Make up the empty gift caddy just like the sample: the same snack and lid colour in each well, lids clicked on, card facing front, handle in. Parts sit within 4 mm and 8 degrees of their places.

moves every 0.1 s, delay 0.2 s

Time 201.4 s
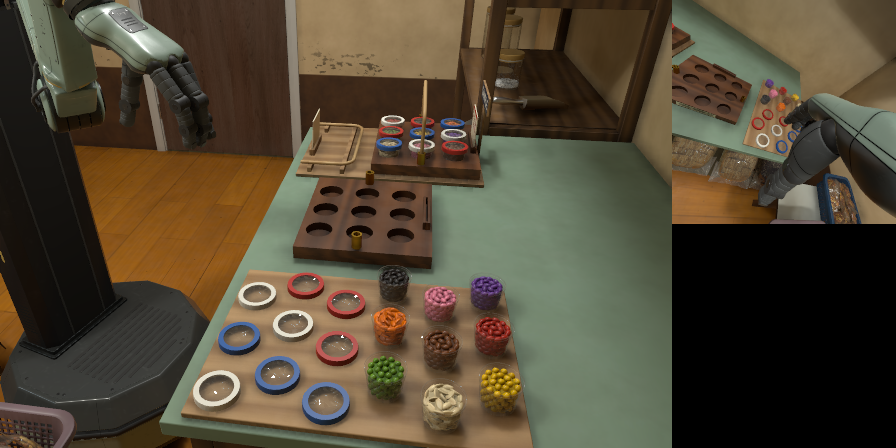C532 R441571430500600500591500460115t519487648i527625649m505626650r484626645e382581483

hold
B501500497
B504500487
B508500475
B511500464
R500501498 B514499454
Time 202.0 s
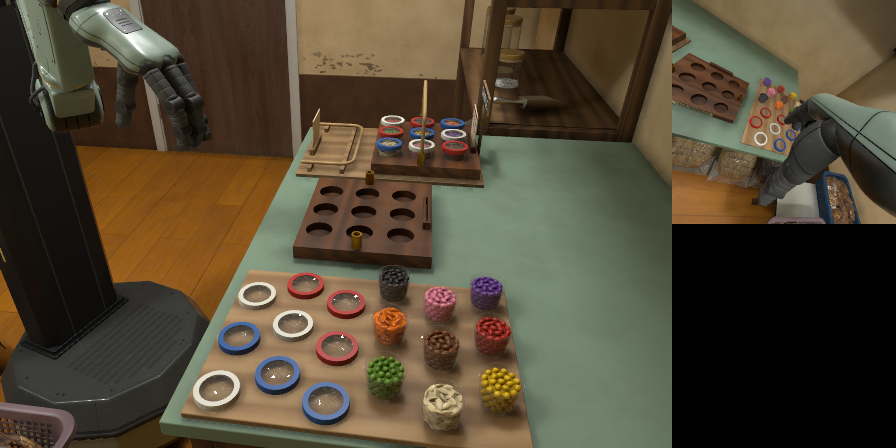C532 R439571428500600500590500457115t519487648i527625649m505626650r484626645e382581482

B516499446
R499500499 B518499443
B518499441
B518499441
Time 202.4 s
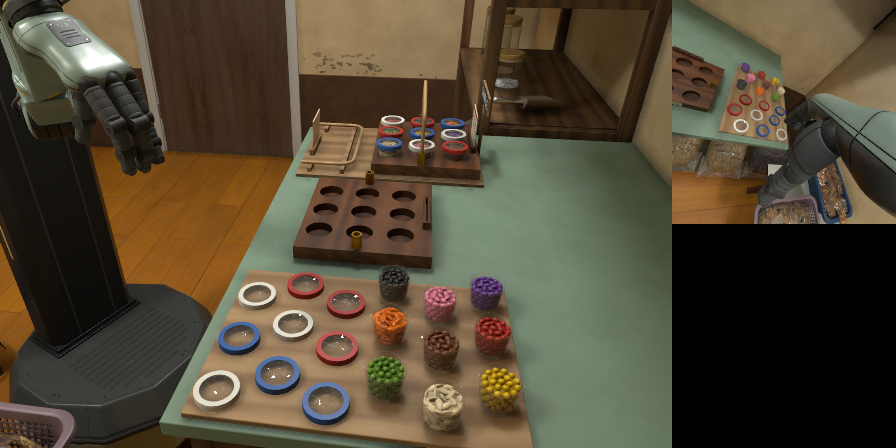C532 R428571410500600500583500445115t519487648i527625649m505626650r484626645e380581474

B517499445
B515499452
B512499460
R500499501 B509500471
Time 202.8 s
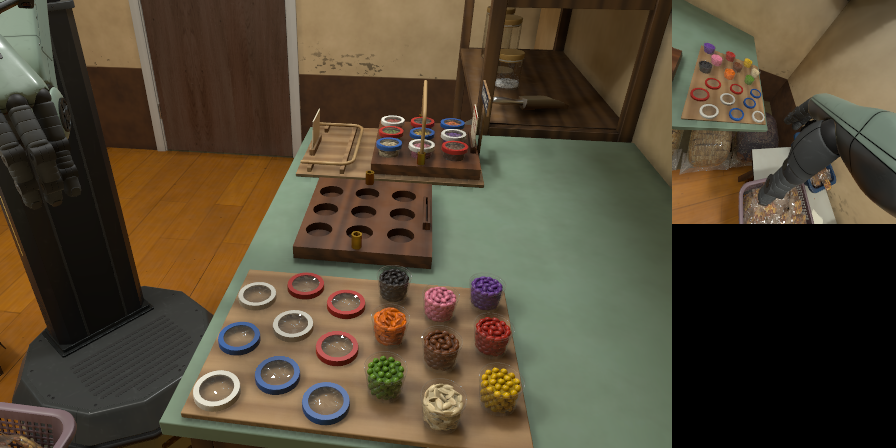C532 R411571392500600500572500431115t519487648i527625649m505626650r484626645e375580463

B506500483
R502499502 B504500494
B509500499
B520500501
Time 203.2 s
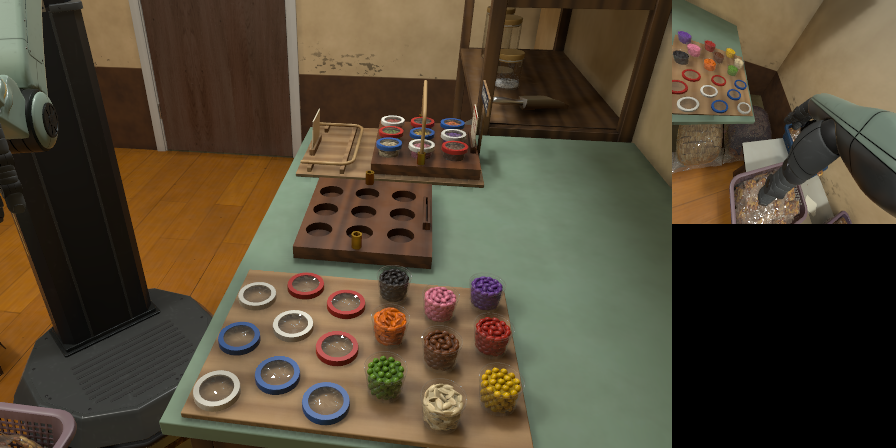C532 R403571385500600500567500426115t519487648i527625649m505626650r484626645e372580458

R501501498 B533500501
R502503496 B543500501
B550500501
B553500501
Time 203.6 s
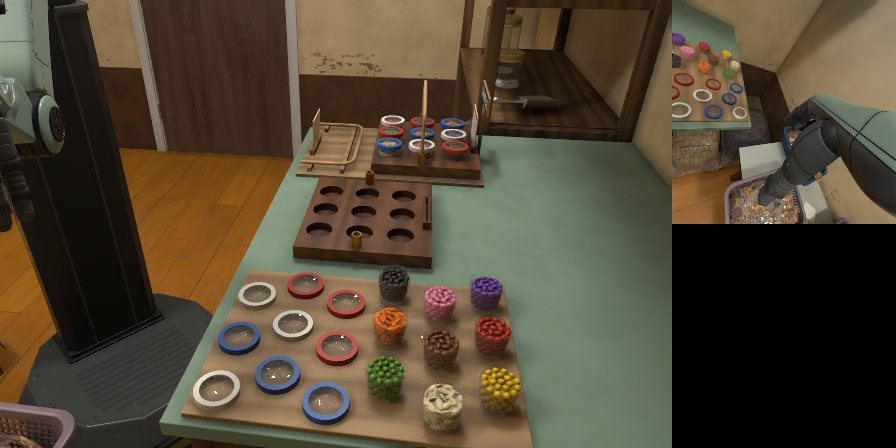C532 R410570378500600500567500426115t519487648i527625649m505626650r484626645e377581452

B552500501
B547500500
B540500500
B529500500
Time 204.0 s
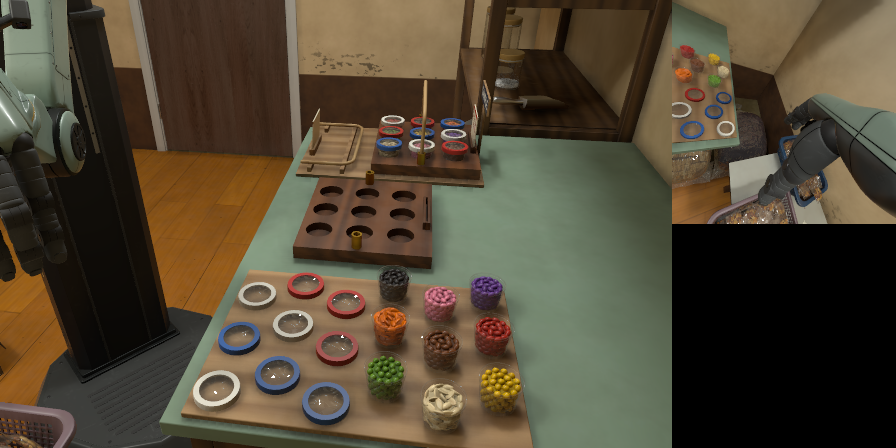C532 R424571363500600500567500426115t519487648i527625649m505626650r484626645e393581435

B516500500
hold
hold
hold
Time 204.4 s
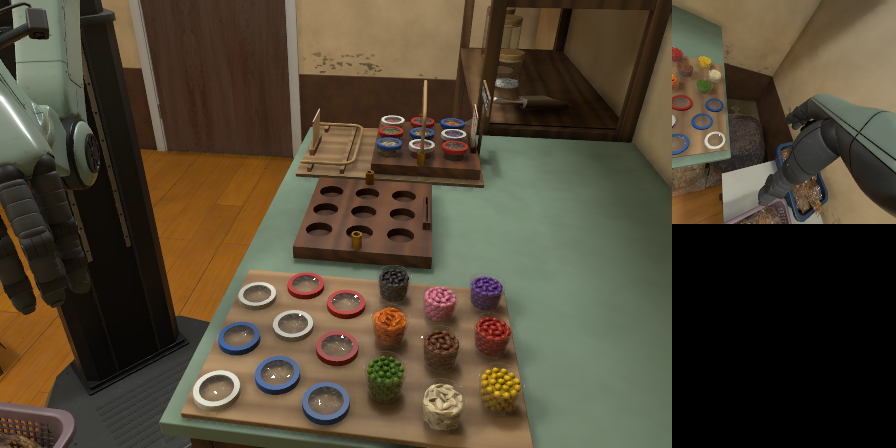C532 R434571352500600500567501426115t519487648i527625649m505626650r484626645e402580425

hold
hold
hold
Ri501500500r500492501
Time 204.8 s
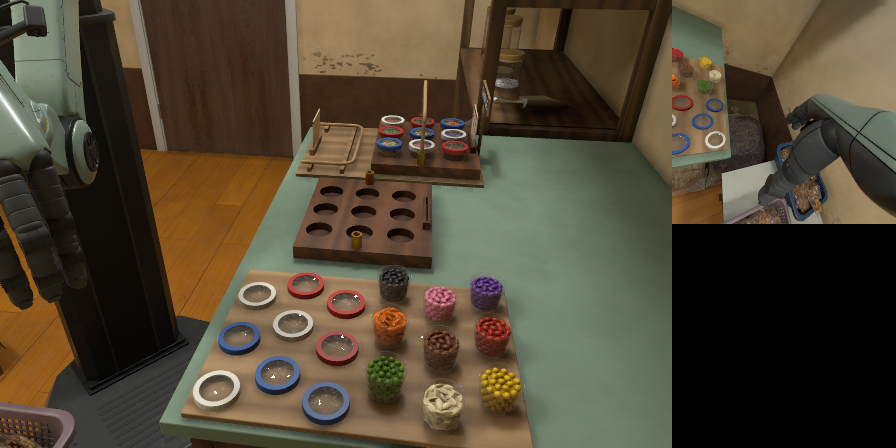C532 R433571353500600500567500426115t519487648i527625649m505626650r484626645e401581425

Ri502500500m501500500r500462497
Ri503500500m502500500r502428468
Rm503500500r502435444
Rr504465441
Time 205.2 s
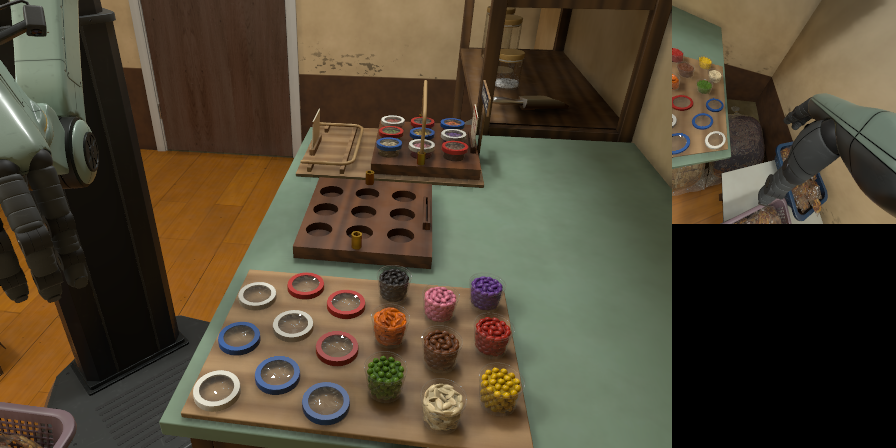C532 R433571353500600500567500426115t519487648i529625649m506626650r484601645e401581425

Rr502492464
hold
hold
R508503502t500503501i500494501m500497500r500500499
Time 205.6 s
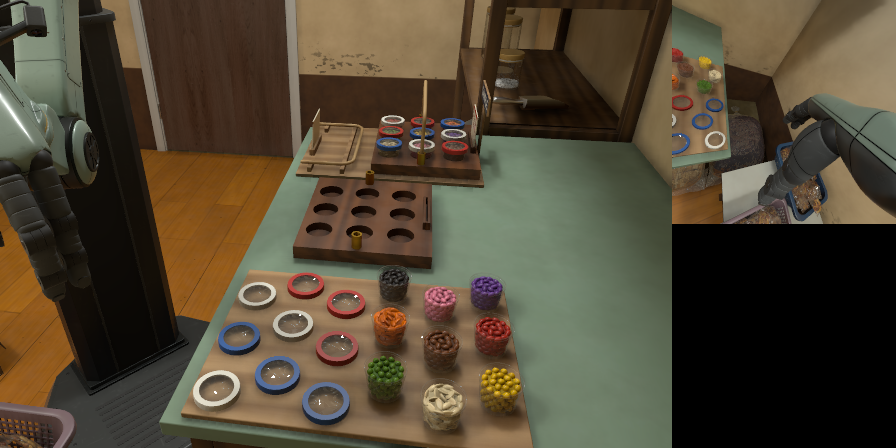C532 R433571353500600500567500426115t519487647i530625649m508626650r487549582e401581425

R517506505t500506501i500491501m500493500
R530510508t500509501i500489500m500490500
R542514511t500511500i500490500m500489500
R548516513t500511500i500490500m500489500
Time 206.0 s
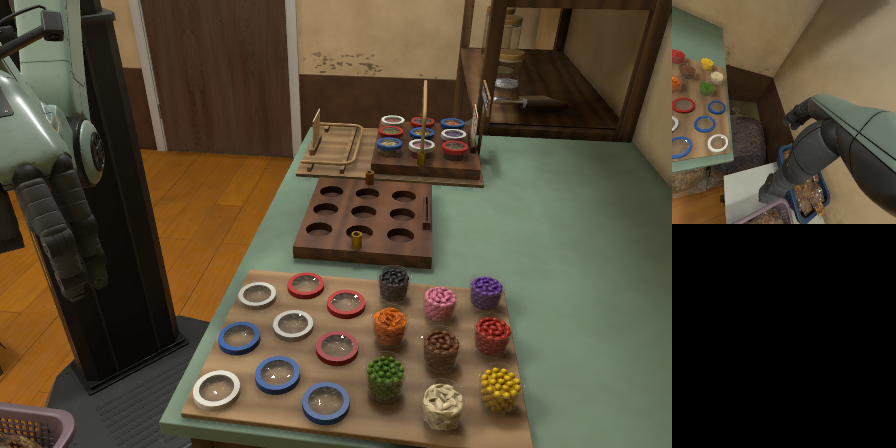C532 R438573355500600500567500426109t520491649i530617650m508621650r487548580e403581427

R549516513500501500500t500511500i500495500m500489500
R548517513t500505500i500496500m500495500
R549516513499501499500t500505500i501497500m500495500
R549516514499502499500t500507500i500496500r500500499
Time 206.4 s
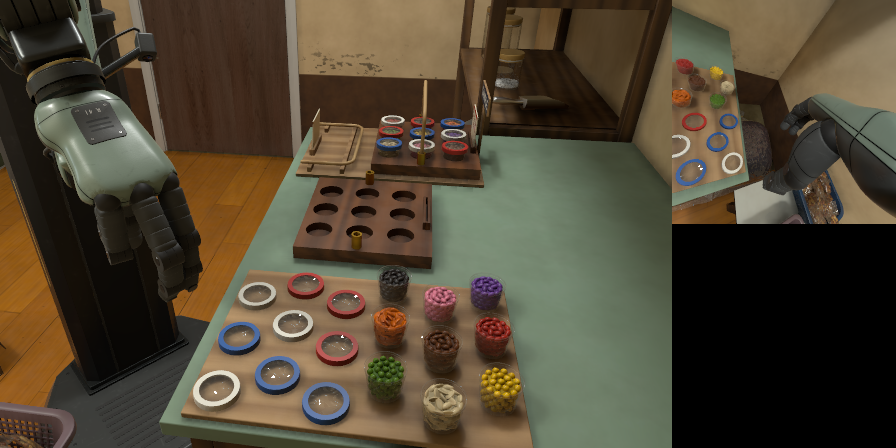C532 R459580360499600501566501425083t520505649i530607650m508607650r487548580e411583433

R549517514t500501500i500499500m500499500
R549517513500501499500t500503500i500499500m500498500
R549517513500501499500t500499500m500499500
R549516513499502499500
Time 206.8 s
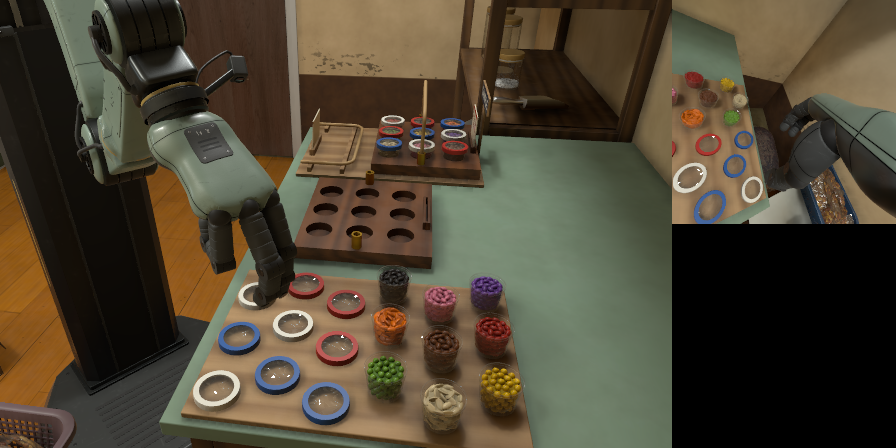C532 R481587366499600500565501424076t520509649i530604650m508604650r487548579e419585440

R549516513r500500501
R549516513500501499500
R549516512500501499500
R549517512499502499500
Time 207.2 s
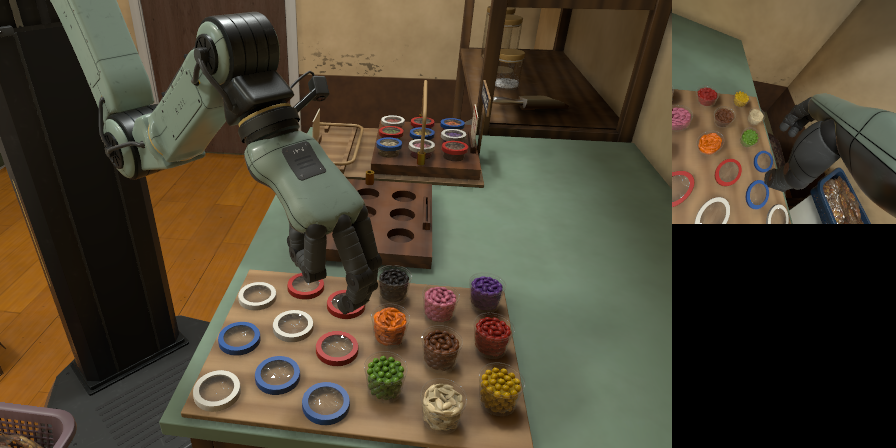C532 R500594371499600500563501422075t520509649i531604650m508603650r487548579e427583443

R549517513
R549516513500501499500
R549515512500501499500
R547516512499501499500
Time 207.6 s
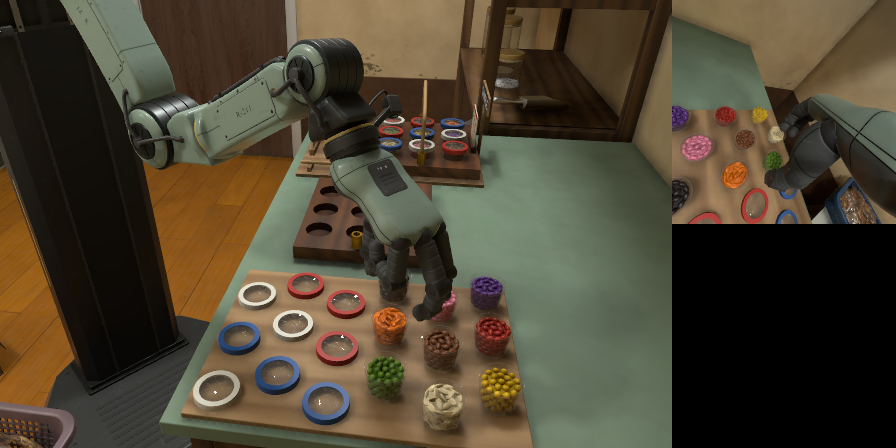C532 R524602378499600500561501421075t520509649i531603650m508603650r487548580e437580445

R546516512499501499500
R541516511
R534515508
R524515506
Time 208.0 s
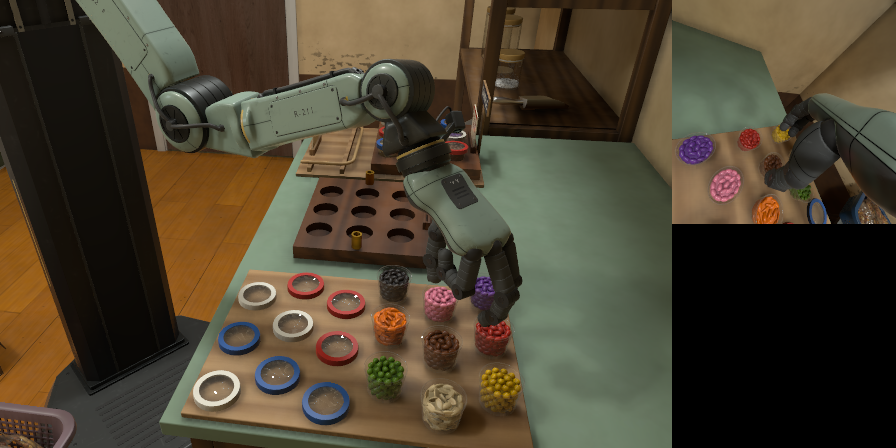C532 R545610384499600500560501420075t520509649i531603650m508603650r487548580e449573446

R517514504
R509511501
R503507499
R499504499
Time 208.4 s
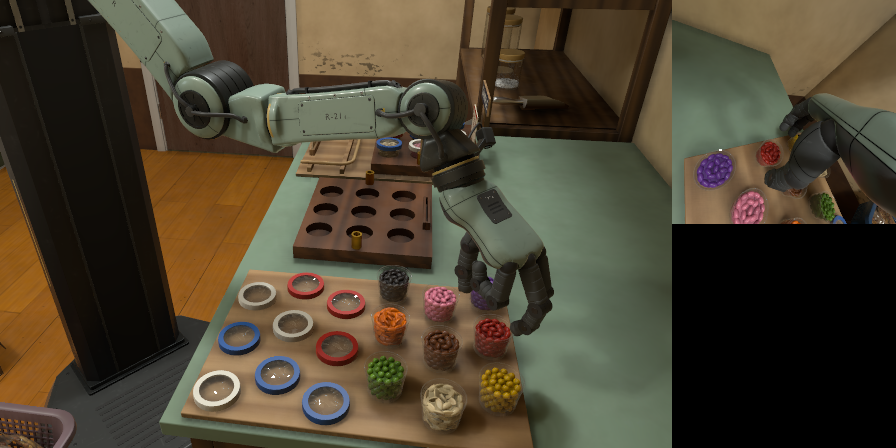C532 R554616386499600500560501420075t520509649i531603650m508603650r487548580e456568446

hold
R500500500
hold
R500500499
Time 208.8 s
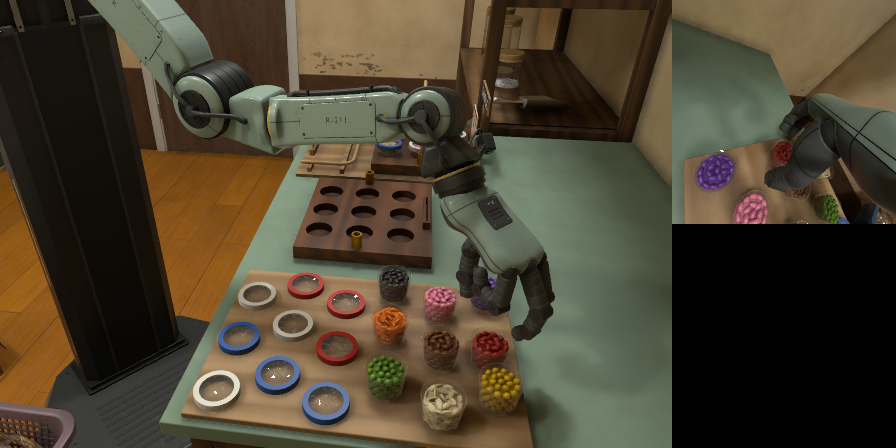C532 R555618386500600500560500420075t520509649i531603650m508603650r487548580e456568446

R498500495500496500500
R497499491500492500500
R496500488500489500500
R496500487500487500500
R496500489501488500500
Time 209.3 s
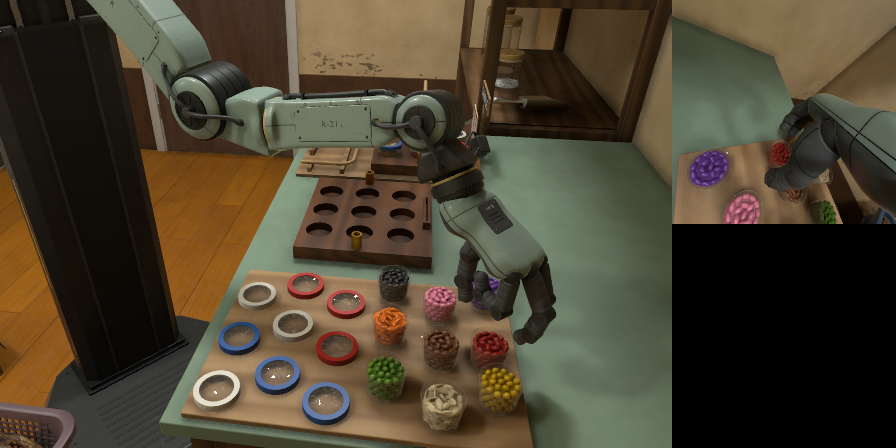C532 R554618384500600500566500425075t520509649i531603650m508603650r487548580e456568445

R497499491501490500500
R498500494500494499500
R499500496
R499500498500500500500
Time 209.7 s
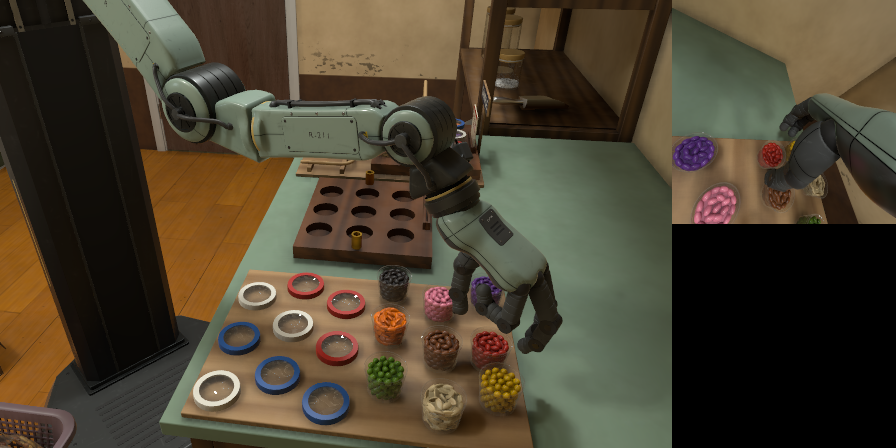C532 R553618379499600500577501437075t520509649i531603650m508603650r487548580e454567440

hold
hold
R500505501t500503500i500497500m500496500
R500511501t500507500i500493500m500493500
R500516501t500510500i500490500m500490500
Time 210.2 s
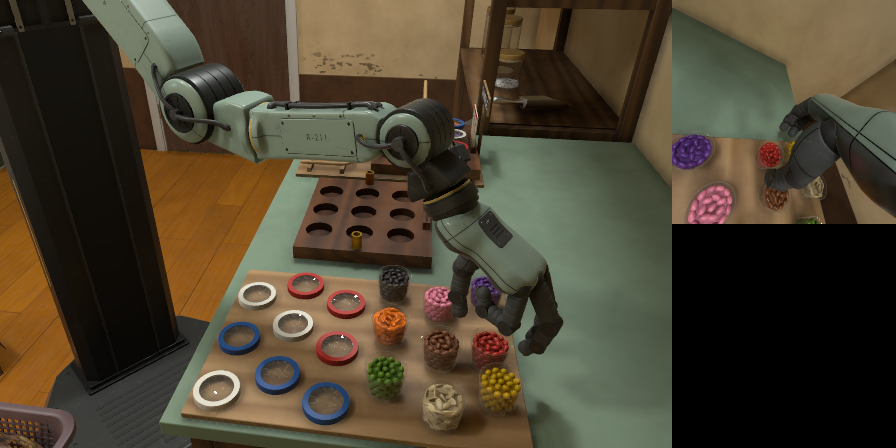C532 R553618378500600500578500438075t520509649i531603650m508603650r487548580e454567440

R500517500t500511500i500489500m500489500
R500514500t500510500i500489500m500489500
R500508500t500509500i500494500m500495500
R500503500t500497500i500499500m500495500
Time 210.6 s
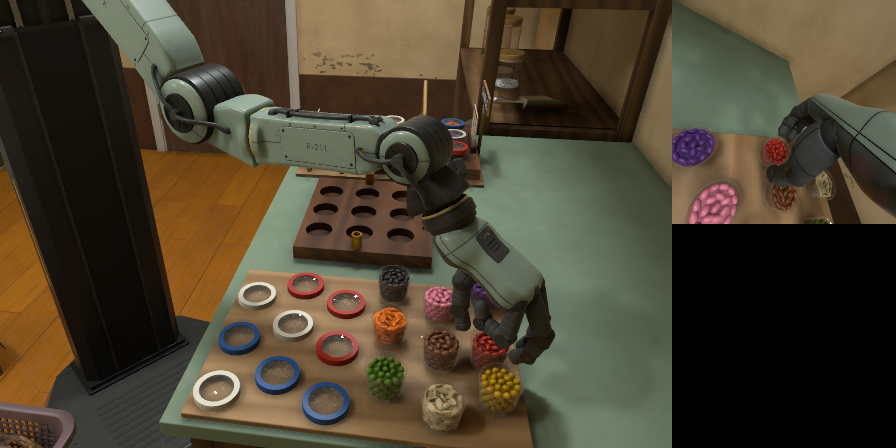C532 R553624379500600500578500438056t520518649i531594650m508593650r487548580e453567440

Rt500501499i500499499m500499499r500500499
Rt500506499i499496499m500497499r500500497
Rt501512498i499494499m500497499r500500496
hold
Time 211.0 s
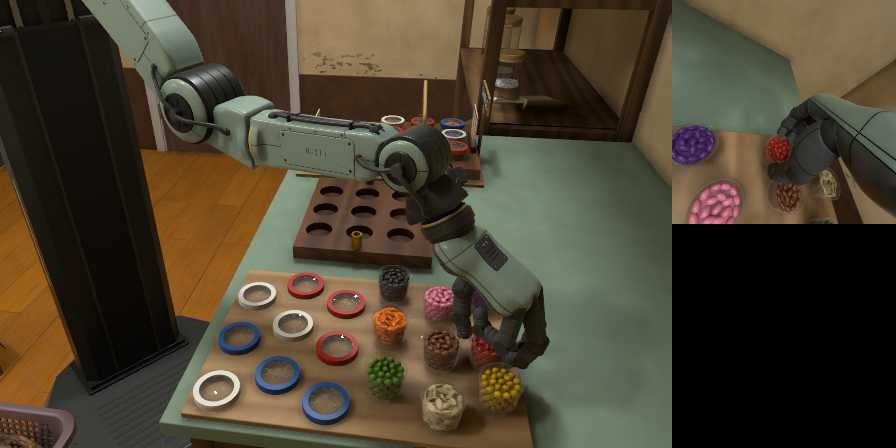C532 R553626379500600500578500438049t520520649i531589650m508587650r487548580e453567440

Rt501512498i500494499m500495499r500500496
R500499500i500493499m500494499
R500492500r500500497
R499481502r500500497
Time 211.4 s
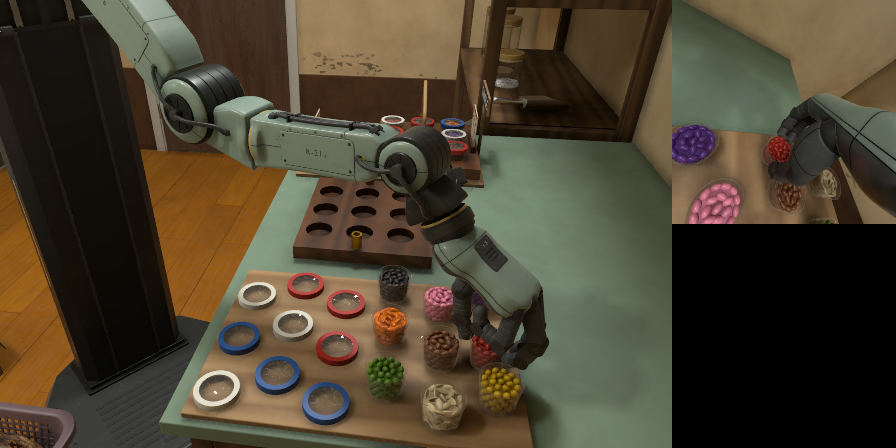C532 R553626379500600500578500438046t520523648i531588650m508587650r487548576e453567440

R496469509
R491464519r500501497
R486472531
R481484542500502501500r500501497
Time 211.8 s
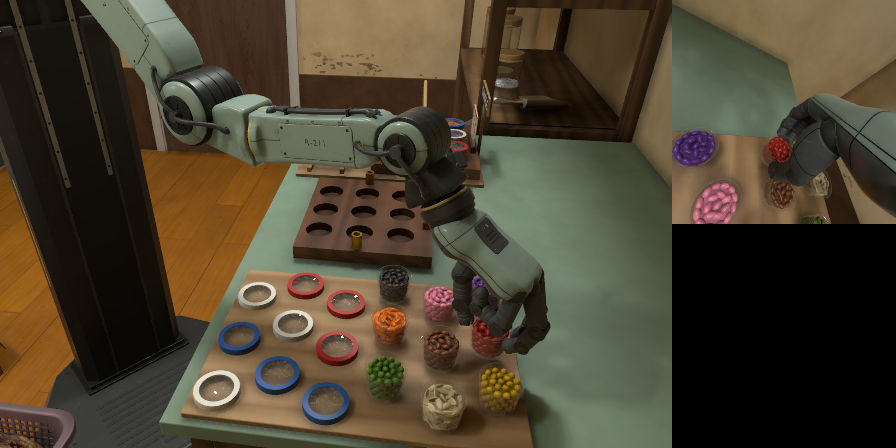C532 R552619380500600500578500438046t520522648i531588650m508587650r487548572e452569441

R478494548501503501500
R477499550501503501500r499501498
R477501551501504501500
R476501551501504501500r500502499
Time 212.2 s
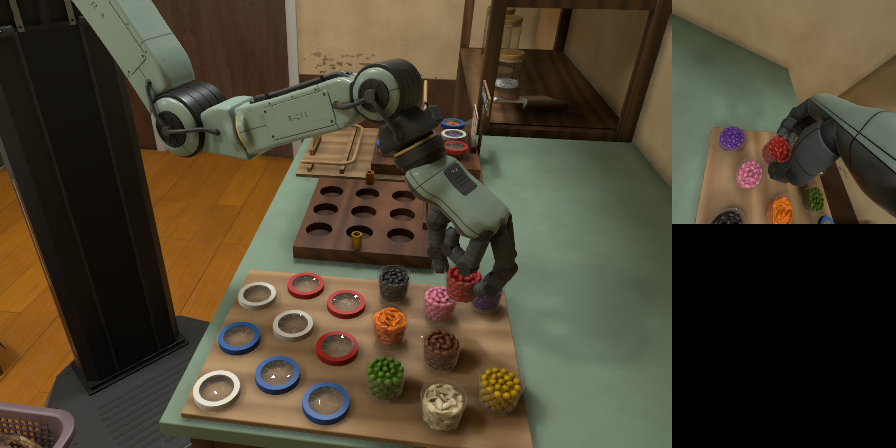C532 R544610397501600500577499436046t520522648i531588650m508587650r487550569e444578451

R476500551500504501500
R477500551500504501500
R477501551501504501500
R476501551501504501500
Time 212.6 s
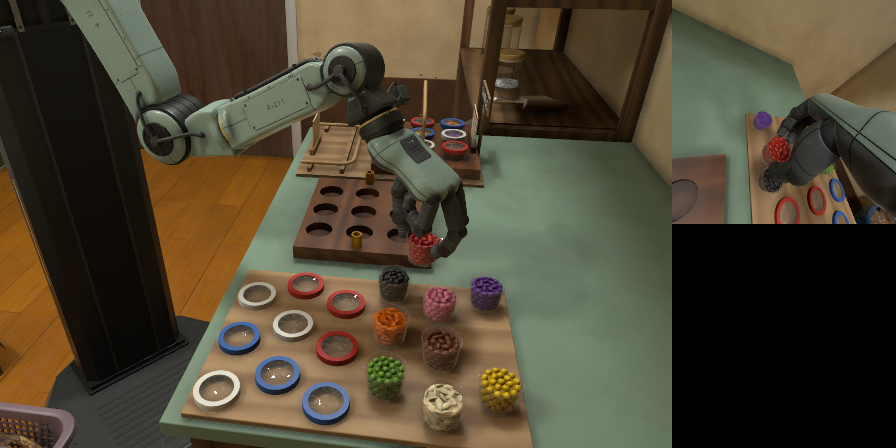C532 R533610419501600499573499431046t520522648i531588650m508587650r487552567e433586464

R476501550501504501500
R477500551501505501500
R477500551501504501500
R477501551501504501500
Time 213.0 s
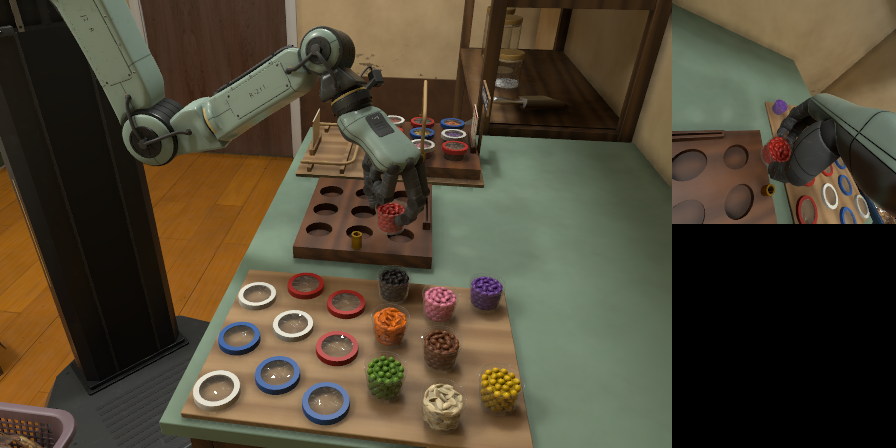C532 R523610441501600499568499427046t520522648i531588650m508587650r487552567e422591473

R477501551501504502500
R477500551501504502500
R477501550501503501500
R477502549501502501500
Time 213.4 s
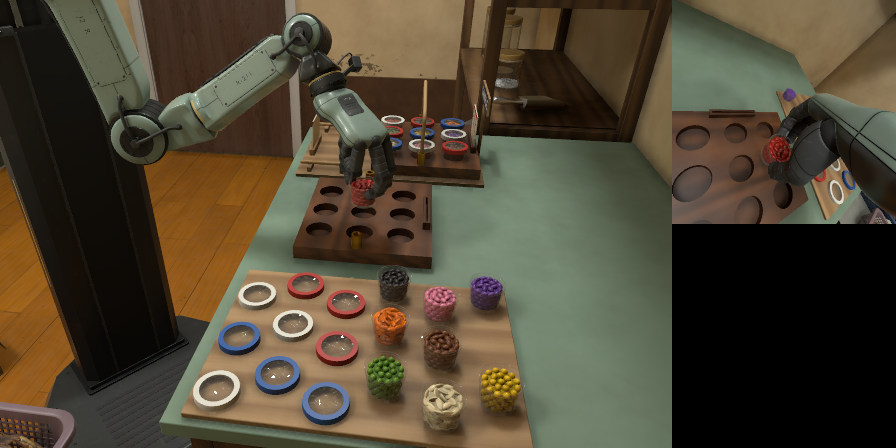C532 R513610463501600499563499422046t520522648i531588650m508587650r487552567e414593479

R479505545
R483509538
R488514527
R492518518
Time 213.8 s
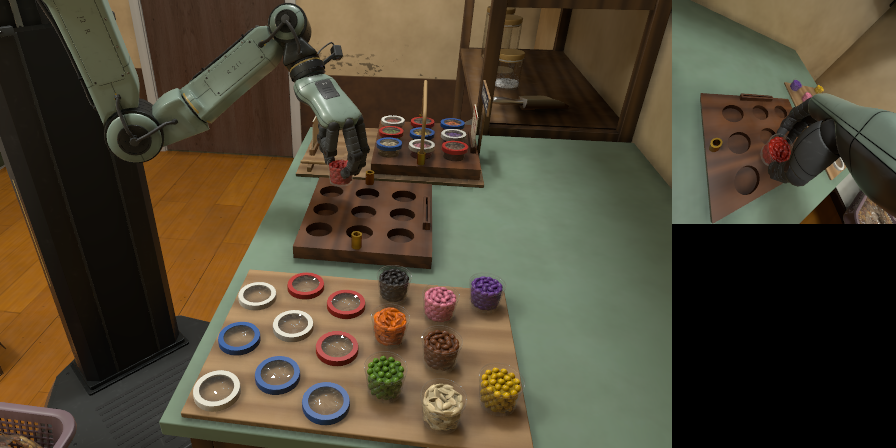C532 R503611484501600500560499420046t520522648i531588650m508587650r487552567e408594482

R496516509
R498511503
R500505501
hold
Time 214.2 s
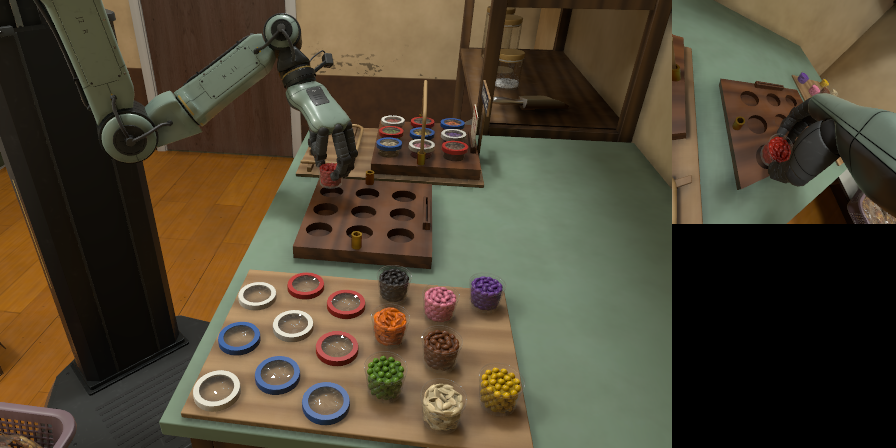C532 R499618493500600500560500420046t520522648i531588650m508587650r487552567e405595482

hold
R501504498
R502509497
R501512498
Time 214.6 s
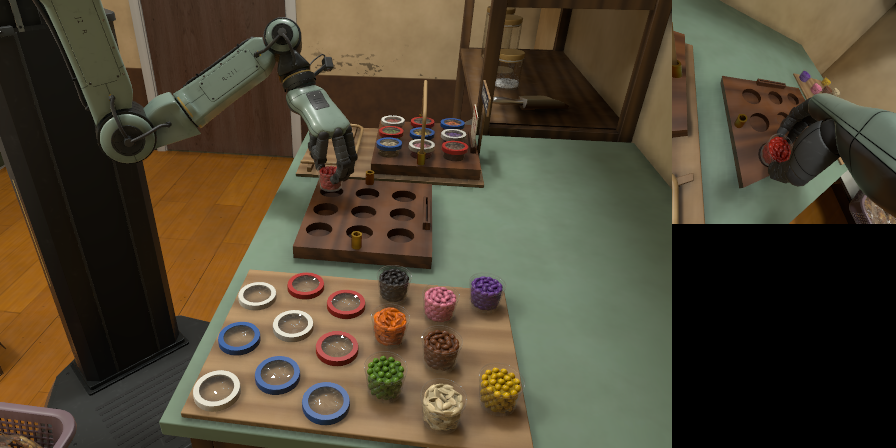C532 R499619493500600500560500420046t520522648i531588650m508587650r487552567e404595482

R500511500
R499509500
R500506500
hold
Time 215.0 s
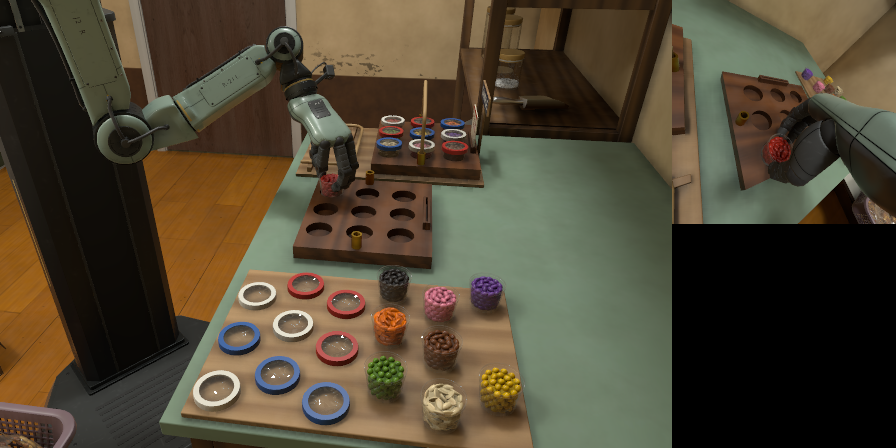C532 R499624492500600500560501420046t520522648i531588650m508587650r487552567e403595482

hold
R500500500
hold
Rt501508499i499495499m500496499
Rt500503500i500498500m500499500
R500501500t500499500i500501500m500501500
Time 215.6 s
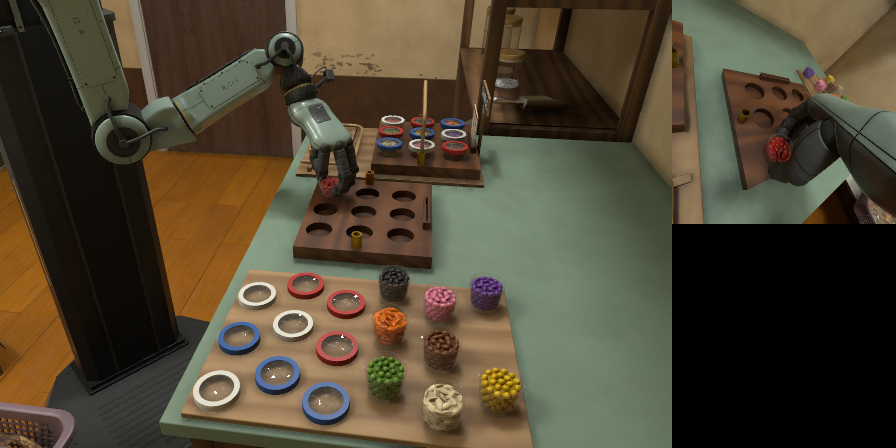C532 R499625492500600500560500420046t520522648i531588650m508587650r487552567e403595481

hold
Ri500501500m500501500
Rt500499500i500501500m500501500
Rt500497500i500503500m500503500
Rt500495500i500504500m500504500
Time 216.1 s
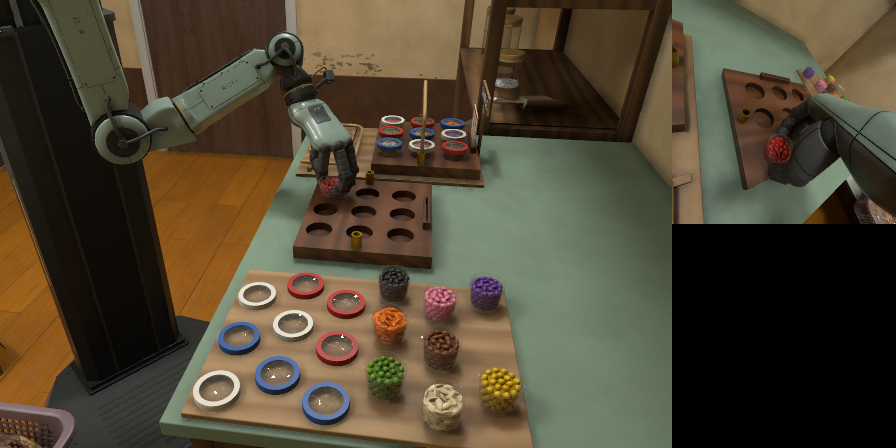C532 R499625492500600500560500420049t520520648i531589650m508588650r487552567e403595481

Rt500497500i500504500m500504500r500499501
R499495500t500499500m500504500r500498506
R499487500t500497500i500505500m500506500
R502478492t500493500i499508500m500508500r500499506
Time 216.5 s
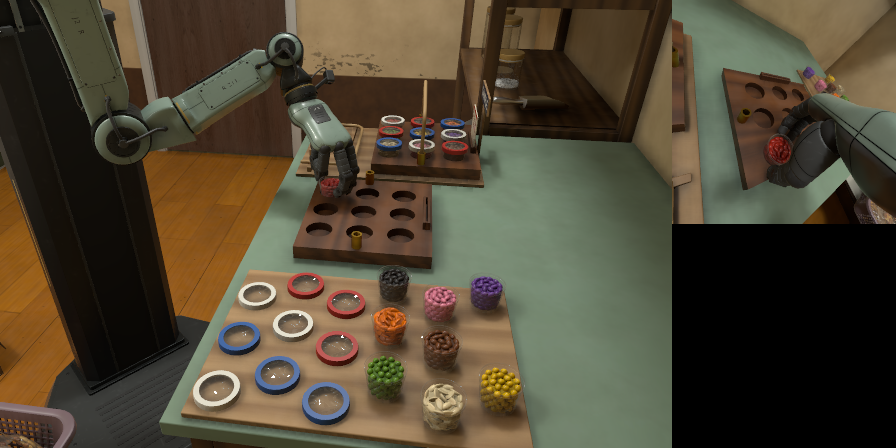C532 R499625492500600500560501420057t520516648i531593650m508592650r487551568e403595481

R506472479t500492500i499509500m500509500r500499506
R509475465r500499506
R511486454499501500500i500503500
R512495449499502500500
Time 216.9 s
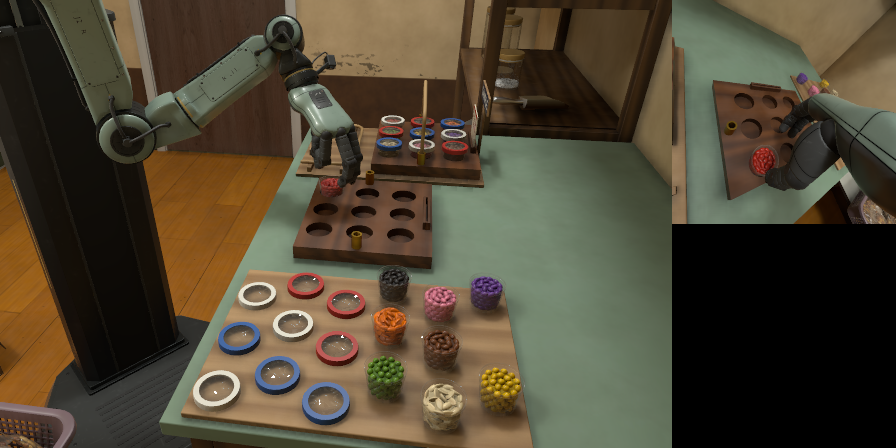C532 R501615486500600501560501420073t519510648i530602650m508602650r487549576e405595482

R513499447r500500501
R513500447499502499500
R513500447499503499500
R513500447499503499500
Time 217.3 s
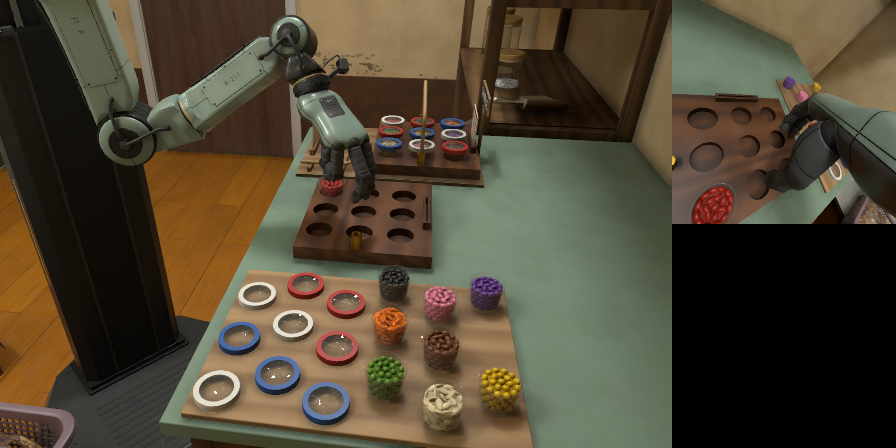C532 R505613467499600501559501419076t520508648i531603650m508604650r487549579e408594479

R513500447499503500500
R513500448499503500500
R513500448499503499500
R513500447499503499500
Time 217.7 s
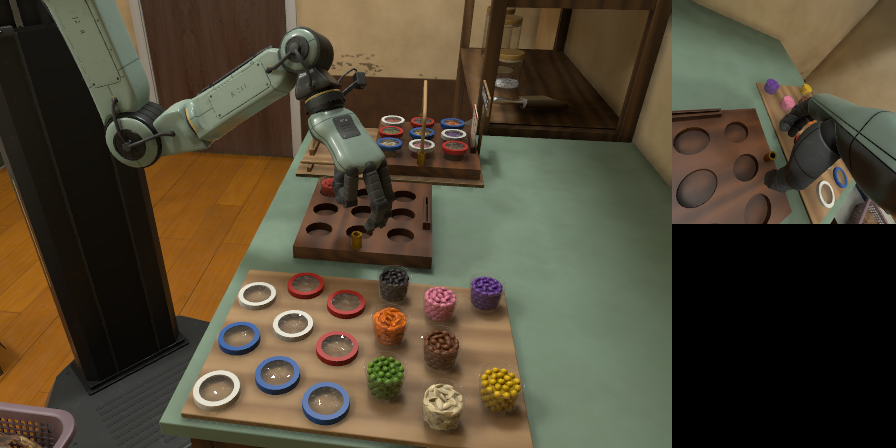C532 R512613440499600501555501417076t519508648i531603650m508604650r487549579e414593475

R513500447499503499500
R513500447499503499500
R513500447499503499500
R514500448499503500500
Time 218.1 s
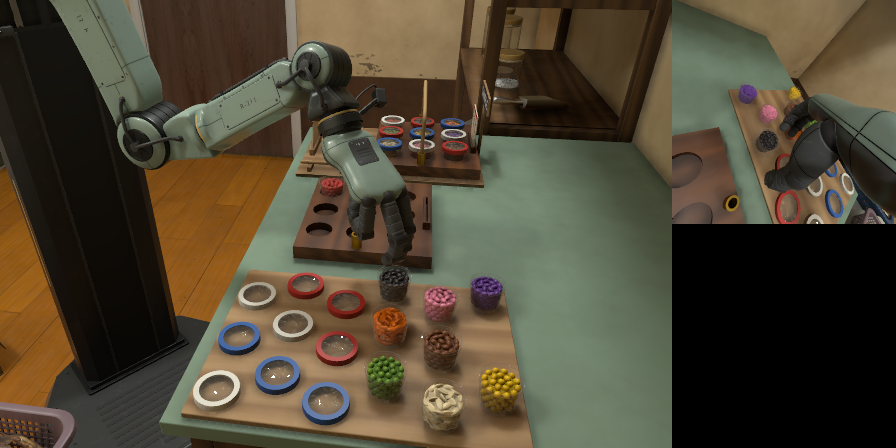C532 R518613417500600501552501414076t519508648i531603650m508604650r487549579e423590468

R514500448499503500500
R514500447499503499500
R513500447
R513500448499502499500
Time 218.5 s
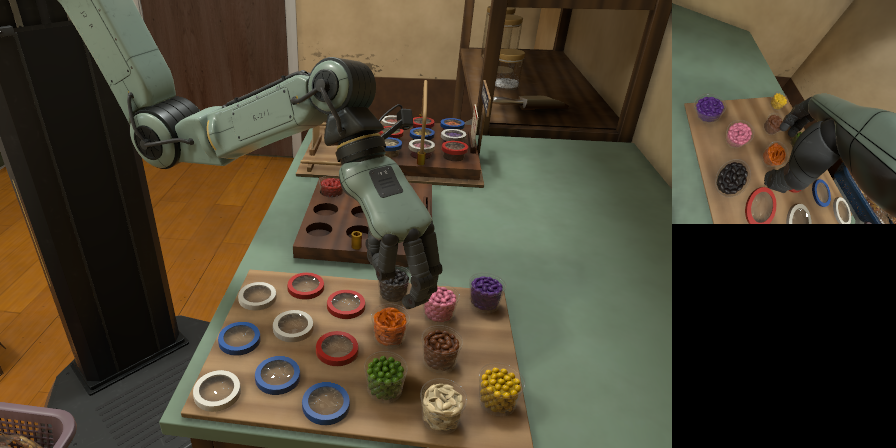C532 R524613394499600501548501412076t519508648i531603650m508604650r487549579e433585457

R513500449
R512501453
R511503459
R509506467
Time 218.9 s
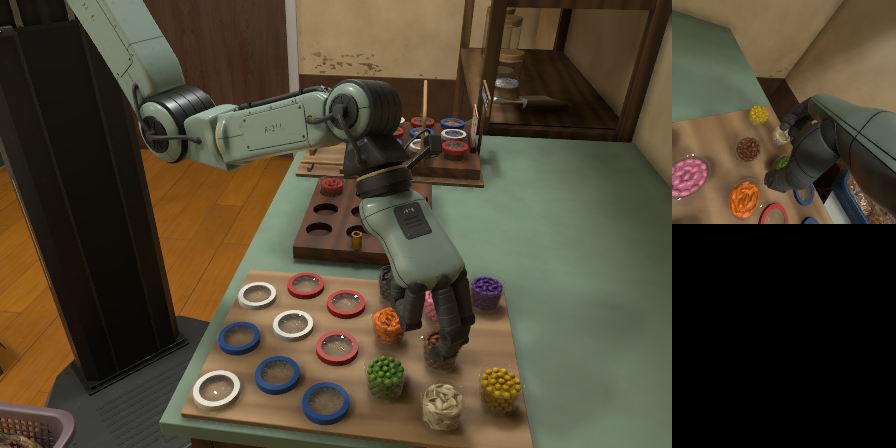C532 R529613371499600501546501411076t519508648i531603650m508604650r487549579e442577445

R507508475
R505510485
R503509493
R501507499
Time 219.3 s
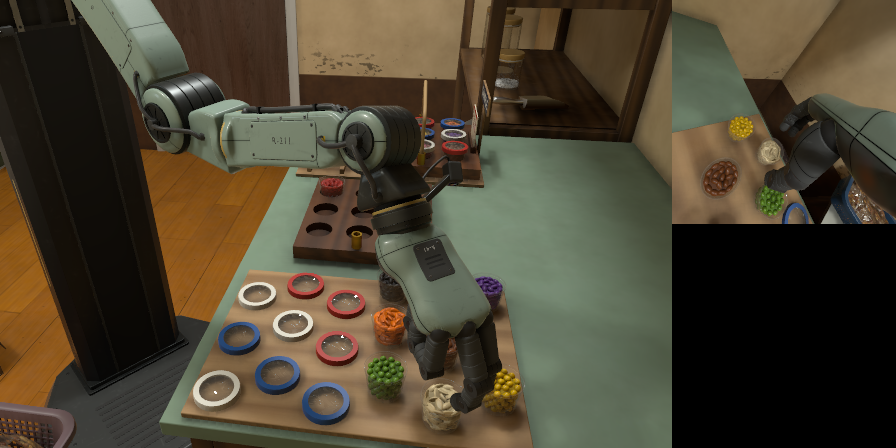C532 R532616357499600501546501411076t519508648i531603650m508604650r487549579e448569435

hold
hold
hold
hold
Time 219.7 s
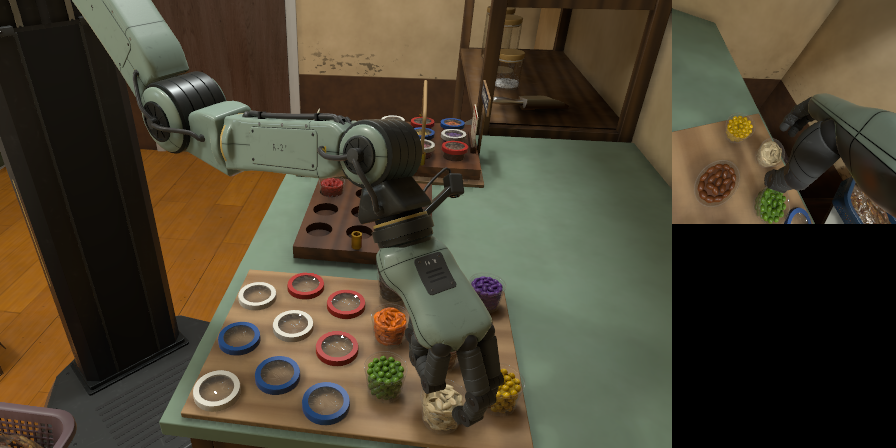C532 R533618356500600500546500411076t519508648i531603650m508604650r487549579e448568434

R501505500t500505500i500496500m500496500
R501510500t500508500i500493500m500493500
R501515500t500511500i500490500m500490500
R501517499t500511500i500489500m500489500
R500514500t500511500i500489500m500489500
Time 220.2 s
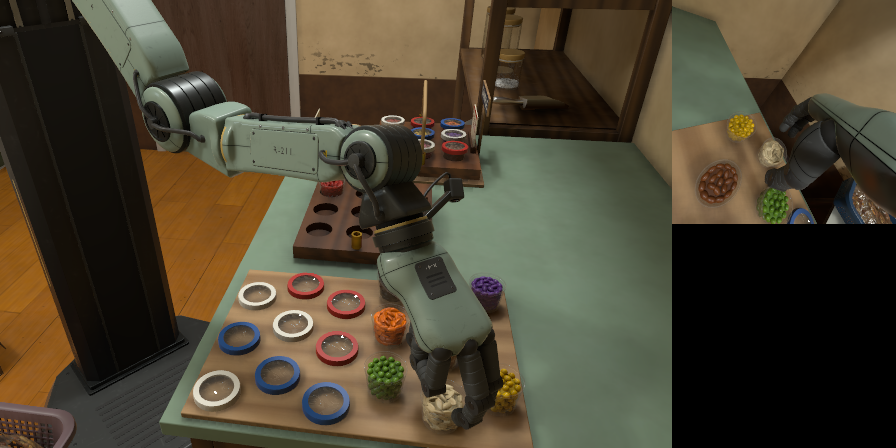C532 R533620356500600500546500411072t520510648i531601650m508602650r487549579e448568434

R499509500499501500500t500509500i500494500m500495500
Rt500497500i500501500m500495500
R500502501500500500500t500501500i500499500m500499500
Rt501505499i500496499m500497499r500500497
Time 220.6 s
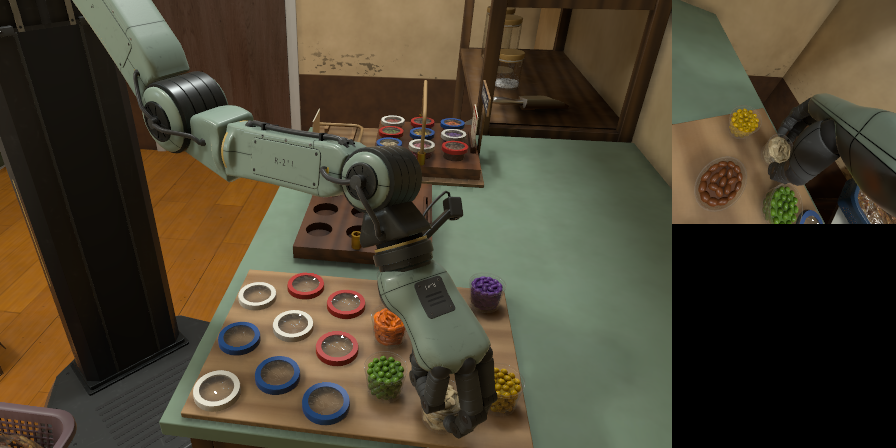C532 R533626356500600500546500411049t520522649i531590650m508589650r487549579e448568435

Rt501512498i499494499m500497498r500500496
hold
Rt501511499i499493500m500495499r500500497
R500498500i500493499m500494499r500500497
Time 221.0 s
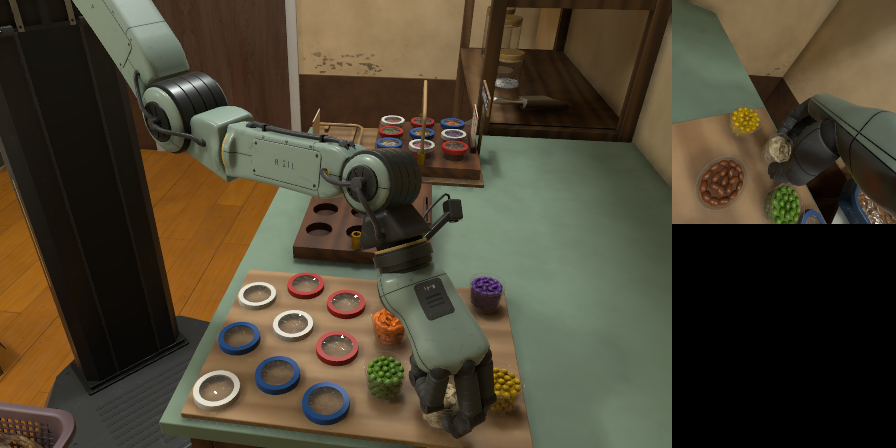C532 R533627356500600500545500411046t520522648i531588650m508587650r487549577e448568435

R500492499r500500497
R499483501m500495499r500500497
R497470508r500501497
R493464518
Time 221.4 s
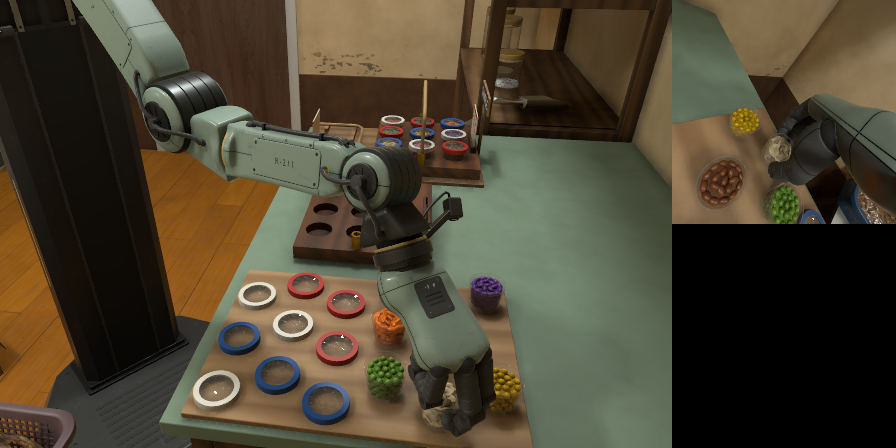C532 R533626356500600500545500411045t520523649i531588650m508586650r487549574e448568435

R488471530500499500500r500501497
R484484541500498501500
R482494548501497501500
R481498549501497501500r499502499
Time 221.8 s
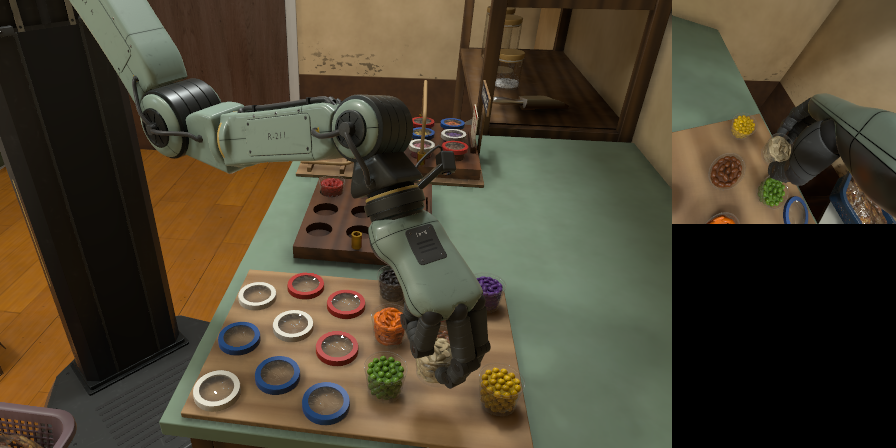C532 R531613361501600499545499411045t520523649i531588650m508586650r487550570e445573439

R481501550501497501500
R481501550501497501500
R480501550501496501500
R480501550501496501500
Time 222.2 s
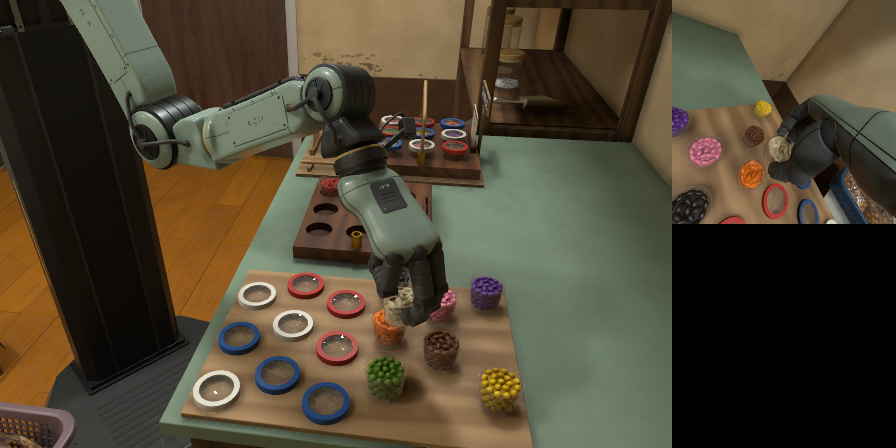C532 R522610385501600499549499413045t520523649i531588650m508586650r486552568e434583452

R480501550501497501500
R481501550501497501500
R481501550501497501500
R481501551501497501500
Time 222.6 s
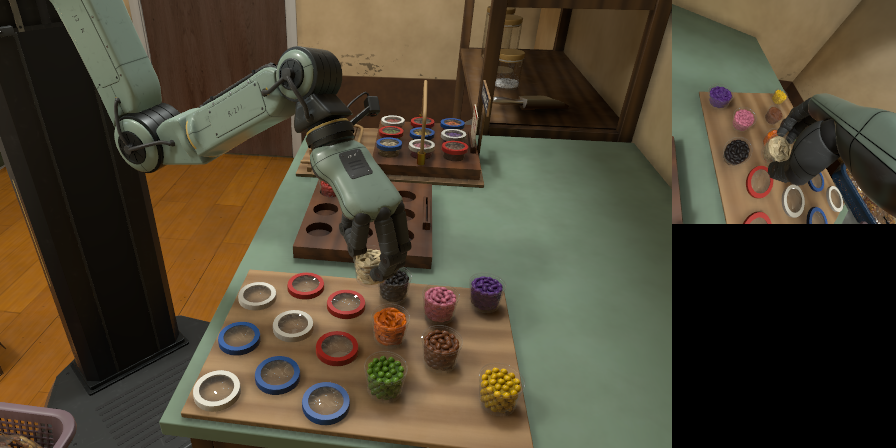C532 R513610406501600499554499416045t520522649i531588650m508586650r486552568e423590464

R480501550501496501500
R480501550501496501500
R481502549
R482503547501498500500
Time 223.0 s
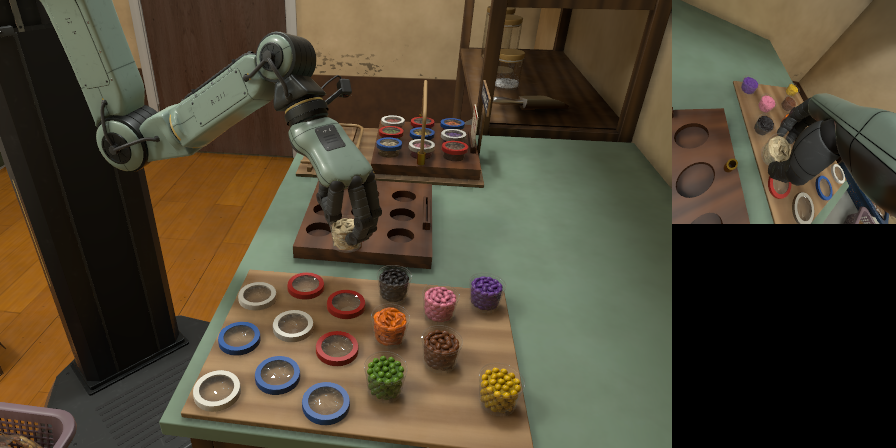C532 R504610428500600499558499418045t520522649i531588650m508586650r486552568e410594473

R484507541
R486511535
R490515525
R495517514
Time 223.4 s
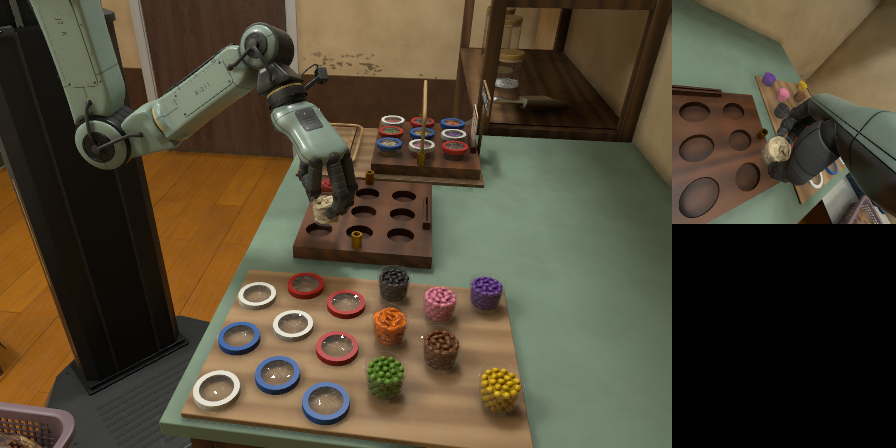C532 R497612448501600499560498420045t520522649i531588650m508586650r486552568e398595477

R498515506
R499510502
R500505501
R500501500501500500500
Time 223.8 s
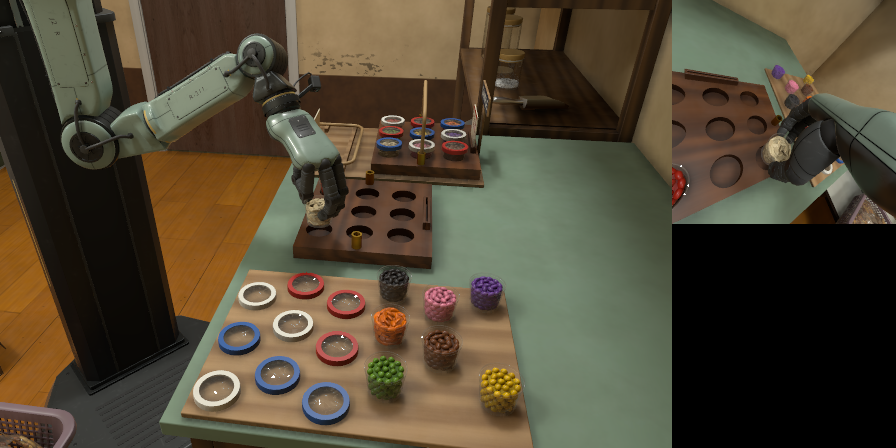C532 R494618455500600499560499420045t520522649i531588650m508586650r486552568e393595478

R500500500
hold
hold
R500504500
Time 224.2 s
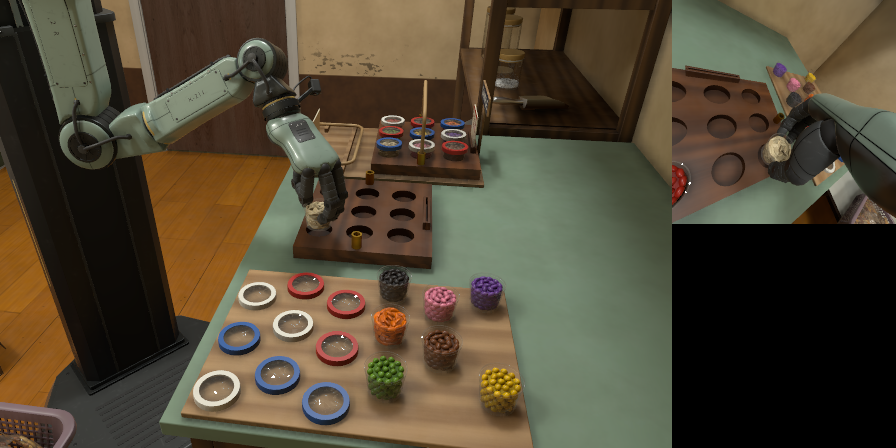C532 R493620456500600500560500420045t520522649i531588650m508586650r486552568e392595478

R500508500
R500511500
R500512500
R500510500
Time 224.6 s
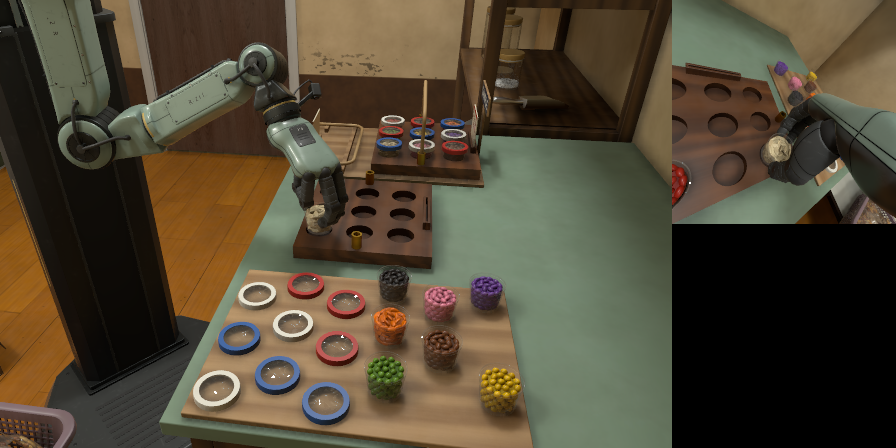C532 R494621456500600500560500420045t520522649i531588650m508586650r486552568e391595478

R499506500
hold
R500500500
hold
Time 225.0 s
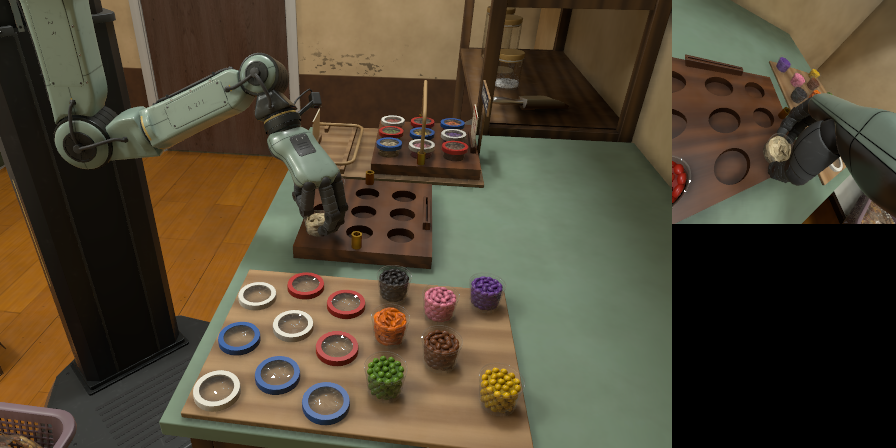C532 R493626456500600500560500420045t520522649i531588650m508586650r486552568e390595478

hold
R500500500t500507499i499497500m500498500
R500501500t500501500i500499500m500499500
Rt500499500i500501500m500501500
hold
Rt500499500i500501500m500501500
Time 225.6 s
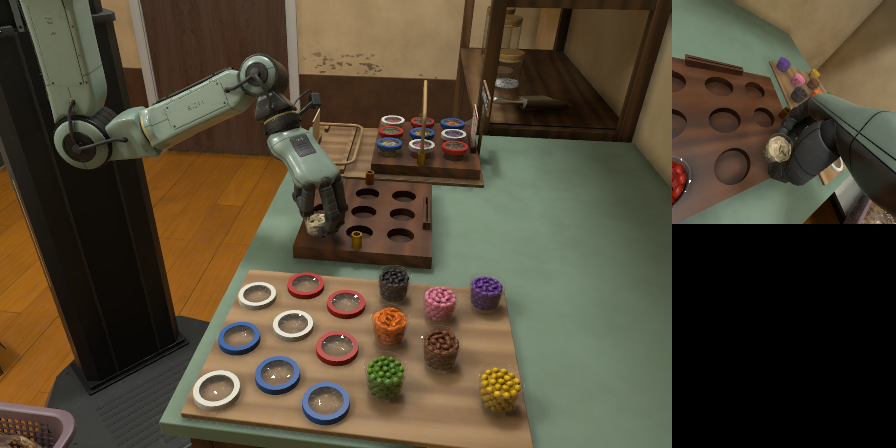C532 R494626456500600500560500420046t520522649i531588650m508587650r486552568e390595478

Rt500499500i500501500m500501500
Rt500495500i500505500m500505500
Ri500505500m500507500r500498505
R500495500t500499500i500502500m500504500r500499506
R500487500t500498500i500503500m500505500r500499506
R502478493t500495500i500506500m500506500r501499506
R505472480t500491500i500510500m500510500r501498505
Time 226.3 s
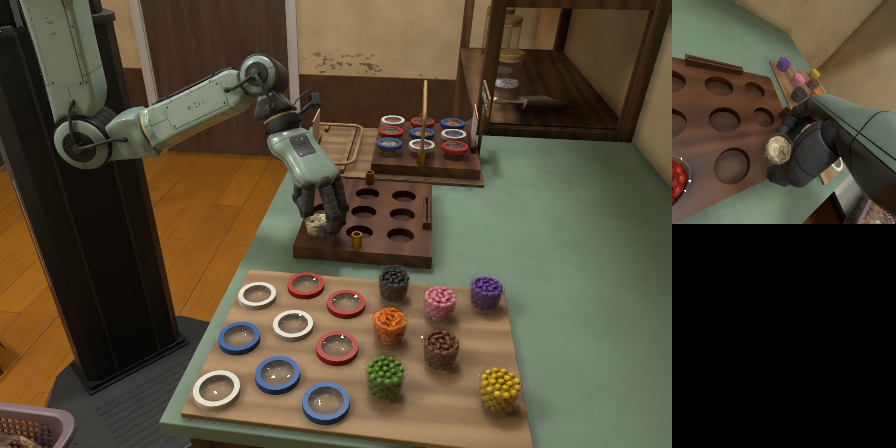C532 R493625456500600500560500420058t519517649i531594650m508594650r486550572e390595478

R509474466t500493500r501498504
R512485455
R514494449r500500501
R514498448
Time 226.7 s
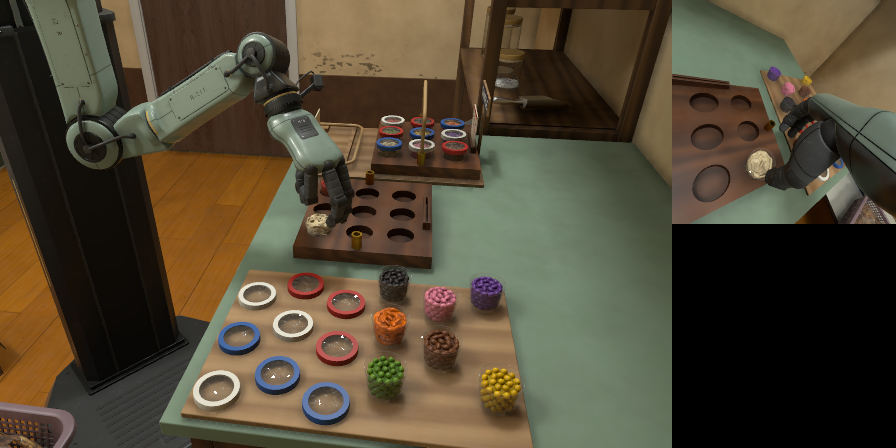C532 R496615448500600500560500420074t519510649i531602650m508603650r487549578e397595477

R514499448
R513500448
R514500447
R514500447
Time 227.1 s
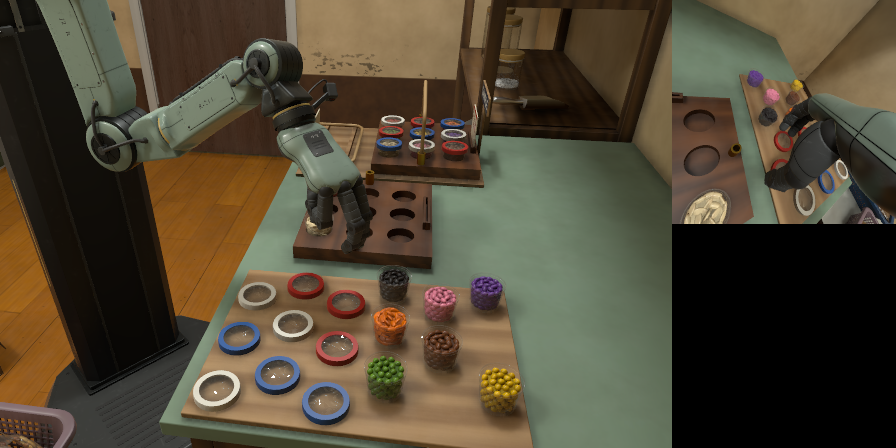C532 R501613428500600501560501420076t519509649i531603650m508604650r487548579e408594472

R514500448
R514500448
R514500448
R513501449
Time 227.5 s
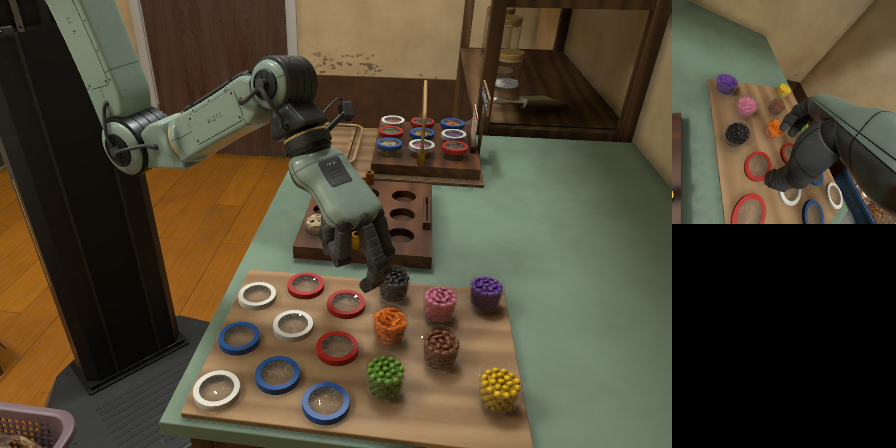C532 R508613402500600501560501420076t519508649i531603650m508604650r487548579e419591463

R513502453
R512503459
R509506467
R507509476
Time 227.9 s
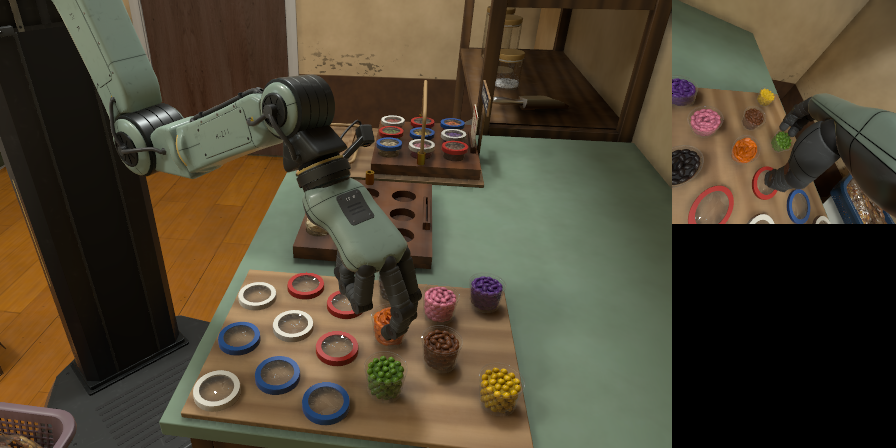C532 R513613382500600501560501420076t519509649i531603650m508604650r487548579e429585450

R505510485
R503509495
R501507500
hold
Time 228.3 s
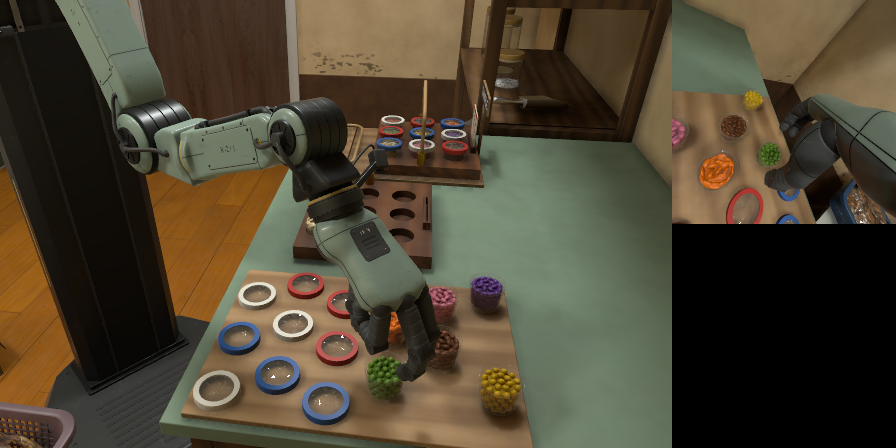C532 R517616368500600501560501420076t519509649i531604650m508604650r487548579e433581443

hold
hold
R500505500t500501500i500498500m500498500
R500511500t500505500i500495500m500495500
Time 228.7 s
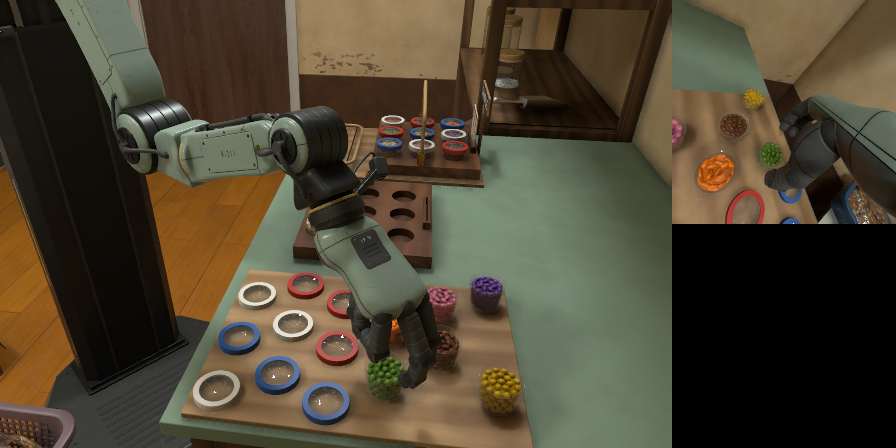C532 R517618368500600500560500420076t519509649i531604650m508604650r487548579e432581444

R500516500t500508500i500491500m500491500
R500517499t500511500i500490500m500490500
R500514500t500511500i500489500m500489500
R500509500t500510500i500489500m500489500
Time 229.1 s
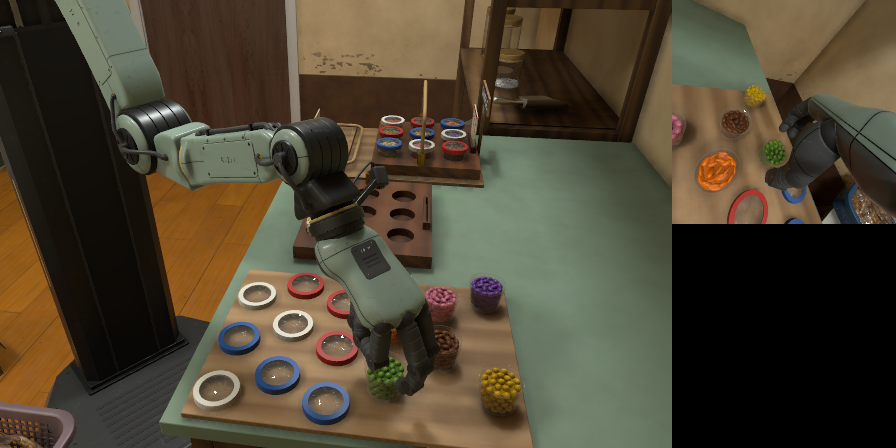C532 R517622368500600500560500420067t519512649i531599650m508599650r487548579e432582444

Rt500509500i500495500m500495500
Rt500498500i499499500m500499500
Rt501503499i499498499m500499499
Rt501507498i499495499m500496498r500500497
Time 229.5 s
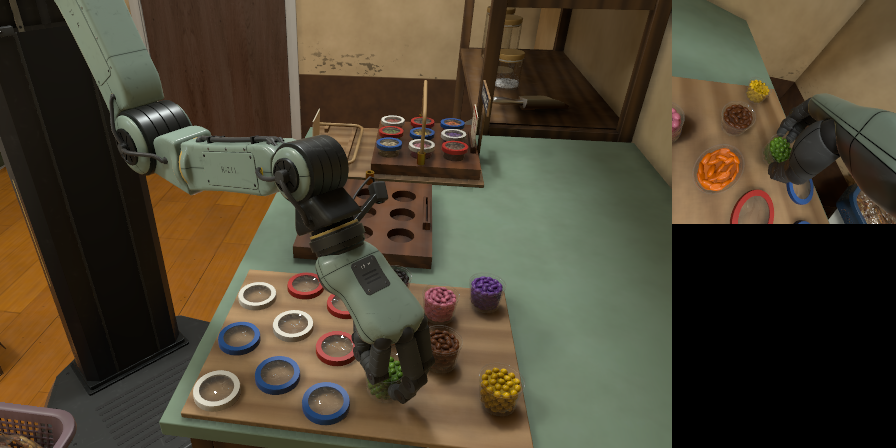C532 R517627367500600500560500420047t519522649i531588650m508588650r487548579e431582445

Rt501511498i500495499m500495498r500500496
hold
R500499500t500511498i499494499m500494499r500500497
R500492500r500500497
R499482502r500500497
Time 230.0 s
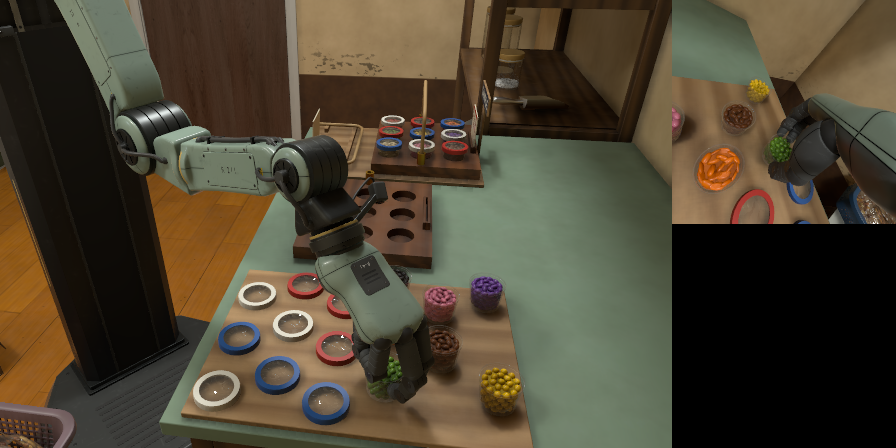C532 R517627367500600500560500420046t520523648i531587650m508587649r487549576e431582445

R498470509t501511499r500501497
R497463519r500501497
R494471534
R491484546r500501497
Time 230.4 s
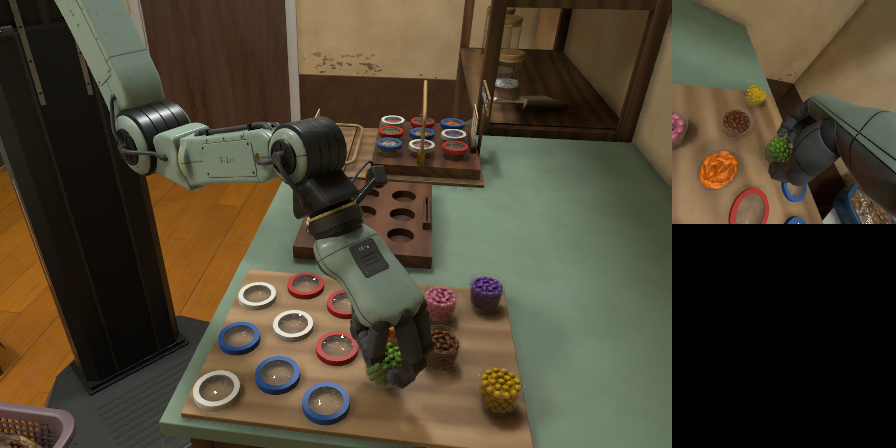C532 R517619369501600500560500420045t519523648i531587650m508587650r487549572e431582445

R490494552500500501500
R490498553
R490501553i500494499r499502499
R490501553
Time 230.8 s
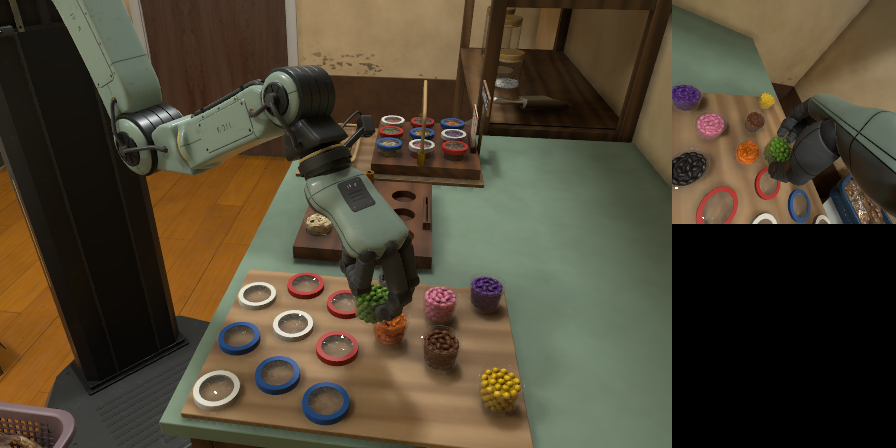C532 R513610387501600499560499420045t519523649i531587650m508587650r487550569e426587455

R490501554
R490501554
R490501553
R490500553
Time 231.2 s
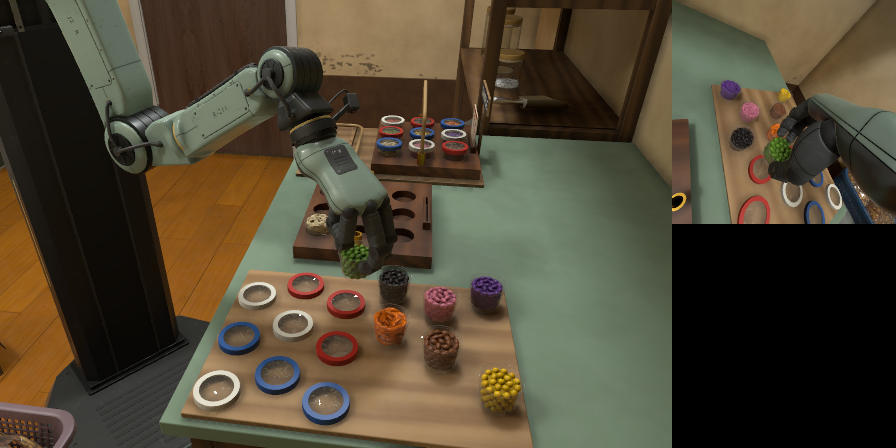C532 R509610410501600499560499420045t519523649i531587650m509587650r486552568e417592466

R491500553
R491501553
R490501553
R490501553
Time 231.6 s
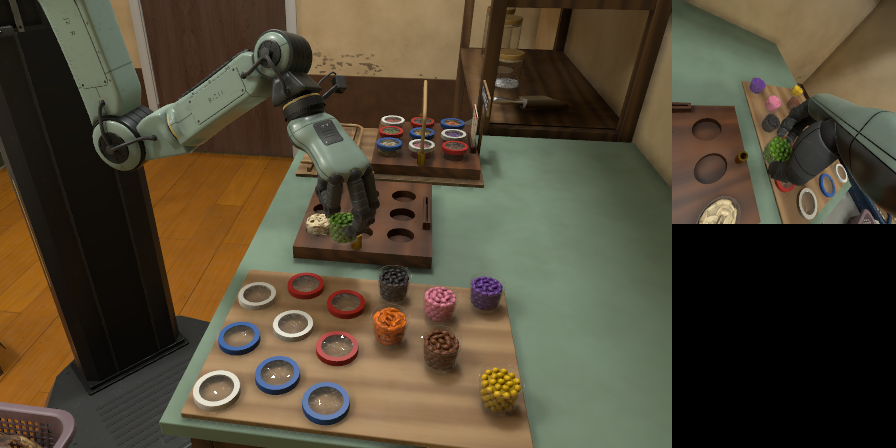C532 R504610434501600499560499420045t519523649i531587650m509587650r486552568e409594474

R490501552
R490503550
R492507544
R494511537
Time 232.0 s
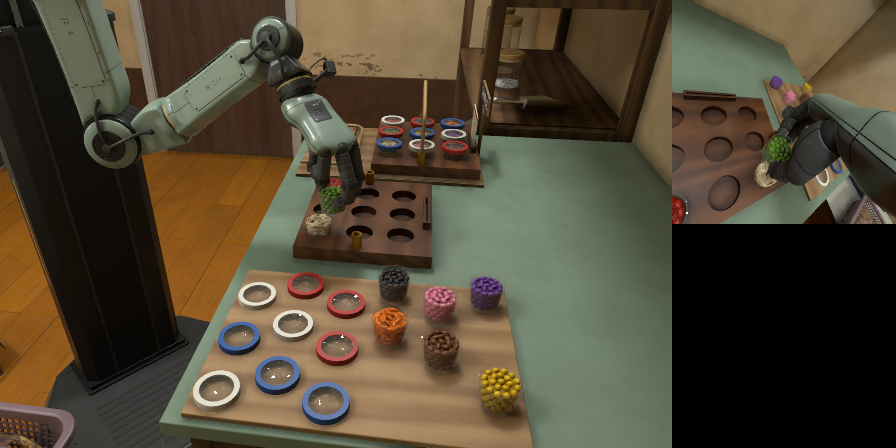C532 R500611457501600499560499420045t519523649i531587650m509587650r486552568e402595478

R495515525
R497517515
R499514507
R500509502
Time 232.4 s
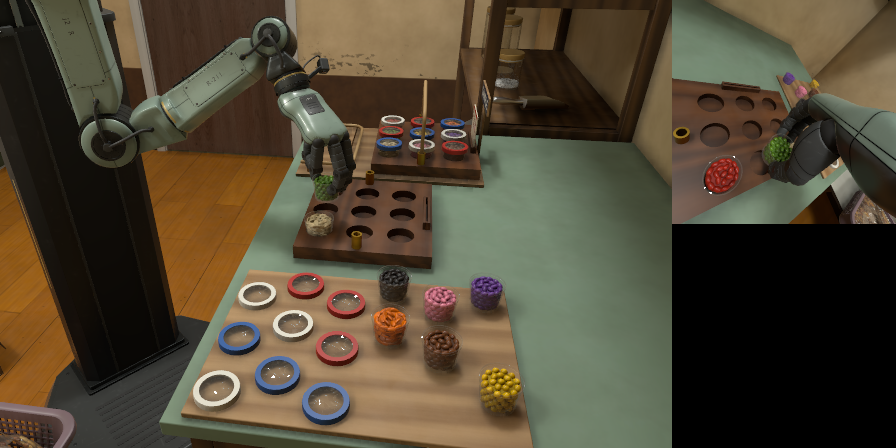C532 R497615473500600499560499420045t519523649i531587650m509587650r486552568e399595479

R500505500
hold
hold
hold
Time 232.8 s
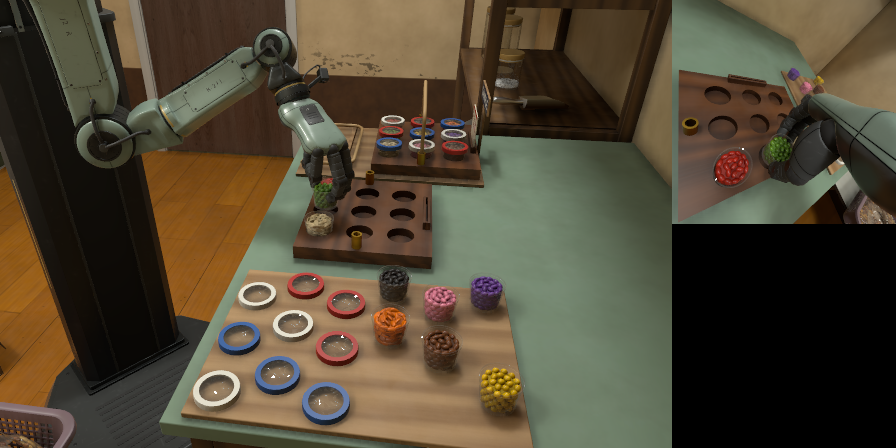C532 R497619474500600500560500420045t519523649i531587650m509587650r486552568e397595478

R499504500
R499509500
R500512500
R500512500
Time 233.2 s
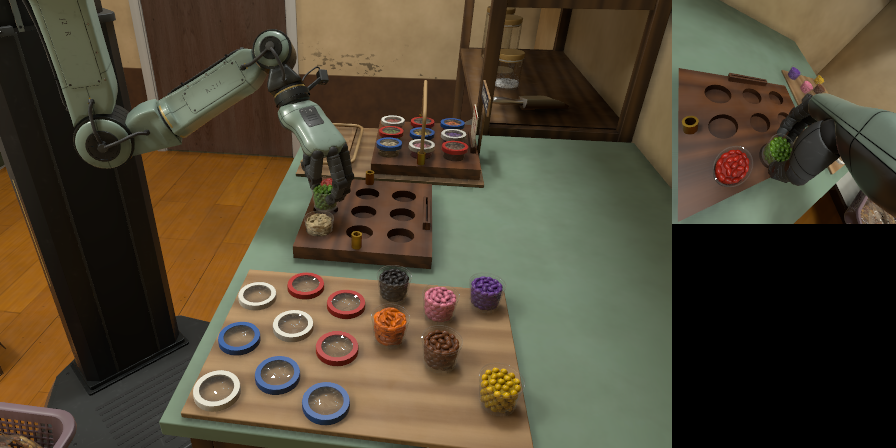C532 R496621474500600500560500420045t519523649i531587650m509587650r486552568e397595478

R500509500
R501505500
R500502500
hold
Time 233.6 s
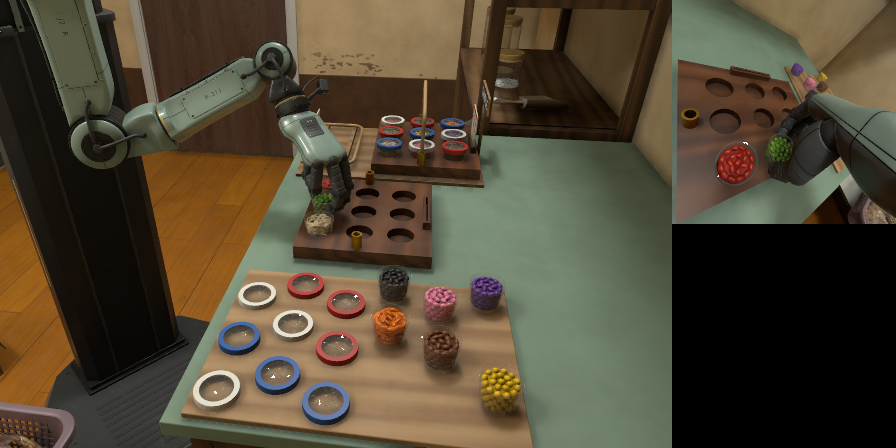C532 R497625474500600500560500420045t519523649i531587650m509587650r486552568e395595478

hold
R500500500
Rt500509499i499496500m499496499
Rt500503500i500499500m500499500
R500501500t500499500i500501500m500501500
hold
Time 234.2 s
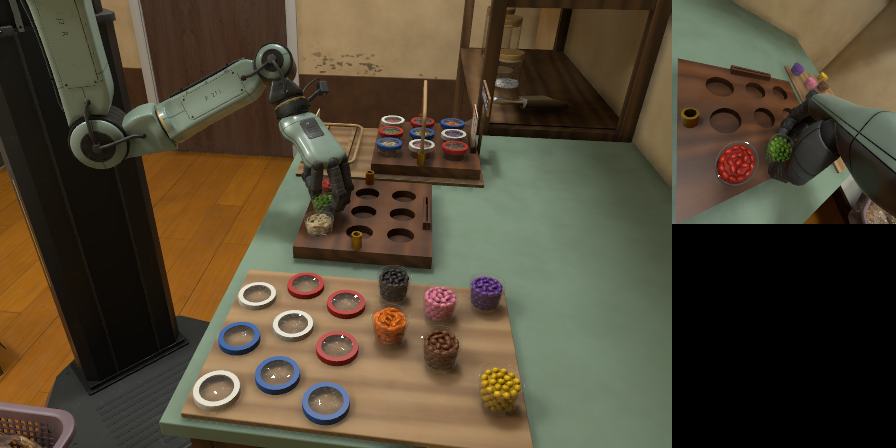C532 R497626474500600500560500420046t519523649i531587650m508587650r486552568e395595478

Rt500499500i500501500m500501500
Rt500499500i500501500m500501500
Rt500497500i500503500m500503500
Rt500495500i500506500m500506500r500498503
Rt500497500r501497507
R500496500t501500500i499502500m500502500r501497508
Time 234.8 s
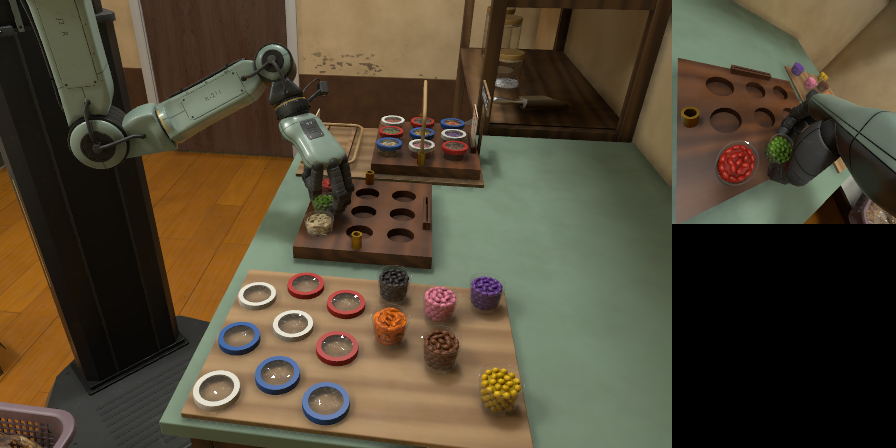C532 R497626474500600500560500420052t519519649i531590650m508590650r486552568e395595478

R500489500t500498500i499503500m500503500r500498508
R502480495t500494500i500506500m500506500
R505472484500501500500t500491500i500509500m500509500r500500503
R508473470500503500500
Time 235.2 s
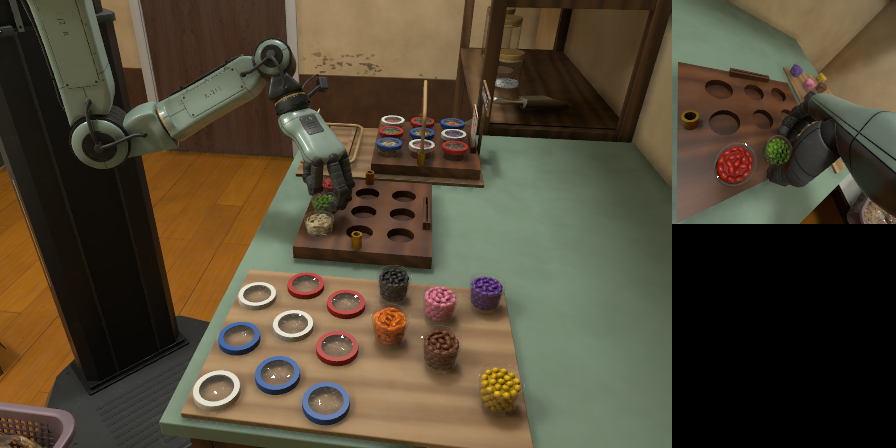C532 R496623474500600500560500420059t519517649i531595650m508595650r486548577e395595478

R511483458500506500500i500504500m500504500r500500501
R513492452500509501500r500500501
R514497450500510500500
R515500450499510500500
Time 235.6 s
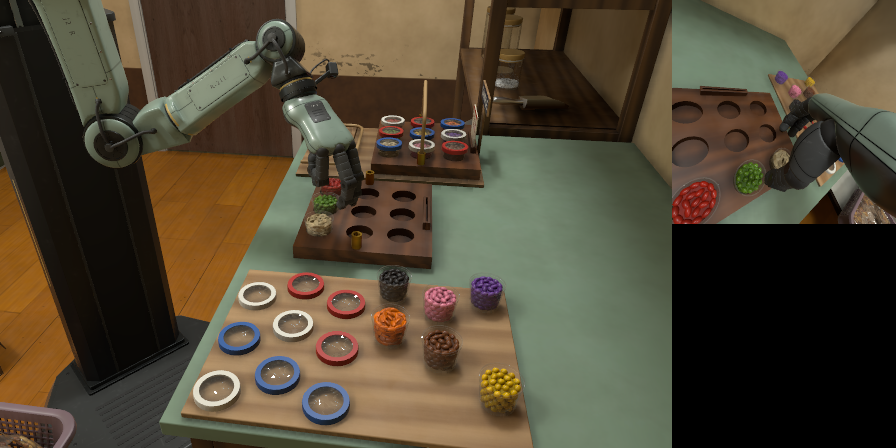C532 R501613460500600501555500416075t519509649i531603650m508603650r486548579e402595478

R514501450499510500500
R514500449499510500500
R514500449498510500500
R515500449498510499500
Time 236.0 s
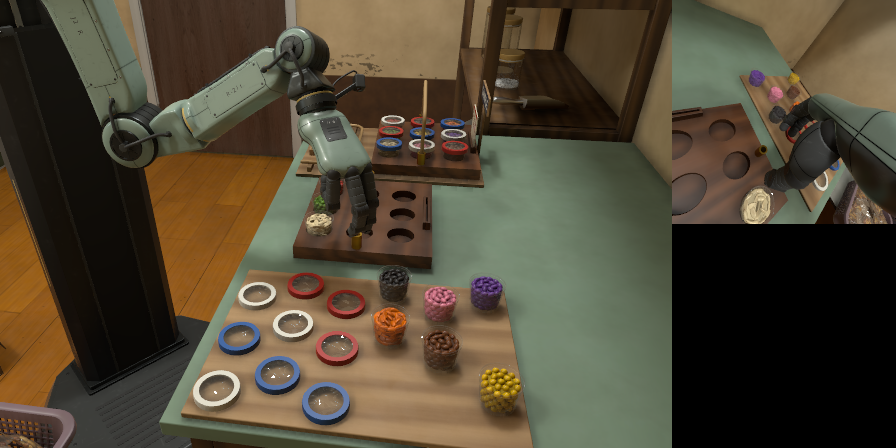C532 R507613438499600501542501409076t519508649i531603650m508603650r487548580e413593475

R514500450499510499500
R514500450499509500500
R514500451499508500500
R513502455499506499500
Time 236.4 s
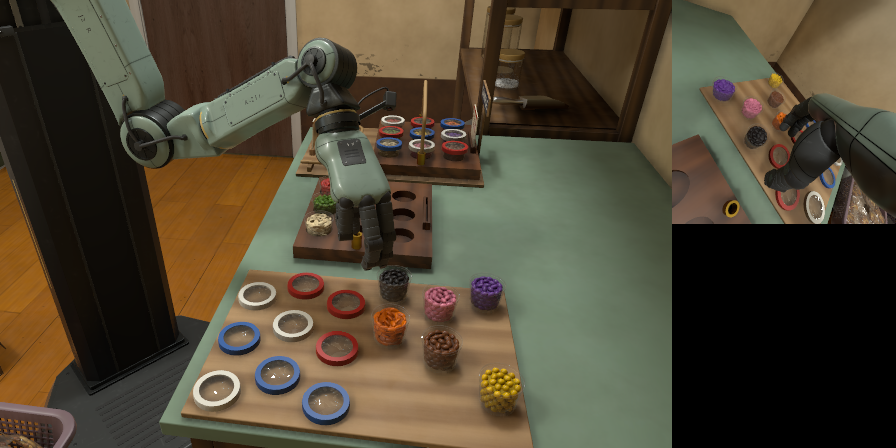C532 R513613415500600501528501404076t519508649i531603650m508603650r487548580e424590468

R511503461499503499500
R509506468
R507508476
R505510485
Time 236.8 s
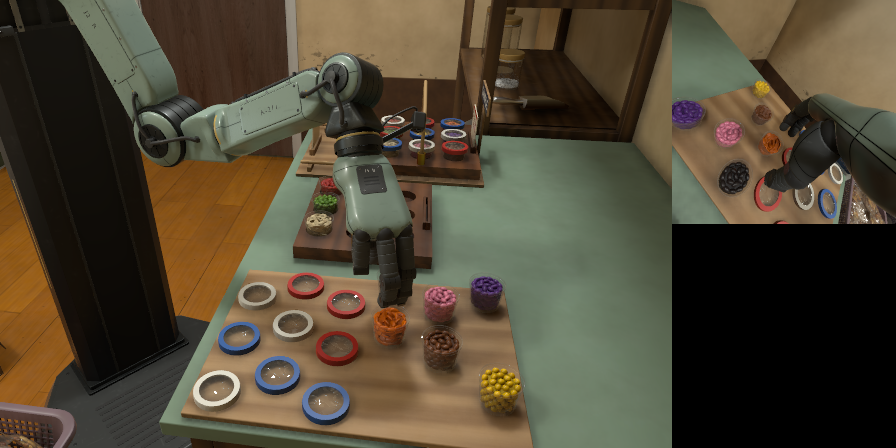C532 R519614396500600501521501402076t519508649i531603650m508603650r487548580e434585460

R502509494
R501507500
R500503501499501500500
hold
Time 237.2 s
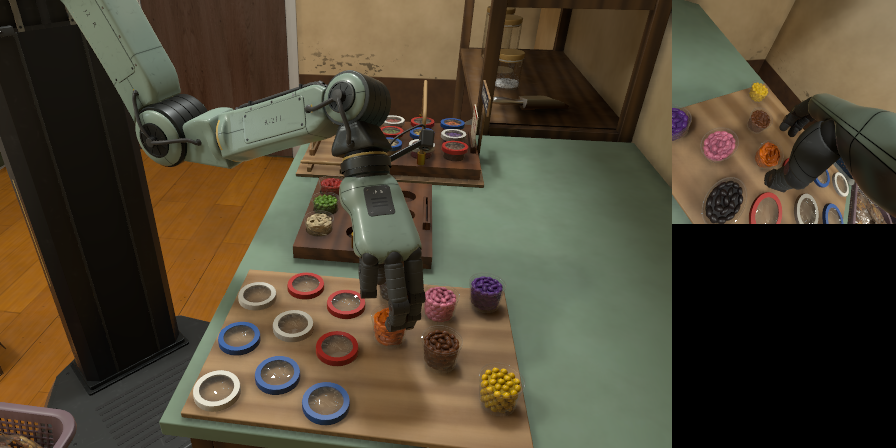C532 R520618391500600501521501402076t519508649i531603650m508603650r487548580e436584456

R500500500
hold
R500503500t500503500i500497500m500497500
R500507500t500507500i500493500m500493500
R500512500t500510500i500490500m500490500
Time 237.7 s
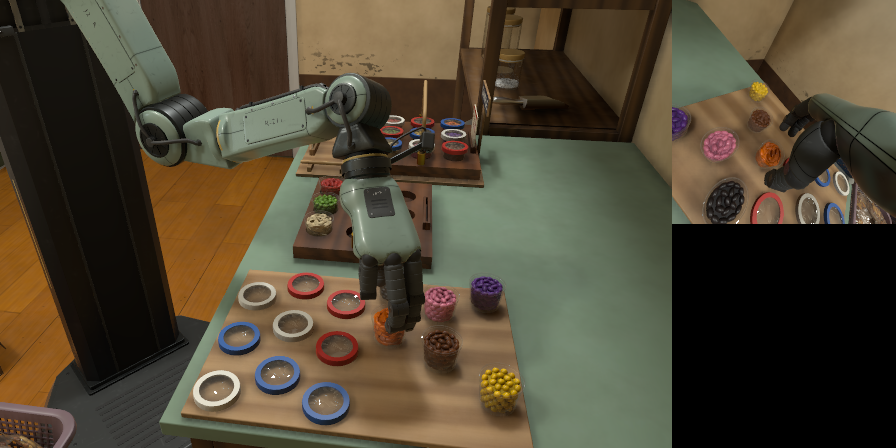C532 R520618391500600500520500402076t519508649i531603650m508603650r487548580e436584457

R500517500t500511500i500489500m500489500
R500517500t500510500i500489500m500489500
R500512500t500510500i500494500m500495500
R500506500t500499500i500499500m500495500
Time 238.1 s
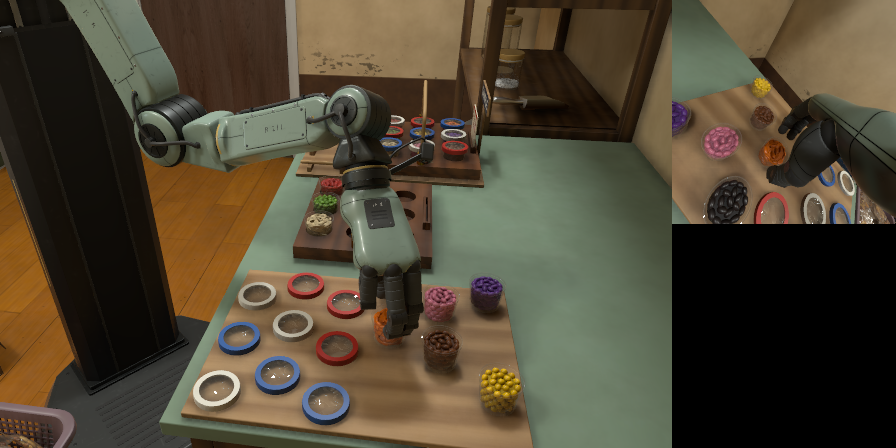C532 R520623391499600500520500402057t520518649i531594650m508594650r487548580e435584457

Rt500500499i500498500m500499500
Rt501504499i499496499m500497499r500500498
Rt501510499i499494499m500496499r500500496
Rt501511499
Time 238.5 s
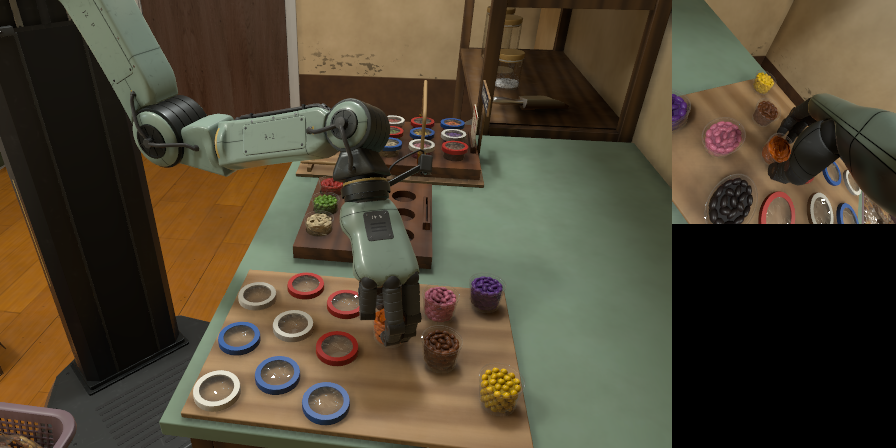C532 R520627391500600500520500402049t519521649i531589650m508587650r487548580e434585458

Rt501512498i500493499m500495499r500500496
Rm500494499r500500497
R500496500r500500497
R500488500i499492499r500501497
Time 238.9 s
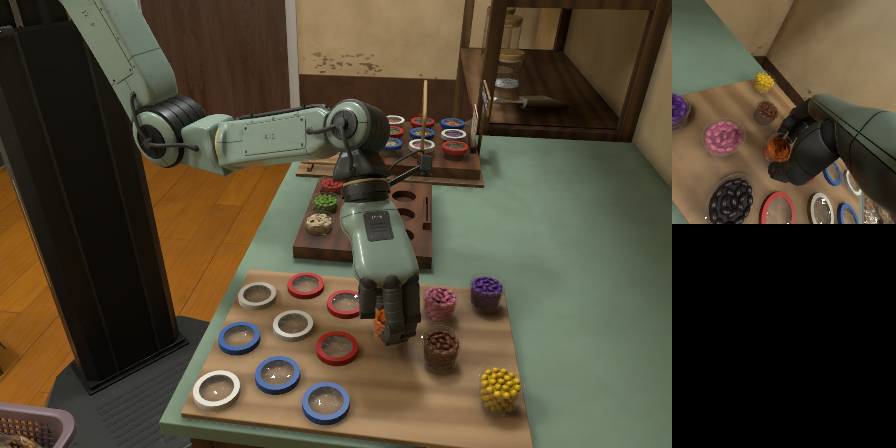C532 R520627391500600500520500402045t520523649i531588650m508586650r487548576e434585458

R501478504
R502467513i499493499r500501497
R504465526500499500500
R506476540r500501497
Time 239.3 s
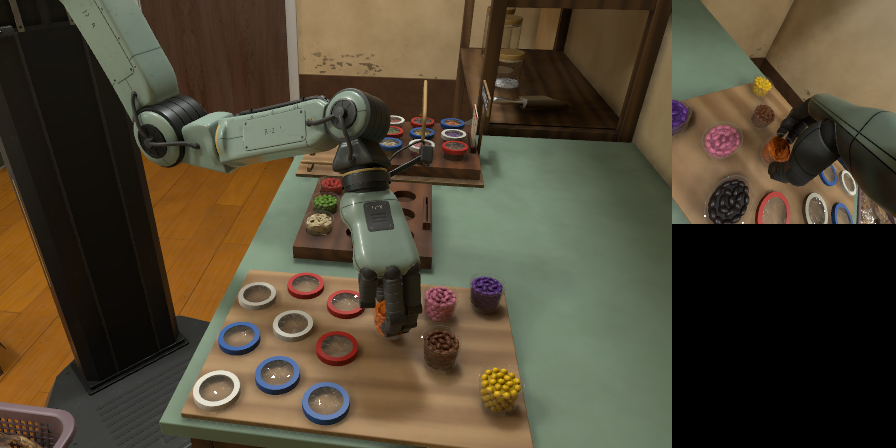C532 R520622391500600500520500402045t520522648i531587650m509585650r487549572e435584457

R508489549500499501500
R508496553500499501500
R508499554501498500500r500501499
R508501554
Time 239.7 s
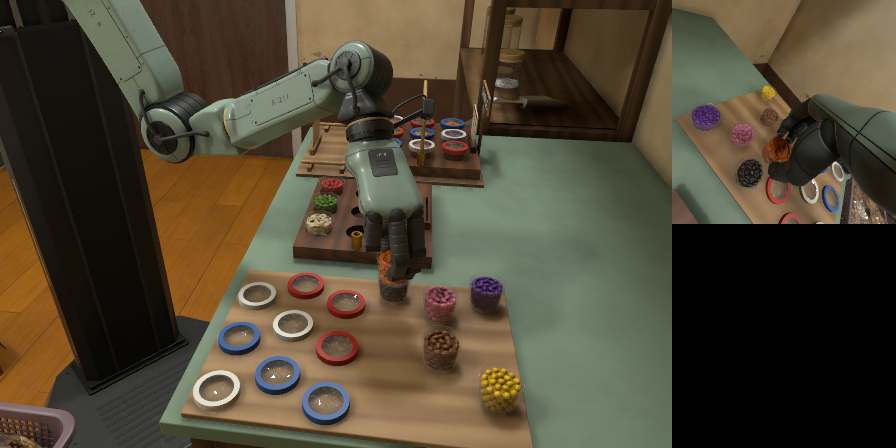C532 R523611407500600499521499402045t520522648i531587650m509585650r487550569e436585463

R508501553501499501500
R509501553501498501500
R509500553
R508500553501499500500
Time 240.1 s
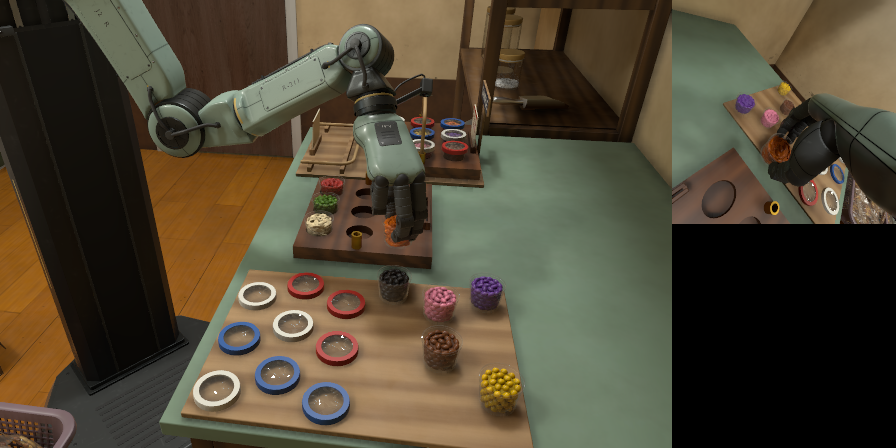C532 R526610431500600499523499403045t520522648i531587650m509585650r486551568e436586471

R509500553500498500500
R508500553
R508501553501499500500
R508501551501499500500
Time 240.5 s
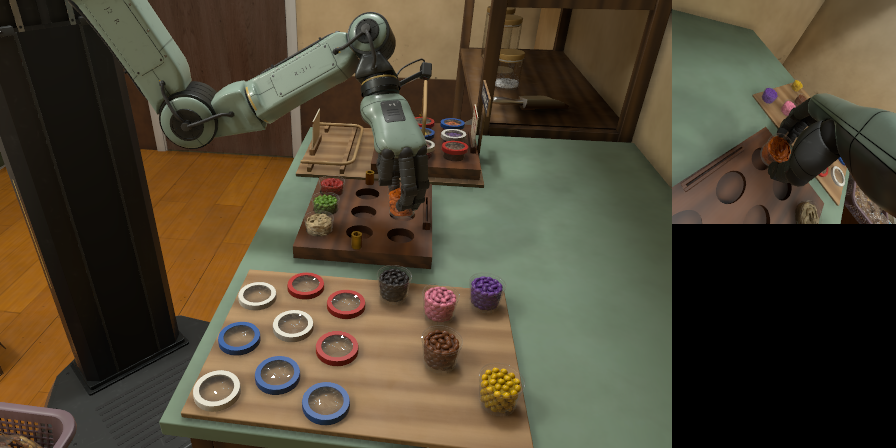C532 R530610454500600499526499403045t520522648i531587650m509585650r486551568e438585480

R508504547
R507508541
R505512531
R503516520
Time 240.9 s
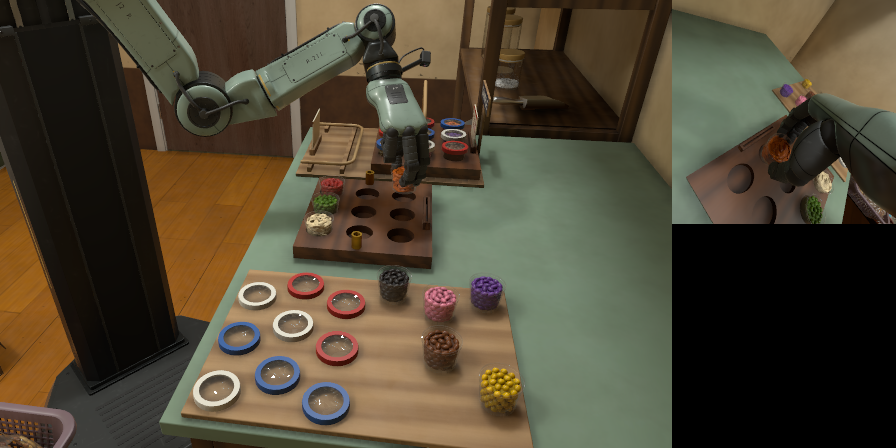C532 R534611477500600499527499404045t520522648i531587650m509585650r486551568e442583488

R502515511501499500500
R500511504
R500507501
hold
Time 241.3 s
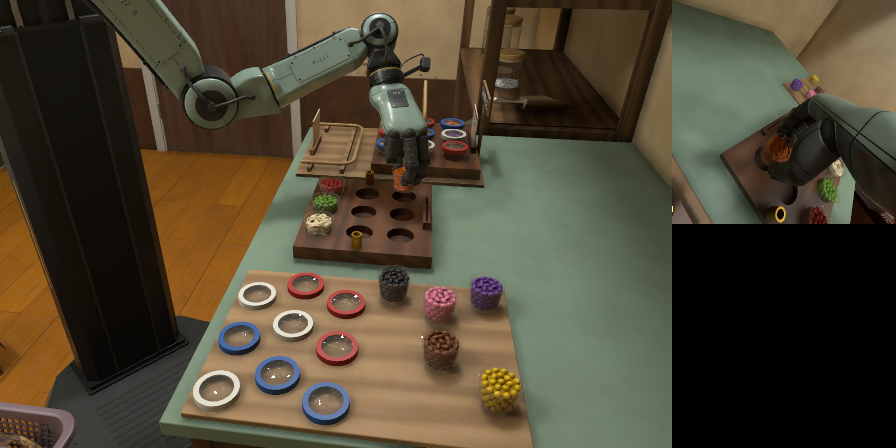C532 R535617487500600499527499404045t520522648i531587650m509585650r486551568e443582492

hold
hold
R499504499
R499509499
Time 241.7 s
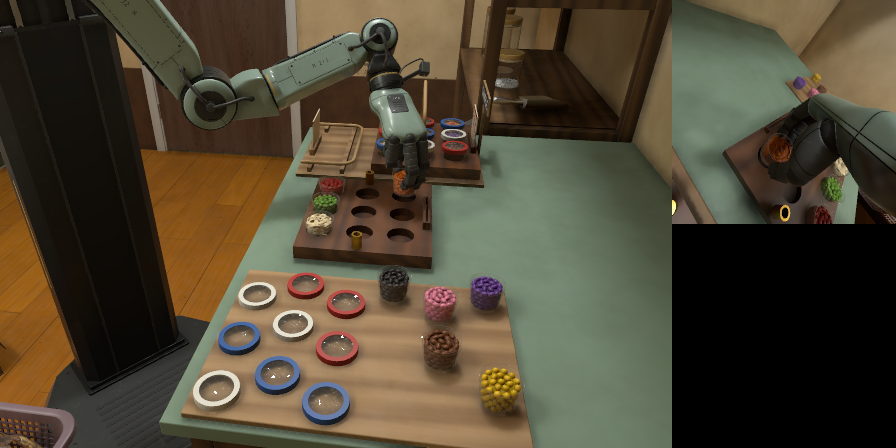C532 R535620487500600500528500404045t520522648i531587650m509585650r486551568e442582492

R500512499
R500512500
R500509500
R500506500
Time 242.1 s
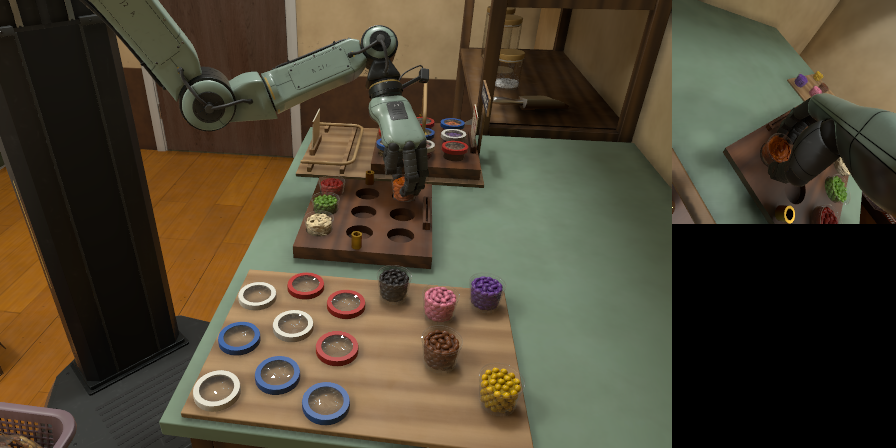C532 R535624487500600500528500404045t520522648i531587650m509585650r486551568e442582492

hold
hold
hold
R499501500t500506499i500497499m500497499
Rt501500500i500499500m500499500
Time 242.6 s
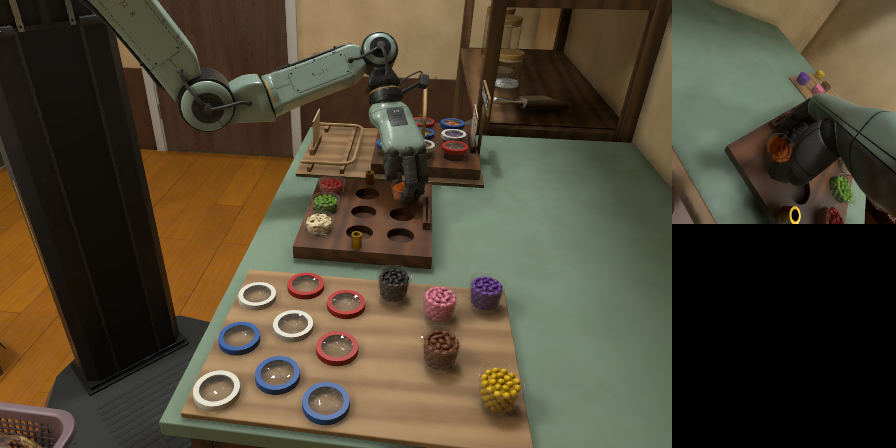C532 R535626487500600500528500404045t520522648i531587650m509585650r486551568e441583492

Rt500499500i500501500m500501500
hold
Rt500499500i500501500m500502500
Ri500502500m500502500
Rt500495500i500506500m500505500r500500501
Rm500508500r500498505
R500495500t500498500i500503500m500505500r500498507
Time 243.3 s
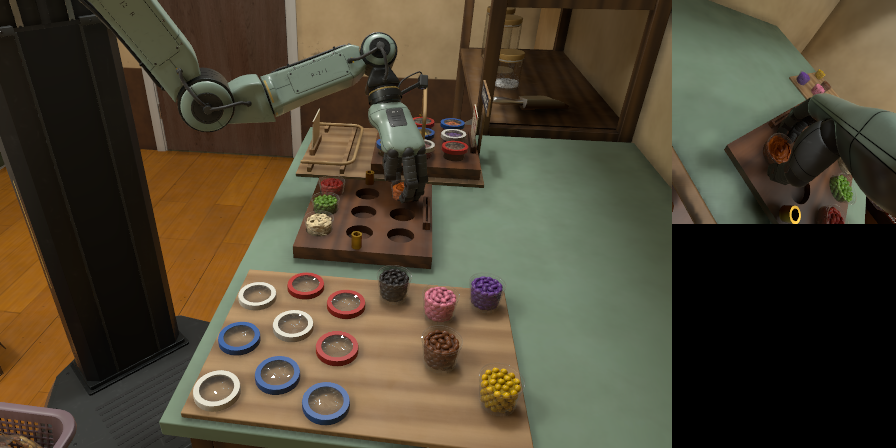C532 R535626487500600500528500404049t520520648i531589650m509587650r486551568e441583491

R500487500t500497500i500504500m500506500r500498508
R503478493t500494500i499506500m500507500r500499506
R506471480500499500500t500491500i499509500m500509500r500499505
R510473465500496500500t500494500
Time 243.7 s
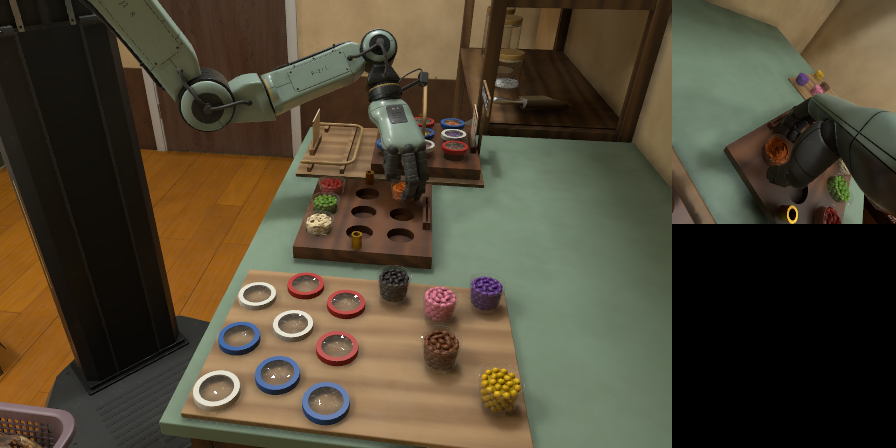C532 R535624487500600500528500404059t520516648i531594650m509594650r487549574e441583492

R513484454500493501500i500504500
R515494449500492500500
R516499448500491500500
R515500447500491500500t500501500
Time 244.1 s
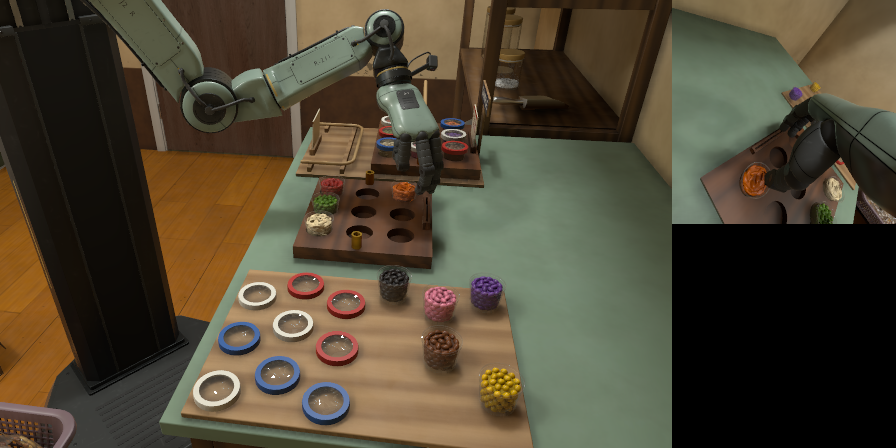C532 R539613473500600500533500406076t519508648i530603650m509603650r487548579e444582486

R515500447500491499500
R515500447499491499500
R515500447499491499500
R516500448500491499500
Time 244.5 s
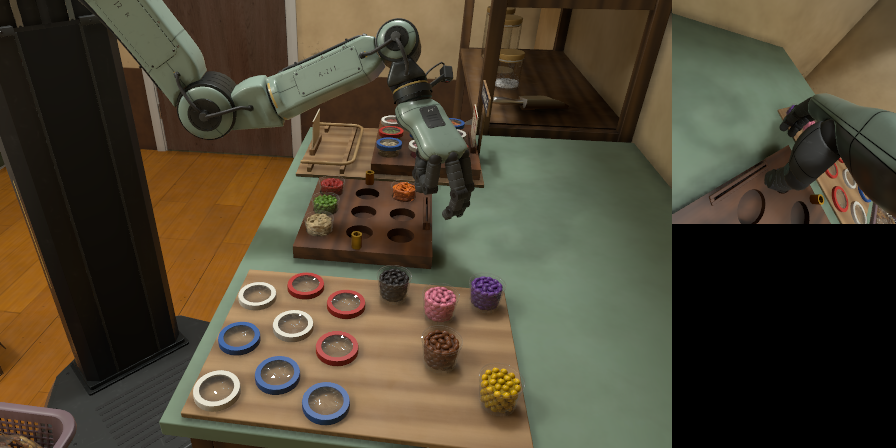C532 R546613450499600501546501411076t519509648i530603650m509603650r487548579e447581476

R515501449500491499500
R514501452499494499500
R512503458499497499500
R510506466
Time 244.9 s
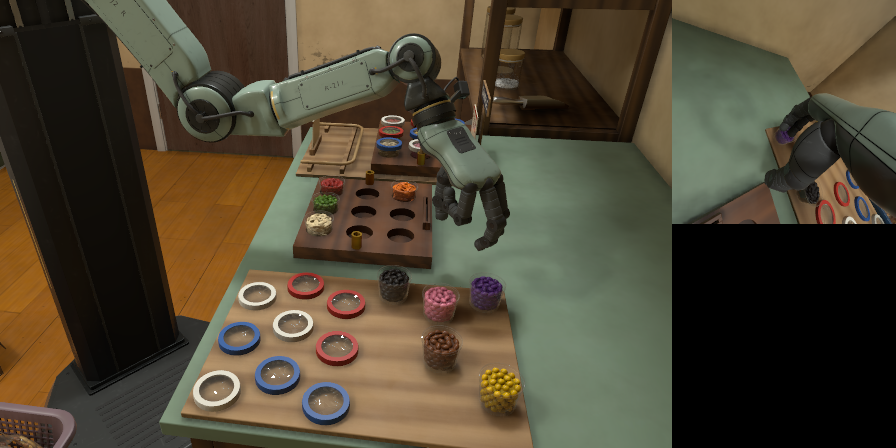C532 R553613427499600501558501418075t519509648i530603650m509603650r487548579e451577466

R508509475
R505510485500500499500
R502509494
R500507499
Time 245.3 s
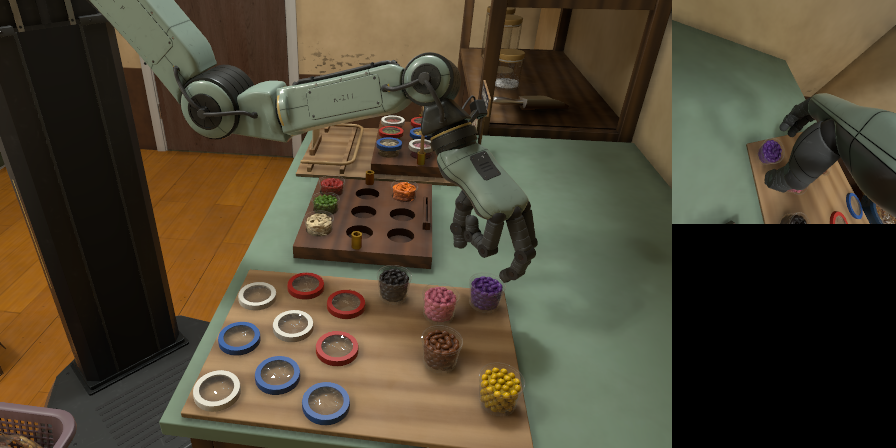C532 R558615411499600500560501420075t519509648i530603650m509603650r487548579e455572458

hold
hold
hold
R500505500t500505500i500497500m499496500
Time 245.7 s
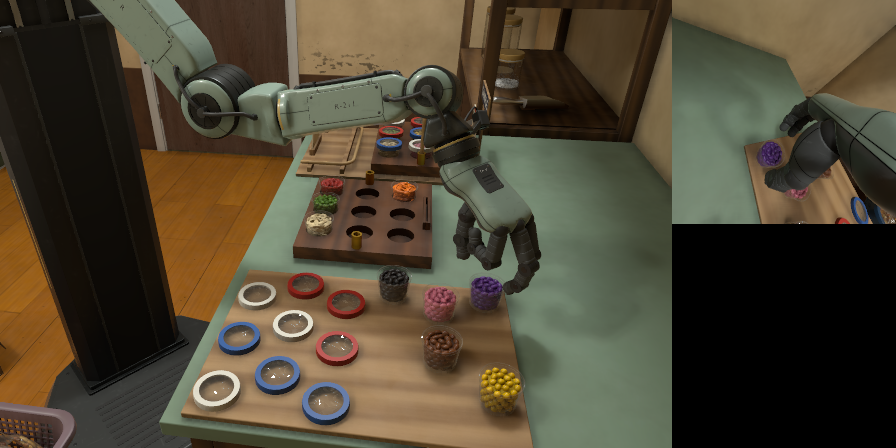C532 R558618410500600500560500420075t519509648i530603650m509603650r487548579e456572457

R501511499t500508500i500494500m499493500
R500516499t500511500i500491500m500490500
R500517500t500511500i500489500m500489500
R500514500t500510500i500489500m500489500
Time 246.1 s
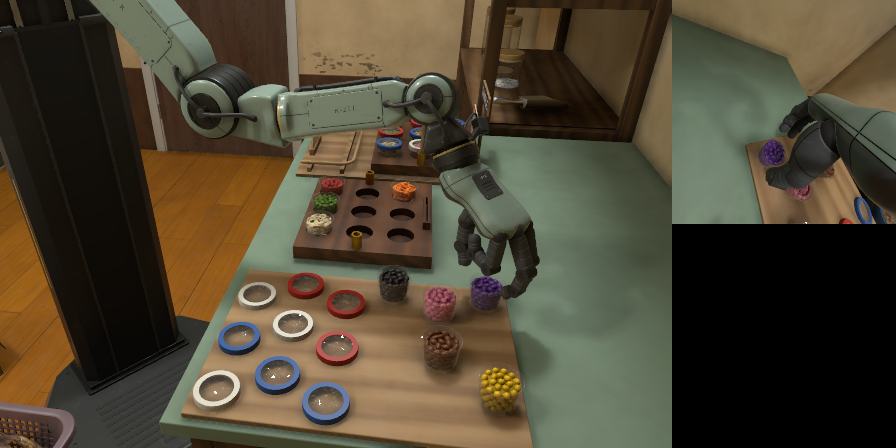C532 R559621409500600500560500420065t520514648i530599650m508598650r487548579e455572458

R500508500t500509500i500489500m500494500
Rt500497500i500499500m500499500
Rt500501499i500499499m500498499
R500502500t501506499i499498499m500496499r500501497
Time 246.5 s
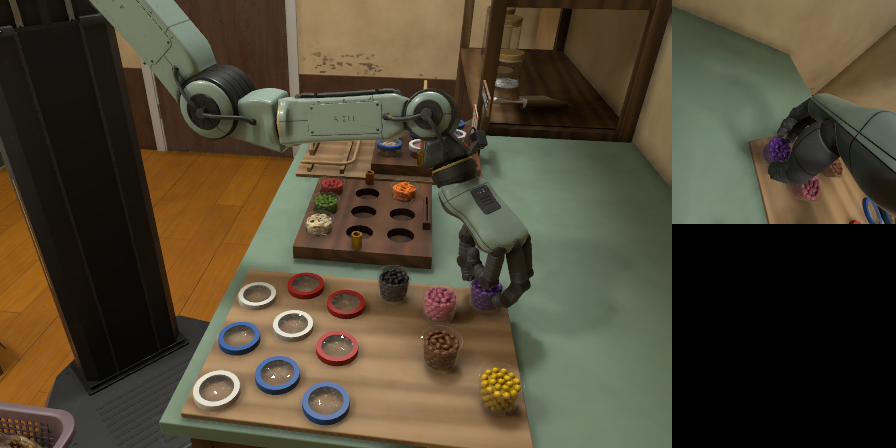C532 R559626409500600500560500420047t519522649i531589650m508588650r487548579e455572458

Rt501511498i499496499m500495498r500500496
Rm500496499
Rt501511499i500494500m500495499r500500497
R500498500m500494499r500500497
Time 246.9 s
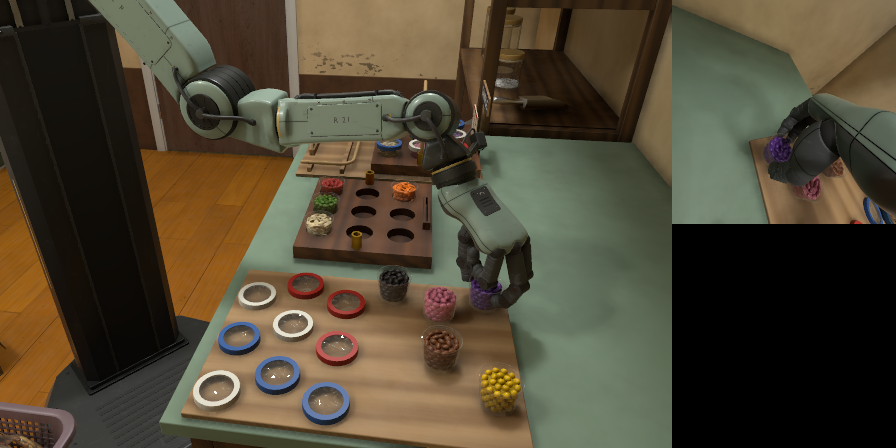C532 R559627409500600500560500420046t520523648i530588650m508587650r487549576e455572458

R500491500t500510499i500494499r500500497
R499482502r500501497
R496470510500502500500r500501497
R491463520500504500500
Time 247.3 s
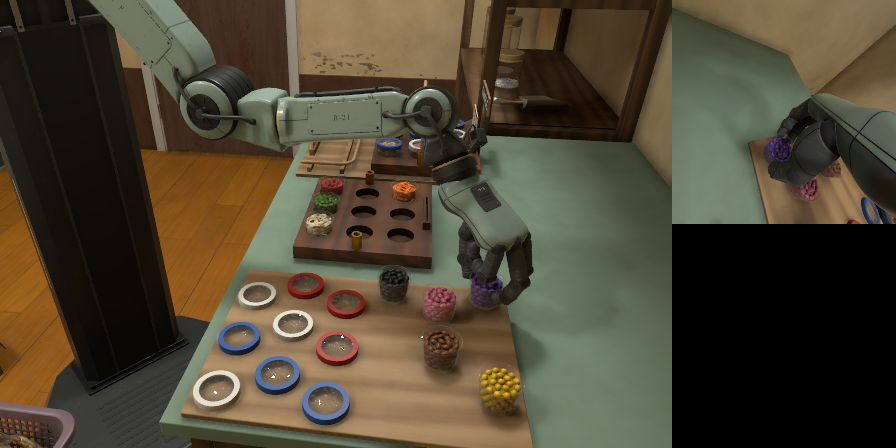C532 R559624409500600500560500420045t520523648i531588650m508587650r487548573e455573458

R485471534500506500500t501511498r500501497
R480485545500509501500
R479495551500511501500
R478499552500511501500r500502499
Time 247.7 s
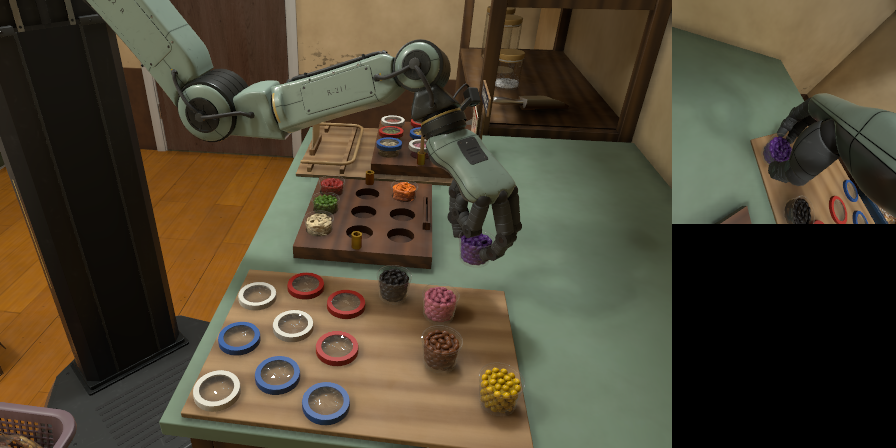C532 R553611421501600500554499416045t520523648i531588650m508587650r487550569e453575462

R477501552500510501500
R478501551501510501500
R478501551501511502500
R479502550500510502500
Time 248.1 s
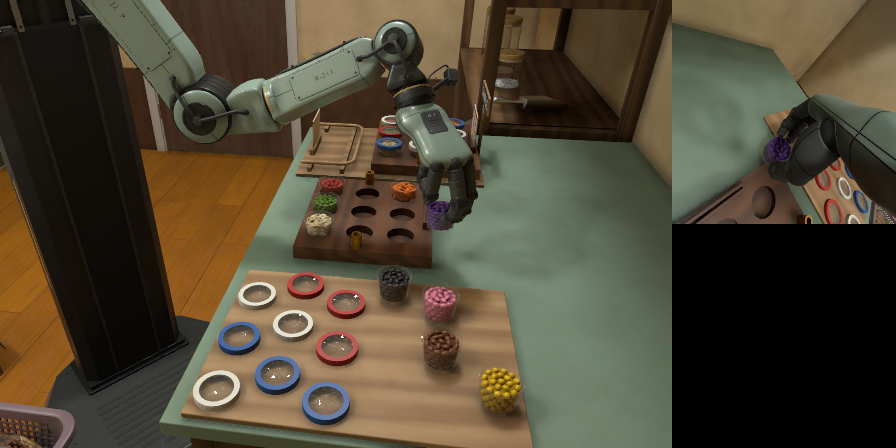C532 R544610443502600499540499408045t520523648i531588650m508587650r486552568e446581473

R481506544500507501500
R484511536
R489515525501501501500
R493518515
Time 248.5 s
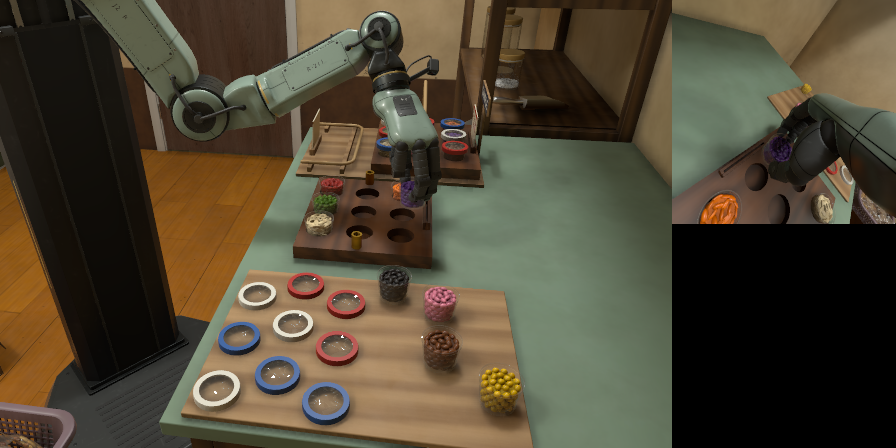C532 R535612463501600499528499404045t520523648i531588650m508587650r486552568e442583482

R497515508
R499510503
hold
hold
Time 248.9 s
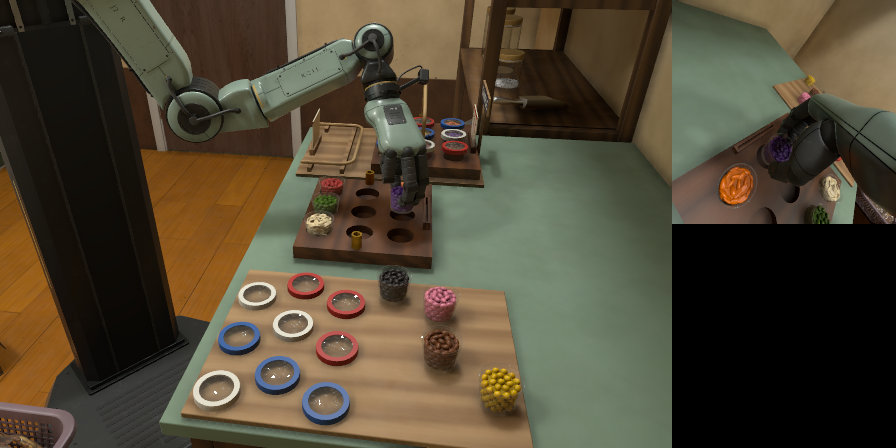C532 R532619469500600500528499404045t520523648i531588650m508587650r486552568e438585485

hold
R501505500
R501510500
R501512500
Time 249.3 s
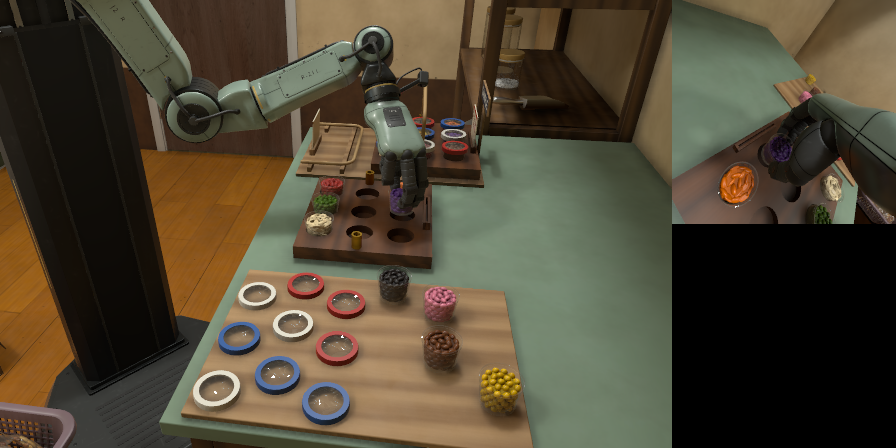C532 R532620469500600500528500404045t520523648i531588650m508587650r486552568e438585485

R500512500
R500509500
R500506500
hold
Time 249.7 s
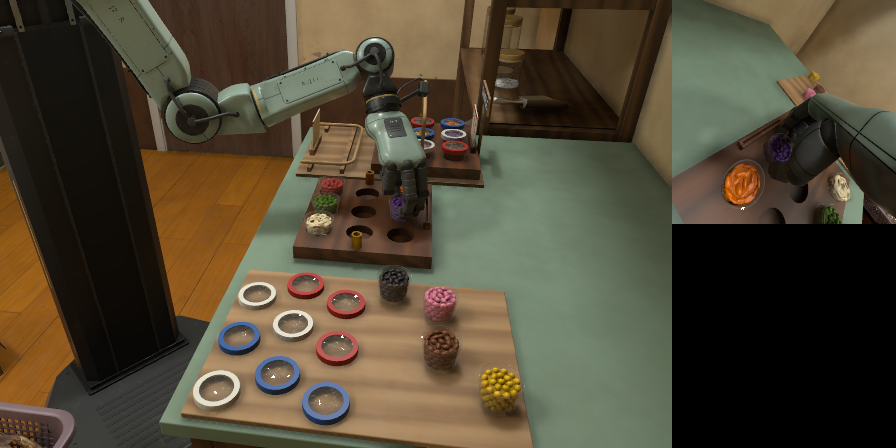C532 R533624469500600500528500404045t520523648i531588650m508587650r486552568e437585484

hold
hold
Rt500505500i500497500m500497500
R500501500t499500500i500499500m500499500
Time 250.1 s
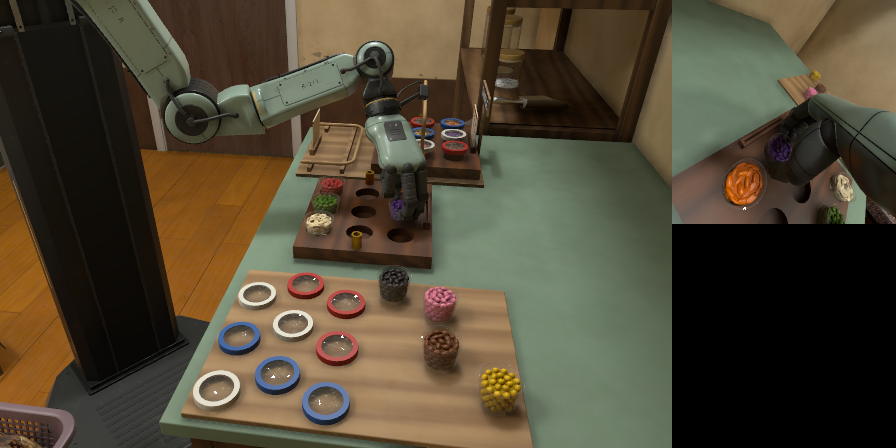C532 R533626469500600500528500404045t520523648i531588650m508587650r486552568e437586484

Rt500499500i500501500m500501500
hold
Rt501500500i500502500m500501500
Rt500499500m500502500
Rt500495500i500505500m500505500r500500501
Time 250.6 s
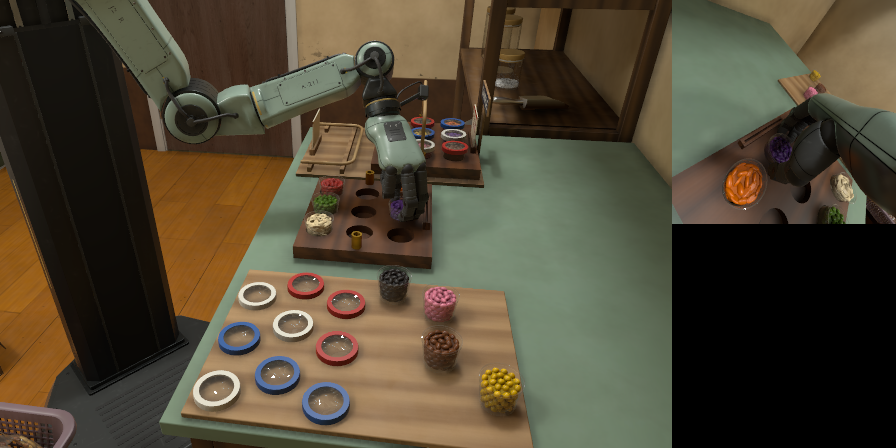C532 R533626469500600500528500404049t520521648i531589650m508588650r486552568e437586484

Rm500506500r500498505
R499496500t500498500i500502500m500503500r500497507
R499489500t500497500i500503500m500504500r500497508
R501480494t500494500i500506500m500507500r500499506
R503472484t500491500i500510500m500510500r500499504
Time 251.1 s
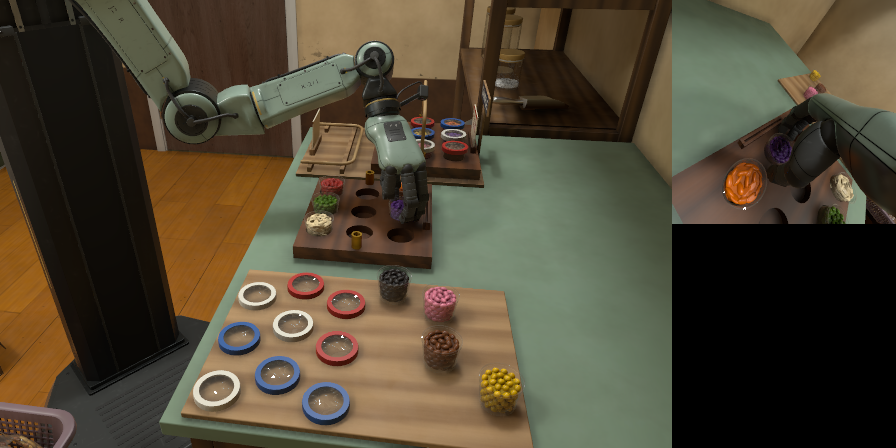C532 R533626469500600500528500404058t519517648i531594650m508594650r487550572e437586484

R505472471t500494500r500500503
R508482458500497500500
R509493451500495500500t500499500r500500501
R509498449500494500500
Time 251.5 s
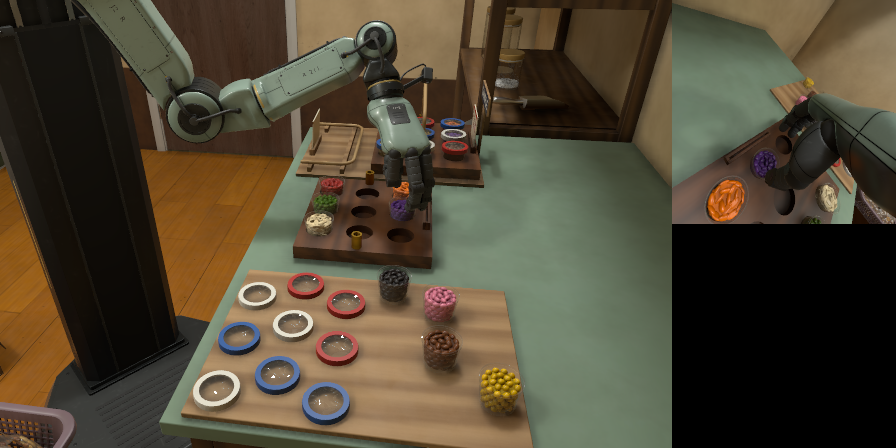C532 R534615462501600500528500404074t519510648i531602650m508603650r487548579e440584482

R508499449500494500500
R508500449499494500500
R509500449499493499500
R509500449499493499500
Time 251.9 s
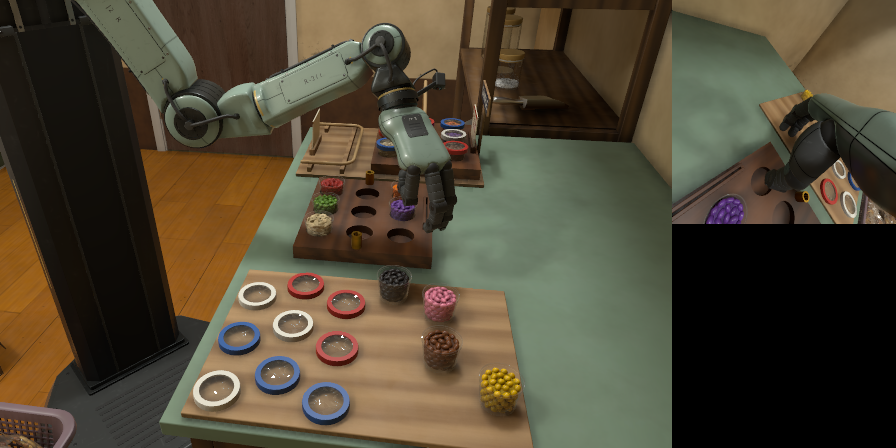C532 R538613440500600501536501407076t519509648i531603650m508604650r487548580e442583474

R509500448499494499500
R509500448500494499500
R508500449500493499500
R509500449499493499500
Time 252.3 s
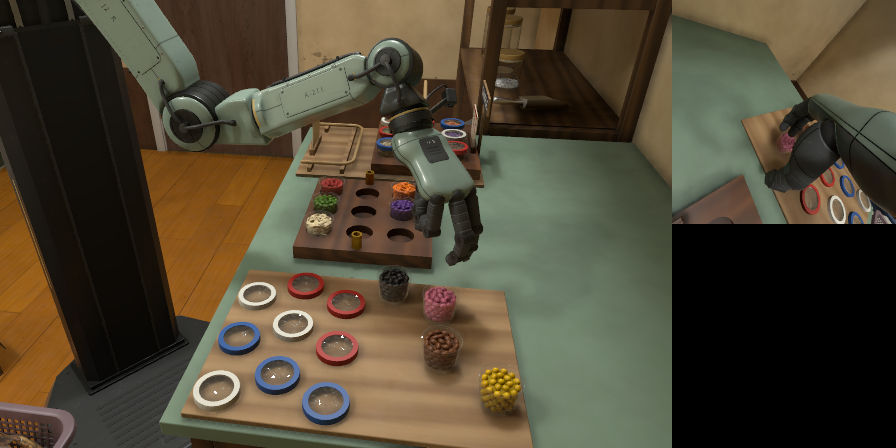C532 R542613418500600500545500411076t519508648i531603650m508604650r487548580e445581464

R509500449499494499500
R509500449499494499500
R509500450500494499500
R508501451500495499500
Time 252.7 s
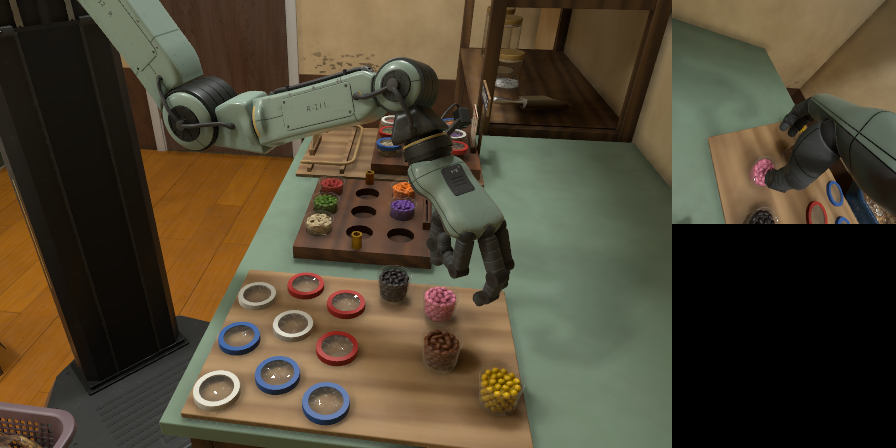C532 R546613395499600500554501416076t519508648i531603650m508604650r487548580e450575453

R508501454
R507503460
R506505468
R504509477
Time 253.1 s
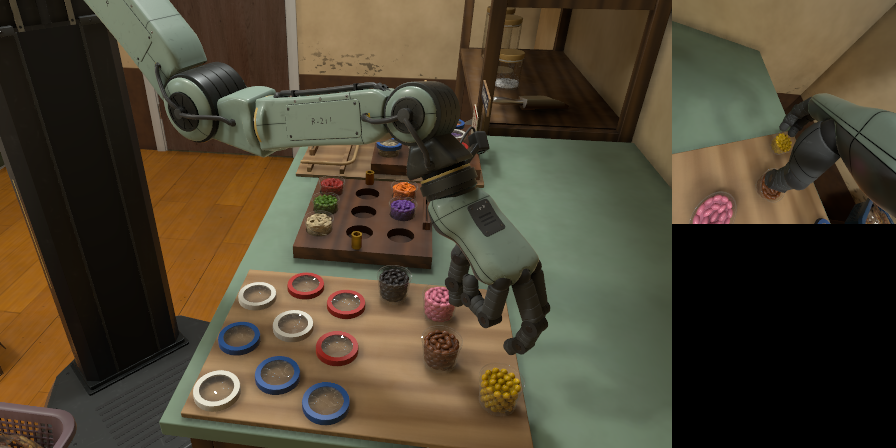C532 R550613374499600501560501420076t519508648i531603650m508604650r487548580e455565440

R503510486
R502509494
R501506499
hold
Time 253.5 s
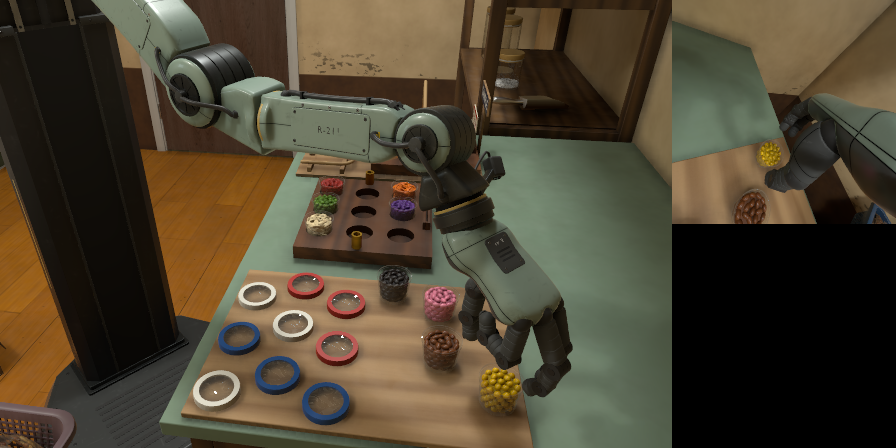C532 R552617363500600501560501420076t519508648i531603650m508604650r487548580e459558433

hold
R500500500
hold
R500503500t500504500i500497500m500497500
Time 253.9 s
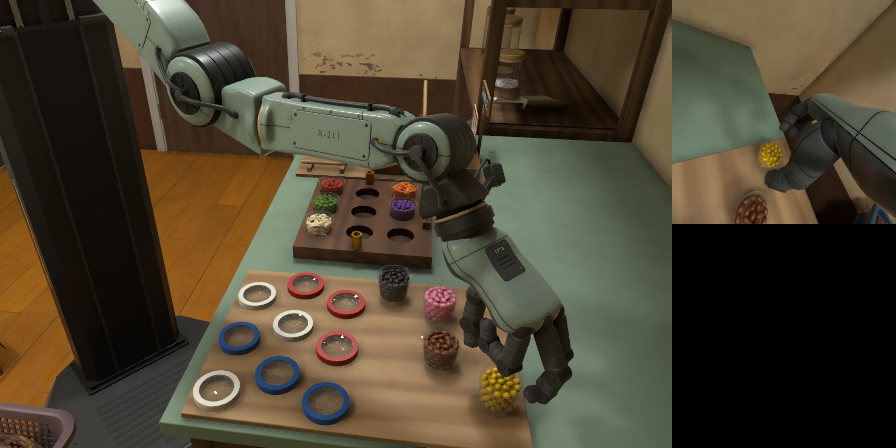C532 R552618362500600500560500420076t519508648i531603650m508604650r487548580e459558433

R500507500t500508500i500493500m500493500
R500512500t500511500i500490500m500490500
R500517500t500511500i500489500m500489500
R500516500t500510500i500489500m500489500
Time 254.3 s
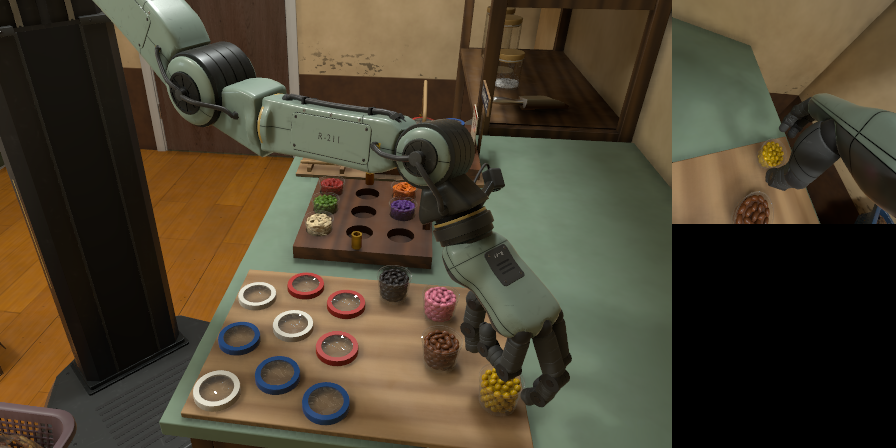C532 R552620362500600500560500420067t519514648i531599650m508599650r487548580e459558433

R500511500t500509500i500494500m500494499
R500506500t500498500i499500500m500494500
Rt501501500i499499500m500499500
Rt501505499i499496499m500497499r500500497
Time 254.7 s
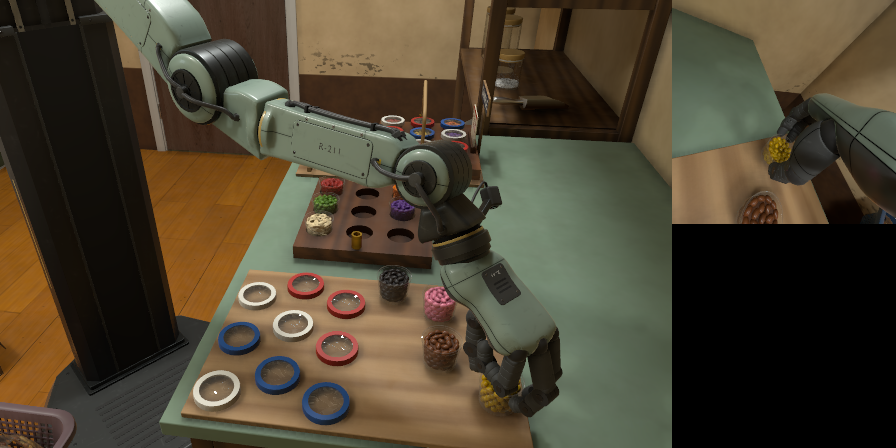C532 R552626362500600500560500420048t519522649i531589650m508589650r487548580e460557432

Rt501512498i500494499m500496498r500500496
Rt501511498
Rt500512498i500494499m500495499r500500497
Rm500494499r500500497
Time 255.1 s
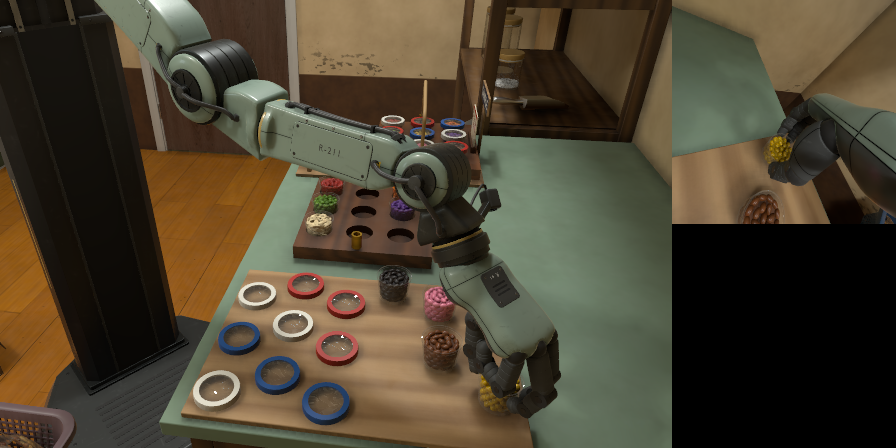C532 R552627362500600500560500420046t520523648i531588650m508587649r487549576e460557432

R500496500t500511499r500500497
R500489500r500501497
R499480503r500501497
R497471509
R495468515t501511498r500501497
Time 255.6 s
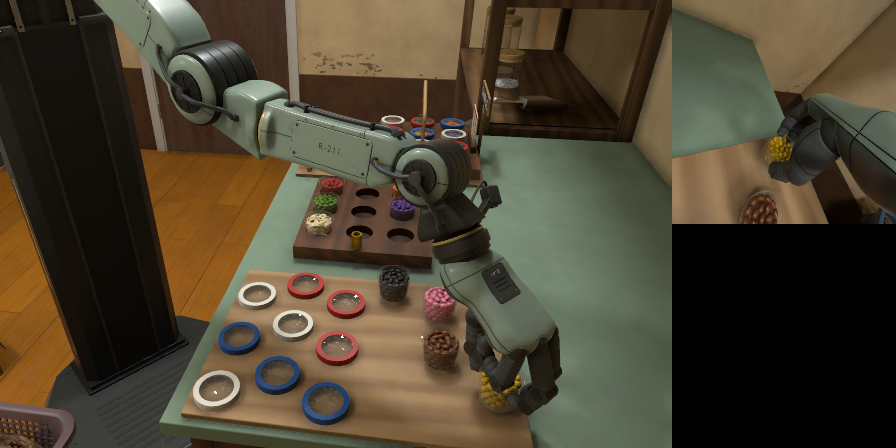C532 R552625362500600500560500420045t519523649i531588650m508587650r487549573e460557432

R492476526
R489486536500499501500
R486493542r500501498
R485497547
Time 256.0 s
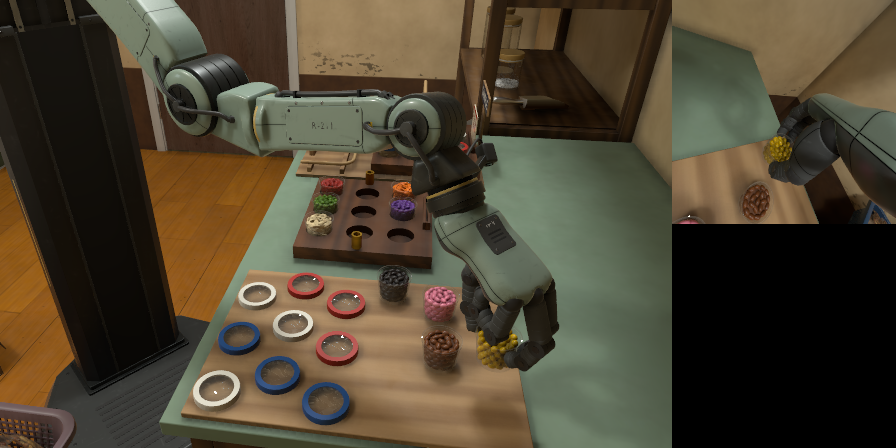C532 R550612369501600500559499420045t519523649i531588650m508587650r487550569e456564438

R484500550
R483501550
R483501550
R484501550
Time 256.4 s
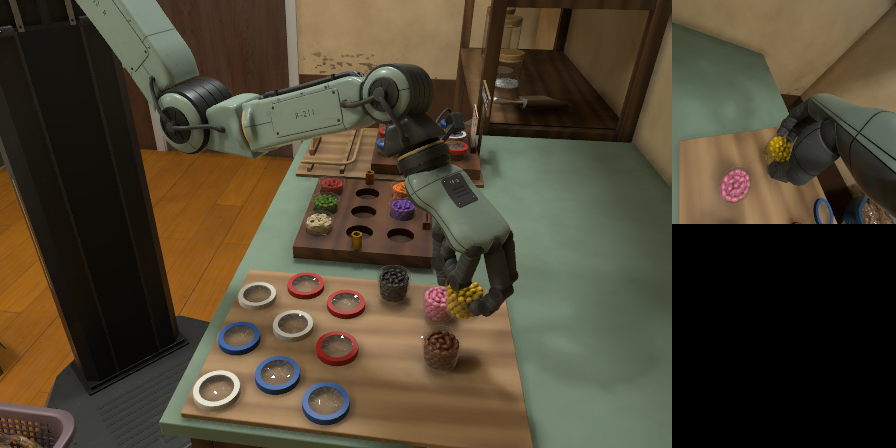C532 R543610389501600499560499420045t519523648i531588650m508587650r487551567e447576450

R484501550
R484501550
R483501550
R484501550
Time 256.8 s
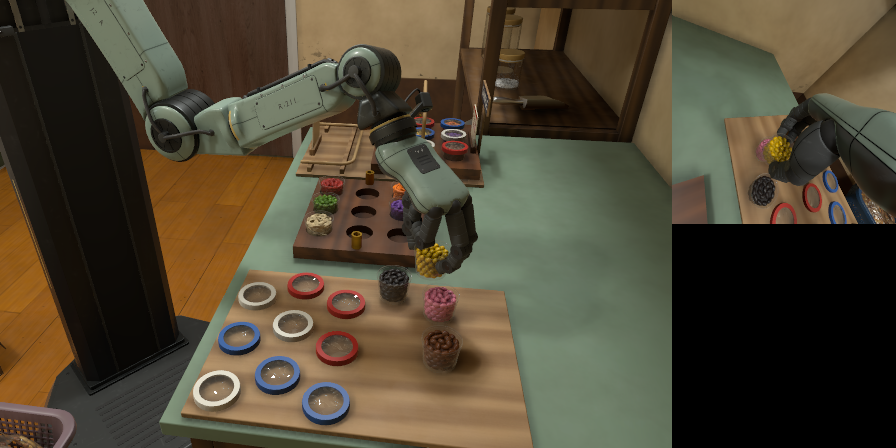C532 R535610411501600499560499420045t519523648i531588650m508587650r487551567e438584461

R484501550
R484501550
R484501551
R483501550
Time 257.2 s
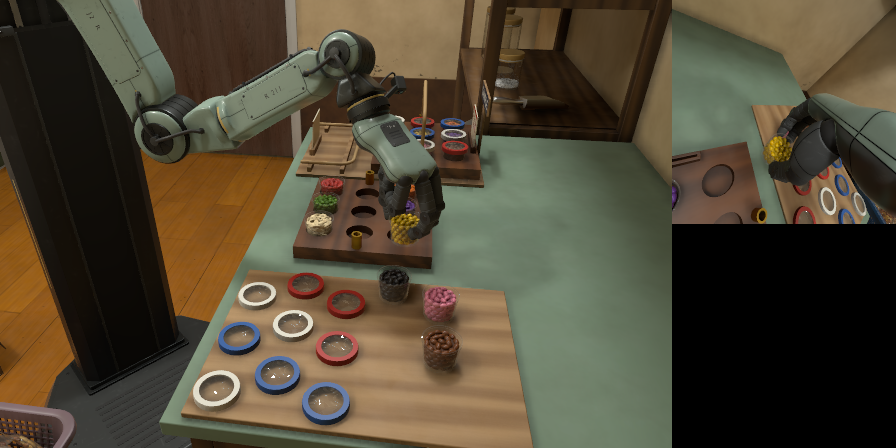C532 R528610432501600499560499420045t519523648i531588650m508587650r487551567e429589470

R483501549
R484502548
R486506543
R489510536
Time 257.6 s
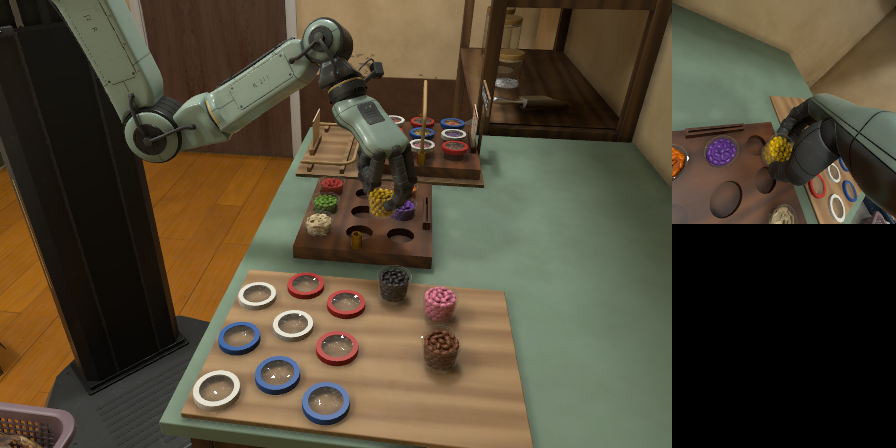C532 R521610454501600499560499420045t519523648i531588650m508587650r487551567e421591477

R492515527
R495517517
R497515508
R499510503
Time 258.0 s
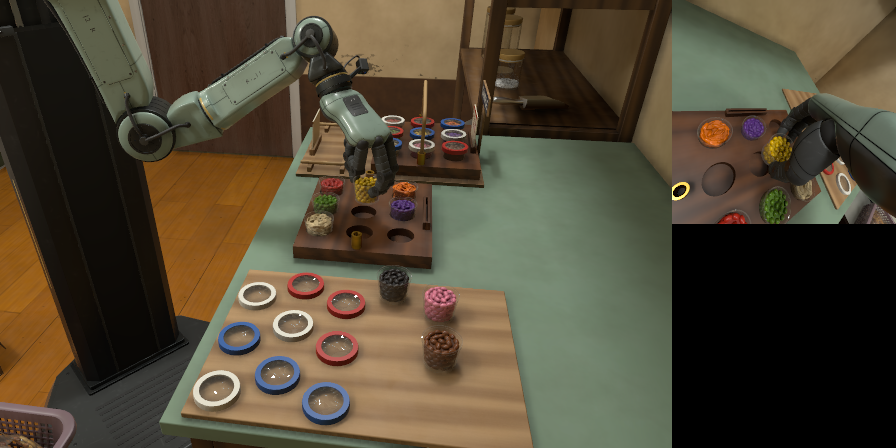C532 R515614470500600499560499420045t519523648i531588650m508587650r487551567e416593481

R500506501
Rt502511498i499494499m500495499r500501500
hold
hold
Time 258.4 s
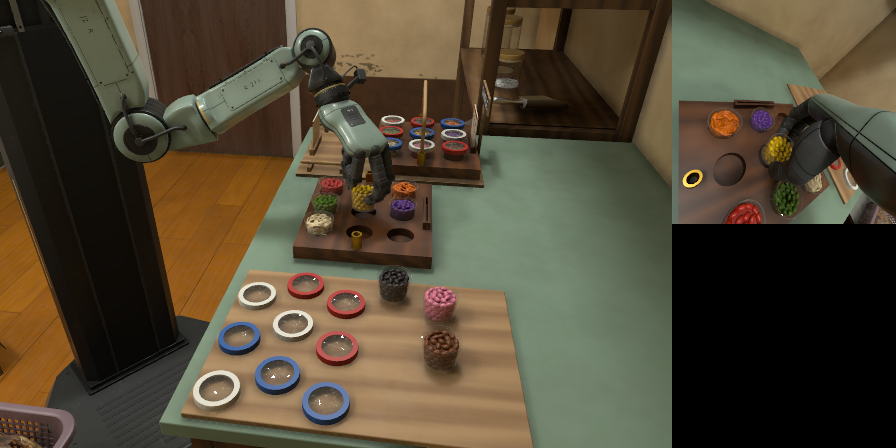C532 R515619472500600500560500420045t519523648i531588650m508587650r487551567e414593481

R499505500
R499509499
R500512499
R500512500
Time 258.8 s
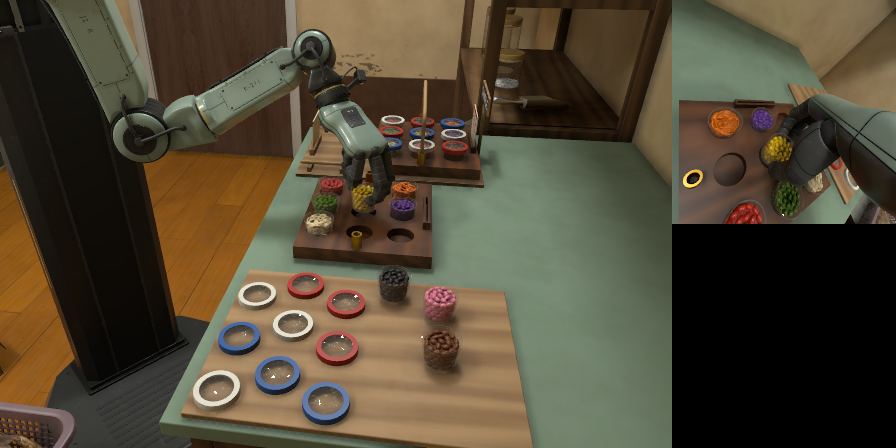C532 R515620472500600500560500420045t520523648i531588650m509587650r487552567e413593481

R500510500
R500506500
hold
hold
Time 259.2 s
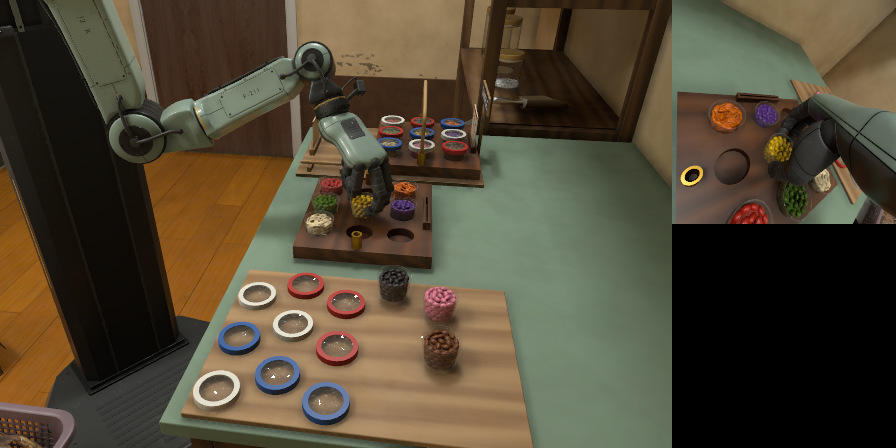C532 R515625472500600500560500420045t520523648i531588650m509587650r487552567e412594480

hold
R500500500t500506500i499497500m500497500
R500501500t500501500i500499500m500499500
Rt500499500i500501500m500501500
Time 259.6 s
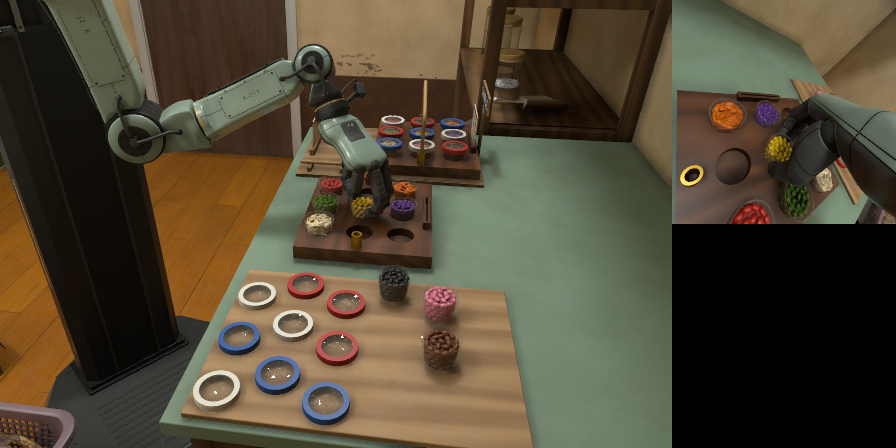C532 R515626472500600500560500420045t520523648i531588650m509587650r487552567e411594480

hold
Rt500499500i500501500m500501500
Ri500501500m500502500
Rt500495500i500505500m500505500r500500501
Rm500506500r500498505
R500496500t500498500i500502500m500503500r500497507
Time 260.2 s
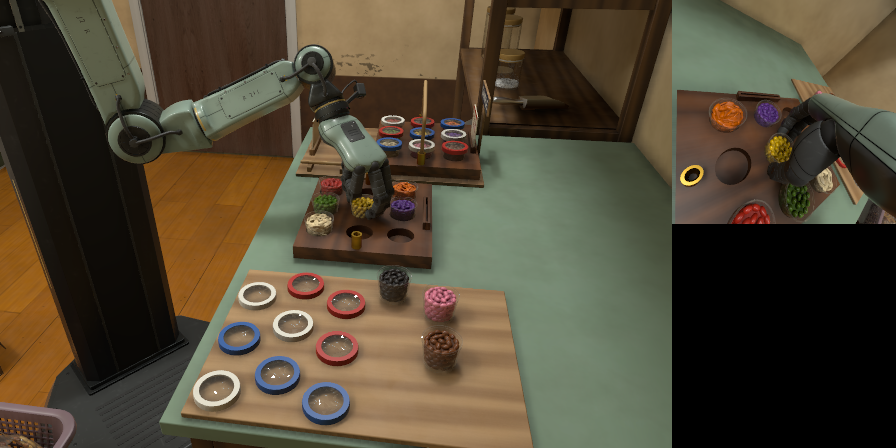C532 R515626472500600500560500420050t520521649i531590650m509589650r487552567e411594480

R500489500t500497500i500504500m500504500r500497508
R502480495t499494500i500507500m500506500r500499506
R505472485t499491500i500510500m500510500r500499505
R510472472500501500500
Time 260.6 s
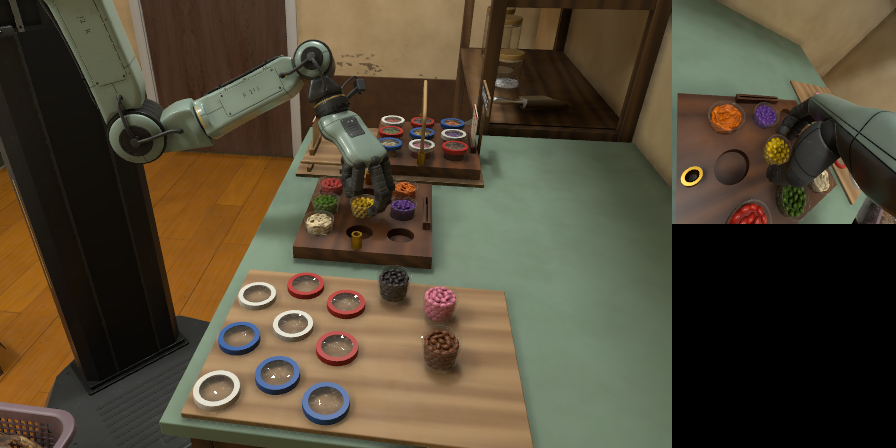C532 R515623471500600500560500420060t520516649i531595650m509595650r487549575e412594481

R514482460500502500500r500500502
R517493453500502501500t500499500
R518498452500502500500r500500501
R517499452499503499500
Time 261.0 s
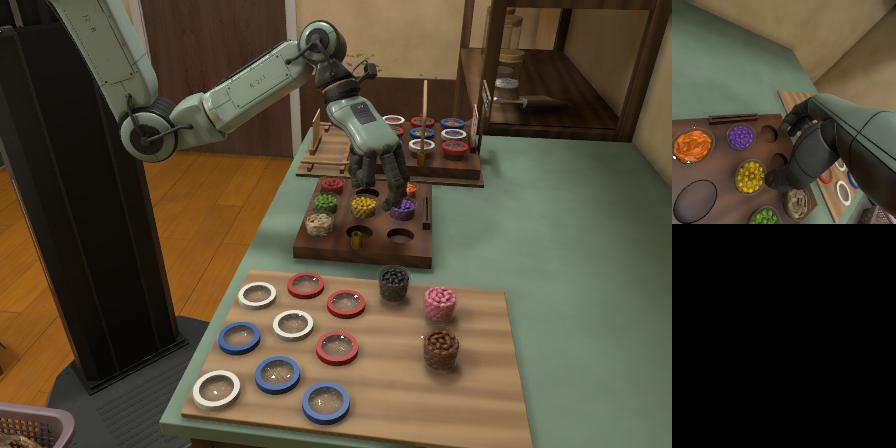C532 R520613458500600500559500419076t519508649i531603650m509604650r487548579e419592479

R517500451499503499500
R517500451499502500500
R517500451499502500500
R518500452499502499500
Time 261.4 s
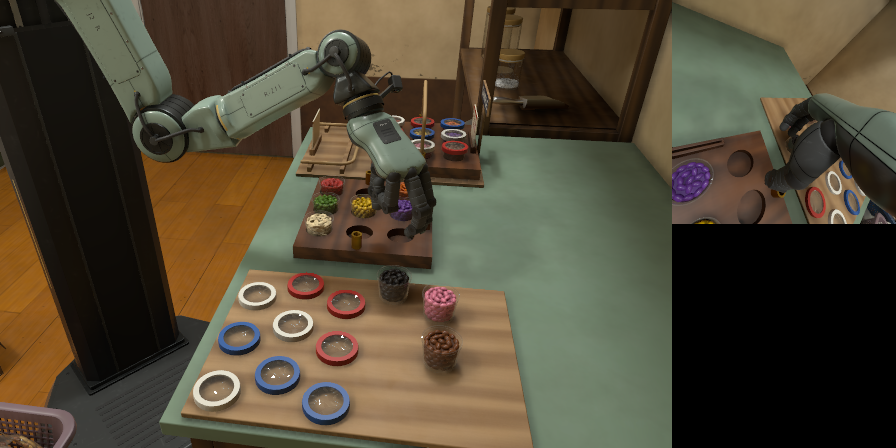C532 R527613436500600501556501417076t519508649i531604650m509604650r487548580e428589473

R517500453499502499500
R515501457499502499500
R513503463
R511506470
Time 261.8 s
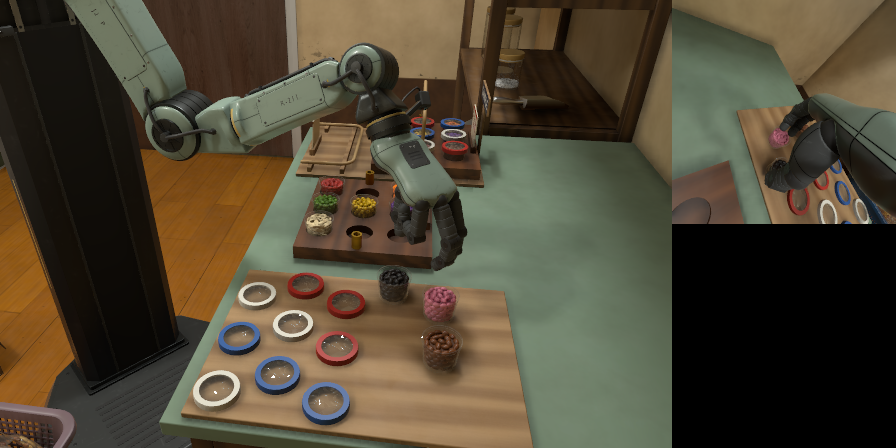C532 R535613415499600500554501416076t519508649i531604650m509604650r487548580e437585464

R509509478
R506509486
R502509494
R500506499
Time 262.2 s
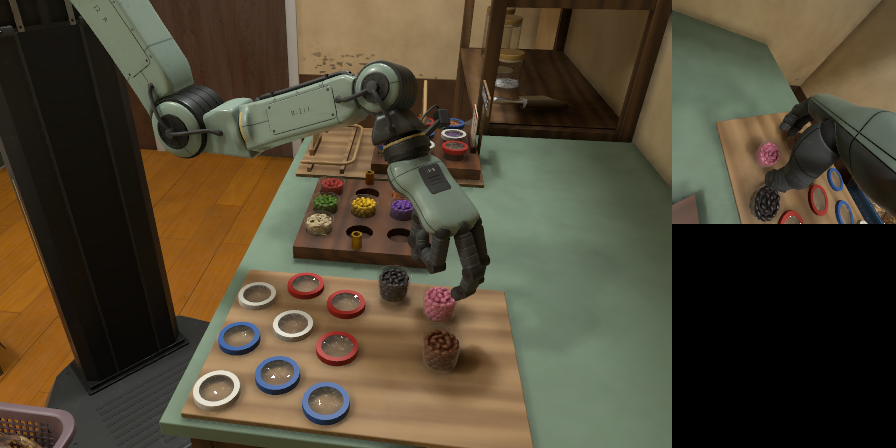C532 R540616403499600500553500415076t519508649i531604650m509604650r487548580e443581458

R500503501
hold
hold
hold
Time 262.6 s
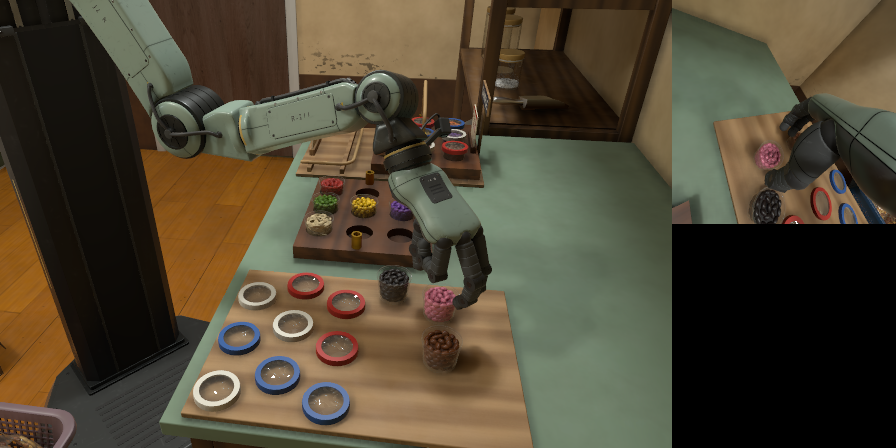C532 R540618402500600500553500415076t519508649i531604650m509604650r487548580e443581458

R500505502t500504500i500496500m499497500
R500510503t500507500i500493500m499493500
R500515503t500510500i500490500m500490500
R500518501t500511500i500489500m500489500
R500515500t500511500i500489500m500489500
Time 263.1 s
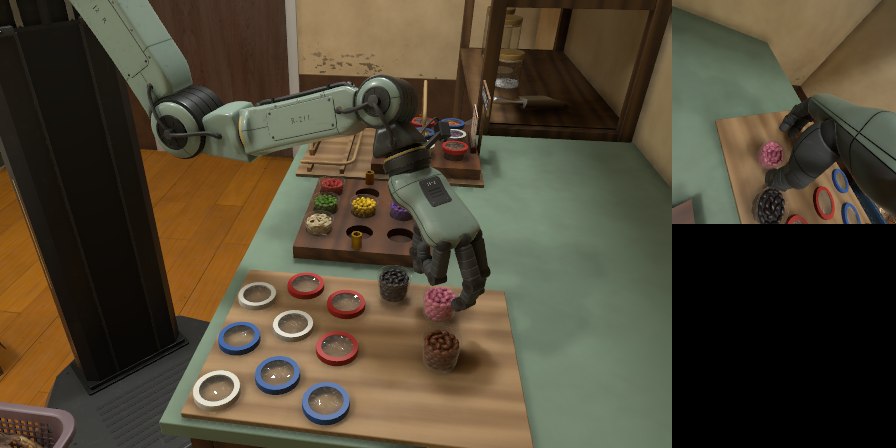C532 R540620403500600500553500415070t519512649i531600650m508601650r487548580e442581458

R500509500t500510500i500490500m500493500
Rt500498500i500495500m500494500
Rt501500500i499500500m500499499
Rt501505499i499498499m500497498r500500498
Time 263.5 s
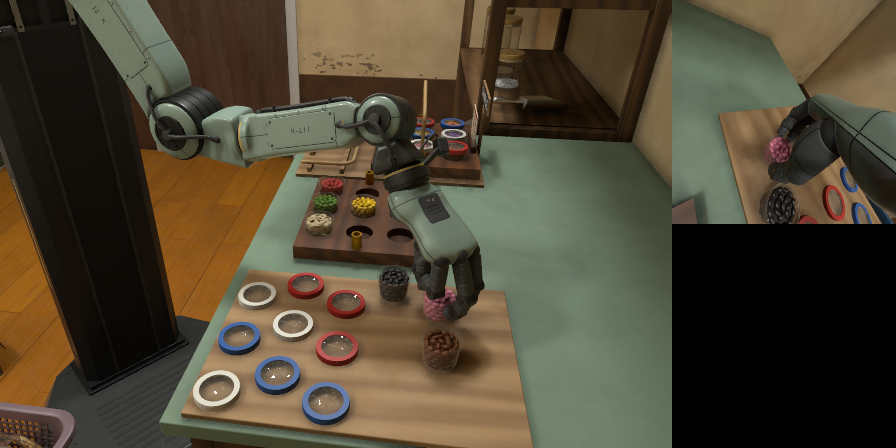C532 R540626403500600500553500415047t519522649i531588650m508589650r487548580e441582459

R500501500t501512498i499497499m500497498r500500496
Rt501512498i500496499m500496499
Rt501512498i500494499m500495499r500500496
R500499500m500494499r500500497
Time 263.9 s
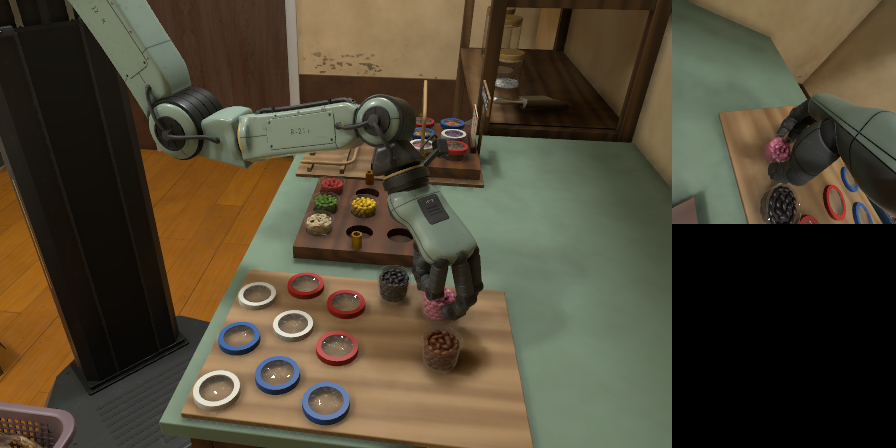C532 R540627403500600500553500415046t520522649i530587650m508587649r487548578e441582459

R500492500r500500497
R500483501r500501497
R497471506
R492464515501499500500t500511498r500501497
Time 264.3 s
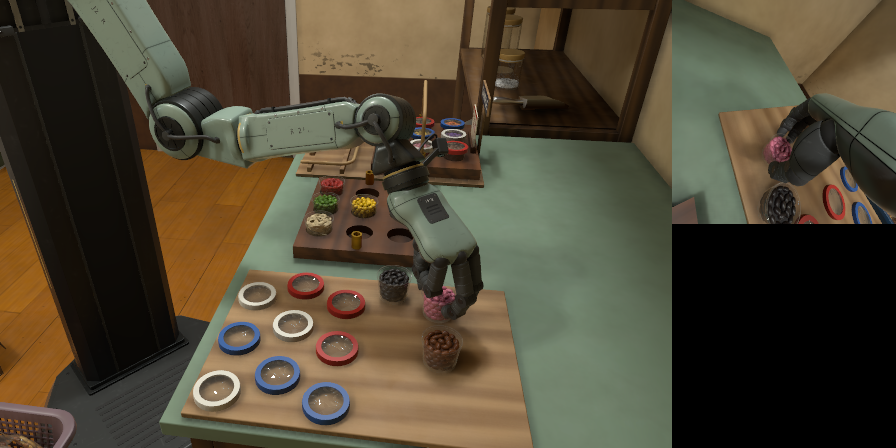C532 R540626403500600500553500415045t520523648i531587650m508587649r487548573e441582459

R484470528501497501500
R478482539500496501500r500501497
R475493544500496501500
R475498546500496501500
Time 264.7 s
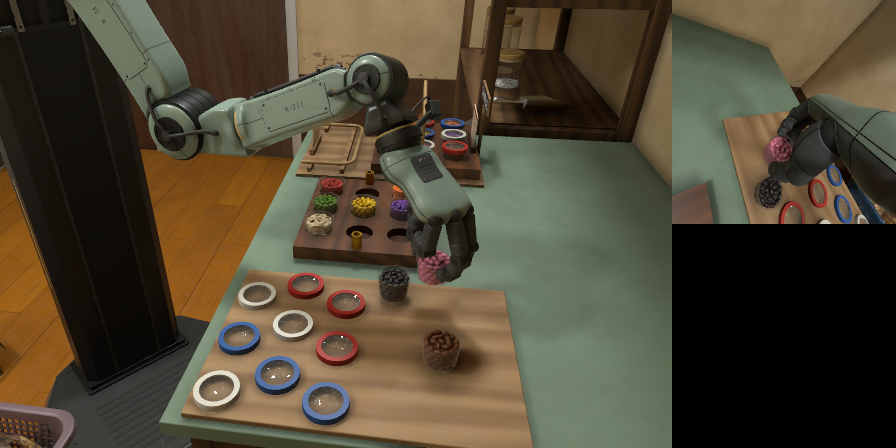C532 R536612410501600500555500416045t520523648i531587650m508587650r487550570e439583461

R475501546501496501500t500511499r500502499
R475501545501496501500
R475502544501496501500
R476504543501496501500
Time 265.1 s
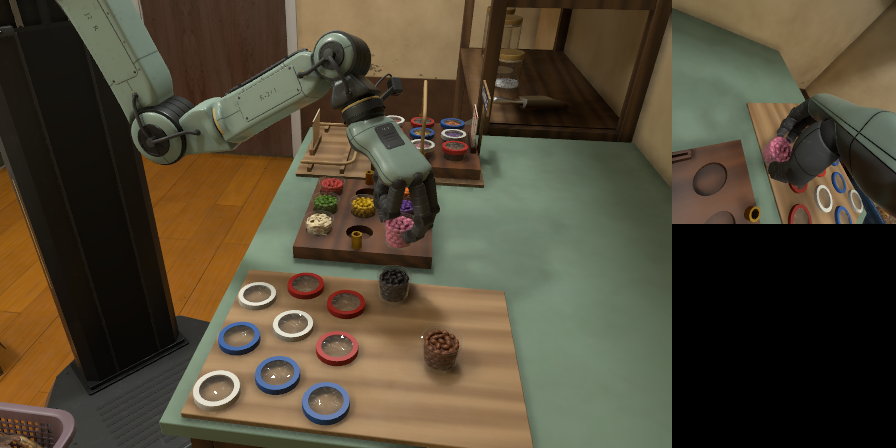C532 R525610429501600499559499420045t520523648i531587650m508587650r487551568e427589470

R479508537
R483512530
R489516520501499501500
R494517511
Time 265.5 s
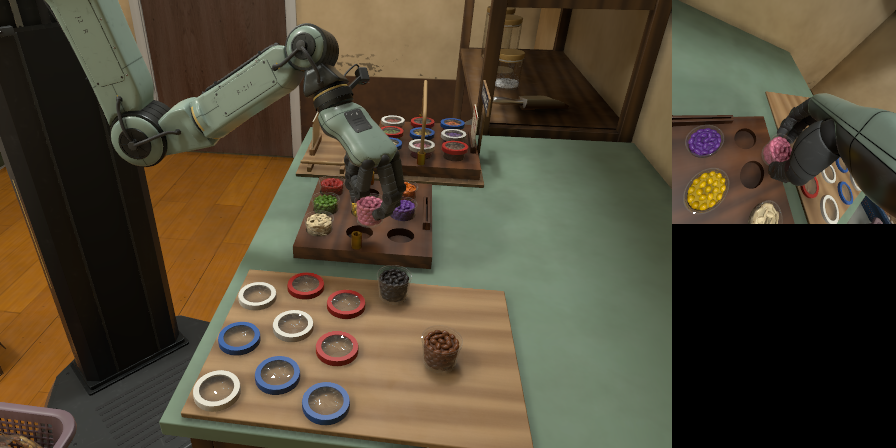C532 R515612447500600499563499423045t519523649i531587650m508587650r487552567e416593476

R497513505
R499509501
R500504500
R500501500
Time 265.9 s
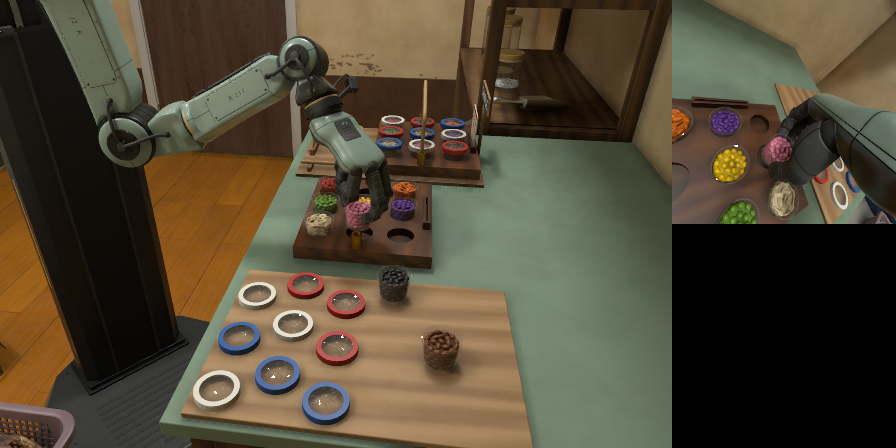C532 R512618453500600500564500423045t519523649i531587650m508587650r487552567e410594477

hold
hold
R500504500
R501509500
R500512500
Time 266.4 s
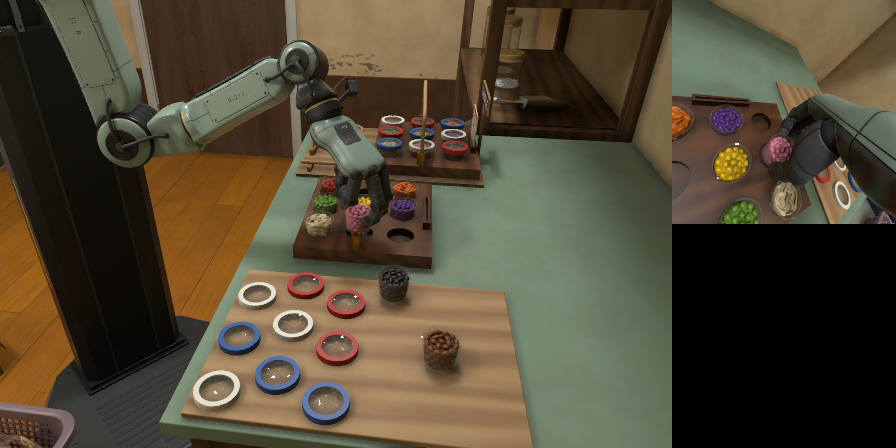C532 R512620453500600500564500423045t519523649i531587650m508587650r487552567e409594477

R500512500
R500509500
R500505500
R500502500
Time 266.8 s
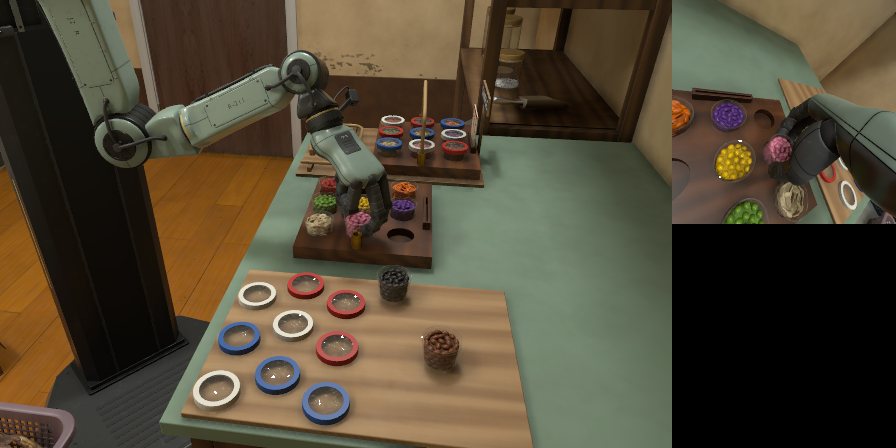C532 R512624453499600500564501423045t519523649i531587650m508587650r487552567e408594477

hold
hold
R500500500t500508499i499496500m500496500
R500501500t500503500i500499500m500499500
Rt500499500i500501500m500500499
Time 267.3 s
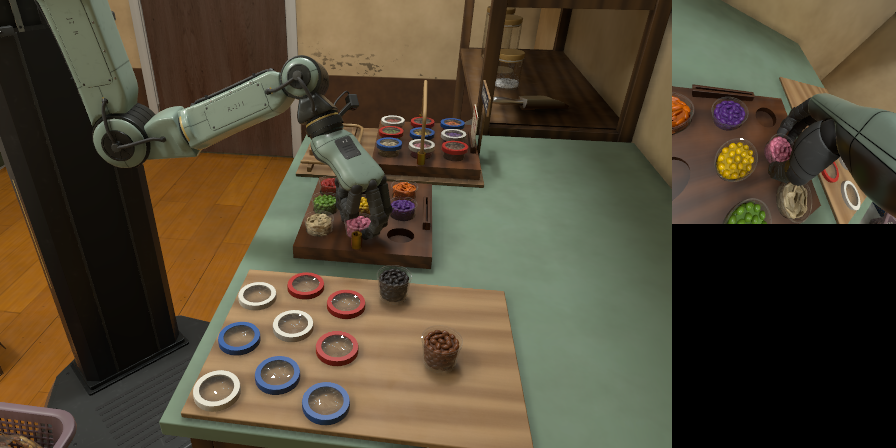C532 R512626453500600500564501423045t519523649i531587650m508587650r487552567e407594477

Rm500501500
Rt500499500i500501500m500501500
Ri500501500m500501500
Rt500497500i500503500m500503500
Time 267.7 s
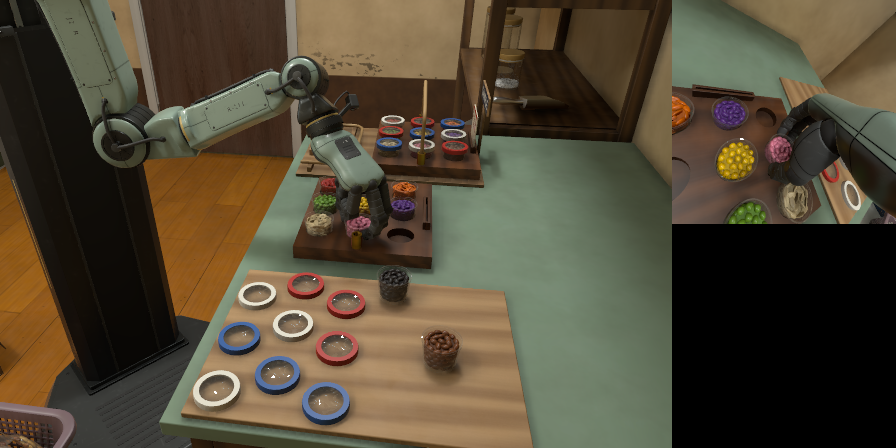C532 R512626454500600500564500423048t519521649i531588650m508588649r487552567e407594477

Rt500496500i500505500m500506500r500498503
R500496499t500498500i500503500m500504500r500498504
R500488499t500496500i500505500m500505500r500497507
R502479494t500494500i500507500m500507500r500499507
R505471483500501500500t500491500i500510500m500510500r500499506
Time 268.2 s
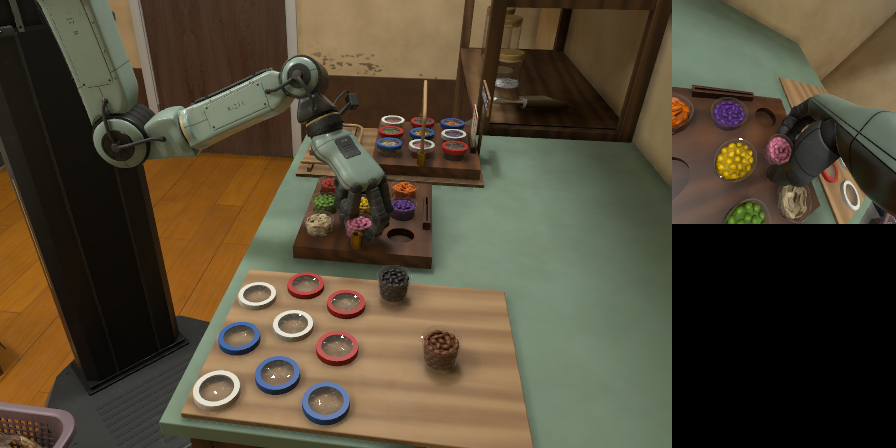C532 R512626453500600500564501423056t519518649i531593650m508593650r487550570e408594477

R510473470500502500500r500500505
R513484458500502500500
R514494452500502500500
R514498452499502500500
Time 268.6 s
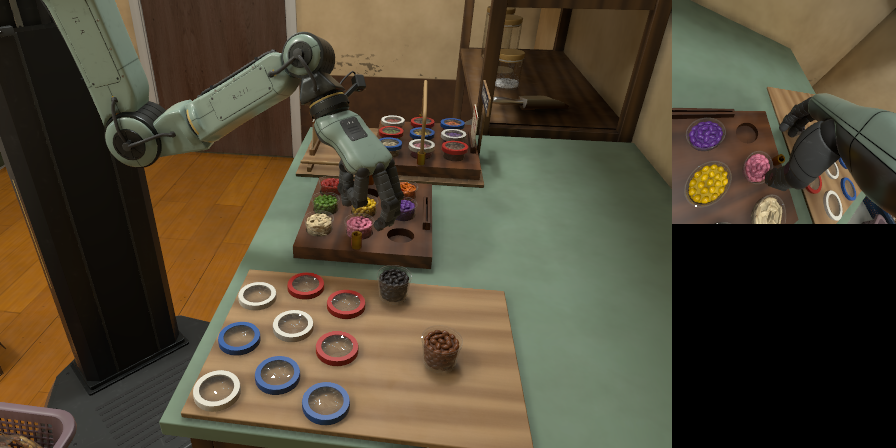C532 R515614444500600501563500422075t519509649i531602650m508603650r487549578e414593475

R513500456499502500500
R512503462
R510506469499501499500
R507509478
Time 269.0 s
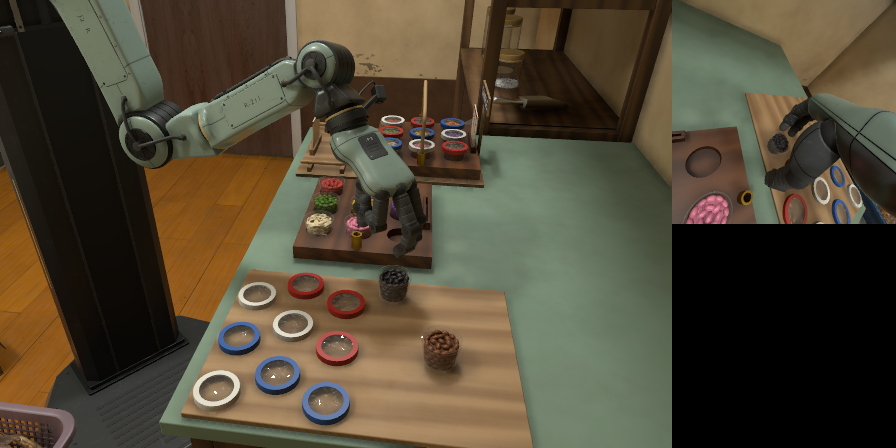C532 R520613426499600501561501420076t519509649i531603650m508604650r487549579e423590469

R504510487
R501509494
R500506499
hold
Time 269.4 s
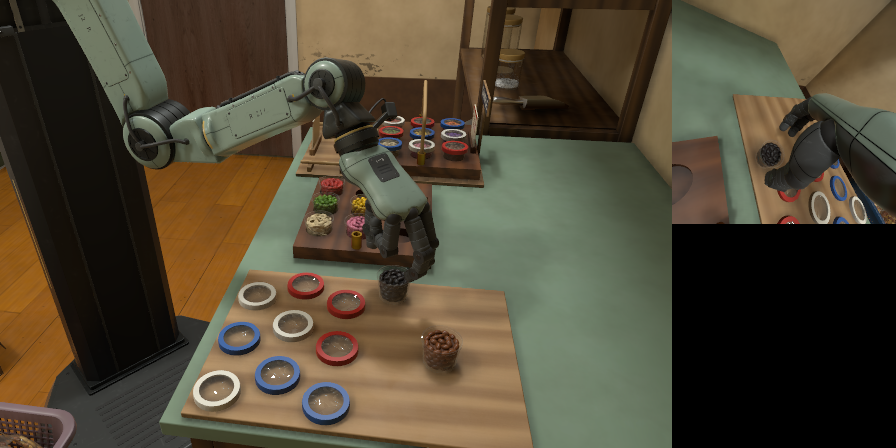C532 R524617415500600500560501420076t519509649i531603650m508604650r487549579e427589465

hold
hold
R500505500t500505500i499496500m500497500
R500511500t500508500i499493500m500493500
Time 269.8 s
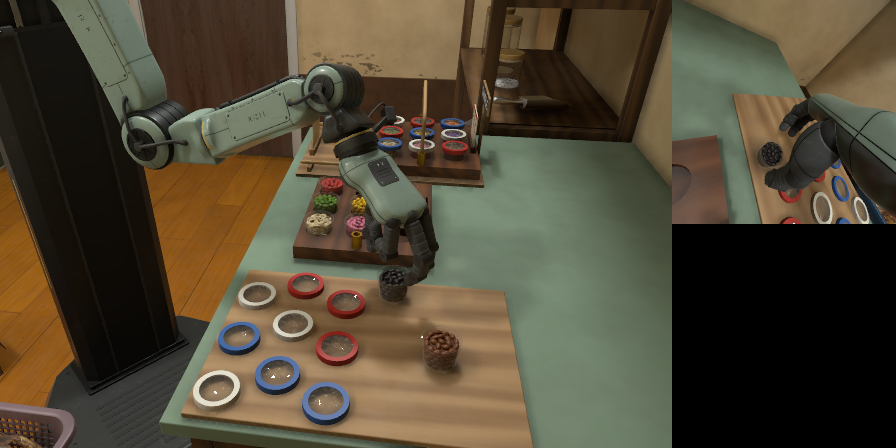C532 R524618415500600500560500420076t519509649i531603650m508604650r487549579e426589465

R500516500t500511500i500490500m500490500
R500517500t500511500i500489500m500489500
R500513500t500510500i500489500m500489500
R500508500t500509500i500495500m500490500
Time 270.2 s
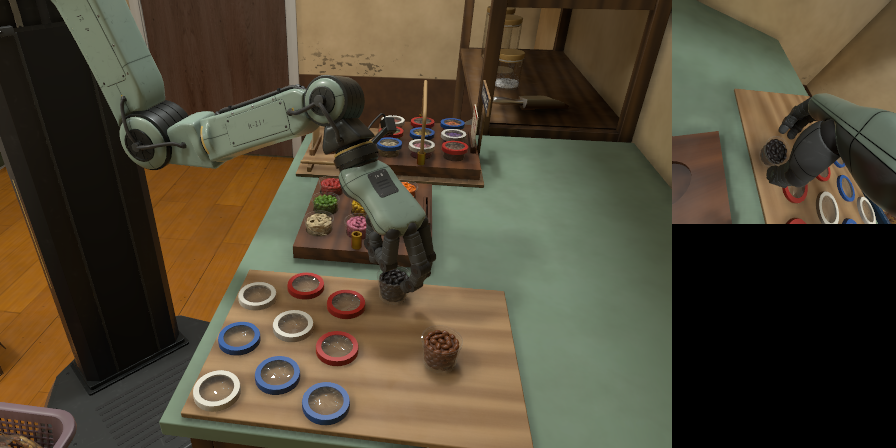C532 R524624415500600500560500420059t519517649i531595650m508596650r487549579e425590466

R500504500t500497500i500501500m500495500
Rt501501500i500499500m500500499
Rt501506499i500496500m500499499r500500498
Rt501513498i499494499m500498499r500500496
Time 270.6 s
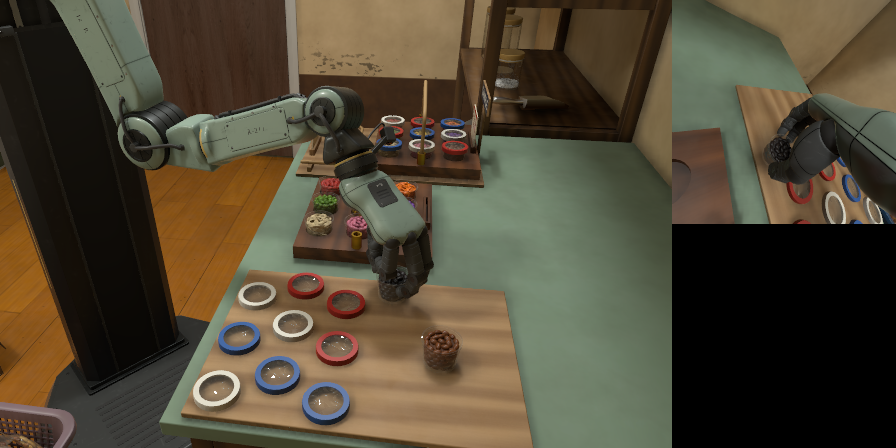C532 R524626415500600500560500420048t519522649i531589650m508588650r487549579e424590466

Rt501511498m500497499
Rt500512498i499493499m500494499r500500497
R500499499r500500497
R500491499i500492499r500500497
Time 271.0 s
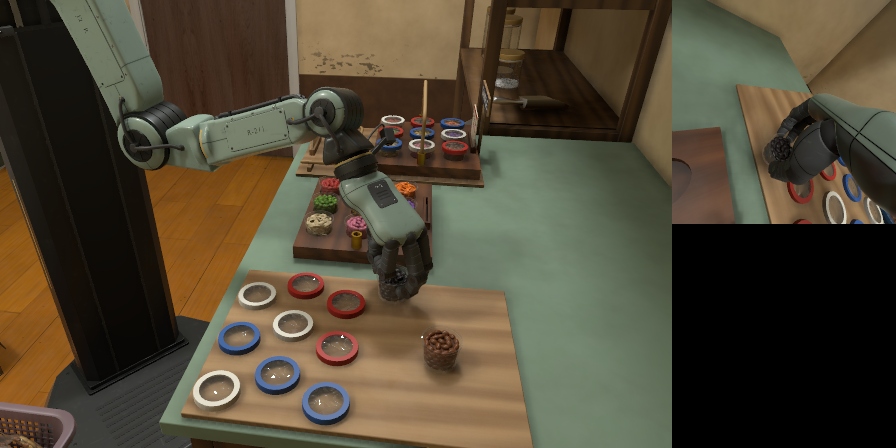C532 R524627415500600500560500420046t520524649i530588650m508588649r487549576e424590466

R500481502r500500497
R499470510r500501497
R498463521
R498471536t501511498r500501497
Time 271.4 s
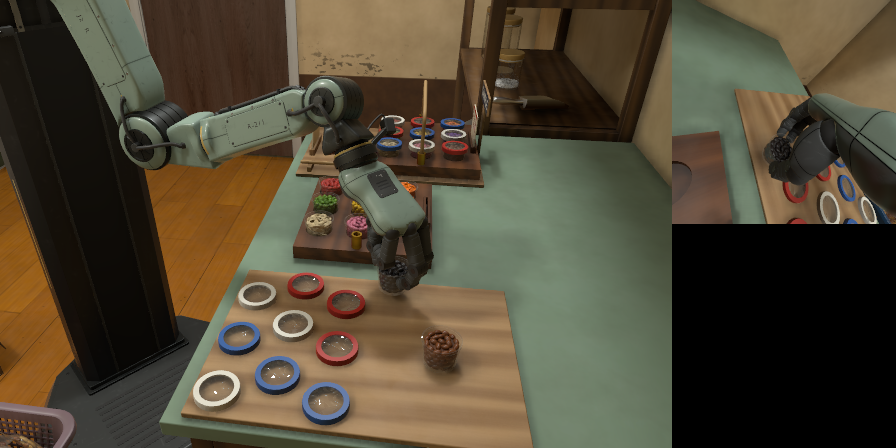C532 R524623415500600500560500420045t519524649i531587650m508588650r487549573e425590466

R497484548
R496494554r500501498
R496499555
R495501555
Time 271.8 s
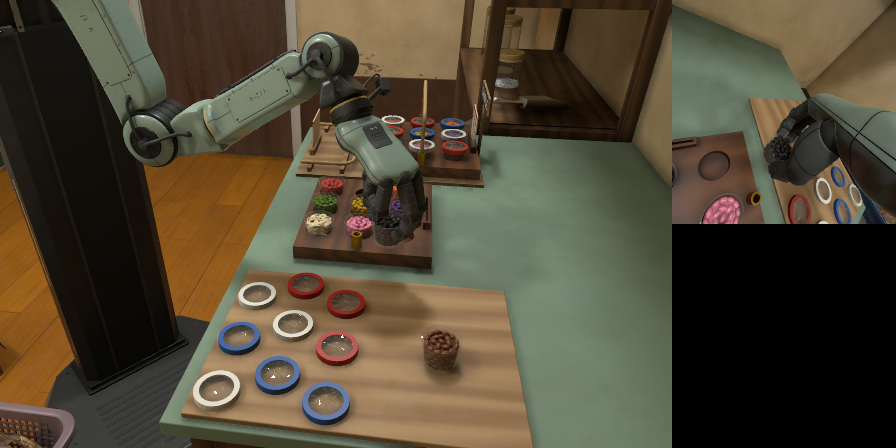C532 R522610432501600499560499420045t519523648i531587650m508587650r487550569e425590470

R495500555
R496500556
R496501556
R496502554
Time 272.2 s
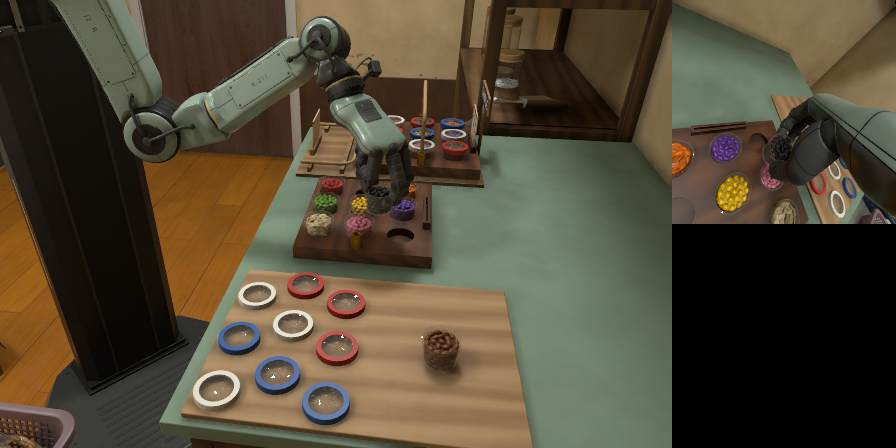C532 R520610456501600499560499420045t519523648i531587650m508587650r487551568e421591477

R496502552
R496506546
R497511539
R498515527
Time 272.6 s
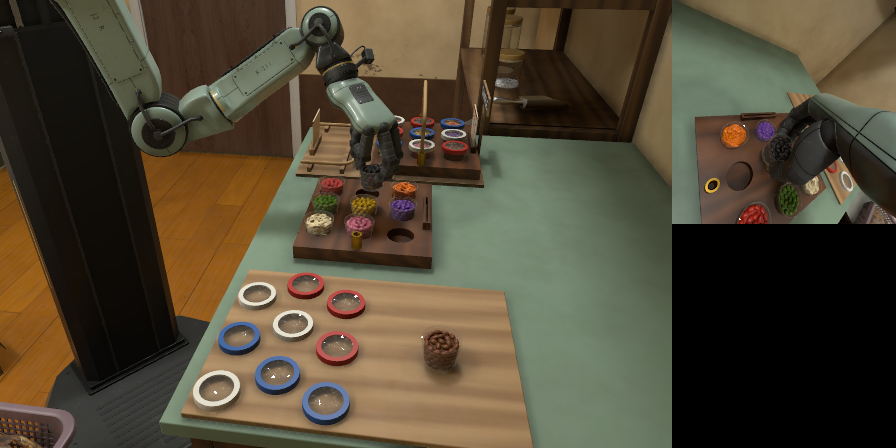C532 R518611479501600499560499420045t519523648i531587650m508587650r487551568e421591483

R499517516
R500514507
R500509502
hold
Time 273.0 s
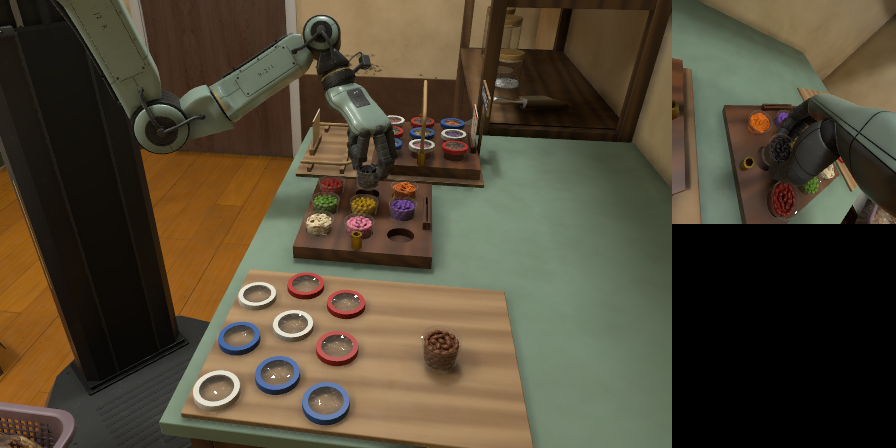C532 R518617489500600499560499420045t519523648i531587650m508587650r487551568e420591486

R500501500
hold
hold
R499505500
R499510500t502512499r500501499
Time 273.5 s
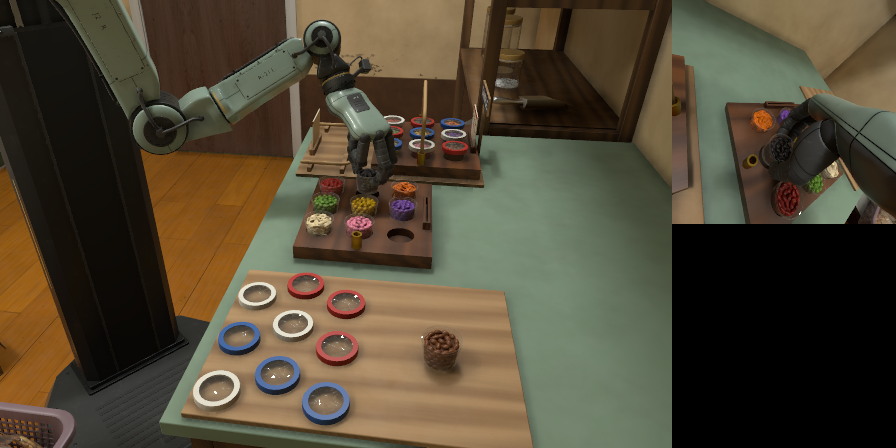C532 R518619490500600500560500420045t519523648i531587650m508587650r487551568e419592486

R499512500
R500512500
R500509500
R500505499
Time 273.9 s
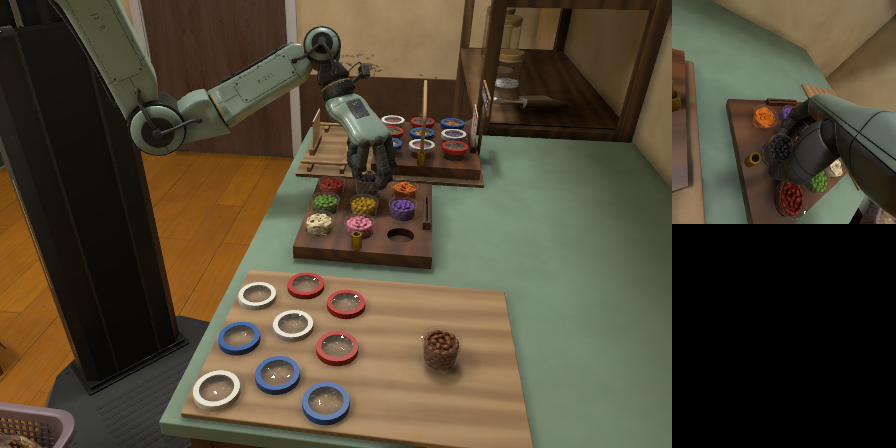C532 R517622490500600500560500420045t519523649i531587650m508587650r487552568e418592486

R500502499
R500501500
hold
hold
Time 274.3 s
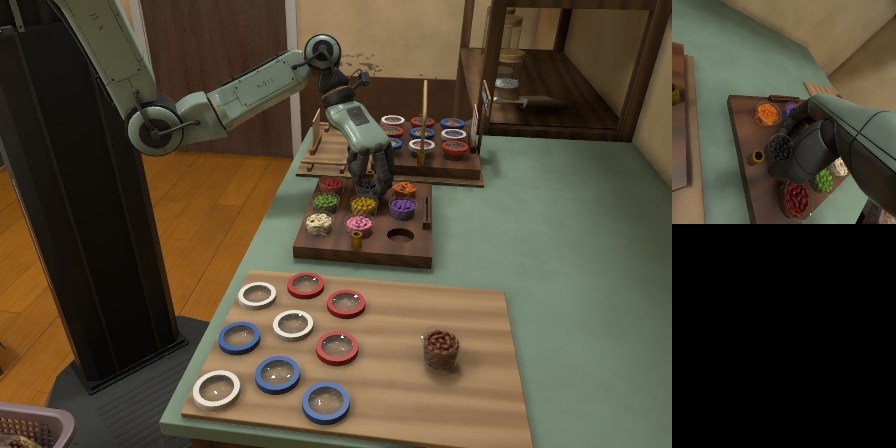C532 R517626490500600500560500420045t520523649i531587650m508587650r487552567e417592485

Rt501509498i499495499m500496499
R500501500t500503500i500498500m500499500
Rt500499500i500501500m500501500
hold
Ri500501500m500501500
Rt500499500i500501500m500501500
Rt500497500i500503500m500503500
Rt500494500i500506500m500506500r500498503
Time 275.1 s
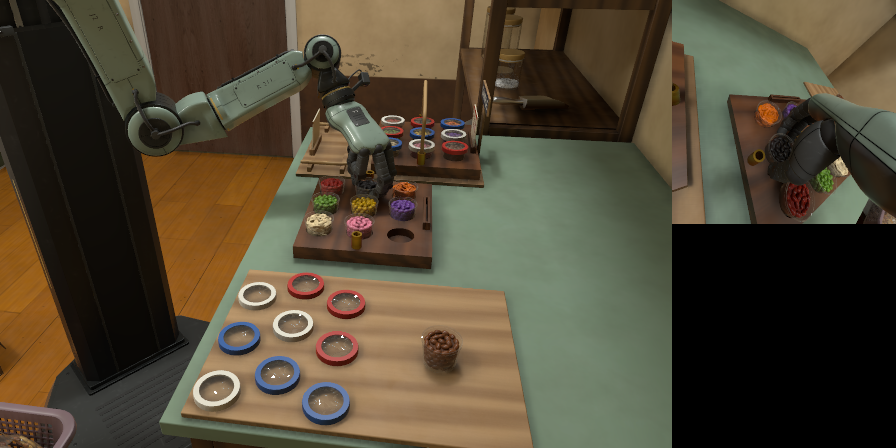C532 R518626490500600500560500420048t520521649i531588650m509589650r487552567e417592485

R500497500t500499500i500502500m500502500r500498505
R500489500t500498500i500504500m500504500r500499506
R501480495t500496500i499506500m500506500r500499507
R502472484t500492500i499509500m500510500r500499506
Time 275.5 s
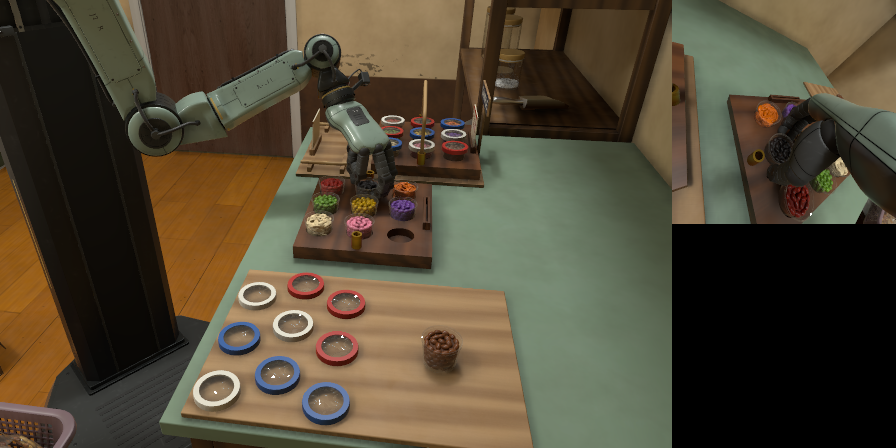C532 R517625490500600500560500420056t520518649i531593650m509593650r487550571e417592485

R504472471t500492500i500508500m500508500r500498505
R507481458i500505500r500499503
R509492450
R509498448r500500501
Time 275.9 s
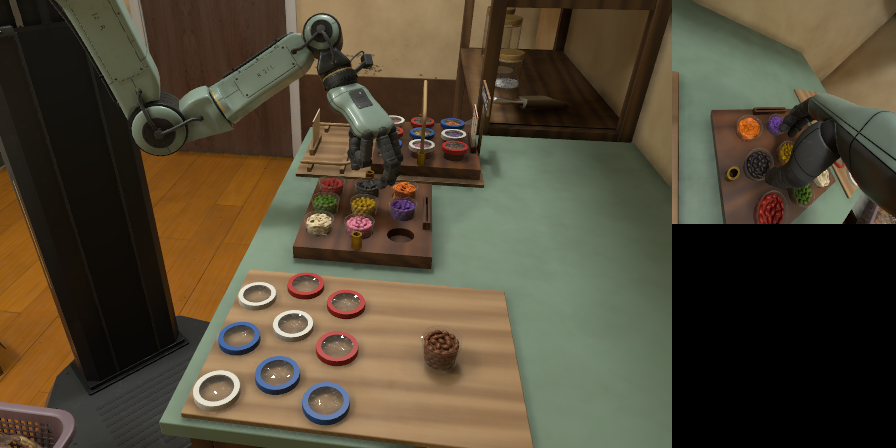C532 R519614481500600500560500420073t519510649i531602650m509602650r487548578e420592485

R508500448
R508500448
R509500447
R509500448
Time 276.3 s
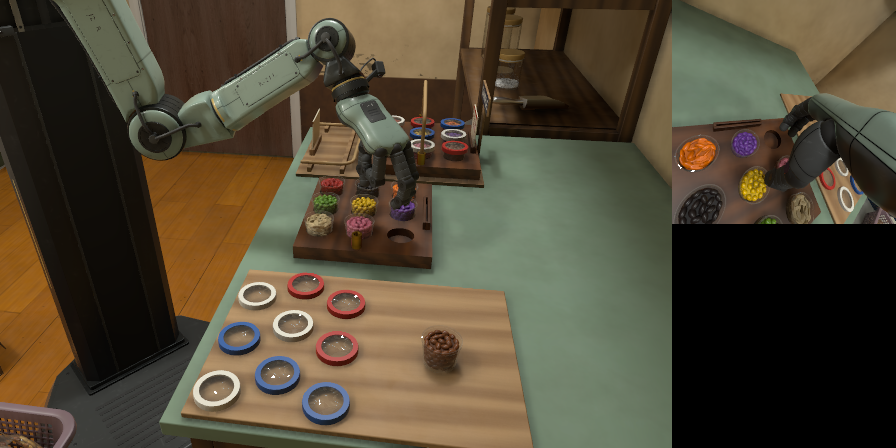C532 R523613458500600501560501420075t519509649i531603650m509603650r487548579e423591479

R509500448
R509500448
R509500448
R508500448
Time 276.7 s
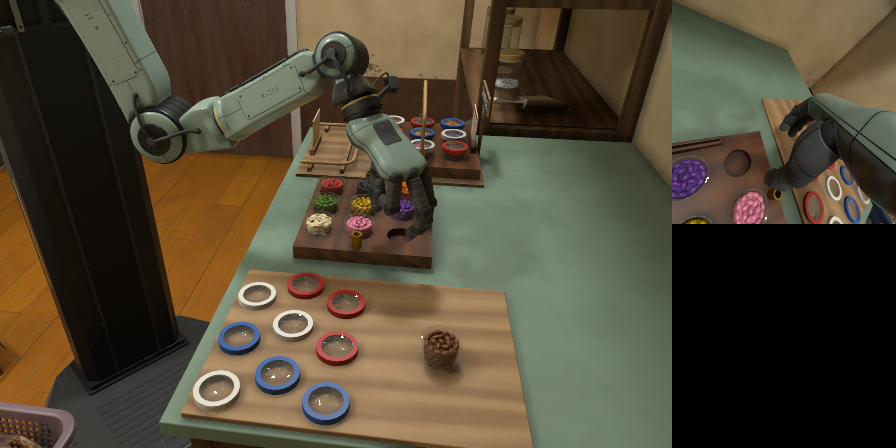C532 R527613435500600501560501420075t519509649i531603650m509603650r487548579e427590472

R509500448
R509500448
R509500448
R509501449
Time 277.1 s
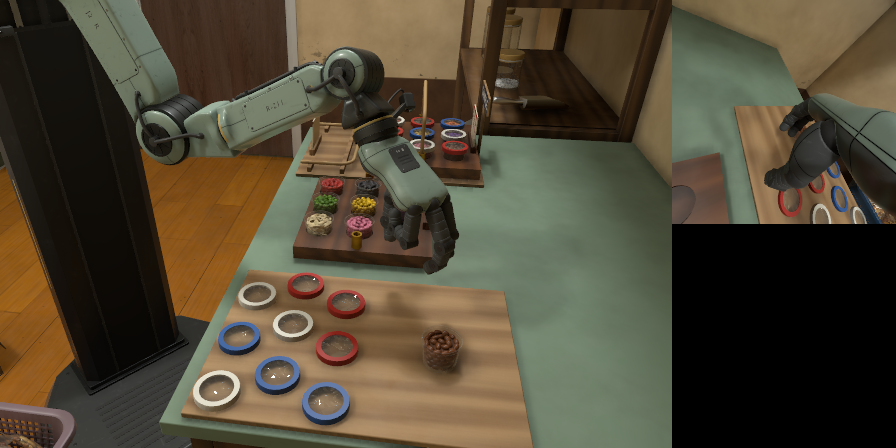C532 R530613415500600501560501420075t519509649i531603650m509603650r487548579e433586463

R508501453
R507503459
R506505466
R505508474
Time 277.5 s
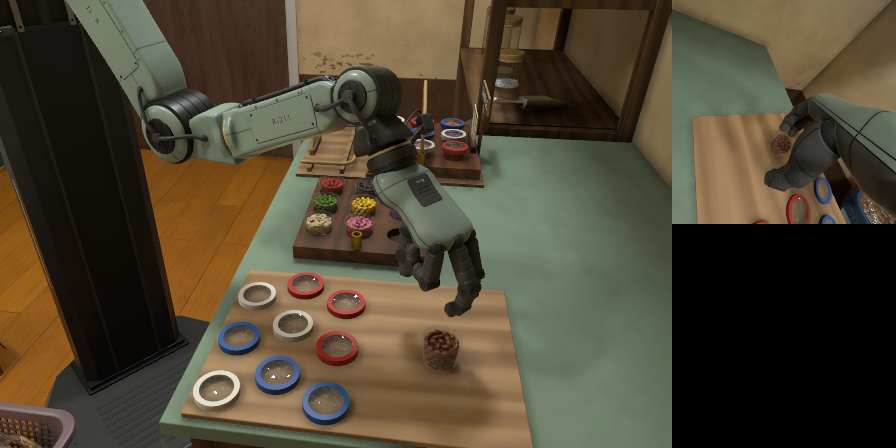C532 R535613390500600501560501420075t519509649i531603650m509603650r487548579e440581453

R503510483
R502510493
R501506499
R500503501
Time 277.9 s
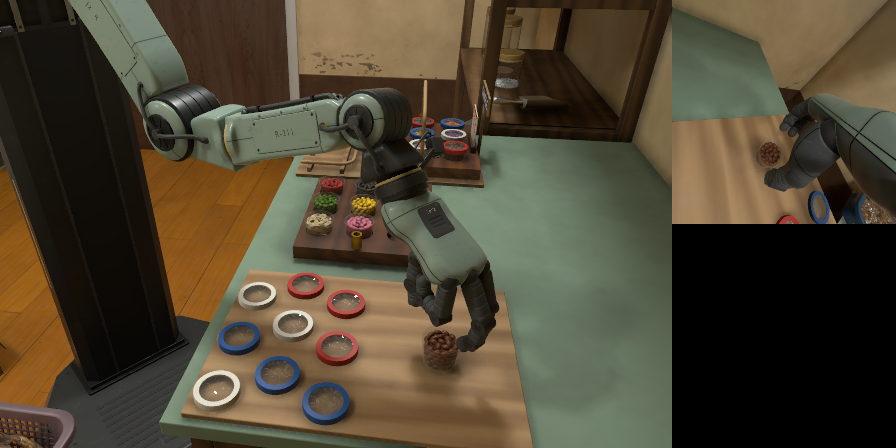C532 R536617380500600500560501420075t519509649i531603650m509603650r487548579e443577446

hold
hold
R500505500m500499500
R500511500t500503500i500497500m500495500
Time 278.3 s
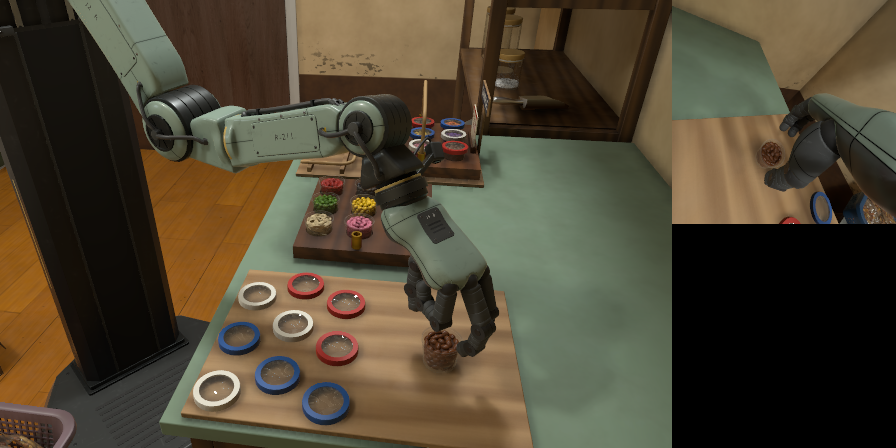C532 R536618380500600500560500420075t519509649i531603650m509603650r487548579e443577446

R500516500t500507500i500493500m500492500
R500517500t500510500i500490500m500490500
R500514500t500510500i500489500m500489500
R500509500t500510500i500489500m500489500
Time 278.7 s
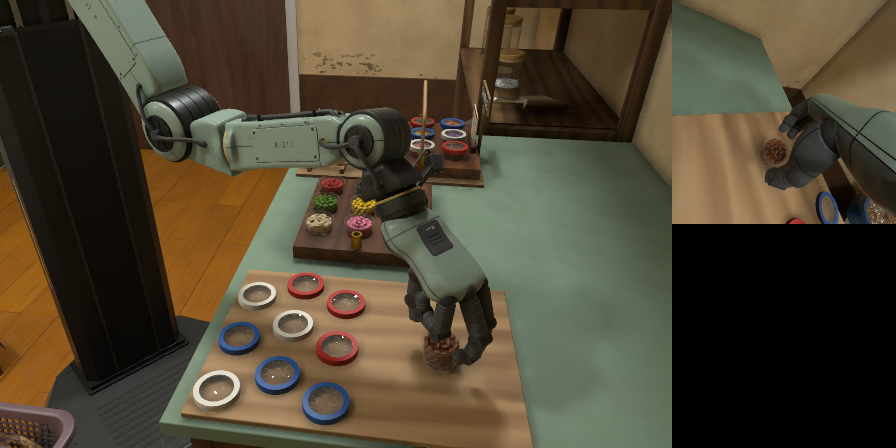C532 R536623380500600500560500420066t520513649i531599650m509597650r487548579e443577447

Rt500509500i500494500m500495500
Rt500508500i500494500m500495500
Rt500501499i500498499m500499499
Rt500505499i500496499m499496499r500500498
Rt501510498i499494499m499494498r500500496
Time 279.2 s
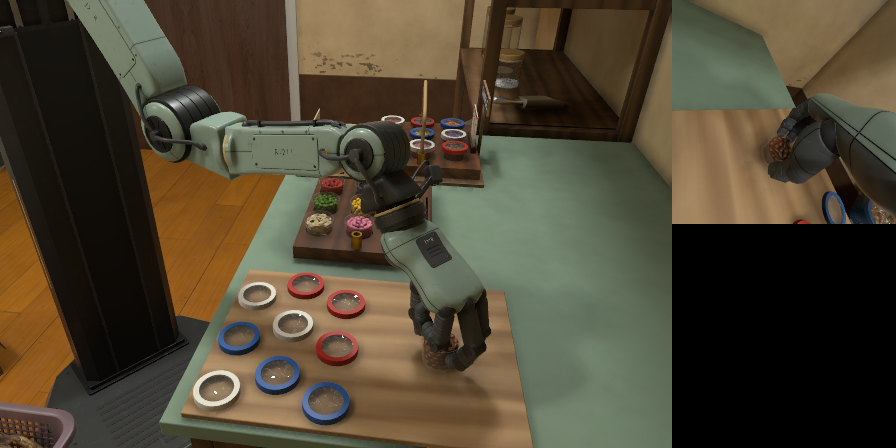C532 R537626380500600500560500420047t519522650i531588651m509587650r487548579e442578447

Rt501511498i499495499m500495499
R500499500t501513498i499493499m500494499r500500496
R500492500m500493499r500500497
R500483502r500500497
R499471509r500501497
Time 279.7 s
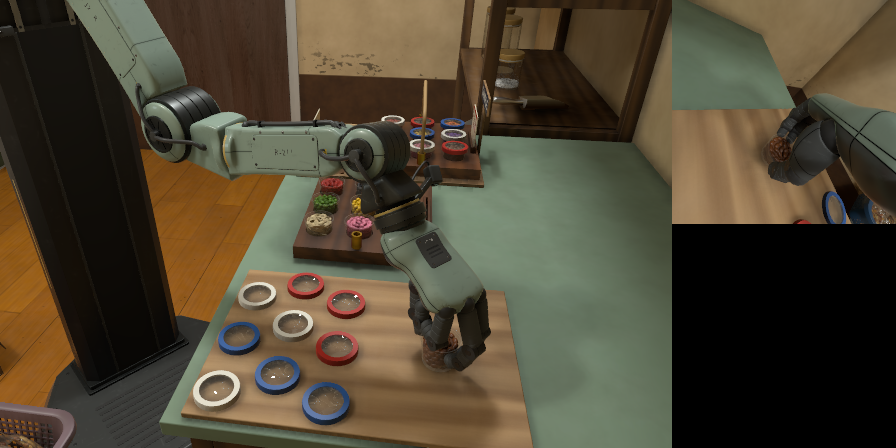C532 R537627380500600500560500420045t520522649i531587650m508586650r487548575e442578447

R498464518
R497470533m500494498r500501497
R497482545
R497493551r500501497
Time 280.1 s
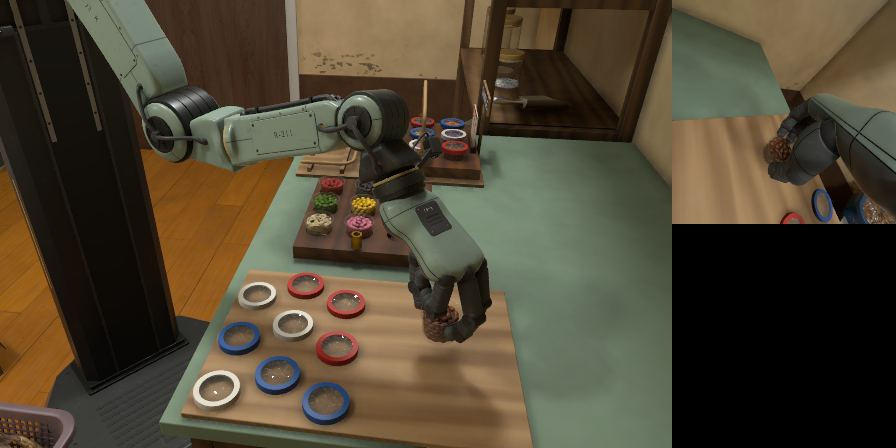C532 R536615384501600500560499420045t520522649i531587650m508586650r487549571e442578449

R496498553
R496501553
R496501553r500502499
R496500553
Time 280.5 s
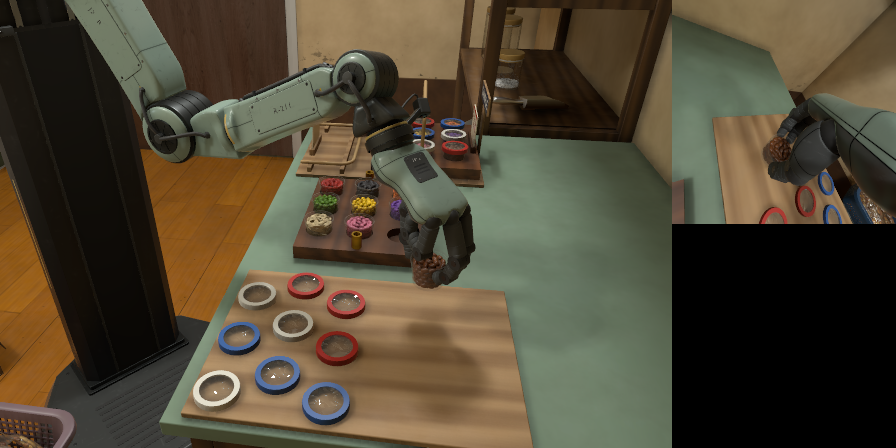C532 R535610402501600499560499420045t520522649i531587650m508586650r487550569e438583459

R496500553
R496502552
R496503550
R497507544
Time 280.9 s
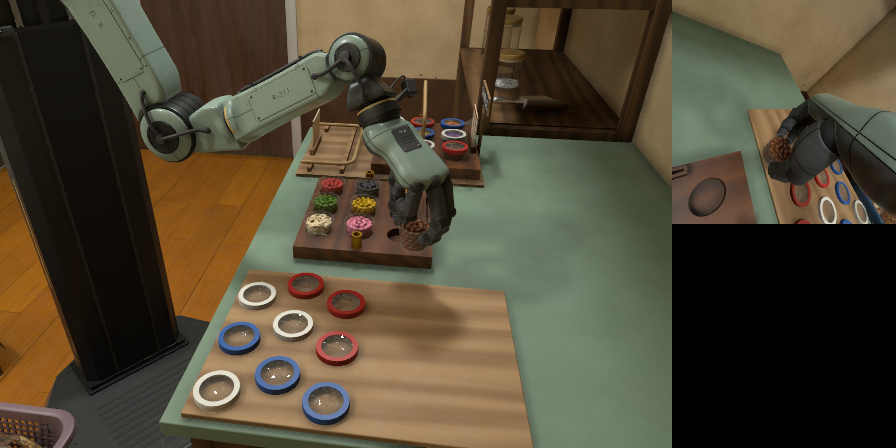C532 R533610425501600499560499420045t520522649i531587650m508586650r487552567e433587468

R497511535
R498515524
R499516514
R499514506
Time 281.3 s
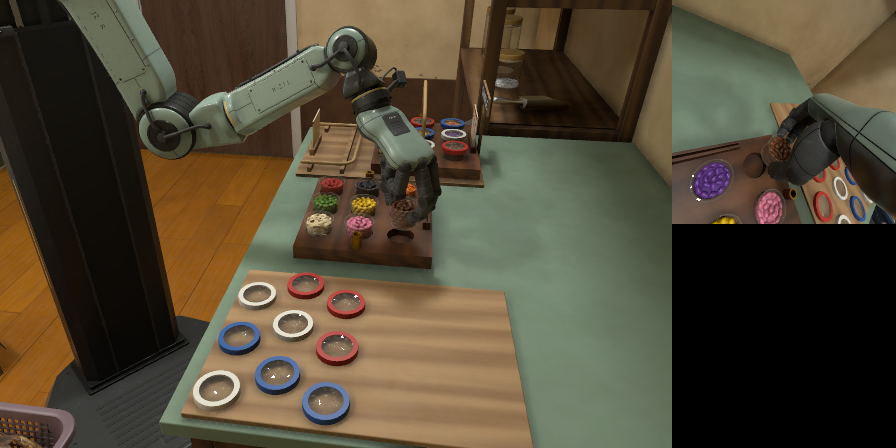C532 R531613447500600499560499420045t520522649i531587650m508586650r487552567e429589475

R500509502
hold
hold
hold
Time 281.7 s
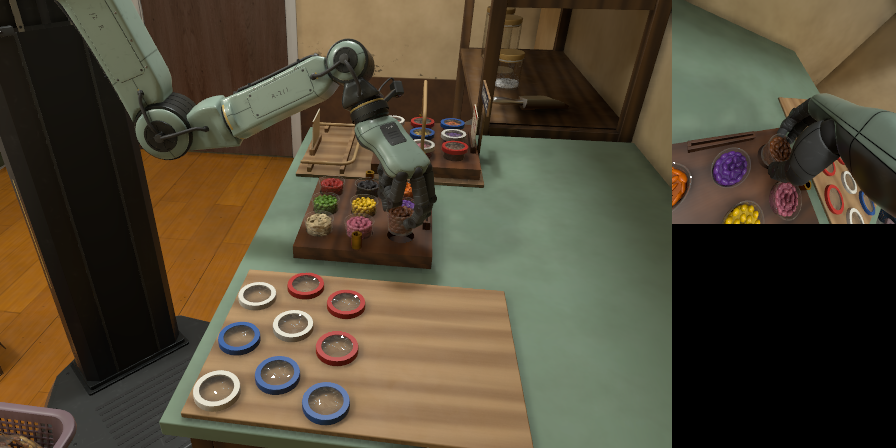C532 R530619451500600500560500420045t520522649i531587650m508586650r487552567e427590476

R500505499
R500510499
R499512500
R500511500
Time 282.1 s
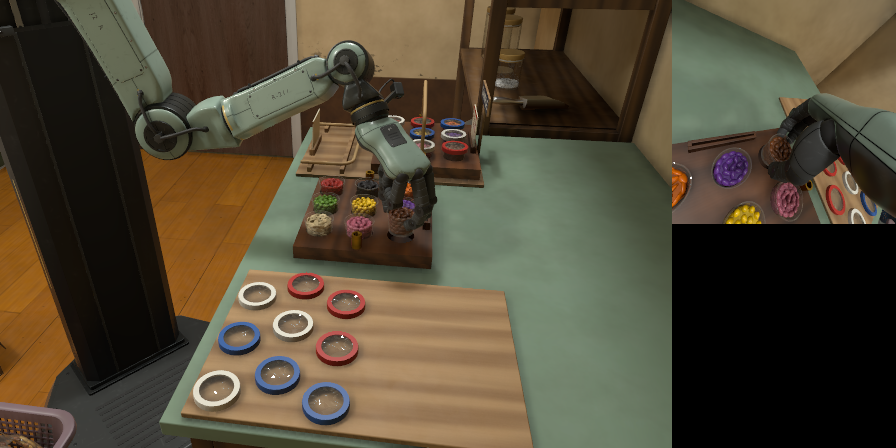C532 R531619451500600500560500420045t520522649i531587650m508586650r487552567e427590476

R500509500
R500506500
hold
hold
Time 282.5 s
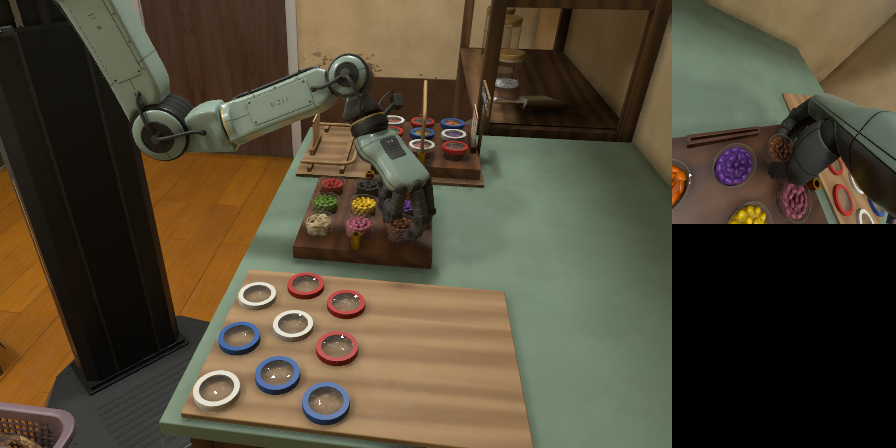C532 R530625450500600500560500420045t520522649i531587650m508586650r487552567e426590476

hold
R499501500t500506499i500497499m500497499
Rt501500500i500499500m500499500
R500501500t500499500i500501500m500501500
hold
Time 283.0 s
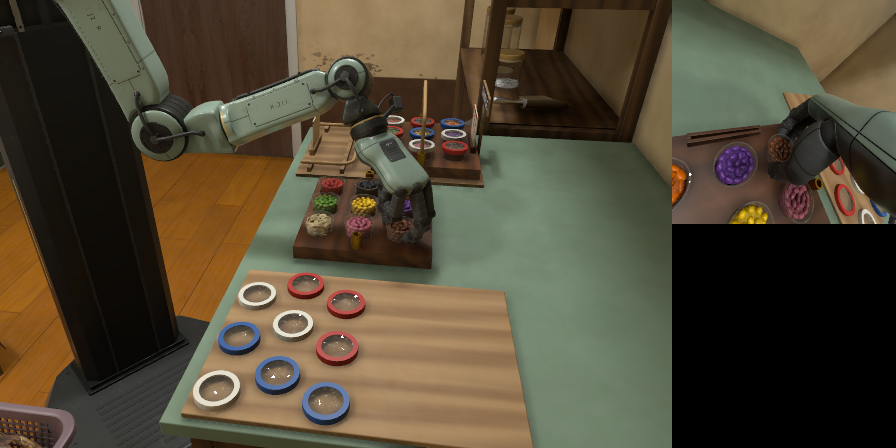C532 R530626450500600500560500420046t520522649i531587650m508586650r487552567e425590476

Rt500499500i500501500m500502500
R500500500i500502500
Rt500495500i500505500m500505500r500500501
Ri500506500m500507500r500498505
Rt500497500i500505500r500499506
Rt500501500r500499506
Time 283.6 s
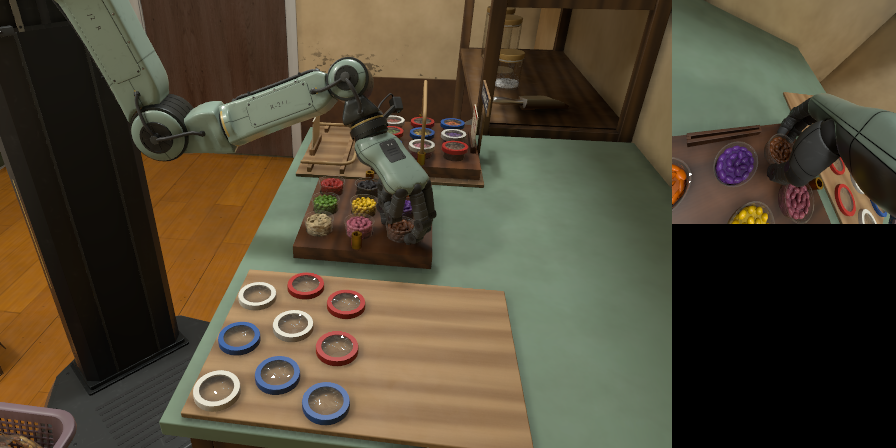C532 R530626450500600500560500420054t520518649i531591650m508590650r487552568e425590476

R500494500r500499506
R500486500r500498505
R500480500r500498505
R500477500
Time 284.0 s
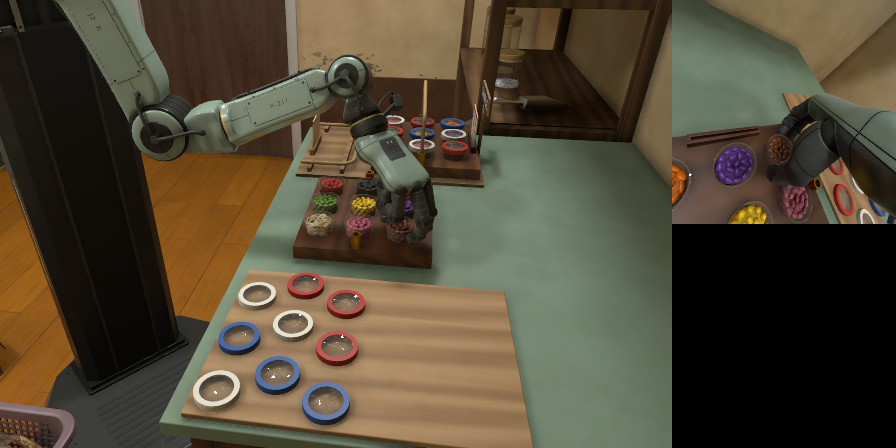C532 R530624450500600500560500420059t520517649i531595650m508595650r487550576e426590476

R500481500
R500488500
R500494500
hold
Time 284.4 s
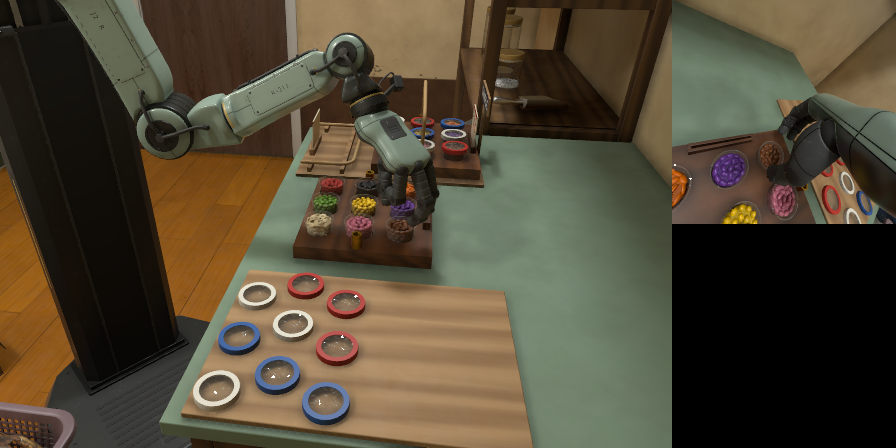C532 R530616450500600500560500420058t520517649i531595650m508595650r487548580e428589476

hold
hold
B495500500
B483500500
B469500500
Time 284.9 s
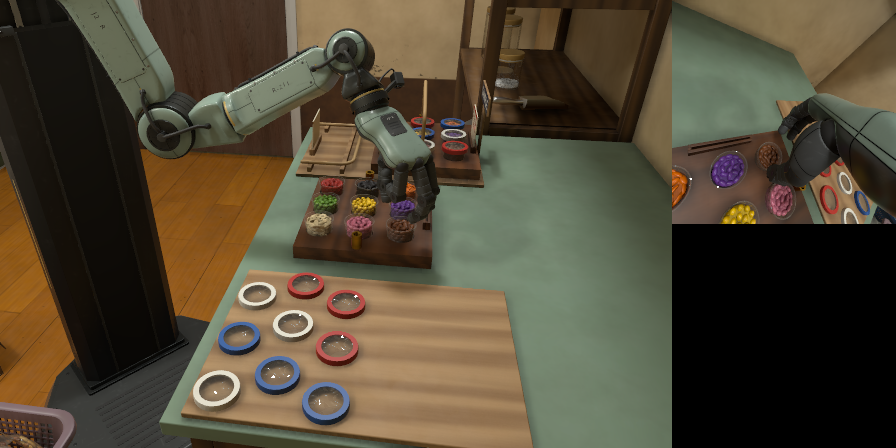C532 R530615450500600500560500420058t520517649i531595650m508595650r487548580e429589476

B459500500
B454500499
B454500499
B461500500
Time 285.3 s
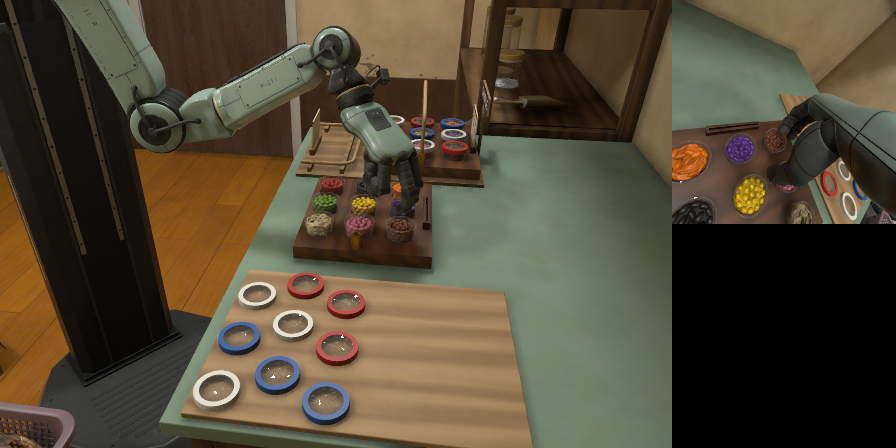C532 R523615460500600500560500420058t520517649i531595650m508595650r487548580e421589485

B472500500
B487500500
hold
hold
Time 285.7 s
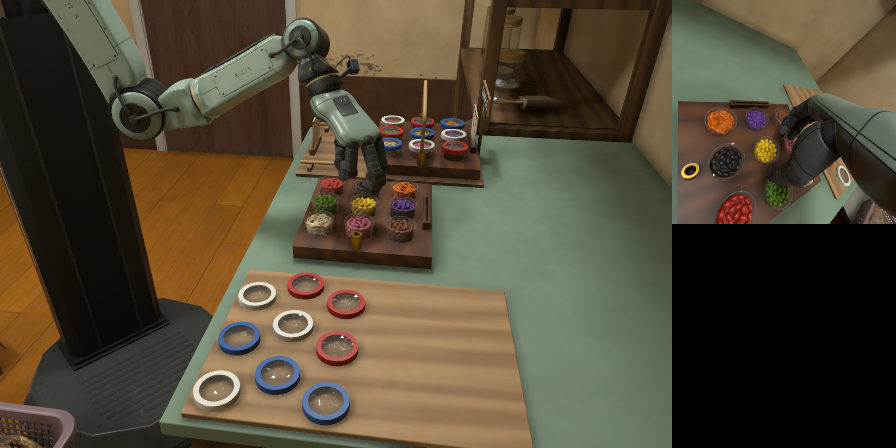C532 R511615472500600500560500420058t520517649i531595650m508595650r487548580e409589498

hold
hold
hold
hold
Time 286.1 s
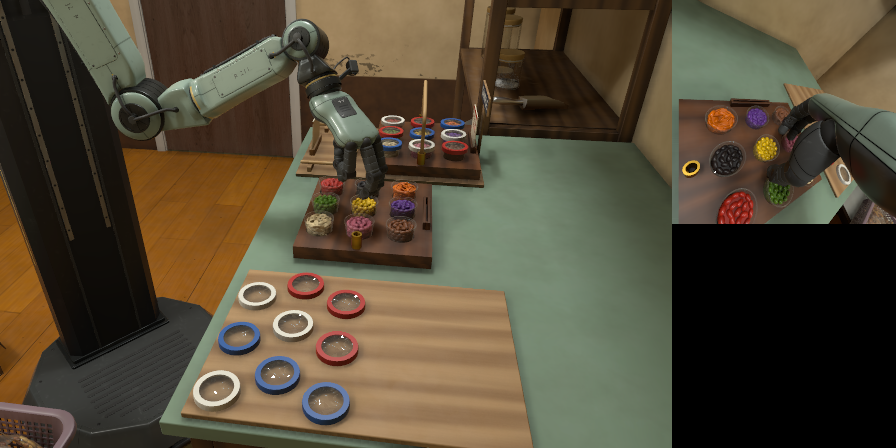C532 R511615472500600500560500420058t520517649i531595650m508595650r487548580e409589498

hold
hold
hold
R495500493
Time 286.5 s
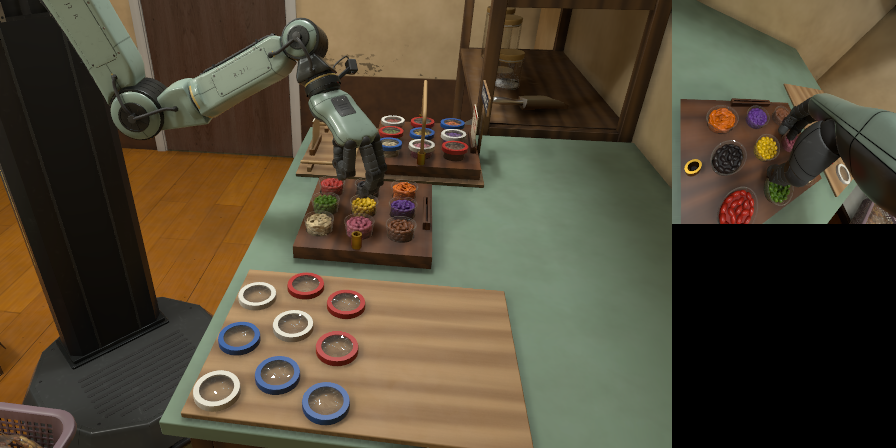C532 R511615473500600500560500420058t520517649i531595650m508595650r487548580e409589498

R490500483
R482500470
R476500459500501500500
R472501453499502500500
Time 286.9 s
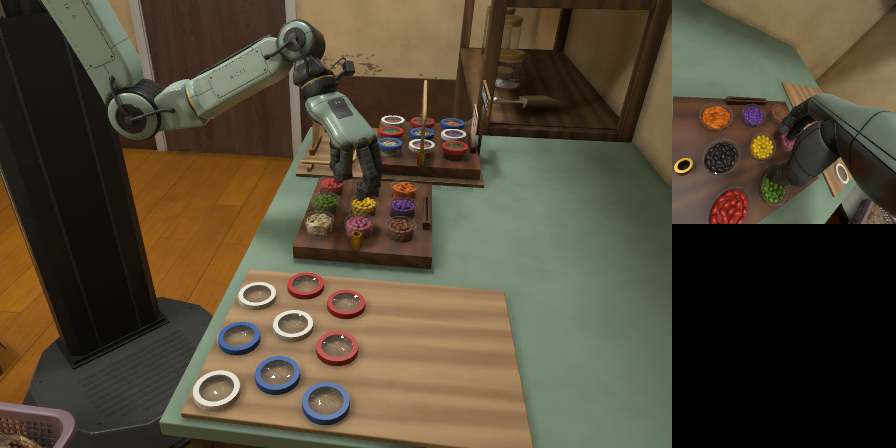C532 R508615469500600500560500420058t520517649i531595650m508595650r487548580e407590497

R471501453499502499500
R471501453499503500500
R472501453499503500500
R472501453499503500500
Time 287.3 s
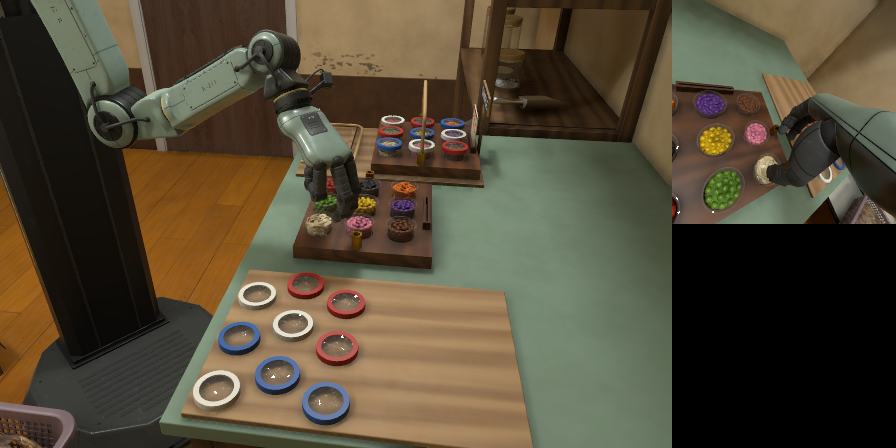C532 R497615450501600500559499419058t520517649i531595650m508595650r487548580e399592493

R472501453499503500500
R472502453499503500500
R473504455498503500500
R477509461
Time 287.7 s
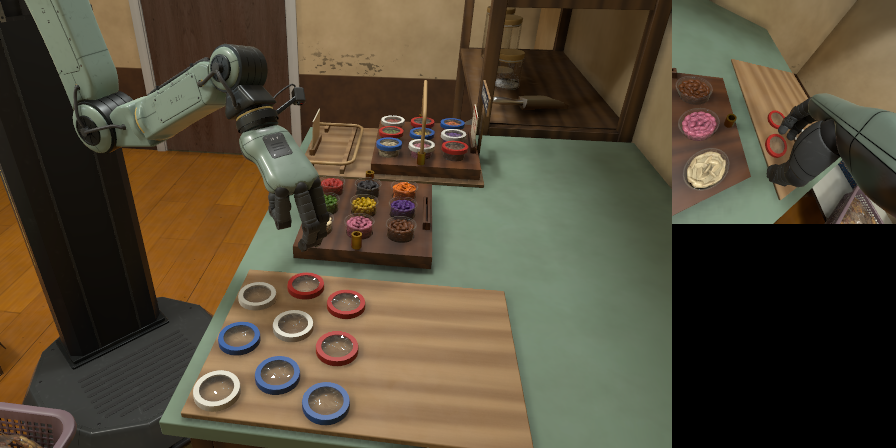C532 R486616431501600499555499417058t520517649i531595650m508595650r487548580e394593489

R481514469499501500500
R487518479
R493520489
R497516496
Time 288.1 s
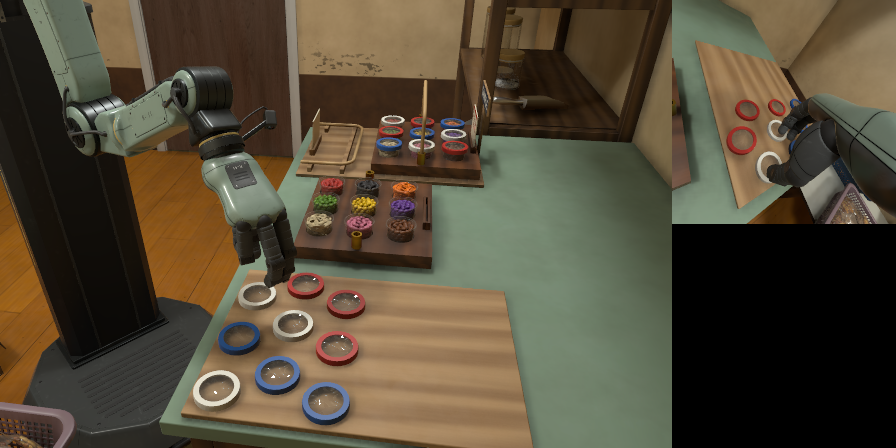C532 R474619411501600498553498415058t520517649i531595650m508595650r487548580e391593486

R500510499
R500505500
hold
hold
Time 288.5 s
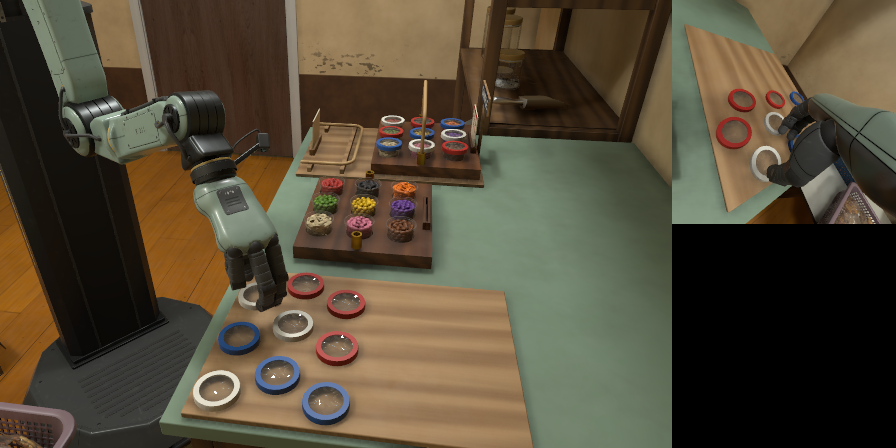C532 R472626408501600498553498415058t520517649i531595650m508595650r487548580e389593486

hold
Rt497482500i497493501m497492501
Rt497483500i497494501m496493501
Rt497484500i498493501m497492501
Rt498490499i499491500m499491500
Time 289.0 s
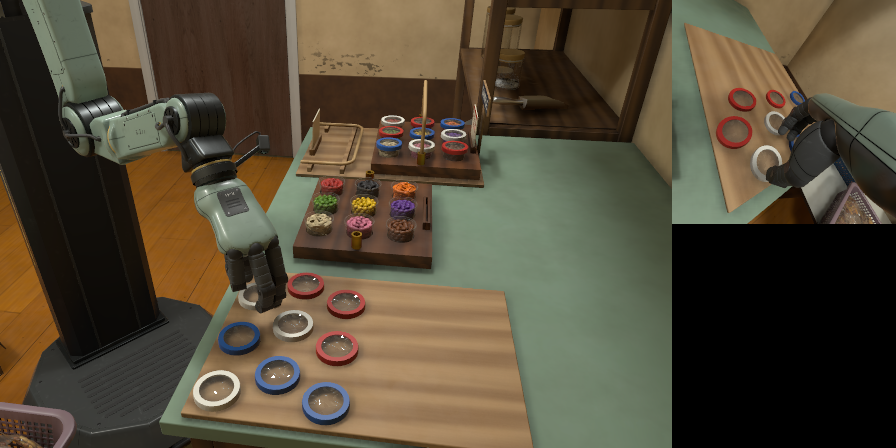C532 R472627408501600498553497415063t518509649i529592651m507591651r487548580e389593487

Ri499491499m500491499
Ri499490499m500490499
Ri500492499
hold
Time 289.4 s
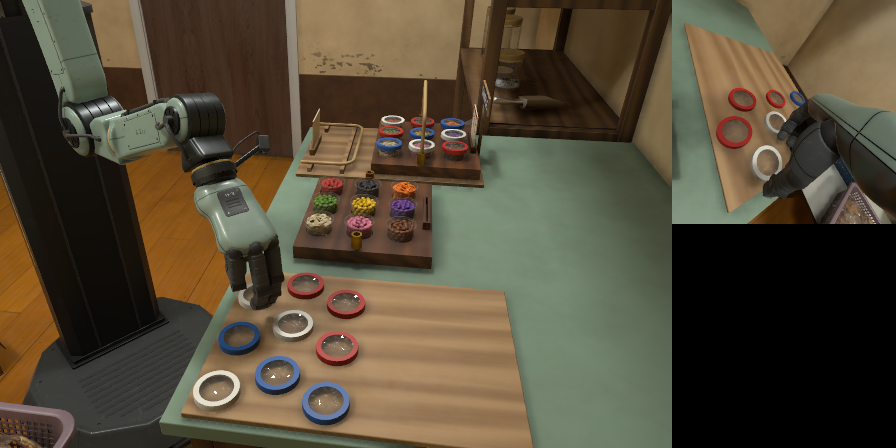C532 R472627408501600498553497415066t516496649i527581651m505580651r487548580e389593487

hold
hold
R502503501
R503507501
R502511501
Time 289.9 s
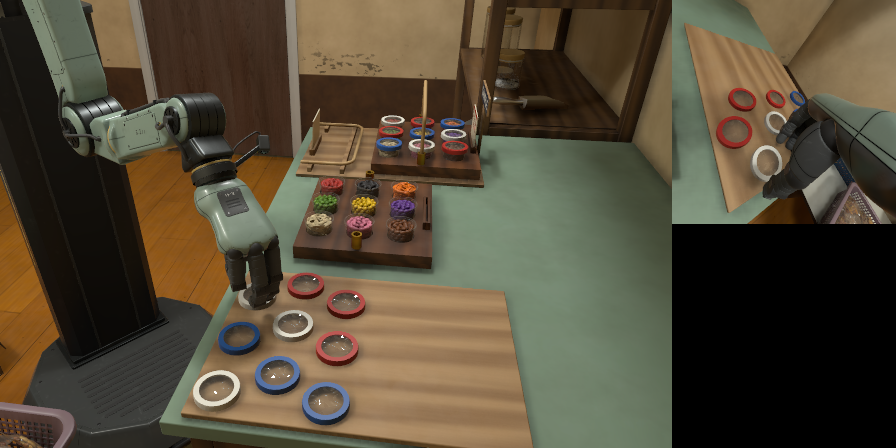C532 R472627408501600498553497415061t516495648i528574650m505575650r487548580e389593487

R501513500
R500510500
R500506500
R500503500
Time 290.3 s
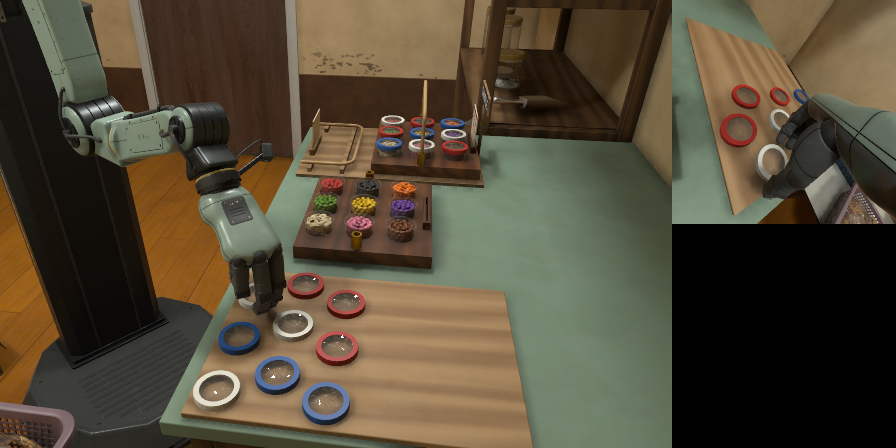C532 R473630408501600498553498415061t516495648i528574650m505575650r487548580e389593487

Ri499501500m501500499
Ri499502501
Ri499503501m501500500
Rt504502501i504501501m503500501
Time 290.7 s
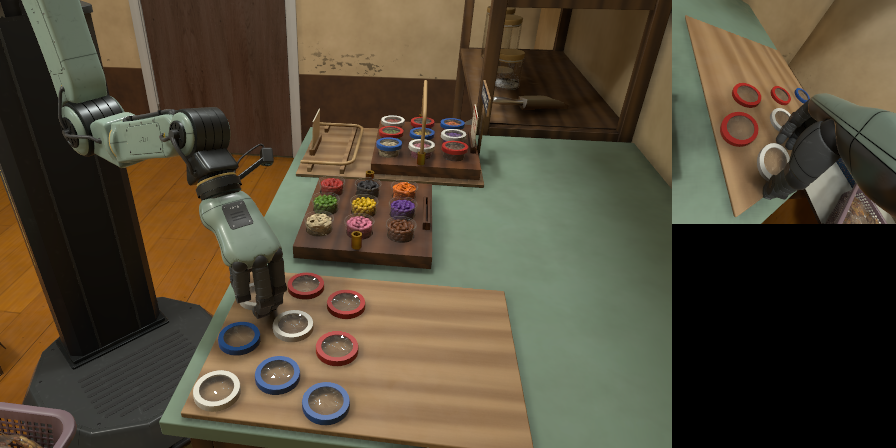C532 R474632408502600497553497415061t516495648i527574650m505575650r487548580e389593487

Rt504505500i504497500m503497500
Ri503496500m502496500
Ri501495500m500495500
Ri500497500m500495500
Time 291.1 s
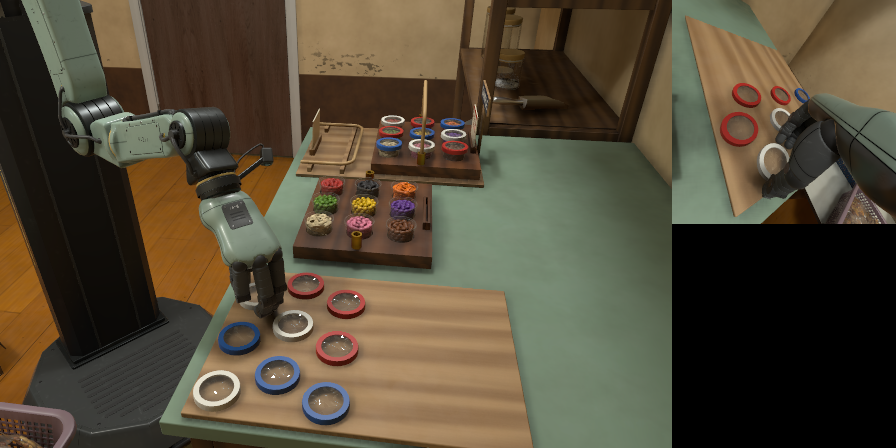C532 R473632408502600497553497415059t517495649i530573650m508574650r487548580e389593487

Ri500500499m500495500
Rt501505501i500498499m500499500
Rt500509501i500495499m500499499r500500498
Rt500510501r500500496
Rm500498499
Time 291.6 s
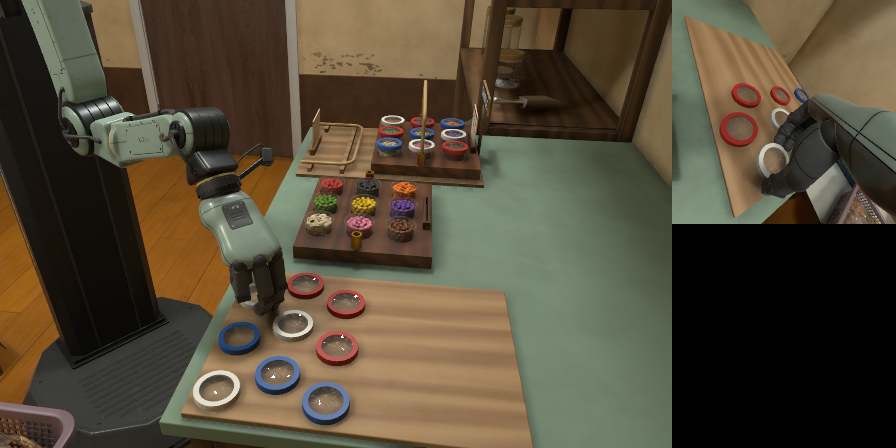C532 R474632408502600497552497415054t519498648i531571650m508569650r487548580e389593487

Rr500500496
Rr500500497
Rr500500497
Rt501506501r500500497
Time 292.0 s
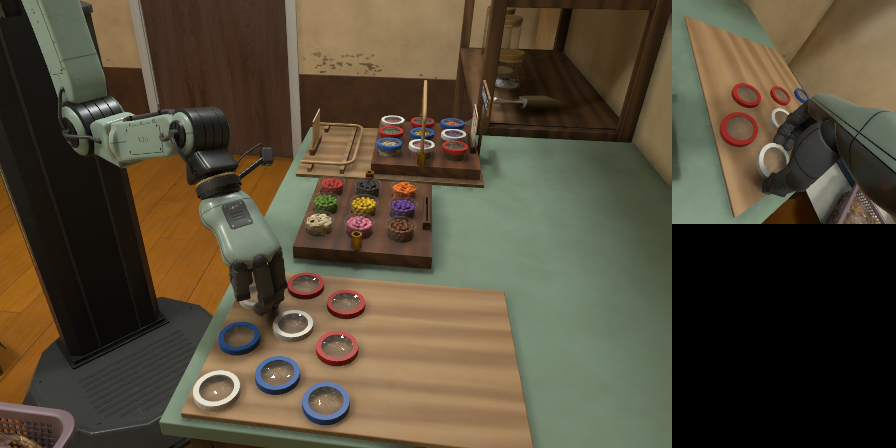C532 R474632408502600497552497415052t519499648i531570651m508570650r487548576e389593487

Rt501505501i499498499
hold
hold
hold
hold
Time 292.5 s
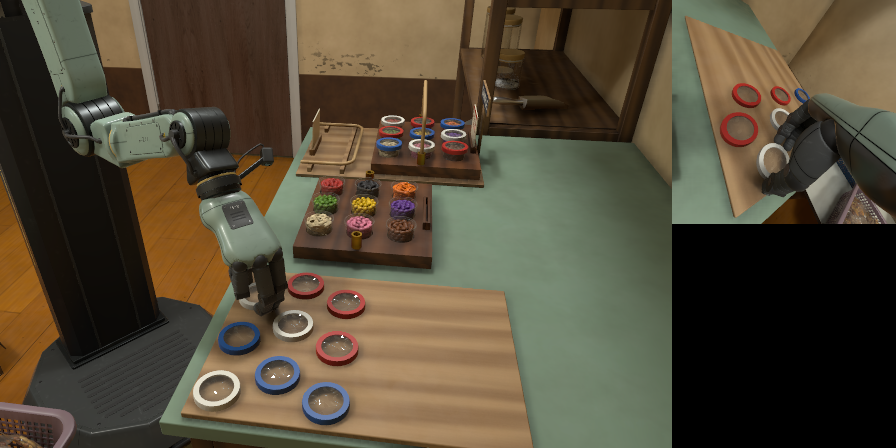C532 R474632408502600497553497415053t519498648i531571650m508570650r487548571e389593487

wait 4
R499502501
R499500501
R499495500
R500488500
R503477502
R507468506
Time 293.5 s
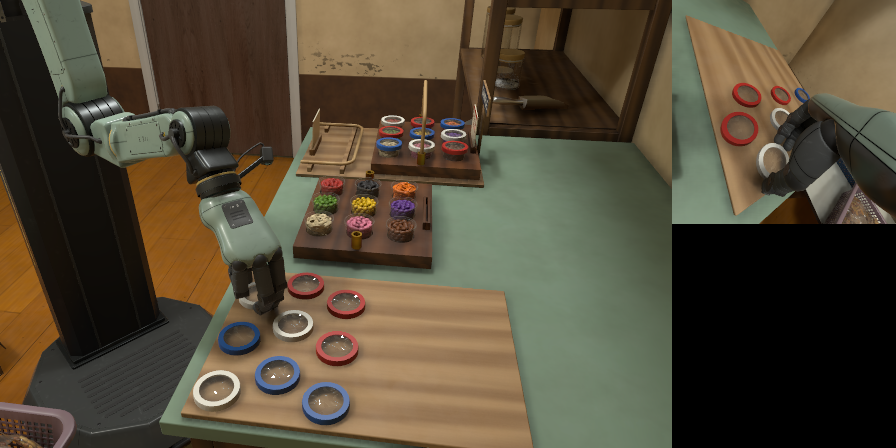C532 R473631408501600498553497415053t519498649i531571650m508570650r487548571e389593487

R518469516
R529475526
R536486532
R539495534
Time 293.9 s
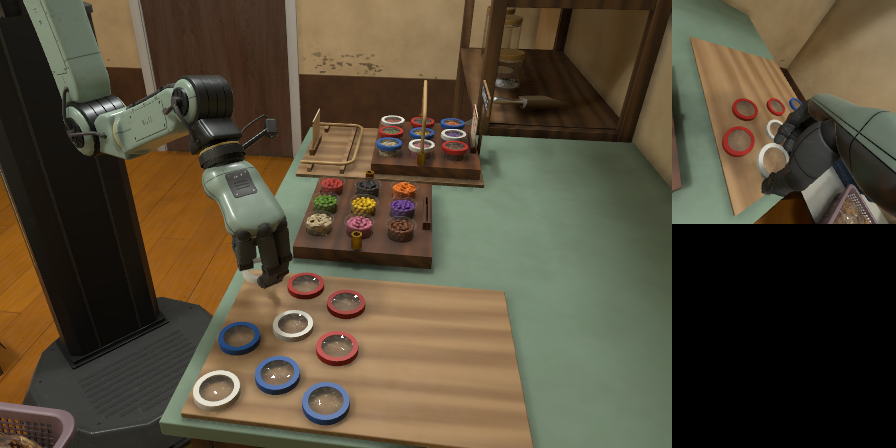C532 R476621410502600497552497415053t519498649i531571650m508570650r487548571e392593486

R540500535501501500500
R540500536
R540500536
R539500535
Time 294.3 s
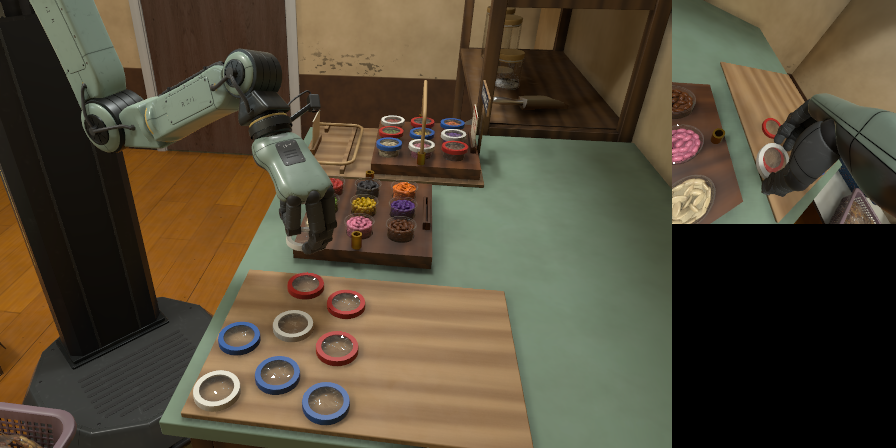C532 R494616427501600498552497414053t519498649i531571650m508570650r487548571e401591486

R539500535
R539500535
R539499535
R537499533500500499500
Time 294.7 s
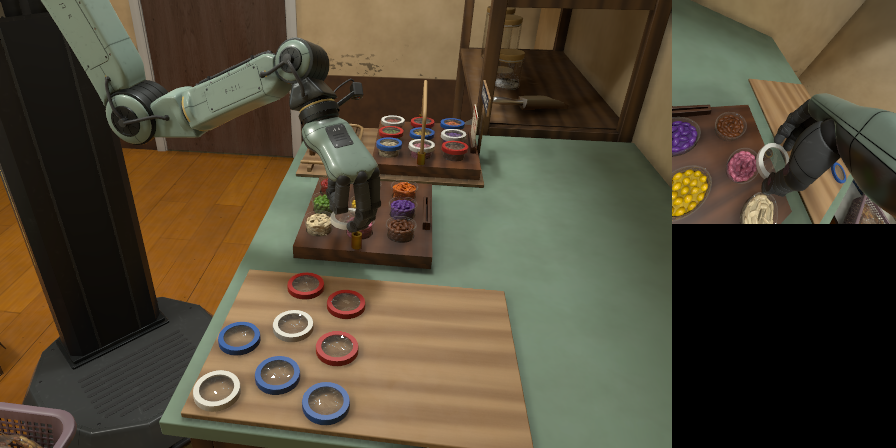C532 R511616442501600498551498414053t519498649i531571650m508570650r487548571e413587489

R533500529
R528501526
R522502520
R516504515
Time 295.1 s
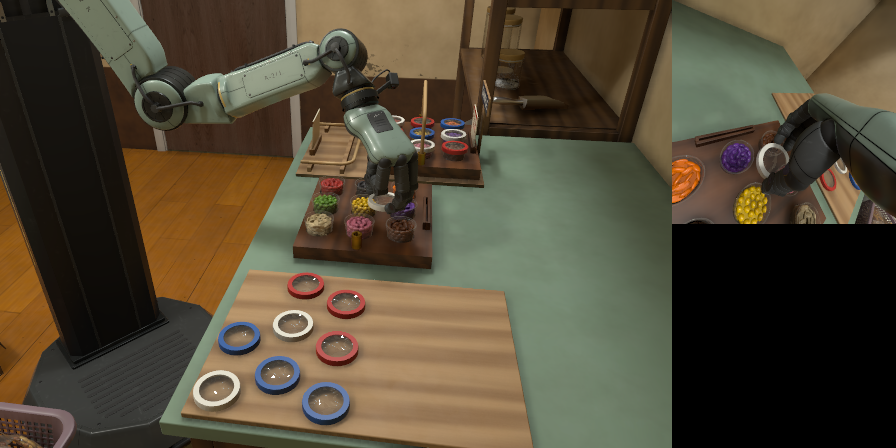C532 R527616457501600497551497414053t519498649i531571650m508570650r487548571e425582493

R510505509
R505505504
R501503501
hold
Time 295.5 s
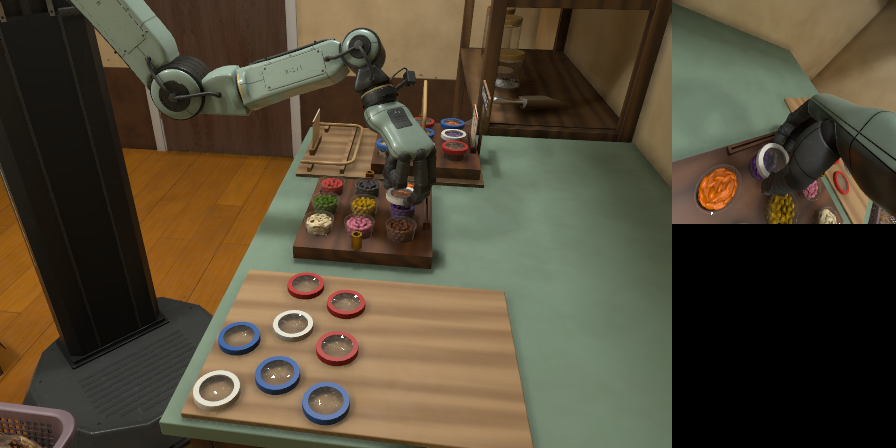C532 R535618464501600498551497414053t519498649i531571650m508570650r487548571e431578495

hold
hold
R501503498505500502500
R501507497509500504500
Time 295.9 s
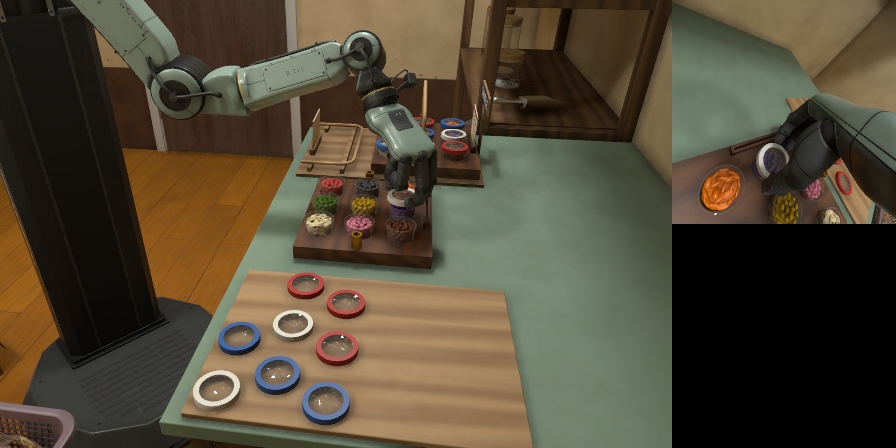C532 R535619464502600498551497414053t519498649i531571650m508570650r487548571e431578496

R500507498507500503500
R500505500
R499503501
R498502503499500500500
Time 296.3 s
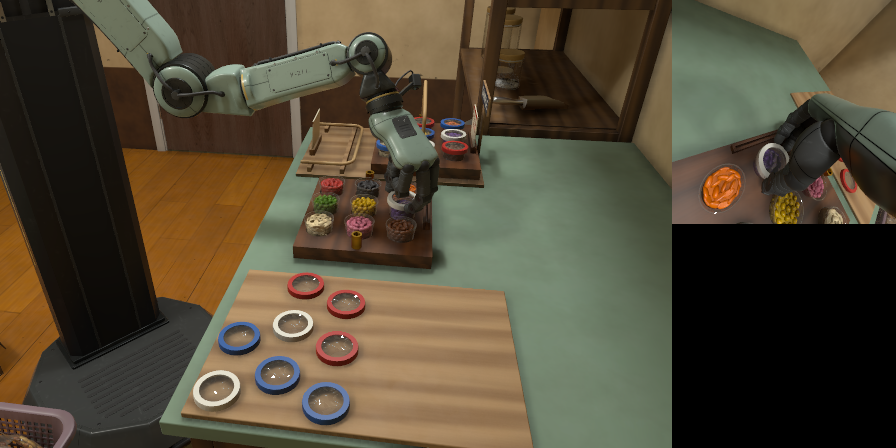C532 R535621464498600506551507414053t519498649i531571650m508570650r487548571e433576493

R498502503495500498500
R499503502492500496500
R499502502494500497500
hold
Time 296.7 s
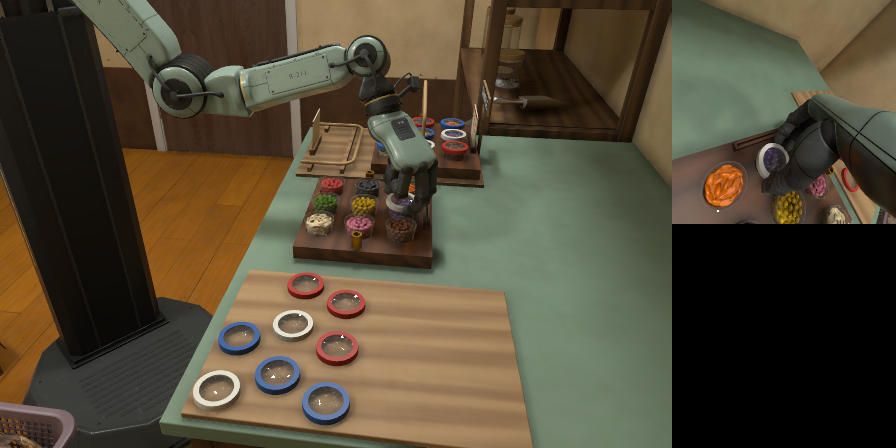C532 R535622465499600504551504414053t519499649i531571650m508570650r487548571e432577494

hold
hold
R500503500t500513501i499493498m499495498r500500507
R499505500t501526501i498488496m499489495r500501504
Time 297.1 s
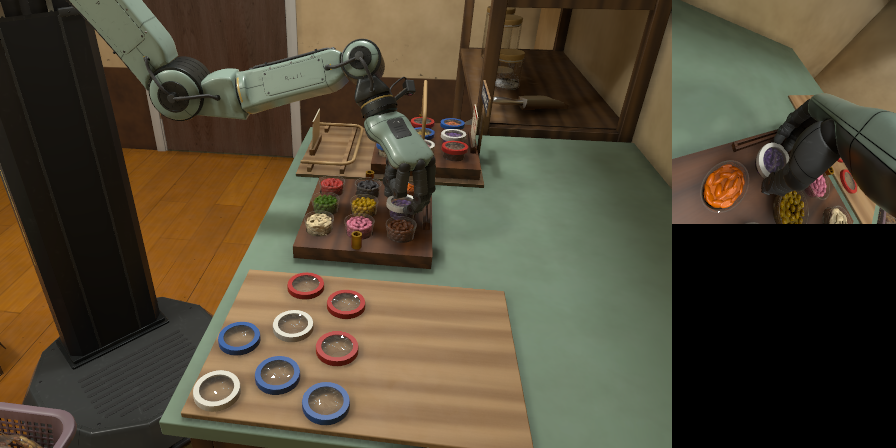C532 R535622465502600498551498414053t520499649i531571650m508570650r487548571e430579496

R499507500t502538498i497483493m499484492r500502500
R499511500r500500497
R500513500r500500497
R500515500i497484494m498486494r500501497
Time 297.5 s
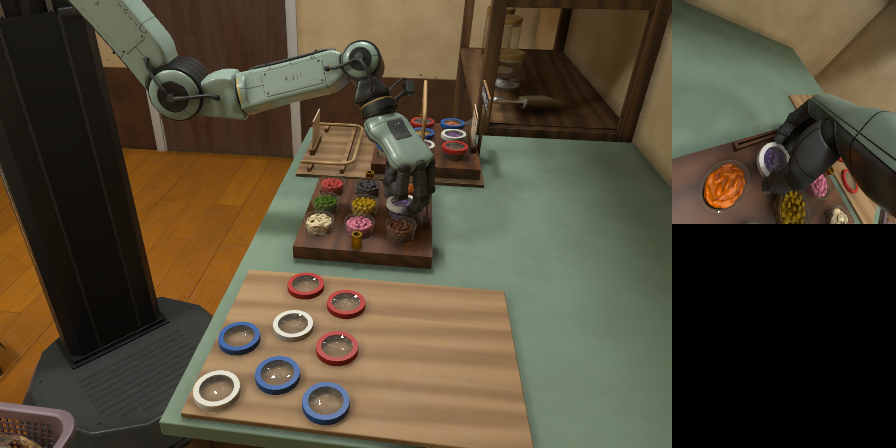C532 R535623465502600498551498414051t519500649i531570650m508569649r487549575e430579496

R499515501499500500500m498486494r500501497
hold
R499508501r500501497
R499503501
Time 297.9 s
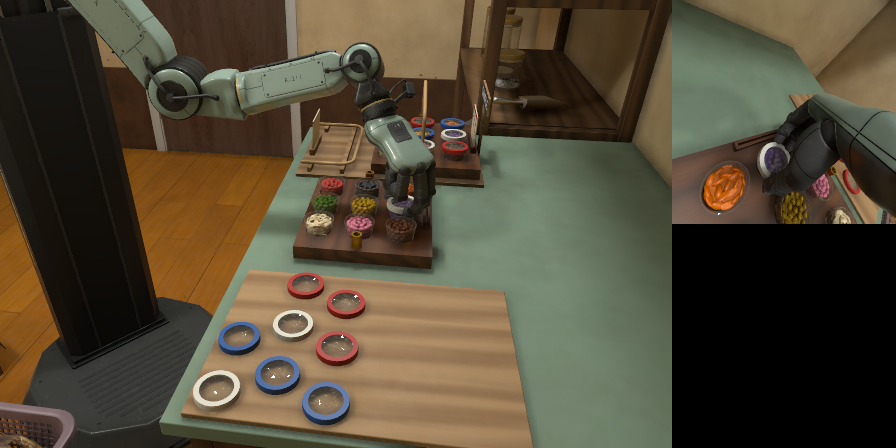C532 R535624465502600499552498414050t518499648i531569650m508568649r487550571e430579495

R499503501
R499503501
hold
hold
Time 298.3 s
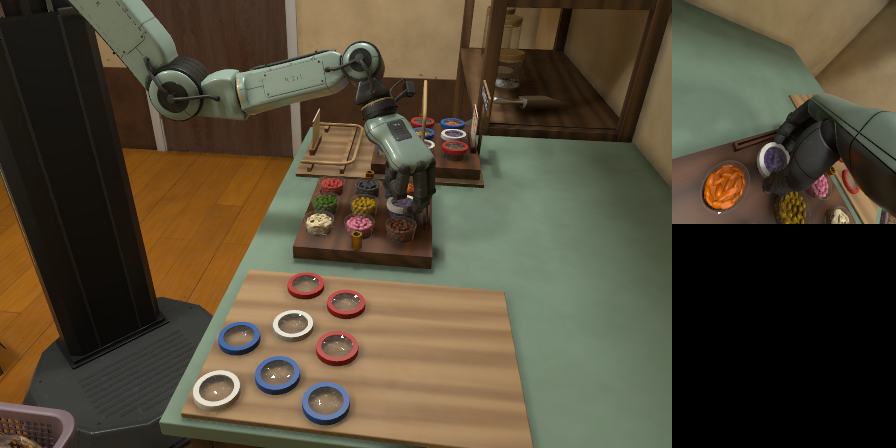C532 R535623465502600499552498414050t519500648i531570650m508569649r487551568e430579496

Rt498502501i501504500m501505500
Rt496489499i501506500m501507499
Rt496491499i501506500
Rt497488498i500505500m501507499
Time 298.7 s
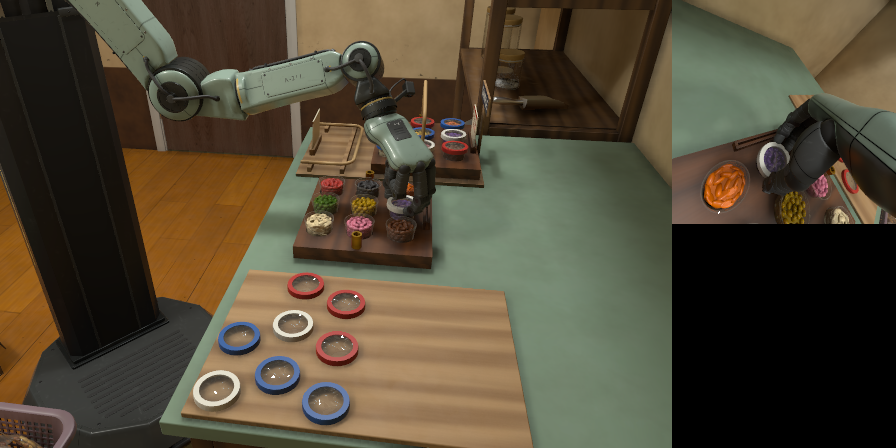C532 R535623465502600498551498414053t518500649i532572650m509571649r487551568e429579496

Ri498500500m499502501
Rt500499500i496498500m498499501
Rt501504500i496496500
Rt501506501i497498500m498498500
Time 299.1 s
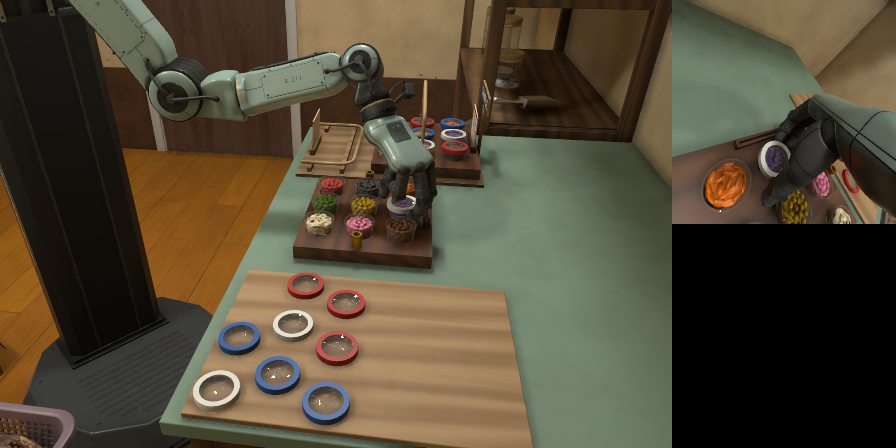C532 R535624465502600498552497414071t514487647i531577650m509578649r487551568e429579496

hold
hold
R500491500
R498483497i501500500
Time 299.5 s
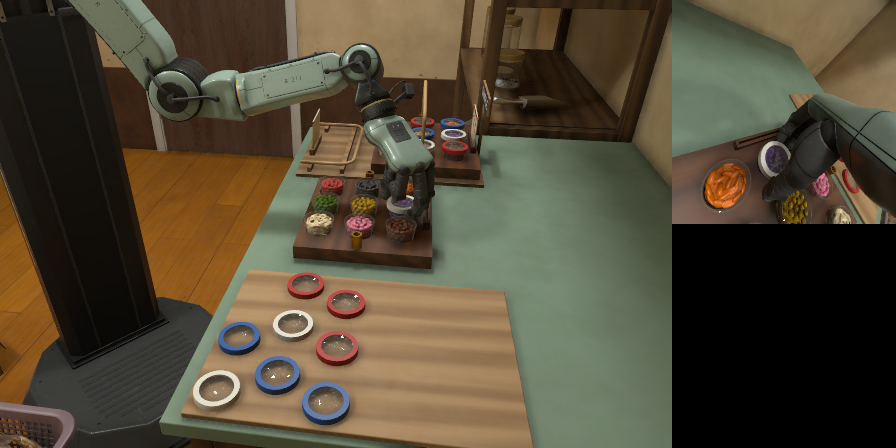C532 R535624465502600498551497414063t516493648i527574650m506575649r487551568e429579496

R488481485
R476485471t500501501m499500501
R469491462i499500500
R466497458
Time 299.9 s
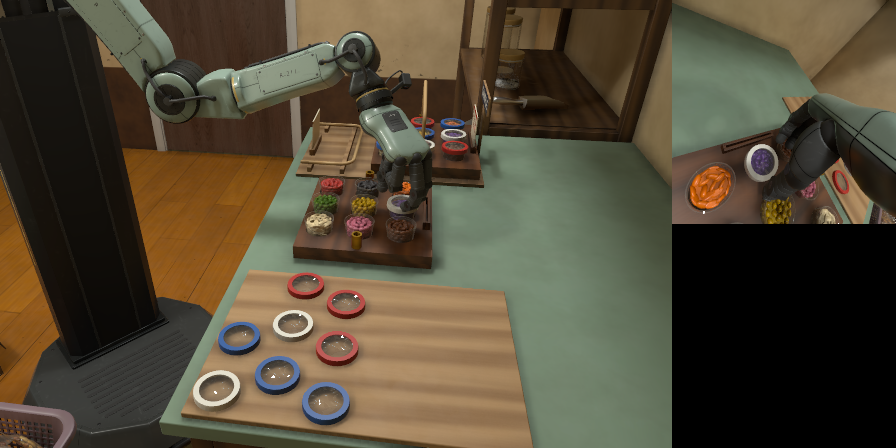C532 R531618460502600498552497414063t516493648i528574650m506575649r487551568e428580495

R465500458t500501500
R466500458
R466500458
R465501458500500501500
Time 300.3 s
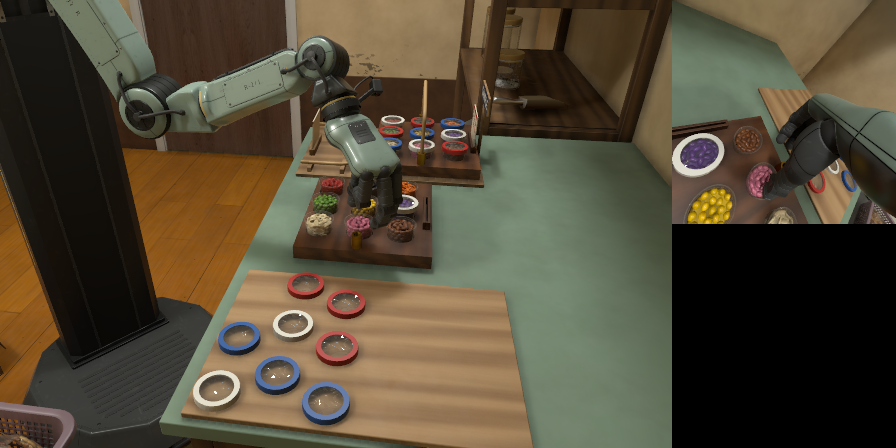C532 R516616442502600498552497414062t516494649i527574650m505575650r487551568e418585489

R465500458
R466500458
R466500458
R465500459
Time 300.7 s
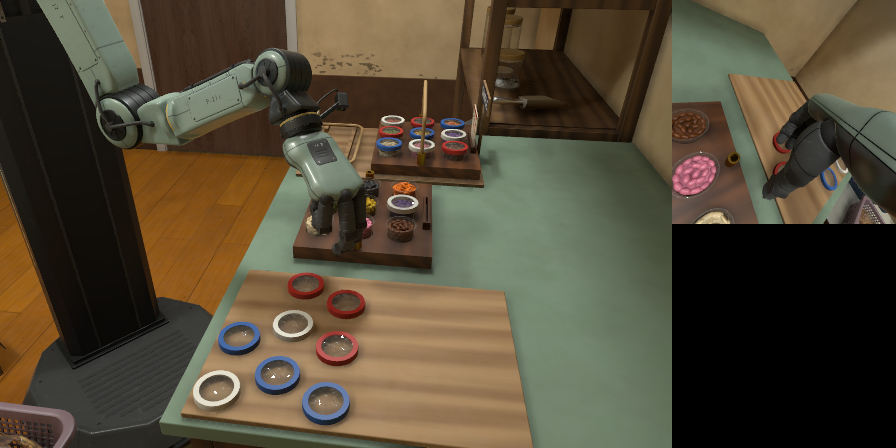C532 R501616423502600498552498415062t516494649i527574650m505575650r487551568e409588484

R465500458499500500500
R466501458
R466501459
R467503461500500501500
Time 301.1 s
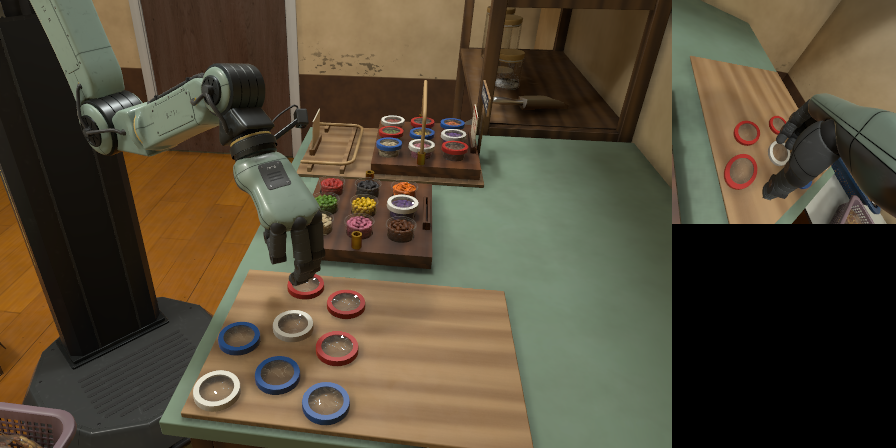C532 R486616405502600498552497415062t516494649i527574650m505575650r487551568e402589479

R472509466
R478515472
R485518482499500500500
R492519491
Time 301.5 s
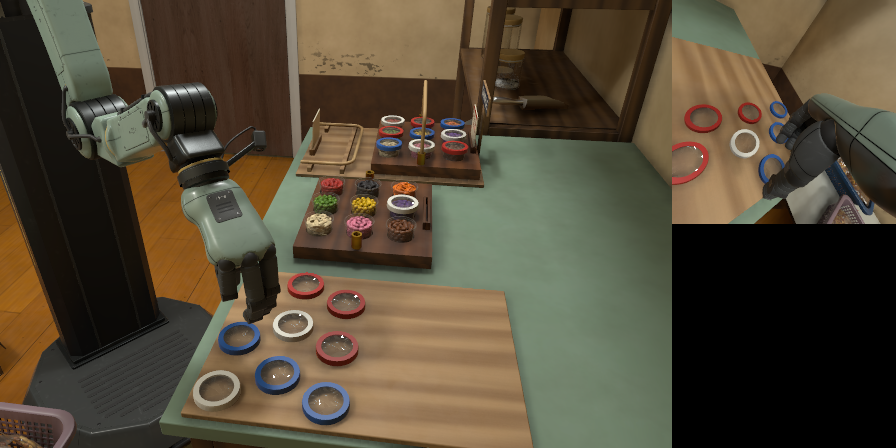C532 R474618390501600499552498415062t516494649i527574650m505575650r487551568e398589474

R497515497
R499509499
R500505500
hold
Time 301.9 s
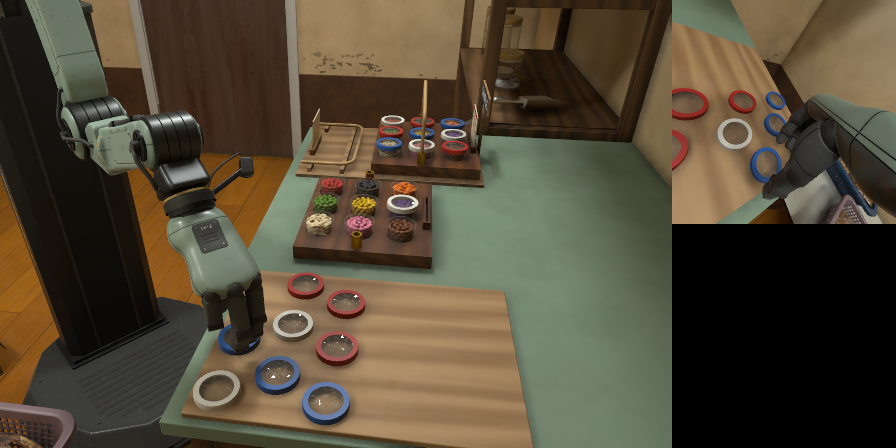C532 R470625385501600498553498415062t516494649i527574650m505575650r487551568e396589473

hold
hold
R501503501
R502507501
R501511500
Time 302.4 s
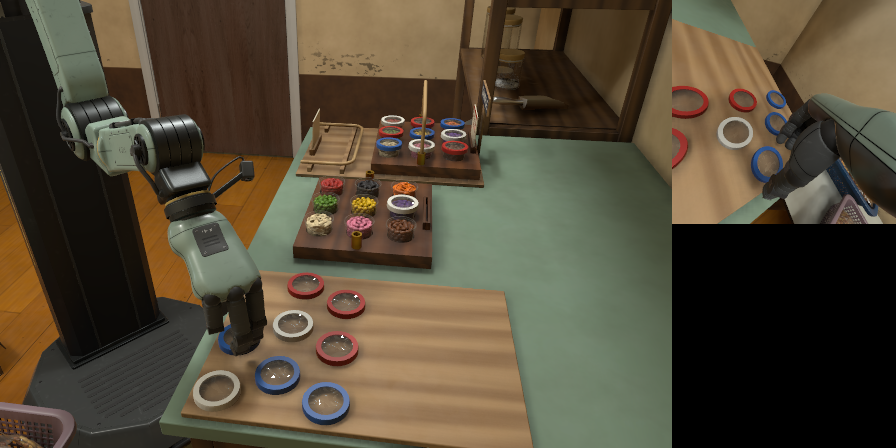C532 R470627385501600498552497415062t516494649i527574650m505575650r487551568e396590474

R500512500
R500510500
R500505500
R500502500
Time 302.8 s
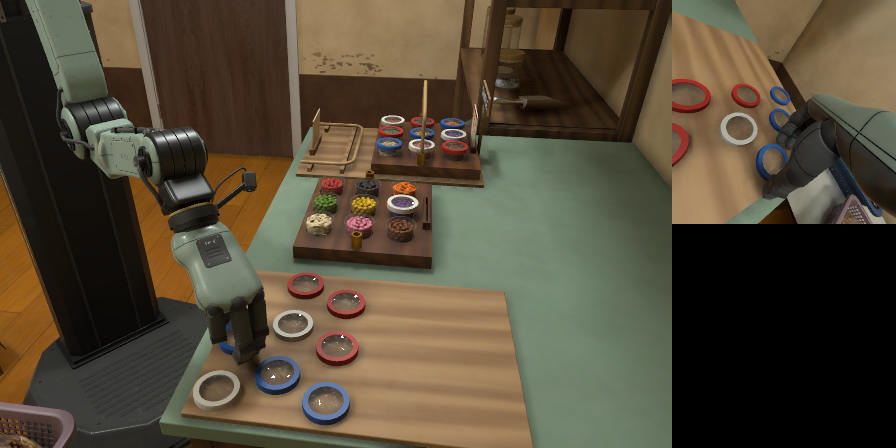C532 R470632385501600498552498415062t516494649i527574650m505575650r487551568e395590474

R500502501i500502500m500499499
Rt500501499
Rt500502499i500503500
Rt504501500i504500500m503500500r500497512
R500502500t504503501i504497501m503497501
Rt504507501
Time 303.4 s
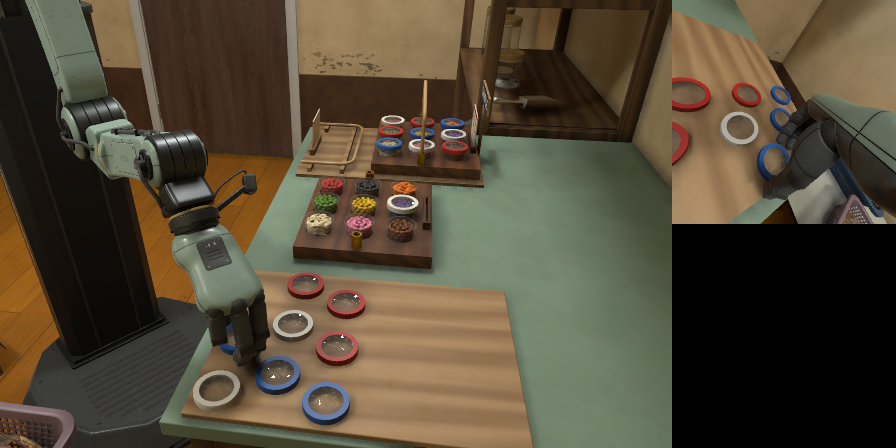C532 R470632385502600498552497415060t516495648i527575649m505574649r487551568e395590475

Ri501496500m500496500
Ri500494500m500494500
Rt500499500i500498499m500497499
Rt500505501i499497499r500500499
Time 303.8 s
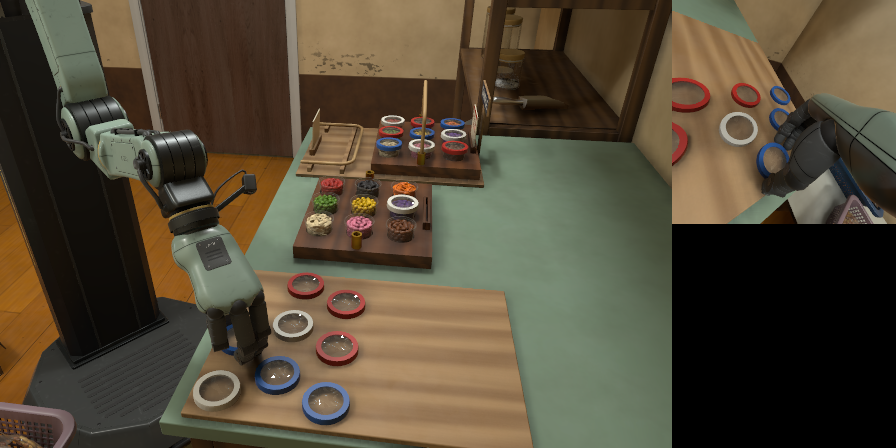C532 R470632385502600498552497415055t519498649i531573651m508572650r487548580e395590474

Rt500508501i499497499r500500498
Rt500508501i500498500
Rt499508501
Rt499508501i500498499
hold
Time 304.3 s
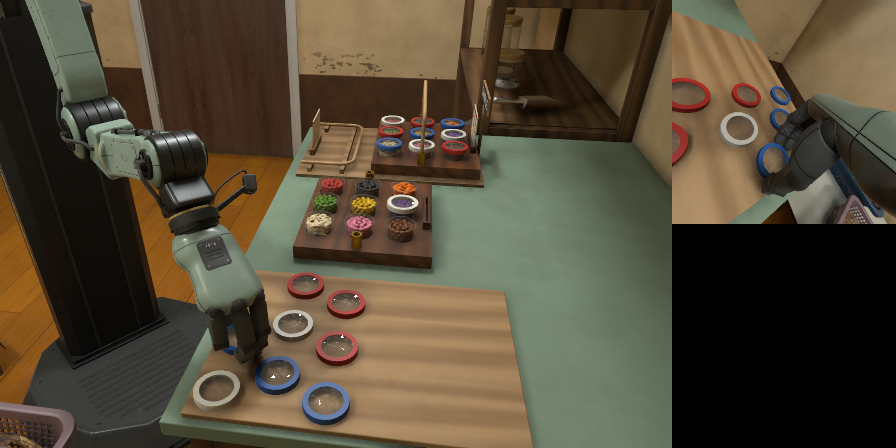C532 R470632385502600497552497415053t519499649i531571651m508570650r487548578e395590474

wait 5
R500501501
R500499501
R500494501
R502488502
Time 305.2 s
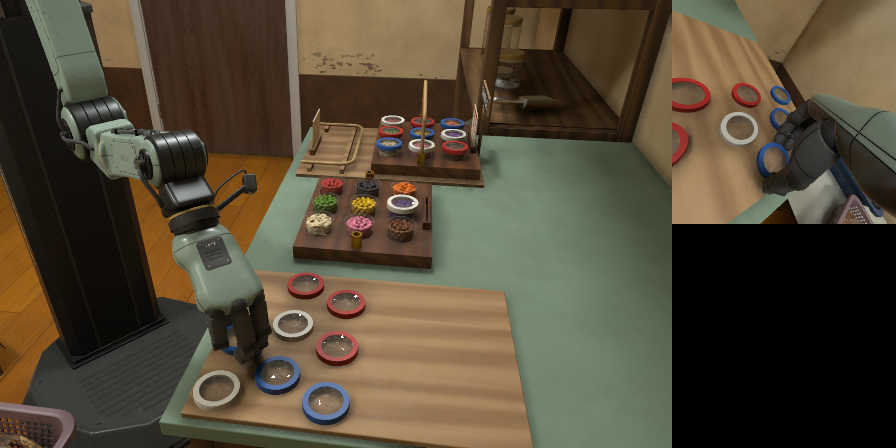C532 R470632385501600498552497415053t518500649i531572650m508571650r487548578e395590474

R509484512
R518484525
R525486536500499500500
R529486542500497500500
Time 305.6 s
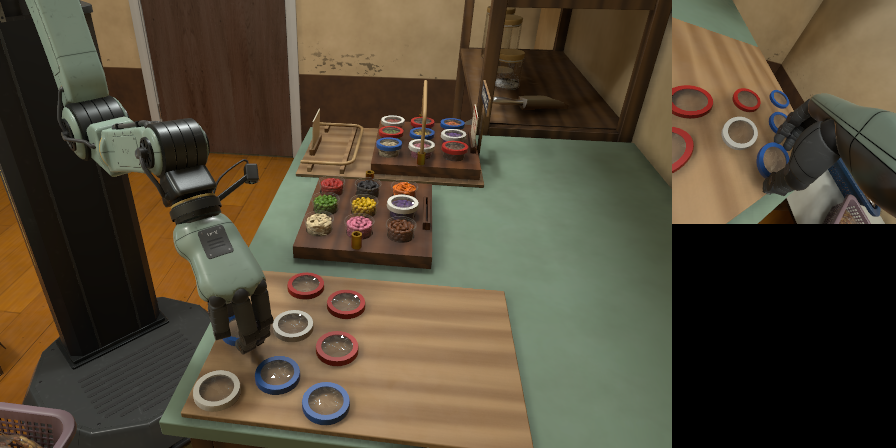C532 R471628386502600498552497415053t518500649i531572650m508571650r487548578e396590475

R530486544500496501500
R531485544501495501500
R531486544501494500500
R531489544501494500500
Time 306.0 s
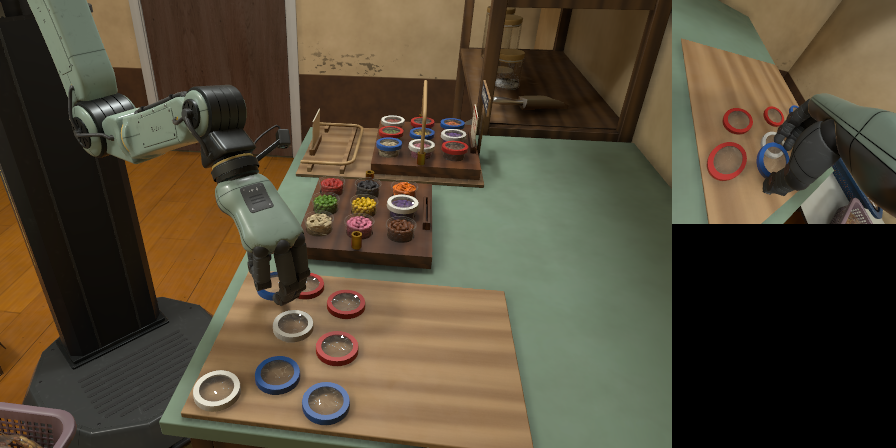C532 R484621405501600497555497417053t518500649i531572650m508571650r487548578e398590480

R532493545501494500500
R532496545501494500500
R532499545500494500500
R532500545500495499500
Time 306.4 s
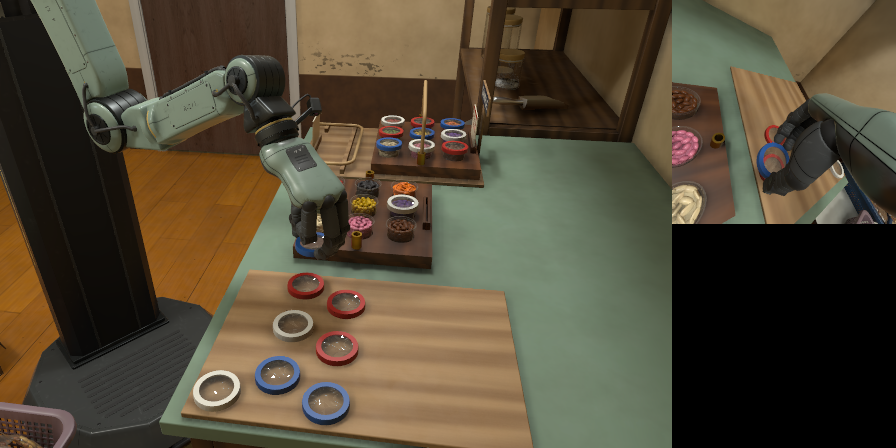C532 R497616425501600498562497422053t518500649i531572650m508571650r487548578e403590484

R532500545501495499500
R531500545501494500500
R531500545501494500500
R531500546501494500500
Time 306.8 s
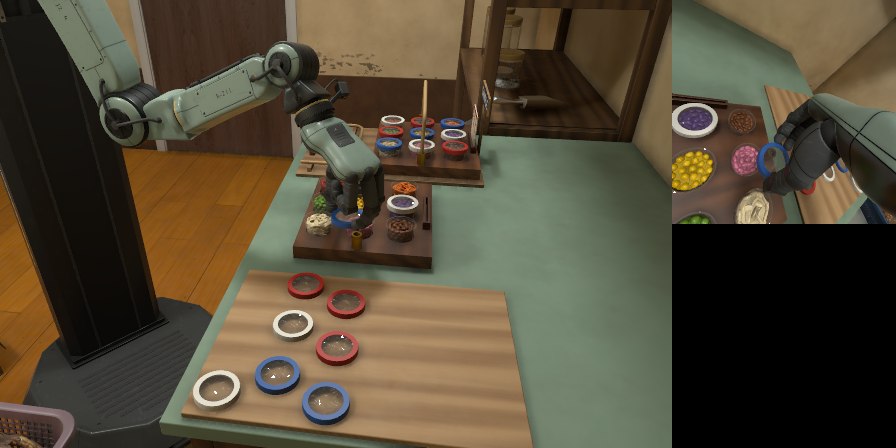C532 R512616445502600497568497427053t518500649i531572650m508571650r487548578e409588489

R532499545500495499500
R531500543500497499500
R527500539
R524500534
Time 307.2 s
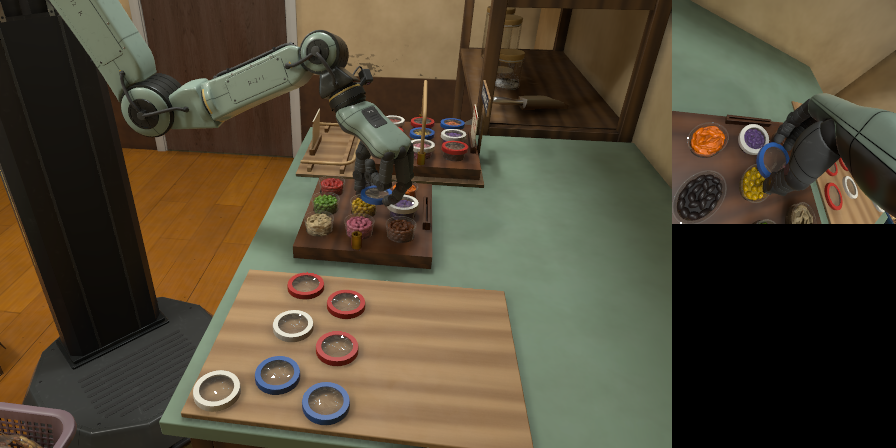C532 R525616465502600498574497433053t518500649i531572650m508571650r487548578e418585494

R519502527
R514505520
R508506513
R504505507
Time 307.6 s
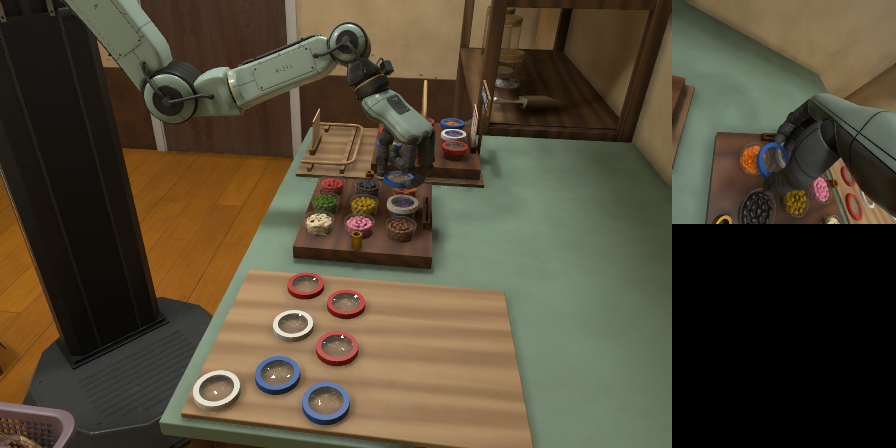C532 R536617480502600498575497434053t518500649i531572650m508571650r487548578e426581499

R502502503
hold
hold
R502503498504500504500
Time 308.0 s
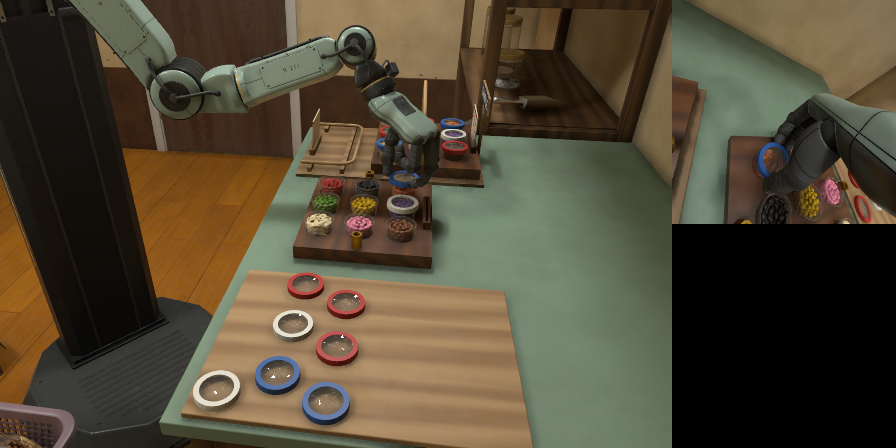C532 R539619484502600498575497434053t518500649i531572650m508571650r487548578e428580501

R504507496507500507500
R504507497505500505500
R501505499503500502500
R498503501
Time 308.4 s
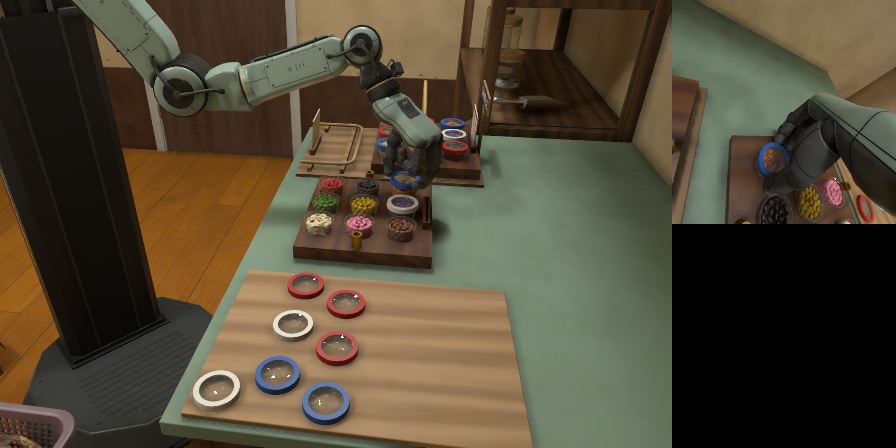C532 R539620484497600503575505434053t518500649i531572650m508571650r487548578e431578499

R497502502499500499500
R497502503495500496500
R498502502493500493500
R499502501495500495500
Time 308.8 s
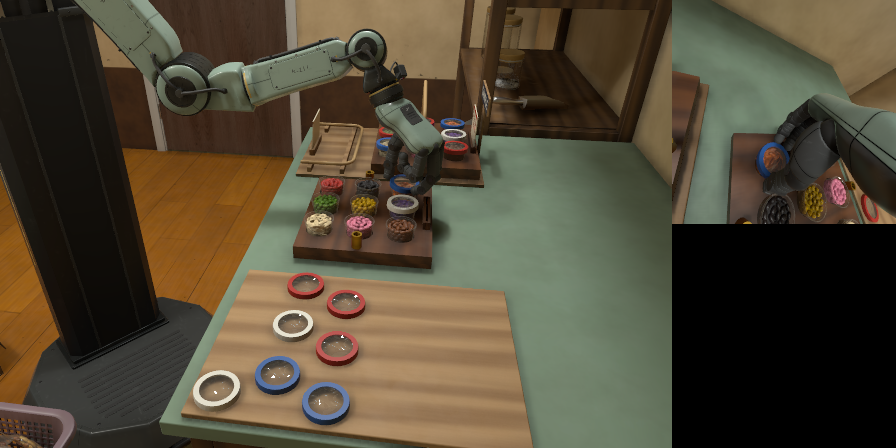C532 R539622484495600505575507434053t518500649i531572650m508571650r487548578e432578499

hold
hold
hold
hold
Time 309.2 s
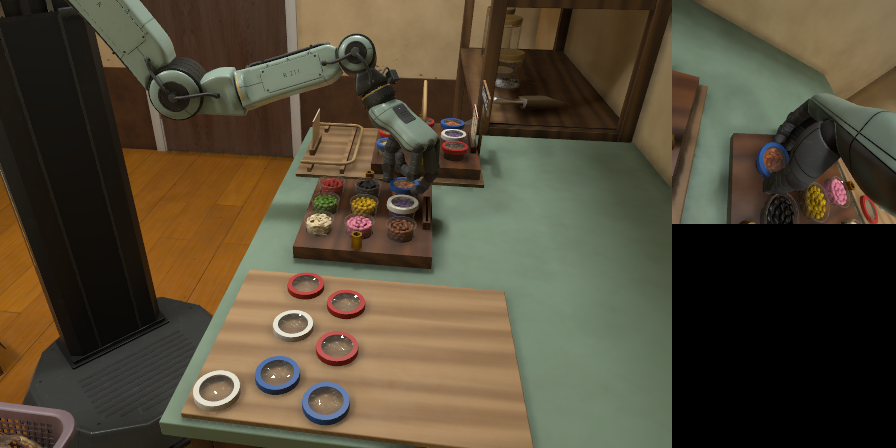C532 R539622484502600498575497434053t518500649i531572650m508571650r487548578e427580500

R500502500t502505501i499496499r500500502
R500505500t502518501i498490497m499491496r500501499
R500508500t503532499i497485494m499486493r500500497
R499510500t503537499i497483494m499485493
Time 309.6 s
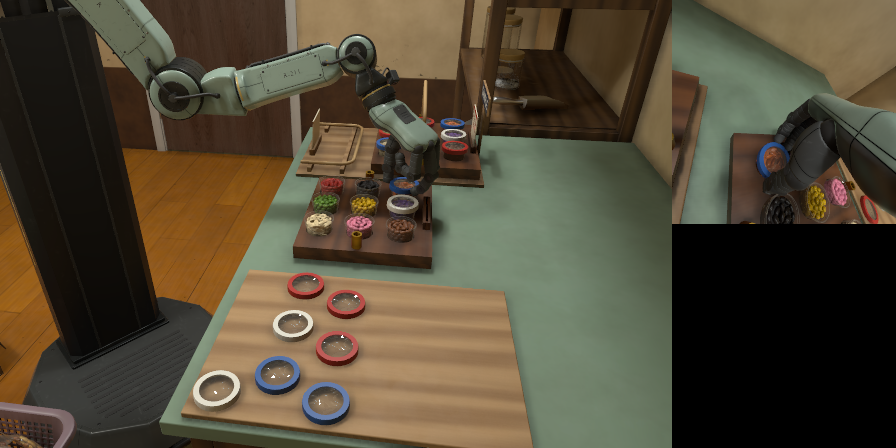C532 R539623484502600498575497434053t518499649i531572650m508571650r487548579e427580500

R499513500t503537498i497484494m499487494r500500497
R499515500i497485494r500500497
R499515500m499487494r500500497
R499513501i497484494r500501497
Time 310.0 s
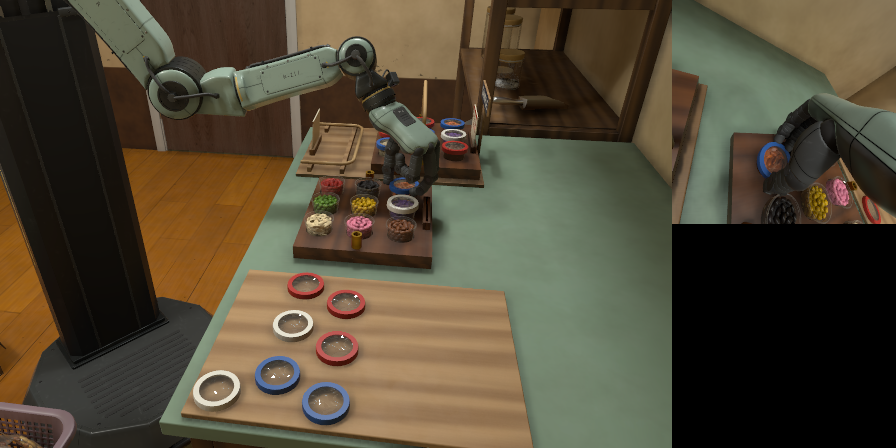C532 R539624484502600499575498434050t517500649i531570650m508568649r487549575e428580500

R499507501r500501497
R499502501
R499502501r500501497
hold
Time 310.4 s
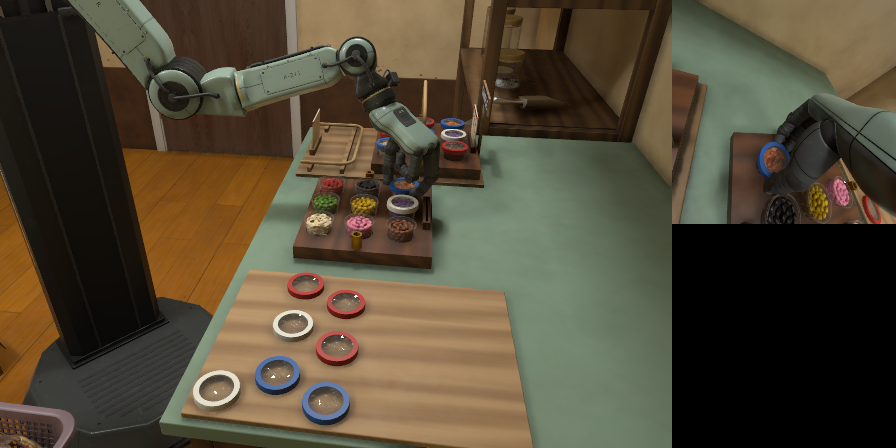C532 R539624484501600499575498434050t517500648i532570650m508568649r487550571e428580500

hold
Rt498488499i501505500m501507499r500501499
Rt497490499i501506500
Rt497490499
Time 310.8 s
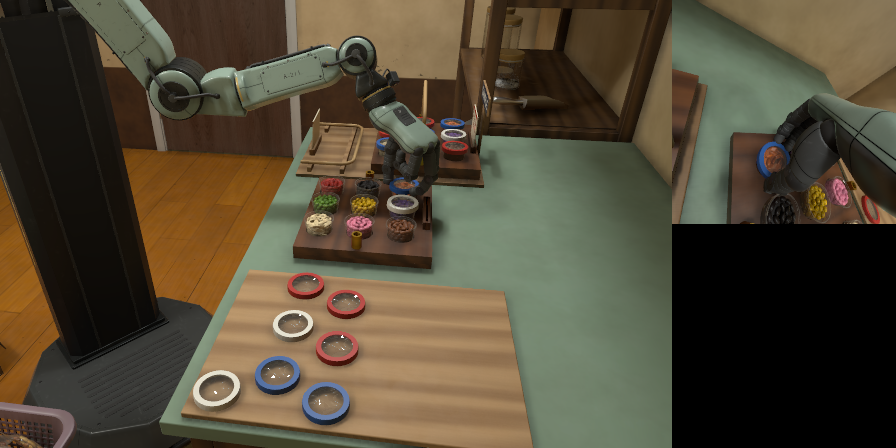C532 R539623484502600499575498434050t517501649i532571650m509569649r487550568e428580500

Rt498488496i500505500m501506500
Rt500497499i498500500m499501501
Ri498498500m498499501
Rt500505501
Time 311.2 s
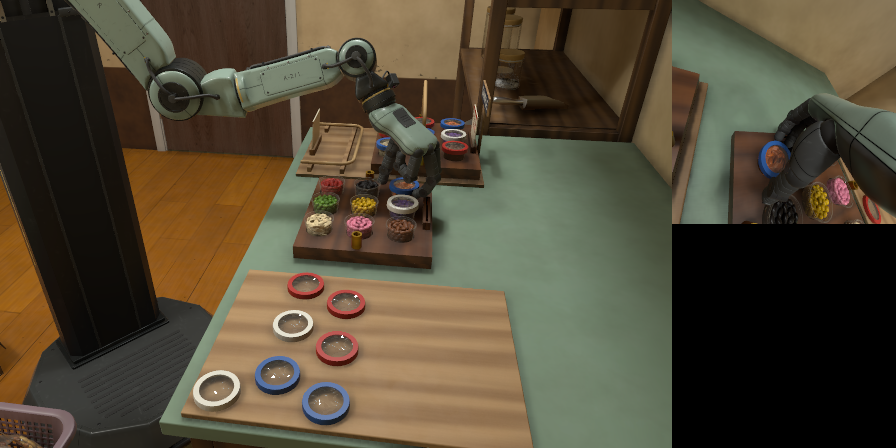C532 R539624484502600498575498434068t515489647i533577650m510576648r487551568e427580500

Rt500505501i499498500
Rt500502501
Rt500502501i498500500m499499501
Ri498500500m498500501
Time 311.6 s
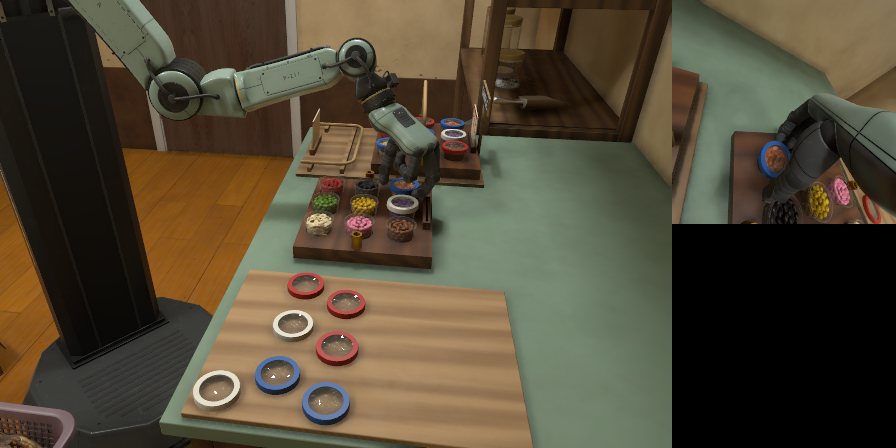C532 R539624484502600498575498434064t515492648i530575650m508575649r487551568e427580500

hold
Rm499500500
R500497500
R500490500
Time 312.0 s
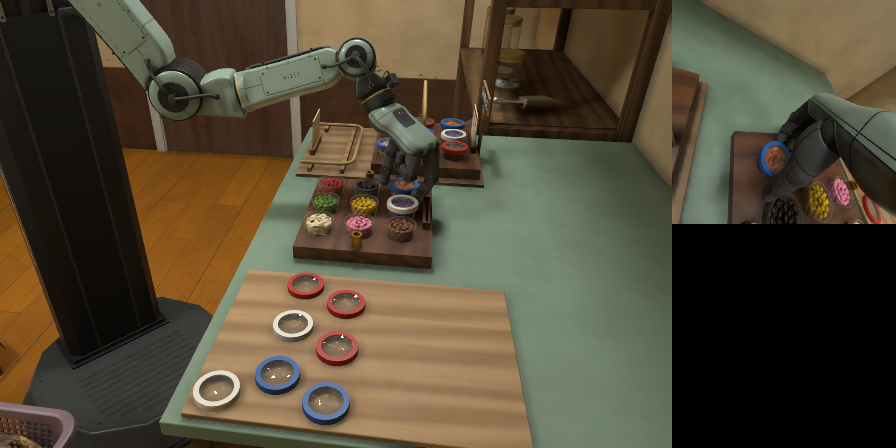C532 R539624484502600498575498434063t515493648i528575650m506575650r487551568e427580500

R497484495
R489482481t500501500
R481485468500503500500i499500500
R477492461500508500500t500501500
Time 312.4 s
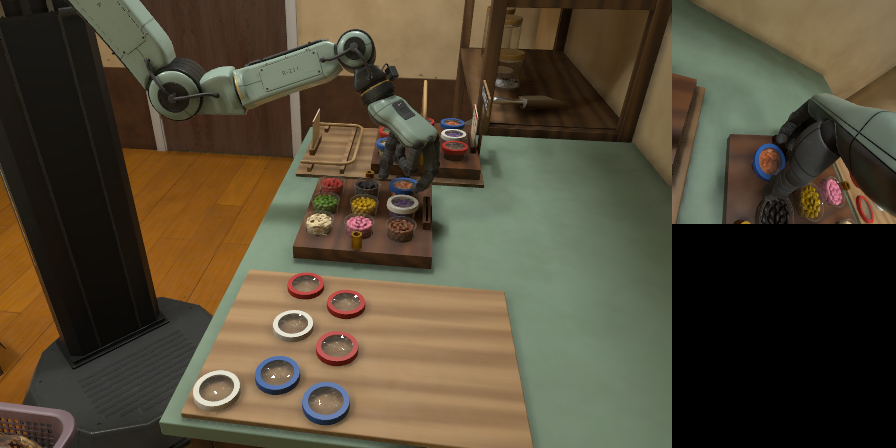C532 R538619482502600498575497434063t515493648i528575650m506575650r487551568e427580500

R476497459500513500500
R477500460500516500500
R478501462500518501500
R478500462500518501500
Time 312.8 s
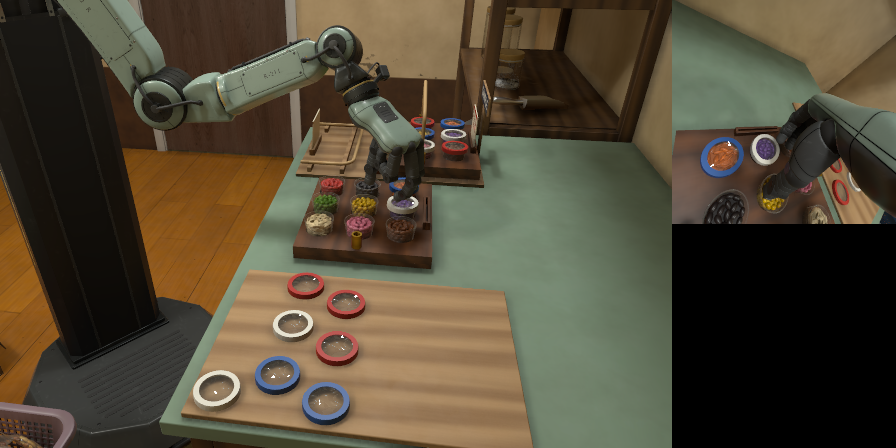C532 R528616465502600498565497424062t515494648i527575650m506575650r487551568e422583495

R477500462500518501500
R477500462499518501500
R478500462499518500500
R478500462499518500500
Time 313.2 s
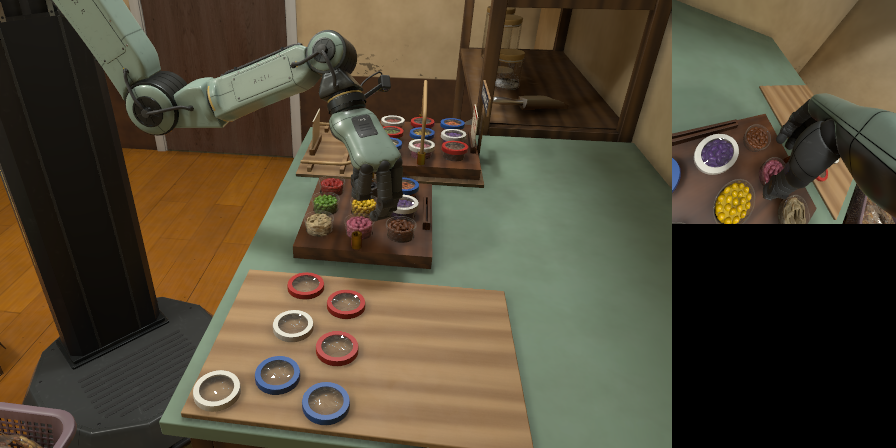C532 R518616448501600499542498409062t515494648i527575650m506575650r487551568e420584491

R478500462499518501500
R478500462500518501500
R478500462500518501500
R478500462499518500500
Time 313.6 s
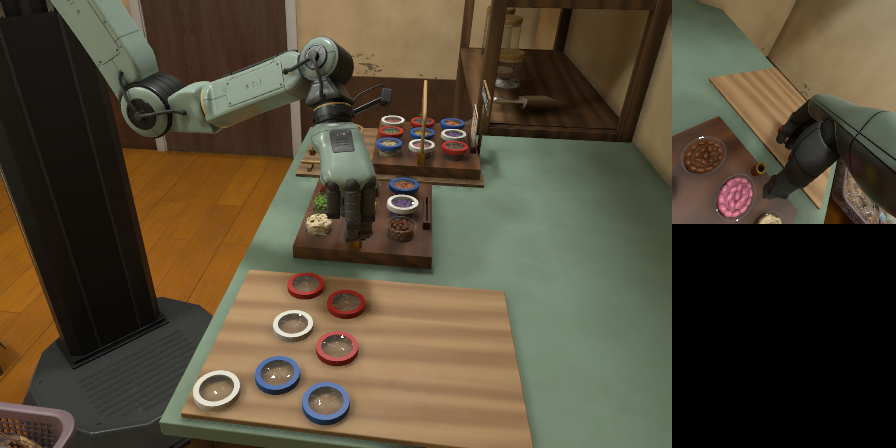C532 R509616433501600498519498402062t515494648i527575650m506575650r487551568e419584487

R478500462499518500500
R478500462500518501500
R477500462500517501500
R476501460499514500500
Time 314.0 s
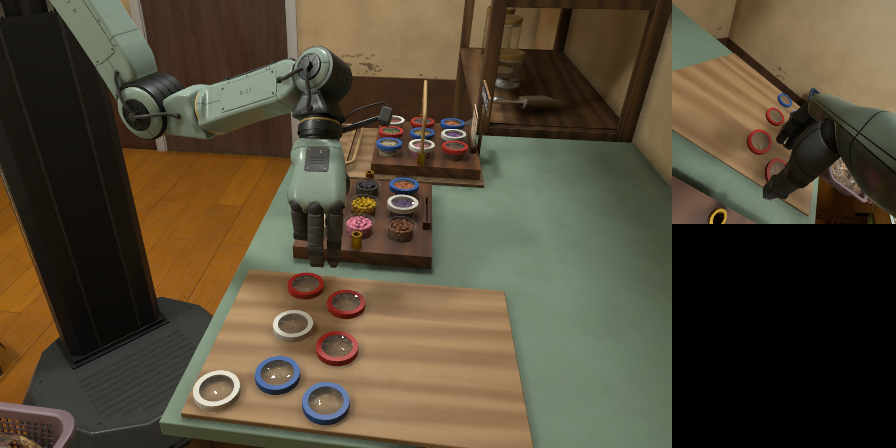C532 R498616414500600498488498401062t515494648i527575650m506575650r487551568e421582480

R477505460499510500500
R480510465
R484515473
R489519484
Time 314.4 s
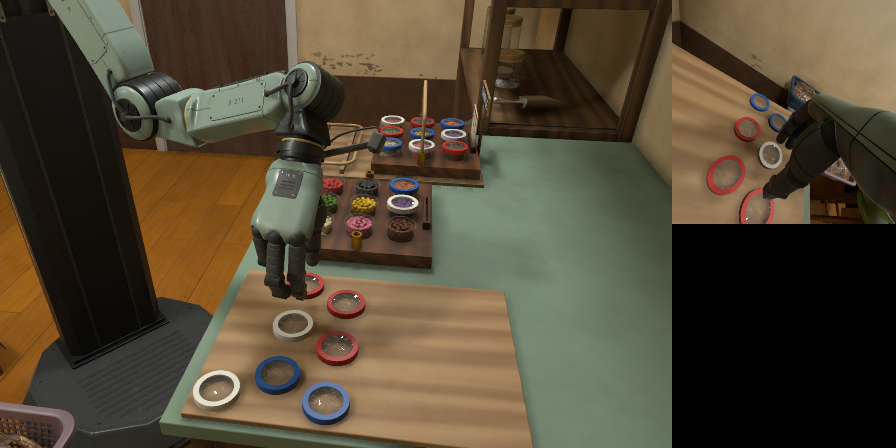C532 R489617399500600498470498405062t515494648i527575650m506575650r487551568e422579472

R495519493
R499514498
R500508500
R500503500
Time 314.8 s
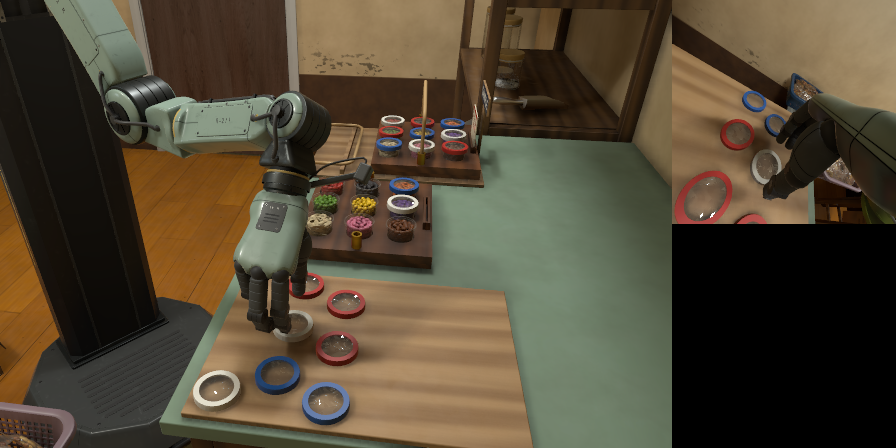C532 R484625391499600498469498405062t515494648i527575650m506575650r487551568e419580470

hold
hold
R500503501500501500500
R500507502
R500511502
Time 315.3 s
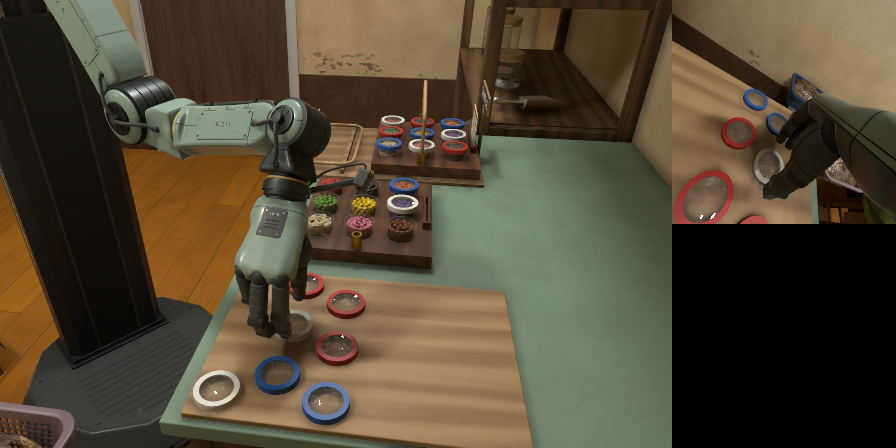C532 R484627390499600497469497405062t515494648i527575650m506575650r487551568e419580470

R500512501
R500510500
R500506500
hold
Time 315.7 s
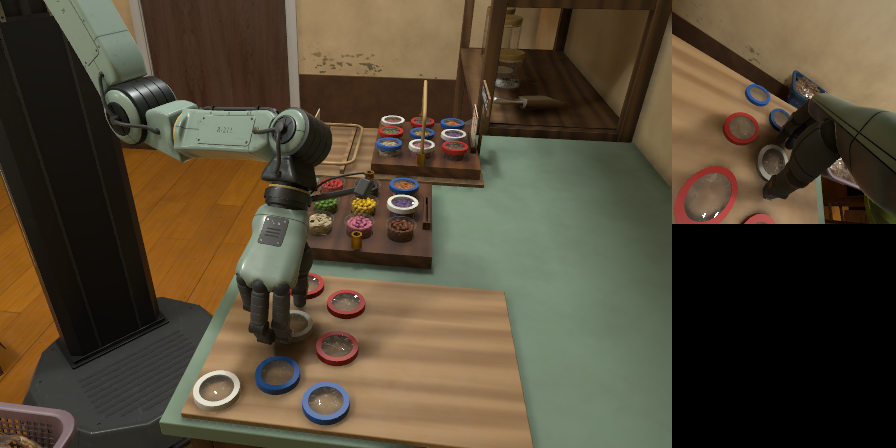C532 R484630391499600498468497405062t515494648i527575650m506575650r487551568e419580470

Rt500501500
Ri500501501
Rt500502500
Rt504501500i504500500m502499500r500497512
Rt504504500i504496500m502496500
R500503500t504505500i503495500
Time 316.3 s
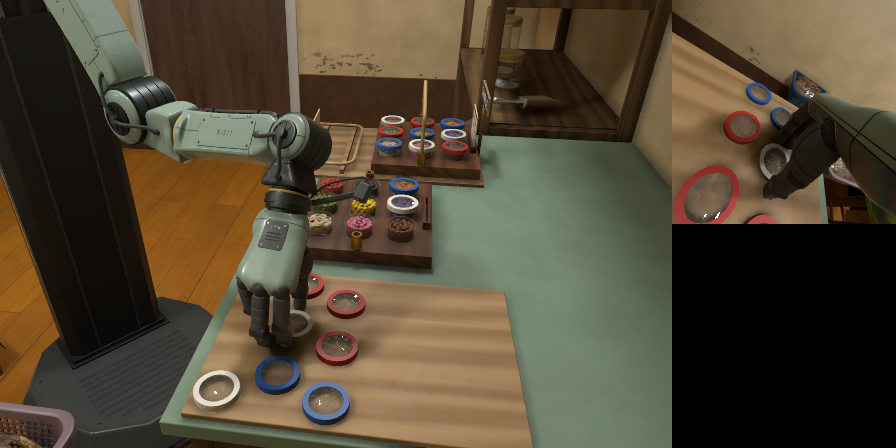C532 R484632391500600497468497405061t515495648i527574650m506575650r487551568e419580470

Rt502506500i501495500m501495500
Rt501501501i500499500m501495500
Rm500495500
Rt501508501i499496499m500499499r500500499
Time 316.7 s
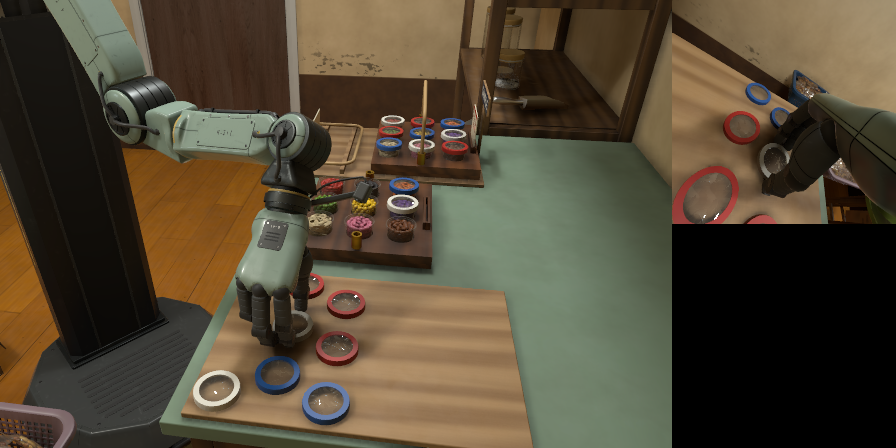C532 R484632391500600497468497405054t519498648i531571651m508571650r487548580e418580470

Rt499505501r500500498
Rt499504500
Rt499504500i500498499
hold
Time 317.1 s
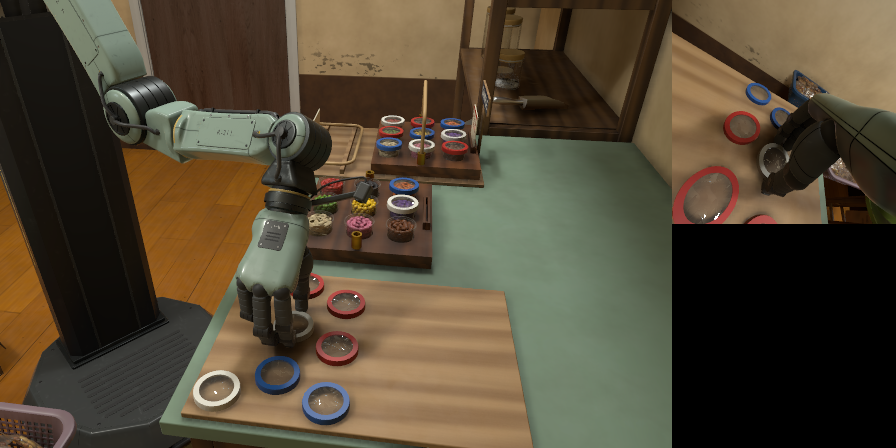C532 R484632391500600497468497405053t519498649i531571651m508570650r487548578e419580470

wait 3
Ri500499500
hold
hold
R500502501
R500500501
R500495500
R500488503
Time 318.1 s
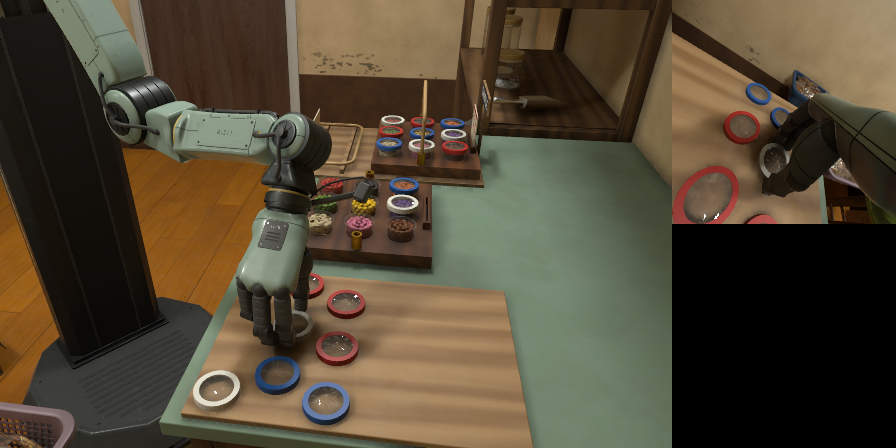C532 R484632391500600497468497405054t518498648i531571650m508570650r487548578e418580470

R503483515
R505482529500499500500m500499499
R507481540500493501500
R508482546501488501500m500500499
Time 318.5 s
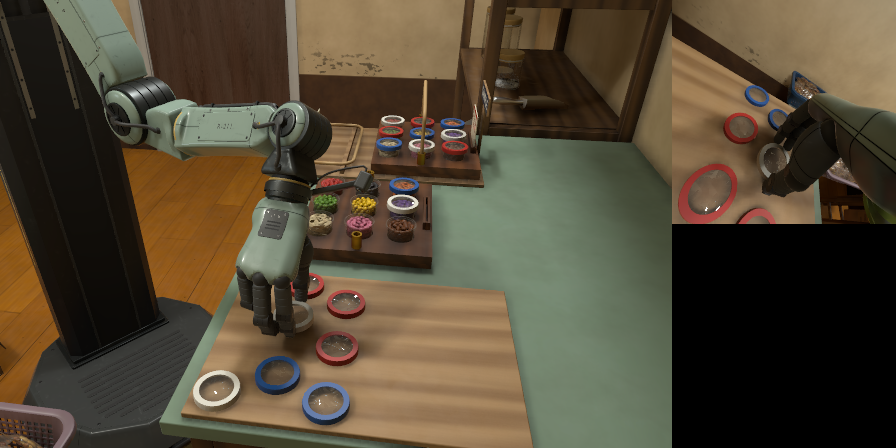C532 R485628394500600497469497405054t518498648i531572651m508570650r487548578e418581472

R508483547501484500500
R508484546501482500500
R509489547500481500500
R510494548500481500500
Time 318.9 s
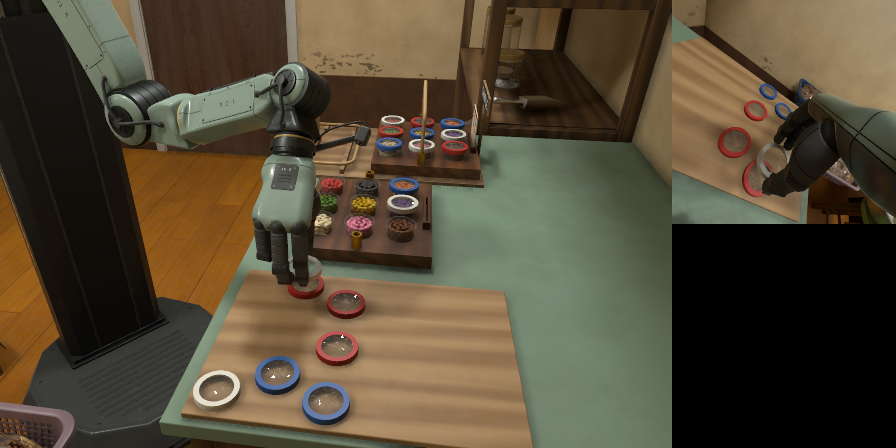C532 R488619413500600497484497401054t518499648i531572651m508571649r487548578e414585481

R509498549501481501500
R509500549501481501500
R509501549501481500500
R509500549501481500500
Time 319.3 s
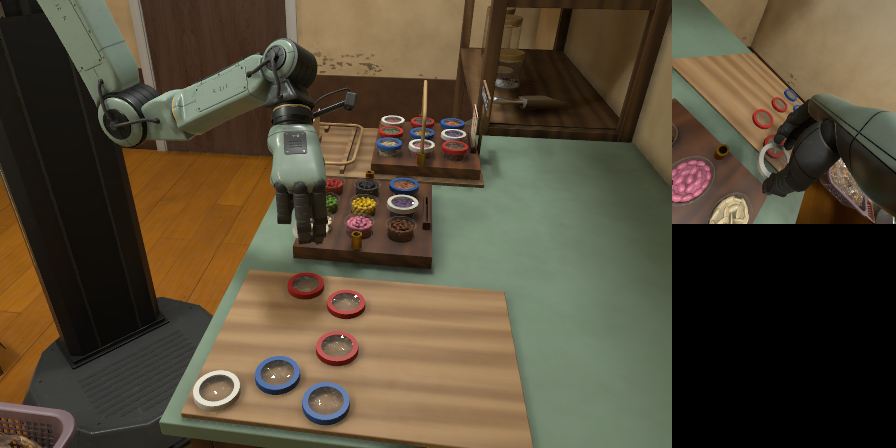C532 R492616434500600497513497401054t518499648i531572651m508571649r487548578e407589489

R509500549501481500500
R509501549501481500500
R509501549501482500500
R509500549501484500500
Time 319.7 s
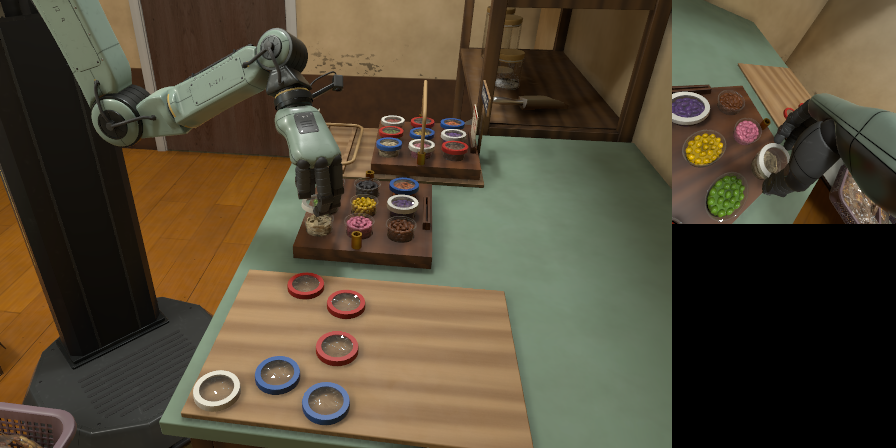C532 R495616452501600497537497407054t518499648i531572651m508571649r487548578e400592495

R509500546501490500500
R508501541
R506504532
R505506524
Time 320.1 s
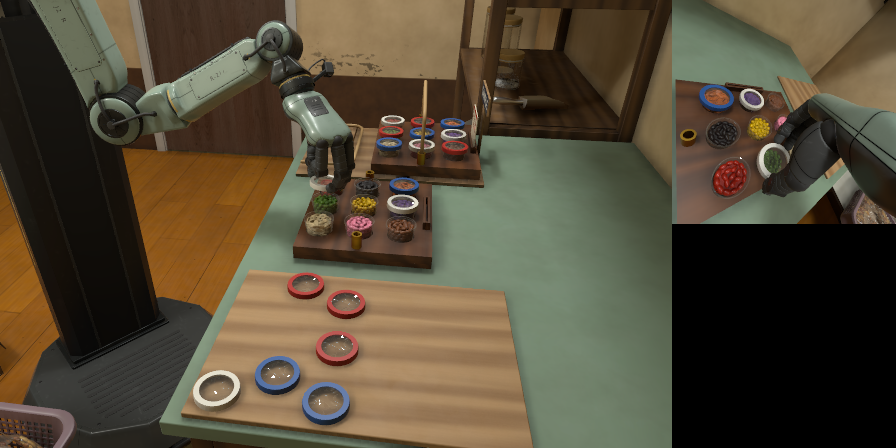C532 R499616476501600497559497420054t518499648i531572651m508571649r487548578e398592500

R503506516
R501505508
R500503503
hold
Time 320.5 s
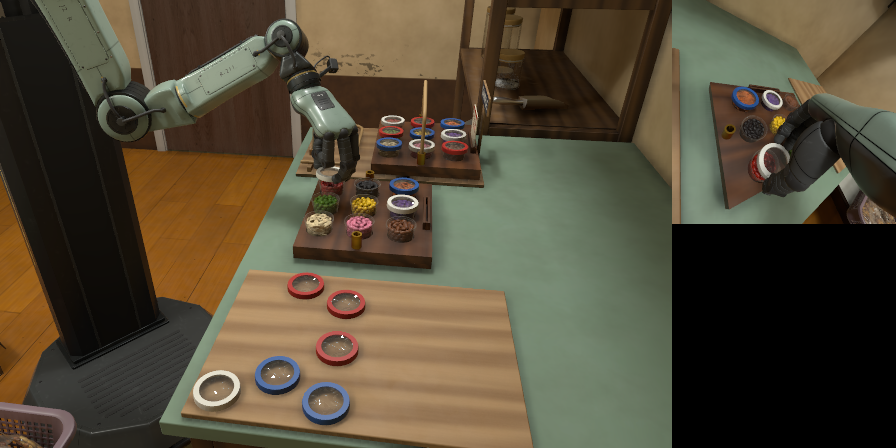C532 R502618488501600497560497420054t518499648i531572651m508571649r487548578e399592502

hold
hold
R501503497507500499500
R501506495512500499500
R501506496509500500500
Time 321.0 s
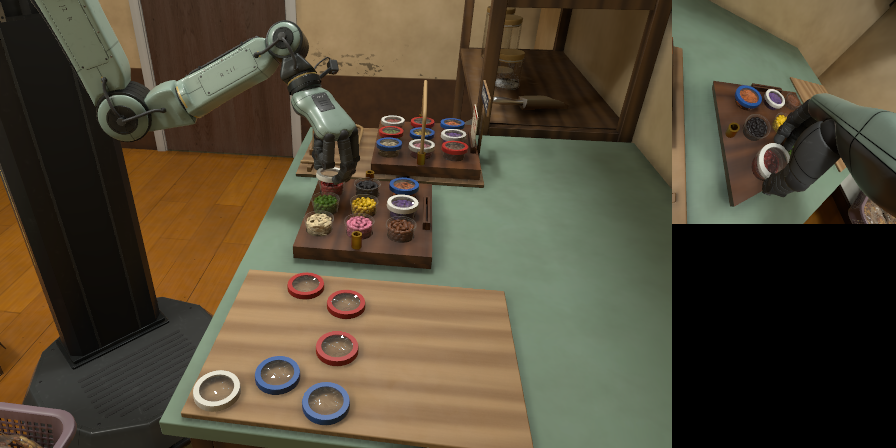C532 R502619488501600498560497420054t518499648i531572651m508571649r487548578e399592502

R500505499
R499504502
R498503503499500500500
R499502503494500498500
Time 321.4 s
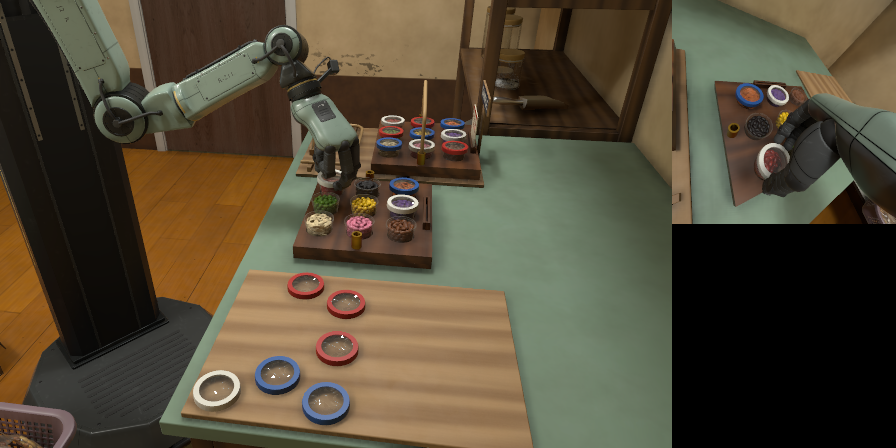C532 R502621487502600510560507420054t518499648i531572651m508571649r487548578e399592501

R500502503491500497500
R500501502493500498500
hold
hold
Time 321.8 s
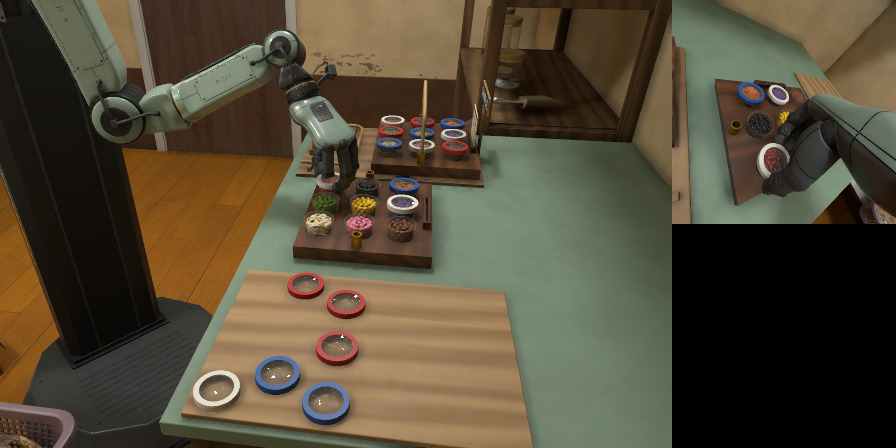C532 R502622488504600502560499420054t518499648i531572651m508571649r487548578e397593502

Ri500499500
R499501500t501508501i499495499r500500502
R499502500t502521501i498489497m499493498r500501499
R500504500t502534499i497484494m499488495r500500497
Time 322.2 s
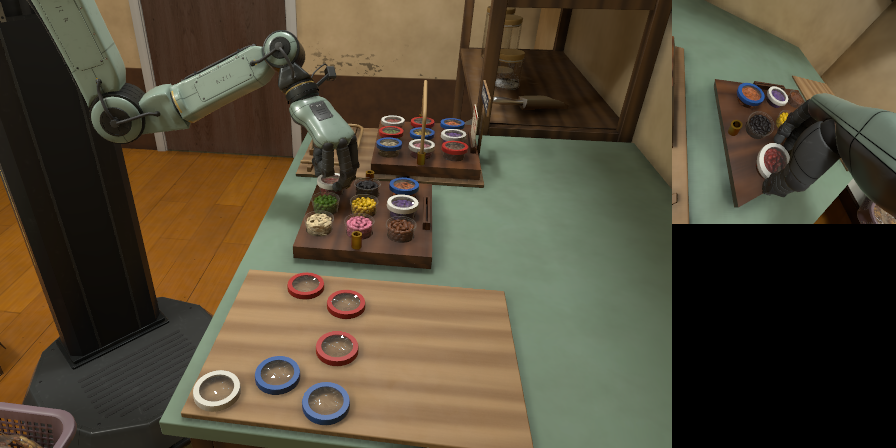C532 R502622488504600500560497420054t518499648i531572651m508571649r487548578e396593502

R500507500t503538498i496482493m499486494
R500510499t503538497i496481492m499486493r500500497
R500513499r500500497
R499515500t503539497i497482493m499487494r500500497
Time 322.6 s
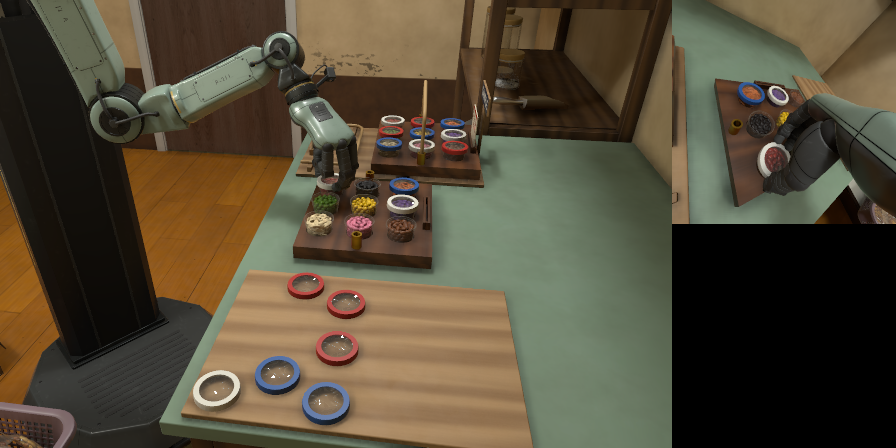C532 R502623489505600500560497420050t518501649i531570650m508570649r487548576e396593502

R499515500r500501497
R499513500r500501497
R499507500
R499502499r500501497
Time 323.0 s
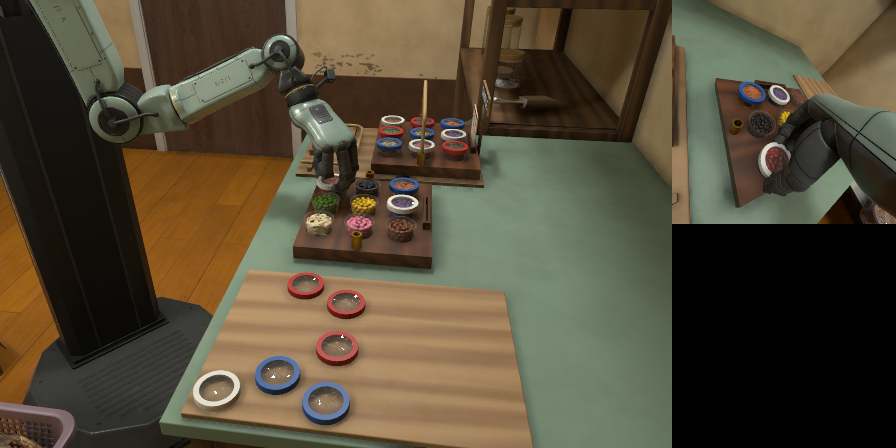C532 R502624489505600501560497420050t518500648i531570650m507569648r487549572e396593502

R499502499
hold
Rm500486494r500502499
hold
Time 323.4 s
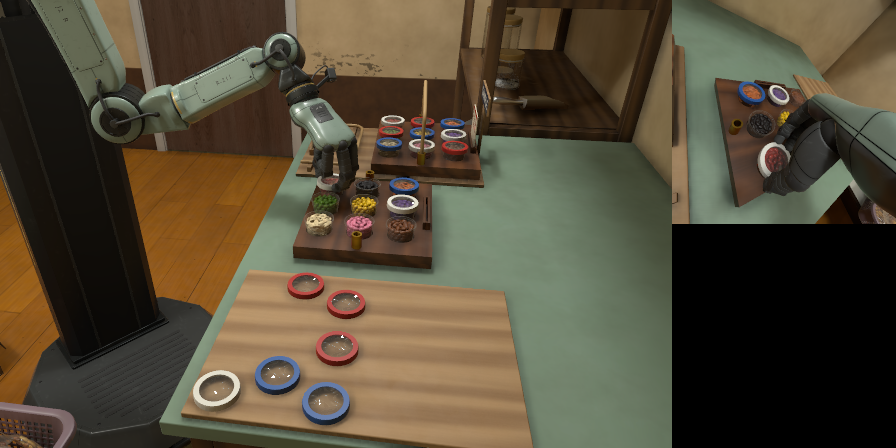C532 R502623488504600500560498420050t518501648i531570650m508569648r487550569e396593502

R500503500t498504501i500503500m500506500
Rt496488499i501506500m499507499
Rt496490499i500506500m498507499
Rt497487498i500506500m498507500
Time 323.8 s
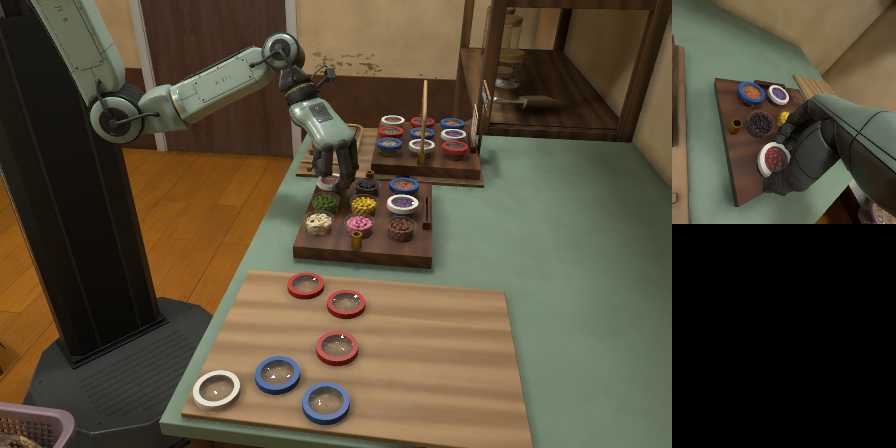C532 R502623488504600500560497420053t518500649i531572651m508572649r487552568e396593502

Ri498501500m499501501
Rt500501500i497498500m499498502
Rt501506501
Rt501506502m499497501
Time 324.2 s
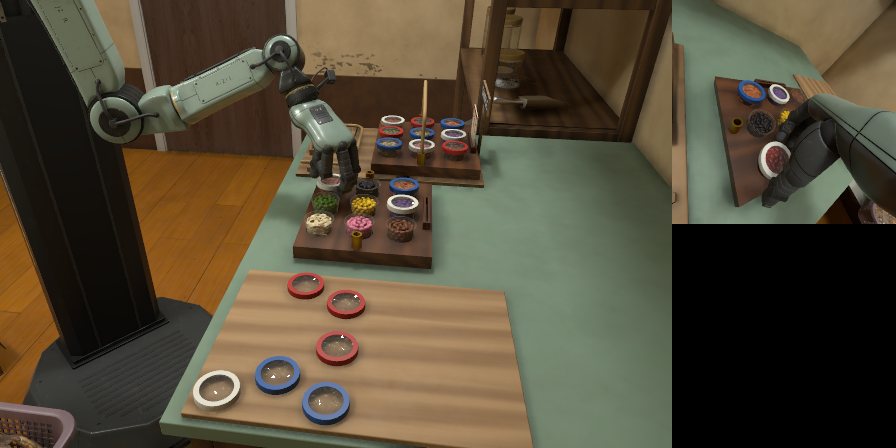C532 R502624488504600500560497420072t514487647i530577650m507578649r487552568e396593502

Rt500504501
Ri499500500
hold
hold
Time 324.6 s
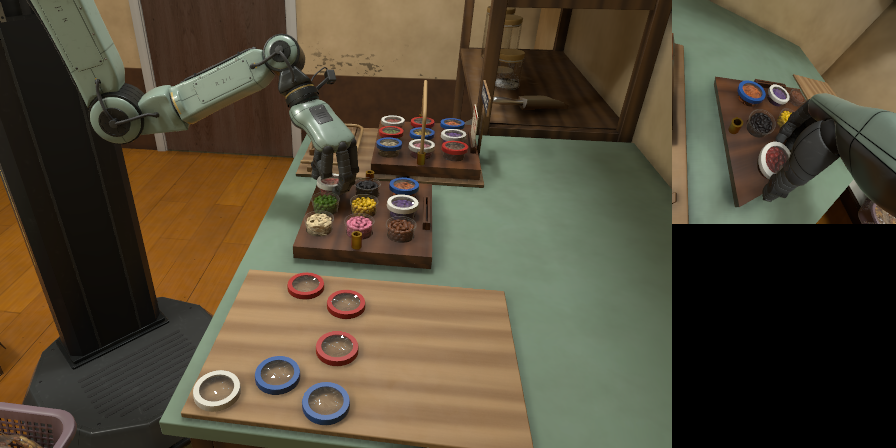C532 R502624488504600500560497420063t515493649i528575650m506575650r487552568e396593502

R500492500
R499484497
R497482483500501500500
R495484466500503500500
R493490455500506501500
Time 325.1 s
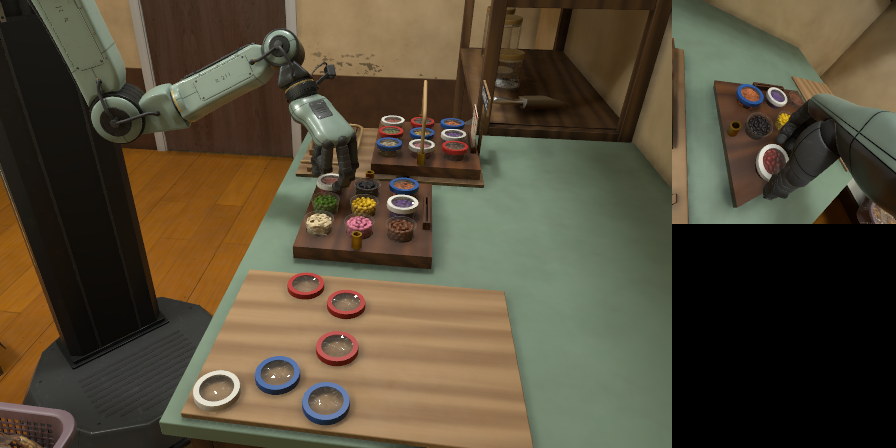C532 R502621488505600500560497420061t515495649i527575650m506575650r487552568e396593502

R492496450500509501500
R492499448499511501500
R492500448499511501500
R492500449499511501500
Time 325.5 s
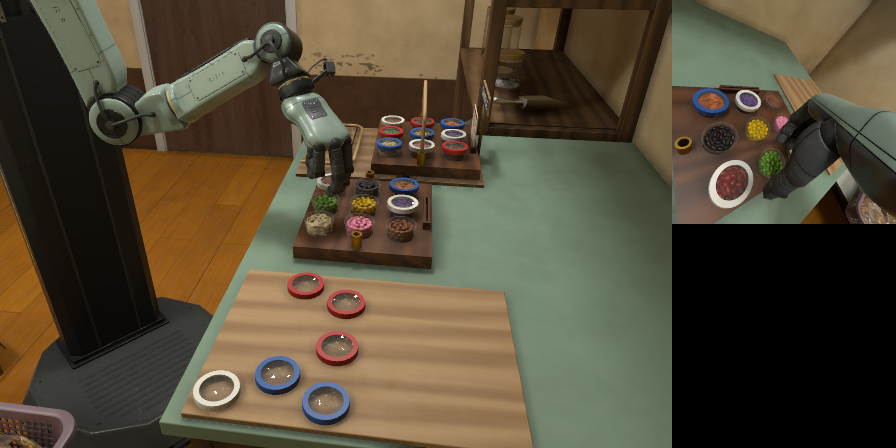C532 R499616470504600500553498415061t515495649i527575650m506575650r487552568e398592498

R491500448499512501500
R492500448499512501500
R492500449498511501500
R492502450498510501500
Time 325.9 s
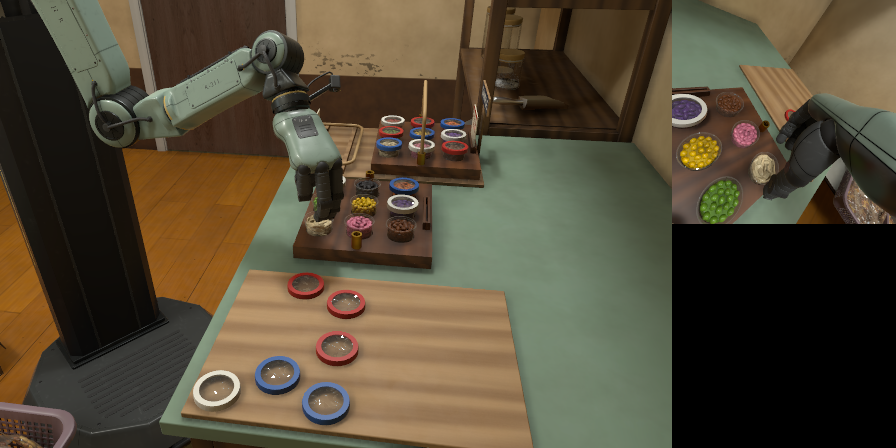C532 R495616447502600499537499407061t515495649i527575650m506575650r487552568e401591493

R493504452499509500500
R494510459499506500500
R495515468
R497518480
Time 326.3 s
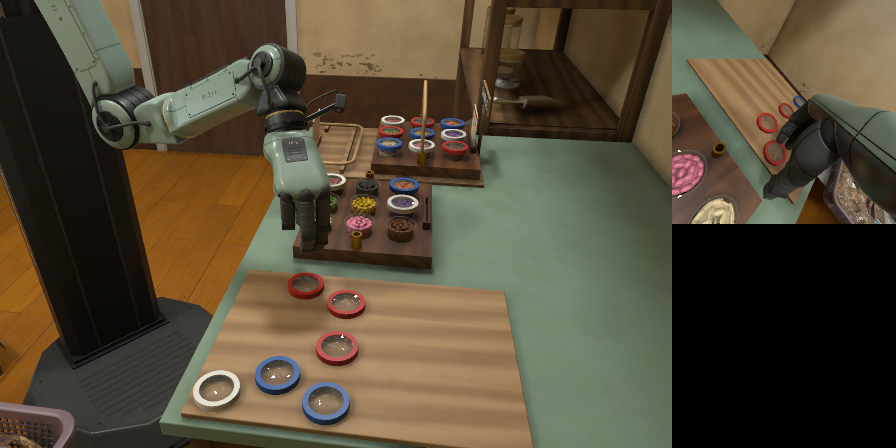C532 R492617425501600499523498403061t515495649i527575650m506575650r487552568e406589486

R498518490
R499515496
R500510499
hold
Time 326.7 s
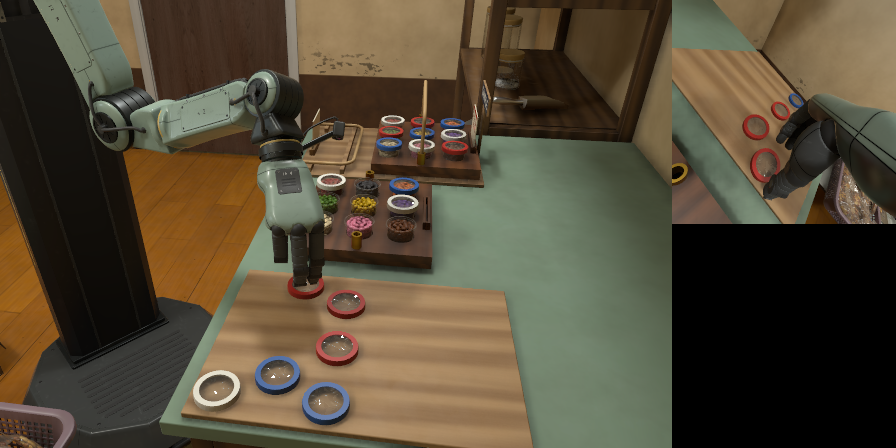C532 R490624415501600498521498402061t515495649i527575650m506575650r487552568e405589483

hold
hold
R501504500
R501508500
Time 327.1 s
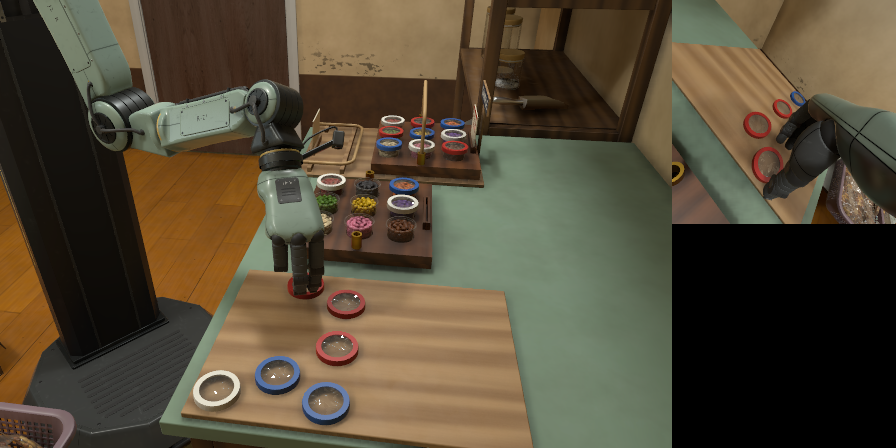C532 R490627414501600498521497402061t515495649i527575650m506575650r487552568e405589484

R500511500
R500512500
R500510500
R500506500
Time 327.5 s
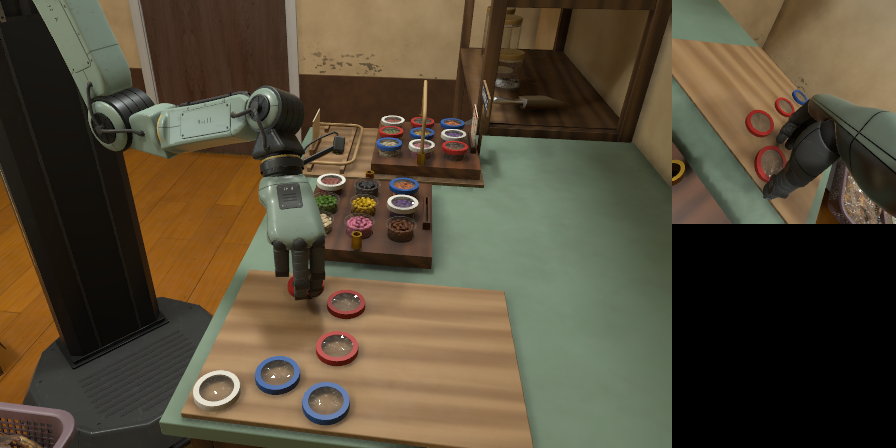C532 R490630414501600498521497402061t515495649i527575650m506575650r487552568e404589484

R500503500
Ri500500499
hold
Rt500501499
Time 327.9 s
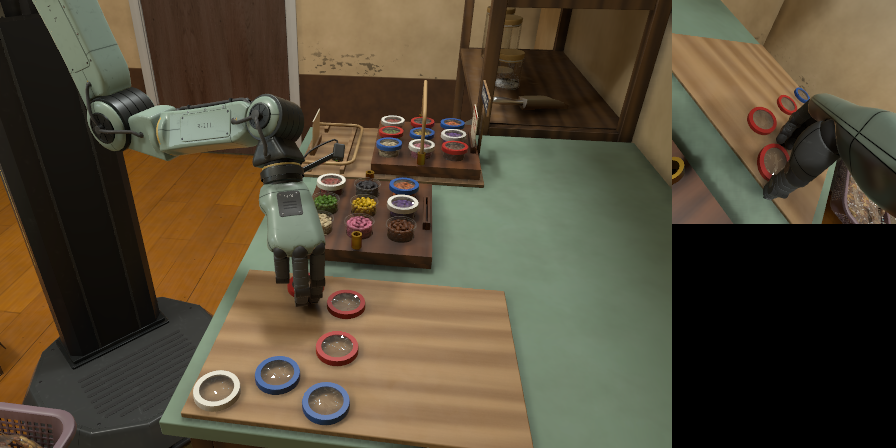C532 R491632414501600497521497402061t515494649i527574650m506575650r487552568e404589484

Rt505500500i504500500m503499500r500496512
Rt505504500i504498500m503496500
Rt504506501i503498501
Ri501497500m500496500
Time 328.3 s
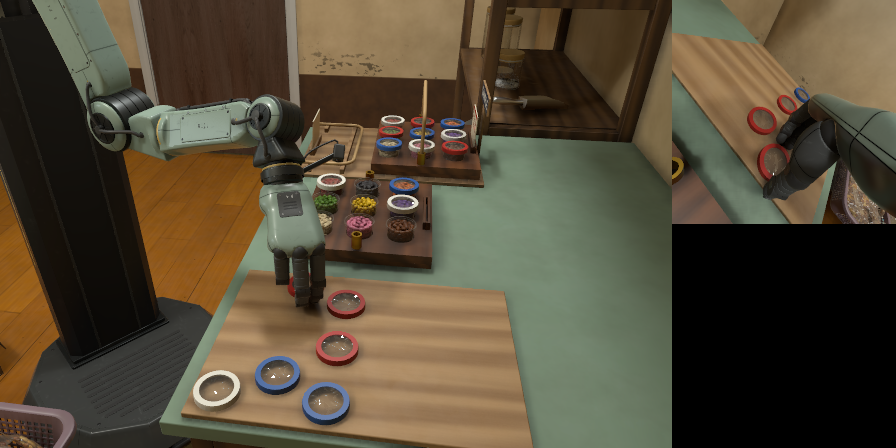C532 R490632414501600497521497402060t517495648i529574649m507574650r487549574e404589484

Rt501506500i500496500m500495500
Rt500501500i500495500m500501500
Rt500502501i499500500m500499500
Rt501507501i499500499m500499499r500500499
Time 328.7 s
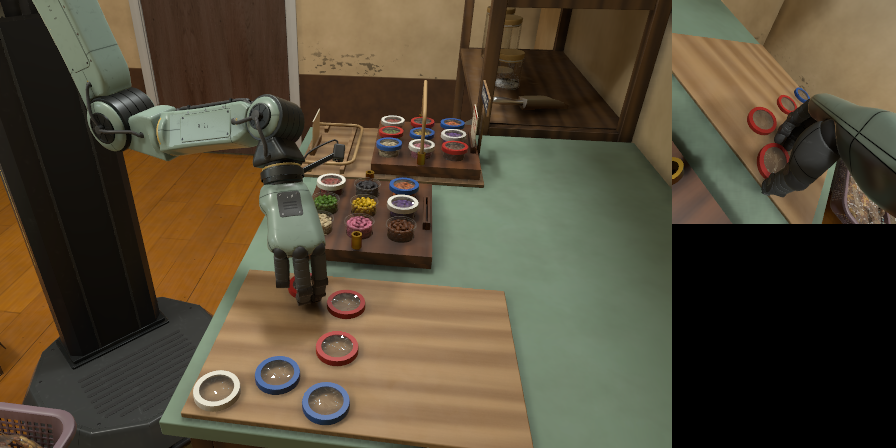C532 R491632414501600497521497402054t519498649i531572650m508570650r487548580e404589484

Rt500508501i500500499
Ri500499500
Rt499508501m500499500
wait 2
Rt500507501
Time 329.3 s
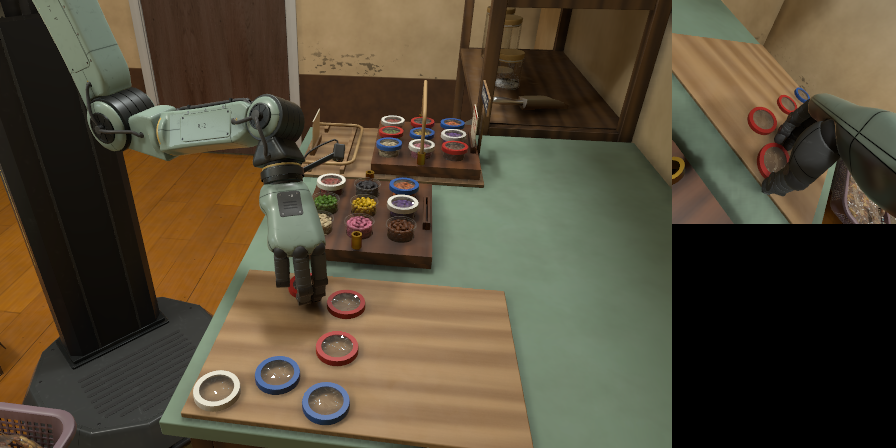C532 R491632414501600497521497402053t519499649i531572650m508571650r487548579e404589484

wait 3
R500501500
R500499500
R500494500
R500487500
R501475504
R504466511
R511469525500496501500t499506500
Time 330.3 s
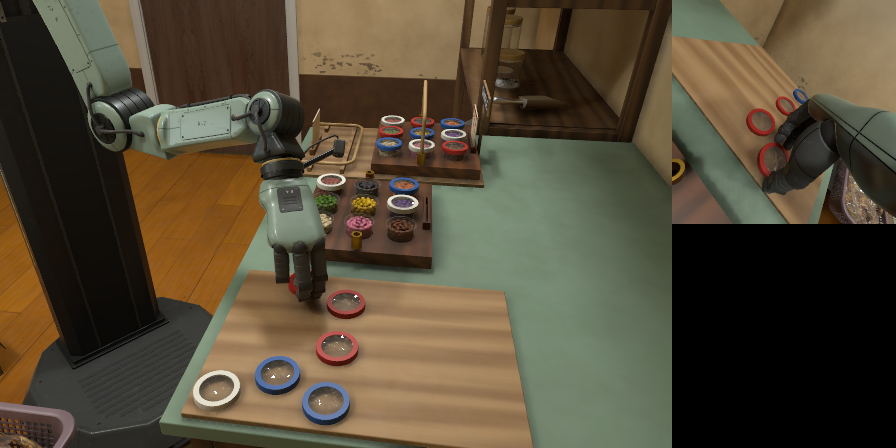C532 R491629414501600497521497402053t519500649i531573650m509572650r487548579e404589484

R517478539500492501500
R520489548500491500500
R521497551501490500500
R521500552501490500500
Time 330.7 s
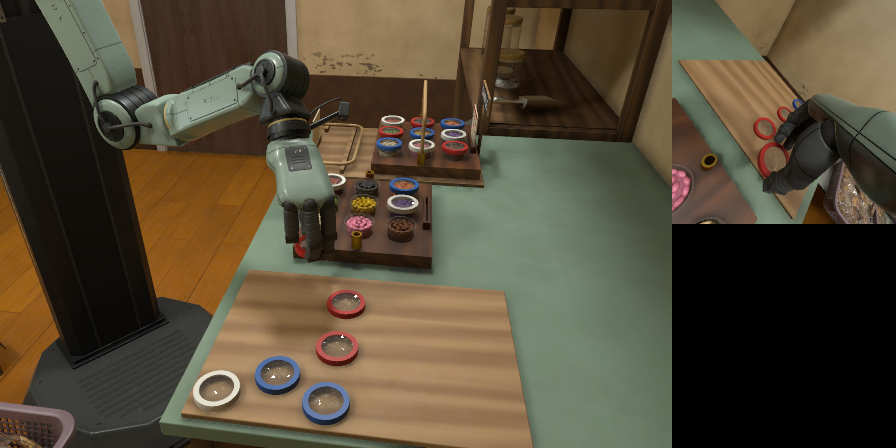C532 R495617425501600497527497404053t518500649i531573651m509572651r487548579e407589486

R521500551501490500500
R522500552501490500500
R522500552501490500500
R521501551500490500500
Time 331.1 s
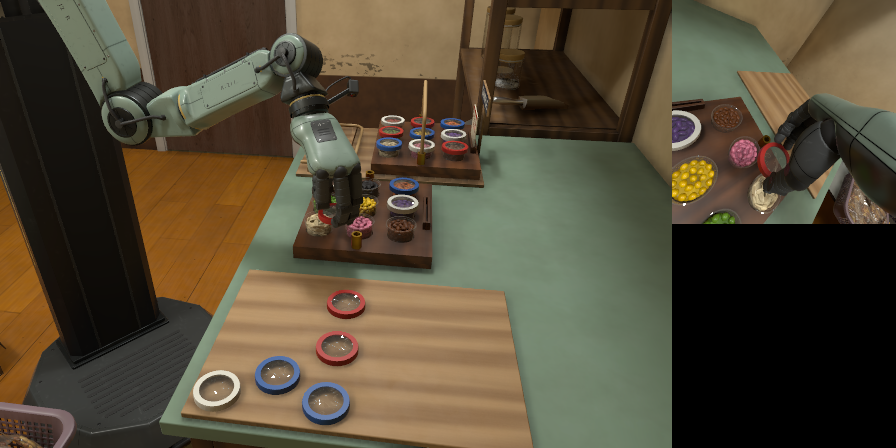C532 R504616447501600497541497409053t518500649i531573651m509572651r487548579e408589492

R520501549500491500500
R519500544501494500500
R516500538501497500500
R513502530
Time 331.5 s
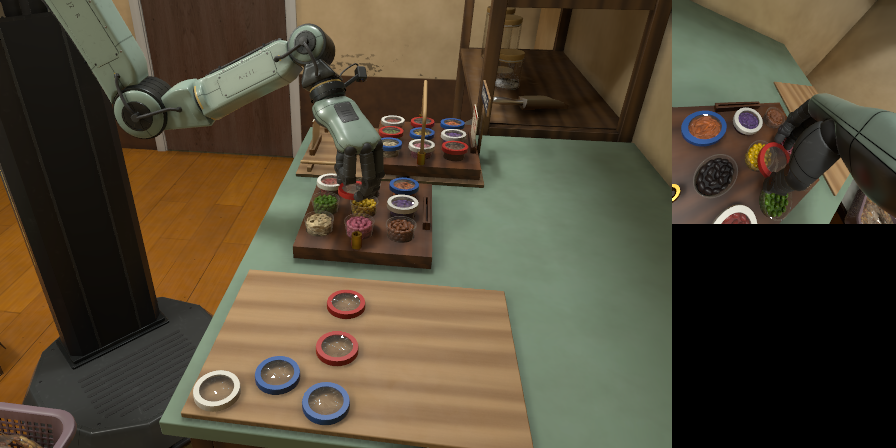C532 R513616470501600497553496415053t518501649i531573651m509572651r487548579e411588498

R510504523
R506506514
R503505506
R501503502
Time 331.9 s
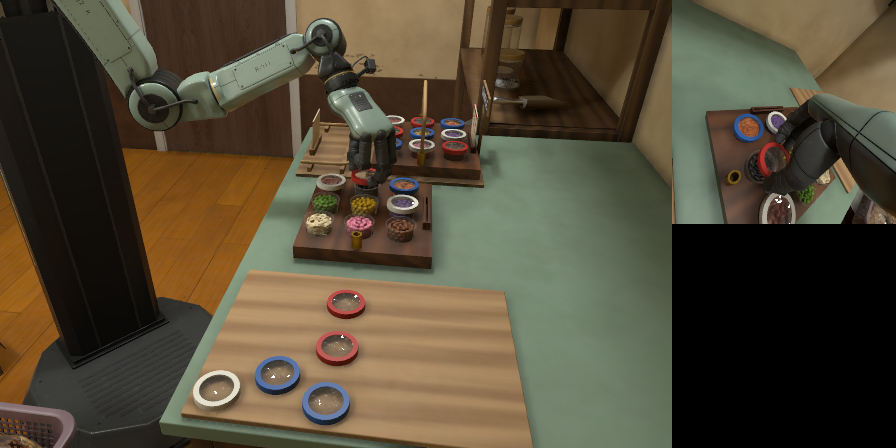C532 R519617483501600497556497417053t518501649i531573651m509572651r487548579e416586503

hold
hold
hold
R500503499504500502500
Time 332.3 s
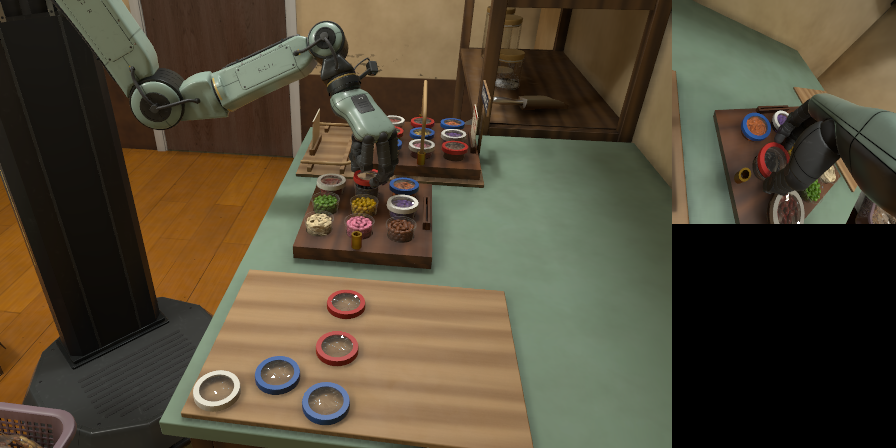C532 R520619486501600498556497417053t518501649i531573651m509572651r487548579e416586503

R501506498506500504500
R501506498505500503500
R500506500
R498504502
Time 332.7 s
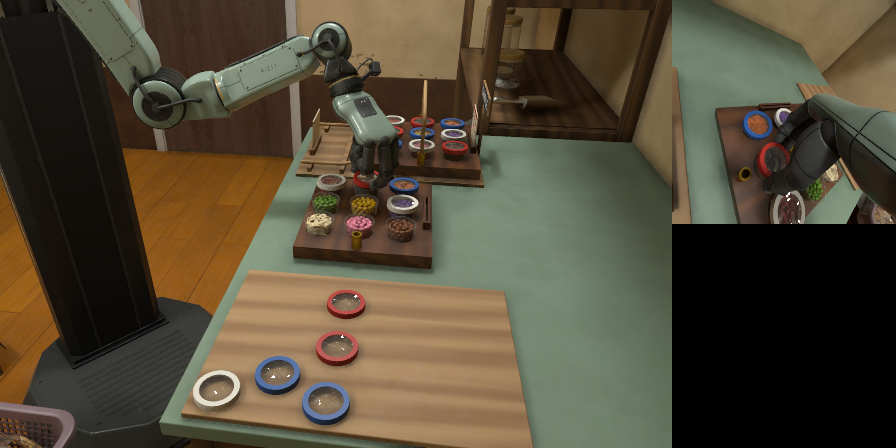C532 R520620486498600503556504417053t518501649i531573651m509572651r487548579e418585502

R498503503499500499500
R498502502496500497500
R499502502493500496500
R499502502495500497500
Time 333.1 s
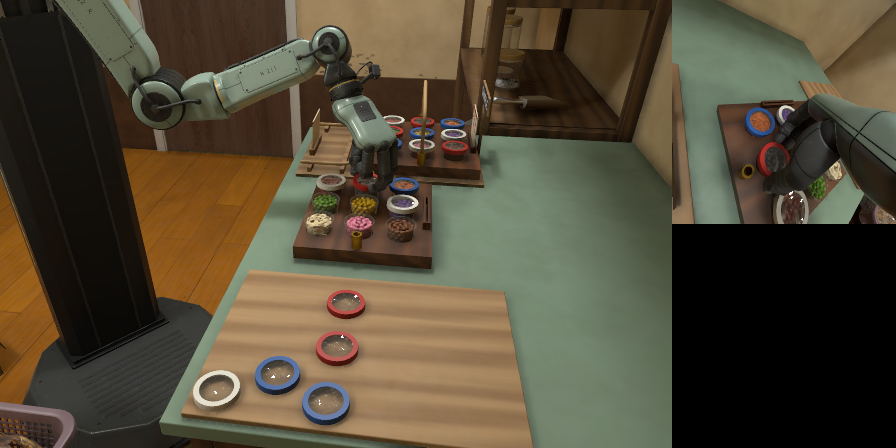C532 R520622486499600503555503417053t518501649i531573651m509572651r487548579e417586502

hold
hold
R500502499t502513501i499492498m499493497
R500504500t503526500i498487496m499488495r500501497
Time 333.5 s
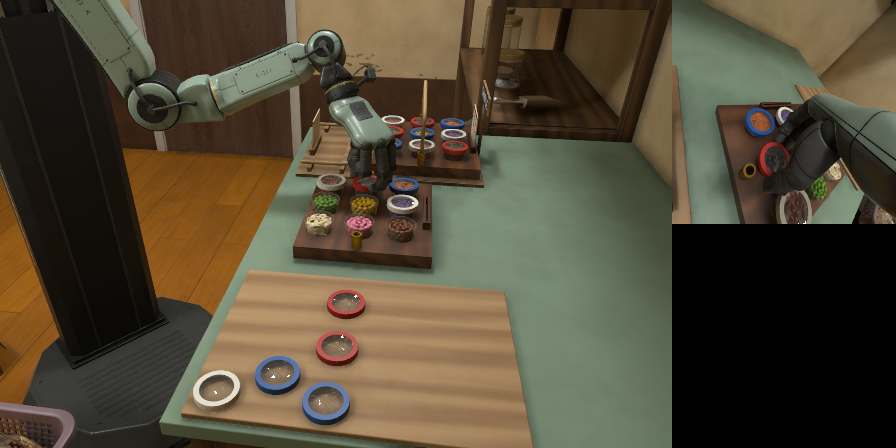C532 R520622486502600497555496417053t518501649i531573651m509572651r487548579e415587503

R500507500t503538497i497482493m499483492r500500496
R499510500m499485493
R499513500m499485493r500500497
R500515500r500500497
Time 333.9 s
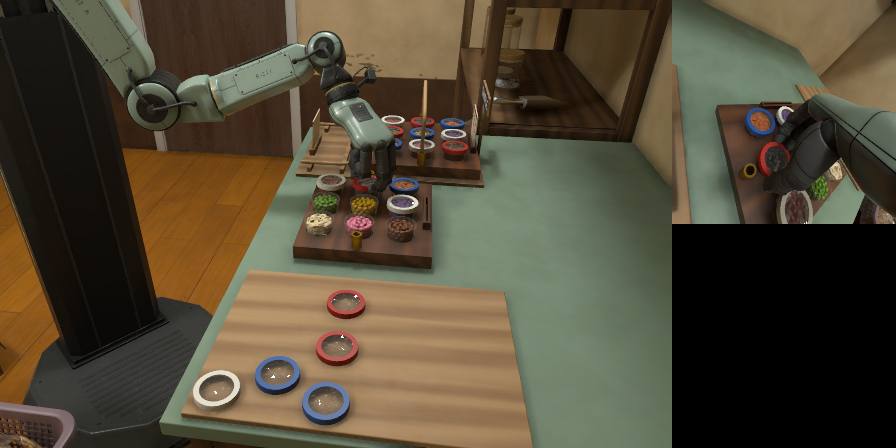C532 R520623486502600497555496417050t518502649i531571650m509570649r487549576e415587503

R500515500m499485493r500500497
R499513501r500501497
R499508501r500501497
R499502501
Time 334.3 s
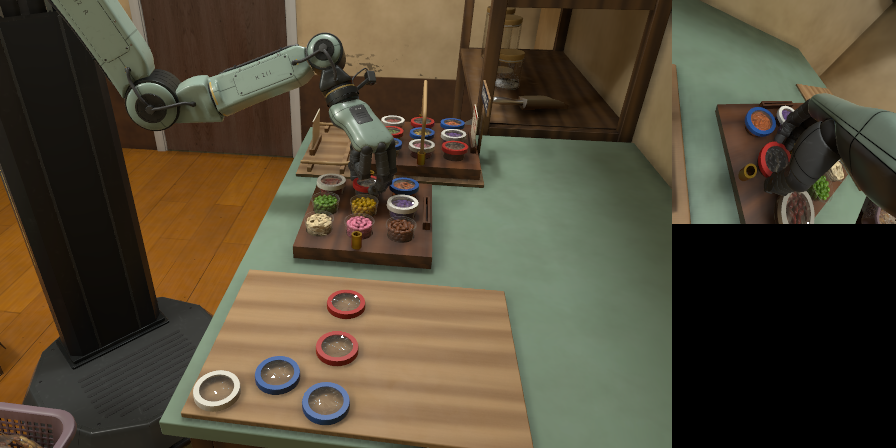C532 R520624486503600498555497417050t517501648i531571650m509570649r487548572e415587503

R499502501r500501497
hold
hold
R500503501499500500500t497487499i501505500m501507500r500501499
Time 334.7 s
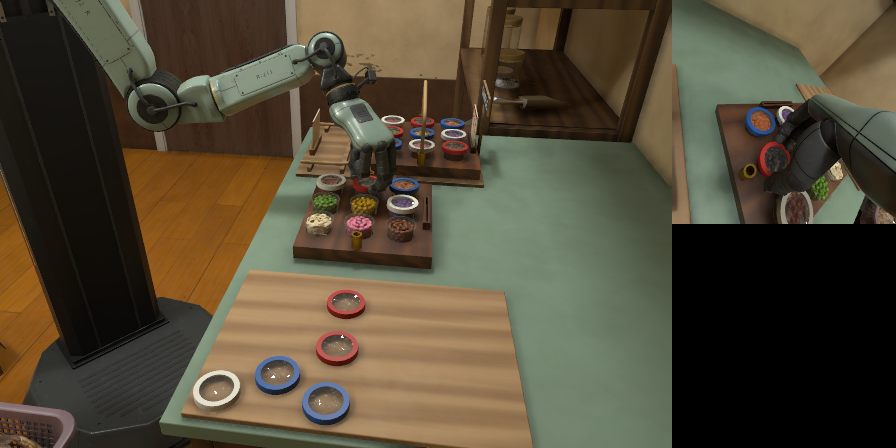C532 R520623486502600498555497417050t517502648i531571650m509570649r487550569e415587503

Rt497489499i501506500m501506499
Rt496489499i500506500m501507499
R499501500t497486496i500504500m501505500
Rt499497499i498499500m498500501
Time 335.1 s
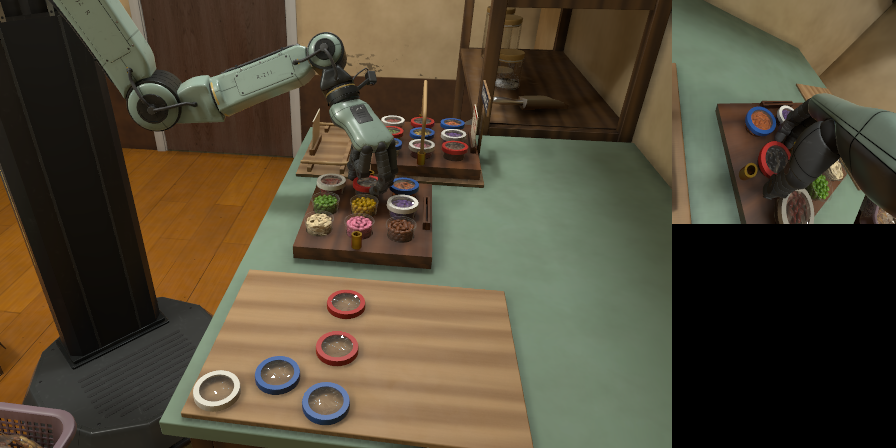C532 R520624486502600497555497417063t515493648i532576650m510575648r487551567e415587503

Rt501503500i497498500m497498501
Rt501508502i497497500m497497501
Ri498498500m498498500
Rt501503501m498499500
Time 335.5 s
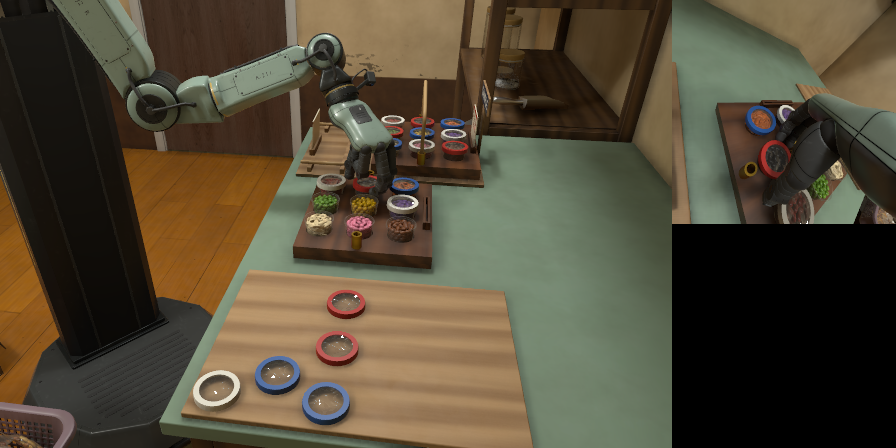C532 R519624486502600497555496417067t514490647i529576650m507576649r487551567e414587503

Ri499499500
Ri499499500
Ri498498500
R500499500
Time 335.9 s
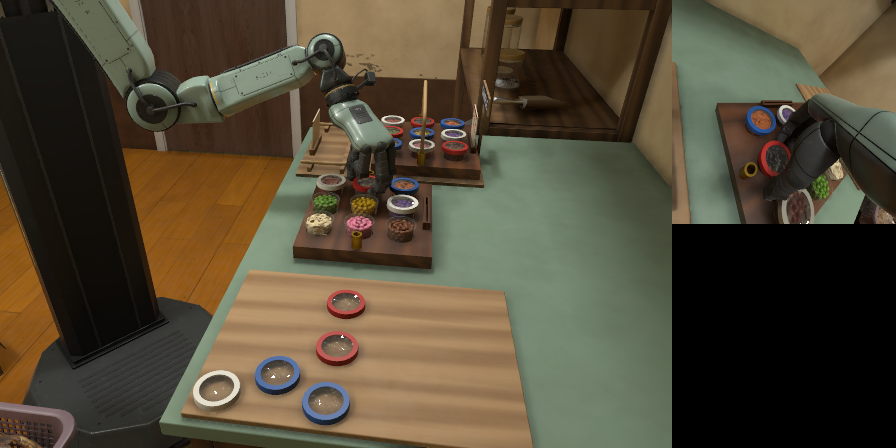C532 R519624486502600497555496417063t515494648i528575650m505575649r487551567e414587503

R500492500i499497500
R500485497i501498499
R498483484
R495484468t500501500i501501500
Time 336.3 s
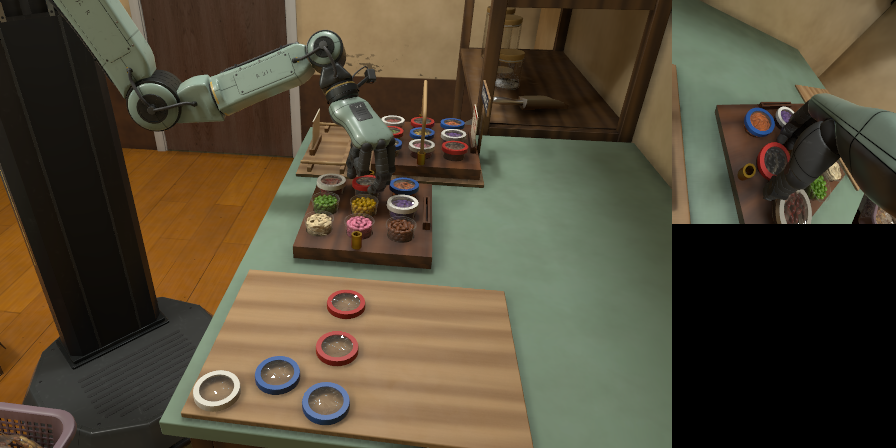C532 R520622486502600497555496417061t515494648i526573650m505575649r487551567e414587503

R494490456500499500500i500502500
R493496451
R493499450500499500500i500501500
R493499450500499500500
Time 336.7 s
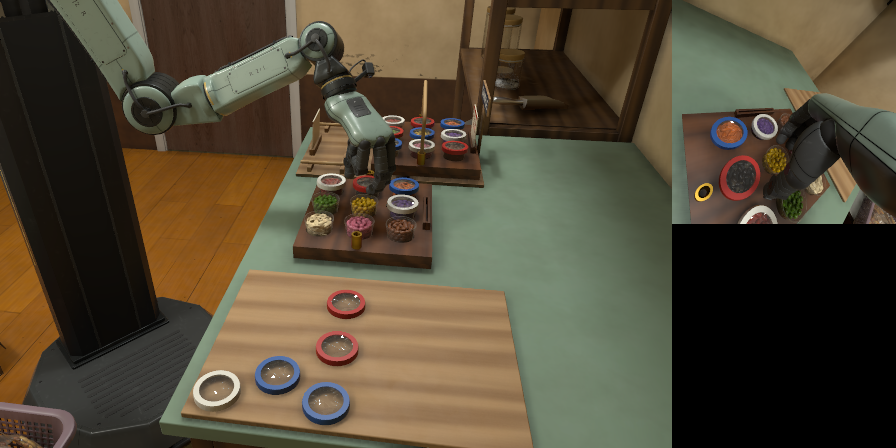C532 R518616471502600497556496417061t515495648i527574650m505575649r487551567e414587499

R493500449500499500500
R493500449500499500500
R493500450500499500500
R493500450
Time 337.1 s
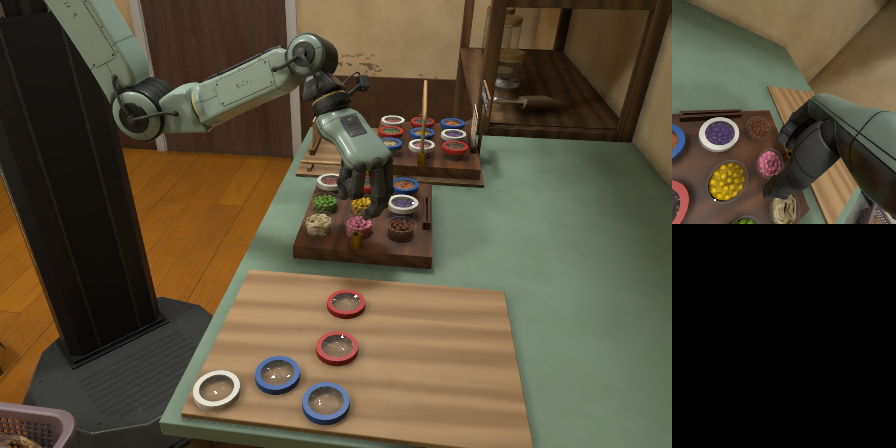C532 R515616449502600498558497418061t515495648i527574650m505575649r487551567e413587492

R492500450499499500500
R493500450
R493501451500499499500
R493505454500499500500
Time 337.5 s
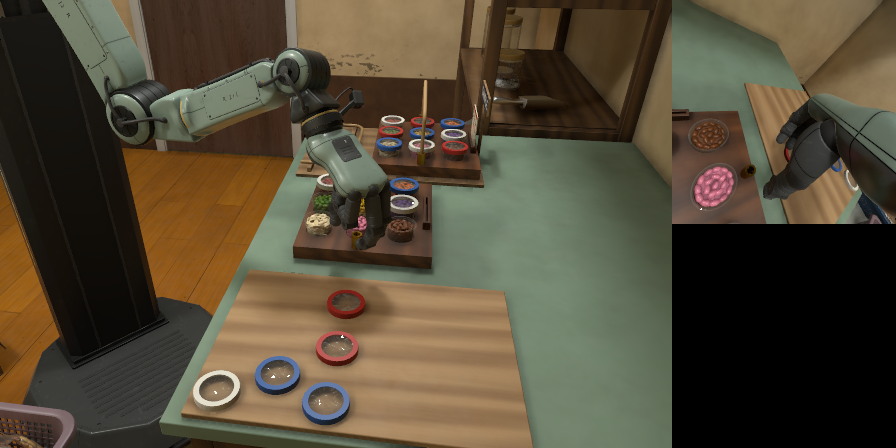C532 R511616426501600498559498419061t515495648i527574650m505575649r487551567e414586483

R494510461
R496515470
R498518482
R499518492499500499500
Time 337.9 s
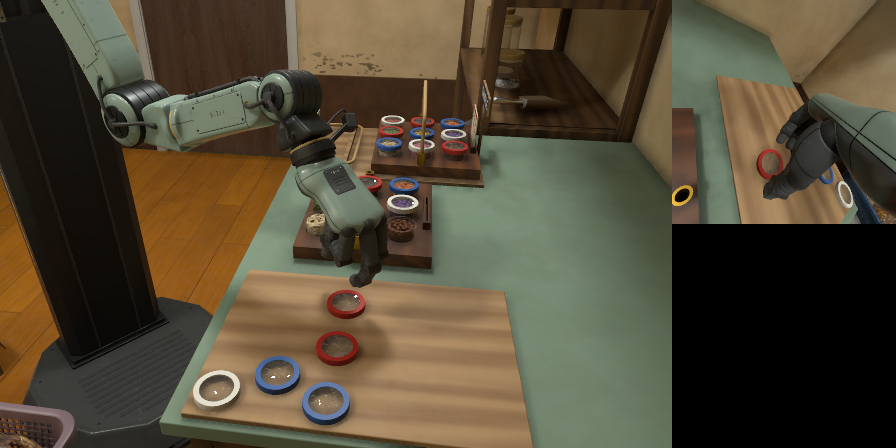C532 R509619407501600499560499420061t515495648i527574650m505575649r487551567e415583475

R499514497
R499509500
R500504501
hold
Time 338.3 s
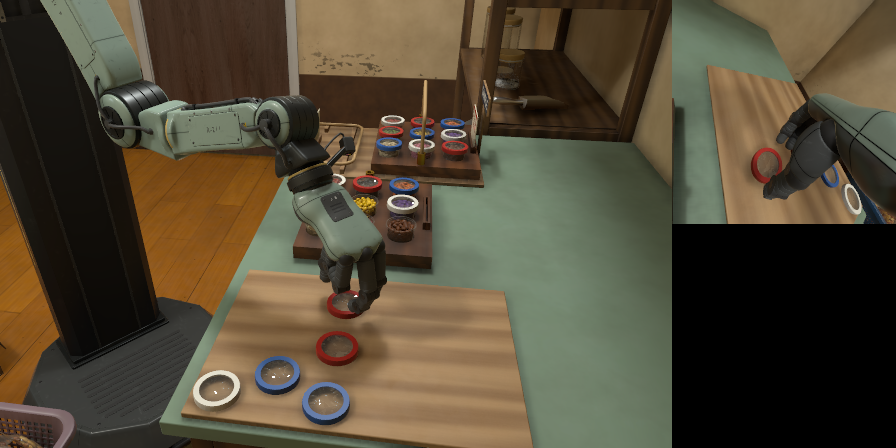C532 R508626403502600498560498420061t515495648i527574650m505575649r487551567e415583473

hold
hold
R501507500
R501513500
R500514500
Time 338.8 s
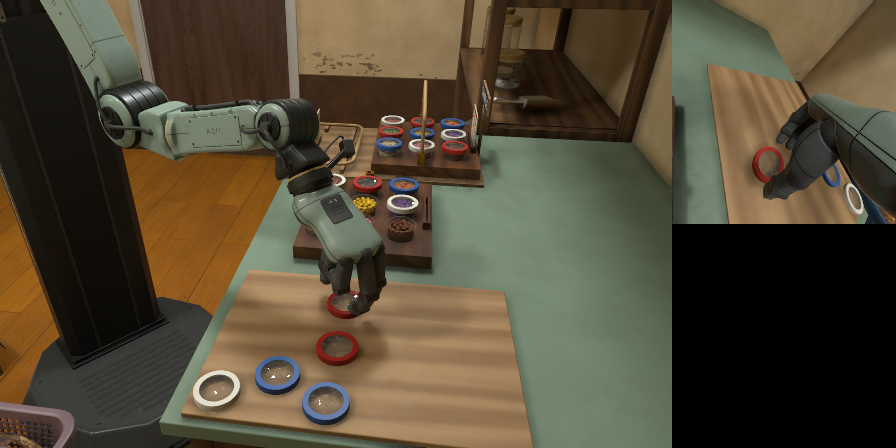C532 R508627404502600498560497420061t515495648i527574650m505575649r487551567e414583473

R500511500
hold
hold
R500502500t504502500i504500500m503500500r500497513
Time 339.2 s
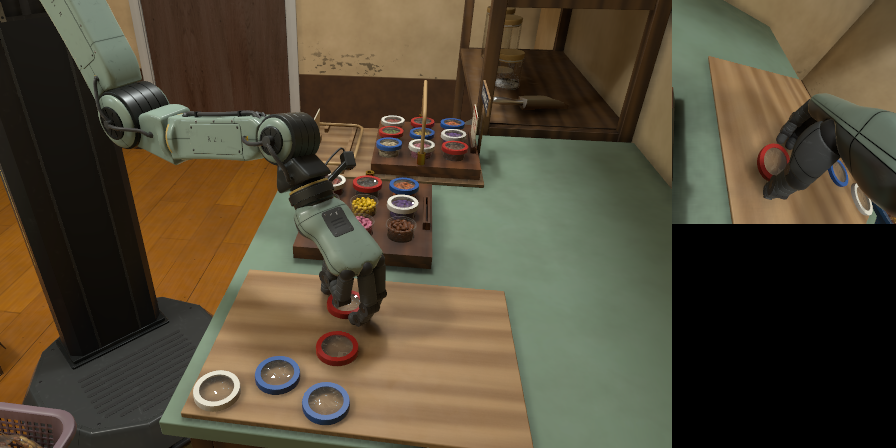C532 R509632404502600498560497420061t515495648i527574649m505575649r487551567e414583473

Rt504505500i504497500m503497500
Rt504506501
Rt503508501i501497501m501496501
Rt502508500i500496500m500496500
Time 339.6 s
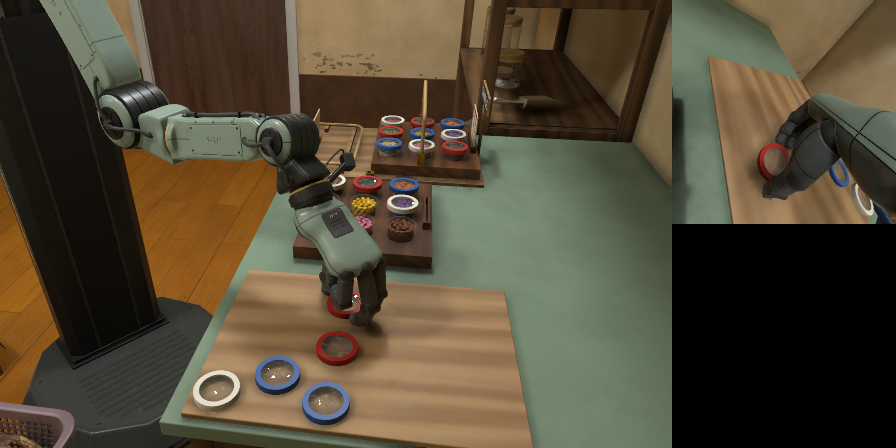C532 R509632404502600498560497420060t517495648i530573649m507574649r487548577e414583473

Rt501502500i499500500m500495500
Rt501507501i500501500m500498500
hold
Ri500499500m500501500
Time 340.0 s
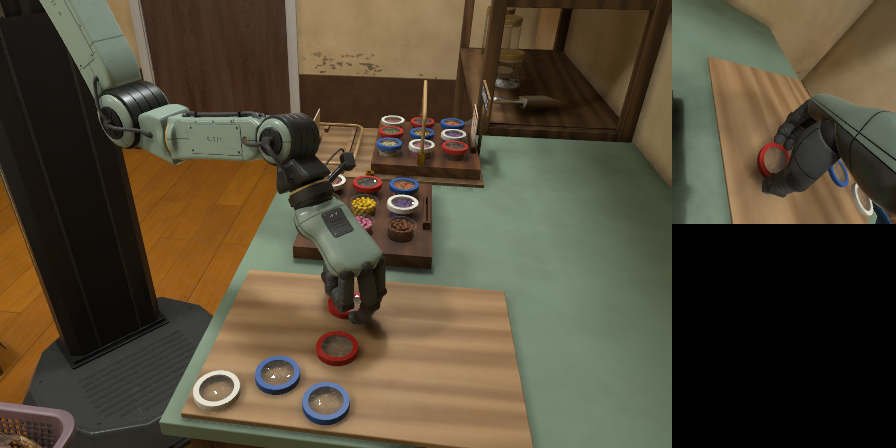C532 R509632404502600498560497420053t519500648i531571650m508571650r487548580e414583473

hold
hold
Ri500498499m500499500
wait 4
R500501500
R500500500
R500495500
R500489501
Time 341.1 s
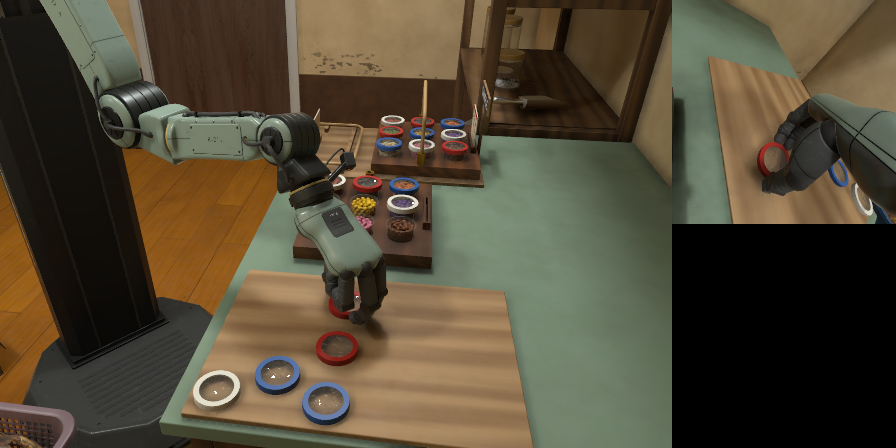C532 R509632404502600498560497420053t519500649i531573650m508572650r487548580e414583473

R499478503
R499470507
R497469520i500499499
R495474534m500498499
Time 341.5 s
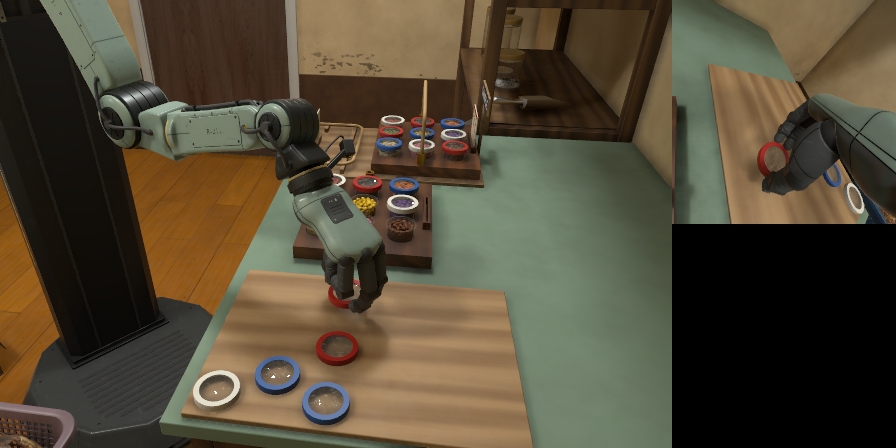C532 R509627404502600498560497420053t519501649i531573650m508572651r487548580e414583473

R494485545i500499500
R493495550
R493501551
R493501551
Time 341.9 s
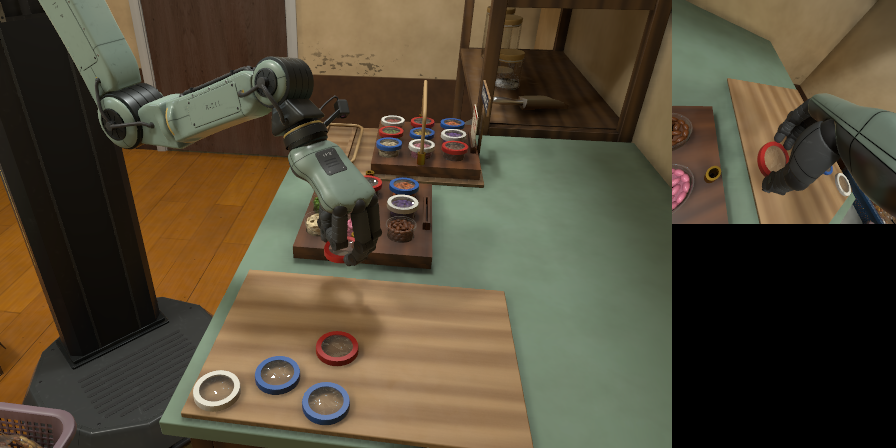C532 R506616420502600497560496420053t520501649i532574650m508572651r487548580e411586479

R493501551
R493501551
R493501550
R493501548
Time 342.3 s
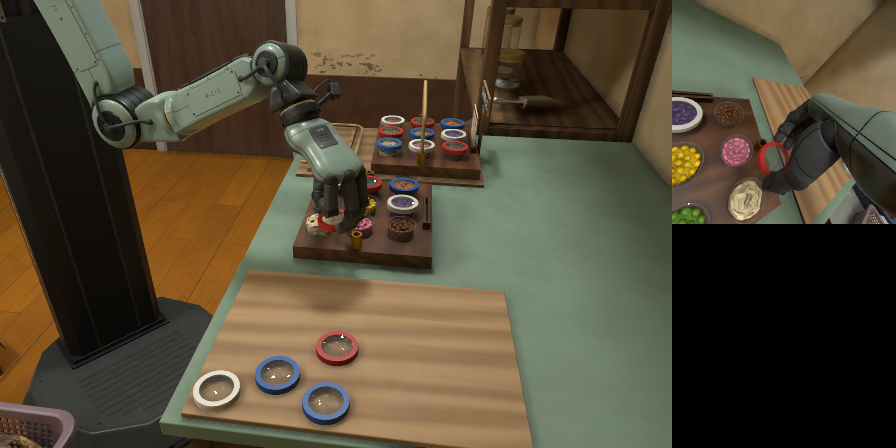C532 R503616443502600497560496420053t520501649i532574650m508573651r487548580e404590489

R494502542
R495502535
R496503528
R497505521
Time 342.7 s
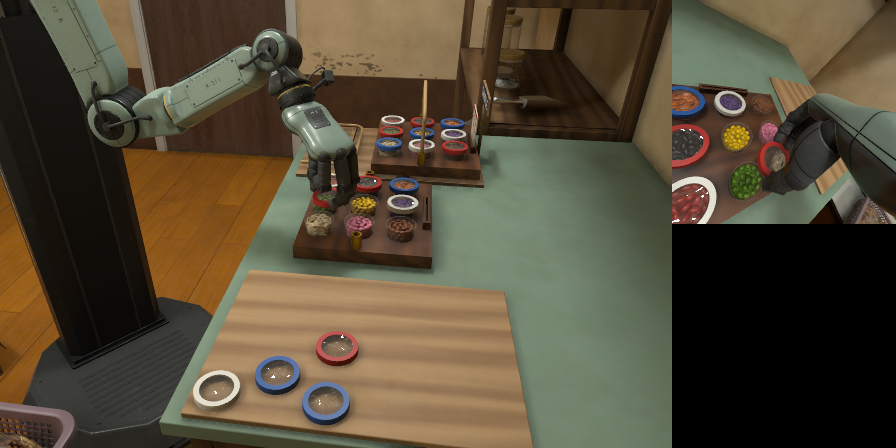C532 R500616462502600497560496420053t520501649i532574650m508573651r487548580e399592496

R498506513
R499506506
hold
hold
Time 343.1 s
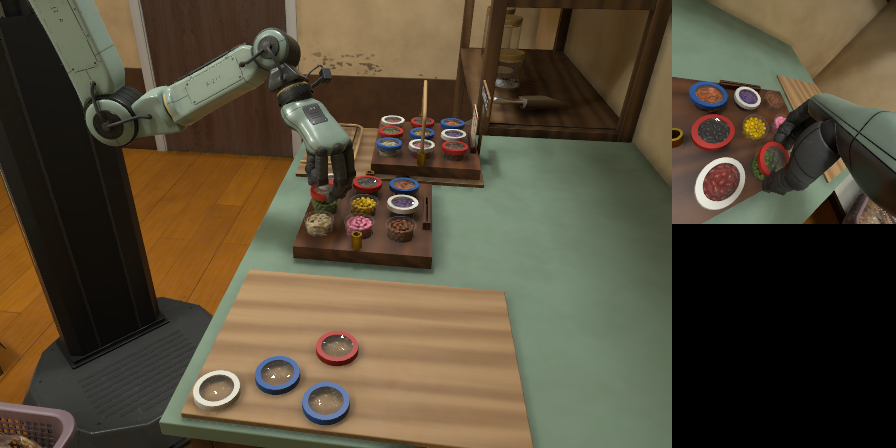C532 R499618470502600498560497420053t520501649i532574650m508573651r487548580e396593498

hold
R501503499503500504500
R502507499504500507500
R502507499503500506500
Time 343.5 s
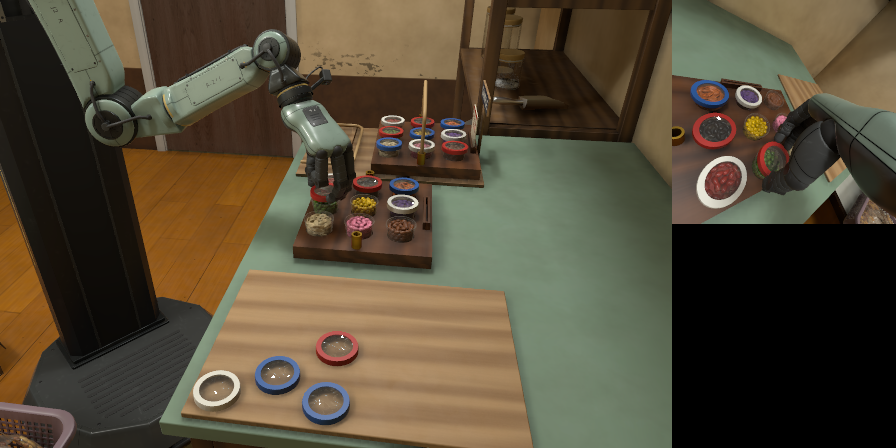C532 R499619470501600498560498420053t520501649i532574650m508573651r487548580e396593498

R501505500
R499503502
R498502503500500499500
R498502502497500496500
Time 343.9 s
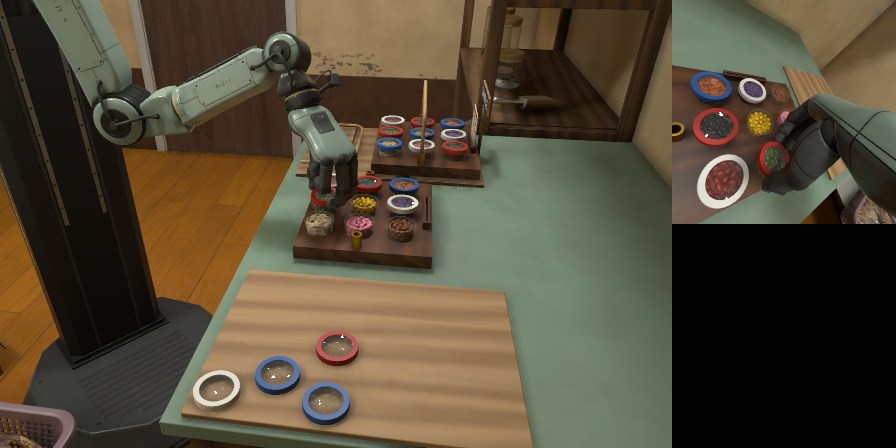C532 R499622470494600502560505420053t520501649i532574650m508573651r487548580e400592497

R498503501494500494500
R498502501495500495500
hold
hold
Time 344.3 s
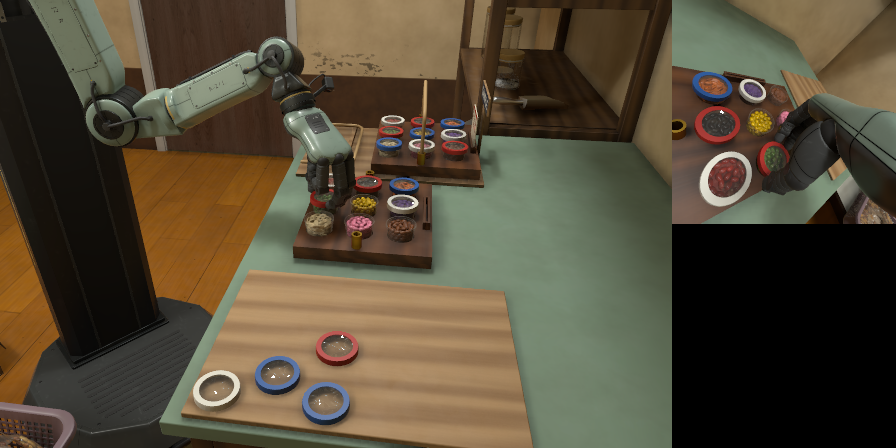C532 R499622471500600497560497420053t520501649i532574650m508572651r487548580e396593498

hold
R500502500t500513501i498493498m499493497r500500498
R500504500t501526499i497487495m499487494r500500496
R500508500t502538497i497482493m499483491
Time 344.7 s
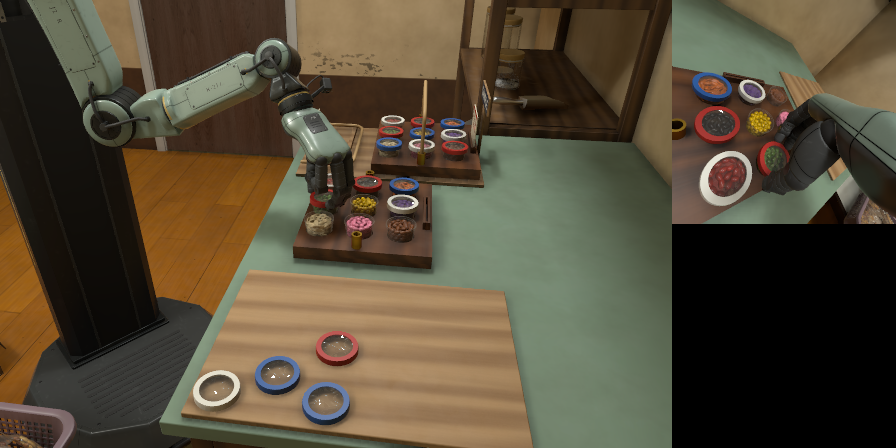C532 R499622471501600496560496420053t520501649i532574650m508572651r487548580e395593499

R500511500i497483494m499484492r500500496
R500513500m499485493r500500497
R500514500r500500497
R499514500r500500497
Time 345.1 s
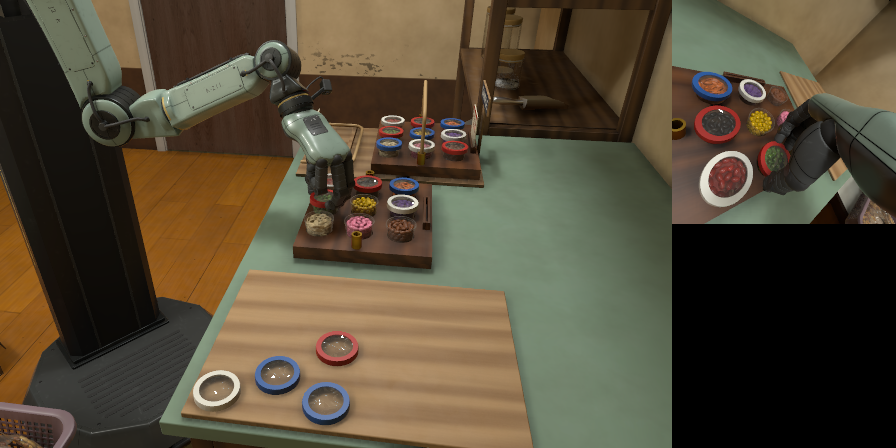C532 R499623471502600496560496420050t519502649i531571649m508570649r487548575e395593499

hold
R499508501r500501497
R499502501
R499502500r500501497
hold
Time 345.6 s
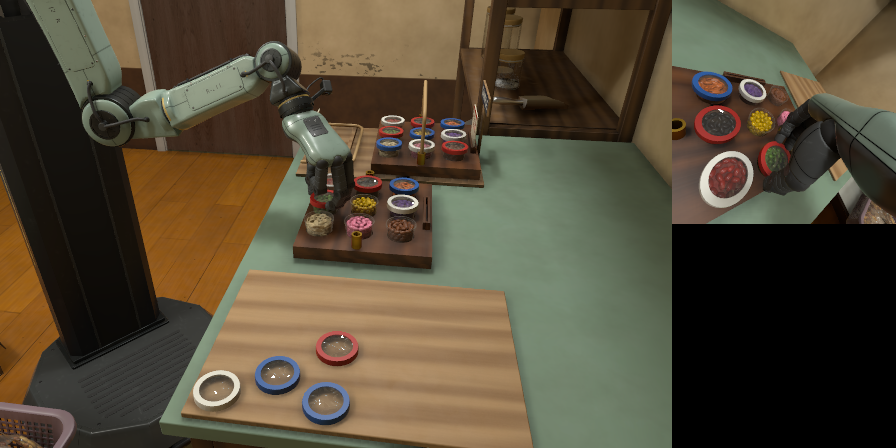C532 R499623471501600497560497420050t519502648i531571650m508570649r487549571e395593498

Rt502537498r500501498
hold
Rt498503501i500502500m501505500r500502499
Rt496488499i500503500m501507499
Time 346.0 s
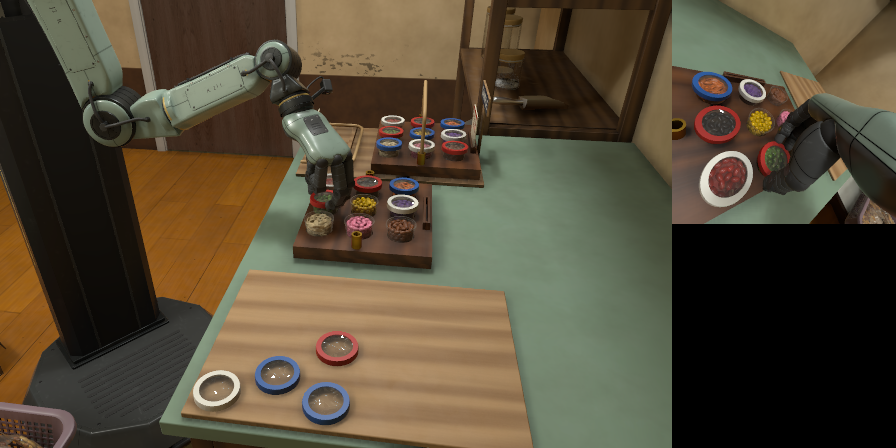C532 R499623471501600496560496420050t519502649i531572650m508571649r487550569e395593499

Ri500504500
Rt496486498m501506500
Rt498490498i501500500m500500501
Rt500499500i499499500m498498501
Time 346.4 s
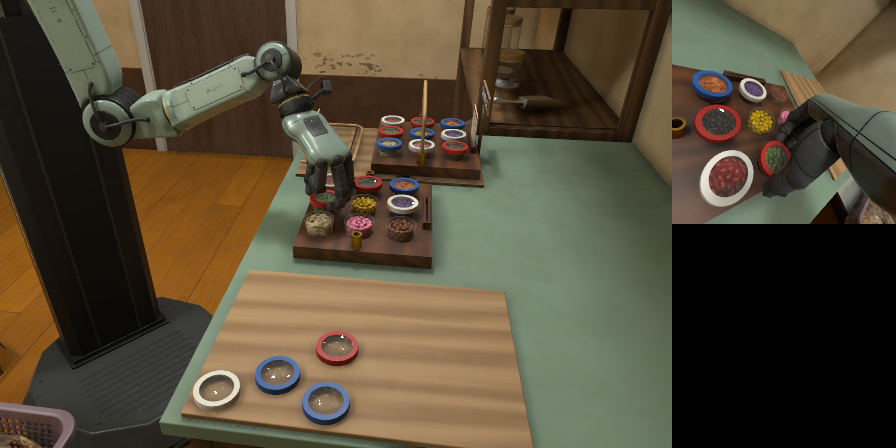C532 R499624471501600496560497420063t516493648i531575650m509576648r487552567e394593499

Rt500505501i497499500m497496501
Rt501508502m497498500
Rm498499500
Ri498498500
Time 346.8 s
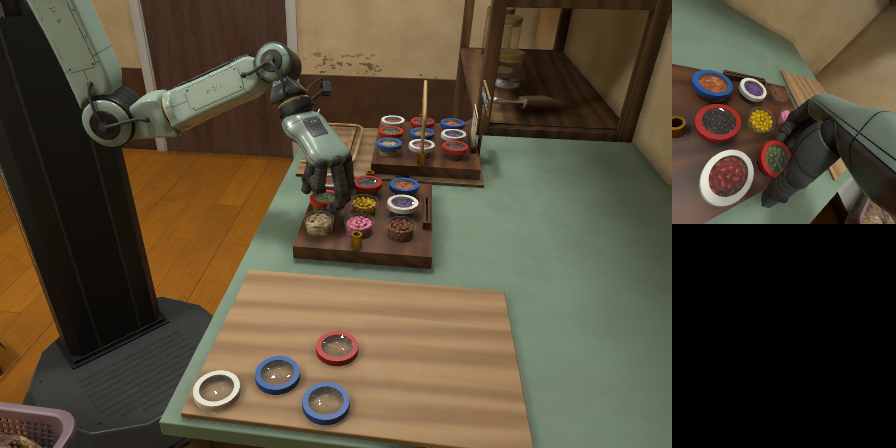C532 R499624471501600496560496420069t515488647i530575650m508576649r487552567e394593499

hold
Ri499497499
Ri500496499
R500499501i501496499
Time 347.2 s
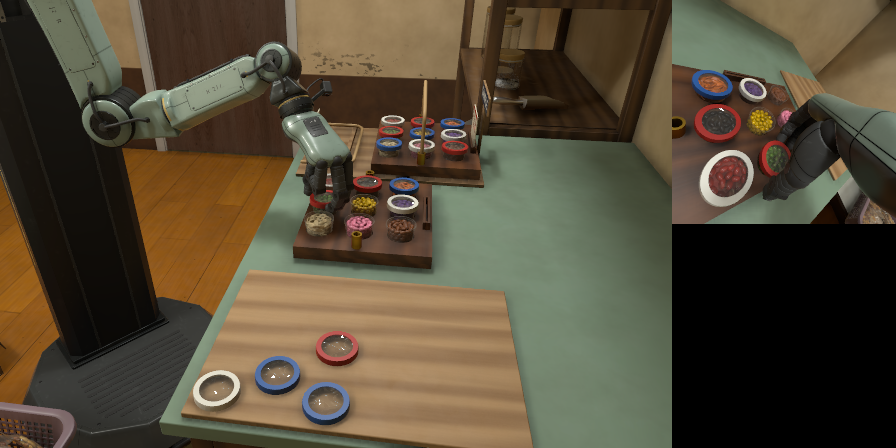C532 R499624471501600496560496420063t515493648i527575650m506575649r487552567e394593499

R500492501i502497499
R499484497i502499499
R497481480i501501500
R494484462500501500500i499503501
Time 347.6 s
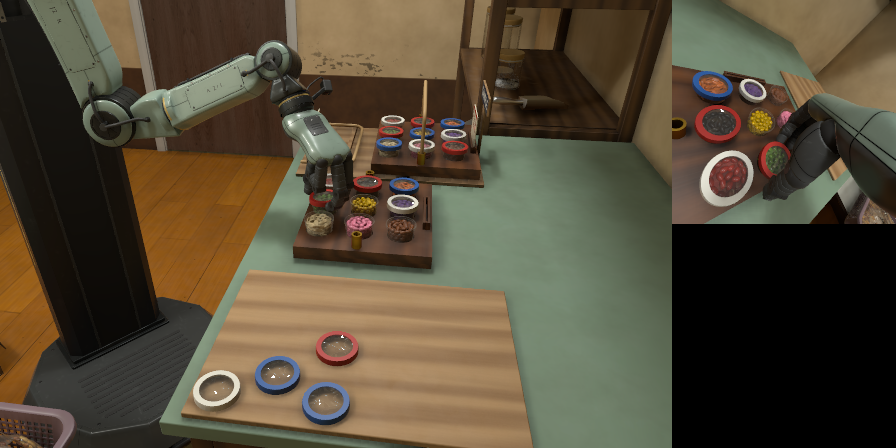C532 R499623471501600496560496420061t515494648i528572650m506575649r487552567e395593499

R493491451500504500500
R492497447500506500500t500501500
R492500446500508500500i499501500
R492500446500509500500
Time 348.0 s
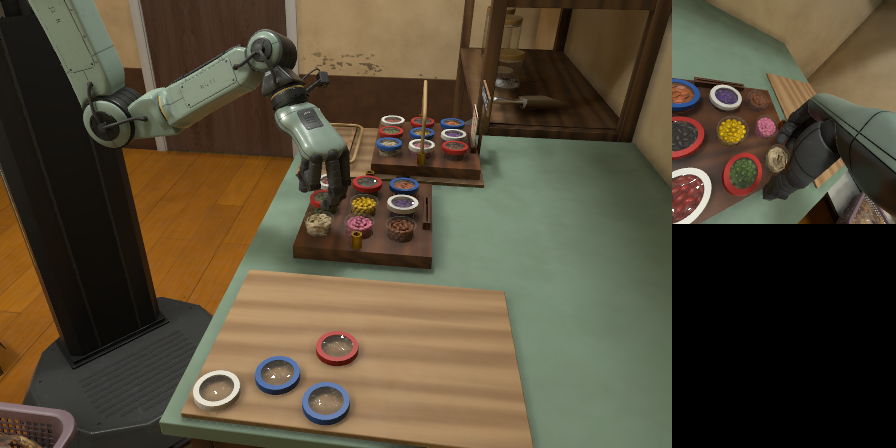C532 R497616457501600496558496419062t515494648i528574650m506575649r487552567e397593495

R492500446500509500500m499500500
R492500446499509500500
R492500446499509500500
R492500446499509499500
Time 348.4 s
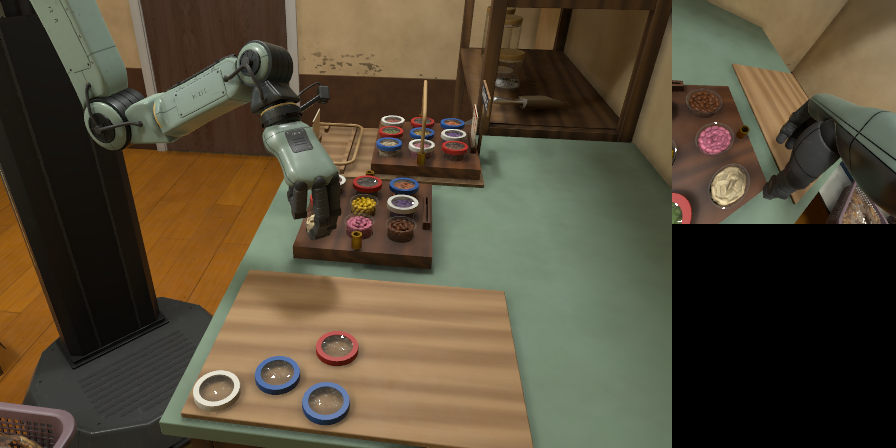C532 R493616433500600498547498412061t515495648i527575650m506575649r487552567e401591489

R492500446499509499500
R492499445499509500500
R492499445500509500500
R492500446500508500500
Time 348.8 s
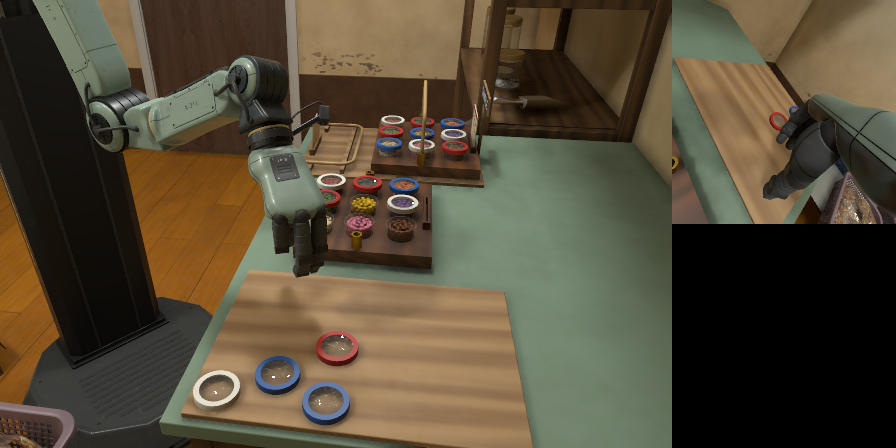C532 R490616409501600498535498406061t515495648i527575650m505575649r487552567e406588480

R493501447499507499500
R493503449499506499500
R494508456
R495514464
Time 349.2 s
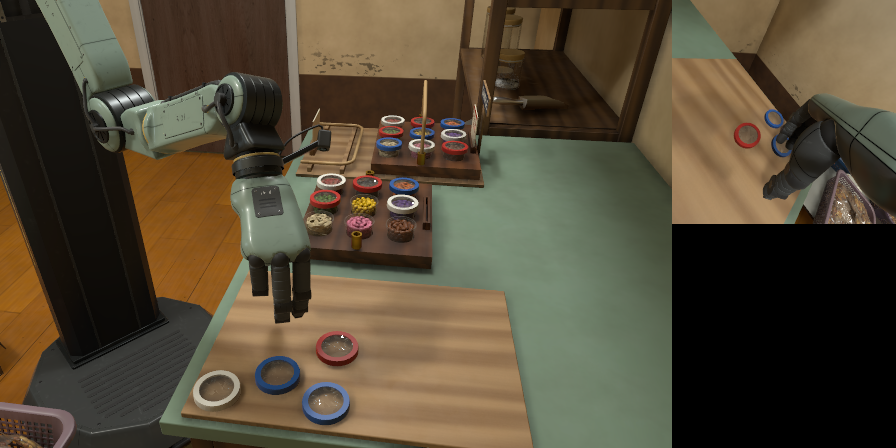C532 R486616385500600499524499403061t515495648i527575650m505575649r487552567e411583468

R497519477
R499520488
R500515496
R501510500
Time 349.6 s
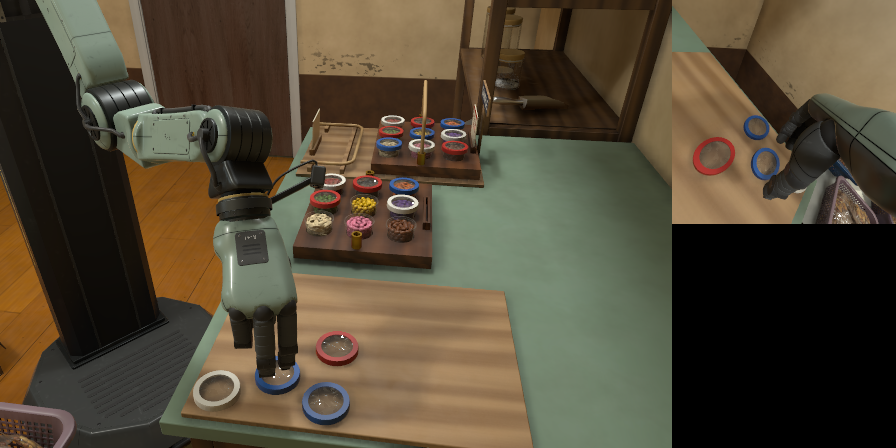C532 R484622369500600499521499402061t515495648i527575650m505575649r487552567e413578459

R501505501499501500500
hold
R500500500
hold
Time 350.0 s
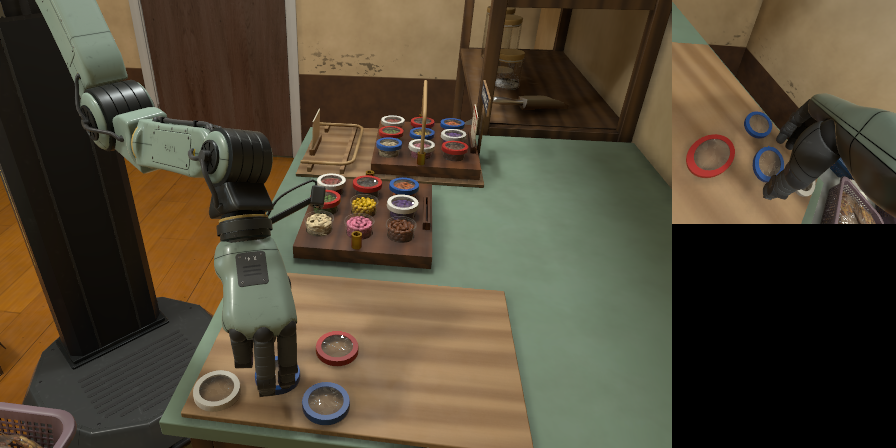C532 R484627368501600498520498402061t515495648i527575650m505575649r487552567e413578459

hold
R500503499
R500507499
R500511499
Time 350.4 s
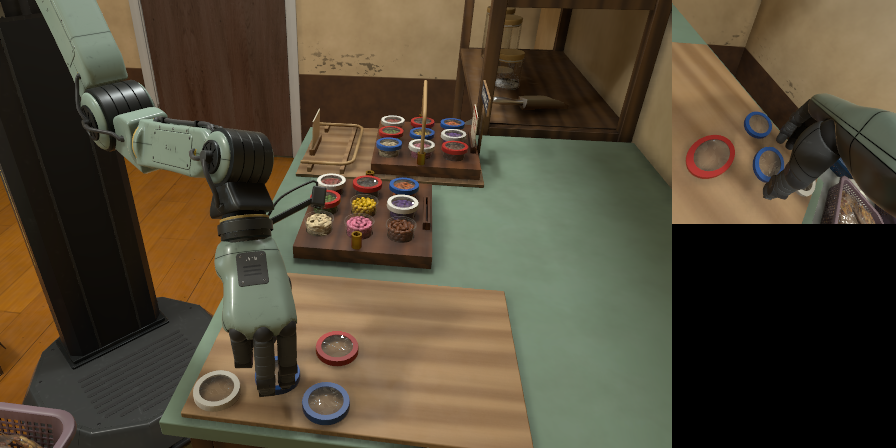C532 R484627368501600498520498402061t515495648i527575650m505575649r487552567e413578459

R500513499
R500510500
R500506500
hold
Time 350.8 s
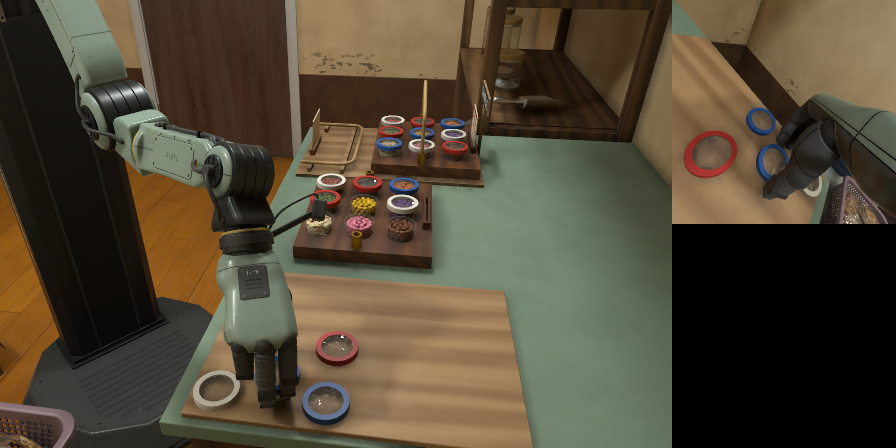C532 R484632367500600498520498402061t515495648i527575650m505575649r487552567e413578459

Ri500501501
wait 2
Rt504504500i504498500m503498500r500497512
Rt504505500i504495500m503497500
Rt504505500m503496500
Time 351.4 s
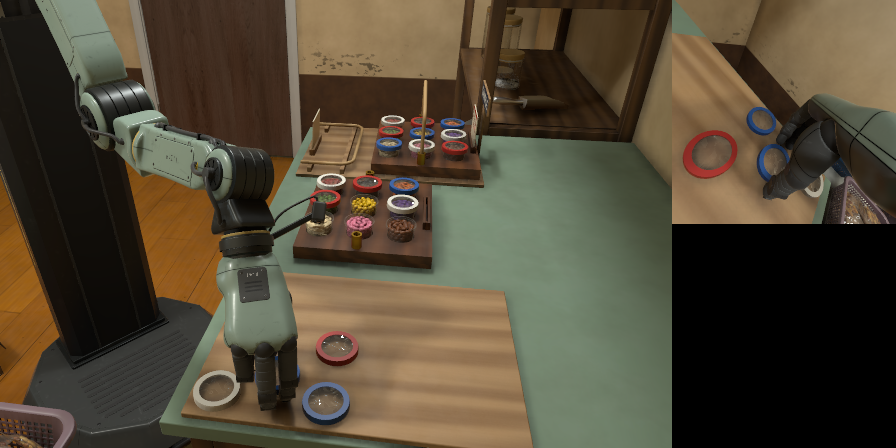C532 R484632367501600497520497402061t515494648i527574650m505575649r487552567e413578459

Rt502507501i501495500m501496501
Rt501502500i500500499m500496500
Rm500495500
Rt501507501m500495500
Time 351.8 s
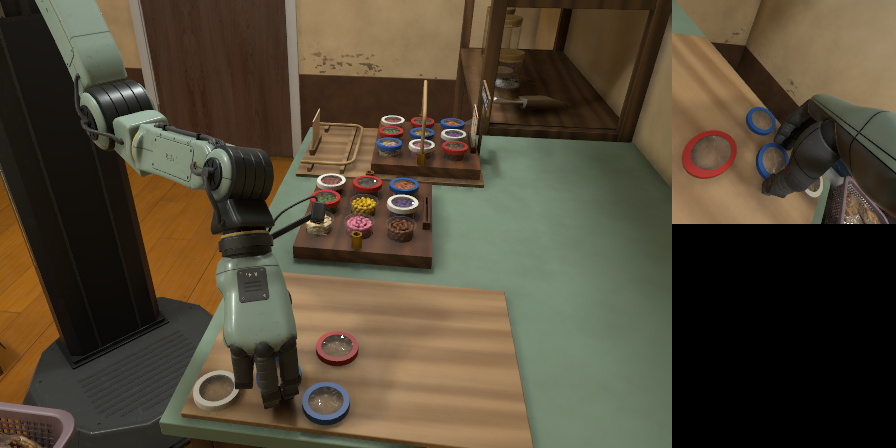C532 R484632367501600497520497402054t519498648i531571651m508571650r487549579e413578459

Rt501508501i500499500
Rt500508501m500499500
hold
hold
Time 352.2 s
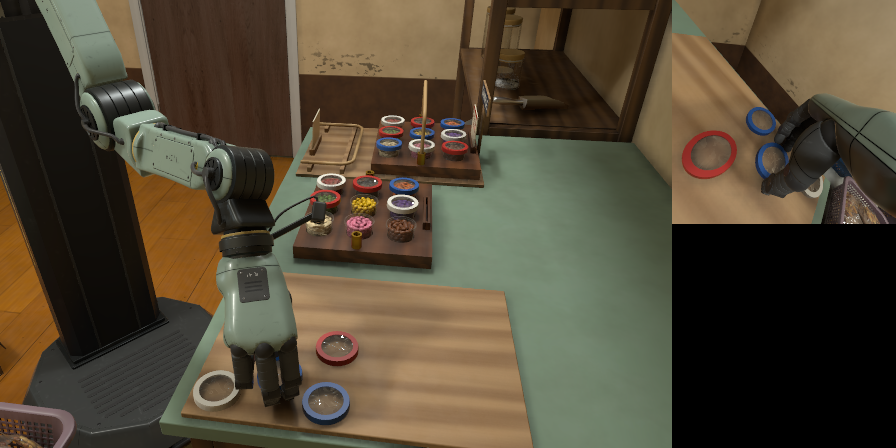C532 R484632367501600497520497402053t520498648i531572650m508568651r487549579e413578459

Rm500499500
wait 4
R501502501
R501500501
R500495501
R501490503
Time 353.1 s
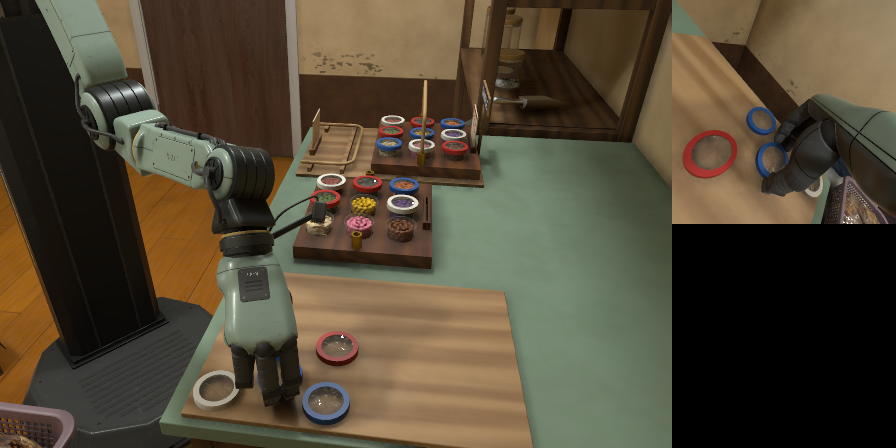C532 R484632367500600497520497402052t520499648i531572650m508569651r487549579e413578459

R505486514
R509486528500499500500i500499500m500497499
R513491541500497500500
R517495549500496500500
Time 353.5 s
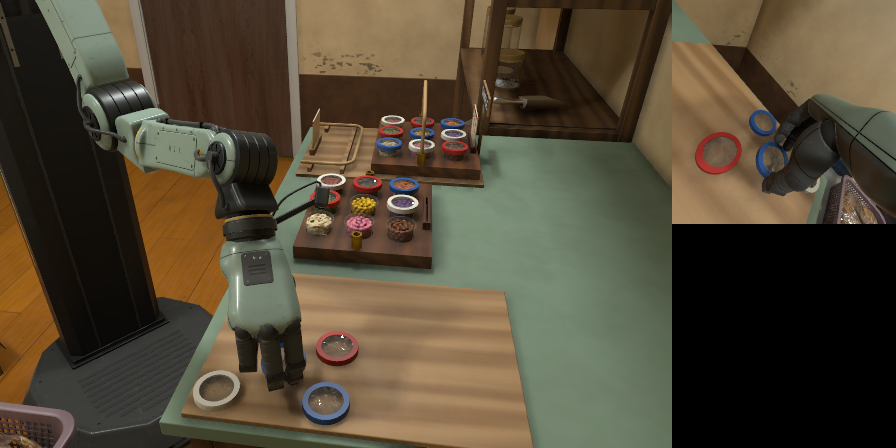C532 R485628370501600498520497402052t519500648i532573650m508570651r487549579e413579461

R518493551500494501500i499499499
R517488550501492501500
R517486550501492500500
R517485550501492500500
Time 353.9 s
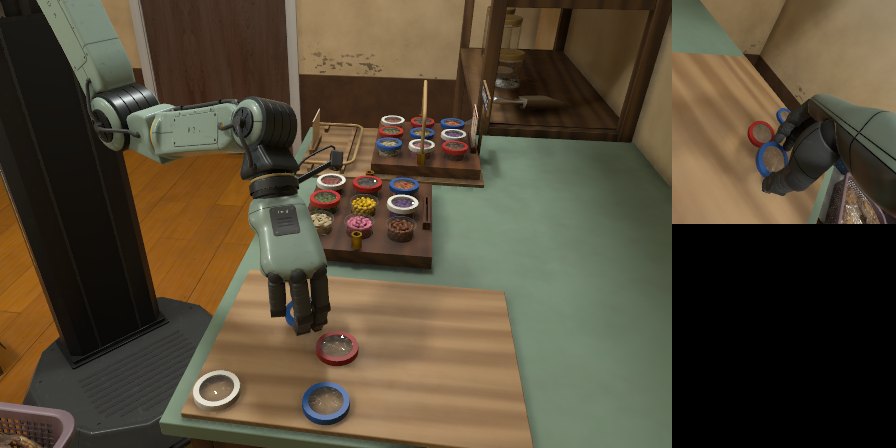C532 R492623392501600497528496404052t519500649i531573650m509570652r487549579e411584471

R517486551501492501500
R517489551501492501500
R518494551501492500500
R518497552501492500500
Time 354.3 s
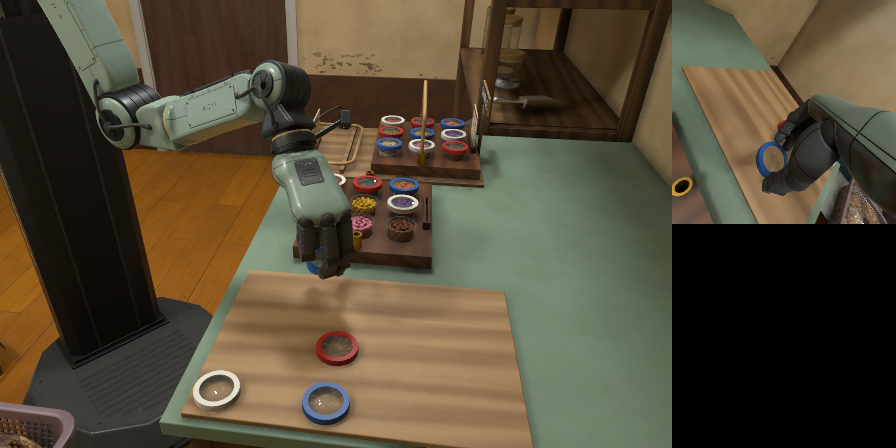C532 R499617415501600497539497408052t519500649i531573650m509570652r487549579e410586480

R517499552501492500500
R518500551501492500500
R517501551501493500500
R517501550501494500500
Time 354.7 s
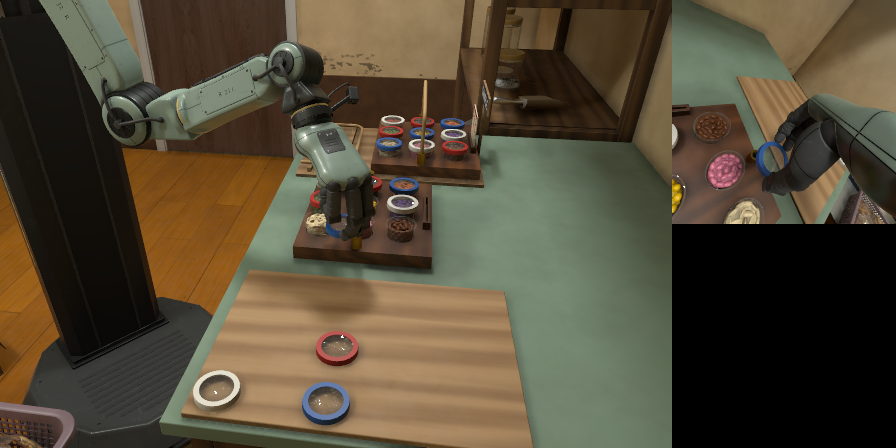C532 R507616437501600497550497413052t519500649i531573650m509570652r487549579e410588487

R515500544
R513500538
R510503530501499500500
R508505523
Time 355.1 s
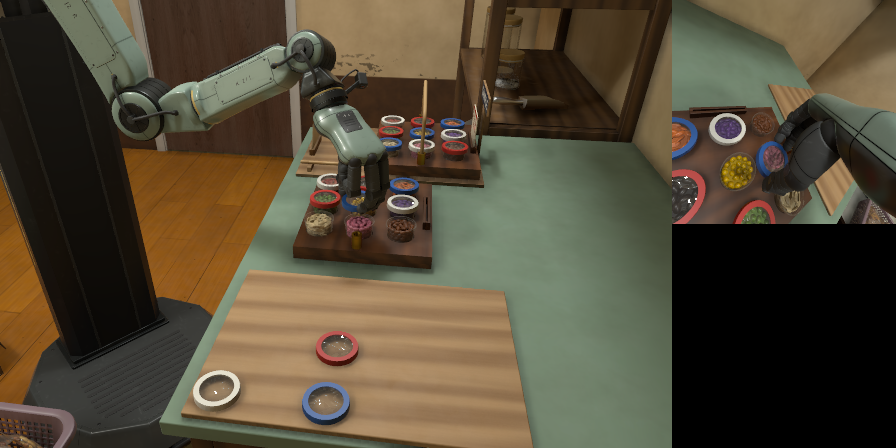C532 R514616458502600497555497417052t519500649i531573650m509570652r487549579e412588493

R505506514
R503505507
R501503503
hold
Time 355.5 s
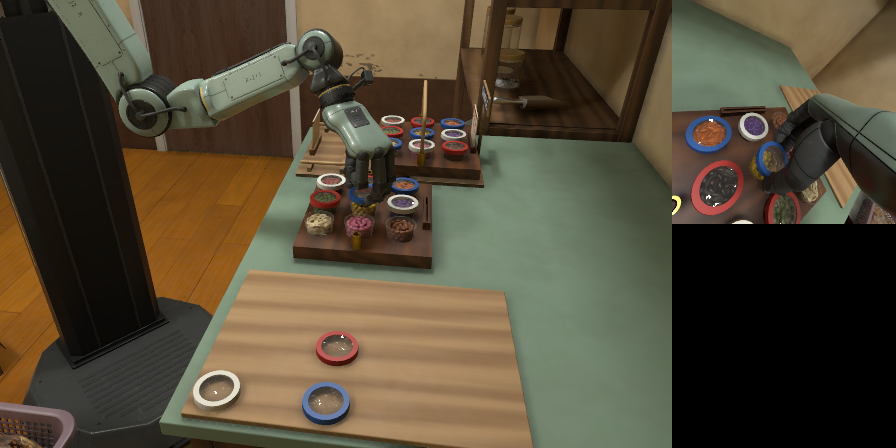C532 R517618467501600498556497417052t519500649i531573650m509570652r487549579e413587497

hold
hold
R501503499500500505500
R502506498500500510500
R502506498501500507500
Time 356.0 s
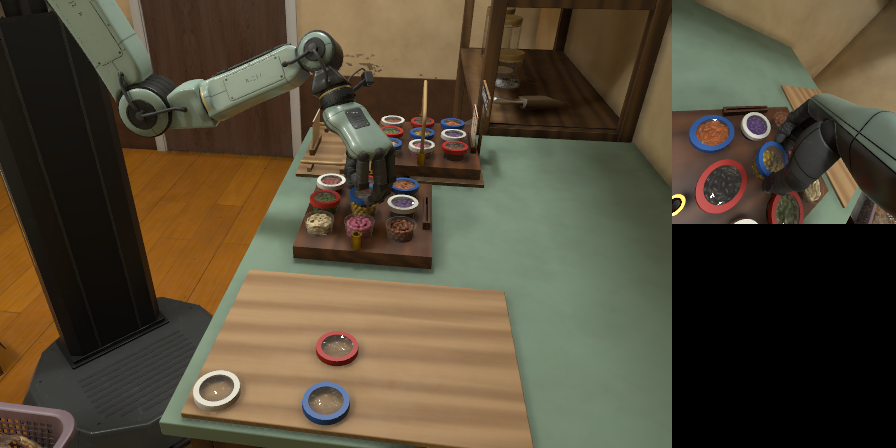C532 R517619467501600498556498417052t519500649i531573650m509570652r487549579e413587497

R500505499501500503500
R498504501
R498502503499500499500
R498503502497500495500
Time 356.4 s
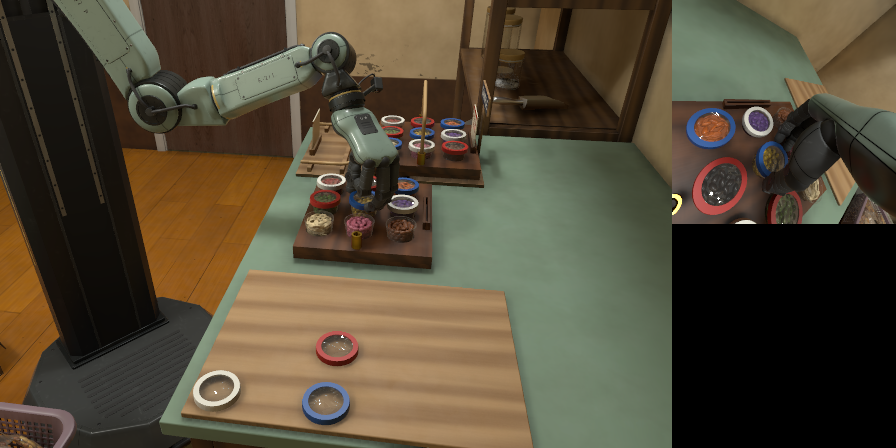C532 R517622467491600499556504417052t519500649i531573650m509570652r487549579e418585496

R498503501496500493500
R498502501497500495500
hold
hold
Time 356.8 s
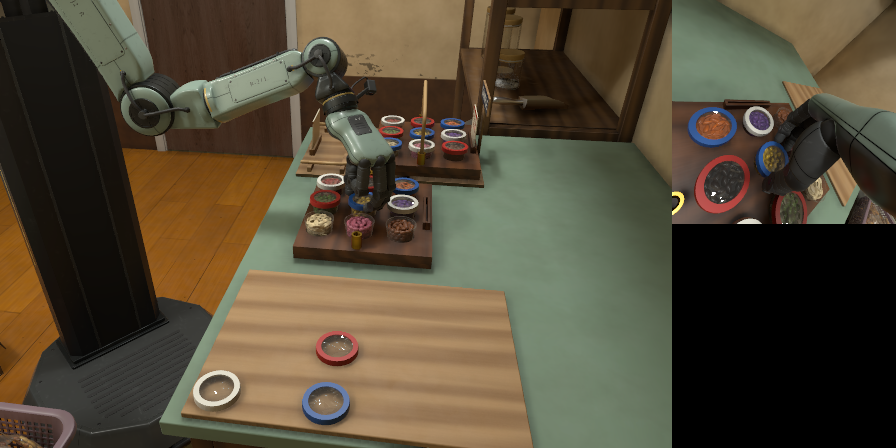C532 R517622467497600495556498417052t519500649i531573650m509570651r487549579e414587497

hold
R500503500t500515500i499494498m499491496r500500499
R500505500t501528499i498488496m499486493r500500496
R500508500t502539497i497484494m498482490
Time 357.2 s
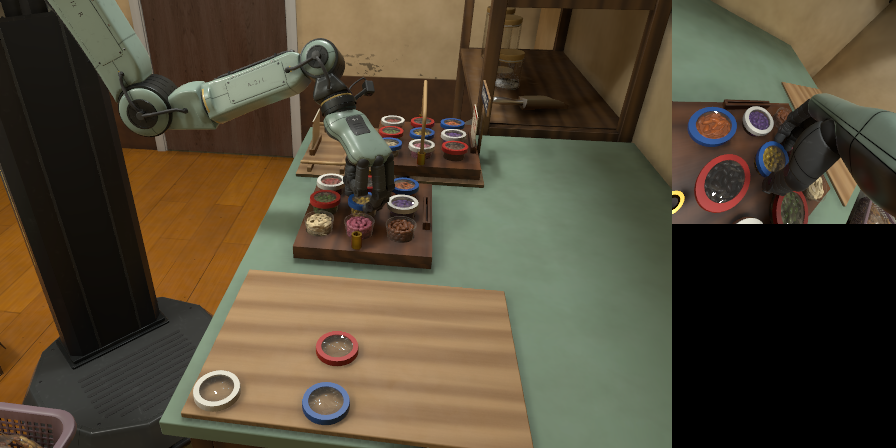C532 R516623467499600494556496417052t519500649i531573650m509570651r487549579e413587498

R500511500r500500496
R500513500m499483492r500500497
R500515500m500484493r500500497
R500515500r500501497
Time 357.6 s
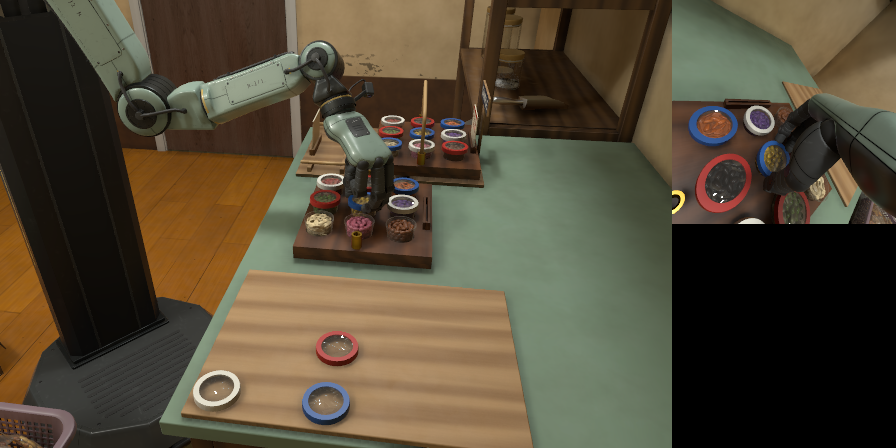C532 R517623467500600495556496417049t518502648i530572649m506568649r487549575e413587498

hold
R499508500r500501497
R499502500
R500501500m500484492r500501497
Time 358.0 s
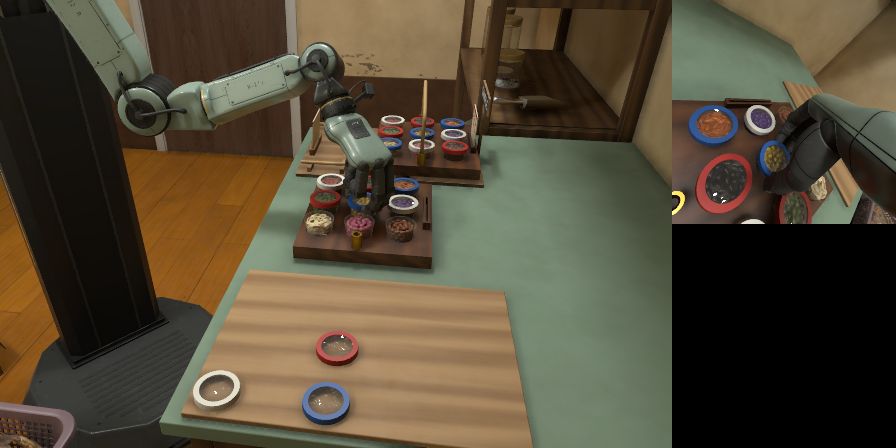C532 R517624467499600495556496417049t518502648i530572649m507567649r487550571e413587497

hold
hold
Rt501525500i499493498m500492496r500501499
Rt496487499i500506500m501507500
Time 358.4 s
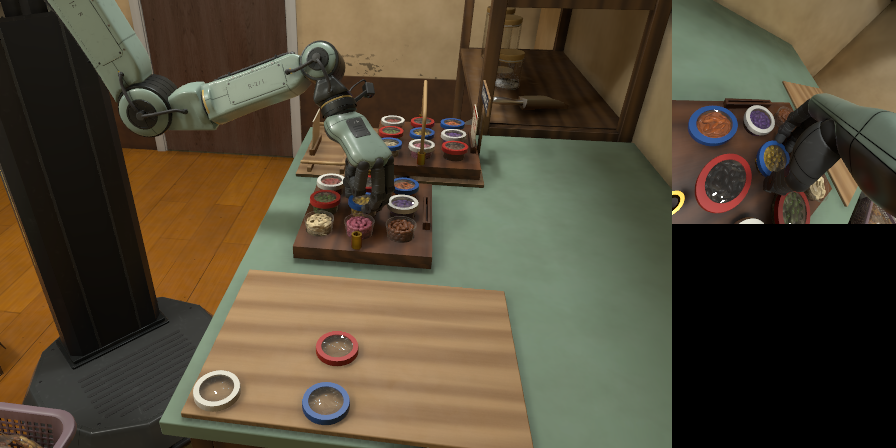C532 R516623467499600495556496417049t518502648i530572649m507568650r487551568e413588498

hold
Rt495486498i500506500m501507499
Rt497488497i500502500m500505500
Rt499499499i498498500m498501500
Rt501506501
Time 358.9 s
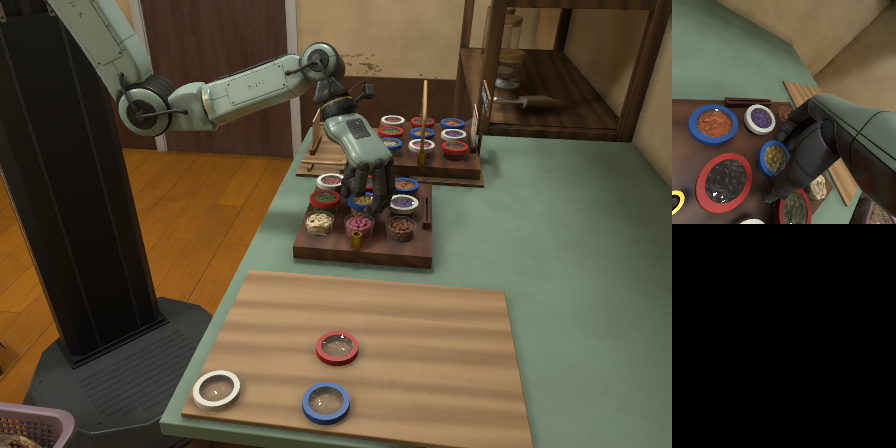C532 R517624467499600494556496417067t515490648i530578649m508574650r487552568e413588498

Rt501509502i498497500
Rt500503500
Rt500502500m500499500
hold
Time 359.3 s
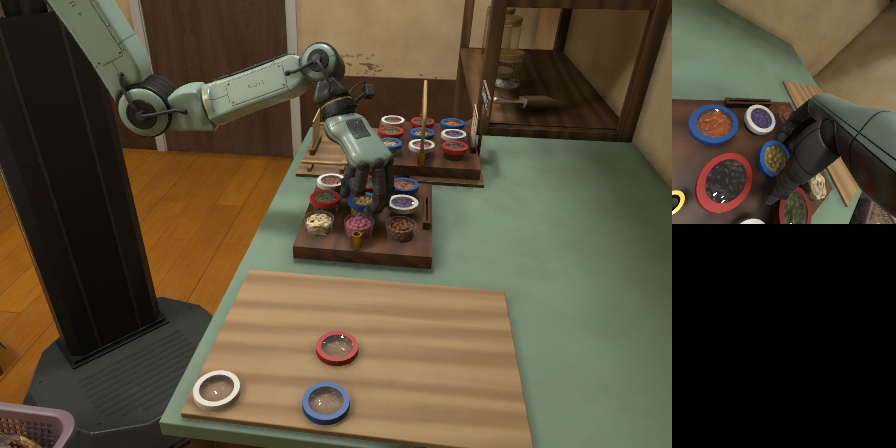C532 R517624467499600494556496417065t514492648i528576649m506575650r487552568e413588498

hold
R500492500
R499484497
R497481482
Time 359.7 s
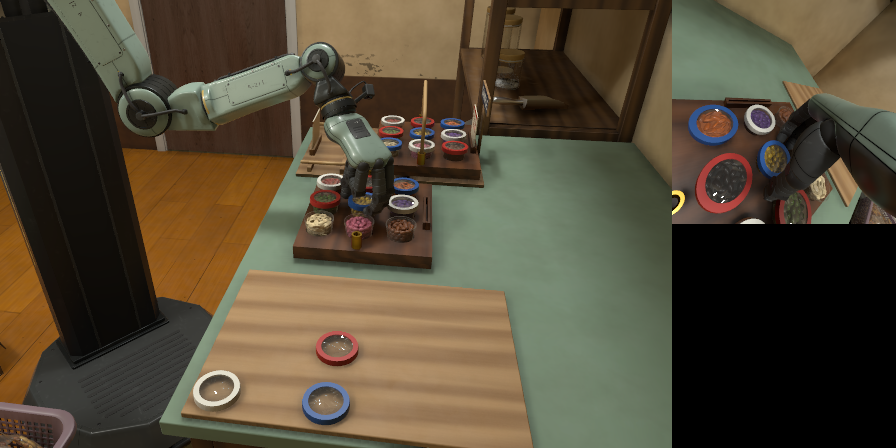C532 R516624467499600494556496417062t514493648i528575649m506574650r487552568e413588498

R495484465
R494490453500499500500t500501500
R493496449
R492499447
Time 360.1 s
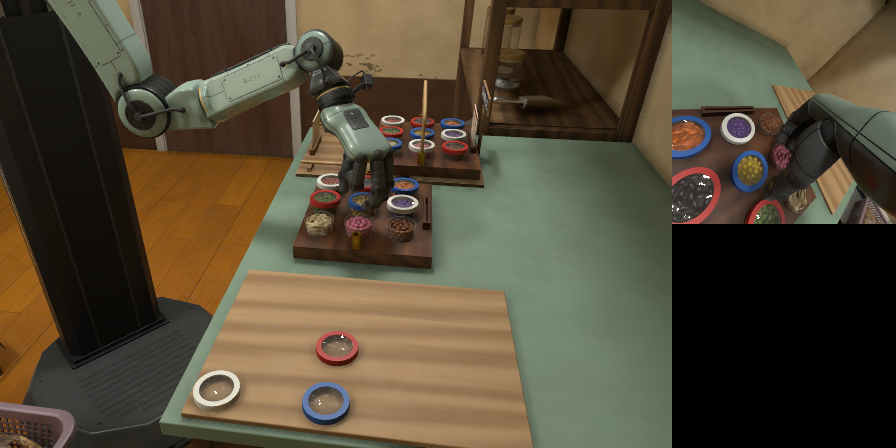C532 R515616457499600494556496417062t514494648i528575649m506574650r487552568e414587495

R492500447500499499500
R493500448501499499500
R493500448
R493499447500500499500
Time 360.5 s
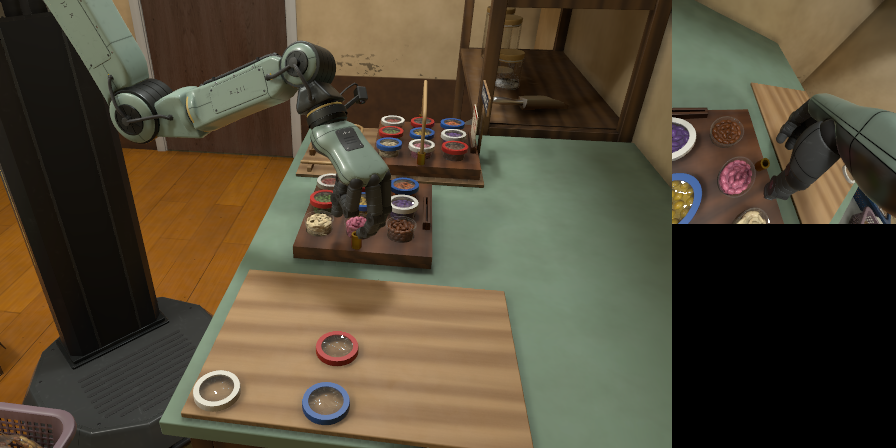C532 R512616437499600495557496418061t514495648i528575649m506574650r487552568e414586487

R492500447500499499500
R492500448
R492500448
R493499448500499499500
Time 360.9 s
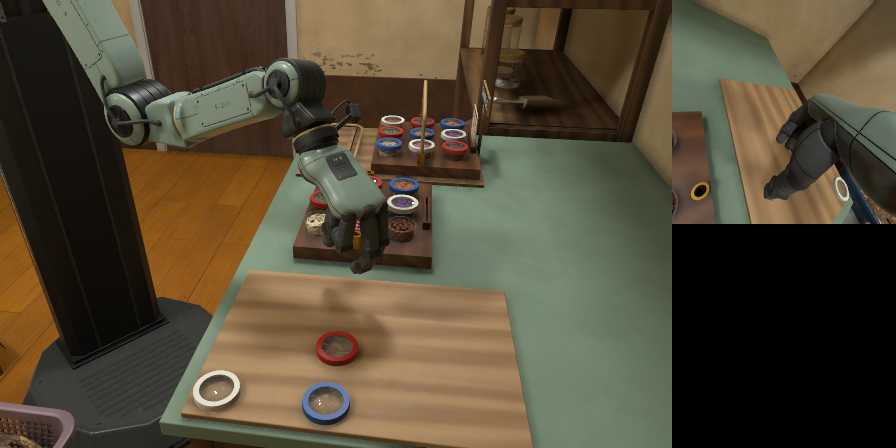C532 R509616410500600497558497419061t514495648i528575649m506574650r487552568e416584477

R493500448
R493500448500499499500
R493500448
R493501449500500499500
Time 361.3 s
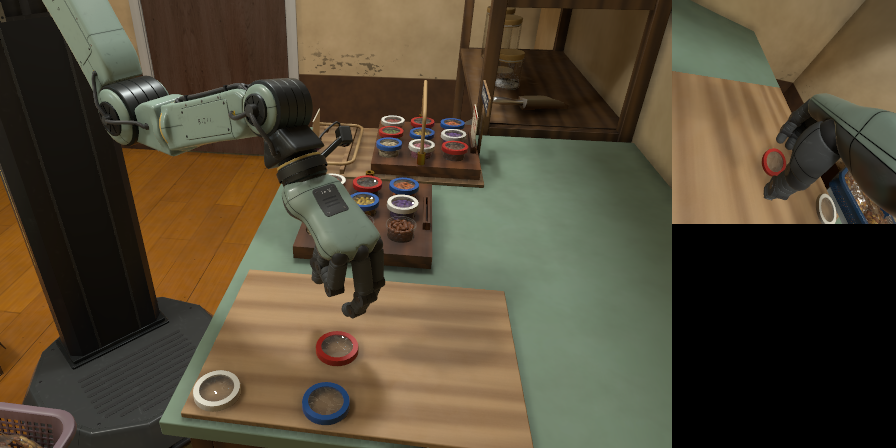C532 R506616387501600498559498420061t514495648i528575649m506574650r487552568e418578465

R493504451
R494509458
R495514468
R497518480
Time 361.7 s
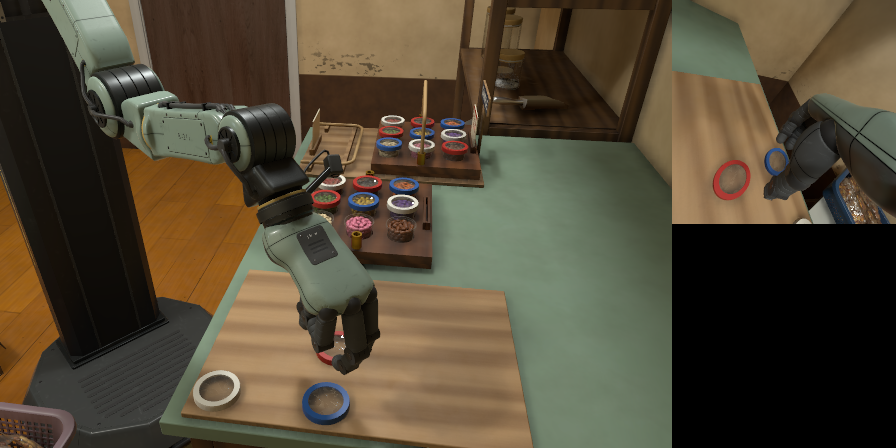C532 R503617365501600499560498420061t514495648i528575649m506574650r487552568e421570451

R500519490
R500515497
R501509500
R500505501
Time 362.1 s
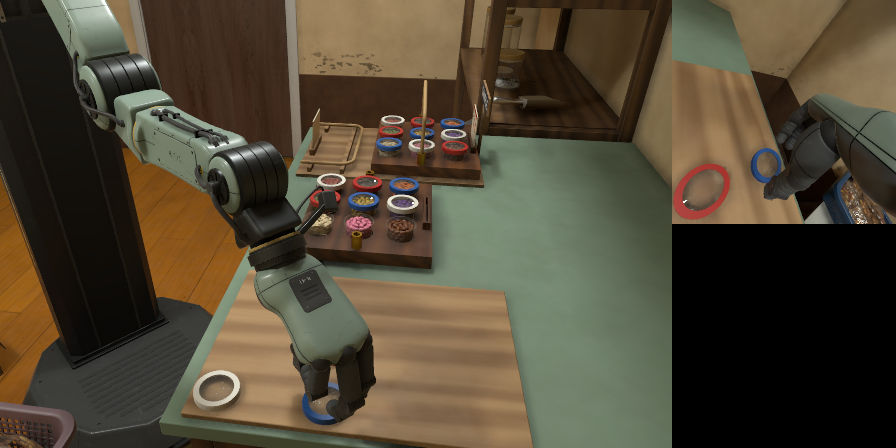C532 R502624357501600499560498420061t514495648i528575649m506574650r487552568e423564444

hold
hold
hold
R501503499
R501507499
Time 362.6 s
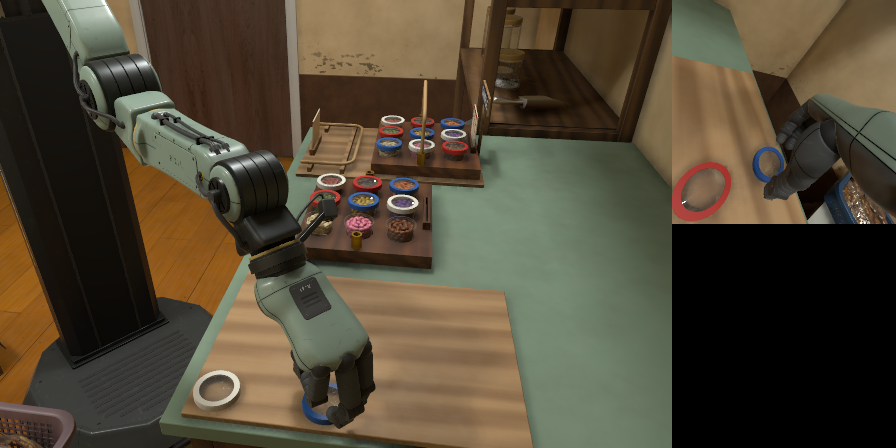C532 R502627357502600498560497420061t514495648i528575649m506574650r487552568e422564444

R500511499
R499513500
R499510500
R500506500
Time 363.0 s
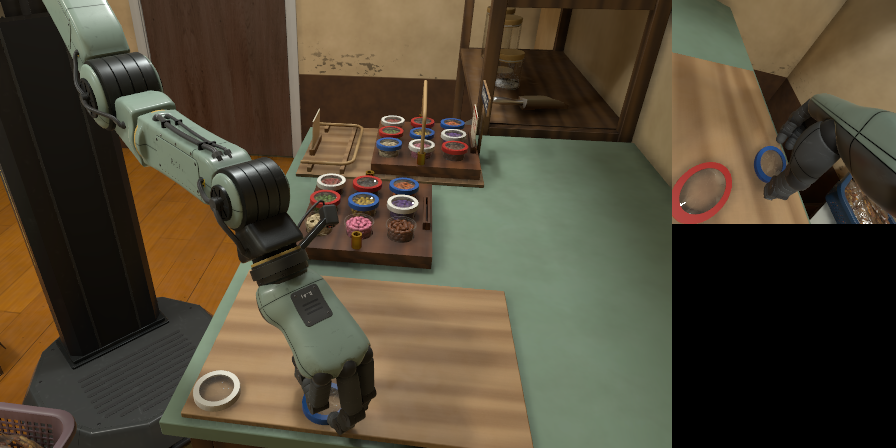C532 R502630357502600498560497420061t514495648i528575649m506574650r487552568e423563444

hold
R500502501i499501501
Rt500501501i498500501
Ri498499501
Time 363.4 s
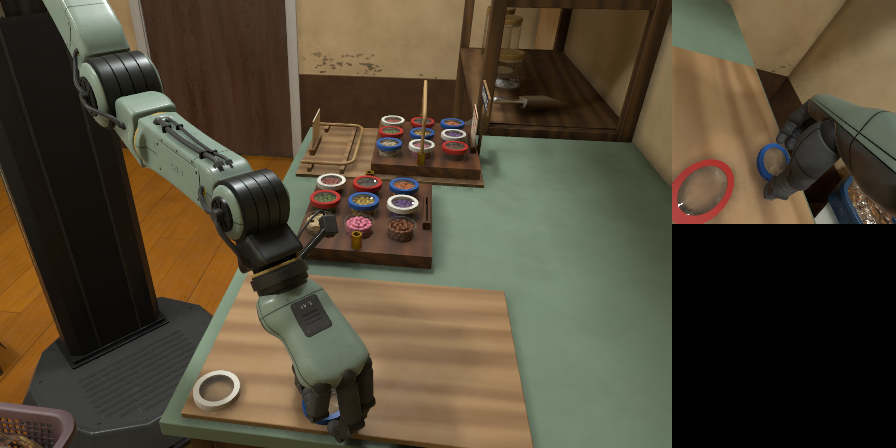C532 R502632356502600498560497420061t514494648i528574649m506574650r487552568e423563443

Rt505503500i503501500m502500500r500497512
Ri505497500m502496500
Rt505503500i504496500
Rt503506500m501496500
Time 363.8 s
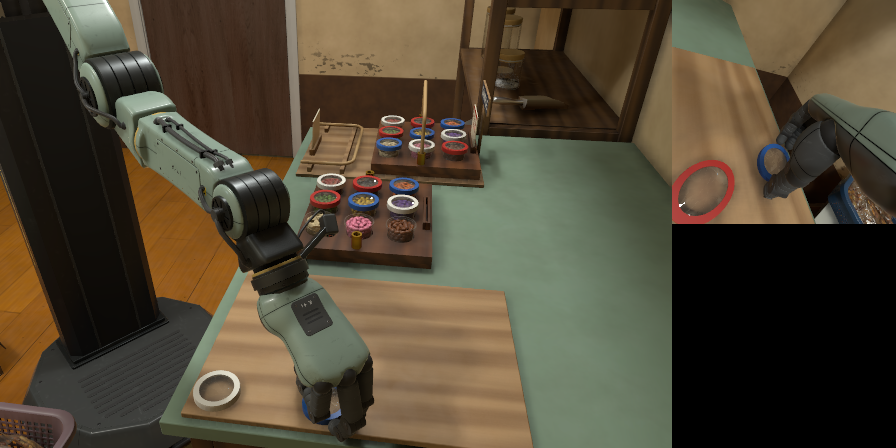C532 R502632356502600498560497420059t516496648i528573650m507574650r487549573e423563443

Rt501503500i500499500m501496500
Rm500496500
Rt500504501i500498500m499500500
Rt500508501i500497499m500500499
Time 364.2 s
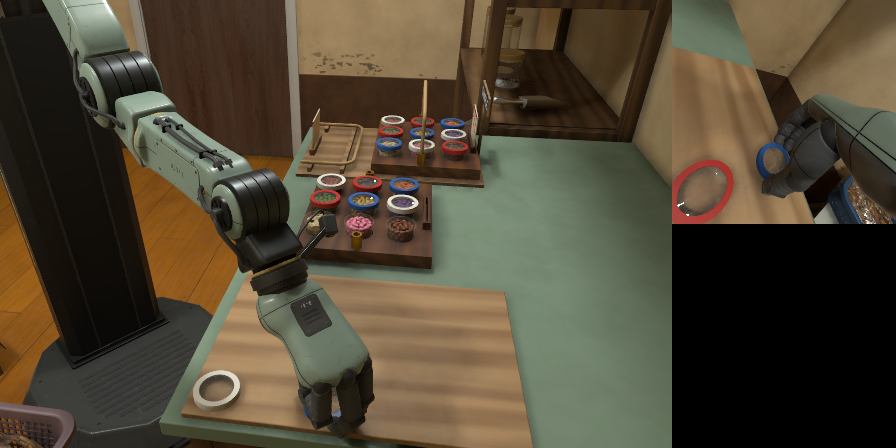C532 R502632356502600498560497420053t519498648i531571650m508570650r487549579e423563443

Ri500498500
Rt500508501
hold
hold
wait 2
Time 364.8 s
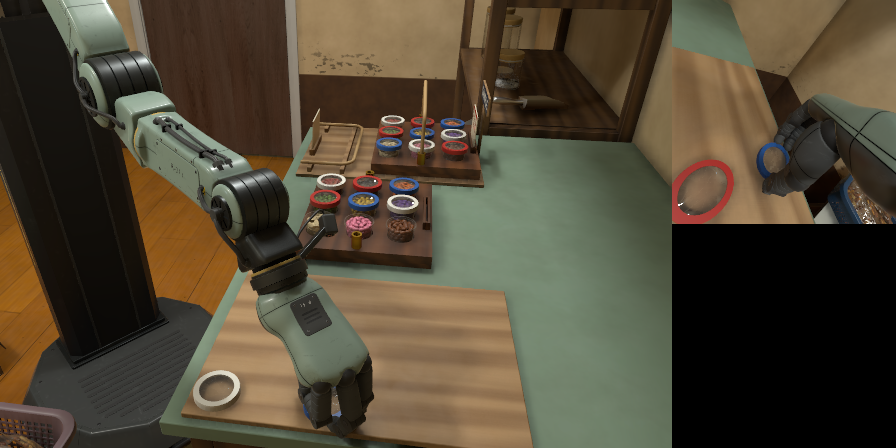C532 R502632356502600497560497420053t518499648i531571651m508571650r487549579e423563443

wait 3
R500502501
R500500501
R500495501
R500489503
R500486515
R499487529t499507500
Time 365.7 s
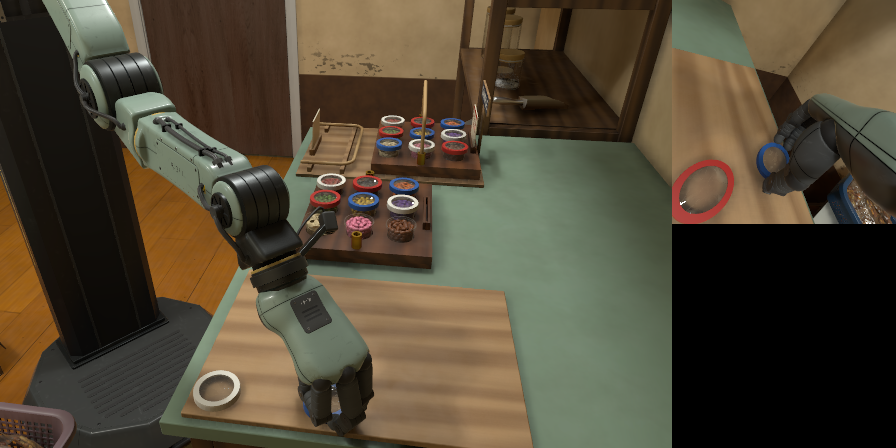C532 R502630357502600498560497420053t518500649i531572651m509571650r487549579e423563444

R498493542
R497497551t499507501
R497497555
R498494556
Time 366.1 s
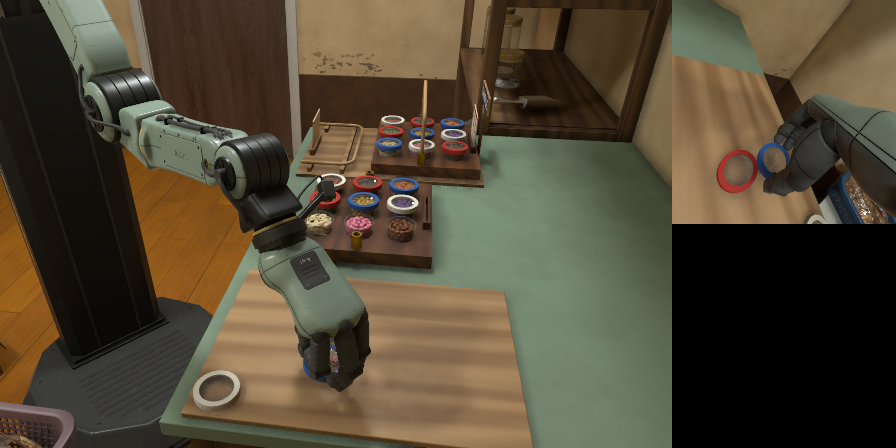C532 R501626371502600497560497420052t517501648i531572651m509571650r487549579e419572453

R498490555
R497487554
R497485554
R497486554
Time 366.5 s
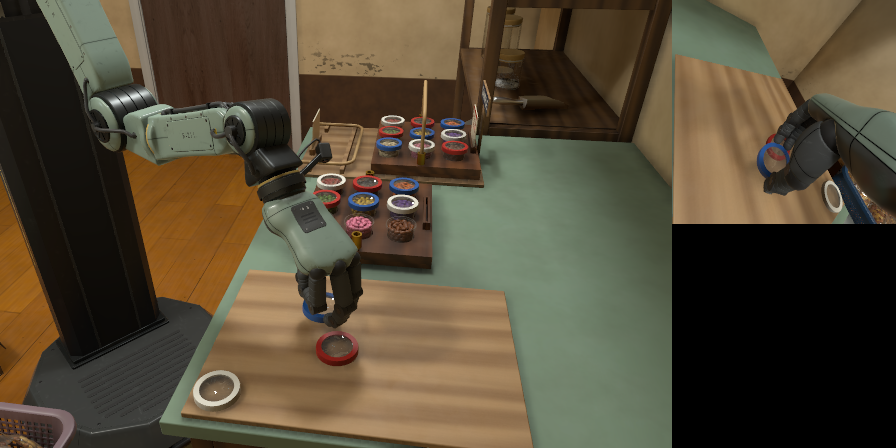C532 R500622395502600497560496420052t517501649i531572651m509572650r487549579e411583469

R498489554
R498492555
R498496555
R498499554
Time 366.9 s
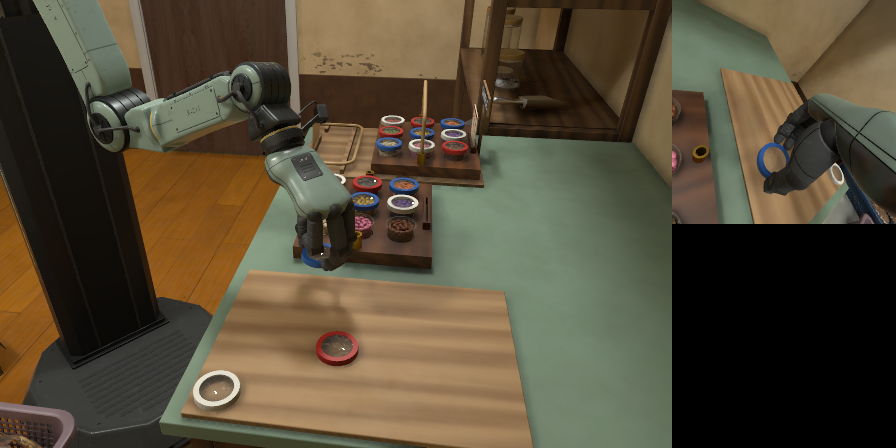C532 R498617419502600497560496420052t517501649i531572651m509572650r487549579e405589481

R498500549
R498500543
R498503535
R499506526
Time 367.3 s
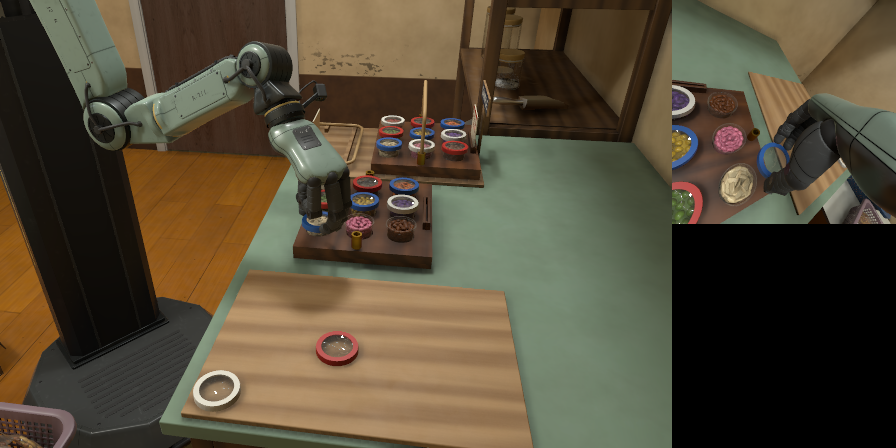C532 R497616441502600497560496420052t517501649i531572651m509572650r487549579e399592490

R500506517
R500505509
R500504504
hold
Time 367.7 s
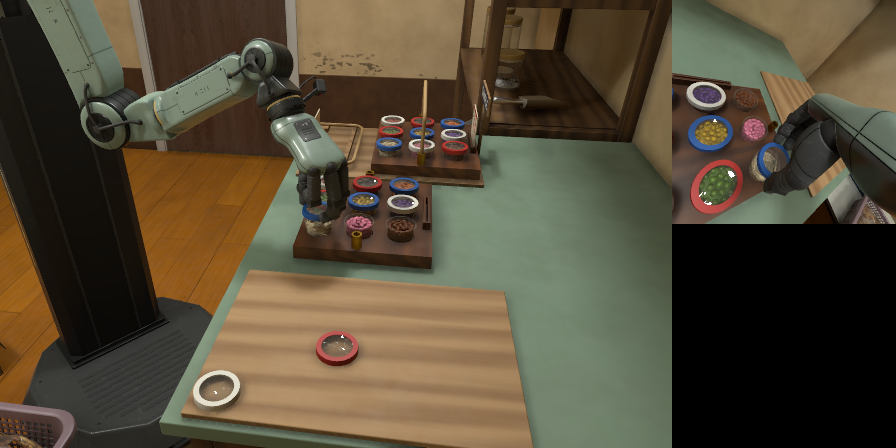C532 R496618451502600497560497420052t517501649i531572651m509572650r487549579e396593494

hold
hold
R501503497505500500500
R501506494509500500500
R501506495507500501500
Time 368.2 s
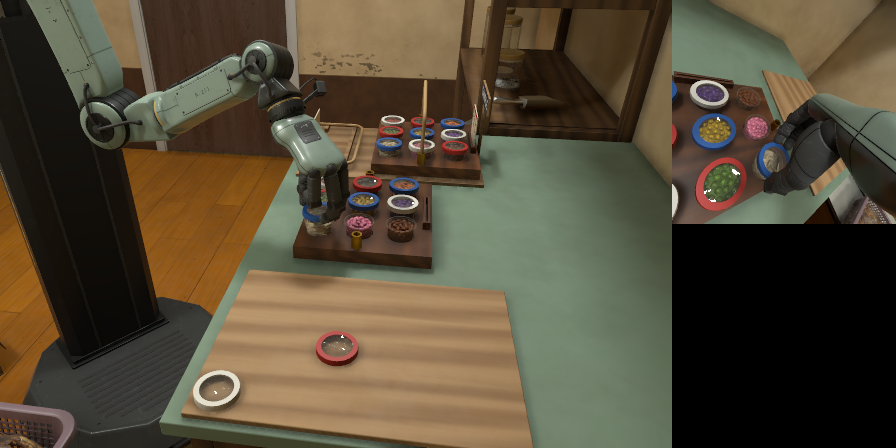C532 R496619452502600498560497420052t517501649i531572651m509572650r487549579e396593494

R500505498503500501500
R499504501
R498503503499500499500
R498502503495500498500
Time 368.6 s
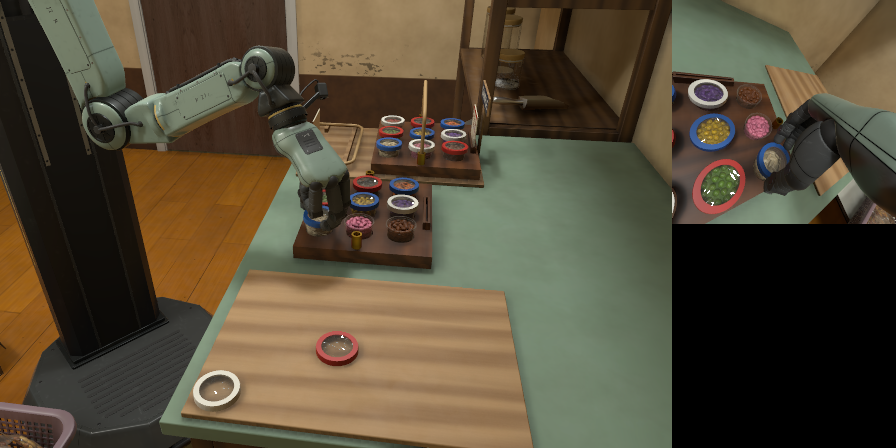C532 R497621451501600507560506420052t517501649i531572651m509572650r487549579e398592492

R499502502492500497500
R499502502494500497500
R500502501
hold
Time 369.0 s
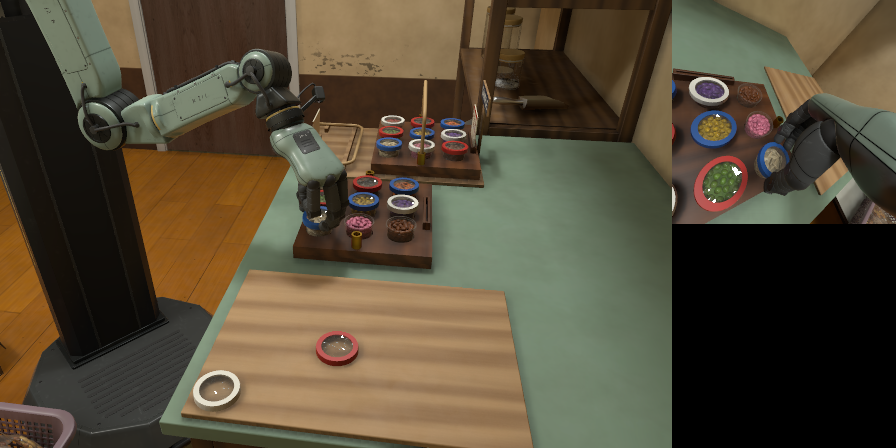C532 R496622451503600501560499420052t517500649i531572651m509571650r487549579e394593494

hold
R500501500
R500498500
R500496499t502506501
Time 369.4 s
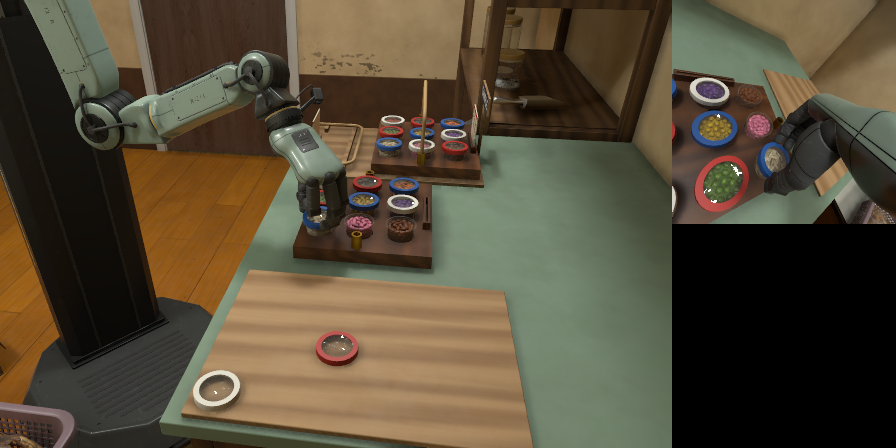C532 R496622452505600499560497420052t516501649i531572651m509571650r487549579e393593494

R500494499499500500500
R500493501499500502500
R500493502499500503500t500506501
hold
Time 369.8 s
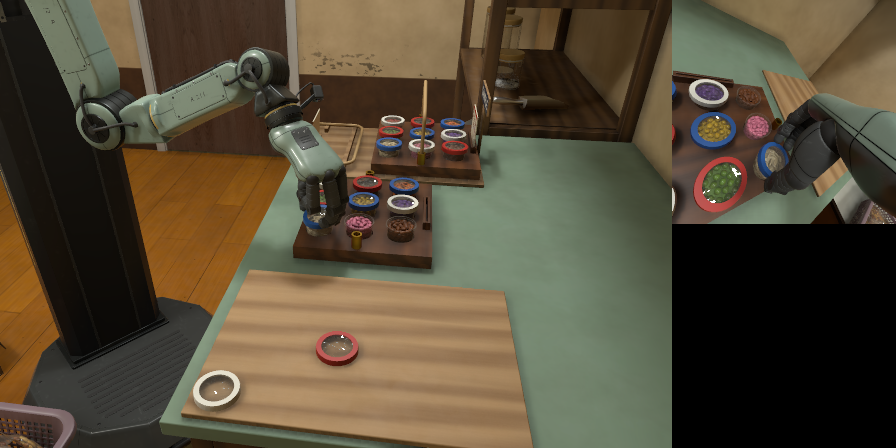C532 R496620451504600499560496420051t517502649i531573651m508570649r487549579e394593494

Rt499507501
hold
hold
R502504496504500504500
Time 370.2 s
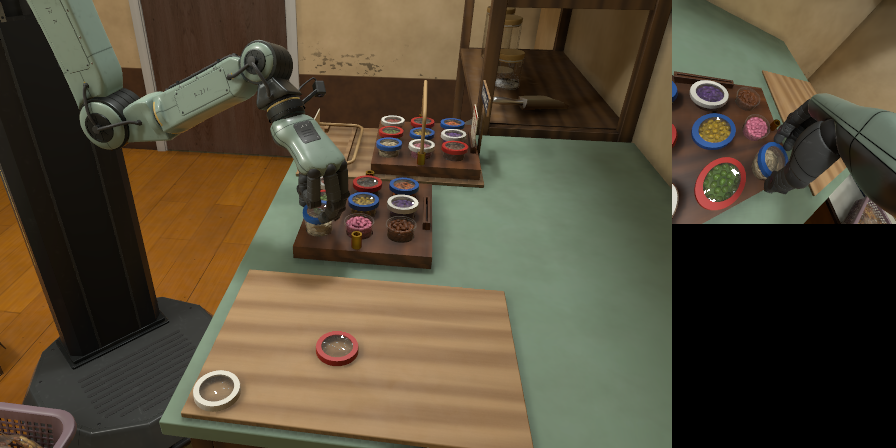C532 R496619452502600498560497420051t516502649i531573651m509570649r487549579e395593494

R503508492507500508500
R502507493506500506500
R500505498
R498503501
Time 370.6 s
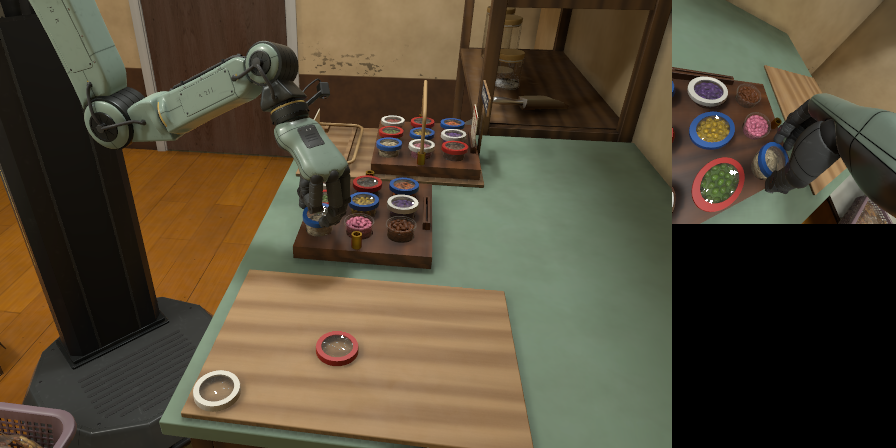C532 R497620450496600503560505420051t515502649i531573651m509571650r487549579e400592492

R498502503499500499500
R498503503495500497500
R498504503493500494500
R498503502495500495500m500499500
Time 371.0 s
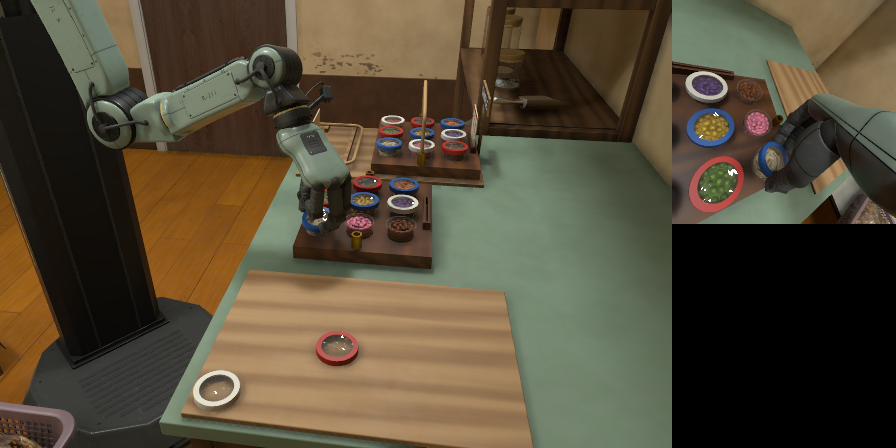C532 R496622450495600505560507420051t515503650i532574652m509571650r487549579e400592492

R499503501
Rt501507501
Ri499497500
hold
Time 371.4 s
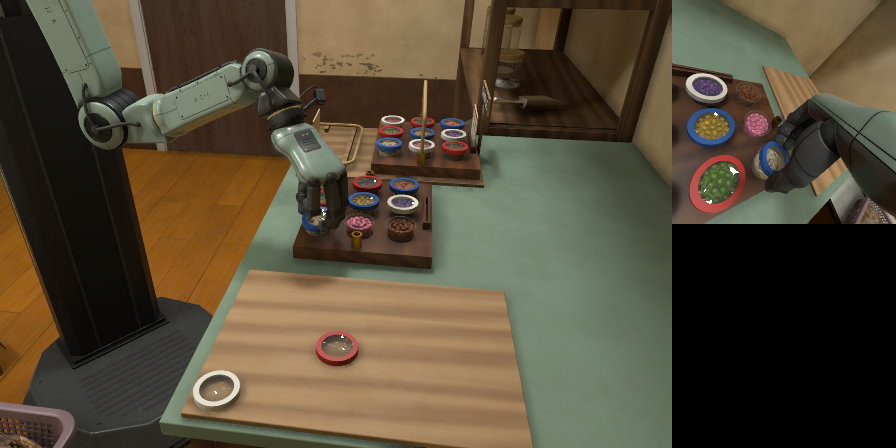C532 R496622451501600498560498420051t515503649i532574652m509571650r487549579e395593494

R500501500
R500499500
R500497500
R500494500
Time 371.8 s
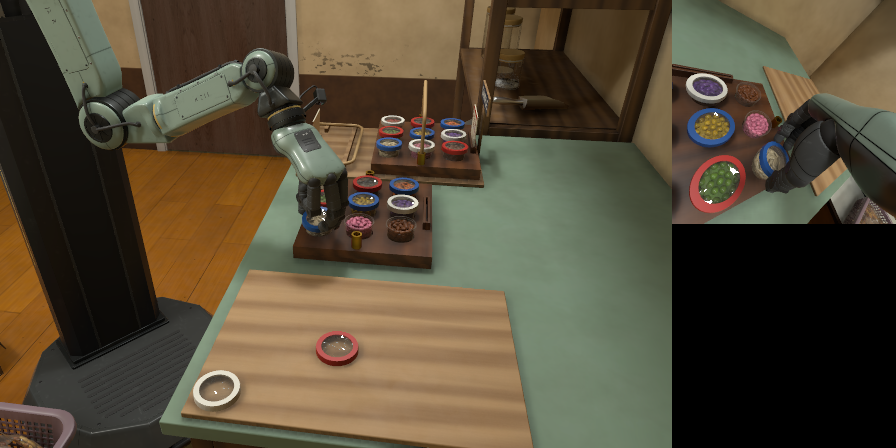C532 R496622451501600498560498420051t515503650i531574652m509571650r487549579e395593494

R500493501
R499494501500500499500t500507500
R500496501
hold
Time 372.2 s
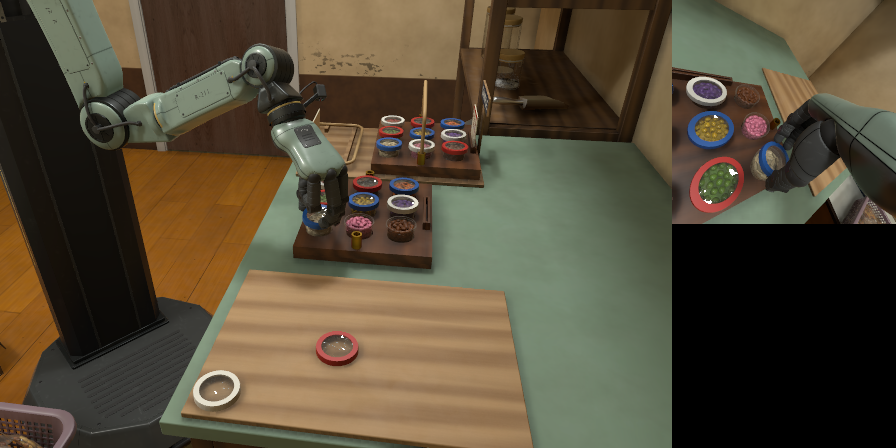C532 R496620451501600498560498420050t515504650i531574652m509572650r487549579e396593494

R500500500
hold
R500500501499500500500
R501501504495500501500t499506501
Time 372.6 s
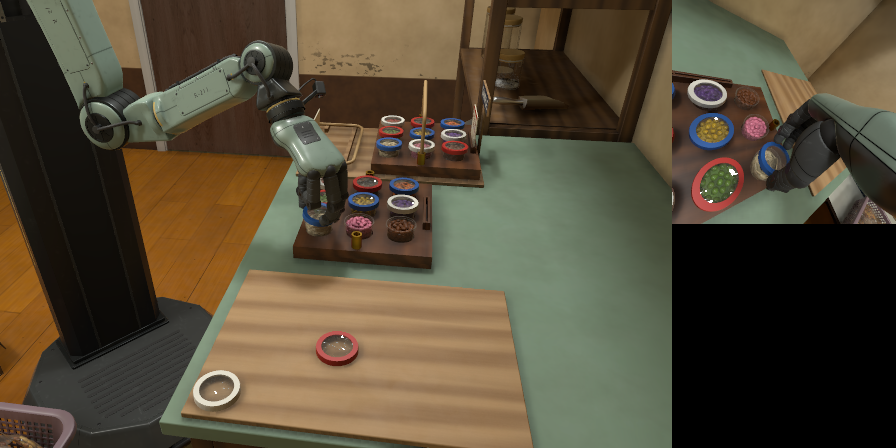C532 R496619451501600498560498420048t514505649i531572652m509573651r487549579e396593494

R502502508491500502500t499506500i500498499
R501503506493500502500t499506500
R500504503
R499504501499500500500t500506500
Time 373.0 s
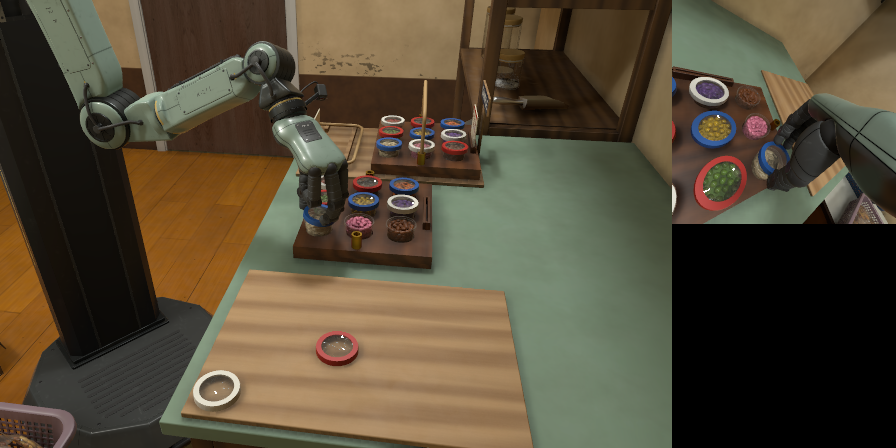C532 R496619452500600491560493420047t514506650i531571651m509574651r487549579e395593495

R498504502499499499500
R498503503496499496500
R498503503494500493500
R498502502496500495500
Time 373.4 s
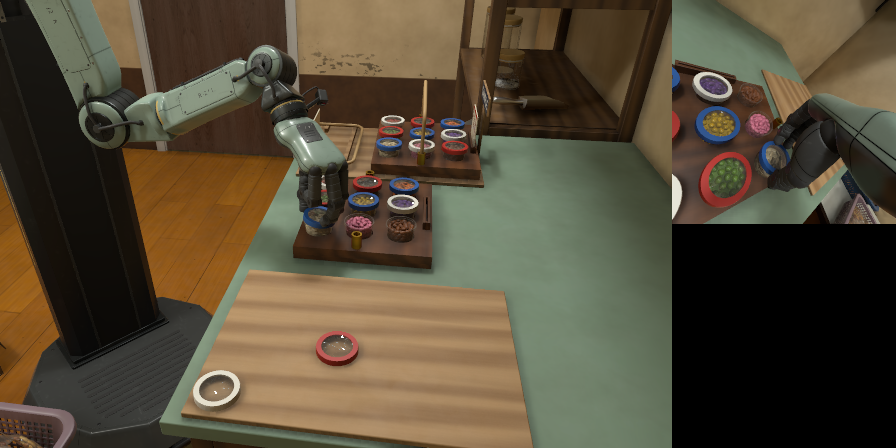C532 R496621453500599488560490421046t513507649i531570651m509575651r487549579e394593496

R499502500
hold
hold
R499502500m500496499
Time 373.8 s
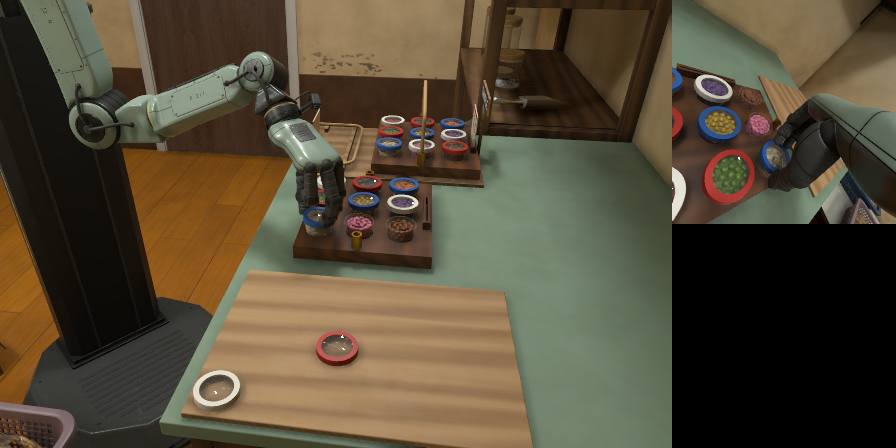C532 R496621454506598482560482422046t513508649i531570651m509575651r487549579e389594497

R498502501
R498502501499500499500
R498502501499500498500
R498502501499500496500
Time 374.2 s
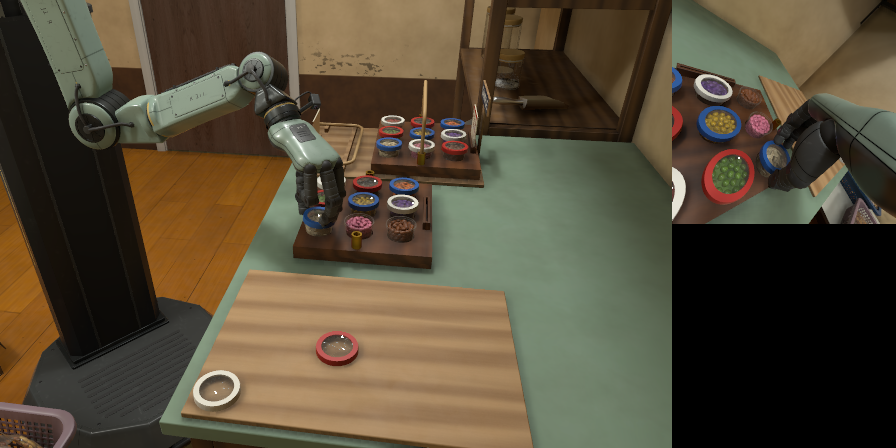C532 R495621454506598482560482422046t513508649i531571651m509575652r487549579e388594497

R498502501499500495500
R498502500499500496500
R499502499499500497500
R500502500
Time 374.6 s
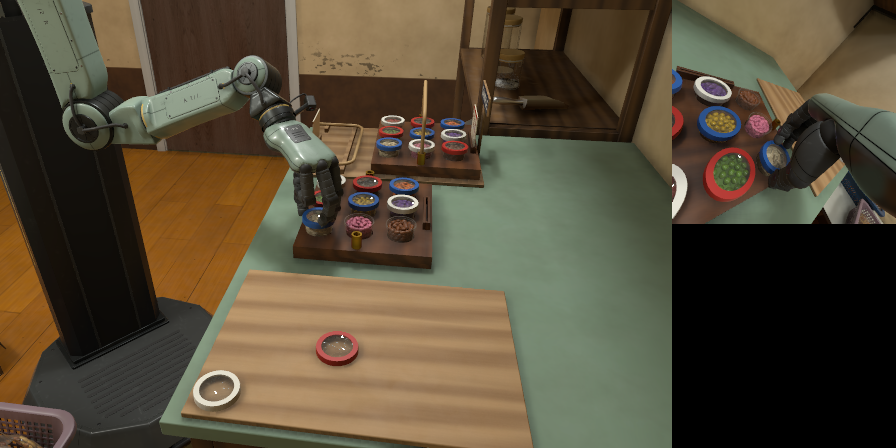C532 R495621454512597480558477422046t513508649i531570651m509575652r487549579e385595498

R500502500
R500502500500500500500
hold
hold
R500501499
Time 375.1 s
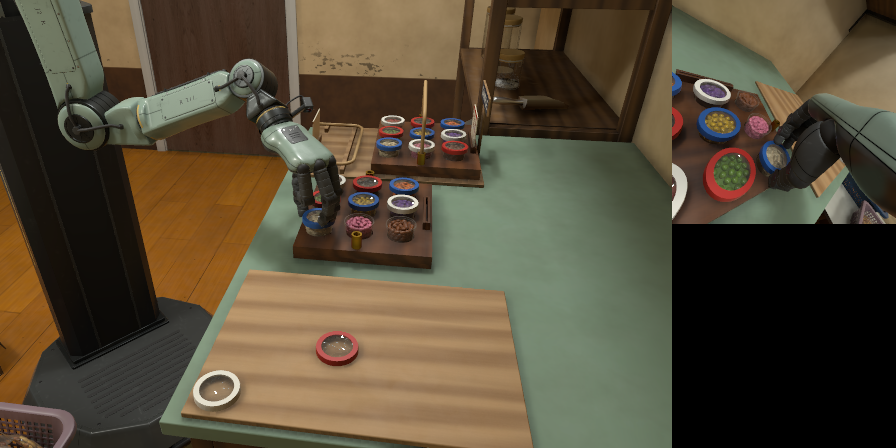C532 R495621454515597479558474423046t513508649i531570651m509575652r487549579e383595498

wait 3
Rt499497500i500499500m500499500
Ri500499500m500499500
Ri500501500m500501500
R500500500t499497500i500501500m500501500
Rt499497500
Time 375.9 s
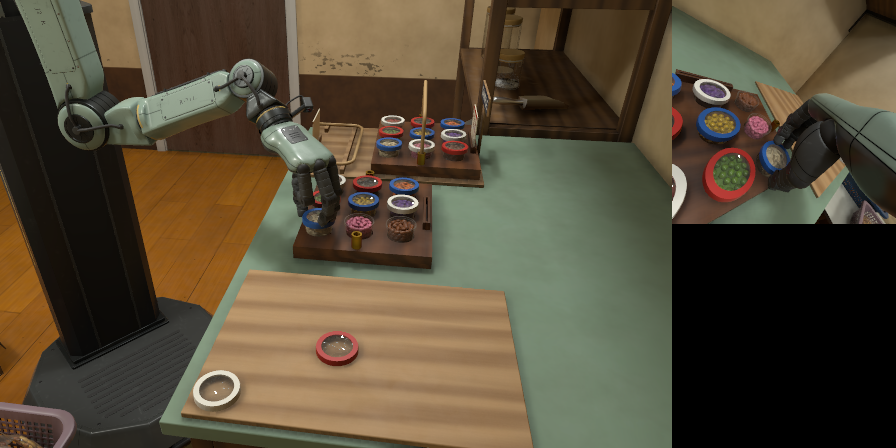C532 R495621454515597479558475422047t512506649i531570651m509575652r487549579e383595498

Rt499497500
Rt499496500m500499500
Rt499496499
hold
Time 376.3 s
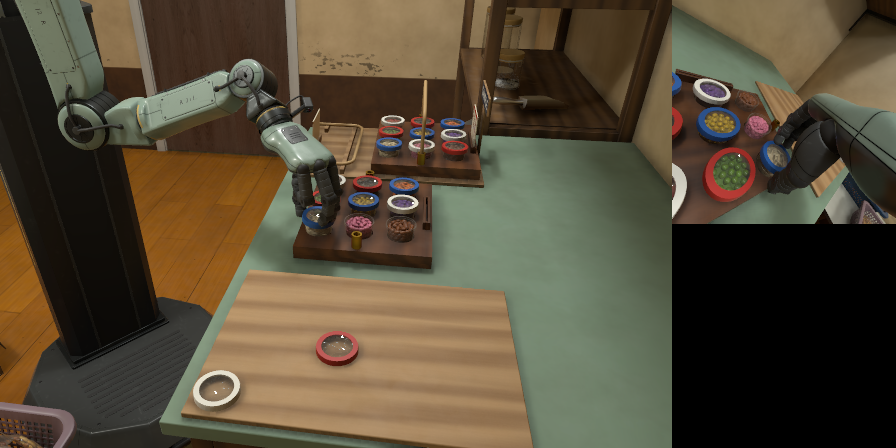C532 R495621454515597479558475422052t511502649i531571651m509576652r487549579e383595498

hold
hold
R500500501
R499499501
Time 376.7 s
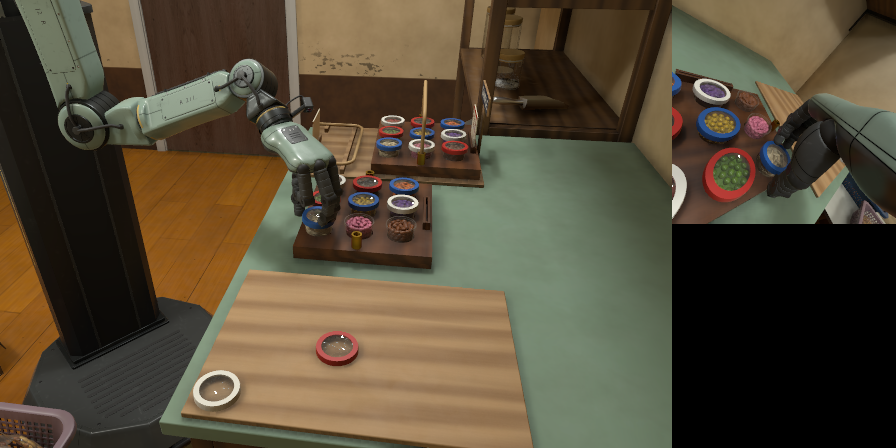C532 R495621454515597479558475422055t511498648i531571651m509575652r487549579e383595498

R499498501
R500495500504500502500
R501493499508500505500
R501493498511500508500i500499500
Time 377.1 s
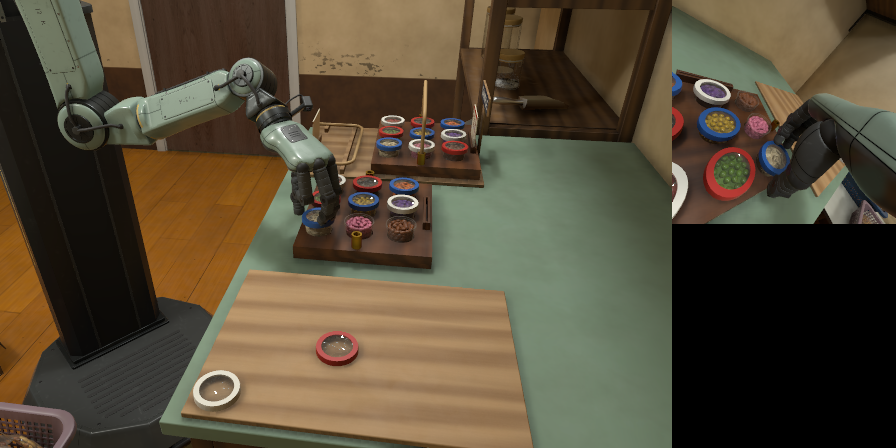C532 R494621455514597480558476422056t511498648i531571651m509575652r487549579e383595498

R500495499512500509500
R499497502510500508500
R498498503507499505500
R498499503
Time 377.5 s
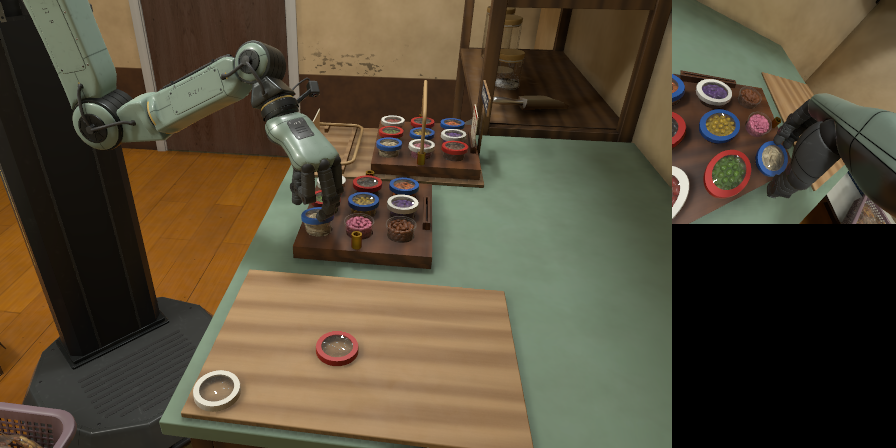C532 R494618455503600496560495420055t511498648i531570651m509575652r487549579e391594496

R499501502501500501500m500498499
hold
hold
R500501499
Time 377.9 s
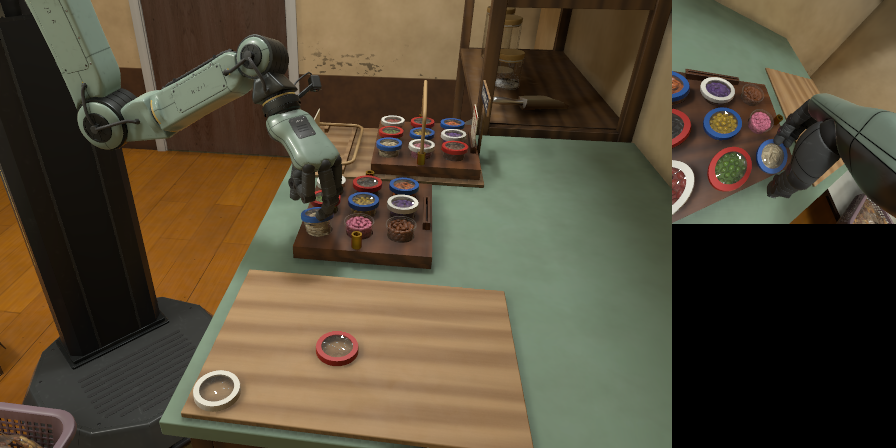C532 R494618456500600500560500420057t511498648i531570651m510579653r487549579e394593495

R500501498
R500501497m500498500
R501500497i500501500
R501500497
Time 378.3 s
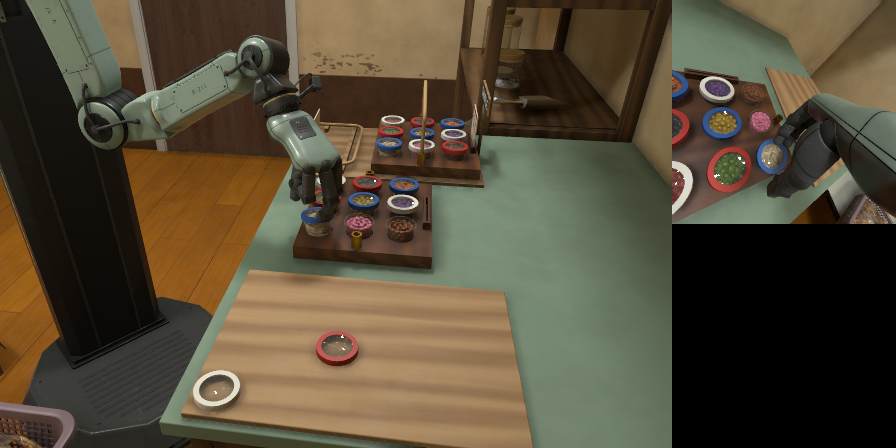C532 R494618455500600500560500420056t511498648i531570651m510578653r487549579e395593495

R501499497
R500498498
R500496500
Rt501500500
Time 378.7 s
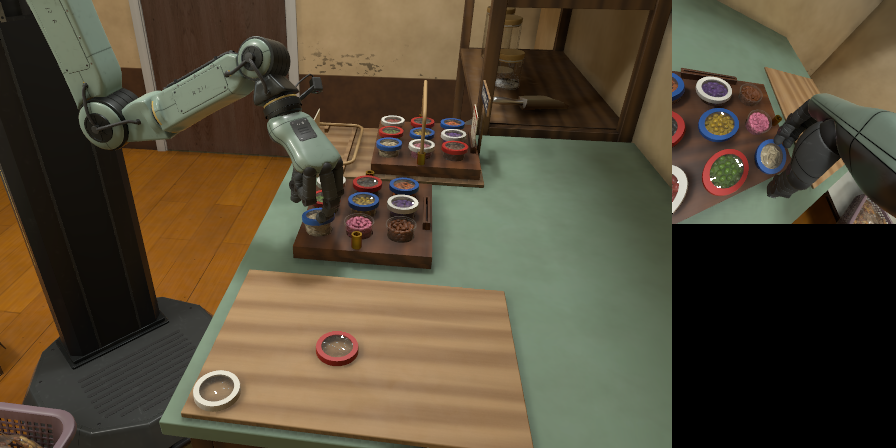C532 R494618454500600500560501420056t511498648i531571651m510577653r487549579e395593494

hold
hold
R499500504t508501500i500506499m499500497
R498500507t508504500
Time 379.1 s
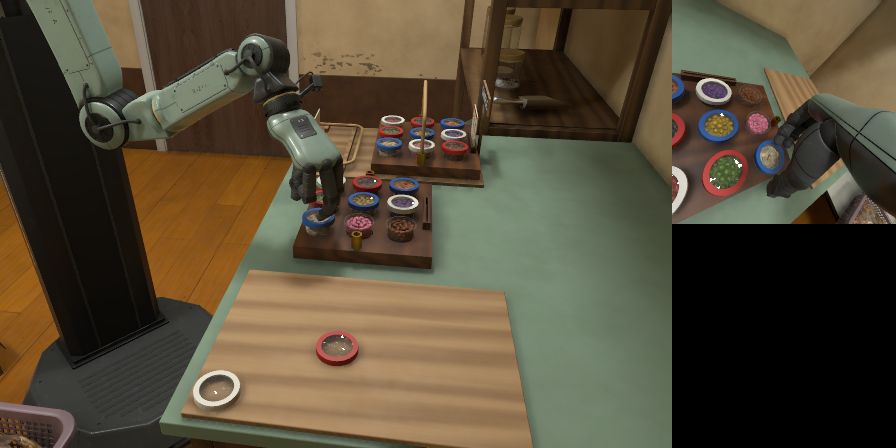C532 R494617454500600500560500420056t511498648i531571651m510577653r487549579e395593494

Rt507507500
R499500501t502510500
Rt501511500
Rt500511500
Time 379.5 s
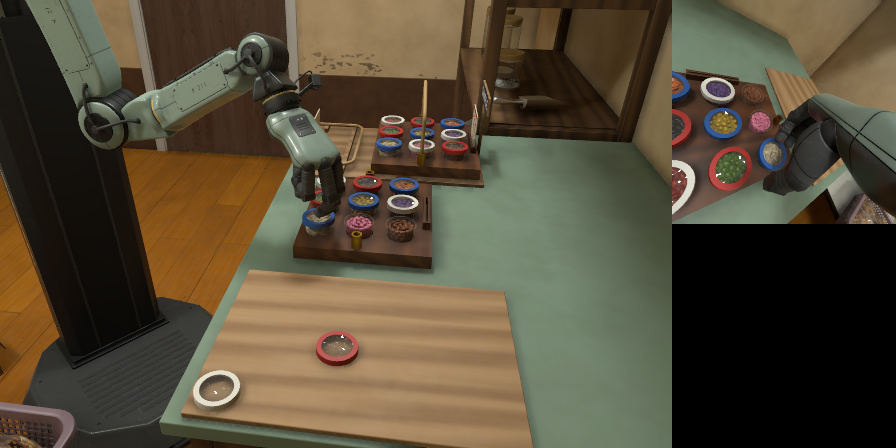C532 R494617456500600500560500420054t519504648i531576650m509577650r487549579e395593495

Rt500511500
Rt500511500
Rt500512500
Rt500512500
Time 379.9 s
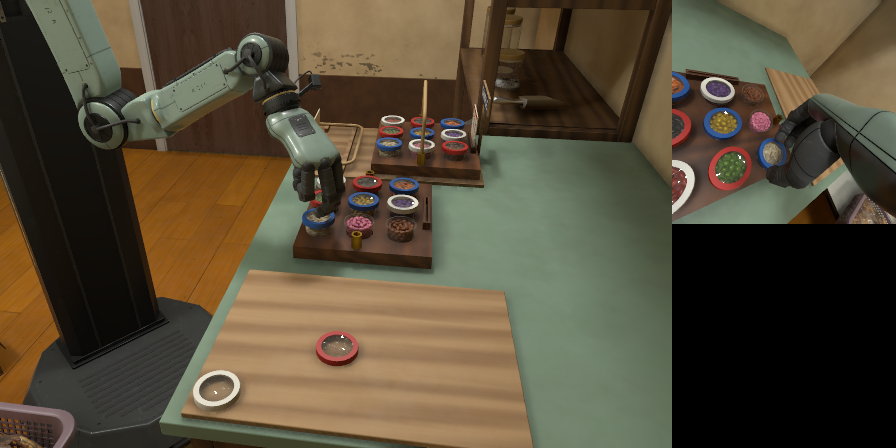C532 R493617456500600500560500420041t520517648i531576650m509577650r487549579e394593495

Rt500512500
Rt500503500i500498500m499498500
Rt501511497i499494498m499494497r500500498
Rt500501500i500501500m500501500r500500501
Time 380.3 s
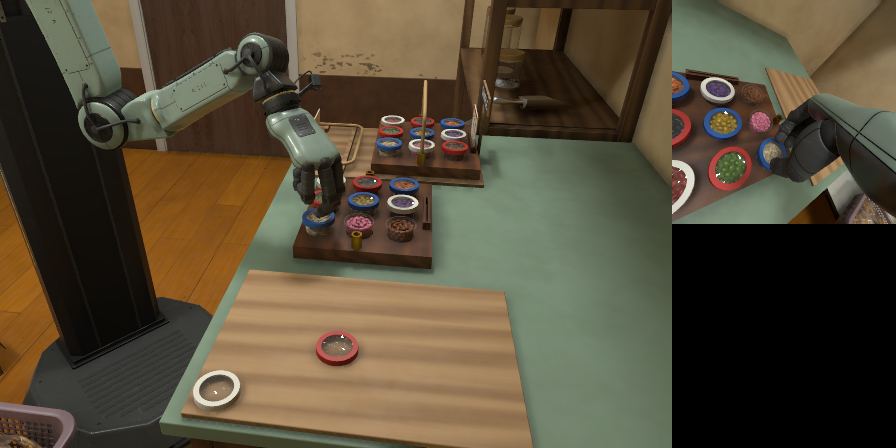C532 R493617456500600500560500420026t520531649i531576650m509577650r487549579e394593495

R500501500i500501500m500501500r500500501
R500506500t500507499i500498500m500498500r500500499
R500510500t500499501i500501501m500501501r500499500
R500511500t500501500i500501500m500501500r500499500
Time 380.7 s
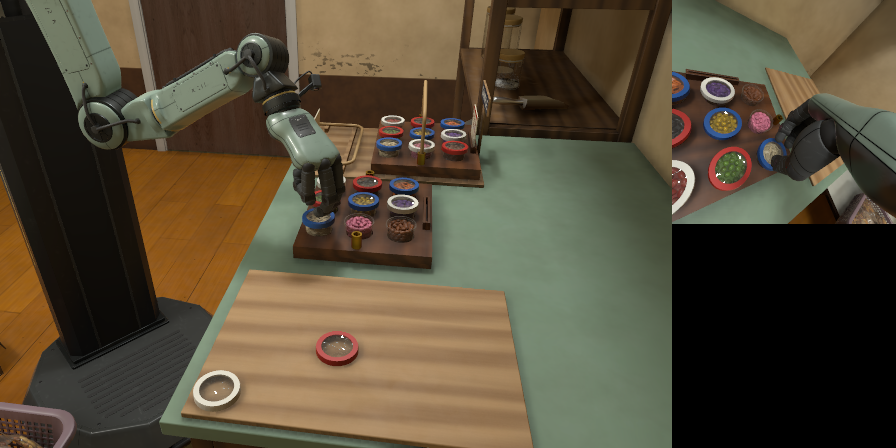C532 R494618456500600500560500420023t520534648i531575650m508576649r487549580e394593495

R500509500t499497501i500503500m500503501r500500501
R499509501i500503500
R500511500i500504501m500501501
R500511500t500499501i501504501
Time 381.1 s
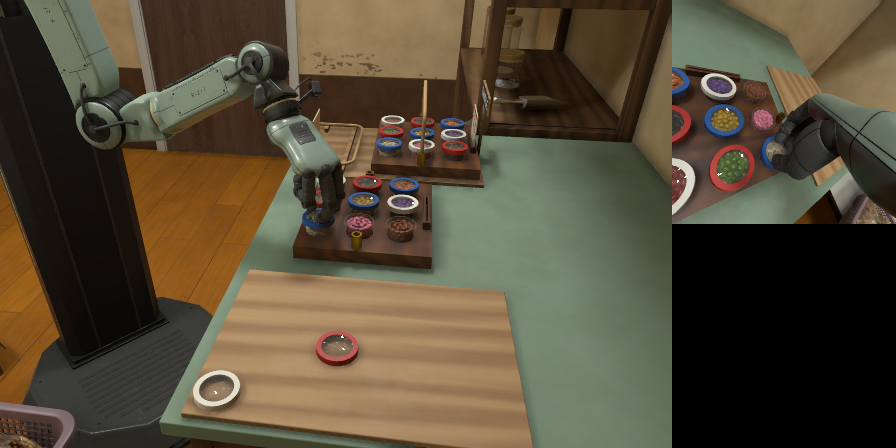C532 R494620456500600500560500420020t520536648i530574649m508576649r487548580e393593495

R499509500m501502501
R499505500i501505501
R500500500i501504502
R500494500t500498501m500502501
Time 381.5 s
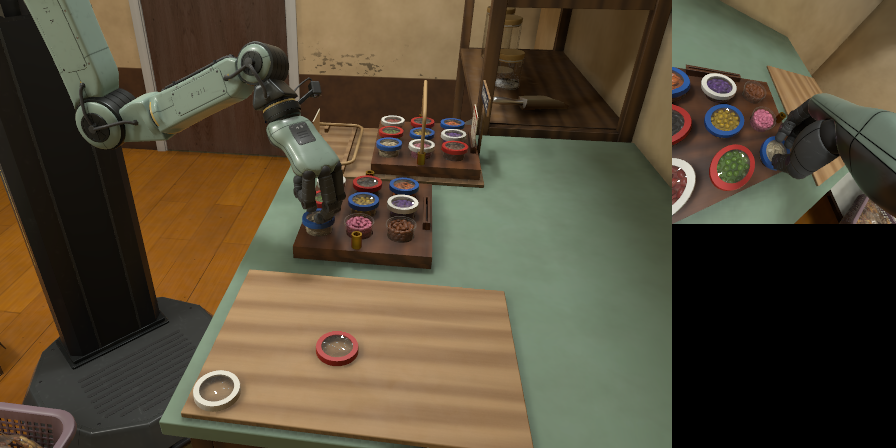C532 R494621456500600501560500420020t520537648i531576649m508576649r487548580e393593495

R500489500
R500490500i499498499m499500500
Rt500501500
Rt500501499
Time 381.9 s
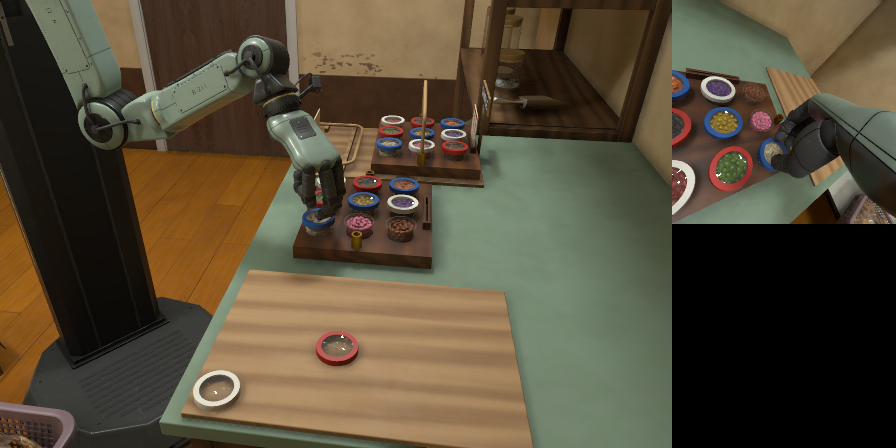C532 R494618456500600500560500420025t520535649i532579651m508578650r487548580e394593495

Ri500499500
Rt499490500i497497500m497497500
Rt496476500
Rt495471501i497498500
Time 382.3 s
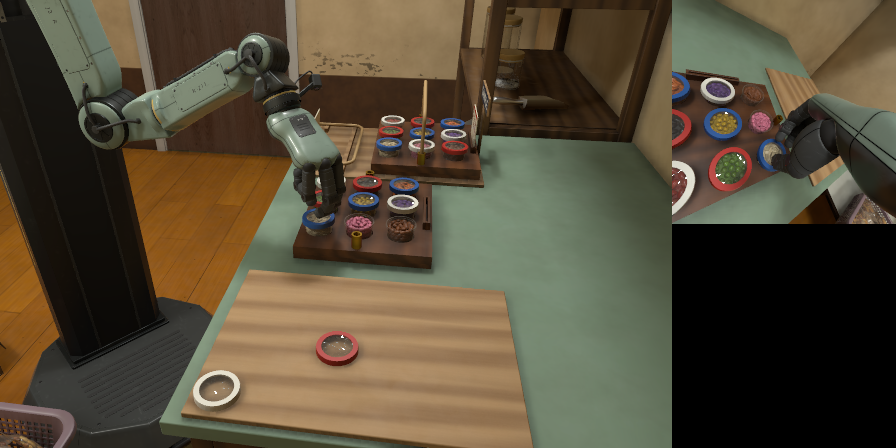C532 R494617456500600500560500420022t520536649i530577650m508577650r487548580e395593495

Rt496477500
Rt497486500
Rt498489499
Rt498490499
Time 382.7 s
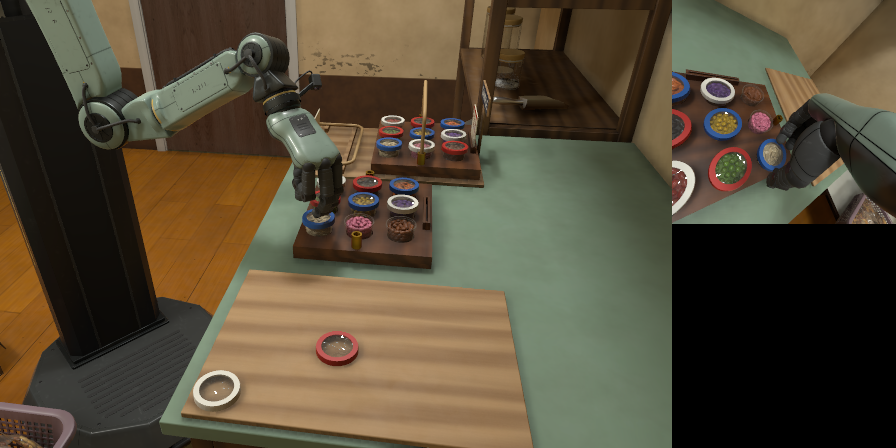C532 R494617456500600500560500420049t515506649i527575650m505574650r487548580e395593495

hold
hold
hold
R498498494
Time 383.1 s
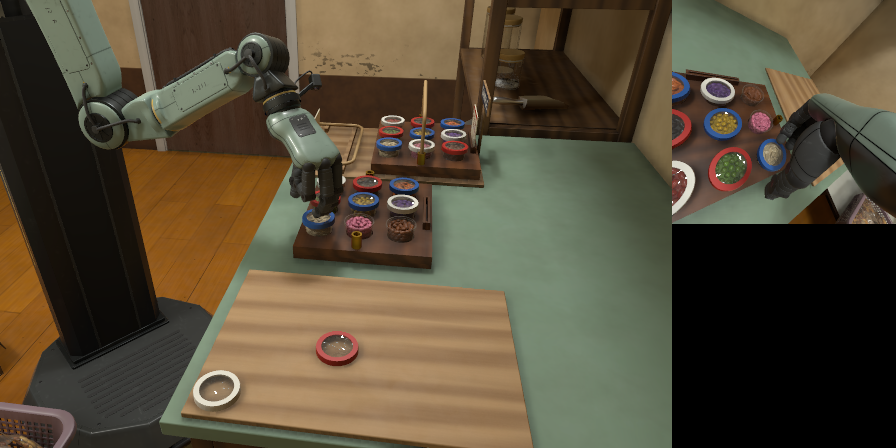C532 R494617456500600500560500420061t513495648i527574650m505574650r487548580e395593495

R495496485
R491496469
R488498455
R485500449
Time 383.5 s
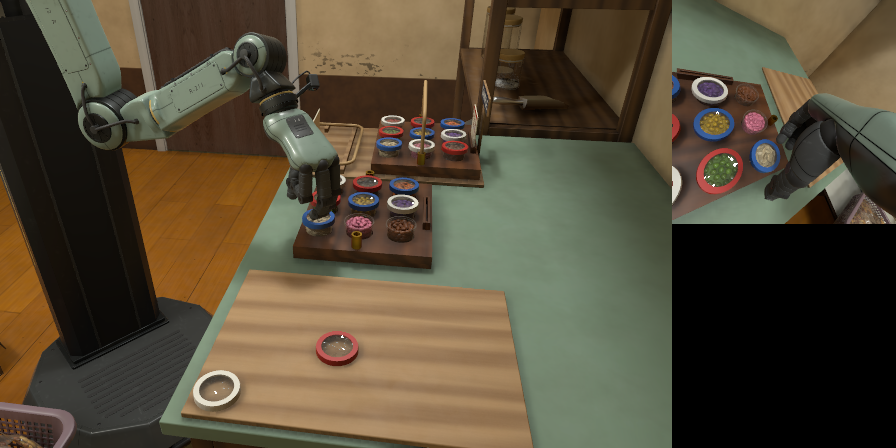C532 R492616451500600500560500420061t513494648i527574650m505574650r487548580e395593494

R484500448499501499500
R484500447
R485500447
R485500447498500500500
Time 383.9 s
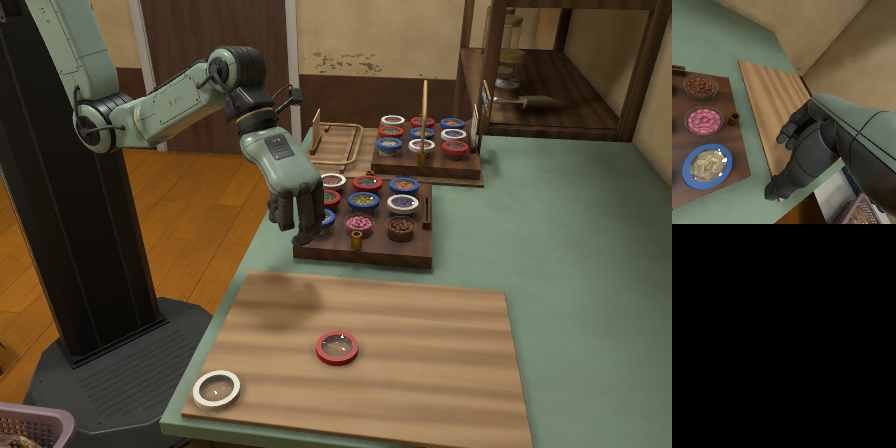C532 R486616428500600501560500420061t513495648i527574650m505574650r487548580e395593489

R485500448
R485499448
R485500447499500499500
R485500447
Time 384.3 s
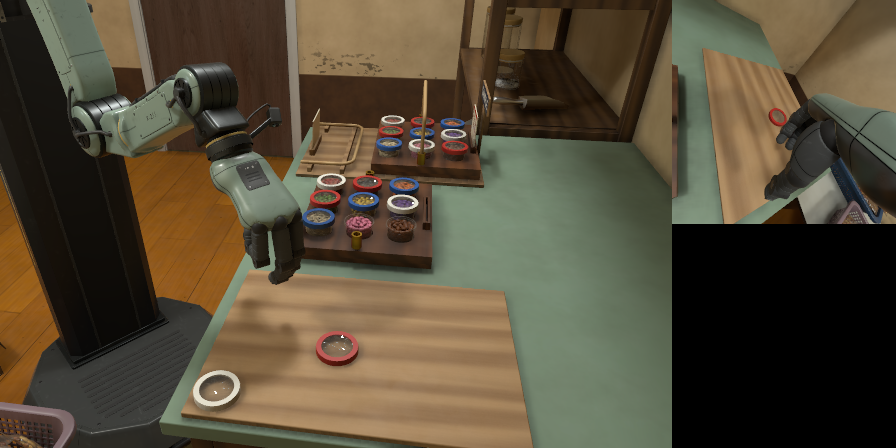C532 R479616405500600500560500420061t513495648i527574650m505574650r487548580e397591481

R484500448
R485500448
R486503450498500500500
R488508457
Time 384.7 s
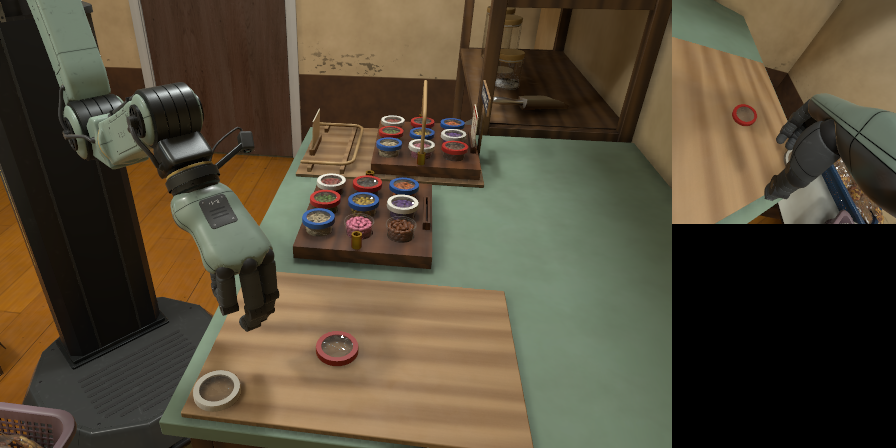C532 R473616382501600500560499420061t513495648i527574650m505574650r487548580e399587469

R490514465
R493518477
R497520488
R500516496
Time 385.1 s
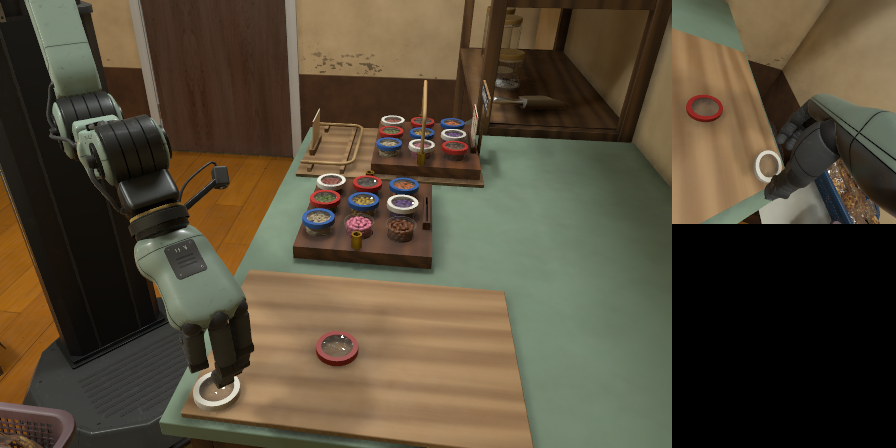C532 R468621364501600499560498420061t513495648i527574650m505574650r487548580e401582458

R501509500
R500504501
hold
hold
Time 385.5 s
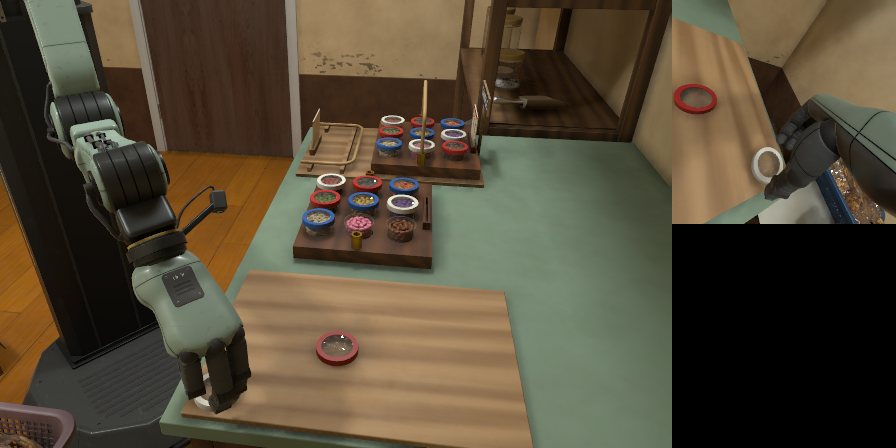C532 R467626362501600498560498420061t513495648i527574650m505574650r487548580e400582457

hold
R501504500
R500508500
R500511501
R500512501
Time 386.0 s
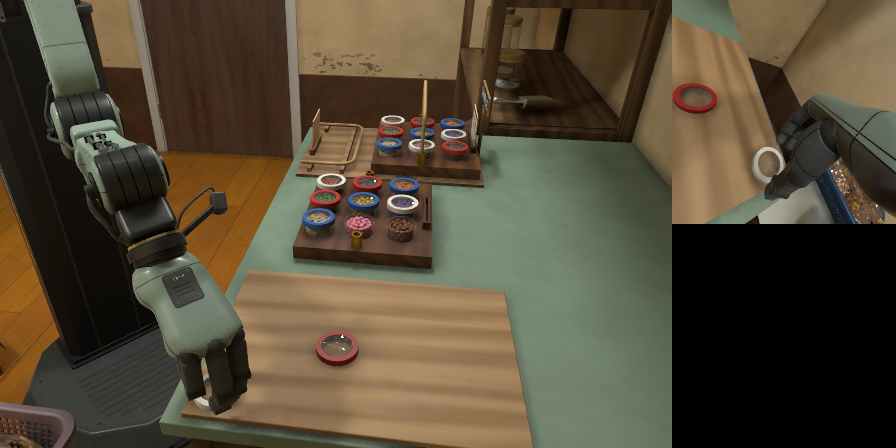C532 R467627361501600498560498420061t513495648i527574650m505574650r487548580e400582457

R500510500
R500507500
hold
Ri501502500m501501500
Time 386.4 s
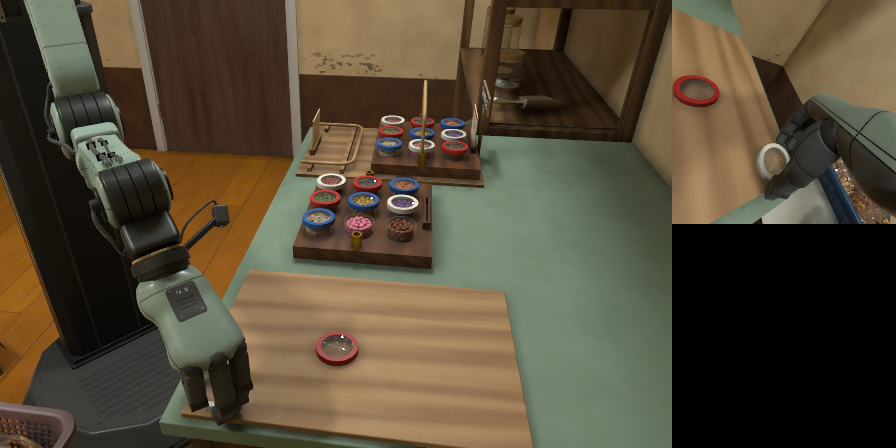C532 R467632362501600498560498420061t513495648i527574650m505574650r487548580e400582457

Ri501503500
Ri501504500m501502499
Rt507500500i503500500m503499500
Rt507504500i503498500m502496500
Rm502496500
Rt503500500i501497500m500495500
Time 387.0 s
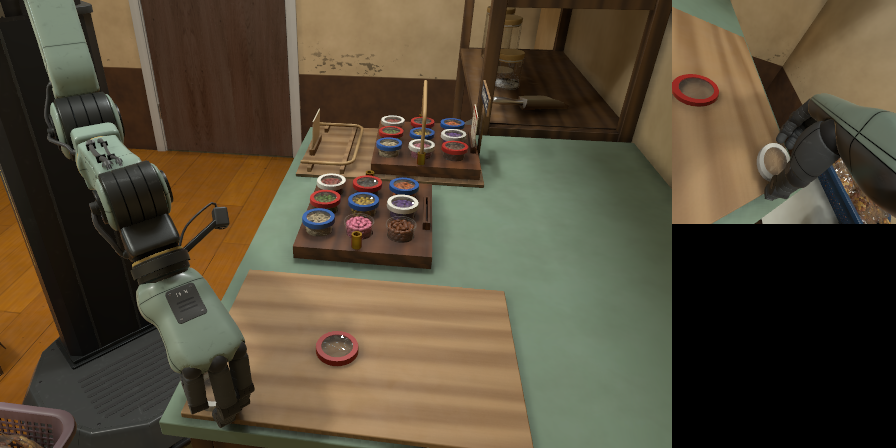C532 R467632361501600498560497420061t514495648i528575649m506575649r487548580e400582457

Ri500497500m500496500
Rm500496500
Ri500497500m500495500
Ri500496500m500495500
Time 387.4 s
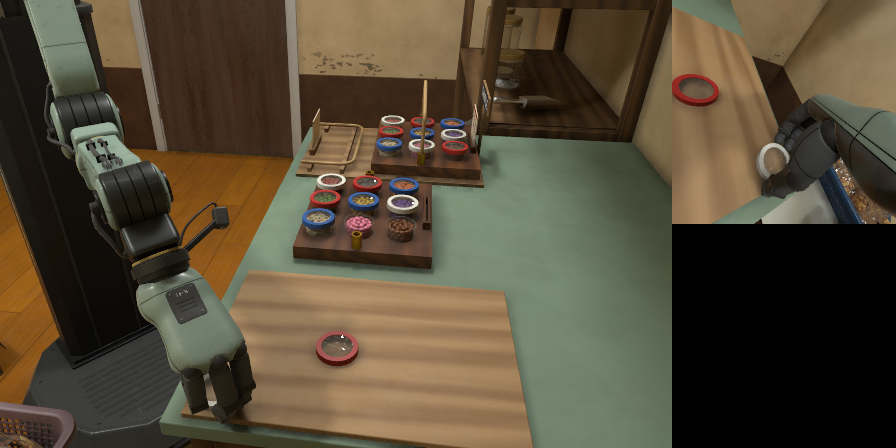C532 R467632361501600498560497420056t519496648i531572649m508570650r487548580e400582457

Rm500501500
Ri500496501
Rt500503501i500500501m500499500
Rt500507501i500499499m500496499r500500499
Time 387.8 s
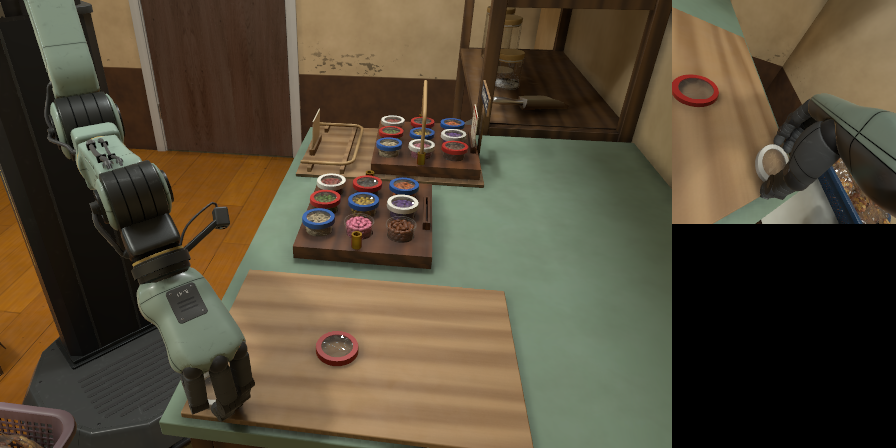C532 R467632361501600497560497420055t519494648i531568650m508566650r487548580e400582457

Rt500509502r500500496
Ri499498499m500497499
Ri499497499r500500496
Rr500500497
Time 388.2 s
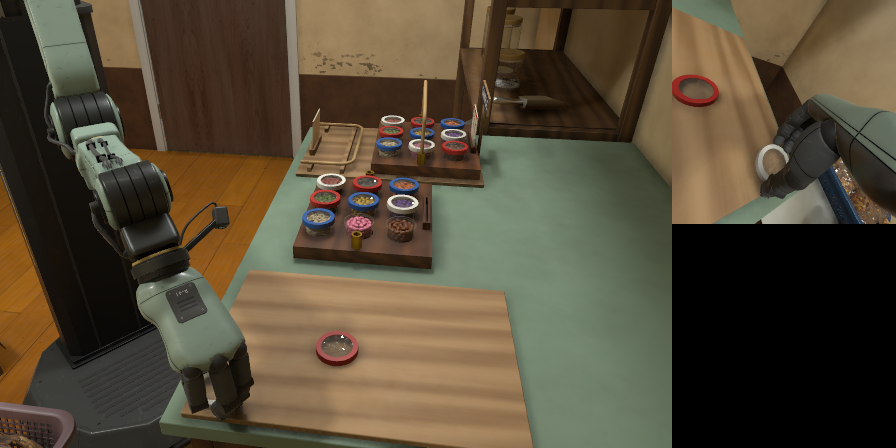C532 R467632361501600497560497420053t519495648i531568650m508566650r487548578e400582457

Rr500500497
Rt499500500r500500497
Ri500498499m500498499
Rt500501500
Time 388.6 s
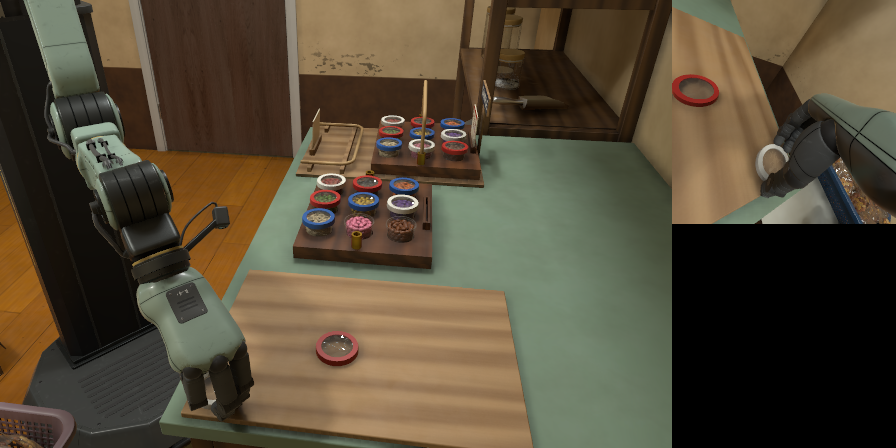C532 R467632361501600498560497420053t519495649i531568650m508566650r487548574e400582457

Ri500499500
Rm500499500
Rt500502500
hold
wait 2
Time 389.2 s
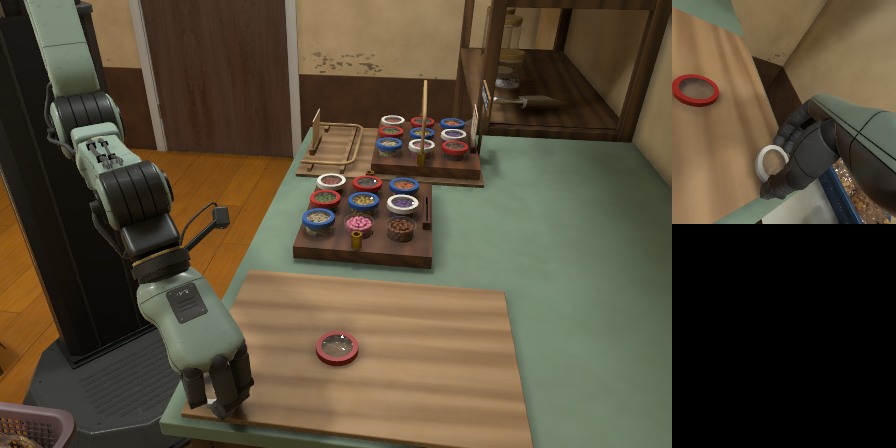C532 R467632361501600498560497420054t519493648i531567650m508565650r487548572e400582457

hold
R499501501
R499500501
R500495500
R501490502
R507486511
R513487523
R519491534
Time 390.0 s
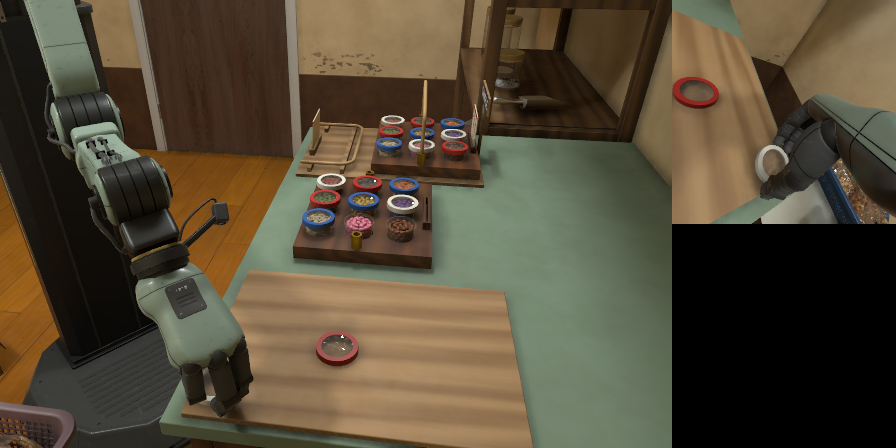C532 R467631362501600498560497420054t519493648i531567650m508566650r487548572e400582457

R524496542
R526499545
R526497545
R525493544
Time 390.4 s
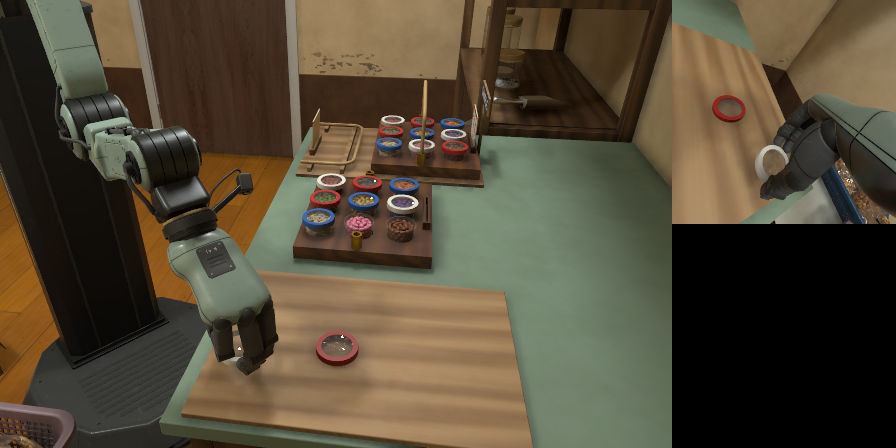C532 R475626376501600498560497420054t519493648i531567650m508566650r487548572e401586465

R525489544
R525487544
R525487544501500500500
R525487543
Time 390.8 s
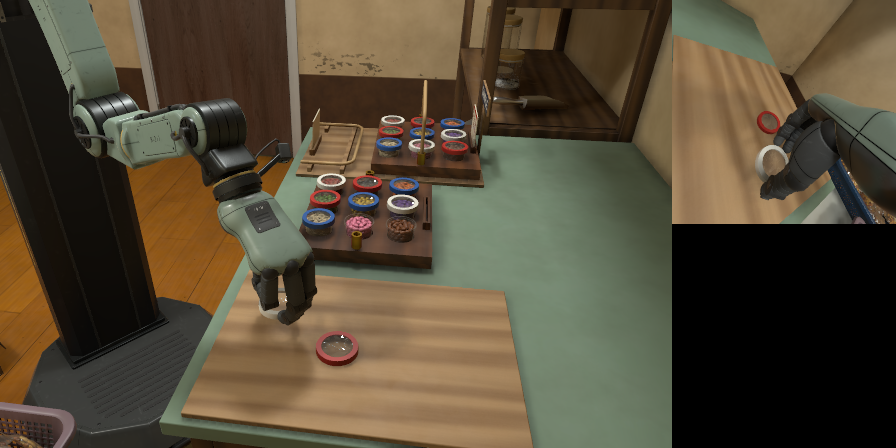C532 R486623396501600497560497420054t519493648i531567650m508566650r487548572e402588474

R525488543
R526491544
R526495545
R525498544
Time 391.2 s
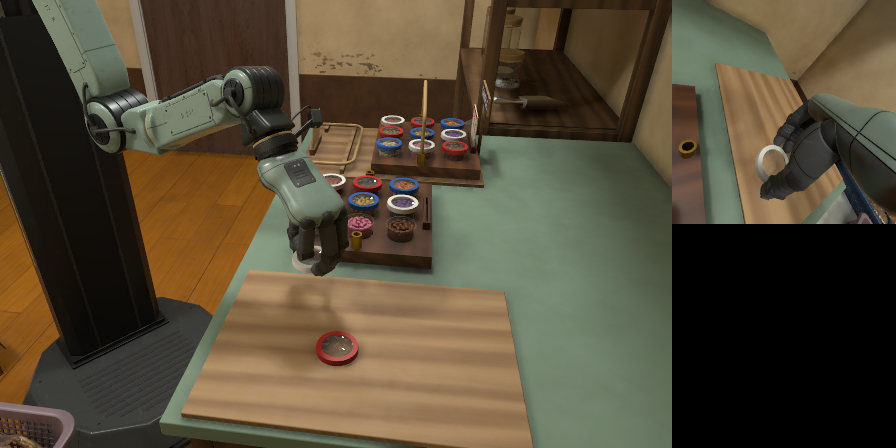C532 R496618413501600497560497420054t519493648i531567650m508566650r487548572e405589481

R524500542
R521500537
R518501532
R514504525
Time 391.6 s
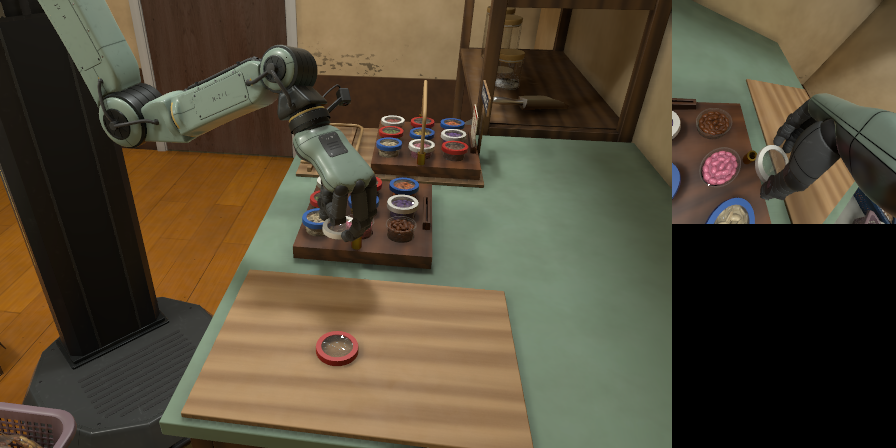C532 R508616435501600497560497420054t519493648i531567650m508566650r487548572e410588486

R511507518
R507506511
R503505506
R501503503
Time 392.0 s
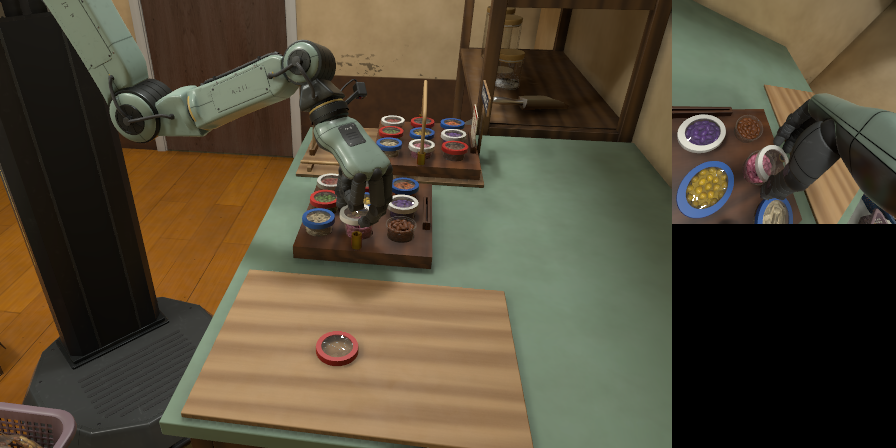C532 R515618446501600498560497420054t519493648i531567650m508566650r487548572e413587490

hold
hold
R501503499502500503500
R502506498504500506500
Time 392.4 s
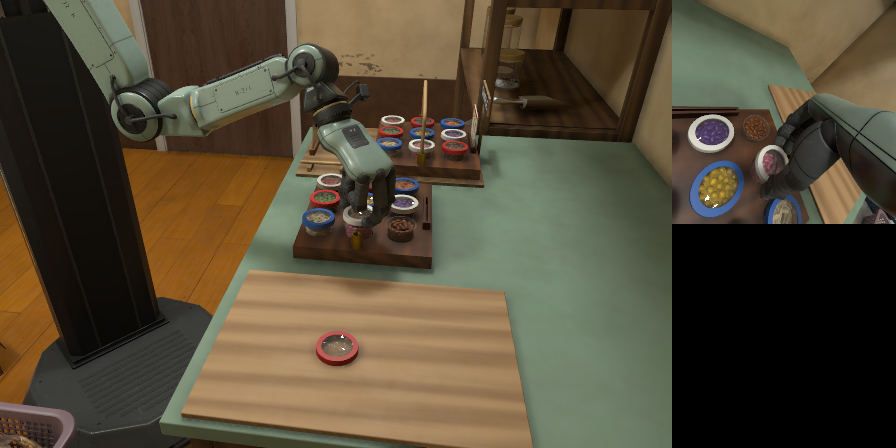C532 R516619448501600498560498420054t519493648i531567650m508566650r487548572e413587490

R501506499504500505500
R500504500
R498504501
R498503502499500499500
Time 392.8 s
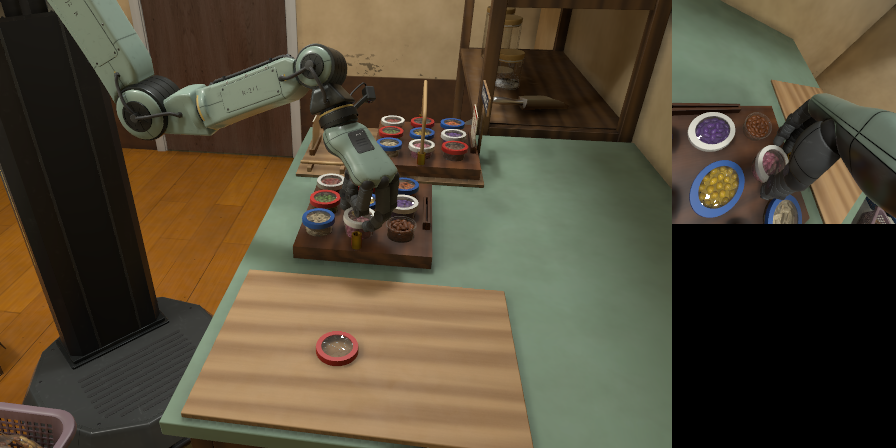C532 R516621448495600502560505420054t519493648i531567650m508566650r487548572e416585489

R498502502496500497500
R498502502494500494500
hold
hold
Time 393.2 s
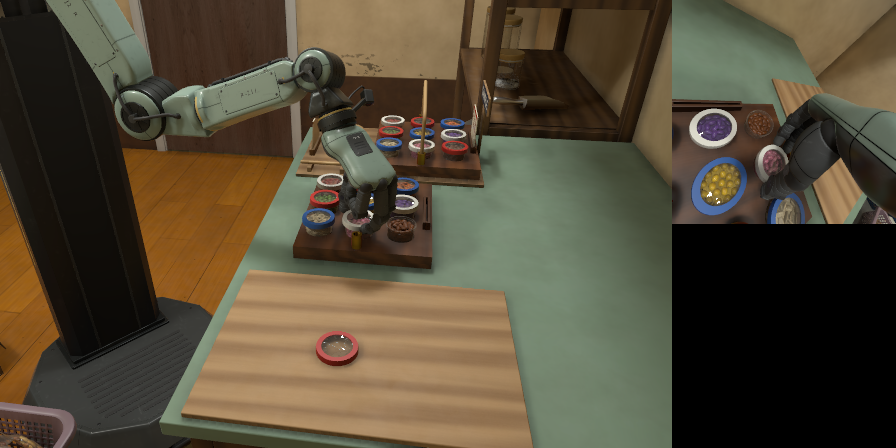C532 R515622448497600500560502420054t519493648i531567650m508566650r487548572e414586490

R500500500499500500500
hold
hold
R500502500t501508502m499497499r500500508
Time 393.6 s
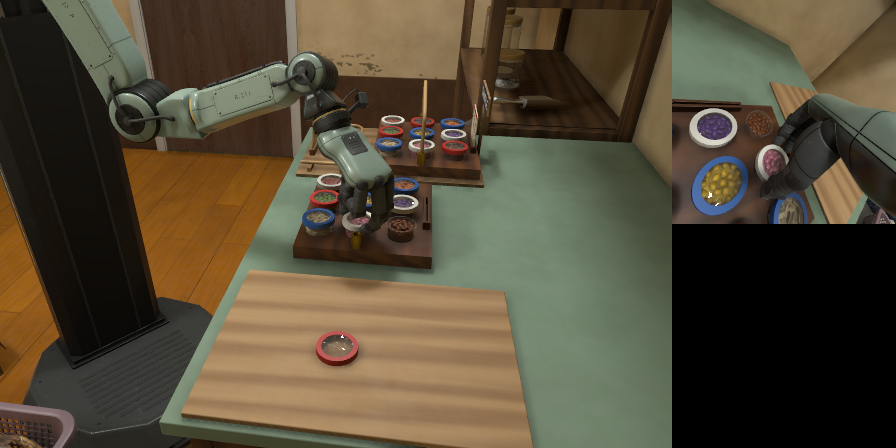C532 R515623448501600496560496420054t519493648i531567650m509566650r487548572e412588491

R500505500t501521502i498492497m499492496r500500505
R500507500t501534502i497487495m499487493r500501501
R500510500t502538500i497485494m499485492r500500496
R500512500r500500497
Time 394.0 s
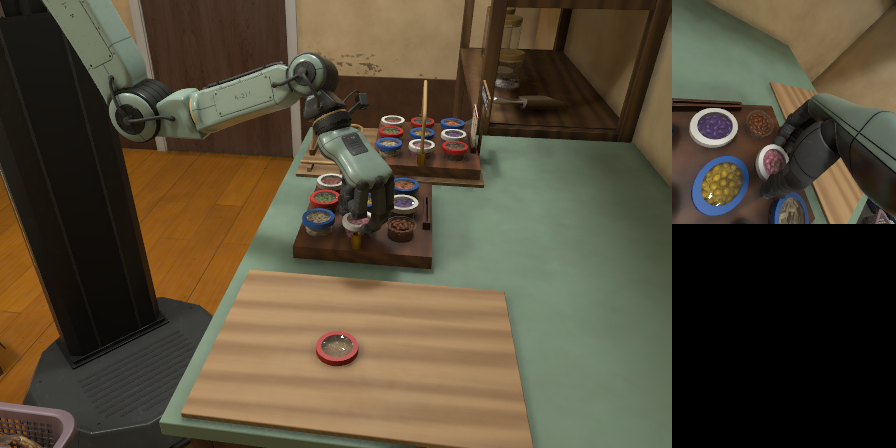C532 R515623448501600496560496420052t519495648i531567650m508565650r487548577e412588491

R499514500m498486493r500500497
R499515500t502538500r500501497
R499513500r500501497
R499508500r500501497
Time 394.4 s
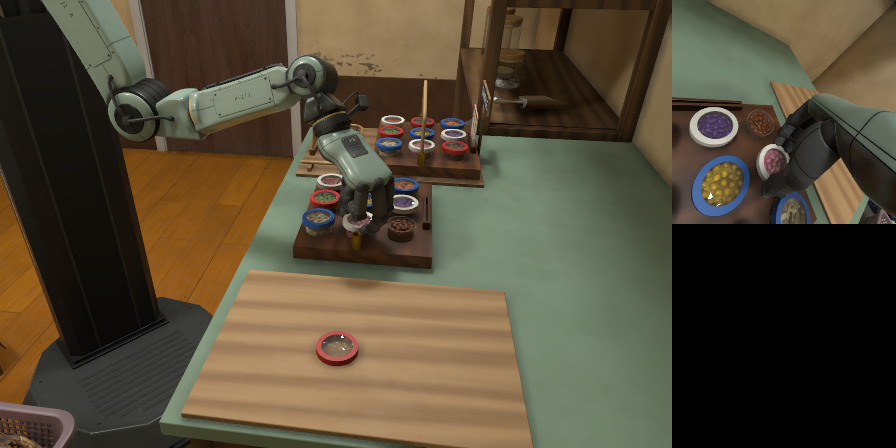C532 R515624448501600496560496420050t519495648i530566649m509564649r487549573e412588491

R499502500
R499502500r500501498
hold
R499502500r500502498
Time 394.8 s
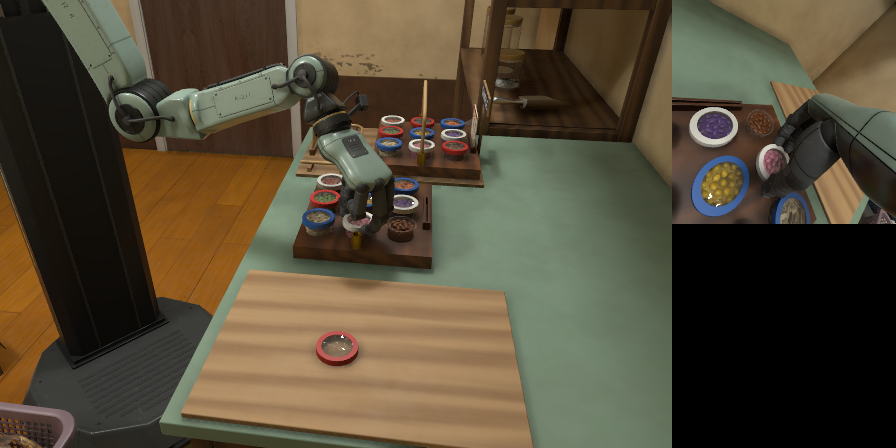C532 R515624448501600497560497420050t519496648i530566649m509564649r487550569e412588491

hold
Rt498504501i500506500m501505499
Rt497491499m502506500
Rt497494499i500506500m502506499
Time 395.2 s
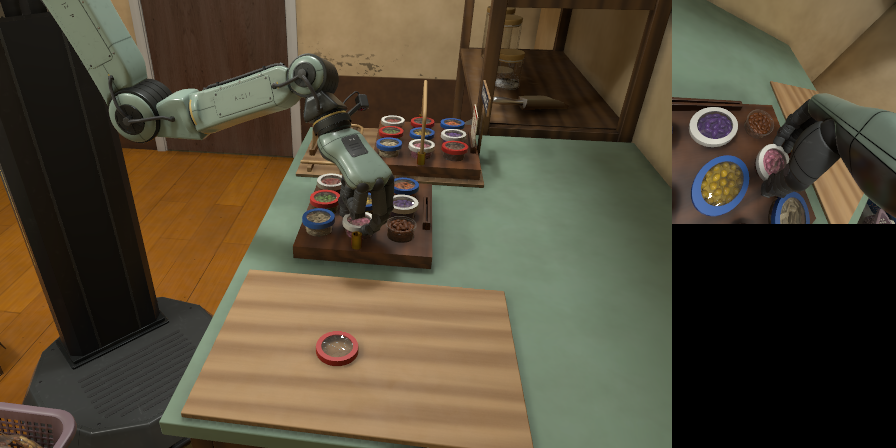C532 R515623448501600496560496420051t519496648i530566649m509565649r487552567e412588491

Rt498491498i500506500m502506499
Rt499497499i500505500m499506500
Rt500501500i498502500m498504501
Rt500505501m497501502
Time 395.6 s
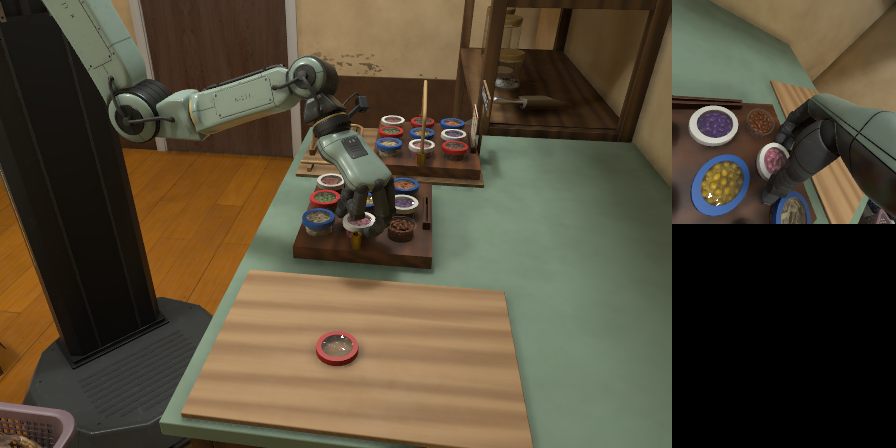C532 R515624448501600496560496420067t516488647i530574649m512573648r487552567e411588491

Rt500506501i498499500m497500501
Ri499499501m497499501
Rt500503500m497500500
Ri499500500
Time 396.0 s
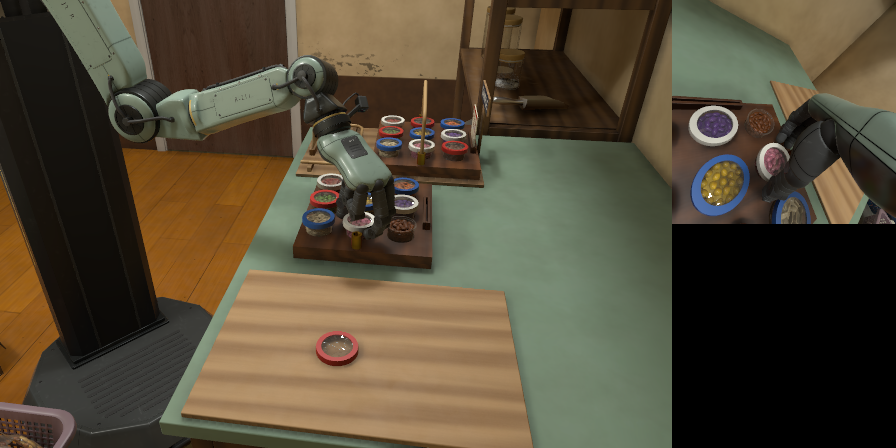C532 R515624448501600496560496420064t516493648i528575649m508575650r487552567e411588491

Rt500501500
hold
R500499500
R500491500
R500483497
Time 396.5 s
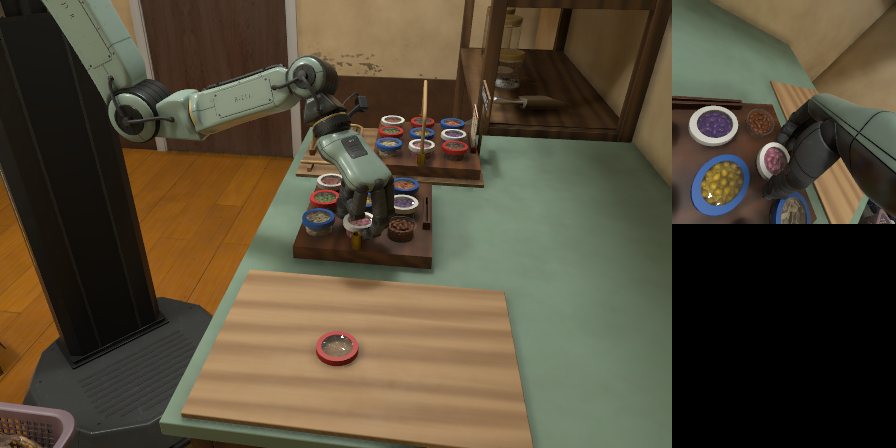C532 R515624448501600496560496420062t516494648i527575650m506575650r487552567e411588491

R497482481
R494485462501500500500
R491491451
R490497447
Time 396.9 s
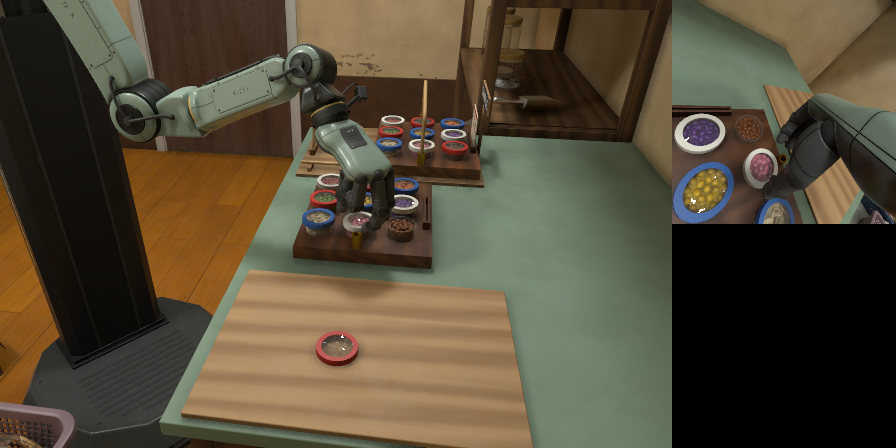C532 R515618445501600496560496420062t516494648i527575650m506575650r487552567e413587490

R490499446
R491499446500500499500
R491500446
R490500446
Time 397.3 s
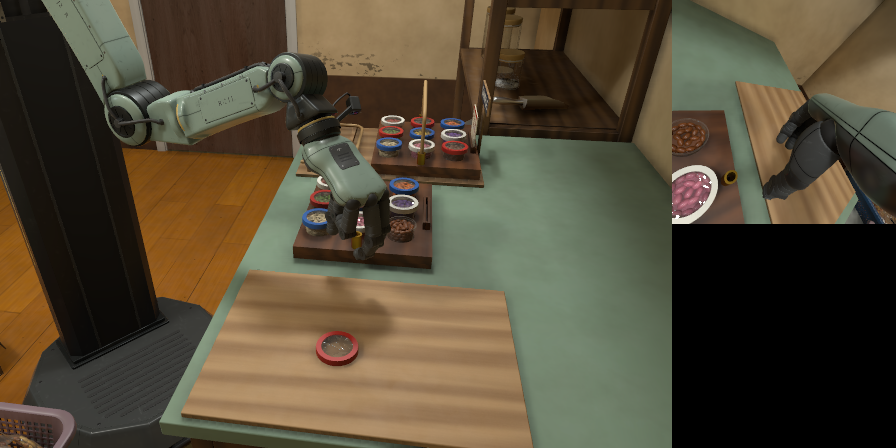C532 R510616419501600497560497420062t516495648i527575650m506575650r487552567e414585481

R490501447
R491503449500500499500
R492508455
R493514464
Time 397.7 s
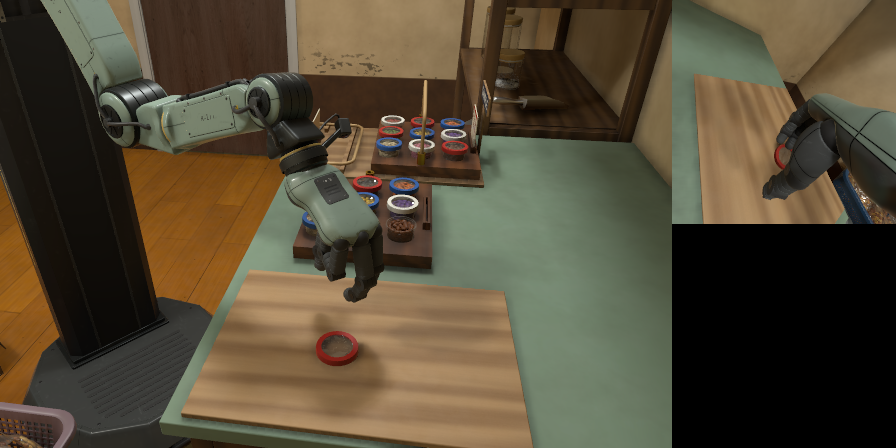C532 R506616395501600498560497420062t516495648i527575650m506575650r487552567e416581469

R496519477
R498520488
R499516496
R500510500
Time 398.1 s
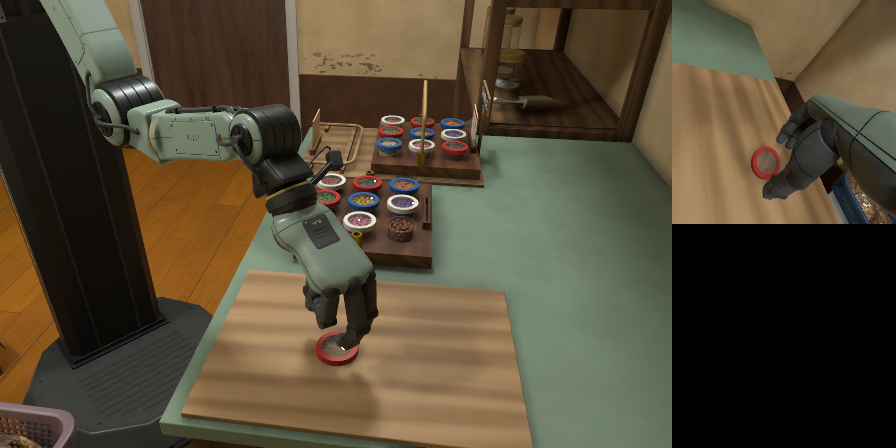C532 R504623381502600498560498420062t516495648i527575650m506575650r487552567e417577461

hold
hold
hold
R503503499
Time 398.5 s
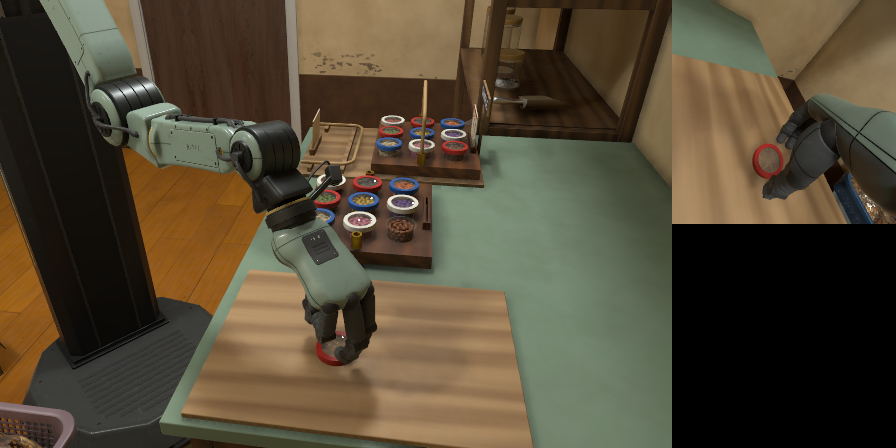C532 R504627381502600498560497420062t516495648i527575650m506575650r487552567e417577461

R505507498
R504511498
R502513499
R500510499500501500500
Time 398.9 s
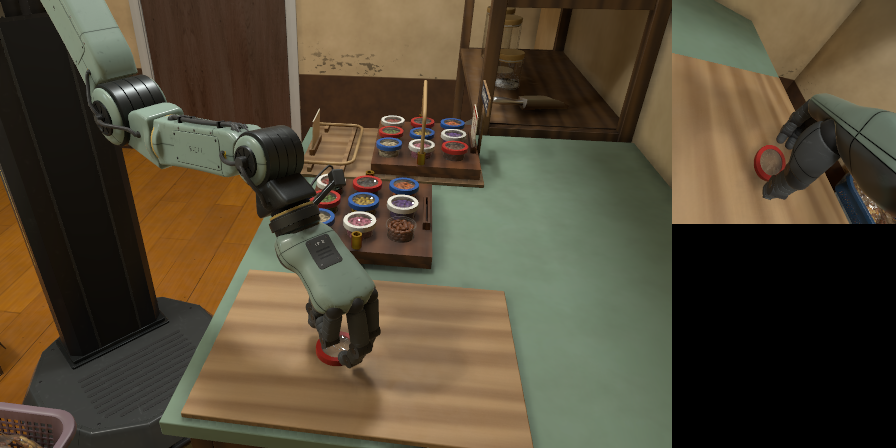C532 R505629380502600498560497420062t516495648i527575650m506575650r487552567e418577460

R500506500
hold
Ri500500501
hold
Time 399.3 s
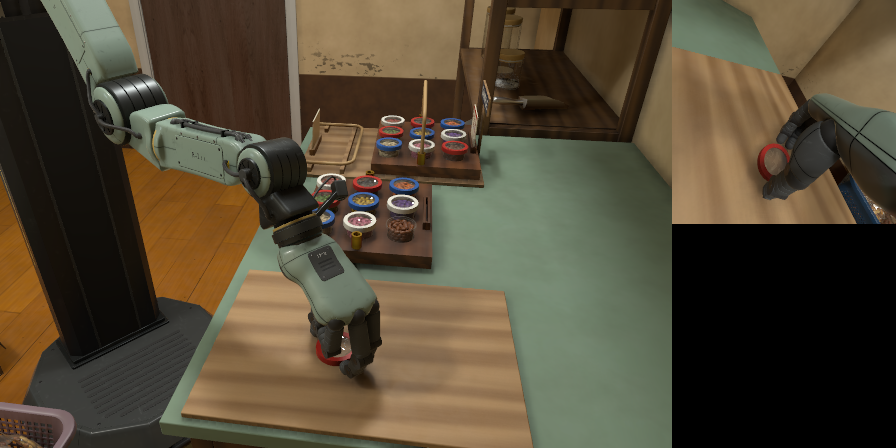C532 R505632380502600498560497420061t516494648i527574649m506575650r487552567e418576460

Rt500501501i500499501
Rt504502500i504500500m503499500r500496513
Rt504505500i504496500m503496500
Rt503504500i503495500m502496500
Rt502506500i501495500m500495500
Rt501502500i500499499m500495500
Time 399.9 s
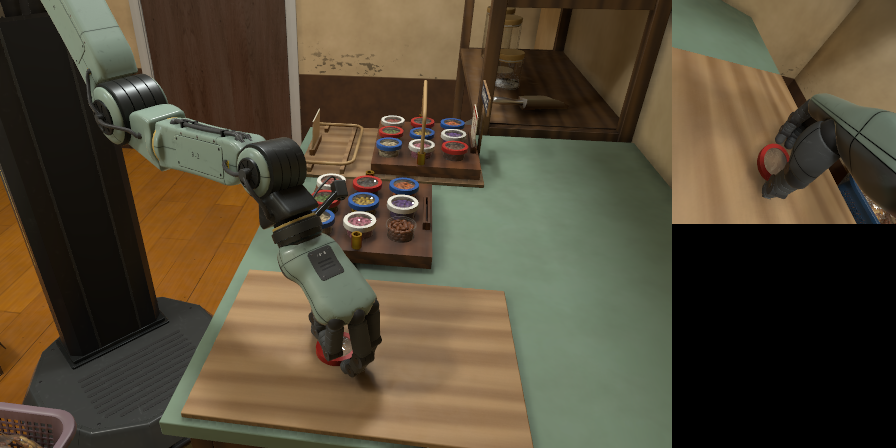C532 R505632380502600498560497420059t517495648i530573650m508574650r487548577e418576460

Ri500500499m500495500
Rt500505501i499497500m500500499
Ri499495499m500500499r500500499
R499503501t500506501
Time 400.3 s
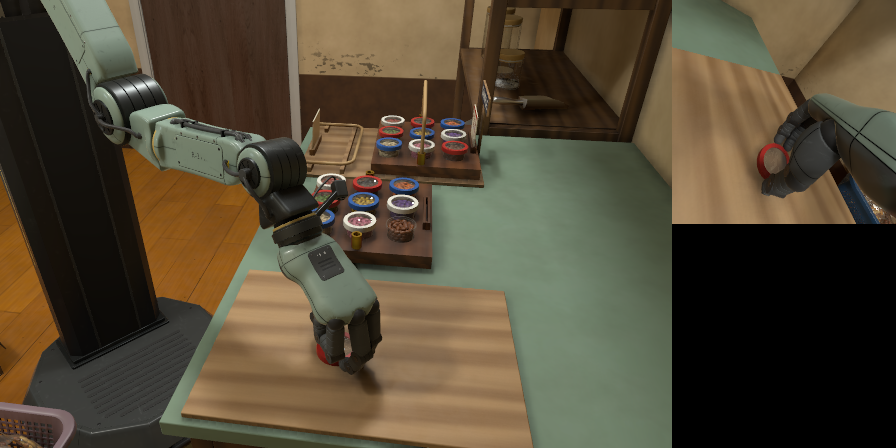C532 R505632380502600498560497420054t519498648i531571650m508569650r487548580e418576460

Ri500498499m500499500
hold
Rt500504501
hold
hold
Ri500499500
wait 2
R499502501
R499500500
R500496500
R501491502
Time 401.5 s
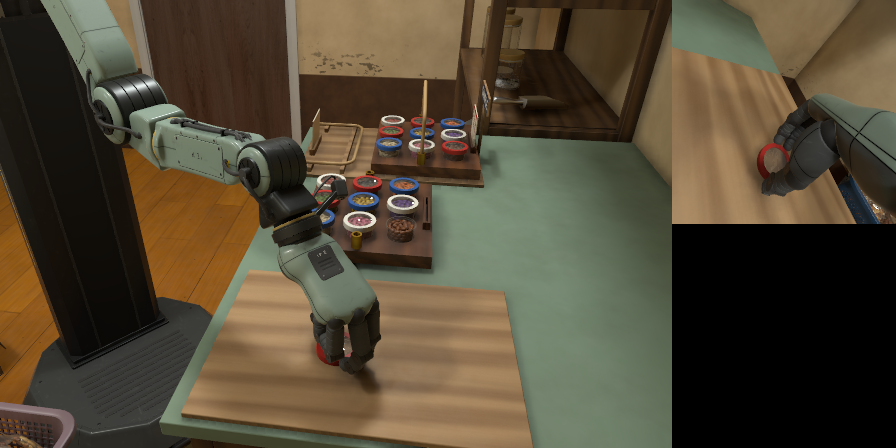C532 R505632380502600498559497420053t519498649i531571651m508570650r487548579e418576460

R505485511
R509483521
R514485533m500499499
R517487541
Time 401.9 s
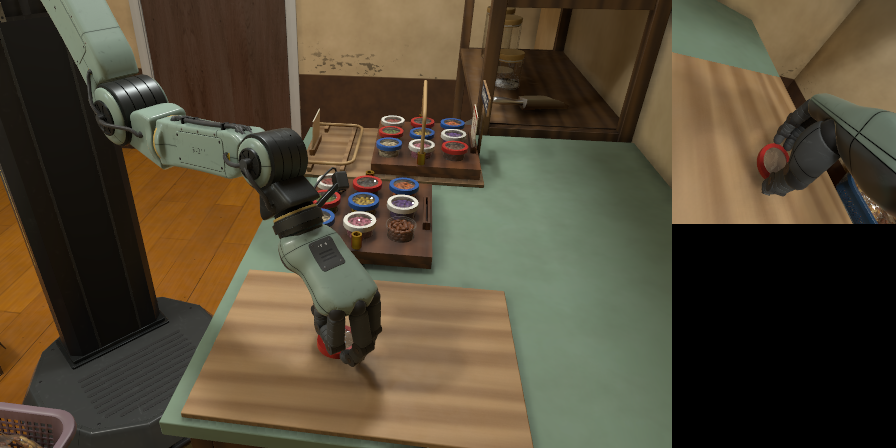C532 R506628382502600498559497420053t519498649i531571651m508570650r487548579e418577461

R519487544
R520485544
R519486545
R519487545
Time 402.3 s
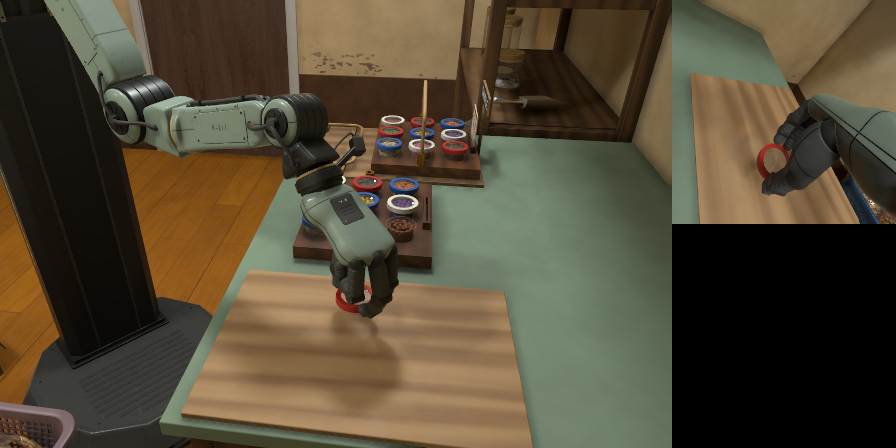C532 R513622399502600497559497420053t519498649i531571651m508571650r487548579e420579469

R520492545
R520496546
R519498545
R519499542
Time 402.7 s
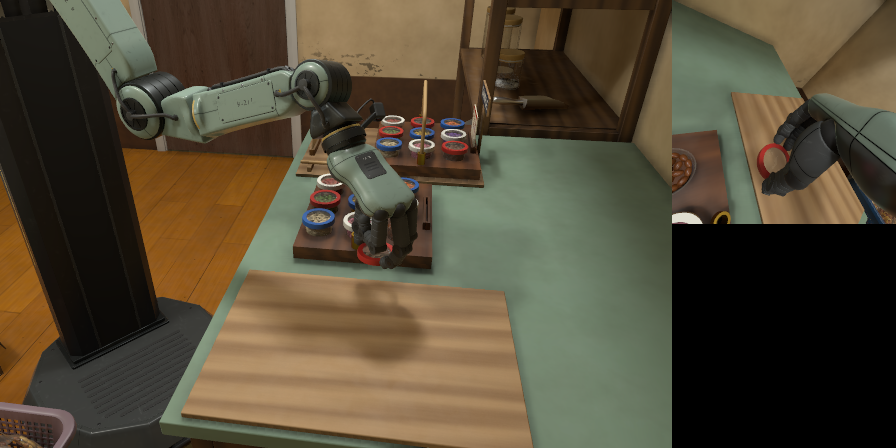C532 R520617416502600497559497420053t519498649i531571651m508571650r487548579e423580477

R517500537
R514501532
R510503525
R507505518501499500500
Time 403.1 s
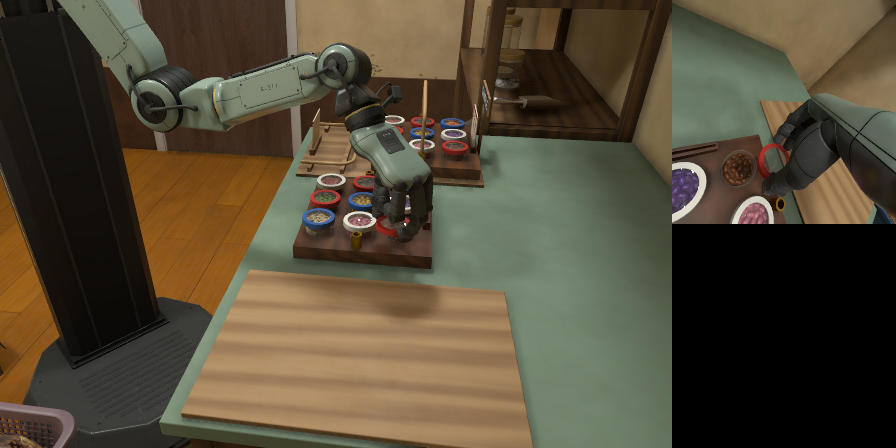C532 R529616437502600497559497420053t519498649i531571651m508571650r487548579e426579484

R505506511
R503505506
R501502503
hold
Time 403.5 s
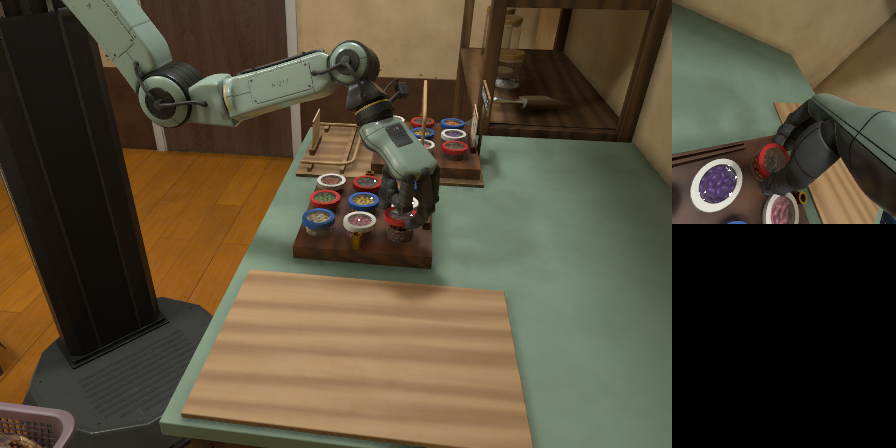C532 R533618446502600498560497420053t519498649i531571651m508571650r487548579e428579487

hold
hold
R501504497505500502500
R502507496509500503500
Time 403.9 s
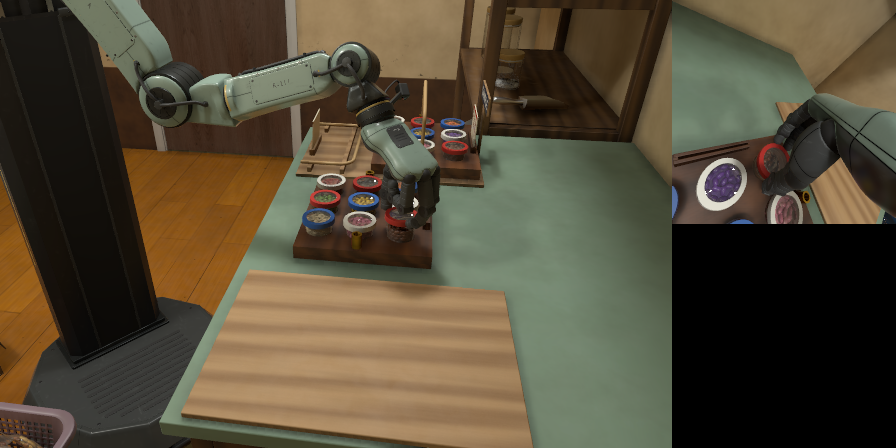C532 R533618447502600498560497420053t519498649i531571651m508571650r487548579e428579488

R501507497507500502500
R499506500503500501500
R499503501
R498502502
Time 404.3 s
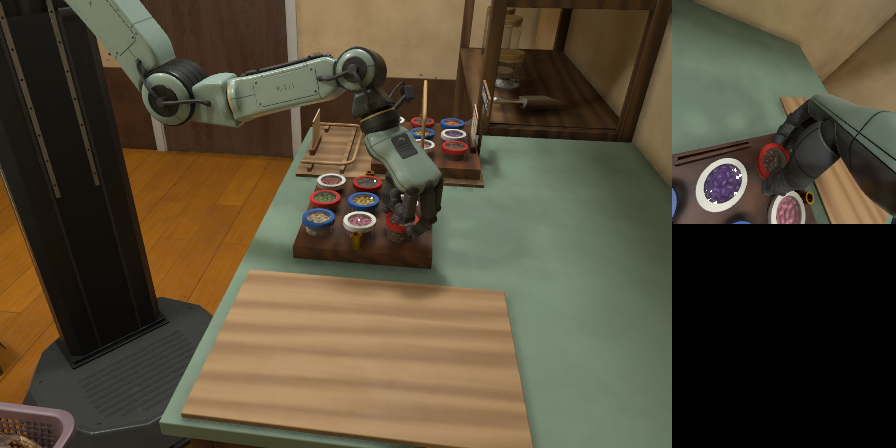C532 R534621446499600508560507420053t519498649i531571651m508571650r487548579e430577485

R498503503495500497500
R499502502491500495500
R499501502
R499501501498500499500
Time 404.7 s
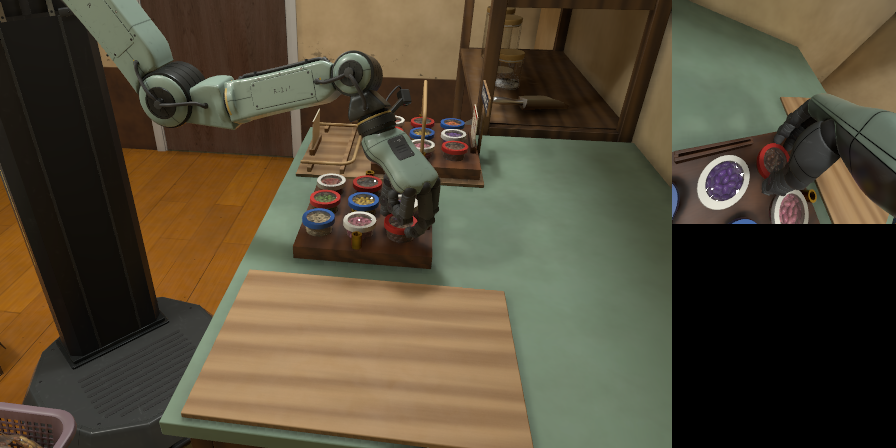C532 R533622447500600505560504420053t519498649i531571651m509571650r487548579e429578486

hold
hold
R500502500i499495498
R500504500t501518501i498489496m499493497r500501498
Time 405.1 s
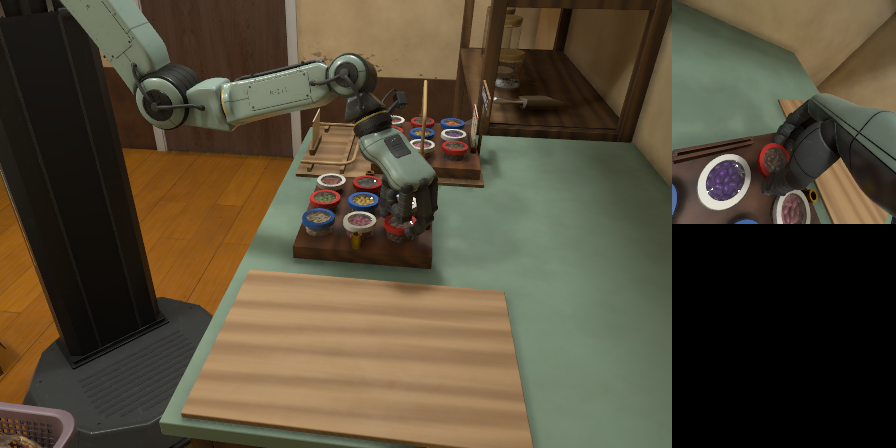C532 R533622447503600499560497420053t519498649i531571651m508571650r487548579e427580488

R500508500t502531500i497484494m499487494r500500496
R500511500t502536499i497483493m499486493
R499513500t503536499m499487494r500500497
R499515500i496484494r500500497
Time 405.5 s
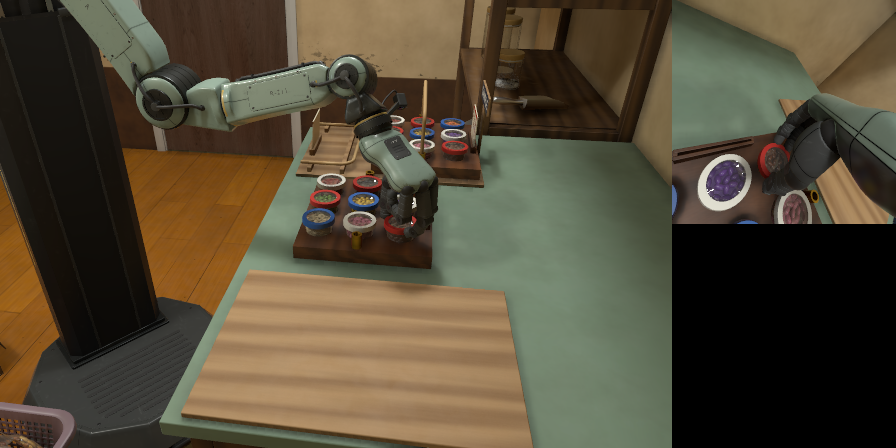C532 R533623447504600499560497420051t518499649i531569650m508569648r487548576e427580488

R499515501t503536499r500500497
R499514501r500501497
R499508501r500501497
R499503501
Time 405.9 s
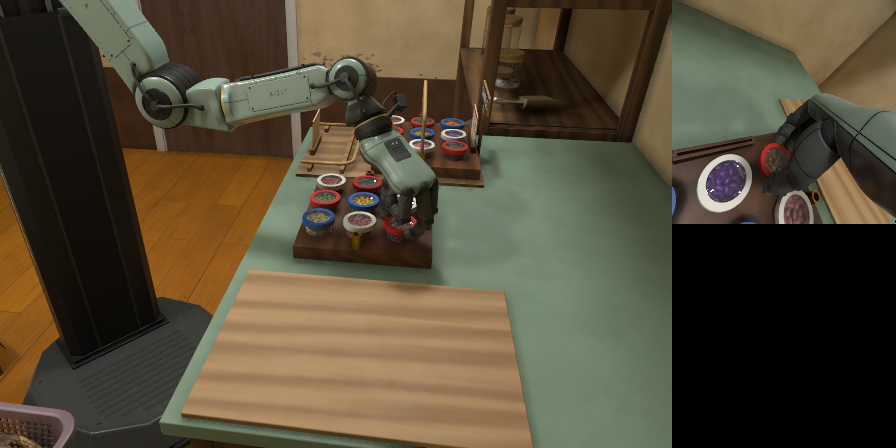C532 R533624447504600500560497420050t518499649i530569650m508568648r487548573e427580487

R499502500i497483493r500501497
hold
hold
Rt497489499i501506500m501507499r500501499
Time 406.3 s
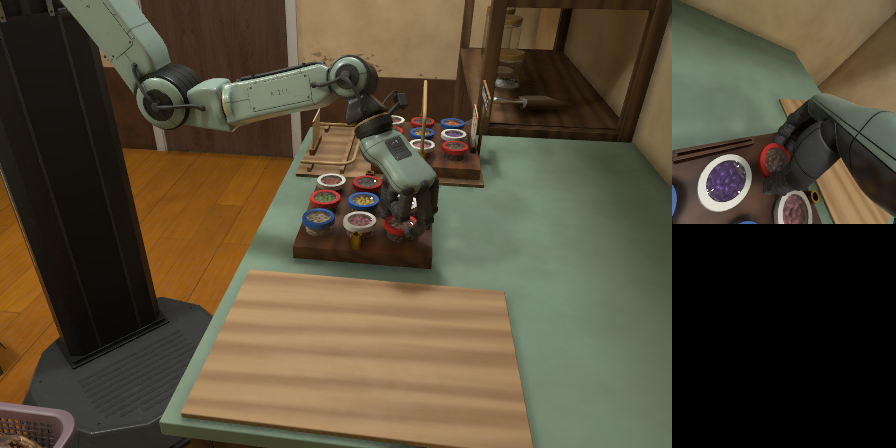C532 R533623447503600500560498420050t518500649i530569650m508569649r487550569e427580487

Rt497492499i500506500
Rt497492499i500506500m502507499
Rt498491497i500506500m501507500
Rt500498499i499501500m498502501
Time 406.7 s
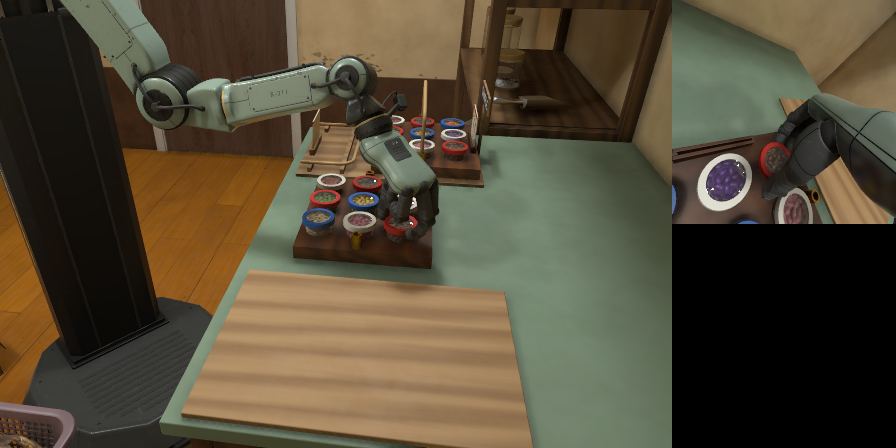C532 R533624447503600500560498420062t516493649i531574650m509574647r487551568e427580488

Rt501502500i498499500m497499502
R500500500t501506501i497498500m497497502
hold
Rm499499501
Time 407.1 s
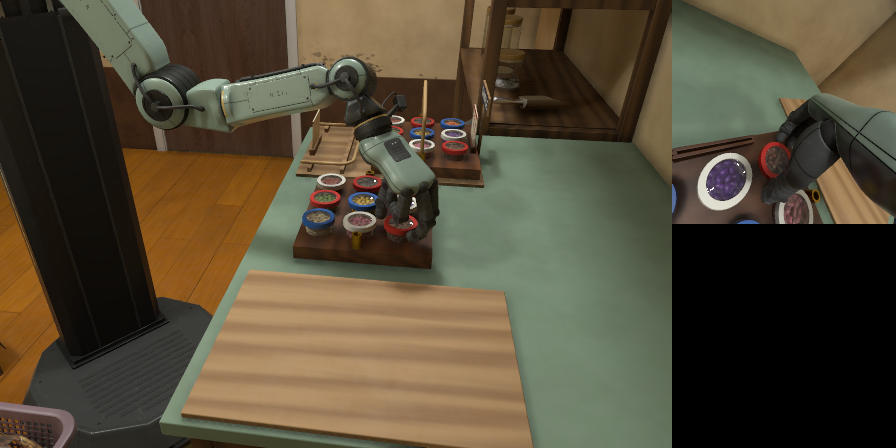C532 R533624447503600499560498420066t515491648i529575650m507577649r487551568e426580488

hold
hold
R500492500t504505501i503506500m502505500r500497512
R500482501t504508500
R498468506t503511500
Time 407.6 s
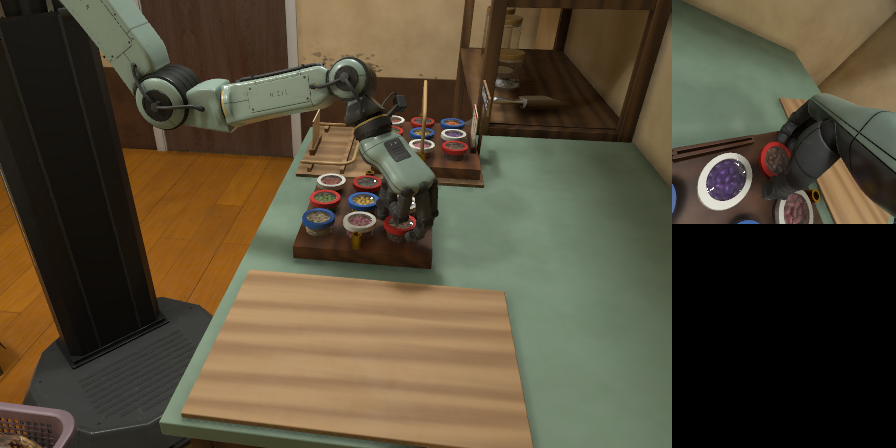C532 R533624447503600499560498420062t516494648i527575650m506575650r487551568e426580488

R495459513t501511500m501502500
R490463527500497501500t500511500
R485475540500493501500t500511500
R482488547500490501500t500511500
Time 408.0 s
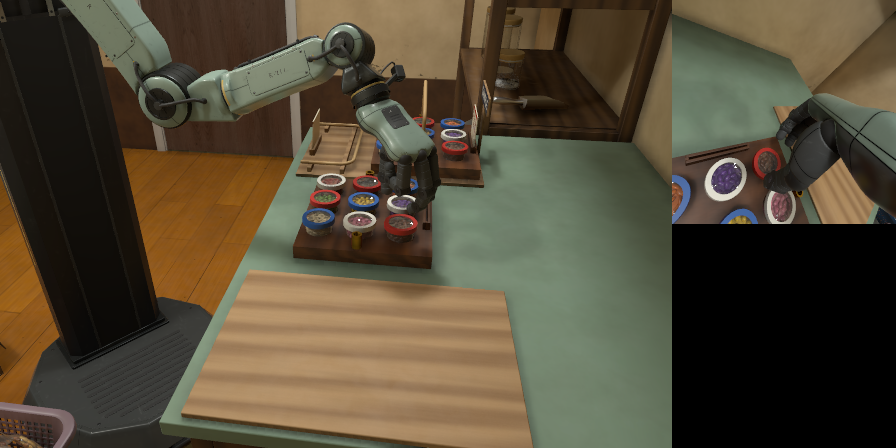C532 R532609451504600499560497420055t520507648i530581650m508580650r487548580e427580488

R481496549500487501500t500511500
R480500550500487501500t500512500
R480501551500487501500t500512500
R481501551500487501500t500503500i500498500m500498499
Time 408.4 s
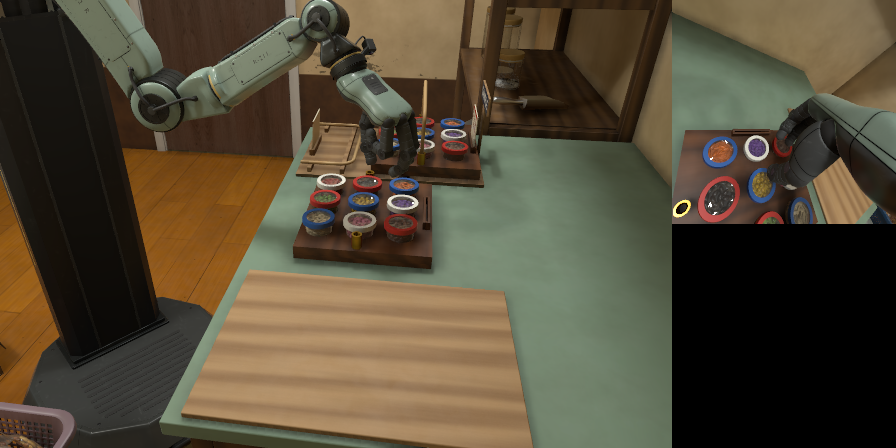C532 R525604469504600499571497429043t520518649i530581650m508581650r487548580e420584495

R481501551500487501500t501511498i500493499m500494498r500501498
R480501551501486501500t500501500i501500500m500501500r500501500
R480501550501486501500t500501500i500501500m500501500
R480501550500487501500t499499501i500504501m500504501r500500501
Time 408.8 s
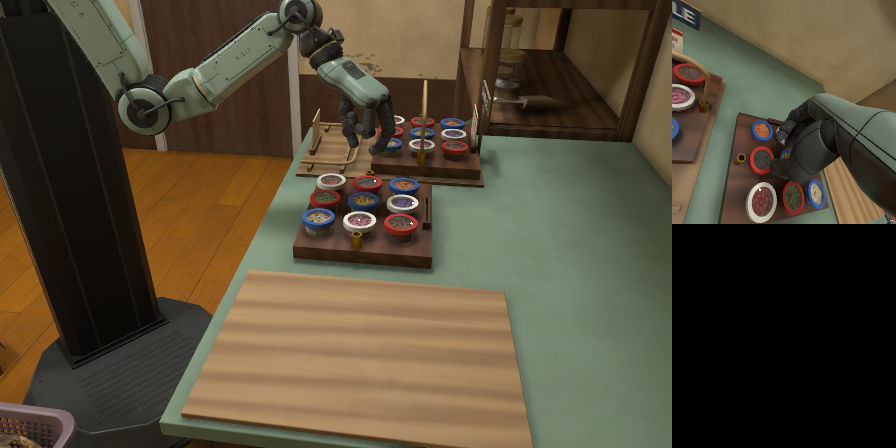C532 R516604491504600498583496444031t520528648i530579650m508579649r487548579e411588501

R481501551500487501500
R481501551501487501500i500501500
R480501551501487501500t500501500
R480501551500487501500
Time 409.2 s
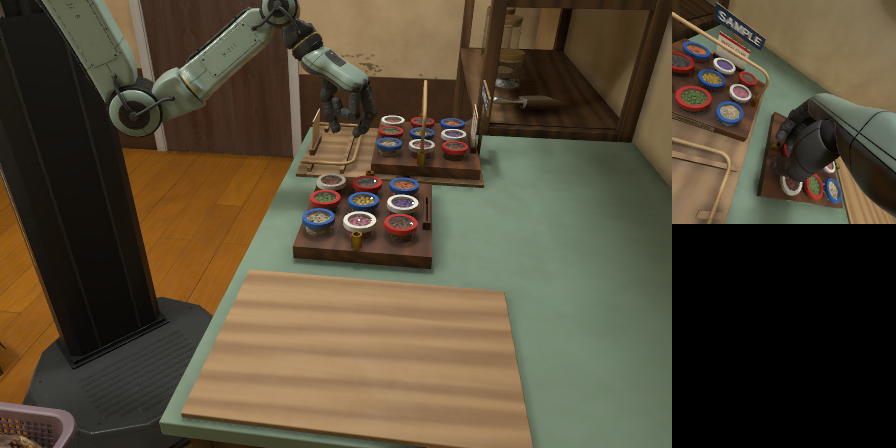C532 R506604515503600499593496464031t519531649i531581650m508581650r487549580e403591506

R481501550500487500500
R481501549501491500500
R481501548501495501500
R483501543501497501500
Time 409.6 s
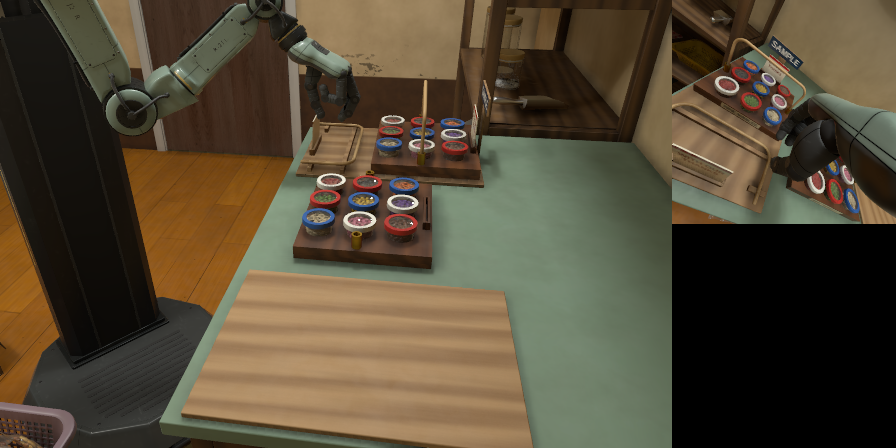C532 R498604537504600499598496482030t520531649i531581650m508581650r487549580e398592509

R486502537
R489504529
R492505521
R496506512
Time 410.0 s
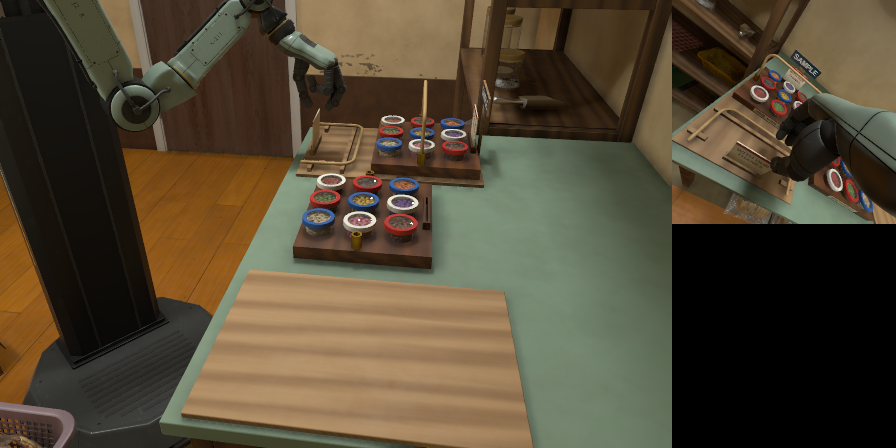C532 R491605555503600499599497485030t520531649i531581650m508581650r487549580e396592514

R499507504
hold
R499501500
hold
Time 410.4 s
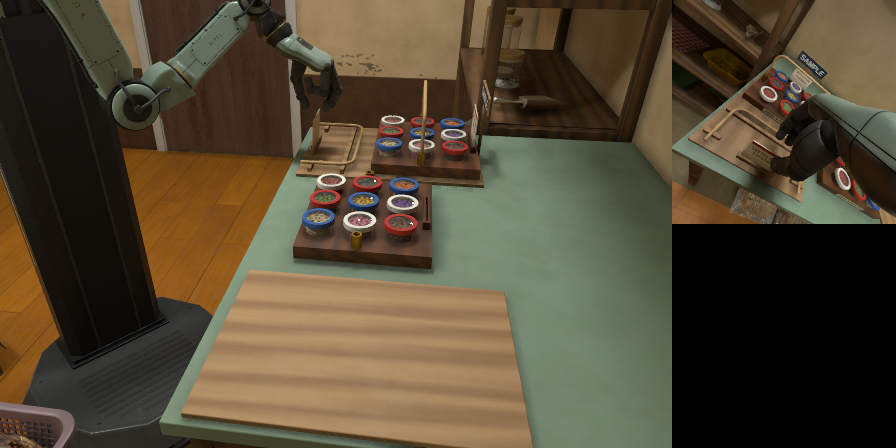C532 R489608560503600499599497485030t520531649i531581650m508581650r487549580e396592515

R500500500
R501501500t500501500i500499500m500498500
R502506499t500505500i500496500m500495500
R502512499
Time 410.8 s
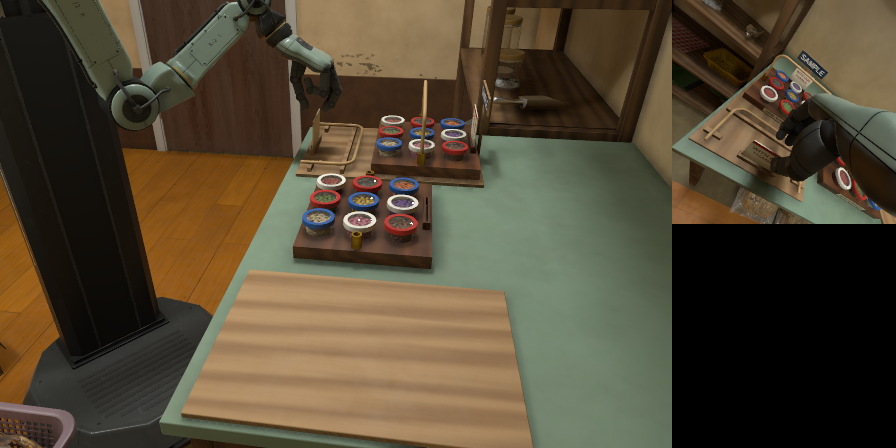C532 R489608560503600500599497485030t520531649i531581650m508581650r487549580e396592515

R501518499t500504500i500496500m500495500
R500520499t500504500i500495500m500495500
R500516500
R500510500t500504500i500496500
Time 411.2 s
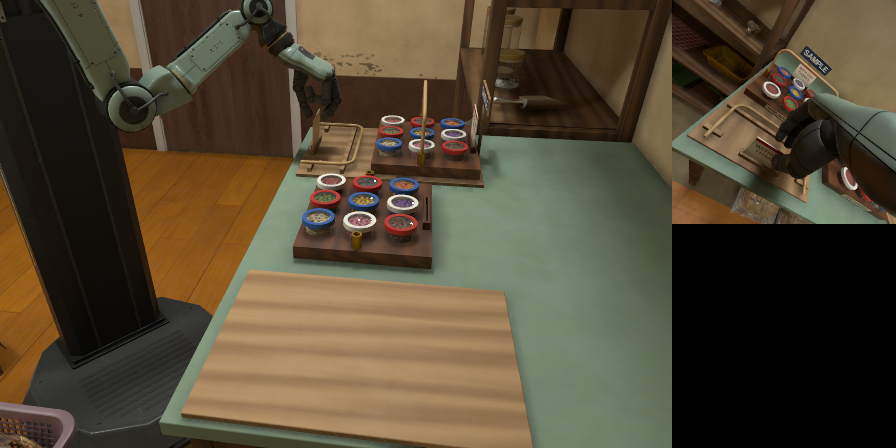C532 R490614559503600500599497485021t520536649i531576650m508575650r487549580e394592514

R500505500t500506498i500497499m500497498r500500499
Rt499500500i500499500m500499500r500499500
Rt500501500i500499500m500499500
Rt501507498i499497499m500497499r500500498
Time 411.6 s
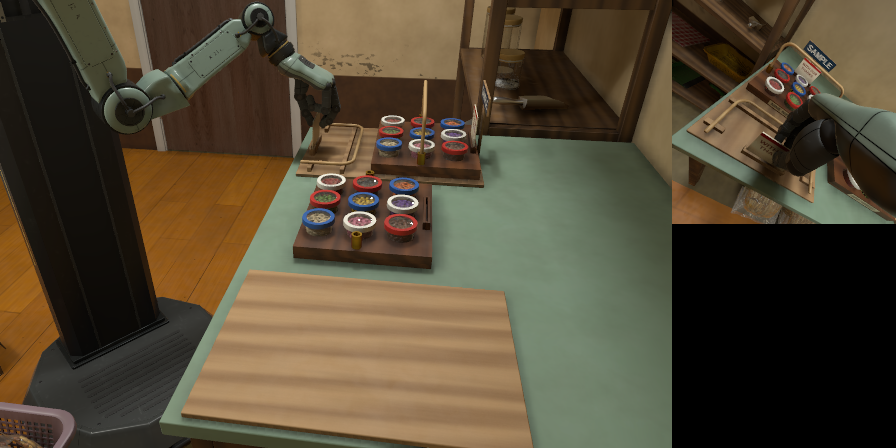C532 R490618560503600500599497485010t520542648i531571649m508571649r487549579e393593513

Rt500500501i500499500m500499500r500500501
Rt500501501i500497501m500496501r500500501
Rt499500501
Rt500504500i500496500m500496500
Rt500505500i500493500m500494500
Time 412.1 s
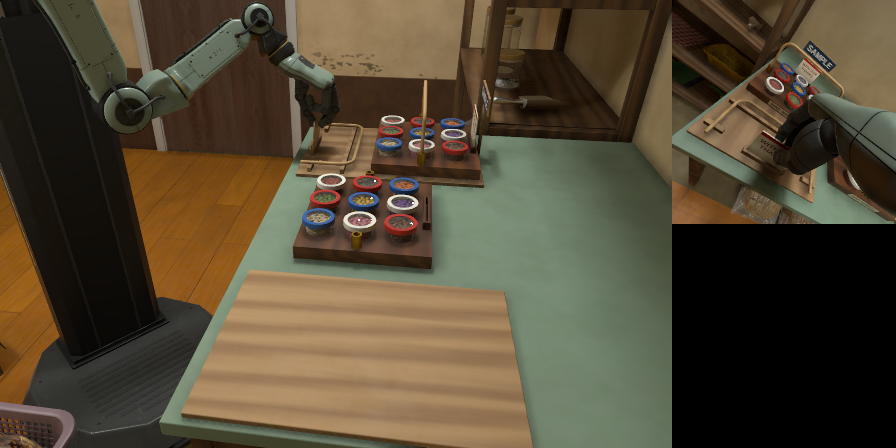C532 R490618560503600500599497485008t520543648i531570650m508569649r487548580e393593513

Rt500504500
Rt500501499i500499499m500500499
Rt500505498i499499498m500499498r500500498
Rt501509497i499498498m499498498r500500496
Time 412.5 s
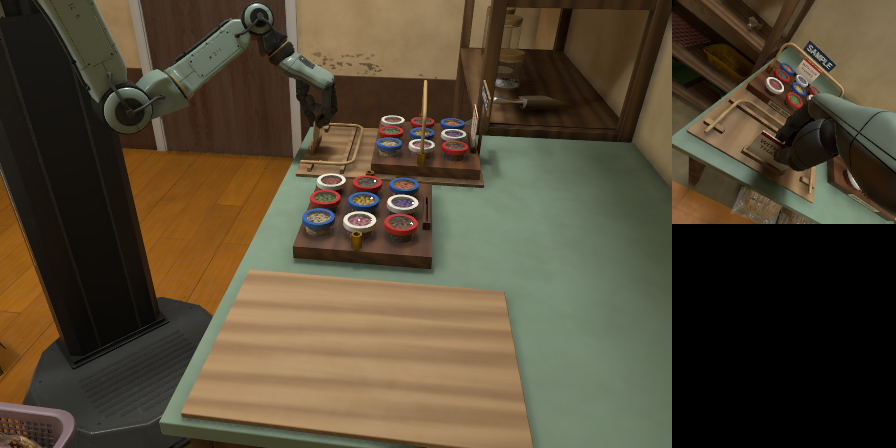C532 R490618560503600500599497485000t520546649i531564651m508564651r487548580e393593513

Rt501509497m499496498
Ri499496498r500500496
R500499500m500495498r500500497
R500496500i499496499r500500497
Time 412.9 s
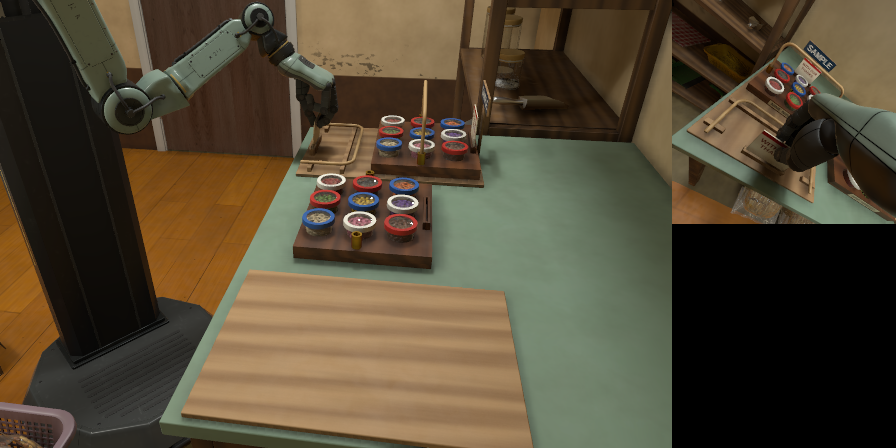C532 R490618560503600500599497485000t520547648i530564650m508565649r487548577e393593513

R500491500r500501497
R500483500r500501497
R501474498
R505467492r500501497
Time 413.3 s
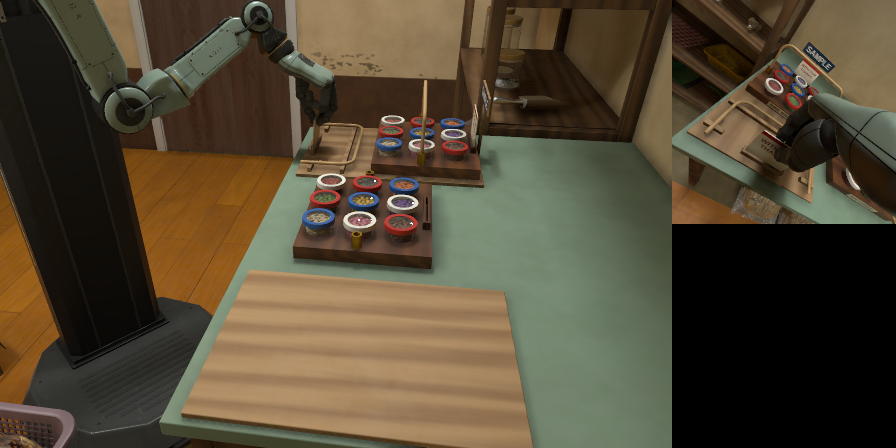C532 R490616560503600500599497486000t520547648i530564650m508564649r487548573e393593513

R510466483499500500500
R517475471
R523487461498500500500r500501498
R526495456498500500500
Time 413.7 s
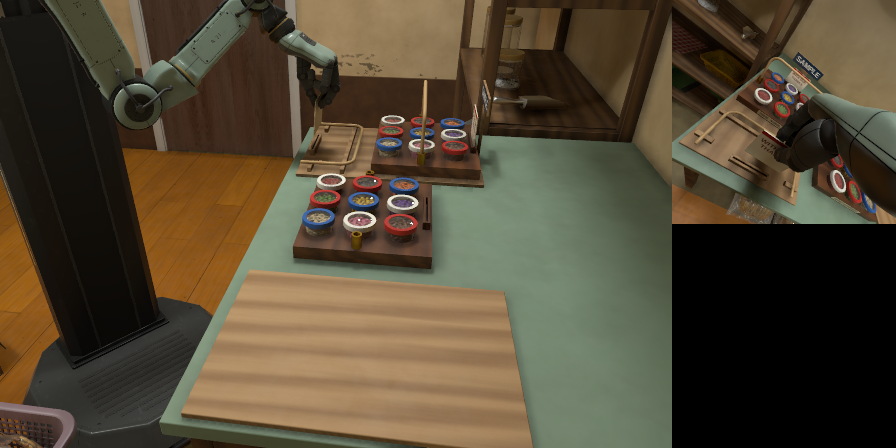C532 R492603556503600499599497485000t520547648i530564650m508564649r487550569e398591515

R526499455498500500500
R526500455498500499500
R526499455498500499500
R526500455497500499500
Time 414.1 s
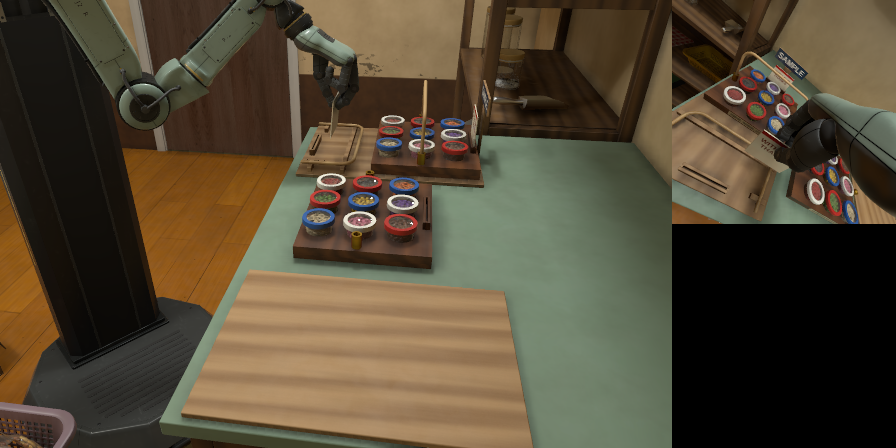C532 R503599537503600497599497486000t520547648i530564650m508564649r487551567e404590512

R526500455497500499500
R525500456
R526499456498500499500
R526500455497500499500
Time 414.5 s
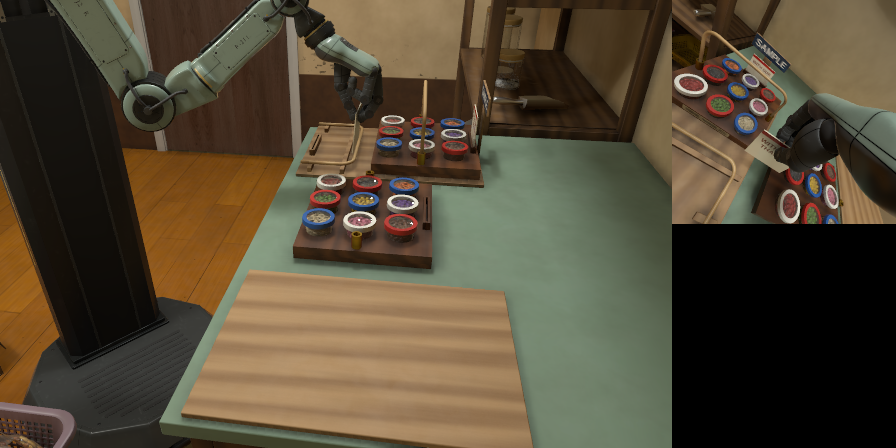C532 R515599517503600494599496486000t520547648i530564650m508564649r487551567e410588506

R526500455
R526500456498500499500
R526500456498500499500
R525500457498501499500
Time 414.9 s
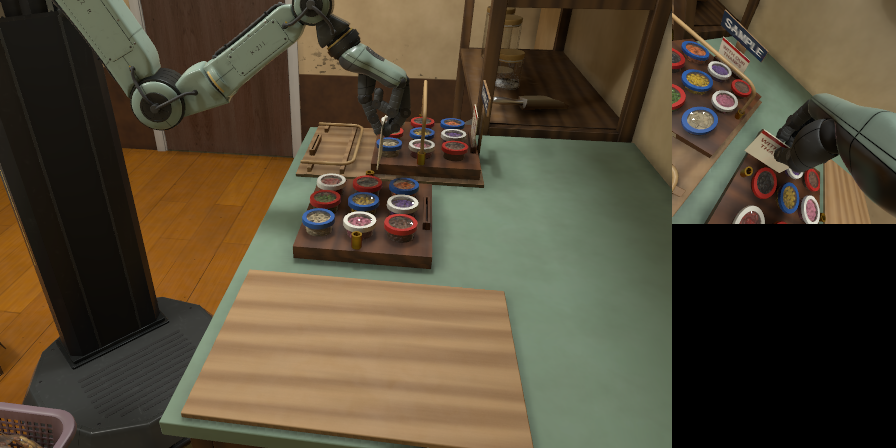C532 R526599497503600491599495487000t520547648i530564650m508564649r487551567e419585500

R524500459
R521502463499500499500
R518505469
R513510478
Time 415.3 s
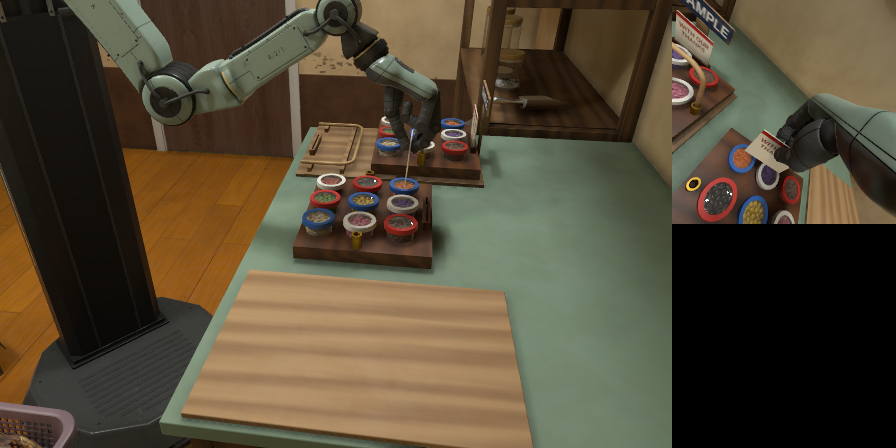C532 R536599480503599489599495486000t520547648i530564650m508564649r487551567e428580493

R508513487
R503512495
R501508499
hold
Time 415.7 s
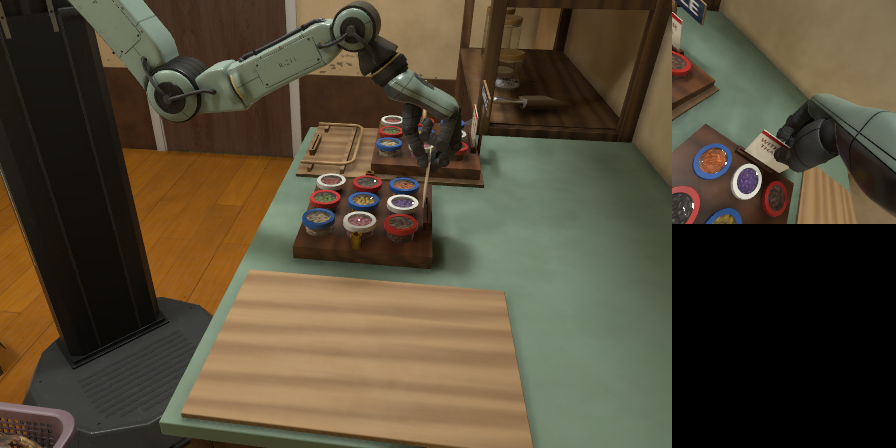C532 R544604467504599489599495487000t520547648i530564650m508564649r487551567e432577488

hold
hold
R500502500500499498500
R501504499500498497500
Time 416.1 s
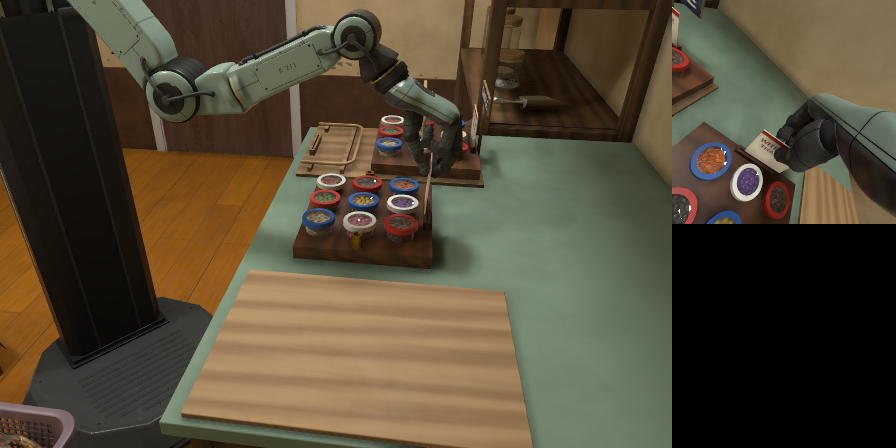C532 R544606467504599489599494487000t520547648i530564650m508564649r487551567e431577488

R502506498500498497500
R502505498500498497500
R501504499
R500503500
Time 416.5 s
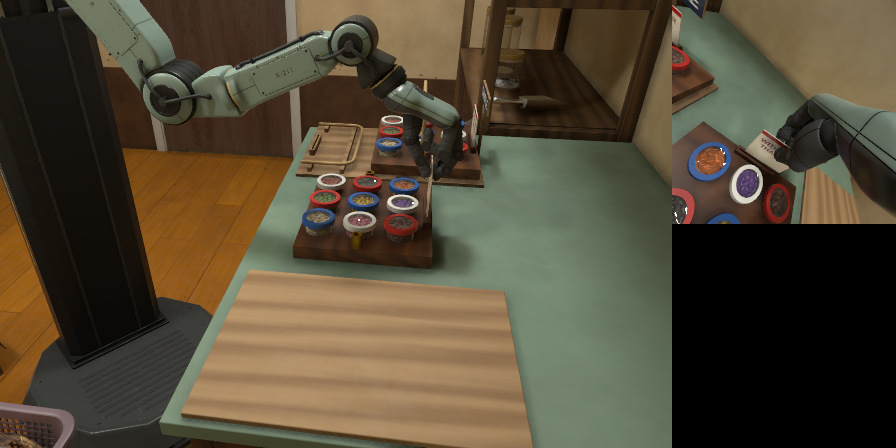C532 R545607467508599489599491489000t520547648i530564650m508564649r487551567e429578488

hold
hold
hold
Rt500508498i500497499r500501500
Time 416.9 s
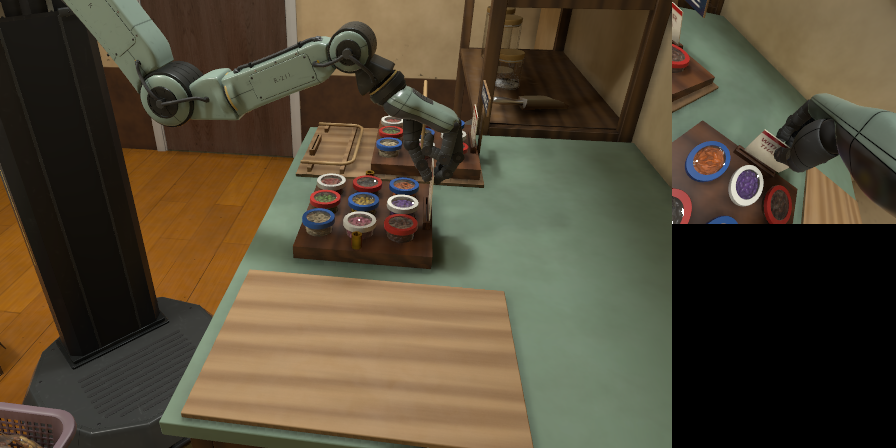C532 R545608466509599489599489490000t520547648i530564650m508564649r487551567e429579488

hold
hold
hold
R500499501498500501500
R500499501497500502500
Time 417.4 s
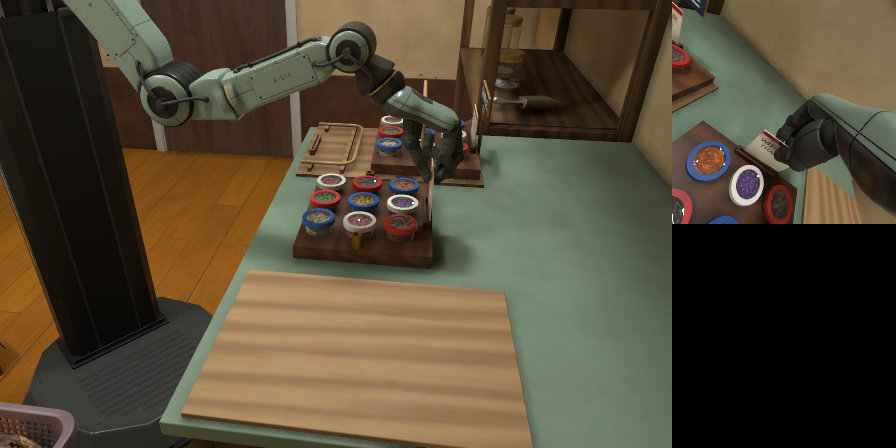C532 R545608466509599489599489490000t519547648i531564650m508564649r486552567e429579488

hold
R500501500
hold
hold
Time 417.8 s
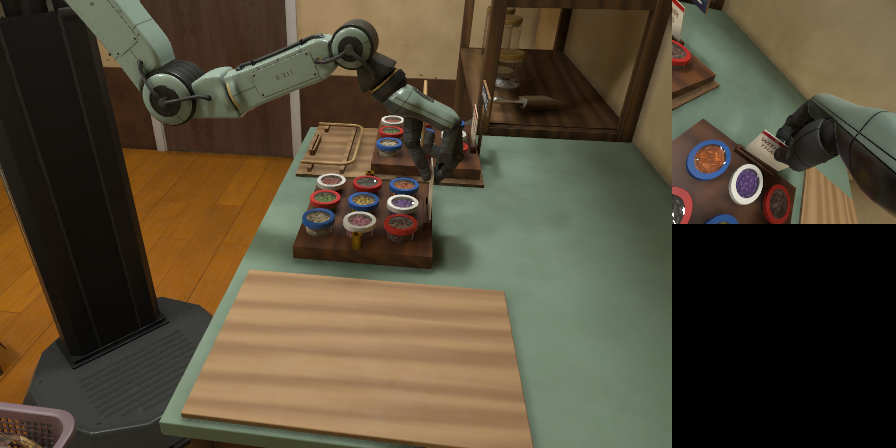C532 R545608467508599486599491490000t519547648i531564650m508564650r486552567e429578489

hold
R501501500
hold
hold
hold
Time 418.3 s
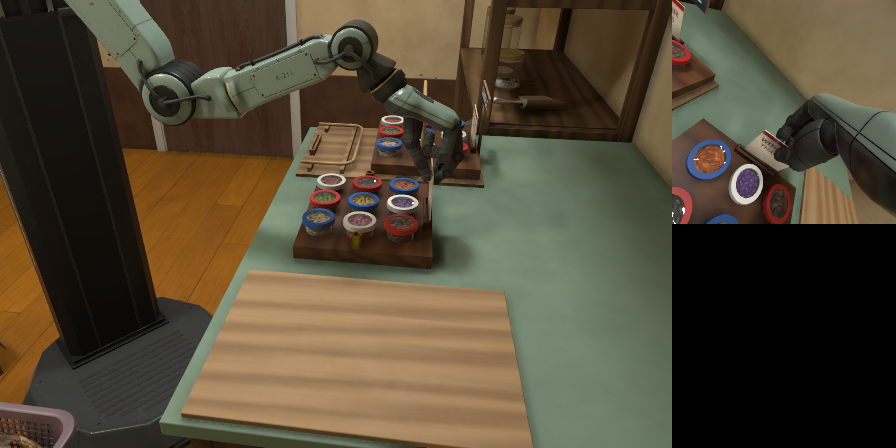C532 R545608467508599486599491490000t519547648i531564650m508564650r486552567e429578489

hold
R500500500499501501500
R500499500498501503500
R500500500
R500501501
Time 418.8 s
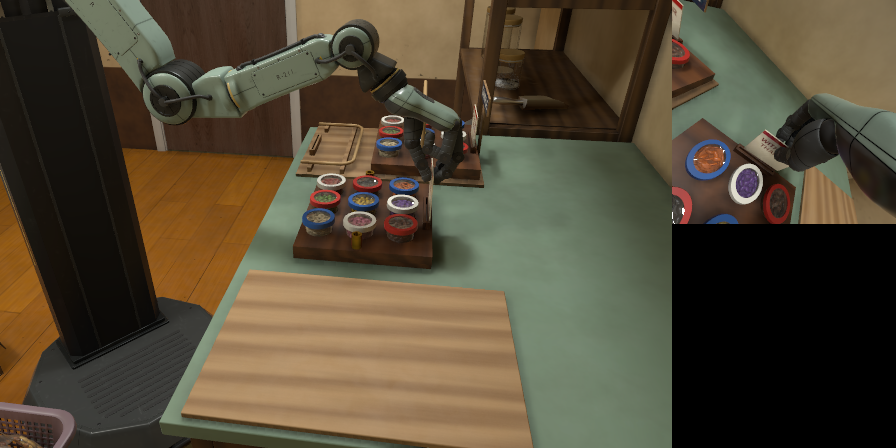C532 R545608467506599486599492489000t519547648i531564650m508564650r486552567e430578489

hold
hold
R500502500
hold
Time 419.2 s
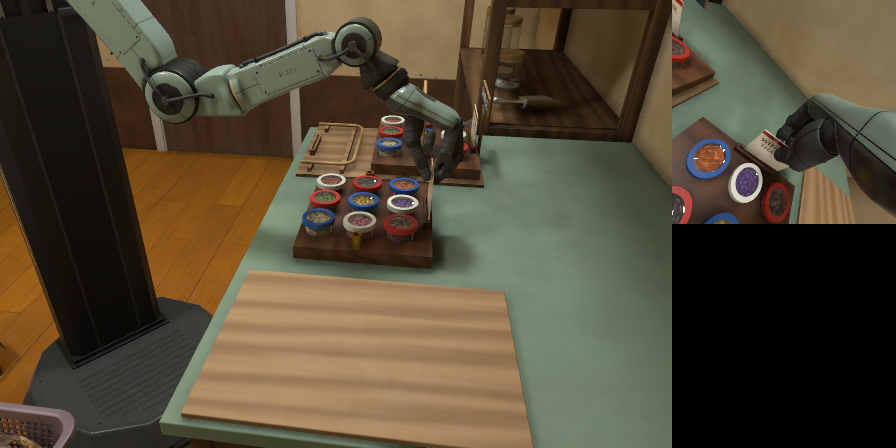C532 R545608467505599485599493489000t519547648i531564650m508564650r486552567e431578489

hold
hold
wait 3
R500502501499501500500
R500503501498501500500
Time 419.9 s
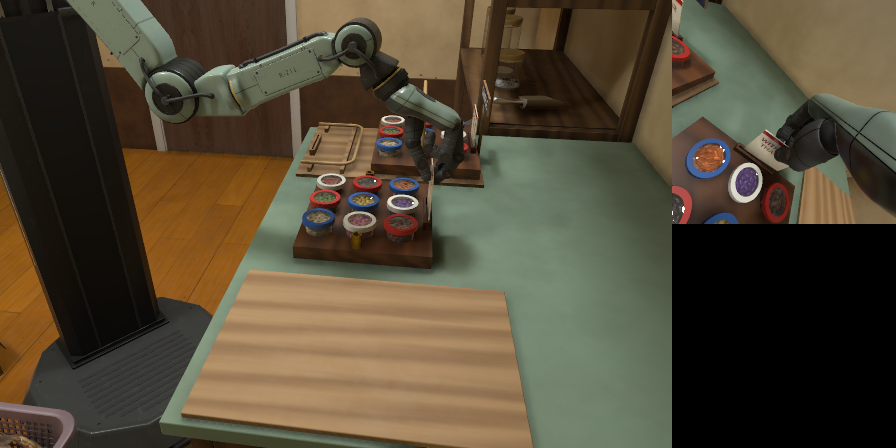C532 R545608467505599485599493489000t519547648i531564650m508564650r486552567e430578489

R499506501498501500500
R500507501
R500505501
Rt502508497i499498499m499495497
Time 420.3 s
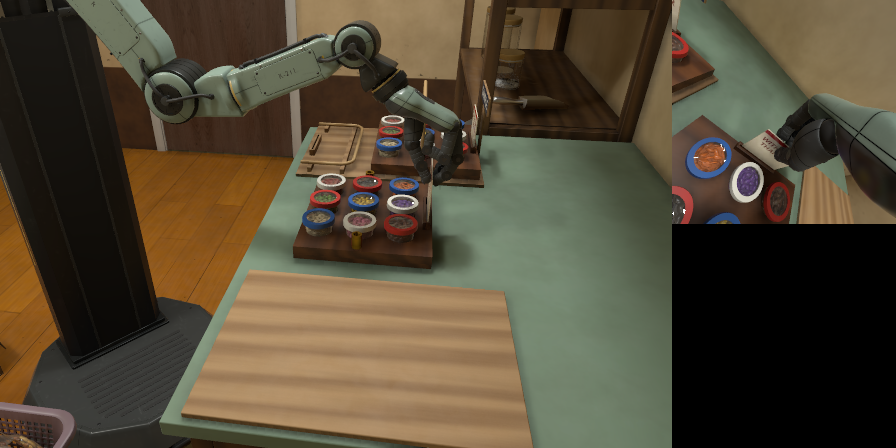C532 R545610467505598483599493488000t519547648i531564650m508564650r486552567e430578490

hold
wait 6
R500498499
R500495499
R501494499
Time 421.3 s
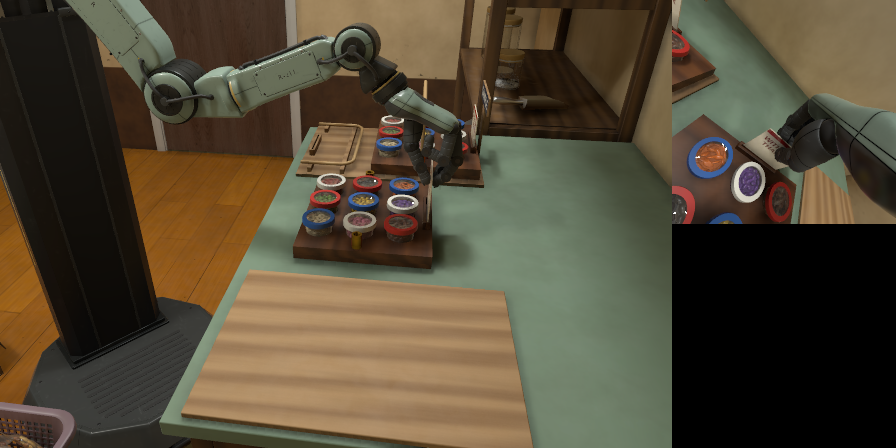C532 R545610467505598482599493488000t519547648i530564650m508564649r486552567e430578490

hold
hold
R500501500
hold
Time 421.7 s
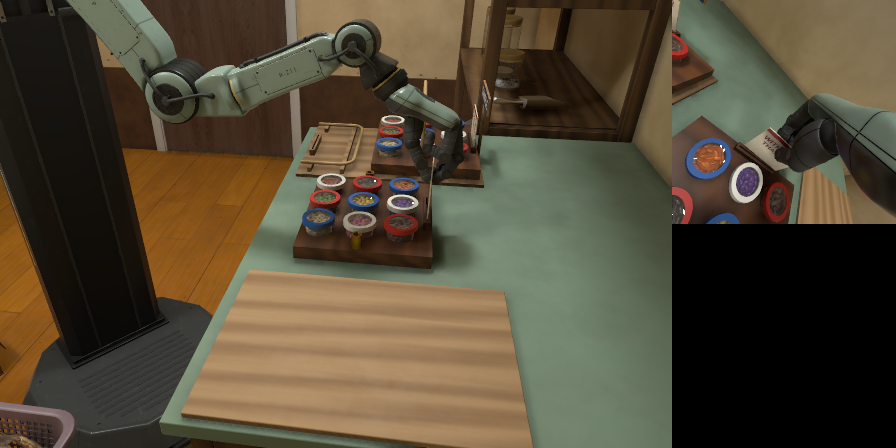C532 R545609467505598482599493488000t519547648i530565650m508564649r486552567e430578490

hold
hold
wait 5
R498498502496497500500
R496497504492494500500
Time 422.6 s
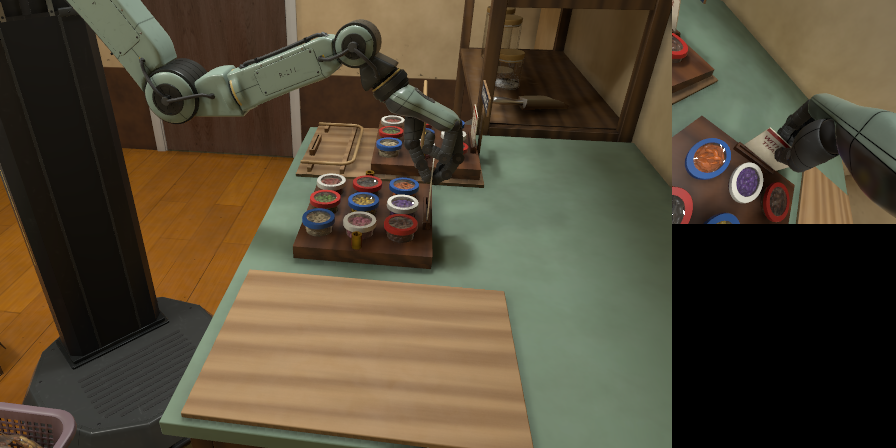C532 R545609467505598482599493488000t519547648i530565650m508564649r486552567e430578490

R497499503493496500500
R499501501
hold
hold
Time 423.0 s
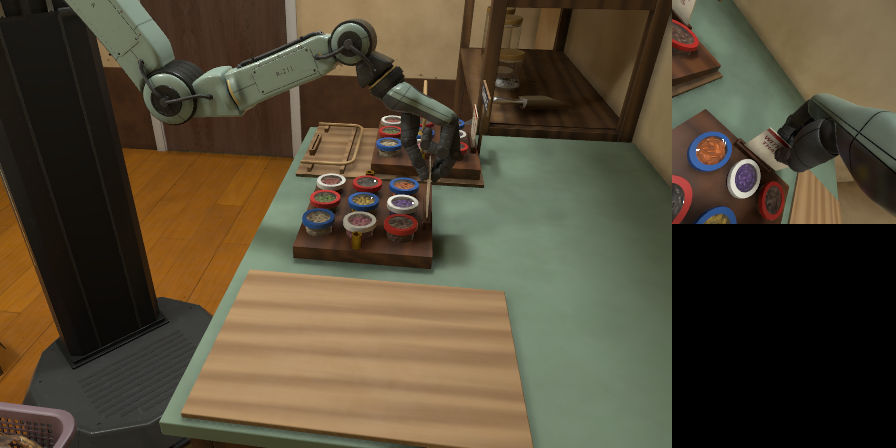C532 R544608467506596474599492494000t519547648i530565650m508564649r486552567e429579491

Rt502508498i499496499
R500500500
hold
hold
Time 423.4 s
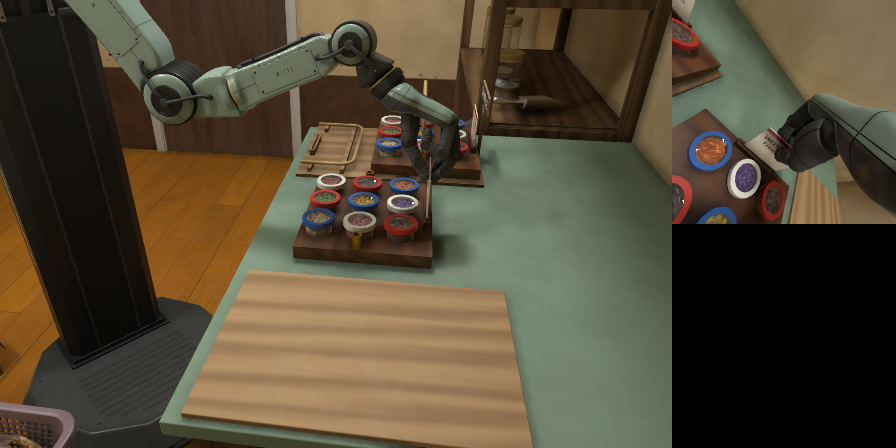C532 R544609467506596474599492494000t519547648i530565650m508564649r486552567e428579491

R500500500
hold
Rm500496498
hold
R500501500501500500500
R501501500502500501500
R501503499
R500505499
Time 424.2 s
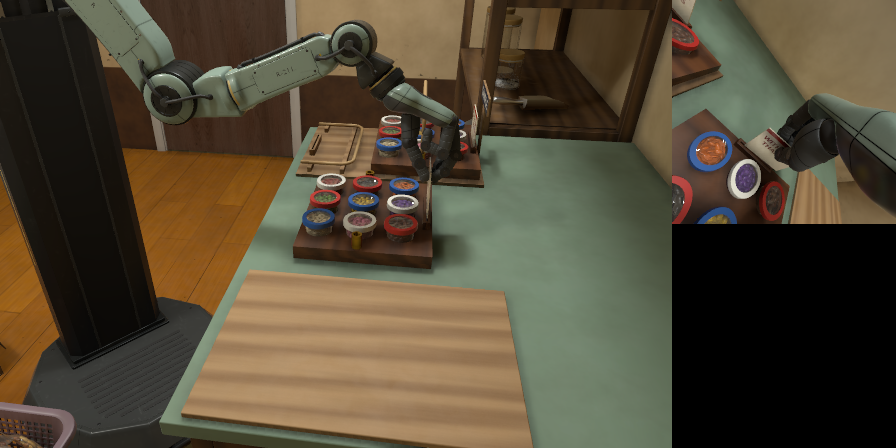C532 R544609468506597475599492494000t519547648i530565650m508564649r486552567e429579491

R499504500
hold
R500500500
hold
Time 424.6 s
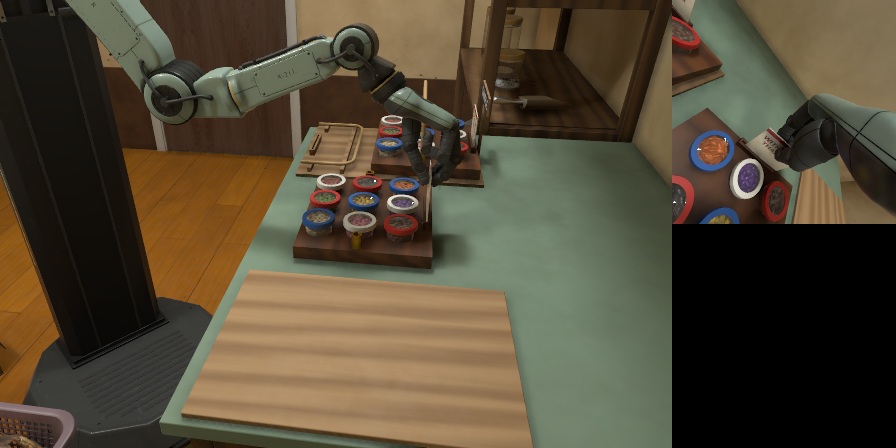C532 R544610467505597476600493494000t519547648i530565650m508564649r486552567e429579491

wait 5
R500500503501500499500
R501501505502500499500
R500501504503500500500
R500500502503500500500
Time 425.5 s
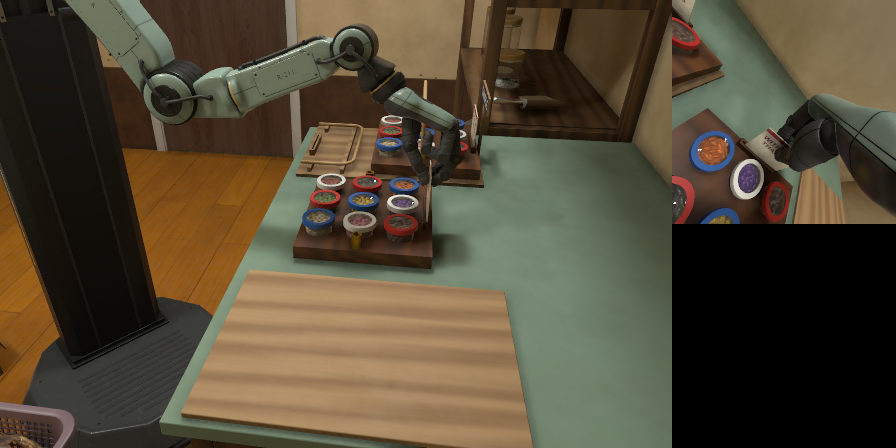C532 R544611468506597477600492494000t519547648i530565650m508564649r486552567e429579491

R500501500503500499500
R500503498503500499500
R499506496504500500500
R499507495505500500500
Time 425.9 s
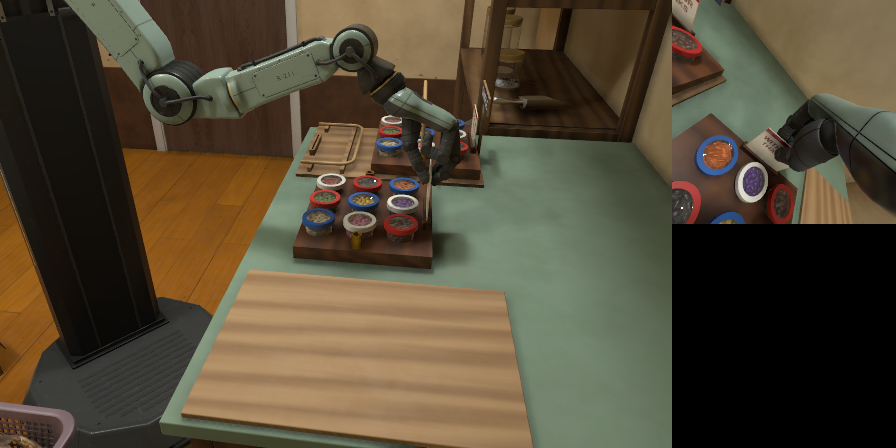C532 R545611469507598481599492493000t519547648i530565650m508564649r486552567e428579491

R500506497
R500505499
hold
hold
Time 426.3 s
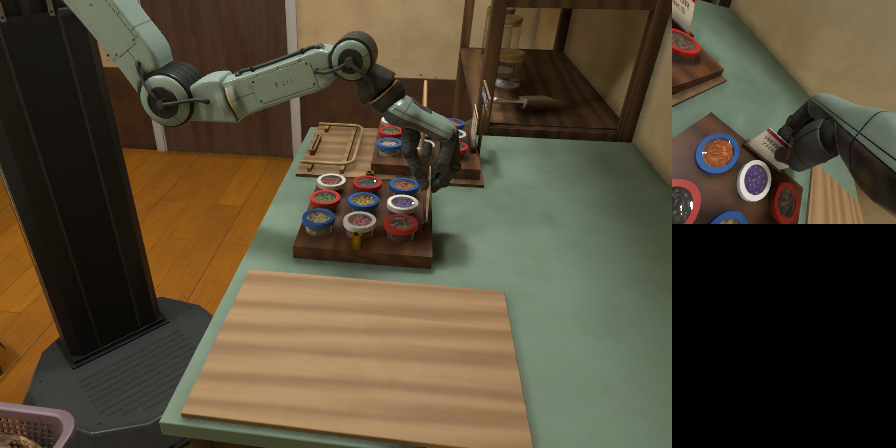C532 R544614468507599486599492493000t519547648i530565650m508564649r486552567e428579489

Rt502506498m500498499
Rt501502500i500499500m500499500
Rt500499500i500501500m500501500
hold
Rt500499500i500501500m500501500
Rt500499500i500501500m500501500
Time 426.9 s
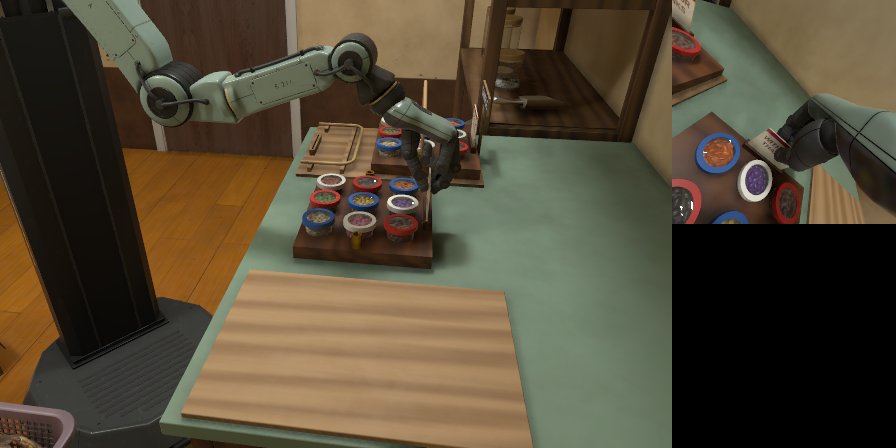C532 R544614468507599486599492493000t519547648i530566651m508564649r486552567e428579489

Rt500497500i500503500m500503500
Rt500493500i500508500m500507500r500499503
Rt500493500m500508500r500499506
Rt501495500r500499506
Rr500499507
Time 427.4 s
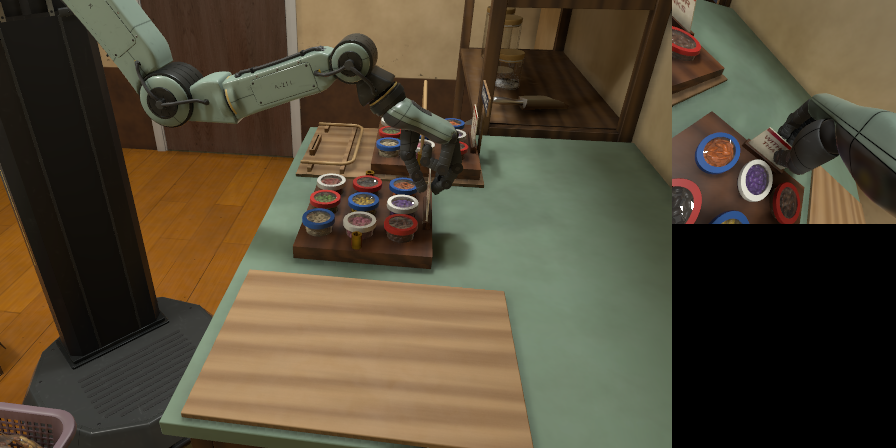C532 R544614468507599486599492493007t519543648i530569650m508568649r487552568e428579489

Rr500499506
Rr500498505
hold
hold
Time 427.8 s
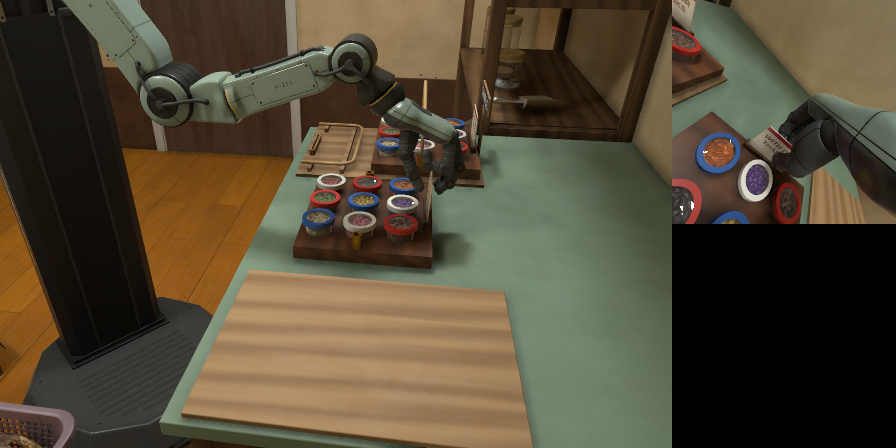C532 R544614468507599486599492493017t520538648i530575651m508574649r487550577e428579489

R500492500i500498499m500501500r500500501
R499482501t500504499i500496499m500499500r500500499
R496472509t500500501i500499500m500500501r500500501
R492468520t500502500i500499500m500499500r500500501
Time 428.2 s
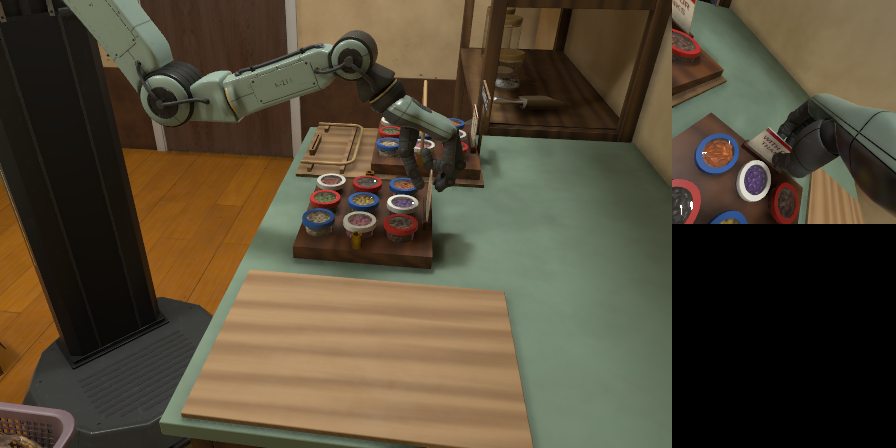C532 R544612468507599486599492493017t520538648i530573650m508574649r487548579e428579489

R487476534t501509498i500496499m500496499r500500498
R482489545t500502500i500499500m500499500r500500499
R480497550t500498500i500501500r500500501
R481500550r500500502
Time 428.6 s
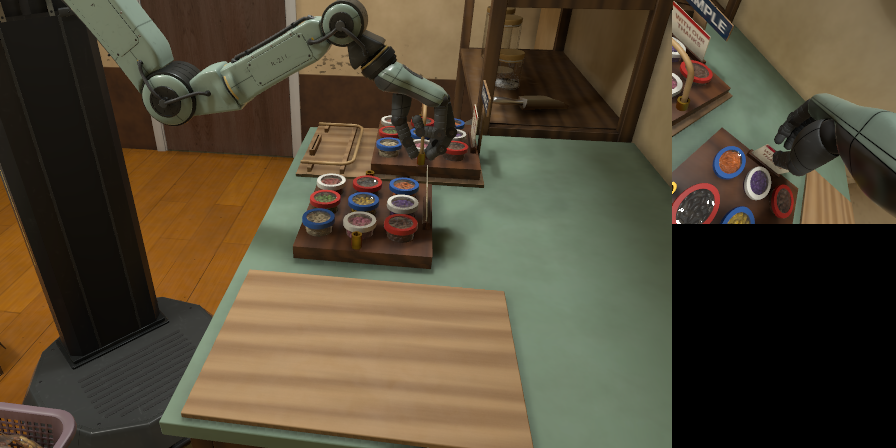C532 R540601479507599486599492493008t520544648i530570649m508572649r487548579e428580492

R481501550501500502500r500500501
R481501550503501505500
R482500549504502506500
R482500549504502507500
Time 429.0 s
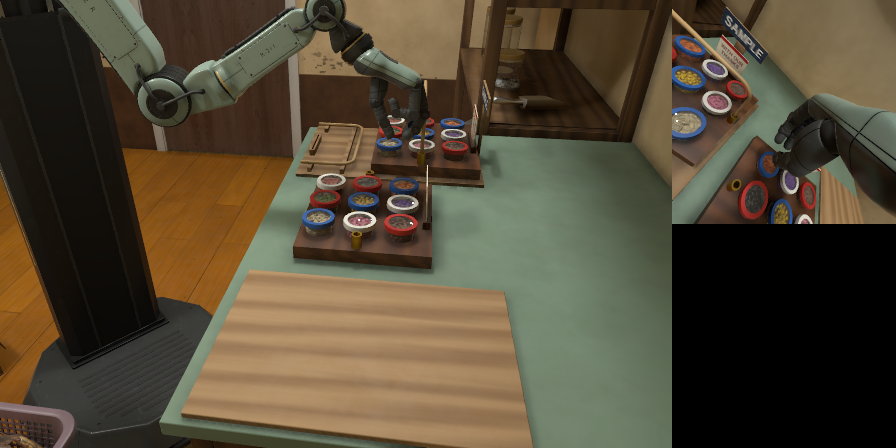C532 R531601501506599487599493492014t520540648i530572650m508573650r487548580e421584501

R482500549504502508500
R482500549505502508500
R482500549505502508500
R483502548505502508500
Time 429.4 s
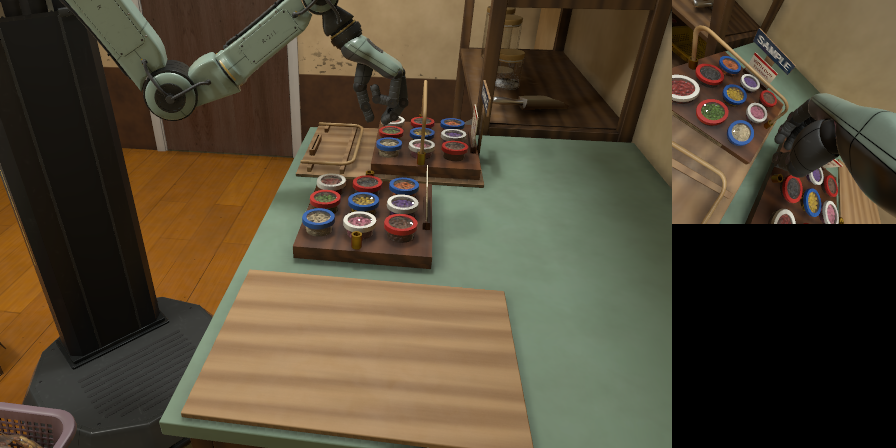C532 R522601522495600493599504489014t520539648i530572650m508573650r487548580e421584509

R484510544505502508500
R486520539504501507500
R490527528503501505500
R494531516503501503500
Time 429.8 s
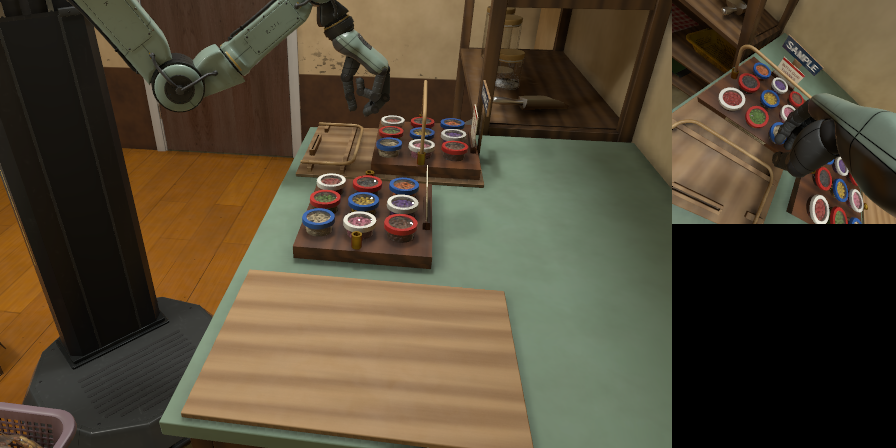C532 R514604543484599500598516486014t520539648i530572650m508573650r487548580e422582516

R497529506502500502500
R499523502
R500515501
R500509501
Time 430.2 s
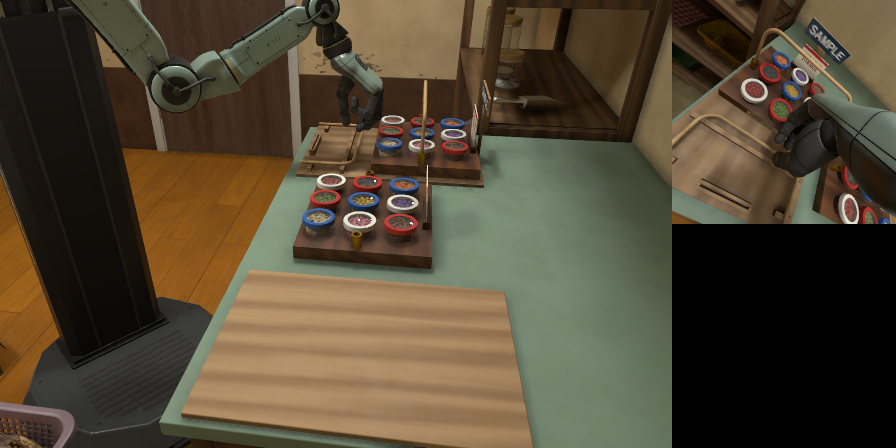C532 R512616549479598502597521486014t520539648i530572650m508573650r487548580e419583518

R500504500
hold
hold
hold
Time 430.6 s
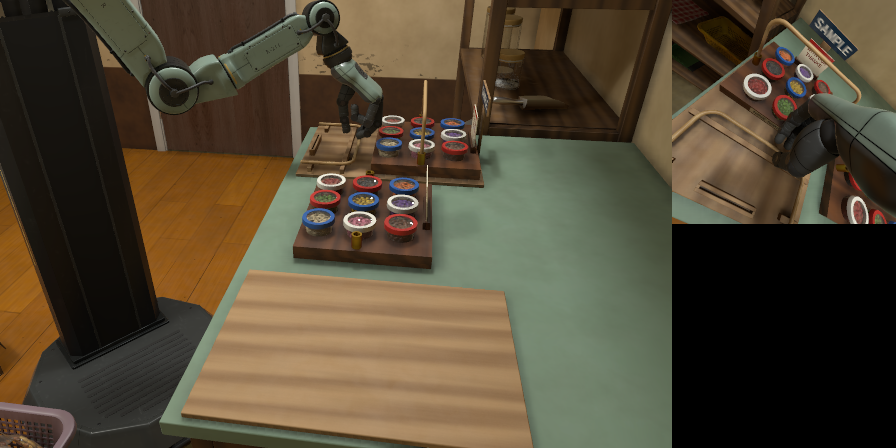C532 R512620550479598503597521486014t520539648i530572650m508573650r487548580e418584517

R502505500
R505511500
R506514499
R505515499
R501514500
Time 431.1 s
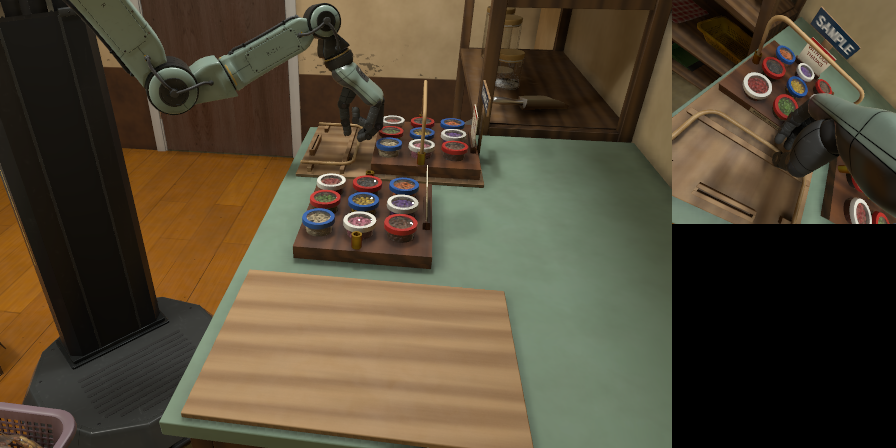C532 R513622550479598503597521486014t520539648i530572650m508573650r487548580e418584517

R496512501
R493510501
R494508500
R495506500
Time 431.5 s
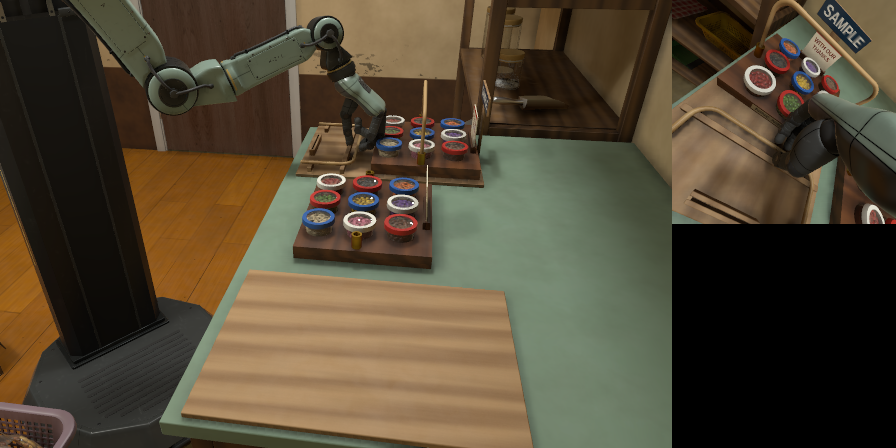C532 R514628550479598503597521486014t520539648i530572650m508572649r487548580e417584517

R496505501
R497504501
R498504501t500500501m500502501
Rt500499501
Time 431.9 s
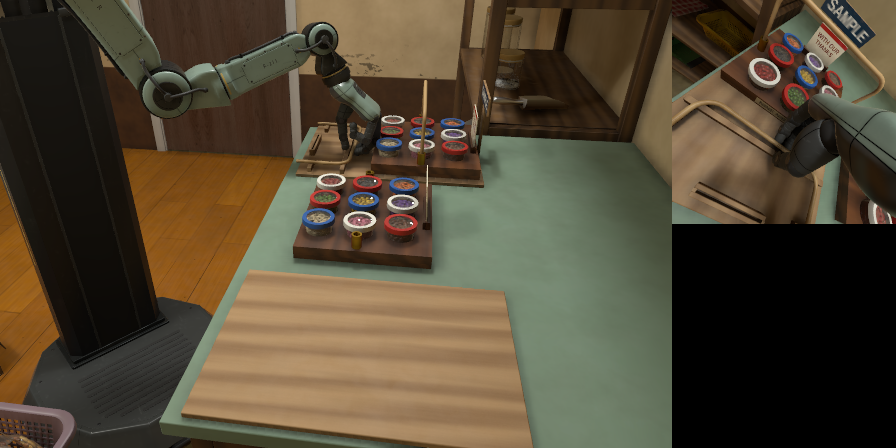C532 R511631550480598503597520486013t520540648i530572650m508572649r487548580e415585516

R499503500
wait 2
R499501500t500502501i500497501m500496500
R499500500t500503500i500496500m500494499
R499500500t500504500i500495500m500494499
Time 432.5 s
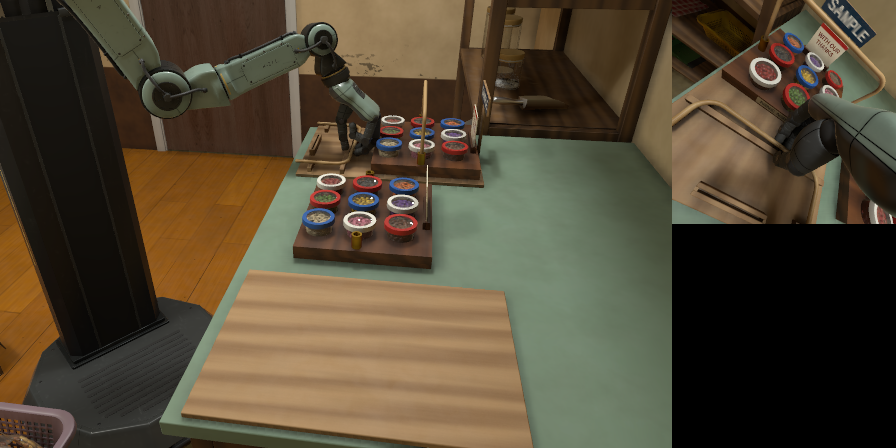C532 R511631550480598503597520486013t519541648i530572650m508573650r487548580e415585516

Rt500505500i500493500m500494500
hold
Rt500502499i500498499m500500499
Rt501507497i499497498m500499498r500500499
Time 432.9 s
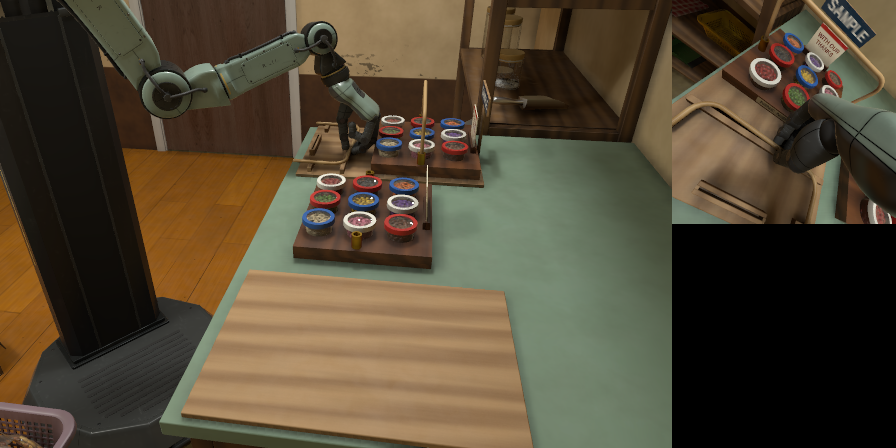C532 R511630550480598503597521486005t519543649i531567651m508567650r487548580e415585516

Rt501512496i499495497m500497497r500500496
Rt502514496m499494498
Ri499494498r500500496
Rm499494498r500500497
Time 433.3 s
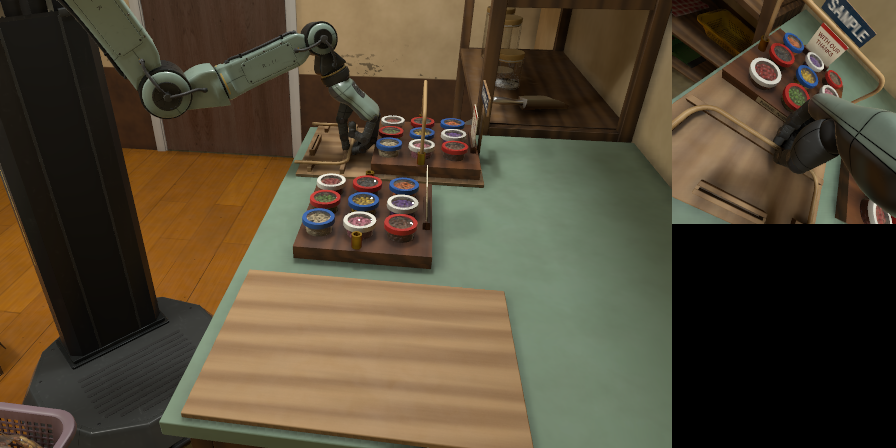C532 R511630550479598503597521486004t519544649i531566650m508567649r487548577e415585516

Rr500500497
Rt501510497i499495498m500496498
Rt500503499i500499499m500499499r500500501
Rt500499500i500501500m500501500r500500502
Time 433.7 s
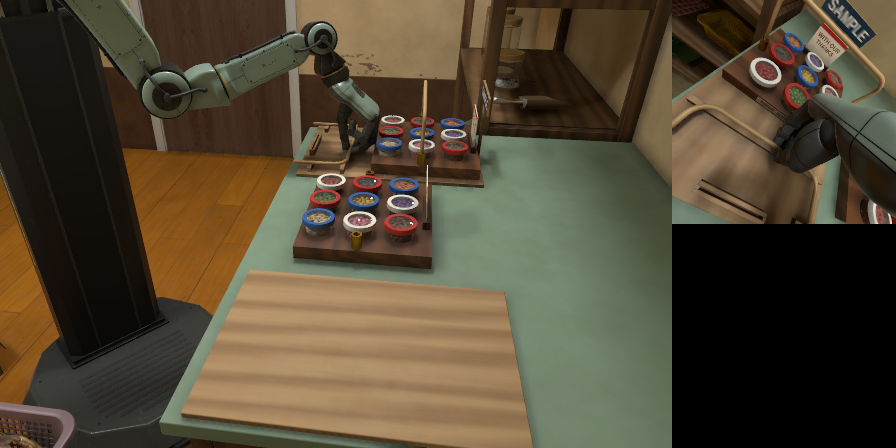C532 R511630550479598503597521486003t519544649i531566650m508566650r487548573e414585516

hold
Rt500499500i500501500m500501500
Rt500499500i500501500m500501500
Rt500497500i500503500m500503500
Rt500496500
hold
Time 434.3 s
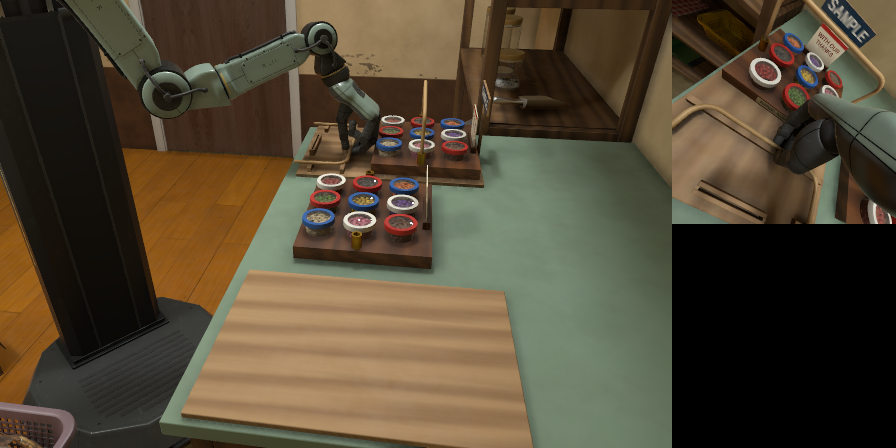C532 R511630550480598503597521486007t519542649i531569650m508569650r487548575e415585516

Rt500497500
hold
hold
Rt500501500
hold
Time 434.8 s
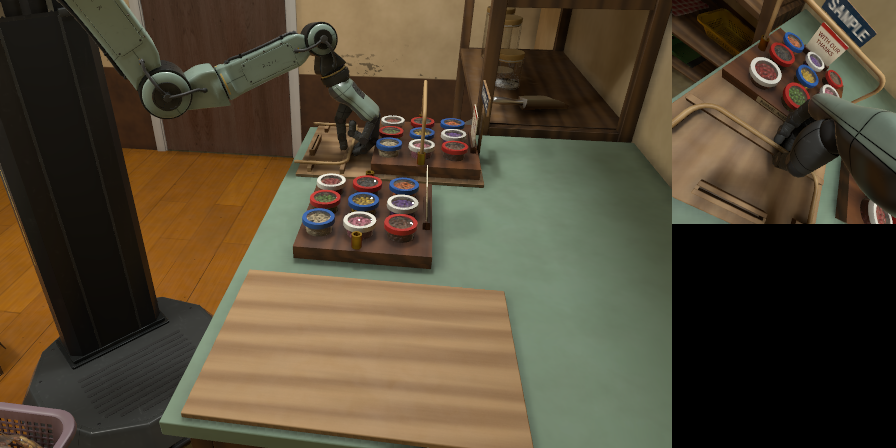C532 R511631550480598503597521486013t519539649i531571650m508571650r487548575e414586516

hold
R500501500t501503500i500496500m500497500r500500505
R500503500t501505500i500494500m500495500
R500503500t501500500i499494500
Ri499494500m500495500
Rt501502500i500497500m500498500
Rt501508499i500497499m500499499r500500499
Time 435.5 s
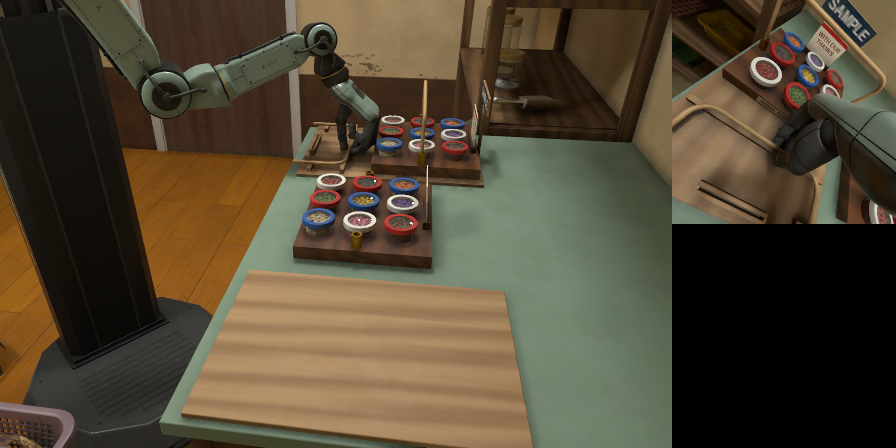C532 R511631550480598503597521486008t519539649i531565650m508566650r487548580e414585516

Rt501510498i499498498m500499498r500500497
Rm500499499r500500496
hold
Ri500497499r500500497
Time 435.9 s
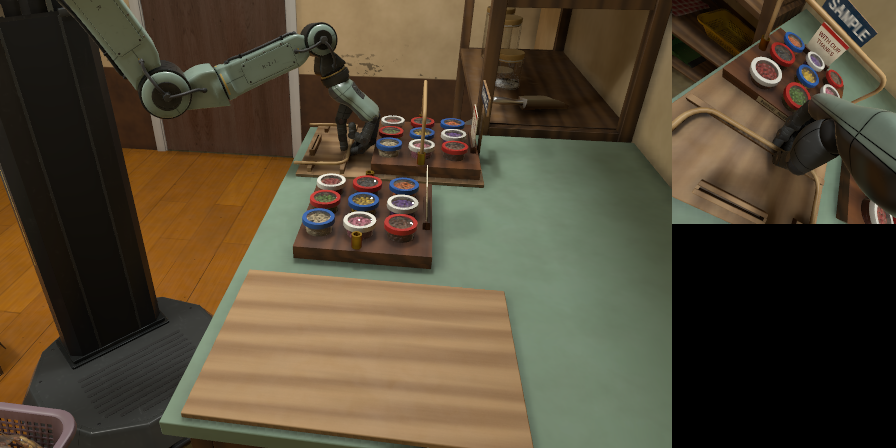C532 R511631550480598503597521486005t519540649i531563650m508565649r487548578e414585516

Rt501509497m500498499r500500497
Rr500500497
R500500500t501510497i499497499r500501497
Rt502511497m500497499
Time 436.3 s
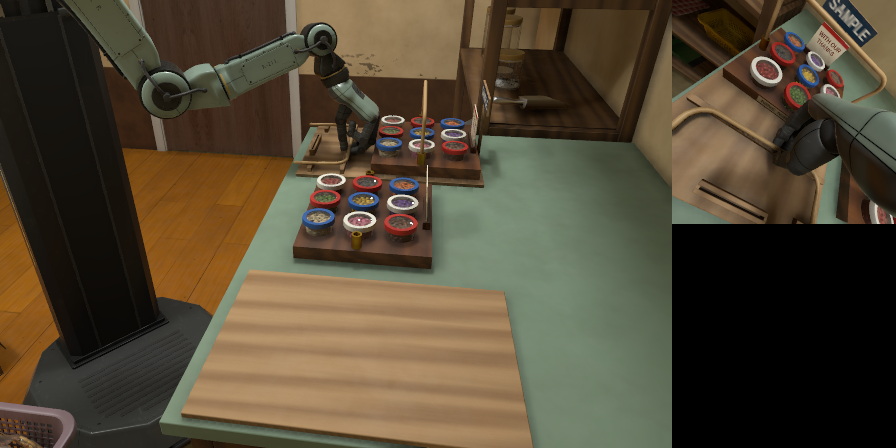C532 R510631550479598503597521486004t519540649i531563650m508564649r487549574e414585516

R501501500t502512497i499496498r500501497
Rt502513497i499495498m500496498
R500500500t502514496r500501497
hold
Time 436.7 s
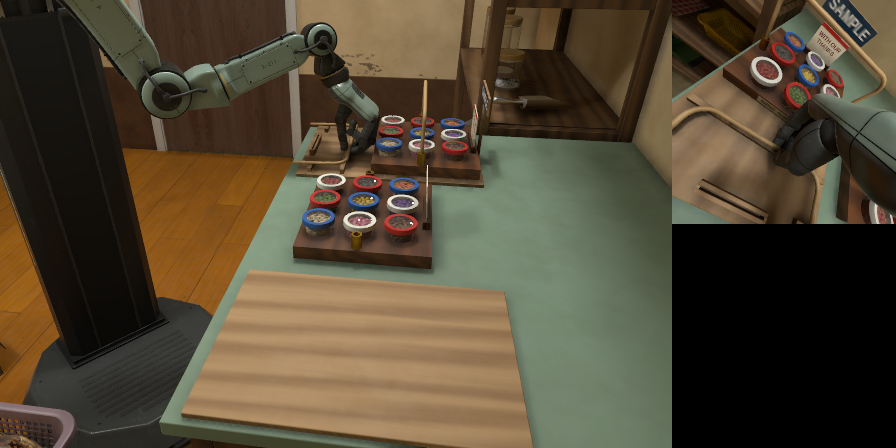C532 R510631550479598503597521486004t519541649i531563649m508564649r487550571e414586516

Rm499496498r500501498
Rr500501499
Rt501512496
Rt501506498i499498499m500498499
Rt500499500i500500499m501500500r500499501
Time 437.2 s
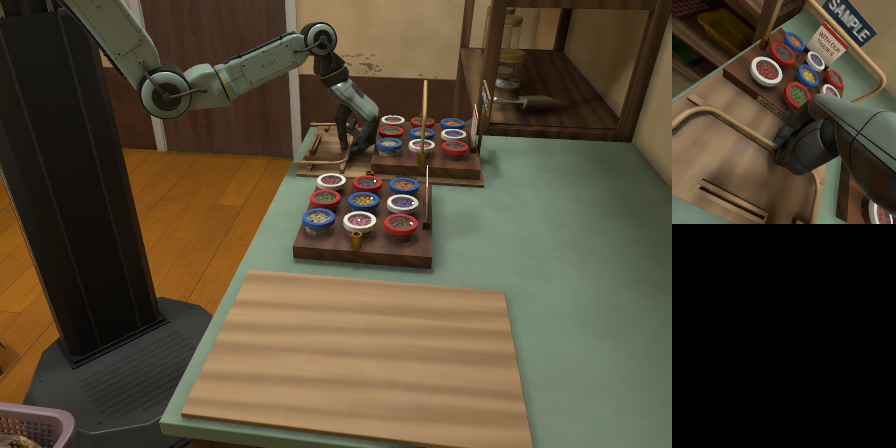C532 R510631550479598503597521486003t519542648i531563649m508564649r487551568e414586516

Ri500501500m501501500
Rm500501500
Rt500499500i500501500m500502500
Ri500502500m500502500
Rt500497500m500502500
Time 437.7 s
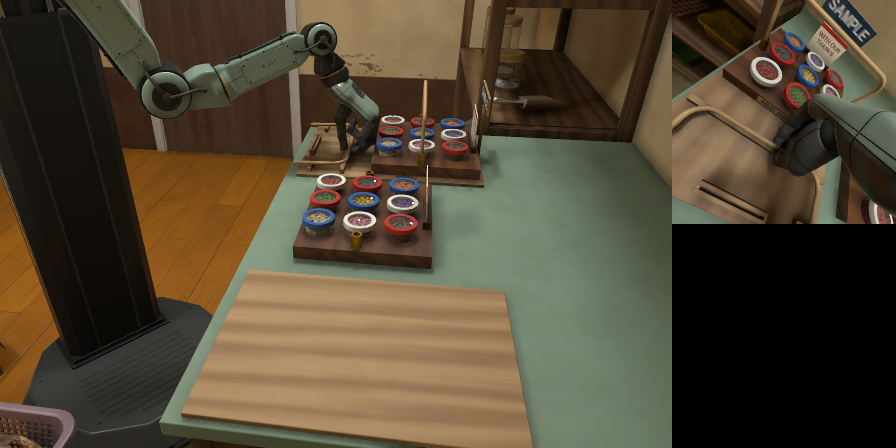C532 R511631550480598503597521486007t519540649i531565650m508566649r487550569e414586516

Ri500502500m500502500
hold
Rt501500500i500502500m500502500r500500502
Rt501502500i500504501m500503501r500499506
Rt501503500r500498507
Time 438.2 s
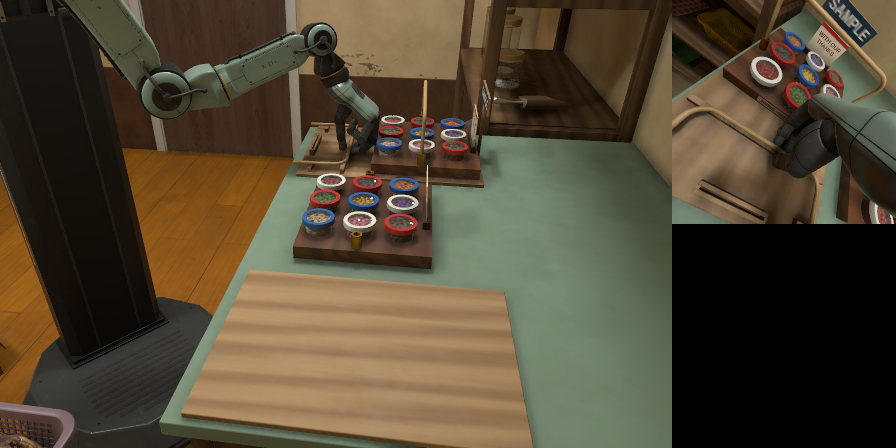C532 R510631550480598503597521486012t519537649i531567649m508568649r487550569e414586516

Rt500502500i500501501m500501501r500498509
R500502500i500496500m500496500
R501505499i500494500m500495500
R501506499i500494500m500495500
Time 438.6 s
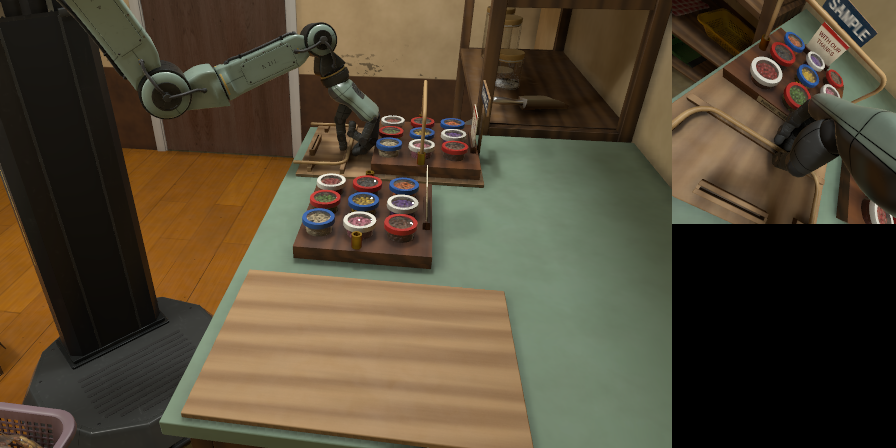C532 R510631550480598503597521486013t519538649i531570650m508571650r487549575e414586516

Ri500495500m500495500
Rt500505499i500499499m500499499
Rt501510498i499499499m499499499r500501498
Rr500500497
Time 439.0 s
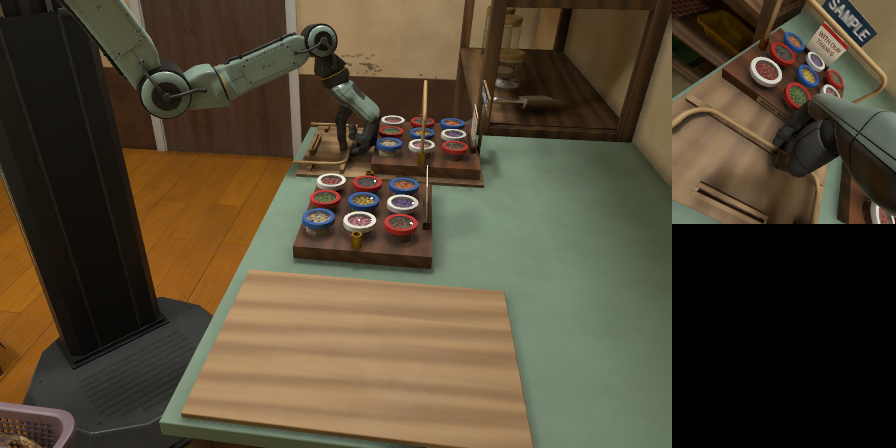C532 R511632550480598503597520486009t519537649i531563650m508565650r487548580e414585516

Rr500500496
Rt501508498r500500496
hold
Ri500499499r500501498
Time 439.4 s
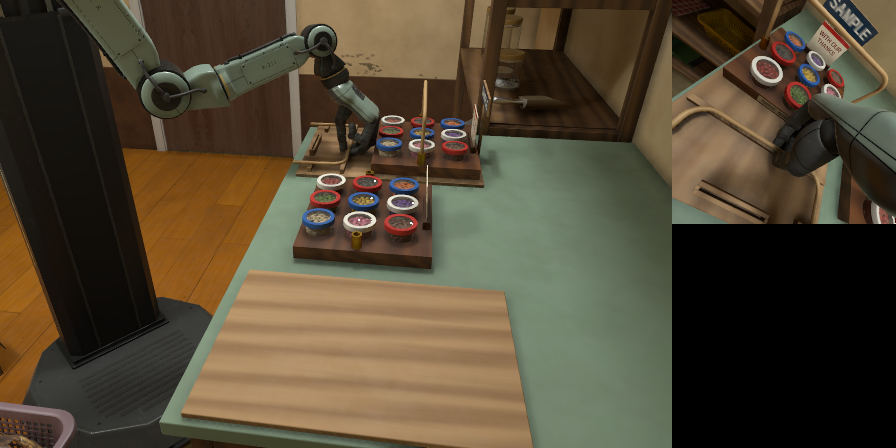C532 R511632550480598503597521486006t519538649i530563650m508564649r487548577e414586516

hold
hold
R499502499t500503499i500499500
R497500500t500499500i500500501
R496499500m500501500
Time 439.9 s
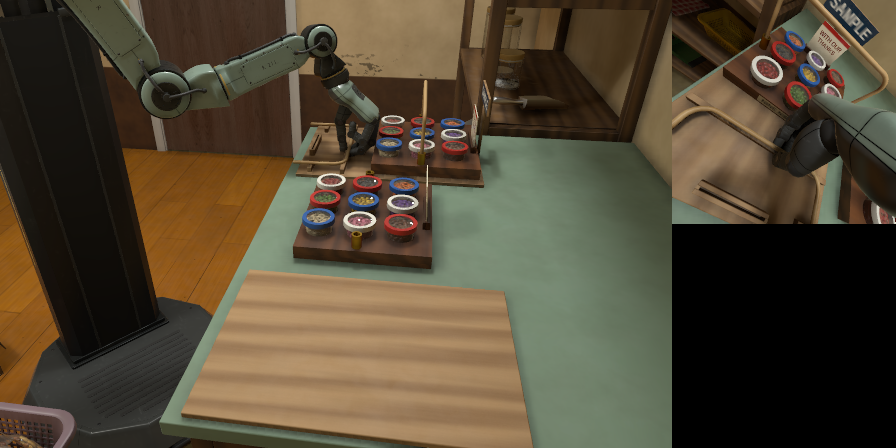C532 R510632550479598503597521486006t519538649i530563649m507564649r487549574e414586516

R496498500i499500500
R496499500t500498500i499500499m500501499
Rt500497500i499500499m500501499
Rt500498500i500499498
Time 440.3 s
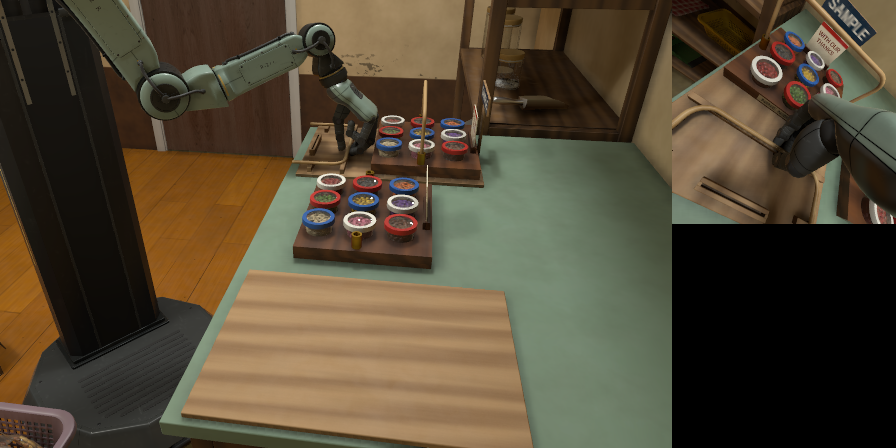C532 R510631550480598503597520486010t519538649i530566651m508567650r487549574e413586516

R499500500t500500501
Rt500502500i500499499m500501500r500499503
Rt500506500i500501500r500499506
Rt500508499
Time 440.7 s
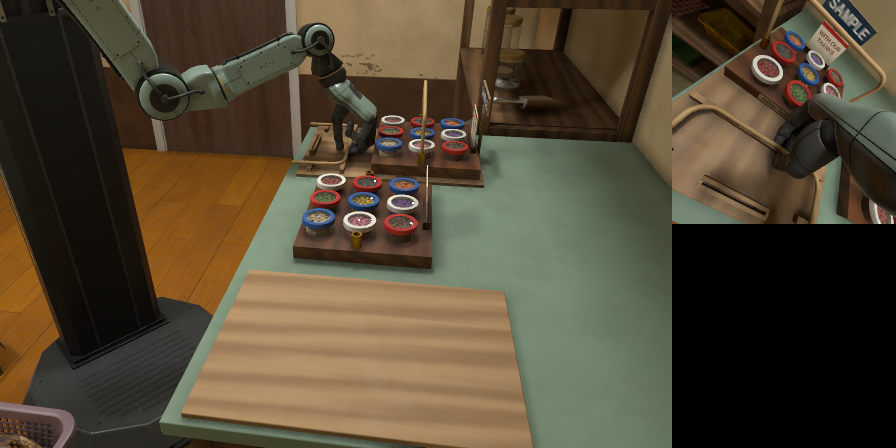C532 R509631550480598503597521486014t519536649i531568650m508568649r487549574e413586516

Rm500501500
Rt500506500
hold
Rt501500500
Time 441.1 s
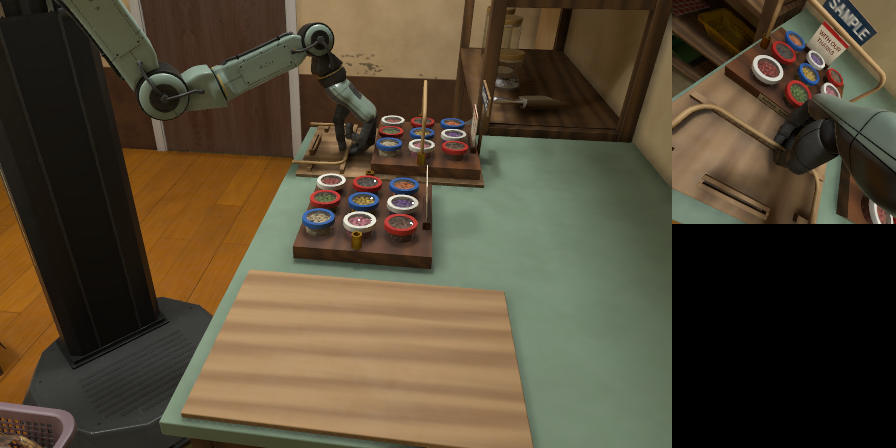C532 R509631550480598503597521486008t519543648i531570650m508570649r487548580e413586516

Rt501504498i500497499m500498499r500500499
Rt501509496i499495498m500496498r500500496
Rt501511496i499494498m500495498
Ri499494498r500500496
Rr500500497
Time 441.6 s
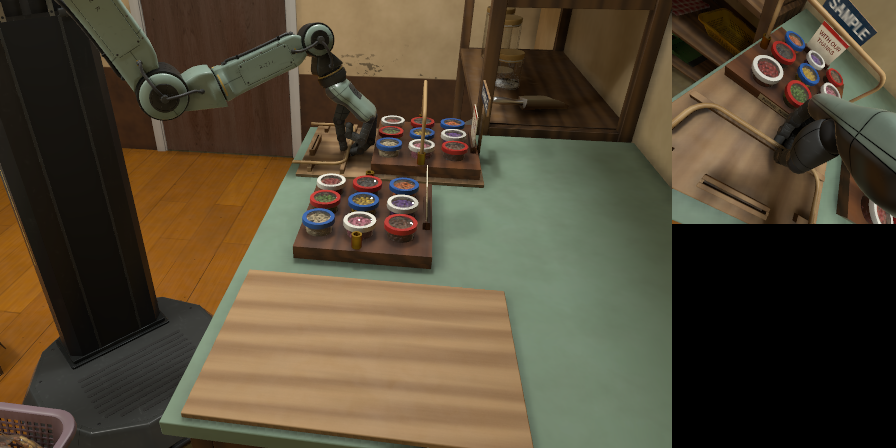C532 R509631550479598503597521486005t520545648i531569649m508569649r487548577e413586516

Rr500500497
Rr500501497
Rr500501497
hold
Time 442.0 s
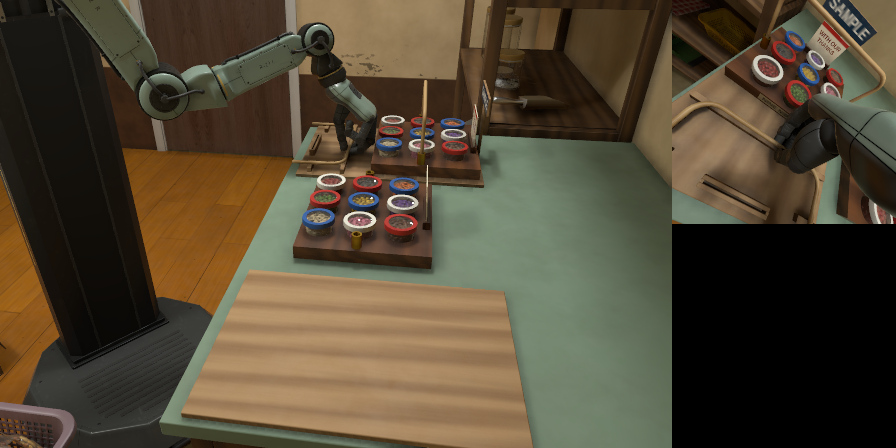C532 R509631550480598503597521486004t520546648i531569649m508569649r487548573e413586516

R500499500r500501497
R500498500
R500497500
R500496500r500501498
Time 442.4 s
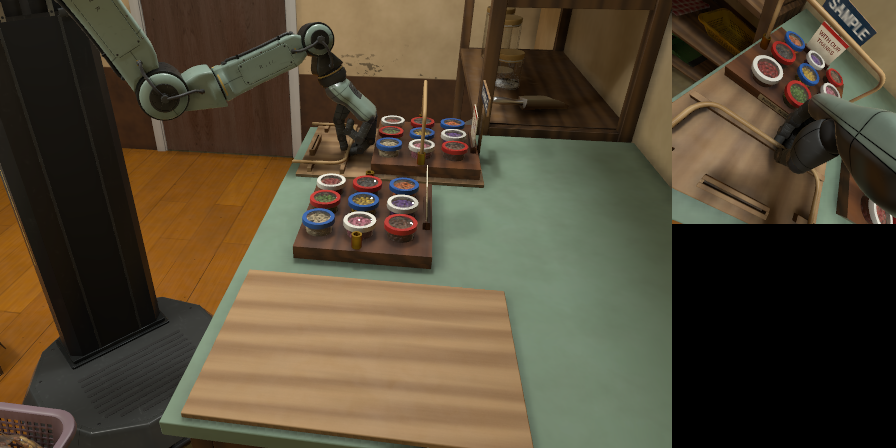C532 R509631550480598503597521486004t520546648i531569649m508569649r487550570e413586516

hold
R500498500
hold
hold
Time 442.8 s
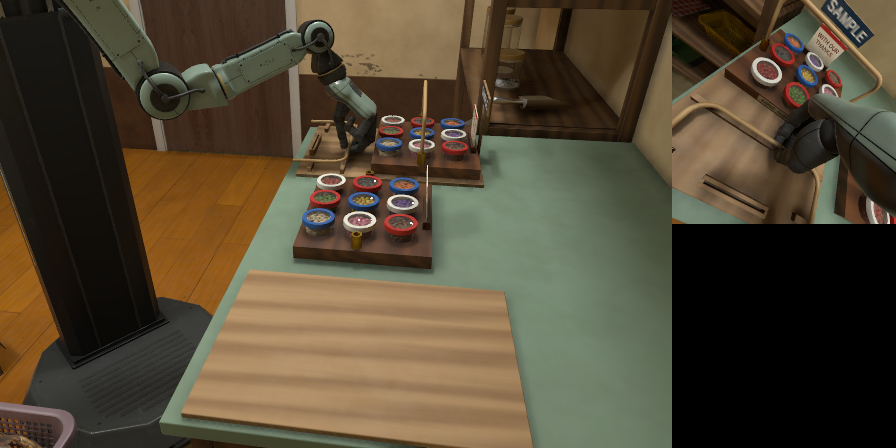C532 R509630550480598503597521486003t520546648i531568649m508569649r487551567e413586516

hold
R499497500
R498493500
R498483500
R499473500500500499500
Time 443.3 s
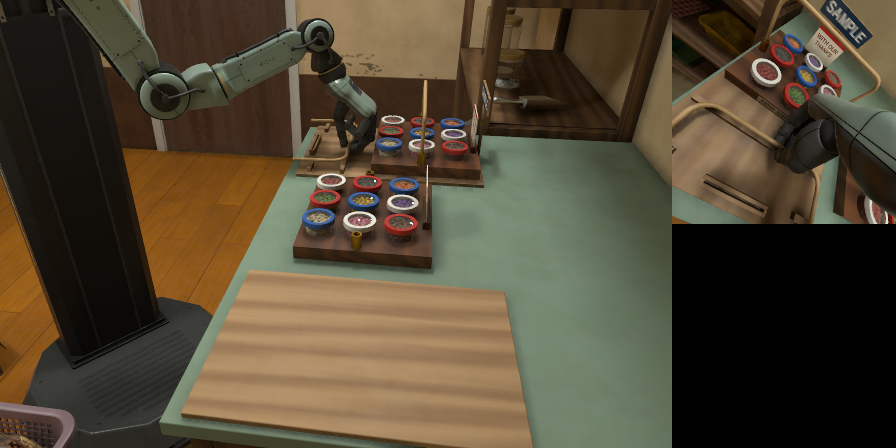C532 R509629550480598503597521486003t520546648i531568649m508569649r487551567e413586516

R499466499501500496500
R498466498502499492500
R497469497502497488500
R497471495503497485500
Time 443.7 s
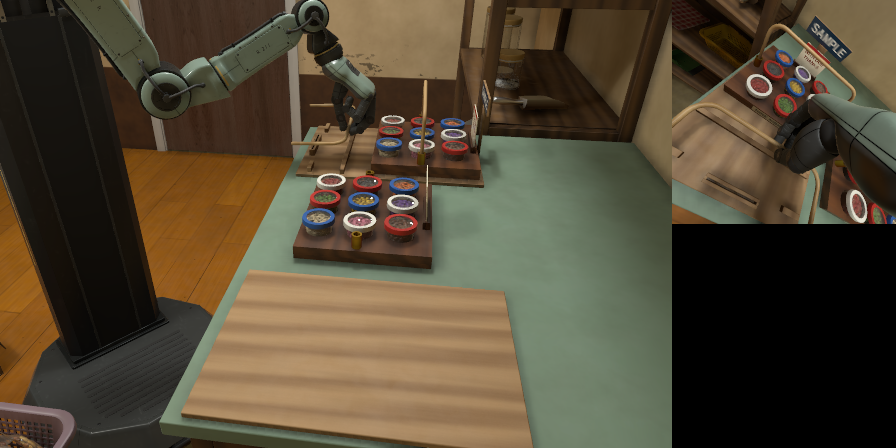C532 R509616550485599504598516487003t519546648i531568649m508569649r487551567e414586516

R497474493503497483500
R498475490502497482500
R498475487502498483500
R498476485502498483500
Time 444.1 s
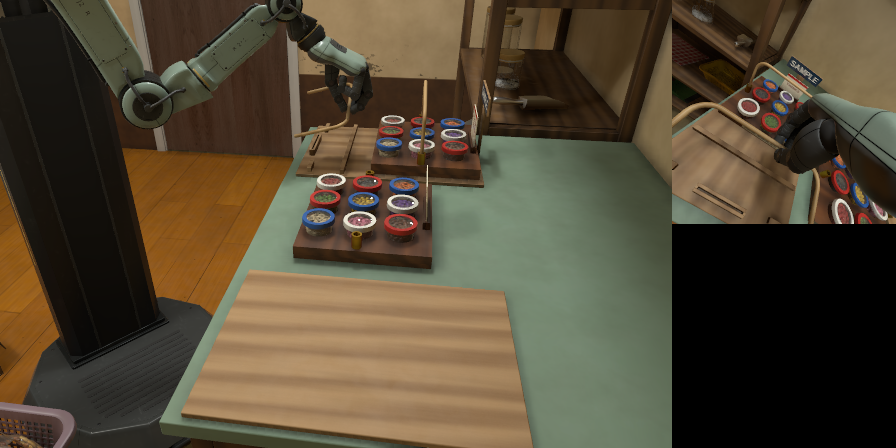C532 R508604548508599508599493492003t519546648i531568649m508569649r487551567e405590513

R499478481501499482500
R501481477500500482500
R503484473499500482500
R505488470499501482500
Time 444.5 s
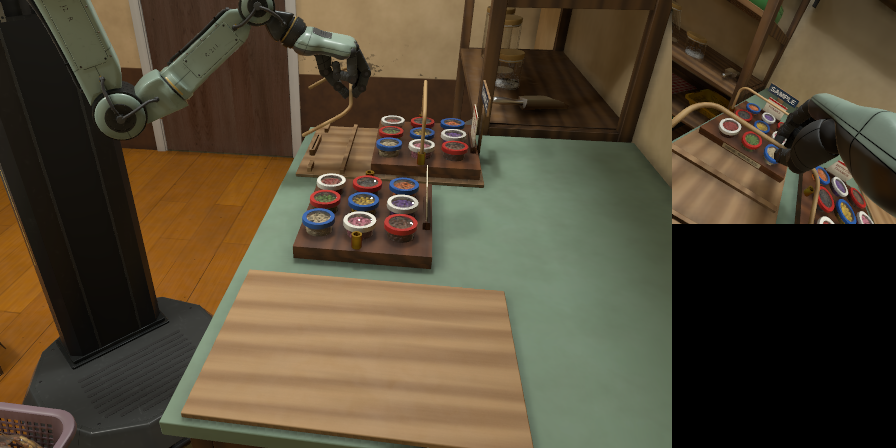C532 R509593541533594510594467493003t519546648i531568649m508569649r487551567e393593507

R506492467499502482500
R506495464498503482500
R505499462498504481500
R504502461497504481500
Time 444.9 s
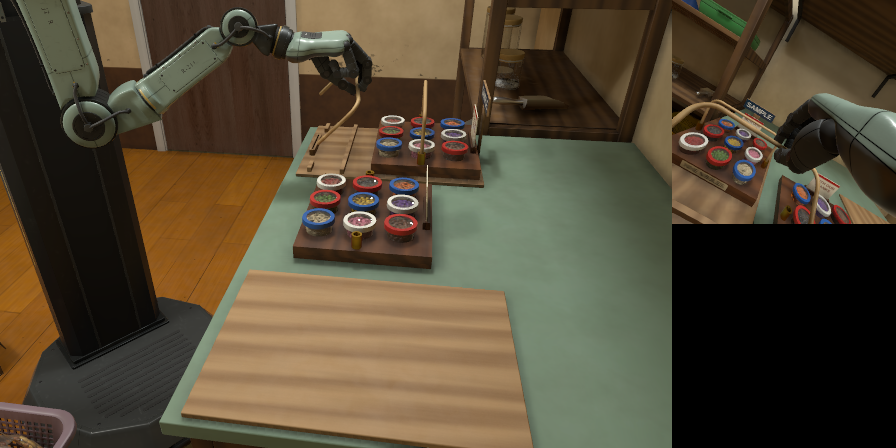C532 R512587527557582508582444493003t519546648i531568649m508569649r487551567e381595501

R503503459497504482500
R502503459497504483500
R500504464497504485500
R499504469497504487500
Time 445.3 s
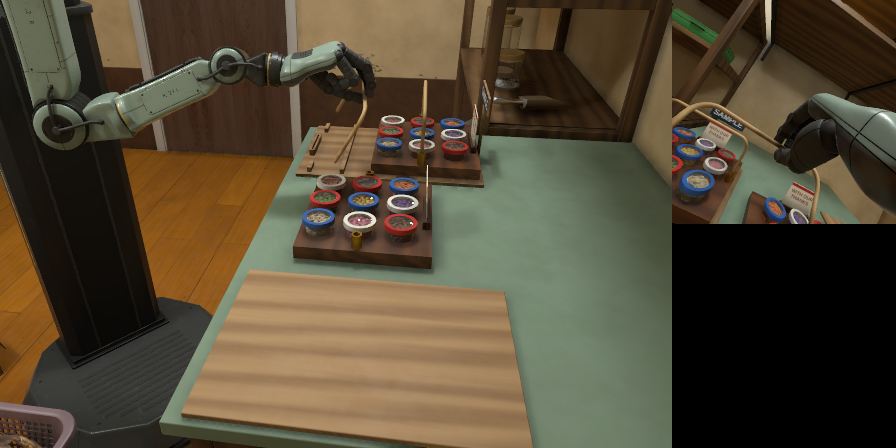C532 R515586509577564502564423491003t519546648i531568649m508569649r487551567e370595499

R499502472498503488500
R499501479499502492500
R499500486499502496500
R499500491499501497500
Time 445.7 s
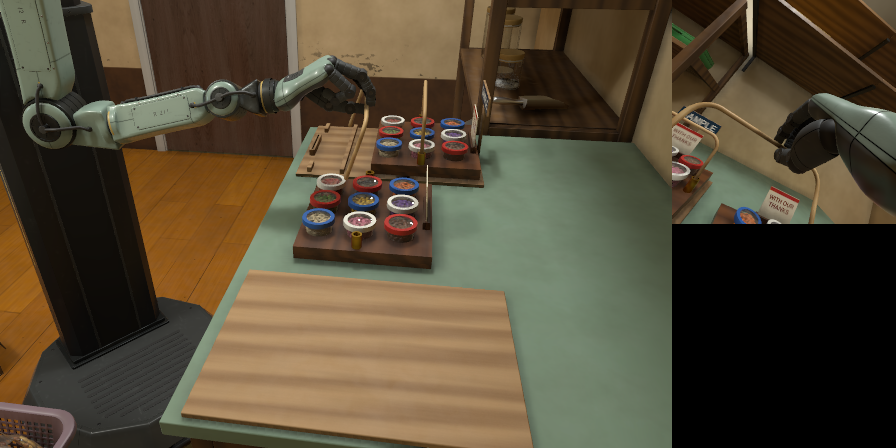C532 R515587498587549497549413491003t519546648i531568649m508569649r487551567e365595500

R499501495
hold
hold
hold
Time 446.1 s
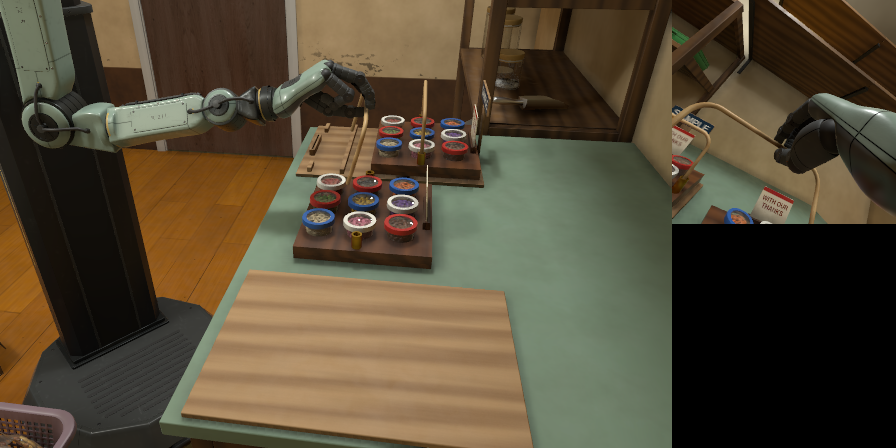C532 R515587494589545496545411492003t519546648i531568649m508569649r487551567e364595500

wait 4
Rt500508497m500495498r500501500
hold
hold
hold
R501496497498498496500
R501494492497497492500
R501502479498499491500
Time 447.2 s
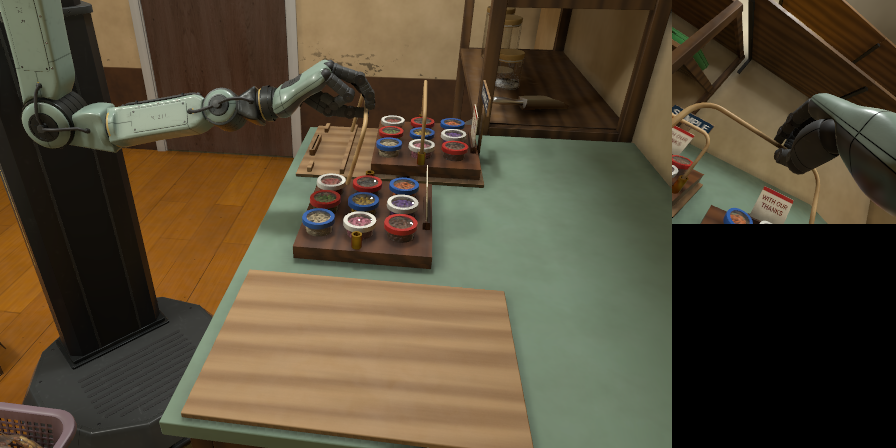C532 R515587493589544496544411492003t519546647i531568649m508568649r487552567e364595500

R501509466498502492500
R499512459498504493500
R496511459498505493500
R494509464499505494500
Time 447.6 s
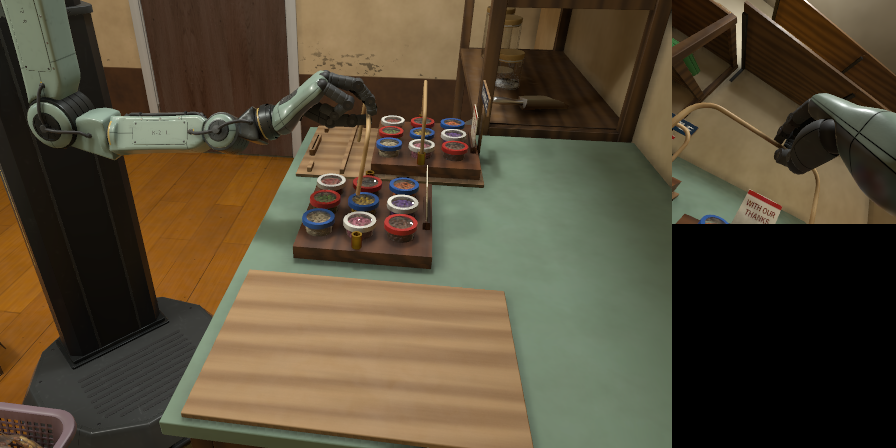C532 R515587485594534495534406496003t519546647i531568649m508568649r487552567e367595501

R494506471499504495500
R496504480499504496500
R497502488
R498501494
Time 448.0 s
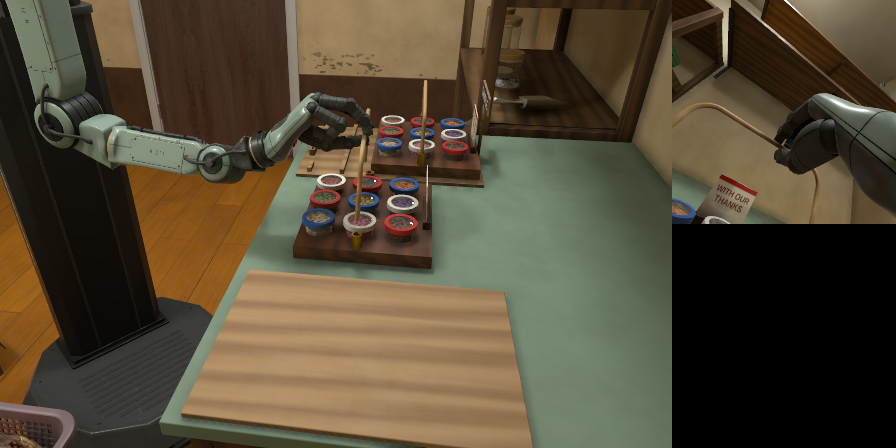C532 R513591468596524488523403496003t519546647i531568649m508568649r487552567e370595501

R499500498500501500500
R500500500
hold
hold
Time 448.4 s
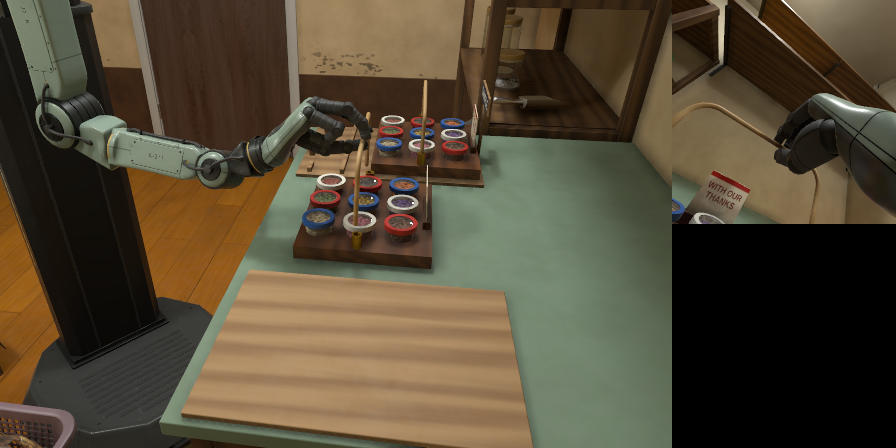C532 R512591465596522486522403496003t519546647i531568649m508568649r487552567e371595501

R500503501500500499500
R501505501501501499500
R501506500501501499500
R501505501501501498500
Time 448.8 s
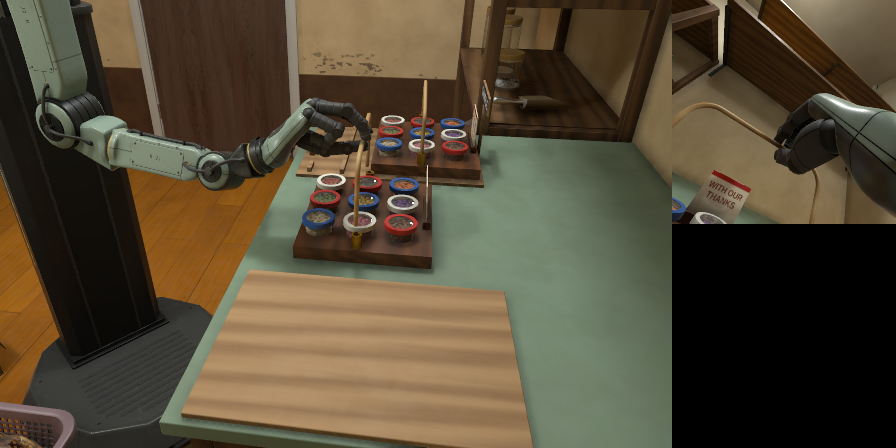C532 R512592465597522486522402496003t519546647i531568649m508568649r487552567e371595501

R501505501
R501504500
hold
hold
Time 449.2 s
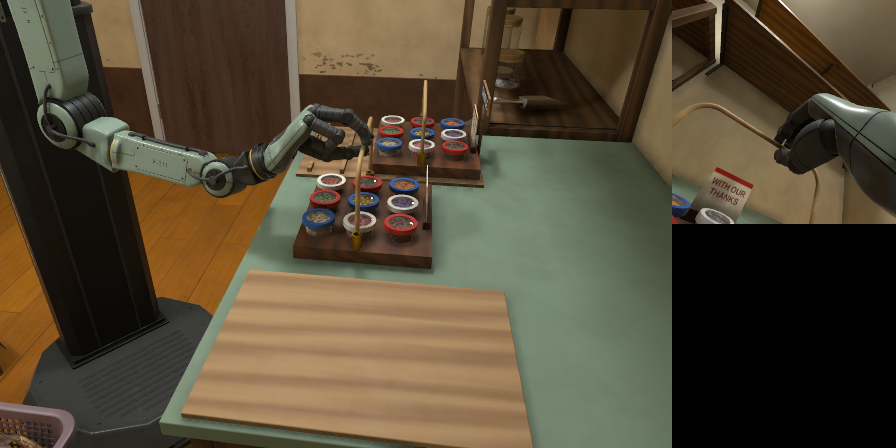C532 R513594466597520485519402494003t519546647i531567649m508568649r487552567e372595500

hold
R499500500
R499501499500499501500
R499502499
R500504500500500500500
R500505500
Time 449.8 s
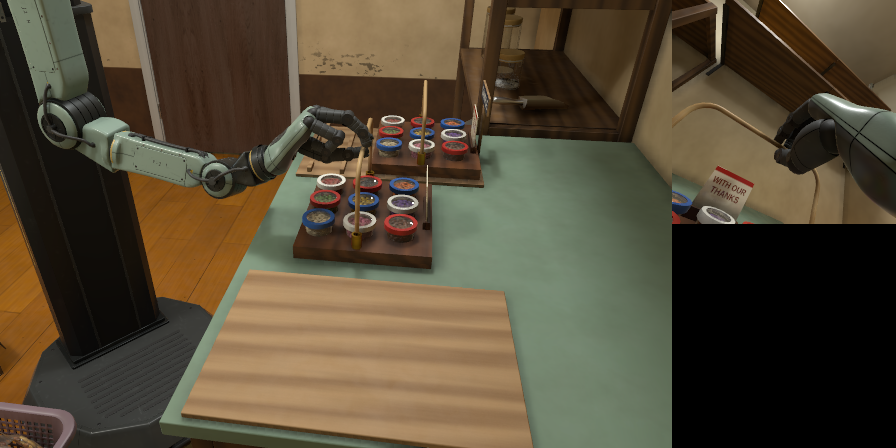C532 R513595465597521485520402494003t519546647i531567649m508568649r487552567e372595500

R500505500
R500503500
hold
Rt501509498i499496499
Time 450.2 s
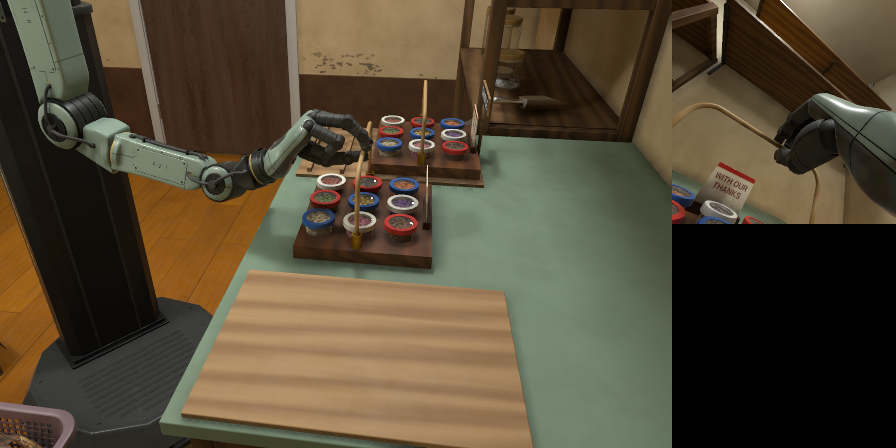C532 R513597465597521485520402494003t519546647i531568649m508568649r487552567e373595500

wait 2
R500502500
R500505500
R500506500i499495498m499494498
R500505500
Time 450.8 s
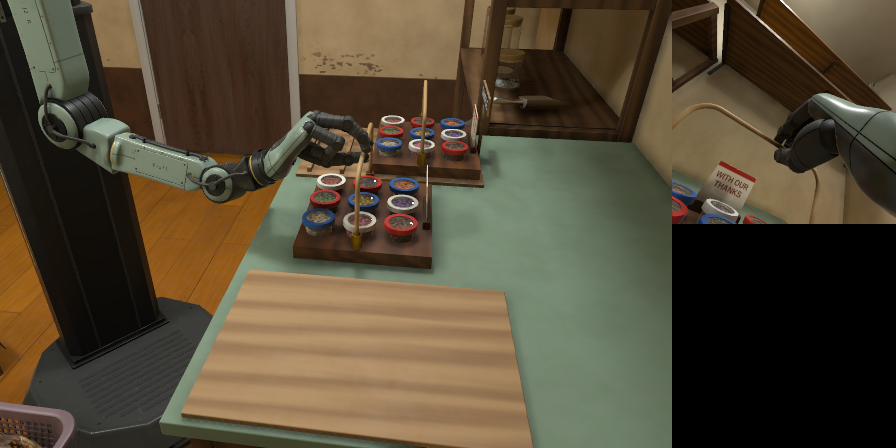C532 R513597465597521485520402494003t519546648i530568649m508569649r487552567e373595500

R500505500
R500506500
R500505500
R500504500
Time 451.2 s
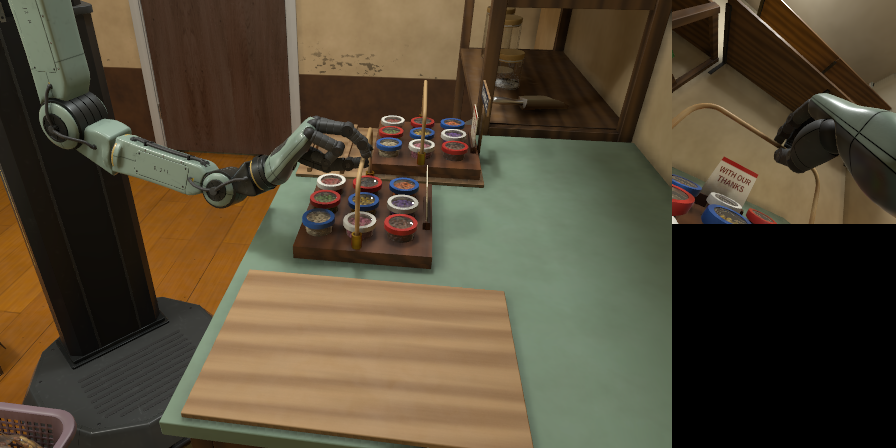C532 R513600465597521485520402494003t519545648i530567649m508568649r487552567e373595500

R500503500
hold
hold
Rt501508498i500497499m500496498
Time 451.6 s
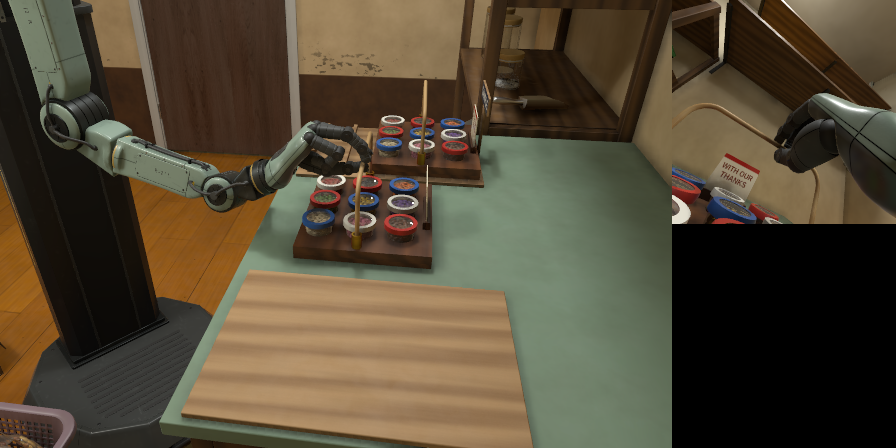C532 R513602465597521485520402494003t519545648i530567649m508568649r487552567e374595500

Rt500503499i500499499m500499499
Rt500499500i500501500m500501500
hold
Rt500499500i500501500m500501500
Rt500499500i500501500m500501500
Rt500497500i500503500m500503500
Rt500494500i500505500m500505500r500498503
Ri500505500r500497507
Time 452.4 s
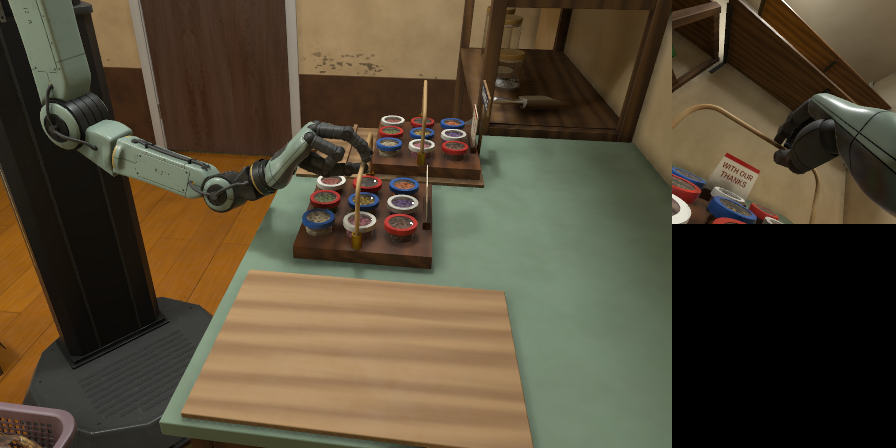C532 R513602465597521485520402494007t519543648i530569649m508570649r487552567e374595500

Rt501496500r500497509
Ri500502501m500502501r500498507
Rr500500505
Rr500500503
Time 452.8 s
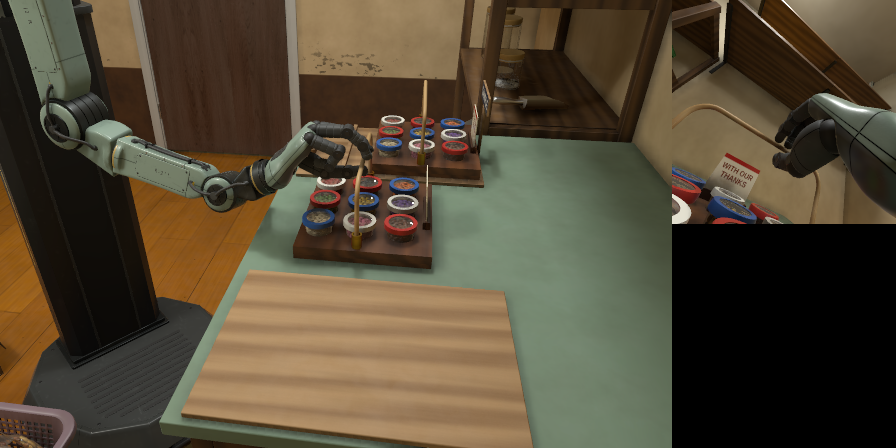C532 R513602465597521485520402494018t519538648i530574649m508575649r487549574e374595500

Rr500500502
hold
R499500500t500498500i500502500m500502500r500500501
R492500501t500494500i500505500m500505500
R484498503t500491500i500509500m500508500
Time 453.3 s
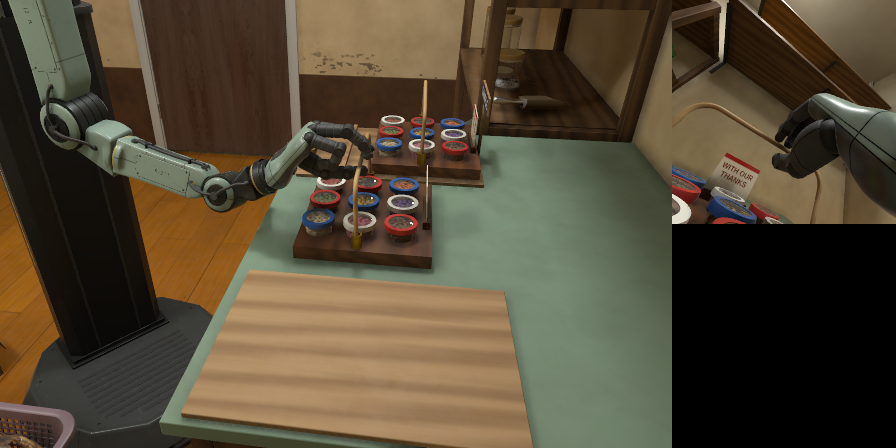C532 R513602465597521485520402494019t520537648i531575650m508576650r487548579e374595500

R479485504500502501500t500491500i500508500m500508500
R479471503500503502500
R487463503501503502500
R495463501501504502500i500501500
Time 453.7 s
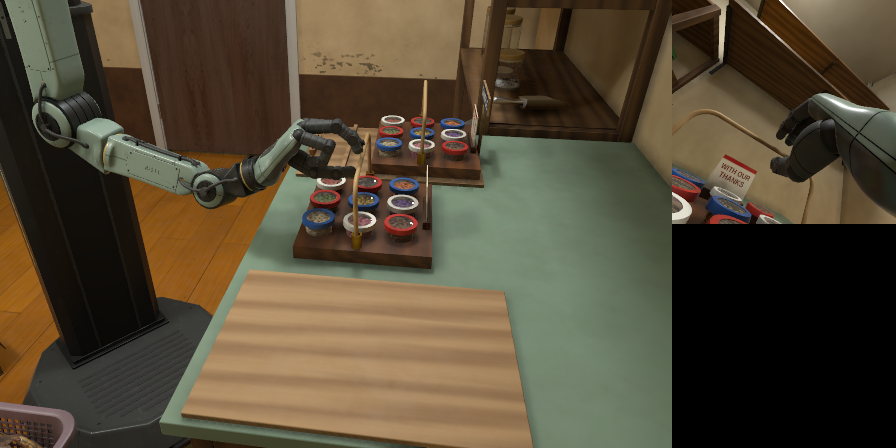C532 R507599466596522484521402494035t519529648i530583650m508583650r487548580e367595502

R500469501
R500476500500502501500
R500484500
R500490500
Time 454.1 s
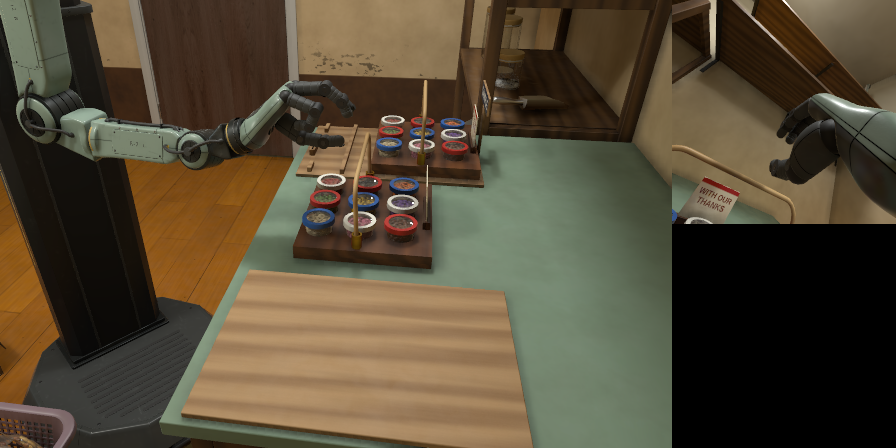C532 R503584467595525480524403492040t519526648i531585650m508586650r487548580e360594505

hold
hold
hold
hold
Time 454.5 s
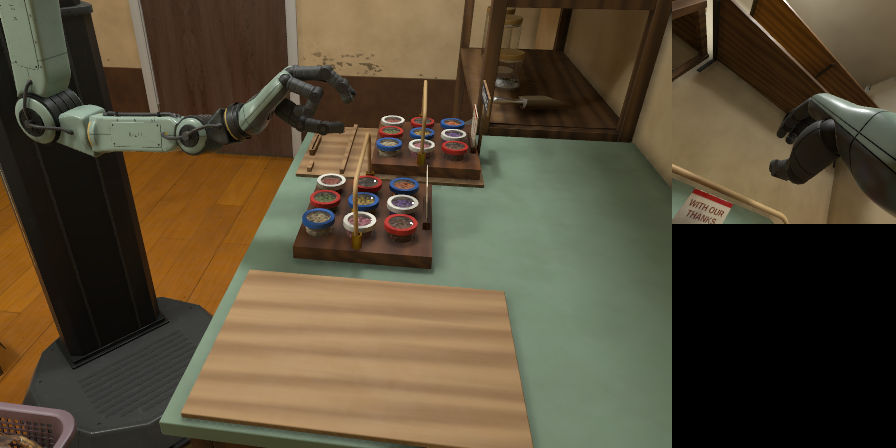C532 R503579467594526479525403492040t519526648i531586650m508586650r487548580e360594505

hold
hold
hold
hold
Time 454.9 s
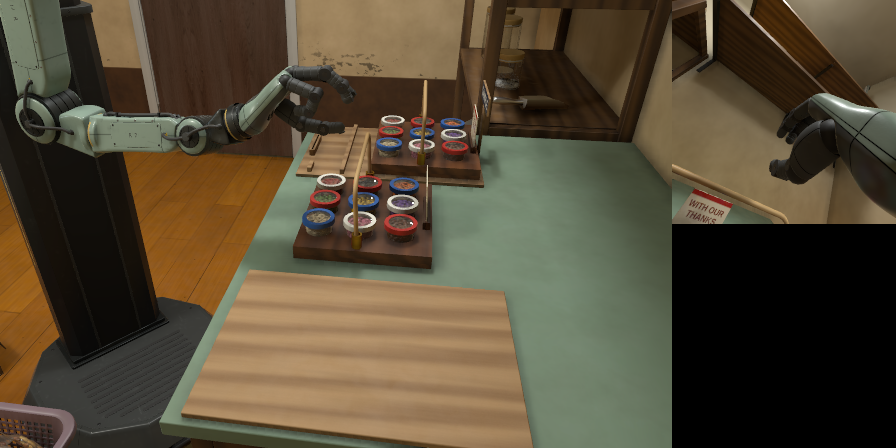C532 R503579467594526479524403492040t519526648i531586650m508586650r487548580e360594505

hold
hold
hold
hold
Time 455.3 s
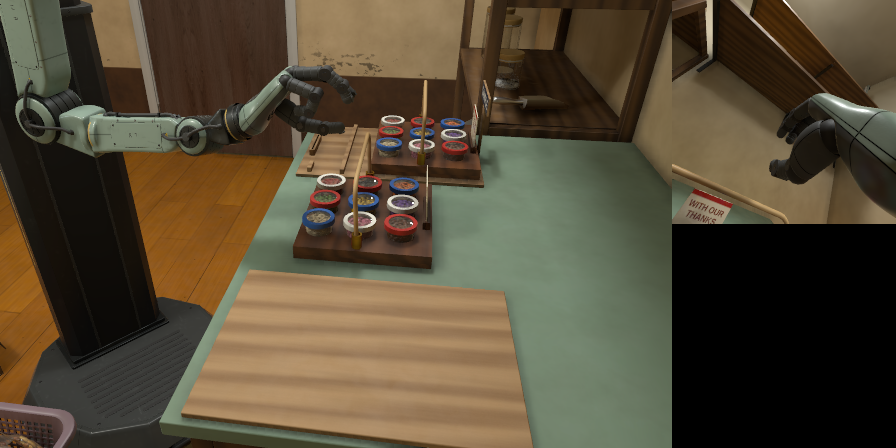C532 R503579467594526479524403492040t519526648i531586650m508586650r487548580e360594504

done
